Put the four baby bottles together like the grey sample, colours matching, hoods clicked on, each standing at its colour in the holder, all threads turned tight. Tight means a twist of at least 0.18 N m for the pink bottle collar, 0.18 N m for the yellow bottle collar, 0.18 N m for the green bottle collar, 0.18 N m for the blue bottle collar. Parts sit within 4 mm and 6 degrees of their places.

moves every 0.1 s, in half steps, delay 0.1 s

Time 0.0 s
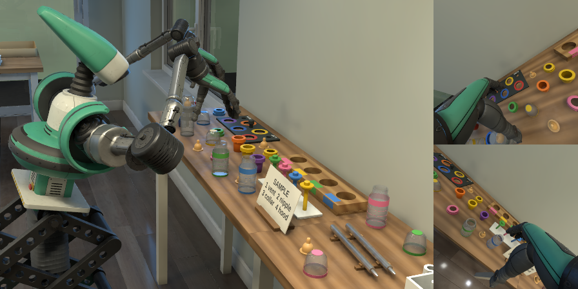C520 R501617647499600500590500544096t515488623i521606624m504606625r487607622l472604602e469613563 L495621757501600501410501457096t515512623i521394624m504394625r487393622l472396602e407615782

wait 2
Ri501500500r500489501l500498501
Ri502500500m501500500r500458494l502476507
Rm502500500r502436467l506446496
Rm502500500r503447447l507438468
Ri501500500r502475452l504460454
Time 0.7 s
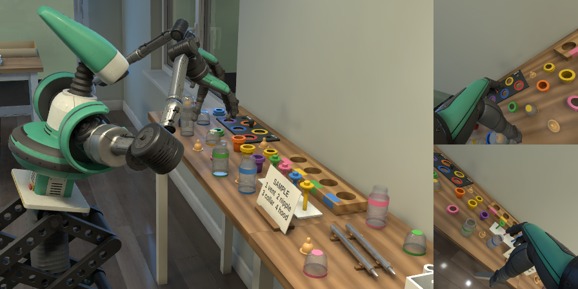C520 R501617647499600500590500544096t515488623i523605624m505606625r488565615l474579609e469613563 L495621757500600501410501457096t515512623i521394624m504394625r487393622l472396602e407615782

Rl502486464
Rr500500493
Rr500500498l501500497
R499500502l501500498
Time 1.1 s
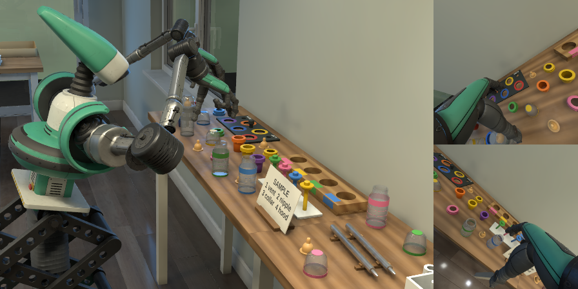C520 R501617647499600500590500544096t515488623i524605624m506606625r490540568l478538564e469613563 L495621757500600501410501457096t515512623i521394624m504394625r487393622l472396602e407615782

R497500505503500502500r500500499l501500498
R494500513508498505500
R490500522515498510500l500500498
R484500532521496516500
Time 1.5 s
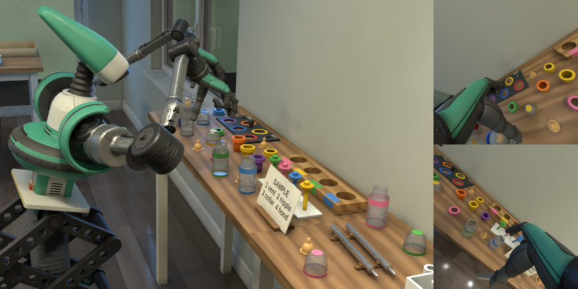C520 R500617648498600503590501544096t515488623i524605624m506606625r490540566l479538562e469613563 L495621757500600501410501457096t515512623i521394624m504394625r487393622l472396602e407615782

R478498541527496520500
R473494549531496525500l500501499
R467486555537498531500
R464478560543500540500
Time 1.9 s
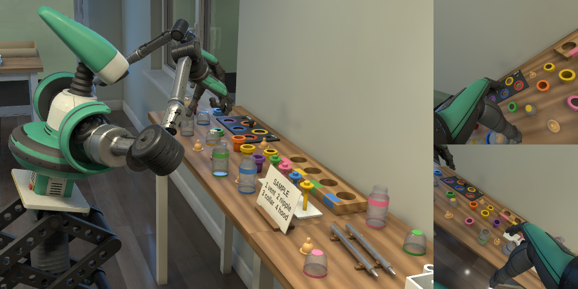C520 R496617657484596521588505547096t515488623i524605624m506606625r490540566l479538560e469614563 L495621757500600501410501457096t515512623i521394624m504394625r487393622l472396602e407615782

R460466562549500546500
R460454562553502554500
R461438560557506563500
R464424555559508574500
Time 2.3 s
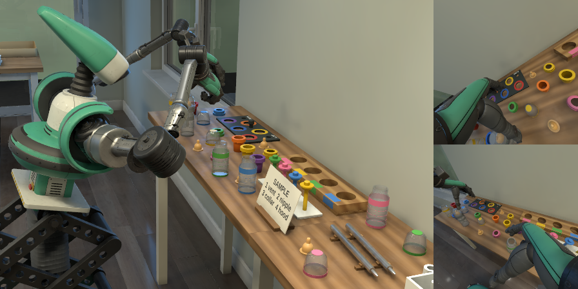C520 R487611670460579546585514550096t515488623i524605624m506606625r490540566l478539560e470616563 L495621757500600501410501457096t515512623i521394624m504394625r487393622l472396602e407615782

R474414547557508585500e498506499
R486414536552510596500e498508496
R500420529547510604500e498508499
R516432520537508612500
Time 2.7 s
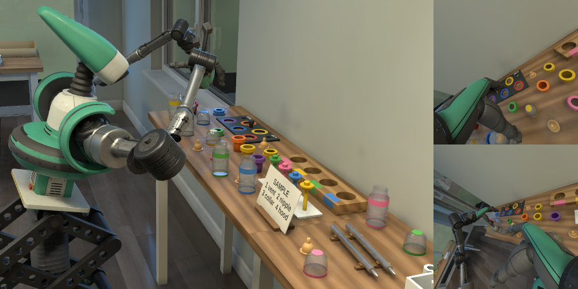C520 R480590683433514573571542557096t515488623i524605624m506606625r490540566l478539560e470617563 L495621757500600501410501457096t515512623i521394624m504394625r487393622l472396602e407615782

R532446513530506619500
R550462511525504623500
R567476510522504628500
R583488508519504636500e503508502
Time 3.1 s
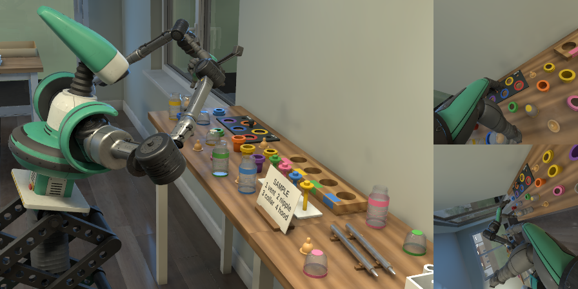C520 R485577686450453573532568566096t515488623i524605624m506606625r490540566l478539560e471620563 L495621757500600501410501457096t515512623i521394624m504394625r487393622l472396602e407615782

R596502507516504641500e502502501 Le497494501
R603520507515504643500e505502503 L498498499
R602542509514502647500e510502507
R596562510515502650500e507498507 Le502506501
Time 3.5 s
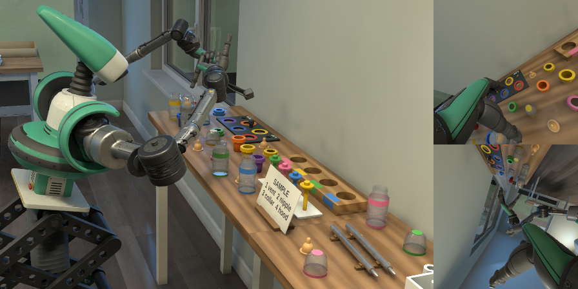C520 R510576688529428563460551576096t515488623i524605624m506606625r490540566l478539560e472621564 L495622757500600501410501457096t515512623i521394624m504394625r487393622l472396602e407615782

R583580508512502651500
R566602509510504650500
R546612511511508648500
R525622509509512649500
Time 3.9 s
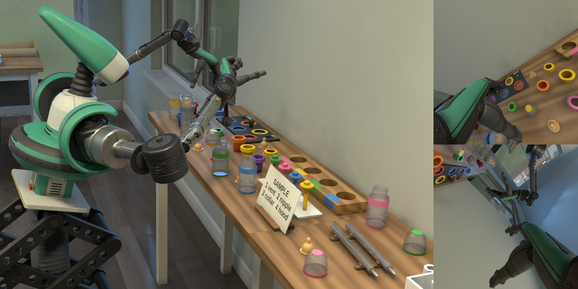C520 R528592689579478558440491579096t515488623i524605624m506606625r490540566l478539560e473620566 L495621757500600501410501457096t515512623i521394624m504394625r487393622l472396602e407615782

R511612505505518646500e515490514
R505582496498528628500e514478516
R504540486491536599500e514470523 Le497496501
R505506477486538572500e514468526
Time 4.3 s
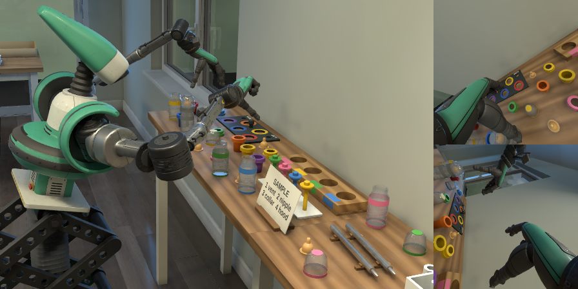C520 R533621690560565547497443582096t515488623i524605624m506606625r490540566l478539560e476619569 L495621757500600501410501457096t515512623i521394624m504394625r487393622l472396602e407615782

R507482471486538555500e511466524
R505468467486540543500e508460524
R498466466485540538500
R491464463487538535500
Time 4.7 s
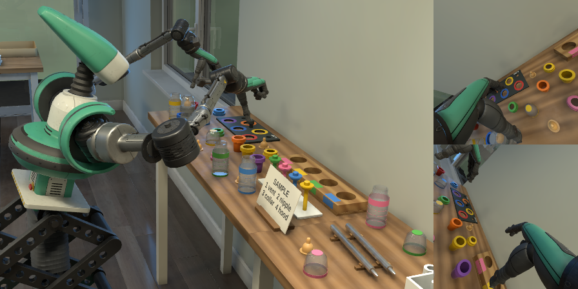C520 R533620683535590526543459581096t515488623i524605624m506606625r490540566l478539560e479612574 L495621757500600501410501457096t515512623i521394624m504394625r487393622l472396602e407614782

R485466464489536531500
R484464466490536527500
R480466468489534524500
R477468469491530521500
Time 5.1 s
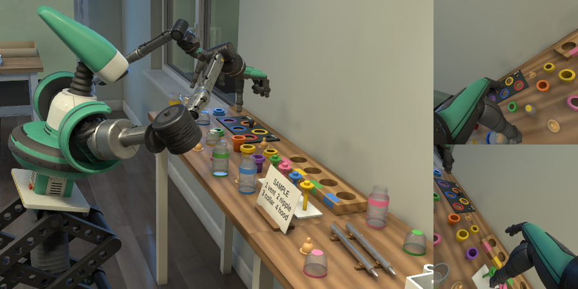C520 R530613675518598512571479567096t515488623i524605624m506606625r490540566l478539560e479605578 L495621757500600501410501457096t515512623i521394624m504394625r487393622l472396602e407614782

R476470470492528519500
R479472474493524515500
R481476478492520512500
R483480482493518510500
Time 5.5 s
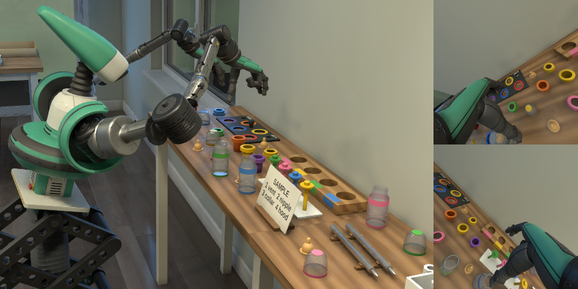C520 R524607669506600504585492551096t515488623i524605624m506606625r490540566l478539560e479600580 L495621757500600501410501457096t515512623i521394624m504394625r487393622l472396602e407614782

R485484486496514509500
R489488488498510506500
R493492493498506503500
hold
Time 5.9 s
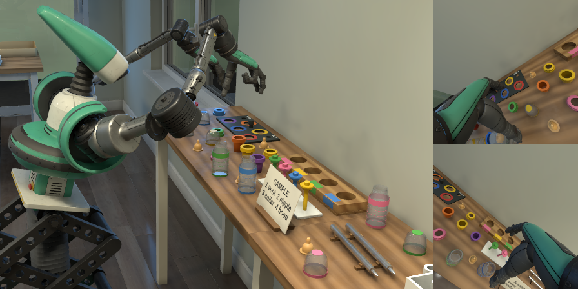C520 R521604665500600501591499542096t515488623i524605624m506606625r490540566l478539560e478597582 L495621757500600501410501457096t515512623i521394624m504394625r487393622l472396602e407614782

R498498499
hold
hold
R495516508500492500500t500501500i500497501m500499500
R487534516500484500500t500506501i500490501m500493500
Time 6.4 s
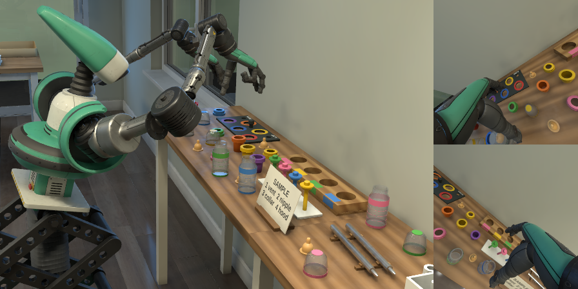C520 R521603665500600500591500541096t515488623i524605624m506606625r490540566l478539560e478596582 L495621757500600501410501457096t515512623i521394624m504394625r487393622l472396602e407614782

R481552526500476500500t500512501i500485501m500488500
R477564532501470498500t500514501i500488500m500488500e503526485
R474574536500464500500t500513500i500490500m500488500e503526485
R472576536500462500500t500512500i500489500m500488500
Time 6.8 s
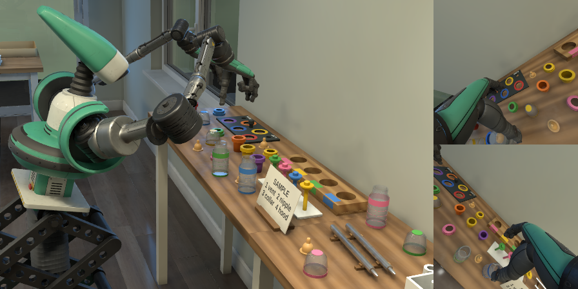C520 R517613670500600500583500555080t515499624i524591626m506596625r490540566l478539560e479601580 L495621757500600501410501457096t515512623i521394624m504394625r487393622l472396602e407614782

R472576536500462500500t500512500i500489500m500488500
R472576536500464500500t500506500i500496500m500490500
R475572534500466500500t500504500i500497500m500495500
R478564531502470501500t500499500m501500500
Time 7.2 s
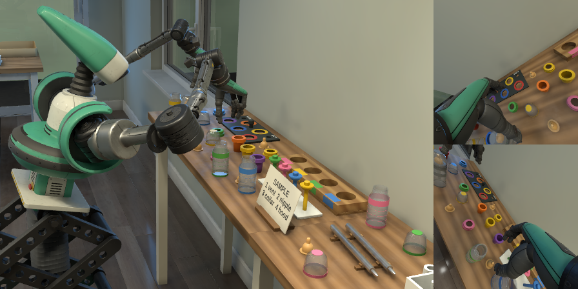C520 R511629678500600499565500576054t515512624i524580626m506582625r490540566l478539560e481607579 L495621757500600501410501457096t515512623i521394624m504394625r487393622l472396602e407614782

R483546522502478501500t501512499i500492499m500495499r500501498l500500499
R490526512501486498500t500501500i500499500m500499500r500501500
R494512506501492498500t500510499i500496499m500494499r500500499
R498506503t499496500i500503500m500501500r500500501l501500500
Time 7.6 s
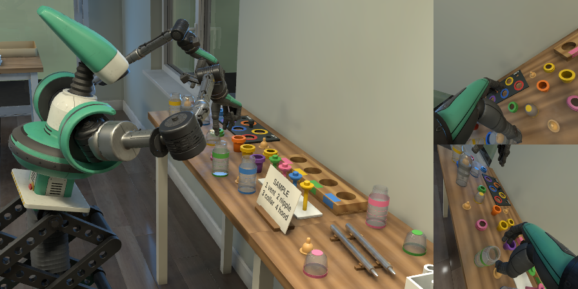C520 R508640683500600500551500586043t516518624i524575625m506578625r490540565l478539559e482611579 L495621757500600501410501457096t515512623i521394624m504394625r487393622l472396602e407614782

hold
R500500500
hold
hold
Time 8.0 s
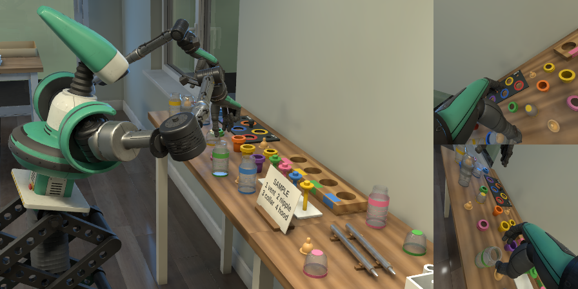C520 R508641683500600500550500587048t515515624i524578625m506578625r490540566l479539559e482611579 L495621757500600501410501457096t515512623i521394624m504394625r487393622l472396602e407614782

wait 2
R500516500e497496498
R498534499
R498544499
R498542499t500503500i500498500m500498500
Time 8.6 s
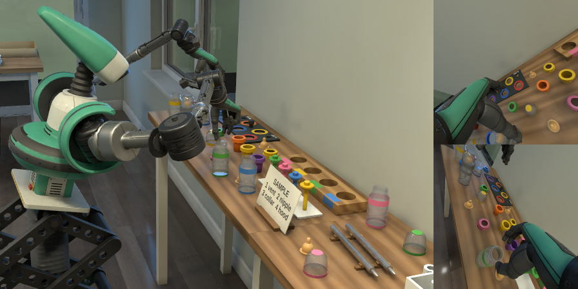C520 R508643683500600500550500586049t515515624i524578625m506578625r490540566l479539559e482611579 L495621757500600501410501457096t515512623i521394624m504394625r487393622l472396602e407615782

R498534499t500505500i500495500m500496500
R498522499t500505500
R500510500t500504500i500496500m500496500
Rt500504500i500496500m500496500
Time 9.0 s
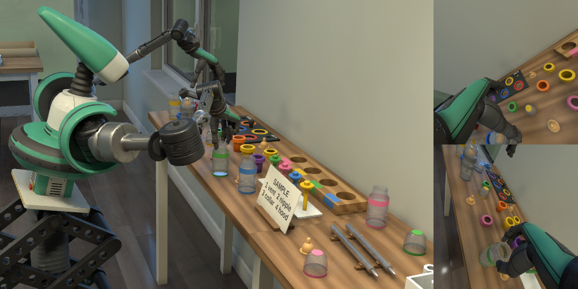C520 R507651683500600500550500587041t515519624i524574625m506575625r490540566l479539559e482614578 L495621757500600501410501457096t515512623i521394624m504394625r487393622l472396602e407615782

Ri500496500m500496500
Rt500504500i500496500m500496500
Rt500501500i500501500m500501500
Rt501505500i500499500m500499500r500500499
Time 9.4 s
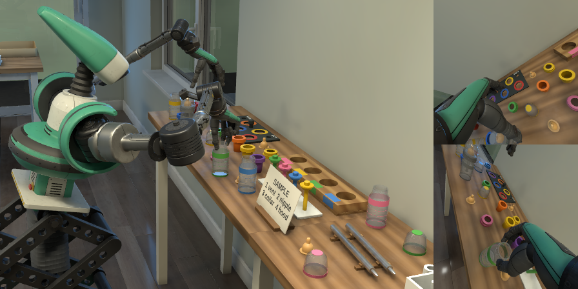C520 R507652683500600500550500586036t515520624i524571625m506572625r490540566l479539559e482614578 L495621757500600501410501457096t515512623i521394624m504394625r487393622l472396602e407615782

Rt501510498i499497499m500497499r500500497l500500497
Rt501511498i499494499m500495499
Rr500500497l501500497
Rt501510498i500493499m500493498r500500497l501501498 Lr500502500
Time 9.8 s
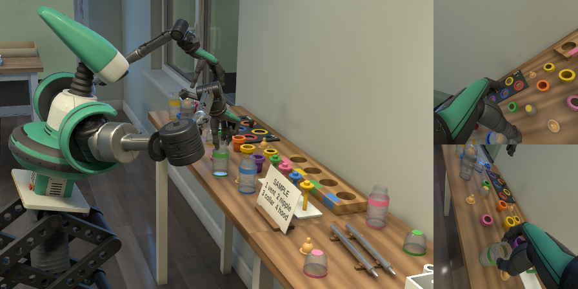C520 R507652683500600500550500586034t515523624i523572625m506572625r490540564l479539557e482614578 L495621757500600501410501457096t515512623i521394624m504394625r487393622l472396602e407615782

Rl501501498 Li501500500m501500500r500520501l501508504
Rr500500497l500500498 Li502500500r501552487l503537506
Ri499494499r500500497l500500498 Lm502500500r502563458l507561486
Li502500500r502544447l506556458
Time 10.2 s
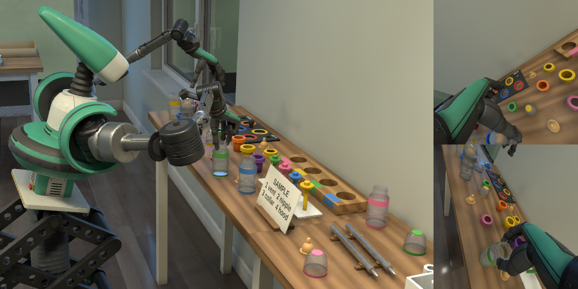C520 R507652683500600500550500586034t515522624i524570625m506571625r490540560l479540554e482614578 L495621757500600501410501457096t515512623i522395624m505394625r488430618l473418609e407615782

Rt501511498m500495499r500501497l500501498 Lr502516459l505528452
Lr501502485l501505470
Lr500500498l500499490
R500496500r500501499l500501499 L498500503t500498501i500506501m500503500r500500497l500500497
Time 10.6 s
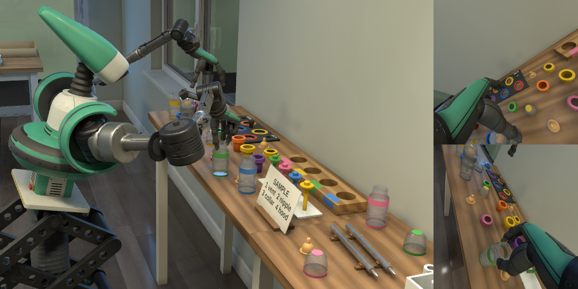C520 R507652683500600500550500586034t515522624i524570625m506571625r490541558l479541552e482614578 L495621757500600501410501457096t515512623i524395624m506394625r490460569l479461562e407615782

R498478499 L490504520500502500500t500492501i500511501m500508500
R498456499 L482508539500504500500t500489501i500514501m500512500l500500499
R499436502r499501499 L470514561500508500500t500488501i500512500m500512500
R499428502 L461520579500510500500t500488500i500511500m500512500
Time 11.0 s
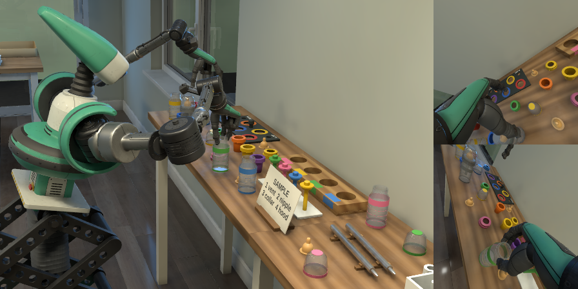C520 R508646683500600500550500586034t515522624i524570625m507571625r490542557l478542551e482613578 L493623763500600501409501459083t515503624i524407626m506403625r490460567l478461560e404616783

R499438502 L456522590500510500500t500488500i500511500m500512500
R498458499e497480505 L456522593500510500500t500488500i500504500m500512500
R498478499 L456522593500510500500t500495500i500504500m500505500
L455522595500510500500t500496500i500503500m500505500
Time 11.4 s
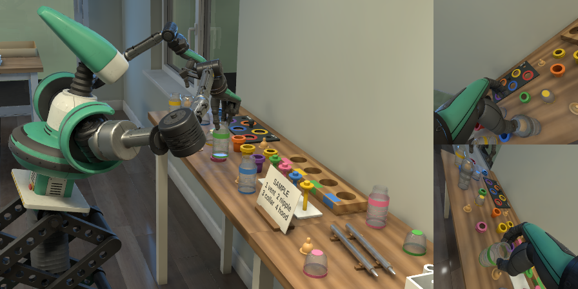C520 R507635683500600500550500587034t515522624i524570625m507571625r490542556l478542551e482609580 L484627782500600501406501466057t515489624i524418626m506418625r490460567l479461560e391621788

L455524595500512500500t500497500
L456524593498512499500t500495500r500500499
L455522592500510500500t501478496i499511498m500511497r500500497l500500498
L455522592500510500500t500498500i500502500m500502500r500500499l501500500
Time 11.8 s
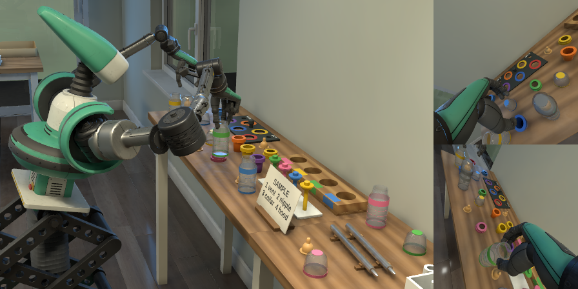C520 R507634683500600500550500587034t515522624i524570625m507571625r490542556l478542551e482608580 L475632802500600500404500474049t515485624i524421626m506421625r490460566l479461560e379625790

L456522593500510500500t499503500i500499500m500499500e471500500
L456524593500510500500r500500501l500500501
L459520585500510500500i500497500r500500501
L464520574500510500500t500502500
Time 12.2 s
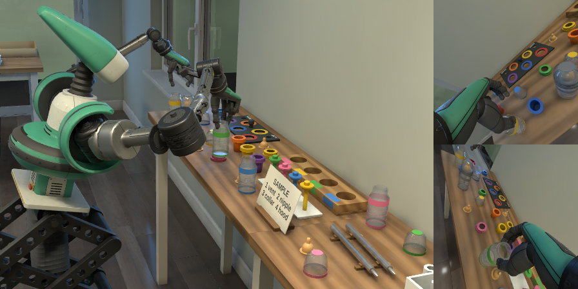C520 R507634683500600500550500586034t515522624i524570625m507571625r490542556l478542551e482608580 L466637822500600500402500481047t515484624i524422625m506422625r490460566l479461559e373626791

L475512553
L484506532502504501500
L493502515
L497500505
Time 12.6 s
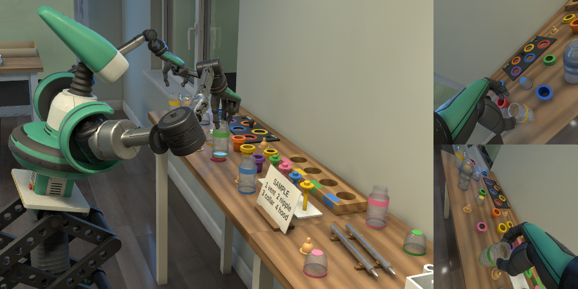C520 R507634683500600500550500586034t515522624i524570625m507571625r490542556l478542551e482608580 L462640831500600500401500485048t515485624i523421625m506422625r490460566l478461559e373627791

L499500502
hold
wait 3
L497516501
L497534501
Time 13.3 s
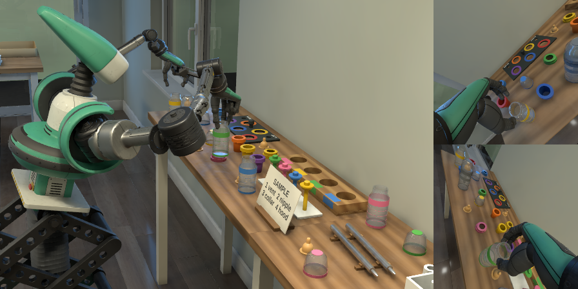C520 R507634683500600500550500586034t515522624i524570625m507571625r490542556l478542551e482608580 L462640832500600500401500485048t515485624i523421625m506422625r490460566l478461559e374627791

L497544501
L499542502t500497500i500503500m500502500
L499532502t500495500i500505500m500504500
L501520498m500504500
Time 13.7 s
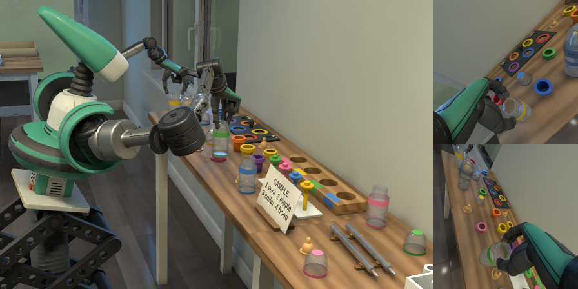C520 R507634683500600500550500586034t515522624i524570625m507571625r490542556l478542551e482608580 L461649833499600500401499485046t515484624i523423625m506423625r490460566l478461559e370629791

Lt500496500i500505500m500504500
L498502499t500496500i500505500m500504500
Li500505500m500504500
Lt500496500i500505500m500504500
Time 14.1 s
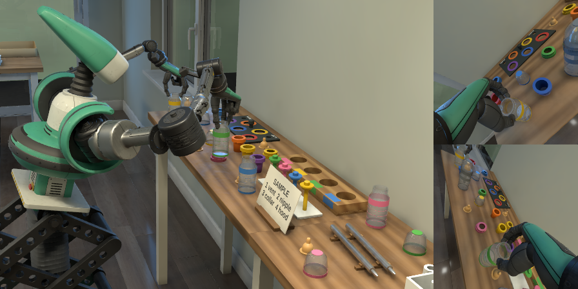C520 R507634683500600500550500586034t515522624i524570625m507571625r490542556l478542551e482608580 L461651832500600500401500485036t515479624i524428625m506428625r490460566l478461559e370630791

Lt500499500i500501500m501500500
Lt501494499i500502499m500501499r500500499l501500499
Lt501489498i499504499m500503499r500500497l501500497
L500500500t501488498i499505499m500505499
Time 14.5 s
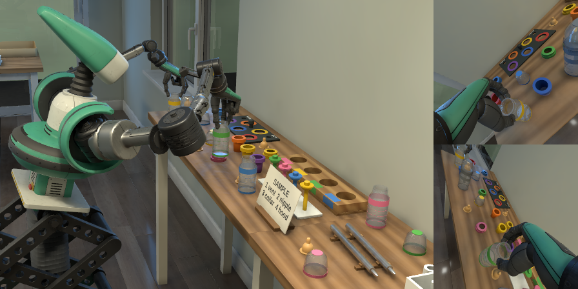C520 R507634683500600500550500586034t515522624i524570625m507571625r490542556l478542551e482608580 L461651832500600500401500485035t515479624i524429625m506428625r490460566l479461559e369630791

R500496500 L500496500i499507499m500506499r500500497
R500476500 L500480500r500500497l501499497
R500454500 L500458500
R498434499 L498432499t501489498r500500497
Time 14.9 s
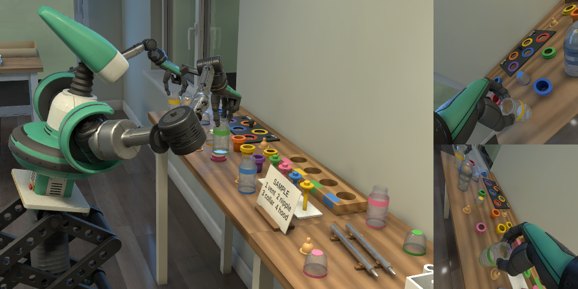C520 R507631683500600500550500586034t515522624i524570625m507571625r490542556l478542551e482607580 L461648833500600500401500485033t515478624i524430625m506429625r490460562l479461555e370629791

R498424499 L499414497r500500497l500500498
R498434499 L499402497e537464498
R500456500 L501400498e545456496
R501478498 L500406500r500499498l500499498e545454493
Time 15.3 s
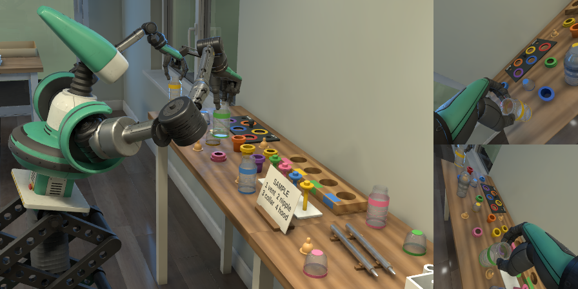C520 R507618683500600500550500587034t515522624i524570625m507571625r490542556l478542551e482603584 L461630832500600500401500485033t515478624i524430625m506429625r490460559l479460553e376624791

L501420498
L498440499
L498460499r499499499l500499499
L500480500
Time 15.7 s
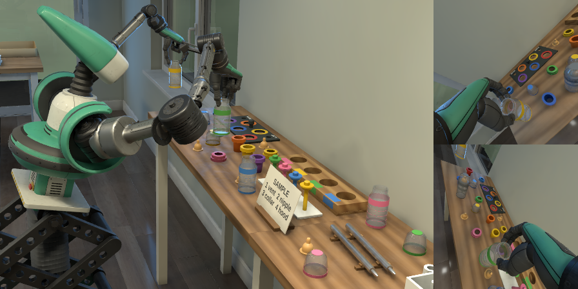C520 R507616683500600500550500586034t515522624i524570625m507571625r490542556l478542551e482602584 L461615832500600500401500485033t515478624i524430625m506429625r491459557l479459551e385616789

L500492500
Lr500498499
R500498500
hold
B504496499
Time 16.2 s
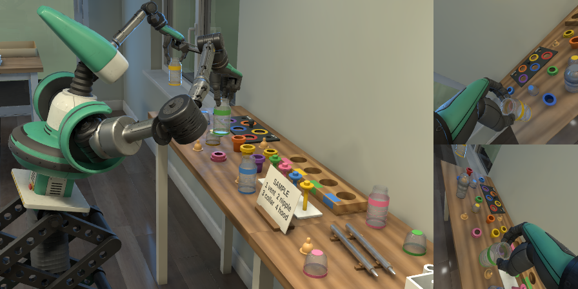C520 R507616683500600500550500586034t515522624i524570625m507571625r490542556l478542551e482602584 L461613832500600500401500485033t515478624i524430625m506429625r490457556l478458551e386614788

B510489496
B516480493
B522472490
B528466488
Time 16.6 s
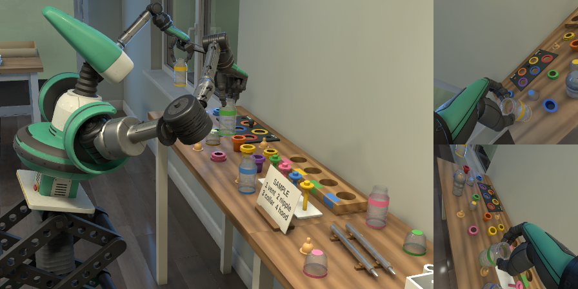C520 R512616680501600500551500586034t515522624i524570625m507571625r490542556l478542551e486602581 L467614830500600500401500486033t515478624i524430625m506429625r490457556l478458551e392614786

B532461486
B534459485
B535458485
B535458486
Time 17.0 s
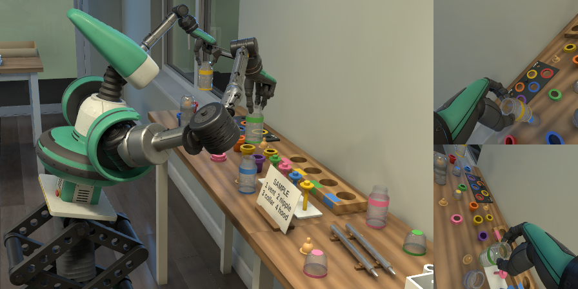C520 R535616664500600500555500584034t515522624i524570625m507571625r490542556l478542551e502602568 L497613815500600500400500490033t515478624i524430625m506429625r490457556l478458551e416614777

B533460486
B529464487
B525470489
B519476492
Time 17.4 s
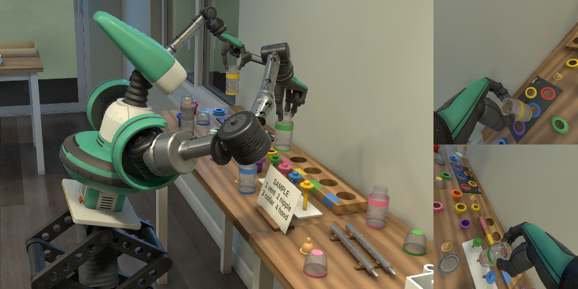C520 R554616648500600500558500581034t515522624i524570625m507571625r490542556l478542551e518602554 L522613801499600500400499494033t515478624i524430625m506429625r490457556l478458551e440614766

B513484494
hold
hold
hold
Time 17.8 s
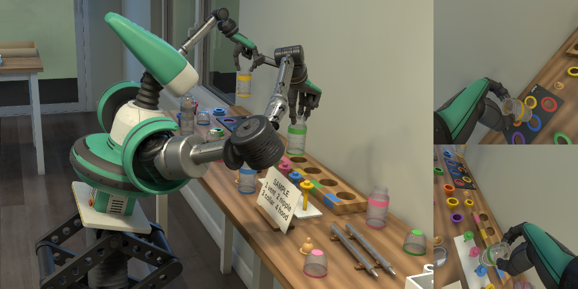C520 R561616643500600501559500581034t515522624i524570625m507571625r490542556l478542551e524602548 L531613796499600501400499496033t515478624i524430625m506429625r490457556l478458551e451614761

Rt500511498m499494498 L496500502498500499500
hold
hold
hold
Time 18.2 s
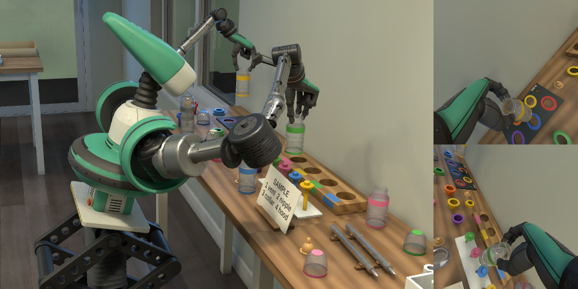C520 R560616643500600500559500581034t514522624i524570625m506571625r490542556l478542551e524602548 L530614797500600500400500496033t515478624i524430625m506429625r490457556l478458551e450614761

hold
R513510506500506500500
R535524513500514500500
R556542520500524500500
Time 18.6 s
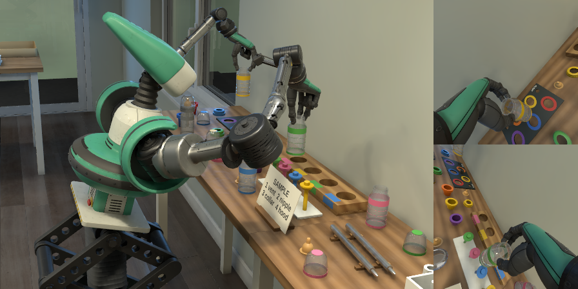C520 R562617644500600500562500579034t514522624i524570625m506571625r490542556l478542551e524602548 L530613797500600500400500496033t515478624i524430625m506429625r490457556l478458551e451614761

R569550526500530500500
R574556529500532500500
R577558528500534500500e520498539
R574556526501534498500
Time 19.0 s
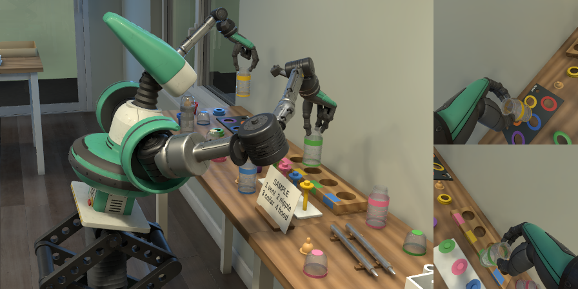C520 R576628649499600500577501564034t514522624i524570625m506571625r490542556l478542551e529603555 L530614797500600500400500496033t515478624i524430625m506429625r490457556l478458551e451614761

R566548524501530498500
R548536517501520498500
R531520511501512498500
R514508504501508498500
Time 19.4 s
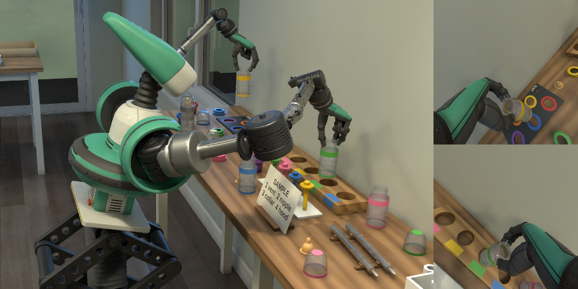C520 R588638654500600500587500549034t514522624i524570625m506571625r490542556l478542551e533603563 L530614797500600500400500496033t515478624i524430625m506429625r490457556l478458551e451614761

R505502503
hold
R500500500
hold
hold
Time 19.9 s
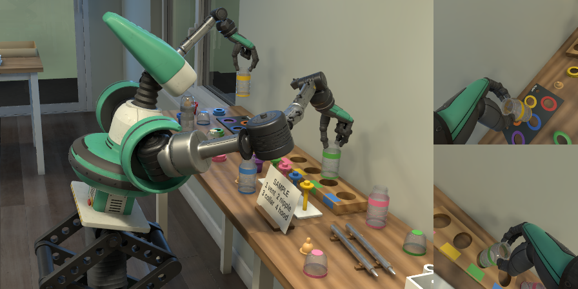C520 R590639654500600500588500547034t514522624i524570625m506571625r490542556l478542551e533604564 L530614797500600500400500496033t515478624i524430625m506429625r490457556l478458551e451614761

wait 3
R499498497
hold
Rt502511498m501494498
hold
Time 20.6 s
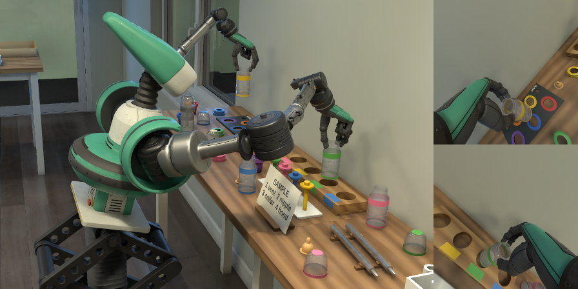C520 R590639654500600500588500547034t514522624i524570625m506571625r490542556l478542551e533604564 L530614797500600500400500496033t515478624i524430625m506429625r490457556l478458551e451614761

hold
R499520502
R498540503
R499546502
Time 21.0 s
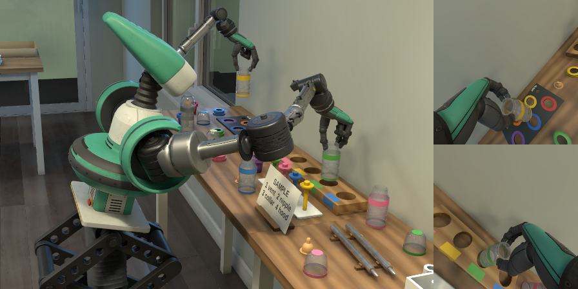C520 R590641654500600500588499547034t515522624i524570625m507571625r490542556l478542551e533604564 L530613797500600500400500496033t515478624i524430625m506429625r490457556l478458551e451614761

R499538502e501506498
R498528499
R498520499
hold
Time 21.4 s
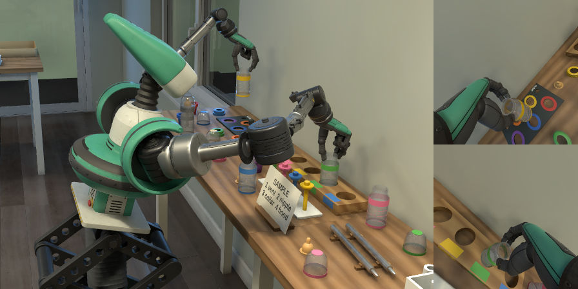C520 R590649654500600500588499547034t515522624i524570625m507571625r490542556l478542551e534607563 L530614797500600500400500496033t515478624i524430625m506429625r490457556l478458551e451615761

hold
hold
hold
Rt501508499i499496499m500496499 L509504479
R500496500t500503500i500499500m500499500 L518508457
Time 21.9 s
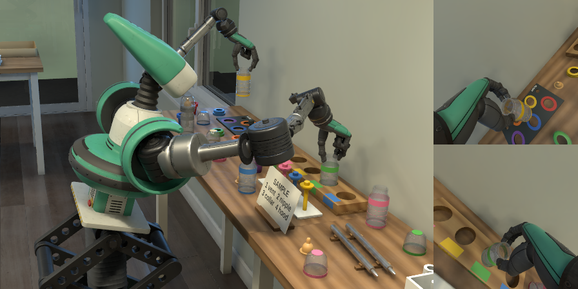C520 R590650654500600500588499547034t515522624i524570625m507571625r490542556l478542551e534607563 L530613797500600500400500496033t515478624i524430625m506429625r490457556l478458551e451615761

Rt500499500i500501500m500501500 L529512433
R500494500t500499500i500502500 L536514419
Rt500498500i500502500m500502500 L543516408e499510502
R498492499t500498500i500503500m500503500 L545518405
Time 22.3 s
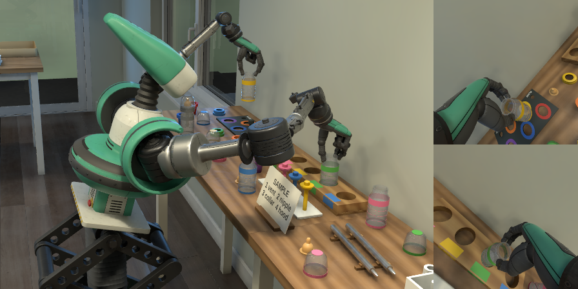C520 R590649654500600500588499547037t515520625i524572625m507572625r490542556l478542551e534607563 L536616784500600500400500496033t515478624i524430626m506429625r490457556l478458551e450618762

R497476498t500496500i500504500m500504500 L544518402
R494462491500498500500t500505500i500497500m500497500r501498510l501497508 L544520402
R482456469500490500500t500507500i500495500 L544518402
R465466444500480500500t500507500 L544518402
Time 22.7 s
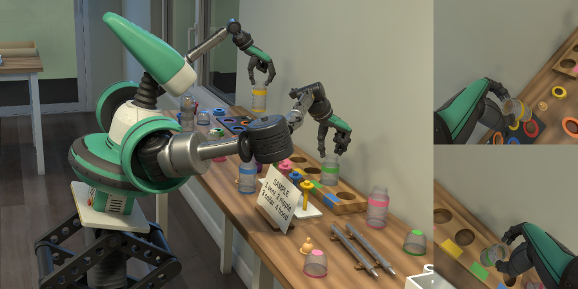C520 R589645654500600500588499547042t515518625i524575625m507575625r490542558l478541553e533605563 L545620764500600500400500496033t515478624i524430625m506429625r490457556l478458551e452620761

R452482424500474500500t500506500i500495500m500495500 L544518400500500500500e536500488
R445498412500470500500t500503500i500498500m499499500 L543518401e539496485
R444506409497468501500t500507498i499496499m499497499r499500499l500501499 L544518402
R444506409497468501500t500501500i500499500m500499500r499500500l500501500 L544516402
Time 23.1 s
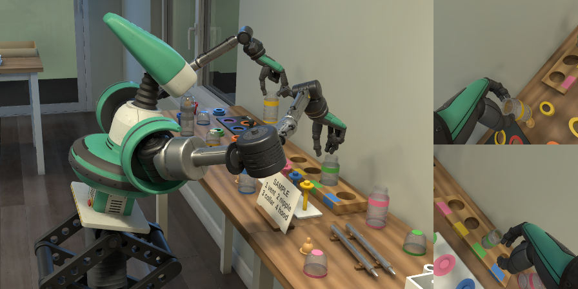C520 R580641640501600501579499562027t515526625i524568626m507568625r491540566l479539559e526609547 L554625743500600500400500496033t515478624i524430625m506429625r490457556l478458551e460621759

R447512416499470502500t500504499i500497500m500497500r500500499 L543522404
R454510427499474502500t500498501i500500501m500499501r500500501l500500501 L543520404
R467508448499482502500 L544518402e553494465
R480504468499488502500i500501500 L544518402500500500500e555490459
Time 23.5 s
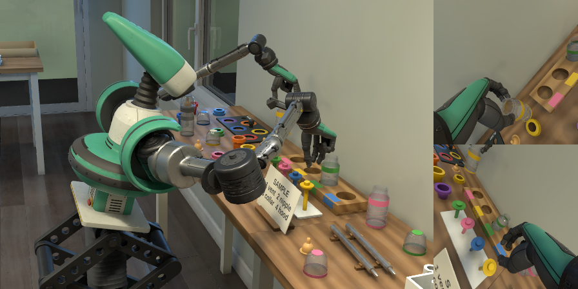C520 R569642622501600500564499577021t515530624i524565625m506566625r490540565l479540559e514617531 L563629722500600500400500496033t515478624i524430625m506429625r490457556l478458551e471621753

R489502483 L545520405e555492455
R495500492 L545520405
R498500496 L544520402
L543518404
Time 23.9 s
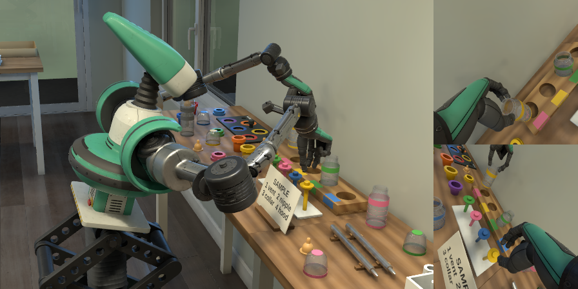C520 R566643618500600500560500580024t515528625i524566626m506567626r490540566l478539560e510619528 L572633702499600500400499496033t515478624i524430625m506429625r490457556l478458551e483619743

L540516409
L535516420
L525510443
L516506465
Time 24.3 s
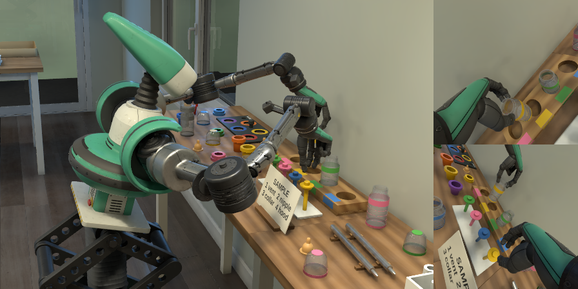C520 R566643617500600500560500580024t515528625i524566626m506567626r490540566l478539560e510619528 L581637682499600500400499496033t515478624i524430625m506429625r490457556l478458551e493619730

L506502483e505492489
L502500494
L499498497
hold
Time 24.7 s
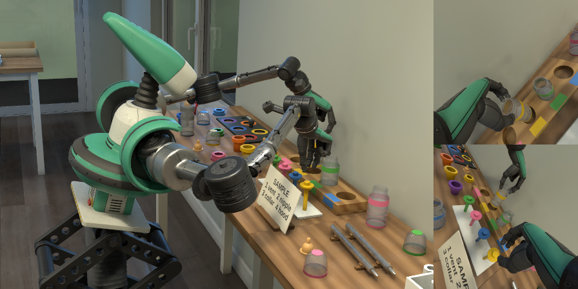C520 R566643618500600500560500580024t515528625i524566626m506567626r490540566l478539560e510619528 L583638677500600500400500496033t515478624i524430625m506429625r490457556l478458551e495618726

hold
hold
hold
hold
hold
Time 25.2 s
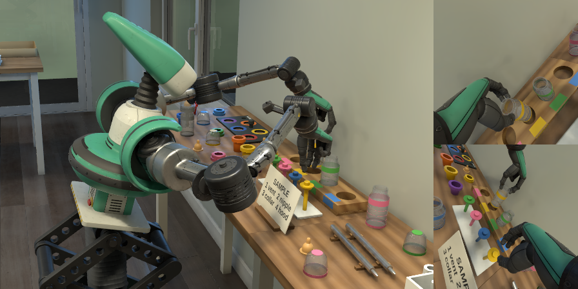C520 R566643618500600500560500580024t515528625i524566626m506567626r490540566l478539560e510619528 L583638677500600499400500496033t515478624i524430625m506429625r490457556l478458551e495618726

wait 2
L494518498
L489538498502498501500
R500500500500498500500 L492544497
L497536498500500500500
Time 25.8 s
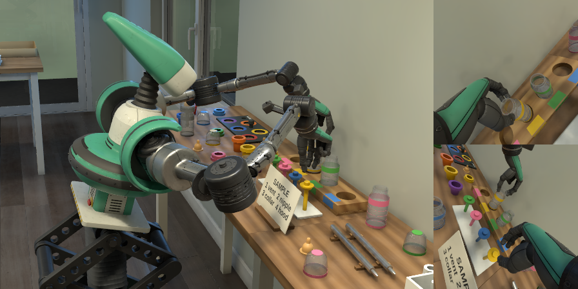C520 R566643618500600500560500580024t515528625i524566626m506567626r490540566l478539560e510619528 L582642677500600500400500496033t515478624i524430625m506429625r490457556l478458551e495620728

L500528500
L499522502
hold
L498502499
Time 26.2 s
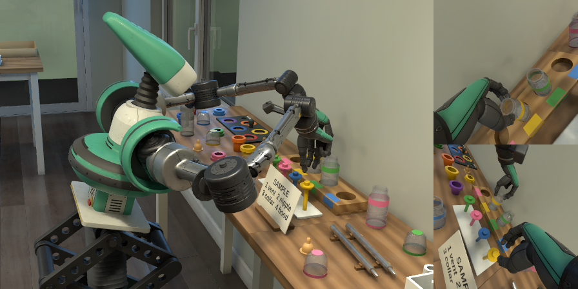C520 R566643618500600500559500581024t515528625i524566626m506567626r490540566l478539560e510619528 L581649677500600500400500496033t515478624i524430625m506429625r490457556l478458551e494624729

hold
hold
R499518502
R499538502
R500548500
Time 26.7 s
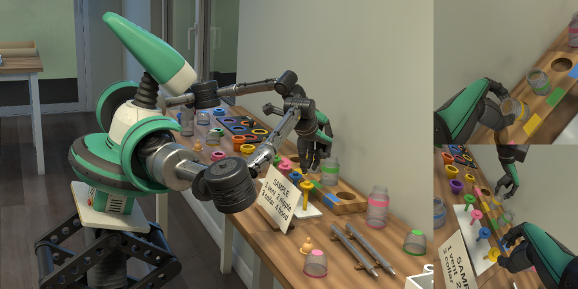C520 R566644618500600500559500581024t515528625i524566626m506567626r490540566l478539560e510620528 L581649677500600500400500496033t515478624i524430625m506429625r490457556l478458551e494624729

R500548500t500504500i500497500m500497500
R500536500t500506500i500495500m500494500
R499522502i500495500
R497510501t500505500i500494500m500494500
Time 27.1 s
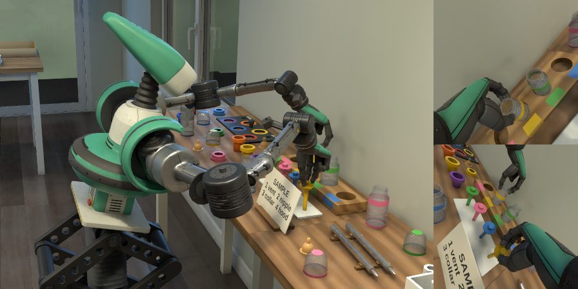C520 R567653618500600500559500581019t515531625i524564626m506564626r490540566l478539560e509622527 L581649677500600500400500496033t515478624i524430625m506429625r490457556l478458551e494624729

Rt500506500i500494500m500494500
Ri500494500m500499500
R503510499t501508499i500494499m500500499
Rt501506498i500498499m500497499
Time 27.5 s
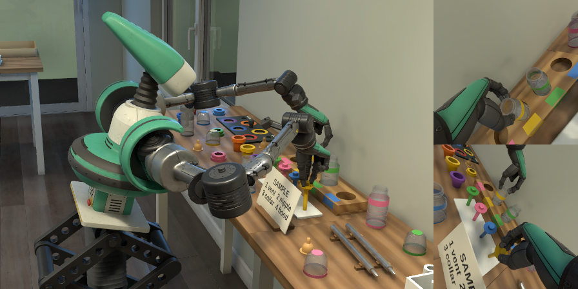C520 R566653618500600500559500581012t514532626i524558626m506559626r490540566l478539560e509622527 L581649677500600500400500496033t515478624i524430625m506429625r490457556l478458551e494624729

Rt501510497i499497499m500494498r500500499l501500499
Rt502514495i498495498m500492497r500500497l501500497
Rt502517495i498494498m500492497
Rr500500497 Lt500492498i500504499m499504498
Rt501514496i499494498r500500497l501500498 Lt500497500i500501500m500501500
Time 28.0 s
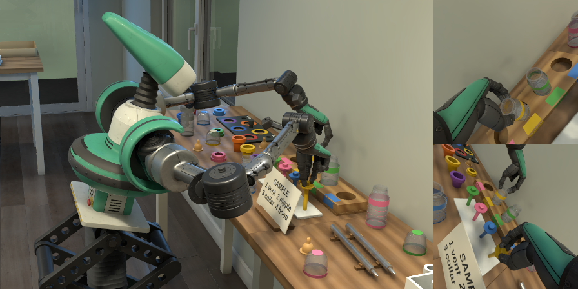C520 R566654618500600500559500581009t515534625i524557626m506559626r490540564l479539557e509622527 L581649677500600500400500496033t515478624i524430625m506429625r490457556l478458551e494624729

Rl501500498 L502498501t500501500i500499500m500499500
L502496501t500501500m501498500
Rr500500497l500500498 L503496499t500502500i500498500m500498500
L501496498t500502500i500497500m500498500
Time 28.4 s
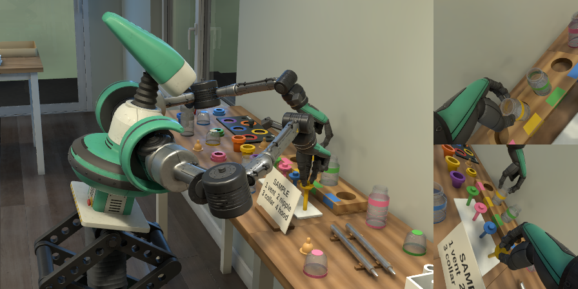C520 R566654618500600500559500581009t515534625i524557626m506559626r490540561l479539555e509622527 L581648677500600500400500496037t515480625i524428626m506428625r490457556l478458551e494624729

L500492500t500504500i500495500m500496500r500501501l500501501
Rr500501497l500501498 L497478501r500501502l501503503
R500506500 L489464498500498500500t500495500i500504500m500503500r500503510l501502509
R500486500 L462466492501492498500t500491500i500510500m500510500
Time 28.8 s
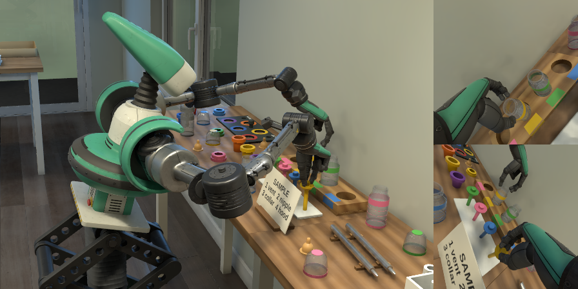C520 R566654618500600500559500581009t515534625i524557626m506559626r490540558l479540553e509622527 L581645677500600500400500496044t515483624i524424626m506424625r490458557l479460552e494623729

R502460501 L431478489500484496500t500497500i500502500m500501500r500501507e477486532
R502424508501502498500r500501499l500501499 L411492487502478494500t501493499i499503499m500503499r500500501l500500501
R501404520501504498500e522464524 L399500487502476494500t500496500i500505500m500503500r500500501
R509412549500510500500e541450543 L396510485503476495500i500506500m500504500
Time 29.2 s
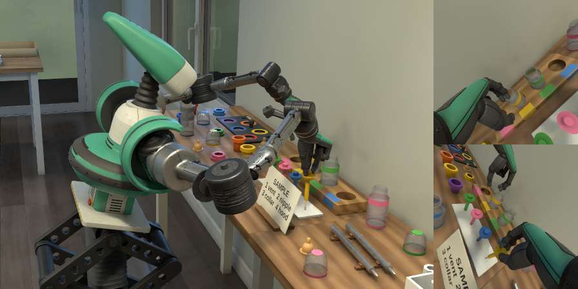C520 R567643619500600500560500580009t515534625i524557626m506559626r490541557l478541551e511620528 L566641674504600501401504484031t515475624i523430625m506429625r490460565l479461559e490620734

R520434580500518500500r499502499e554442564 L398512484503476495500t500497500m500504500
R525454602500522500500 L400512485503476495500m500501500e488488511
R526466607500522500500 L400512485503478495500t501494498i500503499m500503499r500499498e485464509
R525470609500524500500 L401522484503478495500t500501500i500501500m500499500r500499500l500500501e482444505
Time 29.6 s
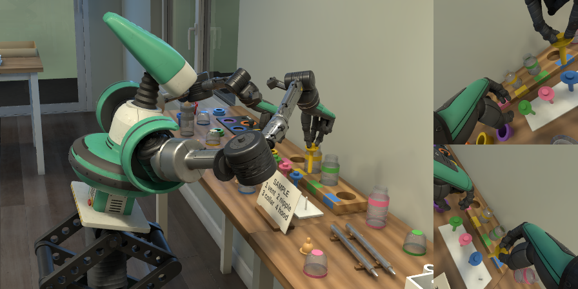C520 R571630636500600500569500572009t515534625i524557626m506559626r490543556l478541551e521609540 L545643671509600503406509467022t515471624i524435626m506434625r490460566l479461559e487620739

R525472609501524498500 L405536484502478497500t500497499i500503499m500501499r500500499l500499500e484440499
R525470609503524499500 L423548486502482497500t500494499i499503499m500503499r500500497l500499498e489444491
R526472607503524499500 L444554490501486498500t501491498i499505499m500505499l501500497e494454487
R526480603500522500500 L467548495l501500497e499474490
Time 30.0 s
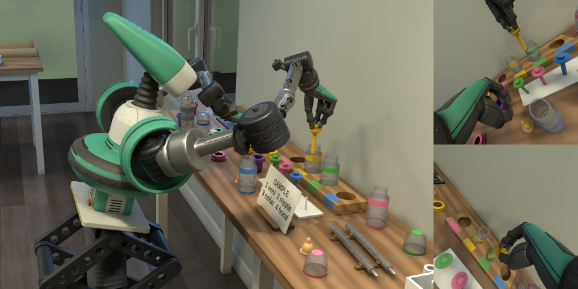C520 R576624658499600500581500559009t515534625i524557626m506559626r490543556l478541551e530598562 L527652669513599506412514455014t515466623i523439624m506436624r490460564l479460558e483608739

R524484595501520498500 L485532497t499506502i501496501m500499502r500500502l500500502e498486496
R518496569501514498500 L496518500r500500502l500500502e496486495
R511500543501510498500 L498508499500500500500t499508502e497486493
R507502519 Lm500499500r500500502l500500501e496486495
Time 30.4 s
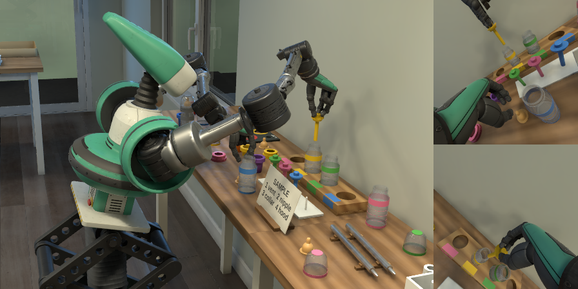C520 R581622676500600500587500548009t515534625i524557626m506559626r490543556l478541551e532593583 L524658669512599506413513453018t515469624i524437625m506436625r490460565l479461559e483604738

R503498509 Le492480497
hold
hold
hold
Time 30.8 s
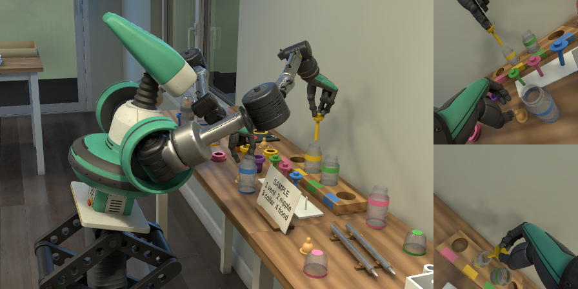C520 R581622678500600500588500547009t515534625i524557626m506559626r490543556l478541551e532593586 L524658668512599506413514453020t515471624i524436625m506436625r490460566l479461559e482601737

hold
hold
R496518502 L500500500
R495538504
R496552502
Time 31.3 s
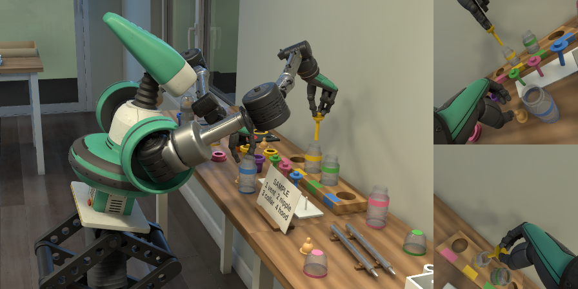C520 R581623678500600500588500547009t515534625i524557626m506559626r490543556l478541551e533593586 L524658668512599506413514453020t515471624i524436625m506436625r490460566l479461559e482600737

R497556501
R497560501
R500558500e505512492
R500548500e505510496
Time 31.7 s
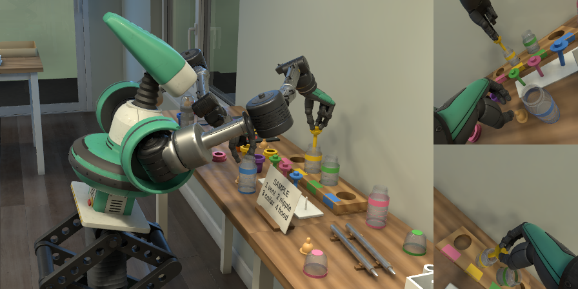C520 R581635678500600500588500547009t515534625i524557626m506559626r490543556l478541551e535597584 L524658668512599506413513453020t515471624i524436625m506436625r490460566l479461559e482601737

R500534500
R500526500m499492496
R500520500
hold
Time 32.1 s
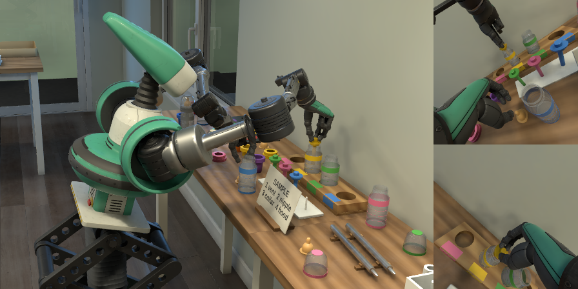C520 R581643678500600500588500547009t515534625i524557626m506559626r490543556l478541551e536600583 L524658668512599506413513453020t515471624i524436625m506436625r490460566l479461559e482601737

hold
hold
L497518501
L497538501
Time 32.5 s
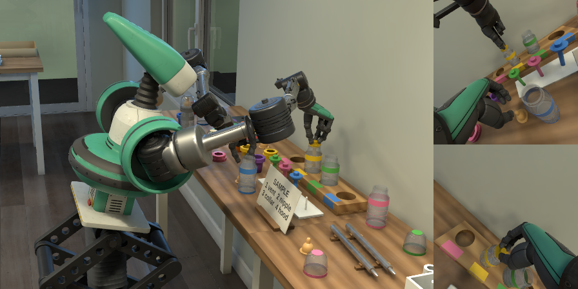C520 R581644678500600500588500547009t515534625i524557626m506558625r490543556l478541551e536600583 L524658668512599506413513453020t515471624i524436625m506436625r490460566l479461559e482600737

L497550501
L497550501t500497500i500503500m500503500
L497540501t500495500i500505500m500505500
L497526501t500495500
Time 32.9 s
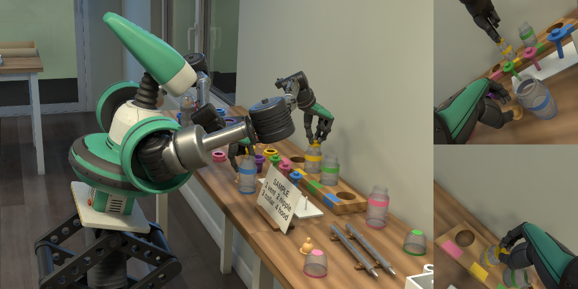C520 R581644678500600500588500547009t515534625i524557626m506558625r490543556l478541551e536600583 L524667669512599506413513453019t515470624i524436625m506436625r490460566l479461559e484605737

Lt500495500i500505500m500505500
Rt500513496 L500502500t500496500i500505500m500505500
Lt500496500i500505500m500505500
Lt500499500i500505500m500500499
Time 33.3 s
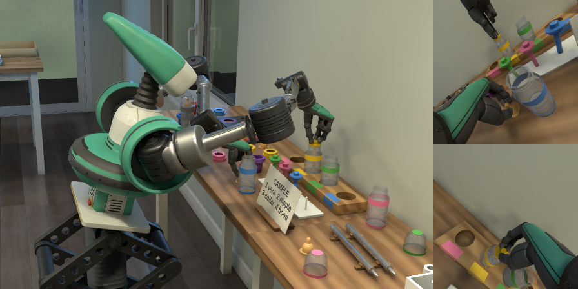C520 R581644678500600500588500547009t515534625i524557626m506558625r490543556l478541551e536600583 L523670669512599506413513453008t515465624i524442625m506442625r490460566l479461559e485606737

Lt500501500i500505500m500499500
Lt500496499i499501499m500503499
Lt501492497i499502498m500505498r500500498l500500499
Lm500505498r500500497l501500497
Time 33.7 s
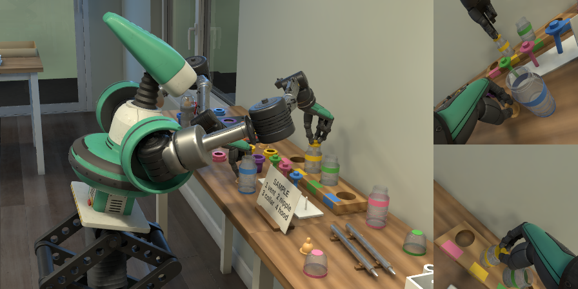C520 R581644678500600500588500547009t514534625i524557626m506558625r490543556l478541551e536600583 L524670669512599506413513453005t515465625i524447626m506442625r490460566l479461559e485606737

Rt500510497i499495498m500494498
Rt500503499i500498499m500498499 Lr500500497
R500498500t500499500i500501500m500501500 Lt500493498r500500497l500500498
R500496500t500499500i500502500m500501500 Lm499505498l500500498
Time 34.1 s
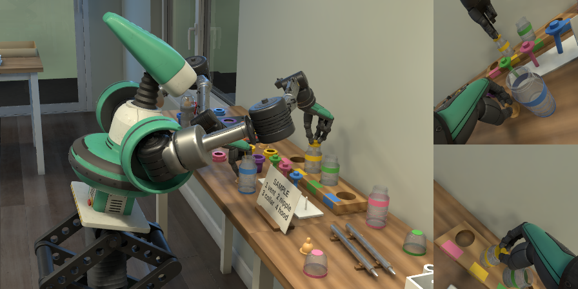C520 R581644678500600500588500547009t514534625i524556625m506559626r490543556l478541551e536600583 L524670669512599506413513453004t515463624i524446625m507442625r490460563l479461557e485606737

R498494499t500499500i500503500m500502500 Lr500500497l500500498
R498494499t500498500i500503500m500502500
R500492500t500495499i500507500m500506499r500499501l500499501 L500498500r499499498l500499498
R502478494r500499502l501498503 L500478500
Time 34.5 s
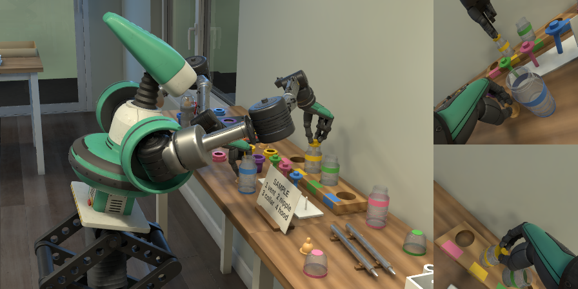C520 R581644678500600500588500547014t514532625i524559625m506561626r490543556l478541551e536600583 L524670669512599506413513453003t515463624i524446624m506443625r491460560l479460554e485606737

R502464482t501497500m500503500r500498506l501498506e499496494 L502454501m500505498e487474501
R507468449r500499504l500500504e493492460 L507426500i499503499m500505498r500499499
R511486417t501500500m501500500r500497504l500500503e489498429 L513406501l500499499
R517500397t500501500r500499505l500500502e487510410 L522396502500502500500
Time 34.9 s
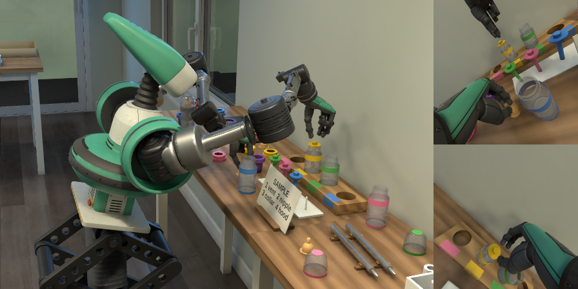C520 R581638674500600500588500547023t515527625i524565625m506566625r490541561l479539556e535599579 L524662669512599506413513453003t515462624i524446624m506443625r490459559l478459553e482602737

R517510392e483520408 L531398503r500499498l500499499
R519512393i499500500l500500502e478524409 L548408507500504500500
R518516395e475528417 L563424510500506500500
R517520397l501500501e472530422 L584448514500508500500
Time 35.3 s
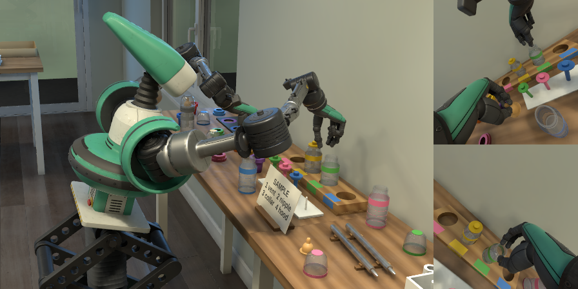C520 R585639651500600501588499547022t515528625i524565625m507566625r490540565l478539558e531602560 L531641670512599506412513455002t515462624i524447624m506443625r490458557l478458552e478595737

R517526397l501500501 L599470516500508500500
R517530397 L606480516499508497500t500492497i499503499m500506497r500499499l500500499
R516536398 L606484516499508497500t500491497i499504499
R515534407 L606482516501508498500t500490497m500507497
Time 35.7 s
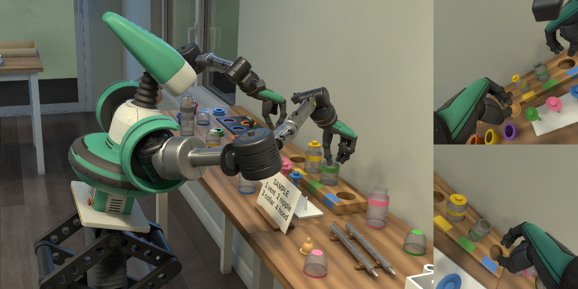C520 R588645630500600501588499547022t515528625i523565625m507566625r490540566l479540559e524610544 L551633673512599505409513460002t515462624i523447624m506443625r490458556l478458552e481596735

R515528419 L605484518501508498500e531510467
R511522438 L597492515499506497500e529510466
R507514459e481508481 L584502514499506497500e528512468
R502506482498502499500 L557514508e519510479
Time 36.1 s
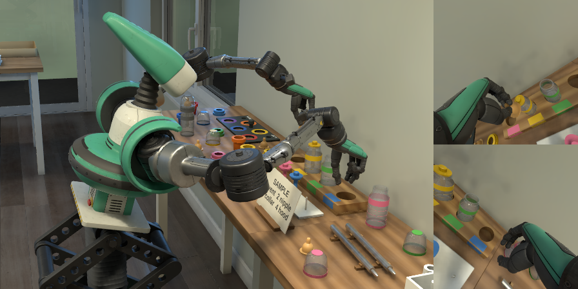C520 R591651612500600501588500547022t515528625i523565625m507566625r490540566l479540559e517617534 L573629676512599505407513465002t515462624i523447625m506444625r490457556l478458551e487598728

L530518505499502497500e510510492
R497500501 L511516502
L504510500t500494498i499502499m500505498
hold
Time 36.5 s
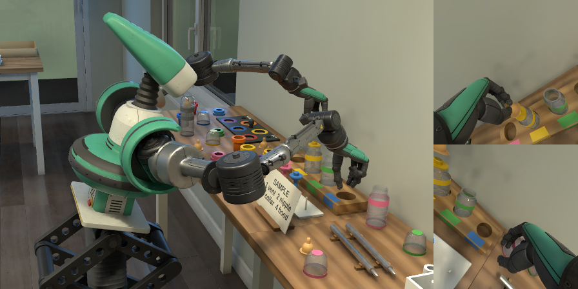C520 R592652610500600500589500547022t515528625i523565625m507566625r490540566l479540559e516617533 L581632677512599504407513466002t515462624i523447625m506444625r490457556l478458551e490600725

hold
hold
hold
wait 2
L498504499506500502500
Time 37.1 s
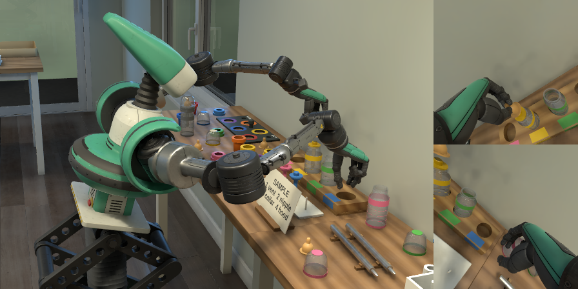C520 R592652610500600500589500546022t515528625i523565625m507566625r490540566l479540559e516617533 L581633677513599504407514466002t515462624i523447625m507443626r490457556l478458551e490601725

L498510496512500500500
L497514493516500501500
L497516493517500499500
L498518496512500500500
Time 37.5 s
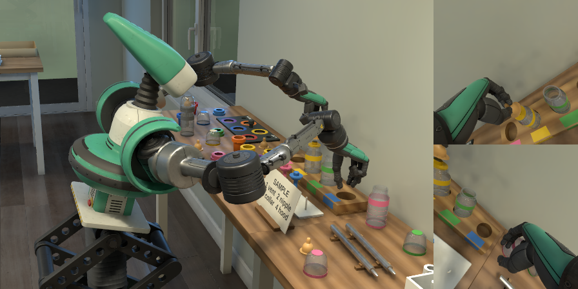C520 R592652610500600500589500546022t515528625i523565625m507566625r490540566l479540559e516617533 L581635676512599511407516467002t515462624i523447625m507443626r490457556l478458551e491600723

L498520499507500500500
L500520500
L500516500
L500510500
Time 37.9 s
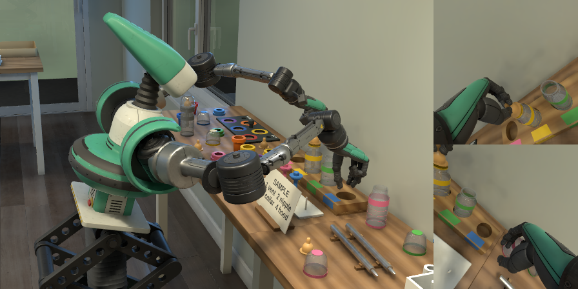C520 R592652610500600500589500546022t515528625i523565625m507566625r490540566l479540559e516617533 L581639676513598517407518469002t515462624i523447625m507443626r490457556l478458551e492601722

hold
hold
L499500502t500496499i500501500m500503499
L499498502t500499500i500500501m500501500
Lt500501500i500499500m500499500
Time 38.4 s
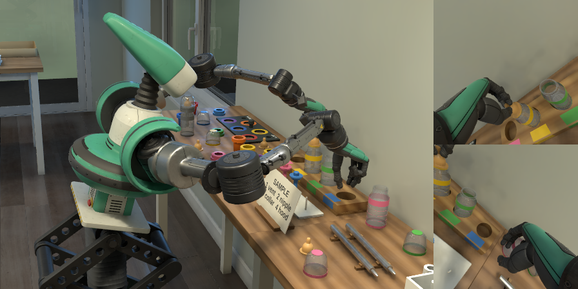C520 R592652610500600500589500546022t515528625i523565625m507566625r490540566l479540559e516617533 L581640676513598518407518469003t515463624i523447625m507444625r490457556l478458551e492601722

L500496500t500502500i500498500m500498500
L500494500t500503499i500497499m500497499
L498490499t500503500i500496500m500497500
L496476502t500505500i500493500m500495500r500502504l501501503
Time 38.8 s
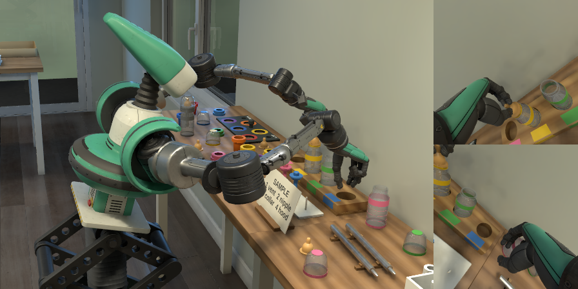C520 R592652610500600500589500546022t515528625i523565625m507566625r490540566l479540559e516617533 L581639676513598517407518469007t515465624i523445625m507441625r490457556l478458551e492601722

R499496502500498500500t500497500i500503500m500502500 L493462510t500503501m500497500r500501504l500501503
R493484515500494500500t500492500i500508500m500508500 L482464539496500502500r500502507l501502506e477484528
R487470535500490500500t500486500i500513500m500513500 L466478566495502504500i500498501l500501503
R479460562500484500500t500485500i500515500m500515500 L457498589495502504500r500500504l500500503
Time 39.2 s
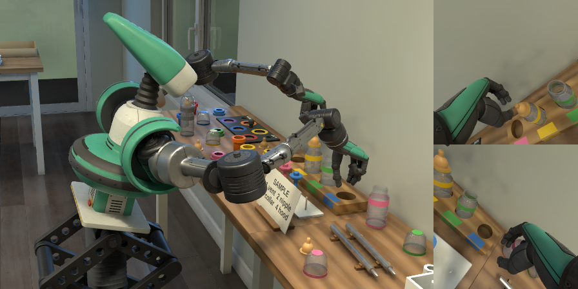C520 R591650612500600500587500549032t515524625i523570625m507570625r490540566l479540559e516616533 L578633681512598516407516468016t515469625i523438625m507437625r490459561l478460555e490599725

R472456584500476500500t500489500 L453516594495500504500r500500502l500500502
R468452596500472500500 L453524594495500504500r500500502e438520577
R467452598500472500500 L453524594495500504500e433518571
R465454599500472500500 L452522593494500506500t500501500r500500502l501500501
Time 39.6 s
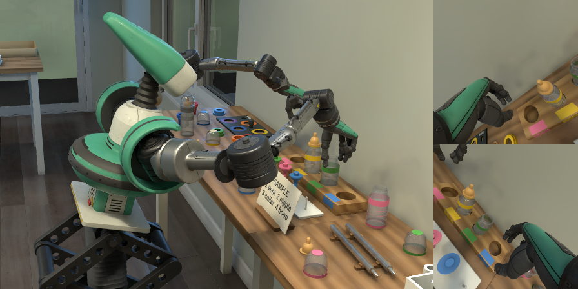C520 R586642627500600500579500561056t515511625i523583625m507582625r490540566l479540559e522611541 L570635698510599513406514469016t515469625i523438626m507437625r490459564l478460558e478602741

R465456601500470500500 L452522593494500506500
R467460602500470500500e529470569 L453524594495500504500
R467462602500470500500e524468570 L453524594495500504500r500501500l500501501e426528545
R465462601501472498500e521472574 L452524595494500506500e424526539
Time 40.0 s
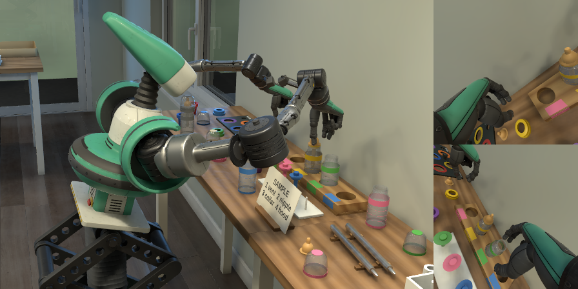C520 R579633648500600499564501577057t515511625i523583625m507583625r490540566l479540559e529604554 L560640718507599509406510468017t515470625i523438626m507437625r490459566l479460559e464608754

R464466603503472499500e519478577 L452522593495500504500e426526533
R465492601503470499500e519490577 L452524593495500504500e428528527
R468520601500470500500 L452524593495500504500
R470542597500472500500 L453522594495500504500
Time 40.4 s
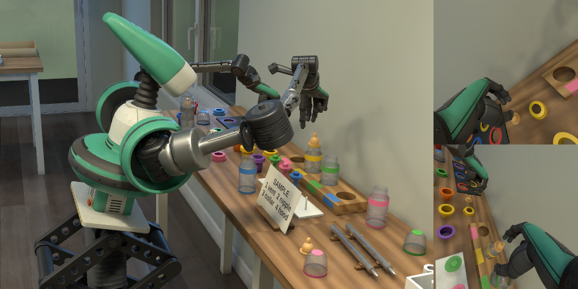C520 R571628673500600500544500590058t515511625i523583625m507583625r490540566l479540559e534599571 L549646740504600505405505468017t515470625i523438626m507437625r490460566l478461560e448614762

R468552596501474498500 L455524592495500504500
R468554594501474498500e511520571 L456522586495502504500
R468554594501472498500e507522578 L461518575495500504500
R468556594502472501500e503528583 L470512557
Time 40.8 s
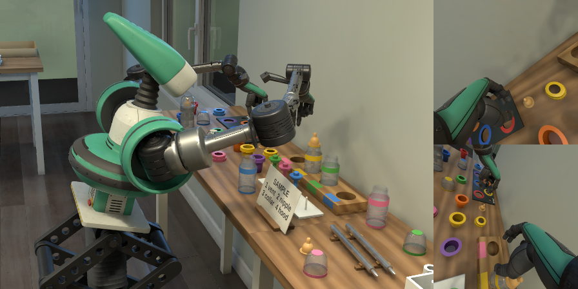C520 R565639693500600499525501597058t515511625i523583625m507583625r490540566l479540559e537603587 L540651759501600501405501468017t515470625i523438626m507437625r490460566l478461560e435620764

R470558595502474501500 L481510537499500502500
R472556594501474498500 L491504518
R471556593501474498500
R471552589501474498500
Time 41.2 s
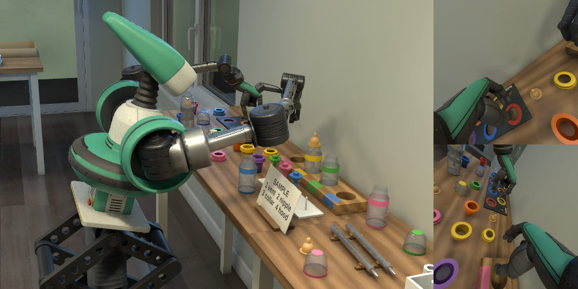C520 R558651713500600500505500600058t515511625i523583625m507583625r490540566l479540559e537610606 L536653766500600500405500468017t515470625i523438626m507437625r490460566l478461560e430621765

R473548578501478498500
R482534557501484498500 L500500500
R489520536500490500500
R496508517
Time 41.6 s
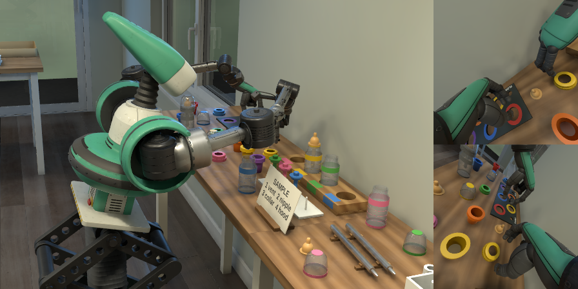C520 R553660728500600500490500600058t515511625i523583625m507583625r490540566l479540559e531619624 L536653766500600500405500468017t515470625i523438626m507437625r490460566l478461560e430621765

R497504508501498498500
hold
R500500500
hold
hold
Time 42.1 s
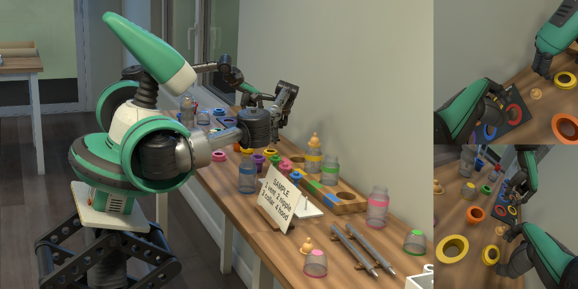C520 R553661730501600500489500599058t515511625i523583625m507583625r490540566l479540559e529620628 L537653766500600500405500468017t515470625i523438626m507437625r490460566l478461560e430621765

hold
R497520498
R494540498e508512491
R494554498e508518491
R497552498t500504500i500497500m500497500e508522495
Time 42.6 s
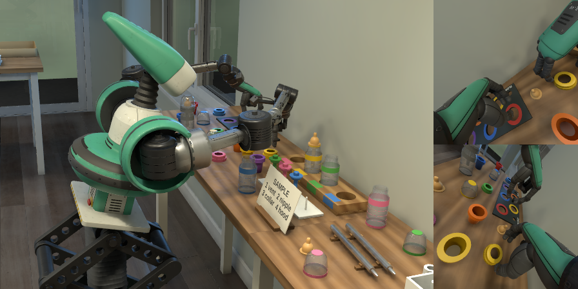C520 R552665730501600500489500599058t515511625i523583625m507583625r490540566l479540559e530621627 L537653766500600500405500468017t515470625i523438626m507437625r490460566l478461560e430621765

R498542499t500506500i500495500m500495500e505520496
R498526499e501512498
R500512500t500504500i500495500m500495500
Rt500504500i500495500m500495500
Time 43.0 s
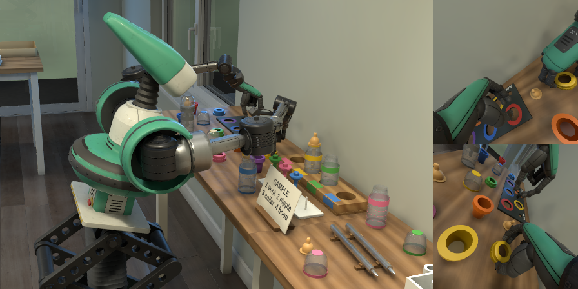C520 R552674730501600500489500599049t515515625i523579625m507579625r490540566l479540559e531625626 L537653766500600500405500468017t515470625i523438626m507437625r490460566l478461560e430621765

Rt500499500i500495500m500495500
Rt500504499i500499500m500499500
Rt501508498i500499499m500499499r500500498l500500499
Rr500500497l500500498
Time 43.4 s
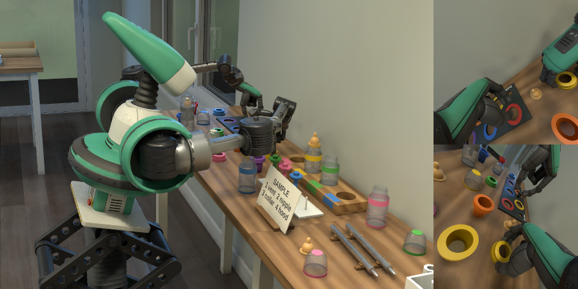C520 R552674730501600500489500599046t515514625i523575626m507575625r490540566l479540559e531625626 L537653766500600500405500468017t515470625i523438626m507437625r490460566l478461560e430621765

Rt501509499i500496499m500497499
R498500499m499495500r500500497l500500498
Rt500508500i500495500l501500498
Rt500510499i499494500m500494499r500501497l501501498
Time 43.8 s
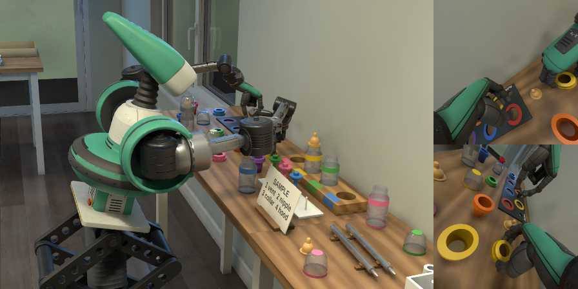C520 R552674730501600500489500599045t515517624i524577625m507577625r490540563l478540557e531625626 L537653766500600500405500468017t515470625i523438626m507437625r490460566l478461560e430621765

R501496498t500511499l501501498 L502498497t500502500i500498500m500498500
R502478497t501513498i499493499m500493498r500501498l500500498 L509496482492500497500t500507500i500492500m500492500
R505454492t501514498r500501498l500500498 L518494464484498495500t501512500i500487500m500487500
R514432471502504501500t501516497i500492499m500492498r500501497l500500498 L530494443477498492500t501516500i500483500m500483500
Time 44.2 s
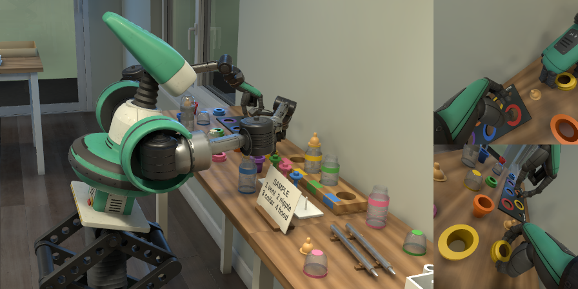C520 R552673729501600500489500599044t515517624i523576625m506576625r490541560l479541555e531625626 L537653764501600498405500468021t514472625i523435626m507435625r490460566l478461560e431621765

R527422448502508501500 L540492428472498489500t500518500i500482500m500482500
R538422430500510500500r500501498l500501498e527456436 L546490418467498485500t500518500i500483500m500483500
R543426423499510502500e522458433 L548490415465496484500e524496499
R544430421499510502500e517464433 L546492415464496486500e525496497
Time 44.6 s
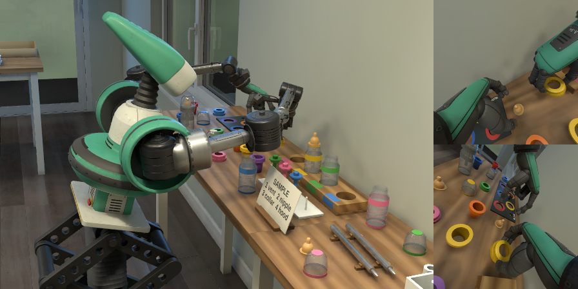C520 R557658720501600501493499600043t515518624i524575626m507576625r490542557l478541552e535617616 L545651749508597478406500467062t515491625i523414626m507414625r490460566l478461560e435621765

R544430421500510500500r499501499 L546490415467498485500e528496497
R542428420500510500500 L546492415467498485500
R543430418499510502500 L547492416465496484500
R545432420499512502500 L547494416464496486500
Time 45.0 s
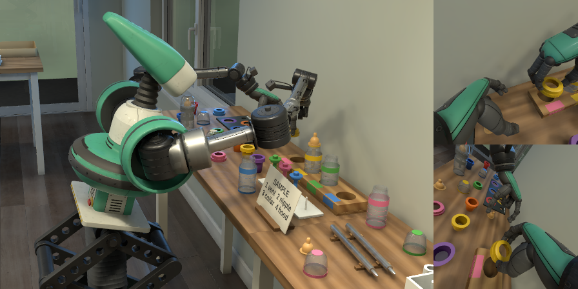C520 R566643703501600501501499600043t515518624i524575626m507576625r490543556l478541551e538610602 L555649730518588455406501465075t515498625i523409626m507408625r490460566l478461560e441620764

R545434420500512500500 L547494416464498486500
R545448420498510499500e498482451 L546494415465496484500
R543466423498510499500e501486455 L546494415465496484500e543506489
R531488444499508502500e498494466 L546494415465496484500e544506488
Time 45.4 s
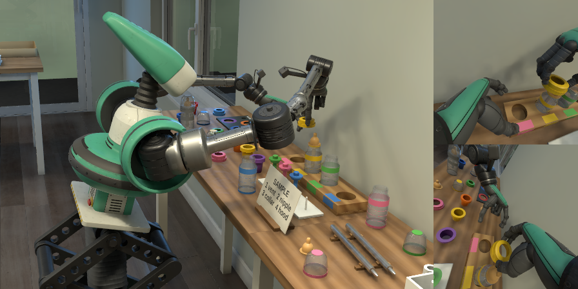C520 R576630686500600501509499600043t515518624i524575626m507576625r489543556l478541551e538606591 L565647711527571435407500462075t515498625i523409626m507408625r490460566l478461560e449623763

R518502469 L545498420467496485500e545510486
R509508487 L535520435472498489500
R503504495498502499500 L527538455479498491500
R501500498 L515542477
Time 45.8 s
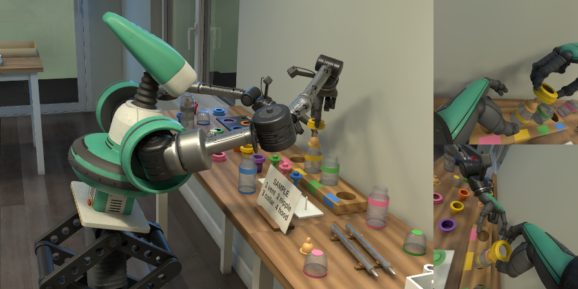C520 R581629678500600500513500599043t515518624i524575626m507576625r489543556l478541551e538606585 L574647694534551421408500461075t515498625i523409626m507408625r490460566l479461560e459625760

L504532491
L499518497
Rt502515498i498492499 L500508500
L500504500
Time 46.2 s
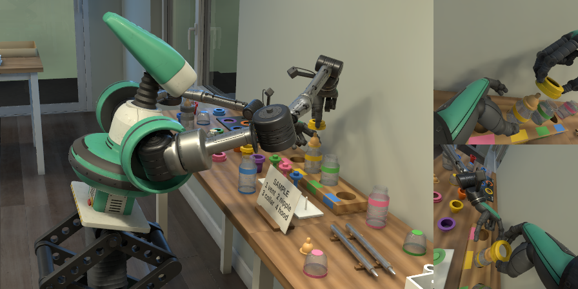C520 R581629678500600500514500599043t515518624i524575626m507576625r489543556l478541551e538606585 L576654691535546419408500460075t515498625i523409626m507408625r490460566l479461560e461629759

hold
hold
hold
hold
R497510501t502523495i499489498m500489497
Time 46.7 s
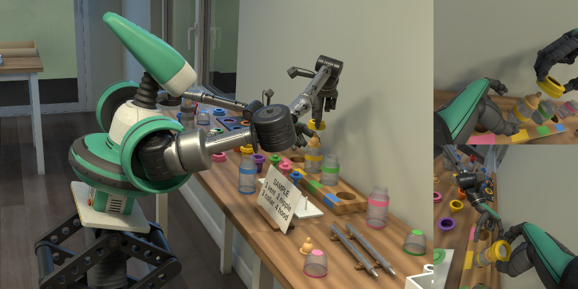C520 R581629678500600500514500599043t516518625i523575626m507576625r489543556l478541551e538606585 L576654690535546419408500460075t515498625i523409626m507408625r490460566l479461560e461629759

R496520502t502526493i499487497m499487496
R498526503t502527493i499486497m499486496
R500528504t502527493
R499534502
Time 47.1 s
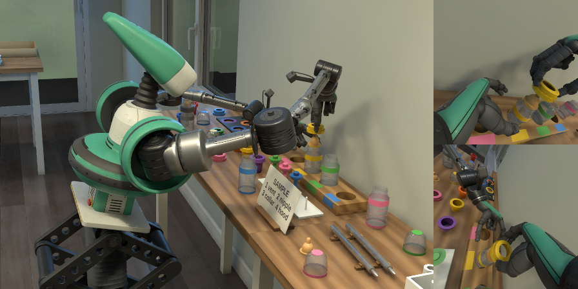C520 R581633678500600500514500599042t516518624i523575625m506576625r489543556l478541551e538607584 L576654691535546419408500460075t515498625i523409626m507408625r490460566l479461560e461629759

R500538500
R500534500
R498526499500496500500
R500516500500484500500
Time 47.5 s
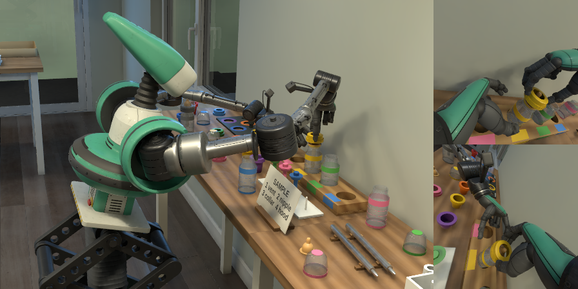C520 R581641678500600500513500599042t515518624i524575625m506576625r489543556l478541551e539611583 L576654691535546419408500460075t515498625i523409626m507408625r490460566l479461560e461629759

R499510502500472500500 L499500497
R500508500500464500500e504510527 L499510487
R501506498500462500500e501508527 L500520474
R501506498500462500500 L505524463
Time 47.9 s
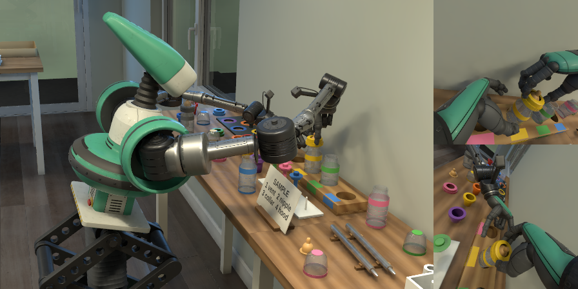C520 R580643678500600500496500600042t515518624i524575625m506576625r489543556l478541551e540614586 L576655690535546419408500460075t515498625i523409626m507408625r490460566l479461560e461630758

R500506500500462500500 L511524457t500499500i500501500m500503500
R500506500500464500500 L513520461t500497500i500503500m500505500
R500508500500466500500 L512516470
R500508500498478499500 L509510479t500497500i500503500m500505500
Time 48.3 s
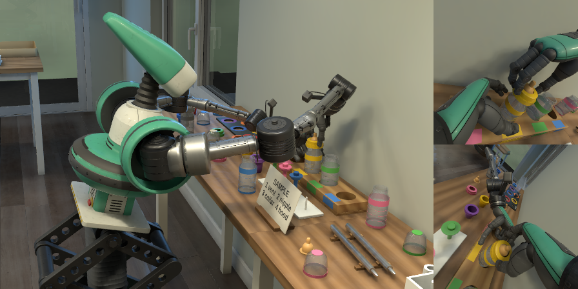C520 R581645678500600500466499594042t515518624i524575625m506576625r489543556l478541551e540616593 L578661681535546419408500460071t515497625i523410626m507412625r490460566l479461560e466635756

R497508501 L505506484t500497500i500503500m500505500
R498506499 L503502492t500497500m500505500
Rt501527493i498486497 Lt500497500i500503500m500505500
Lt500497500i500503500m500505500
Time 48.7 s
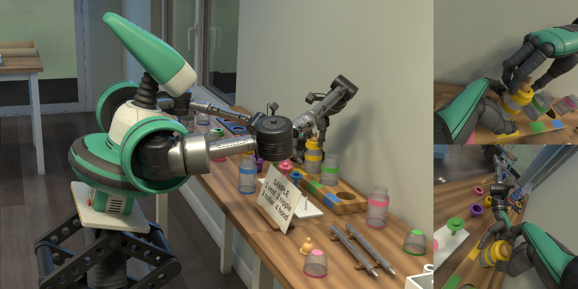C520 R580645678500600500459500591042t515518624i524575625m506576625r489543556l478541551e540616597 L579662678535546419408500460063t515494625i523413626m507417625r490460566l479461560e469637754

Lt500497500i500503500m500501500
L500500500t500497500i500503500
Lt500497500i500504500
Lt500496500
Li500504500
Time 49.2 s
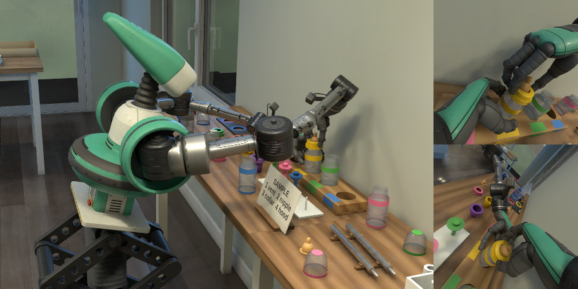C520 R580645678500600501459500591042t515518624i523575625m506576625r489543556l478541551e540617596 L579662678535546419408500460057t515490625i523418626m507418626r490460566l479461560e469637754

Lt500496500i500499500
Lt500496500
Lt500496500
Lt500496500
Lt500496500
Lt500495499i500502499m499504499
Lt501485497i500508499m499509498r500499498l501499498
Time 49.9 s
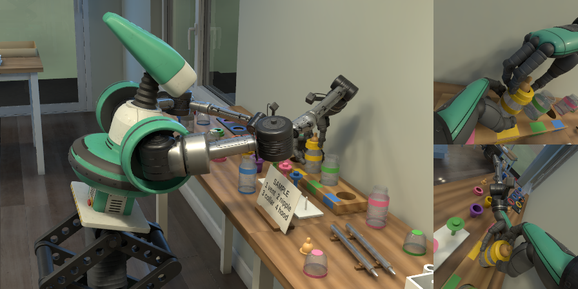C520 R581645678500600501460500591042t515518624i523575625m505576625r489543556l478541551e540617596 L579662678535546419408500460050t515483625i523418625m506418625r490460566l479461560e469637754

Lt501476494i499512498m499513497r500500497
Lt502475494i499512499m500513497l501500497
Rt501526494i499486497m501486496 Lt502475494i499513499m500515497r500500497l500500497
R500504500500530500500t501523495i499487498m501487497 Lr500500497
R500504500500572500500t500522495i499488498m501488497e503488418 Lr500500497l500500498
R499504497499600502500t502521496i499489498 Lt501475494r500500497l501499498
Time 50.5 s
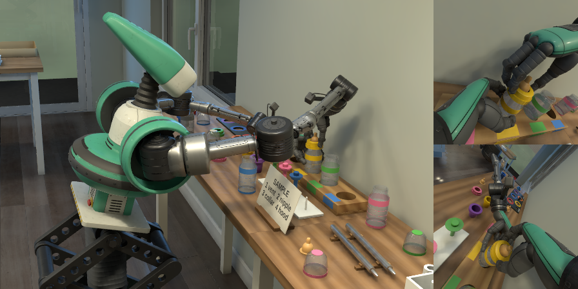C520 R581645679500600500466500594042t513518624i523575625m506576625r489543556l478541551e540617594 L579662678535546419408500460047t516481624i523420625m506420625r490460562l479460556e469637754

R498504499501606503500t502520496m500488497
R497504501502608501500t503520496i499490498m500489497e484448451 Lr500499497l500499498
R497504501502608501500t503520496 Le500496500
R497504501502608501500t504519496
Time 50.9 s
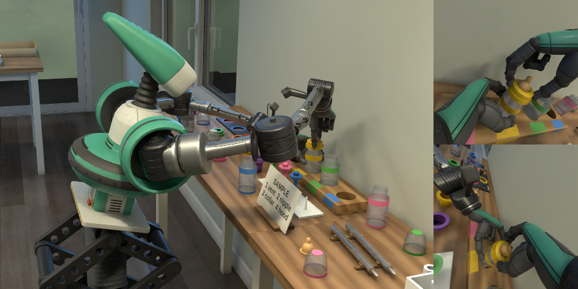C520 R581646678500600500538500592043t513518624i524574625m507576625r489543556l478541551e539609579 L579662678535546419408500460046t515481624i523420625m506420625r491460559l479460553e469637754

R497504501501608503500 Lr499499499l500499498
R497506501501610503500
R499506502499612502500e480458582
R499506502499614502500 Lr500499499
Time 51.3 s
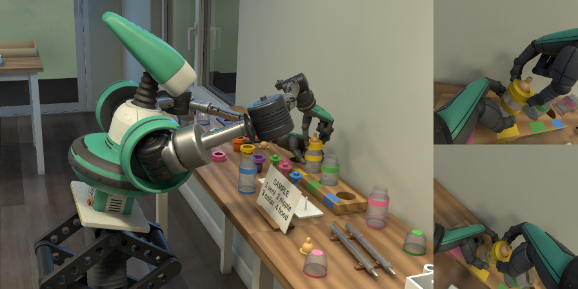C520 R581646678500600501592500538043t513518624i524574625m507576625r489543556l478541551e535598585 L579662678535546418408500460046t515482624i523420625m506420625r490459557l478459551e469637754

R499506502499614502500
R499506502499612502500e476508613
R499508502499612502500t504519497i498491499m499490498
R497506501499592502500
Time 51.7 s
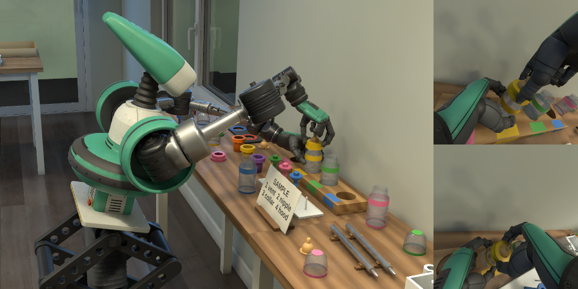C520 R581646678501600500591500459043t514517624i524574625m507575625r489543556l478541551e531594606 L579662678535546419408500460046t515481624i523420626m506420625r490458556l478458551e469637754

R497506501501550503500
R497506501501516503500t503520496i499491498m500490498
hold
hold
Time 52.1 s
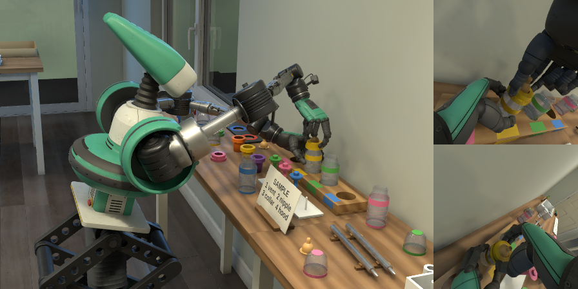C520 R581646678501600500566499425043t515517625i523575626m506575625r489543556l478541551e528599619 L579662678535546419408500460046t515482624i523420626m506420625r490458556l478458551e469637754

Rt501511498i499495499m500494499
R501504503t500501500i500499500m500499500e505510496
R499502502t500499500i500501500m500501500
R499500502502498501500t500498500i500502500m500502500
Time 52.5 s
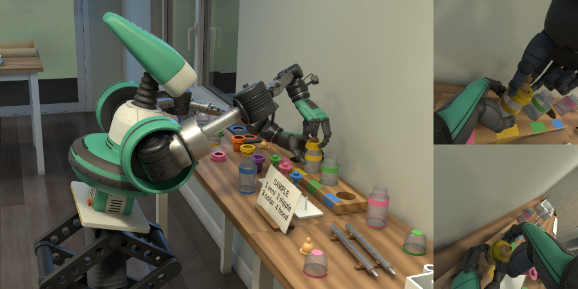C520 R581646678501600500566499425044t515516625i523575625m506576625r489543556l478541551e528600619 L579662678535546419408500460046t515482624i523420626m506420625r490458556l478458551e469637754

R499500502502486501500t500498500i500502500m500503500
R499498502502468501500t500497500i499502500m500503500
R498498499500438500500t500495500i500506500m500506500r500498502l500499502
R498498499500412500500t500496500i500506500m500504500r500499504l500499503
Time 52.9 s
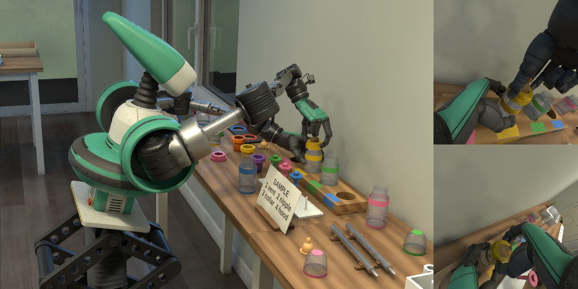C520 R581646679500600500578500437050t515514625i523578625m506579625r489543556l478541551e529599616 L579662678535546419408500460046t515482624i523420626m506420625r490458556l478458551e469637754

R498496499501398498500t500498500i501505500r501497505
R498496499501394498500i501501500r500499506l501499505 Lt503475493r500499500
R498498499501392498500
R500500500500394500500i500499500r500501503l501499504e516530413
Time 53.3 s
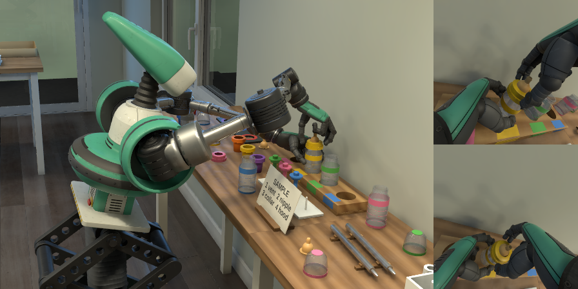C520 R580645678500600500600500506057t515511625i524584625m506582625r490540562l478540556e534598595 L579662678535546419408500460046t515481624i523420626m506420625r490458556l478458551e469637754

R501498498501394498500i500499500r500500502
R501498498501394498500r500500502e513542444
R504498498501394498500l500500501
R504500498500394500500r500500501
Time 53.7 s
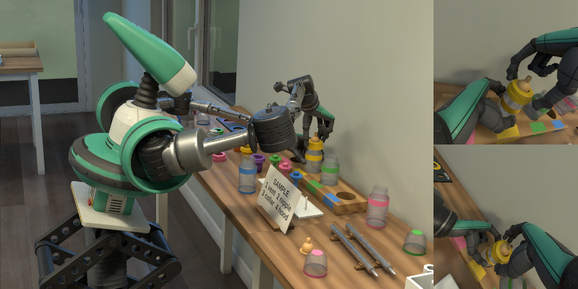C520 R580645678501600499567500574057t515511625i524583625m506582625r490540565l479539559e537605580 L579662678535546419408500460046t516481624i523420626m506420625r490457556l478458551e469637754

R503502499500394500500
R503502499500394500500t500502500i500497500m500498501
R503502499500394500500t500503500i500498500m500499501
R502502501500400500500t501508499i500496500m500496500r500500498l501500498e497512596
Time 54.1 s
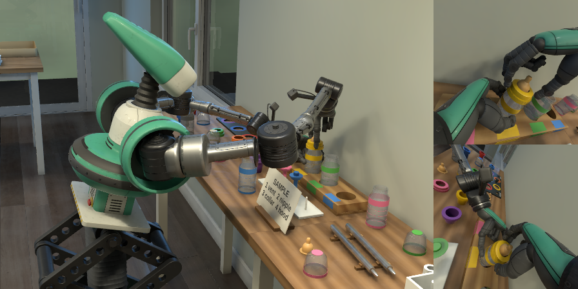C520 R581645678500600500497500600055t515512625i524581625m506582625r490540566l478539559e540616583 L579662678535546419408500460046t516481624i523420626m506420625r490457556l478458551e469637754

R499502502501436498500t500504500i500496500m500496500r501500500l501500500
R499500502499476497500t500504500i500495500m500495500r500500501
R499502497498496499500t500499500i500495500m500495500r500500501l500500501 Lt501475494
R499504497i500495500m500495500
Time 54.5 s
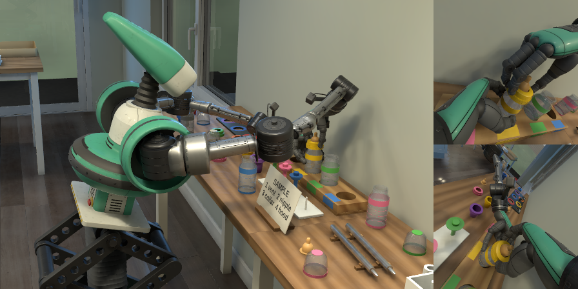C520 R581646678500600500459500591046t515516625i524577626m506577626r490540566l479539559e540617597 L579662678535546419408500460046t516481624i523420626m506420625r490457556l478458551e469637754

R500506500t500504500i500499500m500499500
R502506501500508500500t500512498i499497499m500497499r500500498l500500498
R503504499500544500500t500518497i499495499m500495498r500500497
R501504498500582500500t500510499i499497499m500497499l501500497
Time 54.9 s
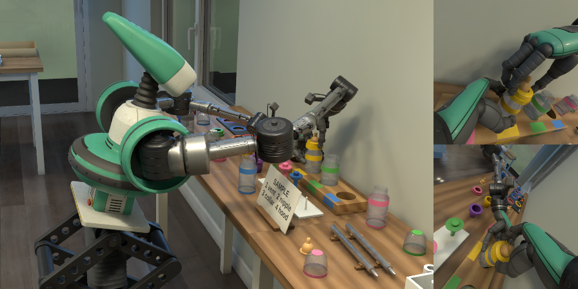C520 R580646679500600500464500593044t516517624i524576625m506576625r490540565l479539558e540617596 L579662678535546419408500460046t516481624i523420626m506420625r490457556l478458551e469637754

R499504497500602500500t500510499i500495499m500495499r500500497e497476412
R498504499502606501500t500510499i499494499m500494499r500500497l501501498
R497504501502606501500t501512498i499493499m500493499l500500498e483446456
R497504501502606501500t501514498m499492499r500500497l500500498
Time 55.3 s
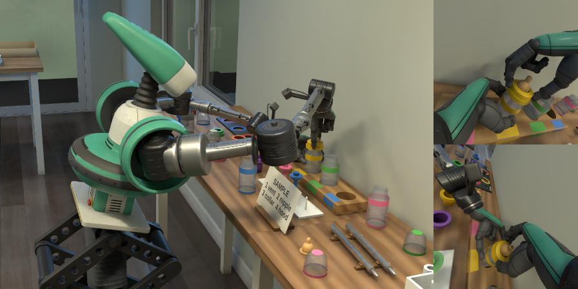C520 R581646678500600500534500594044t515518624i524576625m507576625r490540562l479540556e540613580 L579662678535546419408500460046t516481624i523420626m506420625r490457556l478458551e469637754

R499504502502608501500
R499504502502610501500t502516497i499492499m499491498r500501498l500501498
R500504500499612502500t502517497i499491499r500501498e484452566
R500506500499612502500
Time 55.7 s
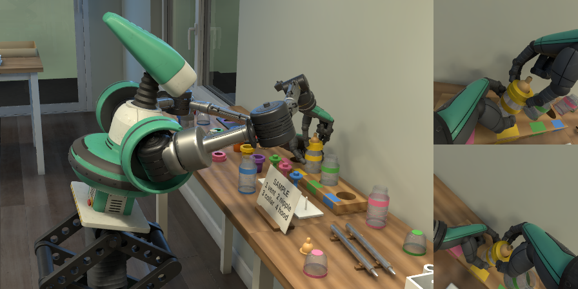C520 R581646678500600501591500542043t515518624i523575625m506576625r490540559l479540553e537602582 L579662678535546419408500460046t515482624i523420626m507420625r490457556l478458551e469637754

R500506500499614502500t501518497m500490498r500501498l500501498
R500506500499614502500e480496611
R500506500499612502500
R499508502499610502500m500491498r499501499l500501499e470524619
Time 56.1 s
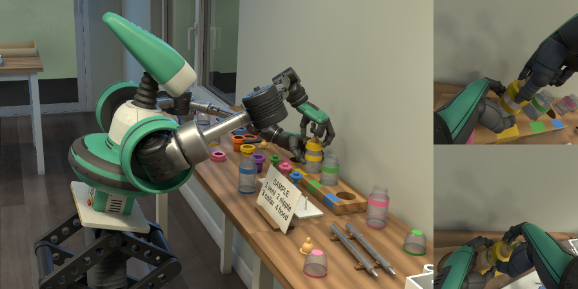C520 R581646678500600501596500472043t515518624i523575625m506576625r490541557l478541552e533597601 L579662678535546419408500460046t515482624i523420626m507420625r490457556l478458551e469637754

R497506501499580502500e472520587
R496506500499538502500
hold
R497506501501500503500
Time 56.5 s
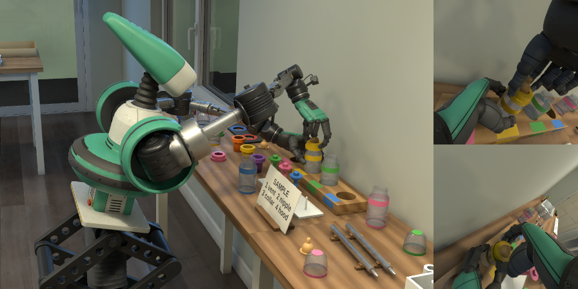C520 R581646678501600500566499425043t515518624i523574625m506576625r490542556l478542551e529600618 L579662678535546418408500460046t515482624i523420626m507420625r490457556l478458551e469637754

Rt502516497i499493499m500492499r500501499
Rt501507499i500497499m500496499
R499504502t500499500i500501500m500501500r500499500
R499502502r500499501
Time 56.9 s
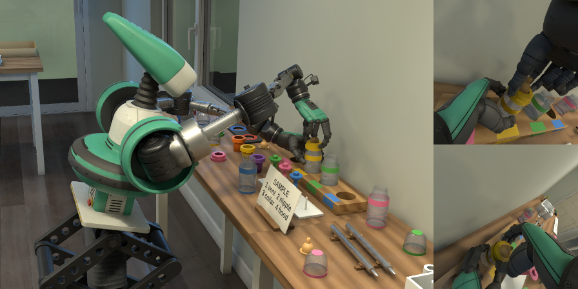C520 R581646678501600500566499425044t516517624i524575625m506576625r490543556l478542551e528600619 L579662678535546419408500460046t515482624i523420626m507421625r490457556l478458551e469637754

Rt499498500i500502500m500502500
R497500501502490501500t500498500i500502500m500503500
R497498501500476500500t500496500i500504500m500504500
R498496499500448500500t500495500i500506500m500507501r500500502l500498504
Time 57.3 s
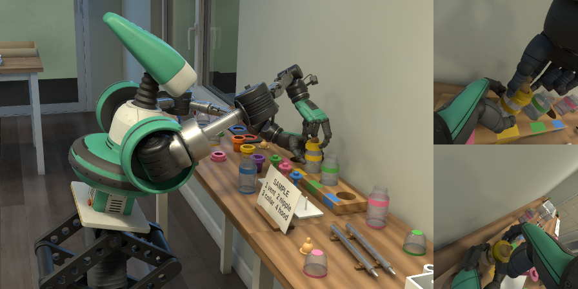C520 R581646678501600500570500429049t515515624i524578625m506579625r490542557l478542551e529600618 L579662678535546419408500460046t515482624i523420626m507421625r490457556l478458551e469637754

R500496500500418500500t500497500i500506500m500504501r500499506l500499503
R499496497500400500500i500503500m500501500l501498506e524484397
R498498499500394500500m500499500r500499503l500500503
R498498499501392498500i500499500r500500502l500500503e520512399
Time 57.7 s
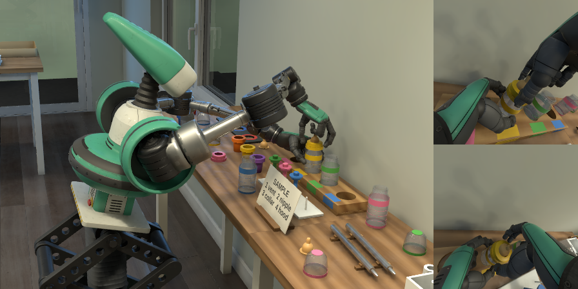C520 R581646678500600500598500480057t515511624i524583625m506583625r490541562l478540555e533597602 L579662678535546419408500460046t516482624i523420626m506421625r490457556l478458551e469637754

R498498499501392498500r500500502l500500502
R498498499501394498500e513532421
R501500498501394498500r500500502
R503498499501394498500r500500502l501500501
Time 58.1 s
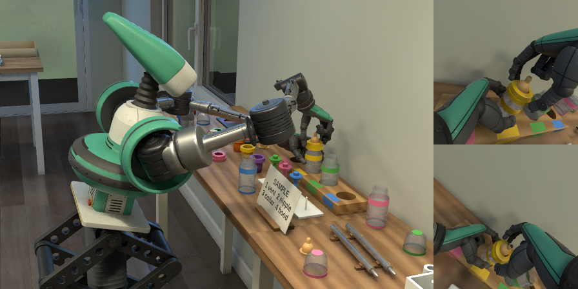C520 R580646678500600500584500555057t515511624i524583625m506582625r490541564l478540558e536601583 L579662678535546419408500460046t515482624i523420626m506421625r490457556l478458551e469637754

R504500498500394500500
R504500498500394500500
R503502499500394500500t500501500i500499500m500499500l500499501e514544540
R502502501500394500500t500503500
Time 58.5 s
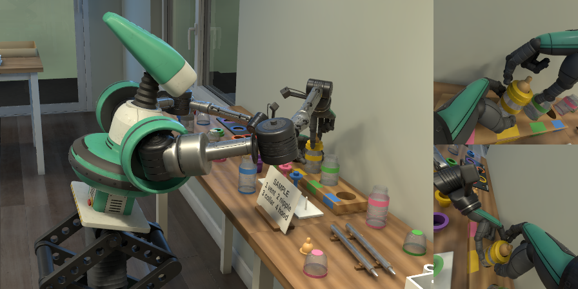C520 R580646678500600499531501595057t515511624i524582625m506582625r490541566l479540559e539612579 L579662678535546419408500460046t516482624i523420626m506421625r490457556l478458551e469637754

R502500501500396500500t500501500
R499502502500424500500t500505500i500495500m500495500
R499504502500464500500
Rt500504500i500495500m500495500
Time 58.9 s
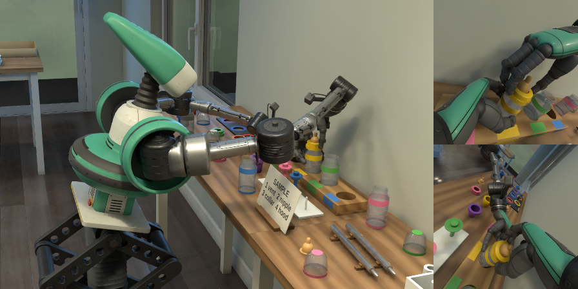C520 R580646679500600500460499592051t515514625i524580625m506579625r490541566l478539560e540618595 L579662678535546419408500460046t516482624i523420626m506421625r490457556l478458551e469637754

R499502497t500504500i500495500m500495500
Rt500499500i500495500m500495500
R500504500t500502500i500499500m500499500
R502504501500532500500t500508499i499498500m500497499r500500499l501500499e503496459
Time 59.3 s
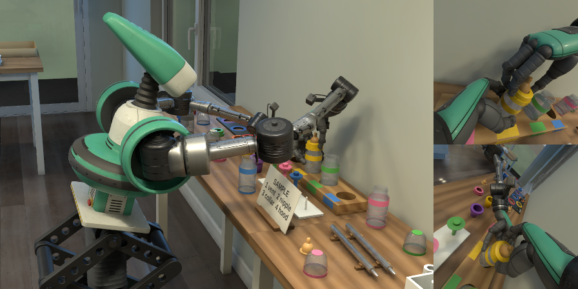C520 R580646678500600500459500591046t515515625i524576626m506575626r490541566l478539560e540618597 L579662678535546419408500460046t515482624i523420626m506421625r490457556l478458551e469637754

R501504498500572500500m500498499r500500497l501500498
R500504496500598500500t500509499i499497500m500497499l501500497
R498504499502606501500i500496499m500496499r500500497e490464424
R497504501502608501500i500495499m500495499l500501498
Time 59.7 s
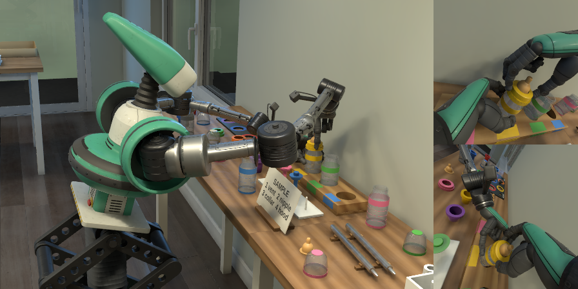C520 R581647678500600500510500599045t515517624i524576626m506576625r490541563l479539557e541616584 L579662678535546419408500460046t515482624i523420626m506421625r490457556l478458551e469637754

R497504501502606501500
R497504501502606501500t502509499m500495499r500501499l500501499
R498504503502610501500e485446538
R498504503499612502500t503511498i499494499m500493499r500501498l500500498
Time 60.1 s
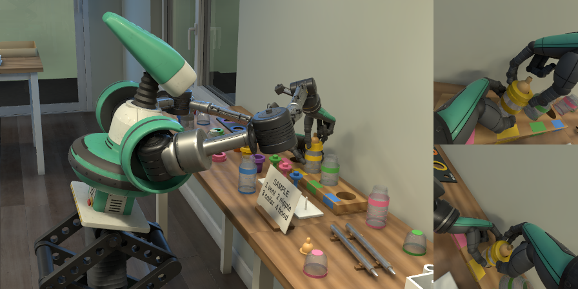C520 R581647678500600501577500564044t514517624i524576625m506576625r490541562l479540556e537605579 L579662678535546419408500460046t515482624i523420626m506421625r490457556l478458551e469637754

R499504502499612502500t503513498r500501498e483458582
R499506502499612502500
R499506502499612502500t502515498i499493499m500492499r500501498l500501498e480488608
R499506502499612502500t502516497i499492499r500500498
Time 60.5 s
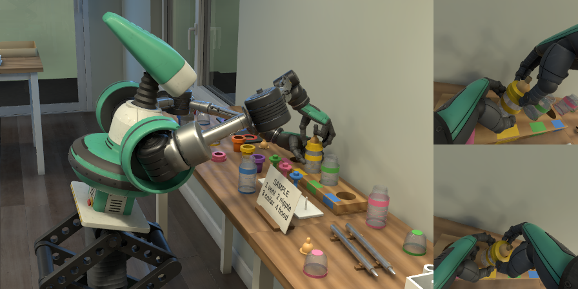C520 R581647678500600501600500498044t515517624i524575625m506576625r490542560l479540554e534597594 L579662678535546419408500460046t515482624i523420626m506421625r490457556l478458551e469637754

R499506502499612502500t502517497m499491498r500501497
R499506502499592502500t503519497i499492499l500501499e472526601
R496506502499550502500
hold
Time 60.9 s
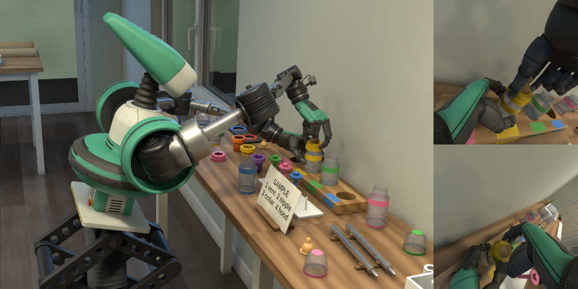C520 R581647678501600500568499427043t515517624i524575625m506575625r490543557l478541552e529600616 L579662678535546419408500460046t515482624i523420626m506421625r490457556l478458551e469637754

R497506501501502503500
hold
hold
R499504502t501510498i500495499m500495499
Rt500501500i500499500m500499500
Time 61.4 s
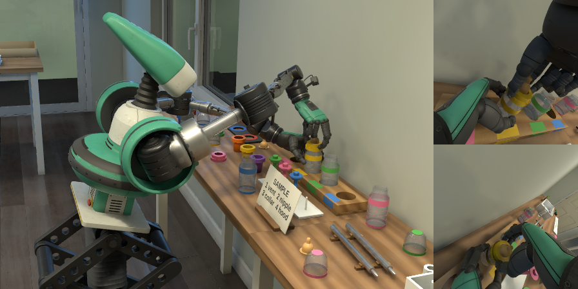C520 R581647678501600500566499425043t515517624i524575625m505575625r490543557l478542552e528600619 L579662678535546419408500460046t515482624i523420626m506421625r490457556l478458551e469637754

R499502502t500499500i500501500m500501500
R499500502501496503500t500499500i500502500m500502500
R499498502501486503500t500498500i500502500m500503500
R499498502500470500500t500497500i500503500m500503500
R498498499500436500500t500495500i500505500m500506500r500498502l500499501
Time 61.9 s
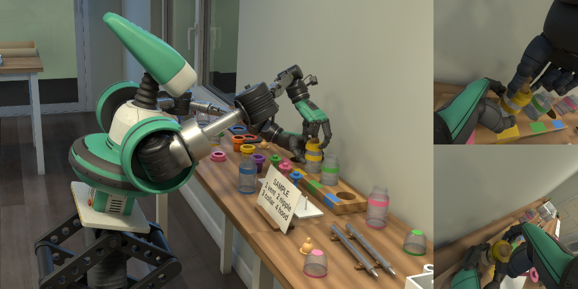C520 R581647678500600500571500430048t515515624i524578625m505578625r490543557l478542552e529600618 L579662678535546419408500460046t515482624i523420626m506421625r490457556l478458551e469637754

R498496499500406500500m500504500r500498504l501497503e524476401
R498496499501390498500t500498500m501503500r500497505l500499503
R497498501501388498500r500499506l501498504e521502390
R498498499501388498500l501498503
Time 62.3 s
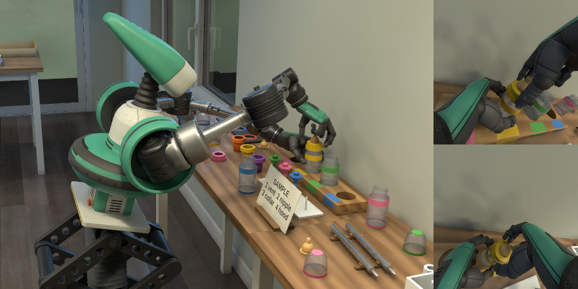C520 R581646678500600500599500490056t515511624i524582625m506582625r490540561l478540555e533596600 L579662678535546419408500460046t515482624i523420626m506421625r490457556l478458551e469637754

R498498499500388500500r500501503l501498503e516528413
R501498498501390498500r500500502l500500502
R501498498501392498500
R502500497501394498500l500501501
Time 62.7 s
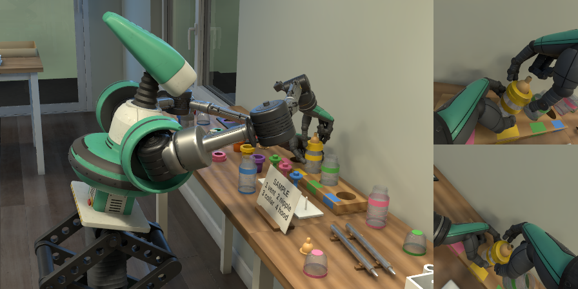C520 R580646678500600500577500564056t515511624i524582625m506582625r490540565l479538558e536602582 L579662678535546419408500460046t515482624i523420626m506421625r490457556l478458551e469637754

R504500498500398500500t500501500i500499500m500499501l500501501
R506502499500398500500t500502500m500499500e514546526
R502502501500396500500t500511499i500495500m500495500r500500499l500501500
R501500503501420498500t500505500i500495500m500495500r500500501l500500501 Lt501475494i499512498m500514496
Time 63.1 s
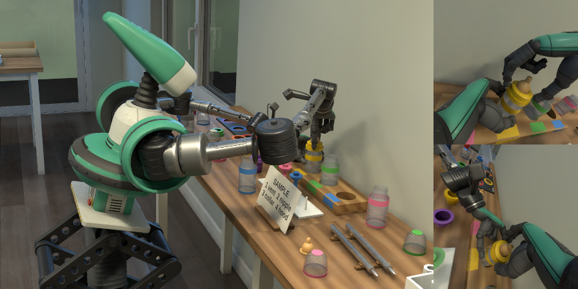C520 R581646678500600500512500599055t515512624i524582625m506582625r490540565l479539559e540613581 L579662678535546419408500460046t515482624i523420626m506421625r490457556l478458551e469637754

R499504502500460500500t500504500i500495500m500495500
R500504500500490500500t500498500i500495500m500495500
R499504497i500495500m500499500
Ri500498500m500501500
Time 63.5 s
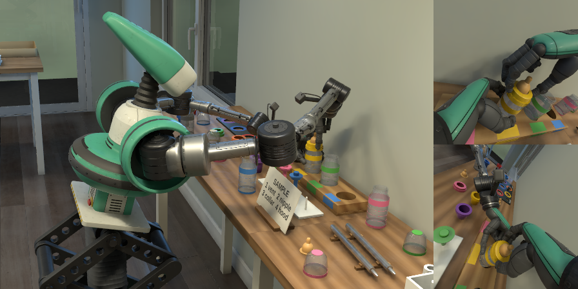C520 R581647679500600500485500599046t516516624i524576625m506576625r490540566l478539560e541616588 L579662678535546419408500460046t515482624i523421625m507421625r490457556l478458551e469637754

R500504500t500512498i500496499m500496499r500500498l501500499
R500504500500524500500t501523495i499491498m500490497r500500497l501500497
R500504500500562500500t502529493i498486497m499486496
R499502497500588500500r500500497e490462446
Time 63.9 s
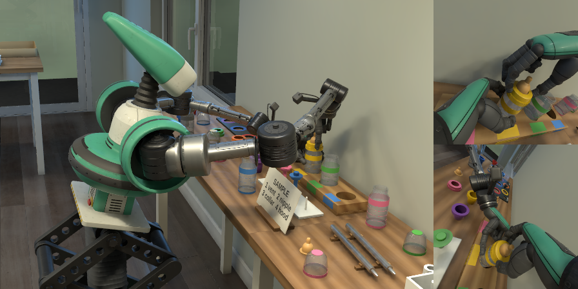C520 R581647679500600500497500600043t515518624i524575625m507576625r490540564l479539558e541616586 L579662678535546419408500460046t515482624i523421625m507421625r490457556l478458551e469637754

R498502499502596501500t503528493i498485497m499485496r500500497l501500497
R497504501502598501500m500485496
R499504502501598503500r500500497e484448506
R499504502501598503500r500500497l500500498
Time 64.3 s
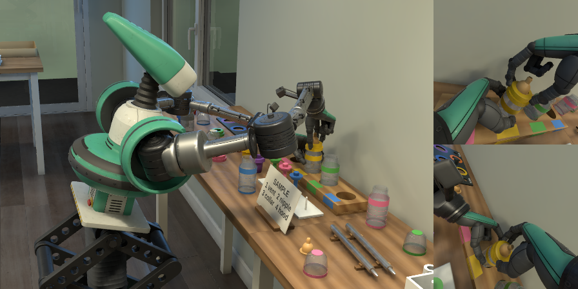C520 R581647678500600500554500584042t515518624i524574625m506576625r491540561l480539555e538608578 L579662678535546419408500460046t515482624i523421625m507421625r490457556l478458551e469637754

R499504502499598502500e485452550
R499504502499598502500r499501497l500500498
R499504502499598502500e485470578
R499504502499590502500
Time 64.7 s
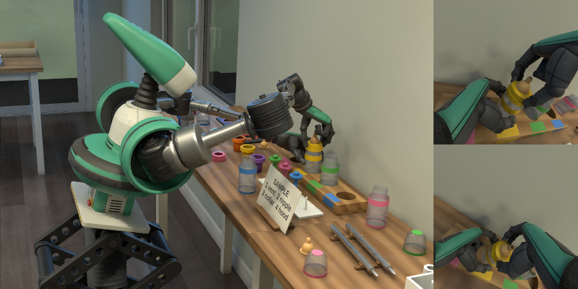C520 R581647678500600501598500520042t513518624i524574625m506576625r490540558l479539553e535598587 L579662678535546418408499460046t515482624i523421625m507421625r490457556l478458551e469637754

R497506501499578502500t505528493r500501499l500501499
R497506501499558502500e487496561
R497504501499538502500
R497504501499524502500t506529493r500501499l500501499
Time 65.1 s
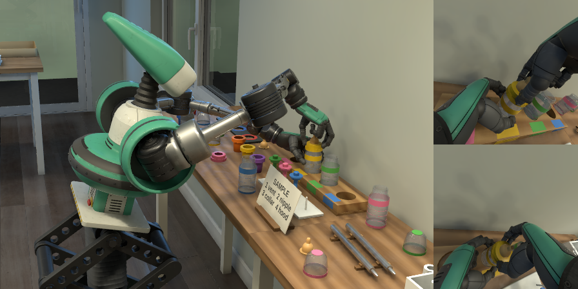C520 R581647678502600500596499471042t513518624i524573625m506576625r490541557l479540552e533596601 L579662678535546418408499461046t515482624i523421625m507421625r490457556l478458551e469637754

R499504502501520503500
R499504502501514503500
R497504501501508503500t506529493r499502499l500501500
hold
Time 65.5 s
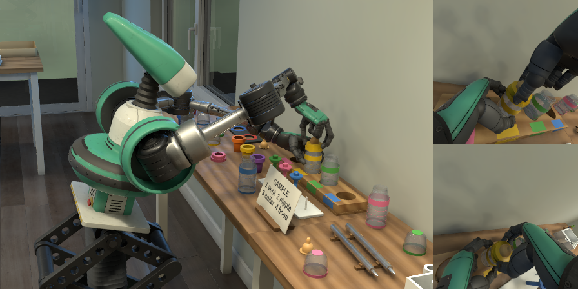C520 R581647678501600500592499460042t513518624i524574625m506576625r490542556l478541551e531596605 L579662678535546418408499461046t515482624i523421625m507421625r490457556l478458551e469637754

hold
R499504502501512503500
R499504502501526503500
R499504502501532503500
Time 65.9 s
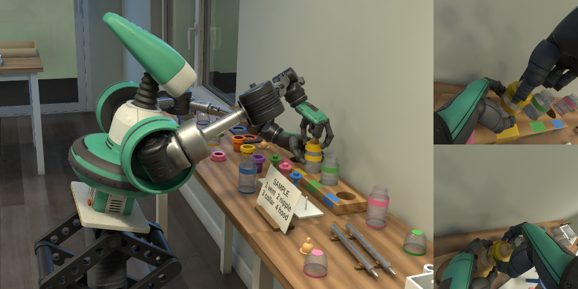C520 R581647678501600500589499454042t514518624i524574625m506576625r490543556l478542551e531596607 L579662678535546418408499461046t515482624i523421625m507421625r490457556l478458551e469637754

R497504501499530502500t507529492 Lt503475494
R497506501499520502500
R497506501501510503500t511529492
hold
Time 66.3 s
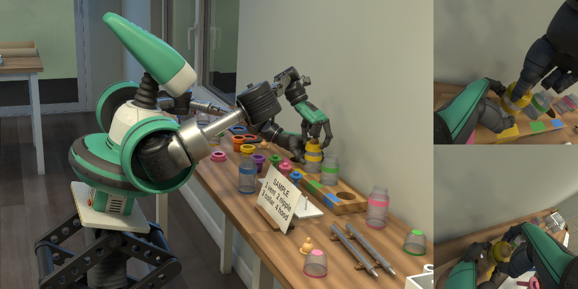C520 R581647678502600500580498440041t511518624i524573625m507576625r490543556l478542551e530598612 L579662678534546418408499461046t514482624i524421625m507420625r490457556l478458551e469636754

hold
R497506501501510503500t512529492 Lt505475495i498512498
R497506501501518503500
R499506502501522503500
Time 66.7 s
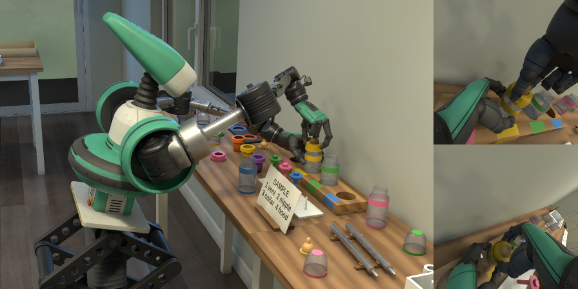C520 R581647678502600500577499437042t512518624i524573625m507576625r490543556l478542551e530598613 L579662678534546418408499461046t514481624i523421625m507421625r490457556l478458551e469636754

R499506502501522503500
R497506501t512529492
hold
Lt507476495
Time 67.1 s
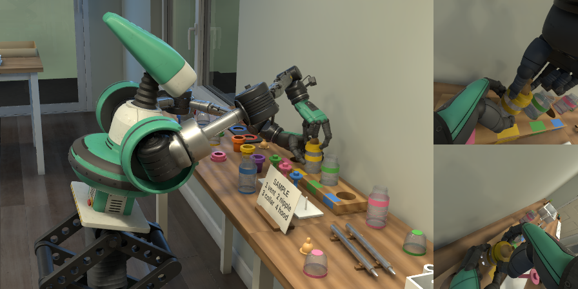C520 R581647678502600499570498429042t513518624i524573625m507577625r490543556l478542551e529600617 L579662678534546418408500461046t513481624i523420625m507421625r490457556l478458551e469636754

R497506501502504504500t513529492
hold
Rt511522495i498490498m498487497 Lt505481497i499510499m499510497
R496506502501502503500t503508499i499497499m499496499 Lt502494499i500503499m500504499
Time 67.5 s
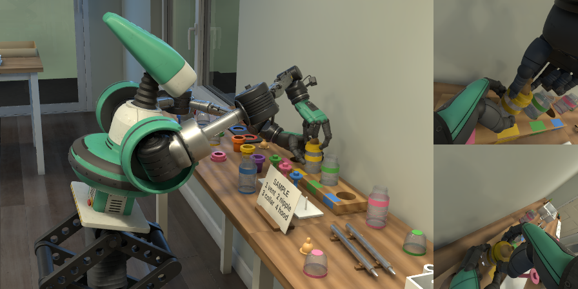C520 R581647678501600500570499429042t513518624i524573625m507577625r490543556l478542551e529600617 L579662678534546418408500461046t514481624i523420625m507421625r490457556l478458551e469636754

Rt499500500i500501500m500501500 Lt500501500i500499500m500499500
Rt499499500i500501500 Lt500501500i500499500m500498500
Rt500498500i500501500m500502500 Lt500501500i500498500m500497500
Rt500497500i500501500m500503501 Lt500502500i500498500m500497500
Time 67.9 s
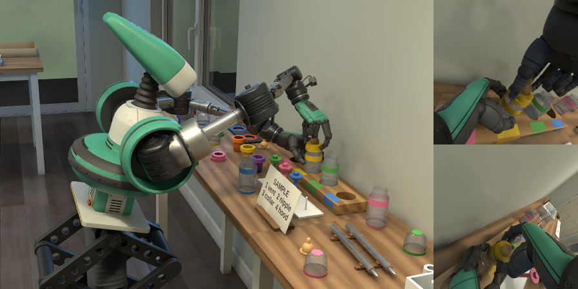C520 R581647678501600500570499428045t512517624i525576625m507578625r490543556l478542551e529600617 L579662678535546418408500461050t513484624i523418625m507419625r490457556l478458551e469636754

Rt501493500i500505500m500506501r500499501l500499501 Lt500507500i500494500m500495500r500501501l500501501
Rt501493500i499507500m500508501l500500503 Lt501512500i500493500m500494500r500502504
Rt502496500i499508500m499507500r500498506l500499504 Lt501509500i500495500m499496500r500501503l500502505
Ri498505500m499502500r500499504l501498506 Lt501504500i500499500r500501507
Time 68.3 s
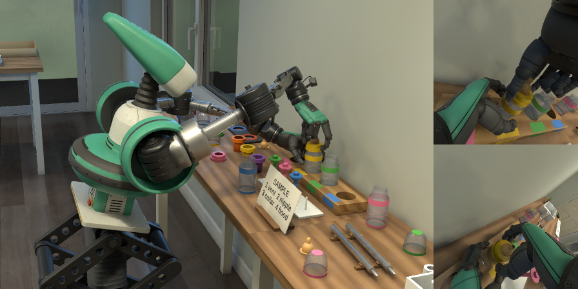C520 R581648678501600500569499428058t513511624i524581625m507585626r490542557l478542553e529600617 L579662678535546419408500460064t514492624i523412625m507414625r490459558l478459552e469637754

Rt501501500i499501500m500497500r500498507 Lt501500500i500501500r500501505
Ri500498500l501499502 Lr500501505l501501503
Rm500497500r500499505l500500502 Ll501501503
Rr500500502 Lr500500502
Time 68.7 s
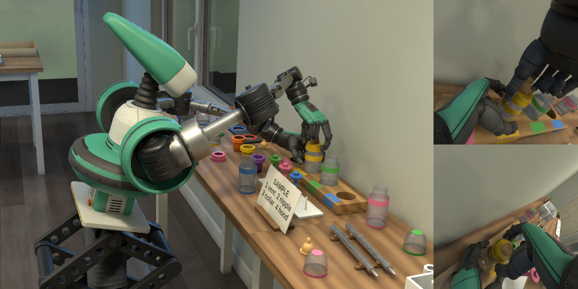C520 R581648678500600500569500428058t514511624i523584625m507584626r490540563l478539558e529600617 L579662678535546419408500460066t515494624i523412625m506413625r490460564l478461556e469637754

Rr500500502
R500496500m500499500l501500501 L498498503l500499501
R500476500 L491486518
R500452500t500503500i500497500m500497500e485478505 L483470534
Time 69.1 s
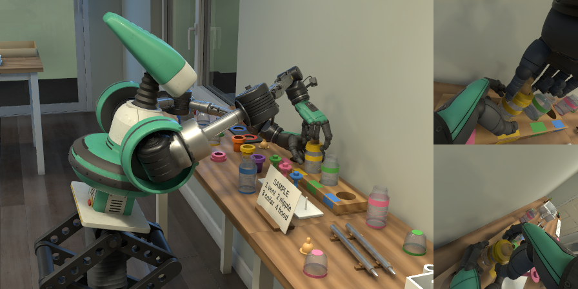C520 R581648678500600500569500428057t515511624i524583625m506583626r490540566l478540559e529600617 L579662678535546419408500460066t515494624i523412625m506413625r490460566l479461559e469637754

R500426496t501504500i500498500r500500499e484476506 L478444545
R503414485t501513499i499493500m500494499r500501498l500500498 L477422547
R517440452500496500500t500503500i500498500m500498499r500500499l500499500 L485404531e475446513
R533470419500492500500t501512499i500493500m500493499r500500498l500500499 L493392507t500496500i500503500m500503500e492446502
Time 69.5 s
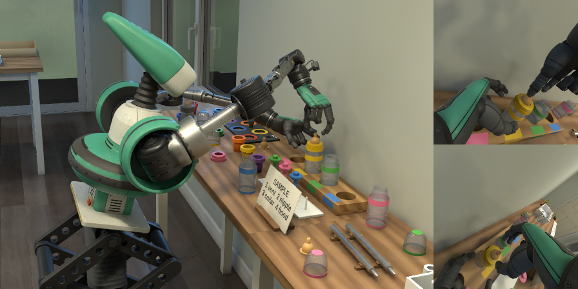C520 R581632676500600500570500428045t515519624i523578625m506578625r490540565l479540559e526596618 L575649688536546419408500460066t515494624i523412625m506413625r490460566l479461559e462629758

R544498400500490500500t500495500i500502500m500501500r500500501l500500501 L493402481512504503500t500491500i500509500m500508500e507450493
R543510397500490500500i500502500 L488418464524508506500t500488500i500512500m500512500e516450486
R542514399500492500500t499492501 L480436454531512508500t500488500i500512500m500512500e522448481
R541514400500492500500 L478450450535512508500t500490500i500512500m500512500
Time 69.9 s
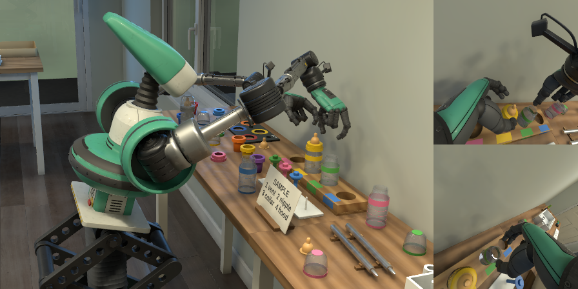C520 R590632656500600500574500433046t515517624i523578625m506578625r490540566l478539559e531592599 L573631684531556423407502463048t515484624i523422625m506422625r490460566l479461559e462618757

R541516400500492500500 L478468450537512510500t500491500i500510500m500507500
R541516400500490500500e500510412 L479484448537512510500t500493500i500505500m500505500
R542516399500490500500e496510419 L480502449535512508500t500497500i500503500m500503500
R542512399498492499500e492514424 L479514448535512508500t500501500m500501500
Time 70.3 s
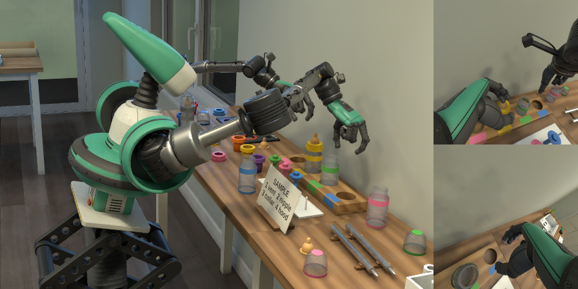C520 R598635637500600501578500438049t515514625i523579625m506579625r490540566l478539559e533594579 L568626676522574436404504471029t515475624i523432625m506431625r490460566l479461559e468608752

R541514400498492499500e490518427 L478522450537512510500t501495499i500505499m500504499r500500499
R540514402500492500500e489520433 L479524448537512510500t500499500i500501500m500501500r499500500
R538512408500492500500e487522439 L477528447537510510500t501492498i500503499m500504499r500500499
R534512417500492500500e489522450 L477530447537510510500t500501500i500498500m500499500r500500501
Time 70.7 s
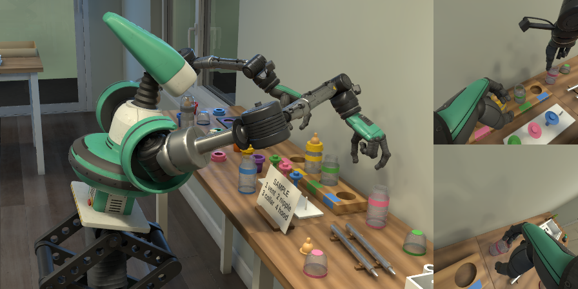C520 R607638614500600500582500443049t515514625i523579625m506579625r490540566l478539559e530597564 L563631665512591459402504482022t515472624i523435625m506434625r490460566l479461559e475601744

R525508440e488512464 L477526447535512508500
R515506462498498499500 L479528448535512508500t499503501i500498501m500498501
R506500483499498497500 L479526451535512508500
R503500492 L481524456531510508500
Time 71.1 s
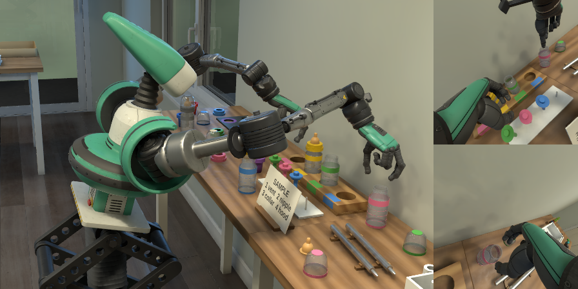C520 R612640602500600500584500446049t515514625i523579625m506579625r490540566l478539559e529601556 L558638655504599484400502491024t515472624i523434625m506433625r490460566l479461559e482595733

R501500498500500500500 L486518467523506505500
L490510479515504503500
R499498502 L494506491
L498502496502502501500e500494493
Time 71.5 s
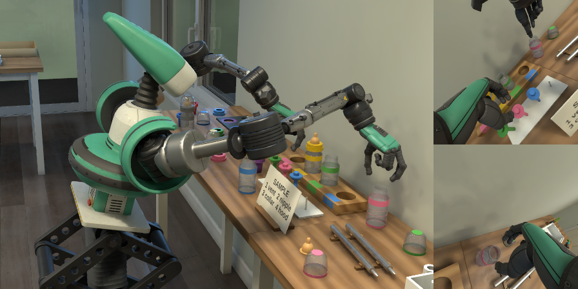C520 R612640602500600500584500446049t515514625i523579625m506579625r490540566l478539559e528601556 L555641649500600499400500495024t515472624i523434626m506433626r490460566l479461559e486592723

hold
hold
hold
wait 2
R502518501
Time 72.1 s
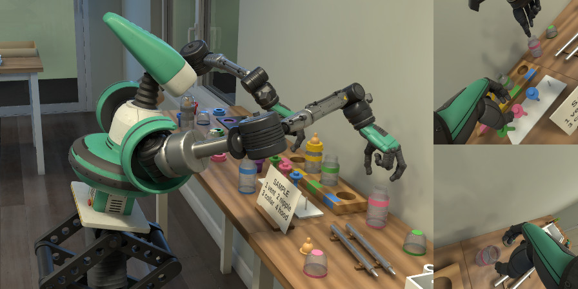C520 R612640602500600500584500446049t515514625i523579625m506579625r490540566l478539559e528601556 L555641649500600500400500496024t515472624i523434626m506433626r490460566l479461559e486591722

R503534502
R503544502
R502542504t500505500i500497500m500498501
R501534503t500507500i500495500m500496501
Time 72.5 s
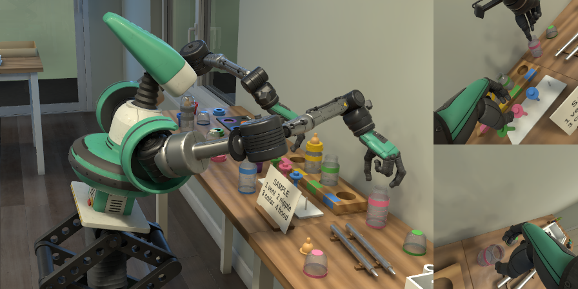C520 R613645602500600500584500446049t515514625i523579625m506579625r490540566l478539559e529603555 L555641649500600499400500496024t515472624i523434626m506433626r490460566l479461559e486591723

R500522500m500495500
Rt500505500i500495500m500495500
Rt500505500i500496500m500494500
R500500500i500496500m500495500
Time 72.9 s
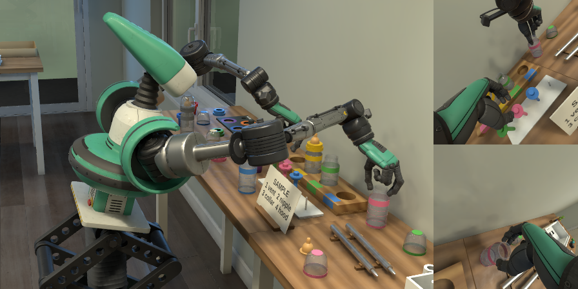C520 R613651602500600500584500446038t515521625i523574625m506574625r490540566l478539559e530605555 L555641649500600499400500496024t515472624i523434626m506433626r490460566l479461559e486591723

Rt500501499i500499500m500499499
Rt500506499i500498500m500498499r500500499
Rt501511497i500497499m500496498r500500497l501500497
Rt501513497i499495499
Rm500495499r500500497
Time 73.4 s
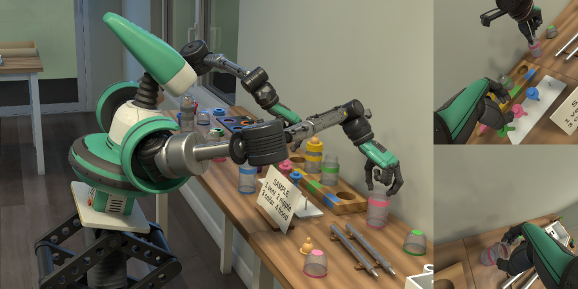C520 R613651602500600500584500446034t515523624i524572625m506572625r490540564l479539558e530605555 L555641649500600499400500496024t515472624i523434626m506433626r490460566l479461559e486591723

Rt501511498i499494499m500494498r500500497l501501498 L497504501
Rl501501498 L499520502
Rm500493498r500500497l500500498 L500540504
Rr500500497l500500498 L500552504
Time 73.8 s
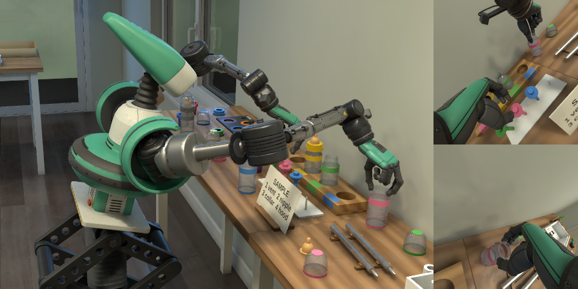C520 R613651602500600500584500446034t515523624i523572625m506572625r490540561l479540555e530605555 L555644649500600499400500496024t515472624i523434626m506433626r490460566l479461559e486592723

L500552504t500497500i500504500m500503500
Rm500494499r500501497l500501498 L499540502t500495500i500506500m500506500
L500526500i500506500e504504498
L500512500t500496500i500506500m500506500
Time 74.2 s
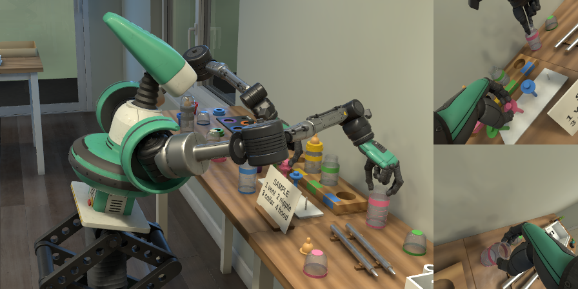C520 R613651602500600500584500446034t515523624i523572625m507572625r490541558l478541553e530605555 L555654650500600499400500496017t515469624i523438626m506437626r490460566l479461559e488596724

Rt500511498r500501499l500501498 Lt500496500i500505500m500505500
L499508502502500501500t500501500i500506500m500505500
Lt500498499i500502499m500501499
Rr499501499 Lt501493498i499502499m500502499r500500498l500500499
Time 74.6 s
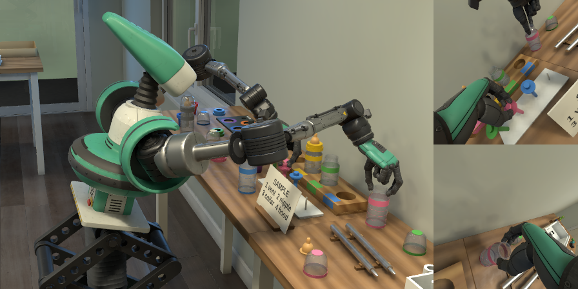C520 R613651602500600500584500446034t515523624i523571625m507571625r490542557l478542551e530605555 L555654650501600500400500496011t515469625i524443626m506442626r490460566l479461559e488595724

Lt501488497i499503498m500503498r500500497l500500497
Lt501487496i499505498l501500497
Lt501488497i499506498m500505498r500500497
R500496500 L498504499r500500497l501499498
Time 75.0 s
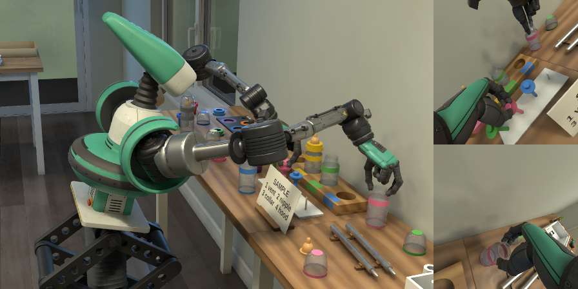C520 R613651602500600500584500446034t515523624i523571625m507571625r489542556l478542551e530605555 L555654650500600500400500496010t515467624i524443625m507442625r490460564l479461557e488595724

R499476502 L498484499l500500498
R497454508500498500500e496478509 L497456501r500500497l500500498
R489432528500492500500 L495420504r500500497l500500498
R477422550500486500500 L486400510e476468504
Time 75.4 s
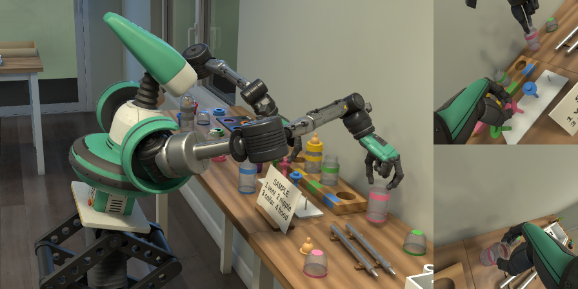C520 R613647603500600500585500447034t515523624i523571625m507572625r489542556l478542551e529603556 L555650650500600500400500496009t515466624i524443625m507442625r490460561l479460555e487594724

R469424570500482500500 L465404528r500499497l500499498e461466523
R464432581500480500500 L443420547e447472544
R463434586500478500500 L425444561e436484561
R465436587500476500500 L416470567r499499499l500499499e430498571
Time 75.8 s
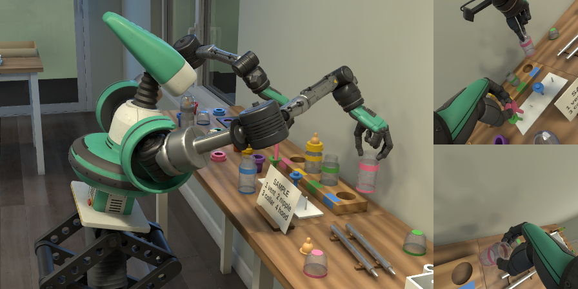C520 R608632616500600500590500457034t515523624i523571625m507572625r489542556l478542551e529596562 L549631655500600500400500496009t515466624i524443625m507441625r491459558l479459552e480588729

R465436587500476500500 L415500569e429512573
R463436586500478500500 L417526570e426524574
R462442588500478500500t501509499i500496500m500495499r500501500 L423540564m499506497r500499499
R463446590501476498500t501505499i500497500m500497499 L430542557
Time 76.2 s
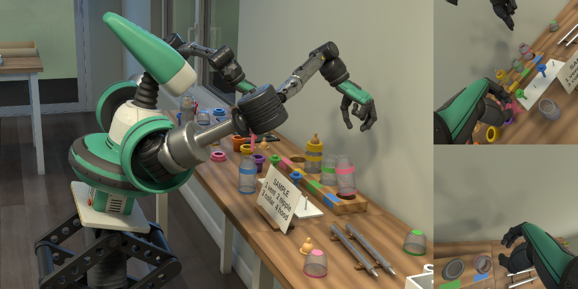C520 R599617637500600500597500475019t515533622i523566624m507566624r489542556l478542551e529590571 L529631672501600500400501496009t515466624i524443625m507441625r490458557l478458551e465589744

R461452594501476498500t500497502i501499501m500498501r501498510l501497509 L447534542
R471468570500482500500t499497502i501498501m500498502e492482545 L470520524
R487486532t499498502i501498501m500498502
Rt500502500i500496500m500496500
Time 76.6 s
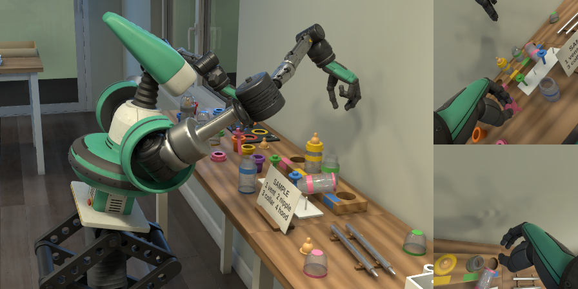C520 R592608654500600500599500490017t515532624i524564625m507563625r490540565l479539558e528586583 L520637679500600500400500496009t515466624i523443625m506442625r490458556l478458551e454596753

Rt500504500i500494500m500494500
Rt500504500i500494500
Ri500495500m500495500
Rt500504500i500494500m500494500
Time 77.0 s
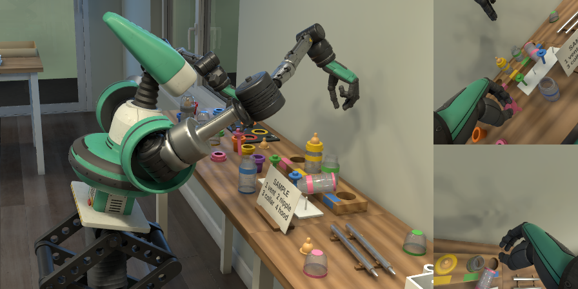C520 R593609653500600500599500489008t515535624i524559626m507558626r490540566l479539559e528586583 L520637679500600500400500496009t515466624i523443625m506442625r490458556l478458551e454596753

Rt500504500i500494500m500494500
Rt500498500i500501500m500504500 L500498500
R495504497498494499500t500491500i499510499m500511499 L498480499
R489512495495484497500t500484500i500517500m500517500 L498458499
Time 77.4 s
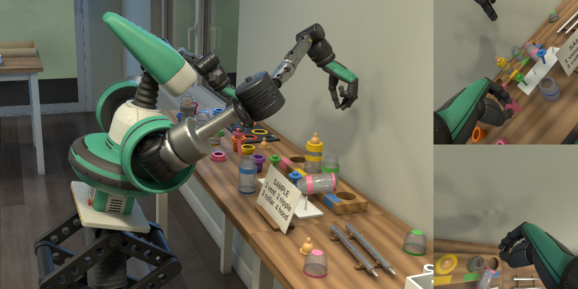C520 R593609653500600500599500490002t515538624i524554626m507555625r490540566l479539559e528586583 L520636679500600500400500496009t515466624i523443625m506442625r490458556l478458551e454596753

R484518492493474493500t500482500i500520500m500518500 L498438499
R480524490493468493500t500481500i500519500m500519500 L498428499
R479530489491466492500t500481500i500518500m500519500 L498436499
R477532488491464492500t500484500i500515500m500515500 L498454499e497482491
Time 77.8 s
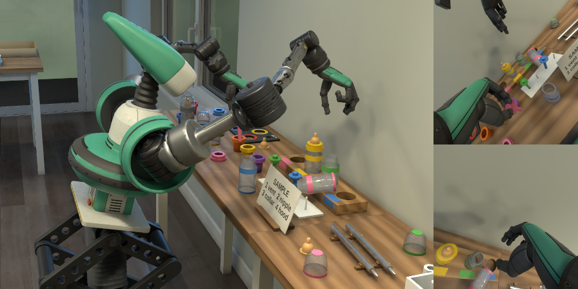C520 R590612652504600496600496506040t515520624i524574626m507574625r490540566l479539559e528588576 L520625679500600500400500496009t515466624i523443625m506442625r490458556l478458551e454593752

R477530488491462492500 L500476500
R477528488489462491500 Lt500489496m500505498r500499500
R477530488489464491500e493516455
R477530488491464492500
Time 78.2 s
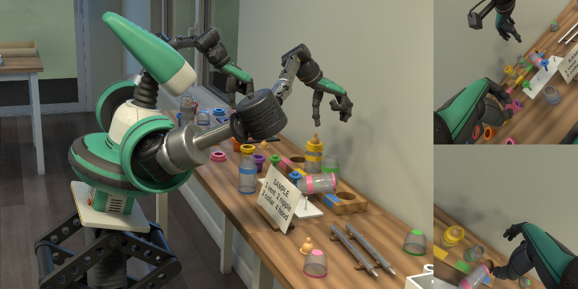C520 R585620649514599490593491536070t515504624i524589626m507589625r490540566l479539559e528592566 L520619679500600500400500496009t515466624i523443625m506442625r490457556l478458551e454590750

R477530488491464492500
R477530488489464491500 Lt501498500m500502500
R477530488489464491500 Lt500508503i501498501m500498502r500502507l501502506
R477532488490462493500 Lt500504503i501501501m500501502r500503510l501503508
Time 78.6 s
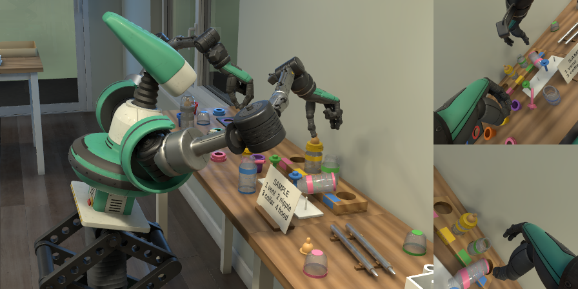C520 R581626646523597488579489560071t515504624i524589626m507589625r490540566l479539559e526596556 L520619679500600500400500496000t515458621i523447624m506447623r490457556l478458551e454590750

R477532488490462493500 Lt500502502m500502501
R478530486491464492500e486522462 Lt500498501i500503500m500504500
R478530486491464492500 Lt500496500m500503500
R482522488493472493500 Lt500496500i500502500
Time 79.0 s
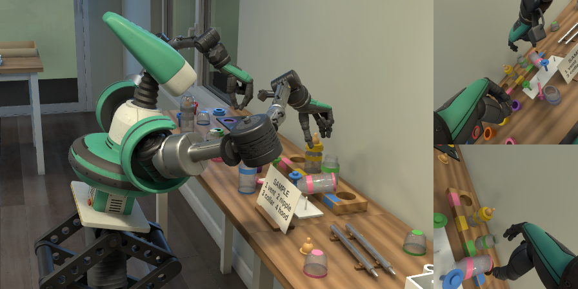C520 R577632644531594488562490578071t515504624i524589626m507589625r490540566l479539559e524602548 L520619679500600500400500496000t515461624i524448625m506448625r490460566l479461559e454590750

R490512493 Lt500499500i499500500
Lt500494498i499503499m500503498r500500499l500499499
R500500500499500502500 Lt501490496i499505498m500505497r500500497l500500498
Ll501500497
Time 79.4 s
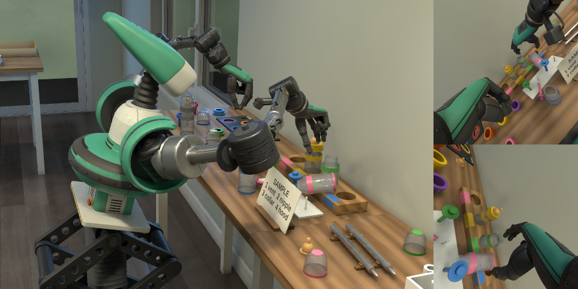C520 R575635642535593489551491585071t515504624i524589626m507589625r490540566l479539559e523604545 L520619679500600500400500496000t515459624i523449625m506450625r490460566l479461559e454591750

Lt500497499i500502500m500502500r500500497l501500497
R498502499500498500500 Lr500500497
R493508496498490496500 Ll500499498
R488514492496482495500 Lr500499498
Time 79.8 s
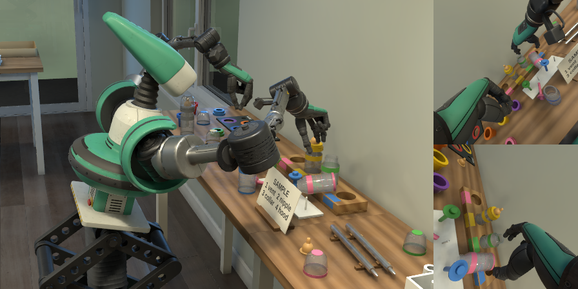C520 R574636642535593489550491586071t515504624i524589626m507589625r490540566l479539559e523604545 L520619679500600500400500496000t515459624i524449626m507450625r490460562l479461556e454591750

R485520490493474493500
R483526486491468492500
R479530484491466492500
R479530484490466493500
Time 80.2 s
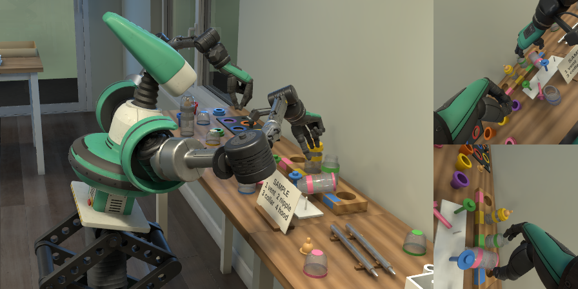C520 R571640640542590492531494595071t515504624i524589626m507589625r490540566l479539559e521608541 L520619679500600500400500496000t515459624i524450625m507450625r490459560l479460554e454591750

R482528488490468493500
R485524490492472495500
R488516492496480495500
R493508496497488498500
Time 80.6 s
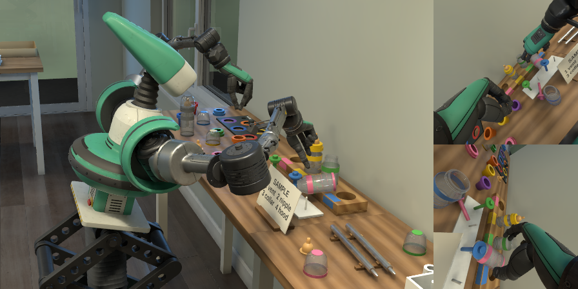C520 R568646637547588496509499600071t515504624i524589626m507589625r490540566l479539559e518613536 L520619679500600500400500496000t515459624i524450625m507450625r490459560l479460554e454591750

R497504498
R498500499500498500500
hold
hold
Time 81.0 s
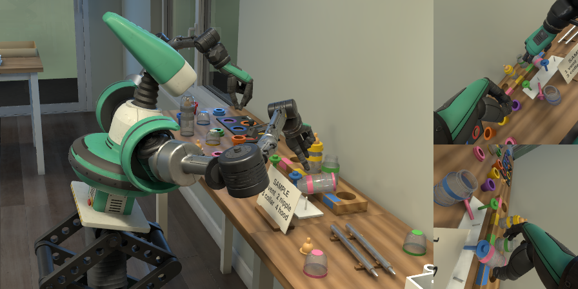C520 R567647637548588497505500600071t515504624i524589626m507589625r490540566l479539559e517614535 L520619679500600500400500496000t515459624i524450625m507450625r490459560l479460554e454591750

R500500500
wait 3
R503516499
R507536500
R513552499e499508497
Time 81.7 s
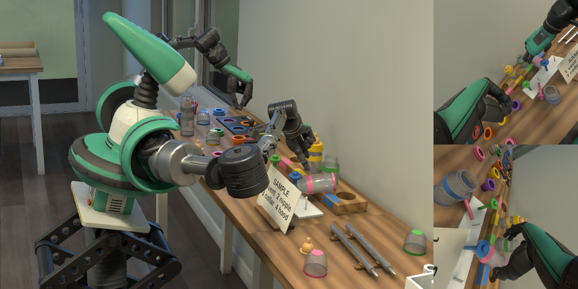C520 R568648637548588498505500600071t515504624i524589626m507589625r490540566l479539559e517614535 L520619679500600500400500496000t515459624i524450625m507450625r490459560l479460554e454590750

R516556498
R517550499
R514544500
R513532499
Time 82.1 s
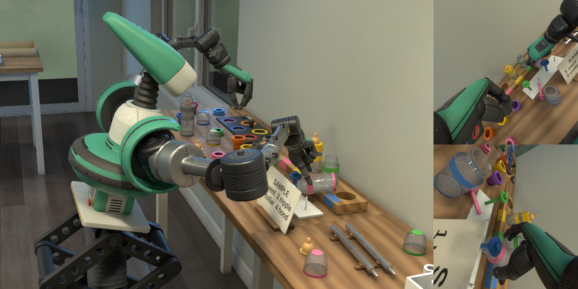C520 R571659637548588498505500600071t515504624i524589626m507589625r490540566l479539559e518617535 L520619679500600500400500496000t515459624i524450625m507450625r490459560l479460554e454591750

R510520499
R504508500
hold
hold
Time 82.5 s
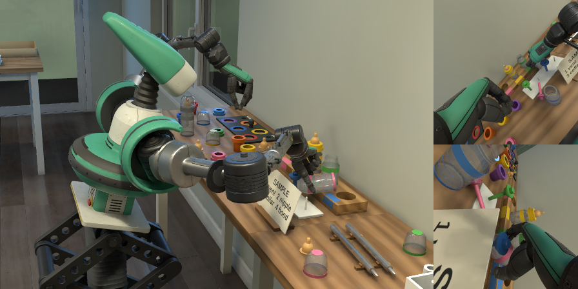C520 R573664637548588498505500600071t515504624i524589626m507589625r490540566l479539559e519618535 L520619679500600500400500496000t515459624i524450625m507450625r490459560l479460554e454591750

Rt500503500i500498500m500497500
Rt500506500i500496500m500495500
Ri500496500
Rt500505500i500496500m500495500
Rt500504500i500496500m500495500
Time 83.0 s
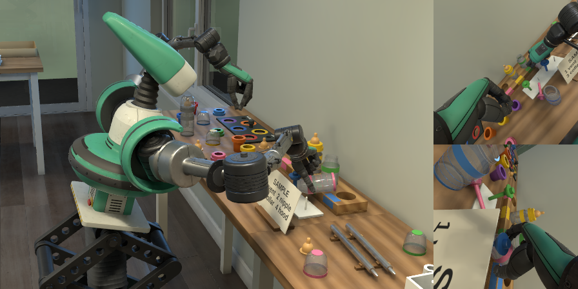C520 R573664637548588498505500600062t515508624i524586626m507585625r490540566l479539559e519618535 L520619679500600500400500496000t515459624i524450625m507450625r490459560l479460554e454591750

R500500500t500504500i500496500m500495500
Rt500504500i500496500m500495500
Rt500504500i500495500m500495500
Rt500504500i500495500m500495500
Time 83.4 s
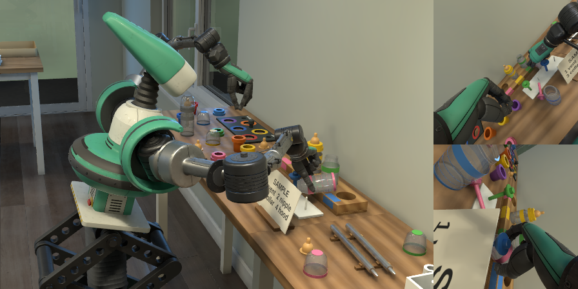C520 R573664637548588498505500600053t515513624i524582626m507580625r490540566l479539559e519618535 L520619679500600500400500496000t515459624i524450625m507450625r490459560l479460554e454591750

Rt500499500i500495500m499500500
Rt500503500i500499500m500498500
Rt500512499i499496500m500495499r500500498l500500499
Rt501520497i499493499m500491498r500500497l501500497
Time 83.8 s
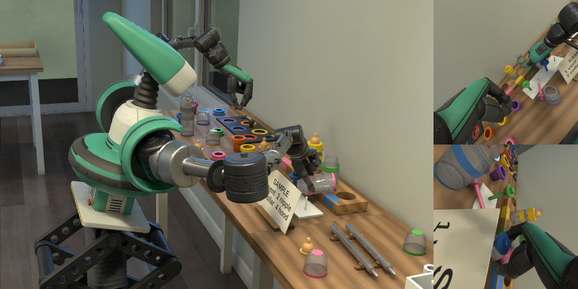C520 R573664637548588498505500600051t515512625i524578626m506578626r490540566l479539559e519618535 L520619679500600500400500496000t515459624i524450625m507450625r490459560l479460554e454591750

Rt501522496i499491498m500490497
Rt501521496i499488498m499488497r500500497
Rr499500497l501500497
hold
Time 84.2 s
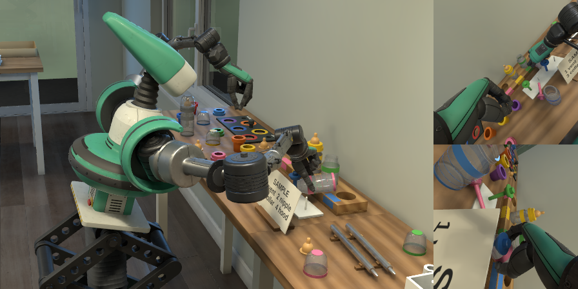C520 R573664637548588498505500600047t515515624i524578625m506577625r491540563l479539557e519618535 L520619679500600500400500496000t515459624i524450625m507450625r490459560l479460554e454591750

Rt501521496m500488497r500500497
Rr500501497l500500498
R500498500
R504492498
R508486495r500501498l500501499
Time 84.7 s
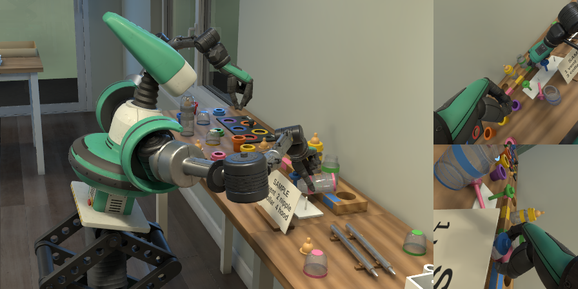C520 R573664637548588498505500600047t515515624i523577625m506577625r490541558l479539553e519618535 L520619679500600500400500496000t515459624i524450625m507450625r490459560l479460554e454591750

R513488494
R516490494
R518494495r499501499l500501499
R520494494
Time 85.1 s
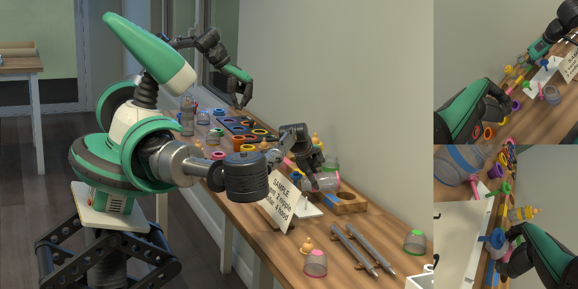C520 R575662636548588498505500600047t515515624i523577625m506577625r490542557l479540552e519618535 L520619679500600500400500496000t515459624i524450625m507450625r490459560l479460554e454591750

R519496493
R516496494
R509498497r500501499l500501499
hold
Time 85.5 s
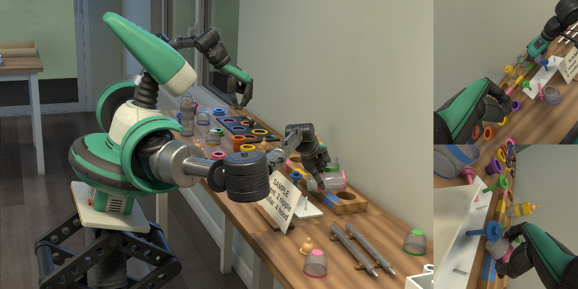C520 R580661634548588498505500600047t515515624i523577625m506577625r490542556l478541551e519618536 L520619679500600500400500496000t515459624i524450625m507450625r490459560l479460554e454591750

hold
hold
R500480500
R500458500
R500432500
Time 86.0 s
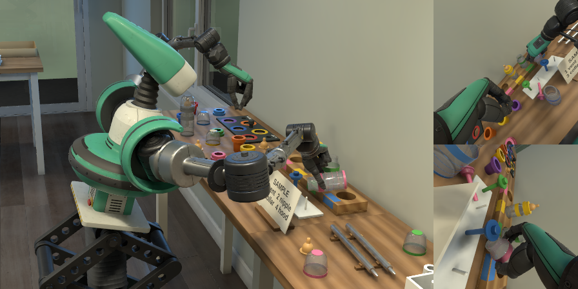C520 R580660634548588498505500600047t515515624i523577625m506577625r490543556l478542551e519617536 L520619679500600500400500496000t515459624i524450625m507450625r490459560l479460554e454591750

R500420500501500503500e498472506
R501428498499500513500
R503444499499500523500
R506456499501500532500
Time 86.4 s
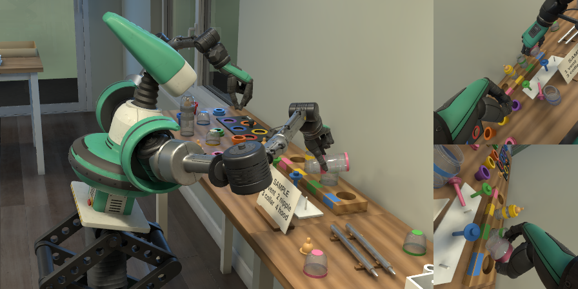C520 R580645634545589498505500600047t515515624i523577625m506577625r490543556l478542550e520613538 L520619679500600500400500496000t515459624i524450625m507450625r490459560l479460554e454591750

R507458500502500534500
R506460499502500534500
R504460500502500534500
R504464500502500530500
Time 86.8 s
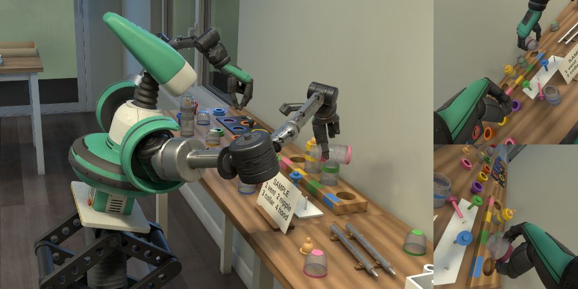C520 R580637634522598499505500600047t515515624i523577625m506577625r490543556l478542550e524609544 L520619679500600500400500496000t515459624i524450625m507450625r490459560l479460554e454591750

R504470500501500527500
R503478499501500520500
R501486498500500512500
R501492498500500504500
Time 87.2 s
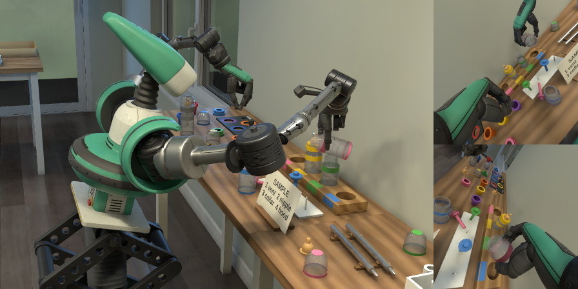C520 R580630634502600500505500600047t515515624i523577625m506577625r490543556l478542550e528607550 L520619679500600500400500496000t515459624i524450625m507450625r490459560l479460554e454591750

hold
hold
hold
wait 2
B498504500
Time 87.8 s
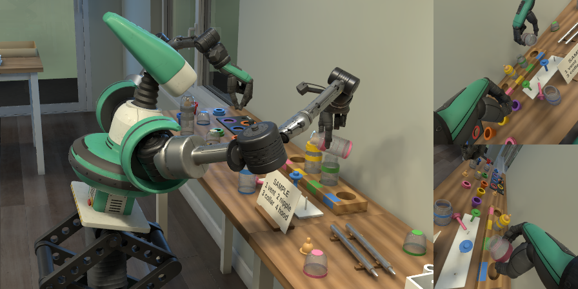C520 R580629634500600500505500600047t515515624i523577625m506577625r490543556l478542550e528607551 L520619679500600500400500496000t515459624i524450625m507450625r490459560l479460554e454591750

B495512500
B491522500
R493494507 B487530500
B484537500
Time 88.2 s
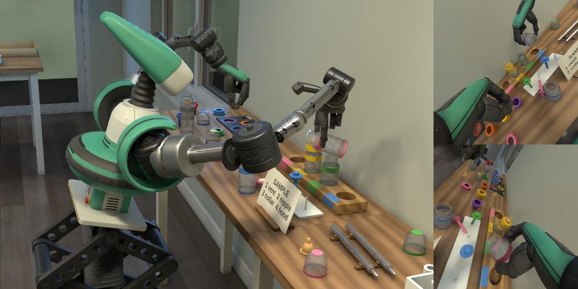C520 R576630638500600500505500600047t515515624i523577625m506577625r490543556l478542550e525607554 L517619683499600501400500496000t515459624i524450625m507450625r490459560l479460554e450591754

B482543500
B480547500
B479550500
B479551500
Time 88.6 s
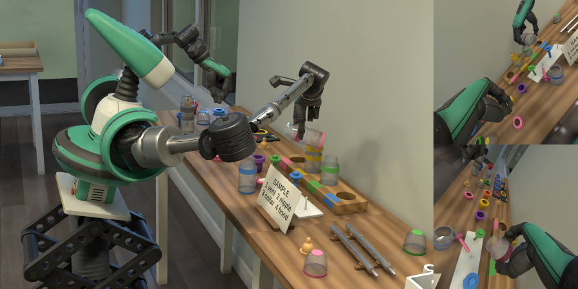C520 R562629654500600500505500600047t515515624i523577625m506577625r490543556l478542550e512606568 L502619698500600500400500496000t515459624i524450625m507450625r490459560l479460554e437591768

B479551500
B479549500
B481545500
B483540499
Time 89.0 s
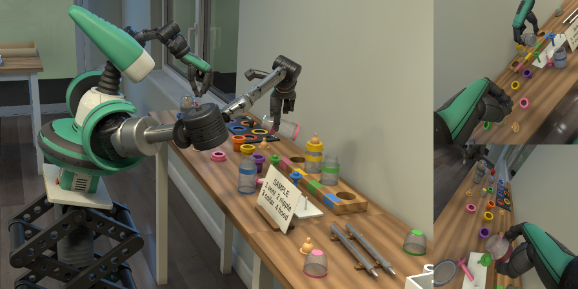C520 R548629669500600500505500600047t515515624i523577625m506577625r490543556l478542550e496606586 L489619714500600500400500496000t515459624i524450625m507450625r490459560l479460554e422591785

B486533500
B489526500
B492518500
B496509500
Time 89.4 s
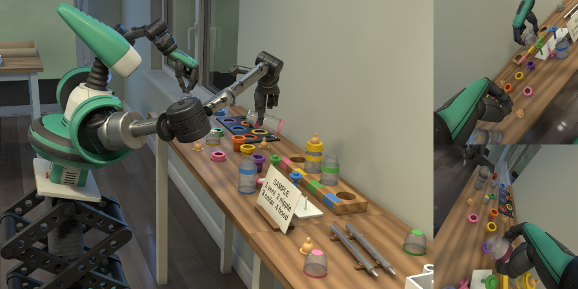C520 R537629682501600500505500600047t515515624i523577625m506577625r490543556l478542550e485606597 L477619727500600500400500496000t515459624i524450625m507450625r490459560l479460554e411591797

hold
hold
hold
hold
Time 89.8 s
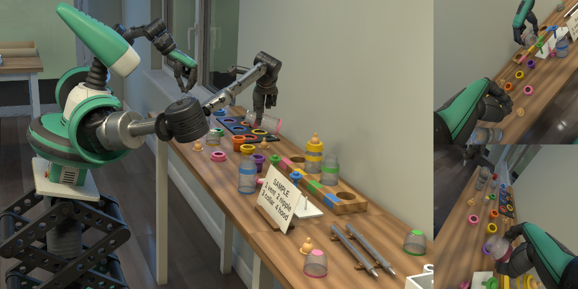C520 R536630682500600500505500600047t515515624i523577625m506577625r490543556l478542550e484606599 L477619727500600500400500496000t515459624i524450625m507450625r490459560l479460554e409591798

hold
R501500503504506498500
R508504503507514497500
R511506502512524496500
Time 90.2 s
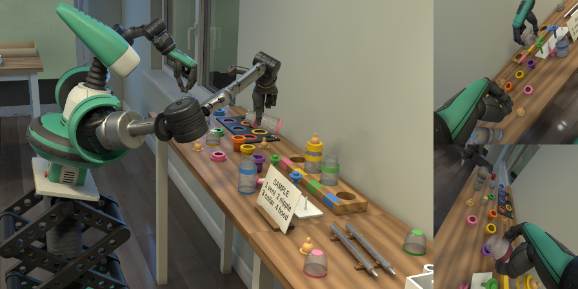C520 R536629683501600502508498600047t515515624i523577625m506577625r490543556l478542550e484607598 L476619727500600500400500496000t515459624i524450625m507450625r490459560l479460554e409591798

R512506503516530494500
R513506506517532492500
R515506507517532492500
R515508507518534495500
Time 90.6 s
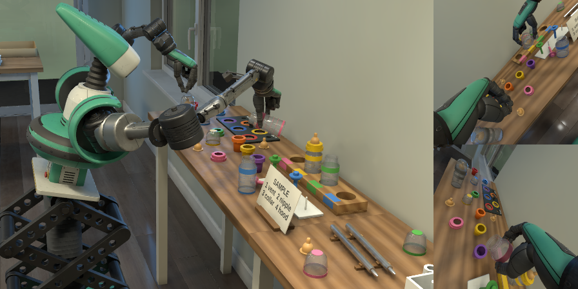C520 R540631684507599511529487595047t515515624i523577625m506577625r490543556l478542550e481609593 L476619727500600500400500496000t515459624i524450625m507450625r490459560l479460554e409591798

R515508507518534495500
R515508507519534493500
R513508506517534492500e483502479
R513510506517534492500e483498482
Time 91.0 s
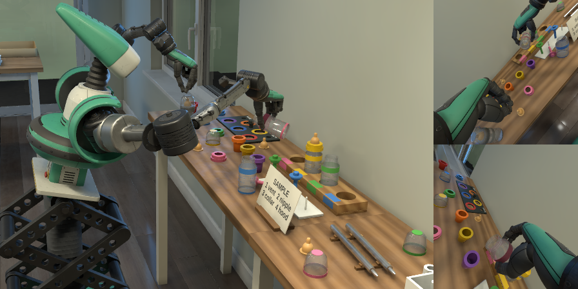C520 R543633686516596521550474582047t515515624i523577625m506577625r490543556l478542550e477612588 L476619727500600500400500496000t515459624i524450625m507450625r490459560l479460554e409591798

R513508509517534492500
R513510509518534495500
R513508509518532495500
R513510509519534493500
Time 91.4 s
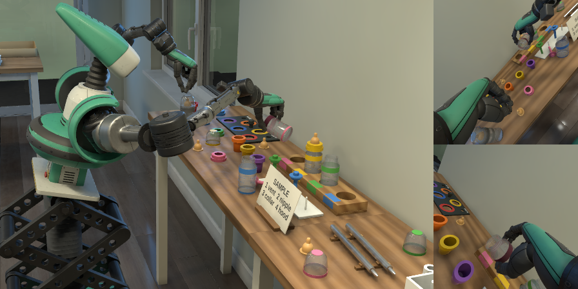C520 R547635688527592527567462564047t515515624i523577625m506577625r490543556l478542550e475612586 L476619727500600500400500496000t515459624i524450625m507450625r490459560l479460554e409591798

R513508509517534492500i500490498
R513508509517534492500
R513508509516534494500
R515510510518534495500
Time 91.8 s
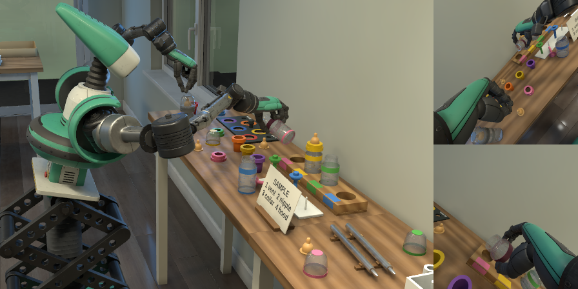C520 R550637690539587530577451541047t515515624i524577625m506577625r490543556l478542550e476613586 L476619727500600500400500496000t515459624i524450625m507450625r490459560l479460554e409590798

R515508510519534493500
R513508509522532495500
R515508507525528497500e517504521
R516510508529524500500e514504519
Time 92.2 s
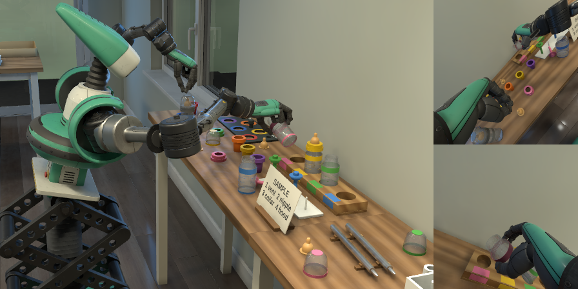C520 R554639692549581532582444514047t515515624i524577625m506577625r490543556l478542550e480615590 L476619727500600500400500496000t515459624i524450625m507450625r490459560l479460554e409590798

R517510506531522501500
R517508506532522502500
R516510505533522505500
R515510507533520505500
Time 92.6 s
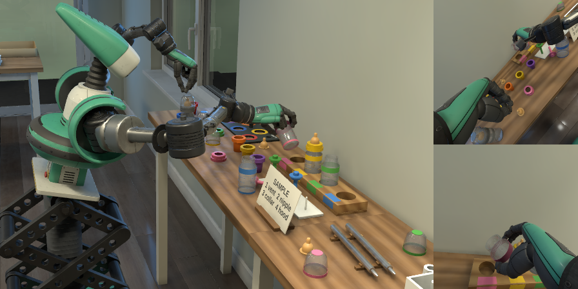C520 R557640693555574540582444491047t515515624i524577625m506577625r490543556l478542550e483617594 L476619727500600500400500496000t515459624i524450625m507450625r490459560l479460554e409590798

R516510508532520502500
R516510508532522502500
R516510508532522502500
R513510509532522502500e516508527
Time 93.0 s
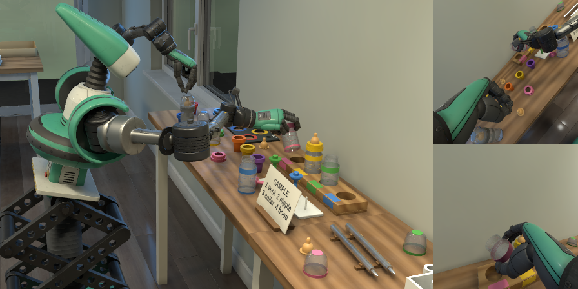C520 R561642695561563548579452463047t515515624i524577625m506577625r490543556l478542550e487620598 L476619727500600500400500496000t515459624i524450625m507450625r490459560l479460554e409591798

R515510507532522502500
R515510510532520502500
R515512510531520503500
R516510508531522503500
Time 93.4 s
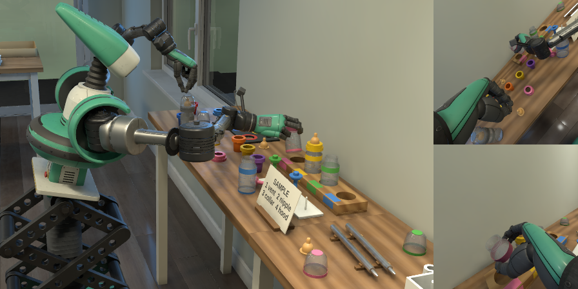C520 R565644697568552552572465441047t515515624i524577625m506577625r490543556l478542550e490623604 L476619727500600500400500496000t515459624i524450625m507450625r490459560l479460554e409590798

R516510508532522502500
R515510510532520502500
R515510510532520502500e512532534
R513510509529520502500e510542533
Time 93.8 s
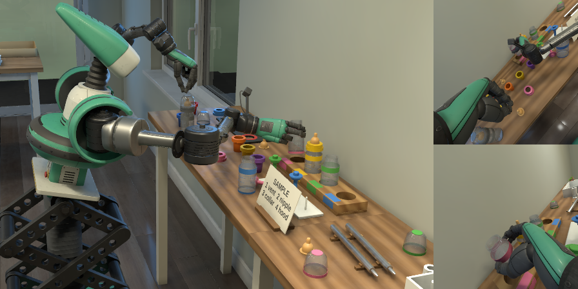C520 R569646699575541552562482424047t515515624i524577625m506577625r490543556l478542550e493627611 L476619727500600500400500496000t515459624i524450625m507450625r490459560l479460554e409590798

R512510508527518503500e506544530
R508504505519514500500e504534524
R505502503513508499500e502524516
R503500502507504500500
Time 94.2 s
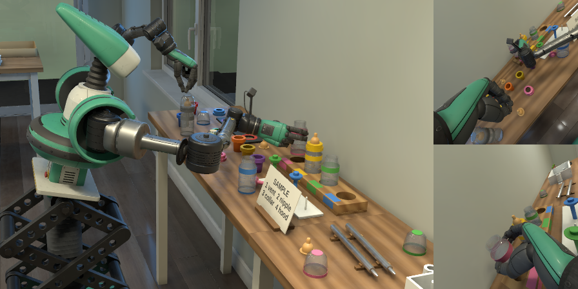C520 R571648701581533549553496415047t515515624i524577625m506577625r490543556l478542550e495635618 L476619727500600500400500496000t515459624i524450625m507450625r490459560l479460554e409590798

R502500501e498514503
Rt502521496i499490499e497516501
hold
hold
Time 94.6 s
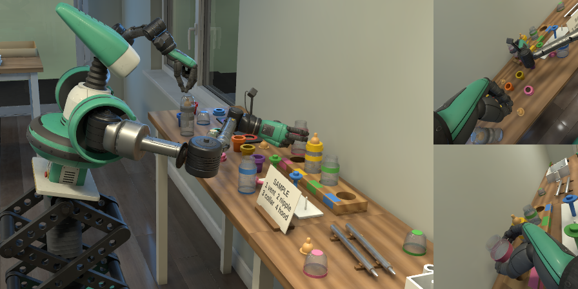C520 R571648701581532549552498415047t515515624i524577625m506577625r490543556l478542550e495639619 L476619727500600500400500496000t515459624i524450625m507450625r490459560l479460554e409590798

hold
hold
hold
R501520498503500499500e496526500
R502542497504500500500e491546499
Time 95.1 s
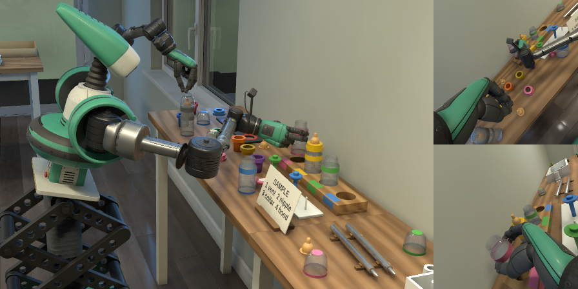C520 R571648701581532549552498415047t516515624i524577625m506577625r490543556l478542550e495639619 L476619727500600500400500496000t515459624i524450625m507450625r490459560l479460554e409591798

R502548497e490548501
R501538498e491540503
R500528500e492532505
R499520502e492524505
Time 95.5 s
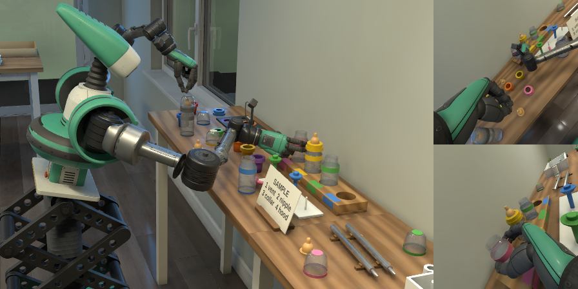C520 R572657700581531549552500415047t516515624i524577625m506577625r490543556l478542550e493648619 L476619727500600500400500496000t515459624i524450625m507450625r490459560l479460554e409591798

R499510502
hold
hold
hold
Rt502516498i499492499m499491498 L510516514500498500500m500501499
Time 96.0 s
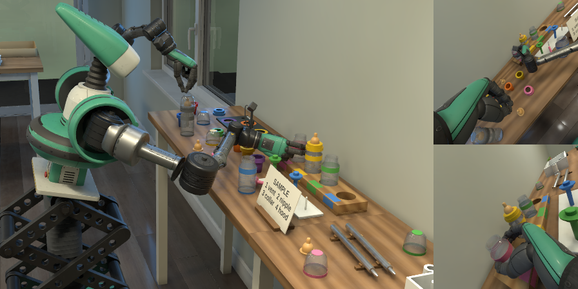C520 R572659701581531550552500415047t516515624i524577625m506577625r490543556l478542550e492651619 L476619727500600500400500496000t515459624i524450625m507450625r490459560l479460554e409590798

R498496499t501505500i500497500m500497500e497510501 L521536530500496500500t500505501i501493501m500492501r500500501l500500501
R500496500t500499500i500501500m500501500e496516502 L535556549500494500500t500522502i503478502m500476502r500500502l500500504
R500496500t499499500i500501500e495516504 L543568559500492500500t500532501i501464501m500467501r500502503l500501504
R500494500t500499500i500502500m500502500e496512502 L547576567500492500500t500529499i499475499m500473499r500501503l500501504
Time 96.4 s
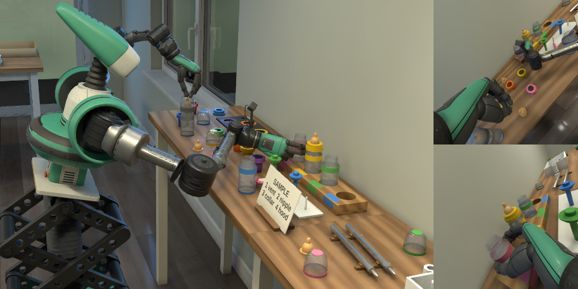C520 R572659700581531550552500415049t516513625i524578626m506577626r490543556l478542550e491653620 L480626733500600500400500493007t515464625i525443626m507442626r490459561l479460556e409595801

R497492498t500499500i500502500m500502500e496512502 L547578567501490498500i498483498m500484498l500500502
R480486490t500495500i500506500m500507500r500499501l500499501e492514490 L548580569501490498500r500500502
R465472480i500506500r500499502l501497503 L549578568501490498500t500502500r500500502
R456448472t499497500r500498506l500499504 L544574564500492500500r500499501
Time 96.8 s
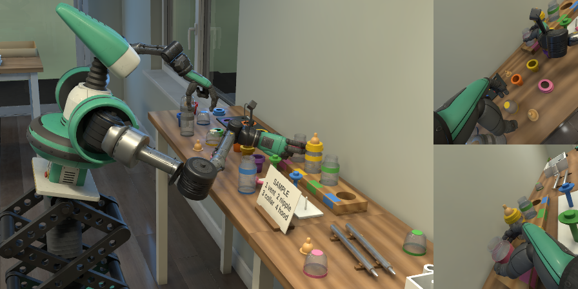C520 R571658700581531550552500415053t516512625i524580626m506580626r490543556l478542550e490656619 L489640745500600500401500488061t515492624i524416626m507415625r490461564l478461559e408604806

R455430471499500502500t499504500i500497500m500496500r500498510l501499508 L540566557501492498500r500499501
R468432472493498507500t500511500i500490500m500489500 L529550543501494498500
R480448475485496516500t500512500i500489500m500488500 L519532526
R487468475479494525500t500511500i500488500m500487500r500500501e507464485 L510514514
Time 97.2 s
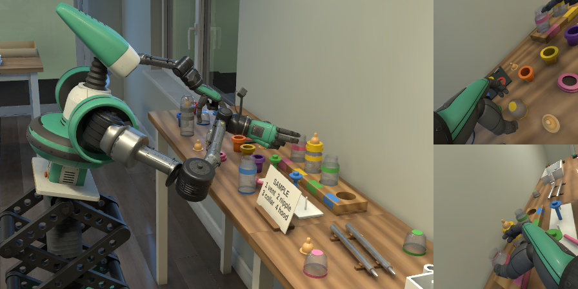C520 R562646694580534550553500415054t515512625i524581626m506581626r490540565l478539558e489653613 L499656758500600500402500482064t515493625i524414626m507414625r491460566l479461560e408610808

R489484476475492527500t500510500i500494500m500494500 L504504505501498498500
R489492474474492529500t500508500i500494500m500494500 L502500501
R489496474474492529500t500503500i500495500
R490494472474492529500i499497499m500498499 L500500500
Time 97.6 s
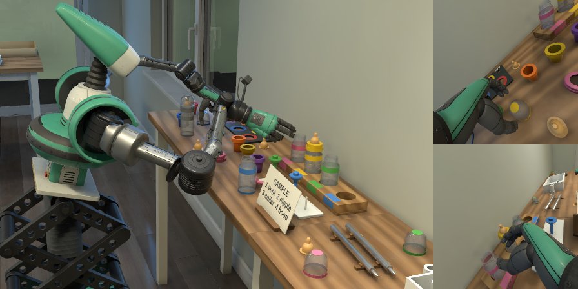C520 R559642689569556546558496418030t515525625i524570626m506569626r490540566l479539559e491647610 L501658760500600500402500481064t515493625i524414626m507414625r491460566l479461560e408611808

R490496472474492529500t500507498i499494499m500495498r500500499l500500499
R489496474476492530500t500502500i500499500m500499500r501500500l500499500
R490496475476492530500t500501500r500500501
R490496475474492529500m500502501r500500501e507470504
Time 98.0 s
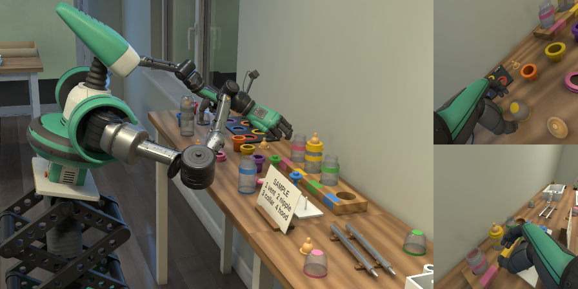C520 R556642683554575539563495422022t515528624i523565625m506565624r490540566l478539559e491642610 L501658760500600500402500481064t515493625i524414626m507414625r491460566l479461560e408612808

R490498475474492529500i500501500
R490498475474492529500
R490498475474492529500e507468507
R490498475474492529500e504446498 Le498494499
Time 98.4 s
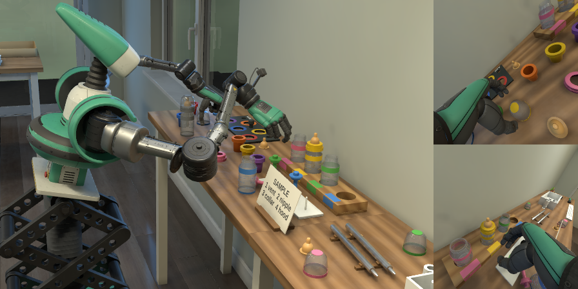C520 R553642677532592525569495428024t515528624i524566625m506566625r490540567l478539559e493637611 L501658760500600500402500481064t515493625i524414626m507414625r491460566l479461560e408611808

R490498475474492529500e500432493
R489498476477492528500e496430495
R490500479479494525500e496440500
R494498484485496519500e496458500
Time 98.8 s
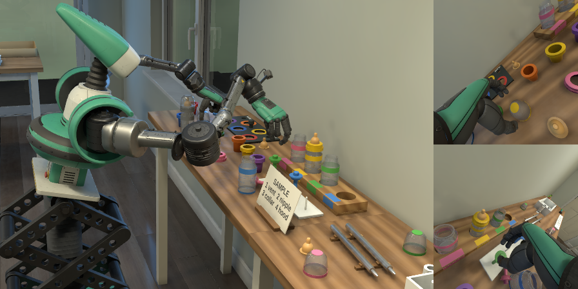C520 R550643671511599508574498433024t515528624i524566625m506566625r490540567l478539559e493624610 L501658760500600500402500481064t515493625i524414626m507414625r491460566l479461560e408611808

R497500491490496512500e497474501
R499500494e499484502
R498498499498500503500e497488498
R498498499499500502500e497488498
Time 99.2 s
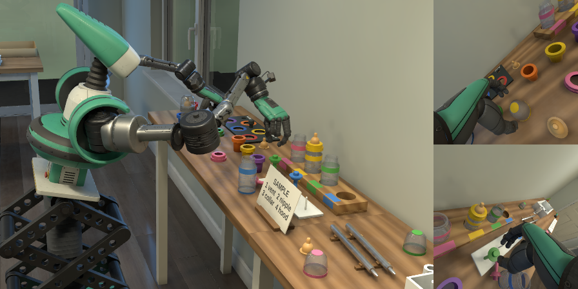C520 R549643668501600500576500435024t515528624i524566625m506566625r490540567l478539559e492618610 L501659760500600500402500481064t515493625i524414626m507414625r491460566l479461560e408611808

Re499490502
hold
hold
hold
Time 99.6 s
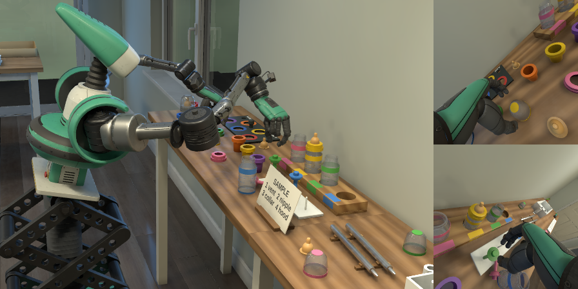C520 R549642668500600499576500435024t515528624i524566625m506566625r490540567l478539559e492616610 L501658760500600500402500481064t515493625i524414626m507414625r491460566l479461560e408611808

hold
R500518500e497498493
R502540501e497500491
R503550499e498506492
R503548499t500503500i500497500m500497500e498510492
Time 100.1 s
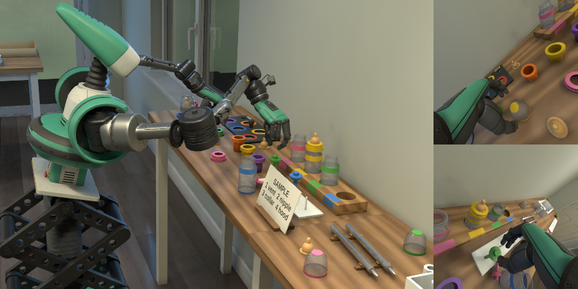C520 R549646668500600500576500435024t515528624i524566625m506566625r490540567l478539559e491616609 L501658760500600500402500481064t515493625i524414626m507414625r491460566l479461560e408611808

R500538500t500505500i500495500m500495500e498510492
R498524499t500505500i500495500m500495500e501510498
Rt500505500i500495500m500494500
R500510500t500499500i500495500m500495500
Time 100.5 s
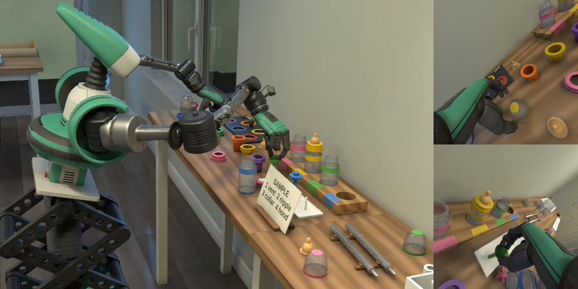C520 R549654668501600500576499435017t515531625i524562625m506562625r490540567l478539559e491618608 L501658760500600500402500481064t515493625i524414626m507414625r491460566l479461560e408611808

Ri500495500m500501500
Ri500495500m500502500
Rt501507499i500501500m500499500r500500499
Rt501512498i499501500m500495499r500500497l501501498
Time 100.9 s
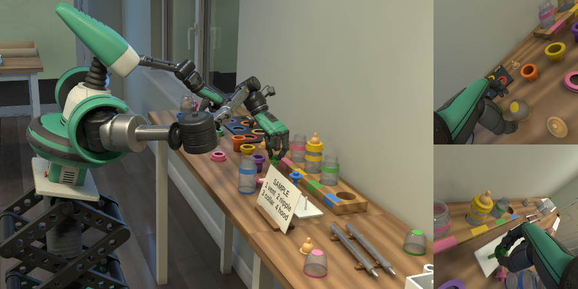C520 R550654668501600500576499435014t515529625i524556625m506560625r490540567l478539559e491618608 L501658760500600500402500481064t515493625i524414626m507414625r491460566l479461560e408611808

Rt501516496i499499499m500493498
Ri499496499r500500497l501501497
Ri499495498r500500497
Rr500500497l501500498
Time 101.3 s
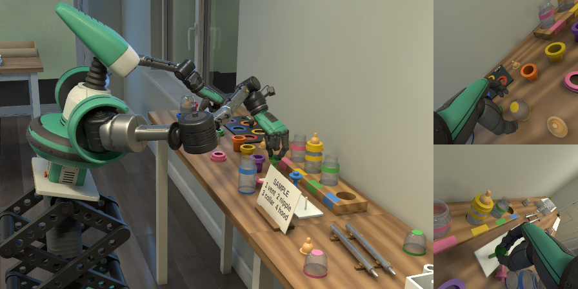C520 R549654668501600500576499435013t515531625i523558625m506559625r490540564l479539558e491618608 L501658760500600500402500481064t515493625i524414626m507414625r491460566l479461560e408611808

Rr500500497l500500498 L501504498
L503522495
Rt502515496r500500497l500500498 L504542493
R500508500 L503556495
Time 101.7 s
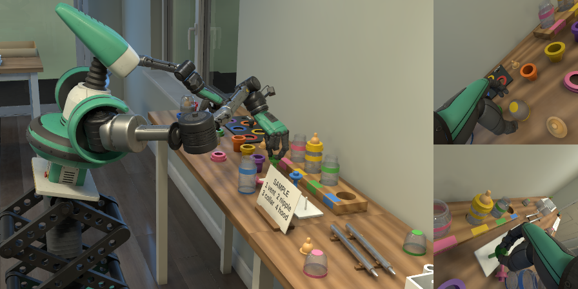C520 R549654668501600500576499435012t514531625i523557625m507559625r490540560l479540555e491618608 L501660759500600500402500481064t515493625i524414626m507414625r491460566l479461560e409611808

Rr500501497l500501498 L502558497t500498500i500502500m500503500
L503546499t500496500i500504500m500505500
L502530501t500496500i500504500
Rt503515495r499501499l500501499 L500514500t500496500i500505500m500505500
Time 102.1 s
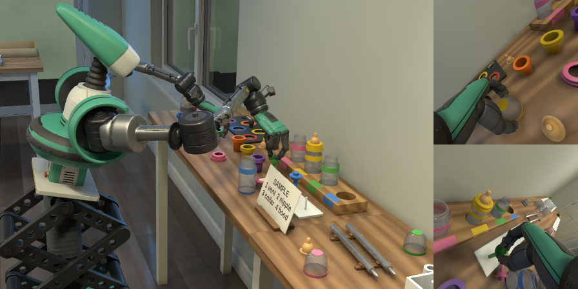C520 R549654668501600500576499435012t514531625i523557625m507559625r490541558l479540553e491618608 L501671759500600500402500481061t515491625i524415626m507416625r491460566l479461560e410615808

Lt500496500i500505500m500505500
Lt500496500i500505500m500505500
Rt503515496r500501499l500501499 Lt500501500i500505500m500502500
Li500505500m500499500
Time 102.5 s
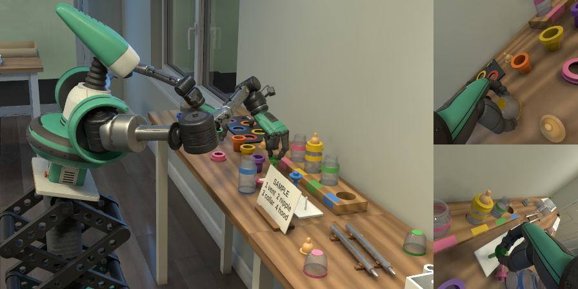C520 R549654668501600500576499435012t514531625i523557625m507559625r490541557l478541552e491618608 L501673759500600500402500481052t515488625i524421626m507421625r491460566l479461560e410616808

Lt500497500i500501500m500502500
Lt500490499i499502499m499504499r500500498l500500499
Lt501484498i499504499m499507498r500500497l501500497
Lt501484498i499507499m500507498
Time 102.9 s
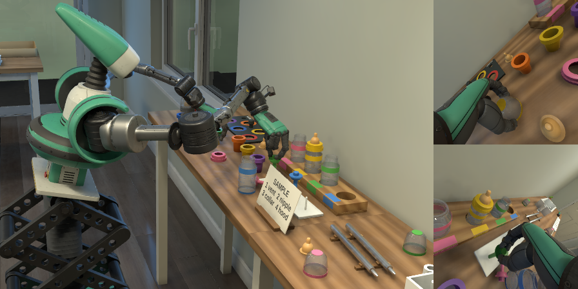C520 R549654668501600500576499435012t515531625i523557625m507559625r490542556l478542551e491618608 L501673759500600500402500481051t515488625i524423626m507422625r491460566l479461559e410616808

Lt501485498i499508499m500508498r500500497
Li499509499r499500497l500500498
Lt501485498l500500498
L503502499r500500497l500500498
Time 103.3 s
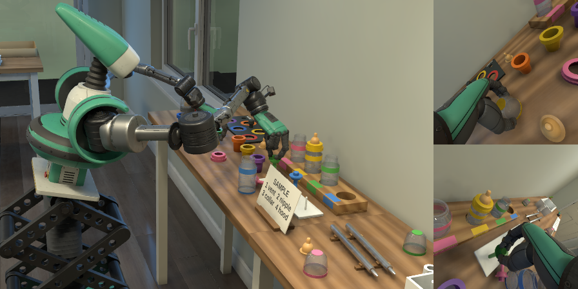C520 R549654668501600500576499435012t515531625i523557625m507559625r490542556l478542551e491618608 L501673759500600500402500481047t515486624i523424625m506424625r490460562l479461556e410616808

L506502499r500499497l501499498
hold
Lr500499497l500499498
hold
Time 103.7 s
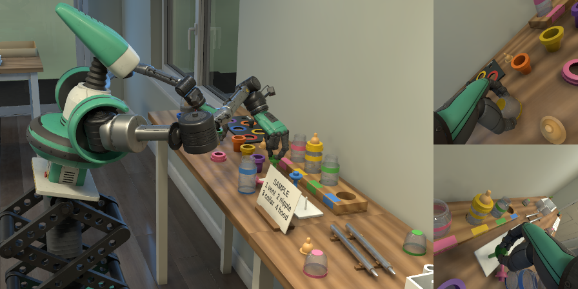C520 R549654668501600500576499435012t515531625i523557625m507559625r490542556l478542551e491618608 L502673759500600500402500481047t515486624i523424625m506424625r490459558l479459553e411616808

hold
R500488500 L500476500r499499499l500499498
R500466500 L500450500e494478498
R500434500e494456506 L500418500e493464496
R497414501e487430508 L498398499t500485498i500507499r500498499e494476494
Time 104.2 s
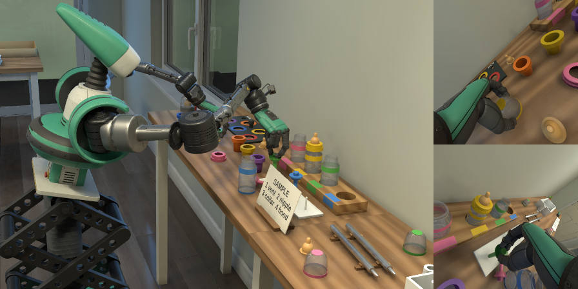C520 R550651668500600500576500435012t515531625i523557625m507559625r490542556l478542551e491617609 L502668759500600500402500481047t515486624i523424625m506424625r490458556l478458551e410614808

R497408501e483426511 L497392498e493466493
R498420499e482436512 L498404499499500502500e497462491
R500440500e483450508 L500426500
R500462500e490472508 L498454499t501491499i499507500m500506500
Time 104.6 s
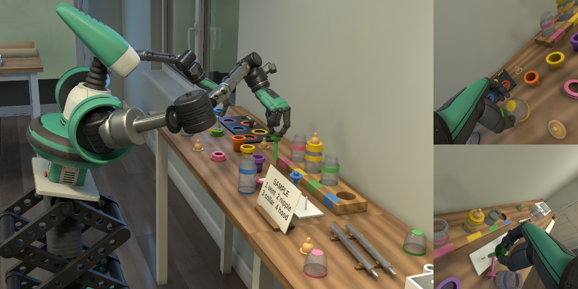C520 R549635668500600500576499435012t515531625i523557625m507559625r490542556l478542551e488603611 L501650759501600500402501481040t514481624i524426625m506426624r490457556l478458551e409607806

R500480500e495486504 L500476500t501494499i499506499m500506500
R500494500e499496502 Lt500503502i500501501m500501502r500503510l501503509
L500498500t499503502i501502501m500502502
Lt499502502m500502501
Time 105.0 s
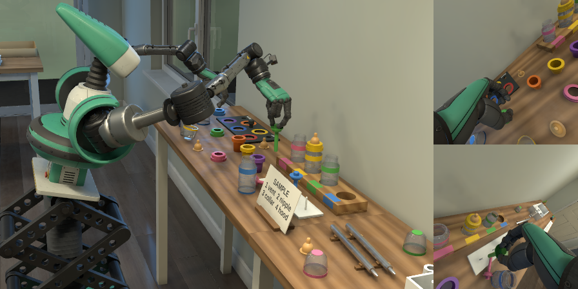C520 R549628668500600500576499435012t515531625i523557625m507559625r490542556l478542551e487599612 L502641759500600500402500480018t516468622i523435624m506435624r490458557l478459552e409604805

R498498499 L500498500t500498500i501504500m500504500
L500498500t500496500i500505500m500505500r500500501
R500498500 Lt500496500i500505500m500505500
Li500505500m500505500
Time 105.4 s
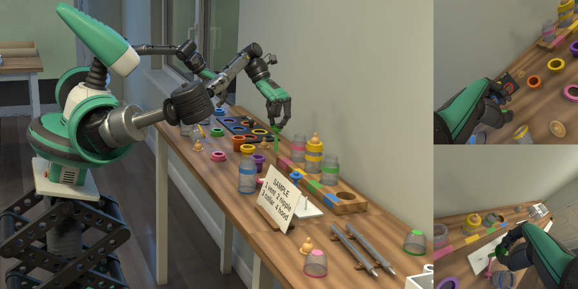C520 R549628668500600499576499435012t515531625i523557625m507559625r490542556l478542551e487599612 L502641759500600500402500480017t515470624i524438625m506437625r490460566l479461559e409604805

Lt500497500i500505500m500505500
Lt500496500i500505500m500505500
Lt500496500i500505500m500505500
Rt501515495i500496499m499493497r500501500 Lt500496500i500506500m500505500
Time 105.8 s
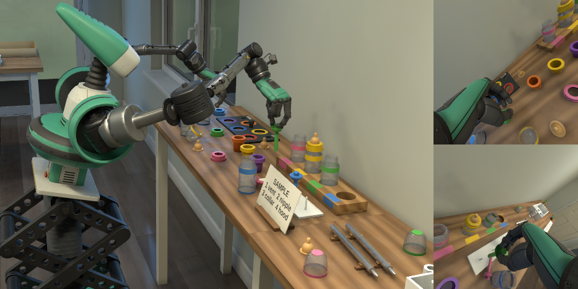C520 R549628668500600500576499435012t515531625i523557625m507559625r490542556l478542551e487599612 L501641759500600500402500480007t515466624i524444626m506444625r490460566l479461560e409604805

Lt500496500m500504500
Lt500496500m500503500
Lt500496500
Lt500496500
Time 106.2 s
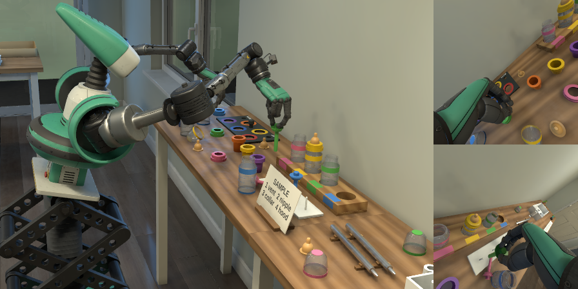C520 R549628668500600499576499435012t515532625i524558625m506559625r490543556l478542551e487599612 L501641759500600500402500480000t515461624i524449626m506449625r490460566l479461560e409604805

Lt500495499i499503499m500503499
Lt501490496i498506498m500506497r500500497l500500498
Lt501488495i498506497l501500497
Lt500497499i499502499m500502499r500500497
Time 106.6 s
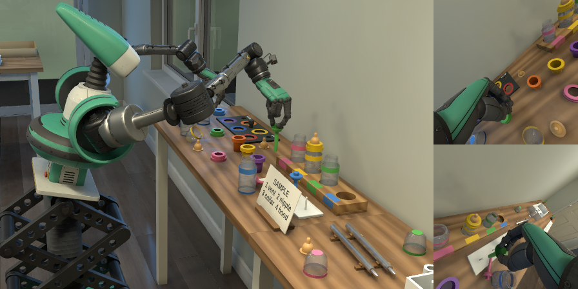C520 R549628668500600499576499435012t515532625i524558625m506559625r490543556l478542551e487599612 L501641759500600500402500480000t515459625i524450626m506450625r490460566l479461560e409604805

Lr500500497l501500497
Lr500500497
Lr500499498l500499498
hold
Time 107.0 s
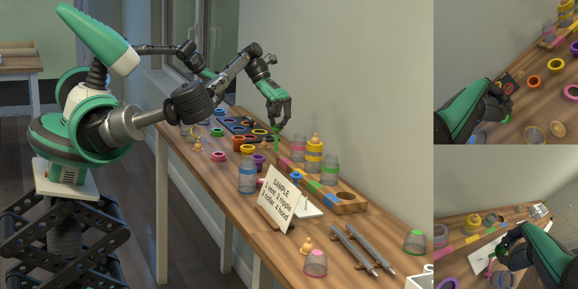C520 R549628668500600499576499435012t515532625i524558625m506559625r490543556l478542551e487599612 L501641759500600500402500480000t515459624i524450625m506450625r490460561l479461555e409604805

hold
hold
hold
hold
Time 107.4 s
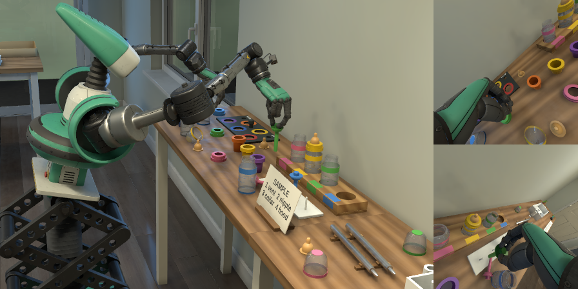C520 R549628668500600499576499435012t515532625i524558625m506559625r490543556l478542551e487599612 L501641759500600500402500480000t515459624i523450625m506450625r490459560l479460555e409604805

R500496500
R498478499e496484507 L496502500501494503500t500501500i500498501m500497501r500500501l500500501
R497456501e486466510 L489506498501486506500t500517501i502482502m501481502r500500502l500500502
R497436501e481452519 L483508496502480508500t500532501i502467501m500466501r500502503
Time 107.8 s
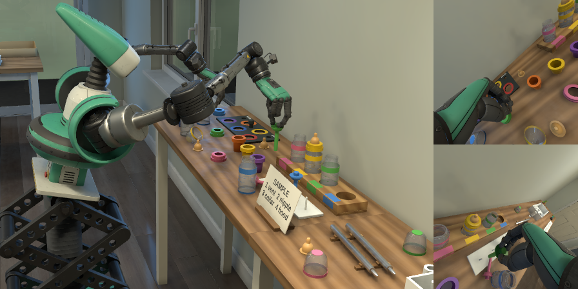C520 R549626668500600499576499435012t515532625i524558625m506559625r490543556l478542551e486598612 L501641759499600500402499479000t515459624i524449626m506450625r490459561l479460555e410604805

R500428500e480454520 L480512494503474509500t500534500i502466499m500465499r500502503l500500502
R500438500e485468519 L480514494504472512500i499476498r500501503l500500502
R500458500 L479514496504470512500i498489498
R501480498t502513496i498495498 L479516496503468514500l500500502
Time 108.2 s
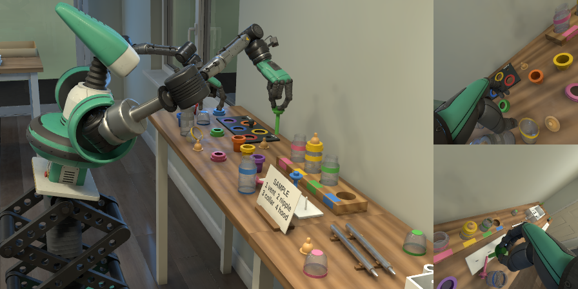C520 R549613668500600500576499435012t515532625i524558625m506559625r490543556l478542551e483589616 L497643758492600501408494462063t515492625i525415626m507414626r490461564l479460557e412602803

L479514496503468514500r500499501
L477514495503468514500
L477514495503470514500l500501501
L479514496504472512500
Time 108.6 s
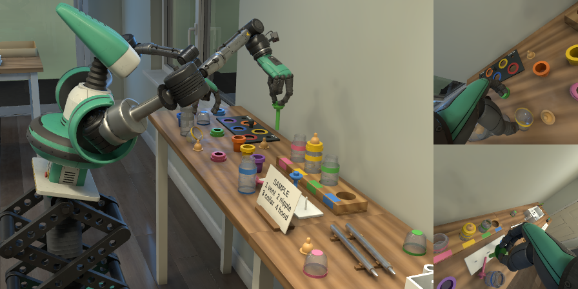C520 R549610668500600500576499435009t516534624i524557625m506558625r490543556l478542551e482588617 L492647757483598501420486442070t515495625i524411625m507411625r490460566l478460559e417600800

L483514496502476511500e517488485
L488508497502482508500
L491504499501490506500
R498500499502500501500 L496502500501496503500
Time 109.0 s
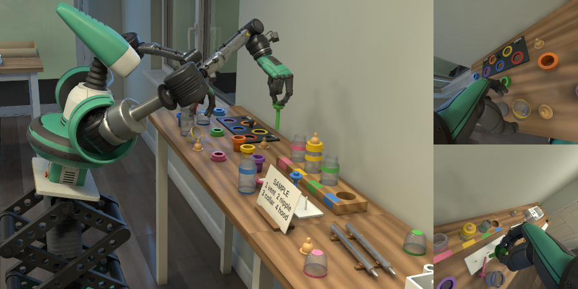C520 R549610668500600500576499435009t516534624i523557625m506558625r490543556l478542551e482588617 L488649757475597499433482428070t515496625i524411625m507411625r490460566l478461560e420598798

hold
Rt500511497
hold
hold
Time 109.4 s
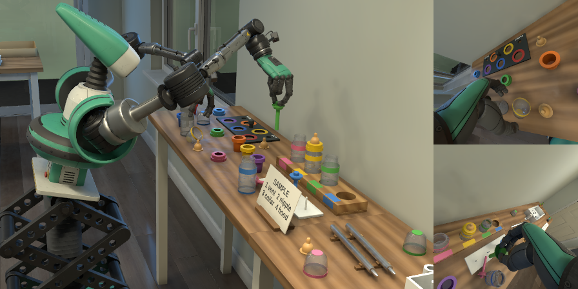C520 R549611668500600500576500435009t516534624i523557625m506558625r490543556l478542551e483588617 L488650757474597498435481427070t515496625i524411625m507411625r490460566l478461560e421598797

hold
L498500499500498500500
hold
hold
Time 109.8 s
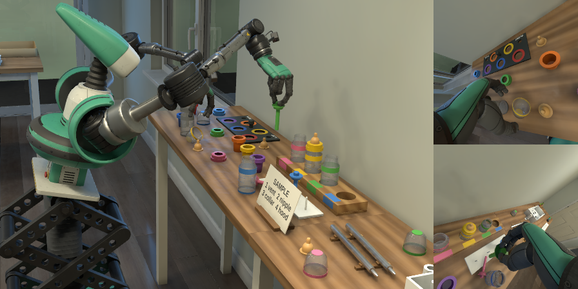C520 R549611668500600500576500435009t516534624i523557625m506558625r490543556l478542551e483588617 L488650756474597498435481426070t515496625i524411625m507411625r490460566l478461560e421598797

hold
hold
hold
L497498501
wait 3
L499518502502500501500
L500538504503498502500
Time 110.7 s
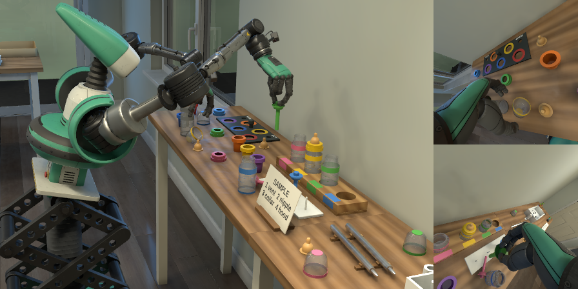C520 R549611668500600500576500435009t516534624i523557625m506558625r490543556l478542551e483588617 L487650757474597498435481426070t515496625i524411625m507411625r490460566l478461560e420598797

Rt499511497 L498554503
L496560502501498503500
L492558502
L490548501500498500500e502512504
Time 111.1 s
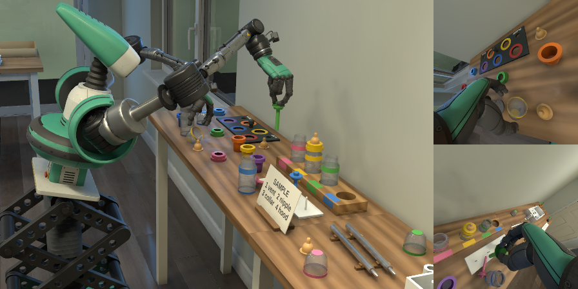C520 R549611668500600500576500435009t515534624i523557625m506558625r490543556l478542551e483588617 L487660757472596499436481425070t515496625i524411625m507411625r490460566l478461560e422601798

L493534500
L494520498
L496510500
hold
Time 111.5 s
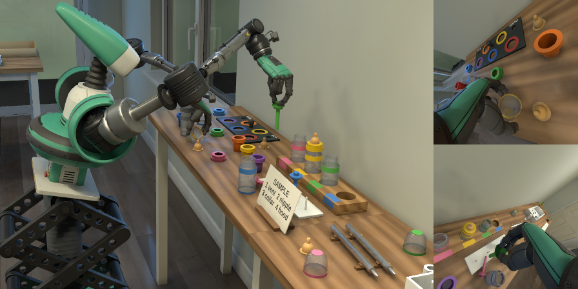C520 R549611668500600500576500435009t515534624i523557625m506558625r490543556l478542551e482588617 L485668757472596499437481425070t515496625i524411625m507411625r490460566l478461560e423604799

hold
Lt500498500i500503500m500503500
Lt500496500i500506500m500505500
Lt500496500
Lt500496500i500505500m500505500
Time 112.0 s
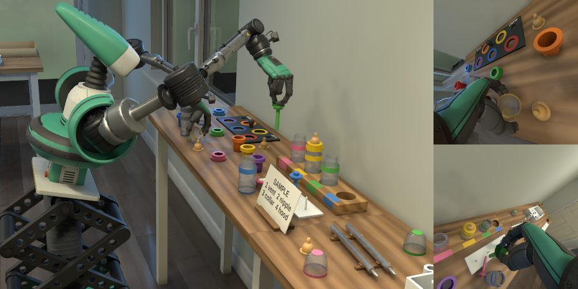C520 R549611668500600500576500435009t515534624i523557625m506558625r490543556l478542551e482588617 L485668757472596499437481425066t515494625i524413625m507413625r490460566l478461560e422604799

Lt500496500i500505500m500505500
Lt500496500i500505500m500505500
Lt500496500i500505500m500505500
Lt500496500i500505500m500505500
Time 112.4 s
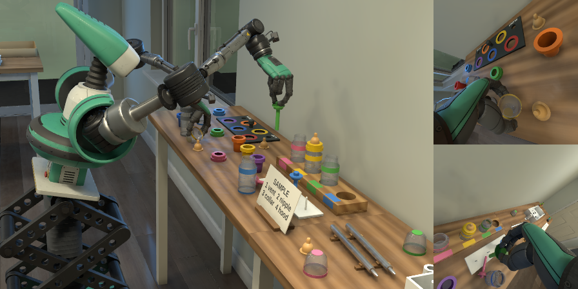C520 R549611668500600500576500435009t515534624i523557625m506558625r490543556l478542551e482588617 L485668757472596499437481425055t515490625i524420625m507419625r490460566l478461560e422604799

Lt500501500i500499500m500505500
Lt500497500i500501500m500501500
Lt501488499i499504500m500503499r500500498l501499498
Lt501480498i499509499m499507498r500500497
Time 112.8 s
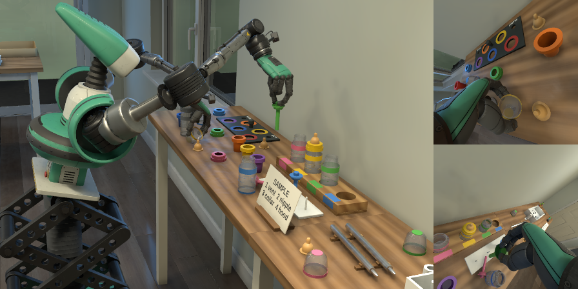C520 R549611668500600500576500435009t515534624i523557625m506558625r490543556l478542551e482588617 L485668757472596499437481425054t515490625i524421625m507423626r490460566l478461560e422604799

Lt501479497i499510499m499509498l501499497
Lt501479497i499513498m500511497r500500497l501500497
Lm500511497r500500497
Ll500500498
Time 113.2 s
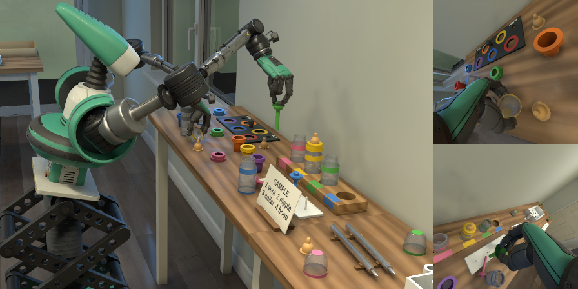C520 R549611668500600500576500435009t515534624i523557625m506558625r490543556l478542551e482588617 L485668757472596499437481425049t515486624i523422625m506423625r490460563l479460557e422604799

Lr500500497l500500498
L500496500
L500482500t502479496m500509498r500500497l500499498
L500462500
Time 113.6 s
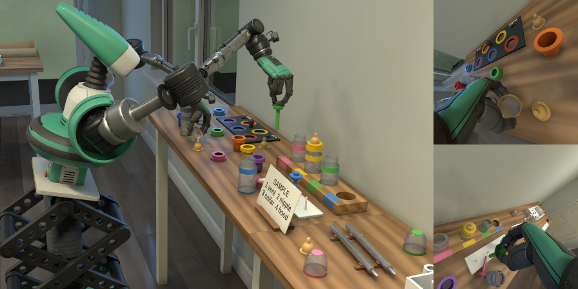C520 R549611668500600500576500435009t515534624i523557625m506558625r490543556l478542551e482588617 L485668757472596499437481425047t515486624i523423625m506424625r491460560l479460554e422604799

L498438499502500494500
L496420500501500487500r499499499l500499498
L494410498501498479500e462470507
L493408500500498474500e462472504
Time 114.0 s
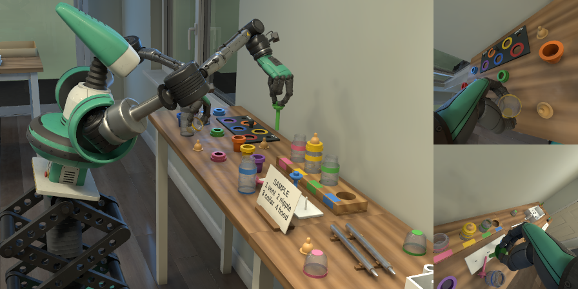C520 R549611668500600500576500435009t515534624i523557625m506558625r490543556l478542551e482588617 L485656757477597500436484425047t515485624i523423625m506424625r490460558l479459552e419601799

L496414500500498474500r500499499e465476503
L496426500501498477500
L496448500501498484500
L497466501502500489500r500498499
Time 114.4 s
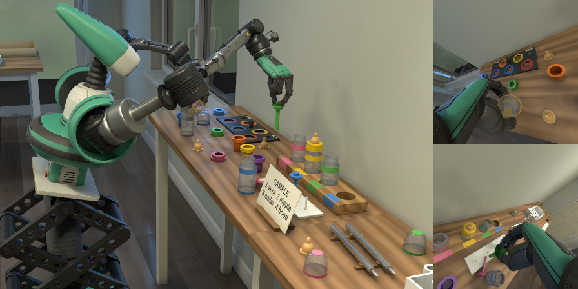C520 R549611668500600500576500435009t515534624i523557625m506558625r490543556l478542551e482588617 L485640757493600499435495424047t515485624i523423625m506424625r490459557l478459551e412595800

L500482500
hold
hold
hold
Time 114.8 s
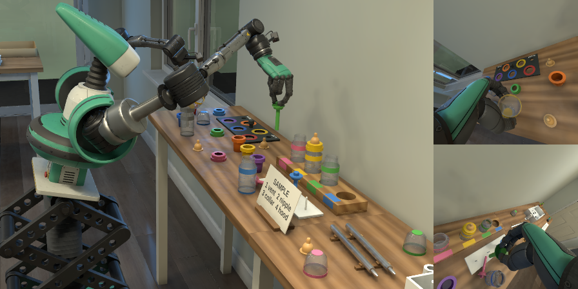C520 R549611668500600500576500435009t515534624i523557625m506558625r490543556l478542551e482588617 L485634757500600500435500424047t515485624i523423625m506424625r490457556l478459551e410594800

B501498500
B502492500
B504482500
B507472500
B510463500
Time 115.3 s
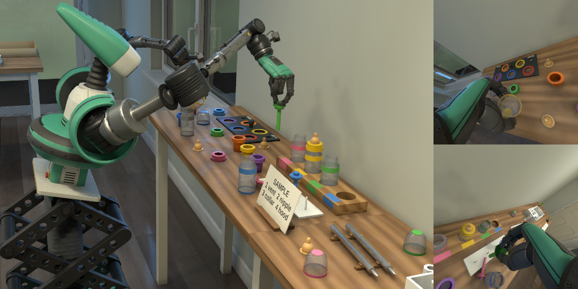C520 R551610666500600500576500435009t515534624i523557625m506558625r490543556l478542551e484588614 L486634755500600500435500424047t515485624i523423625m506424625r490457556l478459551e412595798

R504502493 B511455499
B513448499
B514443500
B516438500
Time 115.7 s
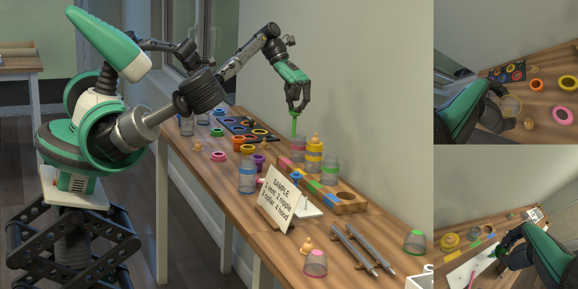C520 R561611650500600500576500435009t515534624i523557625m506558625r490543556l478542551e495588598 L497634739500600500435500424047t515485624i523423625m506424625r490457556l478459551e423595782

B516435499
B517432499
B517431499
B518431500
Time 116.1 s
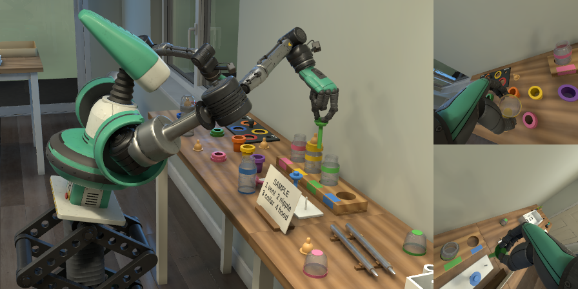C520 R575611629500600500576500435009t515534624i523557625m506558625r490543556l478542551e510588575 L511634718500600500435500424047t515485624i523423625m506424625r490457556l478459551e439595759

B517434500
B516437499
B515442499
B513448500
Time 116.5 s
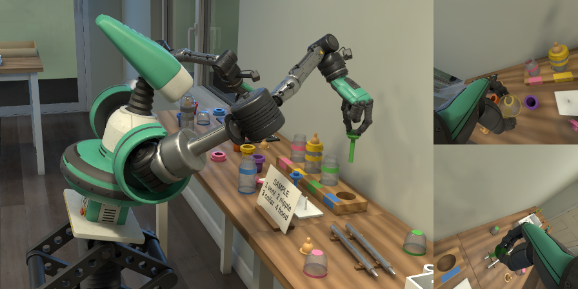C520 R593611601500600500576500434009t515534624i523557625m506558625r490543556l478542551e526588551 L530634691500600500435500424047t515485624i523423625m506424625r490457556l478459551e455595734

B511455500
Rt501511497 B509462499
B508471499
B505480500
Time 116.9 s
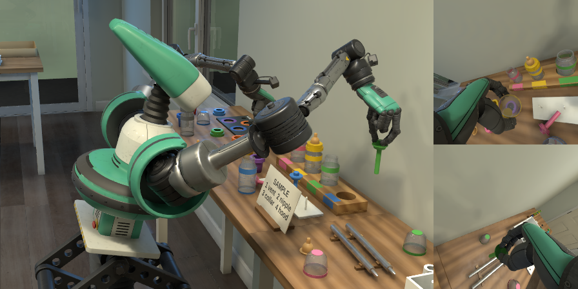C520 R604611584500600500575501434009t515534624i523557625m506558625r490543556l478542551e537588534 L541634673500600501435500424047t515485624i523423625m506424625r490457556l478459551e466594717

L497500505498500499500 B503490500
R496496507498500499500
hold
hold
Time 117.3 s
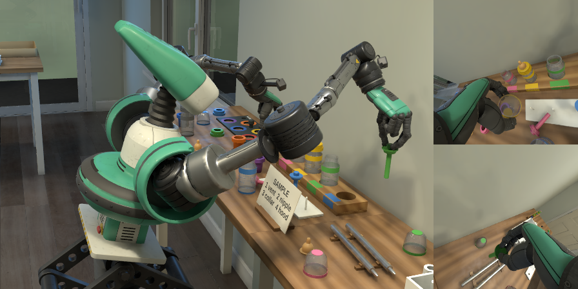C520 R608611579500600500575500434009t515534624i523557625m506558625r490543556l478542551e540588529 L544634669500600500435500424047t515485624i523423625m506424625r490457556l478459551e470595713

hold
hold
hold
hold
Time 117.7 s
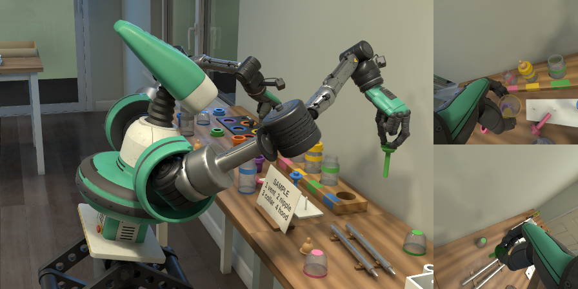C520 R608611579500600500575500434009t515534624i523557625m506558625r490543556l478542551e540588529 L544634669500600500435500424047t515485624i523423625m506424625r490457556l478459551e469595713

R498498503 L496500500
R494502520500492500500 L483500494
R489506538500484500500 L465498487
R483508563500474500500 L448498481
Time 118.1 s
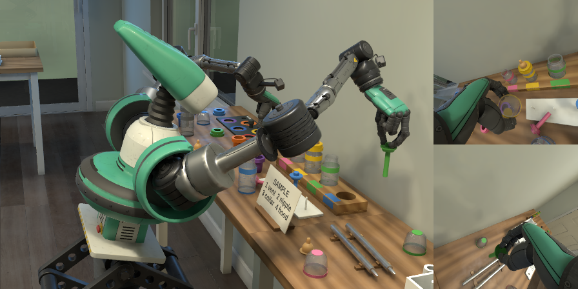C520 R607611581500600500577500436009t515534624i523557625m506558625r490543556l478542551e541588530 L542634669500600500435500424047t515485624i523423625m506424625r490457556l478459551e469595713

R479508580500468500500 L441498481
R476512589500464500500e505496529 L450500485
R476512592501462498500e504496531 L466500490
R475514594501462498500e504498534 L483500494
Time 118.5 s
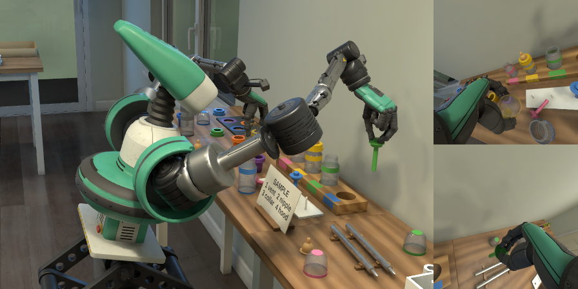C520 R603613596500600500589500454009t515534624i523557625m506558625r490543556l478542551e542588535 L532634665501600500435500424047t515485624i523423625m506424625r490457556l478459551e465595715

R475514594500462500500 L495500497
R476512592500462500500
R476512592500462500500
R476512592501462498500
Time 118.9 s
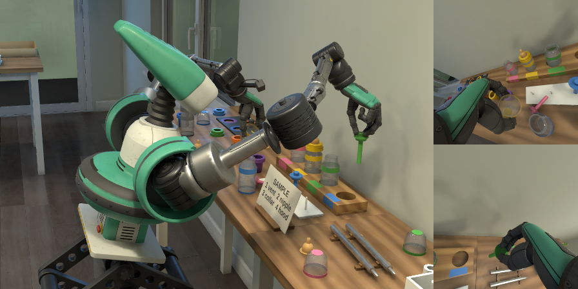C520 R598616616500600499598500480009t515534624i523557625m506558625r490543556l478542551e543588543 L530634664500600500435500424047t515485624i523423625m506424625r490457556l478459551e464595715

R476512592503462499500e502504544
R476512592502464501500e499504549
R477512590500464500500e500508552
R478514586501466498500e501512550
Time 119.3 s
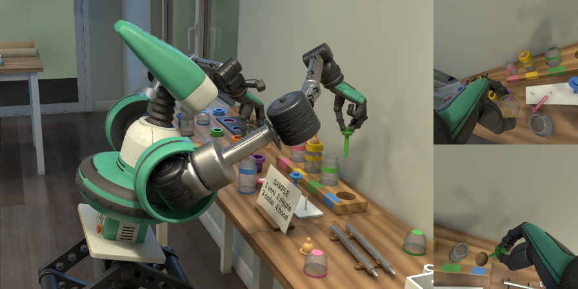C520 R594619636500600500600500508009t515534624i523557625m506558625r490543556l478542551e544589553 L530634664500600500435500424047t515485624i523423625m506424625r490457556l478459551e464595715

R482510576501468498500e498510544
R486508555500476500500
R490502534503486499500
R494502517503494499500
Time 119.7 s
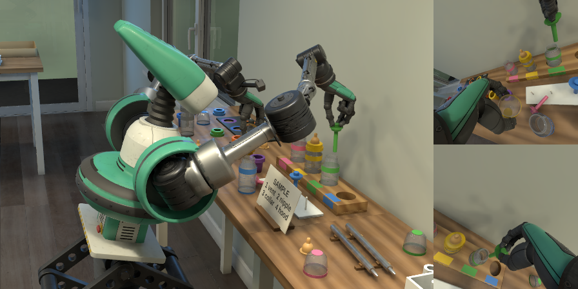C520 R590621651500600499596500528009t515534624i523557625m506558625r490543556l478542551e544592563 L530634664500600500435500424047t515485624i523423625m506424625r490457556l478459551e464595715

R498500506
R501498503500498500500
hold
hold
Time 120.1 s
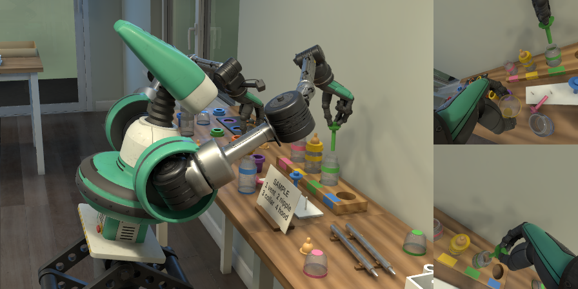C520 R589622654500600500594500533009t515534624i523557625m506558625r490543556l478542551e544592565 L530634664500600500435500424047t515485624i523423625m506424625r490457556l478459551e464595715

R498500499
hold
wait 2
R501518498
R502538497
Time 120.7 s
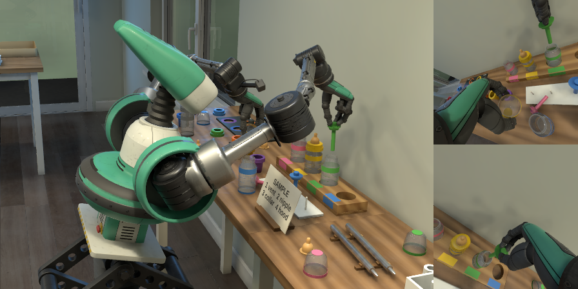C520 R589622654500600500594500533009t515534624i523557625m506558625r490543556l478542551e544592565 L530634664500600500435500424047t515485624i523423625m506424625r490457556l478459551e464595715

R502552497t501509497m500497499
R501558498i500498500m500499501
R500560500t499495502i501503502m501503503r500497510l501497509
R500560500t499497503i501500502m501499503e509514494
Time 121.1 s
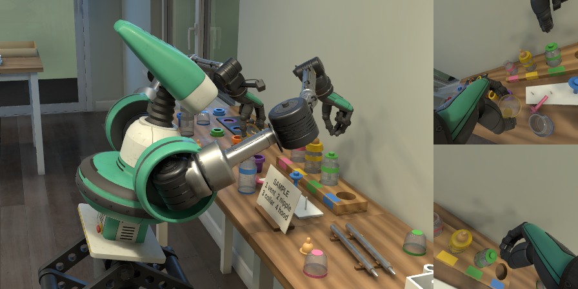C520 R590632654500600500594500533000t516543622i523554624m506553623r490543556l478542551e546596562 L530634664500600500435500424047t515485624i523423625m506424625r490457556l478459551e464595715

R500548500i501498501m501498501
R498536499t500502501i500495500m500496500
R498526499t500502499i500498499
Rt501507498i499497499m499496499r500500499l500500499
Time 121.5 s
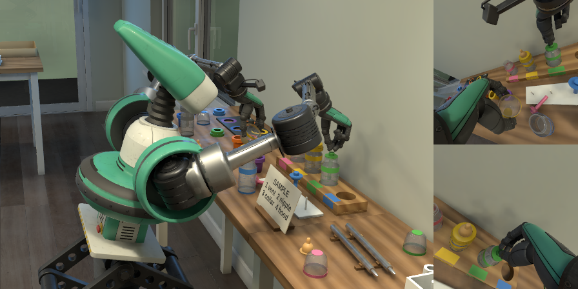C520 R590642654500600500594500533000t515540625i524553626m507552625r490540566l479539560e548599561 L530634664500600500435500424047t515485624i523423625m506424625r490457556l478459551e464595715

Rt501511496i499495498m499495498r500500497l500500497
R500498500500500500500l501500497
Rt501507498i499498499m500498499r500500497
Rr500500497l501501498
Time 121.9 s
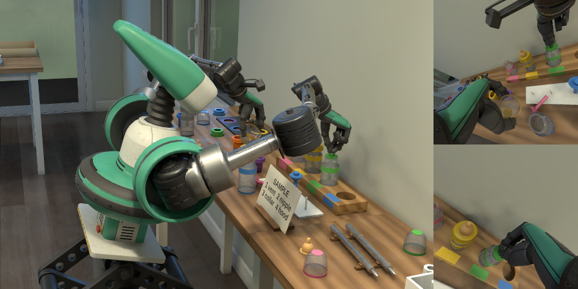C520 R589643654500600500594500533000t515542624i524550625m506549624r490540564l479539557e548599561 L529634664500600500435500424047t515485624i523423625m506424625r490457556l478459551e464595715

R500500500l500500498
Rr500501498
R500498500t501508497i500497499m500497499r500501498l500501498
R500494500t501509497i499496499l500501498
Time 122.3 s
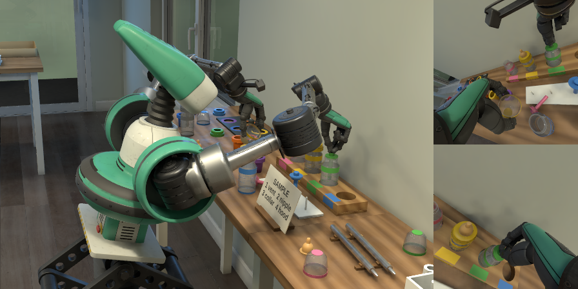C520 R590643654501600500594499533000t515542624i523551625m506549624r490540561l479539555e548599561 L529634664500600500435500424047t515485624i523423625m506424625r490457556l478459551e464595715

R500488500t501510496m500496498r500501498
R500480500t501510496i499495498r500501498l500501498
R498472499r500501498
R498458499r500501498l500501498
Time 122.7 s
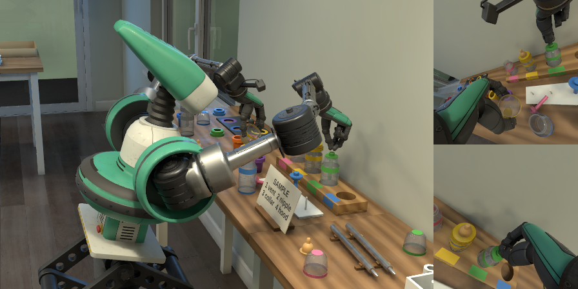C520 R590640654500600500594500533000t515543624i523551625m507550625r490542558l478541553e548599561 L530634664500600500435500424047t515485624i523423625m506424625r490457556l478459551e464595715

R497448498503500499500t501508497i499498499m499498498l500500499
R490442493511504502500t500494501i501510502m500511502r500499502l501500501
R484444487519508503500t499474502i502525502m501526502r500498507l501498505e496480466 L500498500497498501500
R480452482527510506500t499465501i502531501m501529501r500499505l501498507 L506496499492496502500
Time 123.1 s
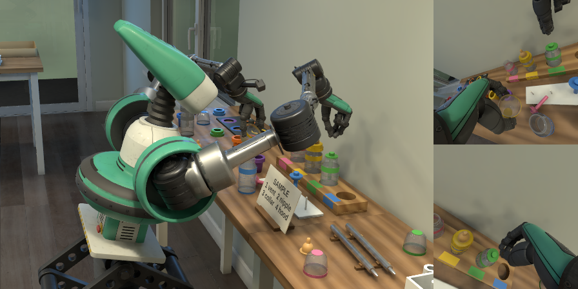C520 R588629653500600505595499531000t516542624i524555626m506555625r490541558l479541552e547596560 L530634664500600500435500424047t515485624i523423625m506424625r490457556l478459551e464595715

R477460480532512506500t500470500i500526499m500527499r500499504 L510492499483492504500
R475466479534512506500i498515499r500500502l500499504 L516490501473488504500
R475468479534512506500t500494499i498506499l500500502 L519490503468486505500
R474468481534512506500r500500502l500500501 L519488503468484505500
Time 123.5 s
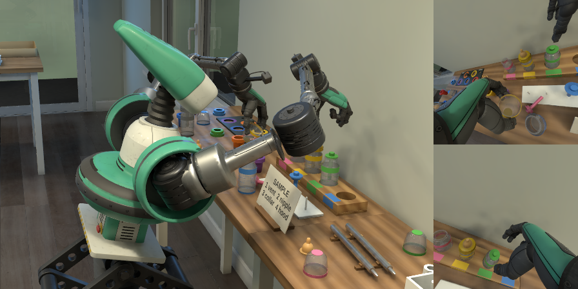C520 R583621650498596528597495522062t515508625i524585626m507585625r490540564l479539559e547594549 L532633664498599485441487421047t515485624i523423625m506424625r490457556l478459551e464596716

R474468481534512506500r500500502e497502446 L519488503468484505500
R473468480533512507500e493500448 L521488501465484506500
R473468480533512507500 L519490500465484506500
R473470480534512506500 L519490500465484506500
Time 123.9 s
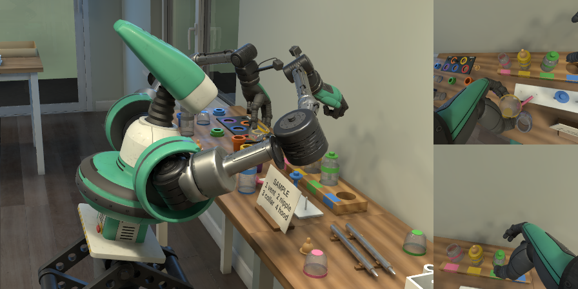C520 R578614647498586552599495512064t515507624i524586625m507587625r490540566l479539560e547595537 L536630663496592461451464420047t515485624i523423625m506424625r490457556l478459551e464599717

R474468481534512506500 L521488501465482506500
R474470481532514506500 L521490501465482506500
R473470483532512506500 L518490502465484506500e497510505
R475472484530510505500 L518492502465484506500e495506504
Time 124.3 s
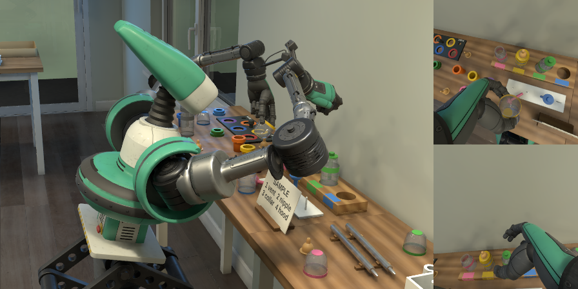C520 R573607644502571571600497501064t515507624i524586625m507587625r490540566l479539560e545597527 L541628662498579439463443427047t515485624i523423625m506424625r490457556l478459551e465602718

R478478486526510505500 L519490500466484504500e496514507
R485486490518506502500 L519492500468484505500e501516506
R493492496511504502500 L519492500467484507500e498516506
R498494499 L519492500465484506500
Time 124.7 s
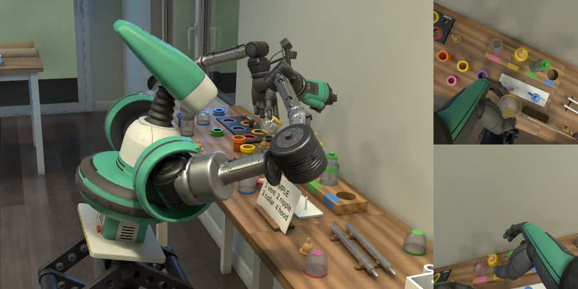C520 R569603642505558581600499495064t515507624i524586625m507587625r490540566l479539560e544599522 L545625662503562422474425439047t515485624i523423625m506424625r490457556l478459551e464605719

R498496499502500501500 L519492500465484506500
L517492499465484506500
R498500499 L517492499465482506500
L517492499465482506500
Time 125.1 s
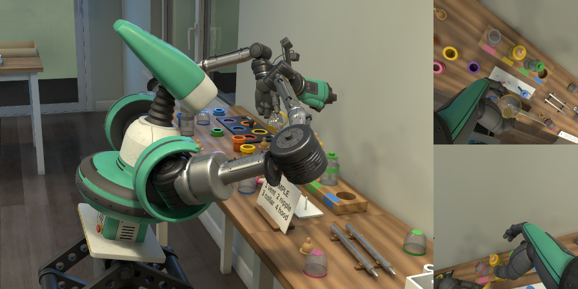C520 R569602642505557582600500494064t515507624i524586625m507587625r490540566l479539560e544599521 L549623661511541409485410458047t515485624i523423625m506424625r490457556l478459551e464608721

L518492498465484506500
L518492498465484506500
L518492498465484506500
L517492496465484506500
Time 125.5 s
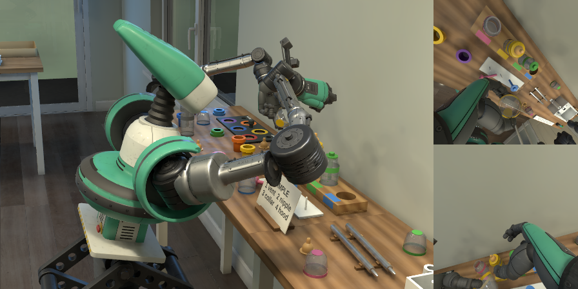C520 R569602642505557582600500494064t515507624i524586625m507587625r490540566l479539560e544599521 L553621660520520404493403478047t515485624i523423625m506424625r490457556l478459551e463612722

L517492496467484507500
L517492496467484507500
L517492496466484504500
L518492495466484504500e488510504
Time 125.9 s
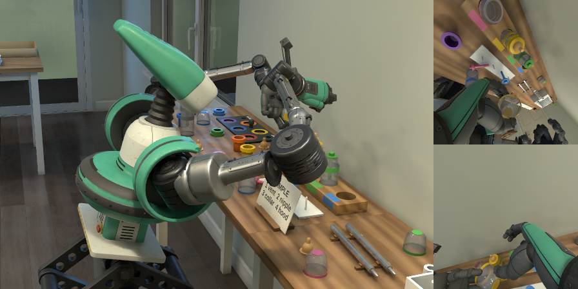C520 R569602642505557582600500494064t515507624i524586625m507587625r490540566l479539560e544599521 L558618659532495405500400505047t515485624i523423625m506424625r490457556l478459551e461616723

L518492495465482506500e488510504
L518492495465482506500e490524505
L518496495465484506500e494538506
L518490495465484506500e495538504
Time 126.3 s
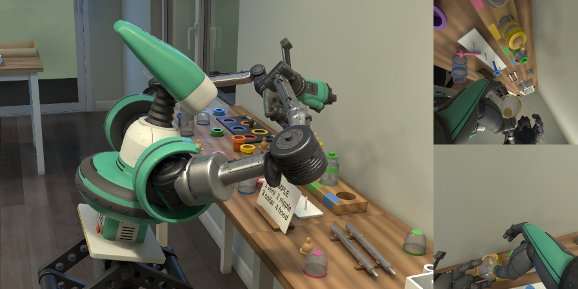C520 R569602642505557582600500494064t515507624i524586625m507587625r490540566l479539560e544599521 L562616658544474414502405530047t515485624i523423625m506424625r490457556l478459551e459620724

L516492494467484507500e496534502
L513492494470486506500e497532501
L513494494473488504500e497528501
L509496497482490502500e497520501
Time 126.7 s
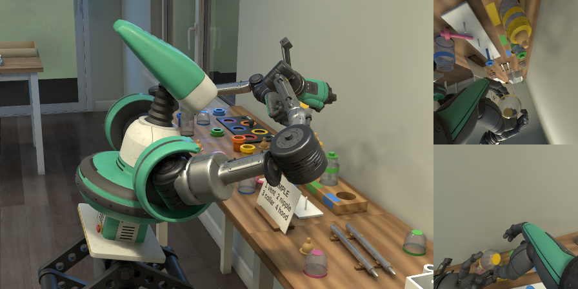C520 R569602642505557582600500494064t515507624i524586625m507587625r490540566l479539560e544599521 L565614658554459426502413549047t515485624i523423625m506424625r490457556l478459551e459627724

L506498499489494502500e500514500
L501496498
L499498497497500501500
L499500497498500499500t503480497m499509498
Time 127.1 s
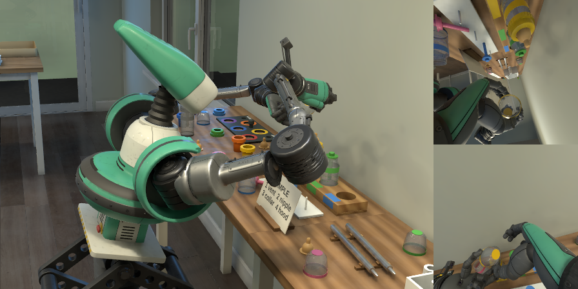C520 R569602642505557582600500494064t515507624i524586625m507587625r490540566l479539560e544599521 L567613658558454433501418557047t515485624i523423625m506424625r490457556l478459551e458630724

L500500500
hold
hold
Le503508499
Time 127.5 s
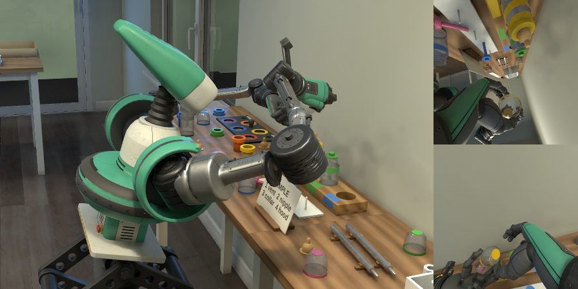C520 R569602642505557582600500494064t515507624i524586625m507587625r490540566l479539560e544599521 L567613657558453433501419558047t516486624i523423625m506425625r490457556l478459551e458630724

hold
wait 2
Lt501480497
hold
hold
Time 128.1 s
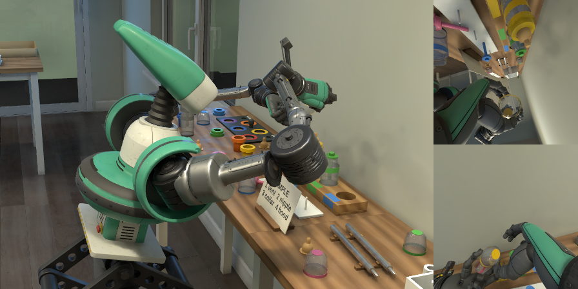C520 R569602642505557582600500494064t515507624i524586625m507587625r490540566l479539560e544599521 L567613657558453433501419558047t516486624i523423625m506425625r490457556l478459551e459631724

R500508514
R498516529
R498524544
R500528548
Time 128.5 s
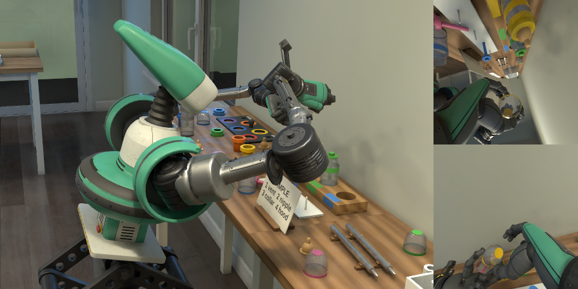C520 R569604646504557582600500494064t515507624i524586625m507587625r490540566l479539560e545599524 L567613657558453433501419558047t515486624i523423625m506425625r490457556l478459551e459631724

R501528543e509496537 Lt500480497
R500524536
R500516526
R499512516
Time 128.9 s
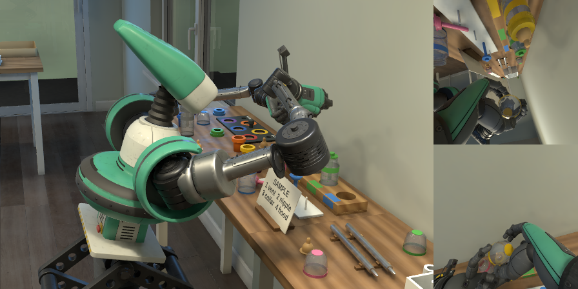C520 R569610655505557582600500494064t515507624i524586625m507587625r490540566l479539560e547598531 L567613657558453433501419558047t514486624i523423625m506425625r490457556l478459551e459631724

R500504507
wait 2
Rt500503500i500497500m500497500
Rt500505500i500495500m500495500
Rt500505500
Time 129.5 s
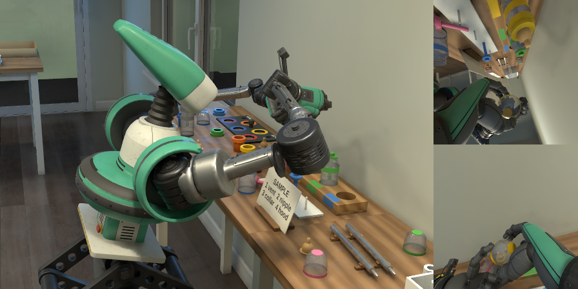C520 R569611656505557582600500494064t515507624i524586625m507587625r490540566l479539560e548599534 L567613657558453433501419558047t514486624i523423625m506425625r490457556l478459551e459631724

Rt500505500i500495500m500495500
Rt500504500i500495500m500495500
Rt500499500i500495500m500495500
Ri500499500m500495500
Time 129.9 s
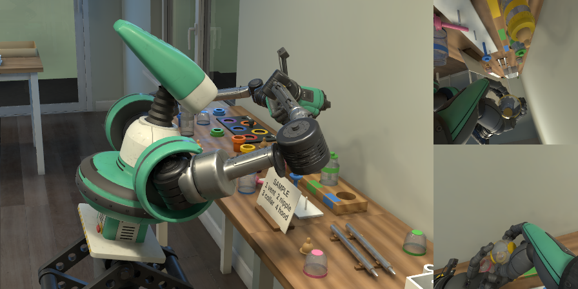C520 R569611656505557582600500494053t515512624i524580625m507580625r490540566l479539560e548599534 L567613657558453433501419558047t514486624i523423625m506425625r490457556l478459551e459631724

Rt501508499i500497499m500497499l500500499
Rt501519498i499494499m500495499r500500497l500500497
Rt502526496i499490499m499491498 Lt503480497
Ri499490499l501500497
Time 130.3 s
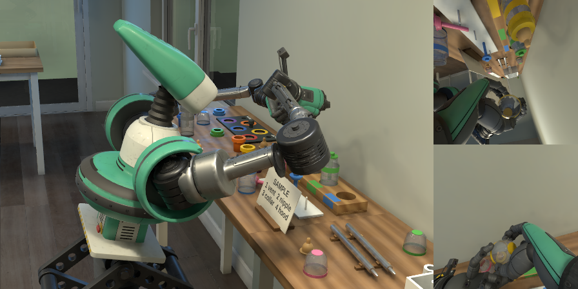C520 R569611656505557582600500494050t515513624i524578625m507578625r491540564l479539558e548599534 L567613657558453433501419558047t514485624i523423625m506425625r490457556l478459551e459631724

Rt502524496i499487498m500488497r500500497l501501498
Rl501501498
Rr500500497l500500498
Rr499500497l500500498
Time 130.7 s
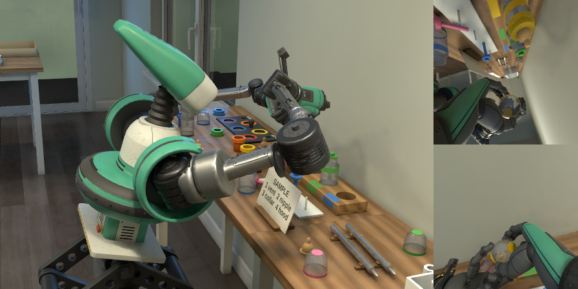C520 R569611656505557582600500494048t515515624i524577625m506578625r491540561l479540555e548599534 L567613657558453433501419558047t515486624i523423625m506425625r490457556l478459551e459631724

Lt501485498i500509499m500506499
Rr500501497l500501498 Lt500495500i500503500m500502500
Lt500501500i500499500m500499500
Lt500501500m500499500
Rr499501499l500501499 Lt500501500i500498500m500498500
Lt500501500i500498500m500498500
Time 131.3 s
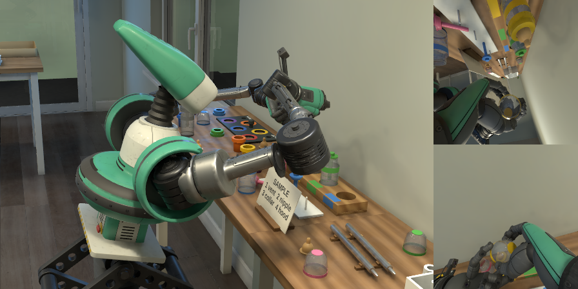C520 R569611656505557582600500494047t515515624i524577625m507577625r490541557l478541552e548599534 L567613657558453433501419558053t514489625i524420626m506422625r490457556l478459551e459631724

Lt500504500i500495500m500493500r500501501l500501501
Rr500501499 Lt501509500i500490500m500488500r500501502l501502503
Lt501507500i500492500r500502506l500502505
Lt500504500r500501504
L497500501r500503504
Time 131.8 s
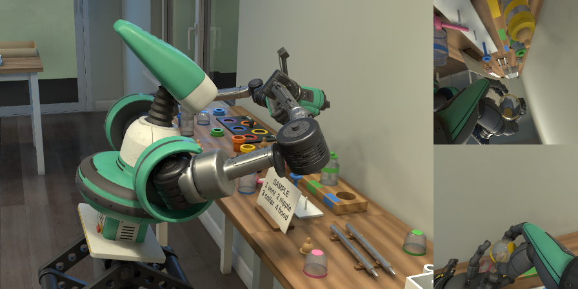C520 R569611656505557582600500494047t515515624i524577625m507577625r490542556l478542551e548599534 L567613657558453433501419558070t515496625i524412626m506411626r490459560l478461555e459631724

L487508513t500499500m501500500r500501505l501500502e484512502
L473516530e469520504
L457506548l501500502e452518504
L445486560l500500502e443510503
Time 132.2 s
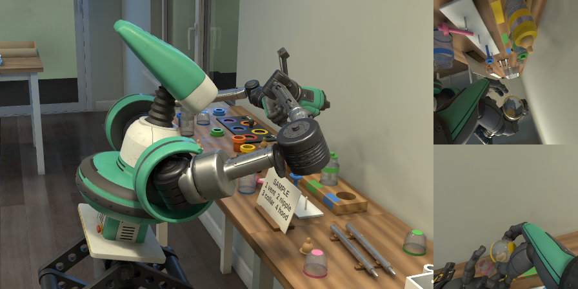C520 R569611656505557582600500494047t515515624i524577625m507577625r490542556l478542551e548599534 L564615662558453433501419558070t515496625i524411626m507410625r490460565l479461557e455633725

L445464560r500500501
L451454549
L464458537l500500501
L479472525
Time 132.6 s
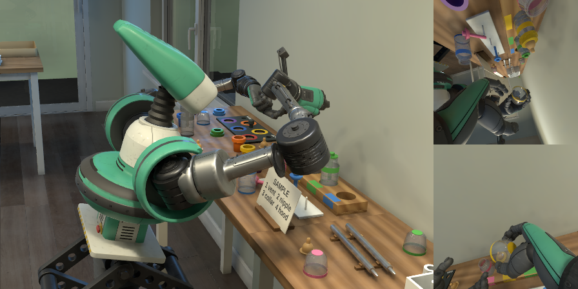C520 R569611656505557582600500494047t515515624i524577625m507577625r490542556l478542551e548599534 L553608673558453433501419558070t515496625i524411626m507411625r490460566l479461559e444633726

L490484512
hold
hold
hold
R502502504495496497500 L494506513508502503500t500496500i500504500m500505500
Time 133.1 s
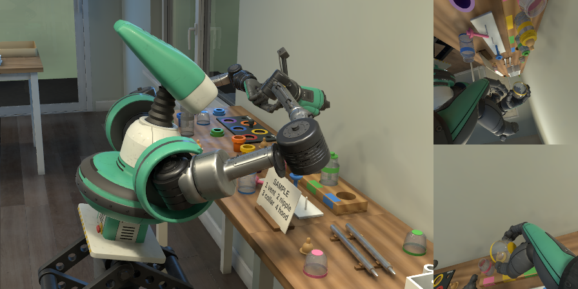C520 R569611656505557582600500494047t515515624i524577625m507577625r490542556l478542551e548599534 L551605676558453433501419558070t515496625i524411626m507411625r490460566l478461560e442631726

R505506510489490495500 L488512530516504505500
R510508518483486494500 L480518549523506508500t500496500i500504500m500505500
R512512522478482490500 L476524559530508510500t500500499i500499500m500501500
R514512523474478488500 L472526565534508510500t500495500i500502500m500503500r500500499
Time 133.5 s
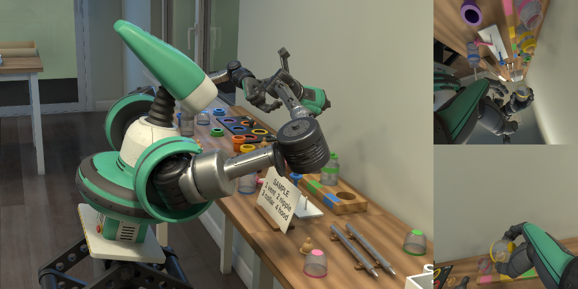C520 R570612658501562578600497500047t515515624i524577625m507577625r490542556l478542551e548599536 L549608681557462428505413550062t515492625i524415626m507415626r490460566l478461560e442631726

R514514523473478490500e499490531 L471528567534508510500t500499500m500501500r499500500
R514514523473478490500e497486534 L471528567536510511500t500495500m500503499
R513512525474478488500e499492535 L470528564536510511500t499500500m500499500
R513514525474478488500 L472528565536510511500t499500500m500499500
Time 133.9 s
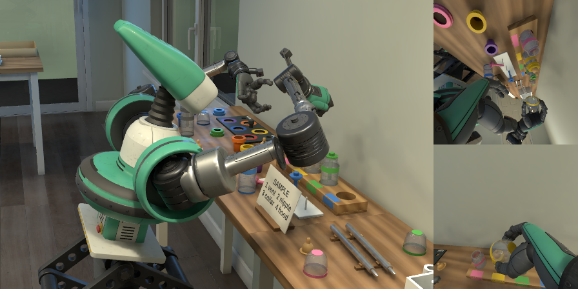C520 R573616662495576564598492518047t515515624i524577625m507577625r490542556l478542551e548597542 L543615695554485417514405526058t515490624i524416626m507417625r490460566l478461560e443630726

R515514524473478490500 L472528565536510511500t500501500r501500500
R514514526472478489500 L473528564536510511500
R513514525473478487500 L473528564536508511500
R513516525474478488500 L473528564536508511500
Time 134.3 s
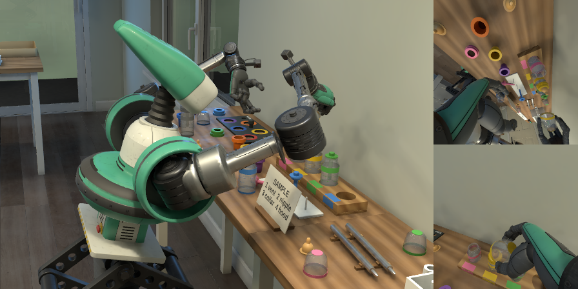C520 R575619667492588547593490536047t515515624i524577625m507577625r490542556l478542551e548597551 L537622709549511413522403500058t515489624i524417626m507416625r490460566l478461560e447628726

R513514525474478488500 L471528562536510511500
R511514526473478490500 L474528562537510512500e503472499
R511516526472478489500 L474528562537510512500e491458499
R513516525473478487500 L471528562537508510500
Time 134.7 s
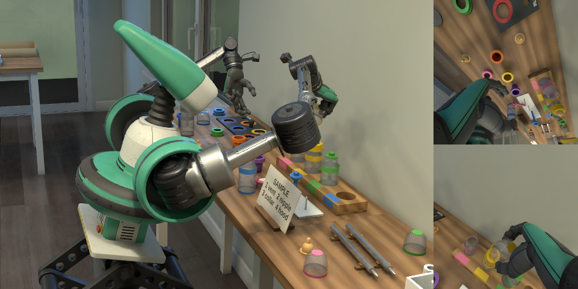C520 R578623672492596527585492552047t515515624i524577625m507577625r490542556l478542551e547597562 L531629723541537416529408474058t515490624i524417626m507416625r490460566l478461560e449625726

R513516525474478488500 L471528562537508510500
R509516523476480489500 L472530561536508511500
R507514519479482491500 L474528562536508511500
R506514513485488493500 L472530561536508511500e493490500
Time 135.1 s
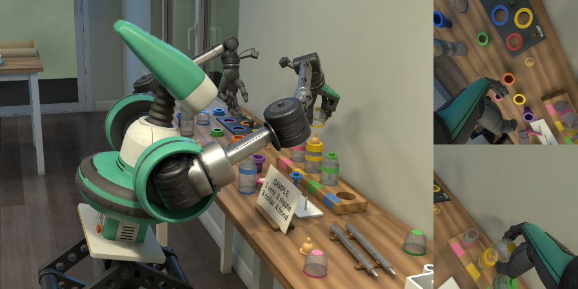C520 R580626676496599509576497565047t515515624i524577625m507577625r490542556l478542551e544599575 L526635735534557425532418452058t515490624i524417626m507416625r490460566l478461560e447620725

R505514508493494496500 L472530561536510511500e490496501
R501510503 L472530561537510512500e490502501
R500508500 L474532559537508512500e487508501
R502500501500500500500 L475532560537508510500e480508501
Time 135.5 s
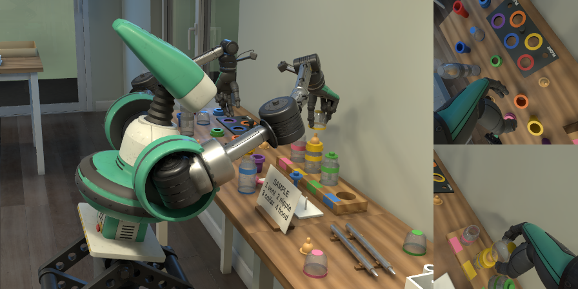C520 R581630678500600500571500571047t515515624i524577625m507577625r490542556l478542551e542600580 L519643751522579443534439429058t515490624i524417626m507416625r490460566l478461560e445619725

L475532560537508510500
L471532560536508511500
L471532560536508511500
L472532561536508511500
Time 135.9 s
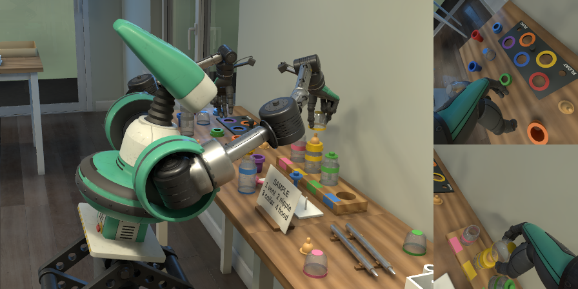C520 R582630678500600500570500571047t515515624i524577625m507577625r490542556l478542551e542600580 L514649763514591461533459415058t515490624i524417626m507416625r490460566l478461560e441621725

L474532559536508511500
L474530555534508510500
L477526550531508508500
L484520535522506507500
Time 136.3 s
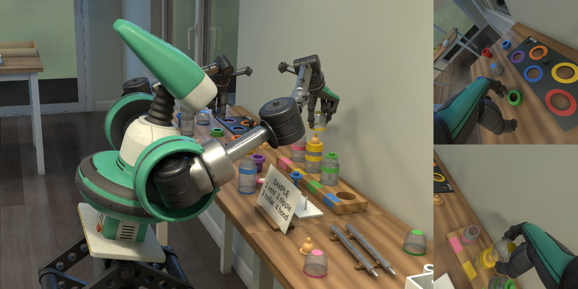C520 R582630678500600500571500571047t515515624i524577625m507577625r490542556l478542551e542600580 L508657778504599488529487405058t515490624i524417626m507416625r490460566l478461560e436624725

L489512521514504504500
L493506510508502503500
L497502505
hold
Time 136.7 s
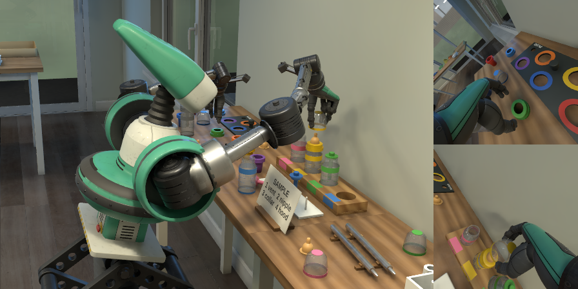C520 R582630678500600500571500571047t515515624i524577625m507577625r490542556l478542551e542600580 L505661784500600499526499403058t515490624i524417626m507416625r490460566l478461560e434625725

hold
hold
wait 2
R498516496504500505500t502533491i498484497m499485495r500501500
R497534493509500508500t503536490i498482497m499483495
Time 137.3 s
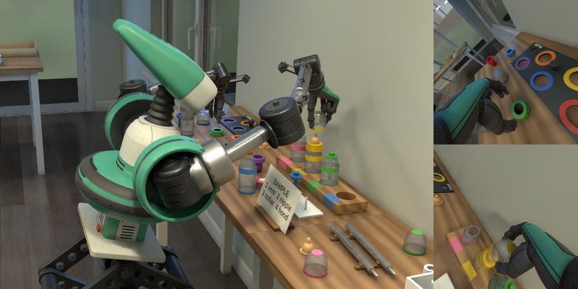C520 R582630678500600500571500571047t515515624i524577625m507577625r490542556l478542551e542600580 L505661785500600499526500403058t515490624i524417626m507416625r490460566l478461560e434625725

R498544489511500509500t503538488i498480496m499481494
R499542490510502511500t503537489
R499532494507514507500e510504485
R497524498503530502500
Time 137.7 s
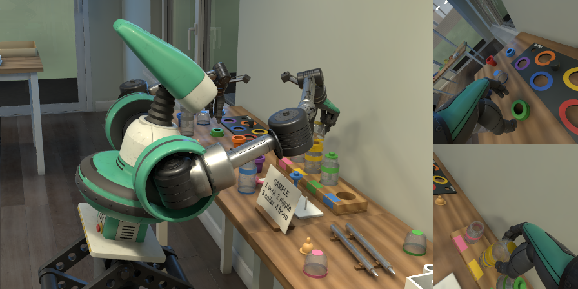C520 R581639677492599508572500570046t515516624i524577625m506576625r490543556l478542551e546604574 L505661784500600499526500403058t515490624i524417626m507416625r490460566l478461560e434625725

R496514500500538500500t503538488
R496510500499538502500
R497506501500538500500
R498506499500538500500
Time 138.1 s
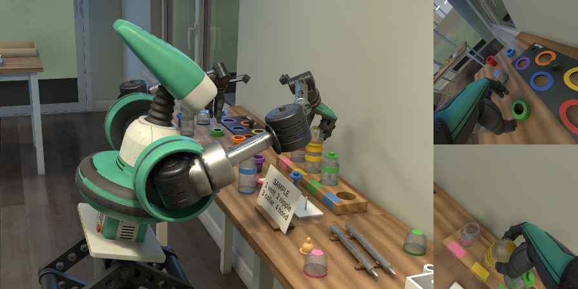C520 R581642677494599510588500548047t514515624i524577625m506577625r490543556l478542551e545602575 L505661785500600499526500403058t515490624i524417626m507416625r490460566l478461560e434625725

R497508501499538502500
R498510499499538502500
R497508501497538501500e487512532
R496508502496536500500e487526542 Le501504498
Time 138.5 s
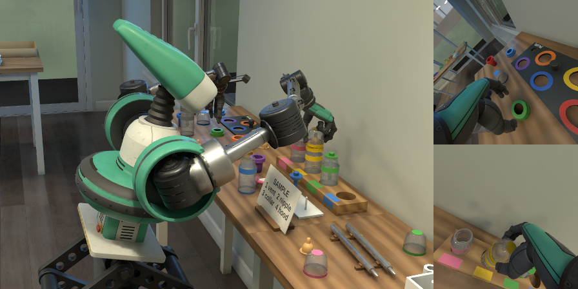C520 R581643677498599511598500522048t514514624i524577625m506577625r490543556l478542551e542601580 L505661785500600499526500403058t515490624i524417626m507416625r490460566l478461560e434625725

R498510506486532500500e472530558
R500504507479524499500e460524569 L500498500
R497504505484514499500
R497502501
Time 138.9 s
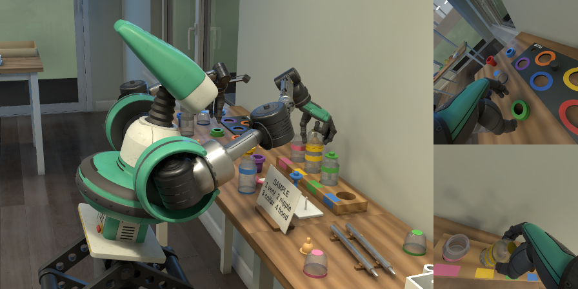C520 R581644677500600503600500503048t513514624i524577626m506577625r490543556l478542551e537606591 L505661785500600500526500403058t515490624i524417626m507416625r490460566l478461560e434626725

Rt506540488m500481495
hold
hold
hold
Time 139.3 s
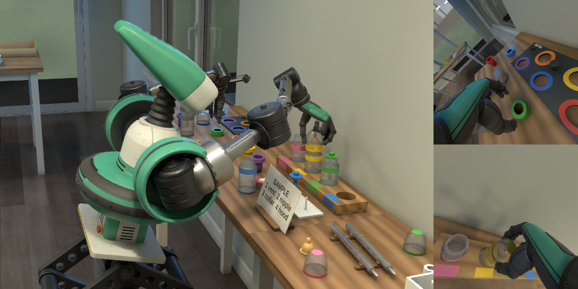C520 R580644677500600500600500500048t515514624i524577626m506577625r490543556l478542551e535606593 L505661784500600500526500403058t515490624i524417626m507416625r490460566l478461560e434626725

R499508502
R500516500
R498522499
R497528501
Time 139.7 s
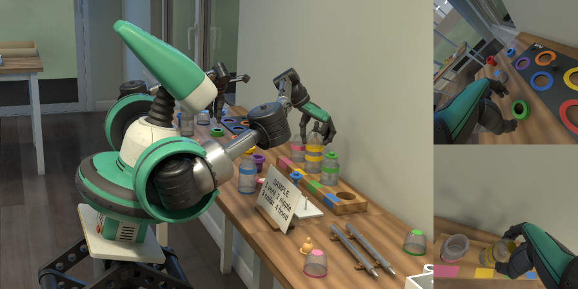C520 R581645677501600501600499500048t515515624i524578626m506577625r490543556l478542551e536607593 L505660784500600500526500403058t515490624i524417626m507416625r490460566l478461560e434626725

R498532503
R498534503
R498534503e508522498
R498536503e509526504
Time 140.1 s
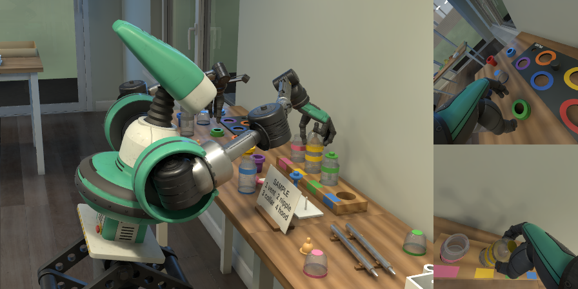C520 R580645677501600501600499500048t515516624i524578625m506578625r490543556l478542551e536607593 L504660784500600500526500403058t515490624i524417626m507416625r490460566l478461560e434626725

hold
R503502502500500500500 L503504502
R503502502
L503500502
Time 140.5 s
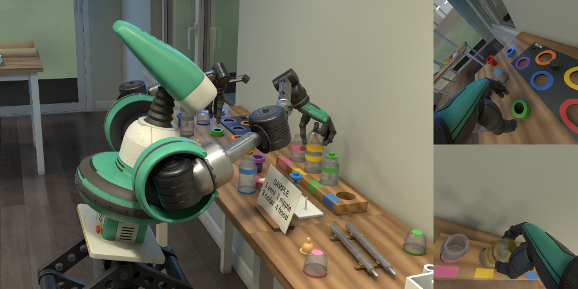C520 R581645677502600501600498500048t515515624i524578626m506578625r490543556l478542551e537609593 L505661784500600500526500403058t515490624i524417626m507416625r490460566l478461560e434626725

hold
hold
hold
R501492503498500503500
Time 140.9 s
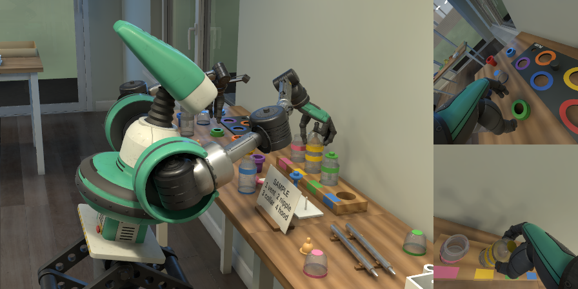C520 R581645677502600501600498500048t515515624i524578626m506578625r490543556l478542551e537609593 L505661784500600500526500403058t515490624i524417626m507416625r490460566l478461560e434626725

R499482502497498505500
R499482502
R498490499
hold
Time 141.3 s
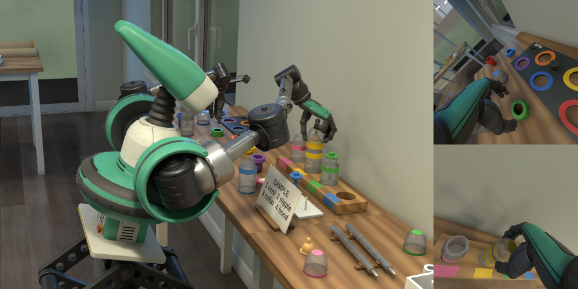C520 R581643678500600500600500501048t516515624i524578626m506578625r490543556l478542551e535608594 L505661785500600499526500403058t515490624i524417626m507416625r490460566l478461560e434626725

Rt502538489m500480494
hold
hold
hold
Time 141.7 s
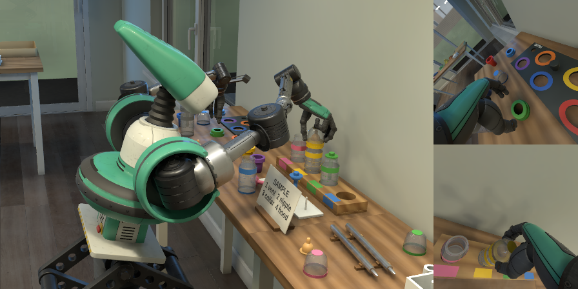C520 R581643677500600500600500501048t515515624i524578626m506578625r490543556l478542551e535608594 L505661785500600499526500403058t515490624i524417626m507416625r490460566l478461560e434626725

R501500498
R502502497
R501506498
R500508500
R500508500
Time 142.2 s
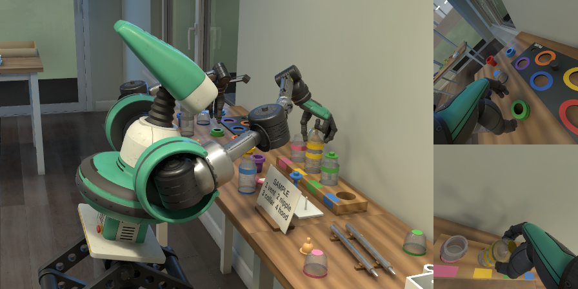C520 R581643677500600500600500501048t515515624i524578626m506578625r490543556l478542551e536608594 L505661785500600499526500403058t515490624i524417626m507416625r490460566l478461560e434626725

R500508500
R500506500e498494499
R500504500e497492501
hold
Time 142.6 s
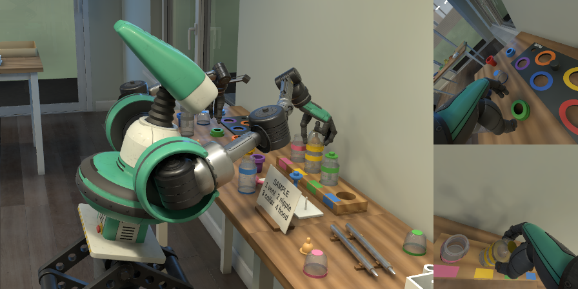C520 R581645677499600500600501501048t515515624i524578626m506578625r490543556l478542551e536608594 L505661785500600499526500403058t515490624i524417626m507416625r490460566l478461560e434626725

hold
R501502498
L500500500
hold
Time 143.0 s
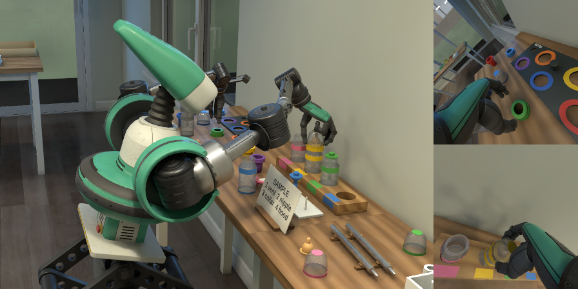C520 R581645677500600500600500501048t515515624i524578626m506578625r490543556l478542551e536607594 L505661785500600499526500403058t515490624i524417626m507416625r490460566l478461560e434626725

Rt503530493i498484497m500485496
Rt501510499i499495500m500495499
R500500500t500499500i500501500m500501500
R500498500t500499500
Rt500499500i500502500m500502500
R499496497t500499500i500502500m500502500
R499494497t500495500i500506500m500506500r500499501l500499501
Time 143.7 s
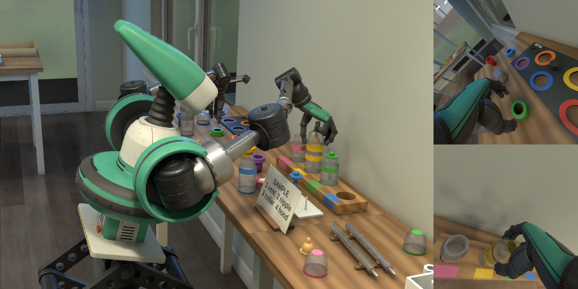C520 R581645677499600500600501501054t515512624i525580626m506580625r490543556l478542551e536607594 L505661785500600499526500403058t515490624i524417626m507416625r490460566l478461560e434626725

Rt500494500i499507500m500507500r500498504l500498504
R500492500t500496500i499504500m500504500r500499503l500499503
R498474499t500499500i499500500r500499507l501498503
R499454494t500504500m500497500r500499507l501499505
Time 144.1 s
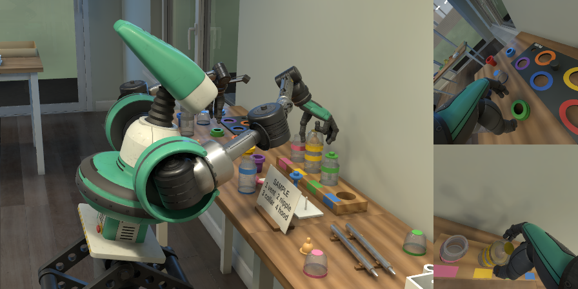C520 R581643677499600500600501501065t515507625i524586626m506586625r490541560l478540554e535607594 L505661785500600499526500403058t515490624i524417626m507416625r490460566l478461560e434626725

R496440481500494500500t500509500i500493500m500491500
R492440464501486498500t500512500i500489500m500488500
R492456450501476498500t500511500i500489500m500488500
R493476445503468499500t500510500i500488500m500487500
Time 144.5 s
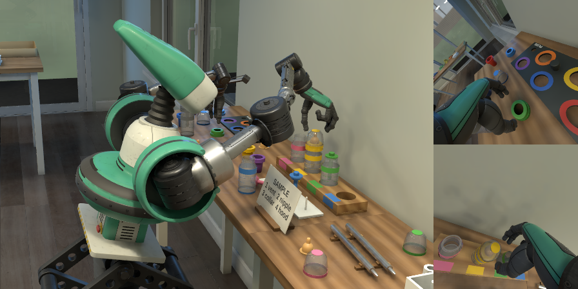C520 R580632672500600500600500508046t515516625i524578626m506576626r490540566l479539559e537602589 L505661785500600499526499403058t515490624i524417626m507416625r490460566l478461560e434626725

R490492439503464499500t500510500i500488500m500494500
R487502432503462499500t500509500i500494500m500494500
R486506429503460499500t500504500i500495500m500497500e537510391
R487508427501460498500t500500499m500499500
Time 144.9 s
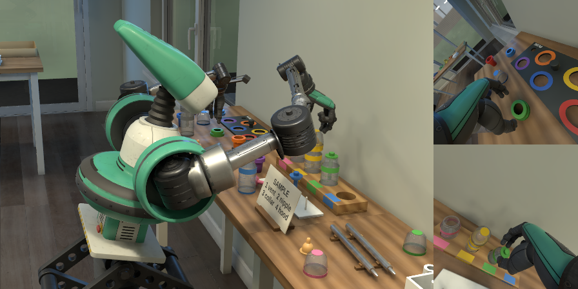C520 R578630659501600503594498534025t515527625i524566626m506567626r490540566l479539559e547601568 L505661785500600499526499403058t515490624i524417626m507416625r490460566l478461560e434626725

R487506427501462498500t500508497i500494498m500495498r500500499
R487508427503462499500t500502500i500499500m500499500r499500500
R487508427503462499500m500499500r499500500
R487508427501462498500r500500501
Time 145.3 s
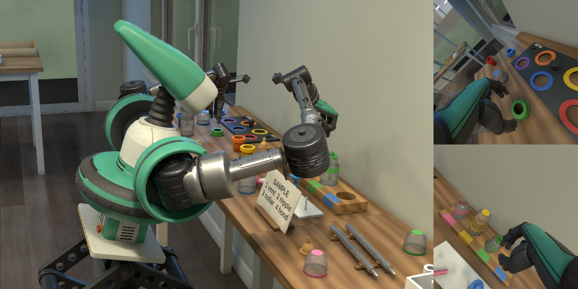C520 R575632644502600505581496559017t515531623i524563625m506563625r490540566l479539559e552606546 L505661785500600499526499403058t515490624i524417626m507416625r490460566l478461560e434626725

R489508429500462500500i500501500r501500500
R488508430502462501500e486526415
R488506430503462499500
R487506427501462498500
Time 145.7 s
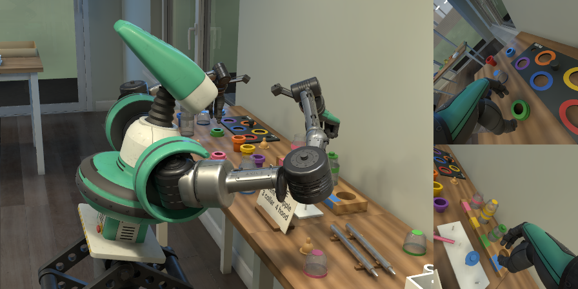C520 R573634631501600506564495577020t515529624i524564626m506564625r490540566l479539559e551612527 L505661785500600499526499403058t515490624i524417626m507416625r490460566l478461560e434626725

R487508427501462498500
R489508429501462498500
R489508429501462498500
R489508429500462500500
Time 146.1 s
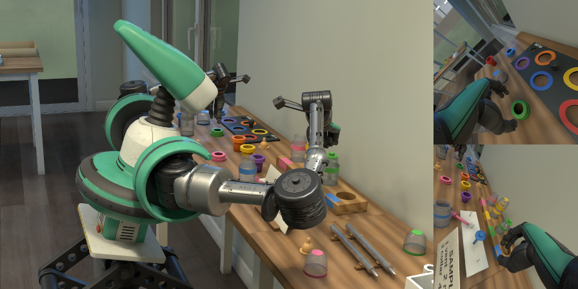C520 R570635616501600508540492591020t515529624i524564626m506564625r491540566l479539559e545619511 L505661785500600499526499403058t515490624i524417626m507416625r490460566l478461560e434626725

R489508429502462501500
R488508430503462499500
R489508429501462498500
R489508429500462500500
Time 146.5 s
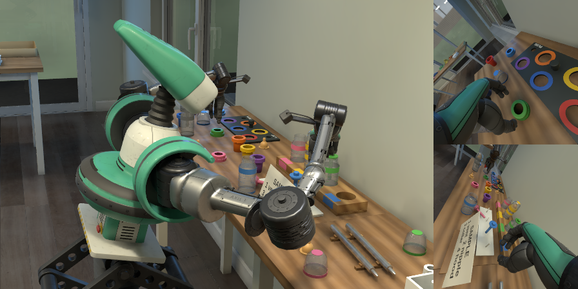C520 R568637601499599511514490599020t515529624i524564626m506564625r491540566l479539559e537624500 L505661785500600499526499403058t515490624i524417626m507416625r490460566l478461560e434626725

R489508429500462500500
R488510430501460498500
R489516433501460498500
R491524437500462500500
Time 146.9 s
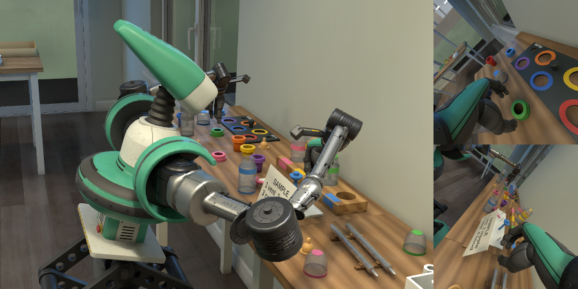C520 R564639585497599512482488598020t515529624i524564626m506564625r491540566l479539559e530626493 L505661785500600499526499403058t515490624i524417626m507416625r490460566l478461560e434626725

R490540434499464502500
R489554433499464502500
R491566437502468501500
R493570448502474501500
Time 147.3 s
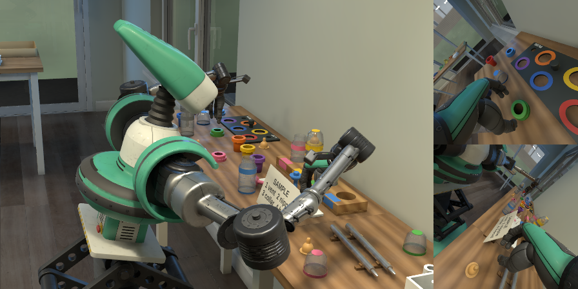C520 R562646573494599512460487591020t515529624i524564626m506564625r491540566l479539559e524628488 L505661785500600499526499403058t515490624i524417626m507416625r490460566l478461560e434626725

R494558465499482502500
R496538481497490501500
R499518490498494499500
R499508494
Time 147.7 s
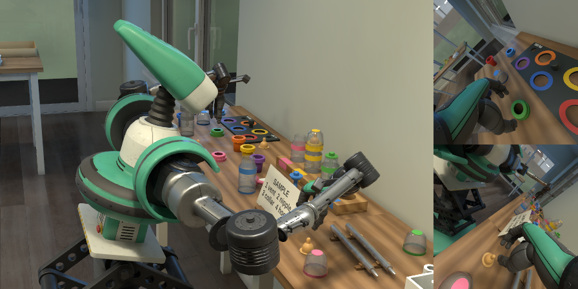C520 R561659564492599511447486584020t515529624i524564626m506564625r491540566l479539559e520629485 L505661785500600499526500403058t515490624i524417626m507416625r490460566l478461560e434626725

hold
hold
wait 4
R500518500
R500536500
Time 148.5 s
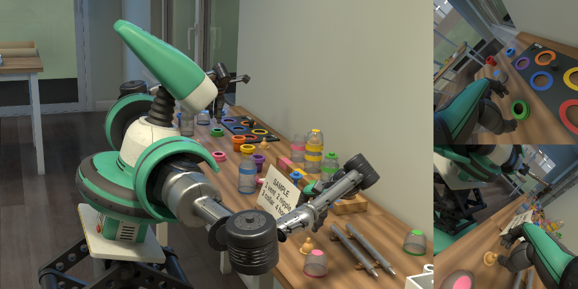C520 R561659564492599511447486584020t515529624i524564626m506564625r491540566l479539559e520629485 L505661785500600499526500403058t515490624i524417626m507416625r490460566l478461560e434626725

R498544499
R501542498t500503500i500497500m500497500
R500532500t500505500i500494500m500495500
R500522500t500505500m500495500
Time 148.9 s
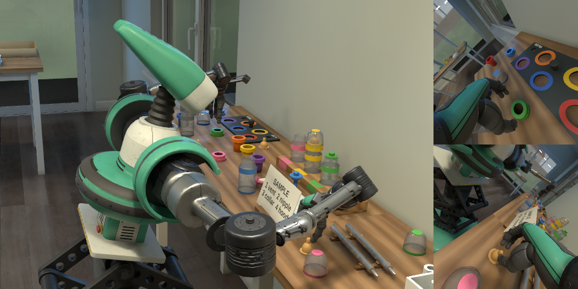C520 R561666564492599511447486584020t515529624i524564626m506564625r491540566l479539559e519630484 L505661785500600499526500403058t515490624i524417626m507416625r490460566l478461560e434626725

Rt500505500i500494500m500495500
R500502500t500505500i500494500m500495500
Rt500499500i500494500m500497500
Ri500494500m500500499
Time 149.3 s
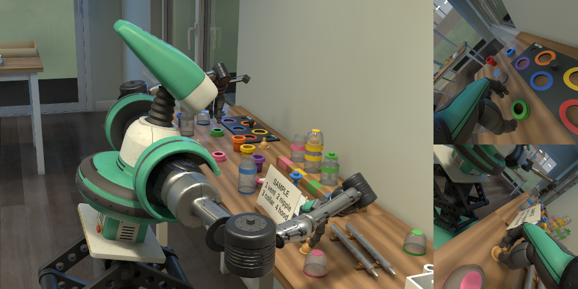C520 R561670564492599511447486584008t515535625i524557626m506558626r491540566l479539559e519630484 L505661785500600499526500403058t515490624i524417626m507416625r490460566l478461560e434626725

Rt500505499i499498499m500498499
Rt501511497i499498498m500496498r499500497l500501498
Rt501509498i499500498m500497499
Ri500499499r500500497l501500497
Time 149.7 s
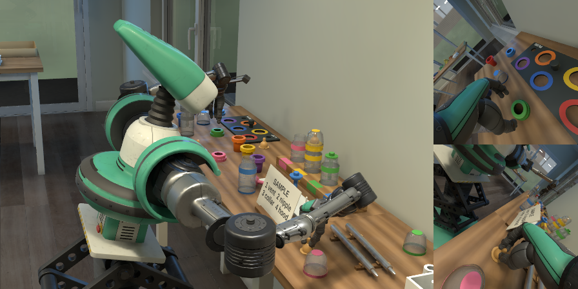C520 R561670564492599511447486584005t515536625i524554626m506557625r490540566l479539559e519630484 L505661785500600499526500403058t515490624i524417626m507416625r490460566l478461560e434626725

R500496500i499497499m500496498r500500497l501500498
R500478500m500495498l500500498
R500452504t500506498i499497499r500500497l500500498
R504424517500506500500t500507498i500497499r500500497l500500498
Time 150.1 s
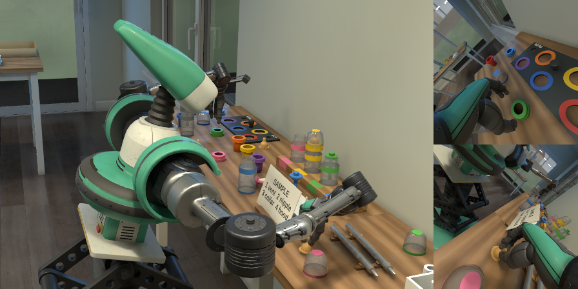C520 R561669564492599511447486584003t516537624i523554625m506557625r490540562l479540556e519630484 L505661785500600499526500403058t515490624i524417626m507416625r490460566l478461560e434626725

R509406527502510501500e523488512
R512398536502514501500r500501498l500501498
R514396545500518500500
R515398550500520500500
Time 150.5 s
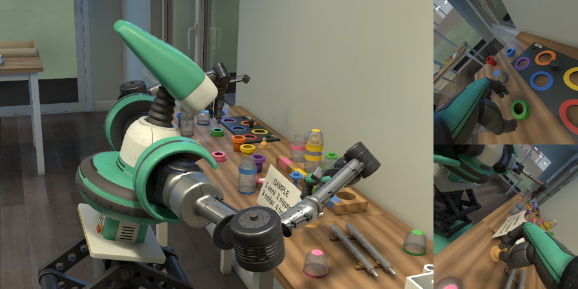C520 R562653568493599512451486586003t516537624i524554625m506556625r490540559l479540554e523628487 L505661785500600500526500403058t515490624i524417626m507416625r490460566l478461560e434626725

R516404556500522500500t500508498i499497499m499495498r500501498l500501499
R521434574502528501500
R528468592502534501500t500509497l500501499e543484544
R532488602501538498500i499496499m500494497r499501499e538484544
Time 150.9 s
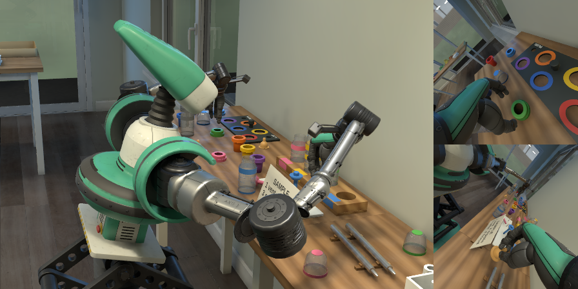C520 R567632581495599513468486594002t516538624i524554625m506556625r490541557l478541552e534625496 L505661785500600500526500403058t515490624i524417626m507416625r490460566l478461560e434626725

R532496604501540498500t501510497m500493497e538482548
R531498603501540498500i499495499r500501499l500500499
R531498603501540498500t500510497r500501499
R532498604503540499500
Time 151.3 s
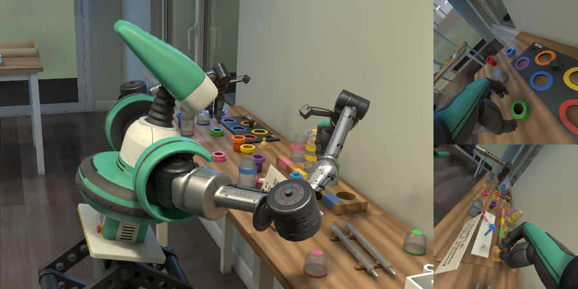C520 R573630603498599513495487599001t516538624i524553625m506556625r490542556l478542551e542622506 L505661785500600500526500403058t515490624i524417626m507416625r490460566l478461560e434626725

R532500604503540499500
R531500603501540498500
R531498603501540498500e522464576
R532498604501540498500e518464583
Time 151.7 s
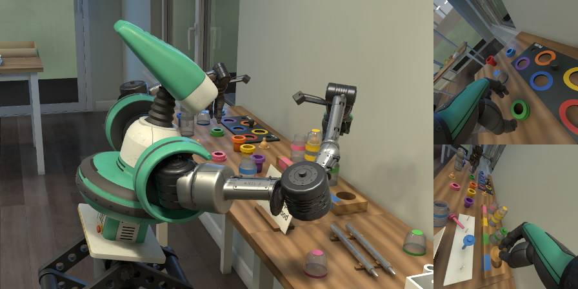C520 R580630622501599513520487597001t516538624i524553626m506556625r490543556l478542551e550617521 L505661785500600500526500403058t515490624i524417626m507416625r490460566l478461560e434626725

R533500603501540498500e513468590
R531506596501536498500
R527510584501532498500
R518520557501522498500
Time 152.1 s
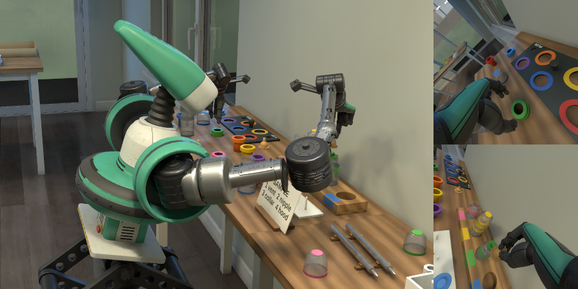C520 R587629646505599512549487586001t516538624i524553626m506556625r490543556l478542551e553610540 L505661785500600500526500403058t515490624i524417626m507416625r490460566l478461560e434626725

R509524530501512498500
R506520509499506497500t500508497i499497499
R503510502t500507498i499498499m500494497
hold
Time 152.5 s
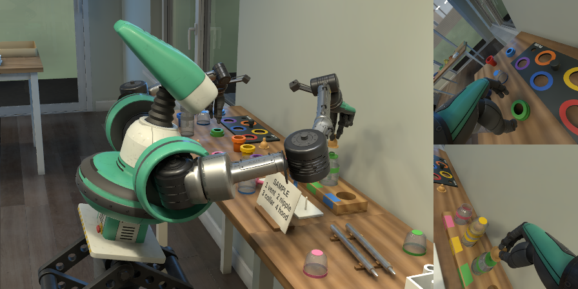C520 R590633654507599511558487580001t516538624i524553626m506556625r490543556l478542551e553610548 L505661785500600499526500403058t515490624i524417626m507416625r490460566l478461560e434626725

R500502500
Rl501500501
hold
hold
R496508500496500495500
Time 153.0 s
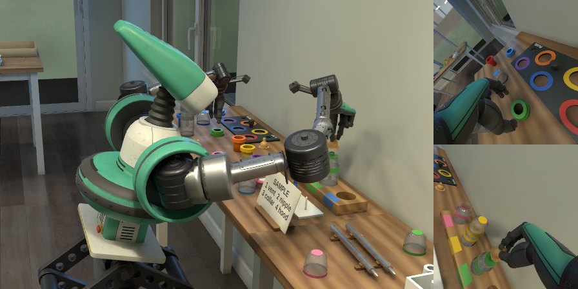C520 R590634654508599511558487580002t516538625i524553625m506556625r490543556l478542551e553610549 L505661785500600499526500403058t515490624i524417626m507416625r490460566l478461560e434626725

R492516497494500491500
R492520497495500490500
R495522497495500492500
R497522498
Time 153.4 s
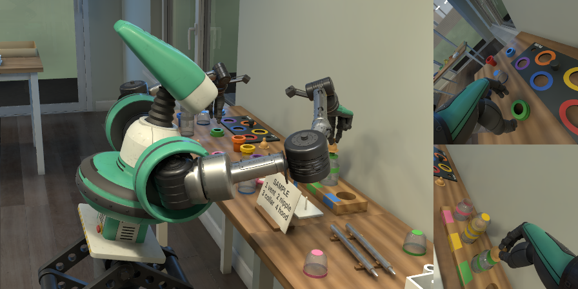C520 R589636654513599508558486581002t516538625i524553625m506556625r490543556l478542551e553610548 L505661785500600499526500403058t515490624i524417626m507416625r490460566l478461560e434626725

R498518499
R500510500
hold
hold
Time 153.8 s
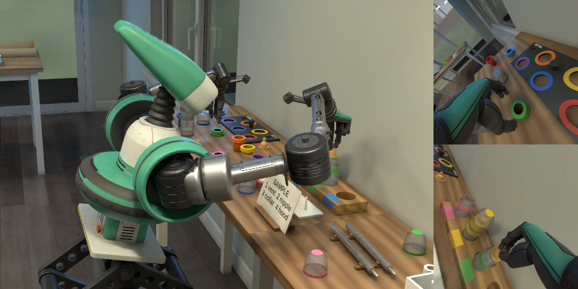C520 R589640654515599506557486581002t516538625i524553625m506556625r490543556l478542551e553611547 L505661785500600499526500403058t515490624i524417626m507416625r490460566l478461560e434626725

Rt499507497 L504518500
Rt499508497 L507538500
Ri499498499 L507550500
Rt499509497 L507548500t500497500i500503500m500503500
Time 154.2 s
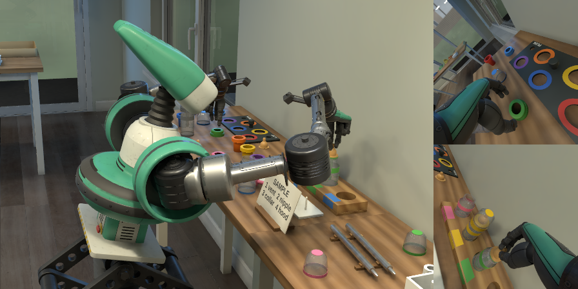C520 R589640654515599506557486581002t516538624i524553625m506556625r490543556l478542551e553611548 L506665785500600499526500403058t515490624i524417626m507416625r490460566l478461560e434626725

Rt499510497m500493497 L504538500t500495500i500505500m500505500
Rt500511496i499497499 L503524499t500495500m500505500
L500510500t500495500i500505500m500505500
Lt500496500i500505500m500505500
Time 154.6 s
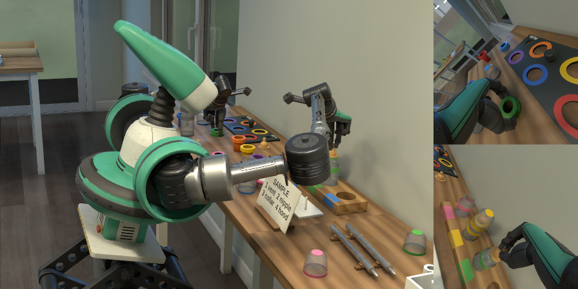C520 R589640654515599506557486581002t515538624i523553625m506556625r490543556l478542551e553611548 L507673785500600499526499403050t515486624i524421626m507420625r490460566l478461560e435627725

L498500499t500496500i500505500m500505500
Lt500501500i500506500m500501500
Lt500496499i500502499m500502499
Lt501487498i499505499m500505498r500499498l501500498
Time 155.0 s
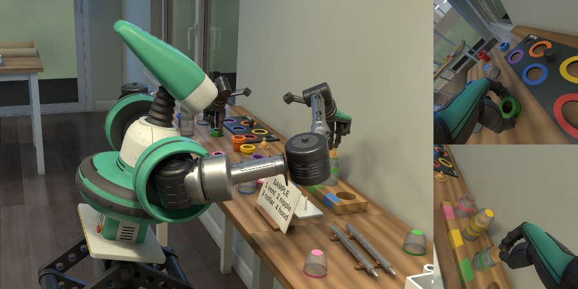C520 R589640654515599506557486581002t516538624i523553625m506556625r490543556l478542551e553611548 L506673785500600499526499403045t515485625i524425626m507424626r490460566l478461560e434627725

Lt502478496i499507498m499509497r500500497
Lt502479496i499509498l501500497
Lt501479496i499510498m500511497r500500497
Lt501480496r500500497l501500497
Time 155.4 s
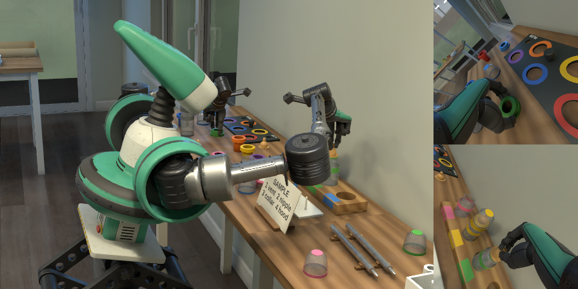C520 R589640654515599506557486581002t516538624i523553625m506556625r490543556l478542551e553611548 L506673784500600499526499403042t515482624i524426625m506424625r491460564l479461558e434627725

Rt499508497i500498499m500494497 L500496500
Rt500503499i500499500m500498499 L501478498r499500497l500500498
R500500500t500499500i500501500m500501500 L507458493l500500498
R498496499t500499500i500502500m500502500 L522446469500506500500r500500497l500500498
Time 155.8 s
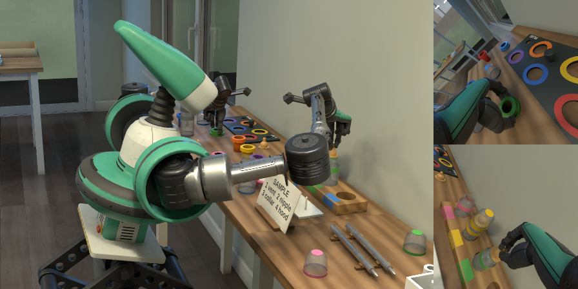C520 R589640654515599506557486581002t515537624i524553625m506556625r490543556l478542551e553611548 L506672784500600499526499403042t515482624i524426625m507424625r491460561l480461555e434627725

Rt500498500i500503500m500502500 L540446442500514500500
R500494500t500497500i500503500m500502500 L550452423500518500500r500499498l500499498
R500492500t500494500i500508500m500506500r500499501l500499501e497488501 L554460416500520500500
R500474500r500499502l500498504 L555466414500520500500
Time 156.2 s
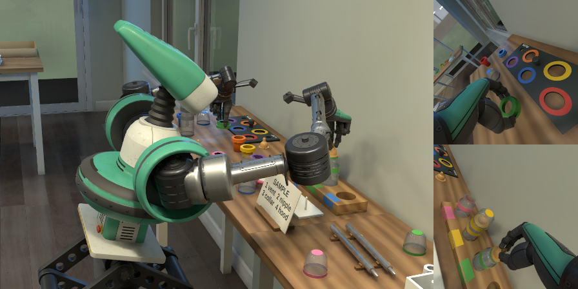C520 R589640654514599506557487581006t515536624i524555625m506558625r490543556l478542551e553611548 L512662776500600500520500402042t515482624i524426625m507424625r491460558l479461553e436626725

R501456498502502501500t500498500i500504500m500502500r500498506l500499503 L557466413500520500500t502480496r500499499l500499499e528484504
R502458494509506508500t500495500i500506500m500505500r500499504l501498504 L557464413499520502500
R504474486517510514500t500490500i500511500m500510500r500498504l501499504 L557464413497520501500
R508494481523514520500t500485500i500516500m500515500r500498503l501499504 L558468411498520499500r499498499l500499500
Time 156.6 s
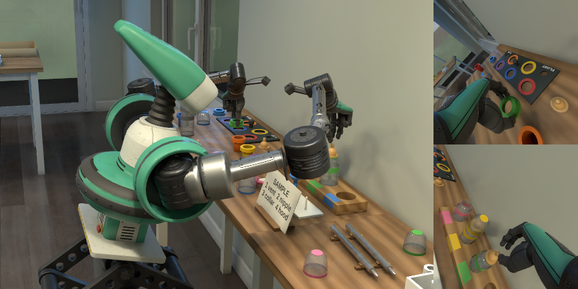C520 R589634654514599507558486580016t515531624i524562625m506563625r490541560l478540554e552607548 L524655758500600500505500400042t515482624i524426625m507424625r490459557l478459551e442623725

R509500482525514524500t500482500i500518500m500517500r500499503 L559466412498518499500
R509504482527514525500t500481500i500518500m500518500 L558464414500518500500
R508504481528514523500t500485500i500514500m500515500r500500502l500500501 L557464413500520500500e555474493
R508506481526516522500r500500502 L557464413500520500500
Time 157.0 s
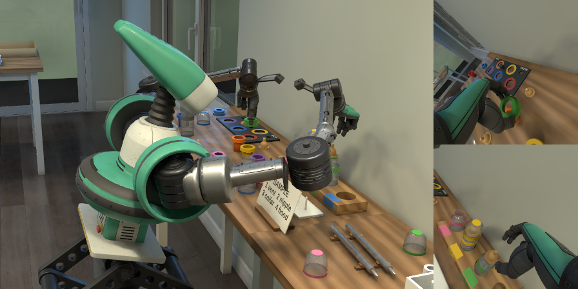C520 R590632651499597525569483570056t515512624i524583625m506582625r490539564l479539559e553612540 L537647737500600500490500401042t515482624i524426625m507424625r490457556l478458551e452621725

R508506481525516524500 L557464413498520499500
R506510483527516525500r500501501 L557468413498520499500
R506514483527514525500 L557466413500520500500
R505520482525514524500 L557464413500520500500e562464474
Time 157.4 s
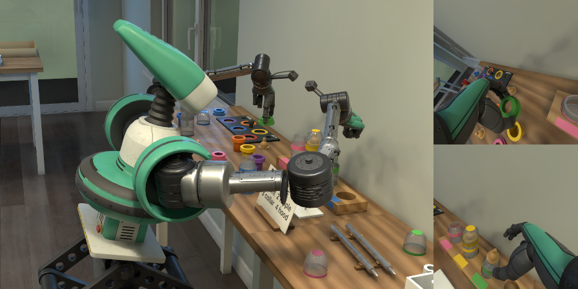C520 R591633648489590542579482559074t515503624i524591625m506591625r490539566l478539559e553618532 L547640721500600500477500403042t515482624i524426625m507424625r490457556l478458551e465616722

R506524480525516524500 L557464413498520499500e555454467
R506528480528516523500 L557464413498520499500e551448462
R505528482528514523500 L557464413500520500500e553450456
R505532482525514524500e488530466 L555468412500520500500
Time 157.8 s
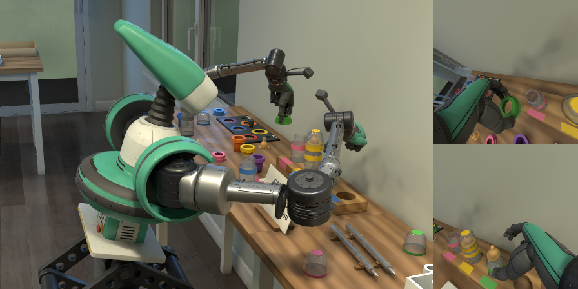C520 R592638645480575563588487545074t515502624i524591625m506592625r490540566l478539559e551625524 L561632700500600499462499408042t515482624i524426625m507424625r490457556l478458551e477607715

R505530484525514524500e487526468 L557472413500520500500
R504528486526514522500 L558478411499520497500
R501536487525514524500 L559488409499520497500
R503544488520512518500 L559496409498520499500
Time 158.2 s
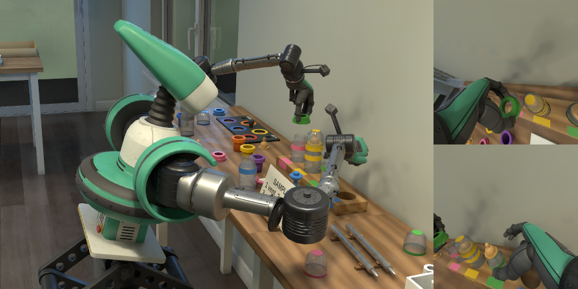C520 R593643642476560576594493535074t515502624i524591625m506592625r490540566l478539559e549632518 L571627684499600500450499413042t515482624i524426625m507424625r490457556l478458551e490600704

R502552489514508511500 L558504411500520500500
R503548492 L554510416501518498500e545496441
R499536497 L548512426499516497500e537496447
R498520499500500500500 L533510445499512497500
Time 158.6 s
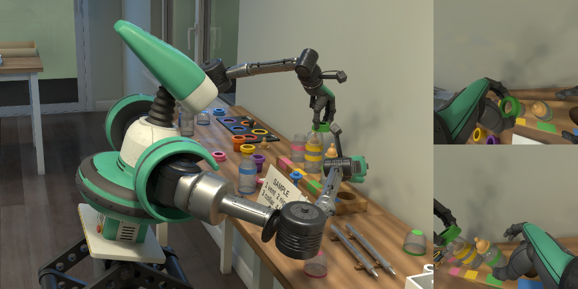C520 R594653640476546585596500527074t515502624i524591625m506592625r490540566l478539559e546638514 L584627662499600500437499422042t515482624i524426625m507424625r490457556l478458551e501600691

R497510501 L519508467498508499500
L510502485
L504500493500502500500
R500500500
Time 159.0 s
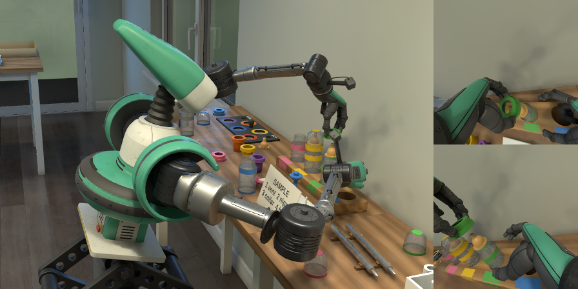C520 R594656640476546585596500527074t515502624i524591625m506592625r490540566l478539559e546639514 L589629654499600499432499427042t515482624i524426625m507424625r490457556l478458551e505600685

hold
hold
hold
hold
L501510498501500498500t503475495i498512498m499513497
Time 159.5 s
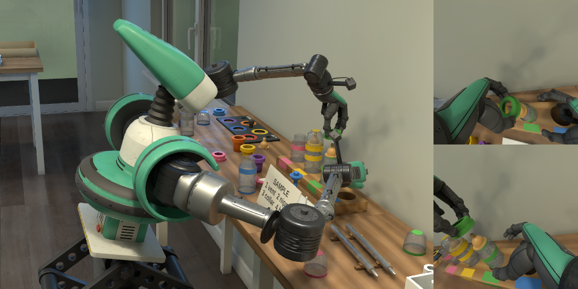C520 R594656640476546585596500527074t515502624i524591625m506592625r490540566l478539559e546639514 L590629653499600500432499427042t515482624i524426625m507424625r490457556l478458551e505600685

L502520497503500499500t503474494m499514496
L502526497504500500500i498513498
L504526498504500500500
L501532498
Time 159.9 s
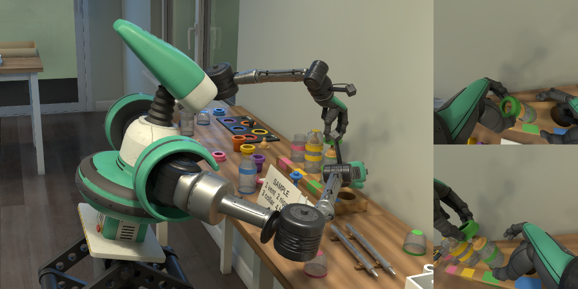C520 R594656640476546585596500527074t515502624i524591625m506592625r490540566l478539559e546639514 L590633653500600502432501427042t515482624i523426625m506424625r490457556l478458551e506601685

L500538500
L499534502
L500526500500498500500
L498516499500484500500
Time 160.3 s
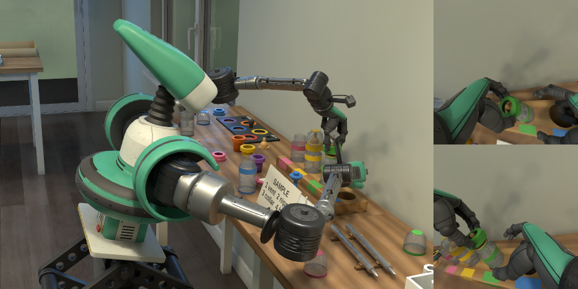C520 R594656640476546585596500527074t515502624i524591625m506592625r490540566l478539559e546639514 L590640653500600502432501427042t515482624i523426626m506425625r490457556l478458551e506605686

R499500502 L498510499502470501500
R496508514 L500508500502464501500e516494465
R490516527 L500506500500462500500
R487522539 L500506500500462500500
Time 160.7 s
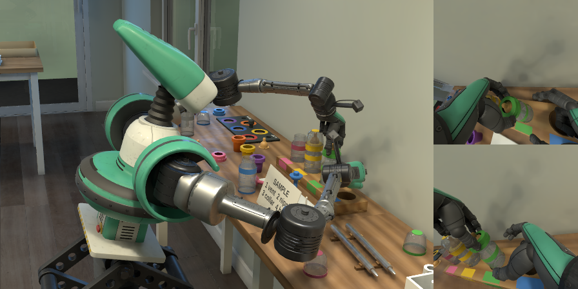C520 R593657642476546585596500527074t515502624i524591625m506592625r490540566l478539559e546639515 L590643653499600503448502414042t515482624i523426626m506425625r490457556l478458551e509605682

R486522543t500504500i500497500m500497500 L500504500500462500500
R488520540t500506500i500495500m500495500 L499506502502464501500
R491514532i500495500m500495500e508510524 L498508499502466501500e512500463
R493510522t500505500i500495500m500495500 L498510499500478500500t501475494
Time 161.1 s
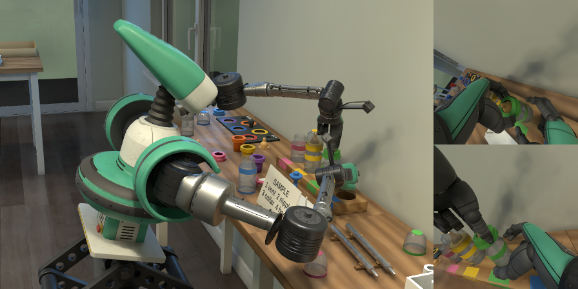C520 R591662650476546585596500527067t515506624i524588625m506588625r490540566l478539559e549644521 L591644653498600502473502404042t515482624i523426626m506425625r490457556l478458551e512606674

R495506516t500505500i500495500m500495500 L500506500500492500500
R497502508t500505500i500495500m500495500
R498502503t500505500i500495500m500495500 L500504500
Rt500504500i500495500m500495500
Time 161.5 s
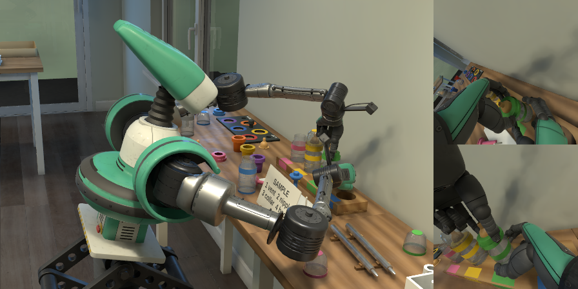C520 R590663653476546585596500527055t515512624i524582625m506582625r490540566l478539559e549645524 L590645653498600502480502402042t515482624i523426626m506425625r490457556l478458551e513606671

Rt499499500i500495500m500495500
Ri500495500m500495500
Rt500501500i500499500m501500500
Rt500512499i499496499m500496499r500500499l500500499
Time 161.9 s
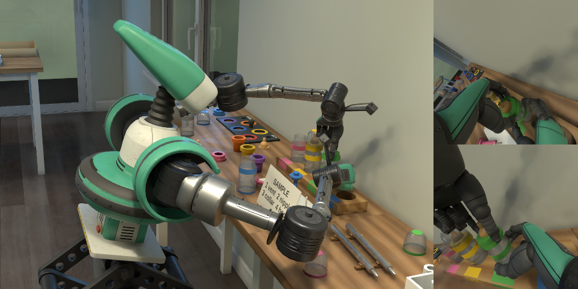C520 R590663653476546585596500526052t515512624i524578625m506578625r490540566l478539559e549645524 L590645653498600502480502402042t514482624i523426626m506425625r490457556l478458551e513606670

Rt501522497i499491499m500492498r500500497l501500497
Rt502527495i499487498m499488497
Rt502525495i499487498r500500497l501501497
Rt502526495i499485498m500486497r500500497l501501497
hold
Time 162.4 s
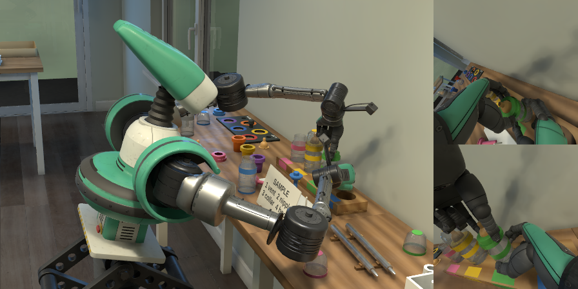C520 R590663653476546585596500527047t515516624i524577625m506577625r490540563l479539556e549645524 L590645653498600502480502402042t514482624i523426626m506425625r490457556l478458551e513606670

Rr500500497l500500498
Rt502526494r500500497l500500498
hold
R501500503
Ri498486497r500501498l500501499
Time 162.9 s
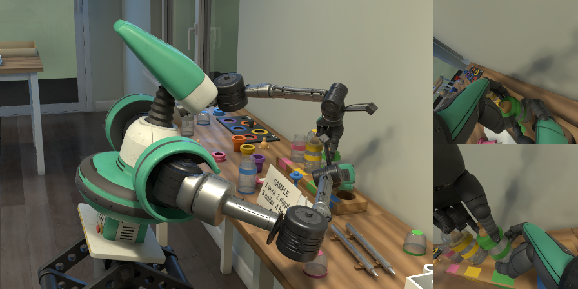C520 R590663653476546585596500526046t515515624i524576626m507576625r490540558l479540553e549645524 L590645653498600503480502402042t514482624i523426626m506425625r490457556l478458551e513606670

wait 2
Rt502527494r499501499l500501499 L500502500497500498500t502477494i499512497m501513496
L499502502493508496500t502479496i499511498
L501504503495542497500t501480496i499510498m501512497
Rr500502499 L502504501497580498500m500511497
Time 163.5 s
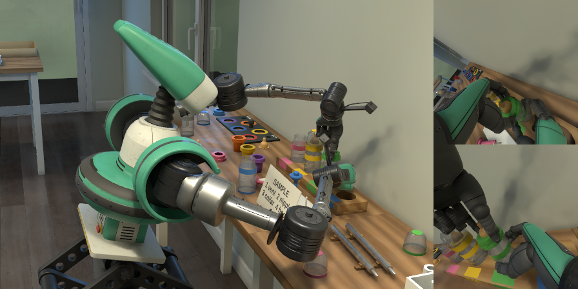C520 R590663653476546585596500527046t515515624i524576625m507576625r490541557l478541551e550645524 L590645653499600501479501402042t514482624i524426625m506425625r490457556l478458551e513606673

L502504501497602501500t502480496i499509498e452498595
L502504501497606501500t502481496
L500504500498606499500m500510498
L500504500498606499500i499508499e454532575
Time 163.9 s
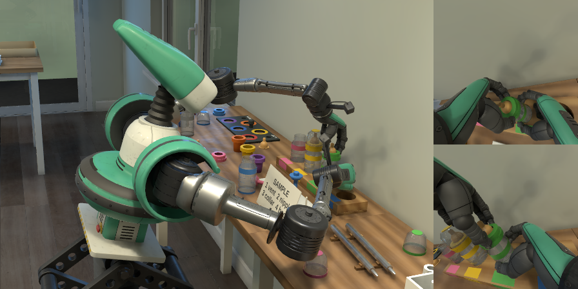C520 R590663653476546585596500526046t515515624i523576625m506576625r490543556l478542551e549645524 L591645653499600500424499435042t514483624i524427625m506425625r490457556l478458551e505606690

L499504502498606499500t502481497m500509498
L499504502498606499500e471538545
L501504503498606499500
L501504503498606499500
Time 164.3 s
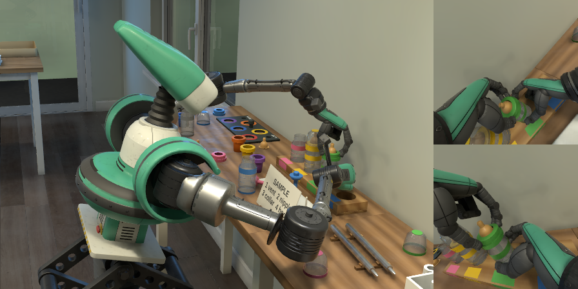C520 R590663653476546585596500526046t516515624i523576625m507576625r490543556l478542551e550645524 L590645653499600500400499504042t515483624i524427626m506425625r490457556l478458551e497613702

L501504503497606498500
L500504500497600498500
L500504500498566499500e525514476
hold
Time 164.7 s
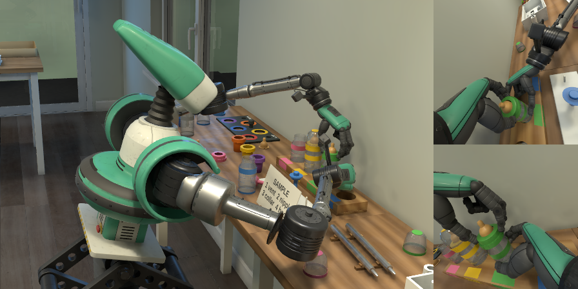C520 R590663653476546585596500526046t516515624i523576625m507576625r490543556l478542551e549645524 L590645653500600500423500564042t516483624i524426626m506425625r490457556l478458551e500620701

hold
L501504503
Rt500526494 Lt499486498i499506499m500507499
L502502501t500495500i500502500m500502500
Lt500501500i500499500m500499500
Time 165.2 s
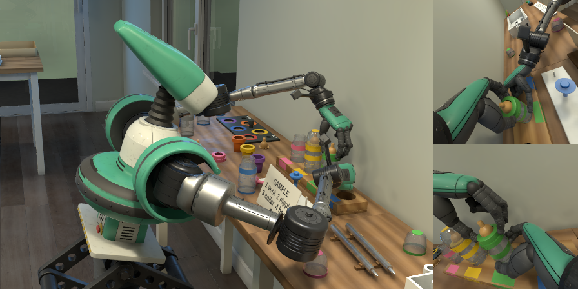C520 R590663653476546585596500526046t516515624i523576625m507576625r490543556l478542551e550645524 L590645653500600500437500578042t516483624i524426626m506425625r490457556l478458551e502620699

L501500503t500501500m500498500
L501498503500498500500t500501500i500498500m500497500
L501496503500488500500t500502500i500497500m500497500
L500496500500470500500t499505500i500492500m500494500r500501501l500501501
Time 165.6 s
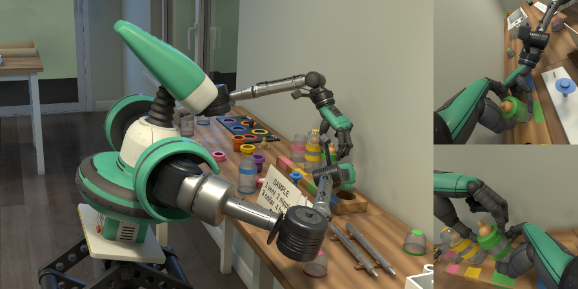C520 R590663653476546585596500527046t515515624i523576625m507576625r490543556l478542551e550645524 L590645653499600500437500577046t516485625i524425626m506423625r490457556l478458551e502620699

L500496500500442500500t499505500r500501502l500500503
L500498500502416501500t499502500i500496500r500502506l500501504e471468522
L500498500502404501500r500501504l501502506
L498498499500402500500r501502504
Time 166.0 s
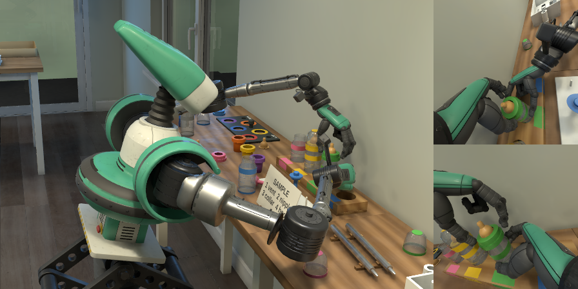C520 R590663653476546585596500527046t515515624i524576625m507576625r490543556l478542551e550645524 L591645653499600500412499548057t515490625i524417626m506418625r490458558l478459553e498617703

L499500497500402500500r500502503l501501502
L501498498500402500500r500501503l500500502e521460464
L501498498502400501500
L498498499502400501500r500500502
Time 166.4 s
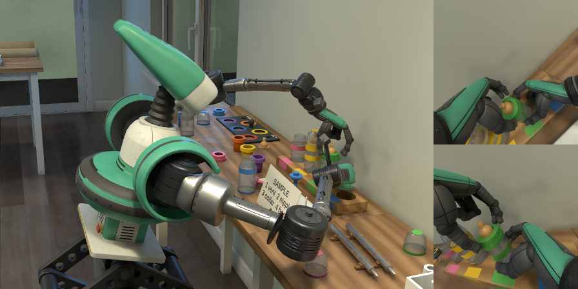C520 R590663653476546585596500527046t514515624i524576625m507576625r490543556l478542551e550645524 L590645653500600499402499480056t515489625i524418626m506418625r490461563l478461558e498609700

L499500497502400501500r500500502l501500501
L499500497501400503500t500498500i500502500m500503500r500499502e547484413
L499500497501400503500t500497500i500501500m500502500r500499501
L497498498501408503500t500492499i499504499m500504499r500499498l500500498
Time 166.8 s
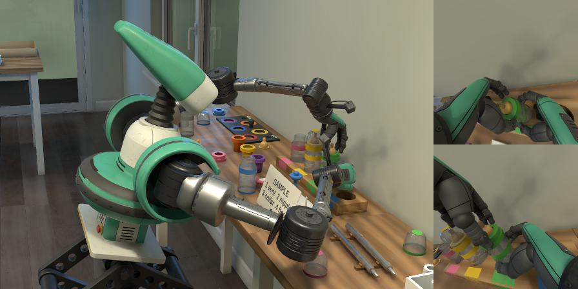C520 R590663653476546585596500527046t514515624i524576625m507576625r490543556l478542551e550645524 L591645653500600499440499420056t515489625i524418626m506418625r490461566l479460559e507605685

L497504498501442503500t500496500i500504500m500504500r500499500l500501500
L498504499500478500500t500496500i500505500m500505500
L497504501500496500500t500502500i500505500m500504500r500500501
L498504499i500505500m500505500
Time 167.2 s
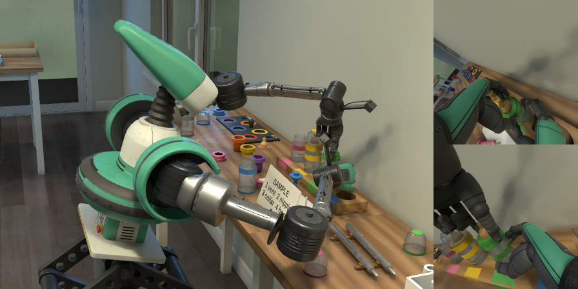C520 R590663653476546585596500527046t515515624i524576625m507576625r490543556l478542551e550645525 L591645653500600500480500402047t515484624i524422625m506422625r490460565l479461559e512606673

L501504498i500506500m500499500
L501504498500508500500t500498500i500501500m500501500
L500504500500542500500t500491499i500503499m500503499r500500499l500499499e481492545
L500504500500580500500t501486499i499505499m500506499r500500497l501500497
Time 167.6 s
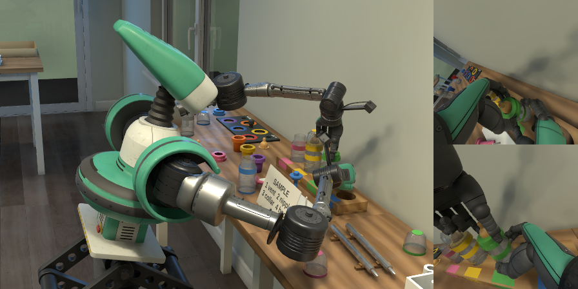C520 R590663653476546585596500527046t514515624i524576625m507576625r490543556l478542551e549645524 L591645653500600500480500402046t515486624i524427626m506424625r490460566l479461559e512606673

L499502502498600499500t500493499i499504499m500503499
L499502502498606499500t500492499i499505499m500504499r500500497l501500497e449506593
L502502501498606499500t500491499m500504499r500500497
L502502501498606499500t500489499m500504500l500499498
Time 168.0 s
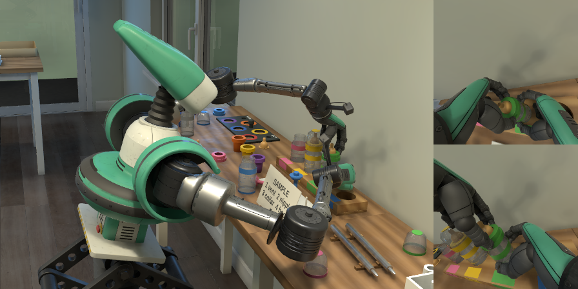C520 R590663653476546585596500526046t515515624i524576625m507576625r490543556l478542551e550645524 L590646653500600500424500435044t515484624i523427625m506425625r490460563l479461557e504605690

L501502503498604499500t500487498i500506499m500505499r500499498
L500502504498604499500e472536544
L501504503498606499500t500485498i500507499m500506499r500499498l500499498
L501504503498606499500
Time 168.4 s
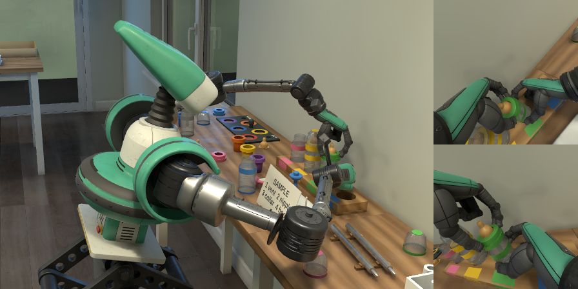C520 R590663653476546585596500526046t515515624i524576625m507576625r490543556l478542551e550645524 L590646653499600500400499505043t516484624i524427625m506426625r490459560l479460555e497612702

L501504503498606499500t499483498i499508499m500507499r500499498
L501504503498598499500t499482497m500508498r500499498l500499498
L502504501498564499500
hold
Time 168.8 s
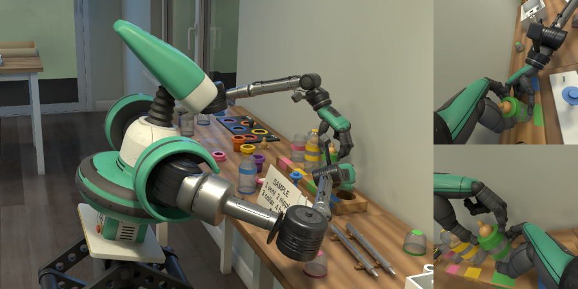C520 R590663653476546585596500526046t515515624i524576625m507576625r490543556l478542551e550645525 L590646653500600500424500565042t516484624i524427625m507425625r490458558l479459553e500620701

Li499509498m499508498r499499498
hold
Lt499487498i499507499m500506499r500499499
L502502504t500496500i500502500m500502500r500500501
L502500504t500501500i500499500m500499500r501501501
Lt500501500i500499500m500498500
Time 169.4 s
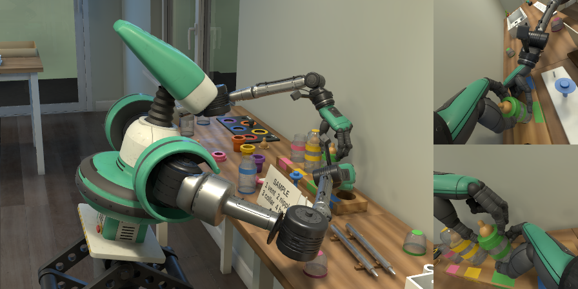C520 R590663653476546585596500526046t515515624i524577625m507576625r490543556l478542551e550645525 L590646653500600500437500578042t516483624i524427625m507425625r490457556l478459551e502621699

L501498503500498500500t500502500i500498500m500497500
Ri500487497m499488496 L501496503500488500500t499502500i500497500m500497500e493490507
L500496500500470500500t499505500i500492500m500494500r500500501l500501501
L500496500500440500500r499501504l501502503
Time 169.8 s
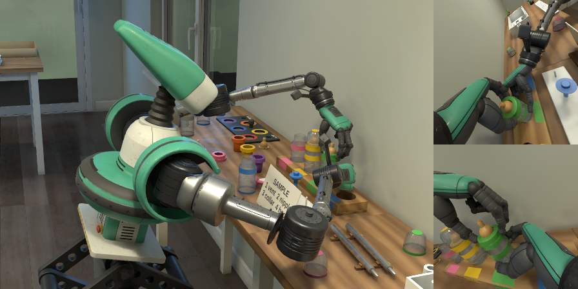C520 R590663653476546585596500527046t515515624i524576625m507576625r490543556l478542551e550645524 L590646653500600500436500577047t517486625i524425626m507423625r491458557l478459551e501620700

L500496500500416500500t499502500i499495500l500502505
L500498500500404500500l500500504e479458510
L499500497499402502500t499499500r500502503l500500503
L499498497499402502500r500502503
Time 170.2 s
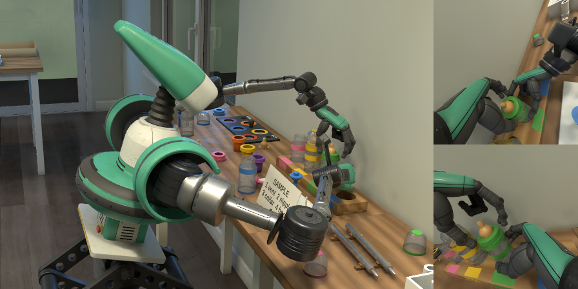C520 R590663653476546585596500527046t515515624i525576625m506576625r490543556l478542551e550645524 L591645653500600500405500532057t516490625i524417626m507418625r490459561l478461556e496614703

L499500497502402501500r500501503l500500502
L501498498502400501500r500500502l500500502e532462447
L501500498500400500500
L498498499502400501500r500499502
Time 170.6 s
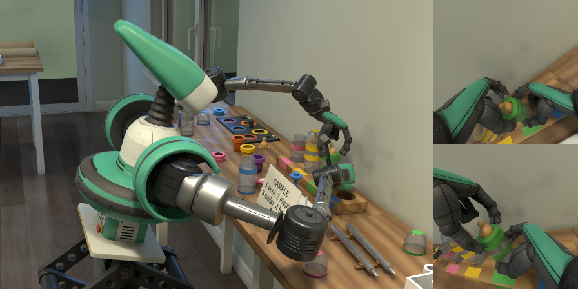C520 R590663653476546585596500527046t514515624i525576625m506576625r490543556l478542551e550645524 L591645653500600499407500462057t515489625i523417626m507418625r490461564l478460558e500606697

L497500498501400503500t500497500i500502500m500502500l501501501e547488416
L498500496501400503500i500501500
Rt503526495i498487498 L498502496501408503500t500492499i500504499m500504499r500500498l501500499
L498504496501442503500t500497500i500504500m500504500r500500501l501500500
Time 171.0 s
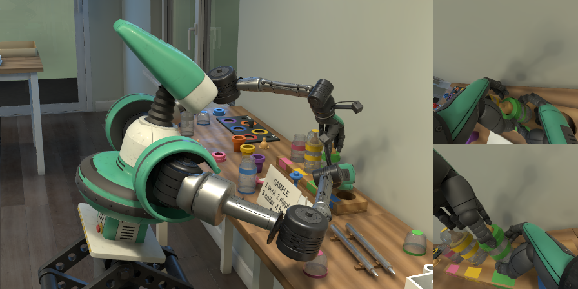C520 R590663653476546585596500527046t514515624i525576625m506576625r490543556l478542551e549645524 L591645653501600500455500411054t515487625i523418626m507419625r490460566l479461559e509604680

L498504499499478502500t500496500i500505500m500505500r500500501l500500501
L499502502t500502500i500504500m500504500r500500501l500500501
L497504501i500505500m500505500
Li500505500m500499500
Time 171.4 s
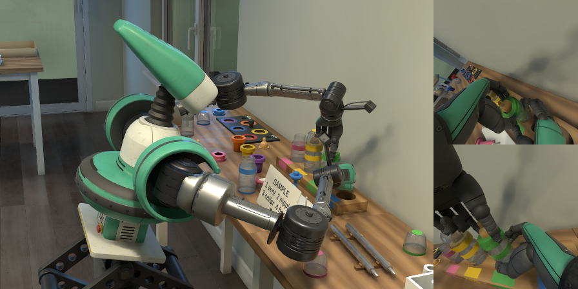C520 R590663653476546585596500527046t515515624i524576625m506576625r490543556l478542551e549645525 L591646653500600499480499402046t515484624i523423625m507423625r490460566l479461560e512605673

L499504497500506500500i500501500m500499500
L501504498500542500500t501493500i500502500m500502500r500500499l500500499e484490540
L502502501500580500500t501486499i500505499m500507499r500500497l500500497
L499502502500600500500t501490499i500504499m500505499
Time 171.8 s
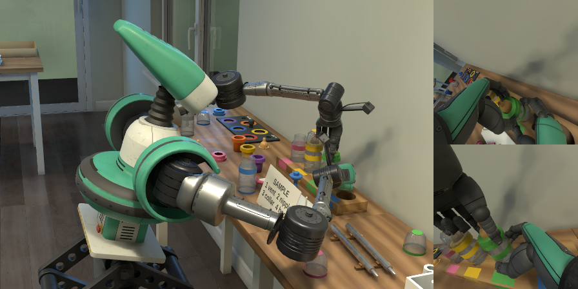C520 R590663653476546585596500527046t515515624i524576625m506576625r490543556l478542551e550645524 L591646653500600500469500405046t515485624i523425625m506424625r490460566l479461560e511604676

L499502502498604499500t500493499i500503499m500503499r500500497e451506590
L500502500498604499500t500493499m500504499r500500497l501499498
L500502500498604499500t500490499i499505500m500505499
Rt501527494 L501502503498604499500t500489499m500506499r500499498l500499498e465536558
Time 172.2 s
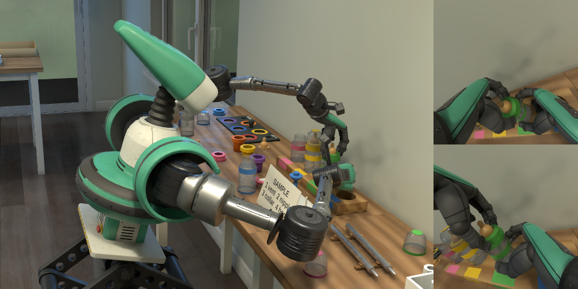C520 R590663653476546585596500526046t516515624i524576625m506576625r490543556l478542551e549645524 L590646653500600500418500443044t516484624i524426625m506425625r490460563l479461557e502605694

L502502504498604499500t500487499i499506500r500499498l500499498
L501502503498606499500t500485498i500506499m500507499r500499498
L501504503498606499500t500484497i500507498m500508498r500499498l500499498
L502504501497604501500t499483497i499508498m500509498r500499498e515538491
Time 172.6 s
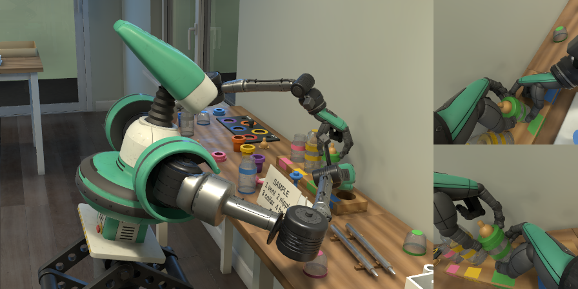C520 R590663653476546585596500526046t516515624i524576625m506576625r490543556l478542551e550645524 L590646653500600500403499524043t516484625i523426626m506425625r490459560l479459554e496613703

L502504501497598501500t499482497i499509499m500510498l500500498
L502504501498564499500t499481497i499509499r499499498
hold
L499504502499504502500
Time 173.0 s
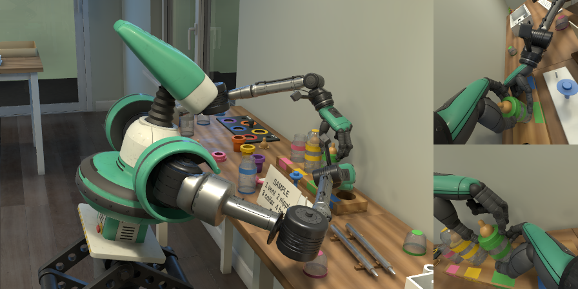C520 R590663653476546585596500526046t516515624i524577625m506576625r490543556l478542551e550645525 L590646653500600500436500577043t516483624i524427626m507425626r490458558l478459552e501619700

hold
Rt500526494m500488497 L502504501
Lt499486498i499507499m499508498r500499499l500499499
L501502503t500495499i500502499m500503499r500500499l500499500
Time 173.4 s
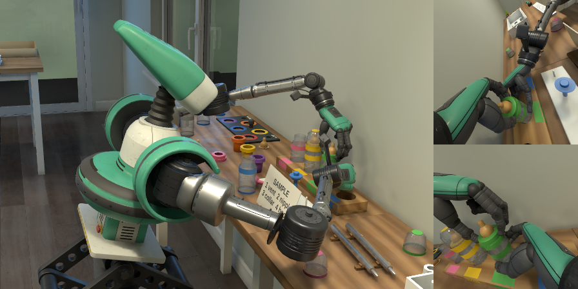C520 R590663653476546585596500526046t516515624i524577625m506576625r490543556l478542551e550645525 L590646653500600499438501578043t516483625i524427626m507425626r490458557l478459552e501620700

L501500503t500501500i500499500m500499500r500501500l500500501
Lt500501500i500499500m500498500r500500501l500501501
L502498501500496500500t500502500i500498500m500497500
L500496500500486500500t499502500i500498500m500497500
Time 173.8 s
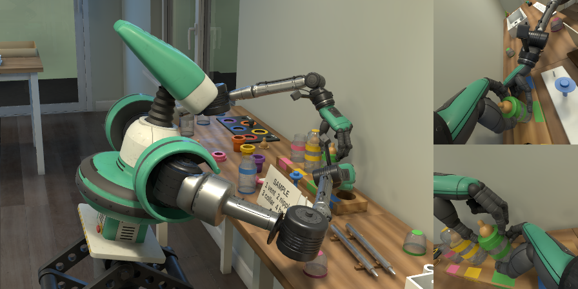C520 R590663653476546585596500527046t516516624i524577625m506576625r490543556l478542551e550645525 L590646653500600499438500578046t516485625i524425626m507424626r490458557l478459552e501620699

L500496500500470500500t499505500i500493500m500494500r500501501l501500501
L500496500502442501500r500500502l501502503
L500498500502416501500t499502500r500503504l501501503e473464520
L498498499500404500500i499498500r500501506l501502503
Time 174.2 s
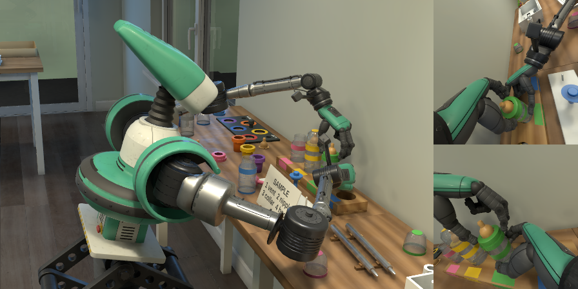C520 R590663653476546585596500527046t515515624i524577625m506576625r490543556l478542551e550645524 L591646653500600500421500562055t515489625i524419626m507419626r490458558l478460553e499618702

L500498500500402500500r500501505l501501503
L500500500499402502500t500499500r500500504
L501500498499400502500l500500502e519458463
L499498497500400500500r500500502l500500502
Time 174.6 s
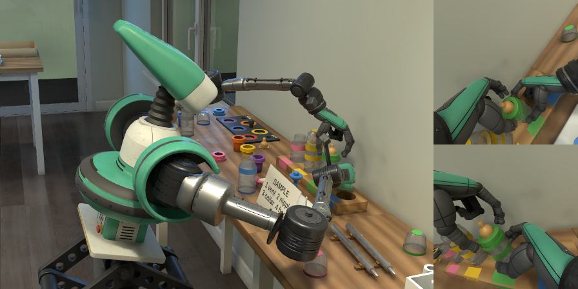C520 R590663653476546585596500527046t515516624i524577625m506576625r490543556l478542551e549645524 L590646653499600499400499497057t515489625i523418626m507418626r490460564l479461557e497610702

L499498497502400501500
L499500497501400503500e546480422
L499500497501400503500t500498500i500502500m500502500
L499498497501402503500t500497500i500501500l500499500
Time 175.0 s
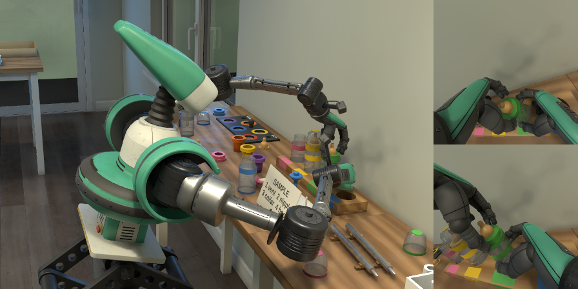C520 R590663653476546585596500527046t515516624i524577625m506576625r490543556l478542551e550645524 L591646653500600499421499439056t515489625i523418626m507418626r490460566l479462559e504603689

L497502498501408503500t500492499i500504500m500505499r500500498l500499499e543504408
L497502498501440503500t500496500i500504500m500505500r500501500l500500501
L498502496t500496500i500505500m500505500r500500501
L498504499t500501500i500505500m500505500r500500501
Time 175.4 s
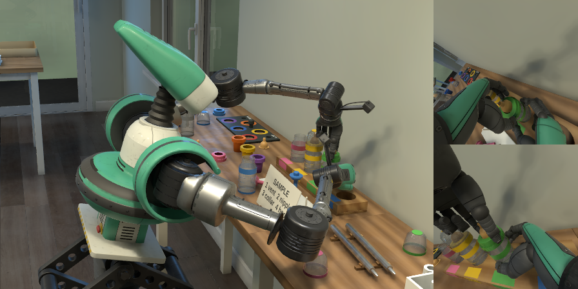C520 R590663653476546585596500527046t515516624i524577625m506576625r490543556l478542551e550645524 L591646653500600499478499402047t515484624i523421626m507422625r490460565l478461559e512603673

Li500505500m500500499
L500504500i500506500
L500506500500506500500t500498500i500501500m500501500
L500504500500542500500t501491499i500504499m500505499r500500498l501499499
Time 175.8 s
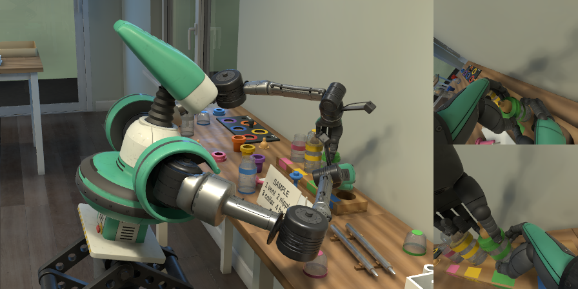C520 R590663653476546585596500527046t514516624i524576625m506576625r490543556l478542551e550645524 L590646653500600499480499402046t515485624i523425626m507423625r490460566l478461560e512604672

L500502500500580500500t501484498i500506499m500508499r500500497l501499497
L500502500498600499500t500491499i500505499m500505499e455498595
L500502500498604499500t500489499i500505499m500506499r500500497l501500497
L500502500498606499500t500488498i499506499r500500497l500500498e451514583
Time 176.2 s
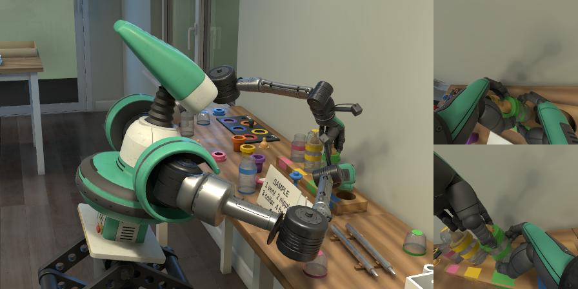C520 R590663653476546585596500526046t515516624i524577625m506576625r490543556l478542551e550645524 L591647653500600500438500422043t515483624i524426625m507425625r490460564l479460558e506603685

L501502503498606499500t500486498i499507499m499506499l500500498
L501502503498606499500t501485498m499507499r500500497l500500498
L501502503498604499500t501484498i499508499l500499498
L501504503498604499500t500483497m500508498r500499497l501499498e486542529
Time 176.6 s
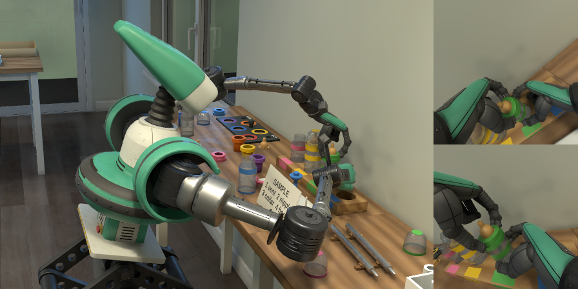C520 R590663653476546585596500526046t515516624i524577625m506576625r490543556l478542551e550645524 L590647653499600500401499486043t515484624i523427625m506425625r490460561l479460555e498608700

L501504503498606499500t500482496i499509498l501499498
L501504503498606499500
L501504503498598499500t499482497r500499498l500499498
L502504501497564501500
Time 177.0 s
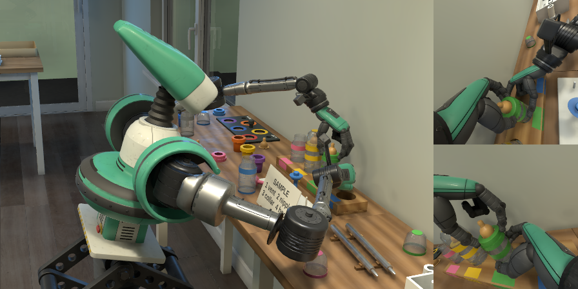C520 R590663653476546585596500526046t515516624i524577625m506576625r490543556l478542551e550645525 L590647653500600501418500558042t516483624i523427625m506425625r490459558l479459553e498617703

L502504501497526501500
Lt498482497r499499499l500500499
hold
Lt498486498i500506499m500506499
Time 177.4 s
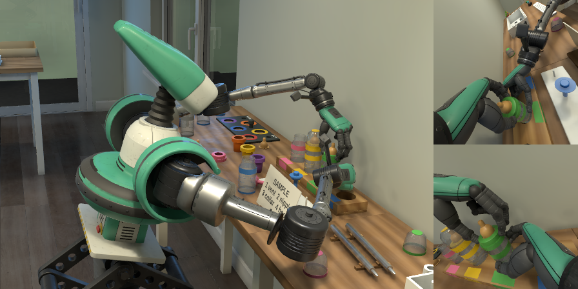C520 R590663653476546585596501526046t515516624i524577625m506577625r490543556l478542551e550645525 L590647653500600499438501578042t516483624i523427625m506426625r490458557l479458551e501620700

L502502501t500495500i500502500m500502500r501500500
L501500503t501501500i500499500m500499500l500500501
L501498503t501501500i500499500
L501498503500498500500t500502500i500498500m500498500
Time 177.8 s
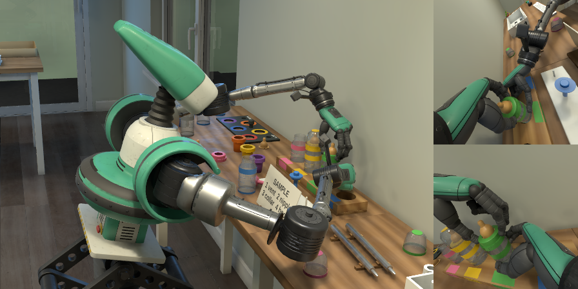C520 R590663653476546585596501526046t515516624i524577625m506576625r490543556l478542551e550645524 L590647653500600499438500578044t516484625i524426626m506425625r491458556l478459551e501620700

L502496501500486500500t499502500i499498500m500497500e491488506
L500496500500470500500t499505500i499493500m500494500r500501502l501500501
L500494500502442501500t499504500i500493500r499501502l501501504
L500500500502416501500t499502500r499501506l500501503
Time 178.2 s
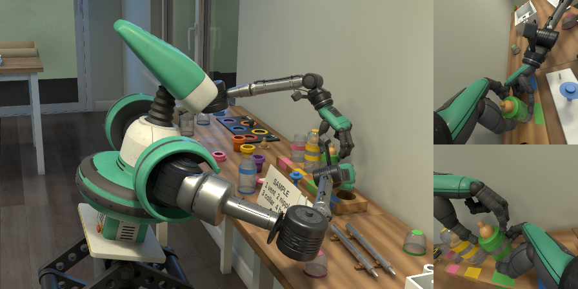C520 R590663653476546585596500527046t515516624i524577625m506577625r490543556l478542551e549645524 L591646653500600499426500568053t516488624i523421626m506420625r491459557l478459552e500618701

L500498500500404500500l500501503
L498498499500402500500t499499500l500500503e492454495
L499498497500400500500r500500502l500500502
L501498498500400500500r500500502l500500502
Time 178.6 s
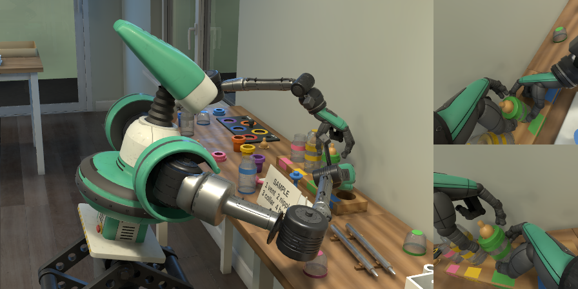C520 R590663653476546585596500527046t515516624i524577625m506577625r490543556l478542551e549645524 L590646653500600500400500506056t515489624i524417626m506418625r490459562l478460556e496611703

L501500498500400500500r500500502e532462447
L499500497501402503500r500500502l500500501
L499498497501402503500r500500502l500500501
L498500499501400503500t500497500i500503500m500502500l501501502e547488413
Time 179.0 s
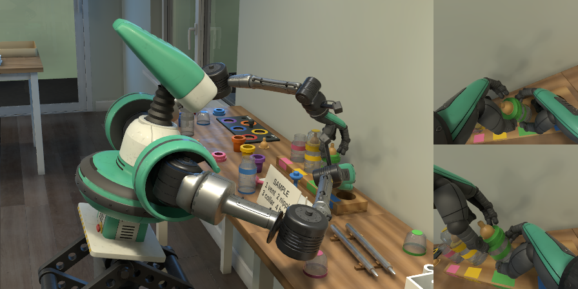C520 R590663653476546585596500527046t514516624i524577625m506577625r490543556l478542551e549644524 L591646653500600499421500439056t515489624i524417626m506418625r490459565l478460558e501603693

L498500499501400503500t500496500i500502500l501501501
L498500496501408503500t500498500l501501501
L498500496501440503500t500496500i500505500m500505500
L498504496t500496500
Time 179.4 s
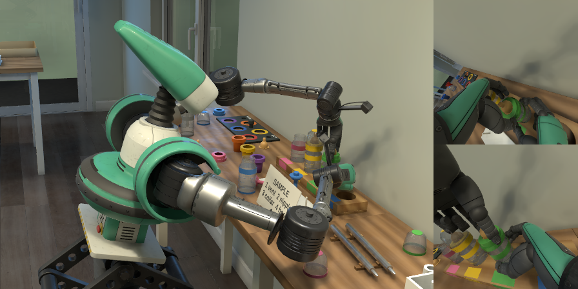C520 R590663653476546585596500527046t515516624i524577625m506577625r490543556l478542551e550645524 L591646654500600499470500405052t515486625i524419626m506420625r490459566l479461559e510603675

L498504499500496500500t500496500i500505500m500505500
L497504501t500496500i500505500m500502500
L498504499t500501500i500506500m500499500
L500504500500508500500t500496500i500502500m500502500
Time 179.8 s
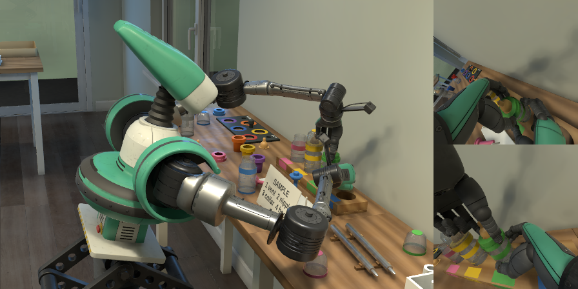C520 R590663653476546585596500527046t515516624i524577625m506577625r490543556l478542551e550645524 L590646653500600500480500402045t515484625i524425626m506424625r490459566l479461559e512604672

L500504500500540500500t500489498i499504499m500505499r500500498l500500498
L500504500500574500500t501482497i499507499m500508498r500500497e467486569
L500502500498594499500t501482497m500508498l501500497
L499502502498592499500t501481497i499509499m500509498r500500497
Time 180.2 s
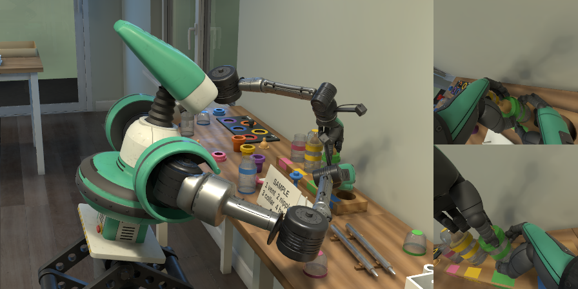C520 R590663653476546585596500527046t515516624i524577625m506577625r490543556l478542551e550645524 L591647653500600500455500411043t515483624i524425625m506424625r490459564l479461558e509602680

L499502502500560500500i499509498r500500497l501499497
hold
Lr500500497l500500498
Ll500500498
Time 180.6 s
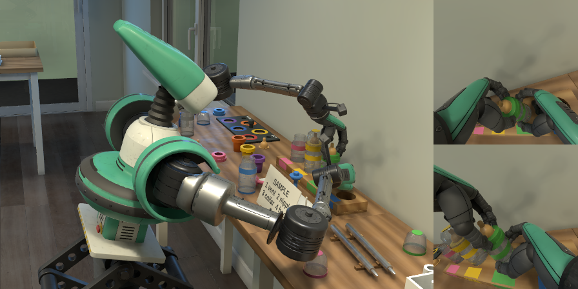C520 R590663653476546585596500526046t515516624i524577625m506577625r490543556l478542551e550645524 L590647653500600500422500438042t516483625i524426625m506425625r490460561l479460555e503603691

Lt500486498i500506499m500507499
Lt500495500i500502500m500502500r500500501l500499500
L502500501t500501500i500499500m500499500l500500501
L502498501t500501500i500499500m500498500
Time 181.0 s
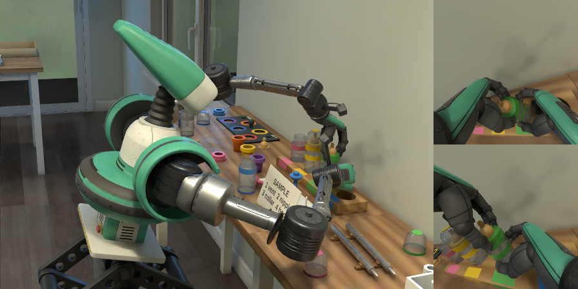C520 R590663653476546585596500526046t515516624i524577625m506577625r490543556l478542551e550645524 L590647653500600500422500438044t516484625i524426626m506425625r490460560l479460553e503603691

Lt500501500i500498500m500497500
L500496500500488500500t500502500i500497500m500497500
L498494499500470500500m500497500
L498496499499440502500t500502500i500497500e528490446
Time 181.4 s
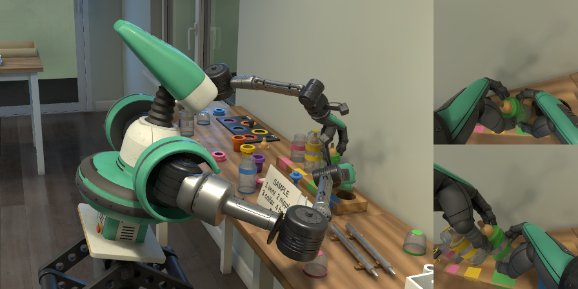C520 R590663653476546585596500526046t515516624i524577625m506577625r490543556l478542551e550645524 L591646653500600500426500433049t516486625i524423625m507421625r490460561l478460554e503603690

Rt502526494i498486497 L499500497499420502500t499496500i500503500m500503500r500500506l500501505
L499500497500440500500t499494500i500505500m500505500
L498504499m500505500
L499504502502496501500t500499500i500502500m500505500
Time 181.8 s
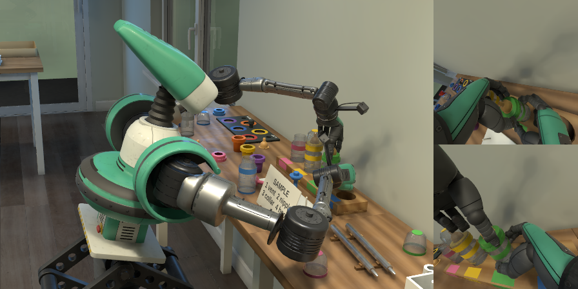C520 R590663653476546585596500527046t515516624i524576625m506576625r490543556l478542551e550645524 L591646653500600499460499408045t515484625i524425626m507423626r490460566l478461559e509602679

L499504502t500493499i499503499m500503499r500500499
L500504500t501482496i499508498m499508497r500500497l501499498
L500504500500508500500t502471492i498513497m499512496
L500504500500544500500t502470492i499514497m499514496r500500497l501499497e479494539
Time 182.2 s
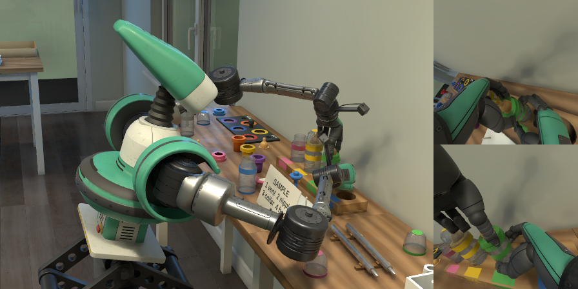C520 R590663653476546585596500527046t515516624i524576625m506576625r490543556l478542551e549645524 L591647653500600500460500408042t515482624i524426625m506424625r490460565l479461558e509603678

L501504503498582499500i499515497m500515496r500500497
L501504503498602499500r500500497l500500498
L501504503498608499500r500500497l500500498e449520586
L500504500498610499500i498514497m500514496r500500497l500500498
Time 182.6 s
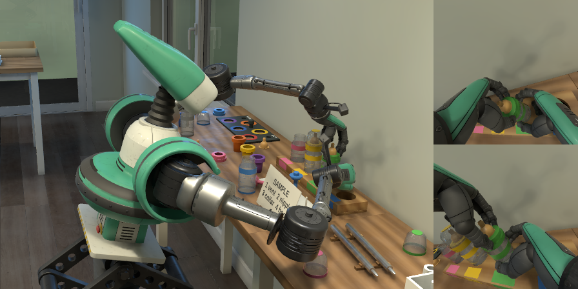C520 R590663653477546585596500526046t515516624i523577625m506576625r490543556l478542551e550645525 L591647653499600500417499444041t516482624i524427625m506425625r490460561l479460555e503603690

L499504502498606499500
L501504503499592497500r500499497l500499498e474538543
L502504504499574497500
L502502501499552497500t495470492l500499498
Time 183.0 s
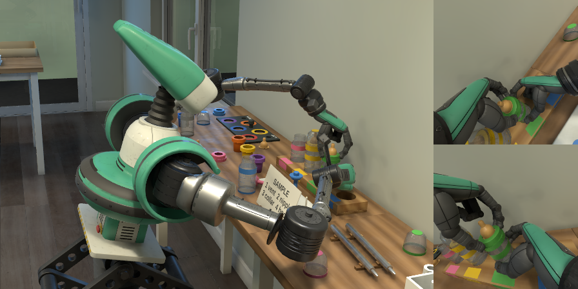C520 R590663653477546586597500526046t516515624i523576625m506576625r490543556l478542551e550645525 L590647653499600500400499510041t521482624i524426625m505426625r490459558l479459553e496609702

L500502500498534499500
L500504500498526499500t488471492r499499499
Rt498527494i500487498m500490498 L500504500498522499500
Lt486472492l500499499
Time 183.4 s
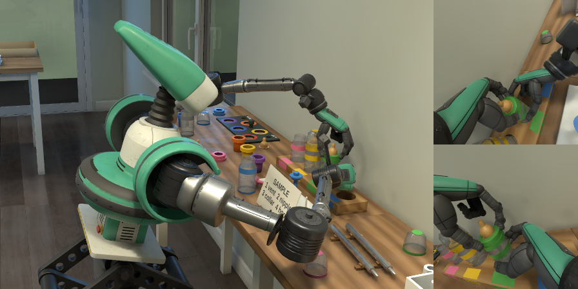C520 R590663653478546586597500525046t518515624i523576625m506575624r490543556l478542551e550646524 L591647653500600499405500531040t524481624i523426625m504426625r490459557l478459552e496613704

L501504498500508500500
Lt485472492r500498499
Rt496528493 Lt484471491
Rt497521496i500490499m500493499 Lt493479495i500511498m501510497r500499500
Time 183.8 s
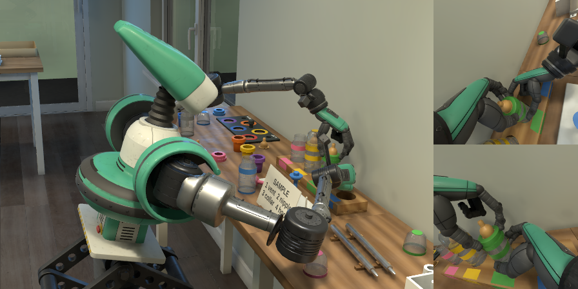C520 R591663653478546586597500525046t518515625i523576625m506575624r490543556l478542551e549646524 L591647653499600500406499534040t523481624i523426625m504425625r490457556l478458551e496614704

Rt499507499i500497500m500497500 L498504499t496493499i500504499m501504499r500501500
Rt500499500i500501500m500501500 Lt501501500i500499500m500499500
Rt500499500i500501500m500501500 Lt500501500i499498500r500501500
Rt500498500i500501500m500501500 Lt500502500i500497500m500497500
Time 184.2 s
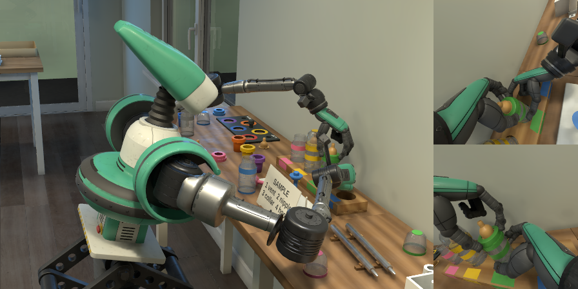C520 R590663653477546586597500525050t517513625i524578625m506577624r490543556l478542551e549646524 L590647653499600500406500535042t524483624i524426625m504426625r490458556l478458551e496614704

Rt500498500i500501500m500502500 Lt499502500i500497500m500497500
Rt500494500i500505500m500505500r500499501l500499501 Lt497505500i500494500m500494500r500501502l500501501
Rt499492500i500511500m501511501r500499502l501498503 Lt493506500i500494500m501495500r500501504l501502503
Rt498494500i500509500r500498506l501498505 Lt490505500m502496500l501502506
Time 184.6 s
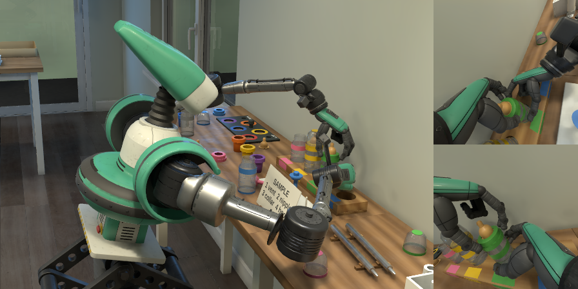C520 R590663653476546585596500526057t517509625i524582625m506581624r490542556l478541551e550645524 L590647653499600499407500536051t524487624i523421625m504421625r490459557l478458551e496614704

Rt498498500i500504500m501505501r500499504 Lt490504500r500501506l500501503
Ri500499500 L500498500t496500500l501502503
Rm500499500r500498503l500500502 Lr500500504l501501503
Rr500498503 Lt501498500r500500502l501501503
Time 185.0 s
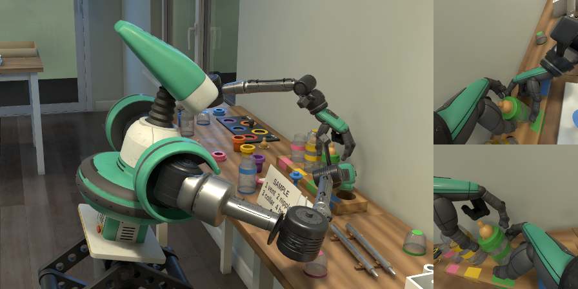C520 R590663653476546585596500527068t515505625i524588625m507588626r490541561l479539556e550645524 L591648653499600499407500536058t514491624i524418625m506418625r490460563l478460556e496614704

Rr500499503l500500502 Lm501500500r500500502
Rr500500502l500500502 Lr500500502l500500502
hold
R499498497r500501502 L500496500
R505486482l501500501 L499476502e497486498
R510470463 L498452503e496476495
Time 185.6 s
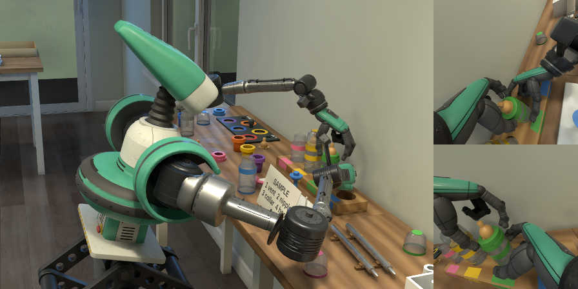C520 R590663653476546585596500527067t515506625i524587625m506588625r490540565l478539559e550645524 L591647653500600499407500536056t515489624i524418625m507418625r490460566l479461560e496614704

R514444449 L492430516501496498500e492470497
R512422448t500502500i500497500m500497500 L487424532500492500500e487468501
R505400467t500507500i500495500m500495500 L480432549500482500500
R492396490497496498500t500504500i500495500m500495500 L479456555500474500500
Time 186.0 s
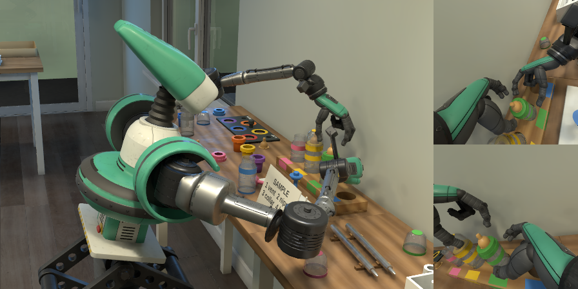C520 R593652644476546586596500526066t515506625i524587625m506587625r490540566l479539560e548638517 L590634657500600500406500533056t515489624i524418625m507418625r490460566l479461560e494608703

R470398506488490490500t500504500i500495500m500495500 L482474550500476500500
R449412512478482483500t500503500i500496500m500495500 L486488536500484500500
R436436514475478479500t500504500e509450520 L492494519500492500500
R435462512475478479500t499500500i500499500m500499500
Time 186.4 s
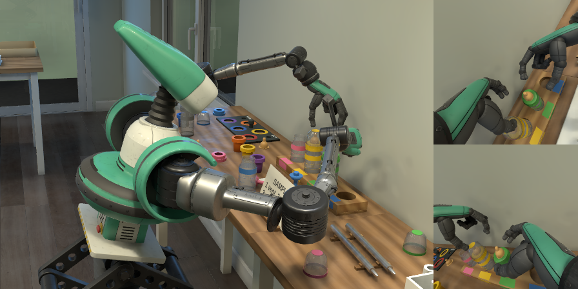C520 R587633643474555580594497533055t515511625i524581625m506581626r490540566l479539560e549629518 L586628667500600499402500518056t515489624i524418625m507418625r490460566l479461560e489606707

R432488513475478479500t500506499i500496500m500496499r500500499l500500499
R432504513475478479500t500501500i500499500m500500499r499500500l500499500
R434512514474478478500t500507499i500496499m500497499r500500499l500500499
R434512514474478478500t500499500i500501500m500502500r500500501l500500501
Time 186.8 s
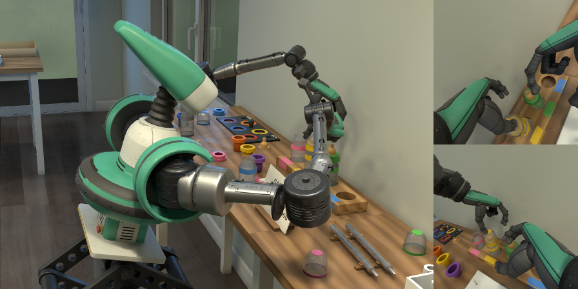C520 R573629645472572564587490549047t515516624i524577625m506577625r490540566l479539559e550622521 L586628667500600499401500517056t515489624i524418625m507418625r490460566l479461560e489605707

R431512515474478481500m500501501e505468529
R431512515474478481500e505470532
R431512515475478479500i500501500e505470537
R431514515475478479500r500500499
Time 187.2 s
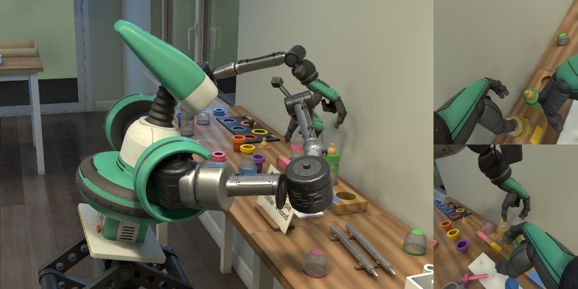C520 R559632648475586544576489564048t515515624i524578625m506579625r490540567l479539560e551617527 L586628667500600499401500517056t515489624i524418625m507418625r490460566l479461560e489605707

R431514515474478478500
R429514514474480478500
R429512514475480479500
R431514515474478481500
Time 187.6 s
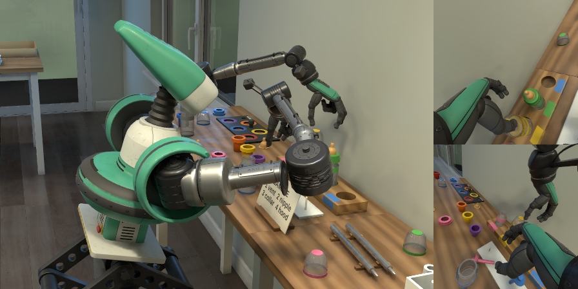C520 R545636650484596523563491577049t515515624i524579625m506579626r490540566l479539560e552610536 L586628667500600499401500517056t515489624i524418625m507418625r490460566l479461560e489605707

R435516512476478482500
R442518512479482484500e489466550
R457516508484486487500e489472538
R472510506491492492500e494484524
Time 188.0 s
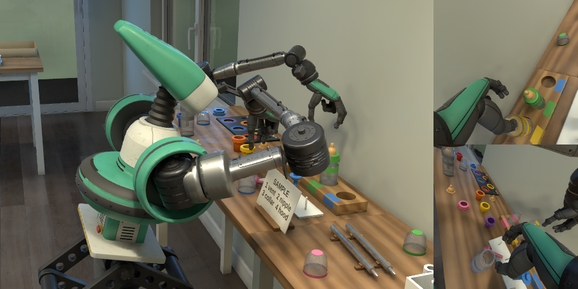C520 R532640652495600505550498586049t515515624i524579625m506579626r490540566l479539560e551604548 L586628667500600499401500517056t515489624i524418625m507418625r490460566l479461560e489605707

R484506502495496497500e500498512
R493502500498498499500
hold
hold
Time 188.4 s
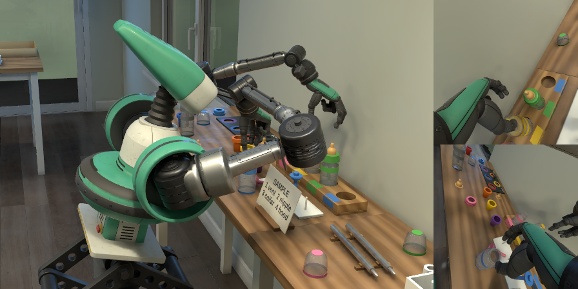C520 R528641652499600500547501589049t515515624i524579625m506579626r490540566l479539560e550602551 L586628667500600499401500517056t515489624i524418625m507418625r490460566l479461560e489605707

hold
hold
hold
R498518496
R497534493
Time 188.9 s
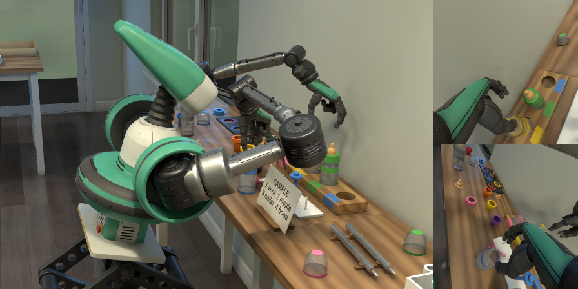C520 R528641652499600500546500589049t515515624i524579625m506579626r490540566l479539560e551602551 L586628667500600499401500517056t515489624i524418625m507418625r490460566l479461560e489605707

R497542493
R496540495t500503500i500497500m500497500
R497532498t500505500i500495500m500495500
R498520499m500495500
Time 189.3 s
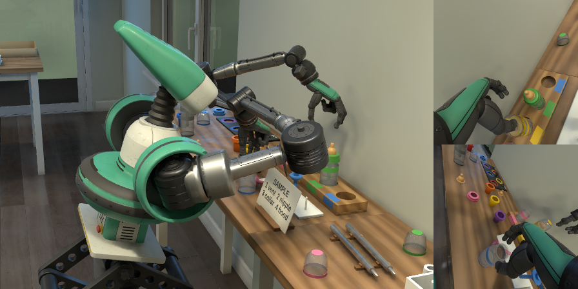C520 R527649651499600500546500589048t515515624i524578625m506578626r490540566l479539560e552605550 L586628667500600499401500517056t515489624i524418625m507418625r490460566l479461560e489605707

R500510500t500504500i500495500m500495500
Rt500504500i500495500m500495500
Ri500495500m500495500
Rt500499500i500495500m500497500
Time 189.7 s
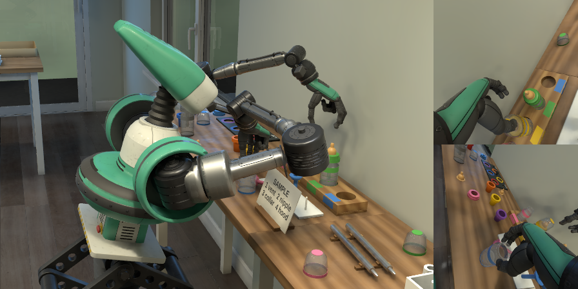C520 R527652651499600500547500589036t515520624i524571625m506571626r490540566l479539560e552607550 L586628667500600499401500517056t515489624i524418625m507418625r490460566l479461560e489605707

Rt500503500i500499500m500498499
Rt500511498i499497499m500496498r500500498l500500498
Rt501518496i499495498m500494497r500500497
Rt501518496i499493498m500492497l501500497
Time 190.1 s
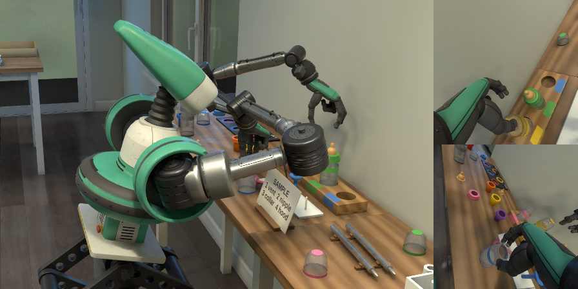C520 R527652651499600500546500589034t515521624i523570625m506570625r490540565l479539559e552607550 L586628667500600499401500517056t515489624i524418625m507418625r490460566l479461560e489605707

R500496500t501517496i499491498m500491497r500500497l501501497 L499500502
R500476500r500500497 L494498517
R503454499l501500498e493476496 L487498535
R515430495r500500497l500500498 L479496551
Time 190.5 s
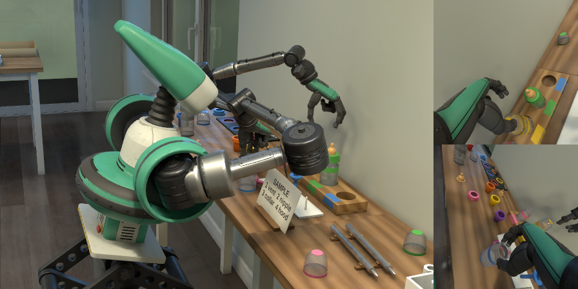C520 R527649651499600500546500589032t515522624i523569625m507570625r490540561l479540556e552606550 L585628670500600499401500517056t515489624i524418625m507418625r490460566l479461560e488606708

R530414491498504499500 L477496557
R553418484500514500500r500501497l500500498 L480498549
R572426480500520500500 L488498533
R586438475500522500500r500501498l500501498 L495498516
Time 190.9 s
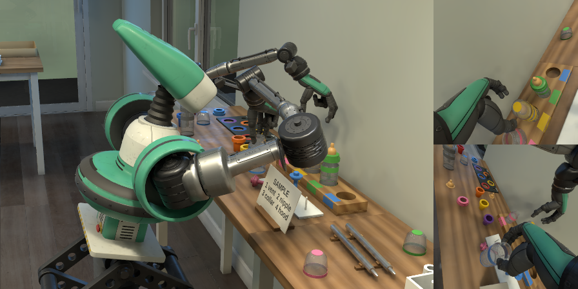C520 R536633649499600500552500585032t515522624i523569625m507570625r490541558l479540553e550601548 L581627680500600499401501517056t515489624i524418625m507418625r490460566l479461560e483607712

R591446473500524500500e492484476
R594452473500524500500
R596456474499524497500m499491498r499501499l500501499 L500500500
R597474472499524497500
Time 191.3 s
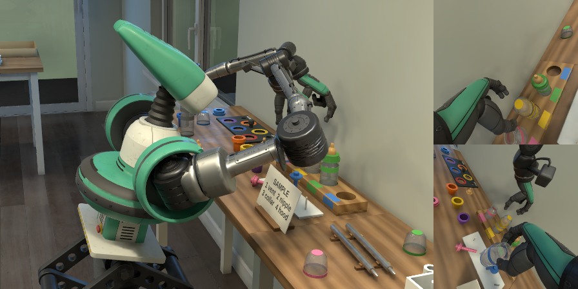C520 R552623644499600500564501577032t515522624i523569625m507570625r491541557l478541552e549598543 L581627681500600499401500517056t515489624i524418625m507418625r490460566l479461560e482608713

R599498472500524500500
R598526470500524500500r500502499
R594544473498522499500e505518484
R590554475498522499500 Le498494499
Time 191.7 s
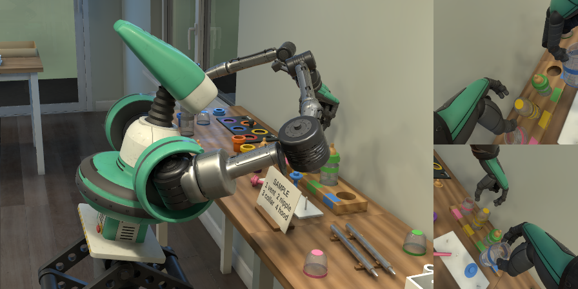C520 R575623637499600500577501563032t515522624i524569625m506569625r490543556l478542551e549600540 L581627682500600499401500517056t515489624i524418625m507418625r490460566l479461560e482608713

R587554476501522498500
R580552476501520498500
R569550478501518498500
R546540487500512500500
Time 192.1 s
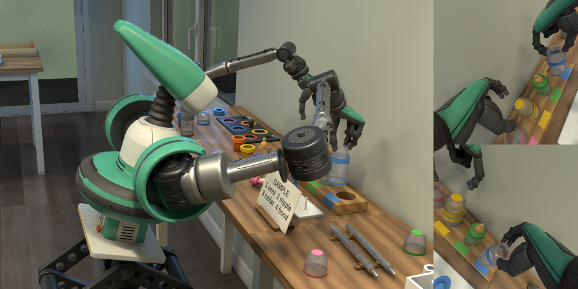C520 R591633633499600500585501552032t515522624i524569625m506569625r490543556l478542551e551605538 L581627682500600499401500517056t515489624i524418625m507418625r490460566l479461560e482607713

R523526494
R508514498499502497500
R504506498
hold
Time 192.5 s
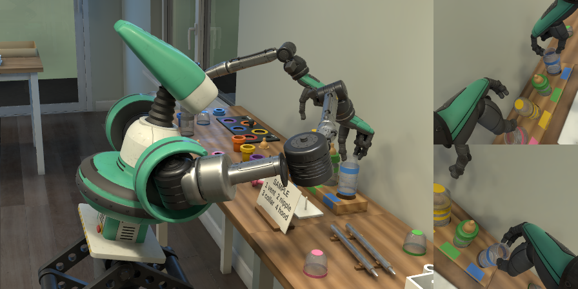C520 R598640631500600500588500547032t515522624i524569625m506569625r490543556l478542551e552608538 L581627682500600499401500517056t515489624i524418625m507418625r490460566l479461560e482607713

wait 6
R498498499
hold
hold
hold
R496516502
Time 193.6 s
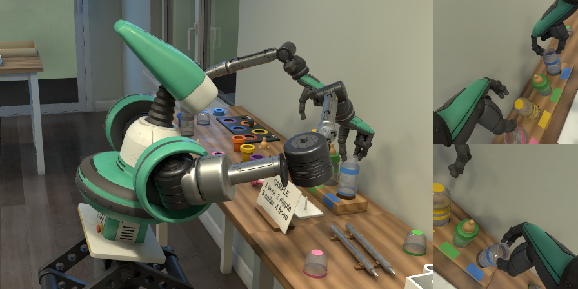C520 R598640630500600500588500547032t515522624i524569625m506569625r490543556l478542551e552608538 L581627682500600499401500517056t515489624i524418625m507418625r490460566l479461560e482607713

R495532504
R496536502
R500526500
R500522500
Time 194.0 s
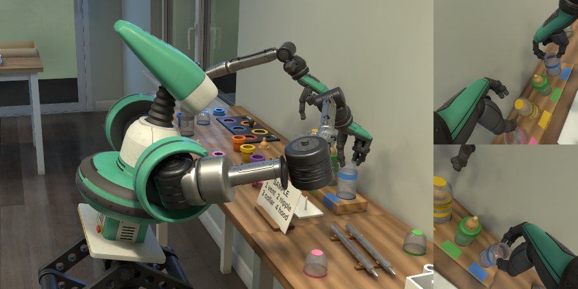C520 R598645631500600500588500547032t515522624i524569625m506569625r490543556l478542551e552610537 L581627682500600499401500517056t515489624i524418625m507418625r490460566l479461560e482607713

R500518500
hold
R498502499
hold
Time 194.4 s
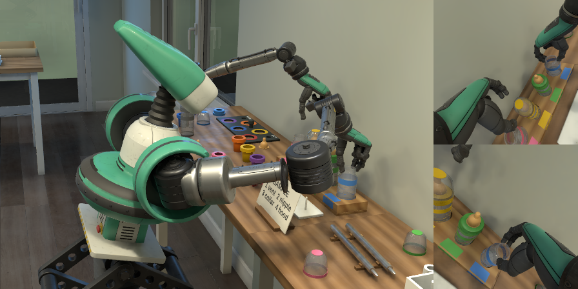C520 R598649631500600500588500547032t515522624i524569625m506569625r490543556l478542551e553612537 L581627682500600499401500517056t515489624i524418625m507418625r490460566l479461560e482607713

hold
R500498500t501513498i499494499m500494498
R500496500t500504499i500498499m500498499
R500494500t500499500i500501500m500501500
Rt500499500i500501500m500501500
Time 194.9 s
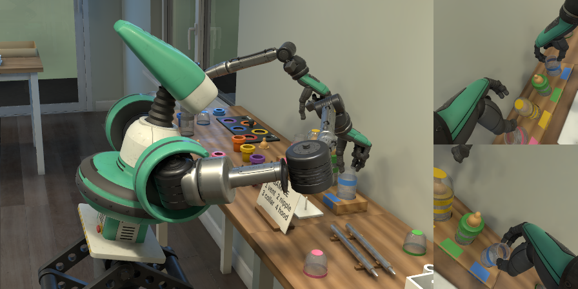C520 R598648631500600500588500547033t515522624i524570625m506569625r490543556l478542551e553612537 L581627682500600499401500517056t515489624i524418625m507418625r490460566l479461560e482607713

R500494500t500499500i500502500m500502500
R498492499t500504500i500499500m501498499r500497510l501497508
R493474500t501511498i499496499m501495498r500497509l501498507e496484500
R483460501t501517497i499492499m500491498r500498504l501499503e494478501
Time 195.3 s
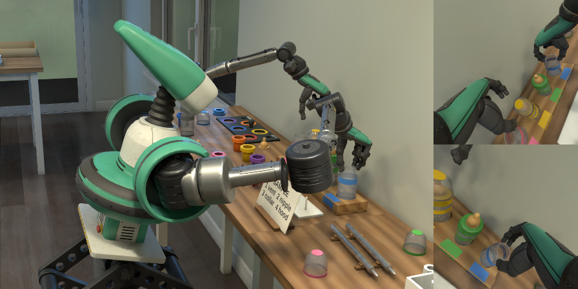C520 R598647631500600500588500547037t515520624i524572625m506571625r490543557l478541552e553611537 L581627682500600499401500517056t515489624i524418625m507418625r490460566l479461560e482607713

R452464504500494500500t501518496i499492498m500491497r500500497l501501498e494482494
R416482508499490502500r500500497e494486487
R395496508499488502500i499492498r500500497l500500498e494490484
R391504510500488500500r500501497l500500498e495492485
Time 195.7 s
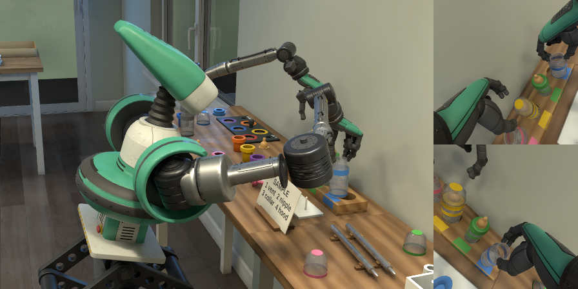C520 R591642632500600500587500549033t515523624i524570625m506570625r490541561l479540555e551607536 L581627682500600499401500517056t515489624i524418625m507418625r490460566l479461560e482608713

R396508509502486501500l500500498e497494493
R407510507499488502500e498496499
R432506506499492502500r500501498l500501498e498494499
R456504505
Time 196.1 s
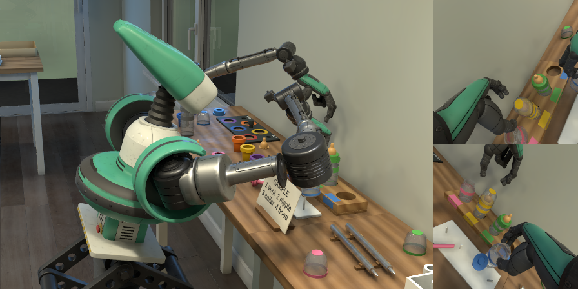C520 R567643634500600500582500558032t515523624i524570625m506570625r490541558l479540553e550606534 L581627682500600499401500517056t515489624i524418625m507418625r490460566l479461560e482607713

R477500502501498503500
Rr499501499l500501499
R497500501
hold
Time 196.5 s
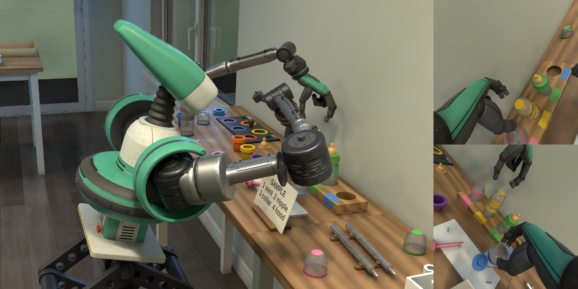C520 R561643634499600500581501559032t515523624i524570625m506570625r490542556l478541551e550605534 L581627682500600499401500517056t515489624i524418625m507418625r490460566l479461560e482607713

hold
R498498499
hold
hold
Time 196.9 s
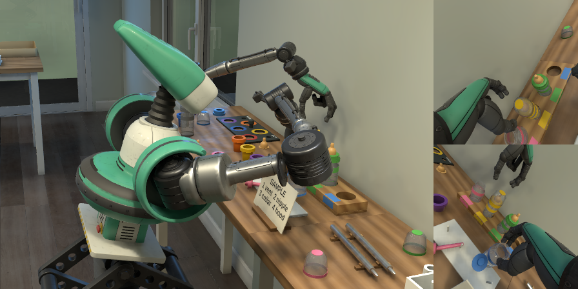C520 R561643635499600500580501559032t515523624i524570625m506570625r490543556l478542551e550605534 L581627682500600499401500517056t515489624i524418625m507418625r490460566l479461560e482607713

hold
R497500501500492500500
R494500501500482500500
R493498500500474500500
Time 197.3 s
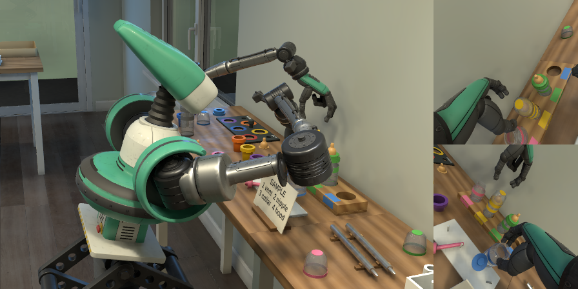C520 R561643634499600500580501560032t515523624i524570625m506570625r490543556l478542551e550606534 L581627682500600499401500517056t515489624i524418625m507418625r490460566l479461560e482607713

R491498499500468500500
R488500500500464500500
R488500500500462500500
R488500500500462500500
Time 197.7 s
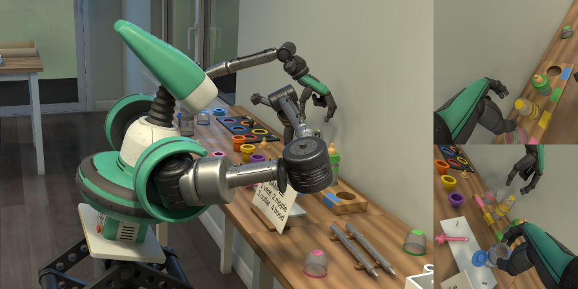C520 R559643635499600499564501577032t515523624i524570625m506570625r490543556l478542551e551609531 L581627682500600499401500517056t515489624i524418625m507418625r490460566l479461560e482607713

R490498501500462500500e500512488
R490498501502462501500e501514491
R490498501502462501500e501514491
R488498500500462500500
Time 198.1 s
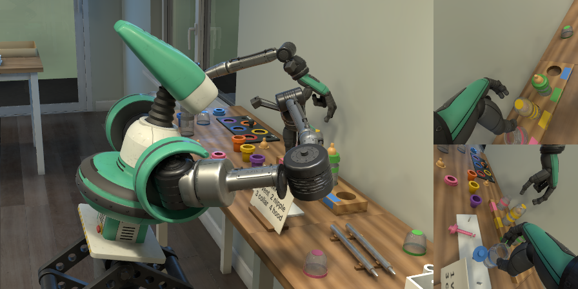C520 R557643635499600500540501592032t515523624i524570625m506570625r490543556l478542551e551612528 L581627682500600499401500517056t515489624i524418625m507418625r490460566l479461560e482607713

R488500500500462500500
R488500500500462500500
R490500501500462500500
R490500501500462500500
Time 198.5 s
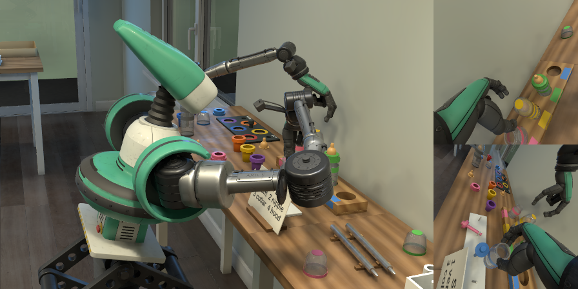C520 R555643635499600500513500599032t515523624i524570625m506570625r490543556l478542551e552615528 L581627682500600499401500517056t515489624i524418625m507418625r490460566l479461560e482607713

R488500500500462500500
R488500500500462500500
R490498501500462500500t502517496m499493499
R490500501500464500500
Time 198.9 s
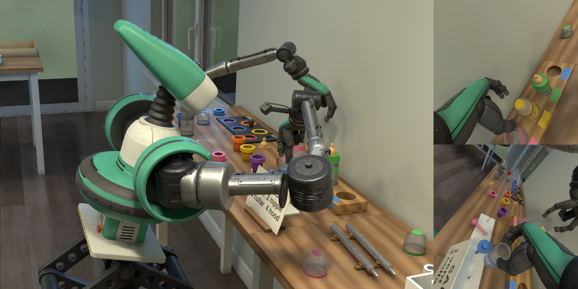C520 R553643635499600500488500599032t515523624i524570625m506569625r490543556l478542551e553619531 L581627682500600499401500517056t515489624i524418625m507418625r490460566l479461560e482607713

R490500501500468500500e504504517
R493500500500478500500
R496498500500486500500
R498500499499492502500
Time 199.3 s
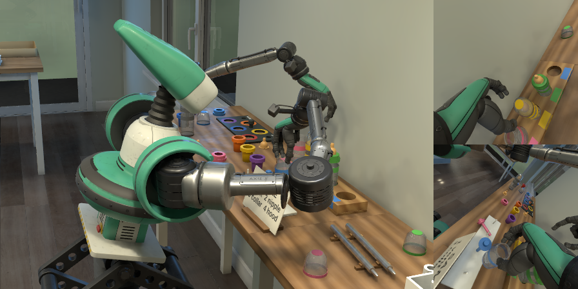C520 R551643635500600500463500593032t515523624i524570625m505570625r490543556l478542551e554620534 L581627682500600499401500517056t515489624i524418625m507418625r490460566l479461560e482607713

R498498499
hold
hold
hold
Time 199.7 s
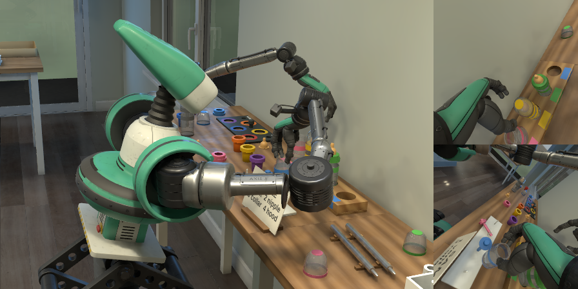C520 R551643635499600500459500591032t515523624i524570625m505570625r490543556l478542551e554621535 L581627682500600499401500517056t515489624i524418625m507418625r490460566l479461560e482607713

hold
hold
hold
R517492499
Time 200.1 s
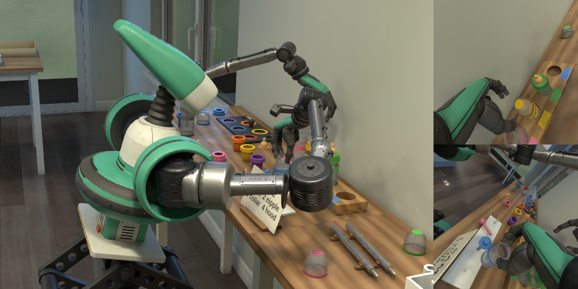C520 R551643635499600500460500591032t515523624i524570625m505570625r490543556l478542551e554621535 L581627682500600499401500517056t515489624i524418625m507418625r490460566l479461560e482607713

R539482499
R565478499501502498500
R581480496501506498500t500517496m500492498
R594484492498508499500e501488517
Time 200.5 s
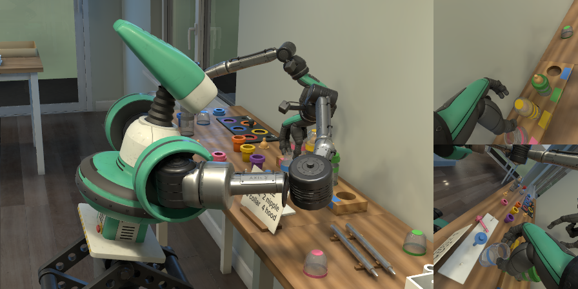C520 R556641635499600500460500592032t516523624i524570625m505570626r490543556l478542551e554620537 L581627682500600499401500517056t515489624i524418625m507418625r490460566l479461560e482607713

R599486490498510499500e500486522
R600490489500512500500e501490524
R600494489501512498500e503492533
R593500489498510499500e499492535
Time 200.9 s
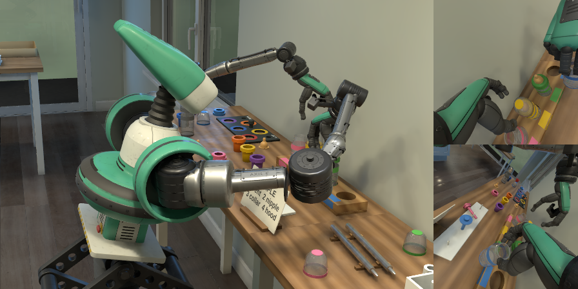C520 R576638633499600500466500594032t515523624i524570625m505570626r490543556l478542551e554618541 L581627682500600499401500517056t515489624i524418625m507418625r490460566l479461560e482607713

R579502492498508499500
R557502494501506498500
R535500497501504498500
R518498498
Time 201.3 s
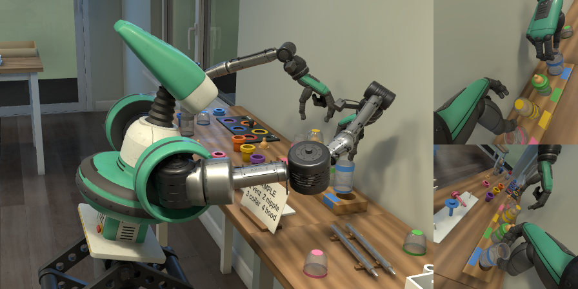C520 R595638631499600500472500596032t515523624i524570625m505570626r490543556l478542551e555617549 L581627682500600499401500517056t515489624i524418625m507418625r490460566l479461560e482607713

R507498500
hold
hold
hold
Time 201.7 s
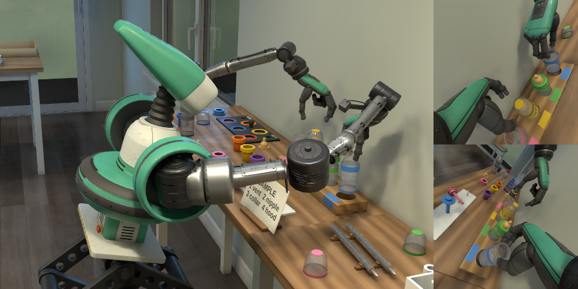C520 R598638631499600500473500596032t515523624i524570625m505570626r490543556l478542551e554616551 L581627682500600499401500517056t515489624i524418625m507418625r490460566l479461560e482607713

hold
hold
R496518500
R494536498
R495542497
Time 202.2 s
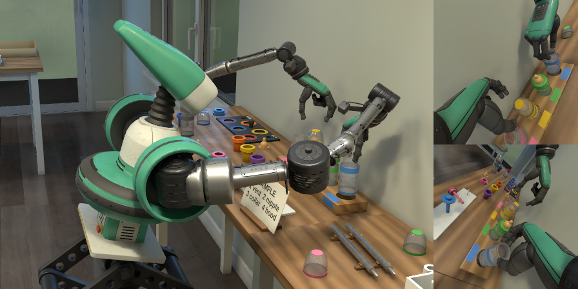C520 R598639631499600500473500596032t515523624i524570625m505570626r490543556l478542551e555617550 L581627682500600499401500517056t515489624i524418625m507418625r490460566l479461560e482607713

R498532499
R498524499
R497518501
R499510502
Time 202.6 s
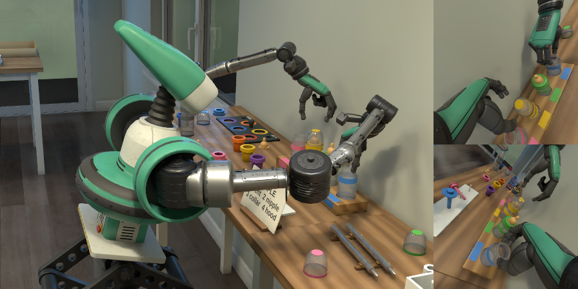C520 R597647631499600500473500596032t515523624i524570625m505570626r490543556l478542551e555621547 L581627682500600499401500517056t515489624i524418625m507418625r490460566l479461560e482607713

R500504500
hold
Rt502517496m500491497
Rt501513497i500494499m500493497
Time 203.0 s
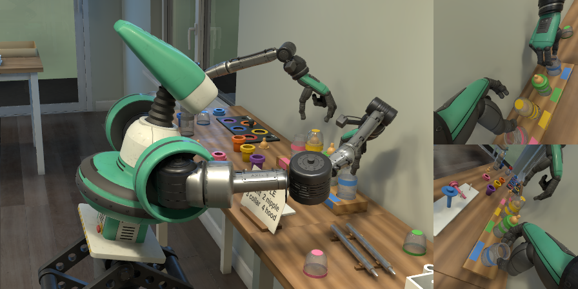C520 R597648631499600500473500596032t515523624i524570625m505570626r490543556l478542551e555622547 L581627682500600499401500517056t515489624i524418625m507418625r490460566l479461560e482607713

Rt500504499i500498499m500498499
Rt500499500i500501500m500501500
Rt500499500i500502500m500502500
Rt500499500i500502500m500502500
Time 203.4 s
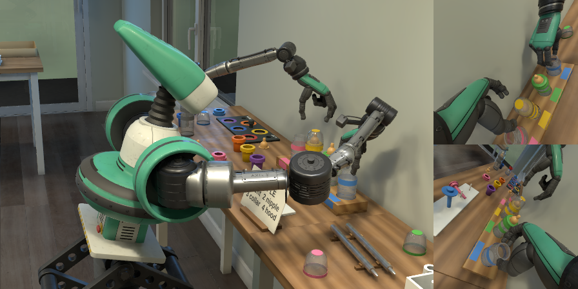C520 R597648631499600500473500596035t515521624i524571625m505571626r490543556l478542551e555622547 L581627682500600499401500517056t515489624i524418625m507418625r490460566l479461560e482607713

Rt500498500i500502500m500502500
Rt500495500i500505500m500507500r500499501l500499501
Rt500493500i500507500m500507500r500497503
Rt500495500i500505500r500498506l501498505
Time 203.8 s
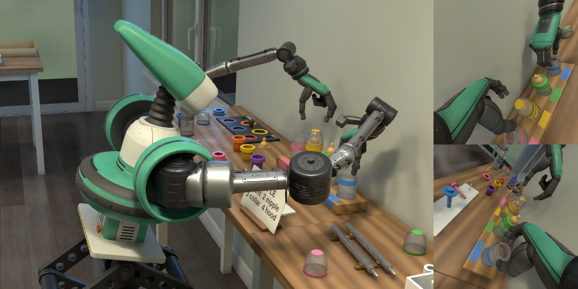C520 R597648631499600500473500596040t515519624i524574625m505574626r490543556l478542551e555622547 L581627682500600499401500517056t515489624i524418625m507418625r490460566l479461560e482607713

Rm501502499r500499504l501499503
Rr500500503l501499506
Rm501500500r500500502
Rl500499504
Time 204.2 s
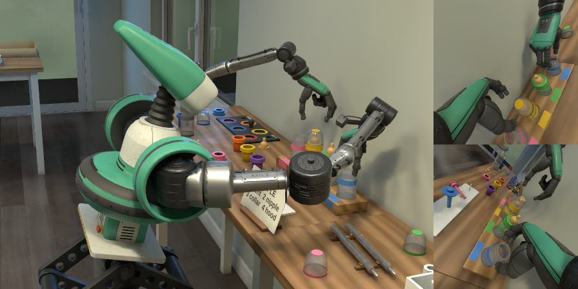C520 R597648631499600500473500596050t514514624i524579625m506579625r490540561l479540556e555622547 L581627682500600499401500517056t515489624i524418625m507418625r490460566l479461560e482607713

Rr500500502l500500502
Rr500500502
Rr500500502
Rr500500502
R500496500
R500478500
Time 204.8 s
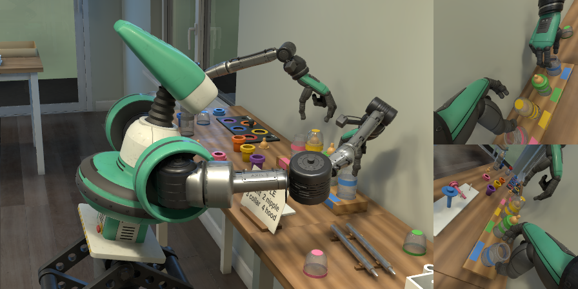C520 R597648631499600500473500596050t514514624i524579625m506579625r490540565l478539559e555622547 L581627682500600499401500517056t515489624i524418625m507418625r490460566l479461560e482607713

R497460501
R497456501e496472507
R500464500
R501478498
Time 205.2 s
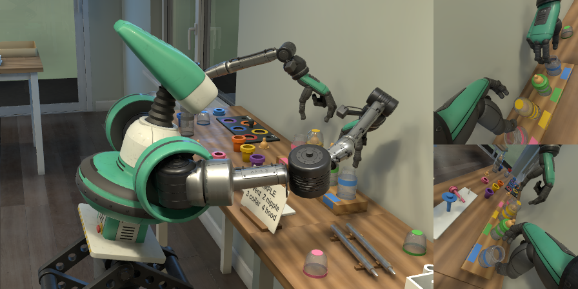C520 R597641631499600500473500596050t514514624i524579625m506579625r490540566l478539559e555619548 L581627682500600499401500517056t515489624i524418625m507418625r490460566l479461560e482607713

hold
hold
hold
B496500500
B483501500
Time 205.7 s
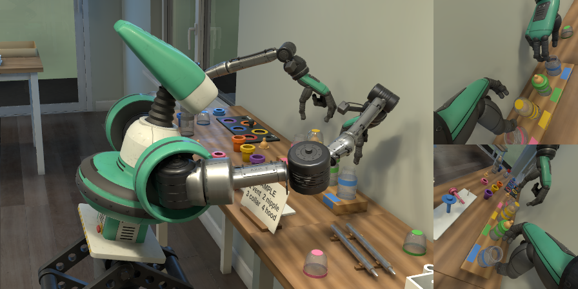C520 R597639631499600500473500596050t514514624i524579625m506579625r490540566l478539559e555617549 L581627682500600499401500517056t515489624i524418625m507418625r490460566l479461560e482607713

B467501500
B454502501
B450502501
B454502501
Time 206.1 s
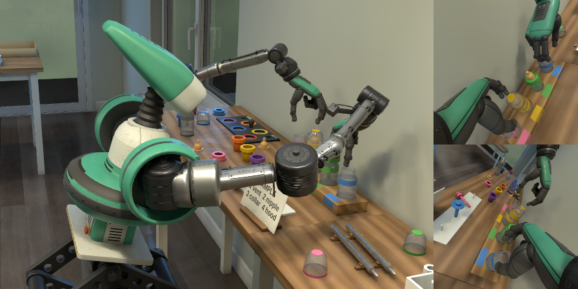C520 R587640628499600500473500596050t514514624i524579625m506579625r490540566l478539559e543617546 L570628679500600499401500517056t515489624i524418625m507418625r490460566l479461560e471607709

B467501500
B485501500
hold
hold
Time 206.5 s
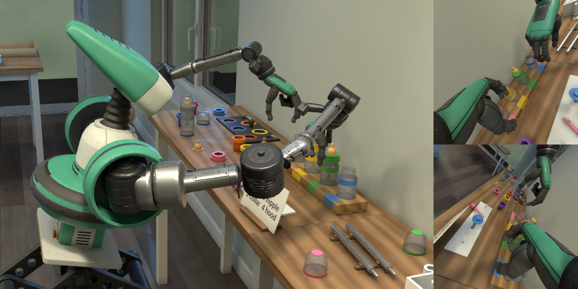C520 R571638623500600500473500596050t514514624i524579625m507579625r490540566l478539559e529617542 L554626674501600500401501517056t515489624i524418625m507418625r490460566l479461560e456607705

hold
hold
hold
hold
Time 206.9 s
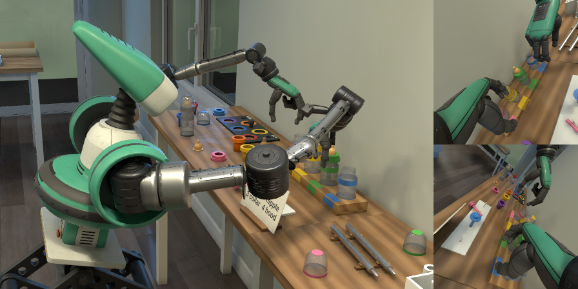C520 R573640624499600500473500596050t514514624i524579625m507579625r490540566l478539559e530617542 L556627675500600499401500517056t515489624i524418625m507418625r490460566l479461560e457607705

hold
hold
hold
hold
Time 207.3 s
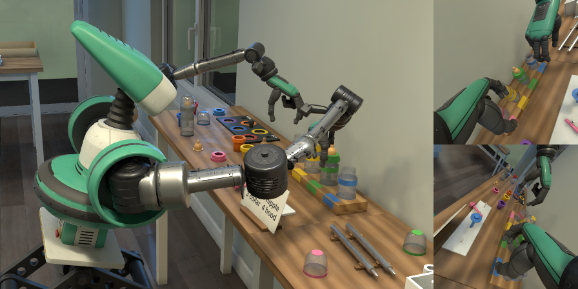C520 R573640624499600500473500596050t514514624i524579625m507579625r490540566l478539559e530617542 L556627674500600499401500517056t515489624i524418625m507418625r490460566l479461560e457607705

Li500499500
Lt500504501i498493502m499510496
Lt500513501i495485501m498526483
Lt501519499i494480499m499534464
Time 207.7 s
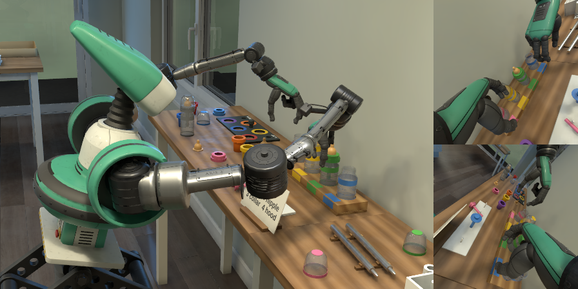C520 R572639623499600500473500596050t514514624i524579625m507579625r490540566l478539559e530617542 L556627674500600499401500517057t515489624i524417625m507418625r490460566l479461560e457607705

Lt501518498i494484497m501527455
Lt500512498
hold
Lm500501495
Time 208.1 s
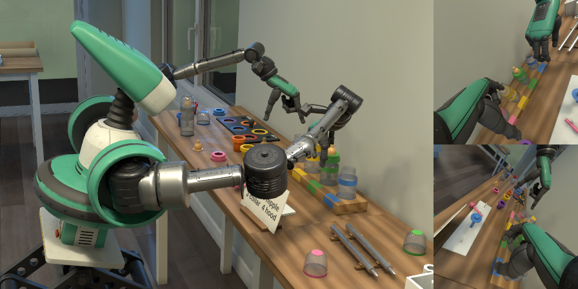C520 R572639623499600500473500596050t514514624i524579625m507579625r490540566l478539559e530617542 L556627674500600499401500517070t515511623i516396624m506455579r490460566l479461560e457607705

Li499498499
hold
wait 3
L492502495501508498500t500494502i500502501
L480504490503516495500t500488502i500507501
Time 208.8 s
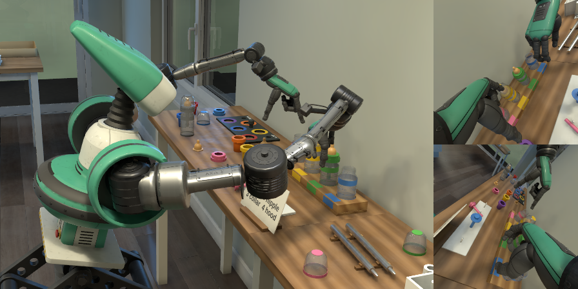C520 R572639623499600500473500596050t514514624i524579625m507579625r490540566l478539559e530617542 L556627674500600499401500517071t515512623i515397625m506456574r490460566l479461560e457607705

L468504487506526494500t500484501i500512501
L461504482507532493500i500512500
L460506481508536491500t500492499i500510499
L458508480507536490500t500491500i500510500
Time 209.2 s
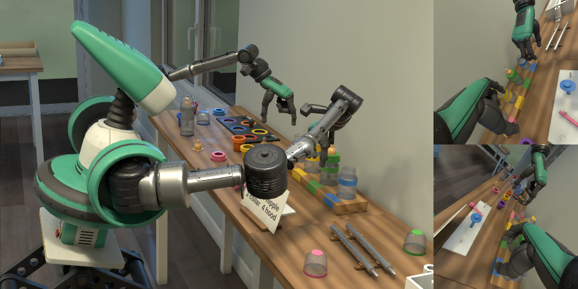C520 R572639624499600500473500596050t514514624i524579625m507579625r490540566l478539559e530617542 L550628672504600503406503533049t515497625i515409626m506456574r490460566l479461560e452610708

L456508479505536492500t500487500i500512500
L456508479507538493500t500487500i500513500
L458506480508538491500t500490500i500512500
L459508478508538491500t500491500i500505500e471510512
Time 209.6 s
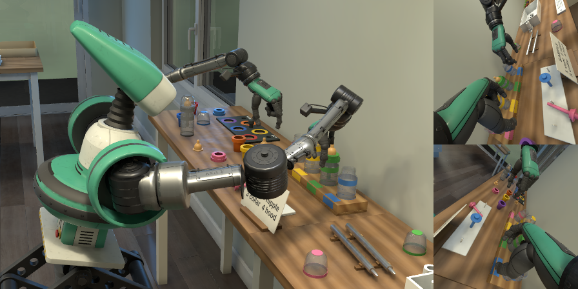C520 R572639624499600500473500596050t514514624i524579625m507579625r490540566l478539559e530617542 L542630668513599506418507557030t515485625i515423626m506456574r490460566l479461560e446614712

L456508479507536493500t500501500i500502500e472510510
L456506479507536493500t501495499i501508499m500500499r500500499l500500499e472512510
L458506480505538492500t500499500i500503500m500500501r500500499l500499500e476510508
L458510480505538492500t500494499i500506499m500499500
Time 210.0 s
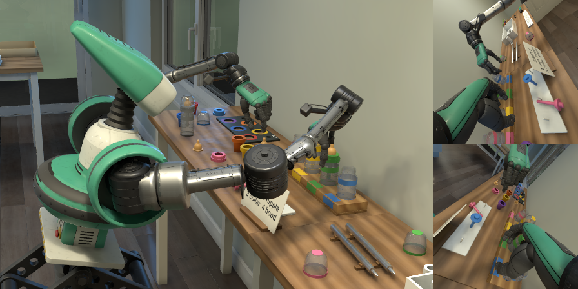C520 R572639623499600500473500596050t514514624i524579625m507579625r490540566l478539559e530617542 L533631663521597507437508578022t515479624i515429625m506457574r490460566l479461560e440616715

L458508480507538493500t501484496i501514496m500500498r500500498l500499498
L458508480508536491500t500498500i500502500m500499500r500500501l500501500
L460510481508536491500t500503501i499495501m500500501r500500501
L461512482507538493500l500500501
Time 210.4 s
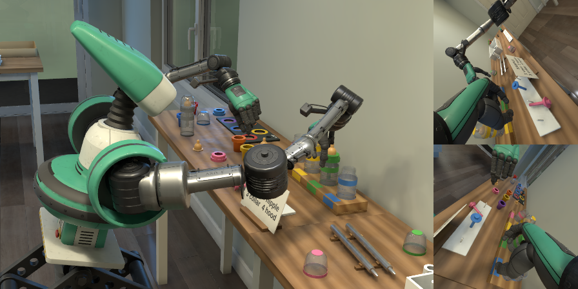C520 R572639624499600500473500596050t514514624i524579625m507579625r490540566l478539559e530617542 L524633659529595505461507592004t516468622i516441623m506456573r490460565l478460558e435619716

L465516484507538493500
L468520487507536493500
L468528487507532493500l501500500
L469540485504528493500
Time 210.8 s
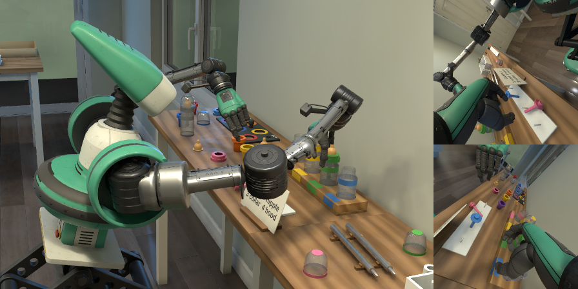C520 R572639623499600500473500596050t514514624i524579625m507579625r490540566l478539559e530617542 L517637656536593502488503599017t515476624i515431625m506456574r490460566l478461559e432621717

L474564488502516497500
L482578491e472516503
L491566496
L497542498500500500500
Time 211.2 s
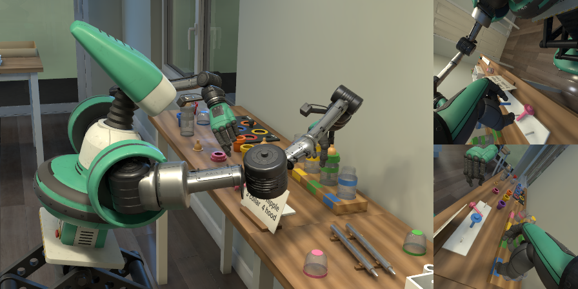C520 R572639623499600500473500596050t514514624i524579625m507579625r490540566l478539559e530617542 L512647653539592499501501600017t515476624i515431625m506456574r490460566l479461559e427625718

L498522499
L500510500
hold
hold
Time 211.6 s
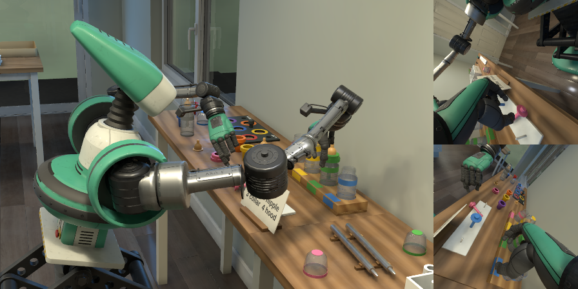C520 R572639623499600500473500596050t514514624i524579625m507579625r490540566l478539559e530617542 L511655653539592499501501600017t515476624i515431625m506456574r490460566l479461559e425626718

hold
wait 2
L503518499501500503500
L507536497
L511552498500498504500
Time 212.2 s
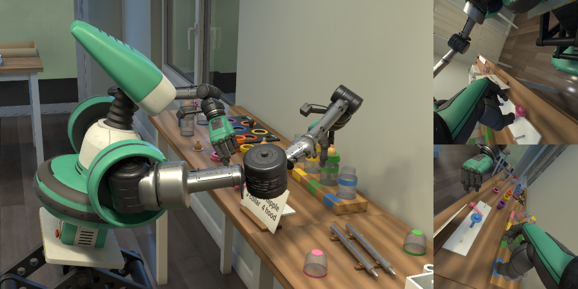C520 R572639623499600500473500596050t514514624i524579625m507579625r490540566l478539559e530617542 L512658653538592499501501600017t515476624i515431625m506456574r490460566l479461559e425627718

R500500500 L513556499
L514554500
L513544499502500501500
L510532499
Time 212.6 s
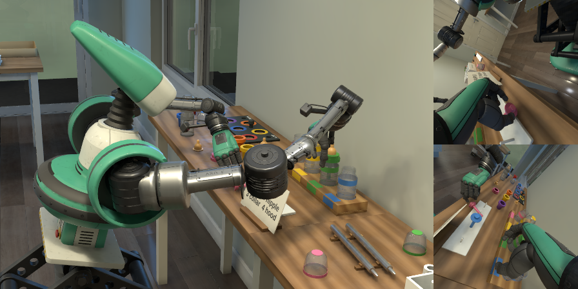C520 R572640624499600500473500596050t514514624i524579625m507579625r490540566l478539559e530617542 L515669653537593499500501600017t515476624i515431625m506456574r490460566l479461559e428630718

L507520500
L504510500
L500502500
hold
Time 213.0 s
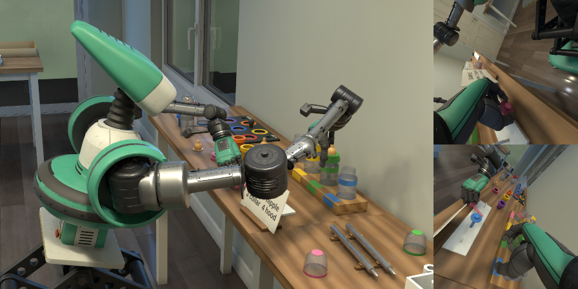C520 R572639624499600500473500596050t514514624i524579625m507579625r490540566l478539559e530617542 L516673653536593500500500600017t515476624i515431625m506456574r490460566l479461559e429631718

Lt500497500i500503500
Lt500495500i500505500
Lt500495500
Lt500495500i500505500
Lt500496500i501505500
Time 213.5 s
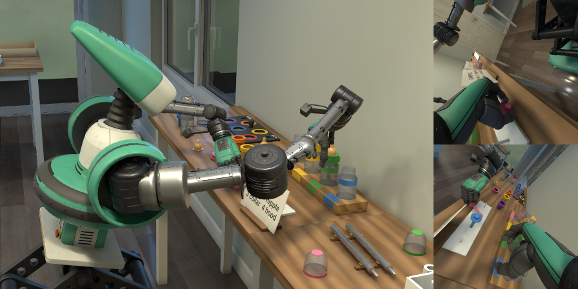C520 R572640623499600500473500596050t514514624i524579625m507579625r490540566l478539559e530617542 L516673653536593500500500600013t515473624i515434625m506456574r490460566l479461559e429631718

Lt499496500i500503500
Lt500497499i501505499
Lt500492497i501510497m500500497r500500498l500500498
Lt501486496i502515495r500500497
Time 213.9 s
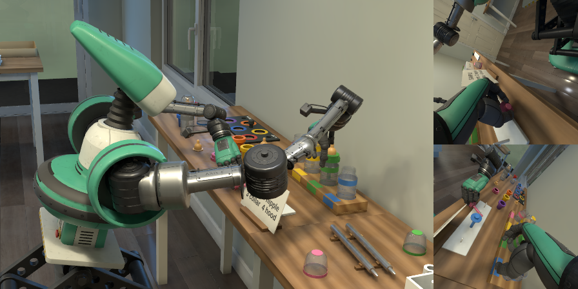C520 R572639623499600500473500596050t514514624i524579625m507579625r490540566l478539559e530617542 L516673653536593500500500600009t515470625i515436626m506456574r490460566l479461559e429631718

Lt501485496m500500497l501500497
Lm500500497r500500497
Lm500500497r500500497l501500498
Lm500500497l500500498
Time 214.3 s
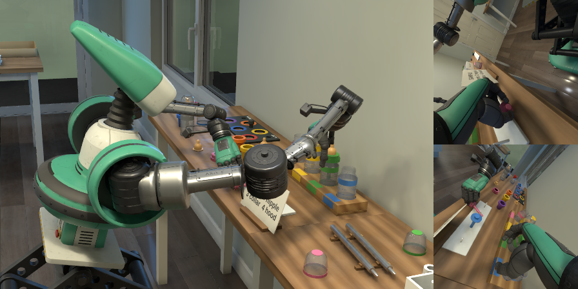C520 R572639624499600500473500596050t514514624i524579625m506579625r490540566l478539559e530617542 L516673653536593500500500600010t515471625i515437626m506456571r490460563l479461557e429631718

Lm500500497r500500497l500500498
hold
Lm500500497r500500497l500499498
L496492502
L494486506m500500497r500499498l500499498
L490486508
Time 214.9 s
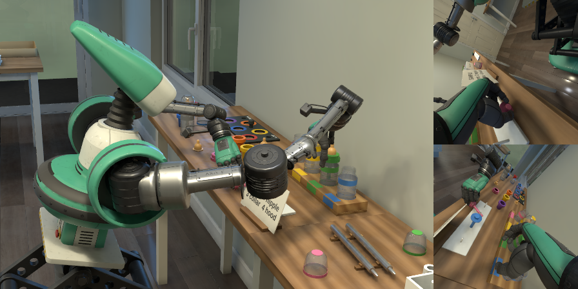C520 R572640624499600500473500596050t514514624i524579625m507579625r490540566l478539559e530617542 L516672653536593500500500600010t515471625i515437626m506456566r491460558l479460553e429631718

L486490510
L485492512m500499498r499499499l500499499
L485494512
hold
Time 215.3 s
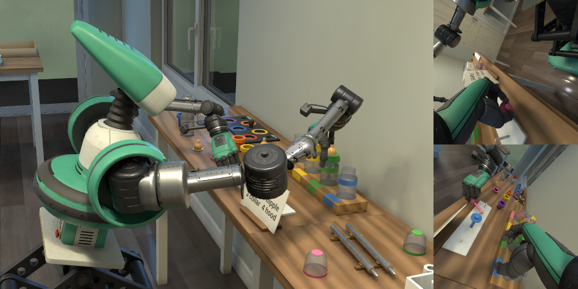C520 R572639624499600500473500596050t514514624i524579625m507579625r490540566l478539559e530617542 L513670655536593500500500600010t515471625i515437626m507456564r490459557l479459552e426630718

L496500502r500499499
hold
hold
L500474500e499488502
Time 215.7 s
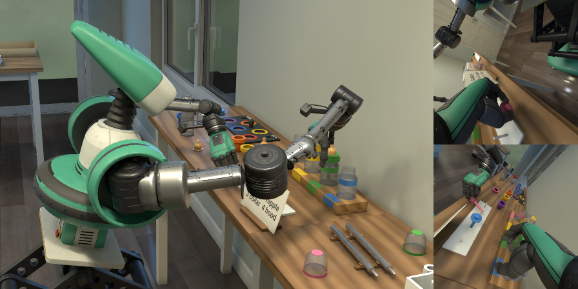C520 R572640623499600500473500596050t514514624i524579625m507579625r490540566l478539559e530617542 L512670656536593500500500600010t515471625i515437626m507455562r490458556l478458551e424630718

L502448501
L504420505
L509406508497500501500
L516416513492492502500
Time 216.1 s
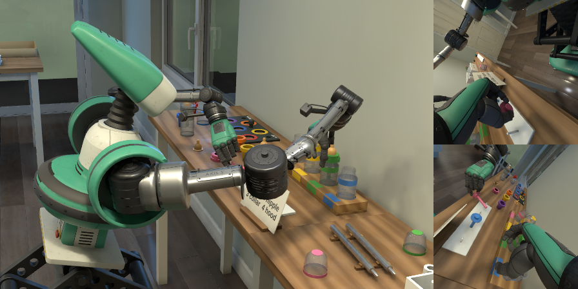C520 R572639624499600500473500596050t514514624i524579625m507579625r490540566l478539559e530617542 L513658657536593500500500600010t515471625i515437626m507455562r490458556l478458551e425628718

L522438517486484503500
L525458521480478506500
L523470520475474505500
L525478521474472507500
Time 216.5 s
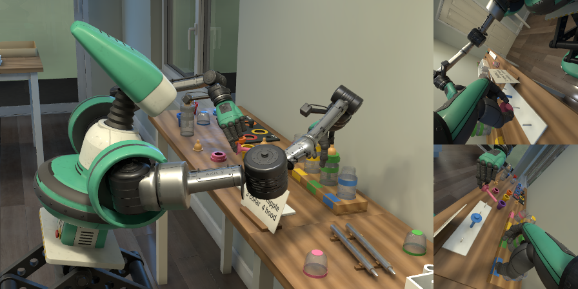C520 R572640623499600500473500596050t514514624i524579625m507579625r490540566l478539559e530617542 L517646660533594493488512599010t515471625i515437626m507455562r490458556l478458551e428625718

L525480524474472507500
L527482525474472507500e490498501
L529484526473472504500e490500501
L530484527473472504500e493500500
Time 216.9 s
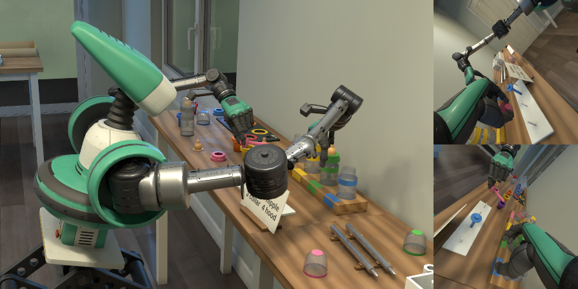C520 R572639624499600500473500596050t514514624i524579625m507579625r490540566l478539559e530617542 L523642664531593482467529590010t515471625i515437626m507455562r490458556l478458551e426626718

L530486527474472507500
L531484525474472507500
L530486524474472507500
L530486527475472505500
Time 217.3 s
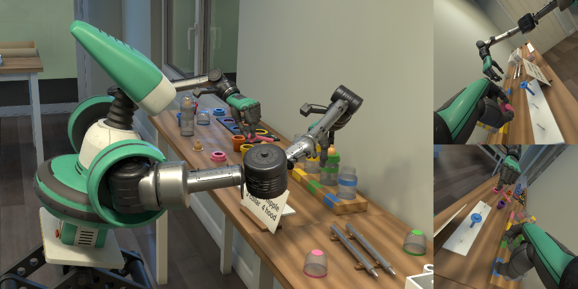C520 R572639623499600500473500596050t514514624i524579625m507579625r490540566l478539559e530617542 L530638669531590470448542574010t515471625i515437626m507455562r490458556l478458551e425626718

L530486527475472505500
L530486527475472505500
L529486526474472507500
L529486526474472507500
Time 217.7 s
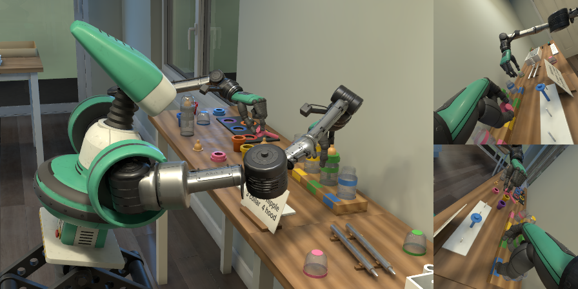C520 R572640624499600500473500596050t514514624i524579625m507579625r490540566l478539559e530617542 L536635675534585460433551553010t515471625i515437626m507455562r490458556l478458551e425627718

L530486527474472507500
L530488527475472505500
L530488527473472504500
L530486524472472506500
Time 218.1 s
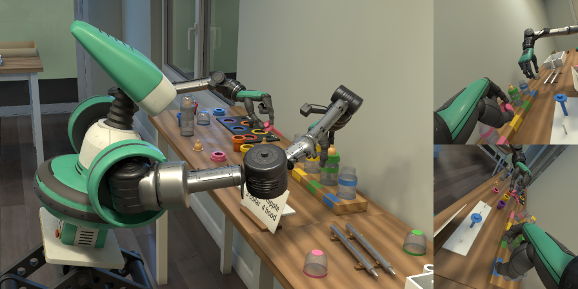C520 R572639624499600500473500596050t514514624i524579625m507579625r490540566l478539559e530617542 L542633679538580453423555531010t515471625i515437626m507455562r490458556l478458551e425627718

L530486524474472507500
L530486524474472507500
L529488526475470505500e503486499
L529488526475470505500
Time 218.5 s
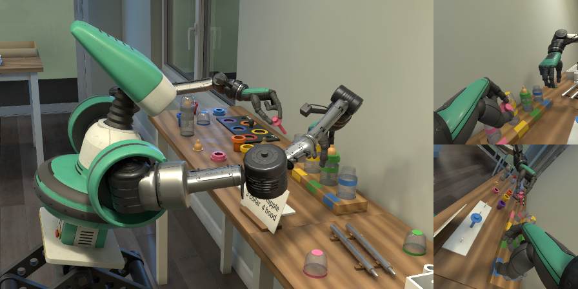C520 R572639624499600500473500596050t514514624i524579625m507579625r490540566l478539559e530617542 L550630685545571446416554500010t515471625i515437626m507455562r490458556l478458551e426627718

L529486526474472507500
L530490524474472507500
L530488524474472507500
L530490524472476510500
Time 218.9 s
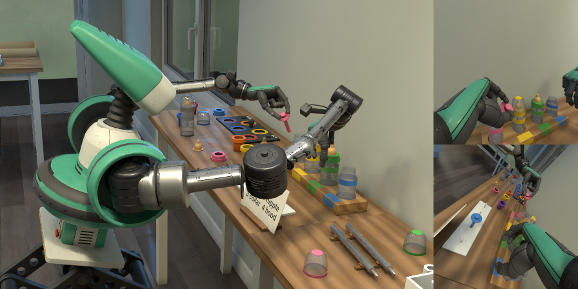C520 R572640624499600500473500596050t514514624i524579625m507579625r490540566l478539559e530617542 L557627690553563443416547473010t515471625i515437626m507455562r490458556l478458551e428624718

L530490524470480514500
L529492526469482515500
L530490524469482515500
L531492525469484515500
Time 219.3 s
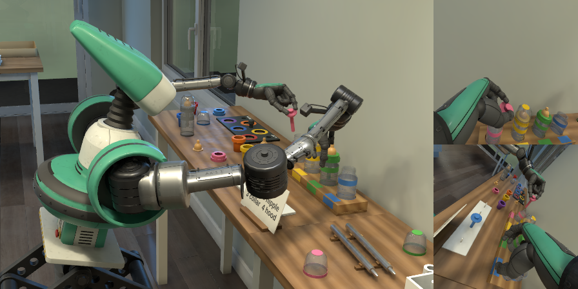C520 R572640624499600500473500596050t514514624i524579625m507579625r490540566l478539559e530617542 L563625695556555438417530453010t515471625i515437626m507455562r490458556l478458551e432621717

L530490524469484515500
L528492523471484515500e527480491
L525492521475486513500
L516494515480490509500
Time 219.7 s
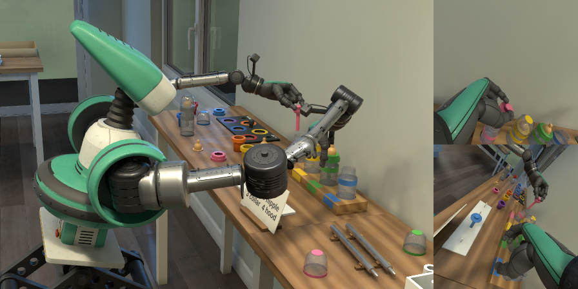C520 R572640624499600500473500596050t514514624i524579625m507579625r490540566l478539559e530617542 L569623699557548433420511441010t515471625i515437626m507455562r490458556l478458551e438618715

L511498509487494506500
L506498506493496503500
hold
L500498500
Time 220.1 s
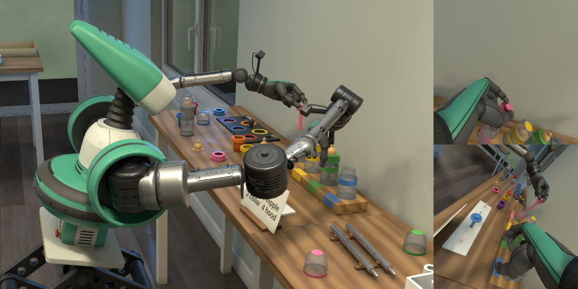C520 R572640624499600500473500596050t514514624i524579625m507579625r490540566l478539559e530617542 L572623702558544431423500436010t515471625i515437626m507455562r490458556l478458551e441617714

hold
hold
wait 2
L501516498494500501500
L502536497490500501500
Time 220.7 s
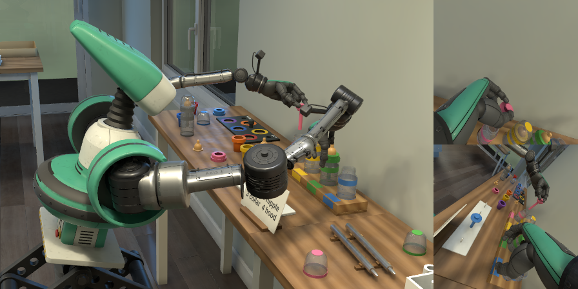C520 R572639624499600500473500596050t514514624i524579625m506579625r490540566l478539559e530617542 L572623701558544431424501436010t515471625i515437626m507455562r490458556l478458551e442617714

L504552498491500499500
L501558498
L501562498
L499560497
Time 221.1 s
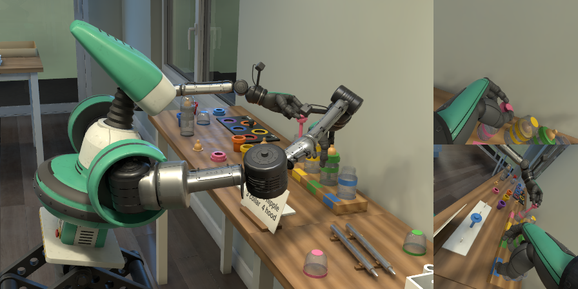C520 R573640624499600500473500596050t514514624i524579625m507579625r490540566l478539559e530617542 L573634701558540429423497436010t515471625i515437626m507455562r490458556l478458551e441621715

L498550499
L500538500
L500528500e500502500
L500520500e500498500
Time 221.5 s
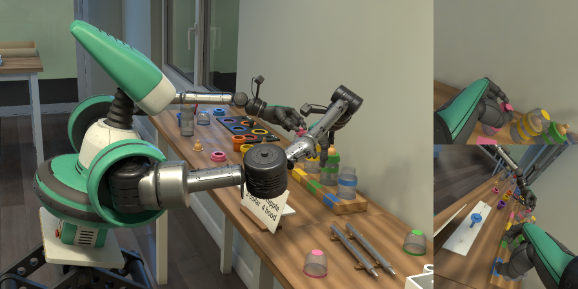C520 R572639624499600500473500596050t514514624i524579625m507579625r490540566l478539559e530617542 L573644701558540429423497436010t515471625i515437626m507455562r490458556l478458551e441626715

L498510499
hold
hold
hold
Lt501486495r500499500
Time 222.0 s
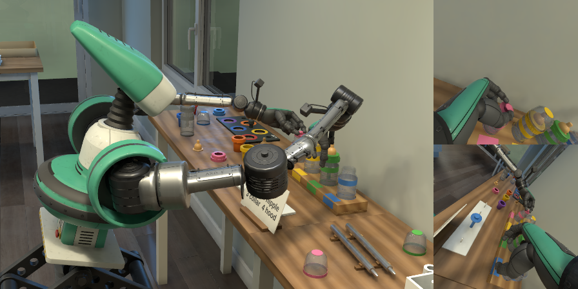C520 R572639624499600500473500596050t514514624i524579625m507579625r490540566l478539559e530617542 L573646701558540429423497436010t515471625i515437626m507455562r490458556l478458551e441625715

Lt501490497i502510497m500500502r500500501l500501501
Lt501497499i501502499m500501507r500501503l500501503
Lt500502500i500496500m500501507r500502508l501502507
Lt500504500i499494500m500501509r500501505
hold
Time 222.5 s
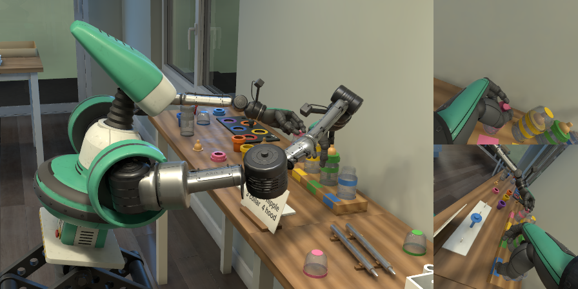C520 R572639624499600500473500596050t514514624i524579625m507579625r490540566l478539559e530617542 L573646701558540429423497436007t515469624i516438625m507456568r490459559l478460554e441625715

Li499498500m500501504r500500502l500500502
Lm500500502l500500502
Lr500500502
Lr500500502
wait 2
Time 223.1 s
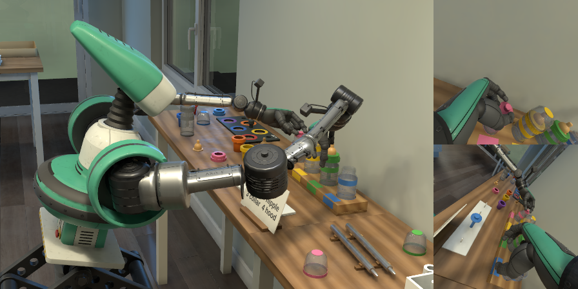C520 R572640624499600500473500596050t514514624i524579625m507579625r490540566l478539559e530617542 L573646701558540429423497436015t515474624i515432625m507457574r490459565l479461559e441625715

L489486514
L473474528502500501500t500498500i500503500
L457462529506502502500t500495500i500506500
L449460517509506504500
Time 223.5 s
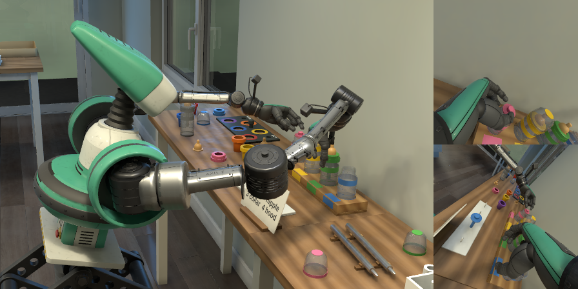C520 R573640624499600500473500596050t514514624i524579625m507579625r490540566l478539559e530617542 L569642704558541430424498436014t515473624i515433626m507456574r490459566l479461560e439625716

L449470486519512508500t500496500i501506500
L454486453527516510500t500496500i501506500
L457492434531518511500i501506500
L458494430533518512500t500496500i501506500
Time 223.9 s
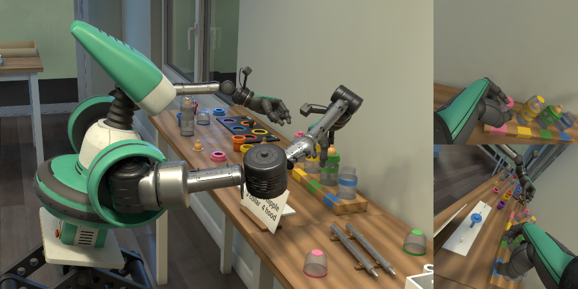C520 R572639624499600500473500596050t514514624i524579625m507579625r490540566l478539559e530617542 L559638700549555432418503442005t515468624i516441626m507456574r490459566l479461560e431623717

L458494430532518513500t500496500i501506500
L456494431532518513500t500496500i501506500
L456494431530518512500t500496500
L458494430530520512500t500496500i500503499e496480500
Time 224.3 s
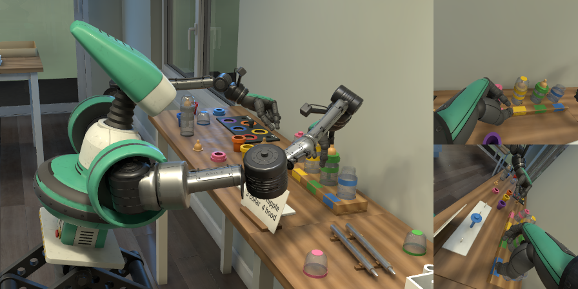C520 R572640624499600500473500596050t514514624i524579625m507579625r490540566l478539559e530617542 L549638686536573442411508455000t515464624i517447626m507456574r490459566l479461560e427620717

L458494430530520512500t500496500
L456494428533518512500t500495500
L456498428532518513500t500498499i499500500
L458494430530518512500t500497499i500501500
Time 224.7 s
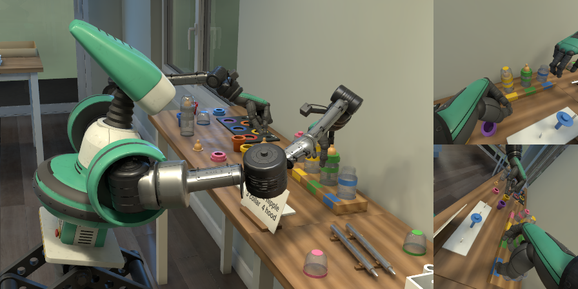C520 R572639623499600500473500596050t514514624i524579625m507579625r490540566l478539559e530617542 L539638672523588457406509468000t515462625i517450625m507456574r490459566l479461560e427616717

L458494430530518512500t500497499i500501500
L456496428532518513500t501494498i501504498m500500498r500500498l500500498e524464489
L458498430532520513500m500500497r500500497l500500497
L459502431532518513500m500500497
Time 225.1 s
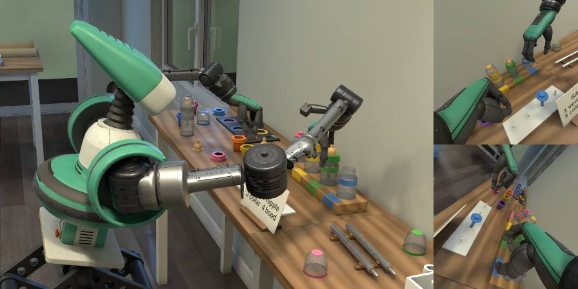C520 R572640624499600500473500596050t514514624i524579625m507579625r490540566l478539559e530617542 L529637658511597476402507483000t515461625i517451625m507456573r490459565l479461559e431611715

L465508437531518511500t500496499i500501500m500500498
L468524446528518511500t500495499
L473552457519512508500
L479580467509506504500t501494498i501503499e519504496
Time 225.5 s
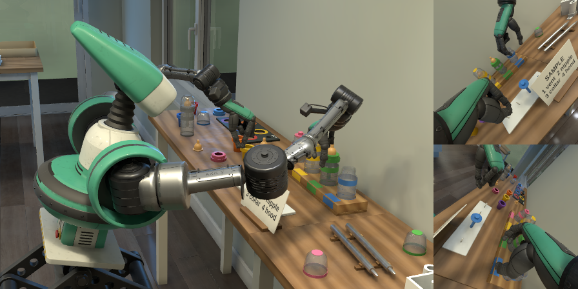C520 R572639623499600500473500596050t514514624i524579625m507579625r490540566l478539559e530617542 L521641647501600497400501496000t515462625i517450625m507456571r490459563l478461557e438604712

L489592481m500500499r500500499l501500499e513516501
L495588492m500500498r500499498
L498570499t500496499i500502499l500499499
L500548500t500496499r499500500
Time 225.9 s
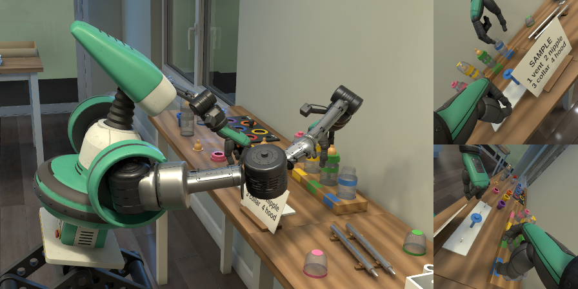C520 R572640624499600500473500596050t514514624i524579625m507579625r490540566l478539559e530617542 L519659643500600499400500498000t515461624i518451625m507456569r490459562l479461556e442607712

L500538500t500497499i500501500m500500501
L500542500i500499500l500500501
L500542500t500497499m500500502r500500501l501501501
L500542500t500496499i500501500e508508498
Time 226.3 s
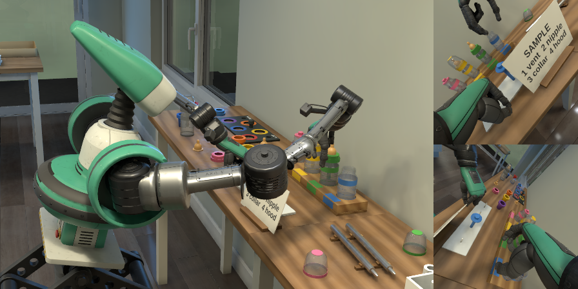C520 R572639623499600500473500596050t514514624i524579625m507579625r490540566l478539559e530617542 L519668643500600499400500498000t515462624i517451625m507456570r490459562l478460556e443611712

L500532500e507504500
L500522500
L508512498t501496499i501503499m500500499r500500499l500500499
L520502499m500500498l500499499
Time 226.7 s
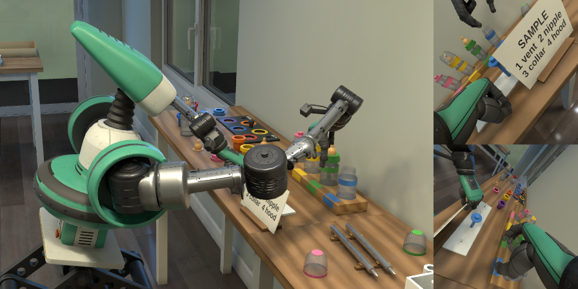C520 R572640623499600500473500596050t514514624i524579625m507579625r490540566l478539559e530617542 L519674643500600499400500498000t514461624i517449625m507456571r490459563l479461557e445612712

L524498499
L524498499i500503499r500499499l500499499
L524498499m500500499
L524498499
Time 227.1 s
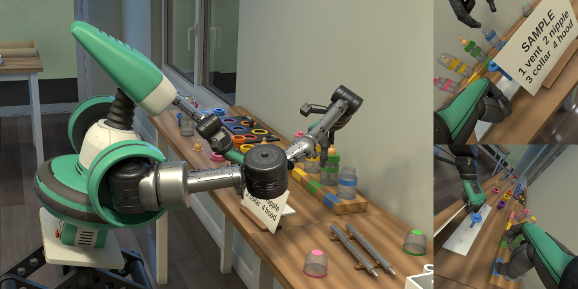C520 R572639623499600500473500596050t514514624i524579625m507579625r490540566l478539559e530617542 L524675643500600499400500498000t515461624i518450625m507456569r490459561l478460556e448612711

L524500499
L525500497
L525498497
L524498499
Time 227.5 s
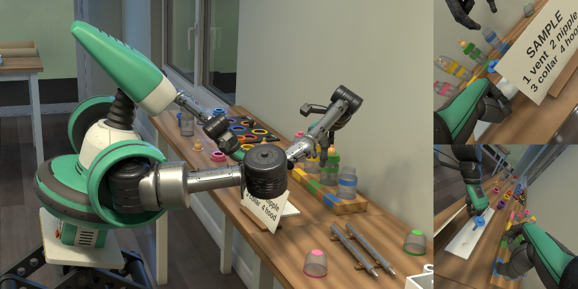C520 R572639624499600500473500596050t514514624i524579625m507579625r490540566l478539559e530617542 L529675642500600499400500498000t515461624i517450625m507456568r490458561l478459555e452612709

L522500500
L523500501i500502499
L524500499t500497498
L523500498e519492486
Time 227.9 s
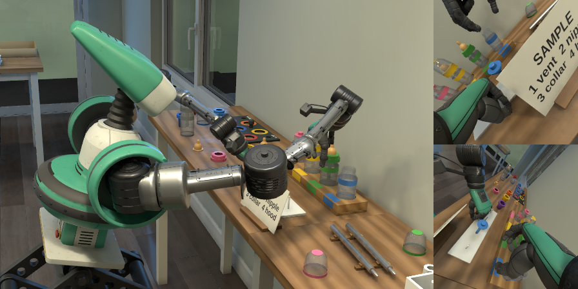C520 R572639624499600500473500596050t514514624i524579625m507579625r490540566l478539559e530617542 L535675642500600499400500498000t515461624i517450625m507456568r490458561l478459555e455612708

L516498498
L506498499
hold
hold
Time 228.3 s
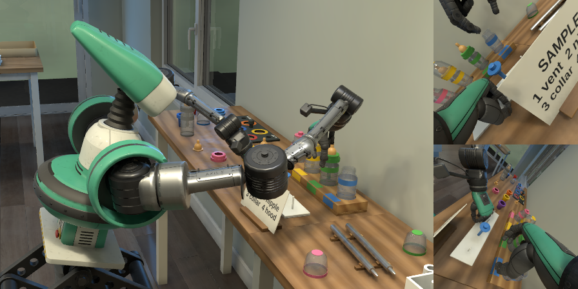C520 R572640623499600500473500596050t514514624i524579625m507579625r490540566l478539559e530617542 L537675642500600499400500498000t514461623i517450625m507456568r490458561l478459555e457611706

hold
hold
L510500499
L520500499
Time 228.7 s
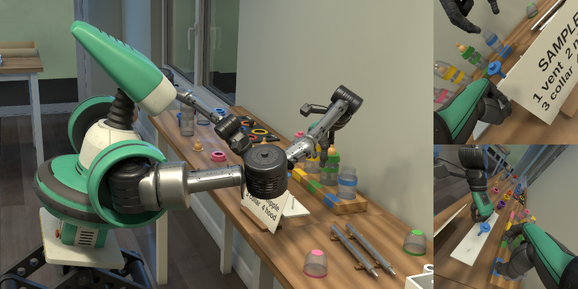C520 R572640623499600500473500596050t514514624i524579625m507579625r490540566l478539559e530617542 L537675642500600499400500498000t514461623i517450625m507456568r490458561l478459555e457611706

L523498498
L520498499
L513500499
L504500500
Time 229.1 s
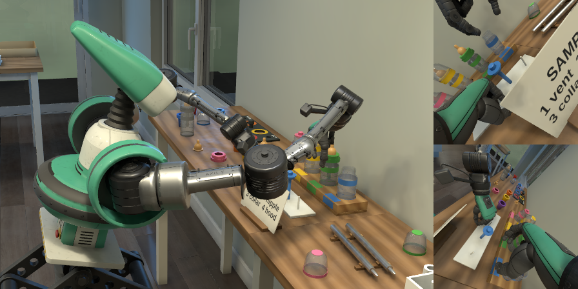C520 R572640623499600500473500596050t514514624i524579625m507579625r490540566l478539559e530617542 L542675642500600499400500498000t514461623i517450625m507456568r490458561l478459555e460612705

hold
hold
hold
hold
L480488501
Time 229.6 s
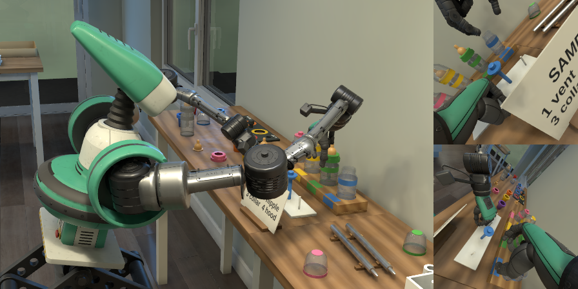C520 R572640623499600500473500596050t514514624i524579625m507579625r490540566l478539559e530617542 L542675642500600499400500498000t514461623i517450625m507456568r490458561l478459555e460612705

L458476502500498500500
L446472503500486500500
L441476502502474501500
L440480501502466501500e483482504
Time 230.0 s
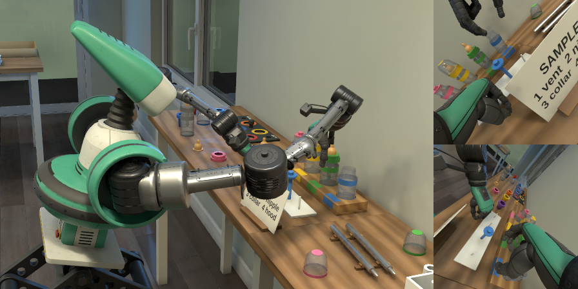C520 R572639624499600500473500596050t514514624i524579625m507579625r490540566l478539559e530617542 L533670642501600499400501491000t514461623i517449625m507456568r490458561l478459555e455610707

L440482501499464502500e487480499
L442484498499462502500e493476496
L441488492501464503500
L432488473502474501500
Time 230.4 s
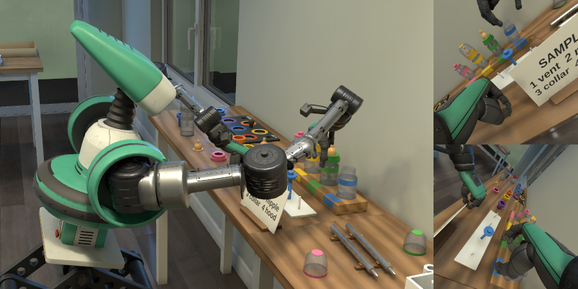C520 R572640623499600500473500596050t514514624i524579625m507579625r490540566l478539559e530617542 L521667643501600499406500466000t514461623i517449625m507456568r490458561l478459555e452607707

L424492451502486501500
L433496430502494497500e543470459
L453502415505498492500
L484506406510500480500
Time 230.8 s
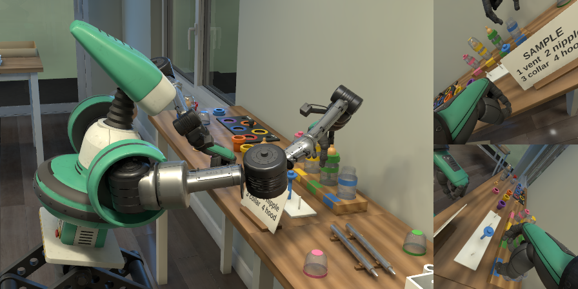C520 R572639624499600500473500596050t514514624i524579625m507579625r490540566l478539559e530617542 L507666632503600500410503457000t514461623i517449625m507456568r490458561l478459555e457602703

L512508405515500474500
L525512414514500471500e588478376
L526514426513500473500
L523516446509500482500
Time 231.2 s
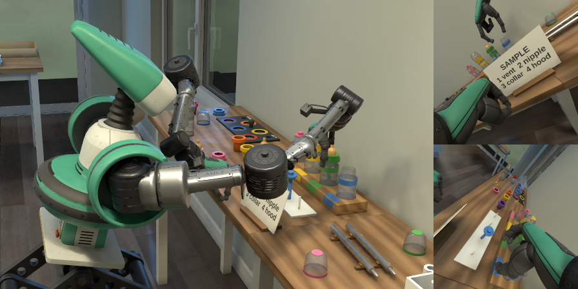C520 R573640623499600500473500596050t514514624i524579625m507579625r490540566l478539559e530617542 L509667616519598509412521458000t514461623i517449625m507456568r490458561l478459555e476596681

L522518459503500492500
L524522470
L524524475
L522522476
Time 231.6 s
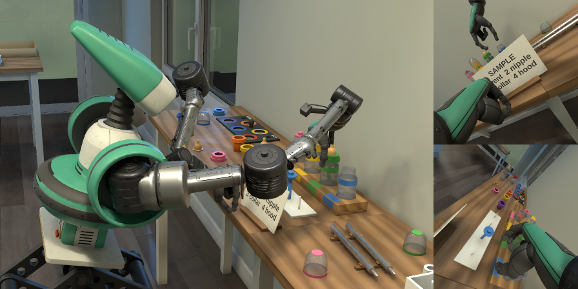C520 R572639624499600500473500596050t514514624i524579625m507579625r490540566l478539559e530617542 L514671606527596512414529459000t514461623i517449625m507456568r490458561l478459555e484598667

L518520480
L508512488
hold
hold
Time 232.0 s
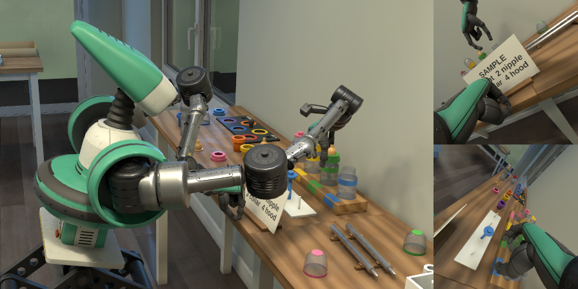C520 R573640623499600500473500596050t514514624i524579625m507579625r490540566l478539559e530617542 L518675602527596512414529459000t514461623i517449625m507456568r490458561l478459555e486601663

hold
L509498501
L515496503
L517496504i501503499e496492502
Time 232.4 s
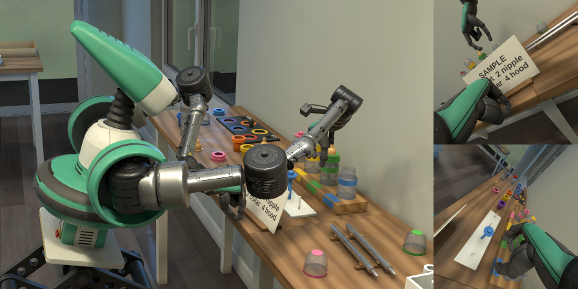C520 R572639623499600500473500596050t514514624i524579625m507579625r490540566l478539559e530617542 L519675602527596512414529459000t514461623i517449625m507456568r490458561l478459555e486601663

L517496504
L517496504
L517500504t501496500i500503499
L517500504
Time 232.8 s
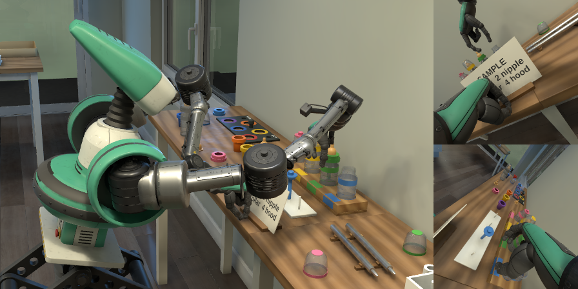C520 R572639623499600500473500596050t514514624i524579625m507579625r490540566l478539559e530617542 L523675603527596512414529459000t514461623i518450625m507456568r490458561l478459555e486600664

L517500504
L517500504
L515498503
L518498502
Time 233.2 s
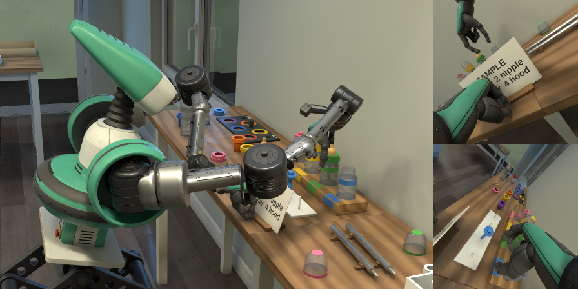C520 R572640623499600500473500596050t514514624i524579625m507579625r490540566l478539559e530617542 L526675603527596512414529459000t515461624i517449625m507456568r490458561l478459555e486600665

L518498502
L515500503
L511498502
L494490498
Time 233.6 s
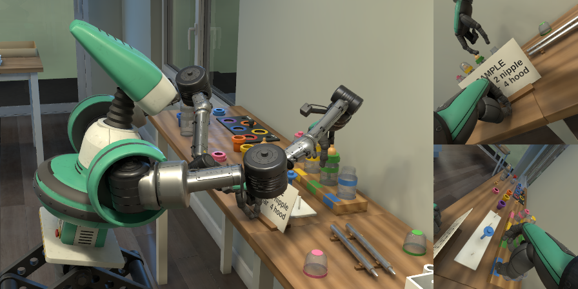C520 R572639623499600500473500596050t514514624i524579625m507579625r490540566l478539559e530617542 L530675604527596512414529459000t515461624i517449625m507456568r490458561l478459555e486601665

L477482495i501503499
L470478495t501497499e492482497
L473480497
L485488497i500503499
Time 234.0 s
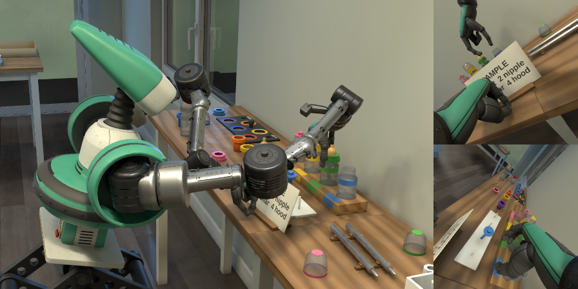C520 R572640623499600500473500596050t514514624i524579625m507579625r490540566l478539559e530617542 L526671603527596512414530459000t515460624i518449625m507456568r490458561l478459555e485599665

hold
L498500499
hold
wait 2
L500480500
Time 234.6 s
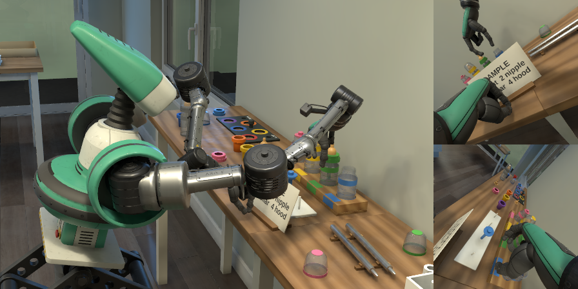C520 R572639623499600500473500596050t514514624i524579625m507579625r490540566l478539559e530617542 L524670603527596512414529459000t515460624i518449625m507456568r490458561l478459555e484598665

L500456500t500498499
L499432502
L497416501e475466517
L499404502e469458515
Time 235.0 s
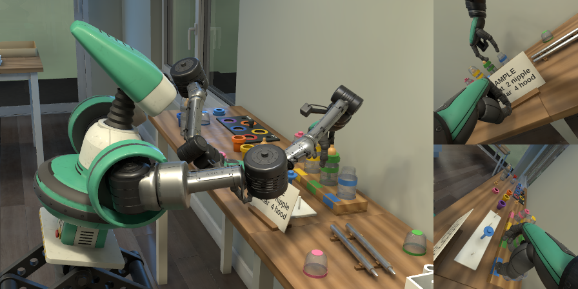C520 R572640623499600500473500596050t514514624i524579625m507579625r490540566l478539559e530617542 L524660603527596512414529459000t515461624i518449625m507456568r490458561l478459555e482595667

L500402504499500502500
L501410517498502506500
L503424535495506511500
L507444552491508521500
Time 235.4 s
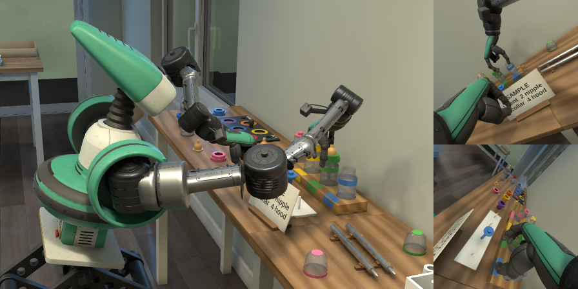C520 R572639623499600500473500596050t514514624i524579625m507579625r490540566l478539559e530617542 L525641605524596511413527459000t515461624i518449625m507456568r490458561l478459555e476588672

L510462561488510526500
L510474561488512526500
L509480556489510524500e468518553
L506486542494508517500t500497499
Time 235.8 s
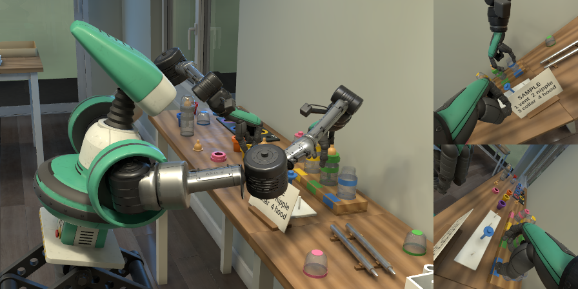C520 R572640624499600500473500596050t514514624i524579625m507579625r490540566l478539559e530617542 L526633618508600502407508465000t515461624i518449625m507456568r490458561l478459555e469591686

L504490527495504511500
L501496513
L501498506t501497499
hold
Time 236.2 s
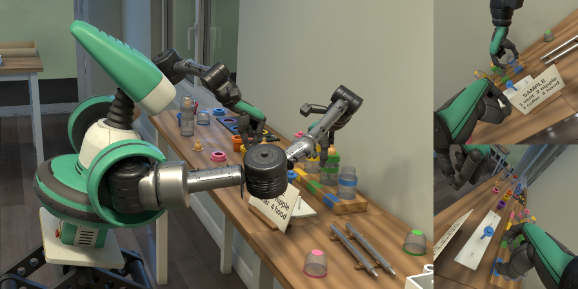C520 R572640623499600500473500596050t514514624i524579625m507579625r490540566l478539559e530617542 L527632622500600499406500467000t514461624i518449625m507456568r490458561l478459555e465593691

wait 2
Lt500503501i500495501m499501504
Lt500520504i500478504m499500521
Lt499534503i501457502m498475549r500500502l501501501
Lt500547498i504457499m500449551l500500502
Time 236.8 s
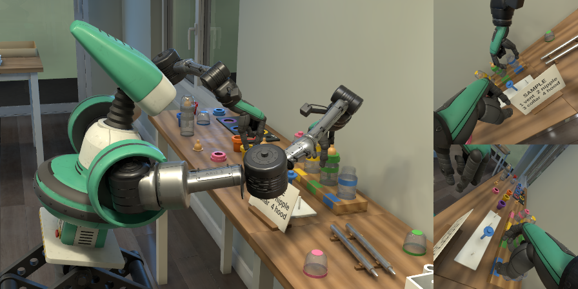C520 R572640623499600500473500596050t514514624i524579625m507579625r490540566l478539559e530617542 L527632623501600499406500467008t514470626i517437628m506458581r490458561l478459555e465593692

Li506465495m501440535l500500502
Lt501522496m502458511r500500502l500500502
Li503489497m501480500r500500502
Lm500493499
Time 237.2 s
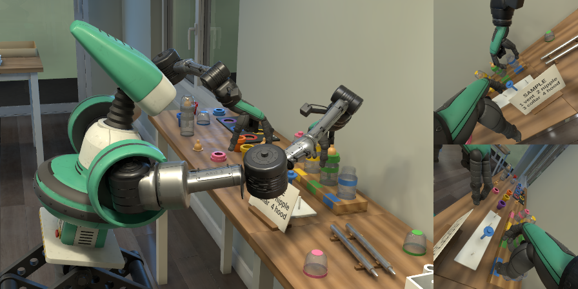C520 R572639624499600500473500596050t514514624i524579625m507579625r490540566l478539559e530617542 L527632623501600499406500467096t514510624i522397625m506401626r490459563l478460557e465593692

Li501500500r500501501l500500501
Lr500501501 B504500500
Ll500501501 B511500500
Lt500499500 B518500500
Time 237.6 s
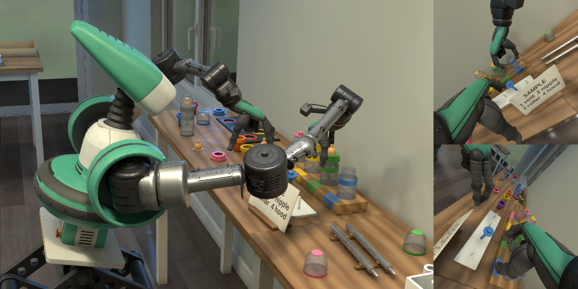C520 R573639624499600500473500596050t514514624i524579625m507579625r490540566l478539559e530617542 L527631623501600499406501467096t515513623i524394624m506394625r490459565l478460559e466593692

Lr500500501l501501501 B524500500
B529500500
B532500500
B531499500
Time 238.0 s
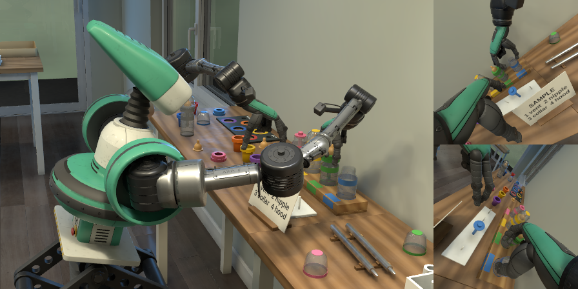C520 R583640627499600500473500596050t514514624i524579625m507579625r490540566l478539559e539617545 L538632626501600499406500467096t515512623i524395624m506394625r490460566l479461560e475593695

B529499500
B525500500
L497498498 B520500499
B513500500
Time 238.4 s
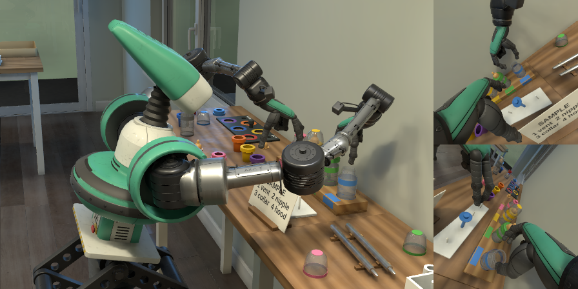C520 R595640631499600500473500596050t514514624i524579625m507579625r490540566l478539559e551617549 L549632630500600499406500467096t515512623i524395624m506394625r490460566l479461560e486593699

hold
hold
hold
hold
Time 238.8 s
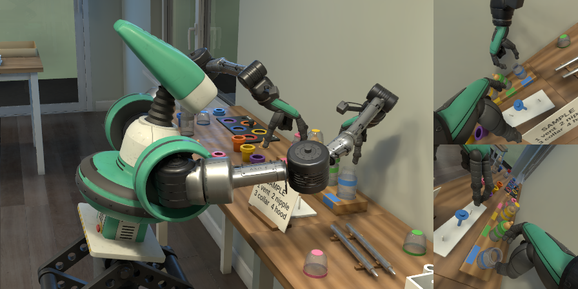C520 R597639632499600500473500596050t514514624i524579625m507579625r490540566l478539559e554617550 L551632631500600499406500467096t515512623i524395624m506394625r490460566l479461560e490593700

hold
hold
hold
hold
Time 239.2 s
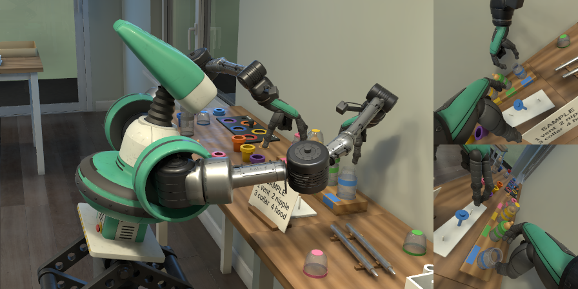C520 R597640632499600500473500596050t514514624i524579625m506579625r490540566l478539559e554617550 L551632631500600499406500467096t515512623i524395624m506394625r490460566l479461560e489593700

hold
hold
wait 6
R502500497i500501501 L500500500t500498501i500502501
R509500482500506500500t501494500i500507501m500506500 L505506503500508500500t500488502i500508501m500506500
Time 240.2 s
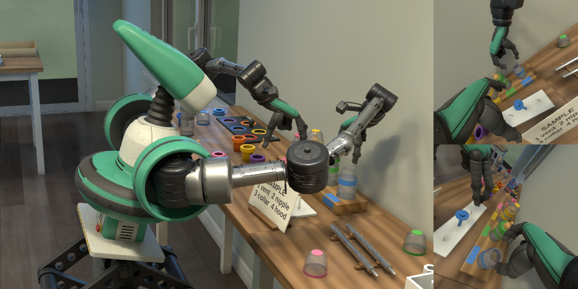C520 R597640632499600500473500596050t514514624i524579625m507579625r490540566l478539559e554617550 L551632631501600499406500467096t515512623i524395624m506394625r490460566l479461560e489593700

R518502461500512500500t501493500i500507500m500507500 L512514508500516500500t500483502i500511501m500511500
R530506439500518500500 L517522511500524500500i500510500m500512500
R541510422500522500500t500497500 L523526512502528501500t500490500m500512500
R546514411500524500500 L523528512502530501500t500491499i500507499m500512500
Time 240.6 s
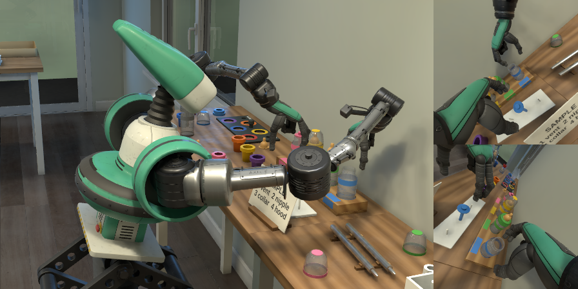C520 R601641622499600500483500598063t515508624i524586625m507586625r490540566l478539559e554618544 L554635632500600499402500479075t515496625i524407626m506405625r490460566l479461560e489596702

R545518408500524500500e490508434 L520528510501528498500t500489500i500510500m500512500
R544526410500524500500e488508437 L512526508499518497500t500489500i500511500m500512500
R545530412500526500500 L505522503500508500500t500489500i500511500m500512500
R546532411500526500500 L502514501t500491500i500511500m500512500
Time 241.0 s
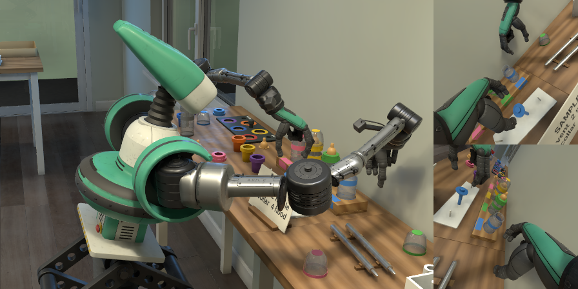C520 R610644606499600500498500600064t515507624i524586625m507586625r490540566l478539559e552621531 L557640634500600500400500495053t515485625i524416626m506418625r490460566l479461560e488603706

R546534411500524500500 L502508501t500491500i500512500m500512500
R546534411498524499500 Lt500498500i500511500m500505500
R544534414498524499500 Lt500496500i500506500m500504500
R541530419501524498500e487506468 Lt500497499i500502499m500502499
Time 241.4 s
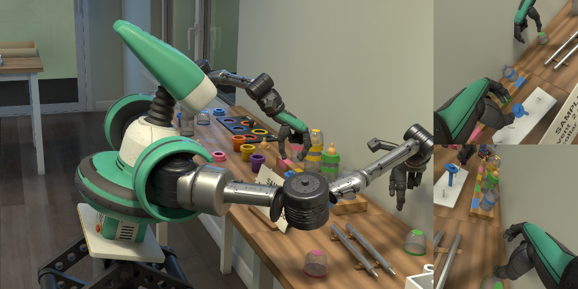C520 R620652587499600500516500599064t515507624i524586625m507586625r490540566l478539559e549624521 L558642635500600500400500496030t515476625i524430626m506432626r490460566l479461560e488604707

R534528429501520498500 Lt501492498i499503499m500505499r500500498l500499498
R527518448498514499500 Lt500499500i500502500m500501500r500501500l500500499
R516512468498508499500 Lt501495499i500504500m500502500r500500499l500500499
R509504487500504500500 Lt500502501i500499501m500498501r500500501l500500501
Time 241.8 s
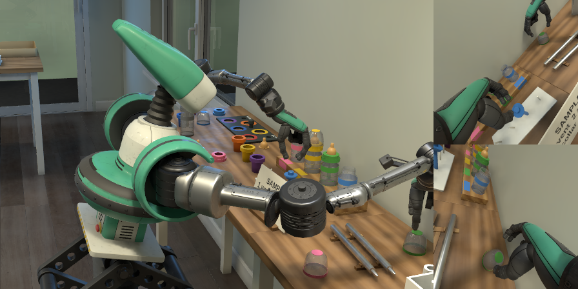C520 R627658571500600500531500595064t515507624i524586625m507586625r490540566l478539559e547626516 L558642634500600500400500496022t515471624i524435625m506435625r490460565l479461559e488603707

R503502495500502500500 Li500499500m500499500
R501500498
hold
hold
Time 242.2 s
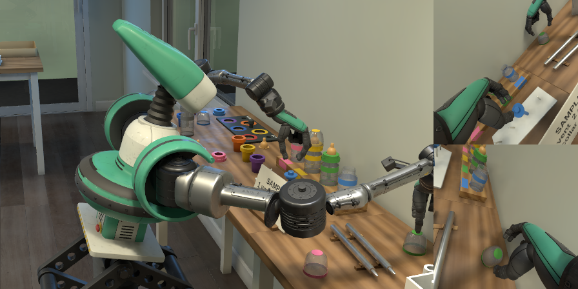C520 R628658570500600500532500595064t515507624i524586625m507586625r490540566l478539559e547626516 L558642635500600500400500496023t515472624i524434625m506434625r490460566l479461560e488603707

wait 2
L498520499
L498540499
L500550500
L500548500t500497500i500502500m500502500e501514506
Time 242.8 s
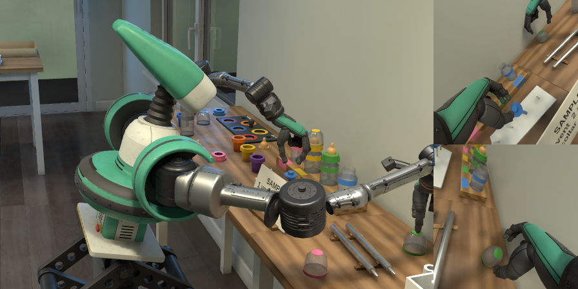C520 R628658570500600500532500595064t515507624i524586625m507586625r490540566l478539559e547626516 L557647634500600500400500496023t515472624i524434625m506434625r490460566l479461560e489605707

L497538501t500495500i500505500m500505500
L498524499t500495500
R498498499 Lt500495500i500505500m500505500
Lt500501500i500505500m500504500
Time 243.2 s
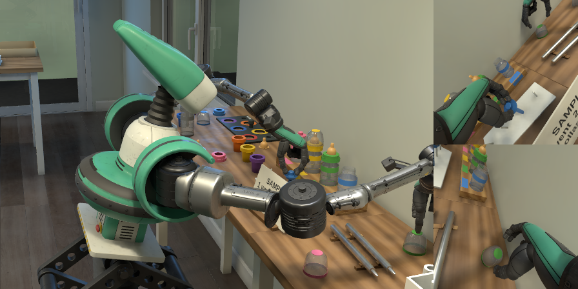C520 R628658570500600500532500595064t515507624i524586625m507586625r490540566l478539559e547626516 L558654634500600500400500496016t515469625i524438625m506438625r490460566l479461560e489607708

L499508502i500501500m500504500
Lt500496499m500499500
Lt501490498i500500499m500500499r500500499l500500499
Lt501485496i500502499m500501499r500500497l501500497
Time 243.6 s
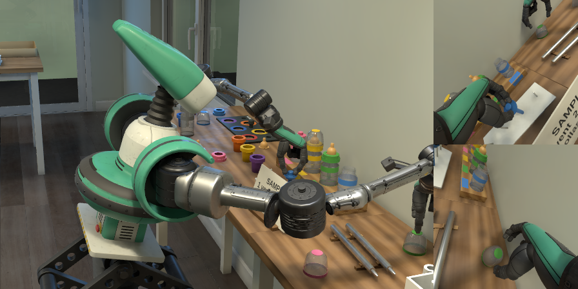C520 R628658570500600500532500595064t515507624i524586625m507586625r490540566l478539559e547626516 L557654634501600500400501496014t515471625i524442625m506442625r490460566l479461560e489607708

Li499505499m500504498
L500508500r500500497
Lr500500497l501500498
Ll500500498
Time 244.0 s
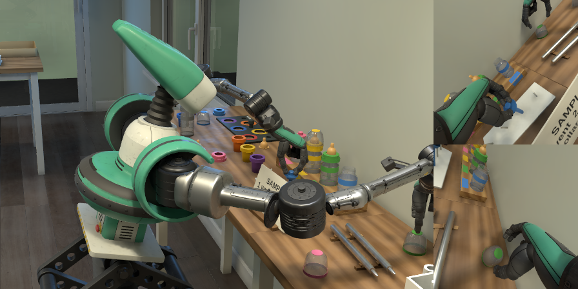C520 R628658570500600500532500595064t515507624i524586625m507586625r490540566l478539559e547626516 L557654634501600500400501496012t514468625i524441625m506440625r490460563l479461557e489608708

L500504500
L499488502t502487496r500500497l500500498
L500464500
L503432499i499506498m500505498l500499498
L509414497t502491498r500499498l500499498e497462486
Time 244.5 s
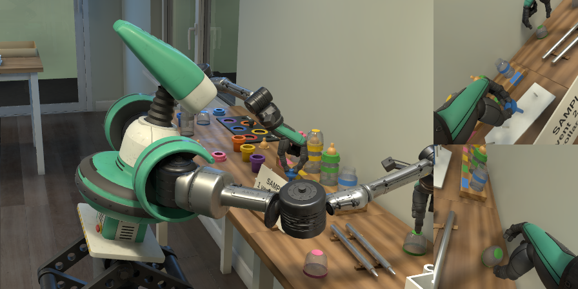C520 R628659570500600500532500595064t515507624i524586625m507586625r490540566l478539559e547626516 L557651635500600500400500496009t514465624i524440625m506441624r490460559l479460554e489607708

L534416496
L562430493
L582444491t501490497r499499499l500499499
L590450489
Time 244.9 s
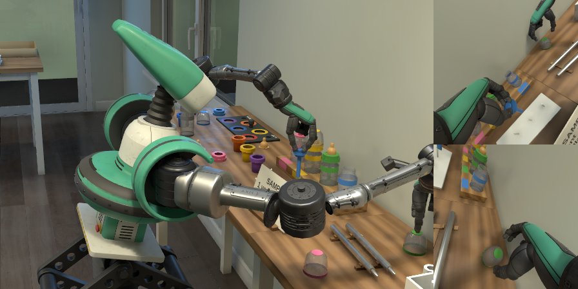C520 R628658570500600500532500595064t515507624i524586625m507586625r490540566l478539559e547626516 L564635634500600500400500496009t515465624i524441625m506441624r490459558l479460552e491600702

L593454489
L590458489r500499499e542490435
L586468492499500497500e537492436
L579480492e533498438
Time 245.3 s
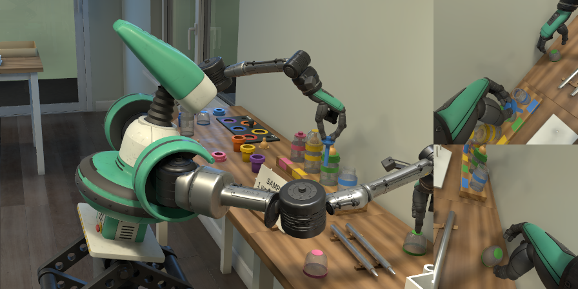C520 R628658570500600500532500595064t515507624i524586625m507586625r490540566l478539559e547626516 L584625631499600500400499496009t515465624i524441625m506441624r490458557l478459551e501598689

L558492495e524500451
L537498495e515504469
L518498498
L507498500
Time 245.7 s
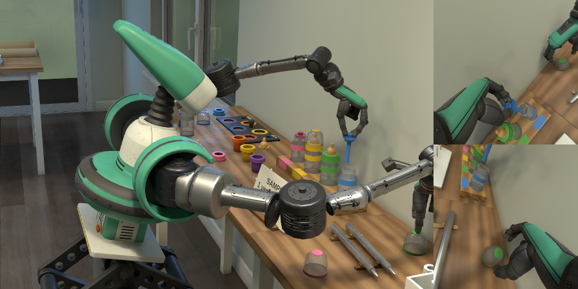C520 R628659570500600500532500595064t515507624i524586625m507586625r490540566l478539559e547626516 L596622630499600500400499496009t515465624i524441625m506441624r490458556l478459551e507597678

hold
hold
L500500500
hold
hold
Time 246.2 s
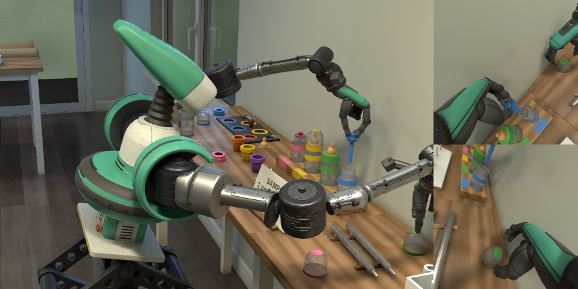C520 R628658570500600500532500595064t515507624i524586625m507586625r490540566l478539559e547626516 L598622630500600500400500496009t515465624i524441625m506441624r490458556l478459551e507598677

hold
L499518497
L501538498
L500552500
L502556501
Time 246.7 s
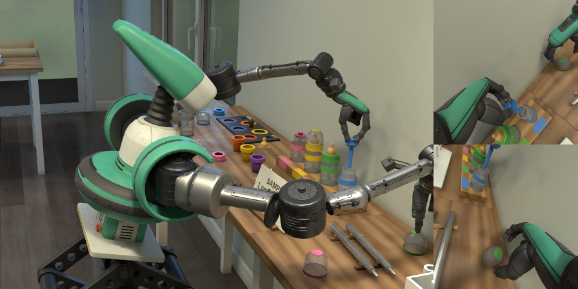C520 R628658570500600500532500595064t515507624i524586625m507586625r490540566l478539559e547626516 L598627629500600500400500496009t515465624i524441625m506441624r490458556l478459551e507599678

L500558500
L500558500e500516514
L499548502
L500534500
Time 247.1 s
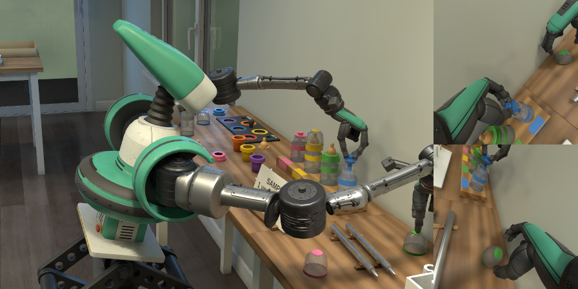C520 R628658570500600500532500595064t515507624i524586625m507586625r490540566l478539559e547626516 L598638629500600500400500496009t515465624i524441625m506441624r490458556l478459551e508604682

L498524499
L498518499
hold
hold
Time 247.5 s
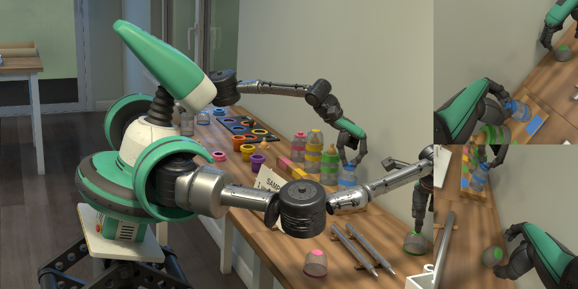C520 R628658570500600500532500595064t515507624i524586625m507586625r490540566l478539559e547626516 L598644629500600500400500496009t515465624i524441625m506441624r490458556l478459551e508606683

Lt500491497i499506498m500504499r500499499
L499500502
Lt500493498i499505498m500503499
Lt501498499i499501499m500501499r500501500
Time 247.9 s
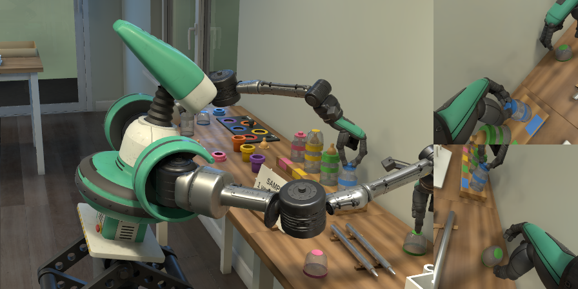C520 R628658570500600500532500595064t515507624i524586625m507586625r490540566l478539559e547626516 L598644629500600500400500496009t514465624i524441625m506441625r490457556l478459551e508606684

Lt501500500i500499500m500500499
Lt501501500i500498500m500499500
Lt500502500i500498500m500498500
Lt500502500i500497500m500497500
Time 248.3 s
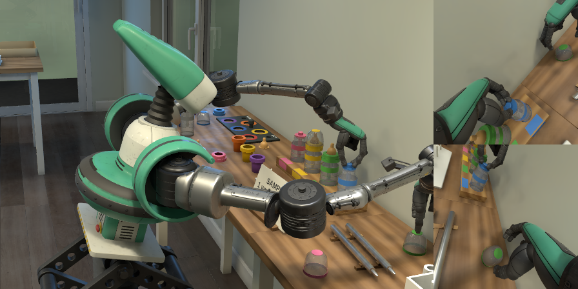C520 R628658570500600500532500595064t515507624i524586625m507586625r490540566l478539559e547626516 L598645629500600500400500496012t514466624i524439625m506440624r490458556l478459551e508606684

Lt500504500i500496500m500496500
Lt500504500r500501502l500501501
Lr500503503l500501503
Lr500501506
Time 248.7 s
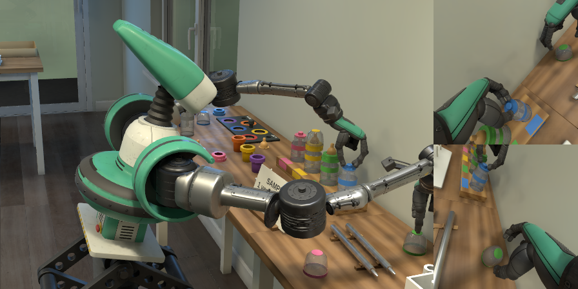C520 R628658570500600500532500595064t515507624i524586625m507586625r490540566l478539559e547626516 L598644629500600500400500496020t514471624i524435625m506436624r490459557l478459552e508606684

Lt501501500m500499501l501501506
Lr500500504
hold
Lr500500502l500500502
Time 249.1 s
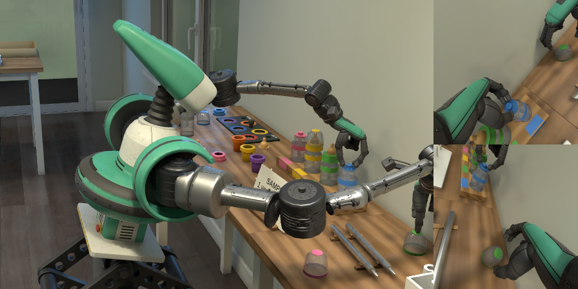C520 R628658570500600500532500595064t515507624i524586625m507586625r490540566l478539559e547626516 L598644629500600500400500496022t515472624i524435625m507435625r490460562l479460557e508606684

Lr500500502
R500502500 Lr500500502
R500522500 Lr500500502
R499542497
R499556497
R500558500t500504500i500496500m500497500 Ll500501501
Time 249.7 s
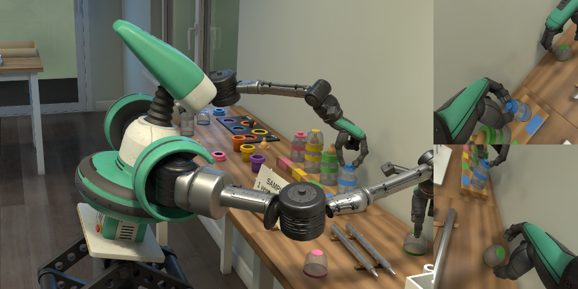C520 R628663570500600500532500595064t515507624i524586625m507586625r490540566l478539559e547628515 L598644629500600500400500496022t515472624i524435625m507435625r490460566l478460559e508606684

R500546500t500506500i500494500m500495500
R500530500m500495500e498504496
Rt500505500i500494500m500495500
R500502500t500504500i500495500m500495500
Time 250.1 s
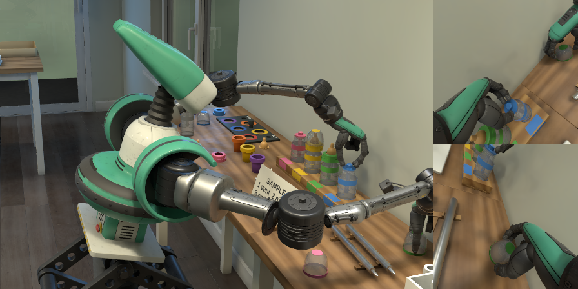C520 R628673570500600500532500595055t515512624i524581625m507582626r490540566l478539559e546632515 L598645629500600500400500496022t515472624i524435625m507435625r490460566l478461560e508606684

Rt500499500i500495500m500495500
Rt499500500i499500500m500499500
Rt500509499i499497500m500497499r500500499l501500499
Rt501520497i499494499m500494498r500500497l501500497
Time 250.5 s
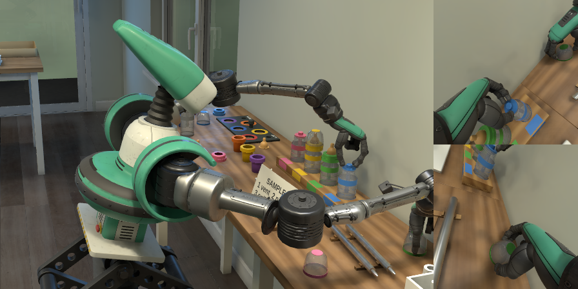C520 R629673570500600500532500595052t515511624i524578625m506578626r490540566l478539559e546631514 L598644629500600500400500496022t515472624i524435625m507435625r490460566l478461560e508606684

Rt502526496i499489499m499490497
Rt502523496i499489498m499489497r500500497
Rt502523496i499486498m500487497r500500497l501500498
Rm500487497l501501498
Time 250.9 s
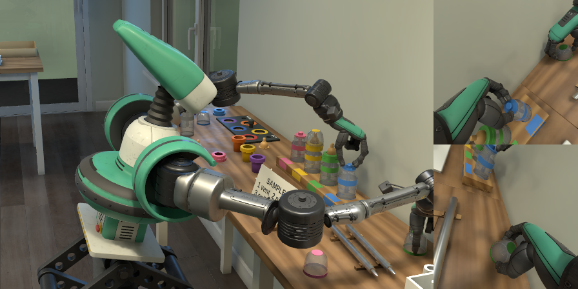C520 R628673570500600500532500595047t515516624i524578625m506578625r490540563l479539557e546631514 L598644629500600500400500496022t515472624i524435625m507435625r490460566l478461560e508606684

Rr500500497l500501498
Ri499488498r500501497l500500498
R497488501 L499486502
R496468502t502523495m500490497r500501498l500501498 L497466505
R491446518500504500500 L488452523t500498500m500501500
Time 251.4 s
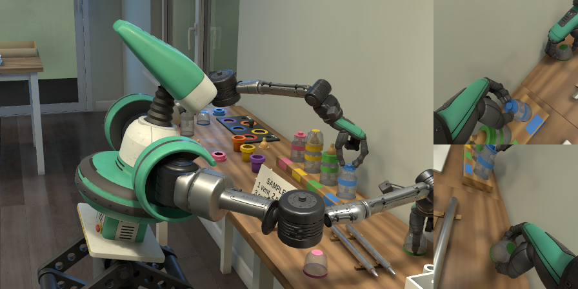C520 R628673570500600500532500595046t515516624i524576625m506576625r490541559l479540554e546631514 L598644630500600500400500496022t515472624i524435625m507435625r490460566l478461560e508606684

R479436544500508500500 L476448551499500497500t500494499i499502500m500503499r500500499l501499498
R468436568500510500500r500501498l500501498e499488502 L466454578t500499500i499500500m500501500r500499500l501500500e457484558
R461442582500512500500e501476503 L461462594499500497500i500501500
R458448590500512500500 L457472599499500497500r500500501l500500501
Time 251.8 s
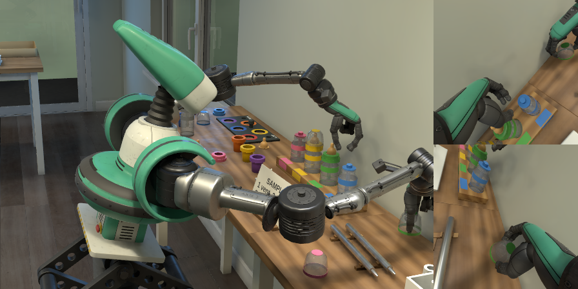C520 R625661578500600500537500593045t515516624i524576625m507576625r490541557l478541552e546628514 L594634639501600500400502496017t515468624i523436625m506436625r490460565l479461559e503603691

R458450590500512500500r499502499 L457480599499500497500
R458450590502512501500 L457484599501500498500e438508562
R457450589502514501500 L457488599501500498500e437510557
R457448589501514498500 L456492600499500497500e435512553
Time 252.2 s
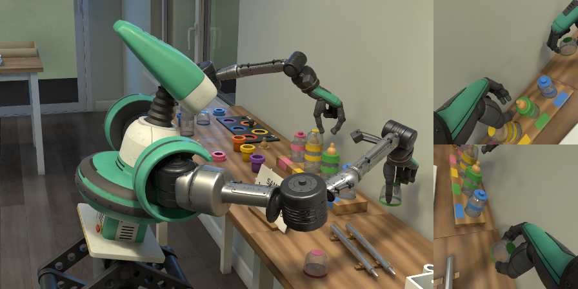C520 R617652594500600499544500590045t515516624i524576625m507576625r490543556l478542551e548623518 L586630657504600500400504496020t515470624i524436625m507436625r490460566l479461560e490604705

R457448589501514498500 L456498600499500497500
R458452590502512501500 L457506599
R458456590502512501500e512466558 L459518597501500498500
R457456592500514500500e507458562 L459530597502500497500
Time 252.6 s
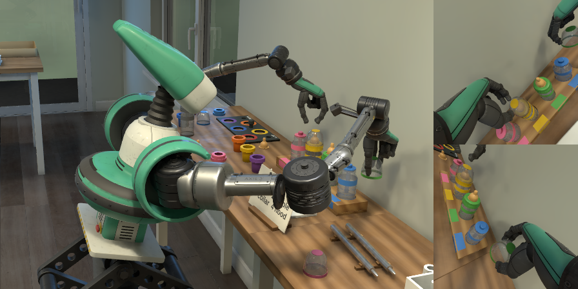C520 R608640615500600500554500584045t515516624i524576625m507576625r489543555l478542551e551617527 L577629681506600500400506496020t515470624i524436625m507436625r490460566l479461560e477608716

R456460593500514500500 L460534595
R455464595500514500500 L460538595499500497500
R455468595500514500500 L461538594499500497500
R457474592503514499500 L459540593499500497500
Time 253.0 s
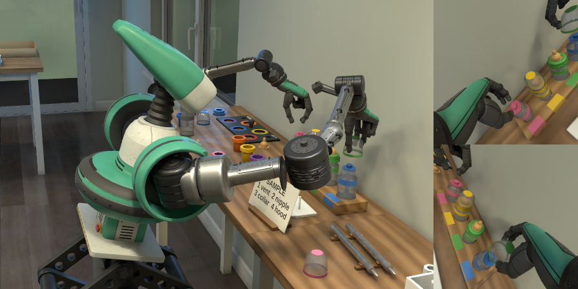C520 R599632635500600500562500578044t515517624i524576625m506575624r489543555l478542551e552609541 L569636701508600500400509496020t515470624i524436625m507436625r490460566l479461560e463615723

R459484585503514499500e489472572 L459540593501500498500e437520512
R468494568500510500500 L459542593502500497500
R480502542500506500500 L460540591500500496500
R490508520 L460544591
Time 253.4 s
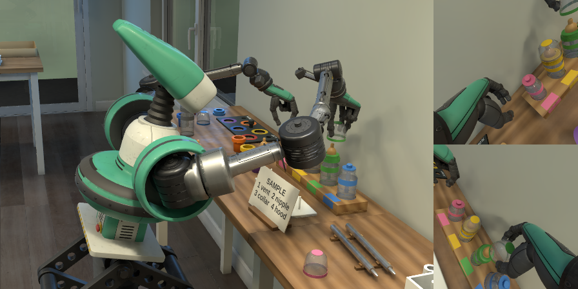C520 R591628653500600500569500572044t515517624i524576625m506575624r489543555l478542551e550604556 L561644721511599501401511496020t515470624i524436625m507436625r490460566l479461560e450620726

R496506507 L463542590499500497500
R499502502 L462542588
L464538581502500497500
L472528565
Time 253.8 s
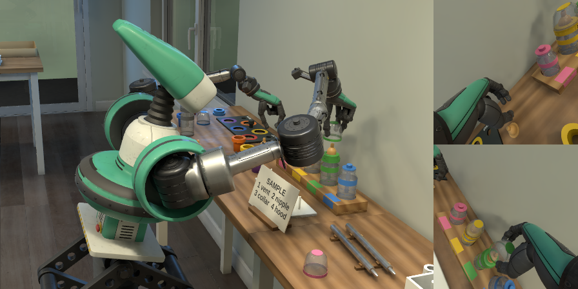C520 R589629655500600500570500571044t515517624i524576625m506575624r489543555l478542551e550604558 L553654740512599500401512496020t515470624i524436625m507436625r490460566l479461560e442625726

L482518543
Rt503522496i498488498m499491499 L489510524
L495506511
L498502503
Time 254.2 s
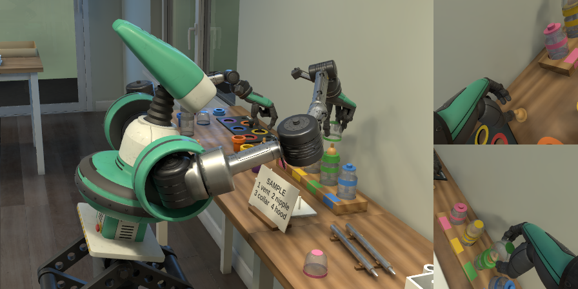C520 R589629656500600500570500571044t515517624i524576625m506575625r489543555l478542551e550604558 L549658751514599501401514496020t515470624i524436625m507436625r490460566l479461560e439626726

L500500500498500499500
hold
hold
hold
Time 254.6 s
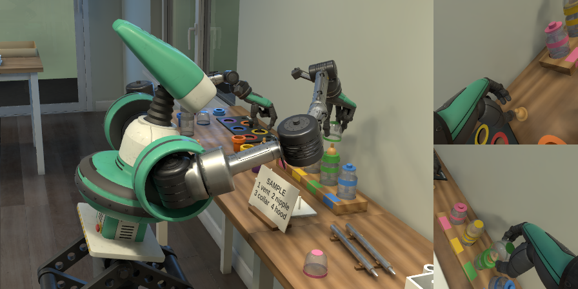C520 R589629656500600500570500571044t516517624i524576625m505575625r489543555l478542551e550604558 L548659752514599500401514496020t515470624i524436625m507436625r490460566l479461560e439626726

hold
R500518496504502505500t502531491i498482496m500486495
R503538492509502508500t502534490i498481496m500485495
R508548488510500511500t502537488i498478494m500482494
R507544490510502511500i498478495
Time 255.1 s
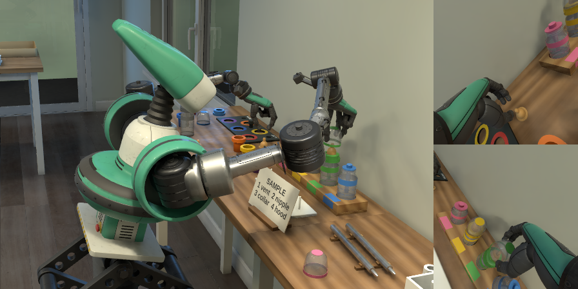C520 R589633655497600503571500571043t516518624i524576625m505575625r489543555l478542551e551607556 L548659752514599500401514496020t515470624i524436625m507436625r490460566l479461560e439626726

R503534492507514507500
R498524496503528502500t503535490i498480496m500484496e499494490
R496514500500536500500t502528493i498484497m500488497 L497498501
R497510501500540500500
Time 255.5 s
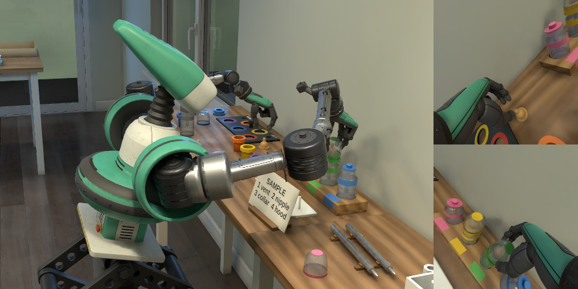C520 R590641654493599509577500563044t515517625i524576626m505575625r489543555l478542551e553610552 L549659751514599500401514496020t515470624i524436625m507436625r490460566l479461560e439626726

R498506499500540500500
R497506498500538500500
R497506498500538500500
R496508500499538502500t503533492i498481496m500485496
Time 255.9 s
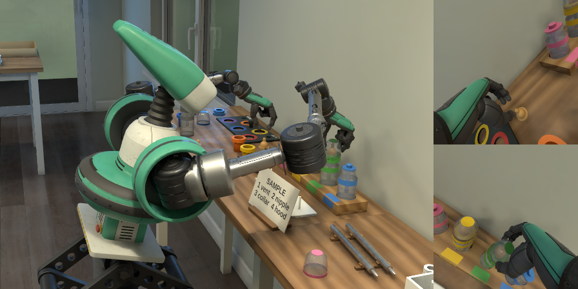C520 R590642653496599511593499536045t514516624i524576626m505576626r489543555l478542551e552607554 L548659752514599500401514496020t515470624i524436625m507436625r490460566l479461560e439626726

R497510501497538501500t504536489i497479495m500483495
R497512501494536501500t504540487i497477494m500482494
R498512503486532500500
R498514506478524500500e481484559
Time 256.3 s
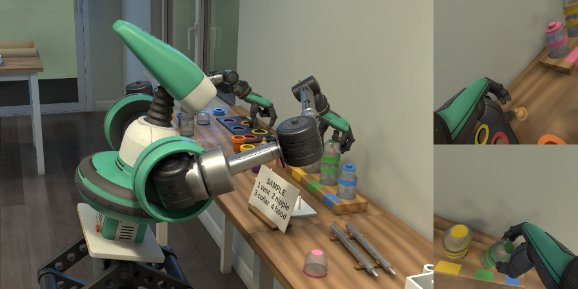C520 R589643653499599510599499512045t514516624i524576626m505576625r489543555l478542551e550605560 L548659751514599500401514496020t515470624i524436625m507436625r490460566l479461560e439626726

R498514506483514501500t505539488
hold
hold
hold
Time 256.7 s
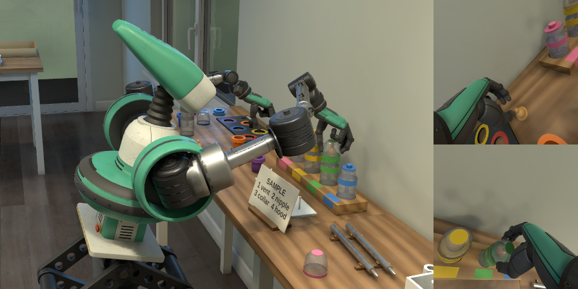C520 R589643654501600500600499500045t513516624i525576626m506576625r489543555l478542551e547603569 L548659752514599500401514496020t515470624i524436625m507436625r490460566l479461560e439626726

hold
hold
R500514500
Rt506539488
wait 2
R500518500
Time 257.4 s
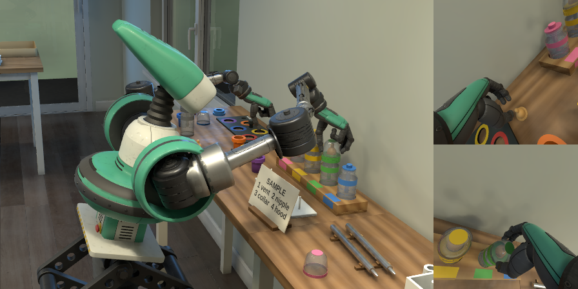C520 R589643654501600500600499500045t514516624i525576626m506576625r489543555l478542551e547603569 L548659751514599500401514496020t515470624i524436625m507436625r490460566l479461560e439626726

R500524500
R500530500
R500534500t504539488i497478495m500480494
R500536500
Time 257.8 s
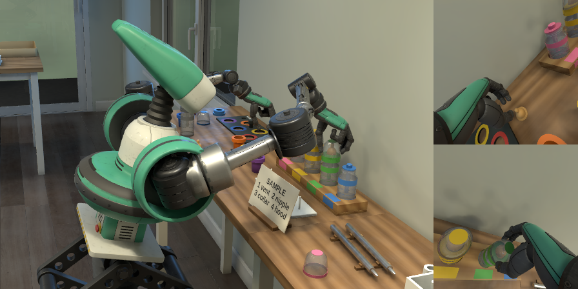C520 R589643654501600501600499500045t515516624i525576626m506576625r489543555l478542551e547603569 L548658751514599500401514496020t515470624i524436625m507436625r490460566l479461560e439626726

R500538500
R500540500
R500542500
hold
R500540500
R500528500
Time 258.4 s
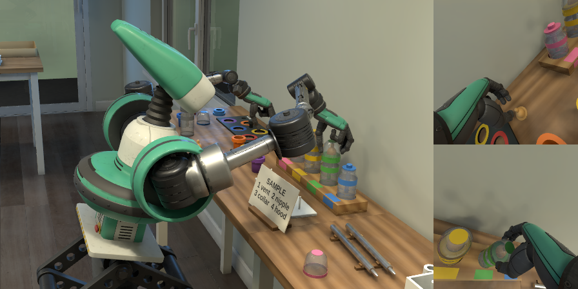C520 R589643654502600501600498500045t515516624i524577626m506576625r489543555l478542551e548603569 L548658751514599500401514496020t515470624i524436625m507436625r490460566l479461560e439626726

R500516500
R500502500
R500490500
R498486499
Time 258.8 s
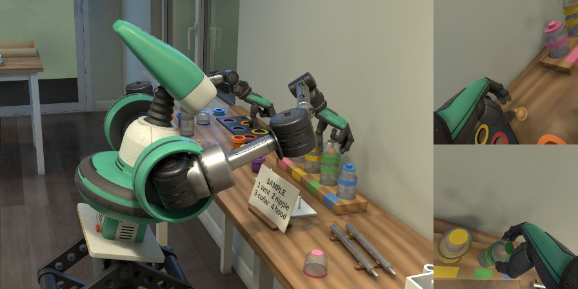C520 R589643654500600500600500500045t515516624i524576626m506576625r489543555l478542551e547603569 L548659752514599500401514496020t515470624i524436625m507436625r490460566l479461560e439627726

R498484499t503536489i498480495m500482494
R498490499t502529493i498484497m500486496
R500494500
Rt503529493
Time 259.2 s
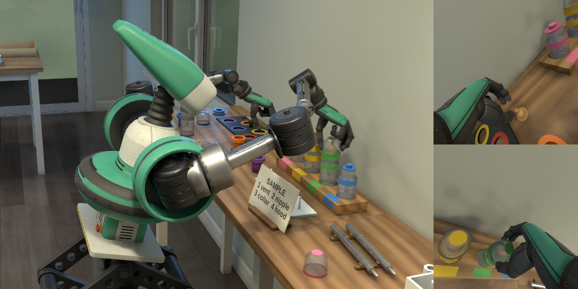C520 R589640654500600500600500501045t514516624i525576626m506576626r489543555l478542551e547602569 L548658752514599500401514496020t515470624i524436625m507436625r490460566l479461560e439626726

R500500500
hold
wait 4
R501502498
hold
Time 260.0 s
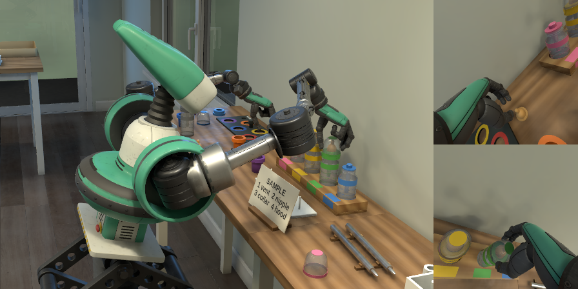C520 R589640654500600500600500501045t515516625i525576626m505575626r489543555l478542551e547602569 L548659752514599500401514496020t515470624i524436625m507436625r490460566l479461560e439626726

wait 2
R501500498
R503502499
R503506499
R500508500
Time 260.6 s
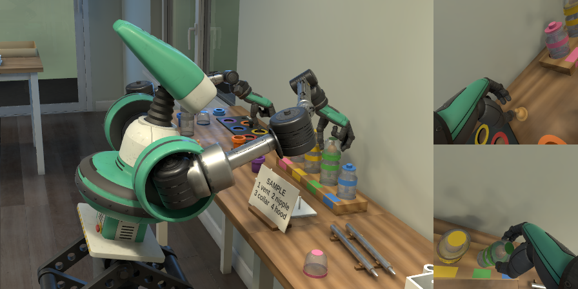C520 R590641654500600500600500501045t515516625i525576626m505575626r489543555l478542551e547603569 L548659752514599500401514496020t515470624i524436625m507436625r490460566l479461560e439626726

R500510500
R500508500
R498506499
R498506499t503531492i498483496m500485495
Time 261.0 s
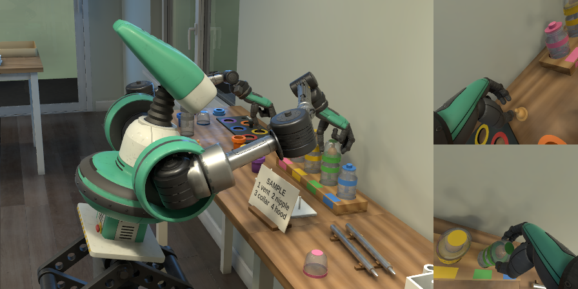C520 R590643654500600500600500501046t515516624i525577626m505575626r489543555l478542551e548603569 L548659752514599500401514496020t515470624i524436625m507436625r490460566l479461560e439626726

Rt503535491i497481496m500483495
Rt503538488i497479495m500481493
Rt504540488i497478495
hold
Rt502531493i498484497m500485496
Rt501511499i499494499m500495499
R501506498t500499500i500501500m500501500
Rt500499500i500502500
Rt500499500i500502500m500502500
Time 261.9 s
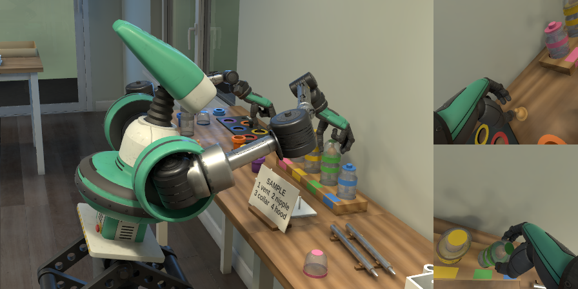C520 R590643654500600500600500501047t515514625i525577626m505576625r489543555l478542551e548604569 L548659752514599500401514496020t515470624i524436625m507436625r490460566l479461560e439626726

Rt500499500i500502500m500503500
Rt500495499i500505500m500506500r500499501l500499501
Rt500493499i499508500m501509500r500499502
Ri499506500m501506500r500498506l501498505
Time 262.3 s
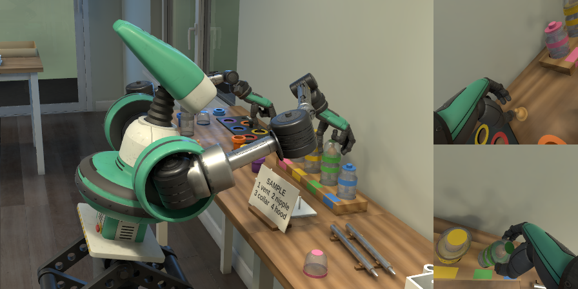C520 R590644654500600500600500501054t515511625i525580626m505579625r489543556l478542551e548604569 L548659752514599500401514496020t515470624i524436625m507436625r490460566l479461560e439626726

Rt500499500i499502500r500499504l501499504
Rr500498507l501499506
hold
Rr500499505l501499504
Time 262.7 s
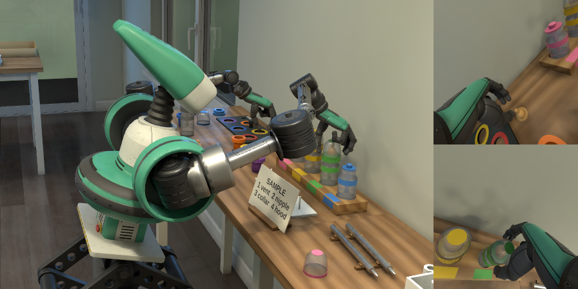C520 R590644654500600500600500501064t515507624i524586626m506585625r490541560l478540555e548604569 L548659752514599500401514496020t515470624i524436625m507436625r490460566l479461560e439626726

Rt500501501r500500502l500500502
Rt500501500l500500501
L500502500
L501518498
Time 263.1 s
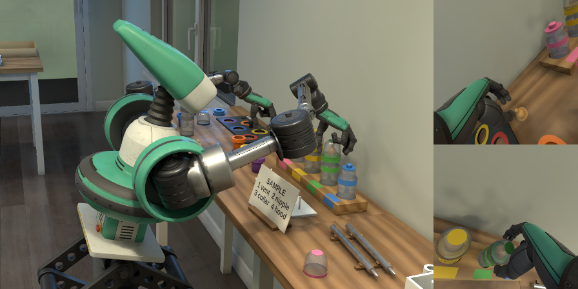C520 R590644654500600500600500501062t515508624i524585626m506585625r490540566l478539559e548604569 L548659752514599500401514496020t515470624i524436625m507436625r490460566l479461560e439626726

L503536499
L503546499
L503546499t500498500i500502500m500503500
L500536500t500495500i500504500m500505500
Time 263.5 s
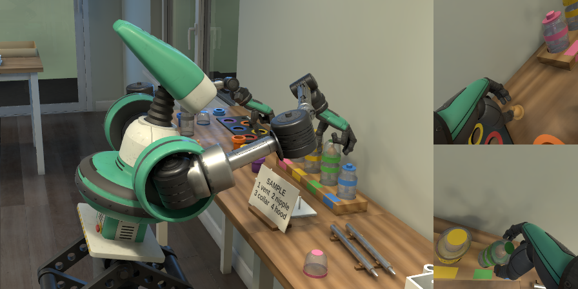C520 R590644654500600500600500501062t515509624i524585626m506585625r490540566l478539559e548604569 L549666751514599500401514496020t515470624i524436625m507436625r490460566l479461560e439627726

L500524500m500505500
Lt500496500i500504500m500505500
Lt500496500i500504500m500505500
Lt500501500i500504500m500503500
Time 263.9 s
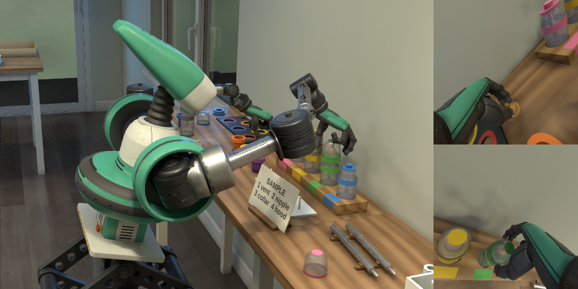C520 R590644654500600500600500501062t515509624i524585626m506585625r490540566l478539559e548604569 L549671751514599500401514496011t515466624i524440625m507441626r490460566l479461560e439628726

Li500504500m500500499
Li500504500
Li500505500
Li500505500
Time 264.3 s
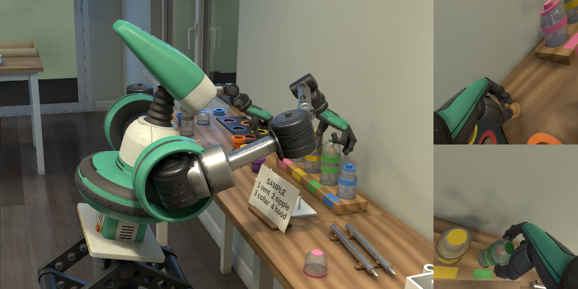C520 R590644654500600500600500501062t515509624i524585626m506585625r490540566l478539559e548604569 L549671751514599500401514496008t515467624i524445625m507442625r490460566l479461560e439628726

Lt500497499i499501499m500501499r500500499
R498496499 L500496500t500494499i499500499m500502500r500500497l500500498
R498478499 L501478498
R500456500e488476504 L504454491i500501500m500503500r500500497l501500497
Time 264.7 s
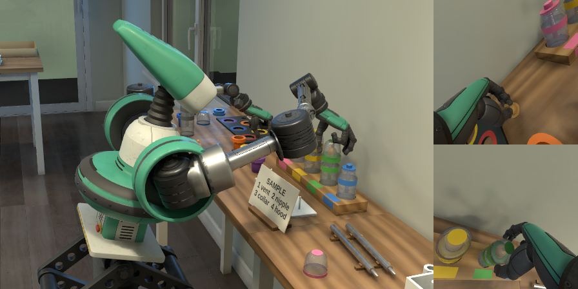C520 R590644654500600500600500501062t515509624i524585626m506585625r490540566l478539559e548604569 L549670751514599500401514496005t515465624i523447625m507442625r490460566l479461560e439628726

R500430500 L512434467m499504498r500500497e506484502
R493416496 L524426441500498500500t500496499i499503499r500500497l501500497e512480500
R472428477 L531426422502496501500t500495498m499504498r500500497
R452452457 L534434415t500494498r500500497l500500498
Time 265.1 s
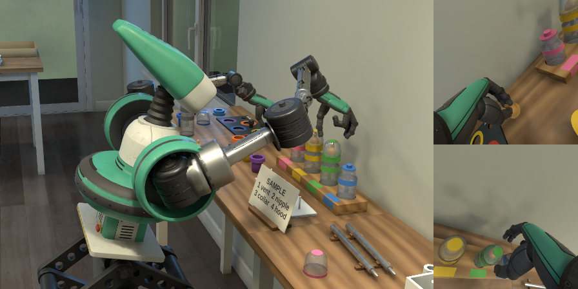C520 R589629653500600500600500501062t515509624i524585626m506585625r490540566l478539559e545598570 L552657743514599500401514495003t515464624i523448625m506443625r490460561l479461556e440626726

R435484441 L537436410500498500500t501493497m500504498r500500497l500500498
R425506435 L539436411500496500500i500502499l500500498
R422520433 L538434412t500493498m500505498r499499498l500499498
R422524433e506500428 L536436411500498500500t500492498i499503499e550468497
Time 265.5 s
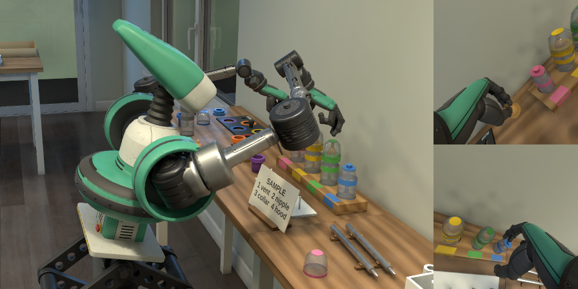C520 R577626643500600500600500501062t515509624i524585626m506585625r490540566l478539559e546594558 L559645727514599501401514493002t516463623i523448625m506443625r491460559l479461553e447622726

R422528433e501500432 L537440410498496499500l500499499e551464490
R422528433e497498434 L538444405i499503499m500506497r500499499l500499499
R424528434e488486437 L540450405500498500500
R425526435e485484442 L541452403500496500500
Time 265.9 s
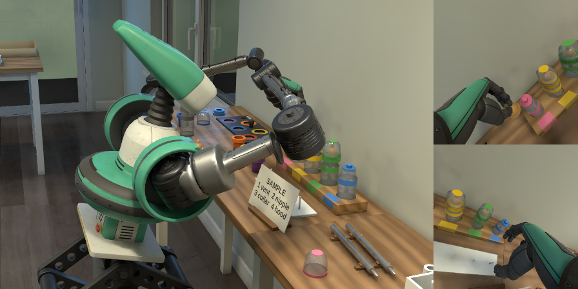C520 R559632627501600500600499501062t515509624i524585626m506585625r490540566l478539559e546594544 L568631705514599501401514491002t516462624i523448624m506443625r490459557l478459552e458616724

R428526439499500502500e489494447 L540460402t499492498m500507497r500499499l500499499
R437524447e492500457 L542464399500496500500
R454518461e486490470 L543476397
R470512473e484482477 L544484395500496500500
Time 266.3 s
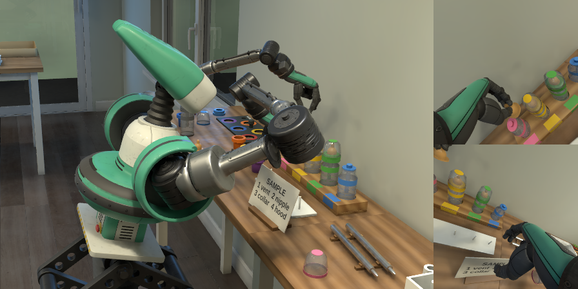C520 R545637616501600500600499501062t515509624i524585626m506585625r490540566l478539559e544592533 L576623684514599502402514488002t515463624i523449624m506443625r490458556l478458551e472608718

R484506487e487484487 L543492397500496500500
Re496494495 L544494395501496498500
L544504395
L544512395500496500500
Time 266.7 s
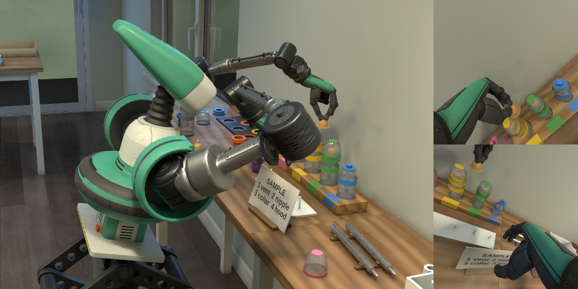C520 R542638613500600500600500501062t515509624i524585626m506585625r490540566l478539559e541590530 L585621662514599502402514485002t515463624i523449624m507443625r490458556l478458551e486602708

L543522397498496499500
L541530400499496497500
L538536408e552498431
L533536419500498500500e540500438
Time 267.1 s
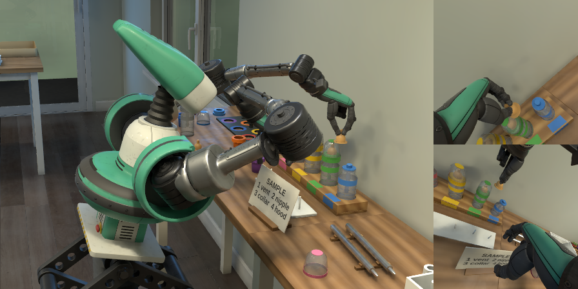C520 R543638613500600500600500501062t515509624i524585626m506585625r490540566l478539559e541590530 L594627640514599502402514483002t515463624i523449624m507443625r490458556l478458551e500601693

L523528443
L512522467500498500500
L506514487
L503506495
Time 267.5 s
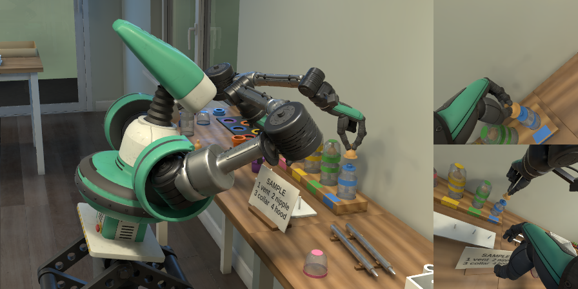C520 R543638613500600500600500501062t515509624i524585626m506585625r490540566l478539559e541590530 L598633630513599503403513482002t515463624i523449624m507443625r490458556l478458551e506601683

hold
hold
hold
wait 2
L496512500
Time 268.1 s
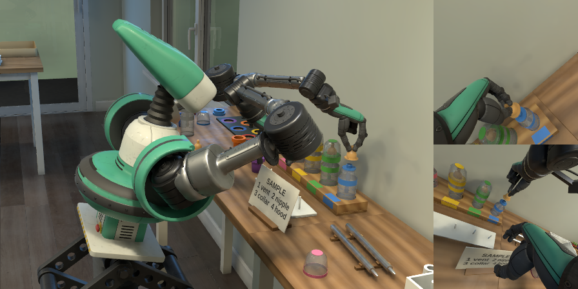C520 R543638613500600500600500501062t515509624i524585626m506585625r490540566l478539559e541590530 L599633629513599503403514482002t515463624i523449624m507443625r490458556l478458551e507602683

L494524498t498492497i500502500r500499500
L494526498
L498520499
L500518500
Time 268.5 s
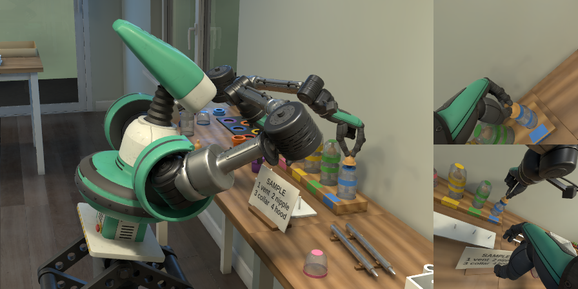C520 R543638613500600500600500501062t515509624i524585626m506585625r490540566l478539559e541590530 L598637629513599503403514482002t515463624i523449625m507443625r490457556l478458551e507603684

L500514500
L498508499
hold
hold
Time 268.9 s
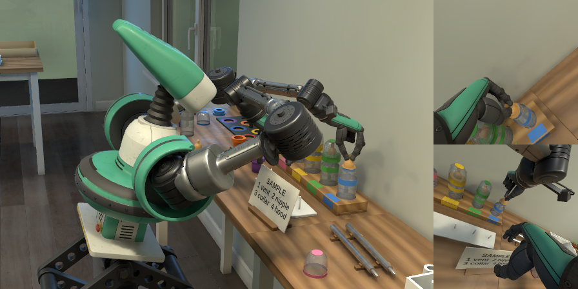C520 R543638613500600500600500501062t515509624i524585626m506585625r490540566l478539559e541590530 L598640629514599503403514482002t514463624i523449625m507443625r490457556l478458551e507604684

hold
Lt500496499i500500499m500504499
Lt500499500i500499500m500500501
L500500500t500501500m500499500
Lt500501500i500498501m500498500
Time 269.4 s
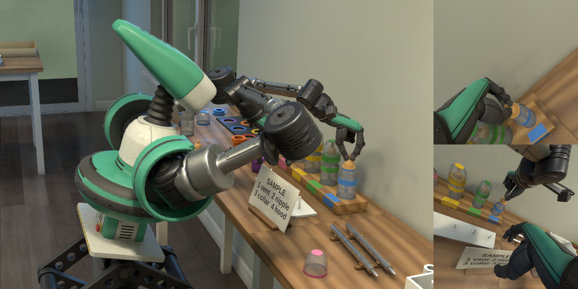C520 R543638613500600500600500501062t515509624i524585626m506585625r490540566l478539559e541590530 L598640629514599503403514482003t514464624i523449624m507443625r490457556l478458551e507604684

Lt500502500i500498500m500498499
Lt500503500i500497500m500497500
Lt500506500i500491500m500495500r500500503l501502502
Lt500506500m500497500r500501504l500501503
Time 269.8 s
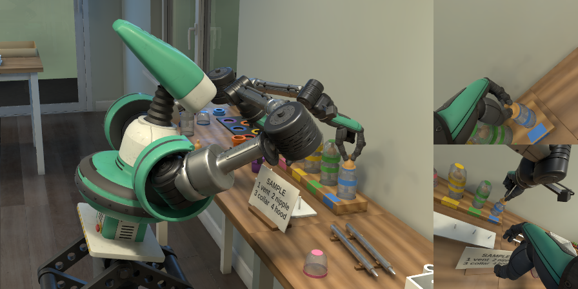C520 R543638613500600500600500501062t515509624i524585626m506585625r490540566l478539559e541590530 L598640629513599503403514482007t514466624i523447625m507441625r490457556l478458551e507604684

Lt501503500i500493500r500503505l501502506
Lt501500500r500502506
Lr500500504l500501502
Lr500499503l500500502
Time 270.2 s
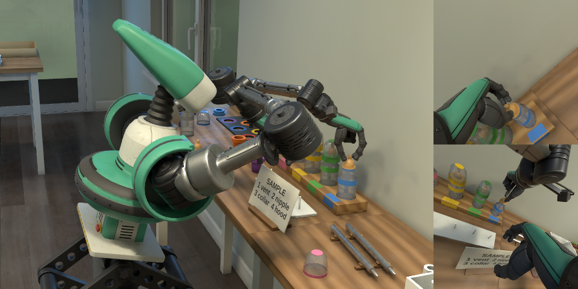C520 R543638613500600500600500501062t515509624i524585626m506585625r490540566l478539559e541590530 L598640629513599503403514482018t515470624i523438625m507438625r490460562l479460556e507604684

Lr500500502
hold
Lr500501501l500500502
L500490500r500500501
L500474500
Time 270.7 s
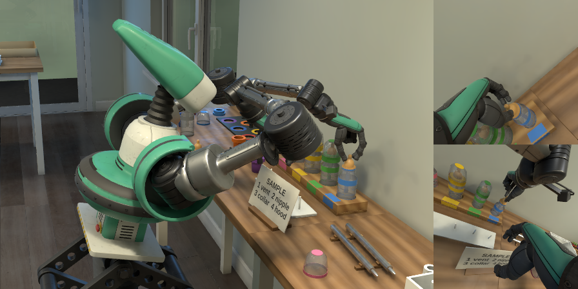C520 R543638613500600500600500501062t515509624i524585626m506585625r490540566l478539559e541590530 L598640629513599503403514482017t515470624i523438625m507438625r490460565l478460559e507604684

L498456499
L498446499500500504500e496474483
L500450500498500511500
L503464499496500517500
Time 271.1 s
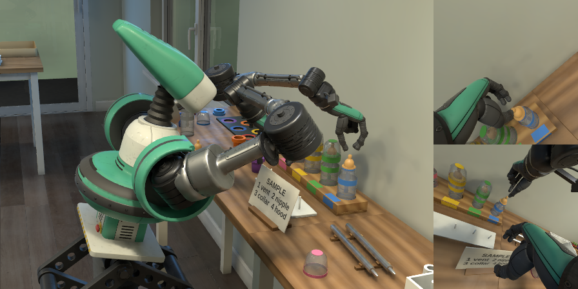C520 R543638613500600500600500501062t515509624i524585626m506585625r490540566l478539559e541590530 L598632629512599502403513481017t515470624i523438625m507438625r490459566l478460559e506601682

L503480499496500517500
L502488501497500512500
L500492500497500508500
L498496499
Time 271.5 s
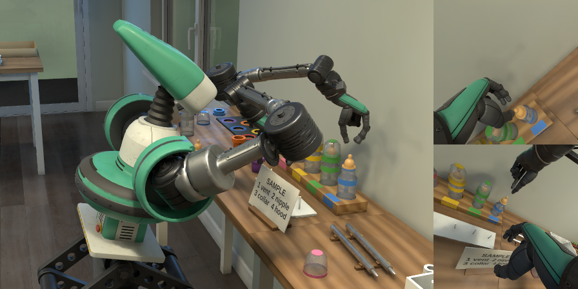C520 R543638613500600500600500501062t515509624i524585626m506585625r490540566l478539559e541590530 L598627629501600500402501481017t515470624i523438625m507438625r490459566l478460559e508599677

hold
hold
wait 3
B500505500
B500513500
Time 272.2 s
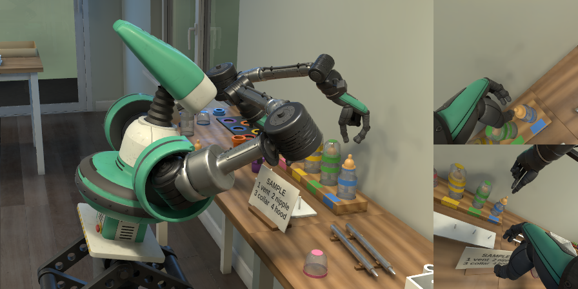C520 R543638613500600500600500501062t515509624i524585626m506585625r490540566l478539559e541590530 L598626629500600500402500481017t515470624i523438625m507438625r490459566l478460559e508599676

B500523500
R496498507 B500532500
B500541500
B500548500
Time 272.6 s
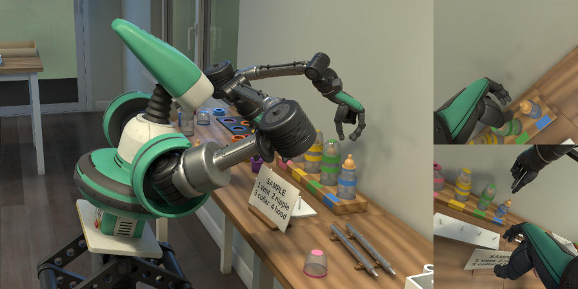C520 R540638621500600500600500501062t515509624i524585626m506585625r490540566l478539559e538590538 L595626637500600500402500481017t515470624i523438625m507438625r490459566l478460559e505599684

B500554500
B500560500
B500564500
B500567500
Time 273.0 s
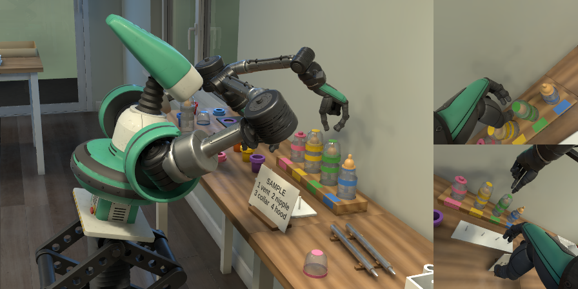C520 R532638642500600500600500501062t515509624i524585626m506585625r490540566l478539559e531590559 L588626658500600500402500481017t515470624i523438625m507438625r490459566l478460559e498599705

B501568500
B501568500
B500566500
B500563500
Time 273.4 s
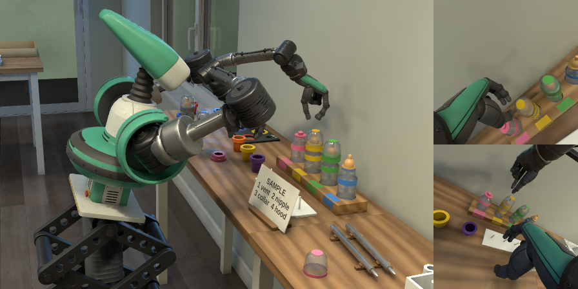C520 R523638669500600500600500501062t515509624i524585626m506585625r490540566l478539559e522590586 L578626685500600500402500481017t515470624i523438625m507438625r490459566l478460559e489599732

B500559499
B500554500
B500547500
B500539500
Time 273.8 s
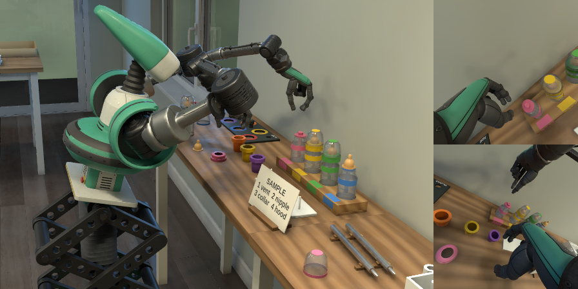C520 R515638691500600500600500501062t515509624i524585626m506585625r490540566l478539559e513590610 L571626707500600499402500481017t515470624i523438625m507438625r490459566l478460559e480599756

B500531500
B500522500
B500512500
hold
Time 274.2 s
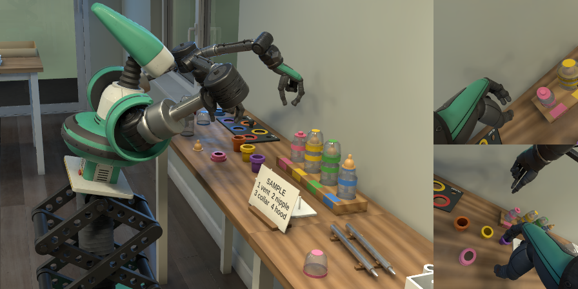C520 R510638706500600500600500501062t515509624i524585626m506585625r490540566l478539559e509590623 L565626722500600499402500481017t515470624i523438625m507438625r490459566l478460559e476599769

hold
hold
hold
hold
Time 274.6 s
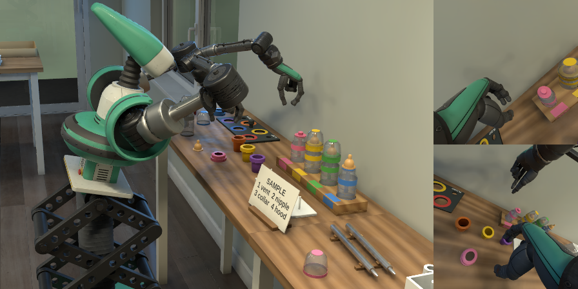C520 R510638706500600500600500501062t515509624i524585626m506585625r490540566l478539559e508590624 L565626722500600500402500481017t515470624i523438625m507438625r490459566l478460559e476599770

hold
hold
hold
R490508512501496498500t500506500i500496500m500495500
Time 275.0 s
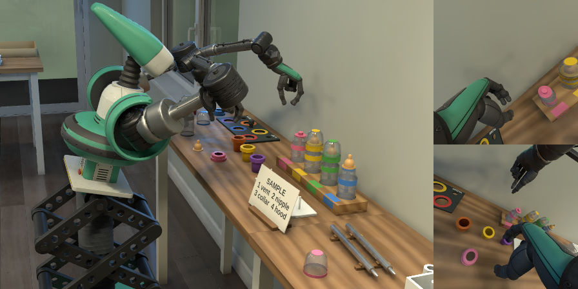C520 R510638707500600500600500501062t515509624i524585626m506585625r490540566l478539559e508590624 L565626723500600500402500481017t515470624i523438625m507438625r490459566l478460559e476599770

R478518531500492496500t500511500i500491500m500489500
R466530549500486496500t500512500i500489500m500488500
R460536562502484494500t500511500i500488500m500488500
R454542568503482492500t500510500i500487500m500488500
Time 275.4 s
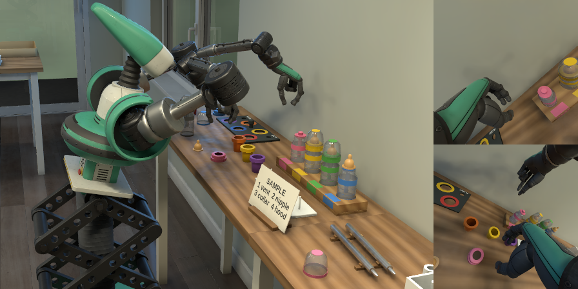C520 R506641712502600500600498506044t515518624i524577626m506576625r490540566l478539559e510589630 L565626723500600500402500481017t515470624i523438625m507438625r490459566l478460559e476599770

R452544571501480491500t500509500i500494500m500495500e498492587
R448546573501478491500t500502500i500494500m500495500e493492588
R449544572503480492500t500503500e488498588
R455540566504482493500t500502499i500496499m500497499e490506577
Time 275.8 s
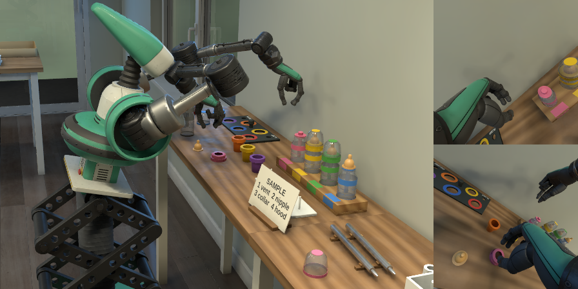C520 R496651727509600501598491520025t515527624i524567626m506567625r490540566l478539559e510588648 L565626723500600500402500481017t515470624i523438625m507438625r490459566l478460559e476599770

R461534556503484495500t501515496i499491497m500492497r500500498l501500498e485504567
R472524539500488496500t500501500i500499500m500499500r500500501l501500500e488504547
R482514524502492497500t501509498i499496499m500495499r500500499l501500499
R492506512t499494502i501505501m500504501r500500501l500500501
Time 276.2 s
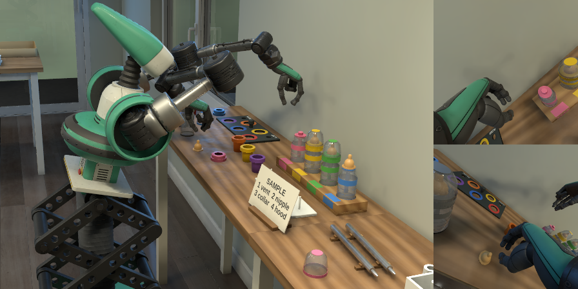C520 R488658739513599503594487531009t516536622i523559624m506560624r490540565l479539558e507589663 L565626723500600500402500481017t515470624i523438625m507438625r490459566l478460559e476599770

R497502505m500503501r500500501
hold
Rt500497501
hold
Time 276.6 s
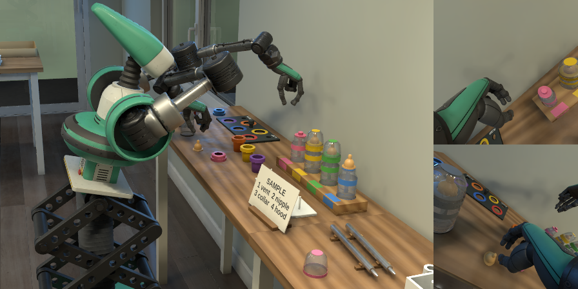C520 R487659741513599505594486532019t515531624i524564625m506564625r490540566l479539559e507589665 L565626723500600500402500481017t515470624i523438625m507438625r490459566l478460559e476600770

hold
R500500500
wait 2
R500518500
R502536501
R502546501
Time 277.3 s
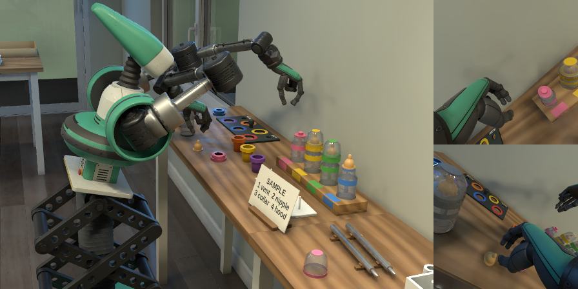C520 R487660741513599505594486532020t515529625i524564625m506564625r490540566l479539559e507590665 L565626723500600500402500481017t515470624i523438625m507438625r490459566l478460559e476600770

R501544503t500504500i500498500m500497500
R499534502t500506500i500496500m500495500
R498522499t500506500m500495500
R498510499t500505500i500496500m500495500
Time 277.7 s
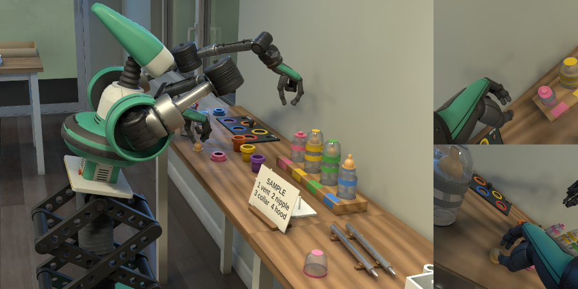C520 R488669742513599505594486532016t515532625i524563625m506562626r490540566l479539559e508594669 L565626723500600500402500481017t515470624i523438625m507438625r490459566l478460559e476600770

Rt500505500i500496500m500495500
Rt500499500i500496500m500499500
Ri500495500
Ri500495500m500500499
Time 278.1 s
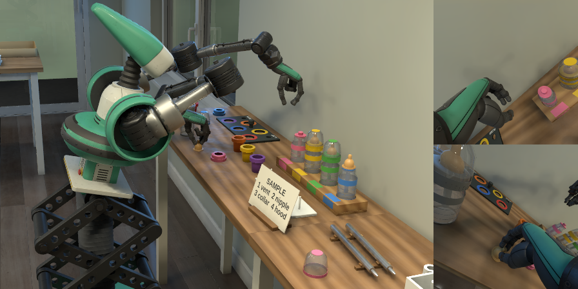C520 R488671742513599505593486533008t515536625i524558625m506559626r490540566l479539559e508594669 L565626723500600500402500481017t515470624i523438625m507438625r490459566l478460559e476600770

Ri500495500
Rt500501500m500499500
Rt501506498i499499499m500497499r500500499
R500498500t501507498r500500497l500500498 L498500503
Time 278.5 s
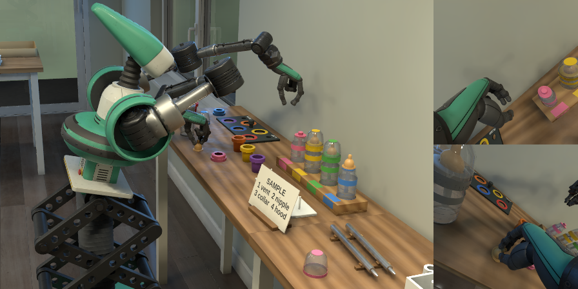C520 R488671742513599505594486533007t515534625i525554626m506558625r490540566l479539559e508594669 L565626723500600500402500481017t515470624i523438625m507438625r490459566l478460559e476600770

R503480499t501507498i499499499m500496499l501500497e497486491 L488510518
R509458497i499497498m500496498r500500497 L474524536
R530446486i499496498r500500497l501501498 L460536558
R555446474t500506498m500496498r500500497l500500498 L450546573
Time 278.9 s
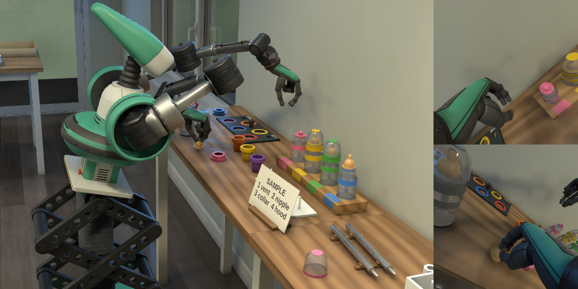C520 R489667741513599505594486532003t515537624i524554625m506557625r490540563l479539557e508592667 L563629726500600500402500481017t515470624i523438625m507438625r490459566l478460559e474600775

R577452462i499497499r500500497l500500498 L447552582e447524592
R587460458t500507498r500500497l500500498 L444554583e439524587
R589464455t500508498l501501498 L443554584
R590466456499500497500t500509498i499496499m499495498r500501498l501501498 L443552584
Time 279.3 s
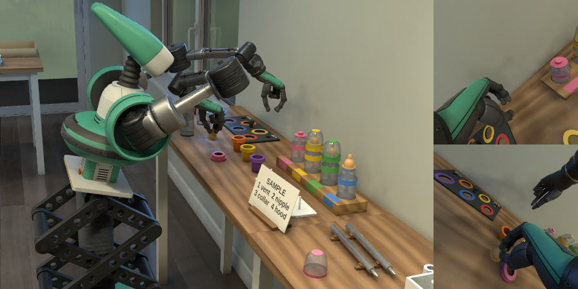C520 R503657734513599505594486533003t515537624i523554625m507557625r490540560l479540554e511590649 L552639743501600499402500481017t515470624i523438625m507438625r490459566l478460559e463606794

R590466456t500509497r500501498l500501498e500506412 L445550581502500501500
R590464456i499495498m499494497e495508420 L450546573
R590464456t501509497m500493497r500501498e495514427 L462534554
R590466456e493516434 L475522534
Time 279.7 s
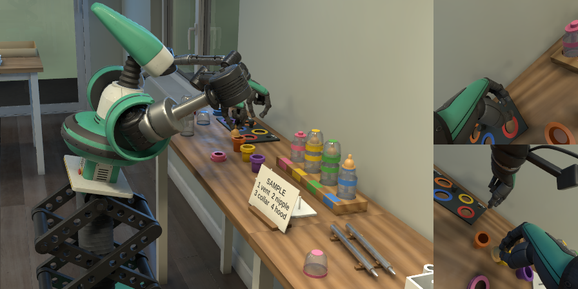C520 R522649725513599505593486533002t515539624i523553625m506557625r490541558l478541552e512592631 L541650760501600500402501481017t515470624i523438625m507438625r490459566l478460559e449613808

R592466454 L489510517
R592464454i499497499r500502499l500501499
R590464456
R589464455
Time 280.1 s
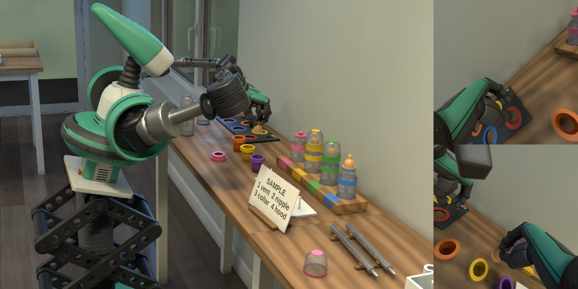C520 R541642715513599504593486533001t515538624i523552624m506557625r490542556l478541551e510596618 L537653765500600500402500481017t515470624i523438625m507438625r490459566l478460559e445615811

R589466455e493510474
R589466458e493504481
R584470459
R573478464
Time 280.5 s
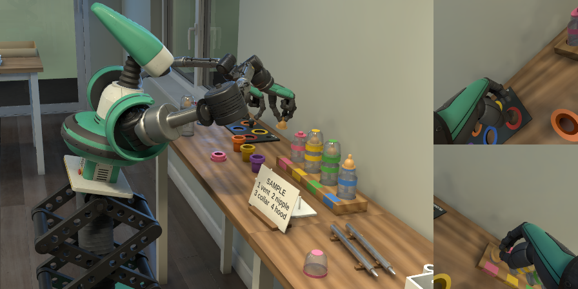C520 R558636707513599504594487533001t515538624i523552624m506557625r490543556l478542551e509599612 L537653765500600500402500481017t515470624i523438625m507438625r490459566l478460559e445615811

R552492474
R529502485
R512504493t499507498i500498500
R504502498t499505498i500499500m500495497r499500500
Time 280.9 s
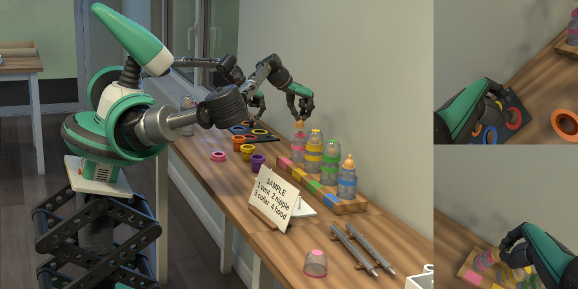C520 R572633700513599505593487533001t515538624i523552624m506557625r490543556l478542551e509601611 L538653764500600500402500481017t515470624i523438625m507438625r490459566l478460559e445615811

hold
R500500500
hold
hold
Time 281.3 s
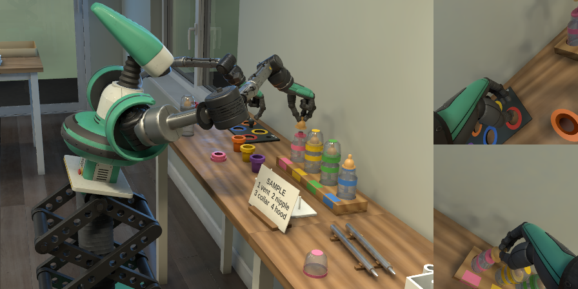C520 R573633700513599505593486533002t514538624i524552625m506557625r490543556l478542551e509601611 L538653765500600500402500481017t515470624i523438625m507438625r490459566l478460559e445615811

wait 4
R499498502
hold
hold
hold
R498508503495500497500
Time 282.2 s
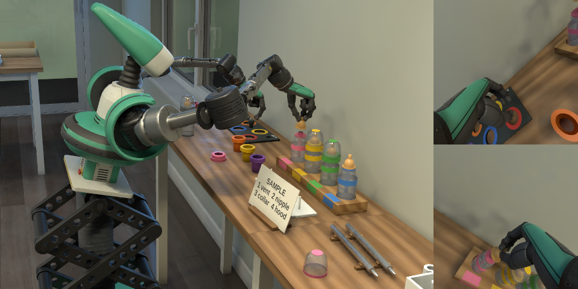C520 R573633700513599505593486533002t514538624i524552625m506557625r490543556l478542551e509601611 L538653765500600500402500481017t515470624i523438625m507438625r490459566l478460559e445615811

R497516508491500492500
R496522509491500492500
R497524505493500496500
R499522502
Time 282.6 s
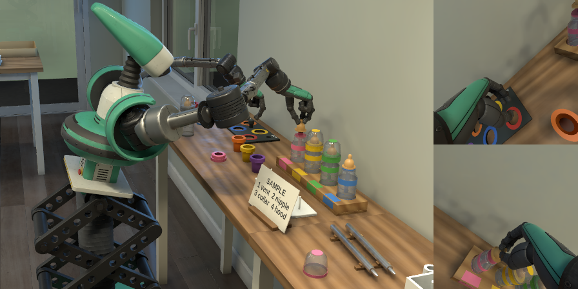C520 R572637701518598499593484534002t514538624i524552625m506557625r490543556l478542551e510601612 L538653765500600500402500481017t515470624i523438625m507438625r490459566l478460559e445615811

R500518500
R500510500
hold
hold
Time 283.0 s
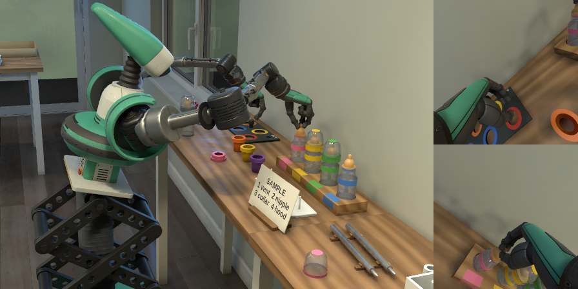C520 R572640701518598498593484534002t514538624i524552625m506557625r490543556l478542551e510602613 L538653764500600500402500481017t515470624i523438625m507438625r490459566l478460559e445615811

Rt500503499m500497499
Rt500501500m500499500
Rt500499500i500501500m500501500
Rt500498500i500502500m500502500
Rt500497500i500503500m500503500
Rt500497500i500504500m500503500
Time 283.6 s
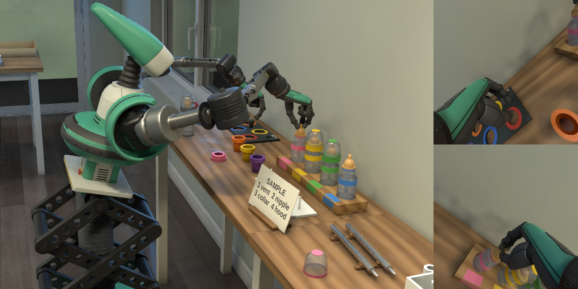C520 R572640701518598498593484534005t514536624i524553625m506559625r490543556l478542551e510602613 L538653765500600500402500481017t515470624i523438625m507438625r490459566l478460559e445615811

Rt500496500i500505500m500504500
Ri500506500m500502500r500499502l500499501
Ri500506500r500499504l500498504
Rt501499500l501497504
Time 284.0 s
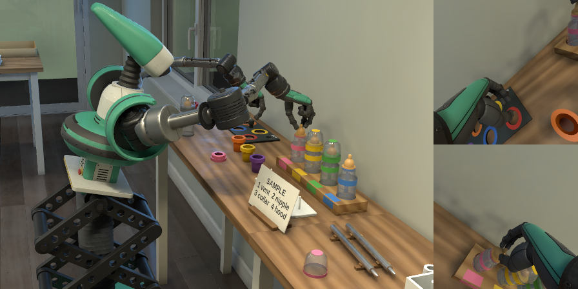C520 R572640701518598498593484534014t514532624i524559625m506562625r490542557l478541551e510602613 L538653765500600500402500481017t515470624i523438625m507438625r490459566l478460559e445615811

Ri500502501r500499506l501498505
Rt501499501i500501501m500501500l501500503
Rr500500504l500500503
Rr500500502l500500503
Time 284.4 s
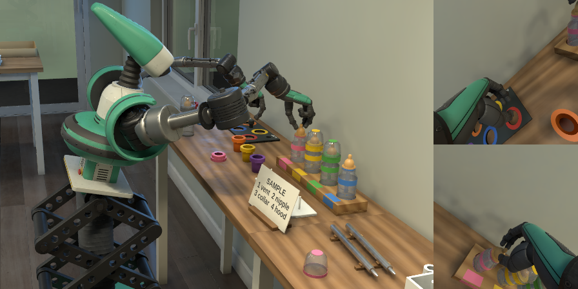C520 R572640701518598498593484534017t515531624i524563625m506563625r490541563l478539557e510602613 L538653765500600500402500481017t515470624i523438625m507438625r490459566l478460559e445615811

Rr500500502l500500502
R498486499
R498466499l501500501e493482503
R492452502500496500500t500495500i500505500m500505500r500499501
R481452504500486500500t500489500i500511500m500510500
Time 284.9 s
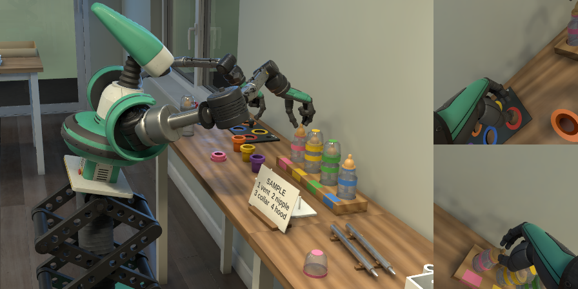C520 R572637701517598499593484534017t515531625i524563626m506563625r490541565l478539559e510601613 L538653764500600500402500481017t515470624i523438625m507438625r490459566l478460559e445615811

R467468507499476502500t500484500i500515500m500515500
R456494509498468503500t500483500i500516500m500516500
R447514511498464503500
R446524513498462503500
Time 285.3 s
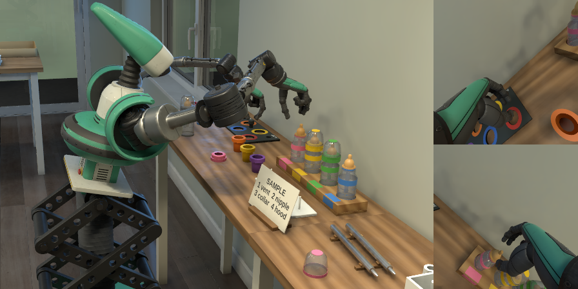C520 R566631703516599500587485548046t515516625i524577626m506577625r490540566l479539560e508600610 L537653765500600500402500481017t515470624i523438625m507438625r490459566l478460559e445614811

R446524513498462503500
R447526511497462505500
R447526511496462502500e494510484
R446526513496462502500
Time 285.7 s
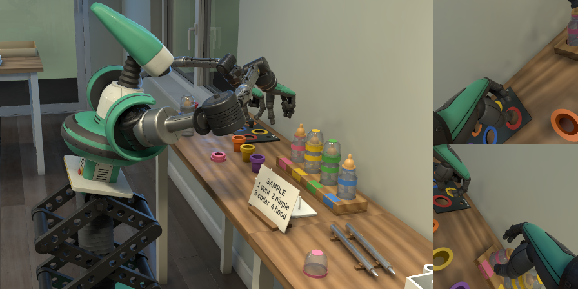C520 R556635705514599502573488568058t515510625i524583626m506583625r490540566l479539560e507604606 L538653764500600500402500481017t515470624i523438625m507438625r490459566l478460559e445614811

R446526513498462503500
R446526513497462505500
R447528511497462505500
R448528514496462502500
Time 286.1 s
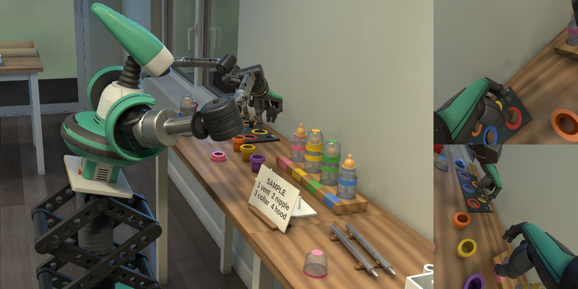C520 R545641708511599504551491585058t515510625i524583626m506583625r490540566l479539560e507607603 L537653765500600500402500481017t515470624i523438625m507438625r490459566l478460559e445615811

R448526514496462502500
R446526513497462505500
R446526513497462505500
R446528513496462502500e508508510
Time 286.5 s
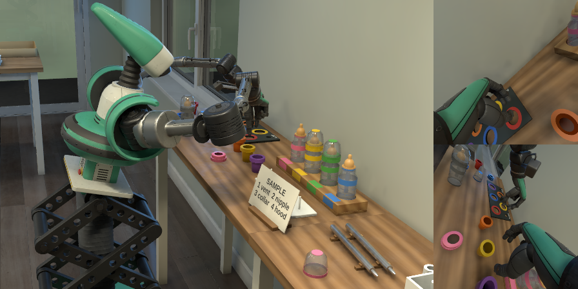C520 R532648711507600503522495597058t515510625i524583626m506583625r490540566l479539560e508610603 L538653765500600500402500481017t515470624i523438625m507438625r490459566l478460559e445615811

R446528513496462502500e508504513
R448526514498464503500
R448526514497464505500
R446528513495462504500
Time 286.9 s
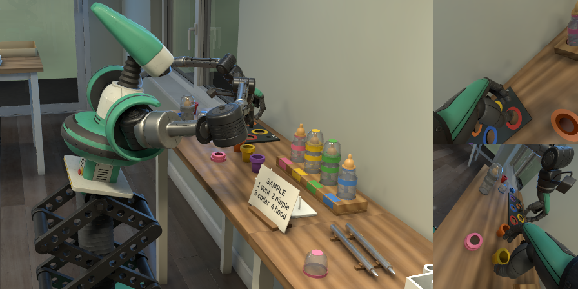C520 R521653714504600502495498600058t515510625i524583626m506583625r490540566l479539560e510612606 L537653765500600500402500481017t515470624i523438625m507438625r490459566l478460559e445614811

R449526512496462502500
R452524512498466503500
R460520510498474503500
R474512507499482502500
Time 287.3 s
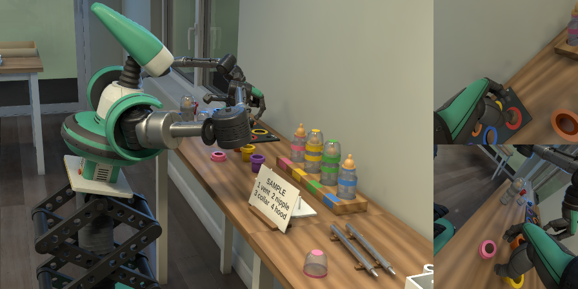C520 R511658717502600501471500596058t515510625i524583626m506583625r490540566l479539560e513615610 L538653765500600500402500481017t515470624i523438625m507438625r490459566l478460559e445615811

R486506503499490502500
R494504501499494502500
R497502501500498500500
hold
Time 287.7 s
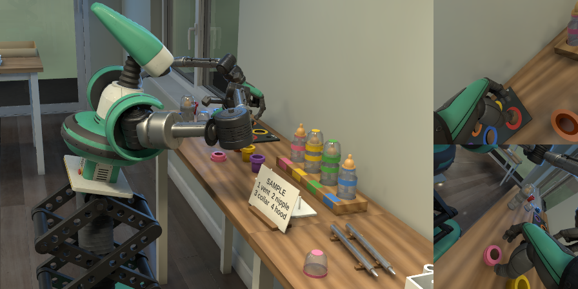C520 R506661718500600500460500592058t515510625i524583626m506583625r490540566l479539560e515616613 L538653764500600500402500481017t515470624i523438625m507438625r490459566l478460559e445615811

hold
hold
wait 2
R500518500
R500540500e502510501
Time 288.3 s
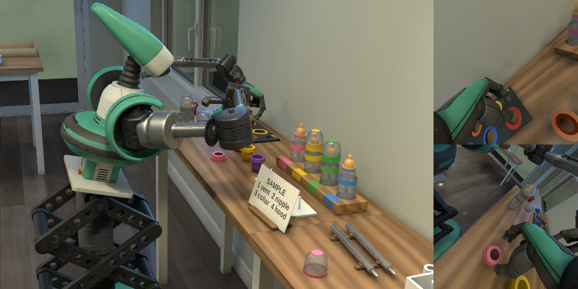C520 R506661718500600500460500592058t515510625i524583626m506583625r490540566l479539560e515616613 L538653765500600500402500481017t515470624i523438625m507438625r490459566l478460559e445615811

R500552500e502510501
R500550500t500504500i500497500m500497500
R500540500t500506500i500495500m500495500
R500526500
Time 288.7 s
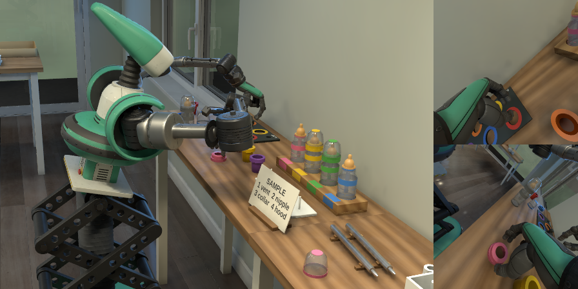C520 R506669718500600500460500592058t515510625i524583626m506583625r490540566l479539560e515618613 L538653765500600500402500481017t515470624i523438625m507438625r490459566l478460559e445614811

R500512500t500504500i500495500m500495500
Rt500504500i500495500m500495500
Rt500499500i500495500m500495500
Rt500501500i500499500m499500500
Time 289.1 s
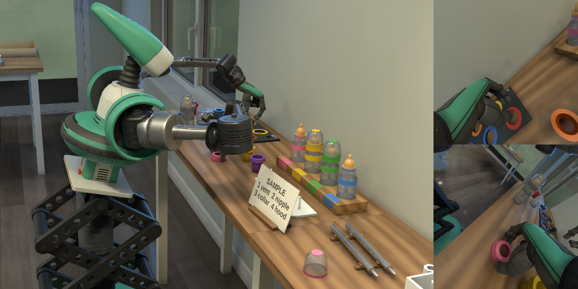C520 R506674718500600500460500592047t515515625i524577626m506578625r490540566l479539560e515620613 L538653765500600500402500481017t515470624i523438625m507438625r490459566l478460559e445614811

Rt501508498i500498499m500498499r500500499l500500499
Rm500499499r500501498l500500498
Rt501509499i500496500m500497500r500500497l500500497
Ri499496500m500496500
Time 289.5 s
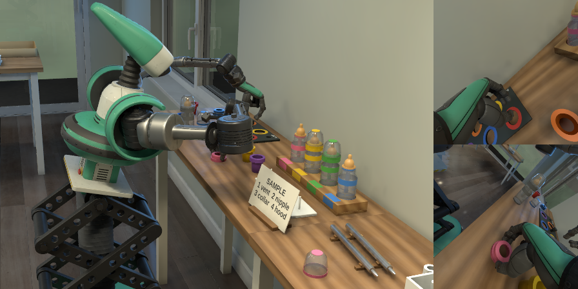C520 R506674718500600500460500592045t515517624i524576625m506576625r490540565l479539559e515620613 L538653765500600500402500481017t515470624i523438625m507438625r490459566l478460559e445614811

Rt500508499i499495499m500495499r500500498l500501498
Rt500510499i499494499m500494499r500501498
Rt500511498i500494499r500501498l501501498
Rt500513498i500493499m500494498r500501498
R500488500
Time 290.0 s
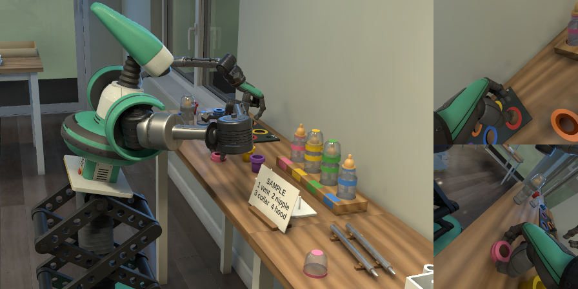C520 R506674718500600500460500592043t515517624i524575625m506575625r490541561l479540555e515620613 L537653765500600500402500481017t515470624i523438625m507438625r490459566l478460559e445614811

R500468500t501515498i499493499m500492498r500501498l500500498
R500446500t501516497i499492499r500501498
R498430499t501517497m500491498r500501498l500501498
R498432499t502519497i499491499m500490498r500501498e496474502
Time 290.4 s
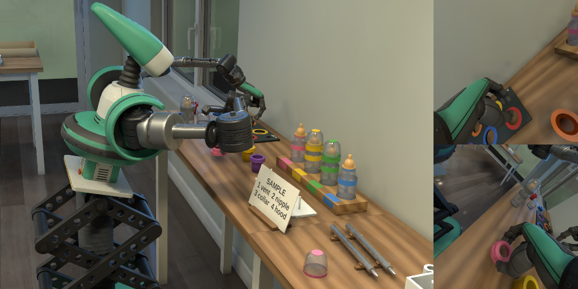C520 R506666718500600500460500592043t515518624i524574625m506576625r490542559l479540553e515618613 L538653765500600500402500481017t515470624i523438625m507438625r490459566l478460559e445614811

R500448500t502520496i498490498m500489497l500501499e496474502
R500468500
Rt502521496i498489498m500488497r500500498l500500499
hold
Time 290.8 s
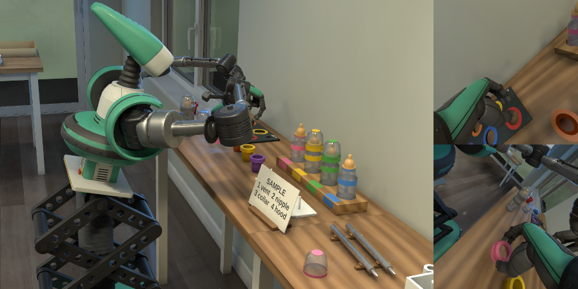C520 R506657718501600500460500592042t515518624i524574625m506576625r490543558l478541552e514613613 L538653765500600500402500481017t515470624i523438625m507438625r490459566l478460559e445614811

hold
hold
hold
B500499501
B497495509
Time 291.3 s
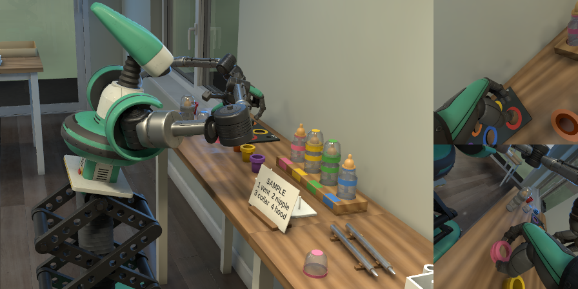C520 R506657718500600500460500592042t515518624i524574625m506575626r490542556l478541551e514613613 L538653765500600500402500481017t515470624i523438625m507438625r490459566l478460559e445614811

B491486525
B486475542
B482465556
R497496493 B479460565
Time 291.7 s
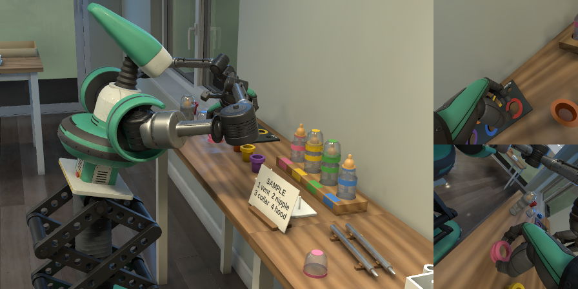C520 R502657719500600500452500588042t515518624i524574625m506575626r490542556l478541551e518614614 L529653768500600500404500473017t515470624i523438625m507438625r490459566l478460559e435614807

B478458569
B479460567
B481465559
B485472547
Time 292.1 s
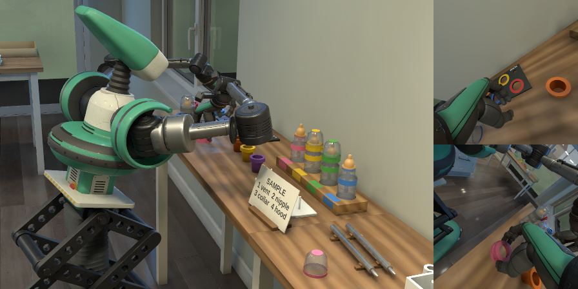C520 R492656716500600500436500577042t515518624i524574625m506575626r490542556l478541551e528613617 L509653769500600500411500455017t515470624i523438625m507438625r490459566l478460559e410614790

B490482531
B496492514
hold
hold
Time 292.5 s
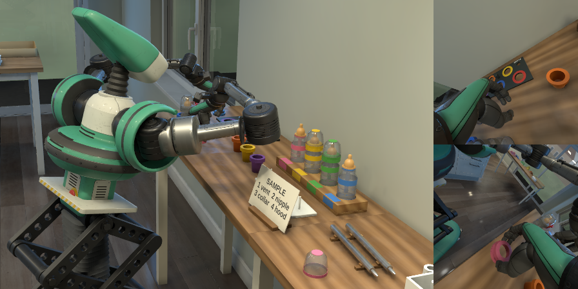C520 R488656714500600500430500571042t515518624i524574625m506575626r490542556l478541551e533613619 L502653768500600500415500448017t515470624i523438625m507438625r490459566l478460559e398614780

hold
hold
hold
hold
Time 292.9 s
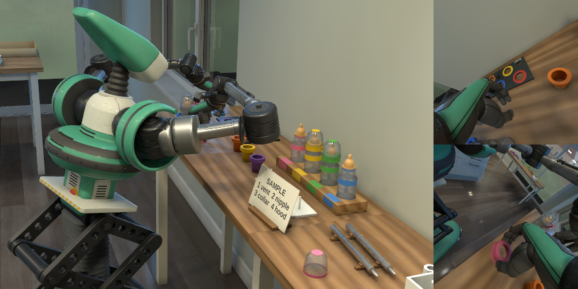C520 R488656715500600500430500572042t515518624i524574625m506575626r490542556l478541551e533613619 L502653769500600500415500448017t515470624i523438625m507438625r490459566l478460559e398614781

hold
R521492497500506500500 L515498488493500496500t500503500i500496500m500496500
R546482492500512500500 L534494474485502493500t500509500i500490500m500490500
R574470486500518500500 L553492458479504489500t500514500i500485500m500485500
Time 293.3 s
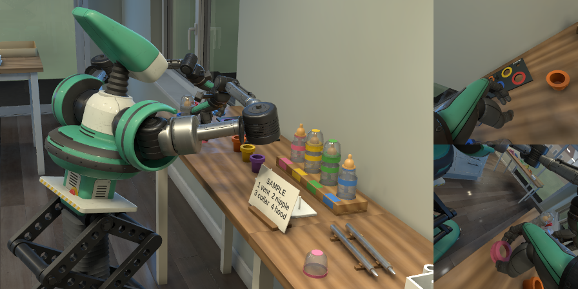C520 R491655715500600500432500574042t515518624i524574625m506575626r490542556l478541551e533614618 L504653768502600497414500448020t515471624i523436625m507436625r490459566l478460559e399615780

R592464483500522500500 L567492448472504484500t500517500i500483500m500483500
R602460483500526500500e493496460 L573492442469504482500t500518500i500482500m500482500e545514493
R605460482500526500500m500488496r499501499l500501499e492492464 L576494442467504481500t500516500i500485500m500485500e550510489
R605460482500526500500 L577492440467504481500
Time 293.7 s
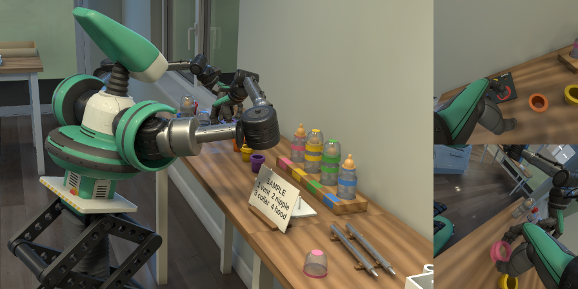C520 R511648711500600500445500584042t515518624i524574625m506575626r490542556l478541551e532614610 L518651756511597477413499451060t515490624i523415625m507415625r490459566l478460559e408617779

R605460482500528500500 L578492439467504481500
R605460482498528499500 L578494439467504481500
R606460483499526497500 L578494439465502480500
R606460483501526498500e497488501 L577494440465502480500e553530477
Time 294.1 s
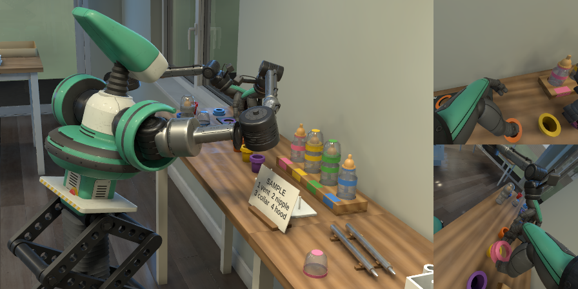C520 R530641708500600500461500592042t515518624i524574625m506575626r489543555l478542551e531613606 L533649744521588457411498454074t515498624i523409625m507409625r490459566l478460559e419621776

R605460482500526500500e497484505 L577494440467504481500e556530472
R603458481500526500500 L578494439467504481500e557532468
R602462483498526499500 L578498439467504481500
R598468485499526497500 L580496440467502481500
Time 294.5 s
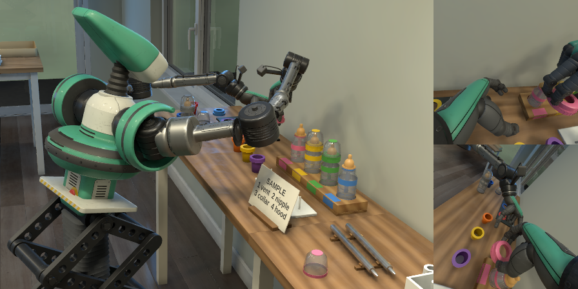C520 R555631703499600500481500598042t515518624i524574625m506575626r489543555l478542550e530611607 L551648728530569434409498458075t515498624i523409625m507409625r490459566l478460559e431628770

R590478487499524497500 L576502442467502481500
R564494489501516498500 L560520451472502484500
R538506493500510500500 L543538466480502490500
R516508498 L524540482490500493500
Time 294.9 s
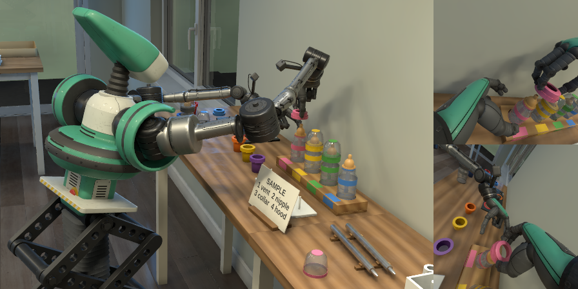C520 R572628700500600500496500600042t515518624i524574625m506575626r489543555l478542550e531609611 L566649716535549420408499460075t515498624i523409625m507409625r490459566l478460559e443637760

R504502500 L509532494
L501518498
L498508499
hold
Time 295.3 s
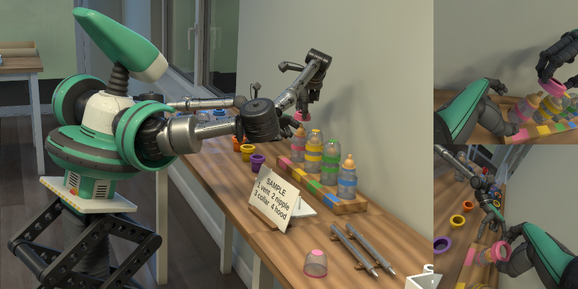C520 R573629700500600500497500600042t515518624i524574625m506575626r489543555l478542550e531609612 L568654714536546419408500460075t515498624i523409625m507409625r490459566l478460559e445643756

L500502500
hold
hold
hold
R498520503502500494500t503526494i499487498m500485495
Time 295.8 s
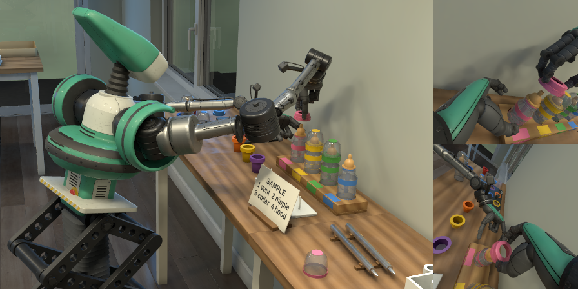C520 R573629700500600500497500600042t515518624i524574625m506575626r489543555l478542550e531609612 L568655714536546419408500460075t515498624i523409625m507409625r490459566l478460559e445643756

R497540505504500491500t503527493i499487497m500485494
R498550503e499516476
R500544500i498487497e499510483
R500534500
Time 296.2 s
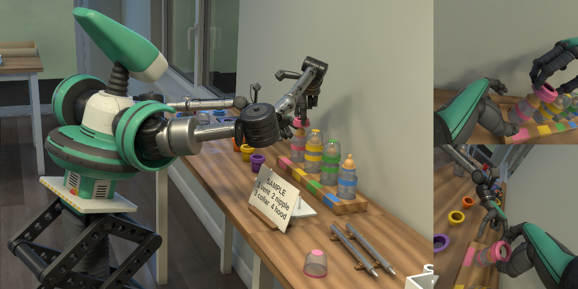C520 R573636701504600502497499600042t515518624i524573625m507575625r489543555l478542550e531612608 L568655714536546419408500460075t515498624i523409625m507409625r490459566l478460559e445643756

R498526499500498500500
R499516502500486500500
R500510500498472499500 L499500497
R500506500498464499500 L503508485
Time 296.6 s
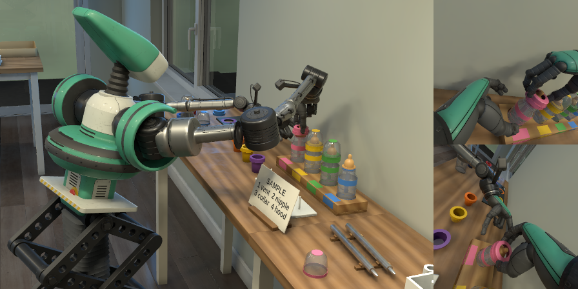C520 R573642701504600502493498600042t515518624i524574625m507575625r489543555l478542550e531614608 L568655714536546419408500460075t515498624i523409625m507409625r490459566l478460559e445643756

R498506499500462500500 L505516470e507498493
R498506499500462500500 L510522459
R499506497500462500500 L515522455t500496500i500504500m500503500
R500506500500462500500 L514520459t500494500i500506500m500505500
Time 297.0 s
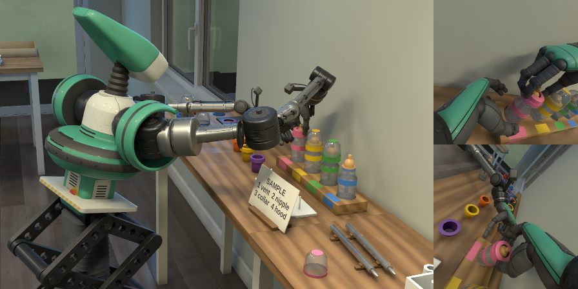C520 R573643701504600503470499595042t515518624i524574625m507575625r489543555l478542550e533615614 L569657710536546419408500460075t515498624i523409625m507409625r490459566l478460559e446643754

R500508500500466500500 L513516468i500506500
R500508500498478499500 L510512478t500495500i500506500m500505500
R498508499 L506508483t500495500i500506500m500505500
Lt500495500i500506500m500505500
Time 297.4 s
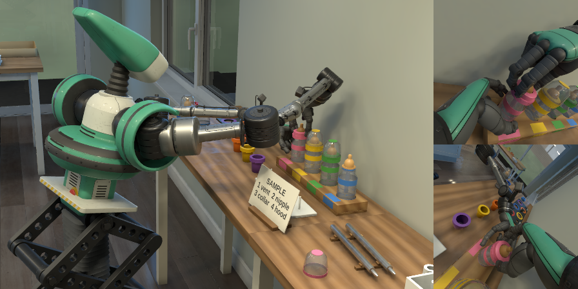C520 R573645701503600504445499584042t515518624i524574625m507575625r489543555l478542550e534616621 L572662702535546419408500460063t515492624i523415625m507414625r490459566l478460559e449644749

L500500496t500495500i500505500m500505500
Lt500496500i500500501m500505500
Lt500496500i500499500m500505500
Lt500496500m500499500
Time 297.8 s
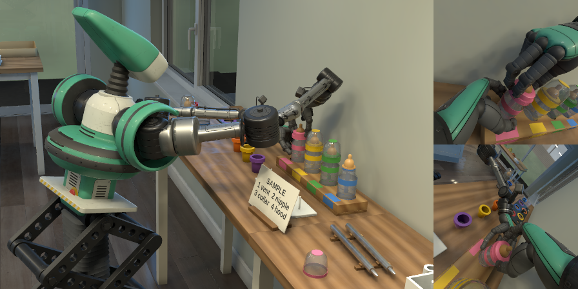C520 R572645701503600503445499583042t515518624i524573625m507575625r489543555l478542550e534616621 L572662701536546419408500460053t515487624i523419625m507419625r490459566l478460559e450645749

Lt500496500
Lt500496500i500503500m499503500
Lt501487498i500508499m499510498r500500498l501500498
Lt502478496i499513499m499515497r500500497
Lt502476495i499513499l501500497
Lt502475494i499514498m500515496r500500497
Li499513498r500500497l500500498
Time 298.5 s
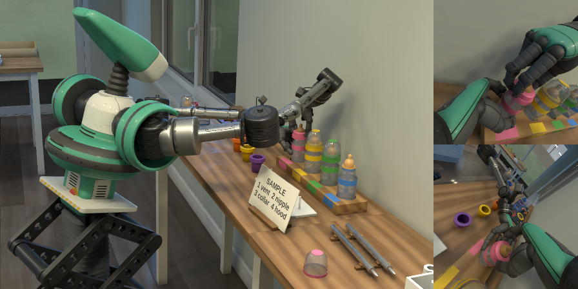C520 R572645701503600503445499583042t515518624i524574625m507575625r489543555l478542550e534616621 L572662701536546419408500460047t515483624i523421625m506421625r490460563l479460557e450645749

Rt504526494 Ll500500498
R500504500496502502500t503524495i498489498m499486495 Lr500500497l500500498
R502504501494508506500t503522496m499487496
R502504501494546506500t503521496i498490498e497492465 Lr499500497l500499498
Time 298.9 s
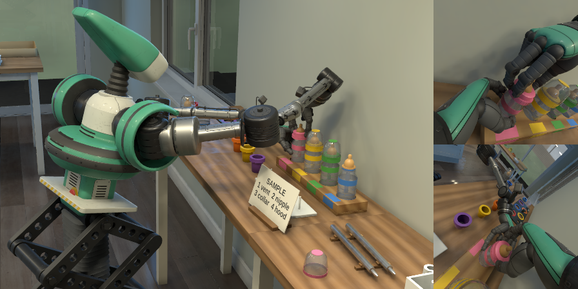C520 R572645701502600502445499584042t515517624i524574625m506575625r489543555l478542550e534616621 L572662701536546419408500460046t515482624i524421625m506421625r491460560l479460555e450645749

R501504498498586503500m500488496
R499502494501608503500t502521496i499491498
R498502496502612501500t502520496e482488417 Lr500499498l500499498
R497504501502610501500
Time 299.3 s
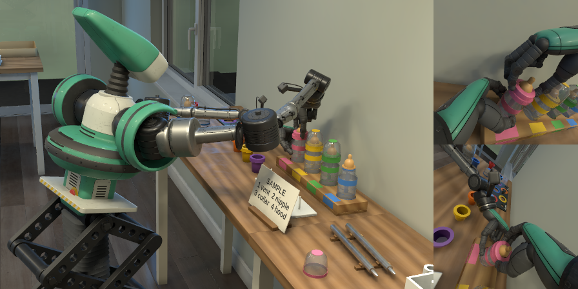C520 R573645701500600500492500600042t516517625i523574625m506575625r489543555l478542550e532615609 L572662701535546419408500460046t516482624i524421625m506421625r490460558l478459553e450645749

R497504501502608501500m501489497
R496504500502610501500t501519497e492472497 Lt501475494r500498499
R497504501501612503500
R497504501501612503500
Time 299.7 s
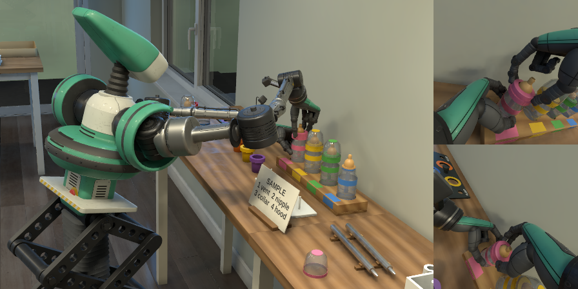C520 R573646701500600500565500576042t515517624i524574625m506575625r489543555l478542550e529611602 L572662701535546419408500460046t515483624i524421625m506421625r490459556l478459551e450645749

R497504501499612502500e503460569
R497506501499614502500
R496506502499614502500
R499506502499614502500e494478608
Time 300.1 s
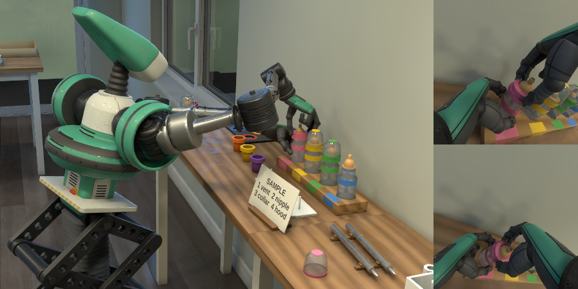C520 R573646701501600501600499495043t514517625i524574625m507576625r489543555l478542550e530603614 L572662701535546419408500460046t515483624i523422625m506422625r490457556l478459551e450644748

R499506502501608503500
R496506502499572502500
R496504502499530502500
hold
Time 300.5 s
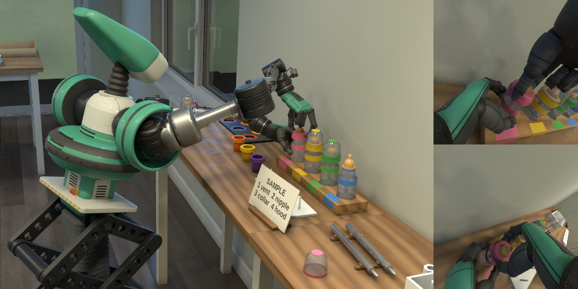C520 R573645701501600499578499438043t515517625i524574625m507576625r489543555l478542550e529601633 L572662701535546419408500460046t515483624i523422625m506422625r490457556l478459551e450645749

hold
Rt503515498i499493499m500491498
R499502502t501506499i499497499m500496499
Rt500499500i500501500m500501500
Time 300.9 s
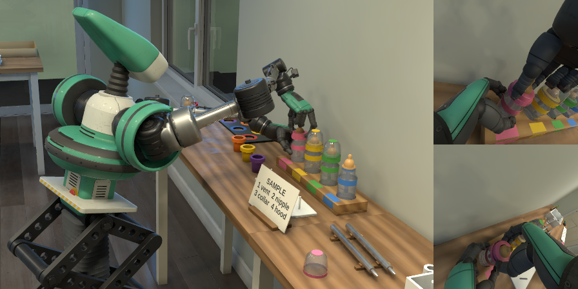C520 R573645701501600499578499437043t515517625i524574625m507576625r489543555l478542550e529601634 L572662701536546419408500460046t515483624i523422625m506422625r490457556l478459551e450645749

R499500502502498501500i500501500
R497498501502488501500t500498500i500502500m500502500
R497496501502470501500t500497500i500502500m500503500
R500496500501438498500t500494500i500505500m500506500r500499501l500499501e506500439
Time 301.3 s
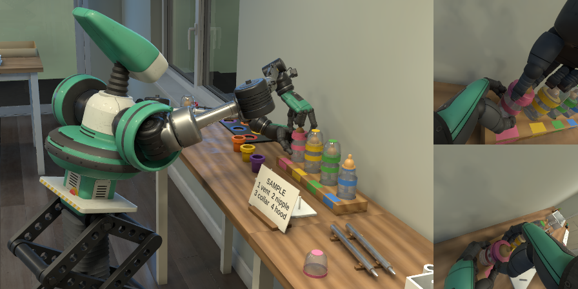C520 R572645701500600500580500440046t515516625i524576625m507577625r489543555l478542550e529601634 L572662701536546419408500460046t515483624i523422625m506422625r490457556l478459551e450645749

R501498498501410498500i500506500m500506501r500498504l501498503
R499498497501396498500t500497500i500504500m500503501r501497505l501497504e504514402
R498498499501394498500r500499506l501498506
R498498499501394498500
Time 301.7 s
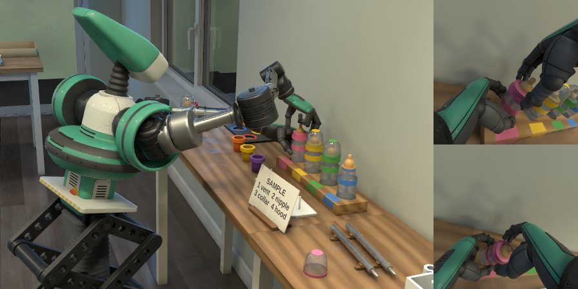C520 R573645701500600500600500493057t515511625i524582625m507583625r490541559l478540553e530602618 L572662701536546419408500460046t515483624i523422625m506422625r490457556l478459551e450645749

R498498499501394498500t500501500r500500502
R501498498501394498500r500500502l500500502e495532445
R501498498501394498500r500500502
R503498499500394500500r500500502l501500502
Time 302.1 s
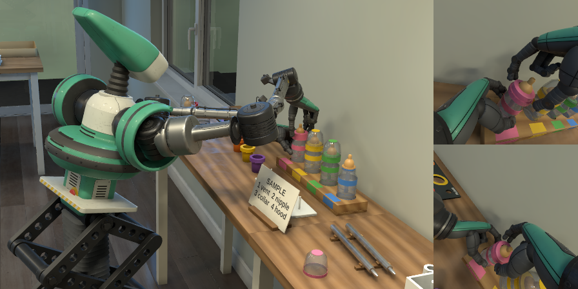C520 R572645701500600500570500572056t515511625i524582625m507583626r490541563l478539558e529609604 L572662701536546419408500460046t515483624i523422625m506422625r490457556l478459551e450645749

R504500498500394500500r500500502
R503500499501394498500
R503500499501394498500t500502500i500497500m500497500e517512561
R502500501500394500500t500503499i499498500m500498499
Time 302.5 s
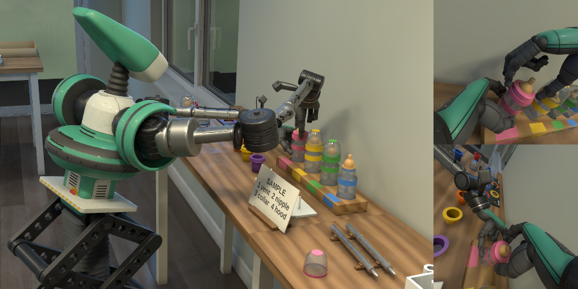C520 R573645701500600499510501600056t515511625i524582625m507583626r490541565l479539559e531614606 L572662701536546419408500460046t515483624i523422625m506422625r490457556l478459551e450644749

R499500502498400499500t500508499i499496500m500496499r500500498l500500498 Lt503474494m500513497
R499502502500434500500t500503500i500496500m500496500r500499501l500500501
Rt500504500i500495500m500496500l500500501
R499502497t500498500i500495500m500496500l500500501
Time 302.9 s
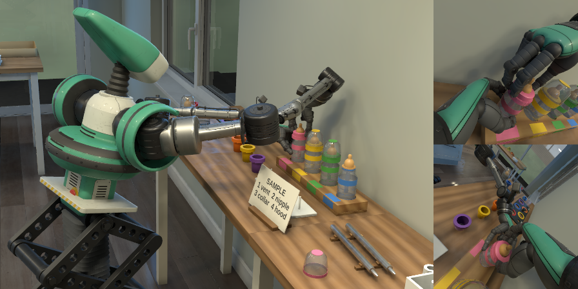C520 R573645701500600501445499584047t515516624i524578625m507578625r490540565l479539559e534615623 L572662701536546419408500460046t516483624i523422625m507422625r490457556l478459551e450645749

R499502497i500495500m500495500
R500504500t500502500i500499500m500499500
R500504500498508499500t500511499i500498500m500499500r500501498l500500498
R500504500498544499500t501519497i499496499m500496499r500500497l501500497e496494447
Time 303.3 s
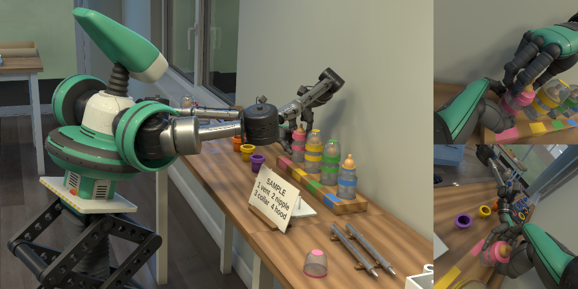C520 R573646701500600501445499584046t515514624i524574625m507575625r490540566l479539560e534616623 L572662701536546419408500460046t516483624i523422625m507422625r490457556l478459551e450645749

R499504497500586500500t501519497i499493499m499493498
R498502496502608501500t502518497i499491499m499491498r500500497l501501497
R497502498502612501500r500500497e484488418
R497504501502610501500m500490498l500500498
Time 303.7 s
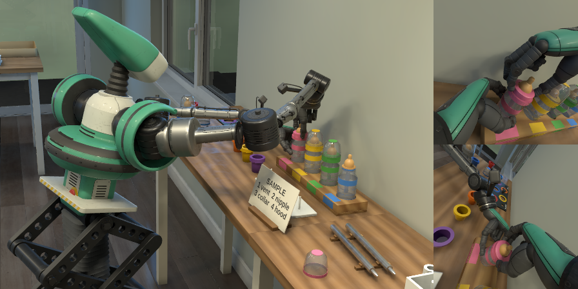C520 R573646701500600499493501600043t515519624i524575625m506577625r490540563l479539557e532615609 L572662701535546419408500460046t516483624i523422625m507422625r490457556l478459551e450645748

R497504501502606501500i499491498r500500497l500500498
R497504501502608501500e492472497
R497504501500610500500r500501497l500501498
R496504502499612502500
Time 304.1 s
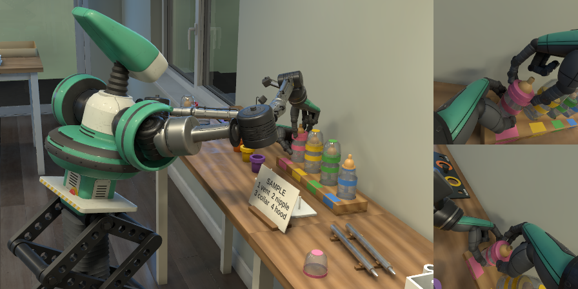C520 R573646701500600501573500568042t514518624i524575625m506576625r490540560l479540554e529610602 L572662701535546419408500460046t516483624i523422625m507422625r490457556l478459551e450645748

R499504502499612502500t503517497r500501498l500501498e503462569
R499506502499612502500
R499506502499612502500e499470597
R497506501498612503500r500501499l500501499
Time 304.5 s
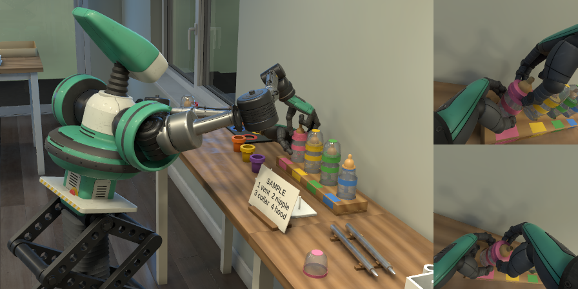C520 R573646701501600501600499495042t514518624i524575625m506576625r490541557l478541552e530603614 L572662701535546419408500460046t516483624i523422625m507422625r490457556l478459551e450645749

R497506501498608503500e489486605
R497506501499572502500
R496504502499530502500m500491498r499501499
hold
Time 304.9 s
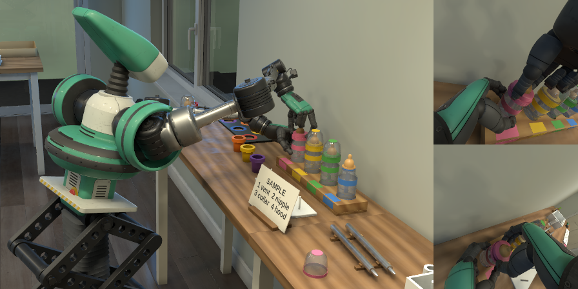C520 R573646701502600500578499438042t515518624i524575625m506576625r490542557l478542551e528600633 L572662701535546419408500460046t516483624i523422625m507422625r490457556l478459551e450645749

Lt501474494
Rt502514498i499493499m500493499
Rt501505500i500497500m500497500
R499502502t500499500i500501500m500501500
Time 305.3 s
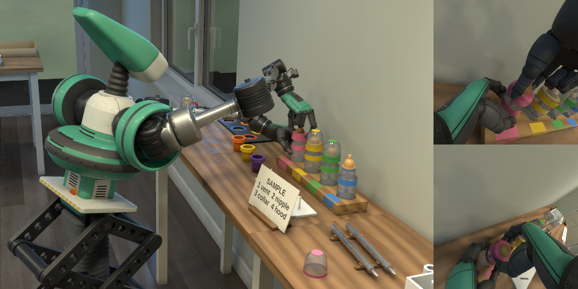C520 R573646701501600500578499437043t515518624i524575625m506576625r490542556l478542551e528600634 L572662701535546419408500460046t515483624i523422625m507422625r490457556l478459551e450645749

Rt500499500i500501500
R498500499t500498500i500502500m500502500
R498498499502488501500t500498500i500502500m500503500
R498496499500472500500t500494500i500505500m500506500r500499501l500500501
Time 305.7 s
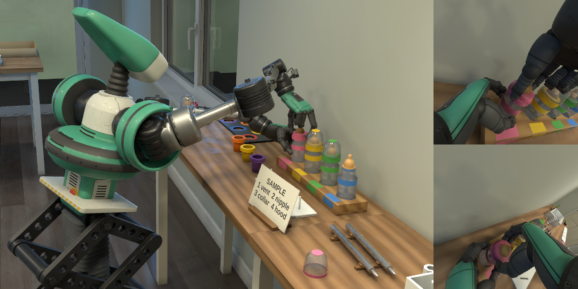C520 R573646701501600500578499438047t515516624i524577625m506578625r490542556l478542551e528600634 L572662701535546419408500460046t515483624i523422625m507422625r490457556l478459551e450645749

R498496499500442500500t500495500i500506500m500506500r500499504l501498503
R498496499500412500500i500504500m500503500l501497504e507506416
R498498499500396500500i500501500m500500501r500499507l500499504
R498498499501394498500l500499502
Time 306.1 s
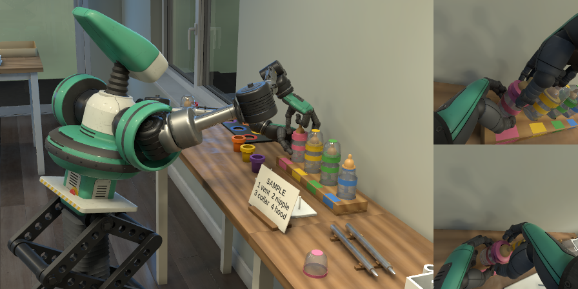C520 R573646701500600500598500482057t515511624i524583625m506583625r490541560l479540554e529601623 L572662701536546419408500460046t515483624i524422625m507422625r490457556l478459551e450644749

R498498499501394498500r500499505l500500502e499534413
R500498500501394498500r500500502
R500498500501392498500r500500502l501500502
R501498498501392498500e498528466
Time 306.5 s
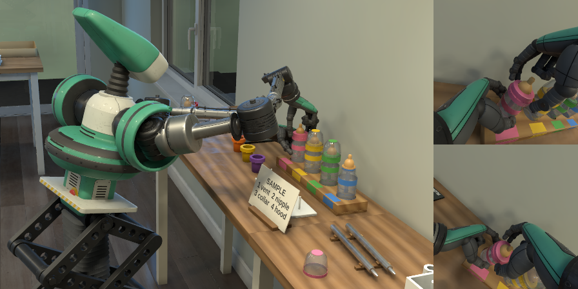C520 R572646701500600499583500555057t515511624i524582625m506583626r490540565l478540557e529607606 L572662701536546419408500460046t515483624i524422625m507422625r490457556l478459551e450645749

R502498497501394498500l500500502
R503498499501396498500l500500502
R503500499500394500500
R502500501500394500500t500502500i500498500m500497500
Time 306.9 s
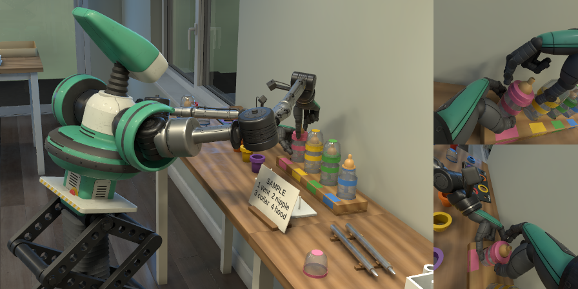C520 R572646701501600499530500595057t515511624i524582625m506583626r490540566l478539559e530612603 L572662701536546419408500460046t515483624i524422625m507422625r490457556l478459551e450645749

R502500501500392500500t500504500m500498499e515506584
R500500500498398499500t500501500m500498500
R497500501501432498500t500505500i500495500m500495500
R497504501500472500500i500495500
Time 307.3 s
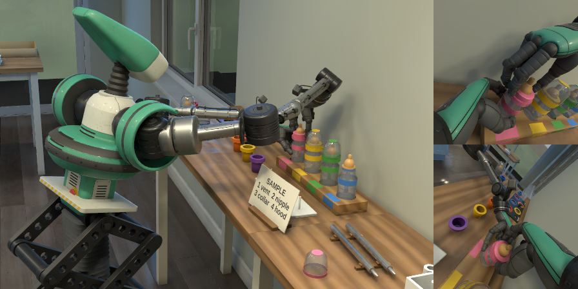C520 R573645701500600500450500587052t515513625i524581625m506580625r490540566l478539559e533614619 L572662701536546419408500460046t515483624i524422625m507422625r490457556l478459551e450644749

Rt500504500i500495500m500495500
R501502498t500499500i500495500m500495500
Ri500495500m500499500
R500504500500504500500t500501500i500499500
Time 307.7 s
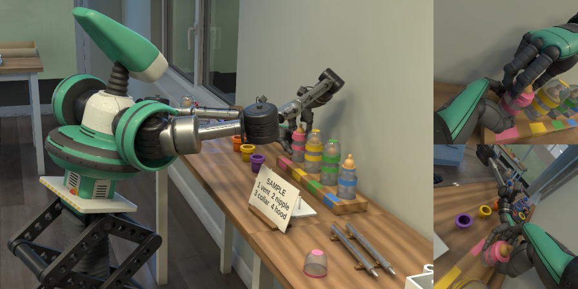C520 R572646701500600500445500584046t515515625i524575626m506575626r490540566l478539559e533615623 L572662701536546419408500460046t515483624i524422625m507422625r490457556l478459551e450644749

R501504498500540500500t500509499i499498500m500498499r500500499l501500499
R501504498500584500500t500510499m500497499r500500497l501500498e492496409
R499502497500608500500
R497502498502612501500t501507499m500496499r500500497l500500497
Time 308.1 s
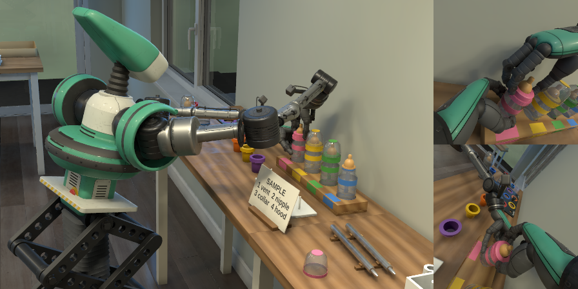C520 R573646701500600500481500598044t515516624i524575626m506576625r490540564l479539558e533615614 L572662701535546419408500460046t515483624i523421625m507422625r490457556l478459551e450645748

R497502501502610501500t501508499i500495499m500494499r500501498
R497504501502606501500t501509499i499494499m500493499r500501498e485474469
R497504501502606501500t501511499r500501498l500501498
R497504501500606500500t502512499i499494499m500492499r500501497
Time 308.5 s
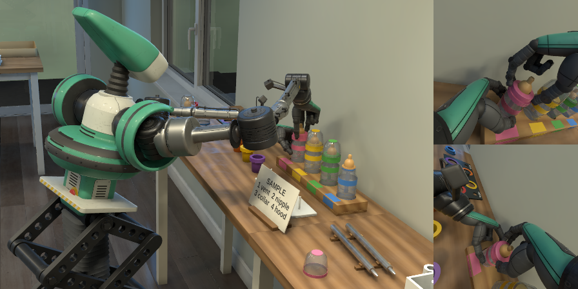C520 R573647701500600500556500583044t515517624i524574626m506576625r490541562l479540556e529612602 L572662701535546419408500460046t515483624i523422625m507422625r490457556l478459551e450645749

R497504501499608502500t502513498i499493499m500491498l500501498
R499504502499610502500t502515497i499492498m500490498r500501498e503460566
R499506502499612502500
R497506501498614503500t502517497i499491498m500489498r500501498l500501498
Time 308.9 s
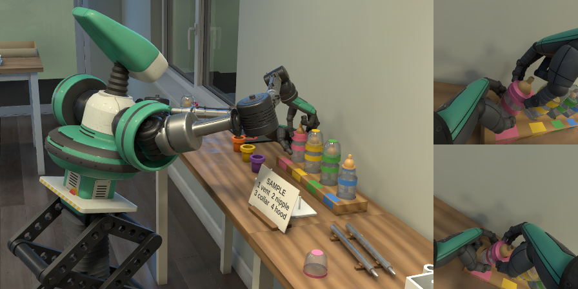C520 R573646701501600501598499519043t515517624i524574625m506576625r490542559l478541554e529605609 L572662701535546419408500460046t515483624i523422625m507422625r490457556l478459551e450645749

R497506501498614503500e494474608
R497506501498610503500
R496506502499580502500t502518497i499490499r500501498
R496506502499536502500
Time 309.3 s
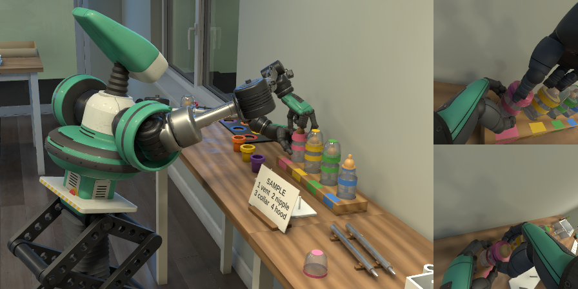C520 R573646701501600500583499444043t515517624i524574625m506576625r490543557l478542552e529599629 L572662701535546419408500460046t515483624i523422625m507422625r490457556l478459551e450645749

hold
R496504500501500503500
R497506501501500503500t501516497i499491498l500500499
R499504502t500507499i499496499m500495499
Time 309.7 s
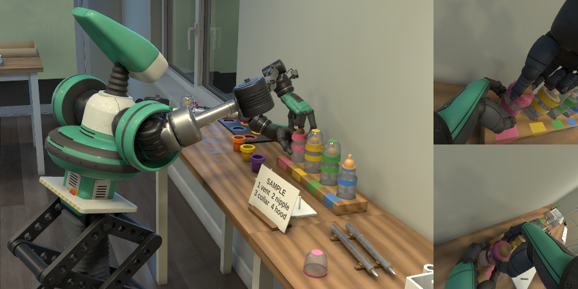C520 R573646701502600500578499437042t516518624i524574626m506576625r490543556l478542552e528600634 L572662701536546419408500460046t515483624i523422625m507422625r490457556l478459551e450645749

Rt500499500i500501500m500501500l500500501
R497502501t500499500l500500501
R497500501t500498500i500502500m500502500
R497498501501490503500t500498500i500502500m500503500
R497498501501476503500t500496500i500504500m500504500
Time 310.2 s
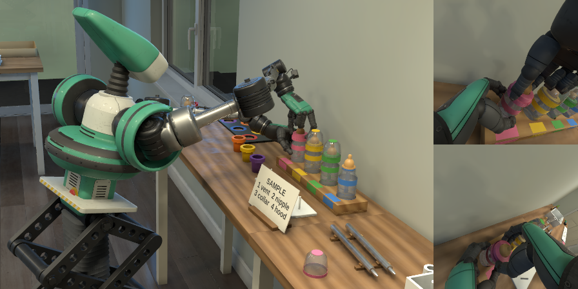C520 R573646701501600500578499437045t516516624i524576626m506576625r490543556l478542552e528600634 L572662701535546419408500460046t515483624i523422625m507422625r490457556l478459551e450645749

R500498500500446500500t500495500i500507500m500507500r500498504l501498503e505498448
R500498500501414498500i500507500m500504500l501499502
R498496499501394498500i499504500m500502500r500498507l501498505e505512401
R497498498500388500500i499500500r500500504l500500503
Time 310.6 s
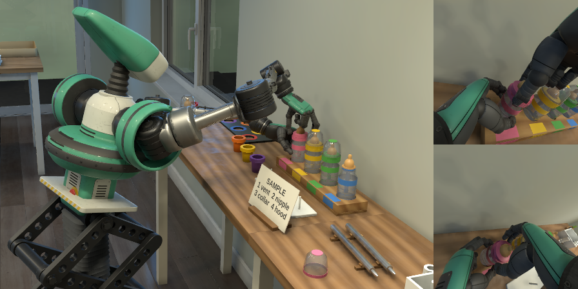C520 R573646701500600500595500470057t515512624i524583626m506583625r490542559l478540554e529600624 L572662701536546419408500460046t515483624i523422625m507422625r490457556l478459551e450644748

R498498499499388497500i500498500m500499500r500500504l500500503
R500498500501388498500l500500502
R501498498501388498500t500501500r500500502e497534446
R502498497501392498500
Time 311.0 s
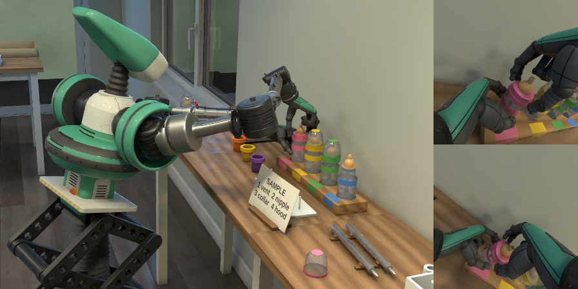C520 R572646701500600499592500539057t515511624i524583626m506583625r490541563l478540557e529607606 L572662701536546419408500460046t515483624i524422625m507422625r490457556l478459551e450644748

R501498498501394498500r500499501l501500501
R503498499500394500500r500499501
R503500499500392500500t500501500l501499501 Lt503474494m499513497
R502500501500390500500t500508499i499496499m500496499e515508562
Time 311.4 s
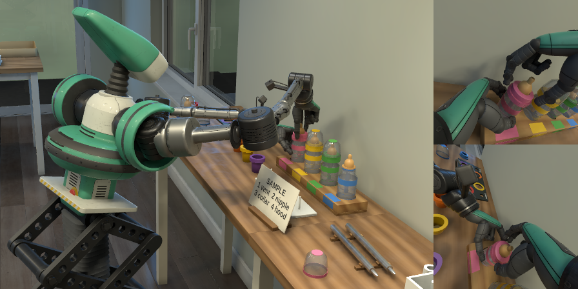C520 R573646701501600499528501596056t516511624i524583626m506582625r490541565l479540559e530613603 L572662701536546419408500460046t515483624i524422625m507422625r490457556l478459551e450645749

R500500500503412499500t499502500i500498500m500498500
R499500502503454499500t499505500i500495500m500495500
Rt499499500i500495500m500496500
R499502497t500499500i500495500m500496500
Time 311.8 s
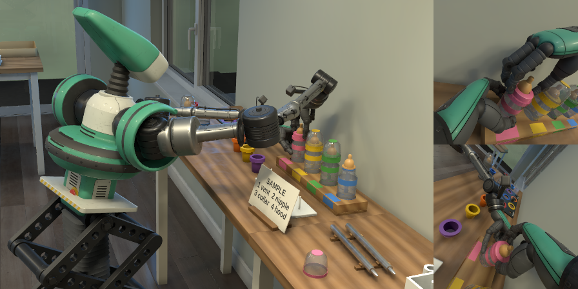C520 R573646701500600501469499595050t515515624i524580626m506580625r490540566l479539559e533614614 L572662701536546419408500460046t516483624i523422625m506422625r490457556l478459551e450645749

Ri500495500m500496500
R500504500i500495500m500496500
R500504500498522499500i500500499m500496500
R500504500499558502500t500502500i500499500m500500501
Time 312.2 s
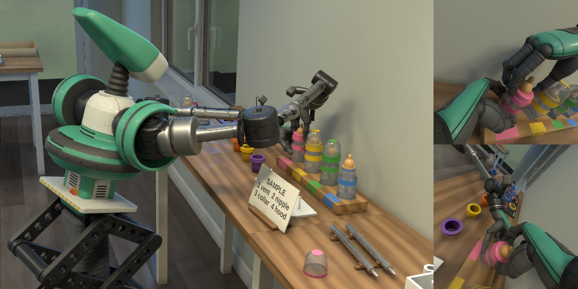C520 R573647701500600501469499595046t515514624i524574626m506575625r490540566l479539559e533614614 L572662701536546419408500460046t516483624i523422625m506422625r490457556l478459551e450645749

R499502497500586500500t501509499i499496499m500498499r500500499l500501499
R498502496502596501500r500500498l500501498
R498502499502598501500m500496499e485478464
R497502501502598501500t501508499i500494499m500495499r500501498l500500498
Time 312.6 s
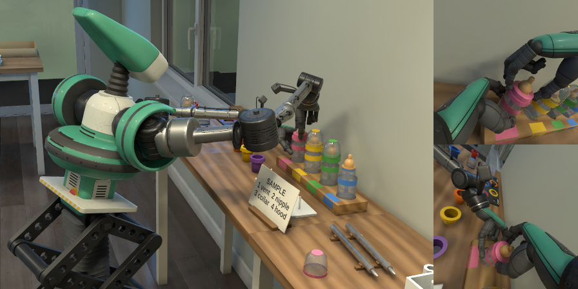C520 R573647701500600500521500598044t515516624i524574625m506575625r490540565l479539558e530613604 L572662701535546419408500460046t516483624i523422625m506422625r490457556l478459551e450645749

R497502501502598501500t501509499m500494499r500501498
R497504501501598503500t502510499i499493499m500493499r500501498l500500498e498468525
R497504501499598502500t502511499i499492499r499500498
R497504501499598502500t503512499m499492499
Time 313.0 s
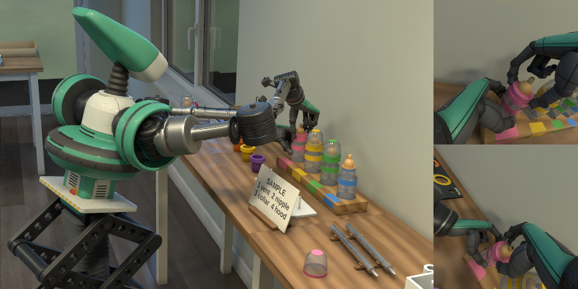C520 R573647701500600501579500561044t514516624i524574625m507576625r490541562l479540556e529608603 L572662701535546419408500460046t515483624i523422625m506422625r490457556l478459551e450645749

R498504499499592502500t503514498i499491499m499490498r500500498l500501499
R498506499499580502500e500472567
R498506499499562502500t503516497i499490498m499488497l500501499
R497506501499540502500t504517497i498489498r500501499
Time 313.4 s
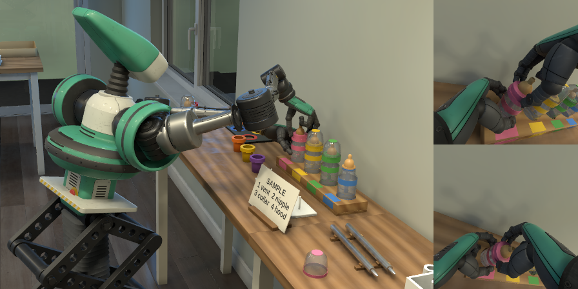C520 R573647701501600501600499501042t514517624i524573625m506576625r490541560l478540555e529602615 L572662701535546419408500460047t515483624i523422625m506422625r490457556l478459551e450645749

R498506499499526502500t504518497m499487497l501500499
R497506498498522503500t504519497i498489498m500486497r500501499
R496504500499516502500t503521496i498488497r500500499l500500499
R497506501499508502500
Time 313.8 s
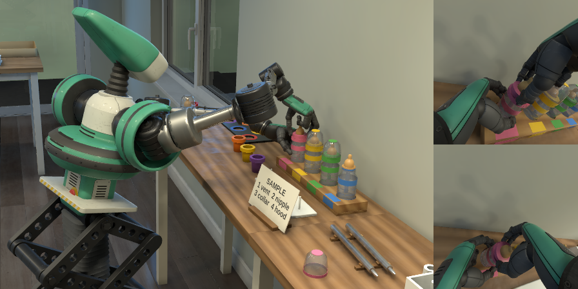C520 R573647701501600501598499478042t515517624i524573626m506575625r490542559l479541554e529600622 L572662701535546419408500460047t515483624i523422625m506422625r490457556l478459551e450645749

Rt503523495i498487497m499485496r499500498l500500499
hold
Rt504525494i498486497m499484495l500501499
R497506501501506503500
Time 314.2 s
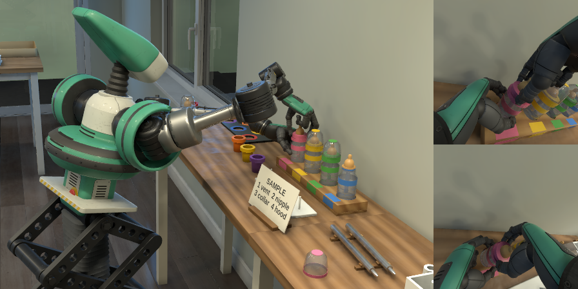C520 R573647701501600500597499475042t515518624i524573625m506575625r490542558l478541553e529600623 L572662701535546419408500460047t515483624i523422625m506422625r490457556l478459551e450645749

R497506501501516503500t504527494i498485497m500483495r500501499l500501499
R498506499501524503500t504528493i498484496
R496506500501526503500
R496506500499522502500
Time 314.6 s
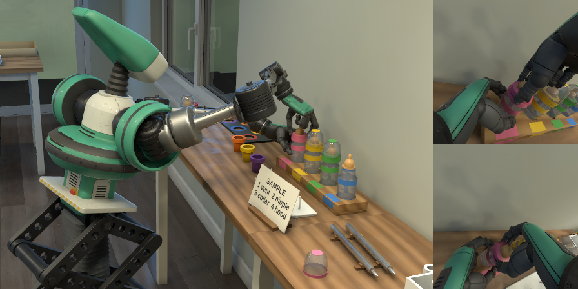C520 R573647701501600500594499466041t515518624i524572625m506575625r490543557l478542552e529600625 L572662701535546419408500460047t515483624i523422625m506422625r490457556l478459551e450645749

hold
hold
R498506499
hold
R498506499501508503500
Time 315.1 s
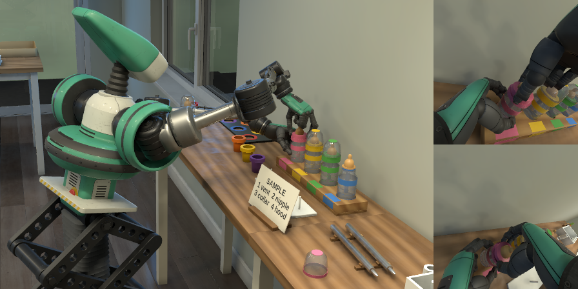C520 R573647701502600500591498458041t513518624i524572625m507575625r490543557l478542552e529600628 L572662701535546419408500461047t514483624i524422625m506422625r490457556l478459551e450645749

R497506501501518503500e497498515
R497506501501520503500t508528493r500501499l500500499
hold
Ri498486497m498482494
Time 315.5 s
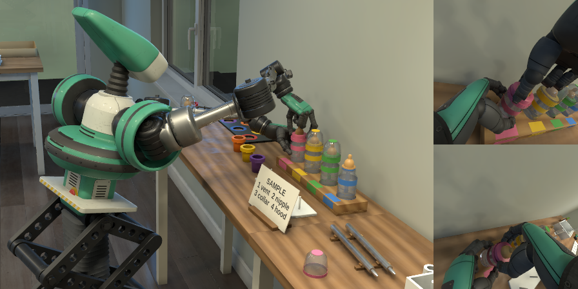C520 R573646701502600500587499450041t512518624i524571625m507576625r490543557l478542552e528599630 L572662701535546419408500461047t514483624i524422625m506422625r490457556l478459551e450645749

hold
Rt510529492l501500500
Rt505515498i499493499m500491498 Lt503486498i499506499m500507499
Rt499500500i499500500m501500500l499500500 Lt501500500i500501500m500501500
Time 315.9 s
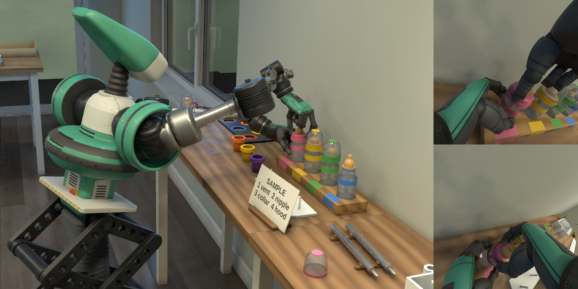C520 R573646701502600500586499449041t513518624i524571625m506575625r490544556l478542551e528599630 L572662701535546418408500461047t513483624i524422625m506421625r490457556l478459551e450645749

Rt499499500i500501500m501501500l499500500 Lt500501500i500499500m500499500
Rt499498500i500501500m500502500 Lt500501500i500498500m500498500
Rt500498500i500502500m500502500l501500500 Lt500501500i500497500m500497500
Rt500497500i500502500m500503500 Lt500501500i500497500m500497500
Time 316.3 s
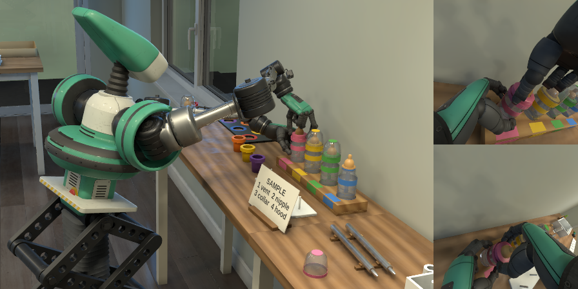C520 R573647701501600500586499449045t513516624i525574626m507577625r490544556l477542551e528599630 L572662701535546419408500460051t513487624i524421625m507420626r490457556l478459551e450645749

Rt501494500i499509500m499507500r500498503l501500501 Lt501508500i500492500m500492500r500500503l500501501
Rt502496500i499510499m499508500r500499503l501498503 Lt502509500m500494500r500501504l501502505
Ri498509499m499506500r500499505l501498506 Lt501506500i500495500r500502507l500501504
Ri499503500m499500500r500499503l500499503 Lt501501500l500501503
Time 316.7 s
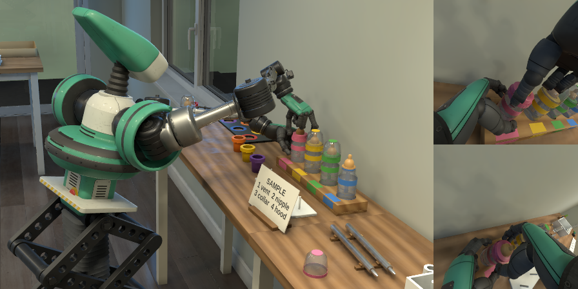C520 R573647701501600500586499449056t513511624i524581625m507584625r490542558l478541552e528599631 L572662701536546419408500460064t514493624i524414625m507414626r490458558l478460553e450645749

Rt501500500i500499500m500497500r500497504l501498503 Lr500500503l500500502
Ri500497500r500499504l501499503 Lr500500502
Ri500498500r500499505 Lr500500502l501500502
Rm500499500r500500502 Lr500501503
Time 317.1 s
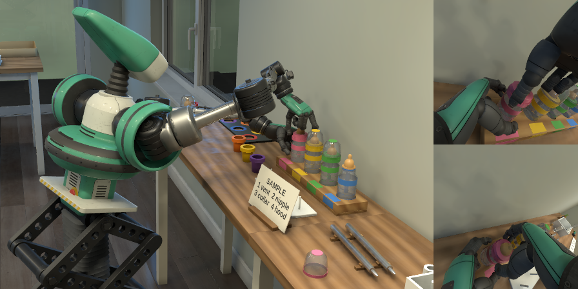C520 R572647701501600500586500448058t515511624i524584625m506583625r490540563l479539557e528599630 L572662701536546419408500460066t515494624i524413625m507413626r490459563l478460556e450644749

Rr500500502l500500502 Lr500500502l500500502
R500490500 L495492508r500501501l500500502
R500474500 L488480526
R500454500 L480458542
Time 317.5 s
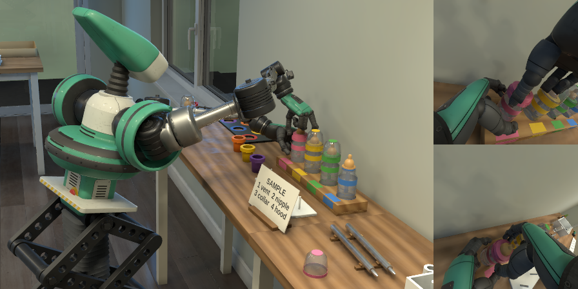C520 R573647701501600500586500448057t515511624i523583625m506583625r490540566l479539559e528599631 L572662701536546419408500460066t515494624i524413625m507413626r490459566l478460558e449644749

R498438499 L476434551
R497430501e486472507 L472420546503500502500e478458538
R498432499e483470511 L470420535509500504500e480446535
R498444499 L459440533519502508500e474446536
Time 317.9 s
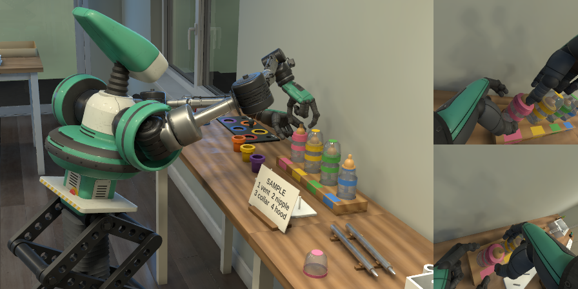C520 R573635701500600500586500448057t515511624i523583625m506583625r490540566l478539560e526595631 L568650711536547419409500459066t515494624i524413625m507413626r490460566l478461559e445639756

R498460499 L445474541527502513500e464454541
R500478500 L434500550532500516500e455460544
R500490500 L432508554535500516500e449462541
R500496500 L430508552537502517500
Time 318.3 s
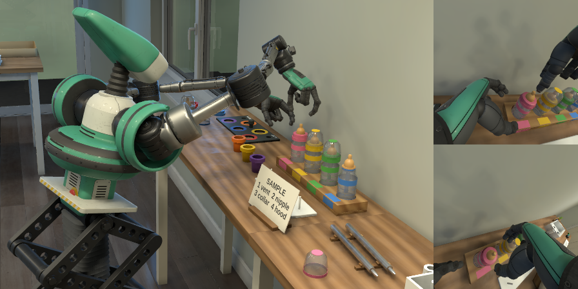C520 R572626701500600500586500448057t515511624i523583625m506583625r490540566l478539560e524592633 L557644720531563429409500459066t515494624i524413625m507413626r490460566l478461559e438629765

L430510552536502518500
L430510552536500518500
L430512552537500517500
L430510552537502517500e454468520
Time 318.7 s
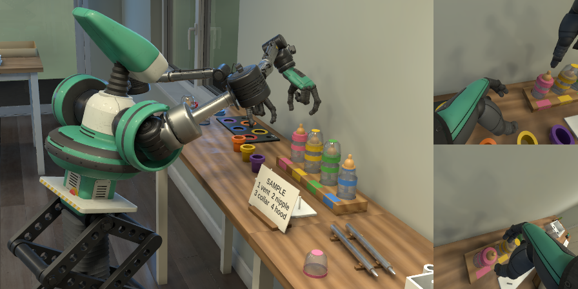C520 R572626701500600500586500448057t515511624i523583625m506583625r490540566l478539560e524592633 L542647732523583449409500459066t515494624i524413625m507413626r490460566l478461559e428622772

L430510552536502518500e456470517
L431510551536502518500e458472513
L431512551536500518500e459476512
L432512549535500516500e460478510
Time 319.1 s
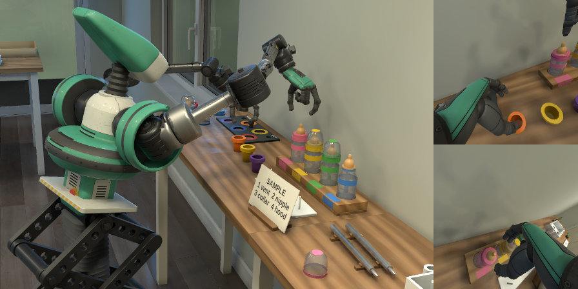C520 R572626701500600500586500448057t515511624i523583625m506583625r490540566l478539560e524592633 L527650745513595472408500460066t515494624i524413625m507413626r490460566l478461559e418616776

L437512545532500516500
L449510538527502513500
L464508527520502510500
L480504516510500507500
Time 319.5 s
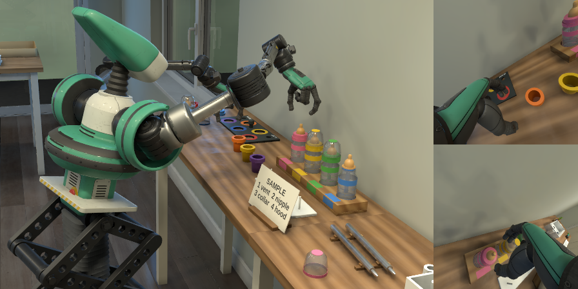C520 R572626701500600500586500448057t515511624i523583625m506583625r490540566l478539560e524592633 L514652755503600495408501460066t515494624i524413625m507413626r490460566l478461559e410613778

L492500505505500503500
hold
hold
L500500500
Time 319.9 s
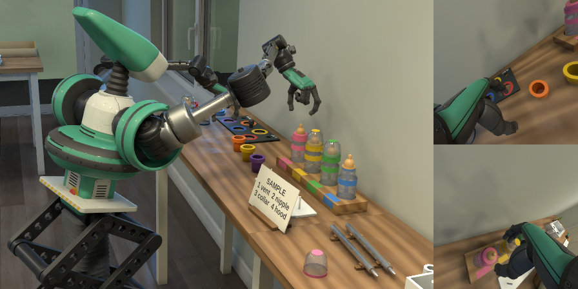C520 R573626701500600500586500448057t515511624i523583625m506583625r490540566l478539560e524592633 L511653758500600500408500460066t515494624i524413625m507413626r490460566l478461559e409613778

B501501496
B505503484
R500500500 B510507467
B514510451
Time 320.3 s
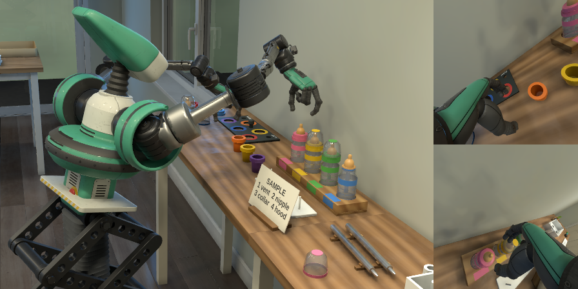C520 R574626697501600500584499446057t515511624i523583625m506583625r490540566l478539560e524592632 L515653756500600500407500463066t515494624i524413625m507413626r490460566l478461559e411613779

B517512439
B520513432
B521513431
B519512436
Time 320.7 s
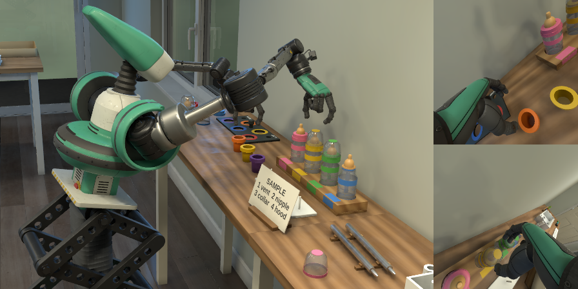C520 R582626676501600500573500432057t515511624i523583625m506583625r490540566l478539560e522592621 L534653744500600500402500480066t515494624i524413625m507413626r490460566l478461559e435613785

B516511445
B512509458
B507505474
hold
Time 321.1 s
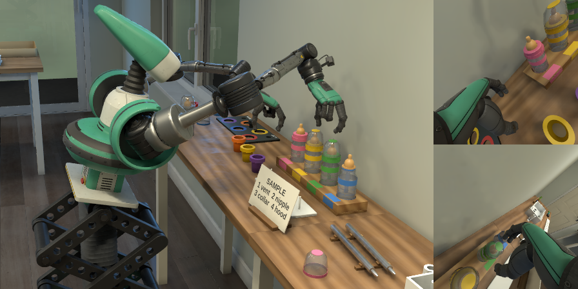C520 R587626658500600500562500422057t515511624i523583625m506583625r490540566l478539560e517592611 L549653732500600500400500495066t515494624i524413625m507413626r490460566l478461559e459613787

hold
hold
hold
hold
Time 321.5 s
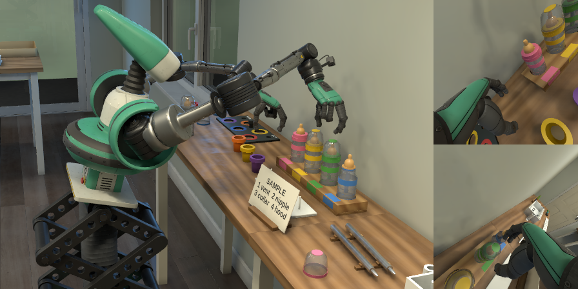C520 R586626656501600500562500421057t515511624i523583625m506583625r490540566l478539560e517592610 L549653731500600500400500496066t515494624i524413625m507413626r490460566l478461559e461613787

hold
hold
hold
L491494521500498500500t500496500i500504500m500504499
L482488546500496500500t500492500m500503499
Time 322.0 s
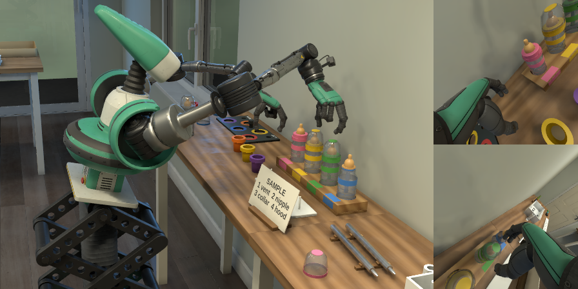C520 R586626656500600500562500421057t515511624i523583625m506583625r490540566l478539560e517592610 L549653731500600500400500496066t515494624i524413625m507413626r490460566l478461559e461613787

L474482574500492500500t500497500i500503500m500502500
L467478591500490500500t500494500i500503500m500503500
L462474602500490500500t500501500i500501500m500501500e431500534
L461474604500490500500
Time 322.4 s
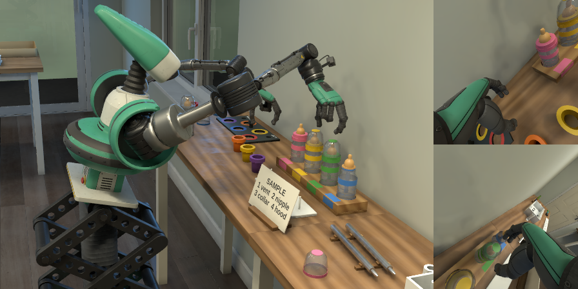C520 R586626657500600500562500421057t515511624i523583625m506583625r490540566l478539560e517592610 L545650745500600500400500490057t515489624i524417625m507416625r490460566l478461559e452614793

L461472604500490500500i500499500
L461476604499490502500
L463474605500490500500
L461476604500490500500
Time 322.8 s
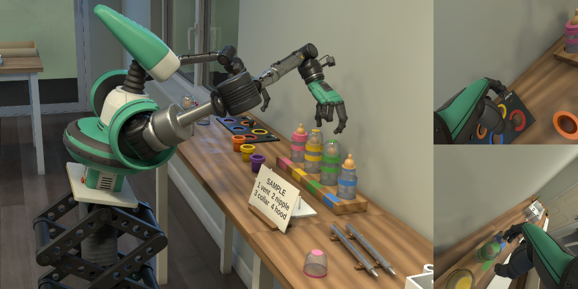C520 R586626656500600500562500421057t515511624i523583625m506583625r490540566l478539560e517591610 L537644767500600500401500483057t515489624i524417625m507417625r490460566l478461559e437615799

L461474604502490501500
L461474604502490501500e457502508
L463474605500490500500e462500504
L461474604500490500500e467504503
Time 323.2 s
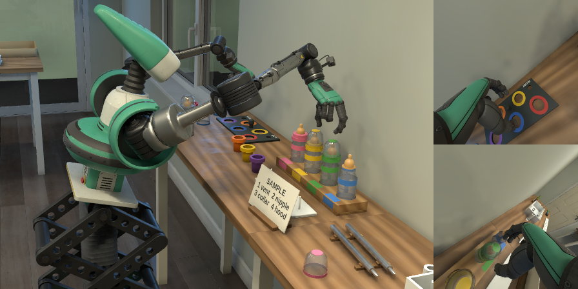C520 R586626656500600500562500421057t515511624i523583625m506583625r490540566l478539560e517591610 L530639789500600500403500476058t515489624i524417625m507417625r490460566l478461559e427617801

L461482604500488500500e471506500
L461496604500488500500e474508500
L464518600500490500500e473510501
L467542595502490501500
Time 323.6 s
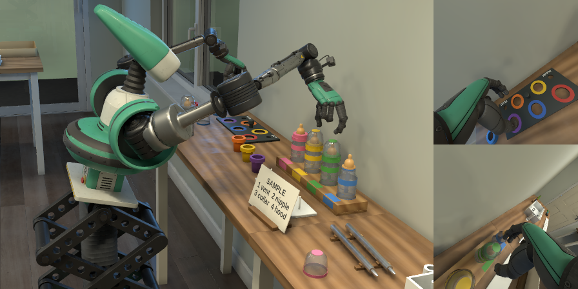C520 R586626656501600500562500421057t515511624i523583625m506583625r490540566l478539560e517591610 L522636812500600500405500468058t515489624i524417625m507417625r490460566l478461559e420618802

L466556593502490501500
L466560593500490500500
L466558593501490498500
L467556591501490498500
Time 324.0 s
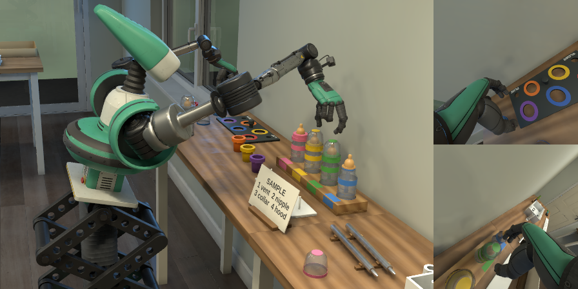C520 R586626656500600500562500421057t515511624i523583625m506583625r490540566l478539560e517591610 L515646832500600499408499462058t515489624i524417625m507417625r490460566l478461559e415622802

L469552585501492498500
L473546575502492501500
L480534556502494501500
L487522535
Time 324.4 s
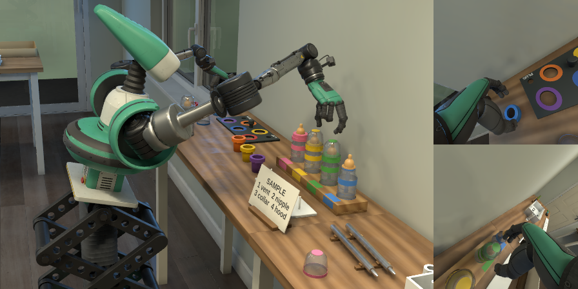C520 R586626657501600500562500421057t515511624i523583625m506583625r490540566l478539560e517591610 L510656848500600499410500457058t515489624i524417625m507417625r490460566l478461559e414624802

L494510517
L497504508
hold
L498500499500498500500
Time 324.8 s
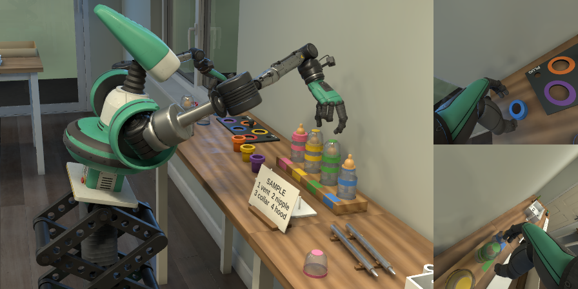C520 R586626656501600500562500421057t515511624i523583625m506583625r490540566l478539560e517591610 L507661855500600500411500455058t515489624i524417625m507417625r490460566l478461559e414625802

hold
L500498500
L500498500
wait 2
L502518501
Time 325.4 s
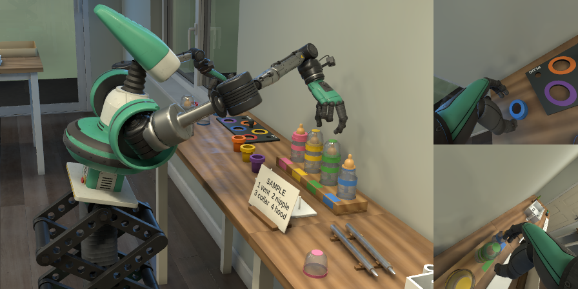C520 R586626656500600500562500421057t515511624i523583625m506583625r490540566l478539560e517591610 L507661855500600500411500454058t515489624i524417625m507417625r490460566l478461559e414625802

L504538500
L504552500
L504552500t500497500i500503500m500503500
L502540501t500495500i500505500m500505500
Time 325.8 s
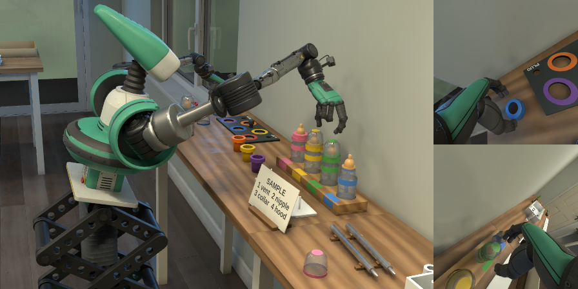C520 R586626656500600500562500421057t515511624i523583625m506583625r490540566l478539560e517591610 L508667855500600500411500454058t515489624i524417625m507417625r490460566l478461559e414626802

L500524500t500495500i500505500
L498510499t500495500i500505500m500505500
Lt500496500i500505500m500505500
Lt500496500i500505500m500505500
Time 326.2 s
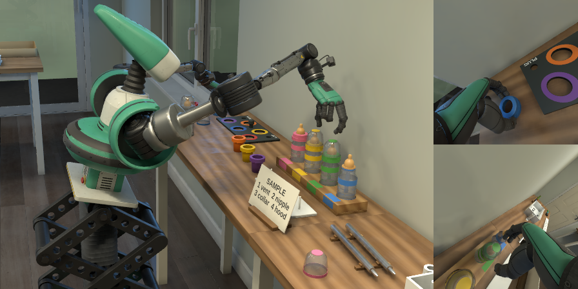C520 R586626657500600500562500421057t515511624i523583625m506583625r490540566l478539560e517591610 L508674855500600500411500454049t515485624i524421625m507421625r490460566l478461559e414627802

L500500500t500501500i500499500m500501500
Lt500493499i500502499m500502499
Lt501484497i499506499m500505498r500500497l500500498
Lt501479496i499510499m499508498l501500497
Lm499509498r500500497
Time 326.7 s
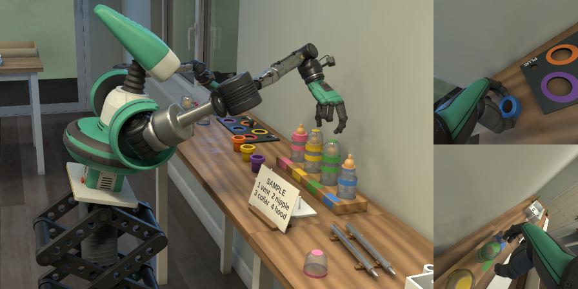C520 R586626656501600500562500421057t515511624i523583625m506583625r490540566l478539560e517591610 L508674855500600500411500454044t515483624i524424625m507424625r490460565l478461559e414627802

Lt502480497i499511499m500511498r500500497l501499498
Lt502481496i499511498r500500497l501500498
L500496500l500500498
L498478499t502480496r500500497l500500498
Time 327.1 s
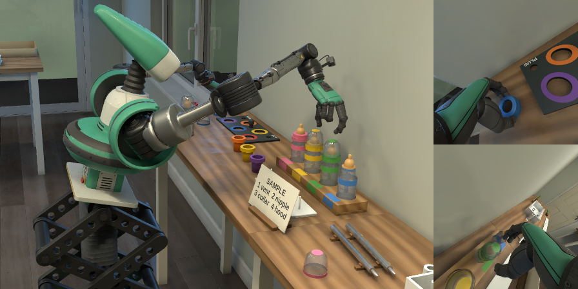C520 R586626656501600500562500421057t515511624i523583625m506583625r490540566l478539560e517591610 L508673855500600500411500454043t515482624i524425626m506424625r490460562l479460556e414627802

L500452500
L500420500m499510497r500499497l500499498e506480502
L499400497e512474500
L499388497
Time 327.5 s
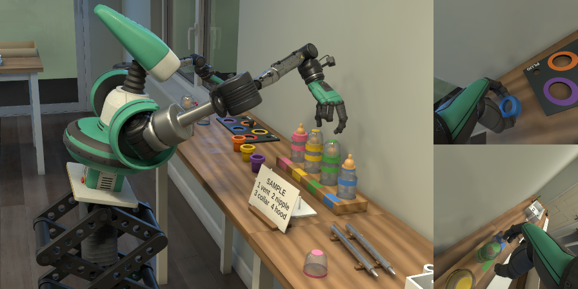C520 R586626657501600500562500421057t515511624i523583625m506583625r490540566l478539560e517591610 L508665855500600500411500454042t515482624i524425625m507425625r491460559l479460553e415625802

L500390500r499499499l500499498
L500394500
L499404497
L499428497500502500500r500498499
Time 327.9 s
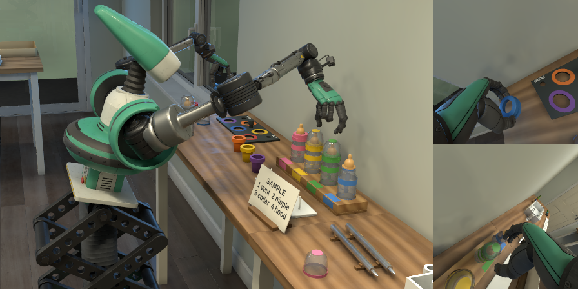C520 R586626656501600500562500421057t515511624i523583625m506583625r490540566l478539560e517592610 L508642855500600500411500454042t515482624i524425625m506425625r490459557l478458551e420620802

L500454500
L500478500
L500492500
hold
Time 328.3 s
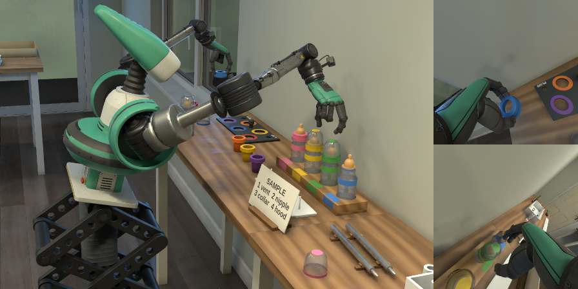C520 R586626656501600500562500421057t515511624i523583625m506583625r490540566l478539560e517592610 L508630855500600500411500455042t515482624i524425625m506425625r490457556l478458551e424616801

hold
hold
B500495499
B500487497
B500477494
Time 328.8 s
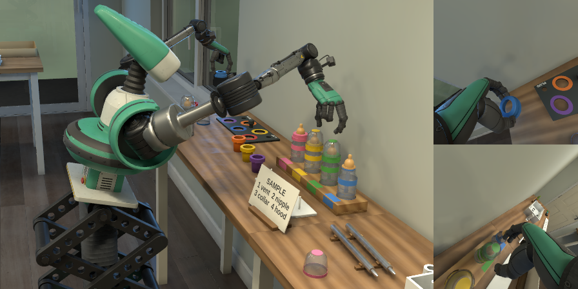C520 R586626656501600500561499421057t515511624i523583625m506583625r490540566l478539560e517592609 L509631855500600500411500455042t515482624i524425625m506425625r490457556l478458551e424616800

B500468492
B500458490
B500451488
B500445486
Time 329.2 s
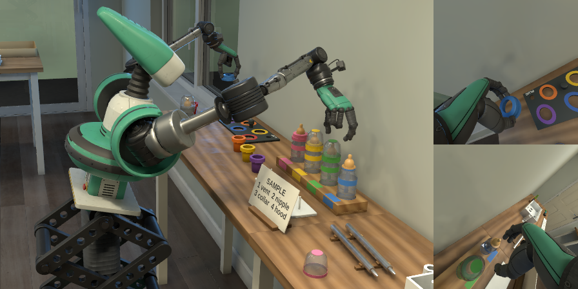C520 R591626637501600500559499420057t515511624i523583625m506583625r490540566l478539560e520592595 L518631838500600500410500457042t515482624i524425625m506425625r490457556l478458551e431616788

B500439485
B500434484
B500431483
B500430482
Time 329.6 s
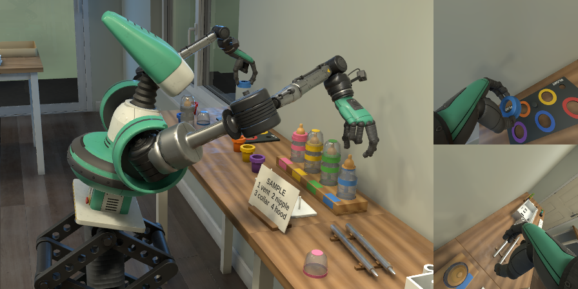C520 R598626604500600500556500417057t515511624i523583625m506583625r490540566l478539560e524592567 L534631808500600500408500461042t515482624i524425625m506425625r490457556l478458551e444616764

B500430482
B499430482
B499432483
B500436484
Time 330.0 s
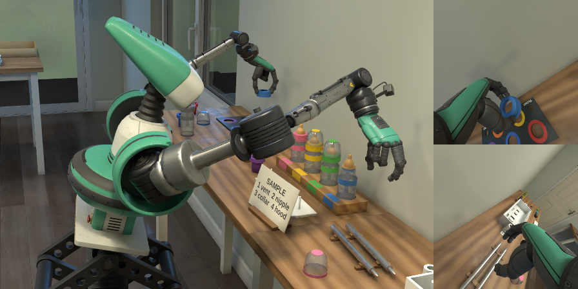C520 R603626567500600500551500414057t515511624i523583625m506583625r490540566l478539560e528592533 L551631773500600500406500466042t515482624i524425625m506425625r490457556l478458551e458616734

B500441485
B500447486
B500454489
B501462491
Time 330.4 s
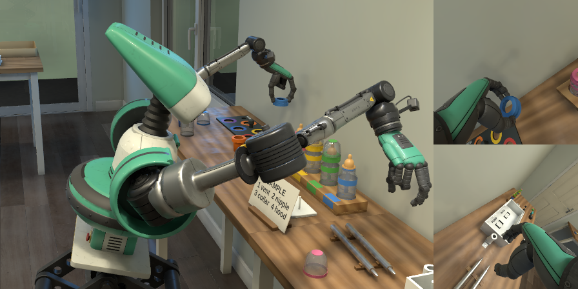C520 R606626535500600500547500412057t515511624i523583625m506583625r490540566l478539560e530592504 L563630744500600500405500470042t515482624i524425625m506425625r490457556l478458551e469616708

B500471493
B500480494
B500490497
hold
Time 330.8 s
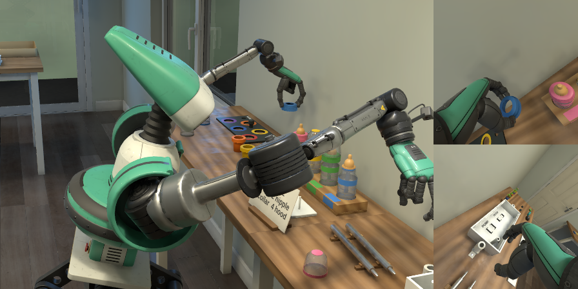C520 R607626521500600500546500411057t515511624i523583625m506583625r490540566l478539560e530592489 L568630731500600500404500472042t515482624i524425625m506425625r490457556l478458551e474616694

hold
R497502519504494498500t500497500i500503500m500504500 L506500483500496500500
R497510531510488495500t500491500i500509500m500509500 L515492450500490500500
R496516547519480493500 L524486418500486500500
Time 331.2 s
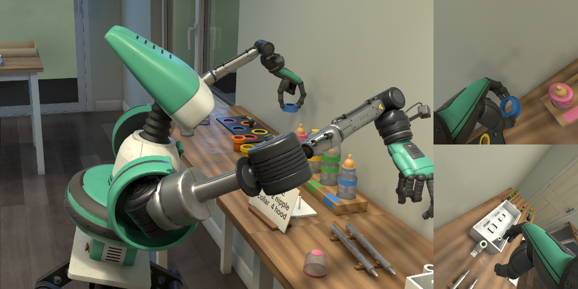C520 R607627524502600502548501413060t515510624i523584625m506584625r490540566l478539560e530592488 L569631729500600500405500470042t515482624i524425625m506425625r490457556l478458551e474616694

R494520561523476491500 L530486403500482500500
R492520571525472490500 L535488394500478500500
R493522574526472489500e499514480 L536490392499478502500
R494522575526472489500e499514483 L536490390499478502500
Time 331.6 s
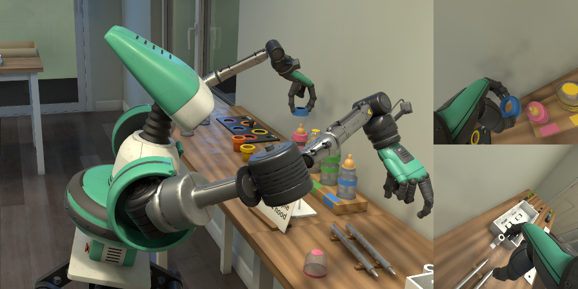C520 R606631538506598519564511423074t515502624i523591625m506591625r490540566l478539560e530595485 L575628708500600500410501457042t515482624i524425625m506425625r490457556l478458551e475616694

R494522572526472489500e499516483 L534488389499478502500
R494522572525470490500 L536490390500478500500e546476477
R495524573525470490500 L536494390500478500500e552470472
R495522573525472487500 L536496390500478500500
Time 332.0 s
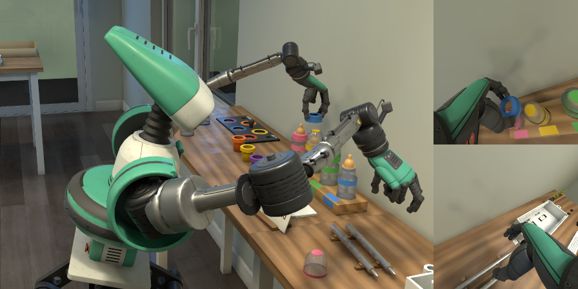C520 R605636554507592538579518441075t515502624i523592625m506591625r490540566l478539560e531598482 L582626685500600500418500443042t515482624i524425625m506425625r490457556l478458551e484612690

R495524573525472487500 L536498390499478502500
R495524573526470489500 L536500390499478502500
R498524573526470489500 L536498390500480500500
R497526574526472489500 L534502389500480500500e567478436
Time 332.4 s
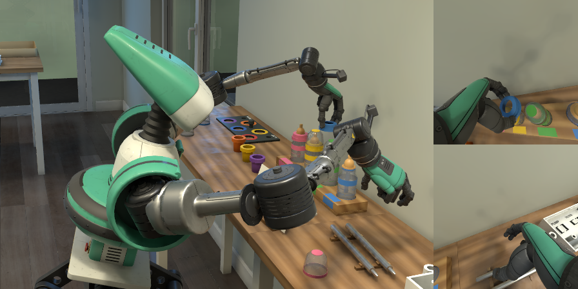C520 R604641571505583555591519463075t515502624i523592625m506591625r490540566l478539560e533604481 L589626661500600500428500431042t515482624i524425625m506425625r490457556l478458551e497607681

R495526573526472489500 L535504391500478500500e562478430
R495524573526472489500 L533508398500480500500e560484427
R498524573526472489500e516532515 L529510407500482500500e550488430
R499528575526472489500 L520512432500486500500
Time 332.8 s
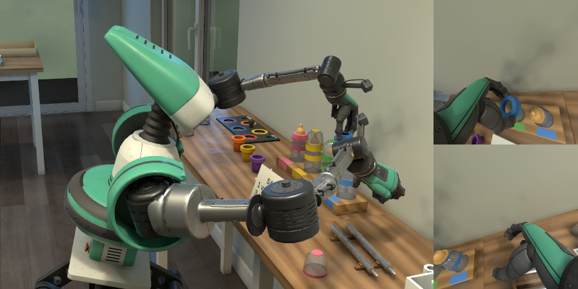C520 R603645585499573568597517483075t515502624i523592625m506591625r490540566l478539560e536611482 L595627642500600500437500422042t515482624i524425625m506425625r490457556l478458551e510603667

R499526575526472489500 L513506458498492499500
R498526577525472487500 L506504480498496499500
R499526575525472487500 L503500492
R499526571524474489500 L499500497
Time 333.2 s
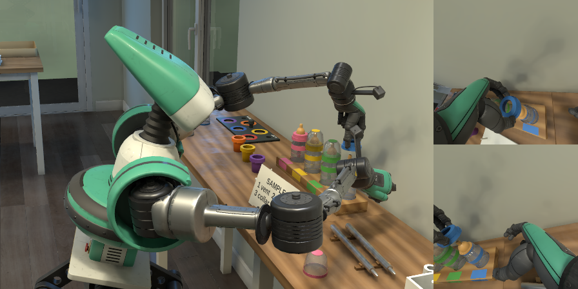C520 R602650604487558580599509509075t515502624i523592625m506591625r490540566l478539560e540619487 L599629631500600500443500417042t515482624i524425625m506425625r490457556l478458551e516602658

R502524563523476491500
R503516547516482494500
R502512530510490495500
R500504514
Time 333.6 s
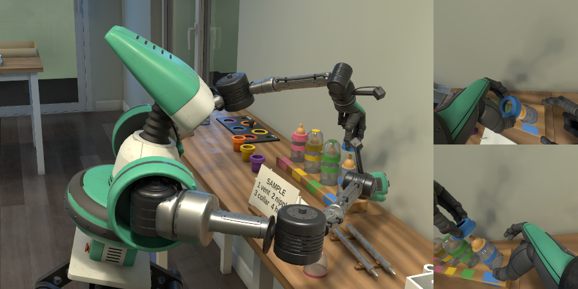C520 R602654616477548585597502525075t515502624i523592625m506591625r490540566l478539560e543630496 L599629631500600499443500418042t515482624i524425625m506425625r490457556l478458551e516602658

R498502506
R499500502501500498500
Re500498500
hold
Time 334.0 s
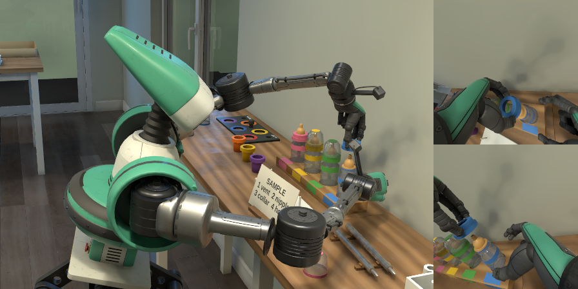C520 R602655617477546585596500526075t515502624i523592625m506591625r490540566l478539560e543632497 L599629631500600499443500418042t515482624i524425625m506425625r490457556l478458551e516602658

hold
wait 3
R499500497 L501498498
hold
hold
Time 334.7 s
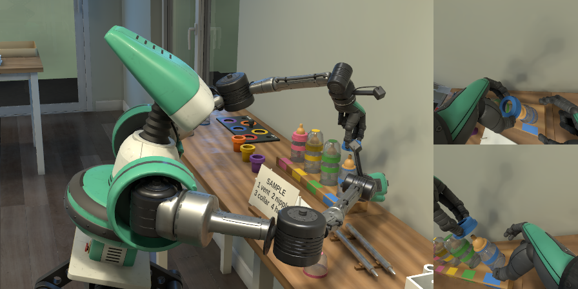C520 R602655617477547585597500526075t515502624i523592625m506591625r490540566l478539560e543632497 L599629630500600499443500418042t515482624i524425625m506425625r490457556l478458551e516602658

R500498500 L498500499
hold
L498502499t501477495i498512498m501512496
L498520496504500500500t501475494i498513497m501513495
L496538495509500501500
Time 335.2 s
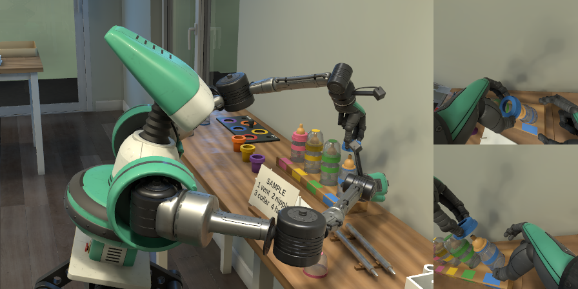C520 R602655617477547585597500526075t515502624i523592625m506591625r490540566l478539560e543632497 L599630630500600500443500418042t515482624i523425625m506425625r490457556l478458551e516602657

L498548496t502475494
L498544499502498501500t503475494
L498534499m499513496
L498522499500498500500
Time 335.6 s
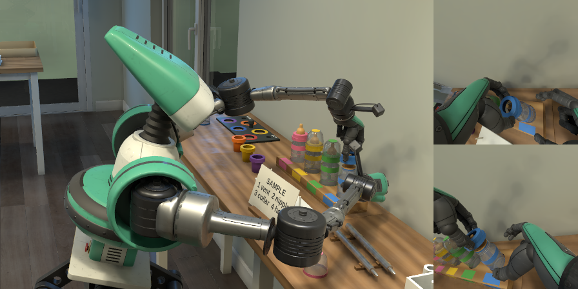C520 R602655617477546585597500526075t515502624i523592625m506591625r490540566l478539560e543632497 L598639630499600503444502417042t513482624i523426625m507425625r490457556l478458551e517606659

L500516500500486500500
R499500502 L500512500500472500500e514498475
R495510511 L499508497502464501500e514484464
R489520524 L500504496502462501500e513480458
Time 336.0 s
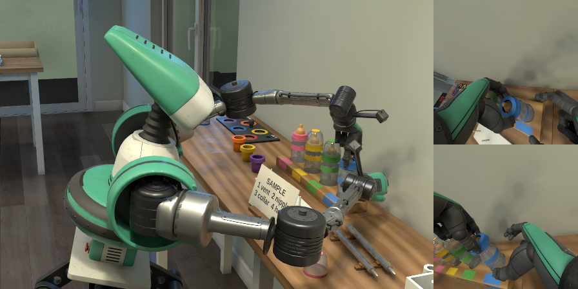C520 R602655617477547585597500526075t515502624i523592625m506591625r490540566l478539560e543632497 L598642630499600503453502412042t514482624i523425625m506425625r490457556l478458551e519608657

R484528535 L499504497500462500500t504474494e516484458
R486522541t500503500i500496500m500497500 L500502500500462500500e513486458
R486522541t500505500i500494500m500495500 L498506499500462500500e513492458
R490516534t500505500i500494500m500495500 L499506497500466500500e512492460
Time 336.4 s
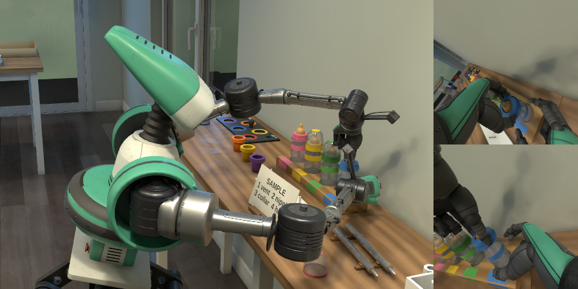C520 R599660625477546585597500526072t515503624i523590625m506590625r490540566l478539560e544632502 L598644629498600503482503402042t514482624i523425625m506425625r490457556l478458551e521604648

R495512523t500505500i500494500m500495500 L501510498500478500500
R496508514t500505500i500494500m500495500 L501512498
R497504508t500505500i500494500m500495500 L501514498
Rt500505500i500495500m500495500 L500502500
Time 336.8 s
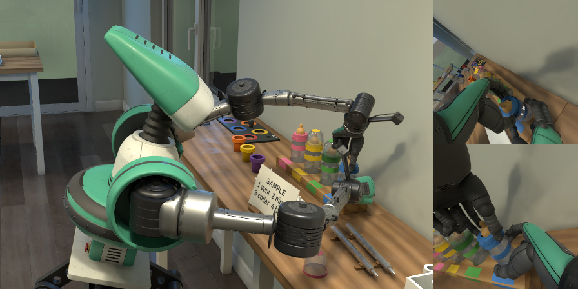C520 R598663629477547585597500526059t515509624i523582625m506584625r490540566l478539560e545633507 L598645629498600503496503400042t515482624i523425625m506425625r490457556l478458551e523603642

Rt500504500i500495500m500495500
Rt500504500i501500500m500495500
Rt500504500i500501500m500500501 L500502500
Rt500499500i500500501m500499500
Rt501509499i499495500m500495499r500500499l500500499
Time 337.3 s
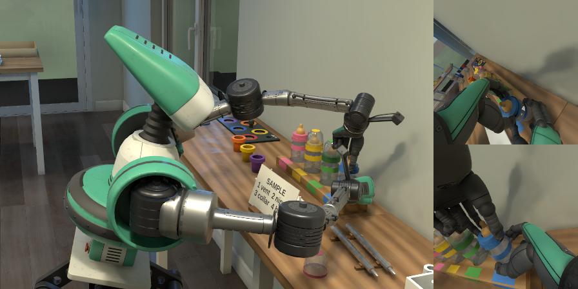C520 R598663629477547585597500526052t515514624i524580625m506580626r490540566l478539560e545633507 L598645629498600503496503400042t515482624i523425625m506425625r490457556l478458551e523604642

Rt501518497i499489499m500489497r500500497l501500497
Rt502526495i499486498m500487497
Ri499487498r500500497l501501497
Rt502526495i499486498m499486497r500500497l501501497
hold
Rr500500497l500500498 Lt503476495i499512498
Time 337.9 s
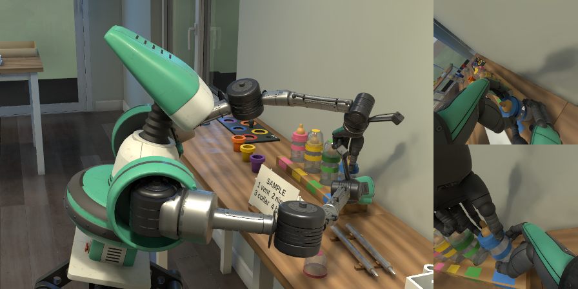C520 R598663629477547585597500526047t515516624i523578626m506578625r490540562l479540556e545633507 L598645629498600503496503400042t515482624i523425625m506425625r490457556l478458551e523604642

Rt502526494r500500497l500500498 L500502500497500498500t503478495i499511498m500512496
L500500500493508496500t503479496m500511497e490488522
Rr500501497l500501498 L499502502493546496500t503480496i499510498e471472553
Re502496501 L502502501497586498500t502481496m500510497
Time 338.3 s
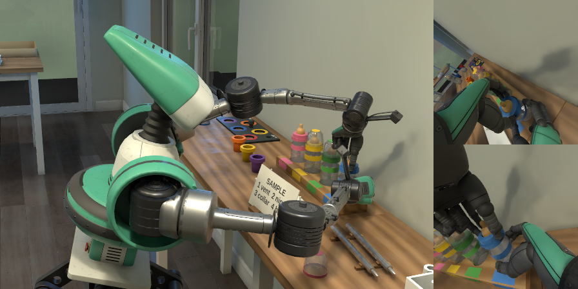C520 R598663629477547585597500526046t515516624i523578626m506578625r490540559l479540553e545633507 L598645629499600500490500400042t515482624i523425625m506425625r490457556l478458551e522603644

L499504502498608499500i499509498
R501498503500498500500 L502502501498612499500t501481497i499509499
Ri499486497r500501499l500501499 L499502502498612499500t501482497i499508499m500509498
R500500500 L500502500498612499500
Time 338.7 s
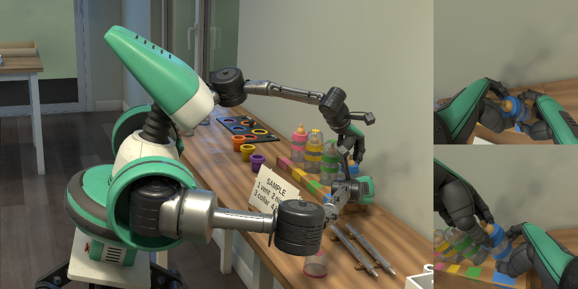C520 R598663629477547585596500527046t515516624i523578626m506578625r490541557l478541552e545632507 L598646629499600500424500435043t515483624i523425625m506425625r490457556l478458551e512600662

L500502500498612499500
Rt501526494r499501499 L502502501498612499500
L501502503498610499500e482538531
L501502503498608499500
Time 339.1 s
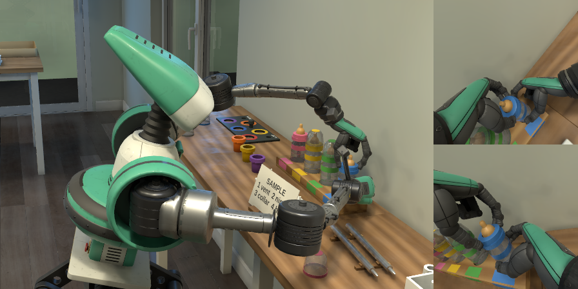C520 R598663629477546585596500527046t515516624i523577625m506577625r490542556l478542551e545632507 L598646629499600500400499509043t516483624i523425625m506425625r490457556l478458551e503608676

L501502503498608499500
L501502503498608499500
L500502500497608501500t499483497e554526454
L500502500497608501500
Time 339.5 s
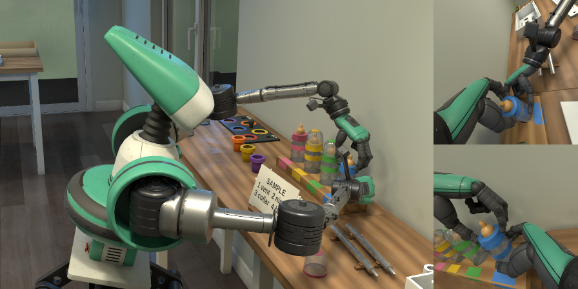C520 R598663629477547585596500527046t515516624i523577625m506577625r490543556l478542551e545632507 L598646629500600501435500576043t516482624i523425625m506425625r490457556l478458551e506615676

L498502499498578499500
L498502499498534499500
hold
hold
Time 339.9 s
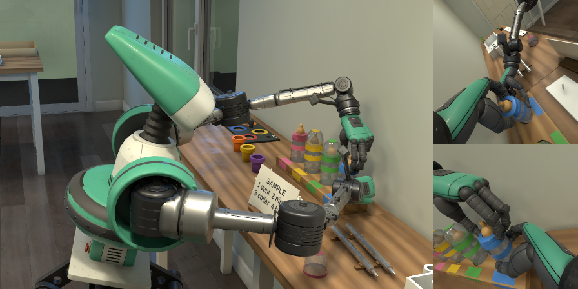C520 R598663629477546585596500527046t515516624i523577625m506577625r490543556l478542551e545632507 L598646629501600499474501597043t515482624i523425625m506425625r490457556l478458551e515617666

L500500500t500486498i500508499m501508498
Lt500494499i500503499m500503499
L500498500t500501500i500499500m500499500
L500496500500498500500t500501500
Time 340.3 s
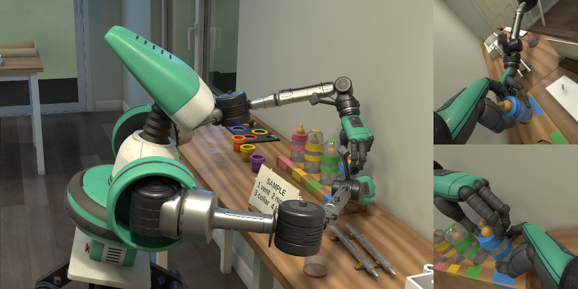C520 R598663629477546585596500527046t515516624i523577625m506577625r490543556l478542551e545632507 L598646629500600499474501597043t514483624i524424625m506424625r490457556l478458551e516618666

L500494500500486500500t500502500i499498500m500498500
L500494500500470500500t500502500i500498500m500498500e477492528
L499496502502438501500t500505500i500496500m500495500
L499498502501410503500i500495500r500502503l500501501
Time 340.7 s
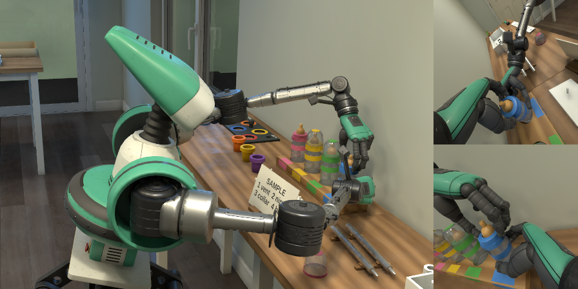C520 R598663629476546585596500527046t515516624i523577625m506577625r490543556l478542551e545632507 L598645629500600500459500591048t514485624i523422625m506422625r490457556l478458551e513617668

Rt500526494i499487498m500487497 L499498502500396500500t501503500i500497500r500502506l501502505e448474547
L500498500500394500500i500498500r500501505l500502504
L499498497500394500500m500499500r500500503l501502504
L499498497498392499500r500500502l500501505
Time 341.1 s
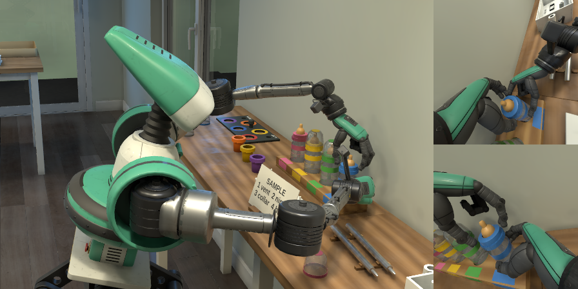C520 R598663629476546585596500527046t514516624i523577625m506578625r490543556l478542551e545633507 L598645630499600500408499540056t515489624i523418625m506418625r490459561l478460555e503612678

L499498497500392500500r500500502e509458475
L501500498500392500500r500500502
L501498498500392500500r500500502e542460439
L500498500501392503500r500500502
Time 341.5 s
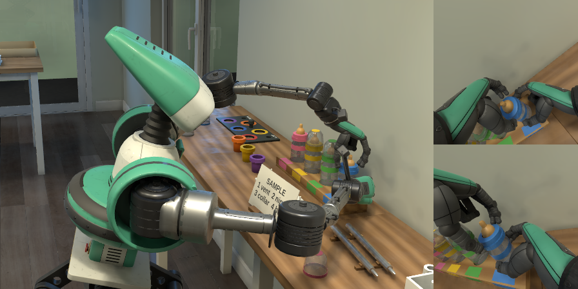C520 R598663629476546585596500527046t514516624i523577625m506578625r490543556l478542551e545633507 L598645629500600499406500465056t515489624i523418625m506418625r490459563l478461559e505604673

L498498499501392503500
L499502497501392503500t500497500i500503500m500502500r500501502e556492410
L499500497501392503500t500495500i500502500r500501501
L498500496501398503500t500498500e548502397
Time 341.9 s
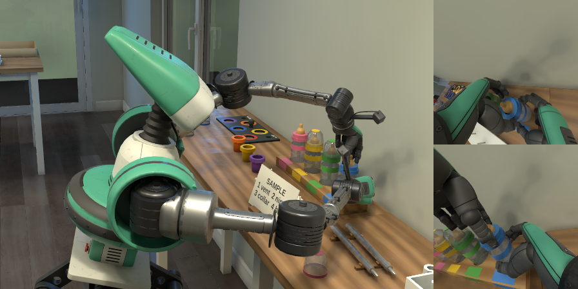C520 R598663629476547585596500527046t514516624i523577625m506578625r490543556l478542551e545633507 L599645630501600499458500409054t515488624i523419625m506418625r490460566l478461559e515600658

L496504495501434503500t500495500i500505500m500505500
Lt500501500
L497502501t500501500i500505500m500505500
L497504501i500505500m500505500
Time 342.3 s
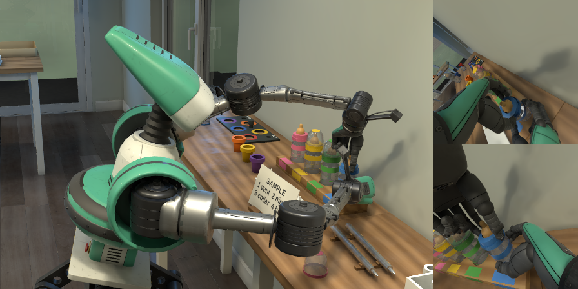C520 R598663629476546585596500527046t514516624i524577625m506578625r490543556l478542551e545632507 L599645629501600500495500400047t515484624i523423625m506423625r490460566l478461559e521600644

L500504500i500505500m500505500
L500504500499508502500t500498500i501500500m501500500
L500504500500544500500t500491499i500502499m500502499r500500499l501500499
L500504500500586500500t501484498i500505499m500504499r500500497l501500497e457484582
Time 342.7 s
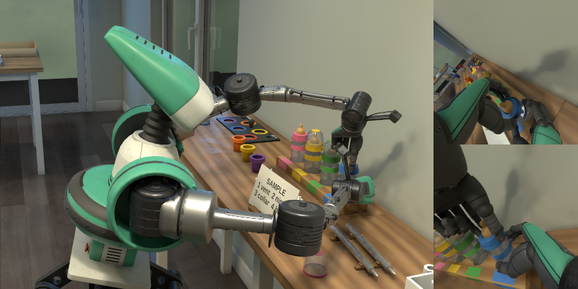C520 R598663629476546585596500527046t514516624i523577625m506578625r490543556l478542551e545632507 L598646629500600500490500400046t515486624i524426626m506426625r490460566l478461559e521601644

L500502500498608499500t501482497i499509498m500508498
L500502500498612499500r500500497
L500502500498612499500t501483497i499510498m500510498r500500497l501499497e441516591
L500502500498612499500
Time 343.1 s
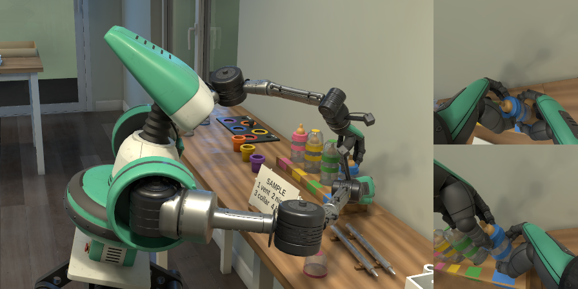C520 R598663629477546585596500527046t514516624i523577625m506578625r490543556l478542551e545633507 L598646629500600500424500435043t515484624i524426625m506425625r490460563l479461557e512599662

L500502500498612499500i499509499r500500497
L499502502498612499500r500500497l500500498e465538551
L499502502498610499500
L501502503498608499500
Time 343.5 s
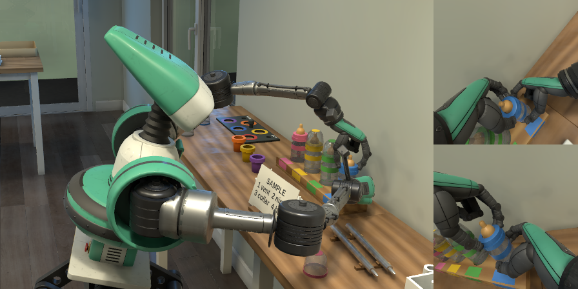C520 R598663629476546585596500527046t514516624i523577625m506578625r490543556l478542551e545632507 L598646629500600500400500510043t516484624i524426625m506426625r490460559l479460553e503606676

L501502503497606501500r500499498l500499498
L501502503497606501500
L500502500498610499500e555526455
L498504499498610499500i499510498r499499499l500499499
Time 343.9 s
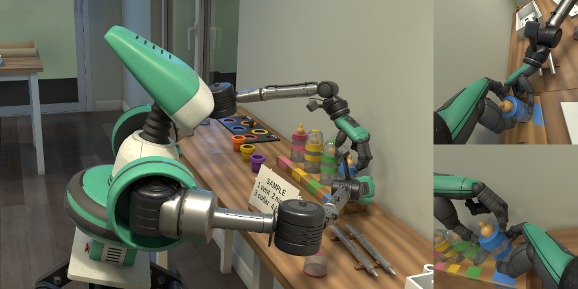C520 R598663629476547585596500527046t515516624i523577625m506578625r490543556l478542551e545632507 L598646629500600500435500576043t516484624i524426625m506426625r491459557l479460551e506614676

L498502499497576501500
L498502499499534502500
Lt499483497r500498499
hold
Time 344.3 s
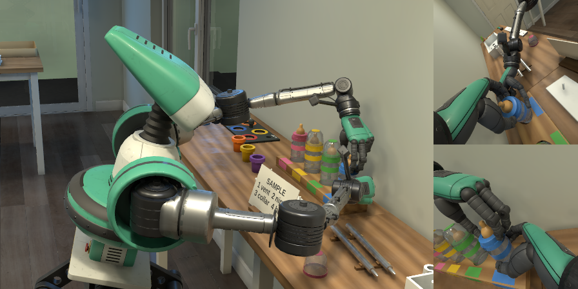C520 R598663629476546585596500527046t515516624i524577625m506578625r490543556l478542551e545632507 L598646629501600499474501597043t516484624i524426625m506426625r490459556l478459551e515616666

Lt499486498i499508499m500508498
Lt500494499i500503499m500504499r500501500
L499500502t501500500i500499500m500499500
L499498502t501501500i500499500
L500496500t501502500i500499500m500498500
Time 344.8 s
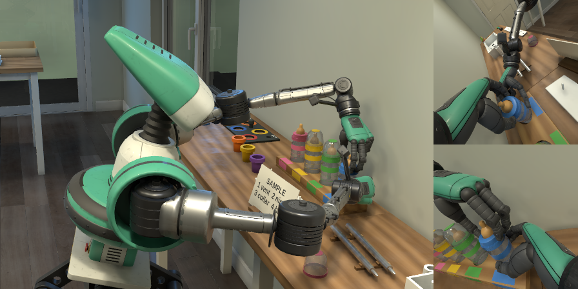C520 R598663629477546585596500527046t515516624i524577625m506578625r490543556l478542551e545632507 L598646629500600499474501597044t515484624i524426625m506425625r490458556l478459551e515616666

L500496500500490500500t500503500i500499500m500498500
L500494500500474500500t500505500i500496500m500495500r500500501l500500501
L499494502502444501500i499493500m500494500r500501504l500501503e462488544
L499496502502414501500t499502500m500496500r500501503l501503504
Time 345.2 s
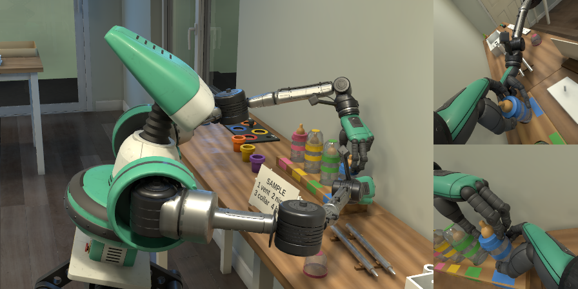C520 R598663629476546585596500527046t515516624i524577625m506578625r490543556l478542551e545632507 L598646629500600500469500595049t516486624i524423626m506423625r490458556l478459551e514616668

L500498500500398500500i500497500r500501506l501502505
L499500497498394499500l500501503e455464533
L499498497500392500500i500501500l500500502
L498498499500392500500r500500502l500500502
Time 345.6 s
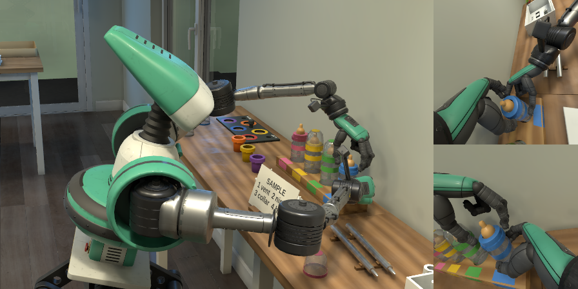C520 R598663629476546585596500527046t514516624i524577625m506578625r490543556l478542551e545632507 L598646629500600500415500552057t515489624i524417626m506418625r490460562l479461556e503611677

L501498498500392500500r500500502
L501500498499392502500r500500502e526458457
L501498498500392500500r500500502l501500502
L500498500502392501500
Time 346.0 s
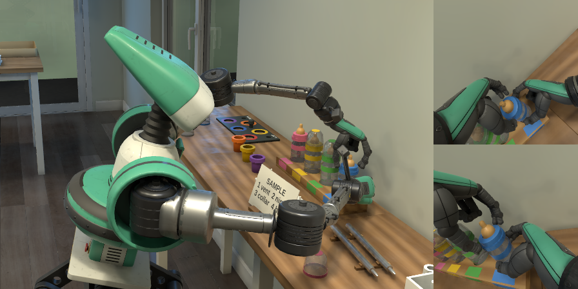C520 R598663629476547585596500527046t514516624i524577625m506578625r490543556l478542551e545632507 L598646629500600500401500487056t515489624i524418626m506418625r490460564l478461558e504602673

L501498498501392503500e554476416
L499500497501392503500t500498500i500501500m500502500
L498498496501392503500t500496500
Rt502526494 L495502497501394503500t500499500m500501500e553512401
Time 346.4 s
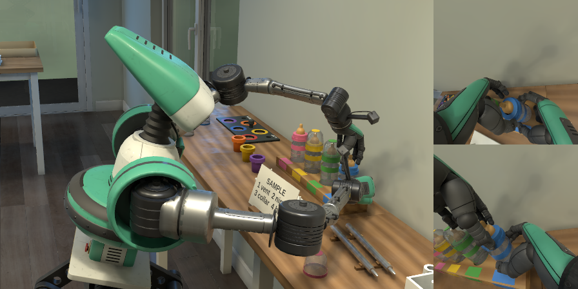C520 R598663629476547585596500527046t514516624i524577625m506578625r490543556l478542551e545632507 L599645630501600499446500416056t515489624i523418626m506418625r490460566l479461559e514597658

L498502496501426503500t500495500i500505500m500505500
L498502496t500495500m500505500
L497504501499494502500i500505500m500505500
L497504501t500496500i500505500m500505500
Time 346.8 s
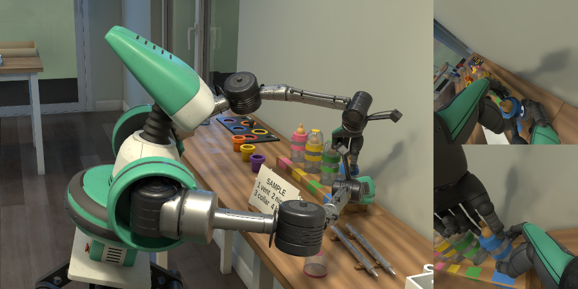C520 R598663629476546585596500527046t515516624i524577625m506578625r490543556l478542551e545632507 L599646629501600500495500400047t515484624i523422626m506423626r490460566l479461559e521599643

L498504499t500501500i500505500m500501500
L499506497502504501500i500502500
L500506500500536500500t500494499i500502499m500503499
L502504501500580500500t500486498i500505499m500506498r500500497l500500498
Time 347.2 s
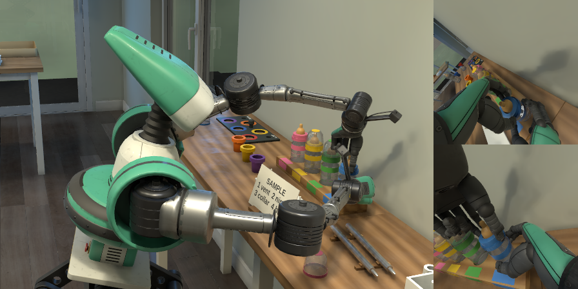C520 R598663629476546585596500527046t515516624i524577625m506578625r490543556l478542551e545632507 L598646629500600500495500400045t515485624i524425626m506424626r490460566l479461559e521600644

L499502502500606500500t500489499i500504499m500505499l500500497e447488597
L500502500498612499500t500488499i500505500m500505499
L500502500498612499500i499505499m500506499r500500497l501500497e441510591
L500502500498614499500t501486498i499506499r500500497
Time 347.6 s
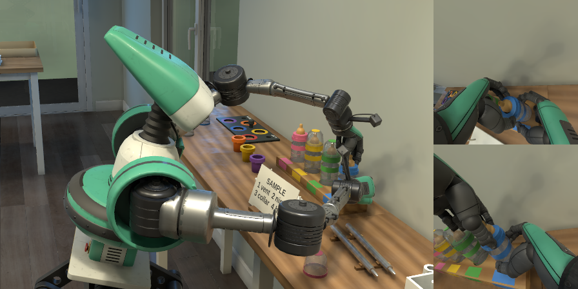C520 R598663629477547585596500527046t515516624i523577625m506578625r490543556l478542551e545632507 L598646629500600500435500424043t515483624i524426625m506425625r490460563l479461557e512598661

L499502502500614500500t501485498m500507499l501499498
L499502502498614499500t501484497i499506499r500500497l500499498e463542557
L499502502498610499500t500483497i499507499m500508498
L501502503498606499500
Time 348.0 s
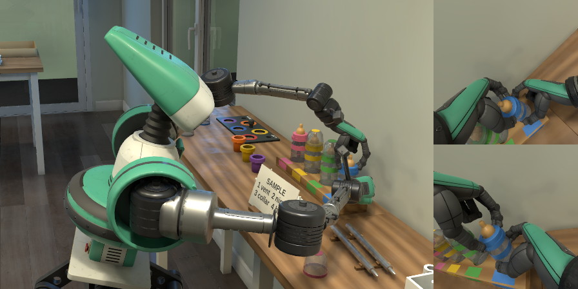C520 R598663629477547585596500527046t515516624i523577625m506578625r490543556l478542551e545632507 L598646629499600500400499495043t516483624i524426625m506425625r491460560l479460554e503604675

L502504501498604499500t500483497i499508499m500509498r499499498l500499498
L502504501498606499500e529536485
L499502502498608499500
L499502502498612499500t499483497r500499499l500499499
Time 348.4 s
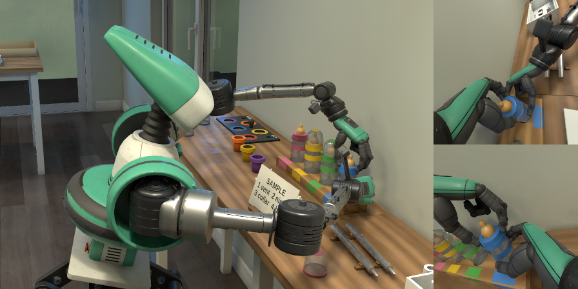C520 R598663629477547585596500527046t515516624i523577625m506578625r490543556l478542551e545632507 L598647629500600501418499557043t516483624i523426625m506425625r490459558l479460552e505613676

L500504500497590501500
L499504497497548501500
Lr500499499
hold
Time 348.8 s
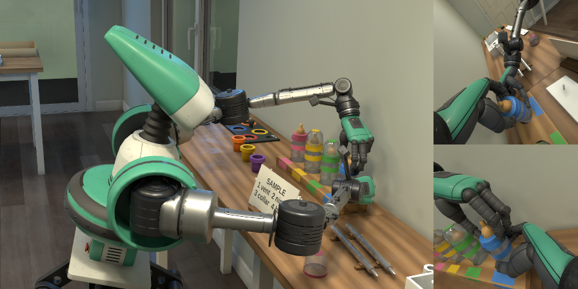C520 R598663629477546585596500527046t515516624i523577625m506578625r490543556l478542551e545632507 L598647629500600499473501596043t516482624i523425626m506425625r490458557l478458551e515616666

hold
L500500500t500491499i500504499m500505499
Lt501500500i500501500m500501500
L502498501t500501500i500499500m500499500
Rt500526494m500487496 L500496500500498500500t500502500i500498500m500498500
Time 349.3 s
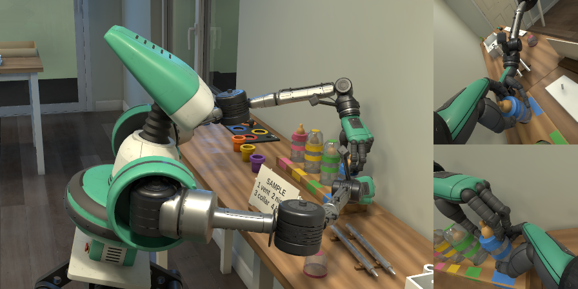C520 R598663629477546585596500527046t515516624i524577625m506578625r490543556l478542551e545632507 L598647629500600499474500597043t516483624i524425625m506425625r490458556l478458551e515616666

L500496500500486500500t499502500i500498500m500497500
L500494500500470500500t500503500i500497500m500497500e477490528
L499496502502438501500t499504500i500494500m500495500r500501504l500501503
L499498502502410501500i500495500
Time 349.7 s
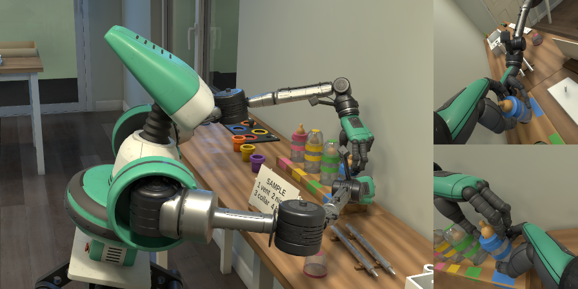C520 R598663629476546585596500527046t515516624i524577625m506578625r490543556l478542551e545632507 L598646629500600500464500593049t516486624i524422626m506421626r490458556l478458551e513616668

L499498502500398500500r500503505l501502506e440470549
L498498499498394499500r500501505
L499498497500394500500l500500503
R500500500 L499498497500394500500r500499503l500500502
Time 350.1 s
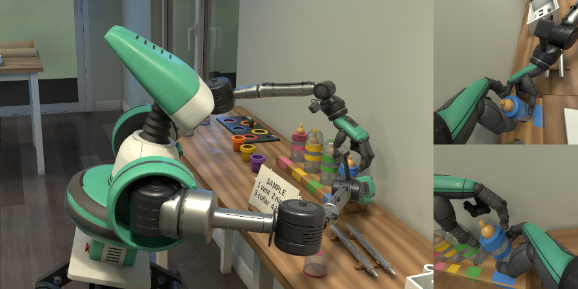C520 R598663629476547585596500527046t514516624i524577625m506578625r490543556l478542551e545632507 L598646630500600500413500549056t515489625i524418626m506418625r490460562l479461556e502610678

L501498498500394500500r500500502l500500502e510452470
L501498498500392500500r500500502
L501498498502392501500
L499500497501392503500e547470428
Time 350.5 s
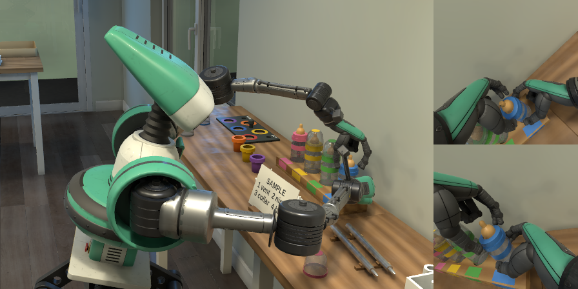C520 R598663629476546585596500527046t514516624i524577625m506578625r490543556l478542551e545632507 L598646629500600499403500475056t515489624i524418626m506418625r490460565l479461559e503601673

L499500497501394503500
L498498499501394503500t500497500i500503500m500503500
L497500498501392503500t500496500i500502500e556502403
L498500496501400503500t501488499i499506500m500506499r500500498l500500498
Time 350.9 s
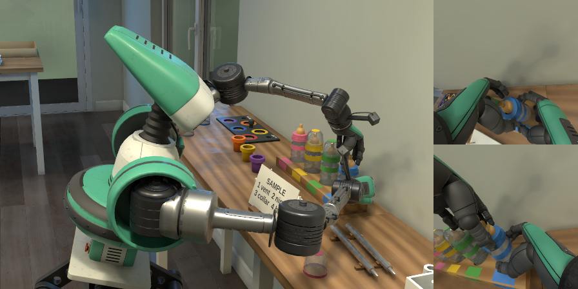C520 R598663629476546585596500527046t514516624i524577625m506578625r490543556l478542551e545632507 L598646630501600499447500415056t515489624i524418626m506418625r490460566l479461559e514597657

L499502494501436503500t500496500i500504500m500504500r500500501l500501500
L498504496501474503500t500501500i500505500m500505500r500500501
L497504501t500504500i500505500m500499500
L497504501i500506500m500499500
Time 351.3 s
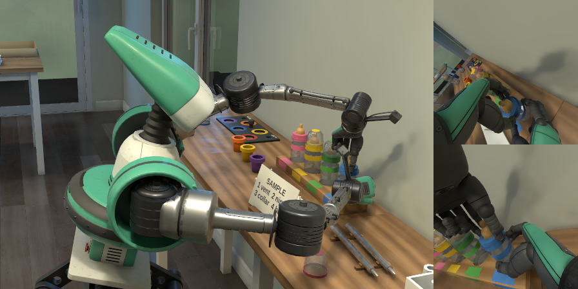C520 R598663629476546585596500527046t514516624i524577625m506578625r490543556l478542551e545632507 L599646629500600500493500400046t515484624i524423626m506423625r490460566l478461559e521599644

L498504499i500506500
L499504497500508500500t501489499i500505499m500506499r500500499l501499500
L500504500500546500500t502478496i499509497m500512497r500500497l501499498
L500502500498586499500t502470493i498514496m499515496e458482580
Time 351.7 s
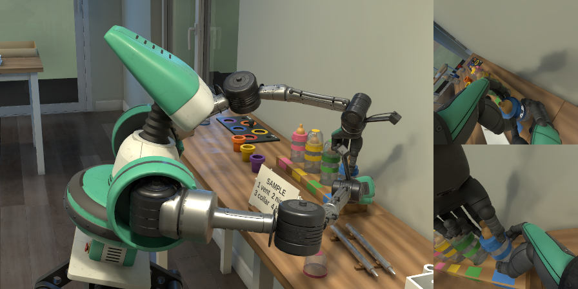C520 R598663629476546585596500527046t514516624i524577625m506578625r490543556l478542551e545632507 L598647629500600500491500400046t515485624i524427626m506423625r490460566l479461559e520599644

L499502502498606499500i498515496r500500497l501500497
L500502500500610500500t502472493i498516496m500514496r500500497e443500592
L500502500500612500500i499516497m500514496r500500497l500500498
L500502500498612499500r500500497l500500498
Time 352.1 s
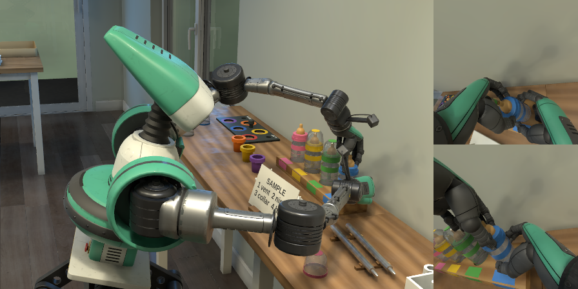C520 R598663629477547585596500527046t515516624i524577625m506578625r490543556l478542551e545632507 L598647629500600500430500428042t515483624i523427625m506425625r490460563l479461556e511597662

L499502502498612499500e453536569
L498502503498612499500t501471493r500500497l500499498
L499502502498608499500
L501502503498604499500t499472493r500499497l500499498
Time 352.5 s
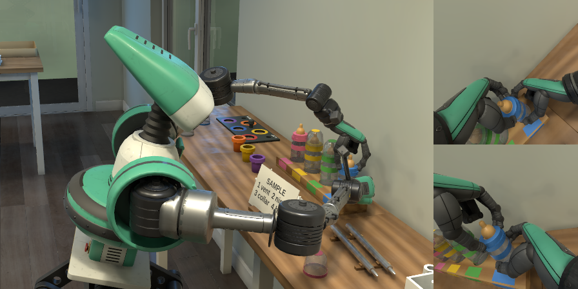C520 R598663629477546585596500527046t515516624i523577625m506577625r490543556l478542551e545632507 L598647629500600500400500500042t517483624i524427625m506425625r490460560l479460554e502604676

L501502503498592499500e512538503
L501502503498576499500
L500502500500556500500r499499499l500499499
L500502500500536500500
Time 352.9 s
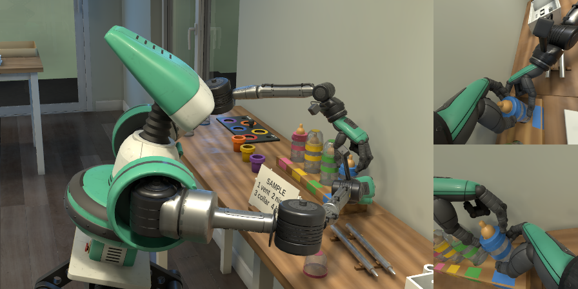C520 R598663629477547585596500526047t515516624i523577625m506577625r490543556l478542551e545632507 L598647629500600500421500561042t517483624i524427626m506426625r491459557l479459552e504612677

L497502501500524500500
Rm500489498 L497502501500520500500t494471492r500498499
L498502499499514502500
L498502499499508502500t492472492
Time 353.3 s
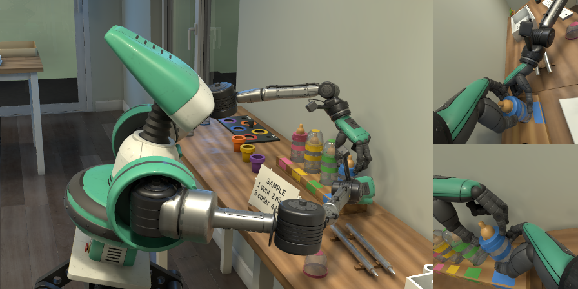C520 R598663629477547586597500526047t516515625i523576625m506576624r490543556l478542551e545632507 L598647629501600500434501575042t521483624i524426626m505426625r490458556l478458551e506614675

hold
Lt490472493
Rt498524495i499491499m500492499 Lt492476495i499515497m501511497
Rt499510499i500496500m500497500 Lt496490499i500506499m501505499
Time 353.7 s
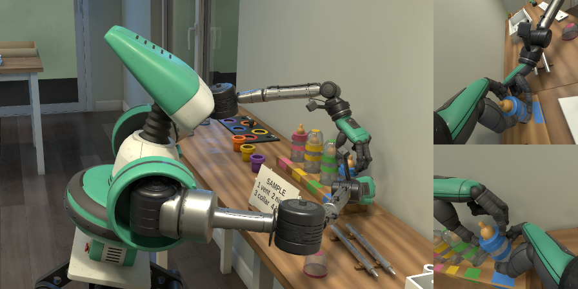C520 R598663629478546586597500526047t516515625i523576625m506576624r490543556l478542551e545632507 L598647629500600499436501577041t520482624i524426626m505426625r490457556l478458551e507614675

Rt500499500i500501500m500501500 Lt501500500i500499500m500499500
Rt500499500 Lt500501500i500499500
Rt500499500i500502500m500502500 Lt500502500i500498500m500498500
Rt500499500i500502500m500502500 Lt499502500i500498500m500497500
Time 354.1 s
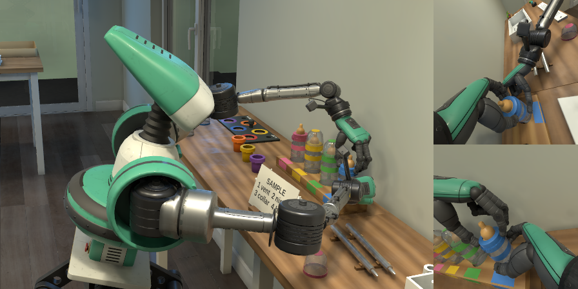C520 R598663629477547586597499526051t516512625i523578625m506577625r490543556l478542551e545632507 L598647629500600499436501577044t521484624i524424626m505425625r490457556l478458551e507614675

Rt500496500i500504500m500504500r500500501 Lt499504500i500495500m500495500
Rt499492499i500511500m500510500r500498503l500499501 L500500500t497506499i500492499m501493500r500501502l500501504
Rt499494499i500509500r500498506l501498505 Lt495505499i500493499m501495500r500502506l500501503
Rt499497499i501505500m500505500r500499504l500498504 Lt496502500i500497500r500502504l501502506
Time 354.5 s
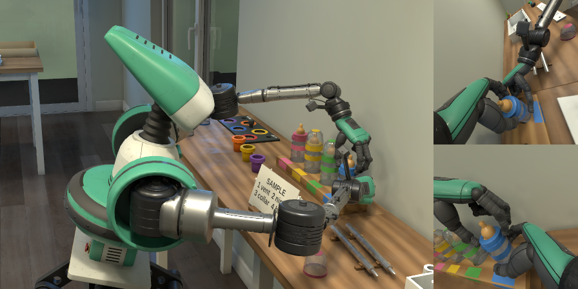C520 R598663629477546585596500527056t516510625i523581625m506580625r490542556l478542551e545632507 L598647629500600499437501577051t520487624i524421626m505421625r490457556l478458551e507614675

Rt499500500r500500503l501498504 Lt497499500i500501500r500501507l501501504
Rr500500502l501498503 Lr500501505l500500503
Rt500501500l501499503 Lt499499500l500500502
Rt500501500r500500502 Lr500500502
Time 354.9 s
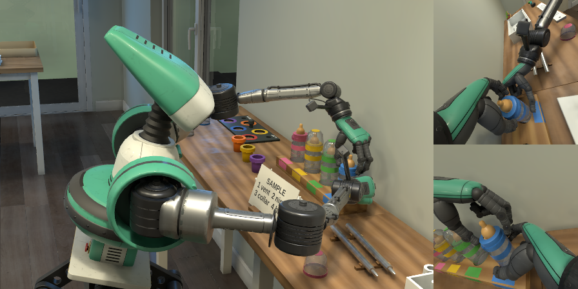C520 R598663629476546585596500527067t515505624i524588625m506587625r490541562l479539556e545632507 L598647629500600499437501577057t516489624i524417625m506418625r490459564l479460558e507614675

Rr500500502 Lr500500501
Rr500500502l500501501 L500498500l501500501
R503490485r500500502 L500482500
R509476468l500501501 L498462499e503476492
R513454451 L498440499
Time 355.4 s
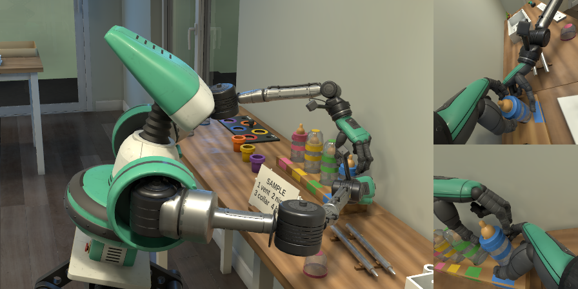C520 R598663629476546585596500527066t515506624i524588625m506587625r490541565l479539559e545632506 L598647629500600499437500577057t515489624i524418625m506418625r490460566l479461559e507614675

R512434445t500501500i500499500 L498428499
R504430450498496496500 L498436499
R493438460493490493500 L497456501
R481462459487484487500i500499500 L499476502
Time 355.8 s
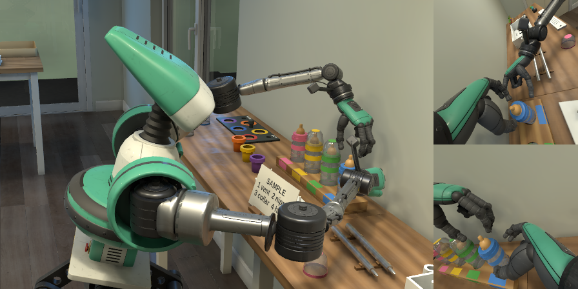C520 R600651618476547585596499527066t515507624i524587625m506587625r490541566l478539559e543629497 L598633629500600499437501577057t515489624i524418625m506418625r490460566l479460559e508608672

R473488449484478480500
R469506442483474479500e484510454
R470508440483474479500e483508456
R470508440483474479500e482508458
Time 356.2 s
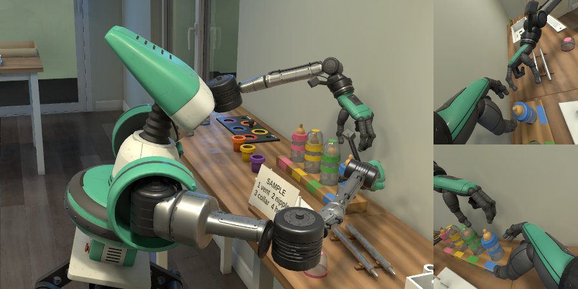C520 R595647607471559575591491542065t515507624i524586625m506587625r490541566l478539559e541630489 L598630630500600499437500577057t515489624i524418625m506418625r490460566l479460559e508607671

R467510441483474479500e483508460
R469508442483474479500e482504462
R469510442481474481500
R469508442481474481500
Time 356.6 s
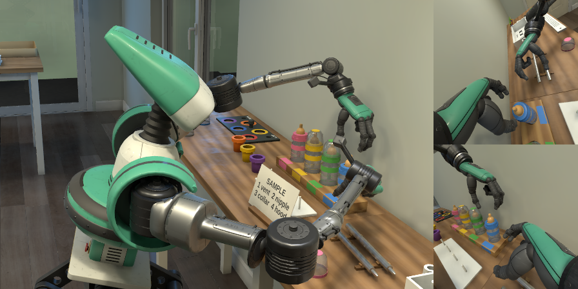C520 R588649594468572562579485559065t515507624i524586625m506587625r490541566l478539559e537631480 L598630629500600499437500577057t515489624i524418625m506418625r490460566l479460559e508607671

R467508441483474479500
R467508441483474479500
R467510441481474481500
R469508442481474481500
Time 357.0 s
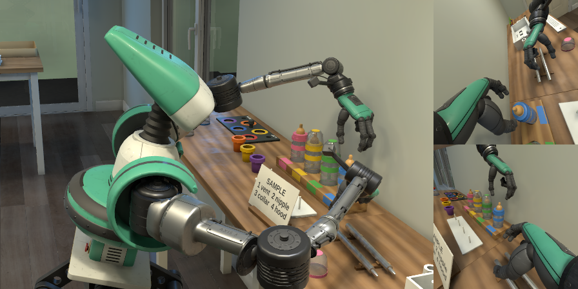C520 R582652581470584546564482575065t515507624i524586625m506587625r490541566l478539559e532631472 L598630629500600499437500577057t515489624i524418625m506418625r490460566l479460559e508607671

R466510442483474479500
R466510442483474479500e472490465
R466510442481474481500
R467508441481474481500
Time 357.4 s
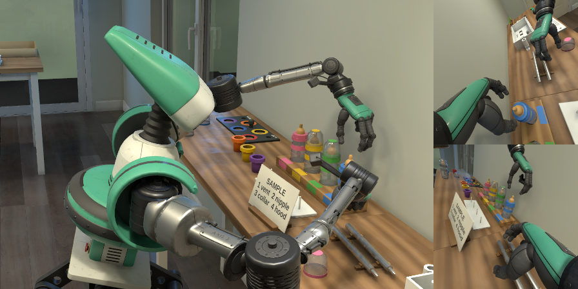C520 R575654568476593529546484587065t515507624i524586625m506587625r490541566l478539559e527630465 L598630629500600499437500577057t515489624i524418625m506418625r490460566l479460559e508607671

R466508442483474479500
R466508442483474479500
R464510441481474481500
R468510443483476482500
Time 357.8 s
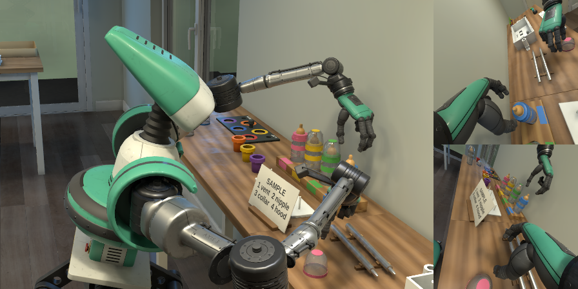C520 R568656555487598514527490596065t515507624i524586625m506587625r490541566l478539559e520629459 L598630629500600499437500577057t515489624i524418625m506418625r490460566l479460559e508607671

R471508450485478483500
R479506463489484488500
R485504476491490492500
R492502487495494497500
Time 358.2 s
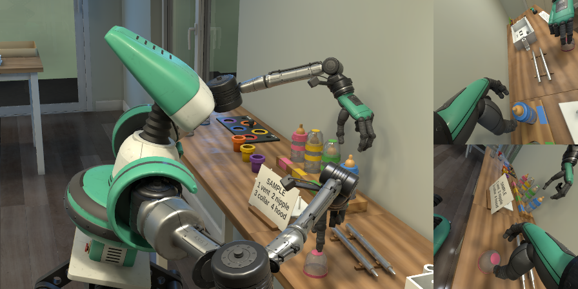C520 R562658544498600502511498599065t515507624i524586625m506587625r490541566l478539559e513628454 L598630629500600499437500577057t515489624i524418625m506418625r490460566l479460559e508607671

R496500495
hold
R500500500500500500500
hold
hold
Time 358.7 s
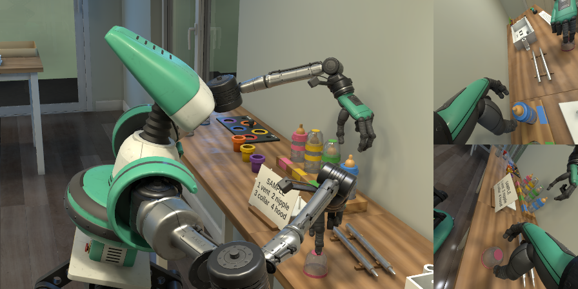C520 R561659542500600500508500600065t515507624i524586625m506587625r490541566l478539559e512628453 L598630629500600499437500577057t515489624i524418625m506418625r490460566l479460559e508607671

hold
R500520496
R503542492
R503558492
R500558496t500503500i500497500m500497500
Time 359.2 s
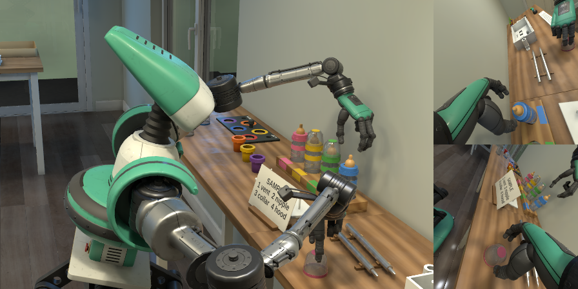C520 R562665541500600500508500600065t515507624i524586625m506587625r490541566l478539559e511629452 L598630629500600499437500577057t515489624i524418625m506418625r490460566l479460559e508607671

R498544499t500506500i500495500m500495500e493502496
R497528501i500495500
R499512502t500505500i500495500m500495500
Rt500504500i500495500m500496500
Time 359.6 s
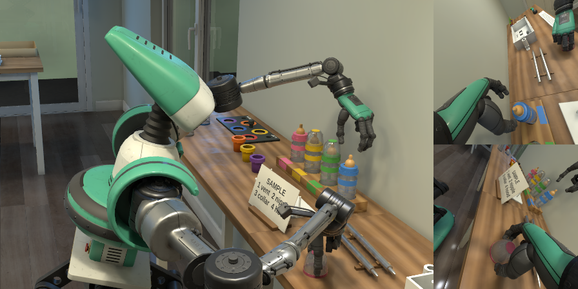C520 R562673541500600500508500600056t515511624i524582625m506583625r490541566l478539559e510631451 L598630629500600499437500577057t515489624i524418625m506418625r490460566l479460559e508607671

Rt500504500i500495500m500495500
Rt500499500i499500500m500496500
Rt500508500i499497500m500498500
Rt501517498i499493499m500495499r500500497l501500497
Rt502525496i499489499m500491498
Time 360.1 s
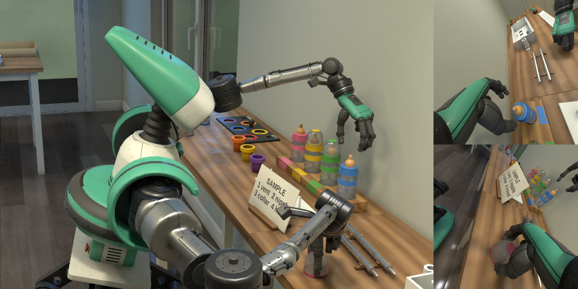C520 R562673541500600500508500600052t515512624i523579625m506579625r490541566l478539559e510631452 L598630629500600499437500577057t515489624i524418625m506418625r490460566l479460559e508607671

Rr500500497
Rt502523495i499486498m500488497r500500497l501500498
Rm500488497l501500498
R500496500t501523495m500488497r500500497l500500498 L500498500
R500480500r500500497l500500498 L500490500
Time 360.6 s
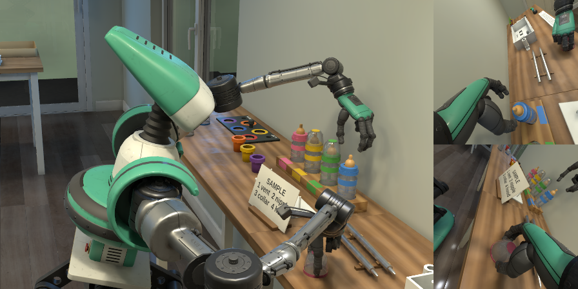C520 R562673541500600500508500600047t515517624i524578625m506578625r490540562l479539556e510631452 L598630629500600499437500577057t515489624i524418625m506418625r490460566l479460559e508607671

R500456500 L498482499
R500430500r500501497l500501498 L498480499
R498412499 L498484499
R497400501 L500490500
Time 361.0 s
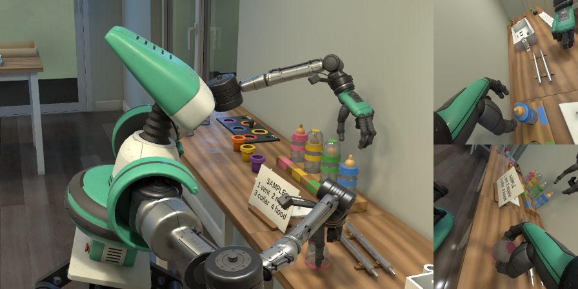C520 R562667541500600500508500600046t515517624i524577625m506578625r490540559l479539553e511629452 L598628629500600499437500577057t515489624i524418625m506418625r490460566l479460559e509606670

R499398502t503523496r500501499l500501499
R500404500e519472515
R500416500e516474513
R499438502t503523495r500501499l500501499e512478510
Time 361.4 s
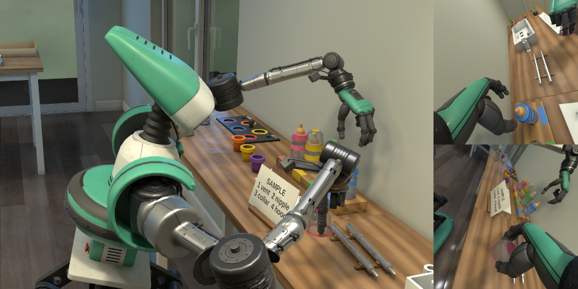C520 R562644541500600500508500600046t515517624i524577625m506577625r490542557l478541552e514624454 L598627629500600499437500577057t515489624i524418625m506418625r490460566l479460559e509606670

R500460500e511488509
R500478500
hold
hold
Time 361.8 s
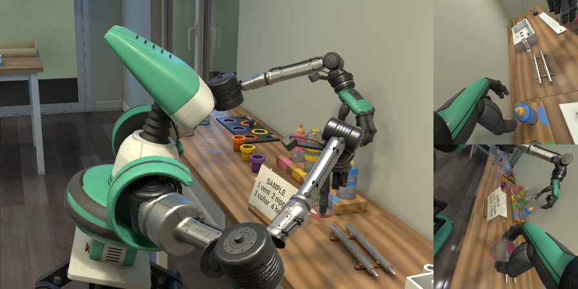C520 R562634541500600500508500600046t516517625i524577625m506577625r490543556l478542551e517621456 L598626629500600499437500577057t515489624i524418625m506418625r490460566l479460559e509605669

hold
hold
B501506506
B502518516
B503533527
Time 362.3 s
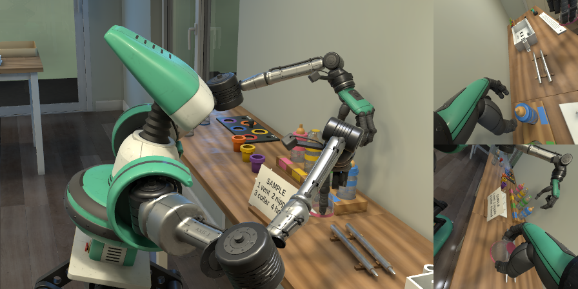C520 R562635542500600500508500600046t516517625i524577625m506577625r490543556l478542551e517621457 L598627630500600500436500577057t515489624i524418625m506418625r490460566l479460559e508606671

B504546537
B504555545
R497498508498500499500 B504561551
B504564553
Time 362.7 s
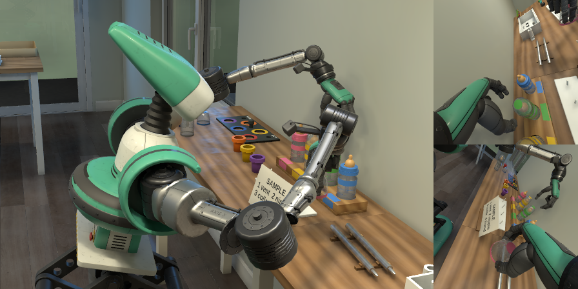C520 R563635572499600500497500600046t516517625i524577625m506577625r490543556l478542551e526621483 L590627664500600500429500570057t515489624i524418625m506418625r490460566l479460559e496605694

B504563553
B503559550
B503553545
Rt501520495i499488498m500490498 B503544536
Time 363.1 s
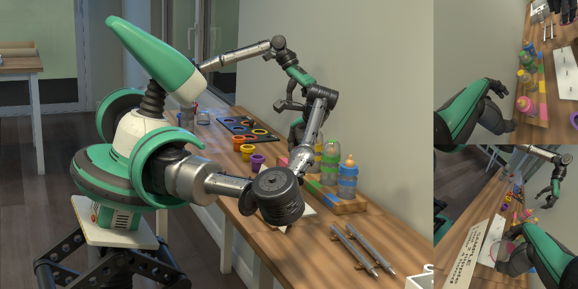C520 R557635617500600499482501598035t516523624i523573625m506573624r490543556l478542551e535621523 L570627712500600499419501558057t515489624i524418625m506418625r490460566l479460559e473606727

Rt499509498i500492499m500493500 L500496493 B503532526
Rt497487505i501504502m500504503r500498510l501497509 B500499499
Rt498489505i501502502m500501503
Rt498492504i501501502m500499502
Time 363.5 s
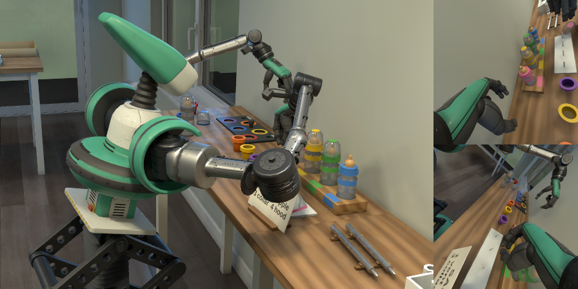C520 R551634640501600498475502597007t517541620i523561623m506564623r490542558l478541552e538621542 L557627735501600498415502552057t515489624i524418625m506418625r490460566l479460559e460606741

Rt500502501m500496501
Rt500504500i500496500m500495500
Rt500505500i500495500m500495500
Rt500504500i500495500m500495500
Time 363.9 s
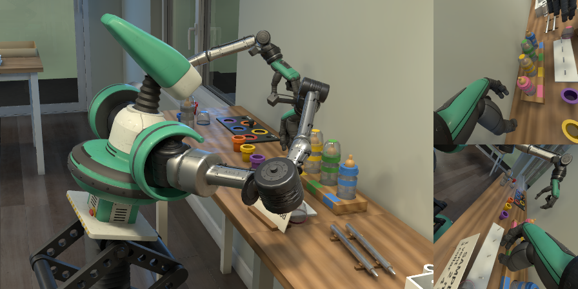C520 R553634630500600500477500597014t515534624i524562625m506563625r490541566l479539560e536621536 L561626725500600500416500554057t515489624i524418625m506418625r490460566l479460559e464605737

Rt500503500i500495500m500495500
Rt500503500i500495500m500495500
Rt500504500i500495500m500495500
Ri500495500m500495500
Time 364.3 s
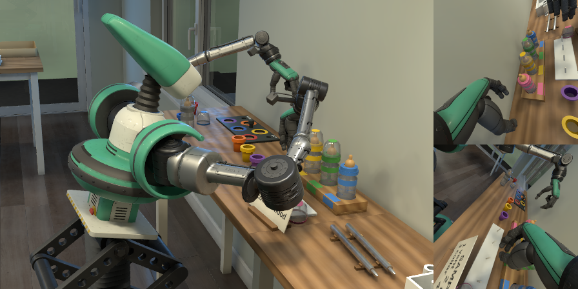C520 R554635632500600500477500597004t515538624i524556626m506557625r490541566l479539560e537621537 L561627727500600500416500554057t515489624i524418625m506418625r490460566l479460559e464606738

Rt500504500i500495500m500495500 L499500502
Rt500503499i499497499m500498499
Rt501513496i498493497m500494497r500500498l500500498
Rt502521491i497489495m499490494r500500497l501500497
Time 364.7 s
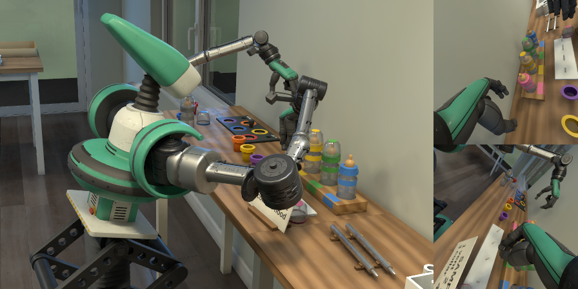C520 R553635632500600500477500597000t515541624i524551626m506551625r490541566l479539560e537621537 L561627727500600499416500554057t515489624i524418625m506418625r490460566l479460559e463606738

Rt502522490i497488495m499489494r500500498l501500498
R501502491502498501500t502513494i499495498m499497497
R505506477503496499500t500489501i501513502m500516502r500500501l500500501
R512508460506492499500t499466502i503532502m501528502r500500502l500500502
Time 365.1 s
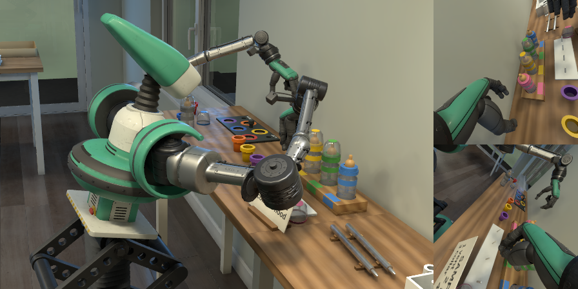C520 R553635632500600500476500597000t515545623i524550625m507550624r490541564l479539557e536621537 L561627727500600499416500554057t515489624i524418625m506418625r490460566l479460559e463606738

R515510448507488500500t499461501i502531501m500531502
R517514437509486501500i500526499m500525500r500500502
R519518431512486500500t500487499i497512498
R520518429512486500500t500496500
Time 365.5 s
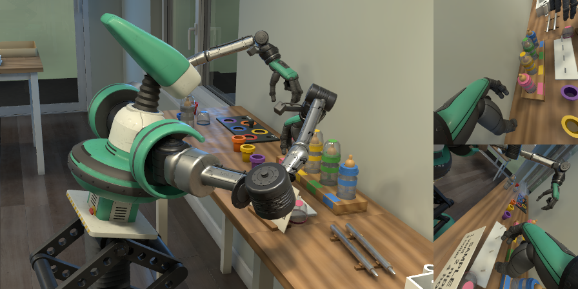C520 R556637622500600506469495595057t515510625i526582627m507581626r490540566l479539559e531624529 L561627727500600499416500554057t515489624i524418625m506418625r490460566l479460559e463606738

R520518432509486501500
R516520442509486501500
R511524457507488500500
R506526473504492500500
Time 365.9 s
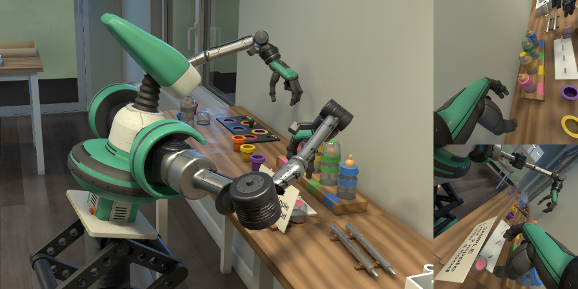C520 R560641608498599514460486590067t515506625i523588626m506588626r490540566l479539559e523626522 L561627727500600499416500554057t515489624i524418625m506418625r490460566l479460559e463606738

R501528484
R498530492
R497532498
R496530502
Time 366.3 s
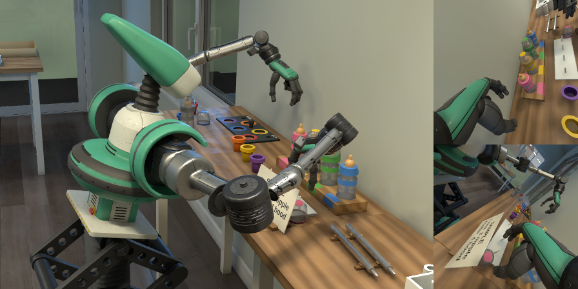C520 R561647604497599516457484589067t515506625i523588626m506588626r490540566l479539559e519626519 L561627727500600499416500554057t515489624i524418625m506418625r490460566l479460559e463606738

R493530503
R496526502
R496520502
R497512501
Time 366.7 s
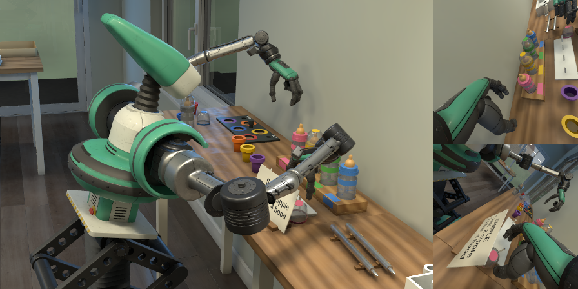C520 R560654604497599516457484589067t515506625i523588626m506588626r490540566l479539559e518627518 L561627727500600499416500554057t515489624i524418625m506418625r490460566l479460559e463606738

hold
R500502500
hold
hold
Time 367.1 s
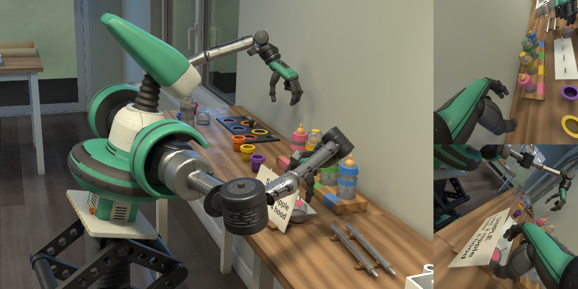C520 R560655604497599516457484589067t515506625i523588626m506588626r490540566l479539559e517627518 L561627727500600499416500554057t515489624i524418625m506418625r490460566l479460559e463606738

hold
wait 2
R498516496504500500500
R497534493509500501500
R498548496509500501500
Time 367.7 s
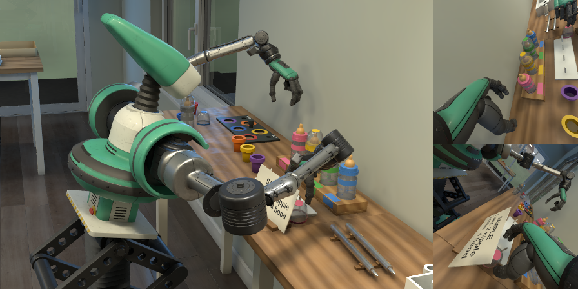C520 R560657604497598517457483589067t515506625i523588626m506588626r490540566l479539559e517627517 L561627727500600499416500554057t515489624i524418625m506418625r490460566l479460559e463605738

R501550503507500500500
R500548507
R501540510t500503500i500498500m500497500
R499530509t500505500i500496500m500495500
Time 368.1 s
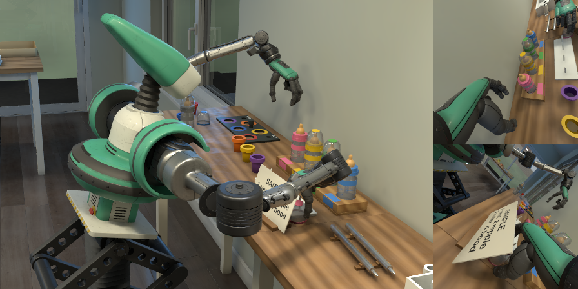C520 R560667605497597522457479588067t515506625i523588626m506588626r490540566l479539559e515627516 L561627727500600499416500554057t515489624i524418625m506418625r490460566l479460559e463606738

R500520507
R501510503t500504500i500496500m500495500
R500502500t500504500i500496500m500495500
Rt500504500i500496500m500494500
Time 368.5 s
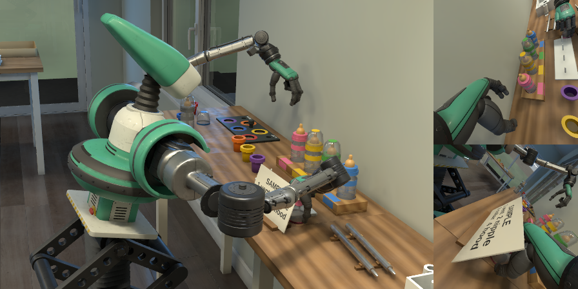C520 R560672606497597522457479588056t515511625i523583626m506582626r490540566l479539559e516628517 L561627727500600499416500554057t515489624i524418625m506418625r490460566l479460559e463606738

Rt500504500i501495500m500494500
Rt500499500i501495500m500500499
Ri500495500
Rt500504500i500499500m500497499
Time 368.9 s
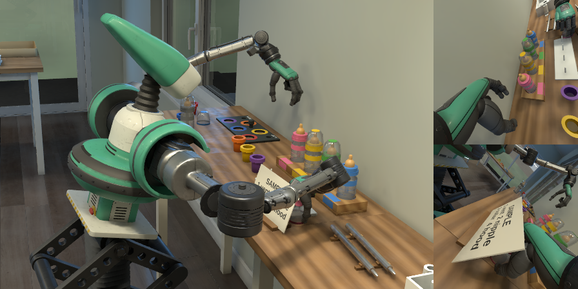C520 R560672606497597522457479588053t515511625i524578626m506579626r490540566l479539559e516628517 L561627727500600499416500554057t515489624i524418625m506418625r490460566l479460559e463606738

Rt501515498i499495499m500492498r500500498l500500498
Rt502524496i499492498m500488497r500500497
Rt502525495i499489498m500488497l501500497
R500496500i499488498m500487497r500500497
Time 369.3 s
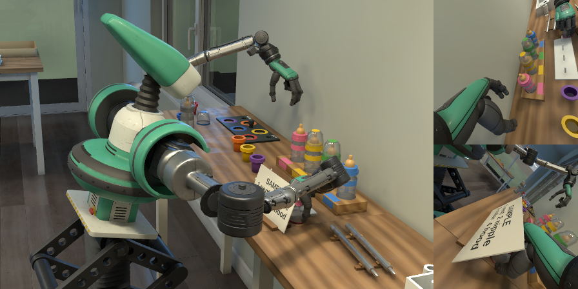C520 R560672606497597522457479588049t515514624i524578625m506577625r490540565l479539558e516628517 L561627727500600499416500554057t515489624i524418625m506418625r490460566l479460559e463606738

R500484500t501523496r500500497l501501497
R501472503i499488498
R502464504497500501500r500500497l500500498
R503460507493502500500l500500498
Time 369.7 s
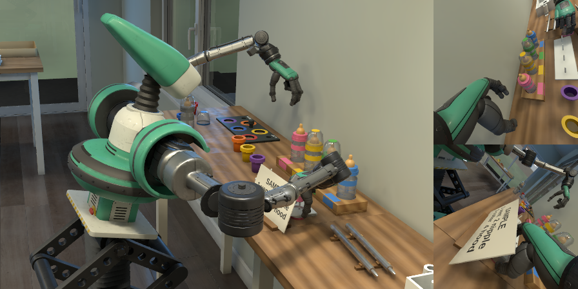C520 R560668606497597522457479588046t515515624i524576625m507576625r491540561l480540555e516628517 L561627727500600499416500554057t515489624i524418625m506418625r490460566l479460559e463606738

R505454515487504499500r499500497l500500498
R506448520481506497500
R506444523478508498500
R506448523478508498500r500501498l500501499e540490533
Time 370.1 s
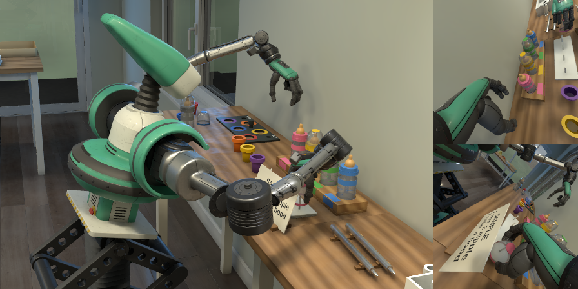C520 R561658609499599511460489591046t515515624i524576625m507576625r490540558l479540553e520628520 L561627727500600499416500554057t515489624i524418625m506418625r490460566l479460559e463606738

R505460518482506498500
R502472511489504498500
R500488504496502500500
Rr500502499l500501499
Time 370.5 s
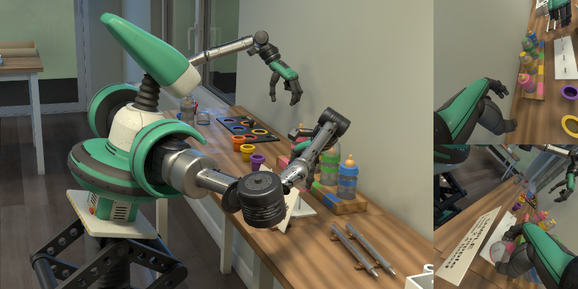C520 R562651612500600500463500593046t515515624i524576625m507576625r490541557l479541552e527626526 L561627727500600499416500554057t515489624i524418625m506418625r490460566l479460559e463605738

hold
hold
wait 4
R500476504 L487504516500492500500t500504500i500496500m501496500
R500454512 L474510533500484500500
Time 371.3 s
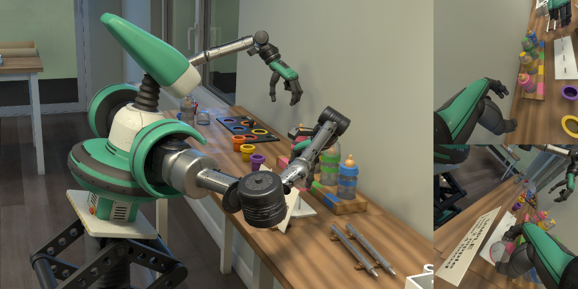C520 R562651612500600500463500593046t515515624i524576625m507576625r490543556l478542551e527626526 L561627727500600499416500554057t515489624i524418625m506418625r490460566l479460559e463605738

R502440534500510500500 L458518554500474500500
R504442560500520500500 L448522566500468500500m500499500
R508454584500528500500 L442526575500464500500
R511468600500534500500e542480560 L441526576499462502500e425512523
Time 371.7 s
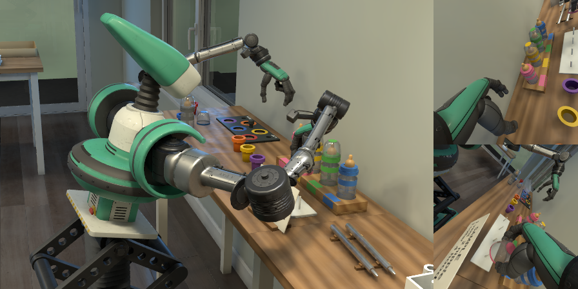C520 R563640619500600500470500595046t515515624i524576625m507576625r490543556l478542551e533624532 L553630737500600500408500539064t515493624i524414625m507414625r490460566l479460559e453608744

R511476607502536501500e538476563 L441526576499462502500e427510517
R511476607503536499500 L441524576500462500500
R510476609501536498500 L441526576500462500500
R512474610501538498500 L441526576501462503500
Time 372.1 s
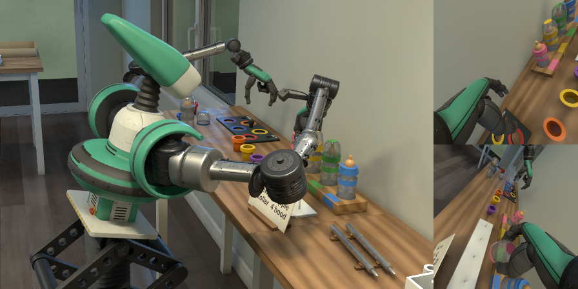C520 R565634640499600499494501600046t515515624i524576625m507576625r490543556l478542551e541620545 L541636753501600499401501512064t515493624i524414625m506414625r490460566l479460559e438611749

R512476610501538498500 L441528576501462503500
R512478610503536499500 L442526575500462500500
R512484610503536499500e509462592 L441526576500462500500
R512490610501536498500 L441526576502462501500
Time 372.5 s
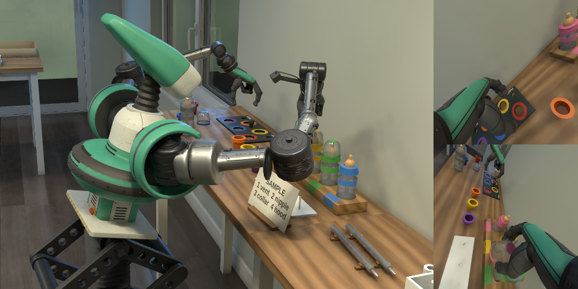C520 R568629663499600499521501598046t515515624i524576625m507576625r490543556l478542551e547614564 L529641770500600499401500484064t515493624i524414625m506414625r490460566l479460559e426616750

R512496610501538498500 L441524576502462501500e460512496
R512502610501538498500 L440526573499462502500e466510494
R512504603501534498500 L440524573500462500500e469510497
R511510590501530498500 L441528576502462501500
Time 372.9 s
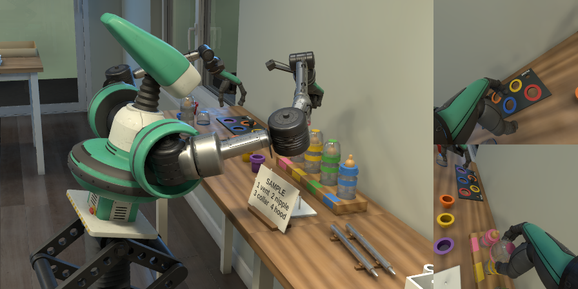C520 R570628684499600499543501590046t515515624i524576625m507576625r490543556l478542551e546606585 L519646784500600499408500460064t515493624i524414625m506414625r490460566l479460559e417619750

R509508568501524498500 L441526576502462501500
R506506542501516498500t502523496 L440526573499462502500
R504502519 L440524573500462500500
R503500507 L443524573502462501500
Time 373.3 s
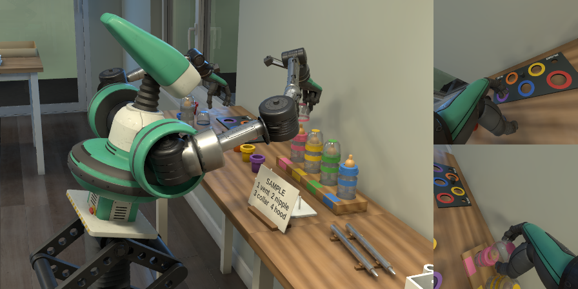C520 R572629701500600499560501580046t515515624i524576625m507576625r490543556l478542551e542604601 L506652800500600499423500437064t515493624i524414625m506414625r490460566l479460559e412621749

L445524569502464501500
R502500501500502500500 L453520562502468501500
L463516545500476500500
L478508526500486500500
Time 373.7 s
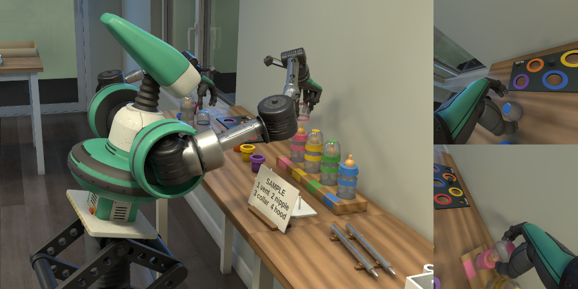C520 R573630703500600499561500579046t515515624i524576625m507576625r490543556l478542551e542604603 L495657815500600499442500418064t515493624i524414625m506414625r490460566l479460559e411623749

L489504514502492501500
hold
L499500502
hold
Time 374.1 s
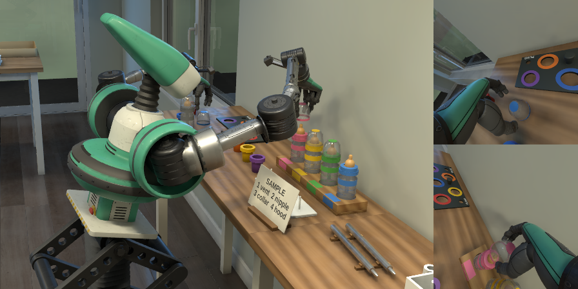C520 R573629703500600499562500578046t515515624i524576625m507576625r490543556l478542551e542604603 L491659821500600500451500413064t515493624i524414625m506414625r490460566l479460559e411623749

hold
R498500499
hold
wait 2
R502518494504500505500t504533491i498484497m499484495
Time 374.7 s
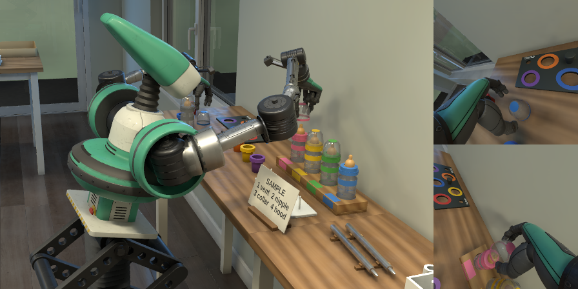C520 R573630703500600499562500578046t515515624i524576625m507576625r490543556l478542551e542604603 L491659821500600500451500413064t515493624i524414625m506414625r490460566l479460559e411623749

R502536489508500510500t504536490i498483497m499482495
R504544486510500511500t504538488i497481496m499480494
R503542488510502511500
R501534491506514509500t503538488
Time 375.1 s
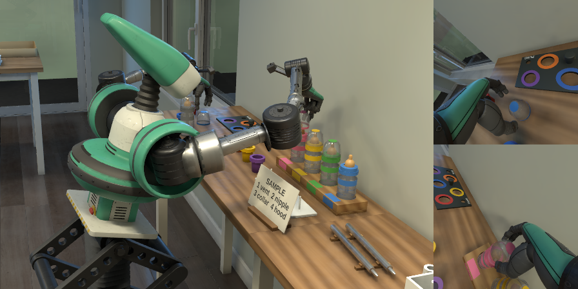C520 R573637701494600505562500578045t516516624i524576625m506575625r490543556l478542551e544609598 L491659821500600500451500413064t515493624i524414625m506414625r490460566l479460559e411623749

R498524496502528504500e501496491
R498516499500536500500
R497510501500538500500
R498510499500538500500
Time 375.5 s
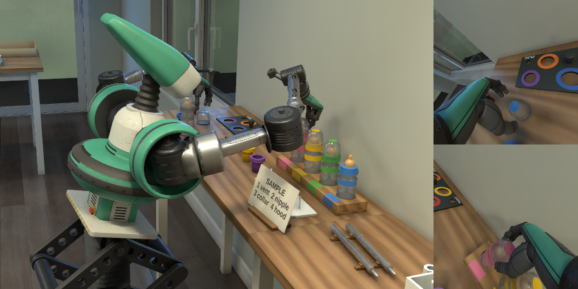C520 R573641700493599509577500564046t516515624i524576625m506575625r490543556l478542551e545610596 L491659821500600500451500413064t515493624i524414625m506414625r490460566l479460559e411623749

R498512499499540502500
R497512498499540502500
R498510499499538502500
R498506499497538501500
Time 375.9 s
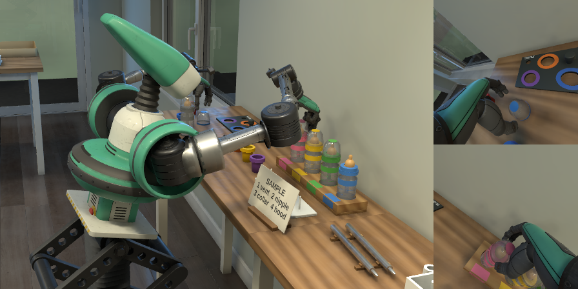C520 R573643700496599510592500540047t516514624i524576625m506575625r490543556l478542551e544608599 L491659821500600500451500413064t515493624i524414625m506414625r490460566l479460559e411623749

R497506501496538500500e482482536
R497508505488532497500
R497508508479524496500
R498508506482512498500t502540488
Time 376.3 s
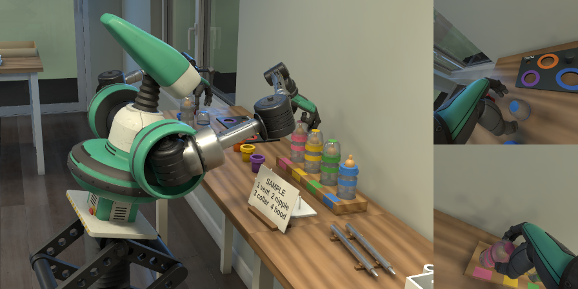C520 R573644700499600507598500518047t516514624i524576625m506575625r490543556l478542551e540605606 L491659821500600500451500413064t515493624i524414625m506414625r490460566l479460559e411623749

R498508503493504500500
hold
R498508499
hold
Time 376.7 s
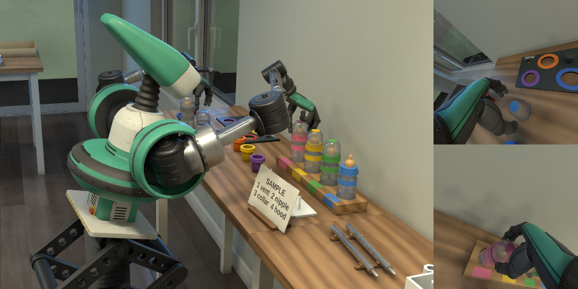C520 R572644701500600500599500512047t515514624i524576625m506575625r490543556l478542551e537604612 L491659821500600500451500413064t515493624i524414625m506414625r490460566l479460559e411623749

hold
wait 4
R499514502
R500520500
R498526499
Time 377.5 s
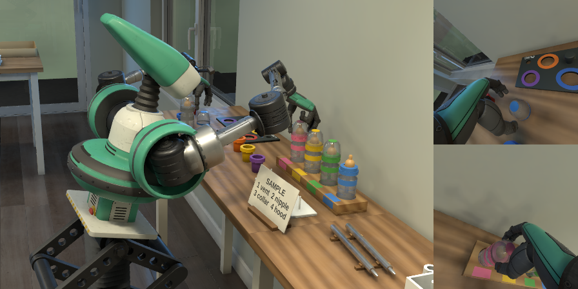C520 R572644701500600500599500512047t515514624i524576625m506575625r490543556l478542551e538604612 L490659821500600500451500413064t515493624i524414625m506414625r490460566l479460559e411623749

R497532501
R499534502
R499536502
R499538502
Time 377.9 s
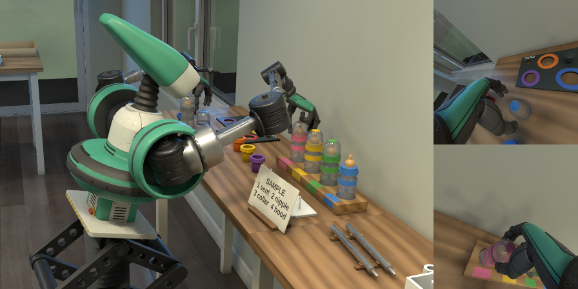C520 R572644700501600501599499512047t515514624i524577625m506576625r490543556l478542551e538605611 L490659821500600500451500413064t515493624i524414625m506414625r490460566l479460559e411623749

R500540500
hold
R501536503
R501524503
R499512502
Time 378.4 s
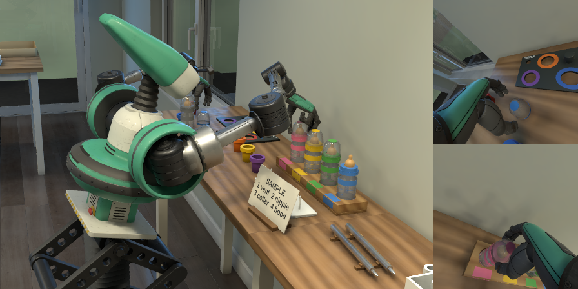C520 R572644700501600501599499512048t515514624i524577625m506577625r490543556l478542551e538605611 L490659821500600500451500413064t515493624i524414625m506414625r490460566l479460559e411623749

R500500500
R500488500
R497484501
R497482501
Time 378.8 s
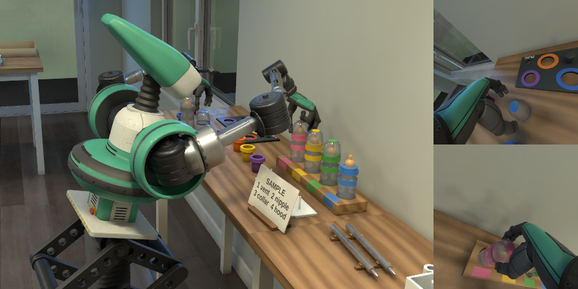C520 R573643701500600500599500512047t515514624i524577625m506576625r490543556l478542551e538605612 L491659821500600500451500413064t515493624i524414625m506414625r490460566l479460559e411623749

R498488499
hold
hold
hold
hold
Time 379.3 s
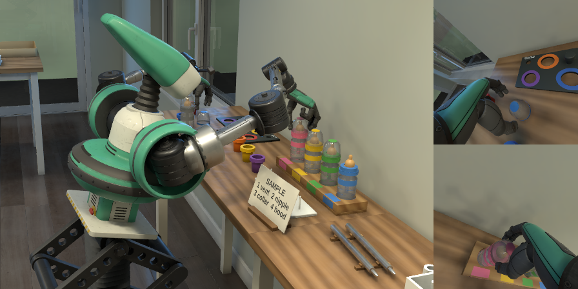C520 R572641701500600500599500512047t515514624i524577625m506576625r490543556l478542551e537604612 L491659821500600500451500413064t515493624i524414625m506414625r490460566l479460559e411623749

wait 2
R502502501
R503504502
R501506503
R500510500
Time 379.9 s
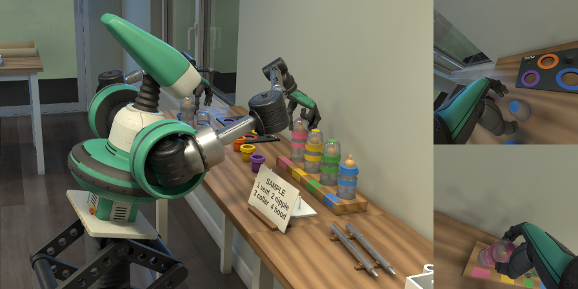C520 R573642701500600500599500512047t515514624i524577625m506576625r490543556l478542551e537604612 L491659821500600500451500413064t515493624i524414625m506414625r490460566l479460559e411623749

R498512499
R501510498
R500506500
R500506500
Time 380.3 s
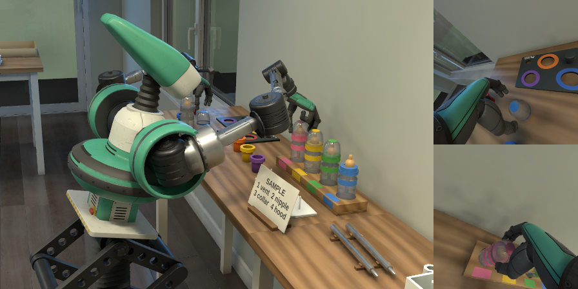C520 R573644701500600500599500513047t515514624i524577625m506576625r490543556l478542551e537605612 L491659821500600500451500413064t515493624i524414625m506414625r490460566l479460559e411623749

hold
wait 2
Rt501521497i499489499m500489498
Rt500501500i500499500m500499500
Rt500499500i500501500m500501500
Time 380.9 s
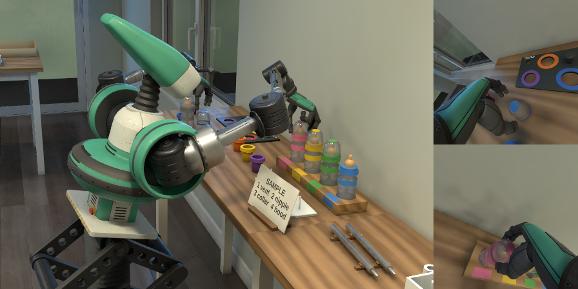C520 R573644701500600500599500512048t515514624i524577626m506576625r490543556l478542551e538605612 L491659821500600500451500413064t515493624i524414625m506414625r490460566l479460559e411623749

Rt500499500i500502500m500502500
Rt500499500i500502500m500502500
Rt500498500i500503500m500502500
Rt500493500i499508500m500508500r500500503l500499503
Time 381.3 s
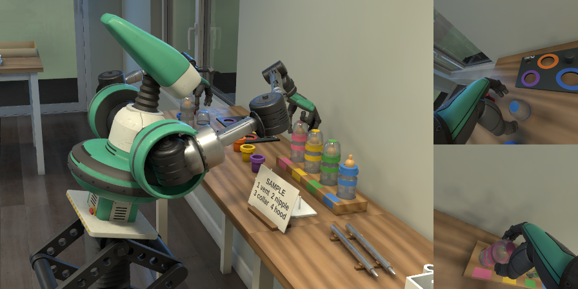C520 R573644701500600500599500512053t515511624i524580626m505579625r490543556l478542551e538605612 L491659821500600500451500413064t515493624i524414625m506414625r490460566l479460559e411623749

Rt500495500m501509500r500499504
Rt500498500i500504500m501506500r500498507l501498506
Rt500501500i500499500m501500500l500499503
Rt500502500r499500504
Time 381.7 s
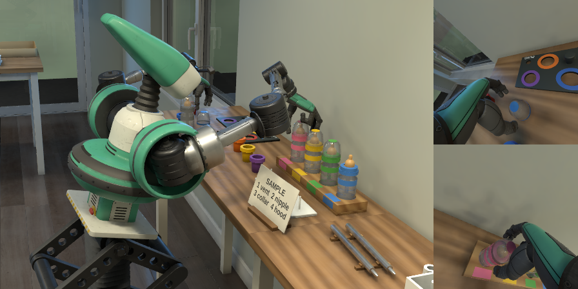C520 R573645701500600500599500512065t515507624i524587626m506587625r490541561l479540555e538605612 L491659821500600500451500413064t515493624i524414625m506414625r490460566l479460559e411623749

Rr500500502l500500502
Rr500500502
hold
Rl500500502
Rr500499501 L502510497
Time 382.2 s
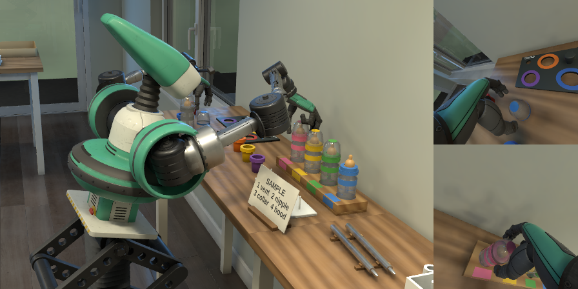C520 R573645701500600500599500512062t515508624i523585626m507585625r490541565l478540558e538605612 L491659821500600500451500413064t515493624i524414625m506414625r490460566l479460559e411623749

L508530495
Rl501500501 L508546495
L506554499
L500550500t500493500i500506500m500505500
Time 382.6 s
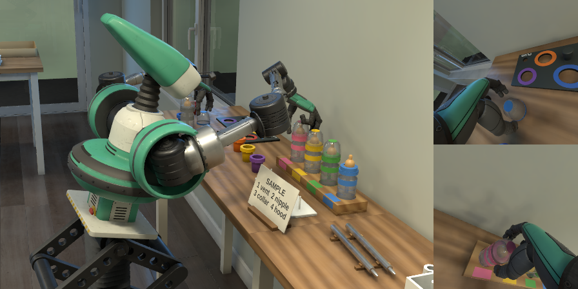C520 R573645701500600500599500512062t515508624i523585626m507585625r490540566l478540559e538605612 L492666820500600500451500413064t515493624i524414625m506414625r490460566l479460559e411624749

L500536500
L500518500m500505500
Lt500495500i500505500m500505500
Li500505500m500505500
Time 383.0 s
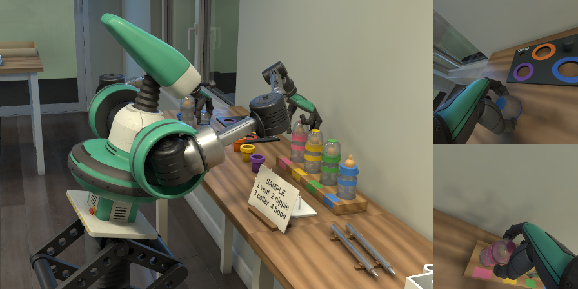C520 R573644701500600500599500512062t515508624i523585626m507585625r490540566l479540560e538605612 L492673821500600500451500413053t515487624i524419625m506419625r490460566l479460559e411626749

L498500499t500501500i500501500m500500501
Lt500492500i500503500m500502500r500500499
Lt501482498i499506499m500506498r500500497l500500497
Lt502475496i499510499m500510497
Lt502478496i499511499m500511497r500500497
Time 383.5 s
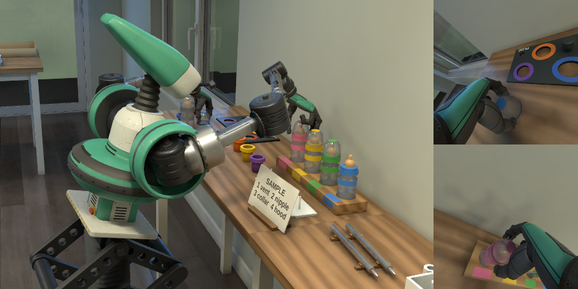C520 R573644701500600500599500512062t515508624i523585626m507585625r490540566l479540560e538605612 L492673820500600500451500413049t515485624i524421625m506420626r490460565l479460559e411626749

Lt501477495i499513498m499513497r500500497l501500498
Li499514498l501499498
Li499513498r500500497l501499498
R500488500 L500490500m500512497r500500497l500500498
R500468500 L500472500
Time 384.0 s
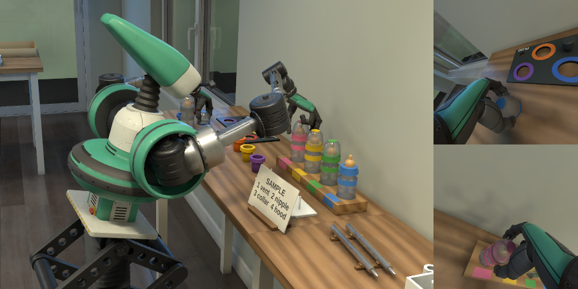C520 R573645701500600500599500512062t515508624i523585626m507585625r490540566l479540560e538605612 L492673820500600500451500413045t515483624i524423625m506422625r490460561l479460555e411626749

R498446499 L501446498r500499497l500500498
R498430499 L499424497
R499432497 L498408499
R498448499 L500402500r499499499l500499499
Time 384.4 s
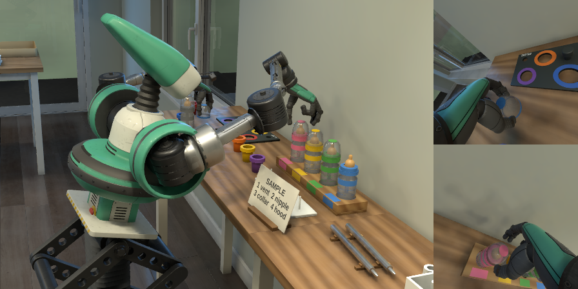C520 R573635701500600500599500512062t515508624i523585626m507585625r490540566l479540560e536602614 L492663820500600500451500413045t515483624i524423625m506422625r491459557l479460552e411624749

R500470500 L500406500
L501414498
L500430500r500498499l500499499
L500450500
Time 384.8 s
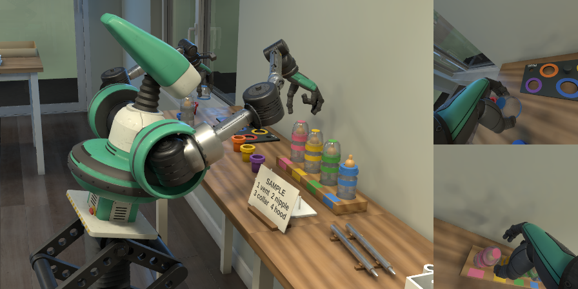C520 R573627701499600500599501513062t515508624i523585626m507585625r490540566l479540560e533599615 L492643821500600500451500413045t515483624i524423625m506422625r490459557l478459552e415620750

L500472500
hold
hold
hold
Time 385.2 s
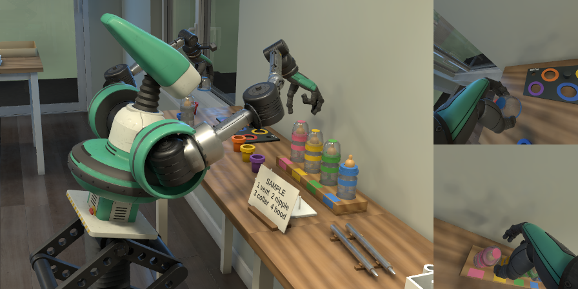C520 R573628701500600500599500513062t515508624i523585626m507585625r490540566l479540560e533599615 L492636821500600500451500413045t515483624i524423625m506422625r490457556l478458551e418618750

hold
hold
R501498498
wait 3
B500496495
B500486481
B499473463
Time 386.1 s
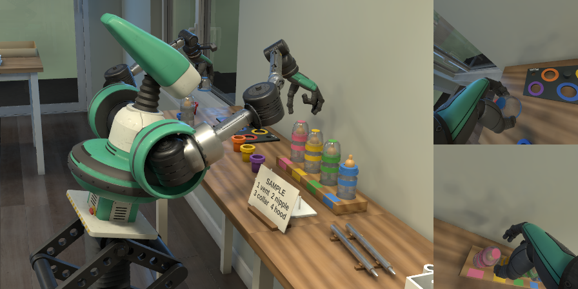C520 R573627700500600500599500512062t515508624i523585626m507585625r490540566l479540560e534599614 L493637821500600500451500413045t515483624i524423625m506422625r490457556l478458551e419618750

B498461448
B498455440
B498456442
L497498498500500500500 B498465452
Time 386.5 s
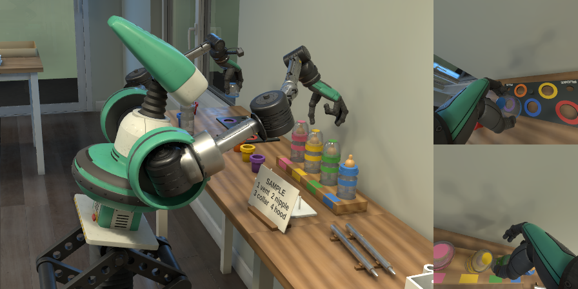C520 R589628667500600500600500498062t515508624i523585626m507585625r490540566l479540560e537599587 L526637797500600500439500421045t515483624i524423625m506422625r490457556l478458551e442618737

B499478469
hold
hold
L498506511
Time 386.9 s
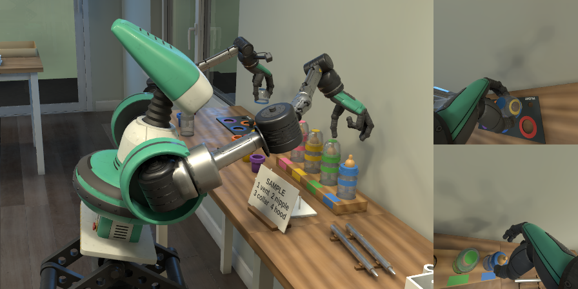C520 R597627640499600501599501489062t515508624i523585626m507585625r490540566l479540560e538599567 L547636776500600500432500427045t515483624i524423625m506422625r490457556l478458551e458618726

hold
hold
L502494494500500500500
hold
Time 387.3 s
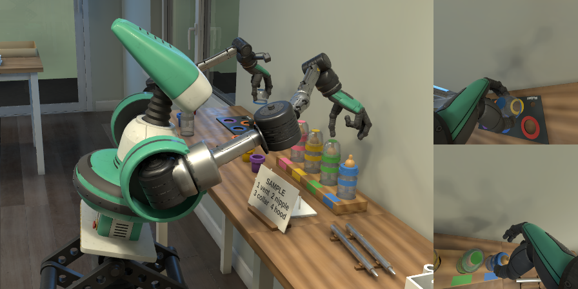C520 R597627643500600500599500489062t515508624i523585626m507585625r490540566l479540560e538599568 L546636778500600500432500427045t515483624i524423625m506422625r490457556l478458551e457618727

hold
hold
hold
R487502480 L507494478500502500500
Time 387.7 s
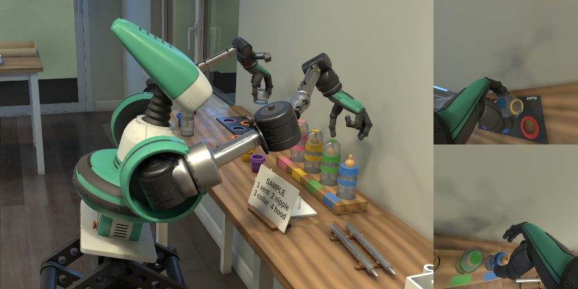C520 R597627643500600500599500489062t515508624i523585626m507585625r490540566l479540560e538599568 L546637778500600499432499427045t515483624i524423625m506422625r490457556l478458551e458618726

R473506461 L516492453500504500500
R458510440 L525488428500506500500
R448512426 L532484411500508500500
R440514416e508500396 L537482402500508500500
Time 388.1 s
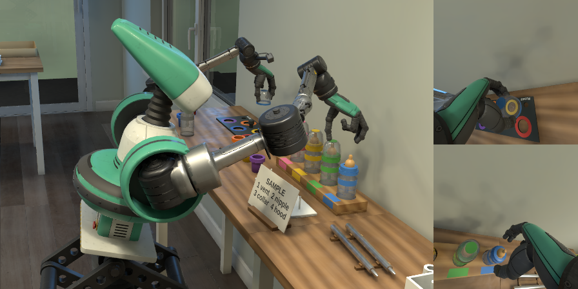C520 R592629636500600500599500489062t515508624i523585626m507585625r490540566l479540560e541599558 L549635769500600499430499429045t515483624i524423625m506422625r490457556l478458551e457618726

R438516412e501502398 L538482398500508500500e514490497
R438518412e497506402 L539482396500510500500e520488494
R438518412e490510405 L538482398500510500500e525484495
R438522412e485514409 L538486398499510502500e533484493
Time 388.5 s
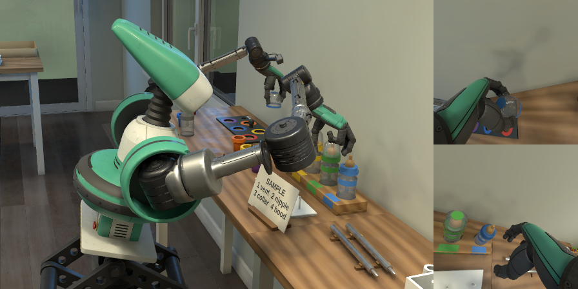C520 R579632618501600500599499489062t515508624i523585626m507585625r490540566l479540560e541600536 L557632748500600500426500433045t515483624i524423625m506422625r490457556l478458551e460617726

R438520415e480514413 L539484399497508501500e535484490
R442518420e476514420 L540482397498508499500e539480487
R450516430 L539484396500510500500
R463512447 L536486397500510500500
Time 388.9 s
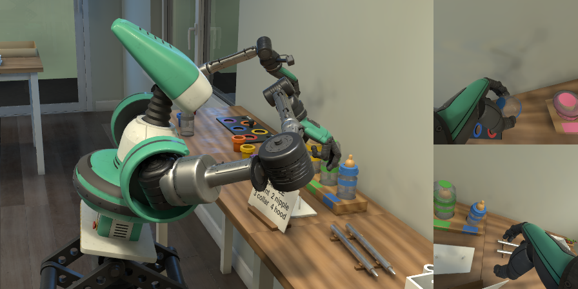C520 R566636600501600500599500489062t515508624i523585626m507585625r490540566l479540560e537603518 L565629726500600499421500438045t515483624i524423625m506422625r490457556l478458551e467613724

R475506465 L538488398500510500500
R488504482 L539492399498510499500
L539494399498508499500
L538496398500508500500e551478469
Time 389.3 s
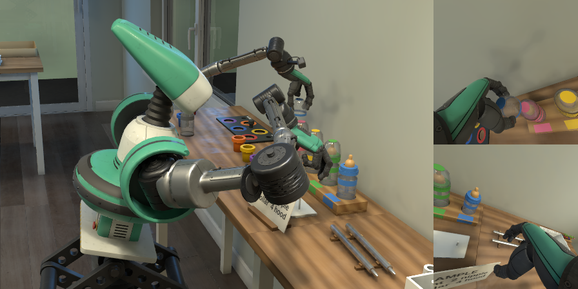C520 R561638592500600500599500489062t515508624i523585626m507585625r490540566l479540560e533605510 L572626705500600500417500444045t515483624i524423625m506422625r490457556l478458551e478610720

L539496396500510500500e554476464
L539498396500510500500e555478459
L539498396500510500500
L538500398500508500500
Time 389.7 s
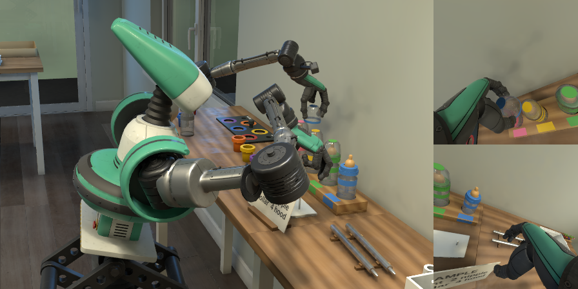C520 R561638592500600500599500489062t515508624i523585626m507585625r490540566l479540560e533605510 L580626683500600500414500450045t515483624i524423625m506422625r490457556l478458551e489605712

L539498396498508499500
L537500395498510499500
L537500395498510499500e551484436
L538502398500510500500e547484431
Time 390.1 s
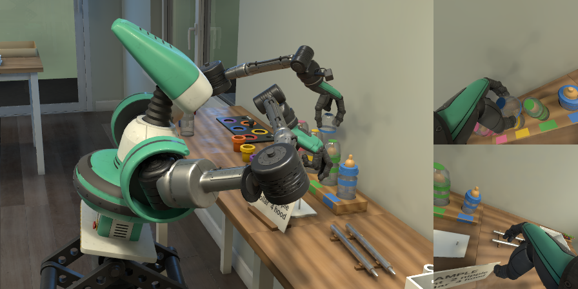C520 R561638592500600500599500489062t515508624i523585626m507585625r490540566l479540560e534605510 L588626661500600499411499455045t515483624i524423625m506422625r490457556l478458551e501603700

L538506398501508498500e545488427
L535512406501508498500
R500496500 L531506415499508497500
L520508439498506499500
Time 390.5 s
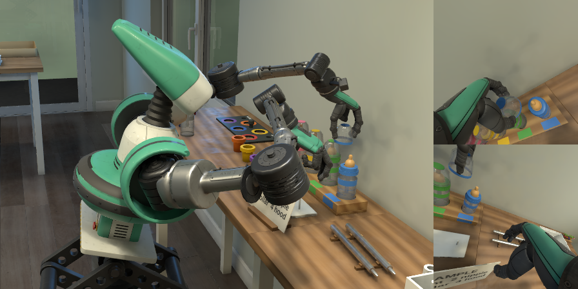C520 R561638592500600500599500489062t515508624i523585626m507585625r490540566l479540560e534605510 L596627639500600500408500461045t515483624i524423625m506422625r490457556l478458551e511601685

L512506463
L506502483
L503500492
hold
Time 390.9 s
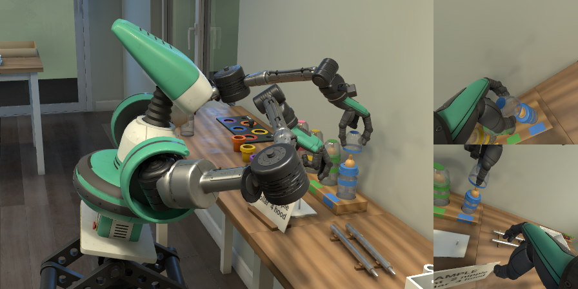C520 R561638592500600500599500489062t515508624i523585626m507585625r490540566l479540560e534605510 L599629630500600499407499464045t515483624i524423625m506422625r490457556l478458551e514601677

hold
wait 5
R499500502 L499498502
hold
hold
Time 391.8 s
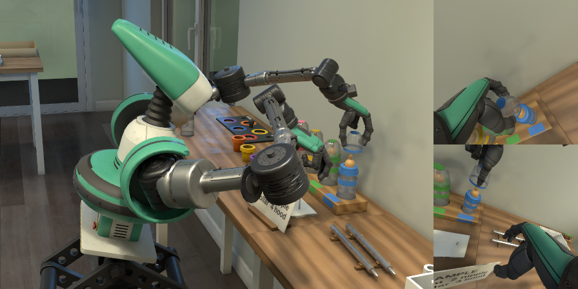C520 R561638592500600500599500489062t515508624i523585626m507585625r490540566l479540560e534605510 L599629630500600499407500464045t515483624i524423625m506422625r490457556l478458551e514601677

L500500500
hold
L498502499502500501500t502473493i498514497m500513497
L498518496506500502500t503466489i498518496m500517495
L495534492511500505500t503465489i498519496
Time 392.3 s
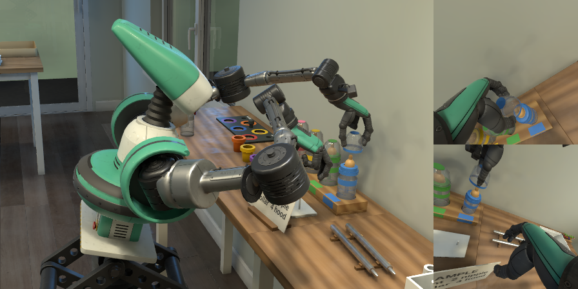C520 R561638592500600500599500489062t515508624i523585626m507585625r490540566l479540560e534605510 L599629630500600500407500464045t515482624i523423625m506422625r490457556l478458551e514602677

L494544491513500506500t503464489i498521496m499519495
L494544491513504506500
L494536494509516504500t503464488e499510509
L497524498504530500500e493508526
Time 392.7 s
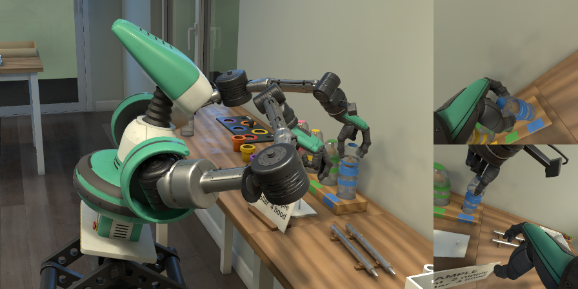C520 R561638592499600500599500489062t515508624i523585626m507585625r490540566l479540560e534605510 L598638628496600509406499466044t515482624i523423626m506423625r490457556l478458551e516604675

L498514503501536498500e488508537
L498510503498538499500
L499510502498538499500
L498508499500538500500
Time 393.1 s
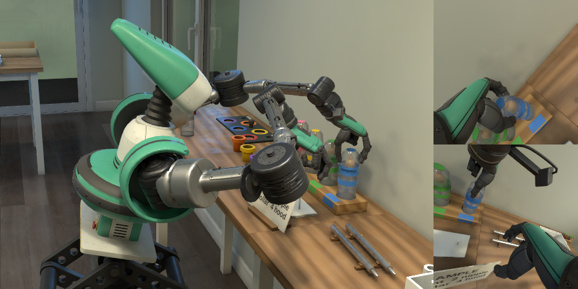C520 R560638592500600500599500489062t515508624i523585626m507585625r490540566l479540560e534605510 L598641629500599510400500491045t515482624i524422626m505423625r490457556l478458551e514606681

L498510499499540502500
L498514499499540502500
L498516499498540503500
L498518499497538505500
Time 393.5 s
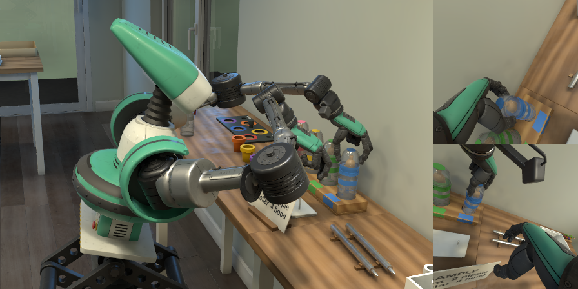C520 R560638592500600500599500489062t515508624i523585626m507585625r490540566l479540560e534605510 L598641629504599510402502519046t516483624i523422626m505423625r490457556l478458551e513609687

L501520503487532508500
L502508508480524509500e491520521
L500508507484514506500
hold
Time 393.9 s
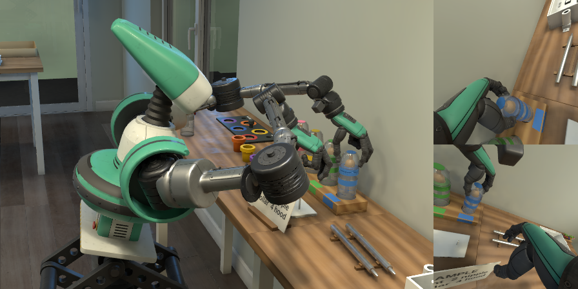C520 R560638592500600500599500489062t515508624i523585626m507585625r490540566l479540560e534605510 L598643629502600502407501538046t516483624i524422626m505423625r490457556l478458551e511613691

hold
hold
hold
Lt502462487m501518495
hold
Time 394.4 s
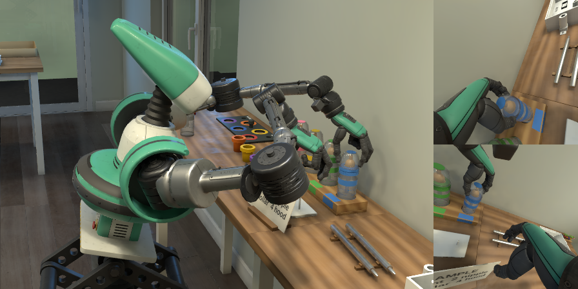C520 R560638592500600500599500489062t515508624i523585626m507585625r490540566l479540560e534605510 L598643629501600500408501540046t516483624i524422626m505423625r490457556l478458551e511614692

hold
hold
L498514499
L498522499
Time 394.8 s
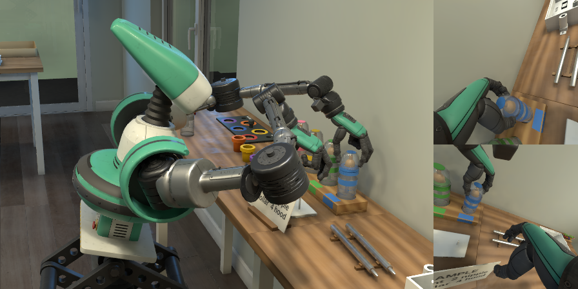C520 R560638592500600500599500489062t515508624i523585626m507585625r490540566l479540560e534605510 L598643629501600500408501540046t515483624i524422626m505423625r490457556l478458551e511614692

L498526499
L500532500
L500534500
L500538500
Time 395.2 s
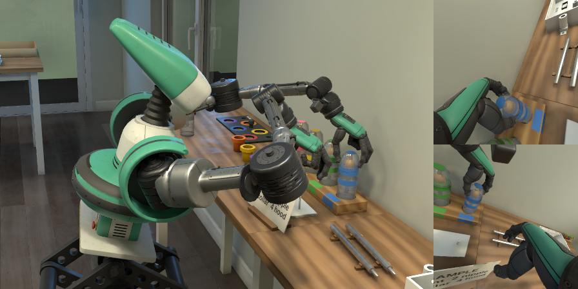C520 R560638592500600500599500489062t515508624i523585626m507585625r490540566l479540560e534605510 L598643629503600499408503540046t514483624i524422626m505423624r490457556l478458551e511615692

L502540501
hold
hold
hold
L500526500
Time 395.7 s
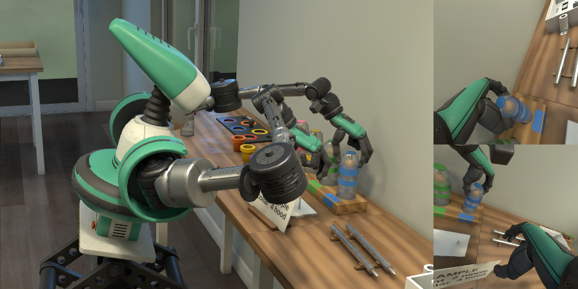C520 R560638592500600500599500489062t515508624i523585626m507585625r490540566l479540560e534605510 L598643629504600499408504540046t514483624i524422626m505422624r490457556l478458551e511615693

L500514500
L502500501
L499488502
L497484501
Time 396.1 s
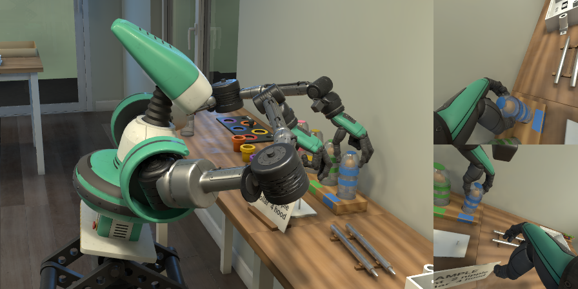C520 R561638592499600500599501489062t515508624i523585626m507585625r490540566l479540560e534605510 L598643629501600499408502540046t513483624i524422626m506422625r490457556l478458551e511615692

L497482498
L498488499
hold
hold
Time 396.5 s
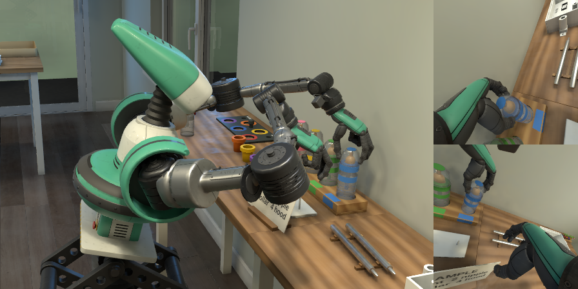C520 R560638592500600500599500489062t515508624i523585626m507585625r490540566l479540560e534605510 L598640629501600500408501540046t513483624i524422626m506422625r490457556l478458551e511614691

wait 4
L498500499t505462489i498521495m500519495
L499502497
L499506497
L501510498
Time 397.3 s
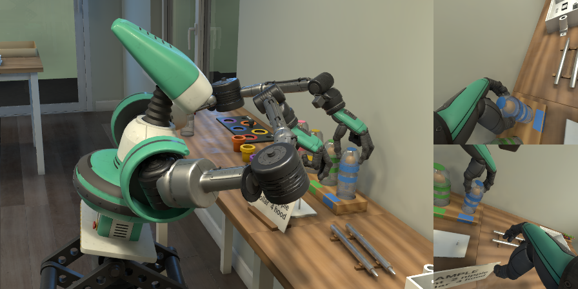C520 R561638592500600500599500489062t515508624i523585626m507585625r490540566l479540560e534605510 L598640629501600500408501540046t514483624i525422626m506422625r490457556l478458551e512613691

L500512500t504465490i497519496m500518495
L500510500t504472494i498515497m500514497
L497506501
L498504499t504470493i498516497m500515497
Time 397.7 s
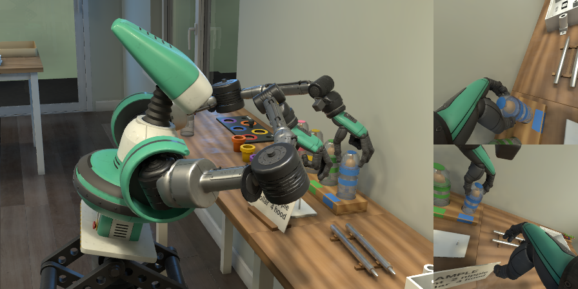C520 R561638592500600500599500489062t515508624i523585626m507585625r490540566l479540560e534605510 L598643629500600499408501540046t514483624i524422626m506423625r490457556l478458551e512615691

Lt503466490i498518496m500516496
L500504500t504462488i498520495m500518495
Lt504461487
hold
Lt503470492i498515497m500514496
Lt501490499i499505499m500505499
Lt500501500i500499500m500499500
Lt500501500i500499500
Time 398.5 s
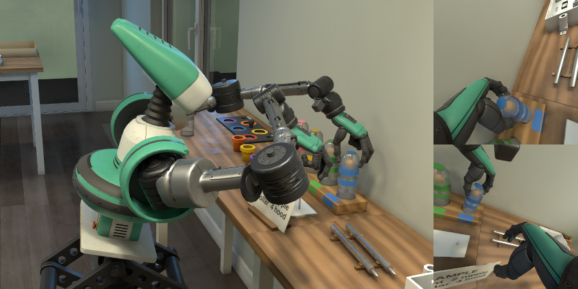C520 R560638592500600500599500489062t515508624i523585626m507585625r490540566l479540560e534605510 L598643629501600499408501540047t514484624i525422626m505423624r490457556l478458551e512615692

L500504500t500501500i500498500m500498500
Lt500501500i500498500m500498500
Lt500506500i500494500m500494501r500501501l500501501
Lt501507500i499494500m501490501r500501502l500500503
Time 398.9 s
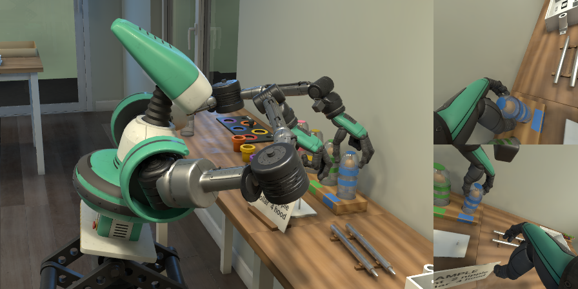C520 R560638592500600500599500489062t515508624i523585626m507585625r490540566l479540560e534605510 L598643629500600499408501540051t514487625i525420626m505421624r490457556l478458551e512615691

Li499496500m501493501r500502506l500501504
Lt501501500m501498500r500501504l501502506
Lm500502500r500503504
Lt500498500r500502504l500501502
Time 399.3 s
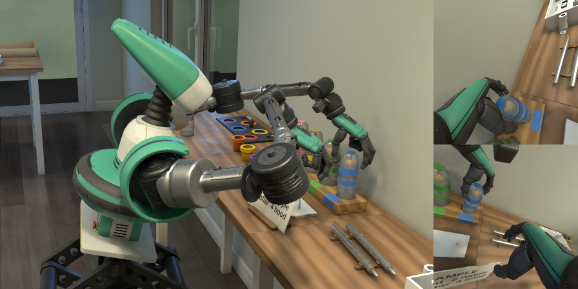C520 R561638592500600500599500489062t515508624i523585626m507585625r490540566l479540560e534605510 L598644629500600499408500540065t515493625i524415626m506413625r490459561l478459555e512615691

Ll500500502
Lm500501500
Lr500499501
L500496500r500499501
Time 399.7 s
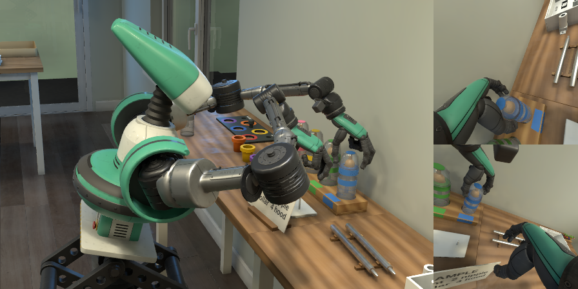C520 R561638592500600500599500489062t515508624i523585626m507585625r490540566l479540560e534605510 L598644629500600499408500540062t515492625i524415626m506415625r490461564l478460559e512615691

L500478500r500499501l501501501
L498454499
L497428501r500500501e500466486
L492414502500502500500e499456483
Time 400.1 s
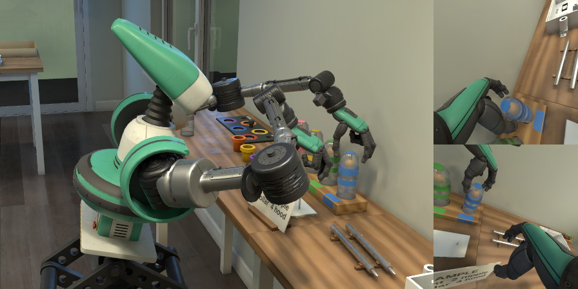C520 R561638592500600500599500489062t515508624i523585626m507585625r490540566l479540560e534605510 L598637629500600499408500540062t515492625i524415626m506415625r490460565l479461560e512613691

L467426514
L436450525
L414472537
L405484541
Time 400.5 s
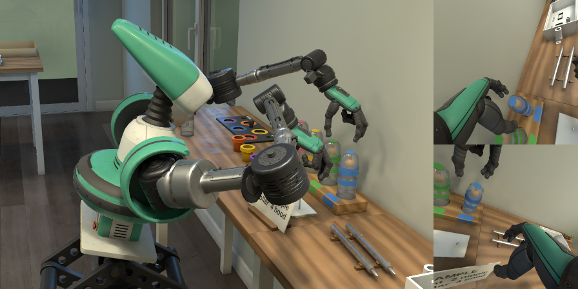C520 R561638592499600500599501489062t515508624i523585626m507585625r490540566l479540560e534605510 L589624633501600500408501540062t515492625i524415626m506415625r490460566l479461560e508607693

L402492541e435500570
L400492540e433502564
L400492540e431508558
L400494540e430510552
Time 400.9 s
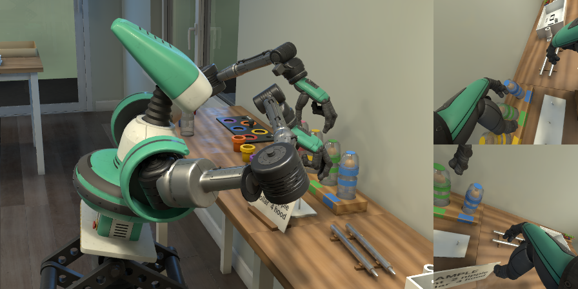C520 R561638592499600500599501489062t515508624i523585626m507585625r490540566l479540560e534605510 L569622641501600499408501540062t515492625i524415626m506415625r490460566l479461560e495607708

L409494537
L419494533
L439496525
L459498516
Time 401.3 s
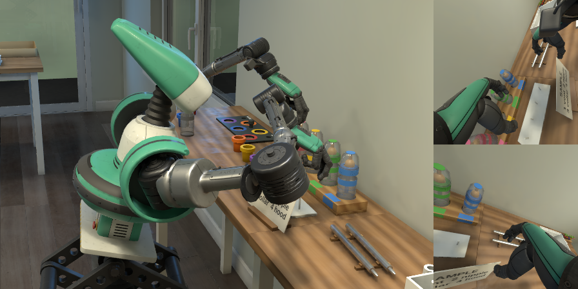C520 R560638592500600500599500489062t515508624i523585626m507585625r490540566l479540560e534605510 L551621649501600499408501540062t515492625i524415626m506415625r490460566l479461560e482610718

L481498507
hold
hold
hold
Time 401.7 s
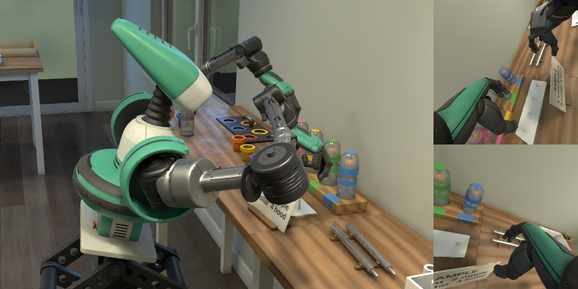C520 R561638592499600500599500489062t515508624i523585626m507585625r490540566l479540560e534605510 L547620651500600499408500540062t515492625i524415626m506415625r490460566l479461560e477611720

hold
hold
hold
hold
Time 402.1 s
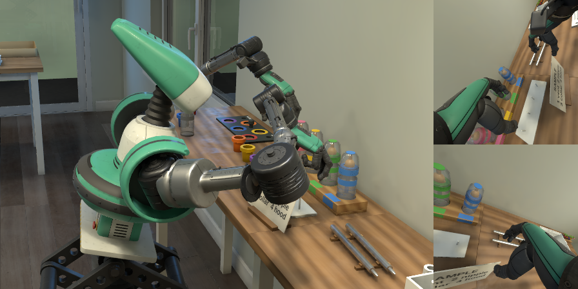C520 R561638592500600500599500489062t515508624i523585626m507585625r490540566l479540560e534605510 L547620651500600499408500540062t515492625i524415626m506415625r490460566l479461560e478611720

hold
hold
hold
hold
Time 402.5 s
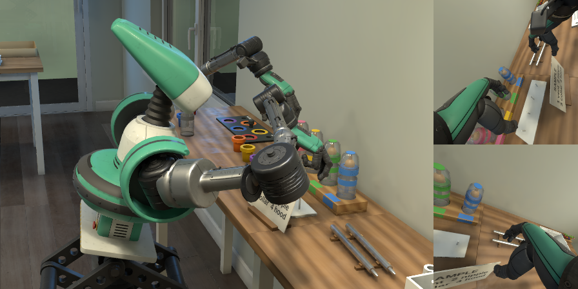C520 R561638592500600500599500489062t515508624i523585626m507585625r490540566l479540560e534605510 L547620651500600499408500540062t515492625i524415626m506415625r490460566l479461560e478611720

done
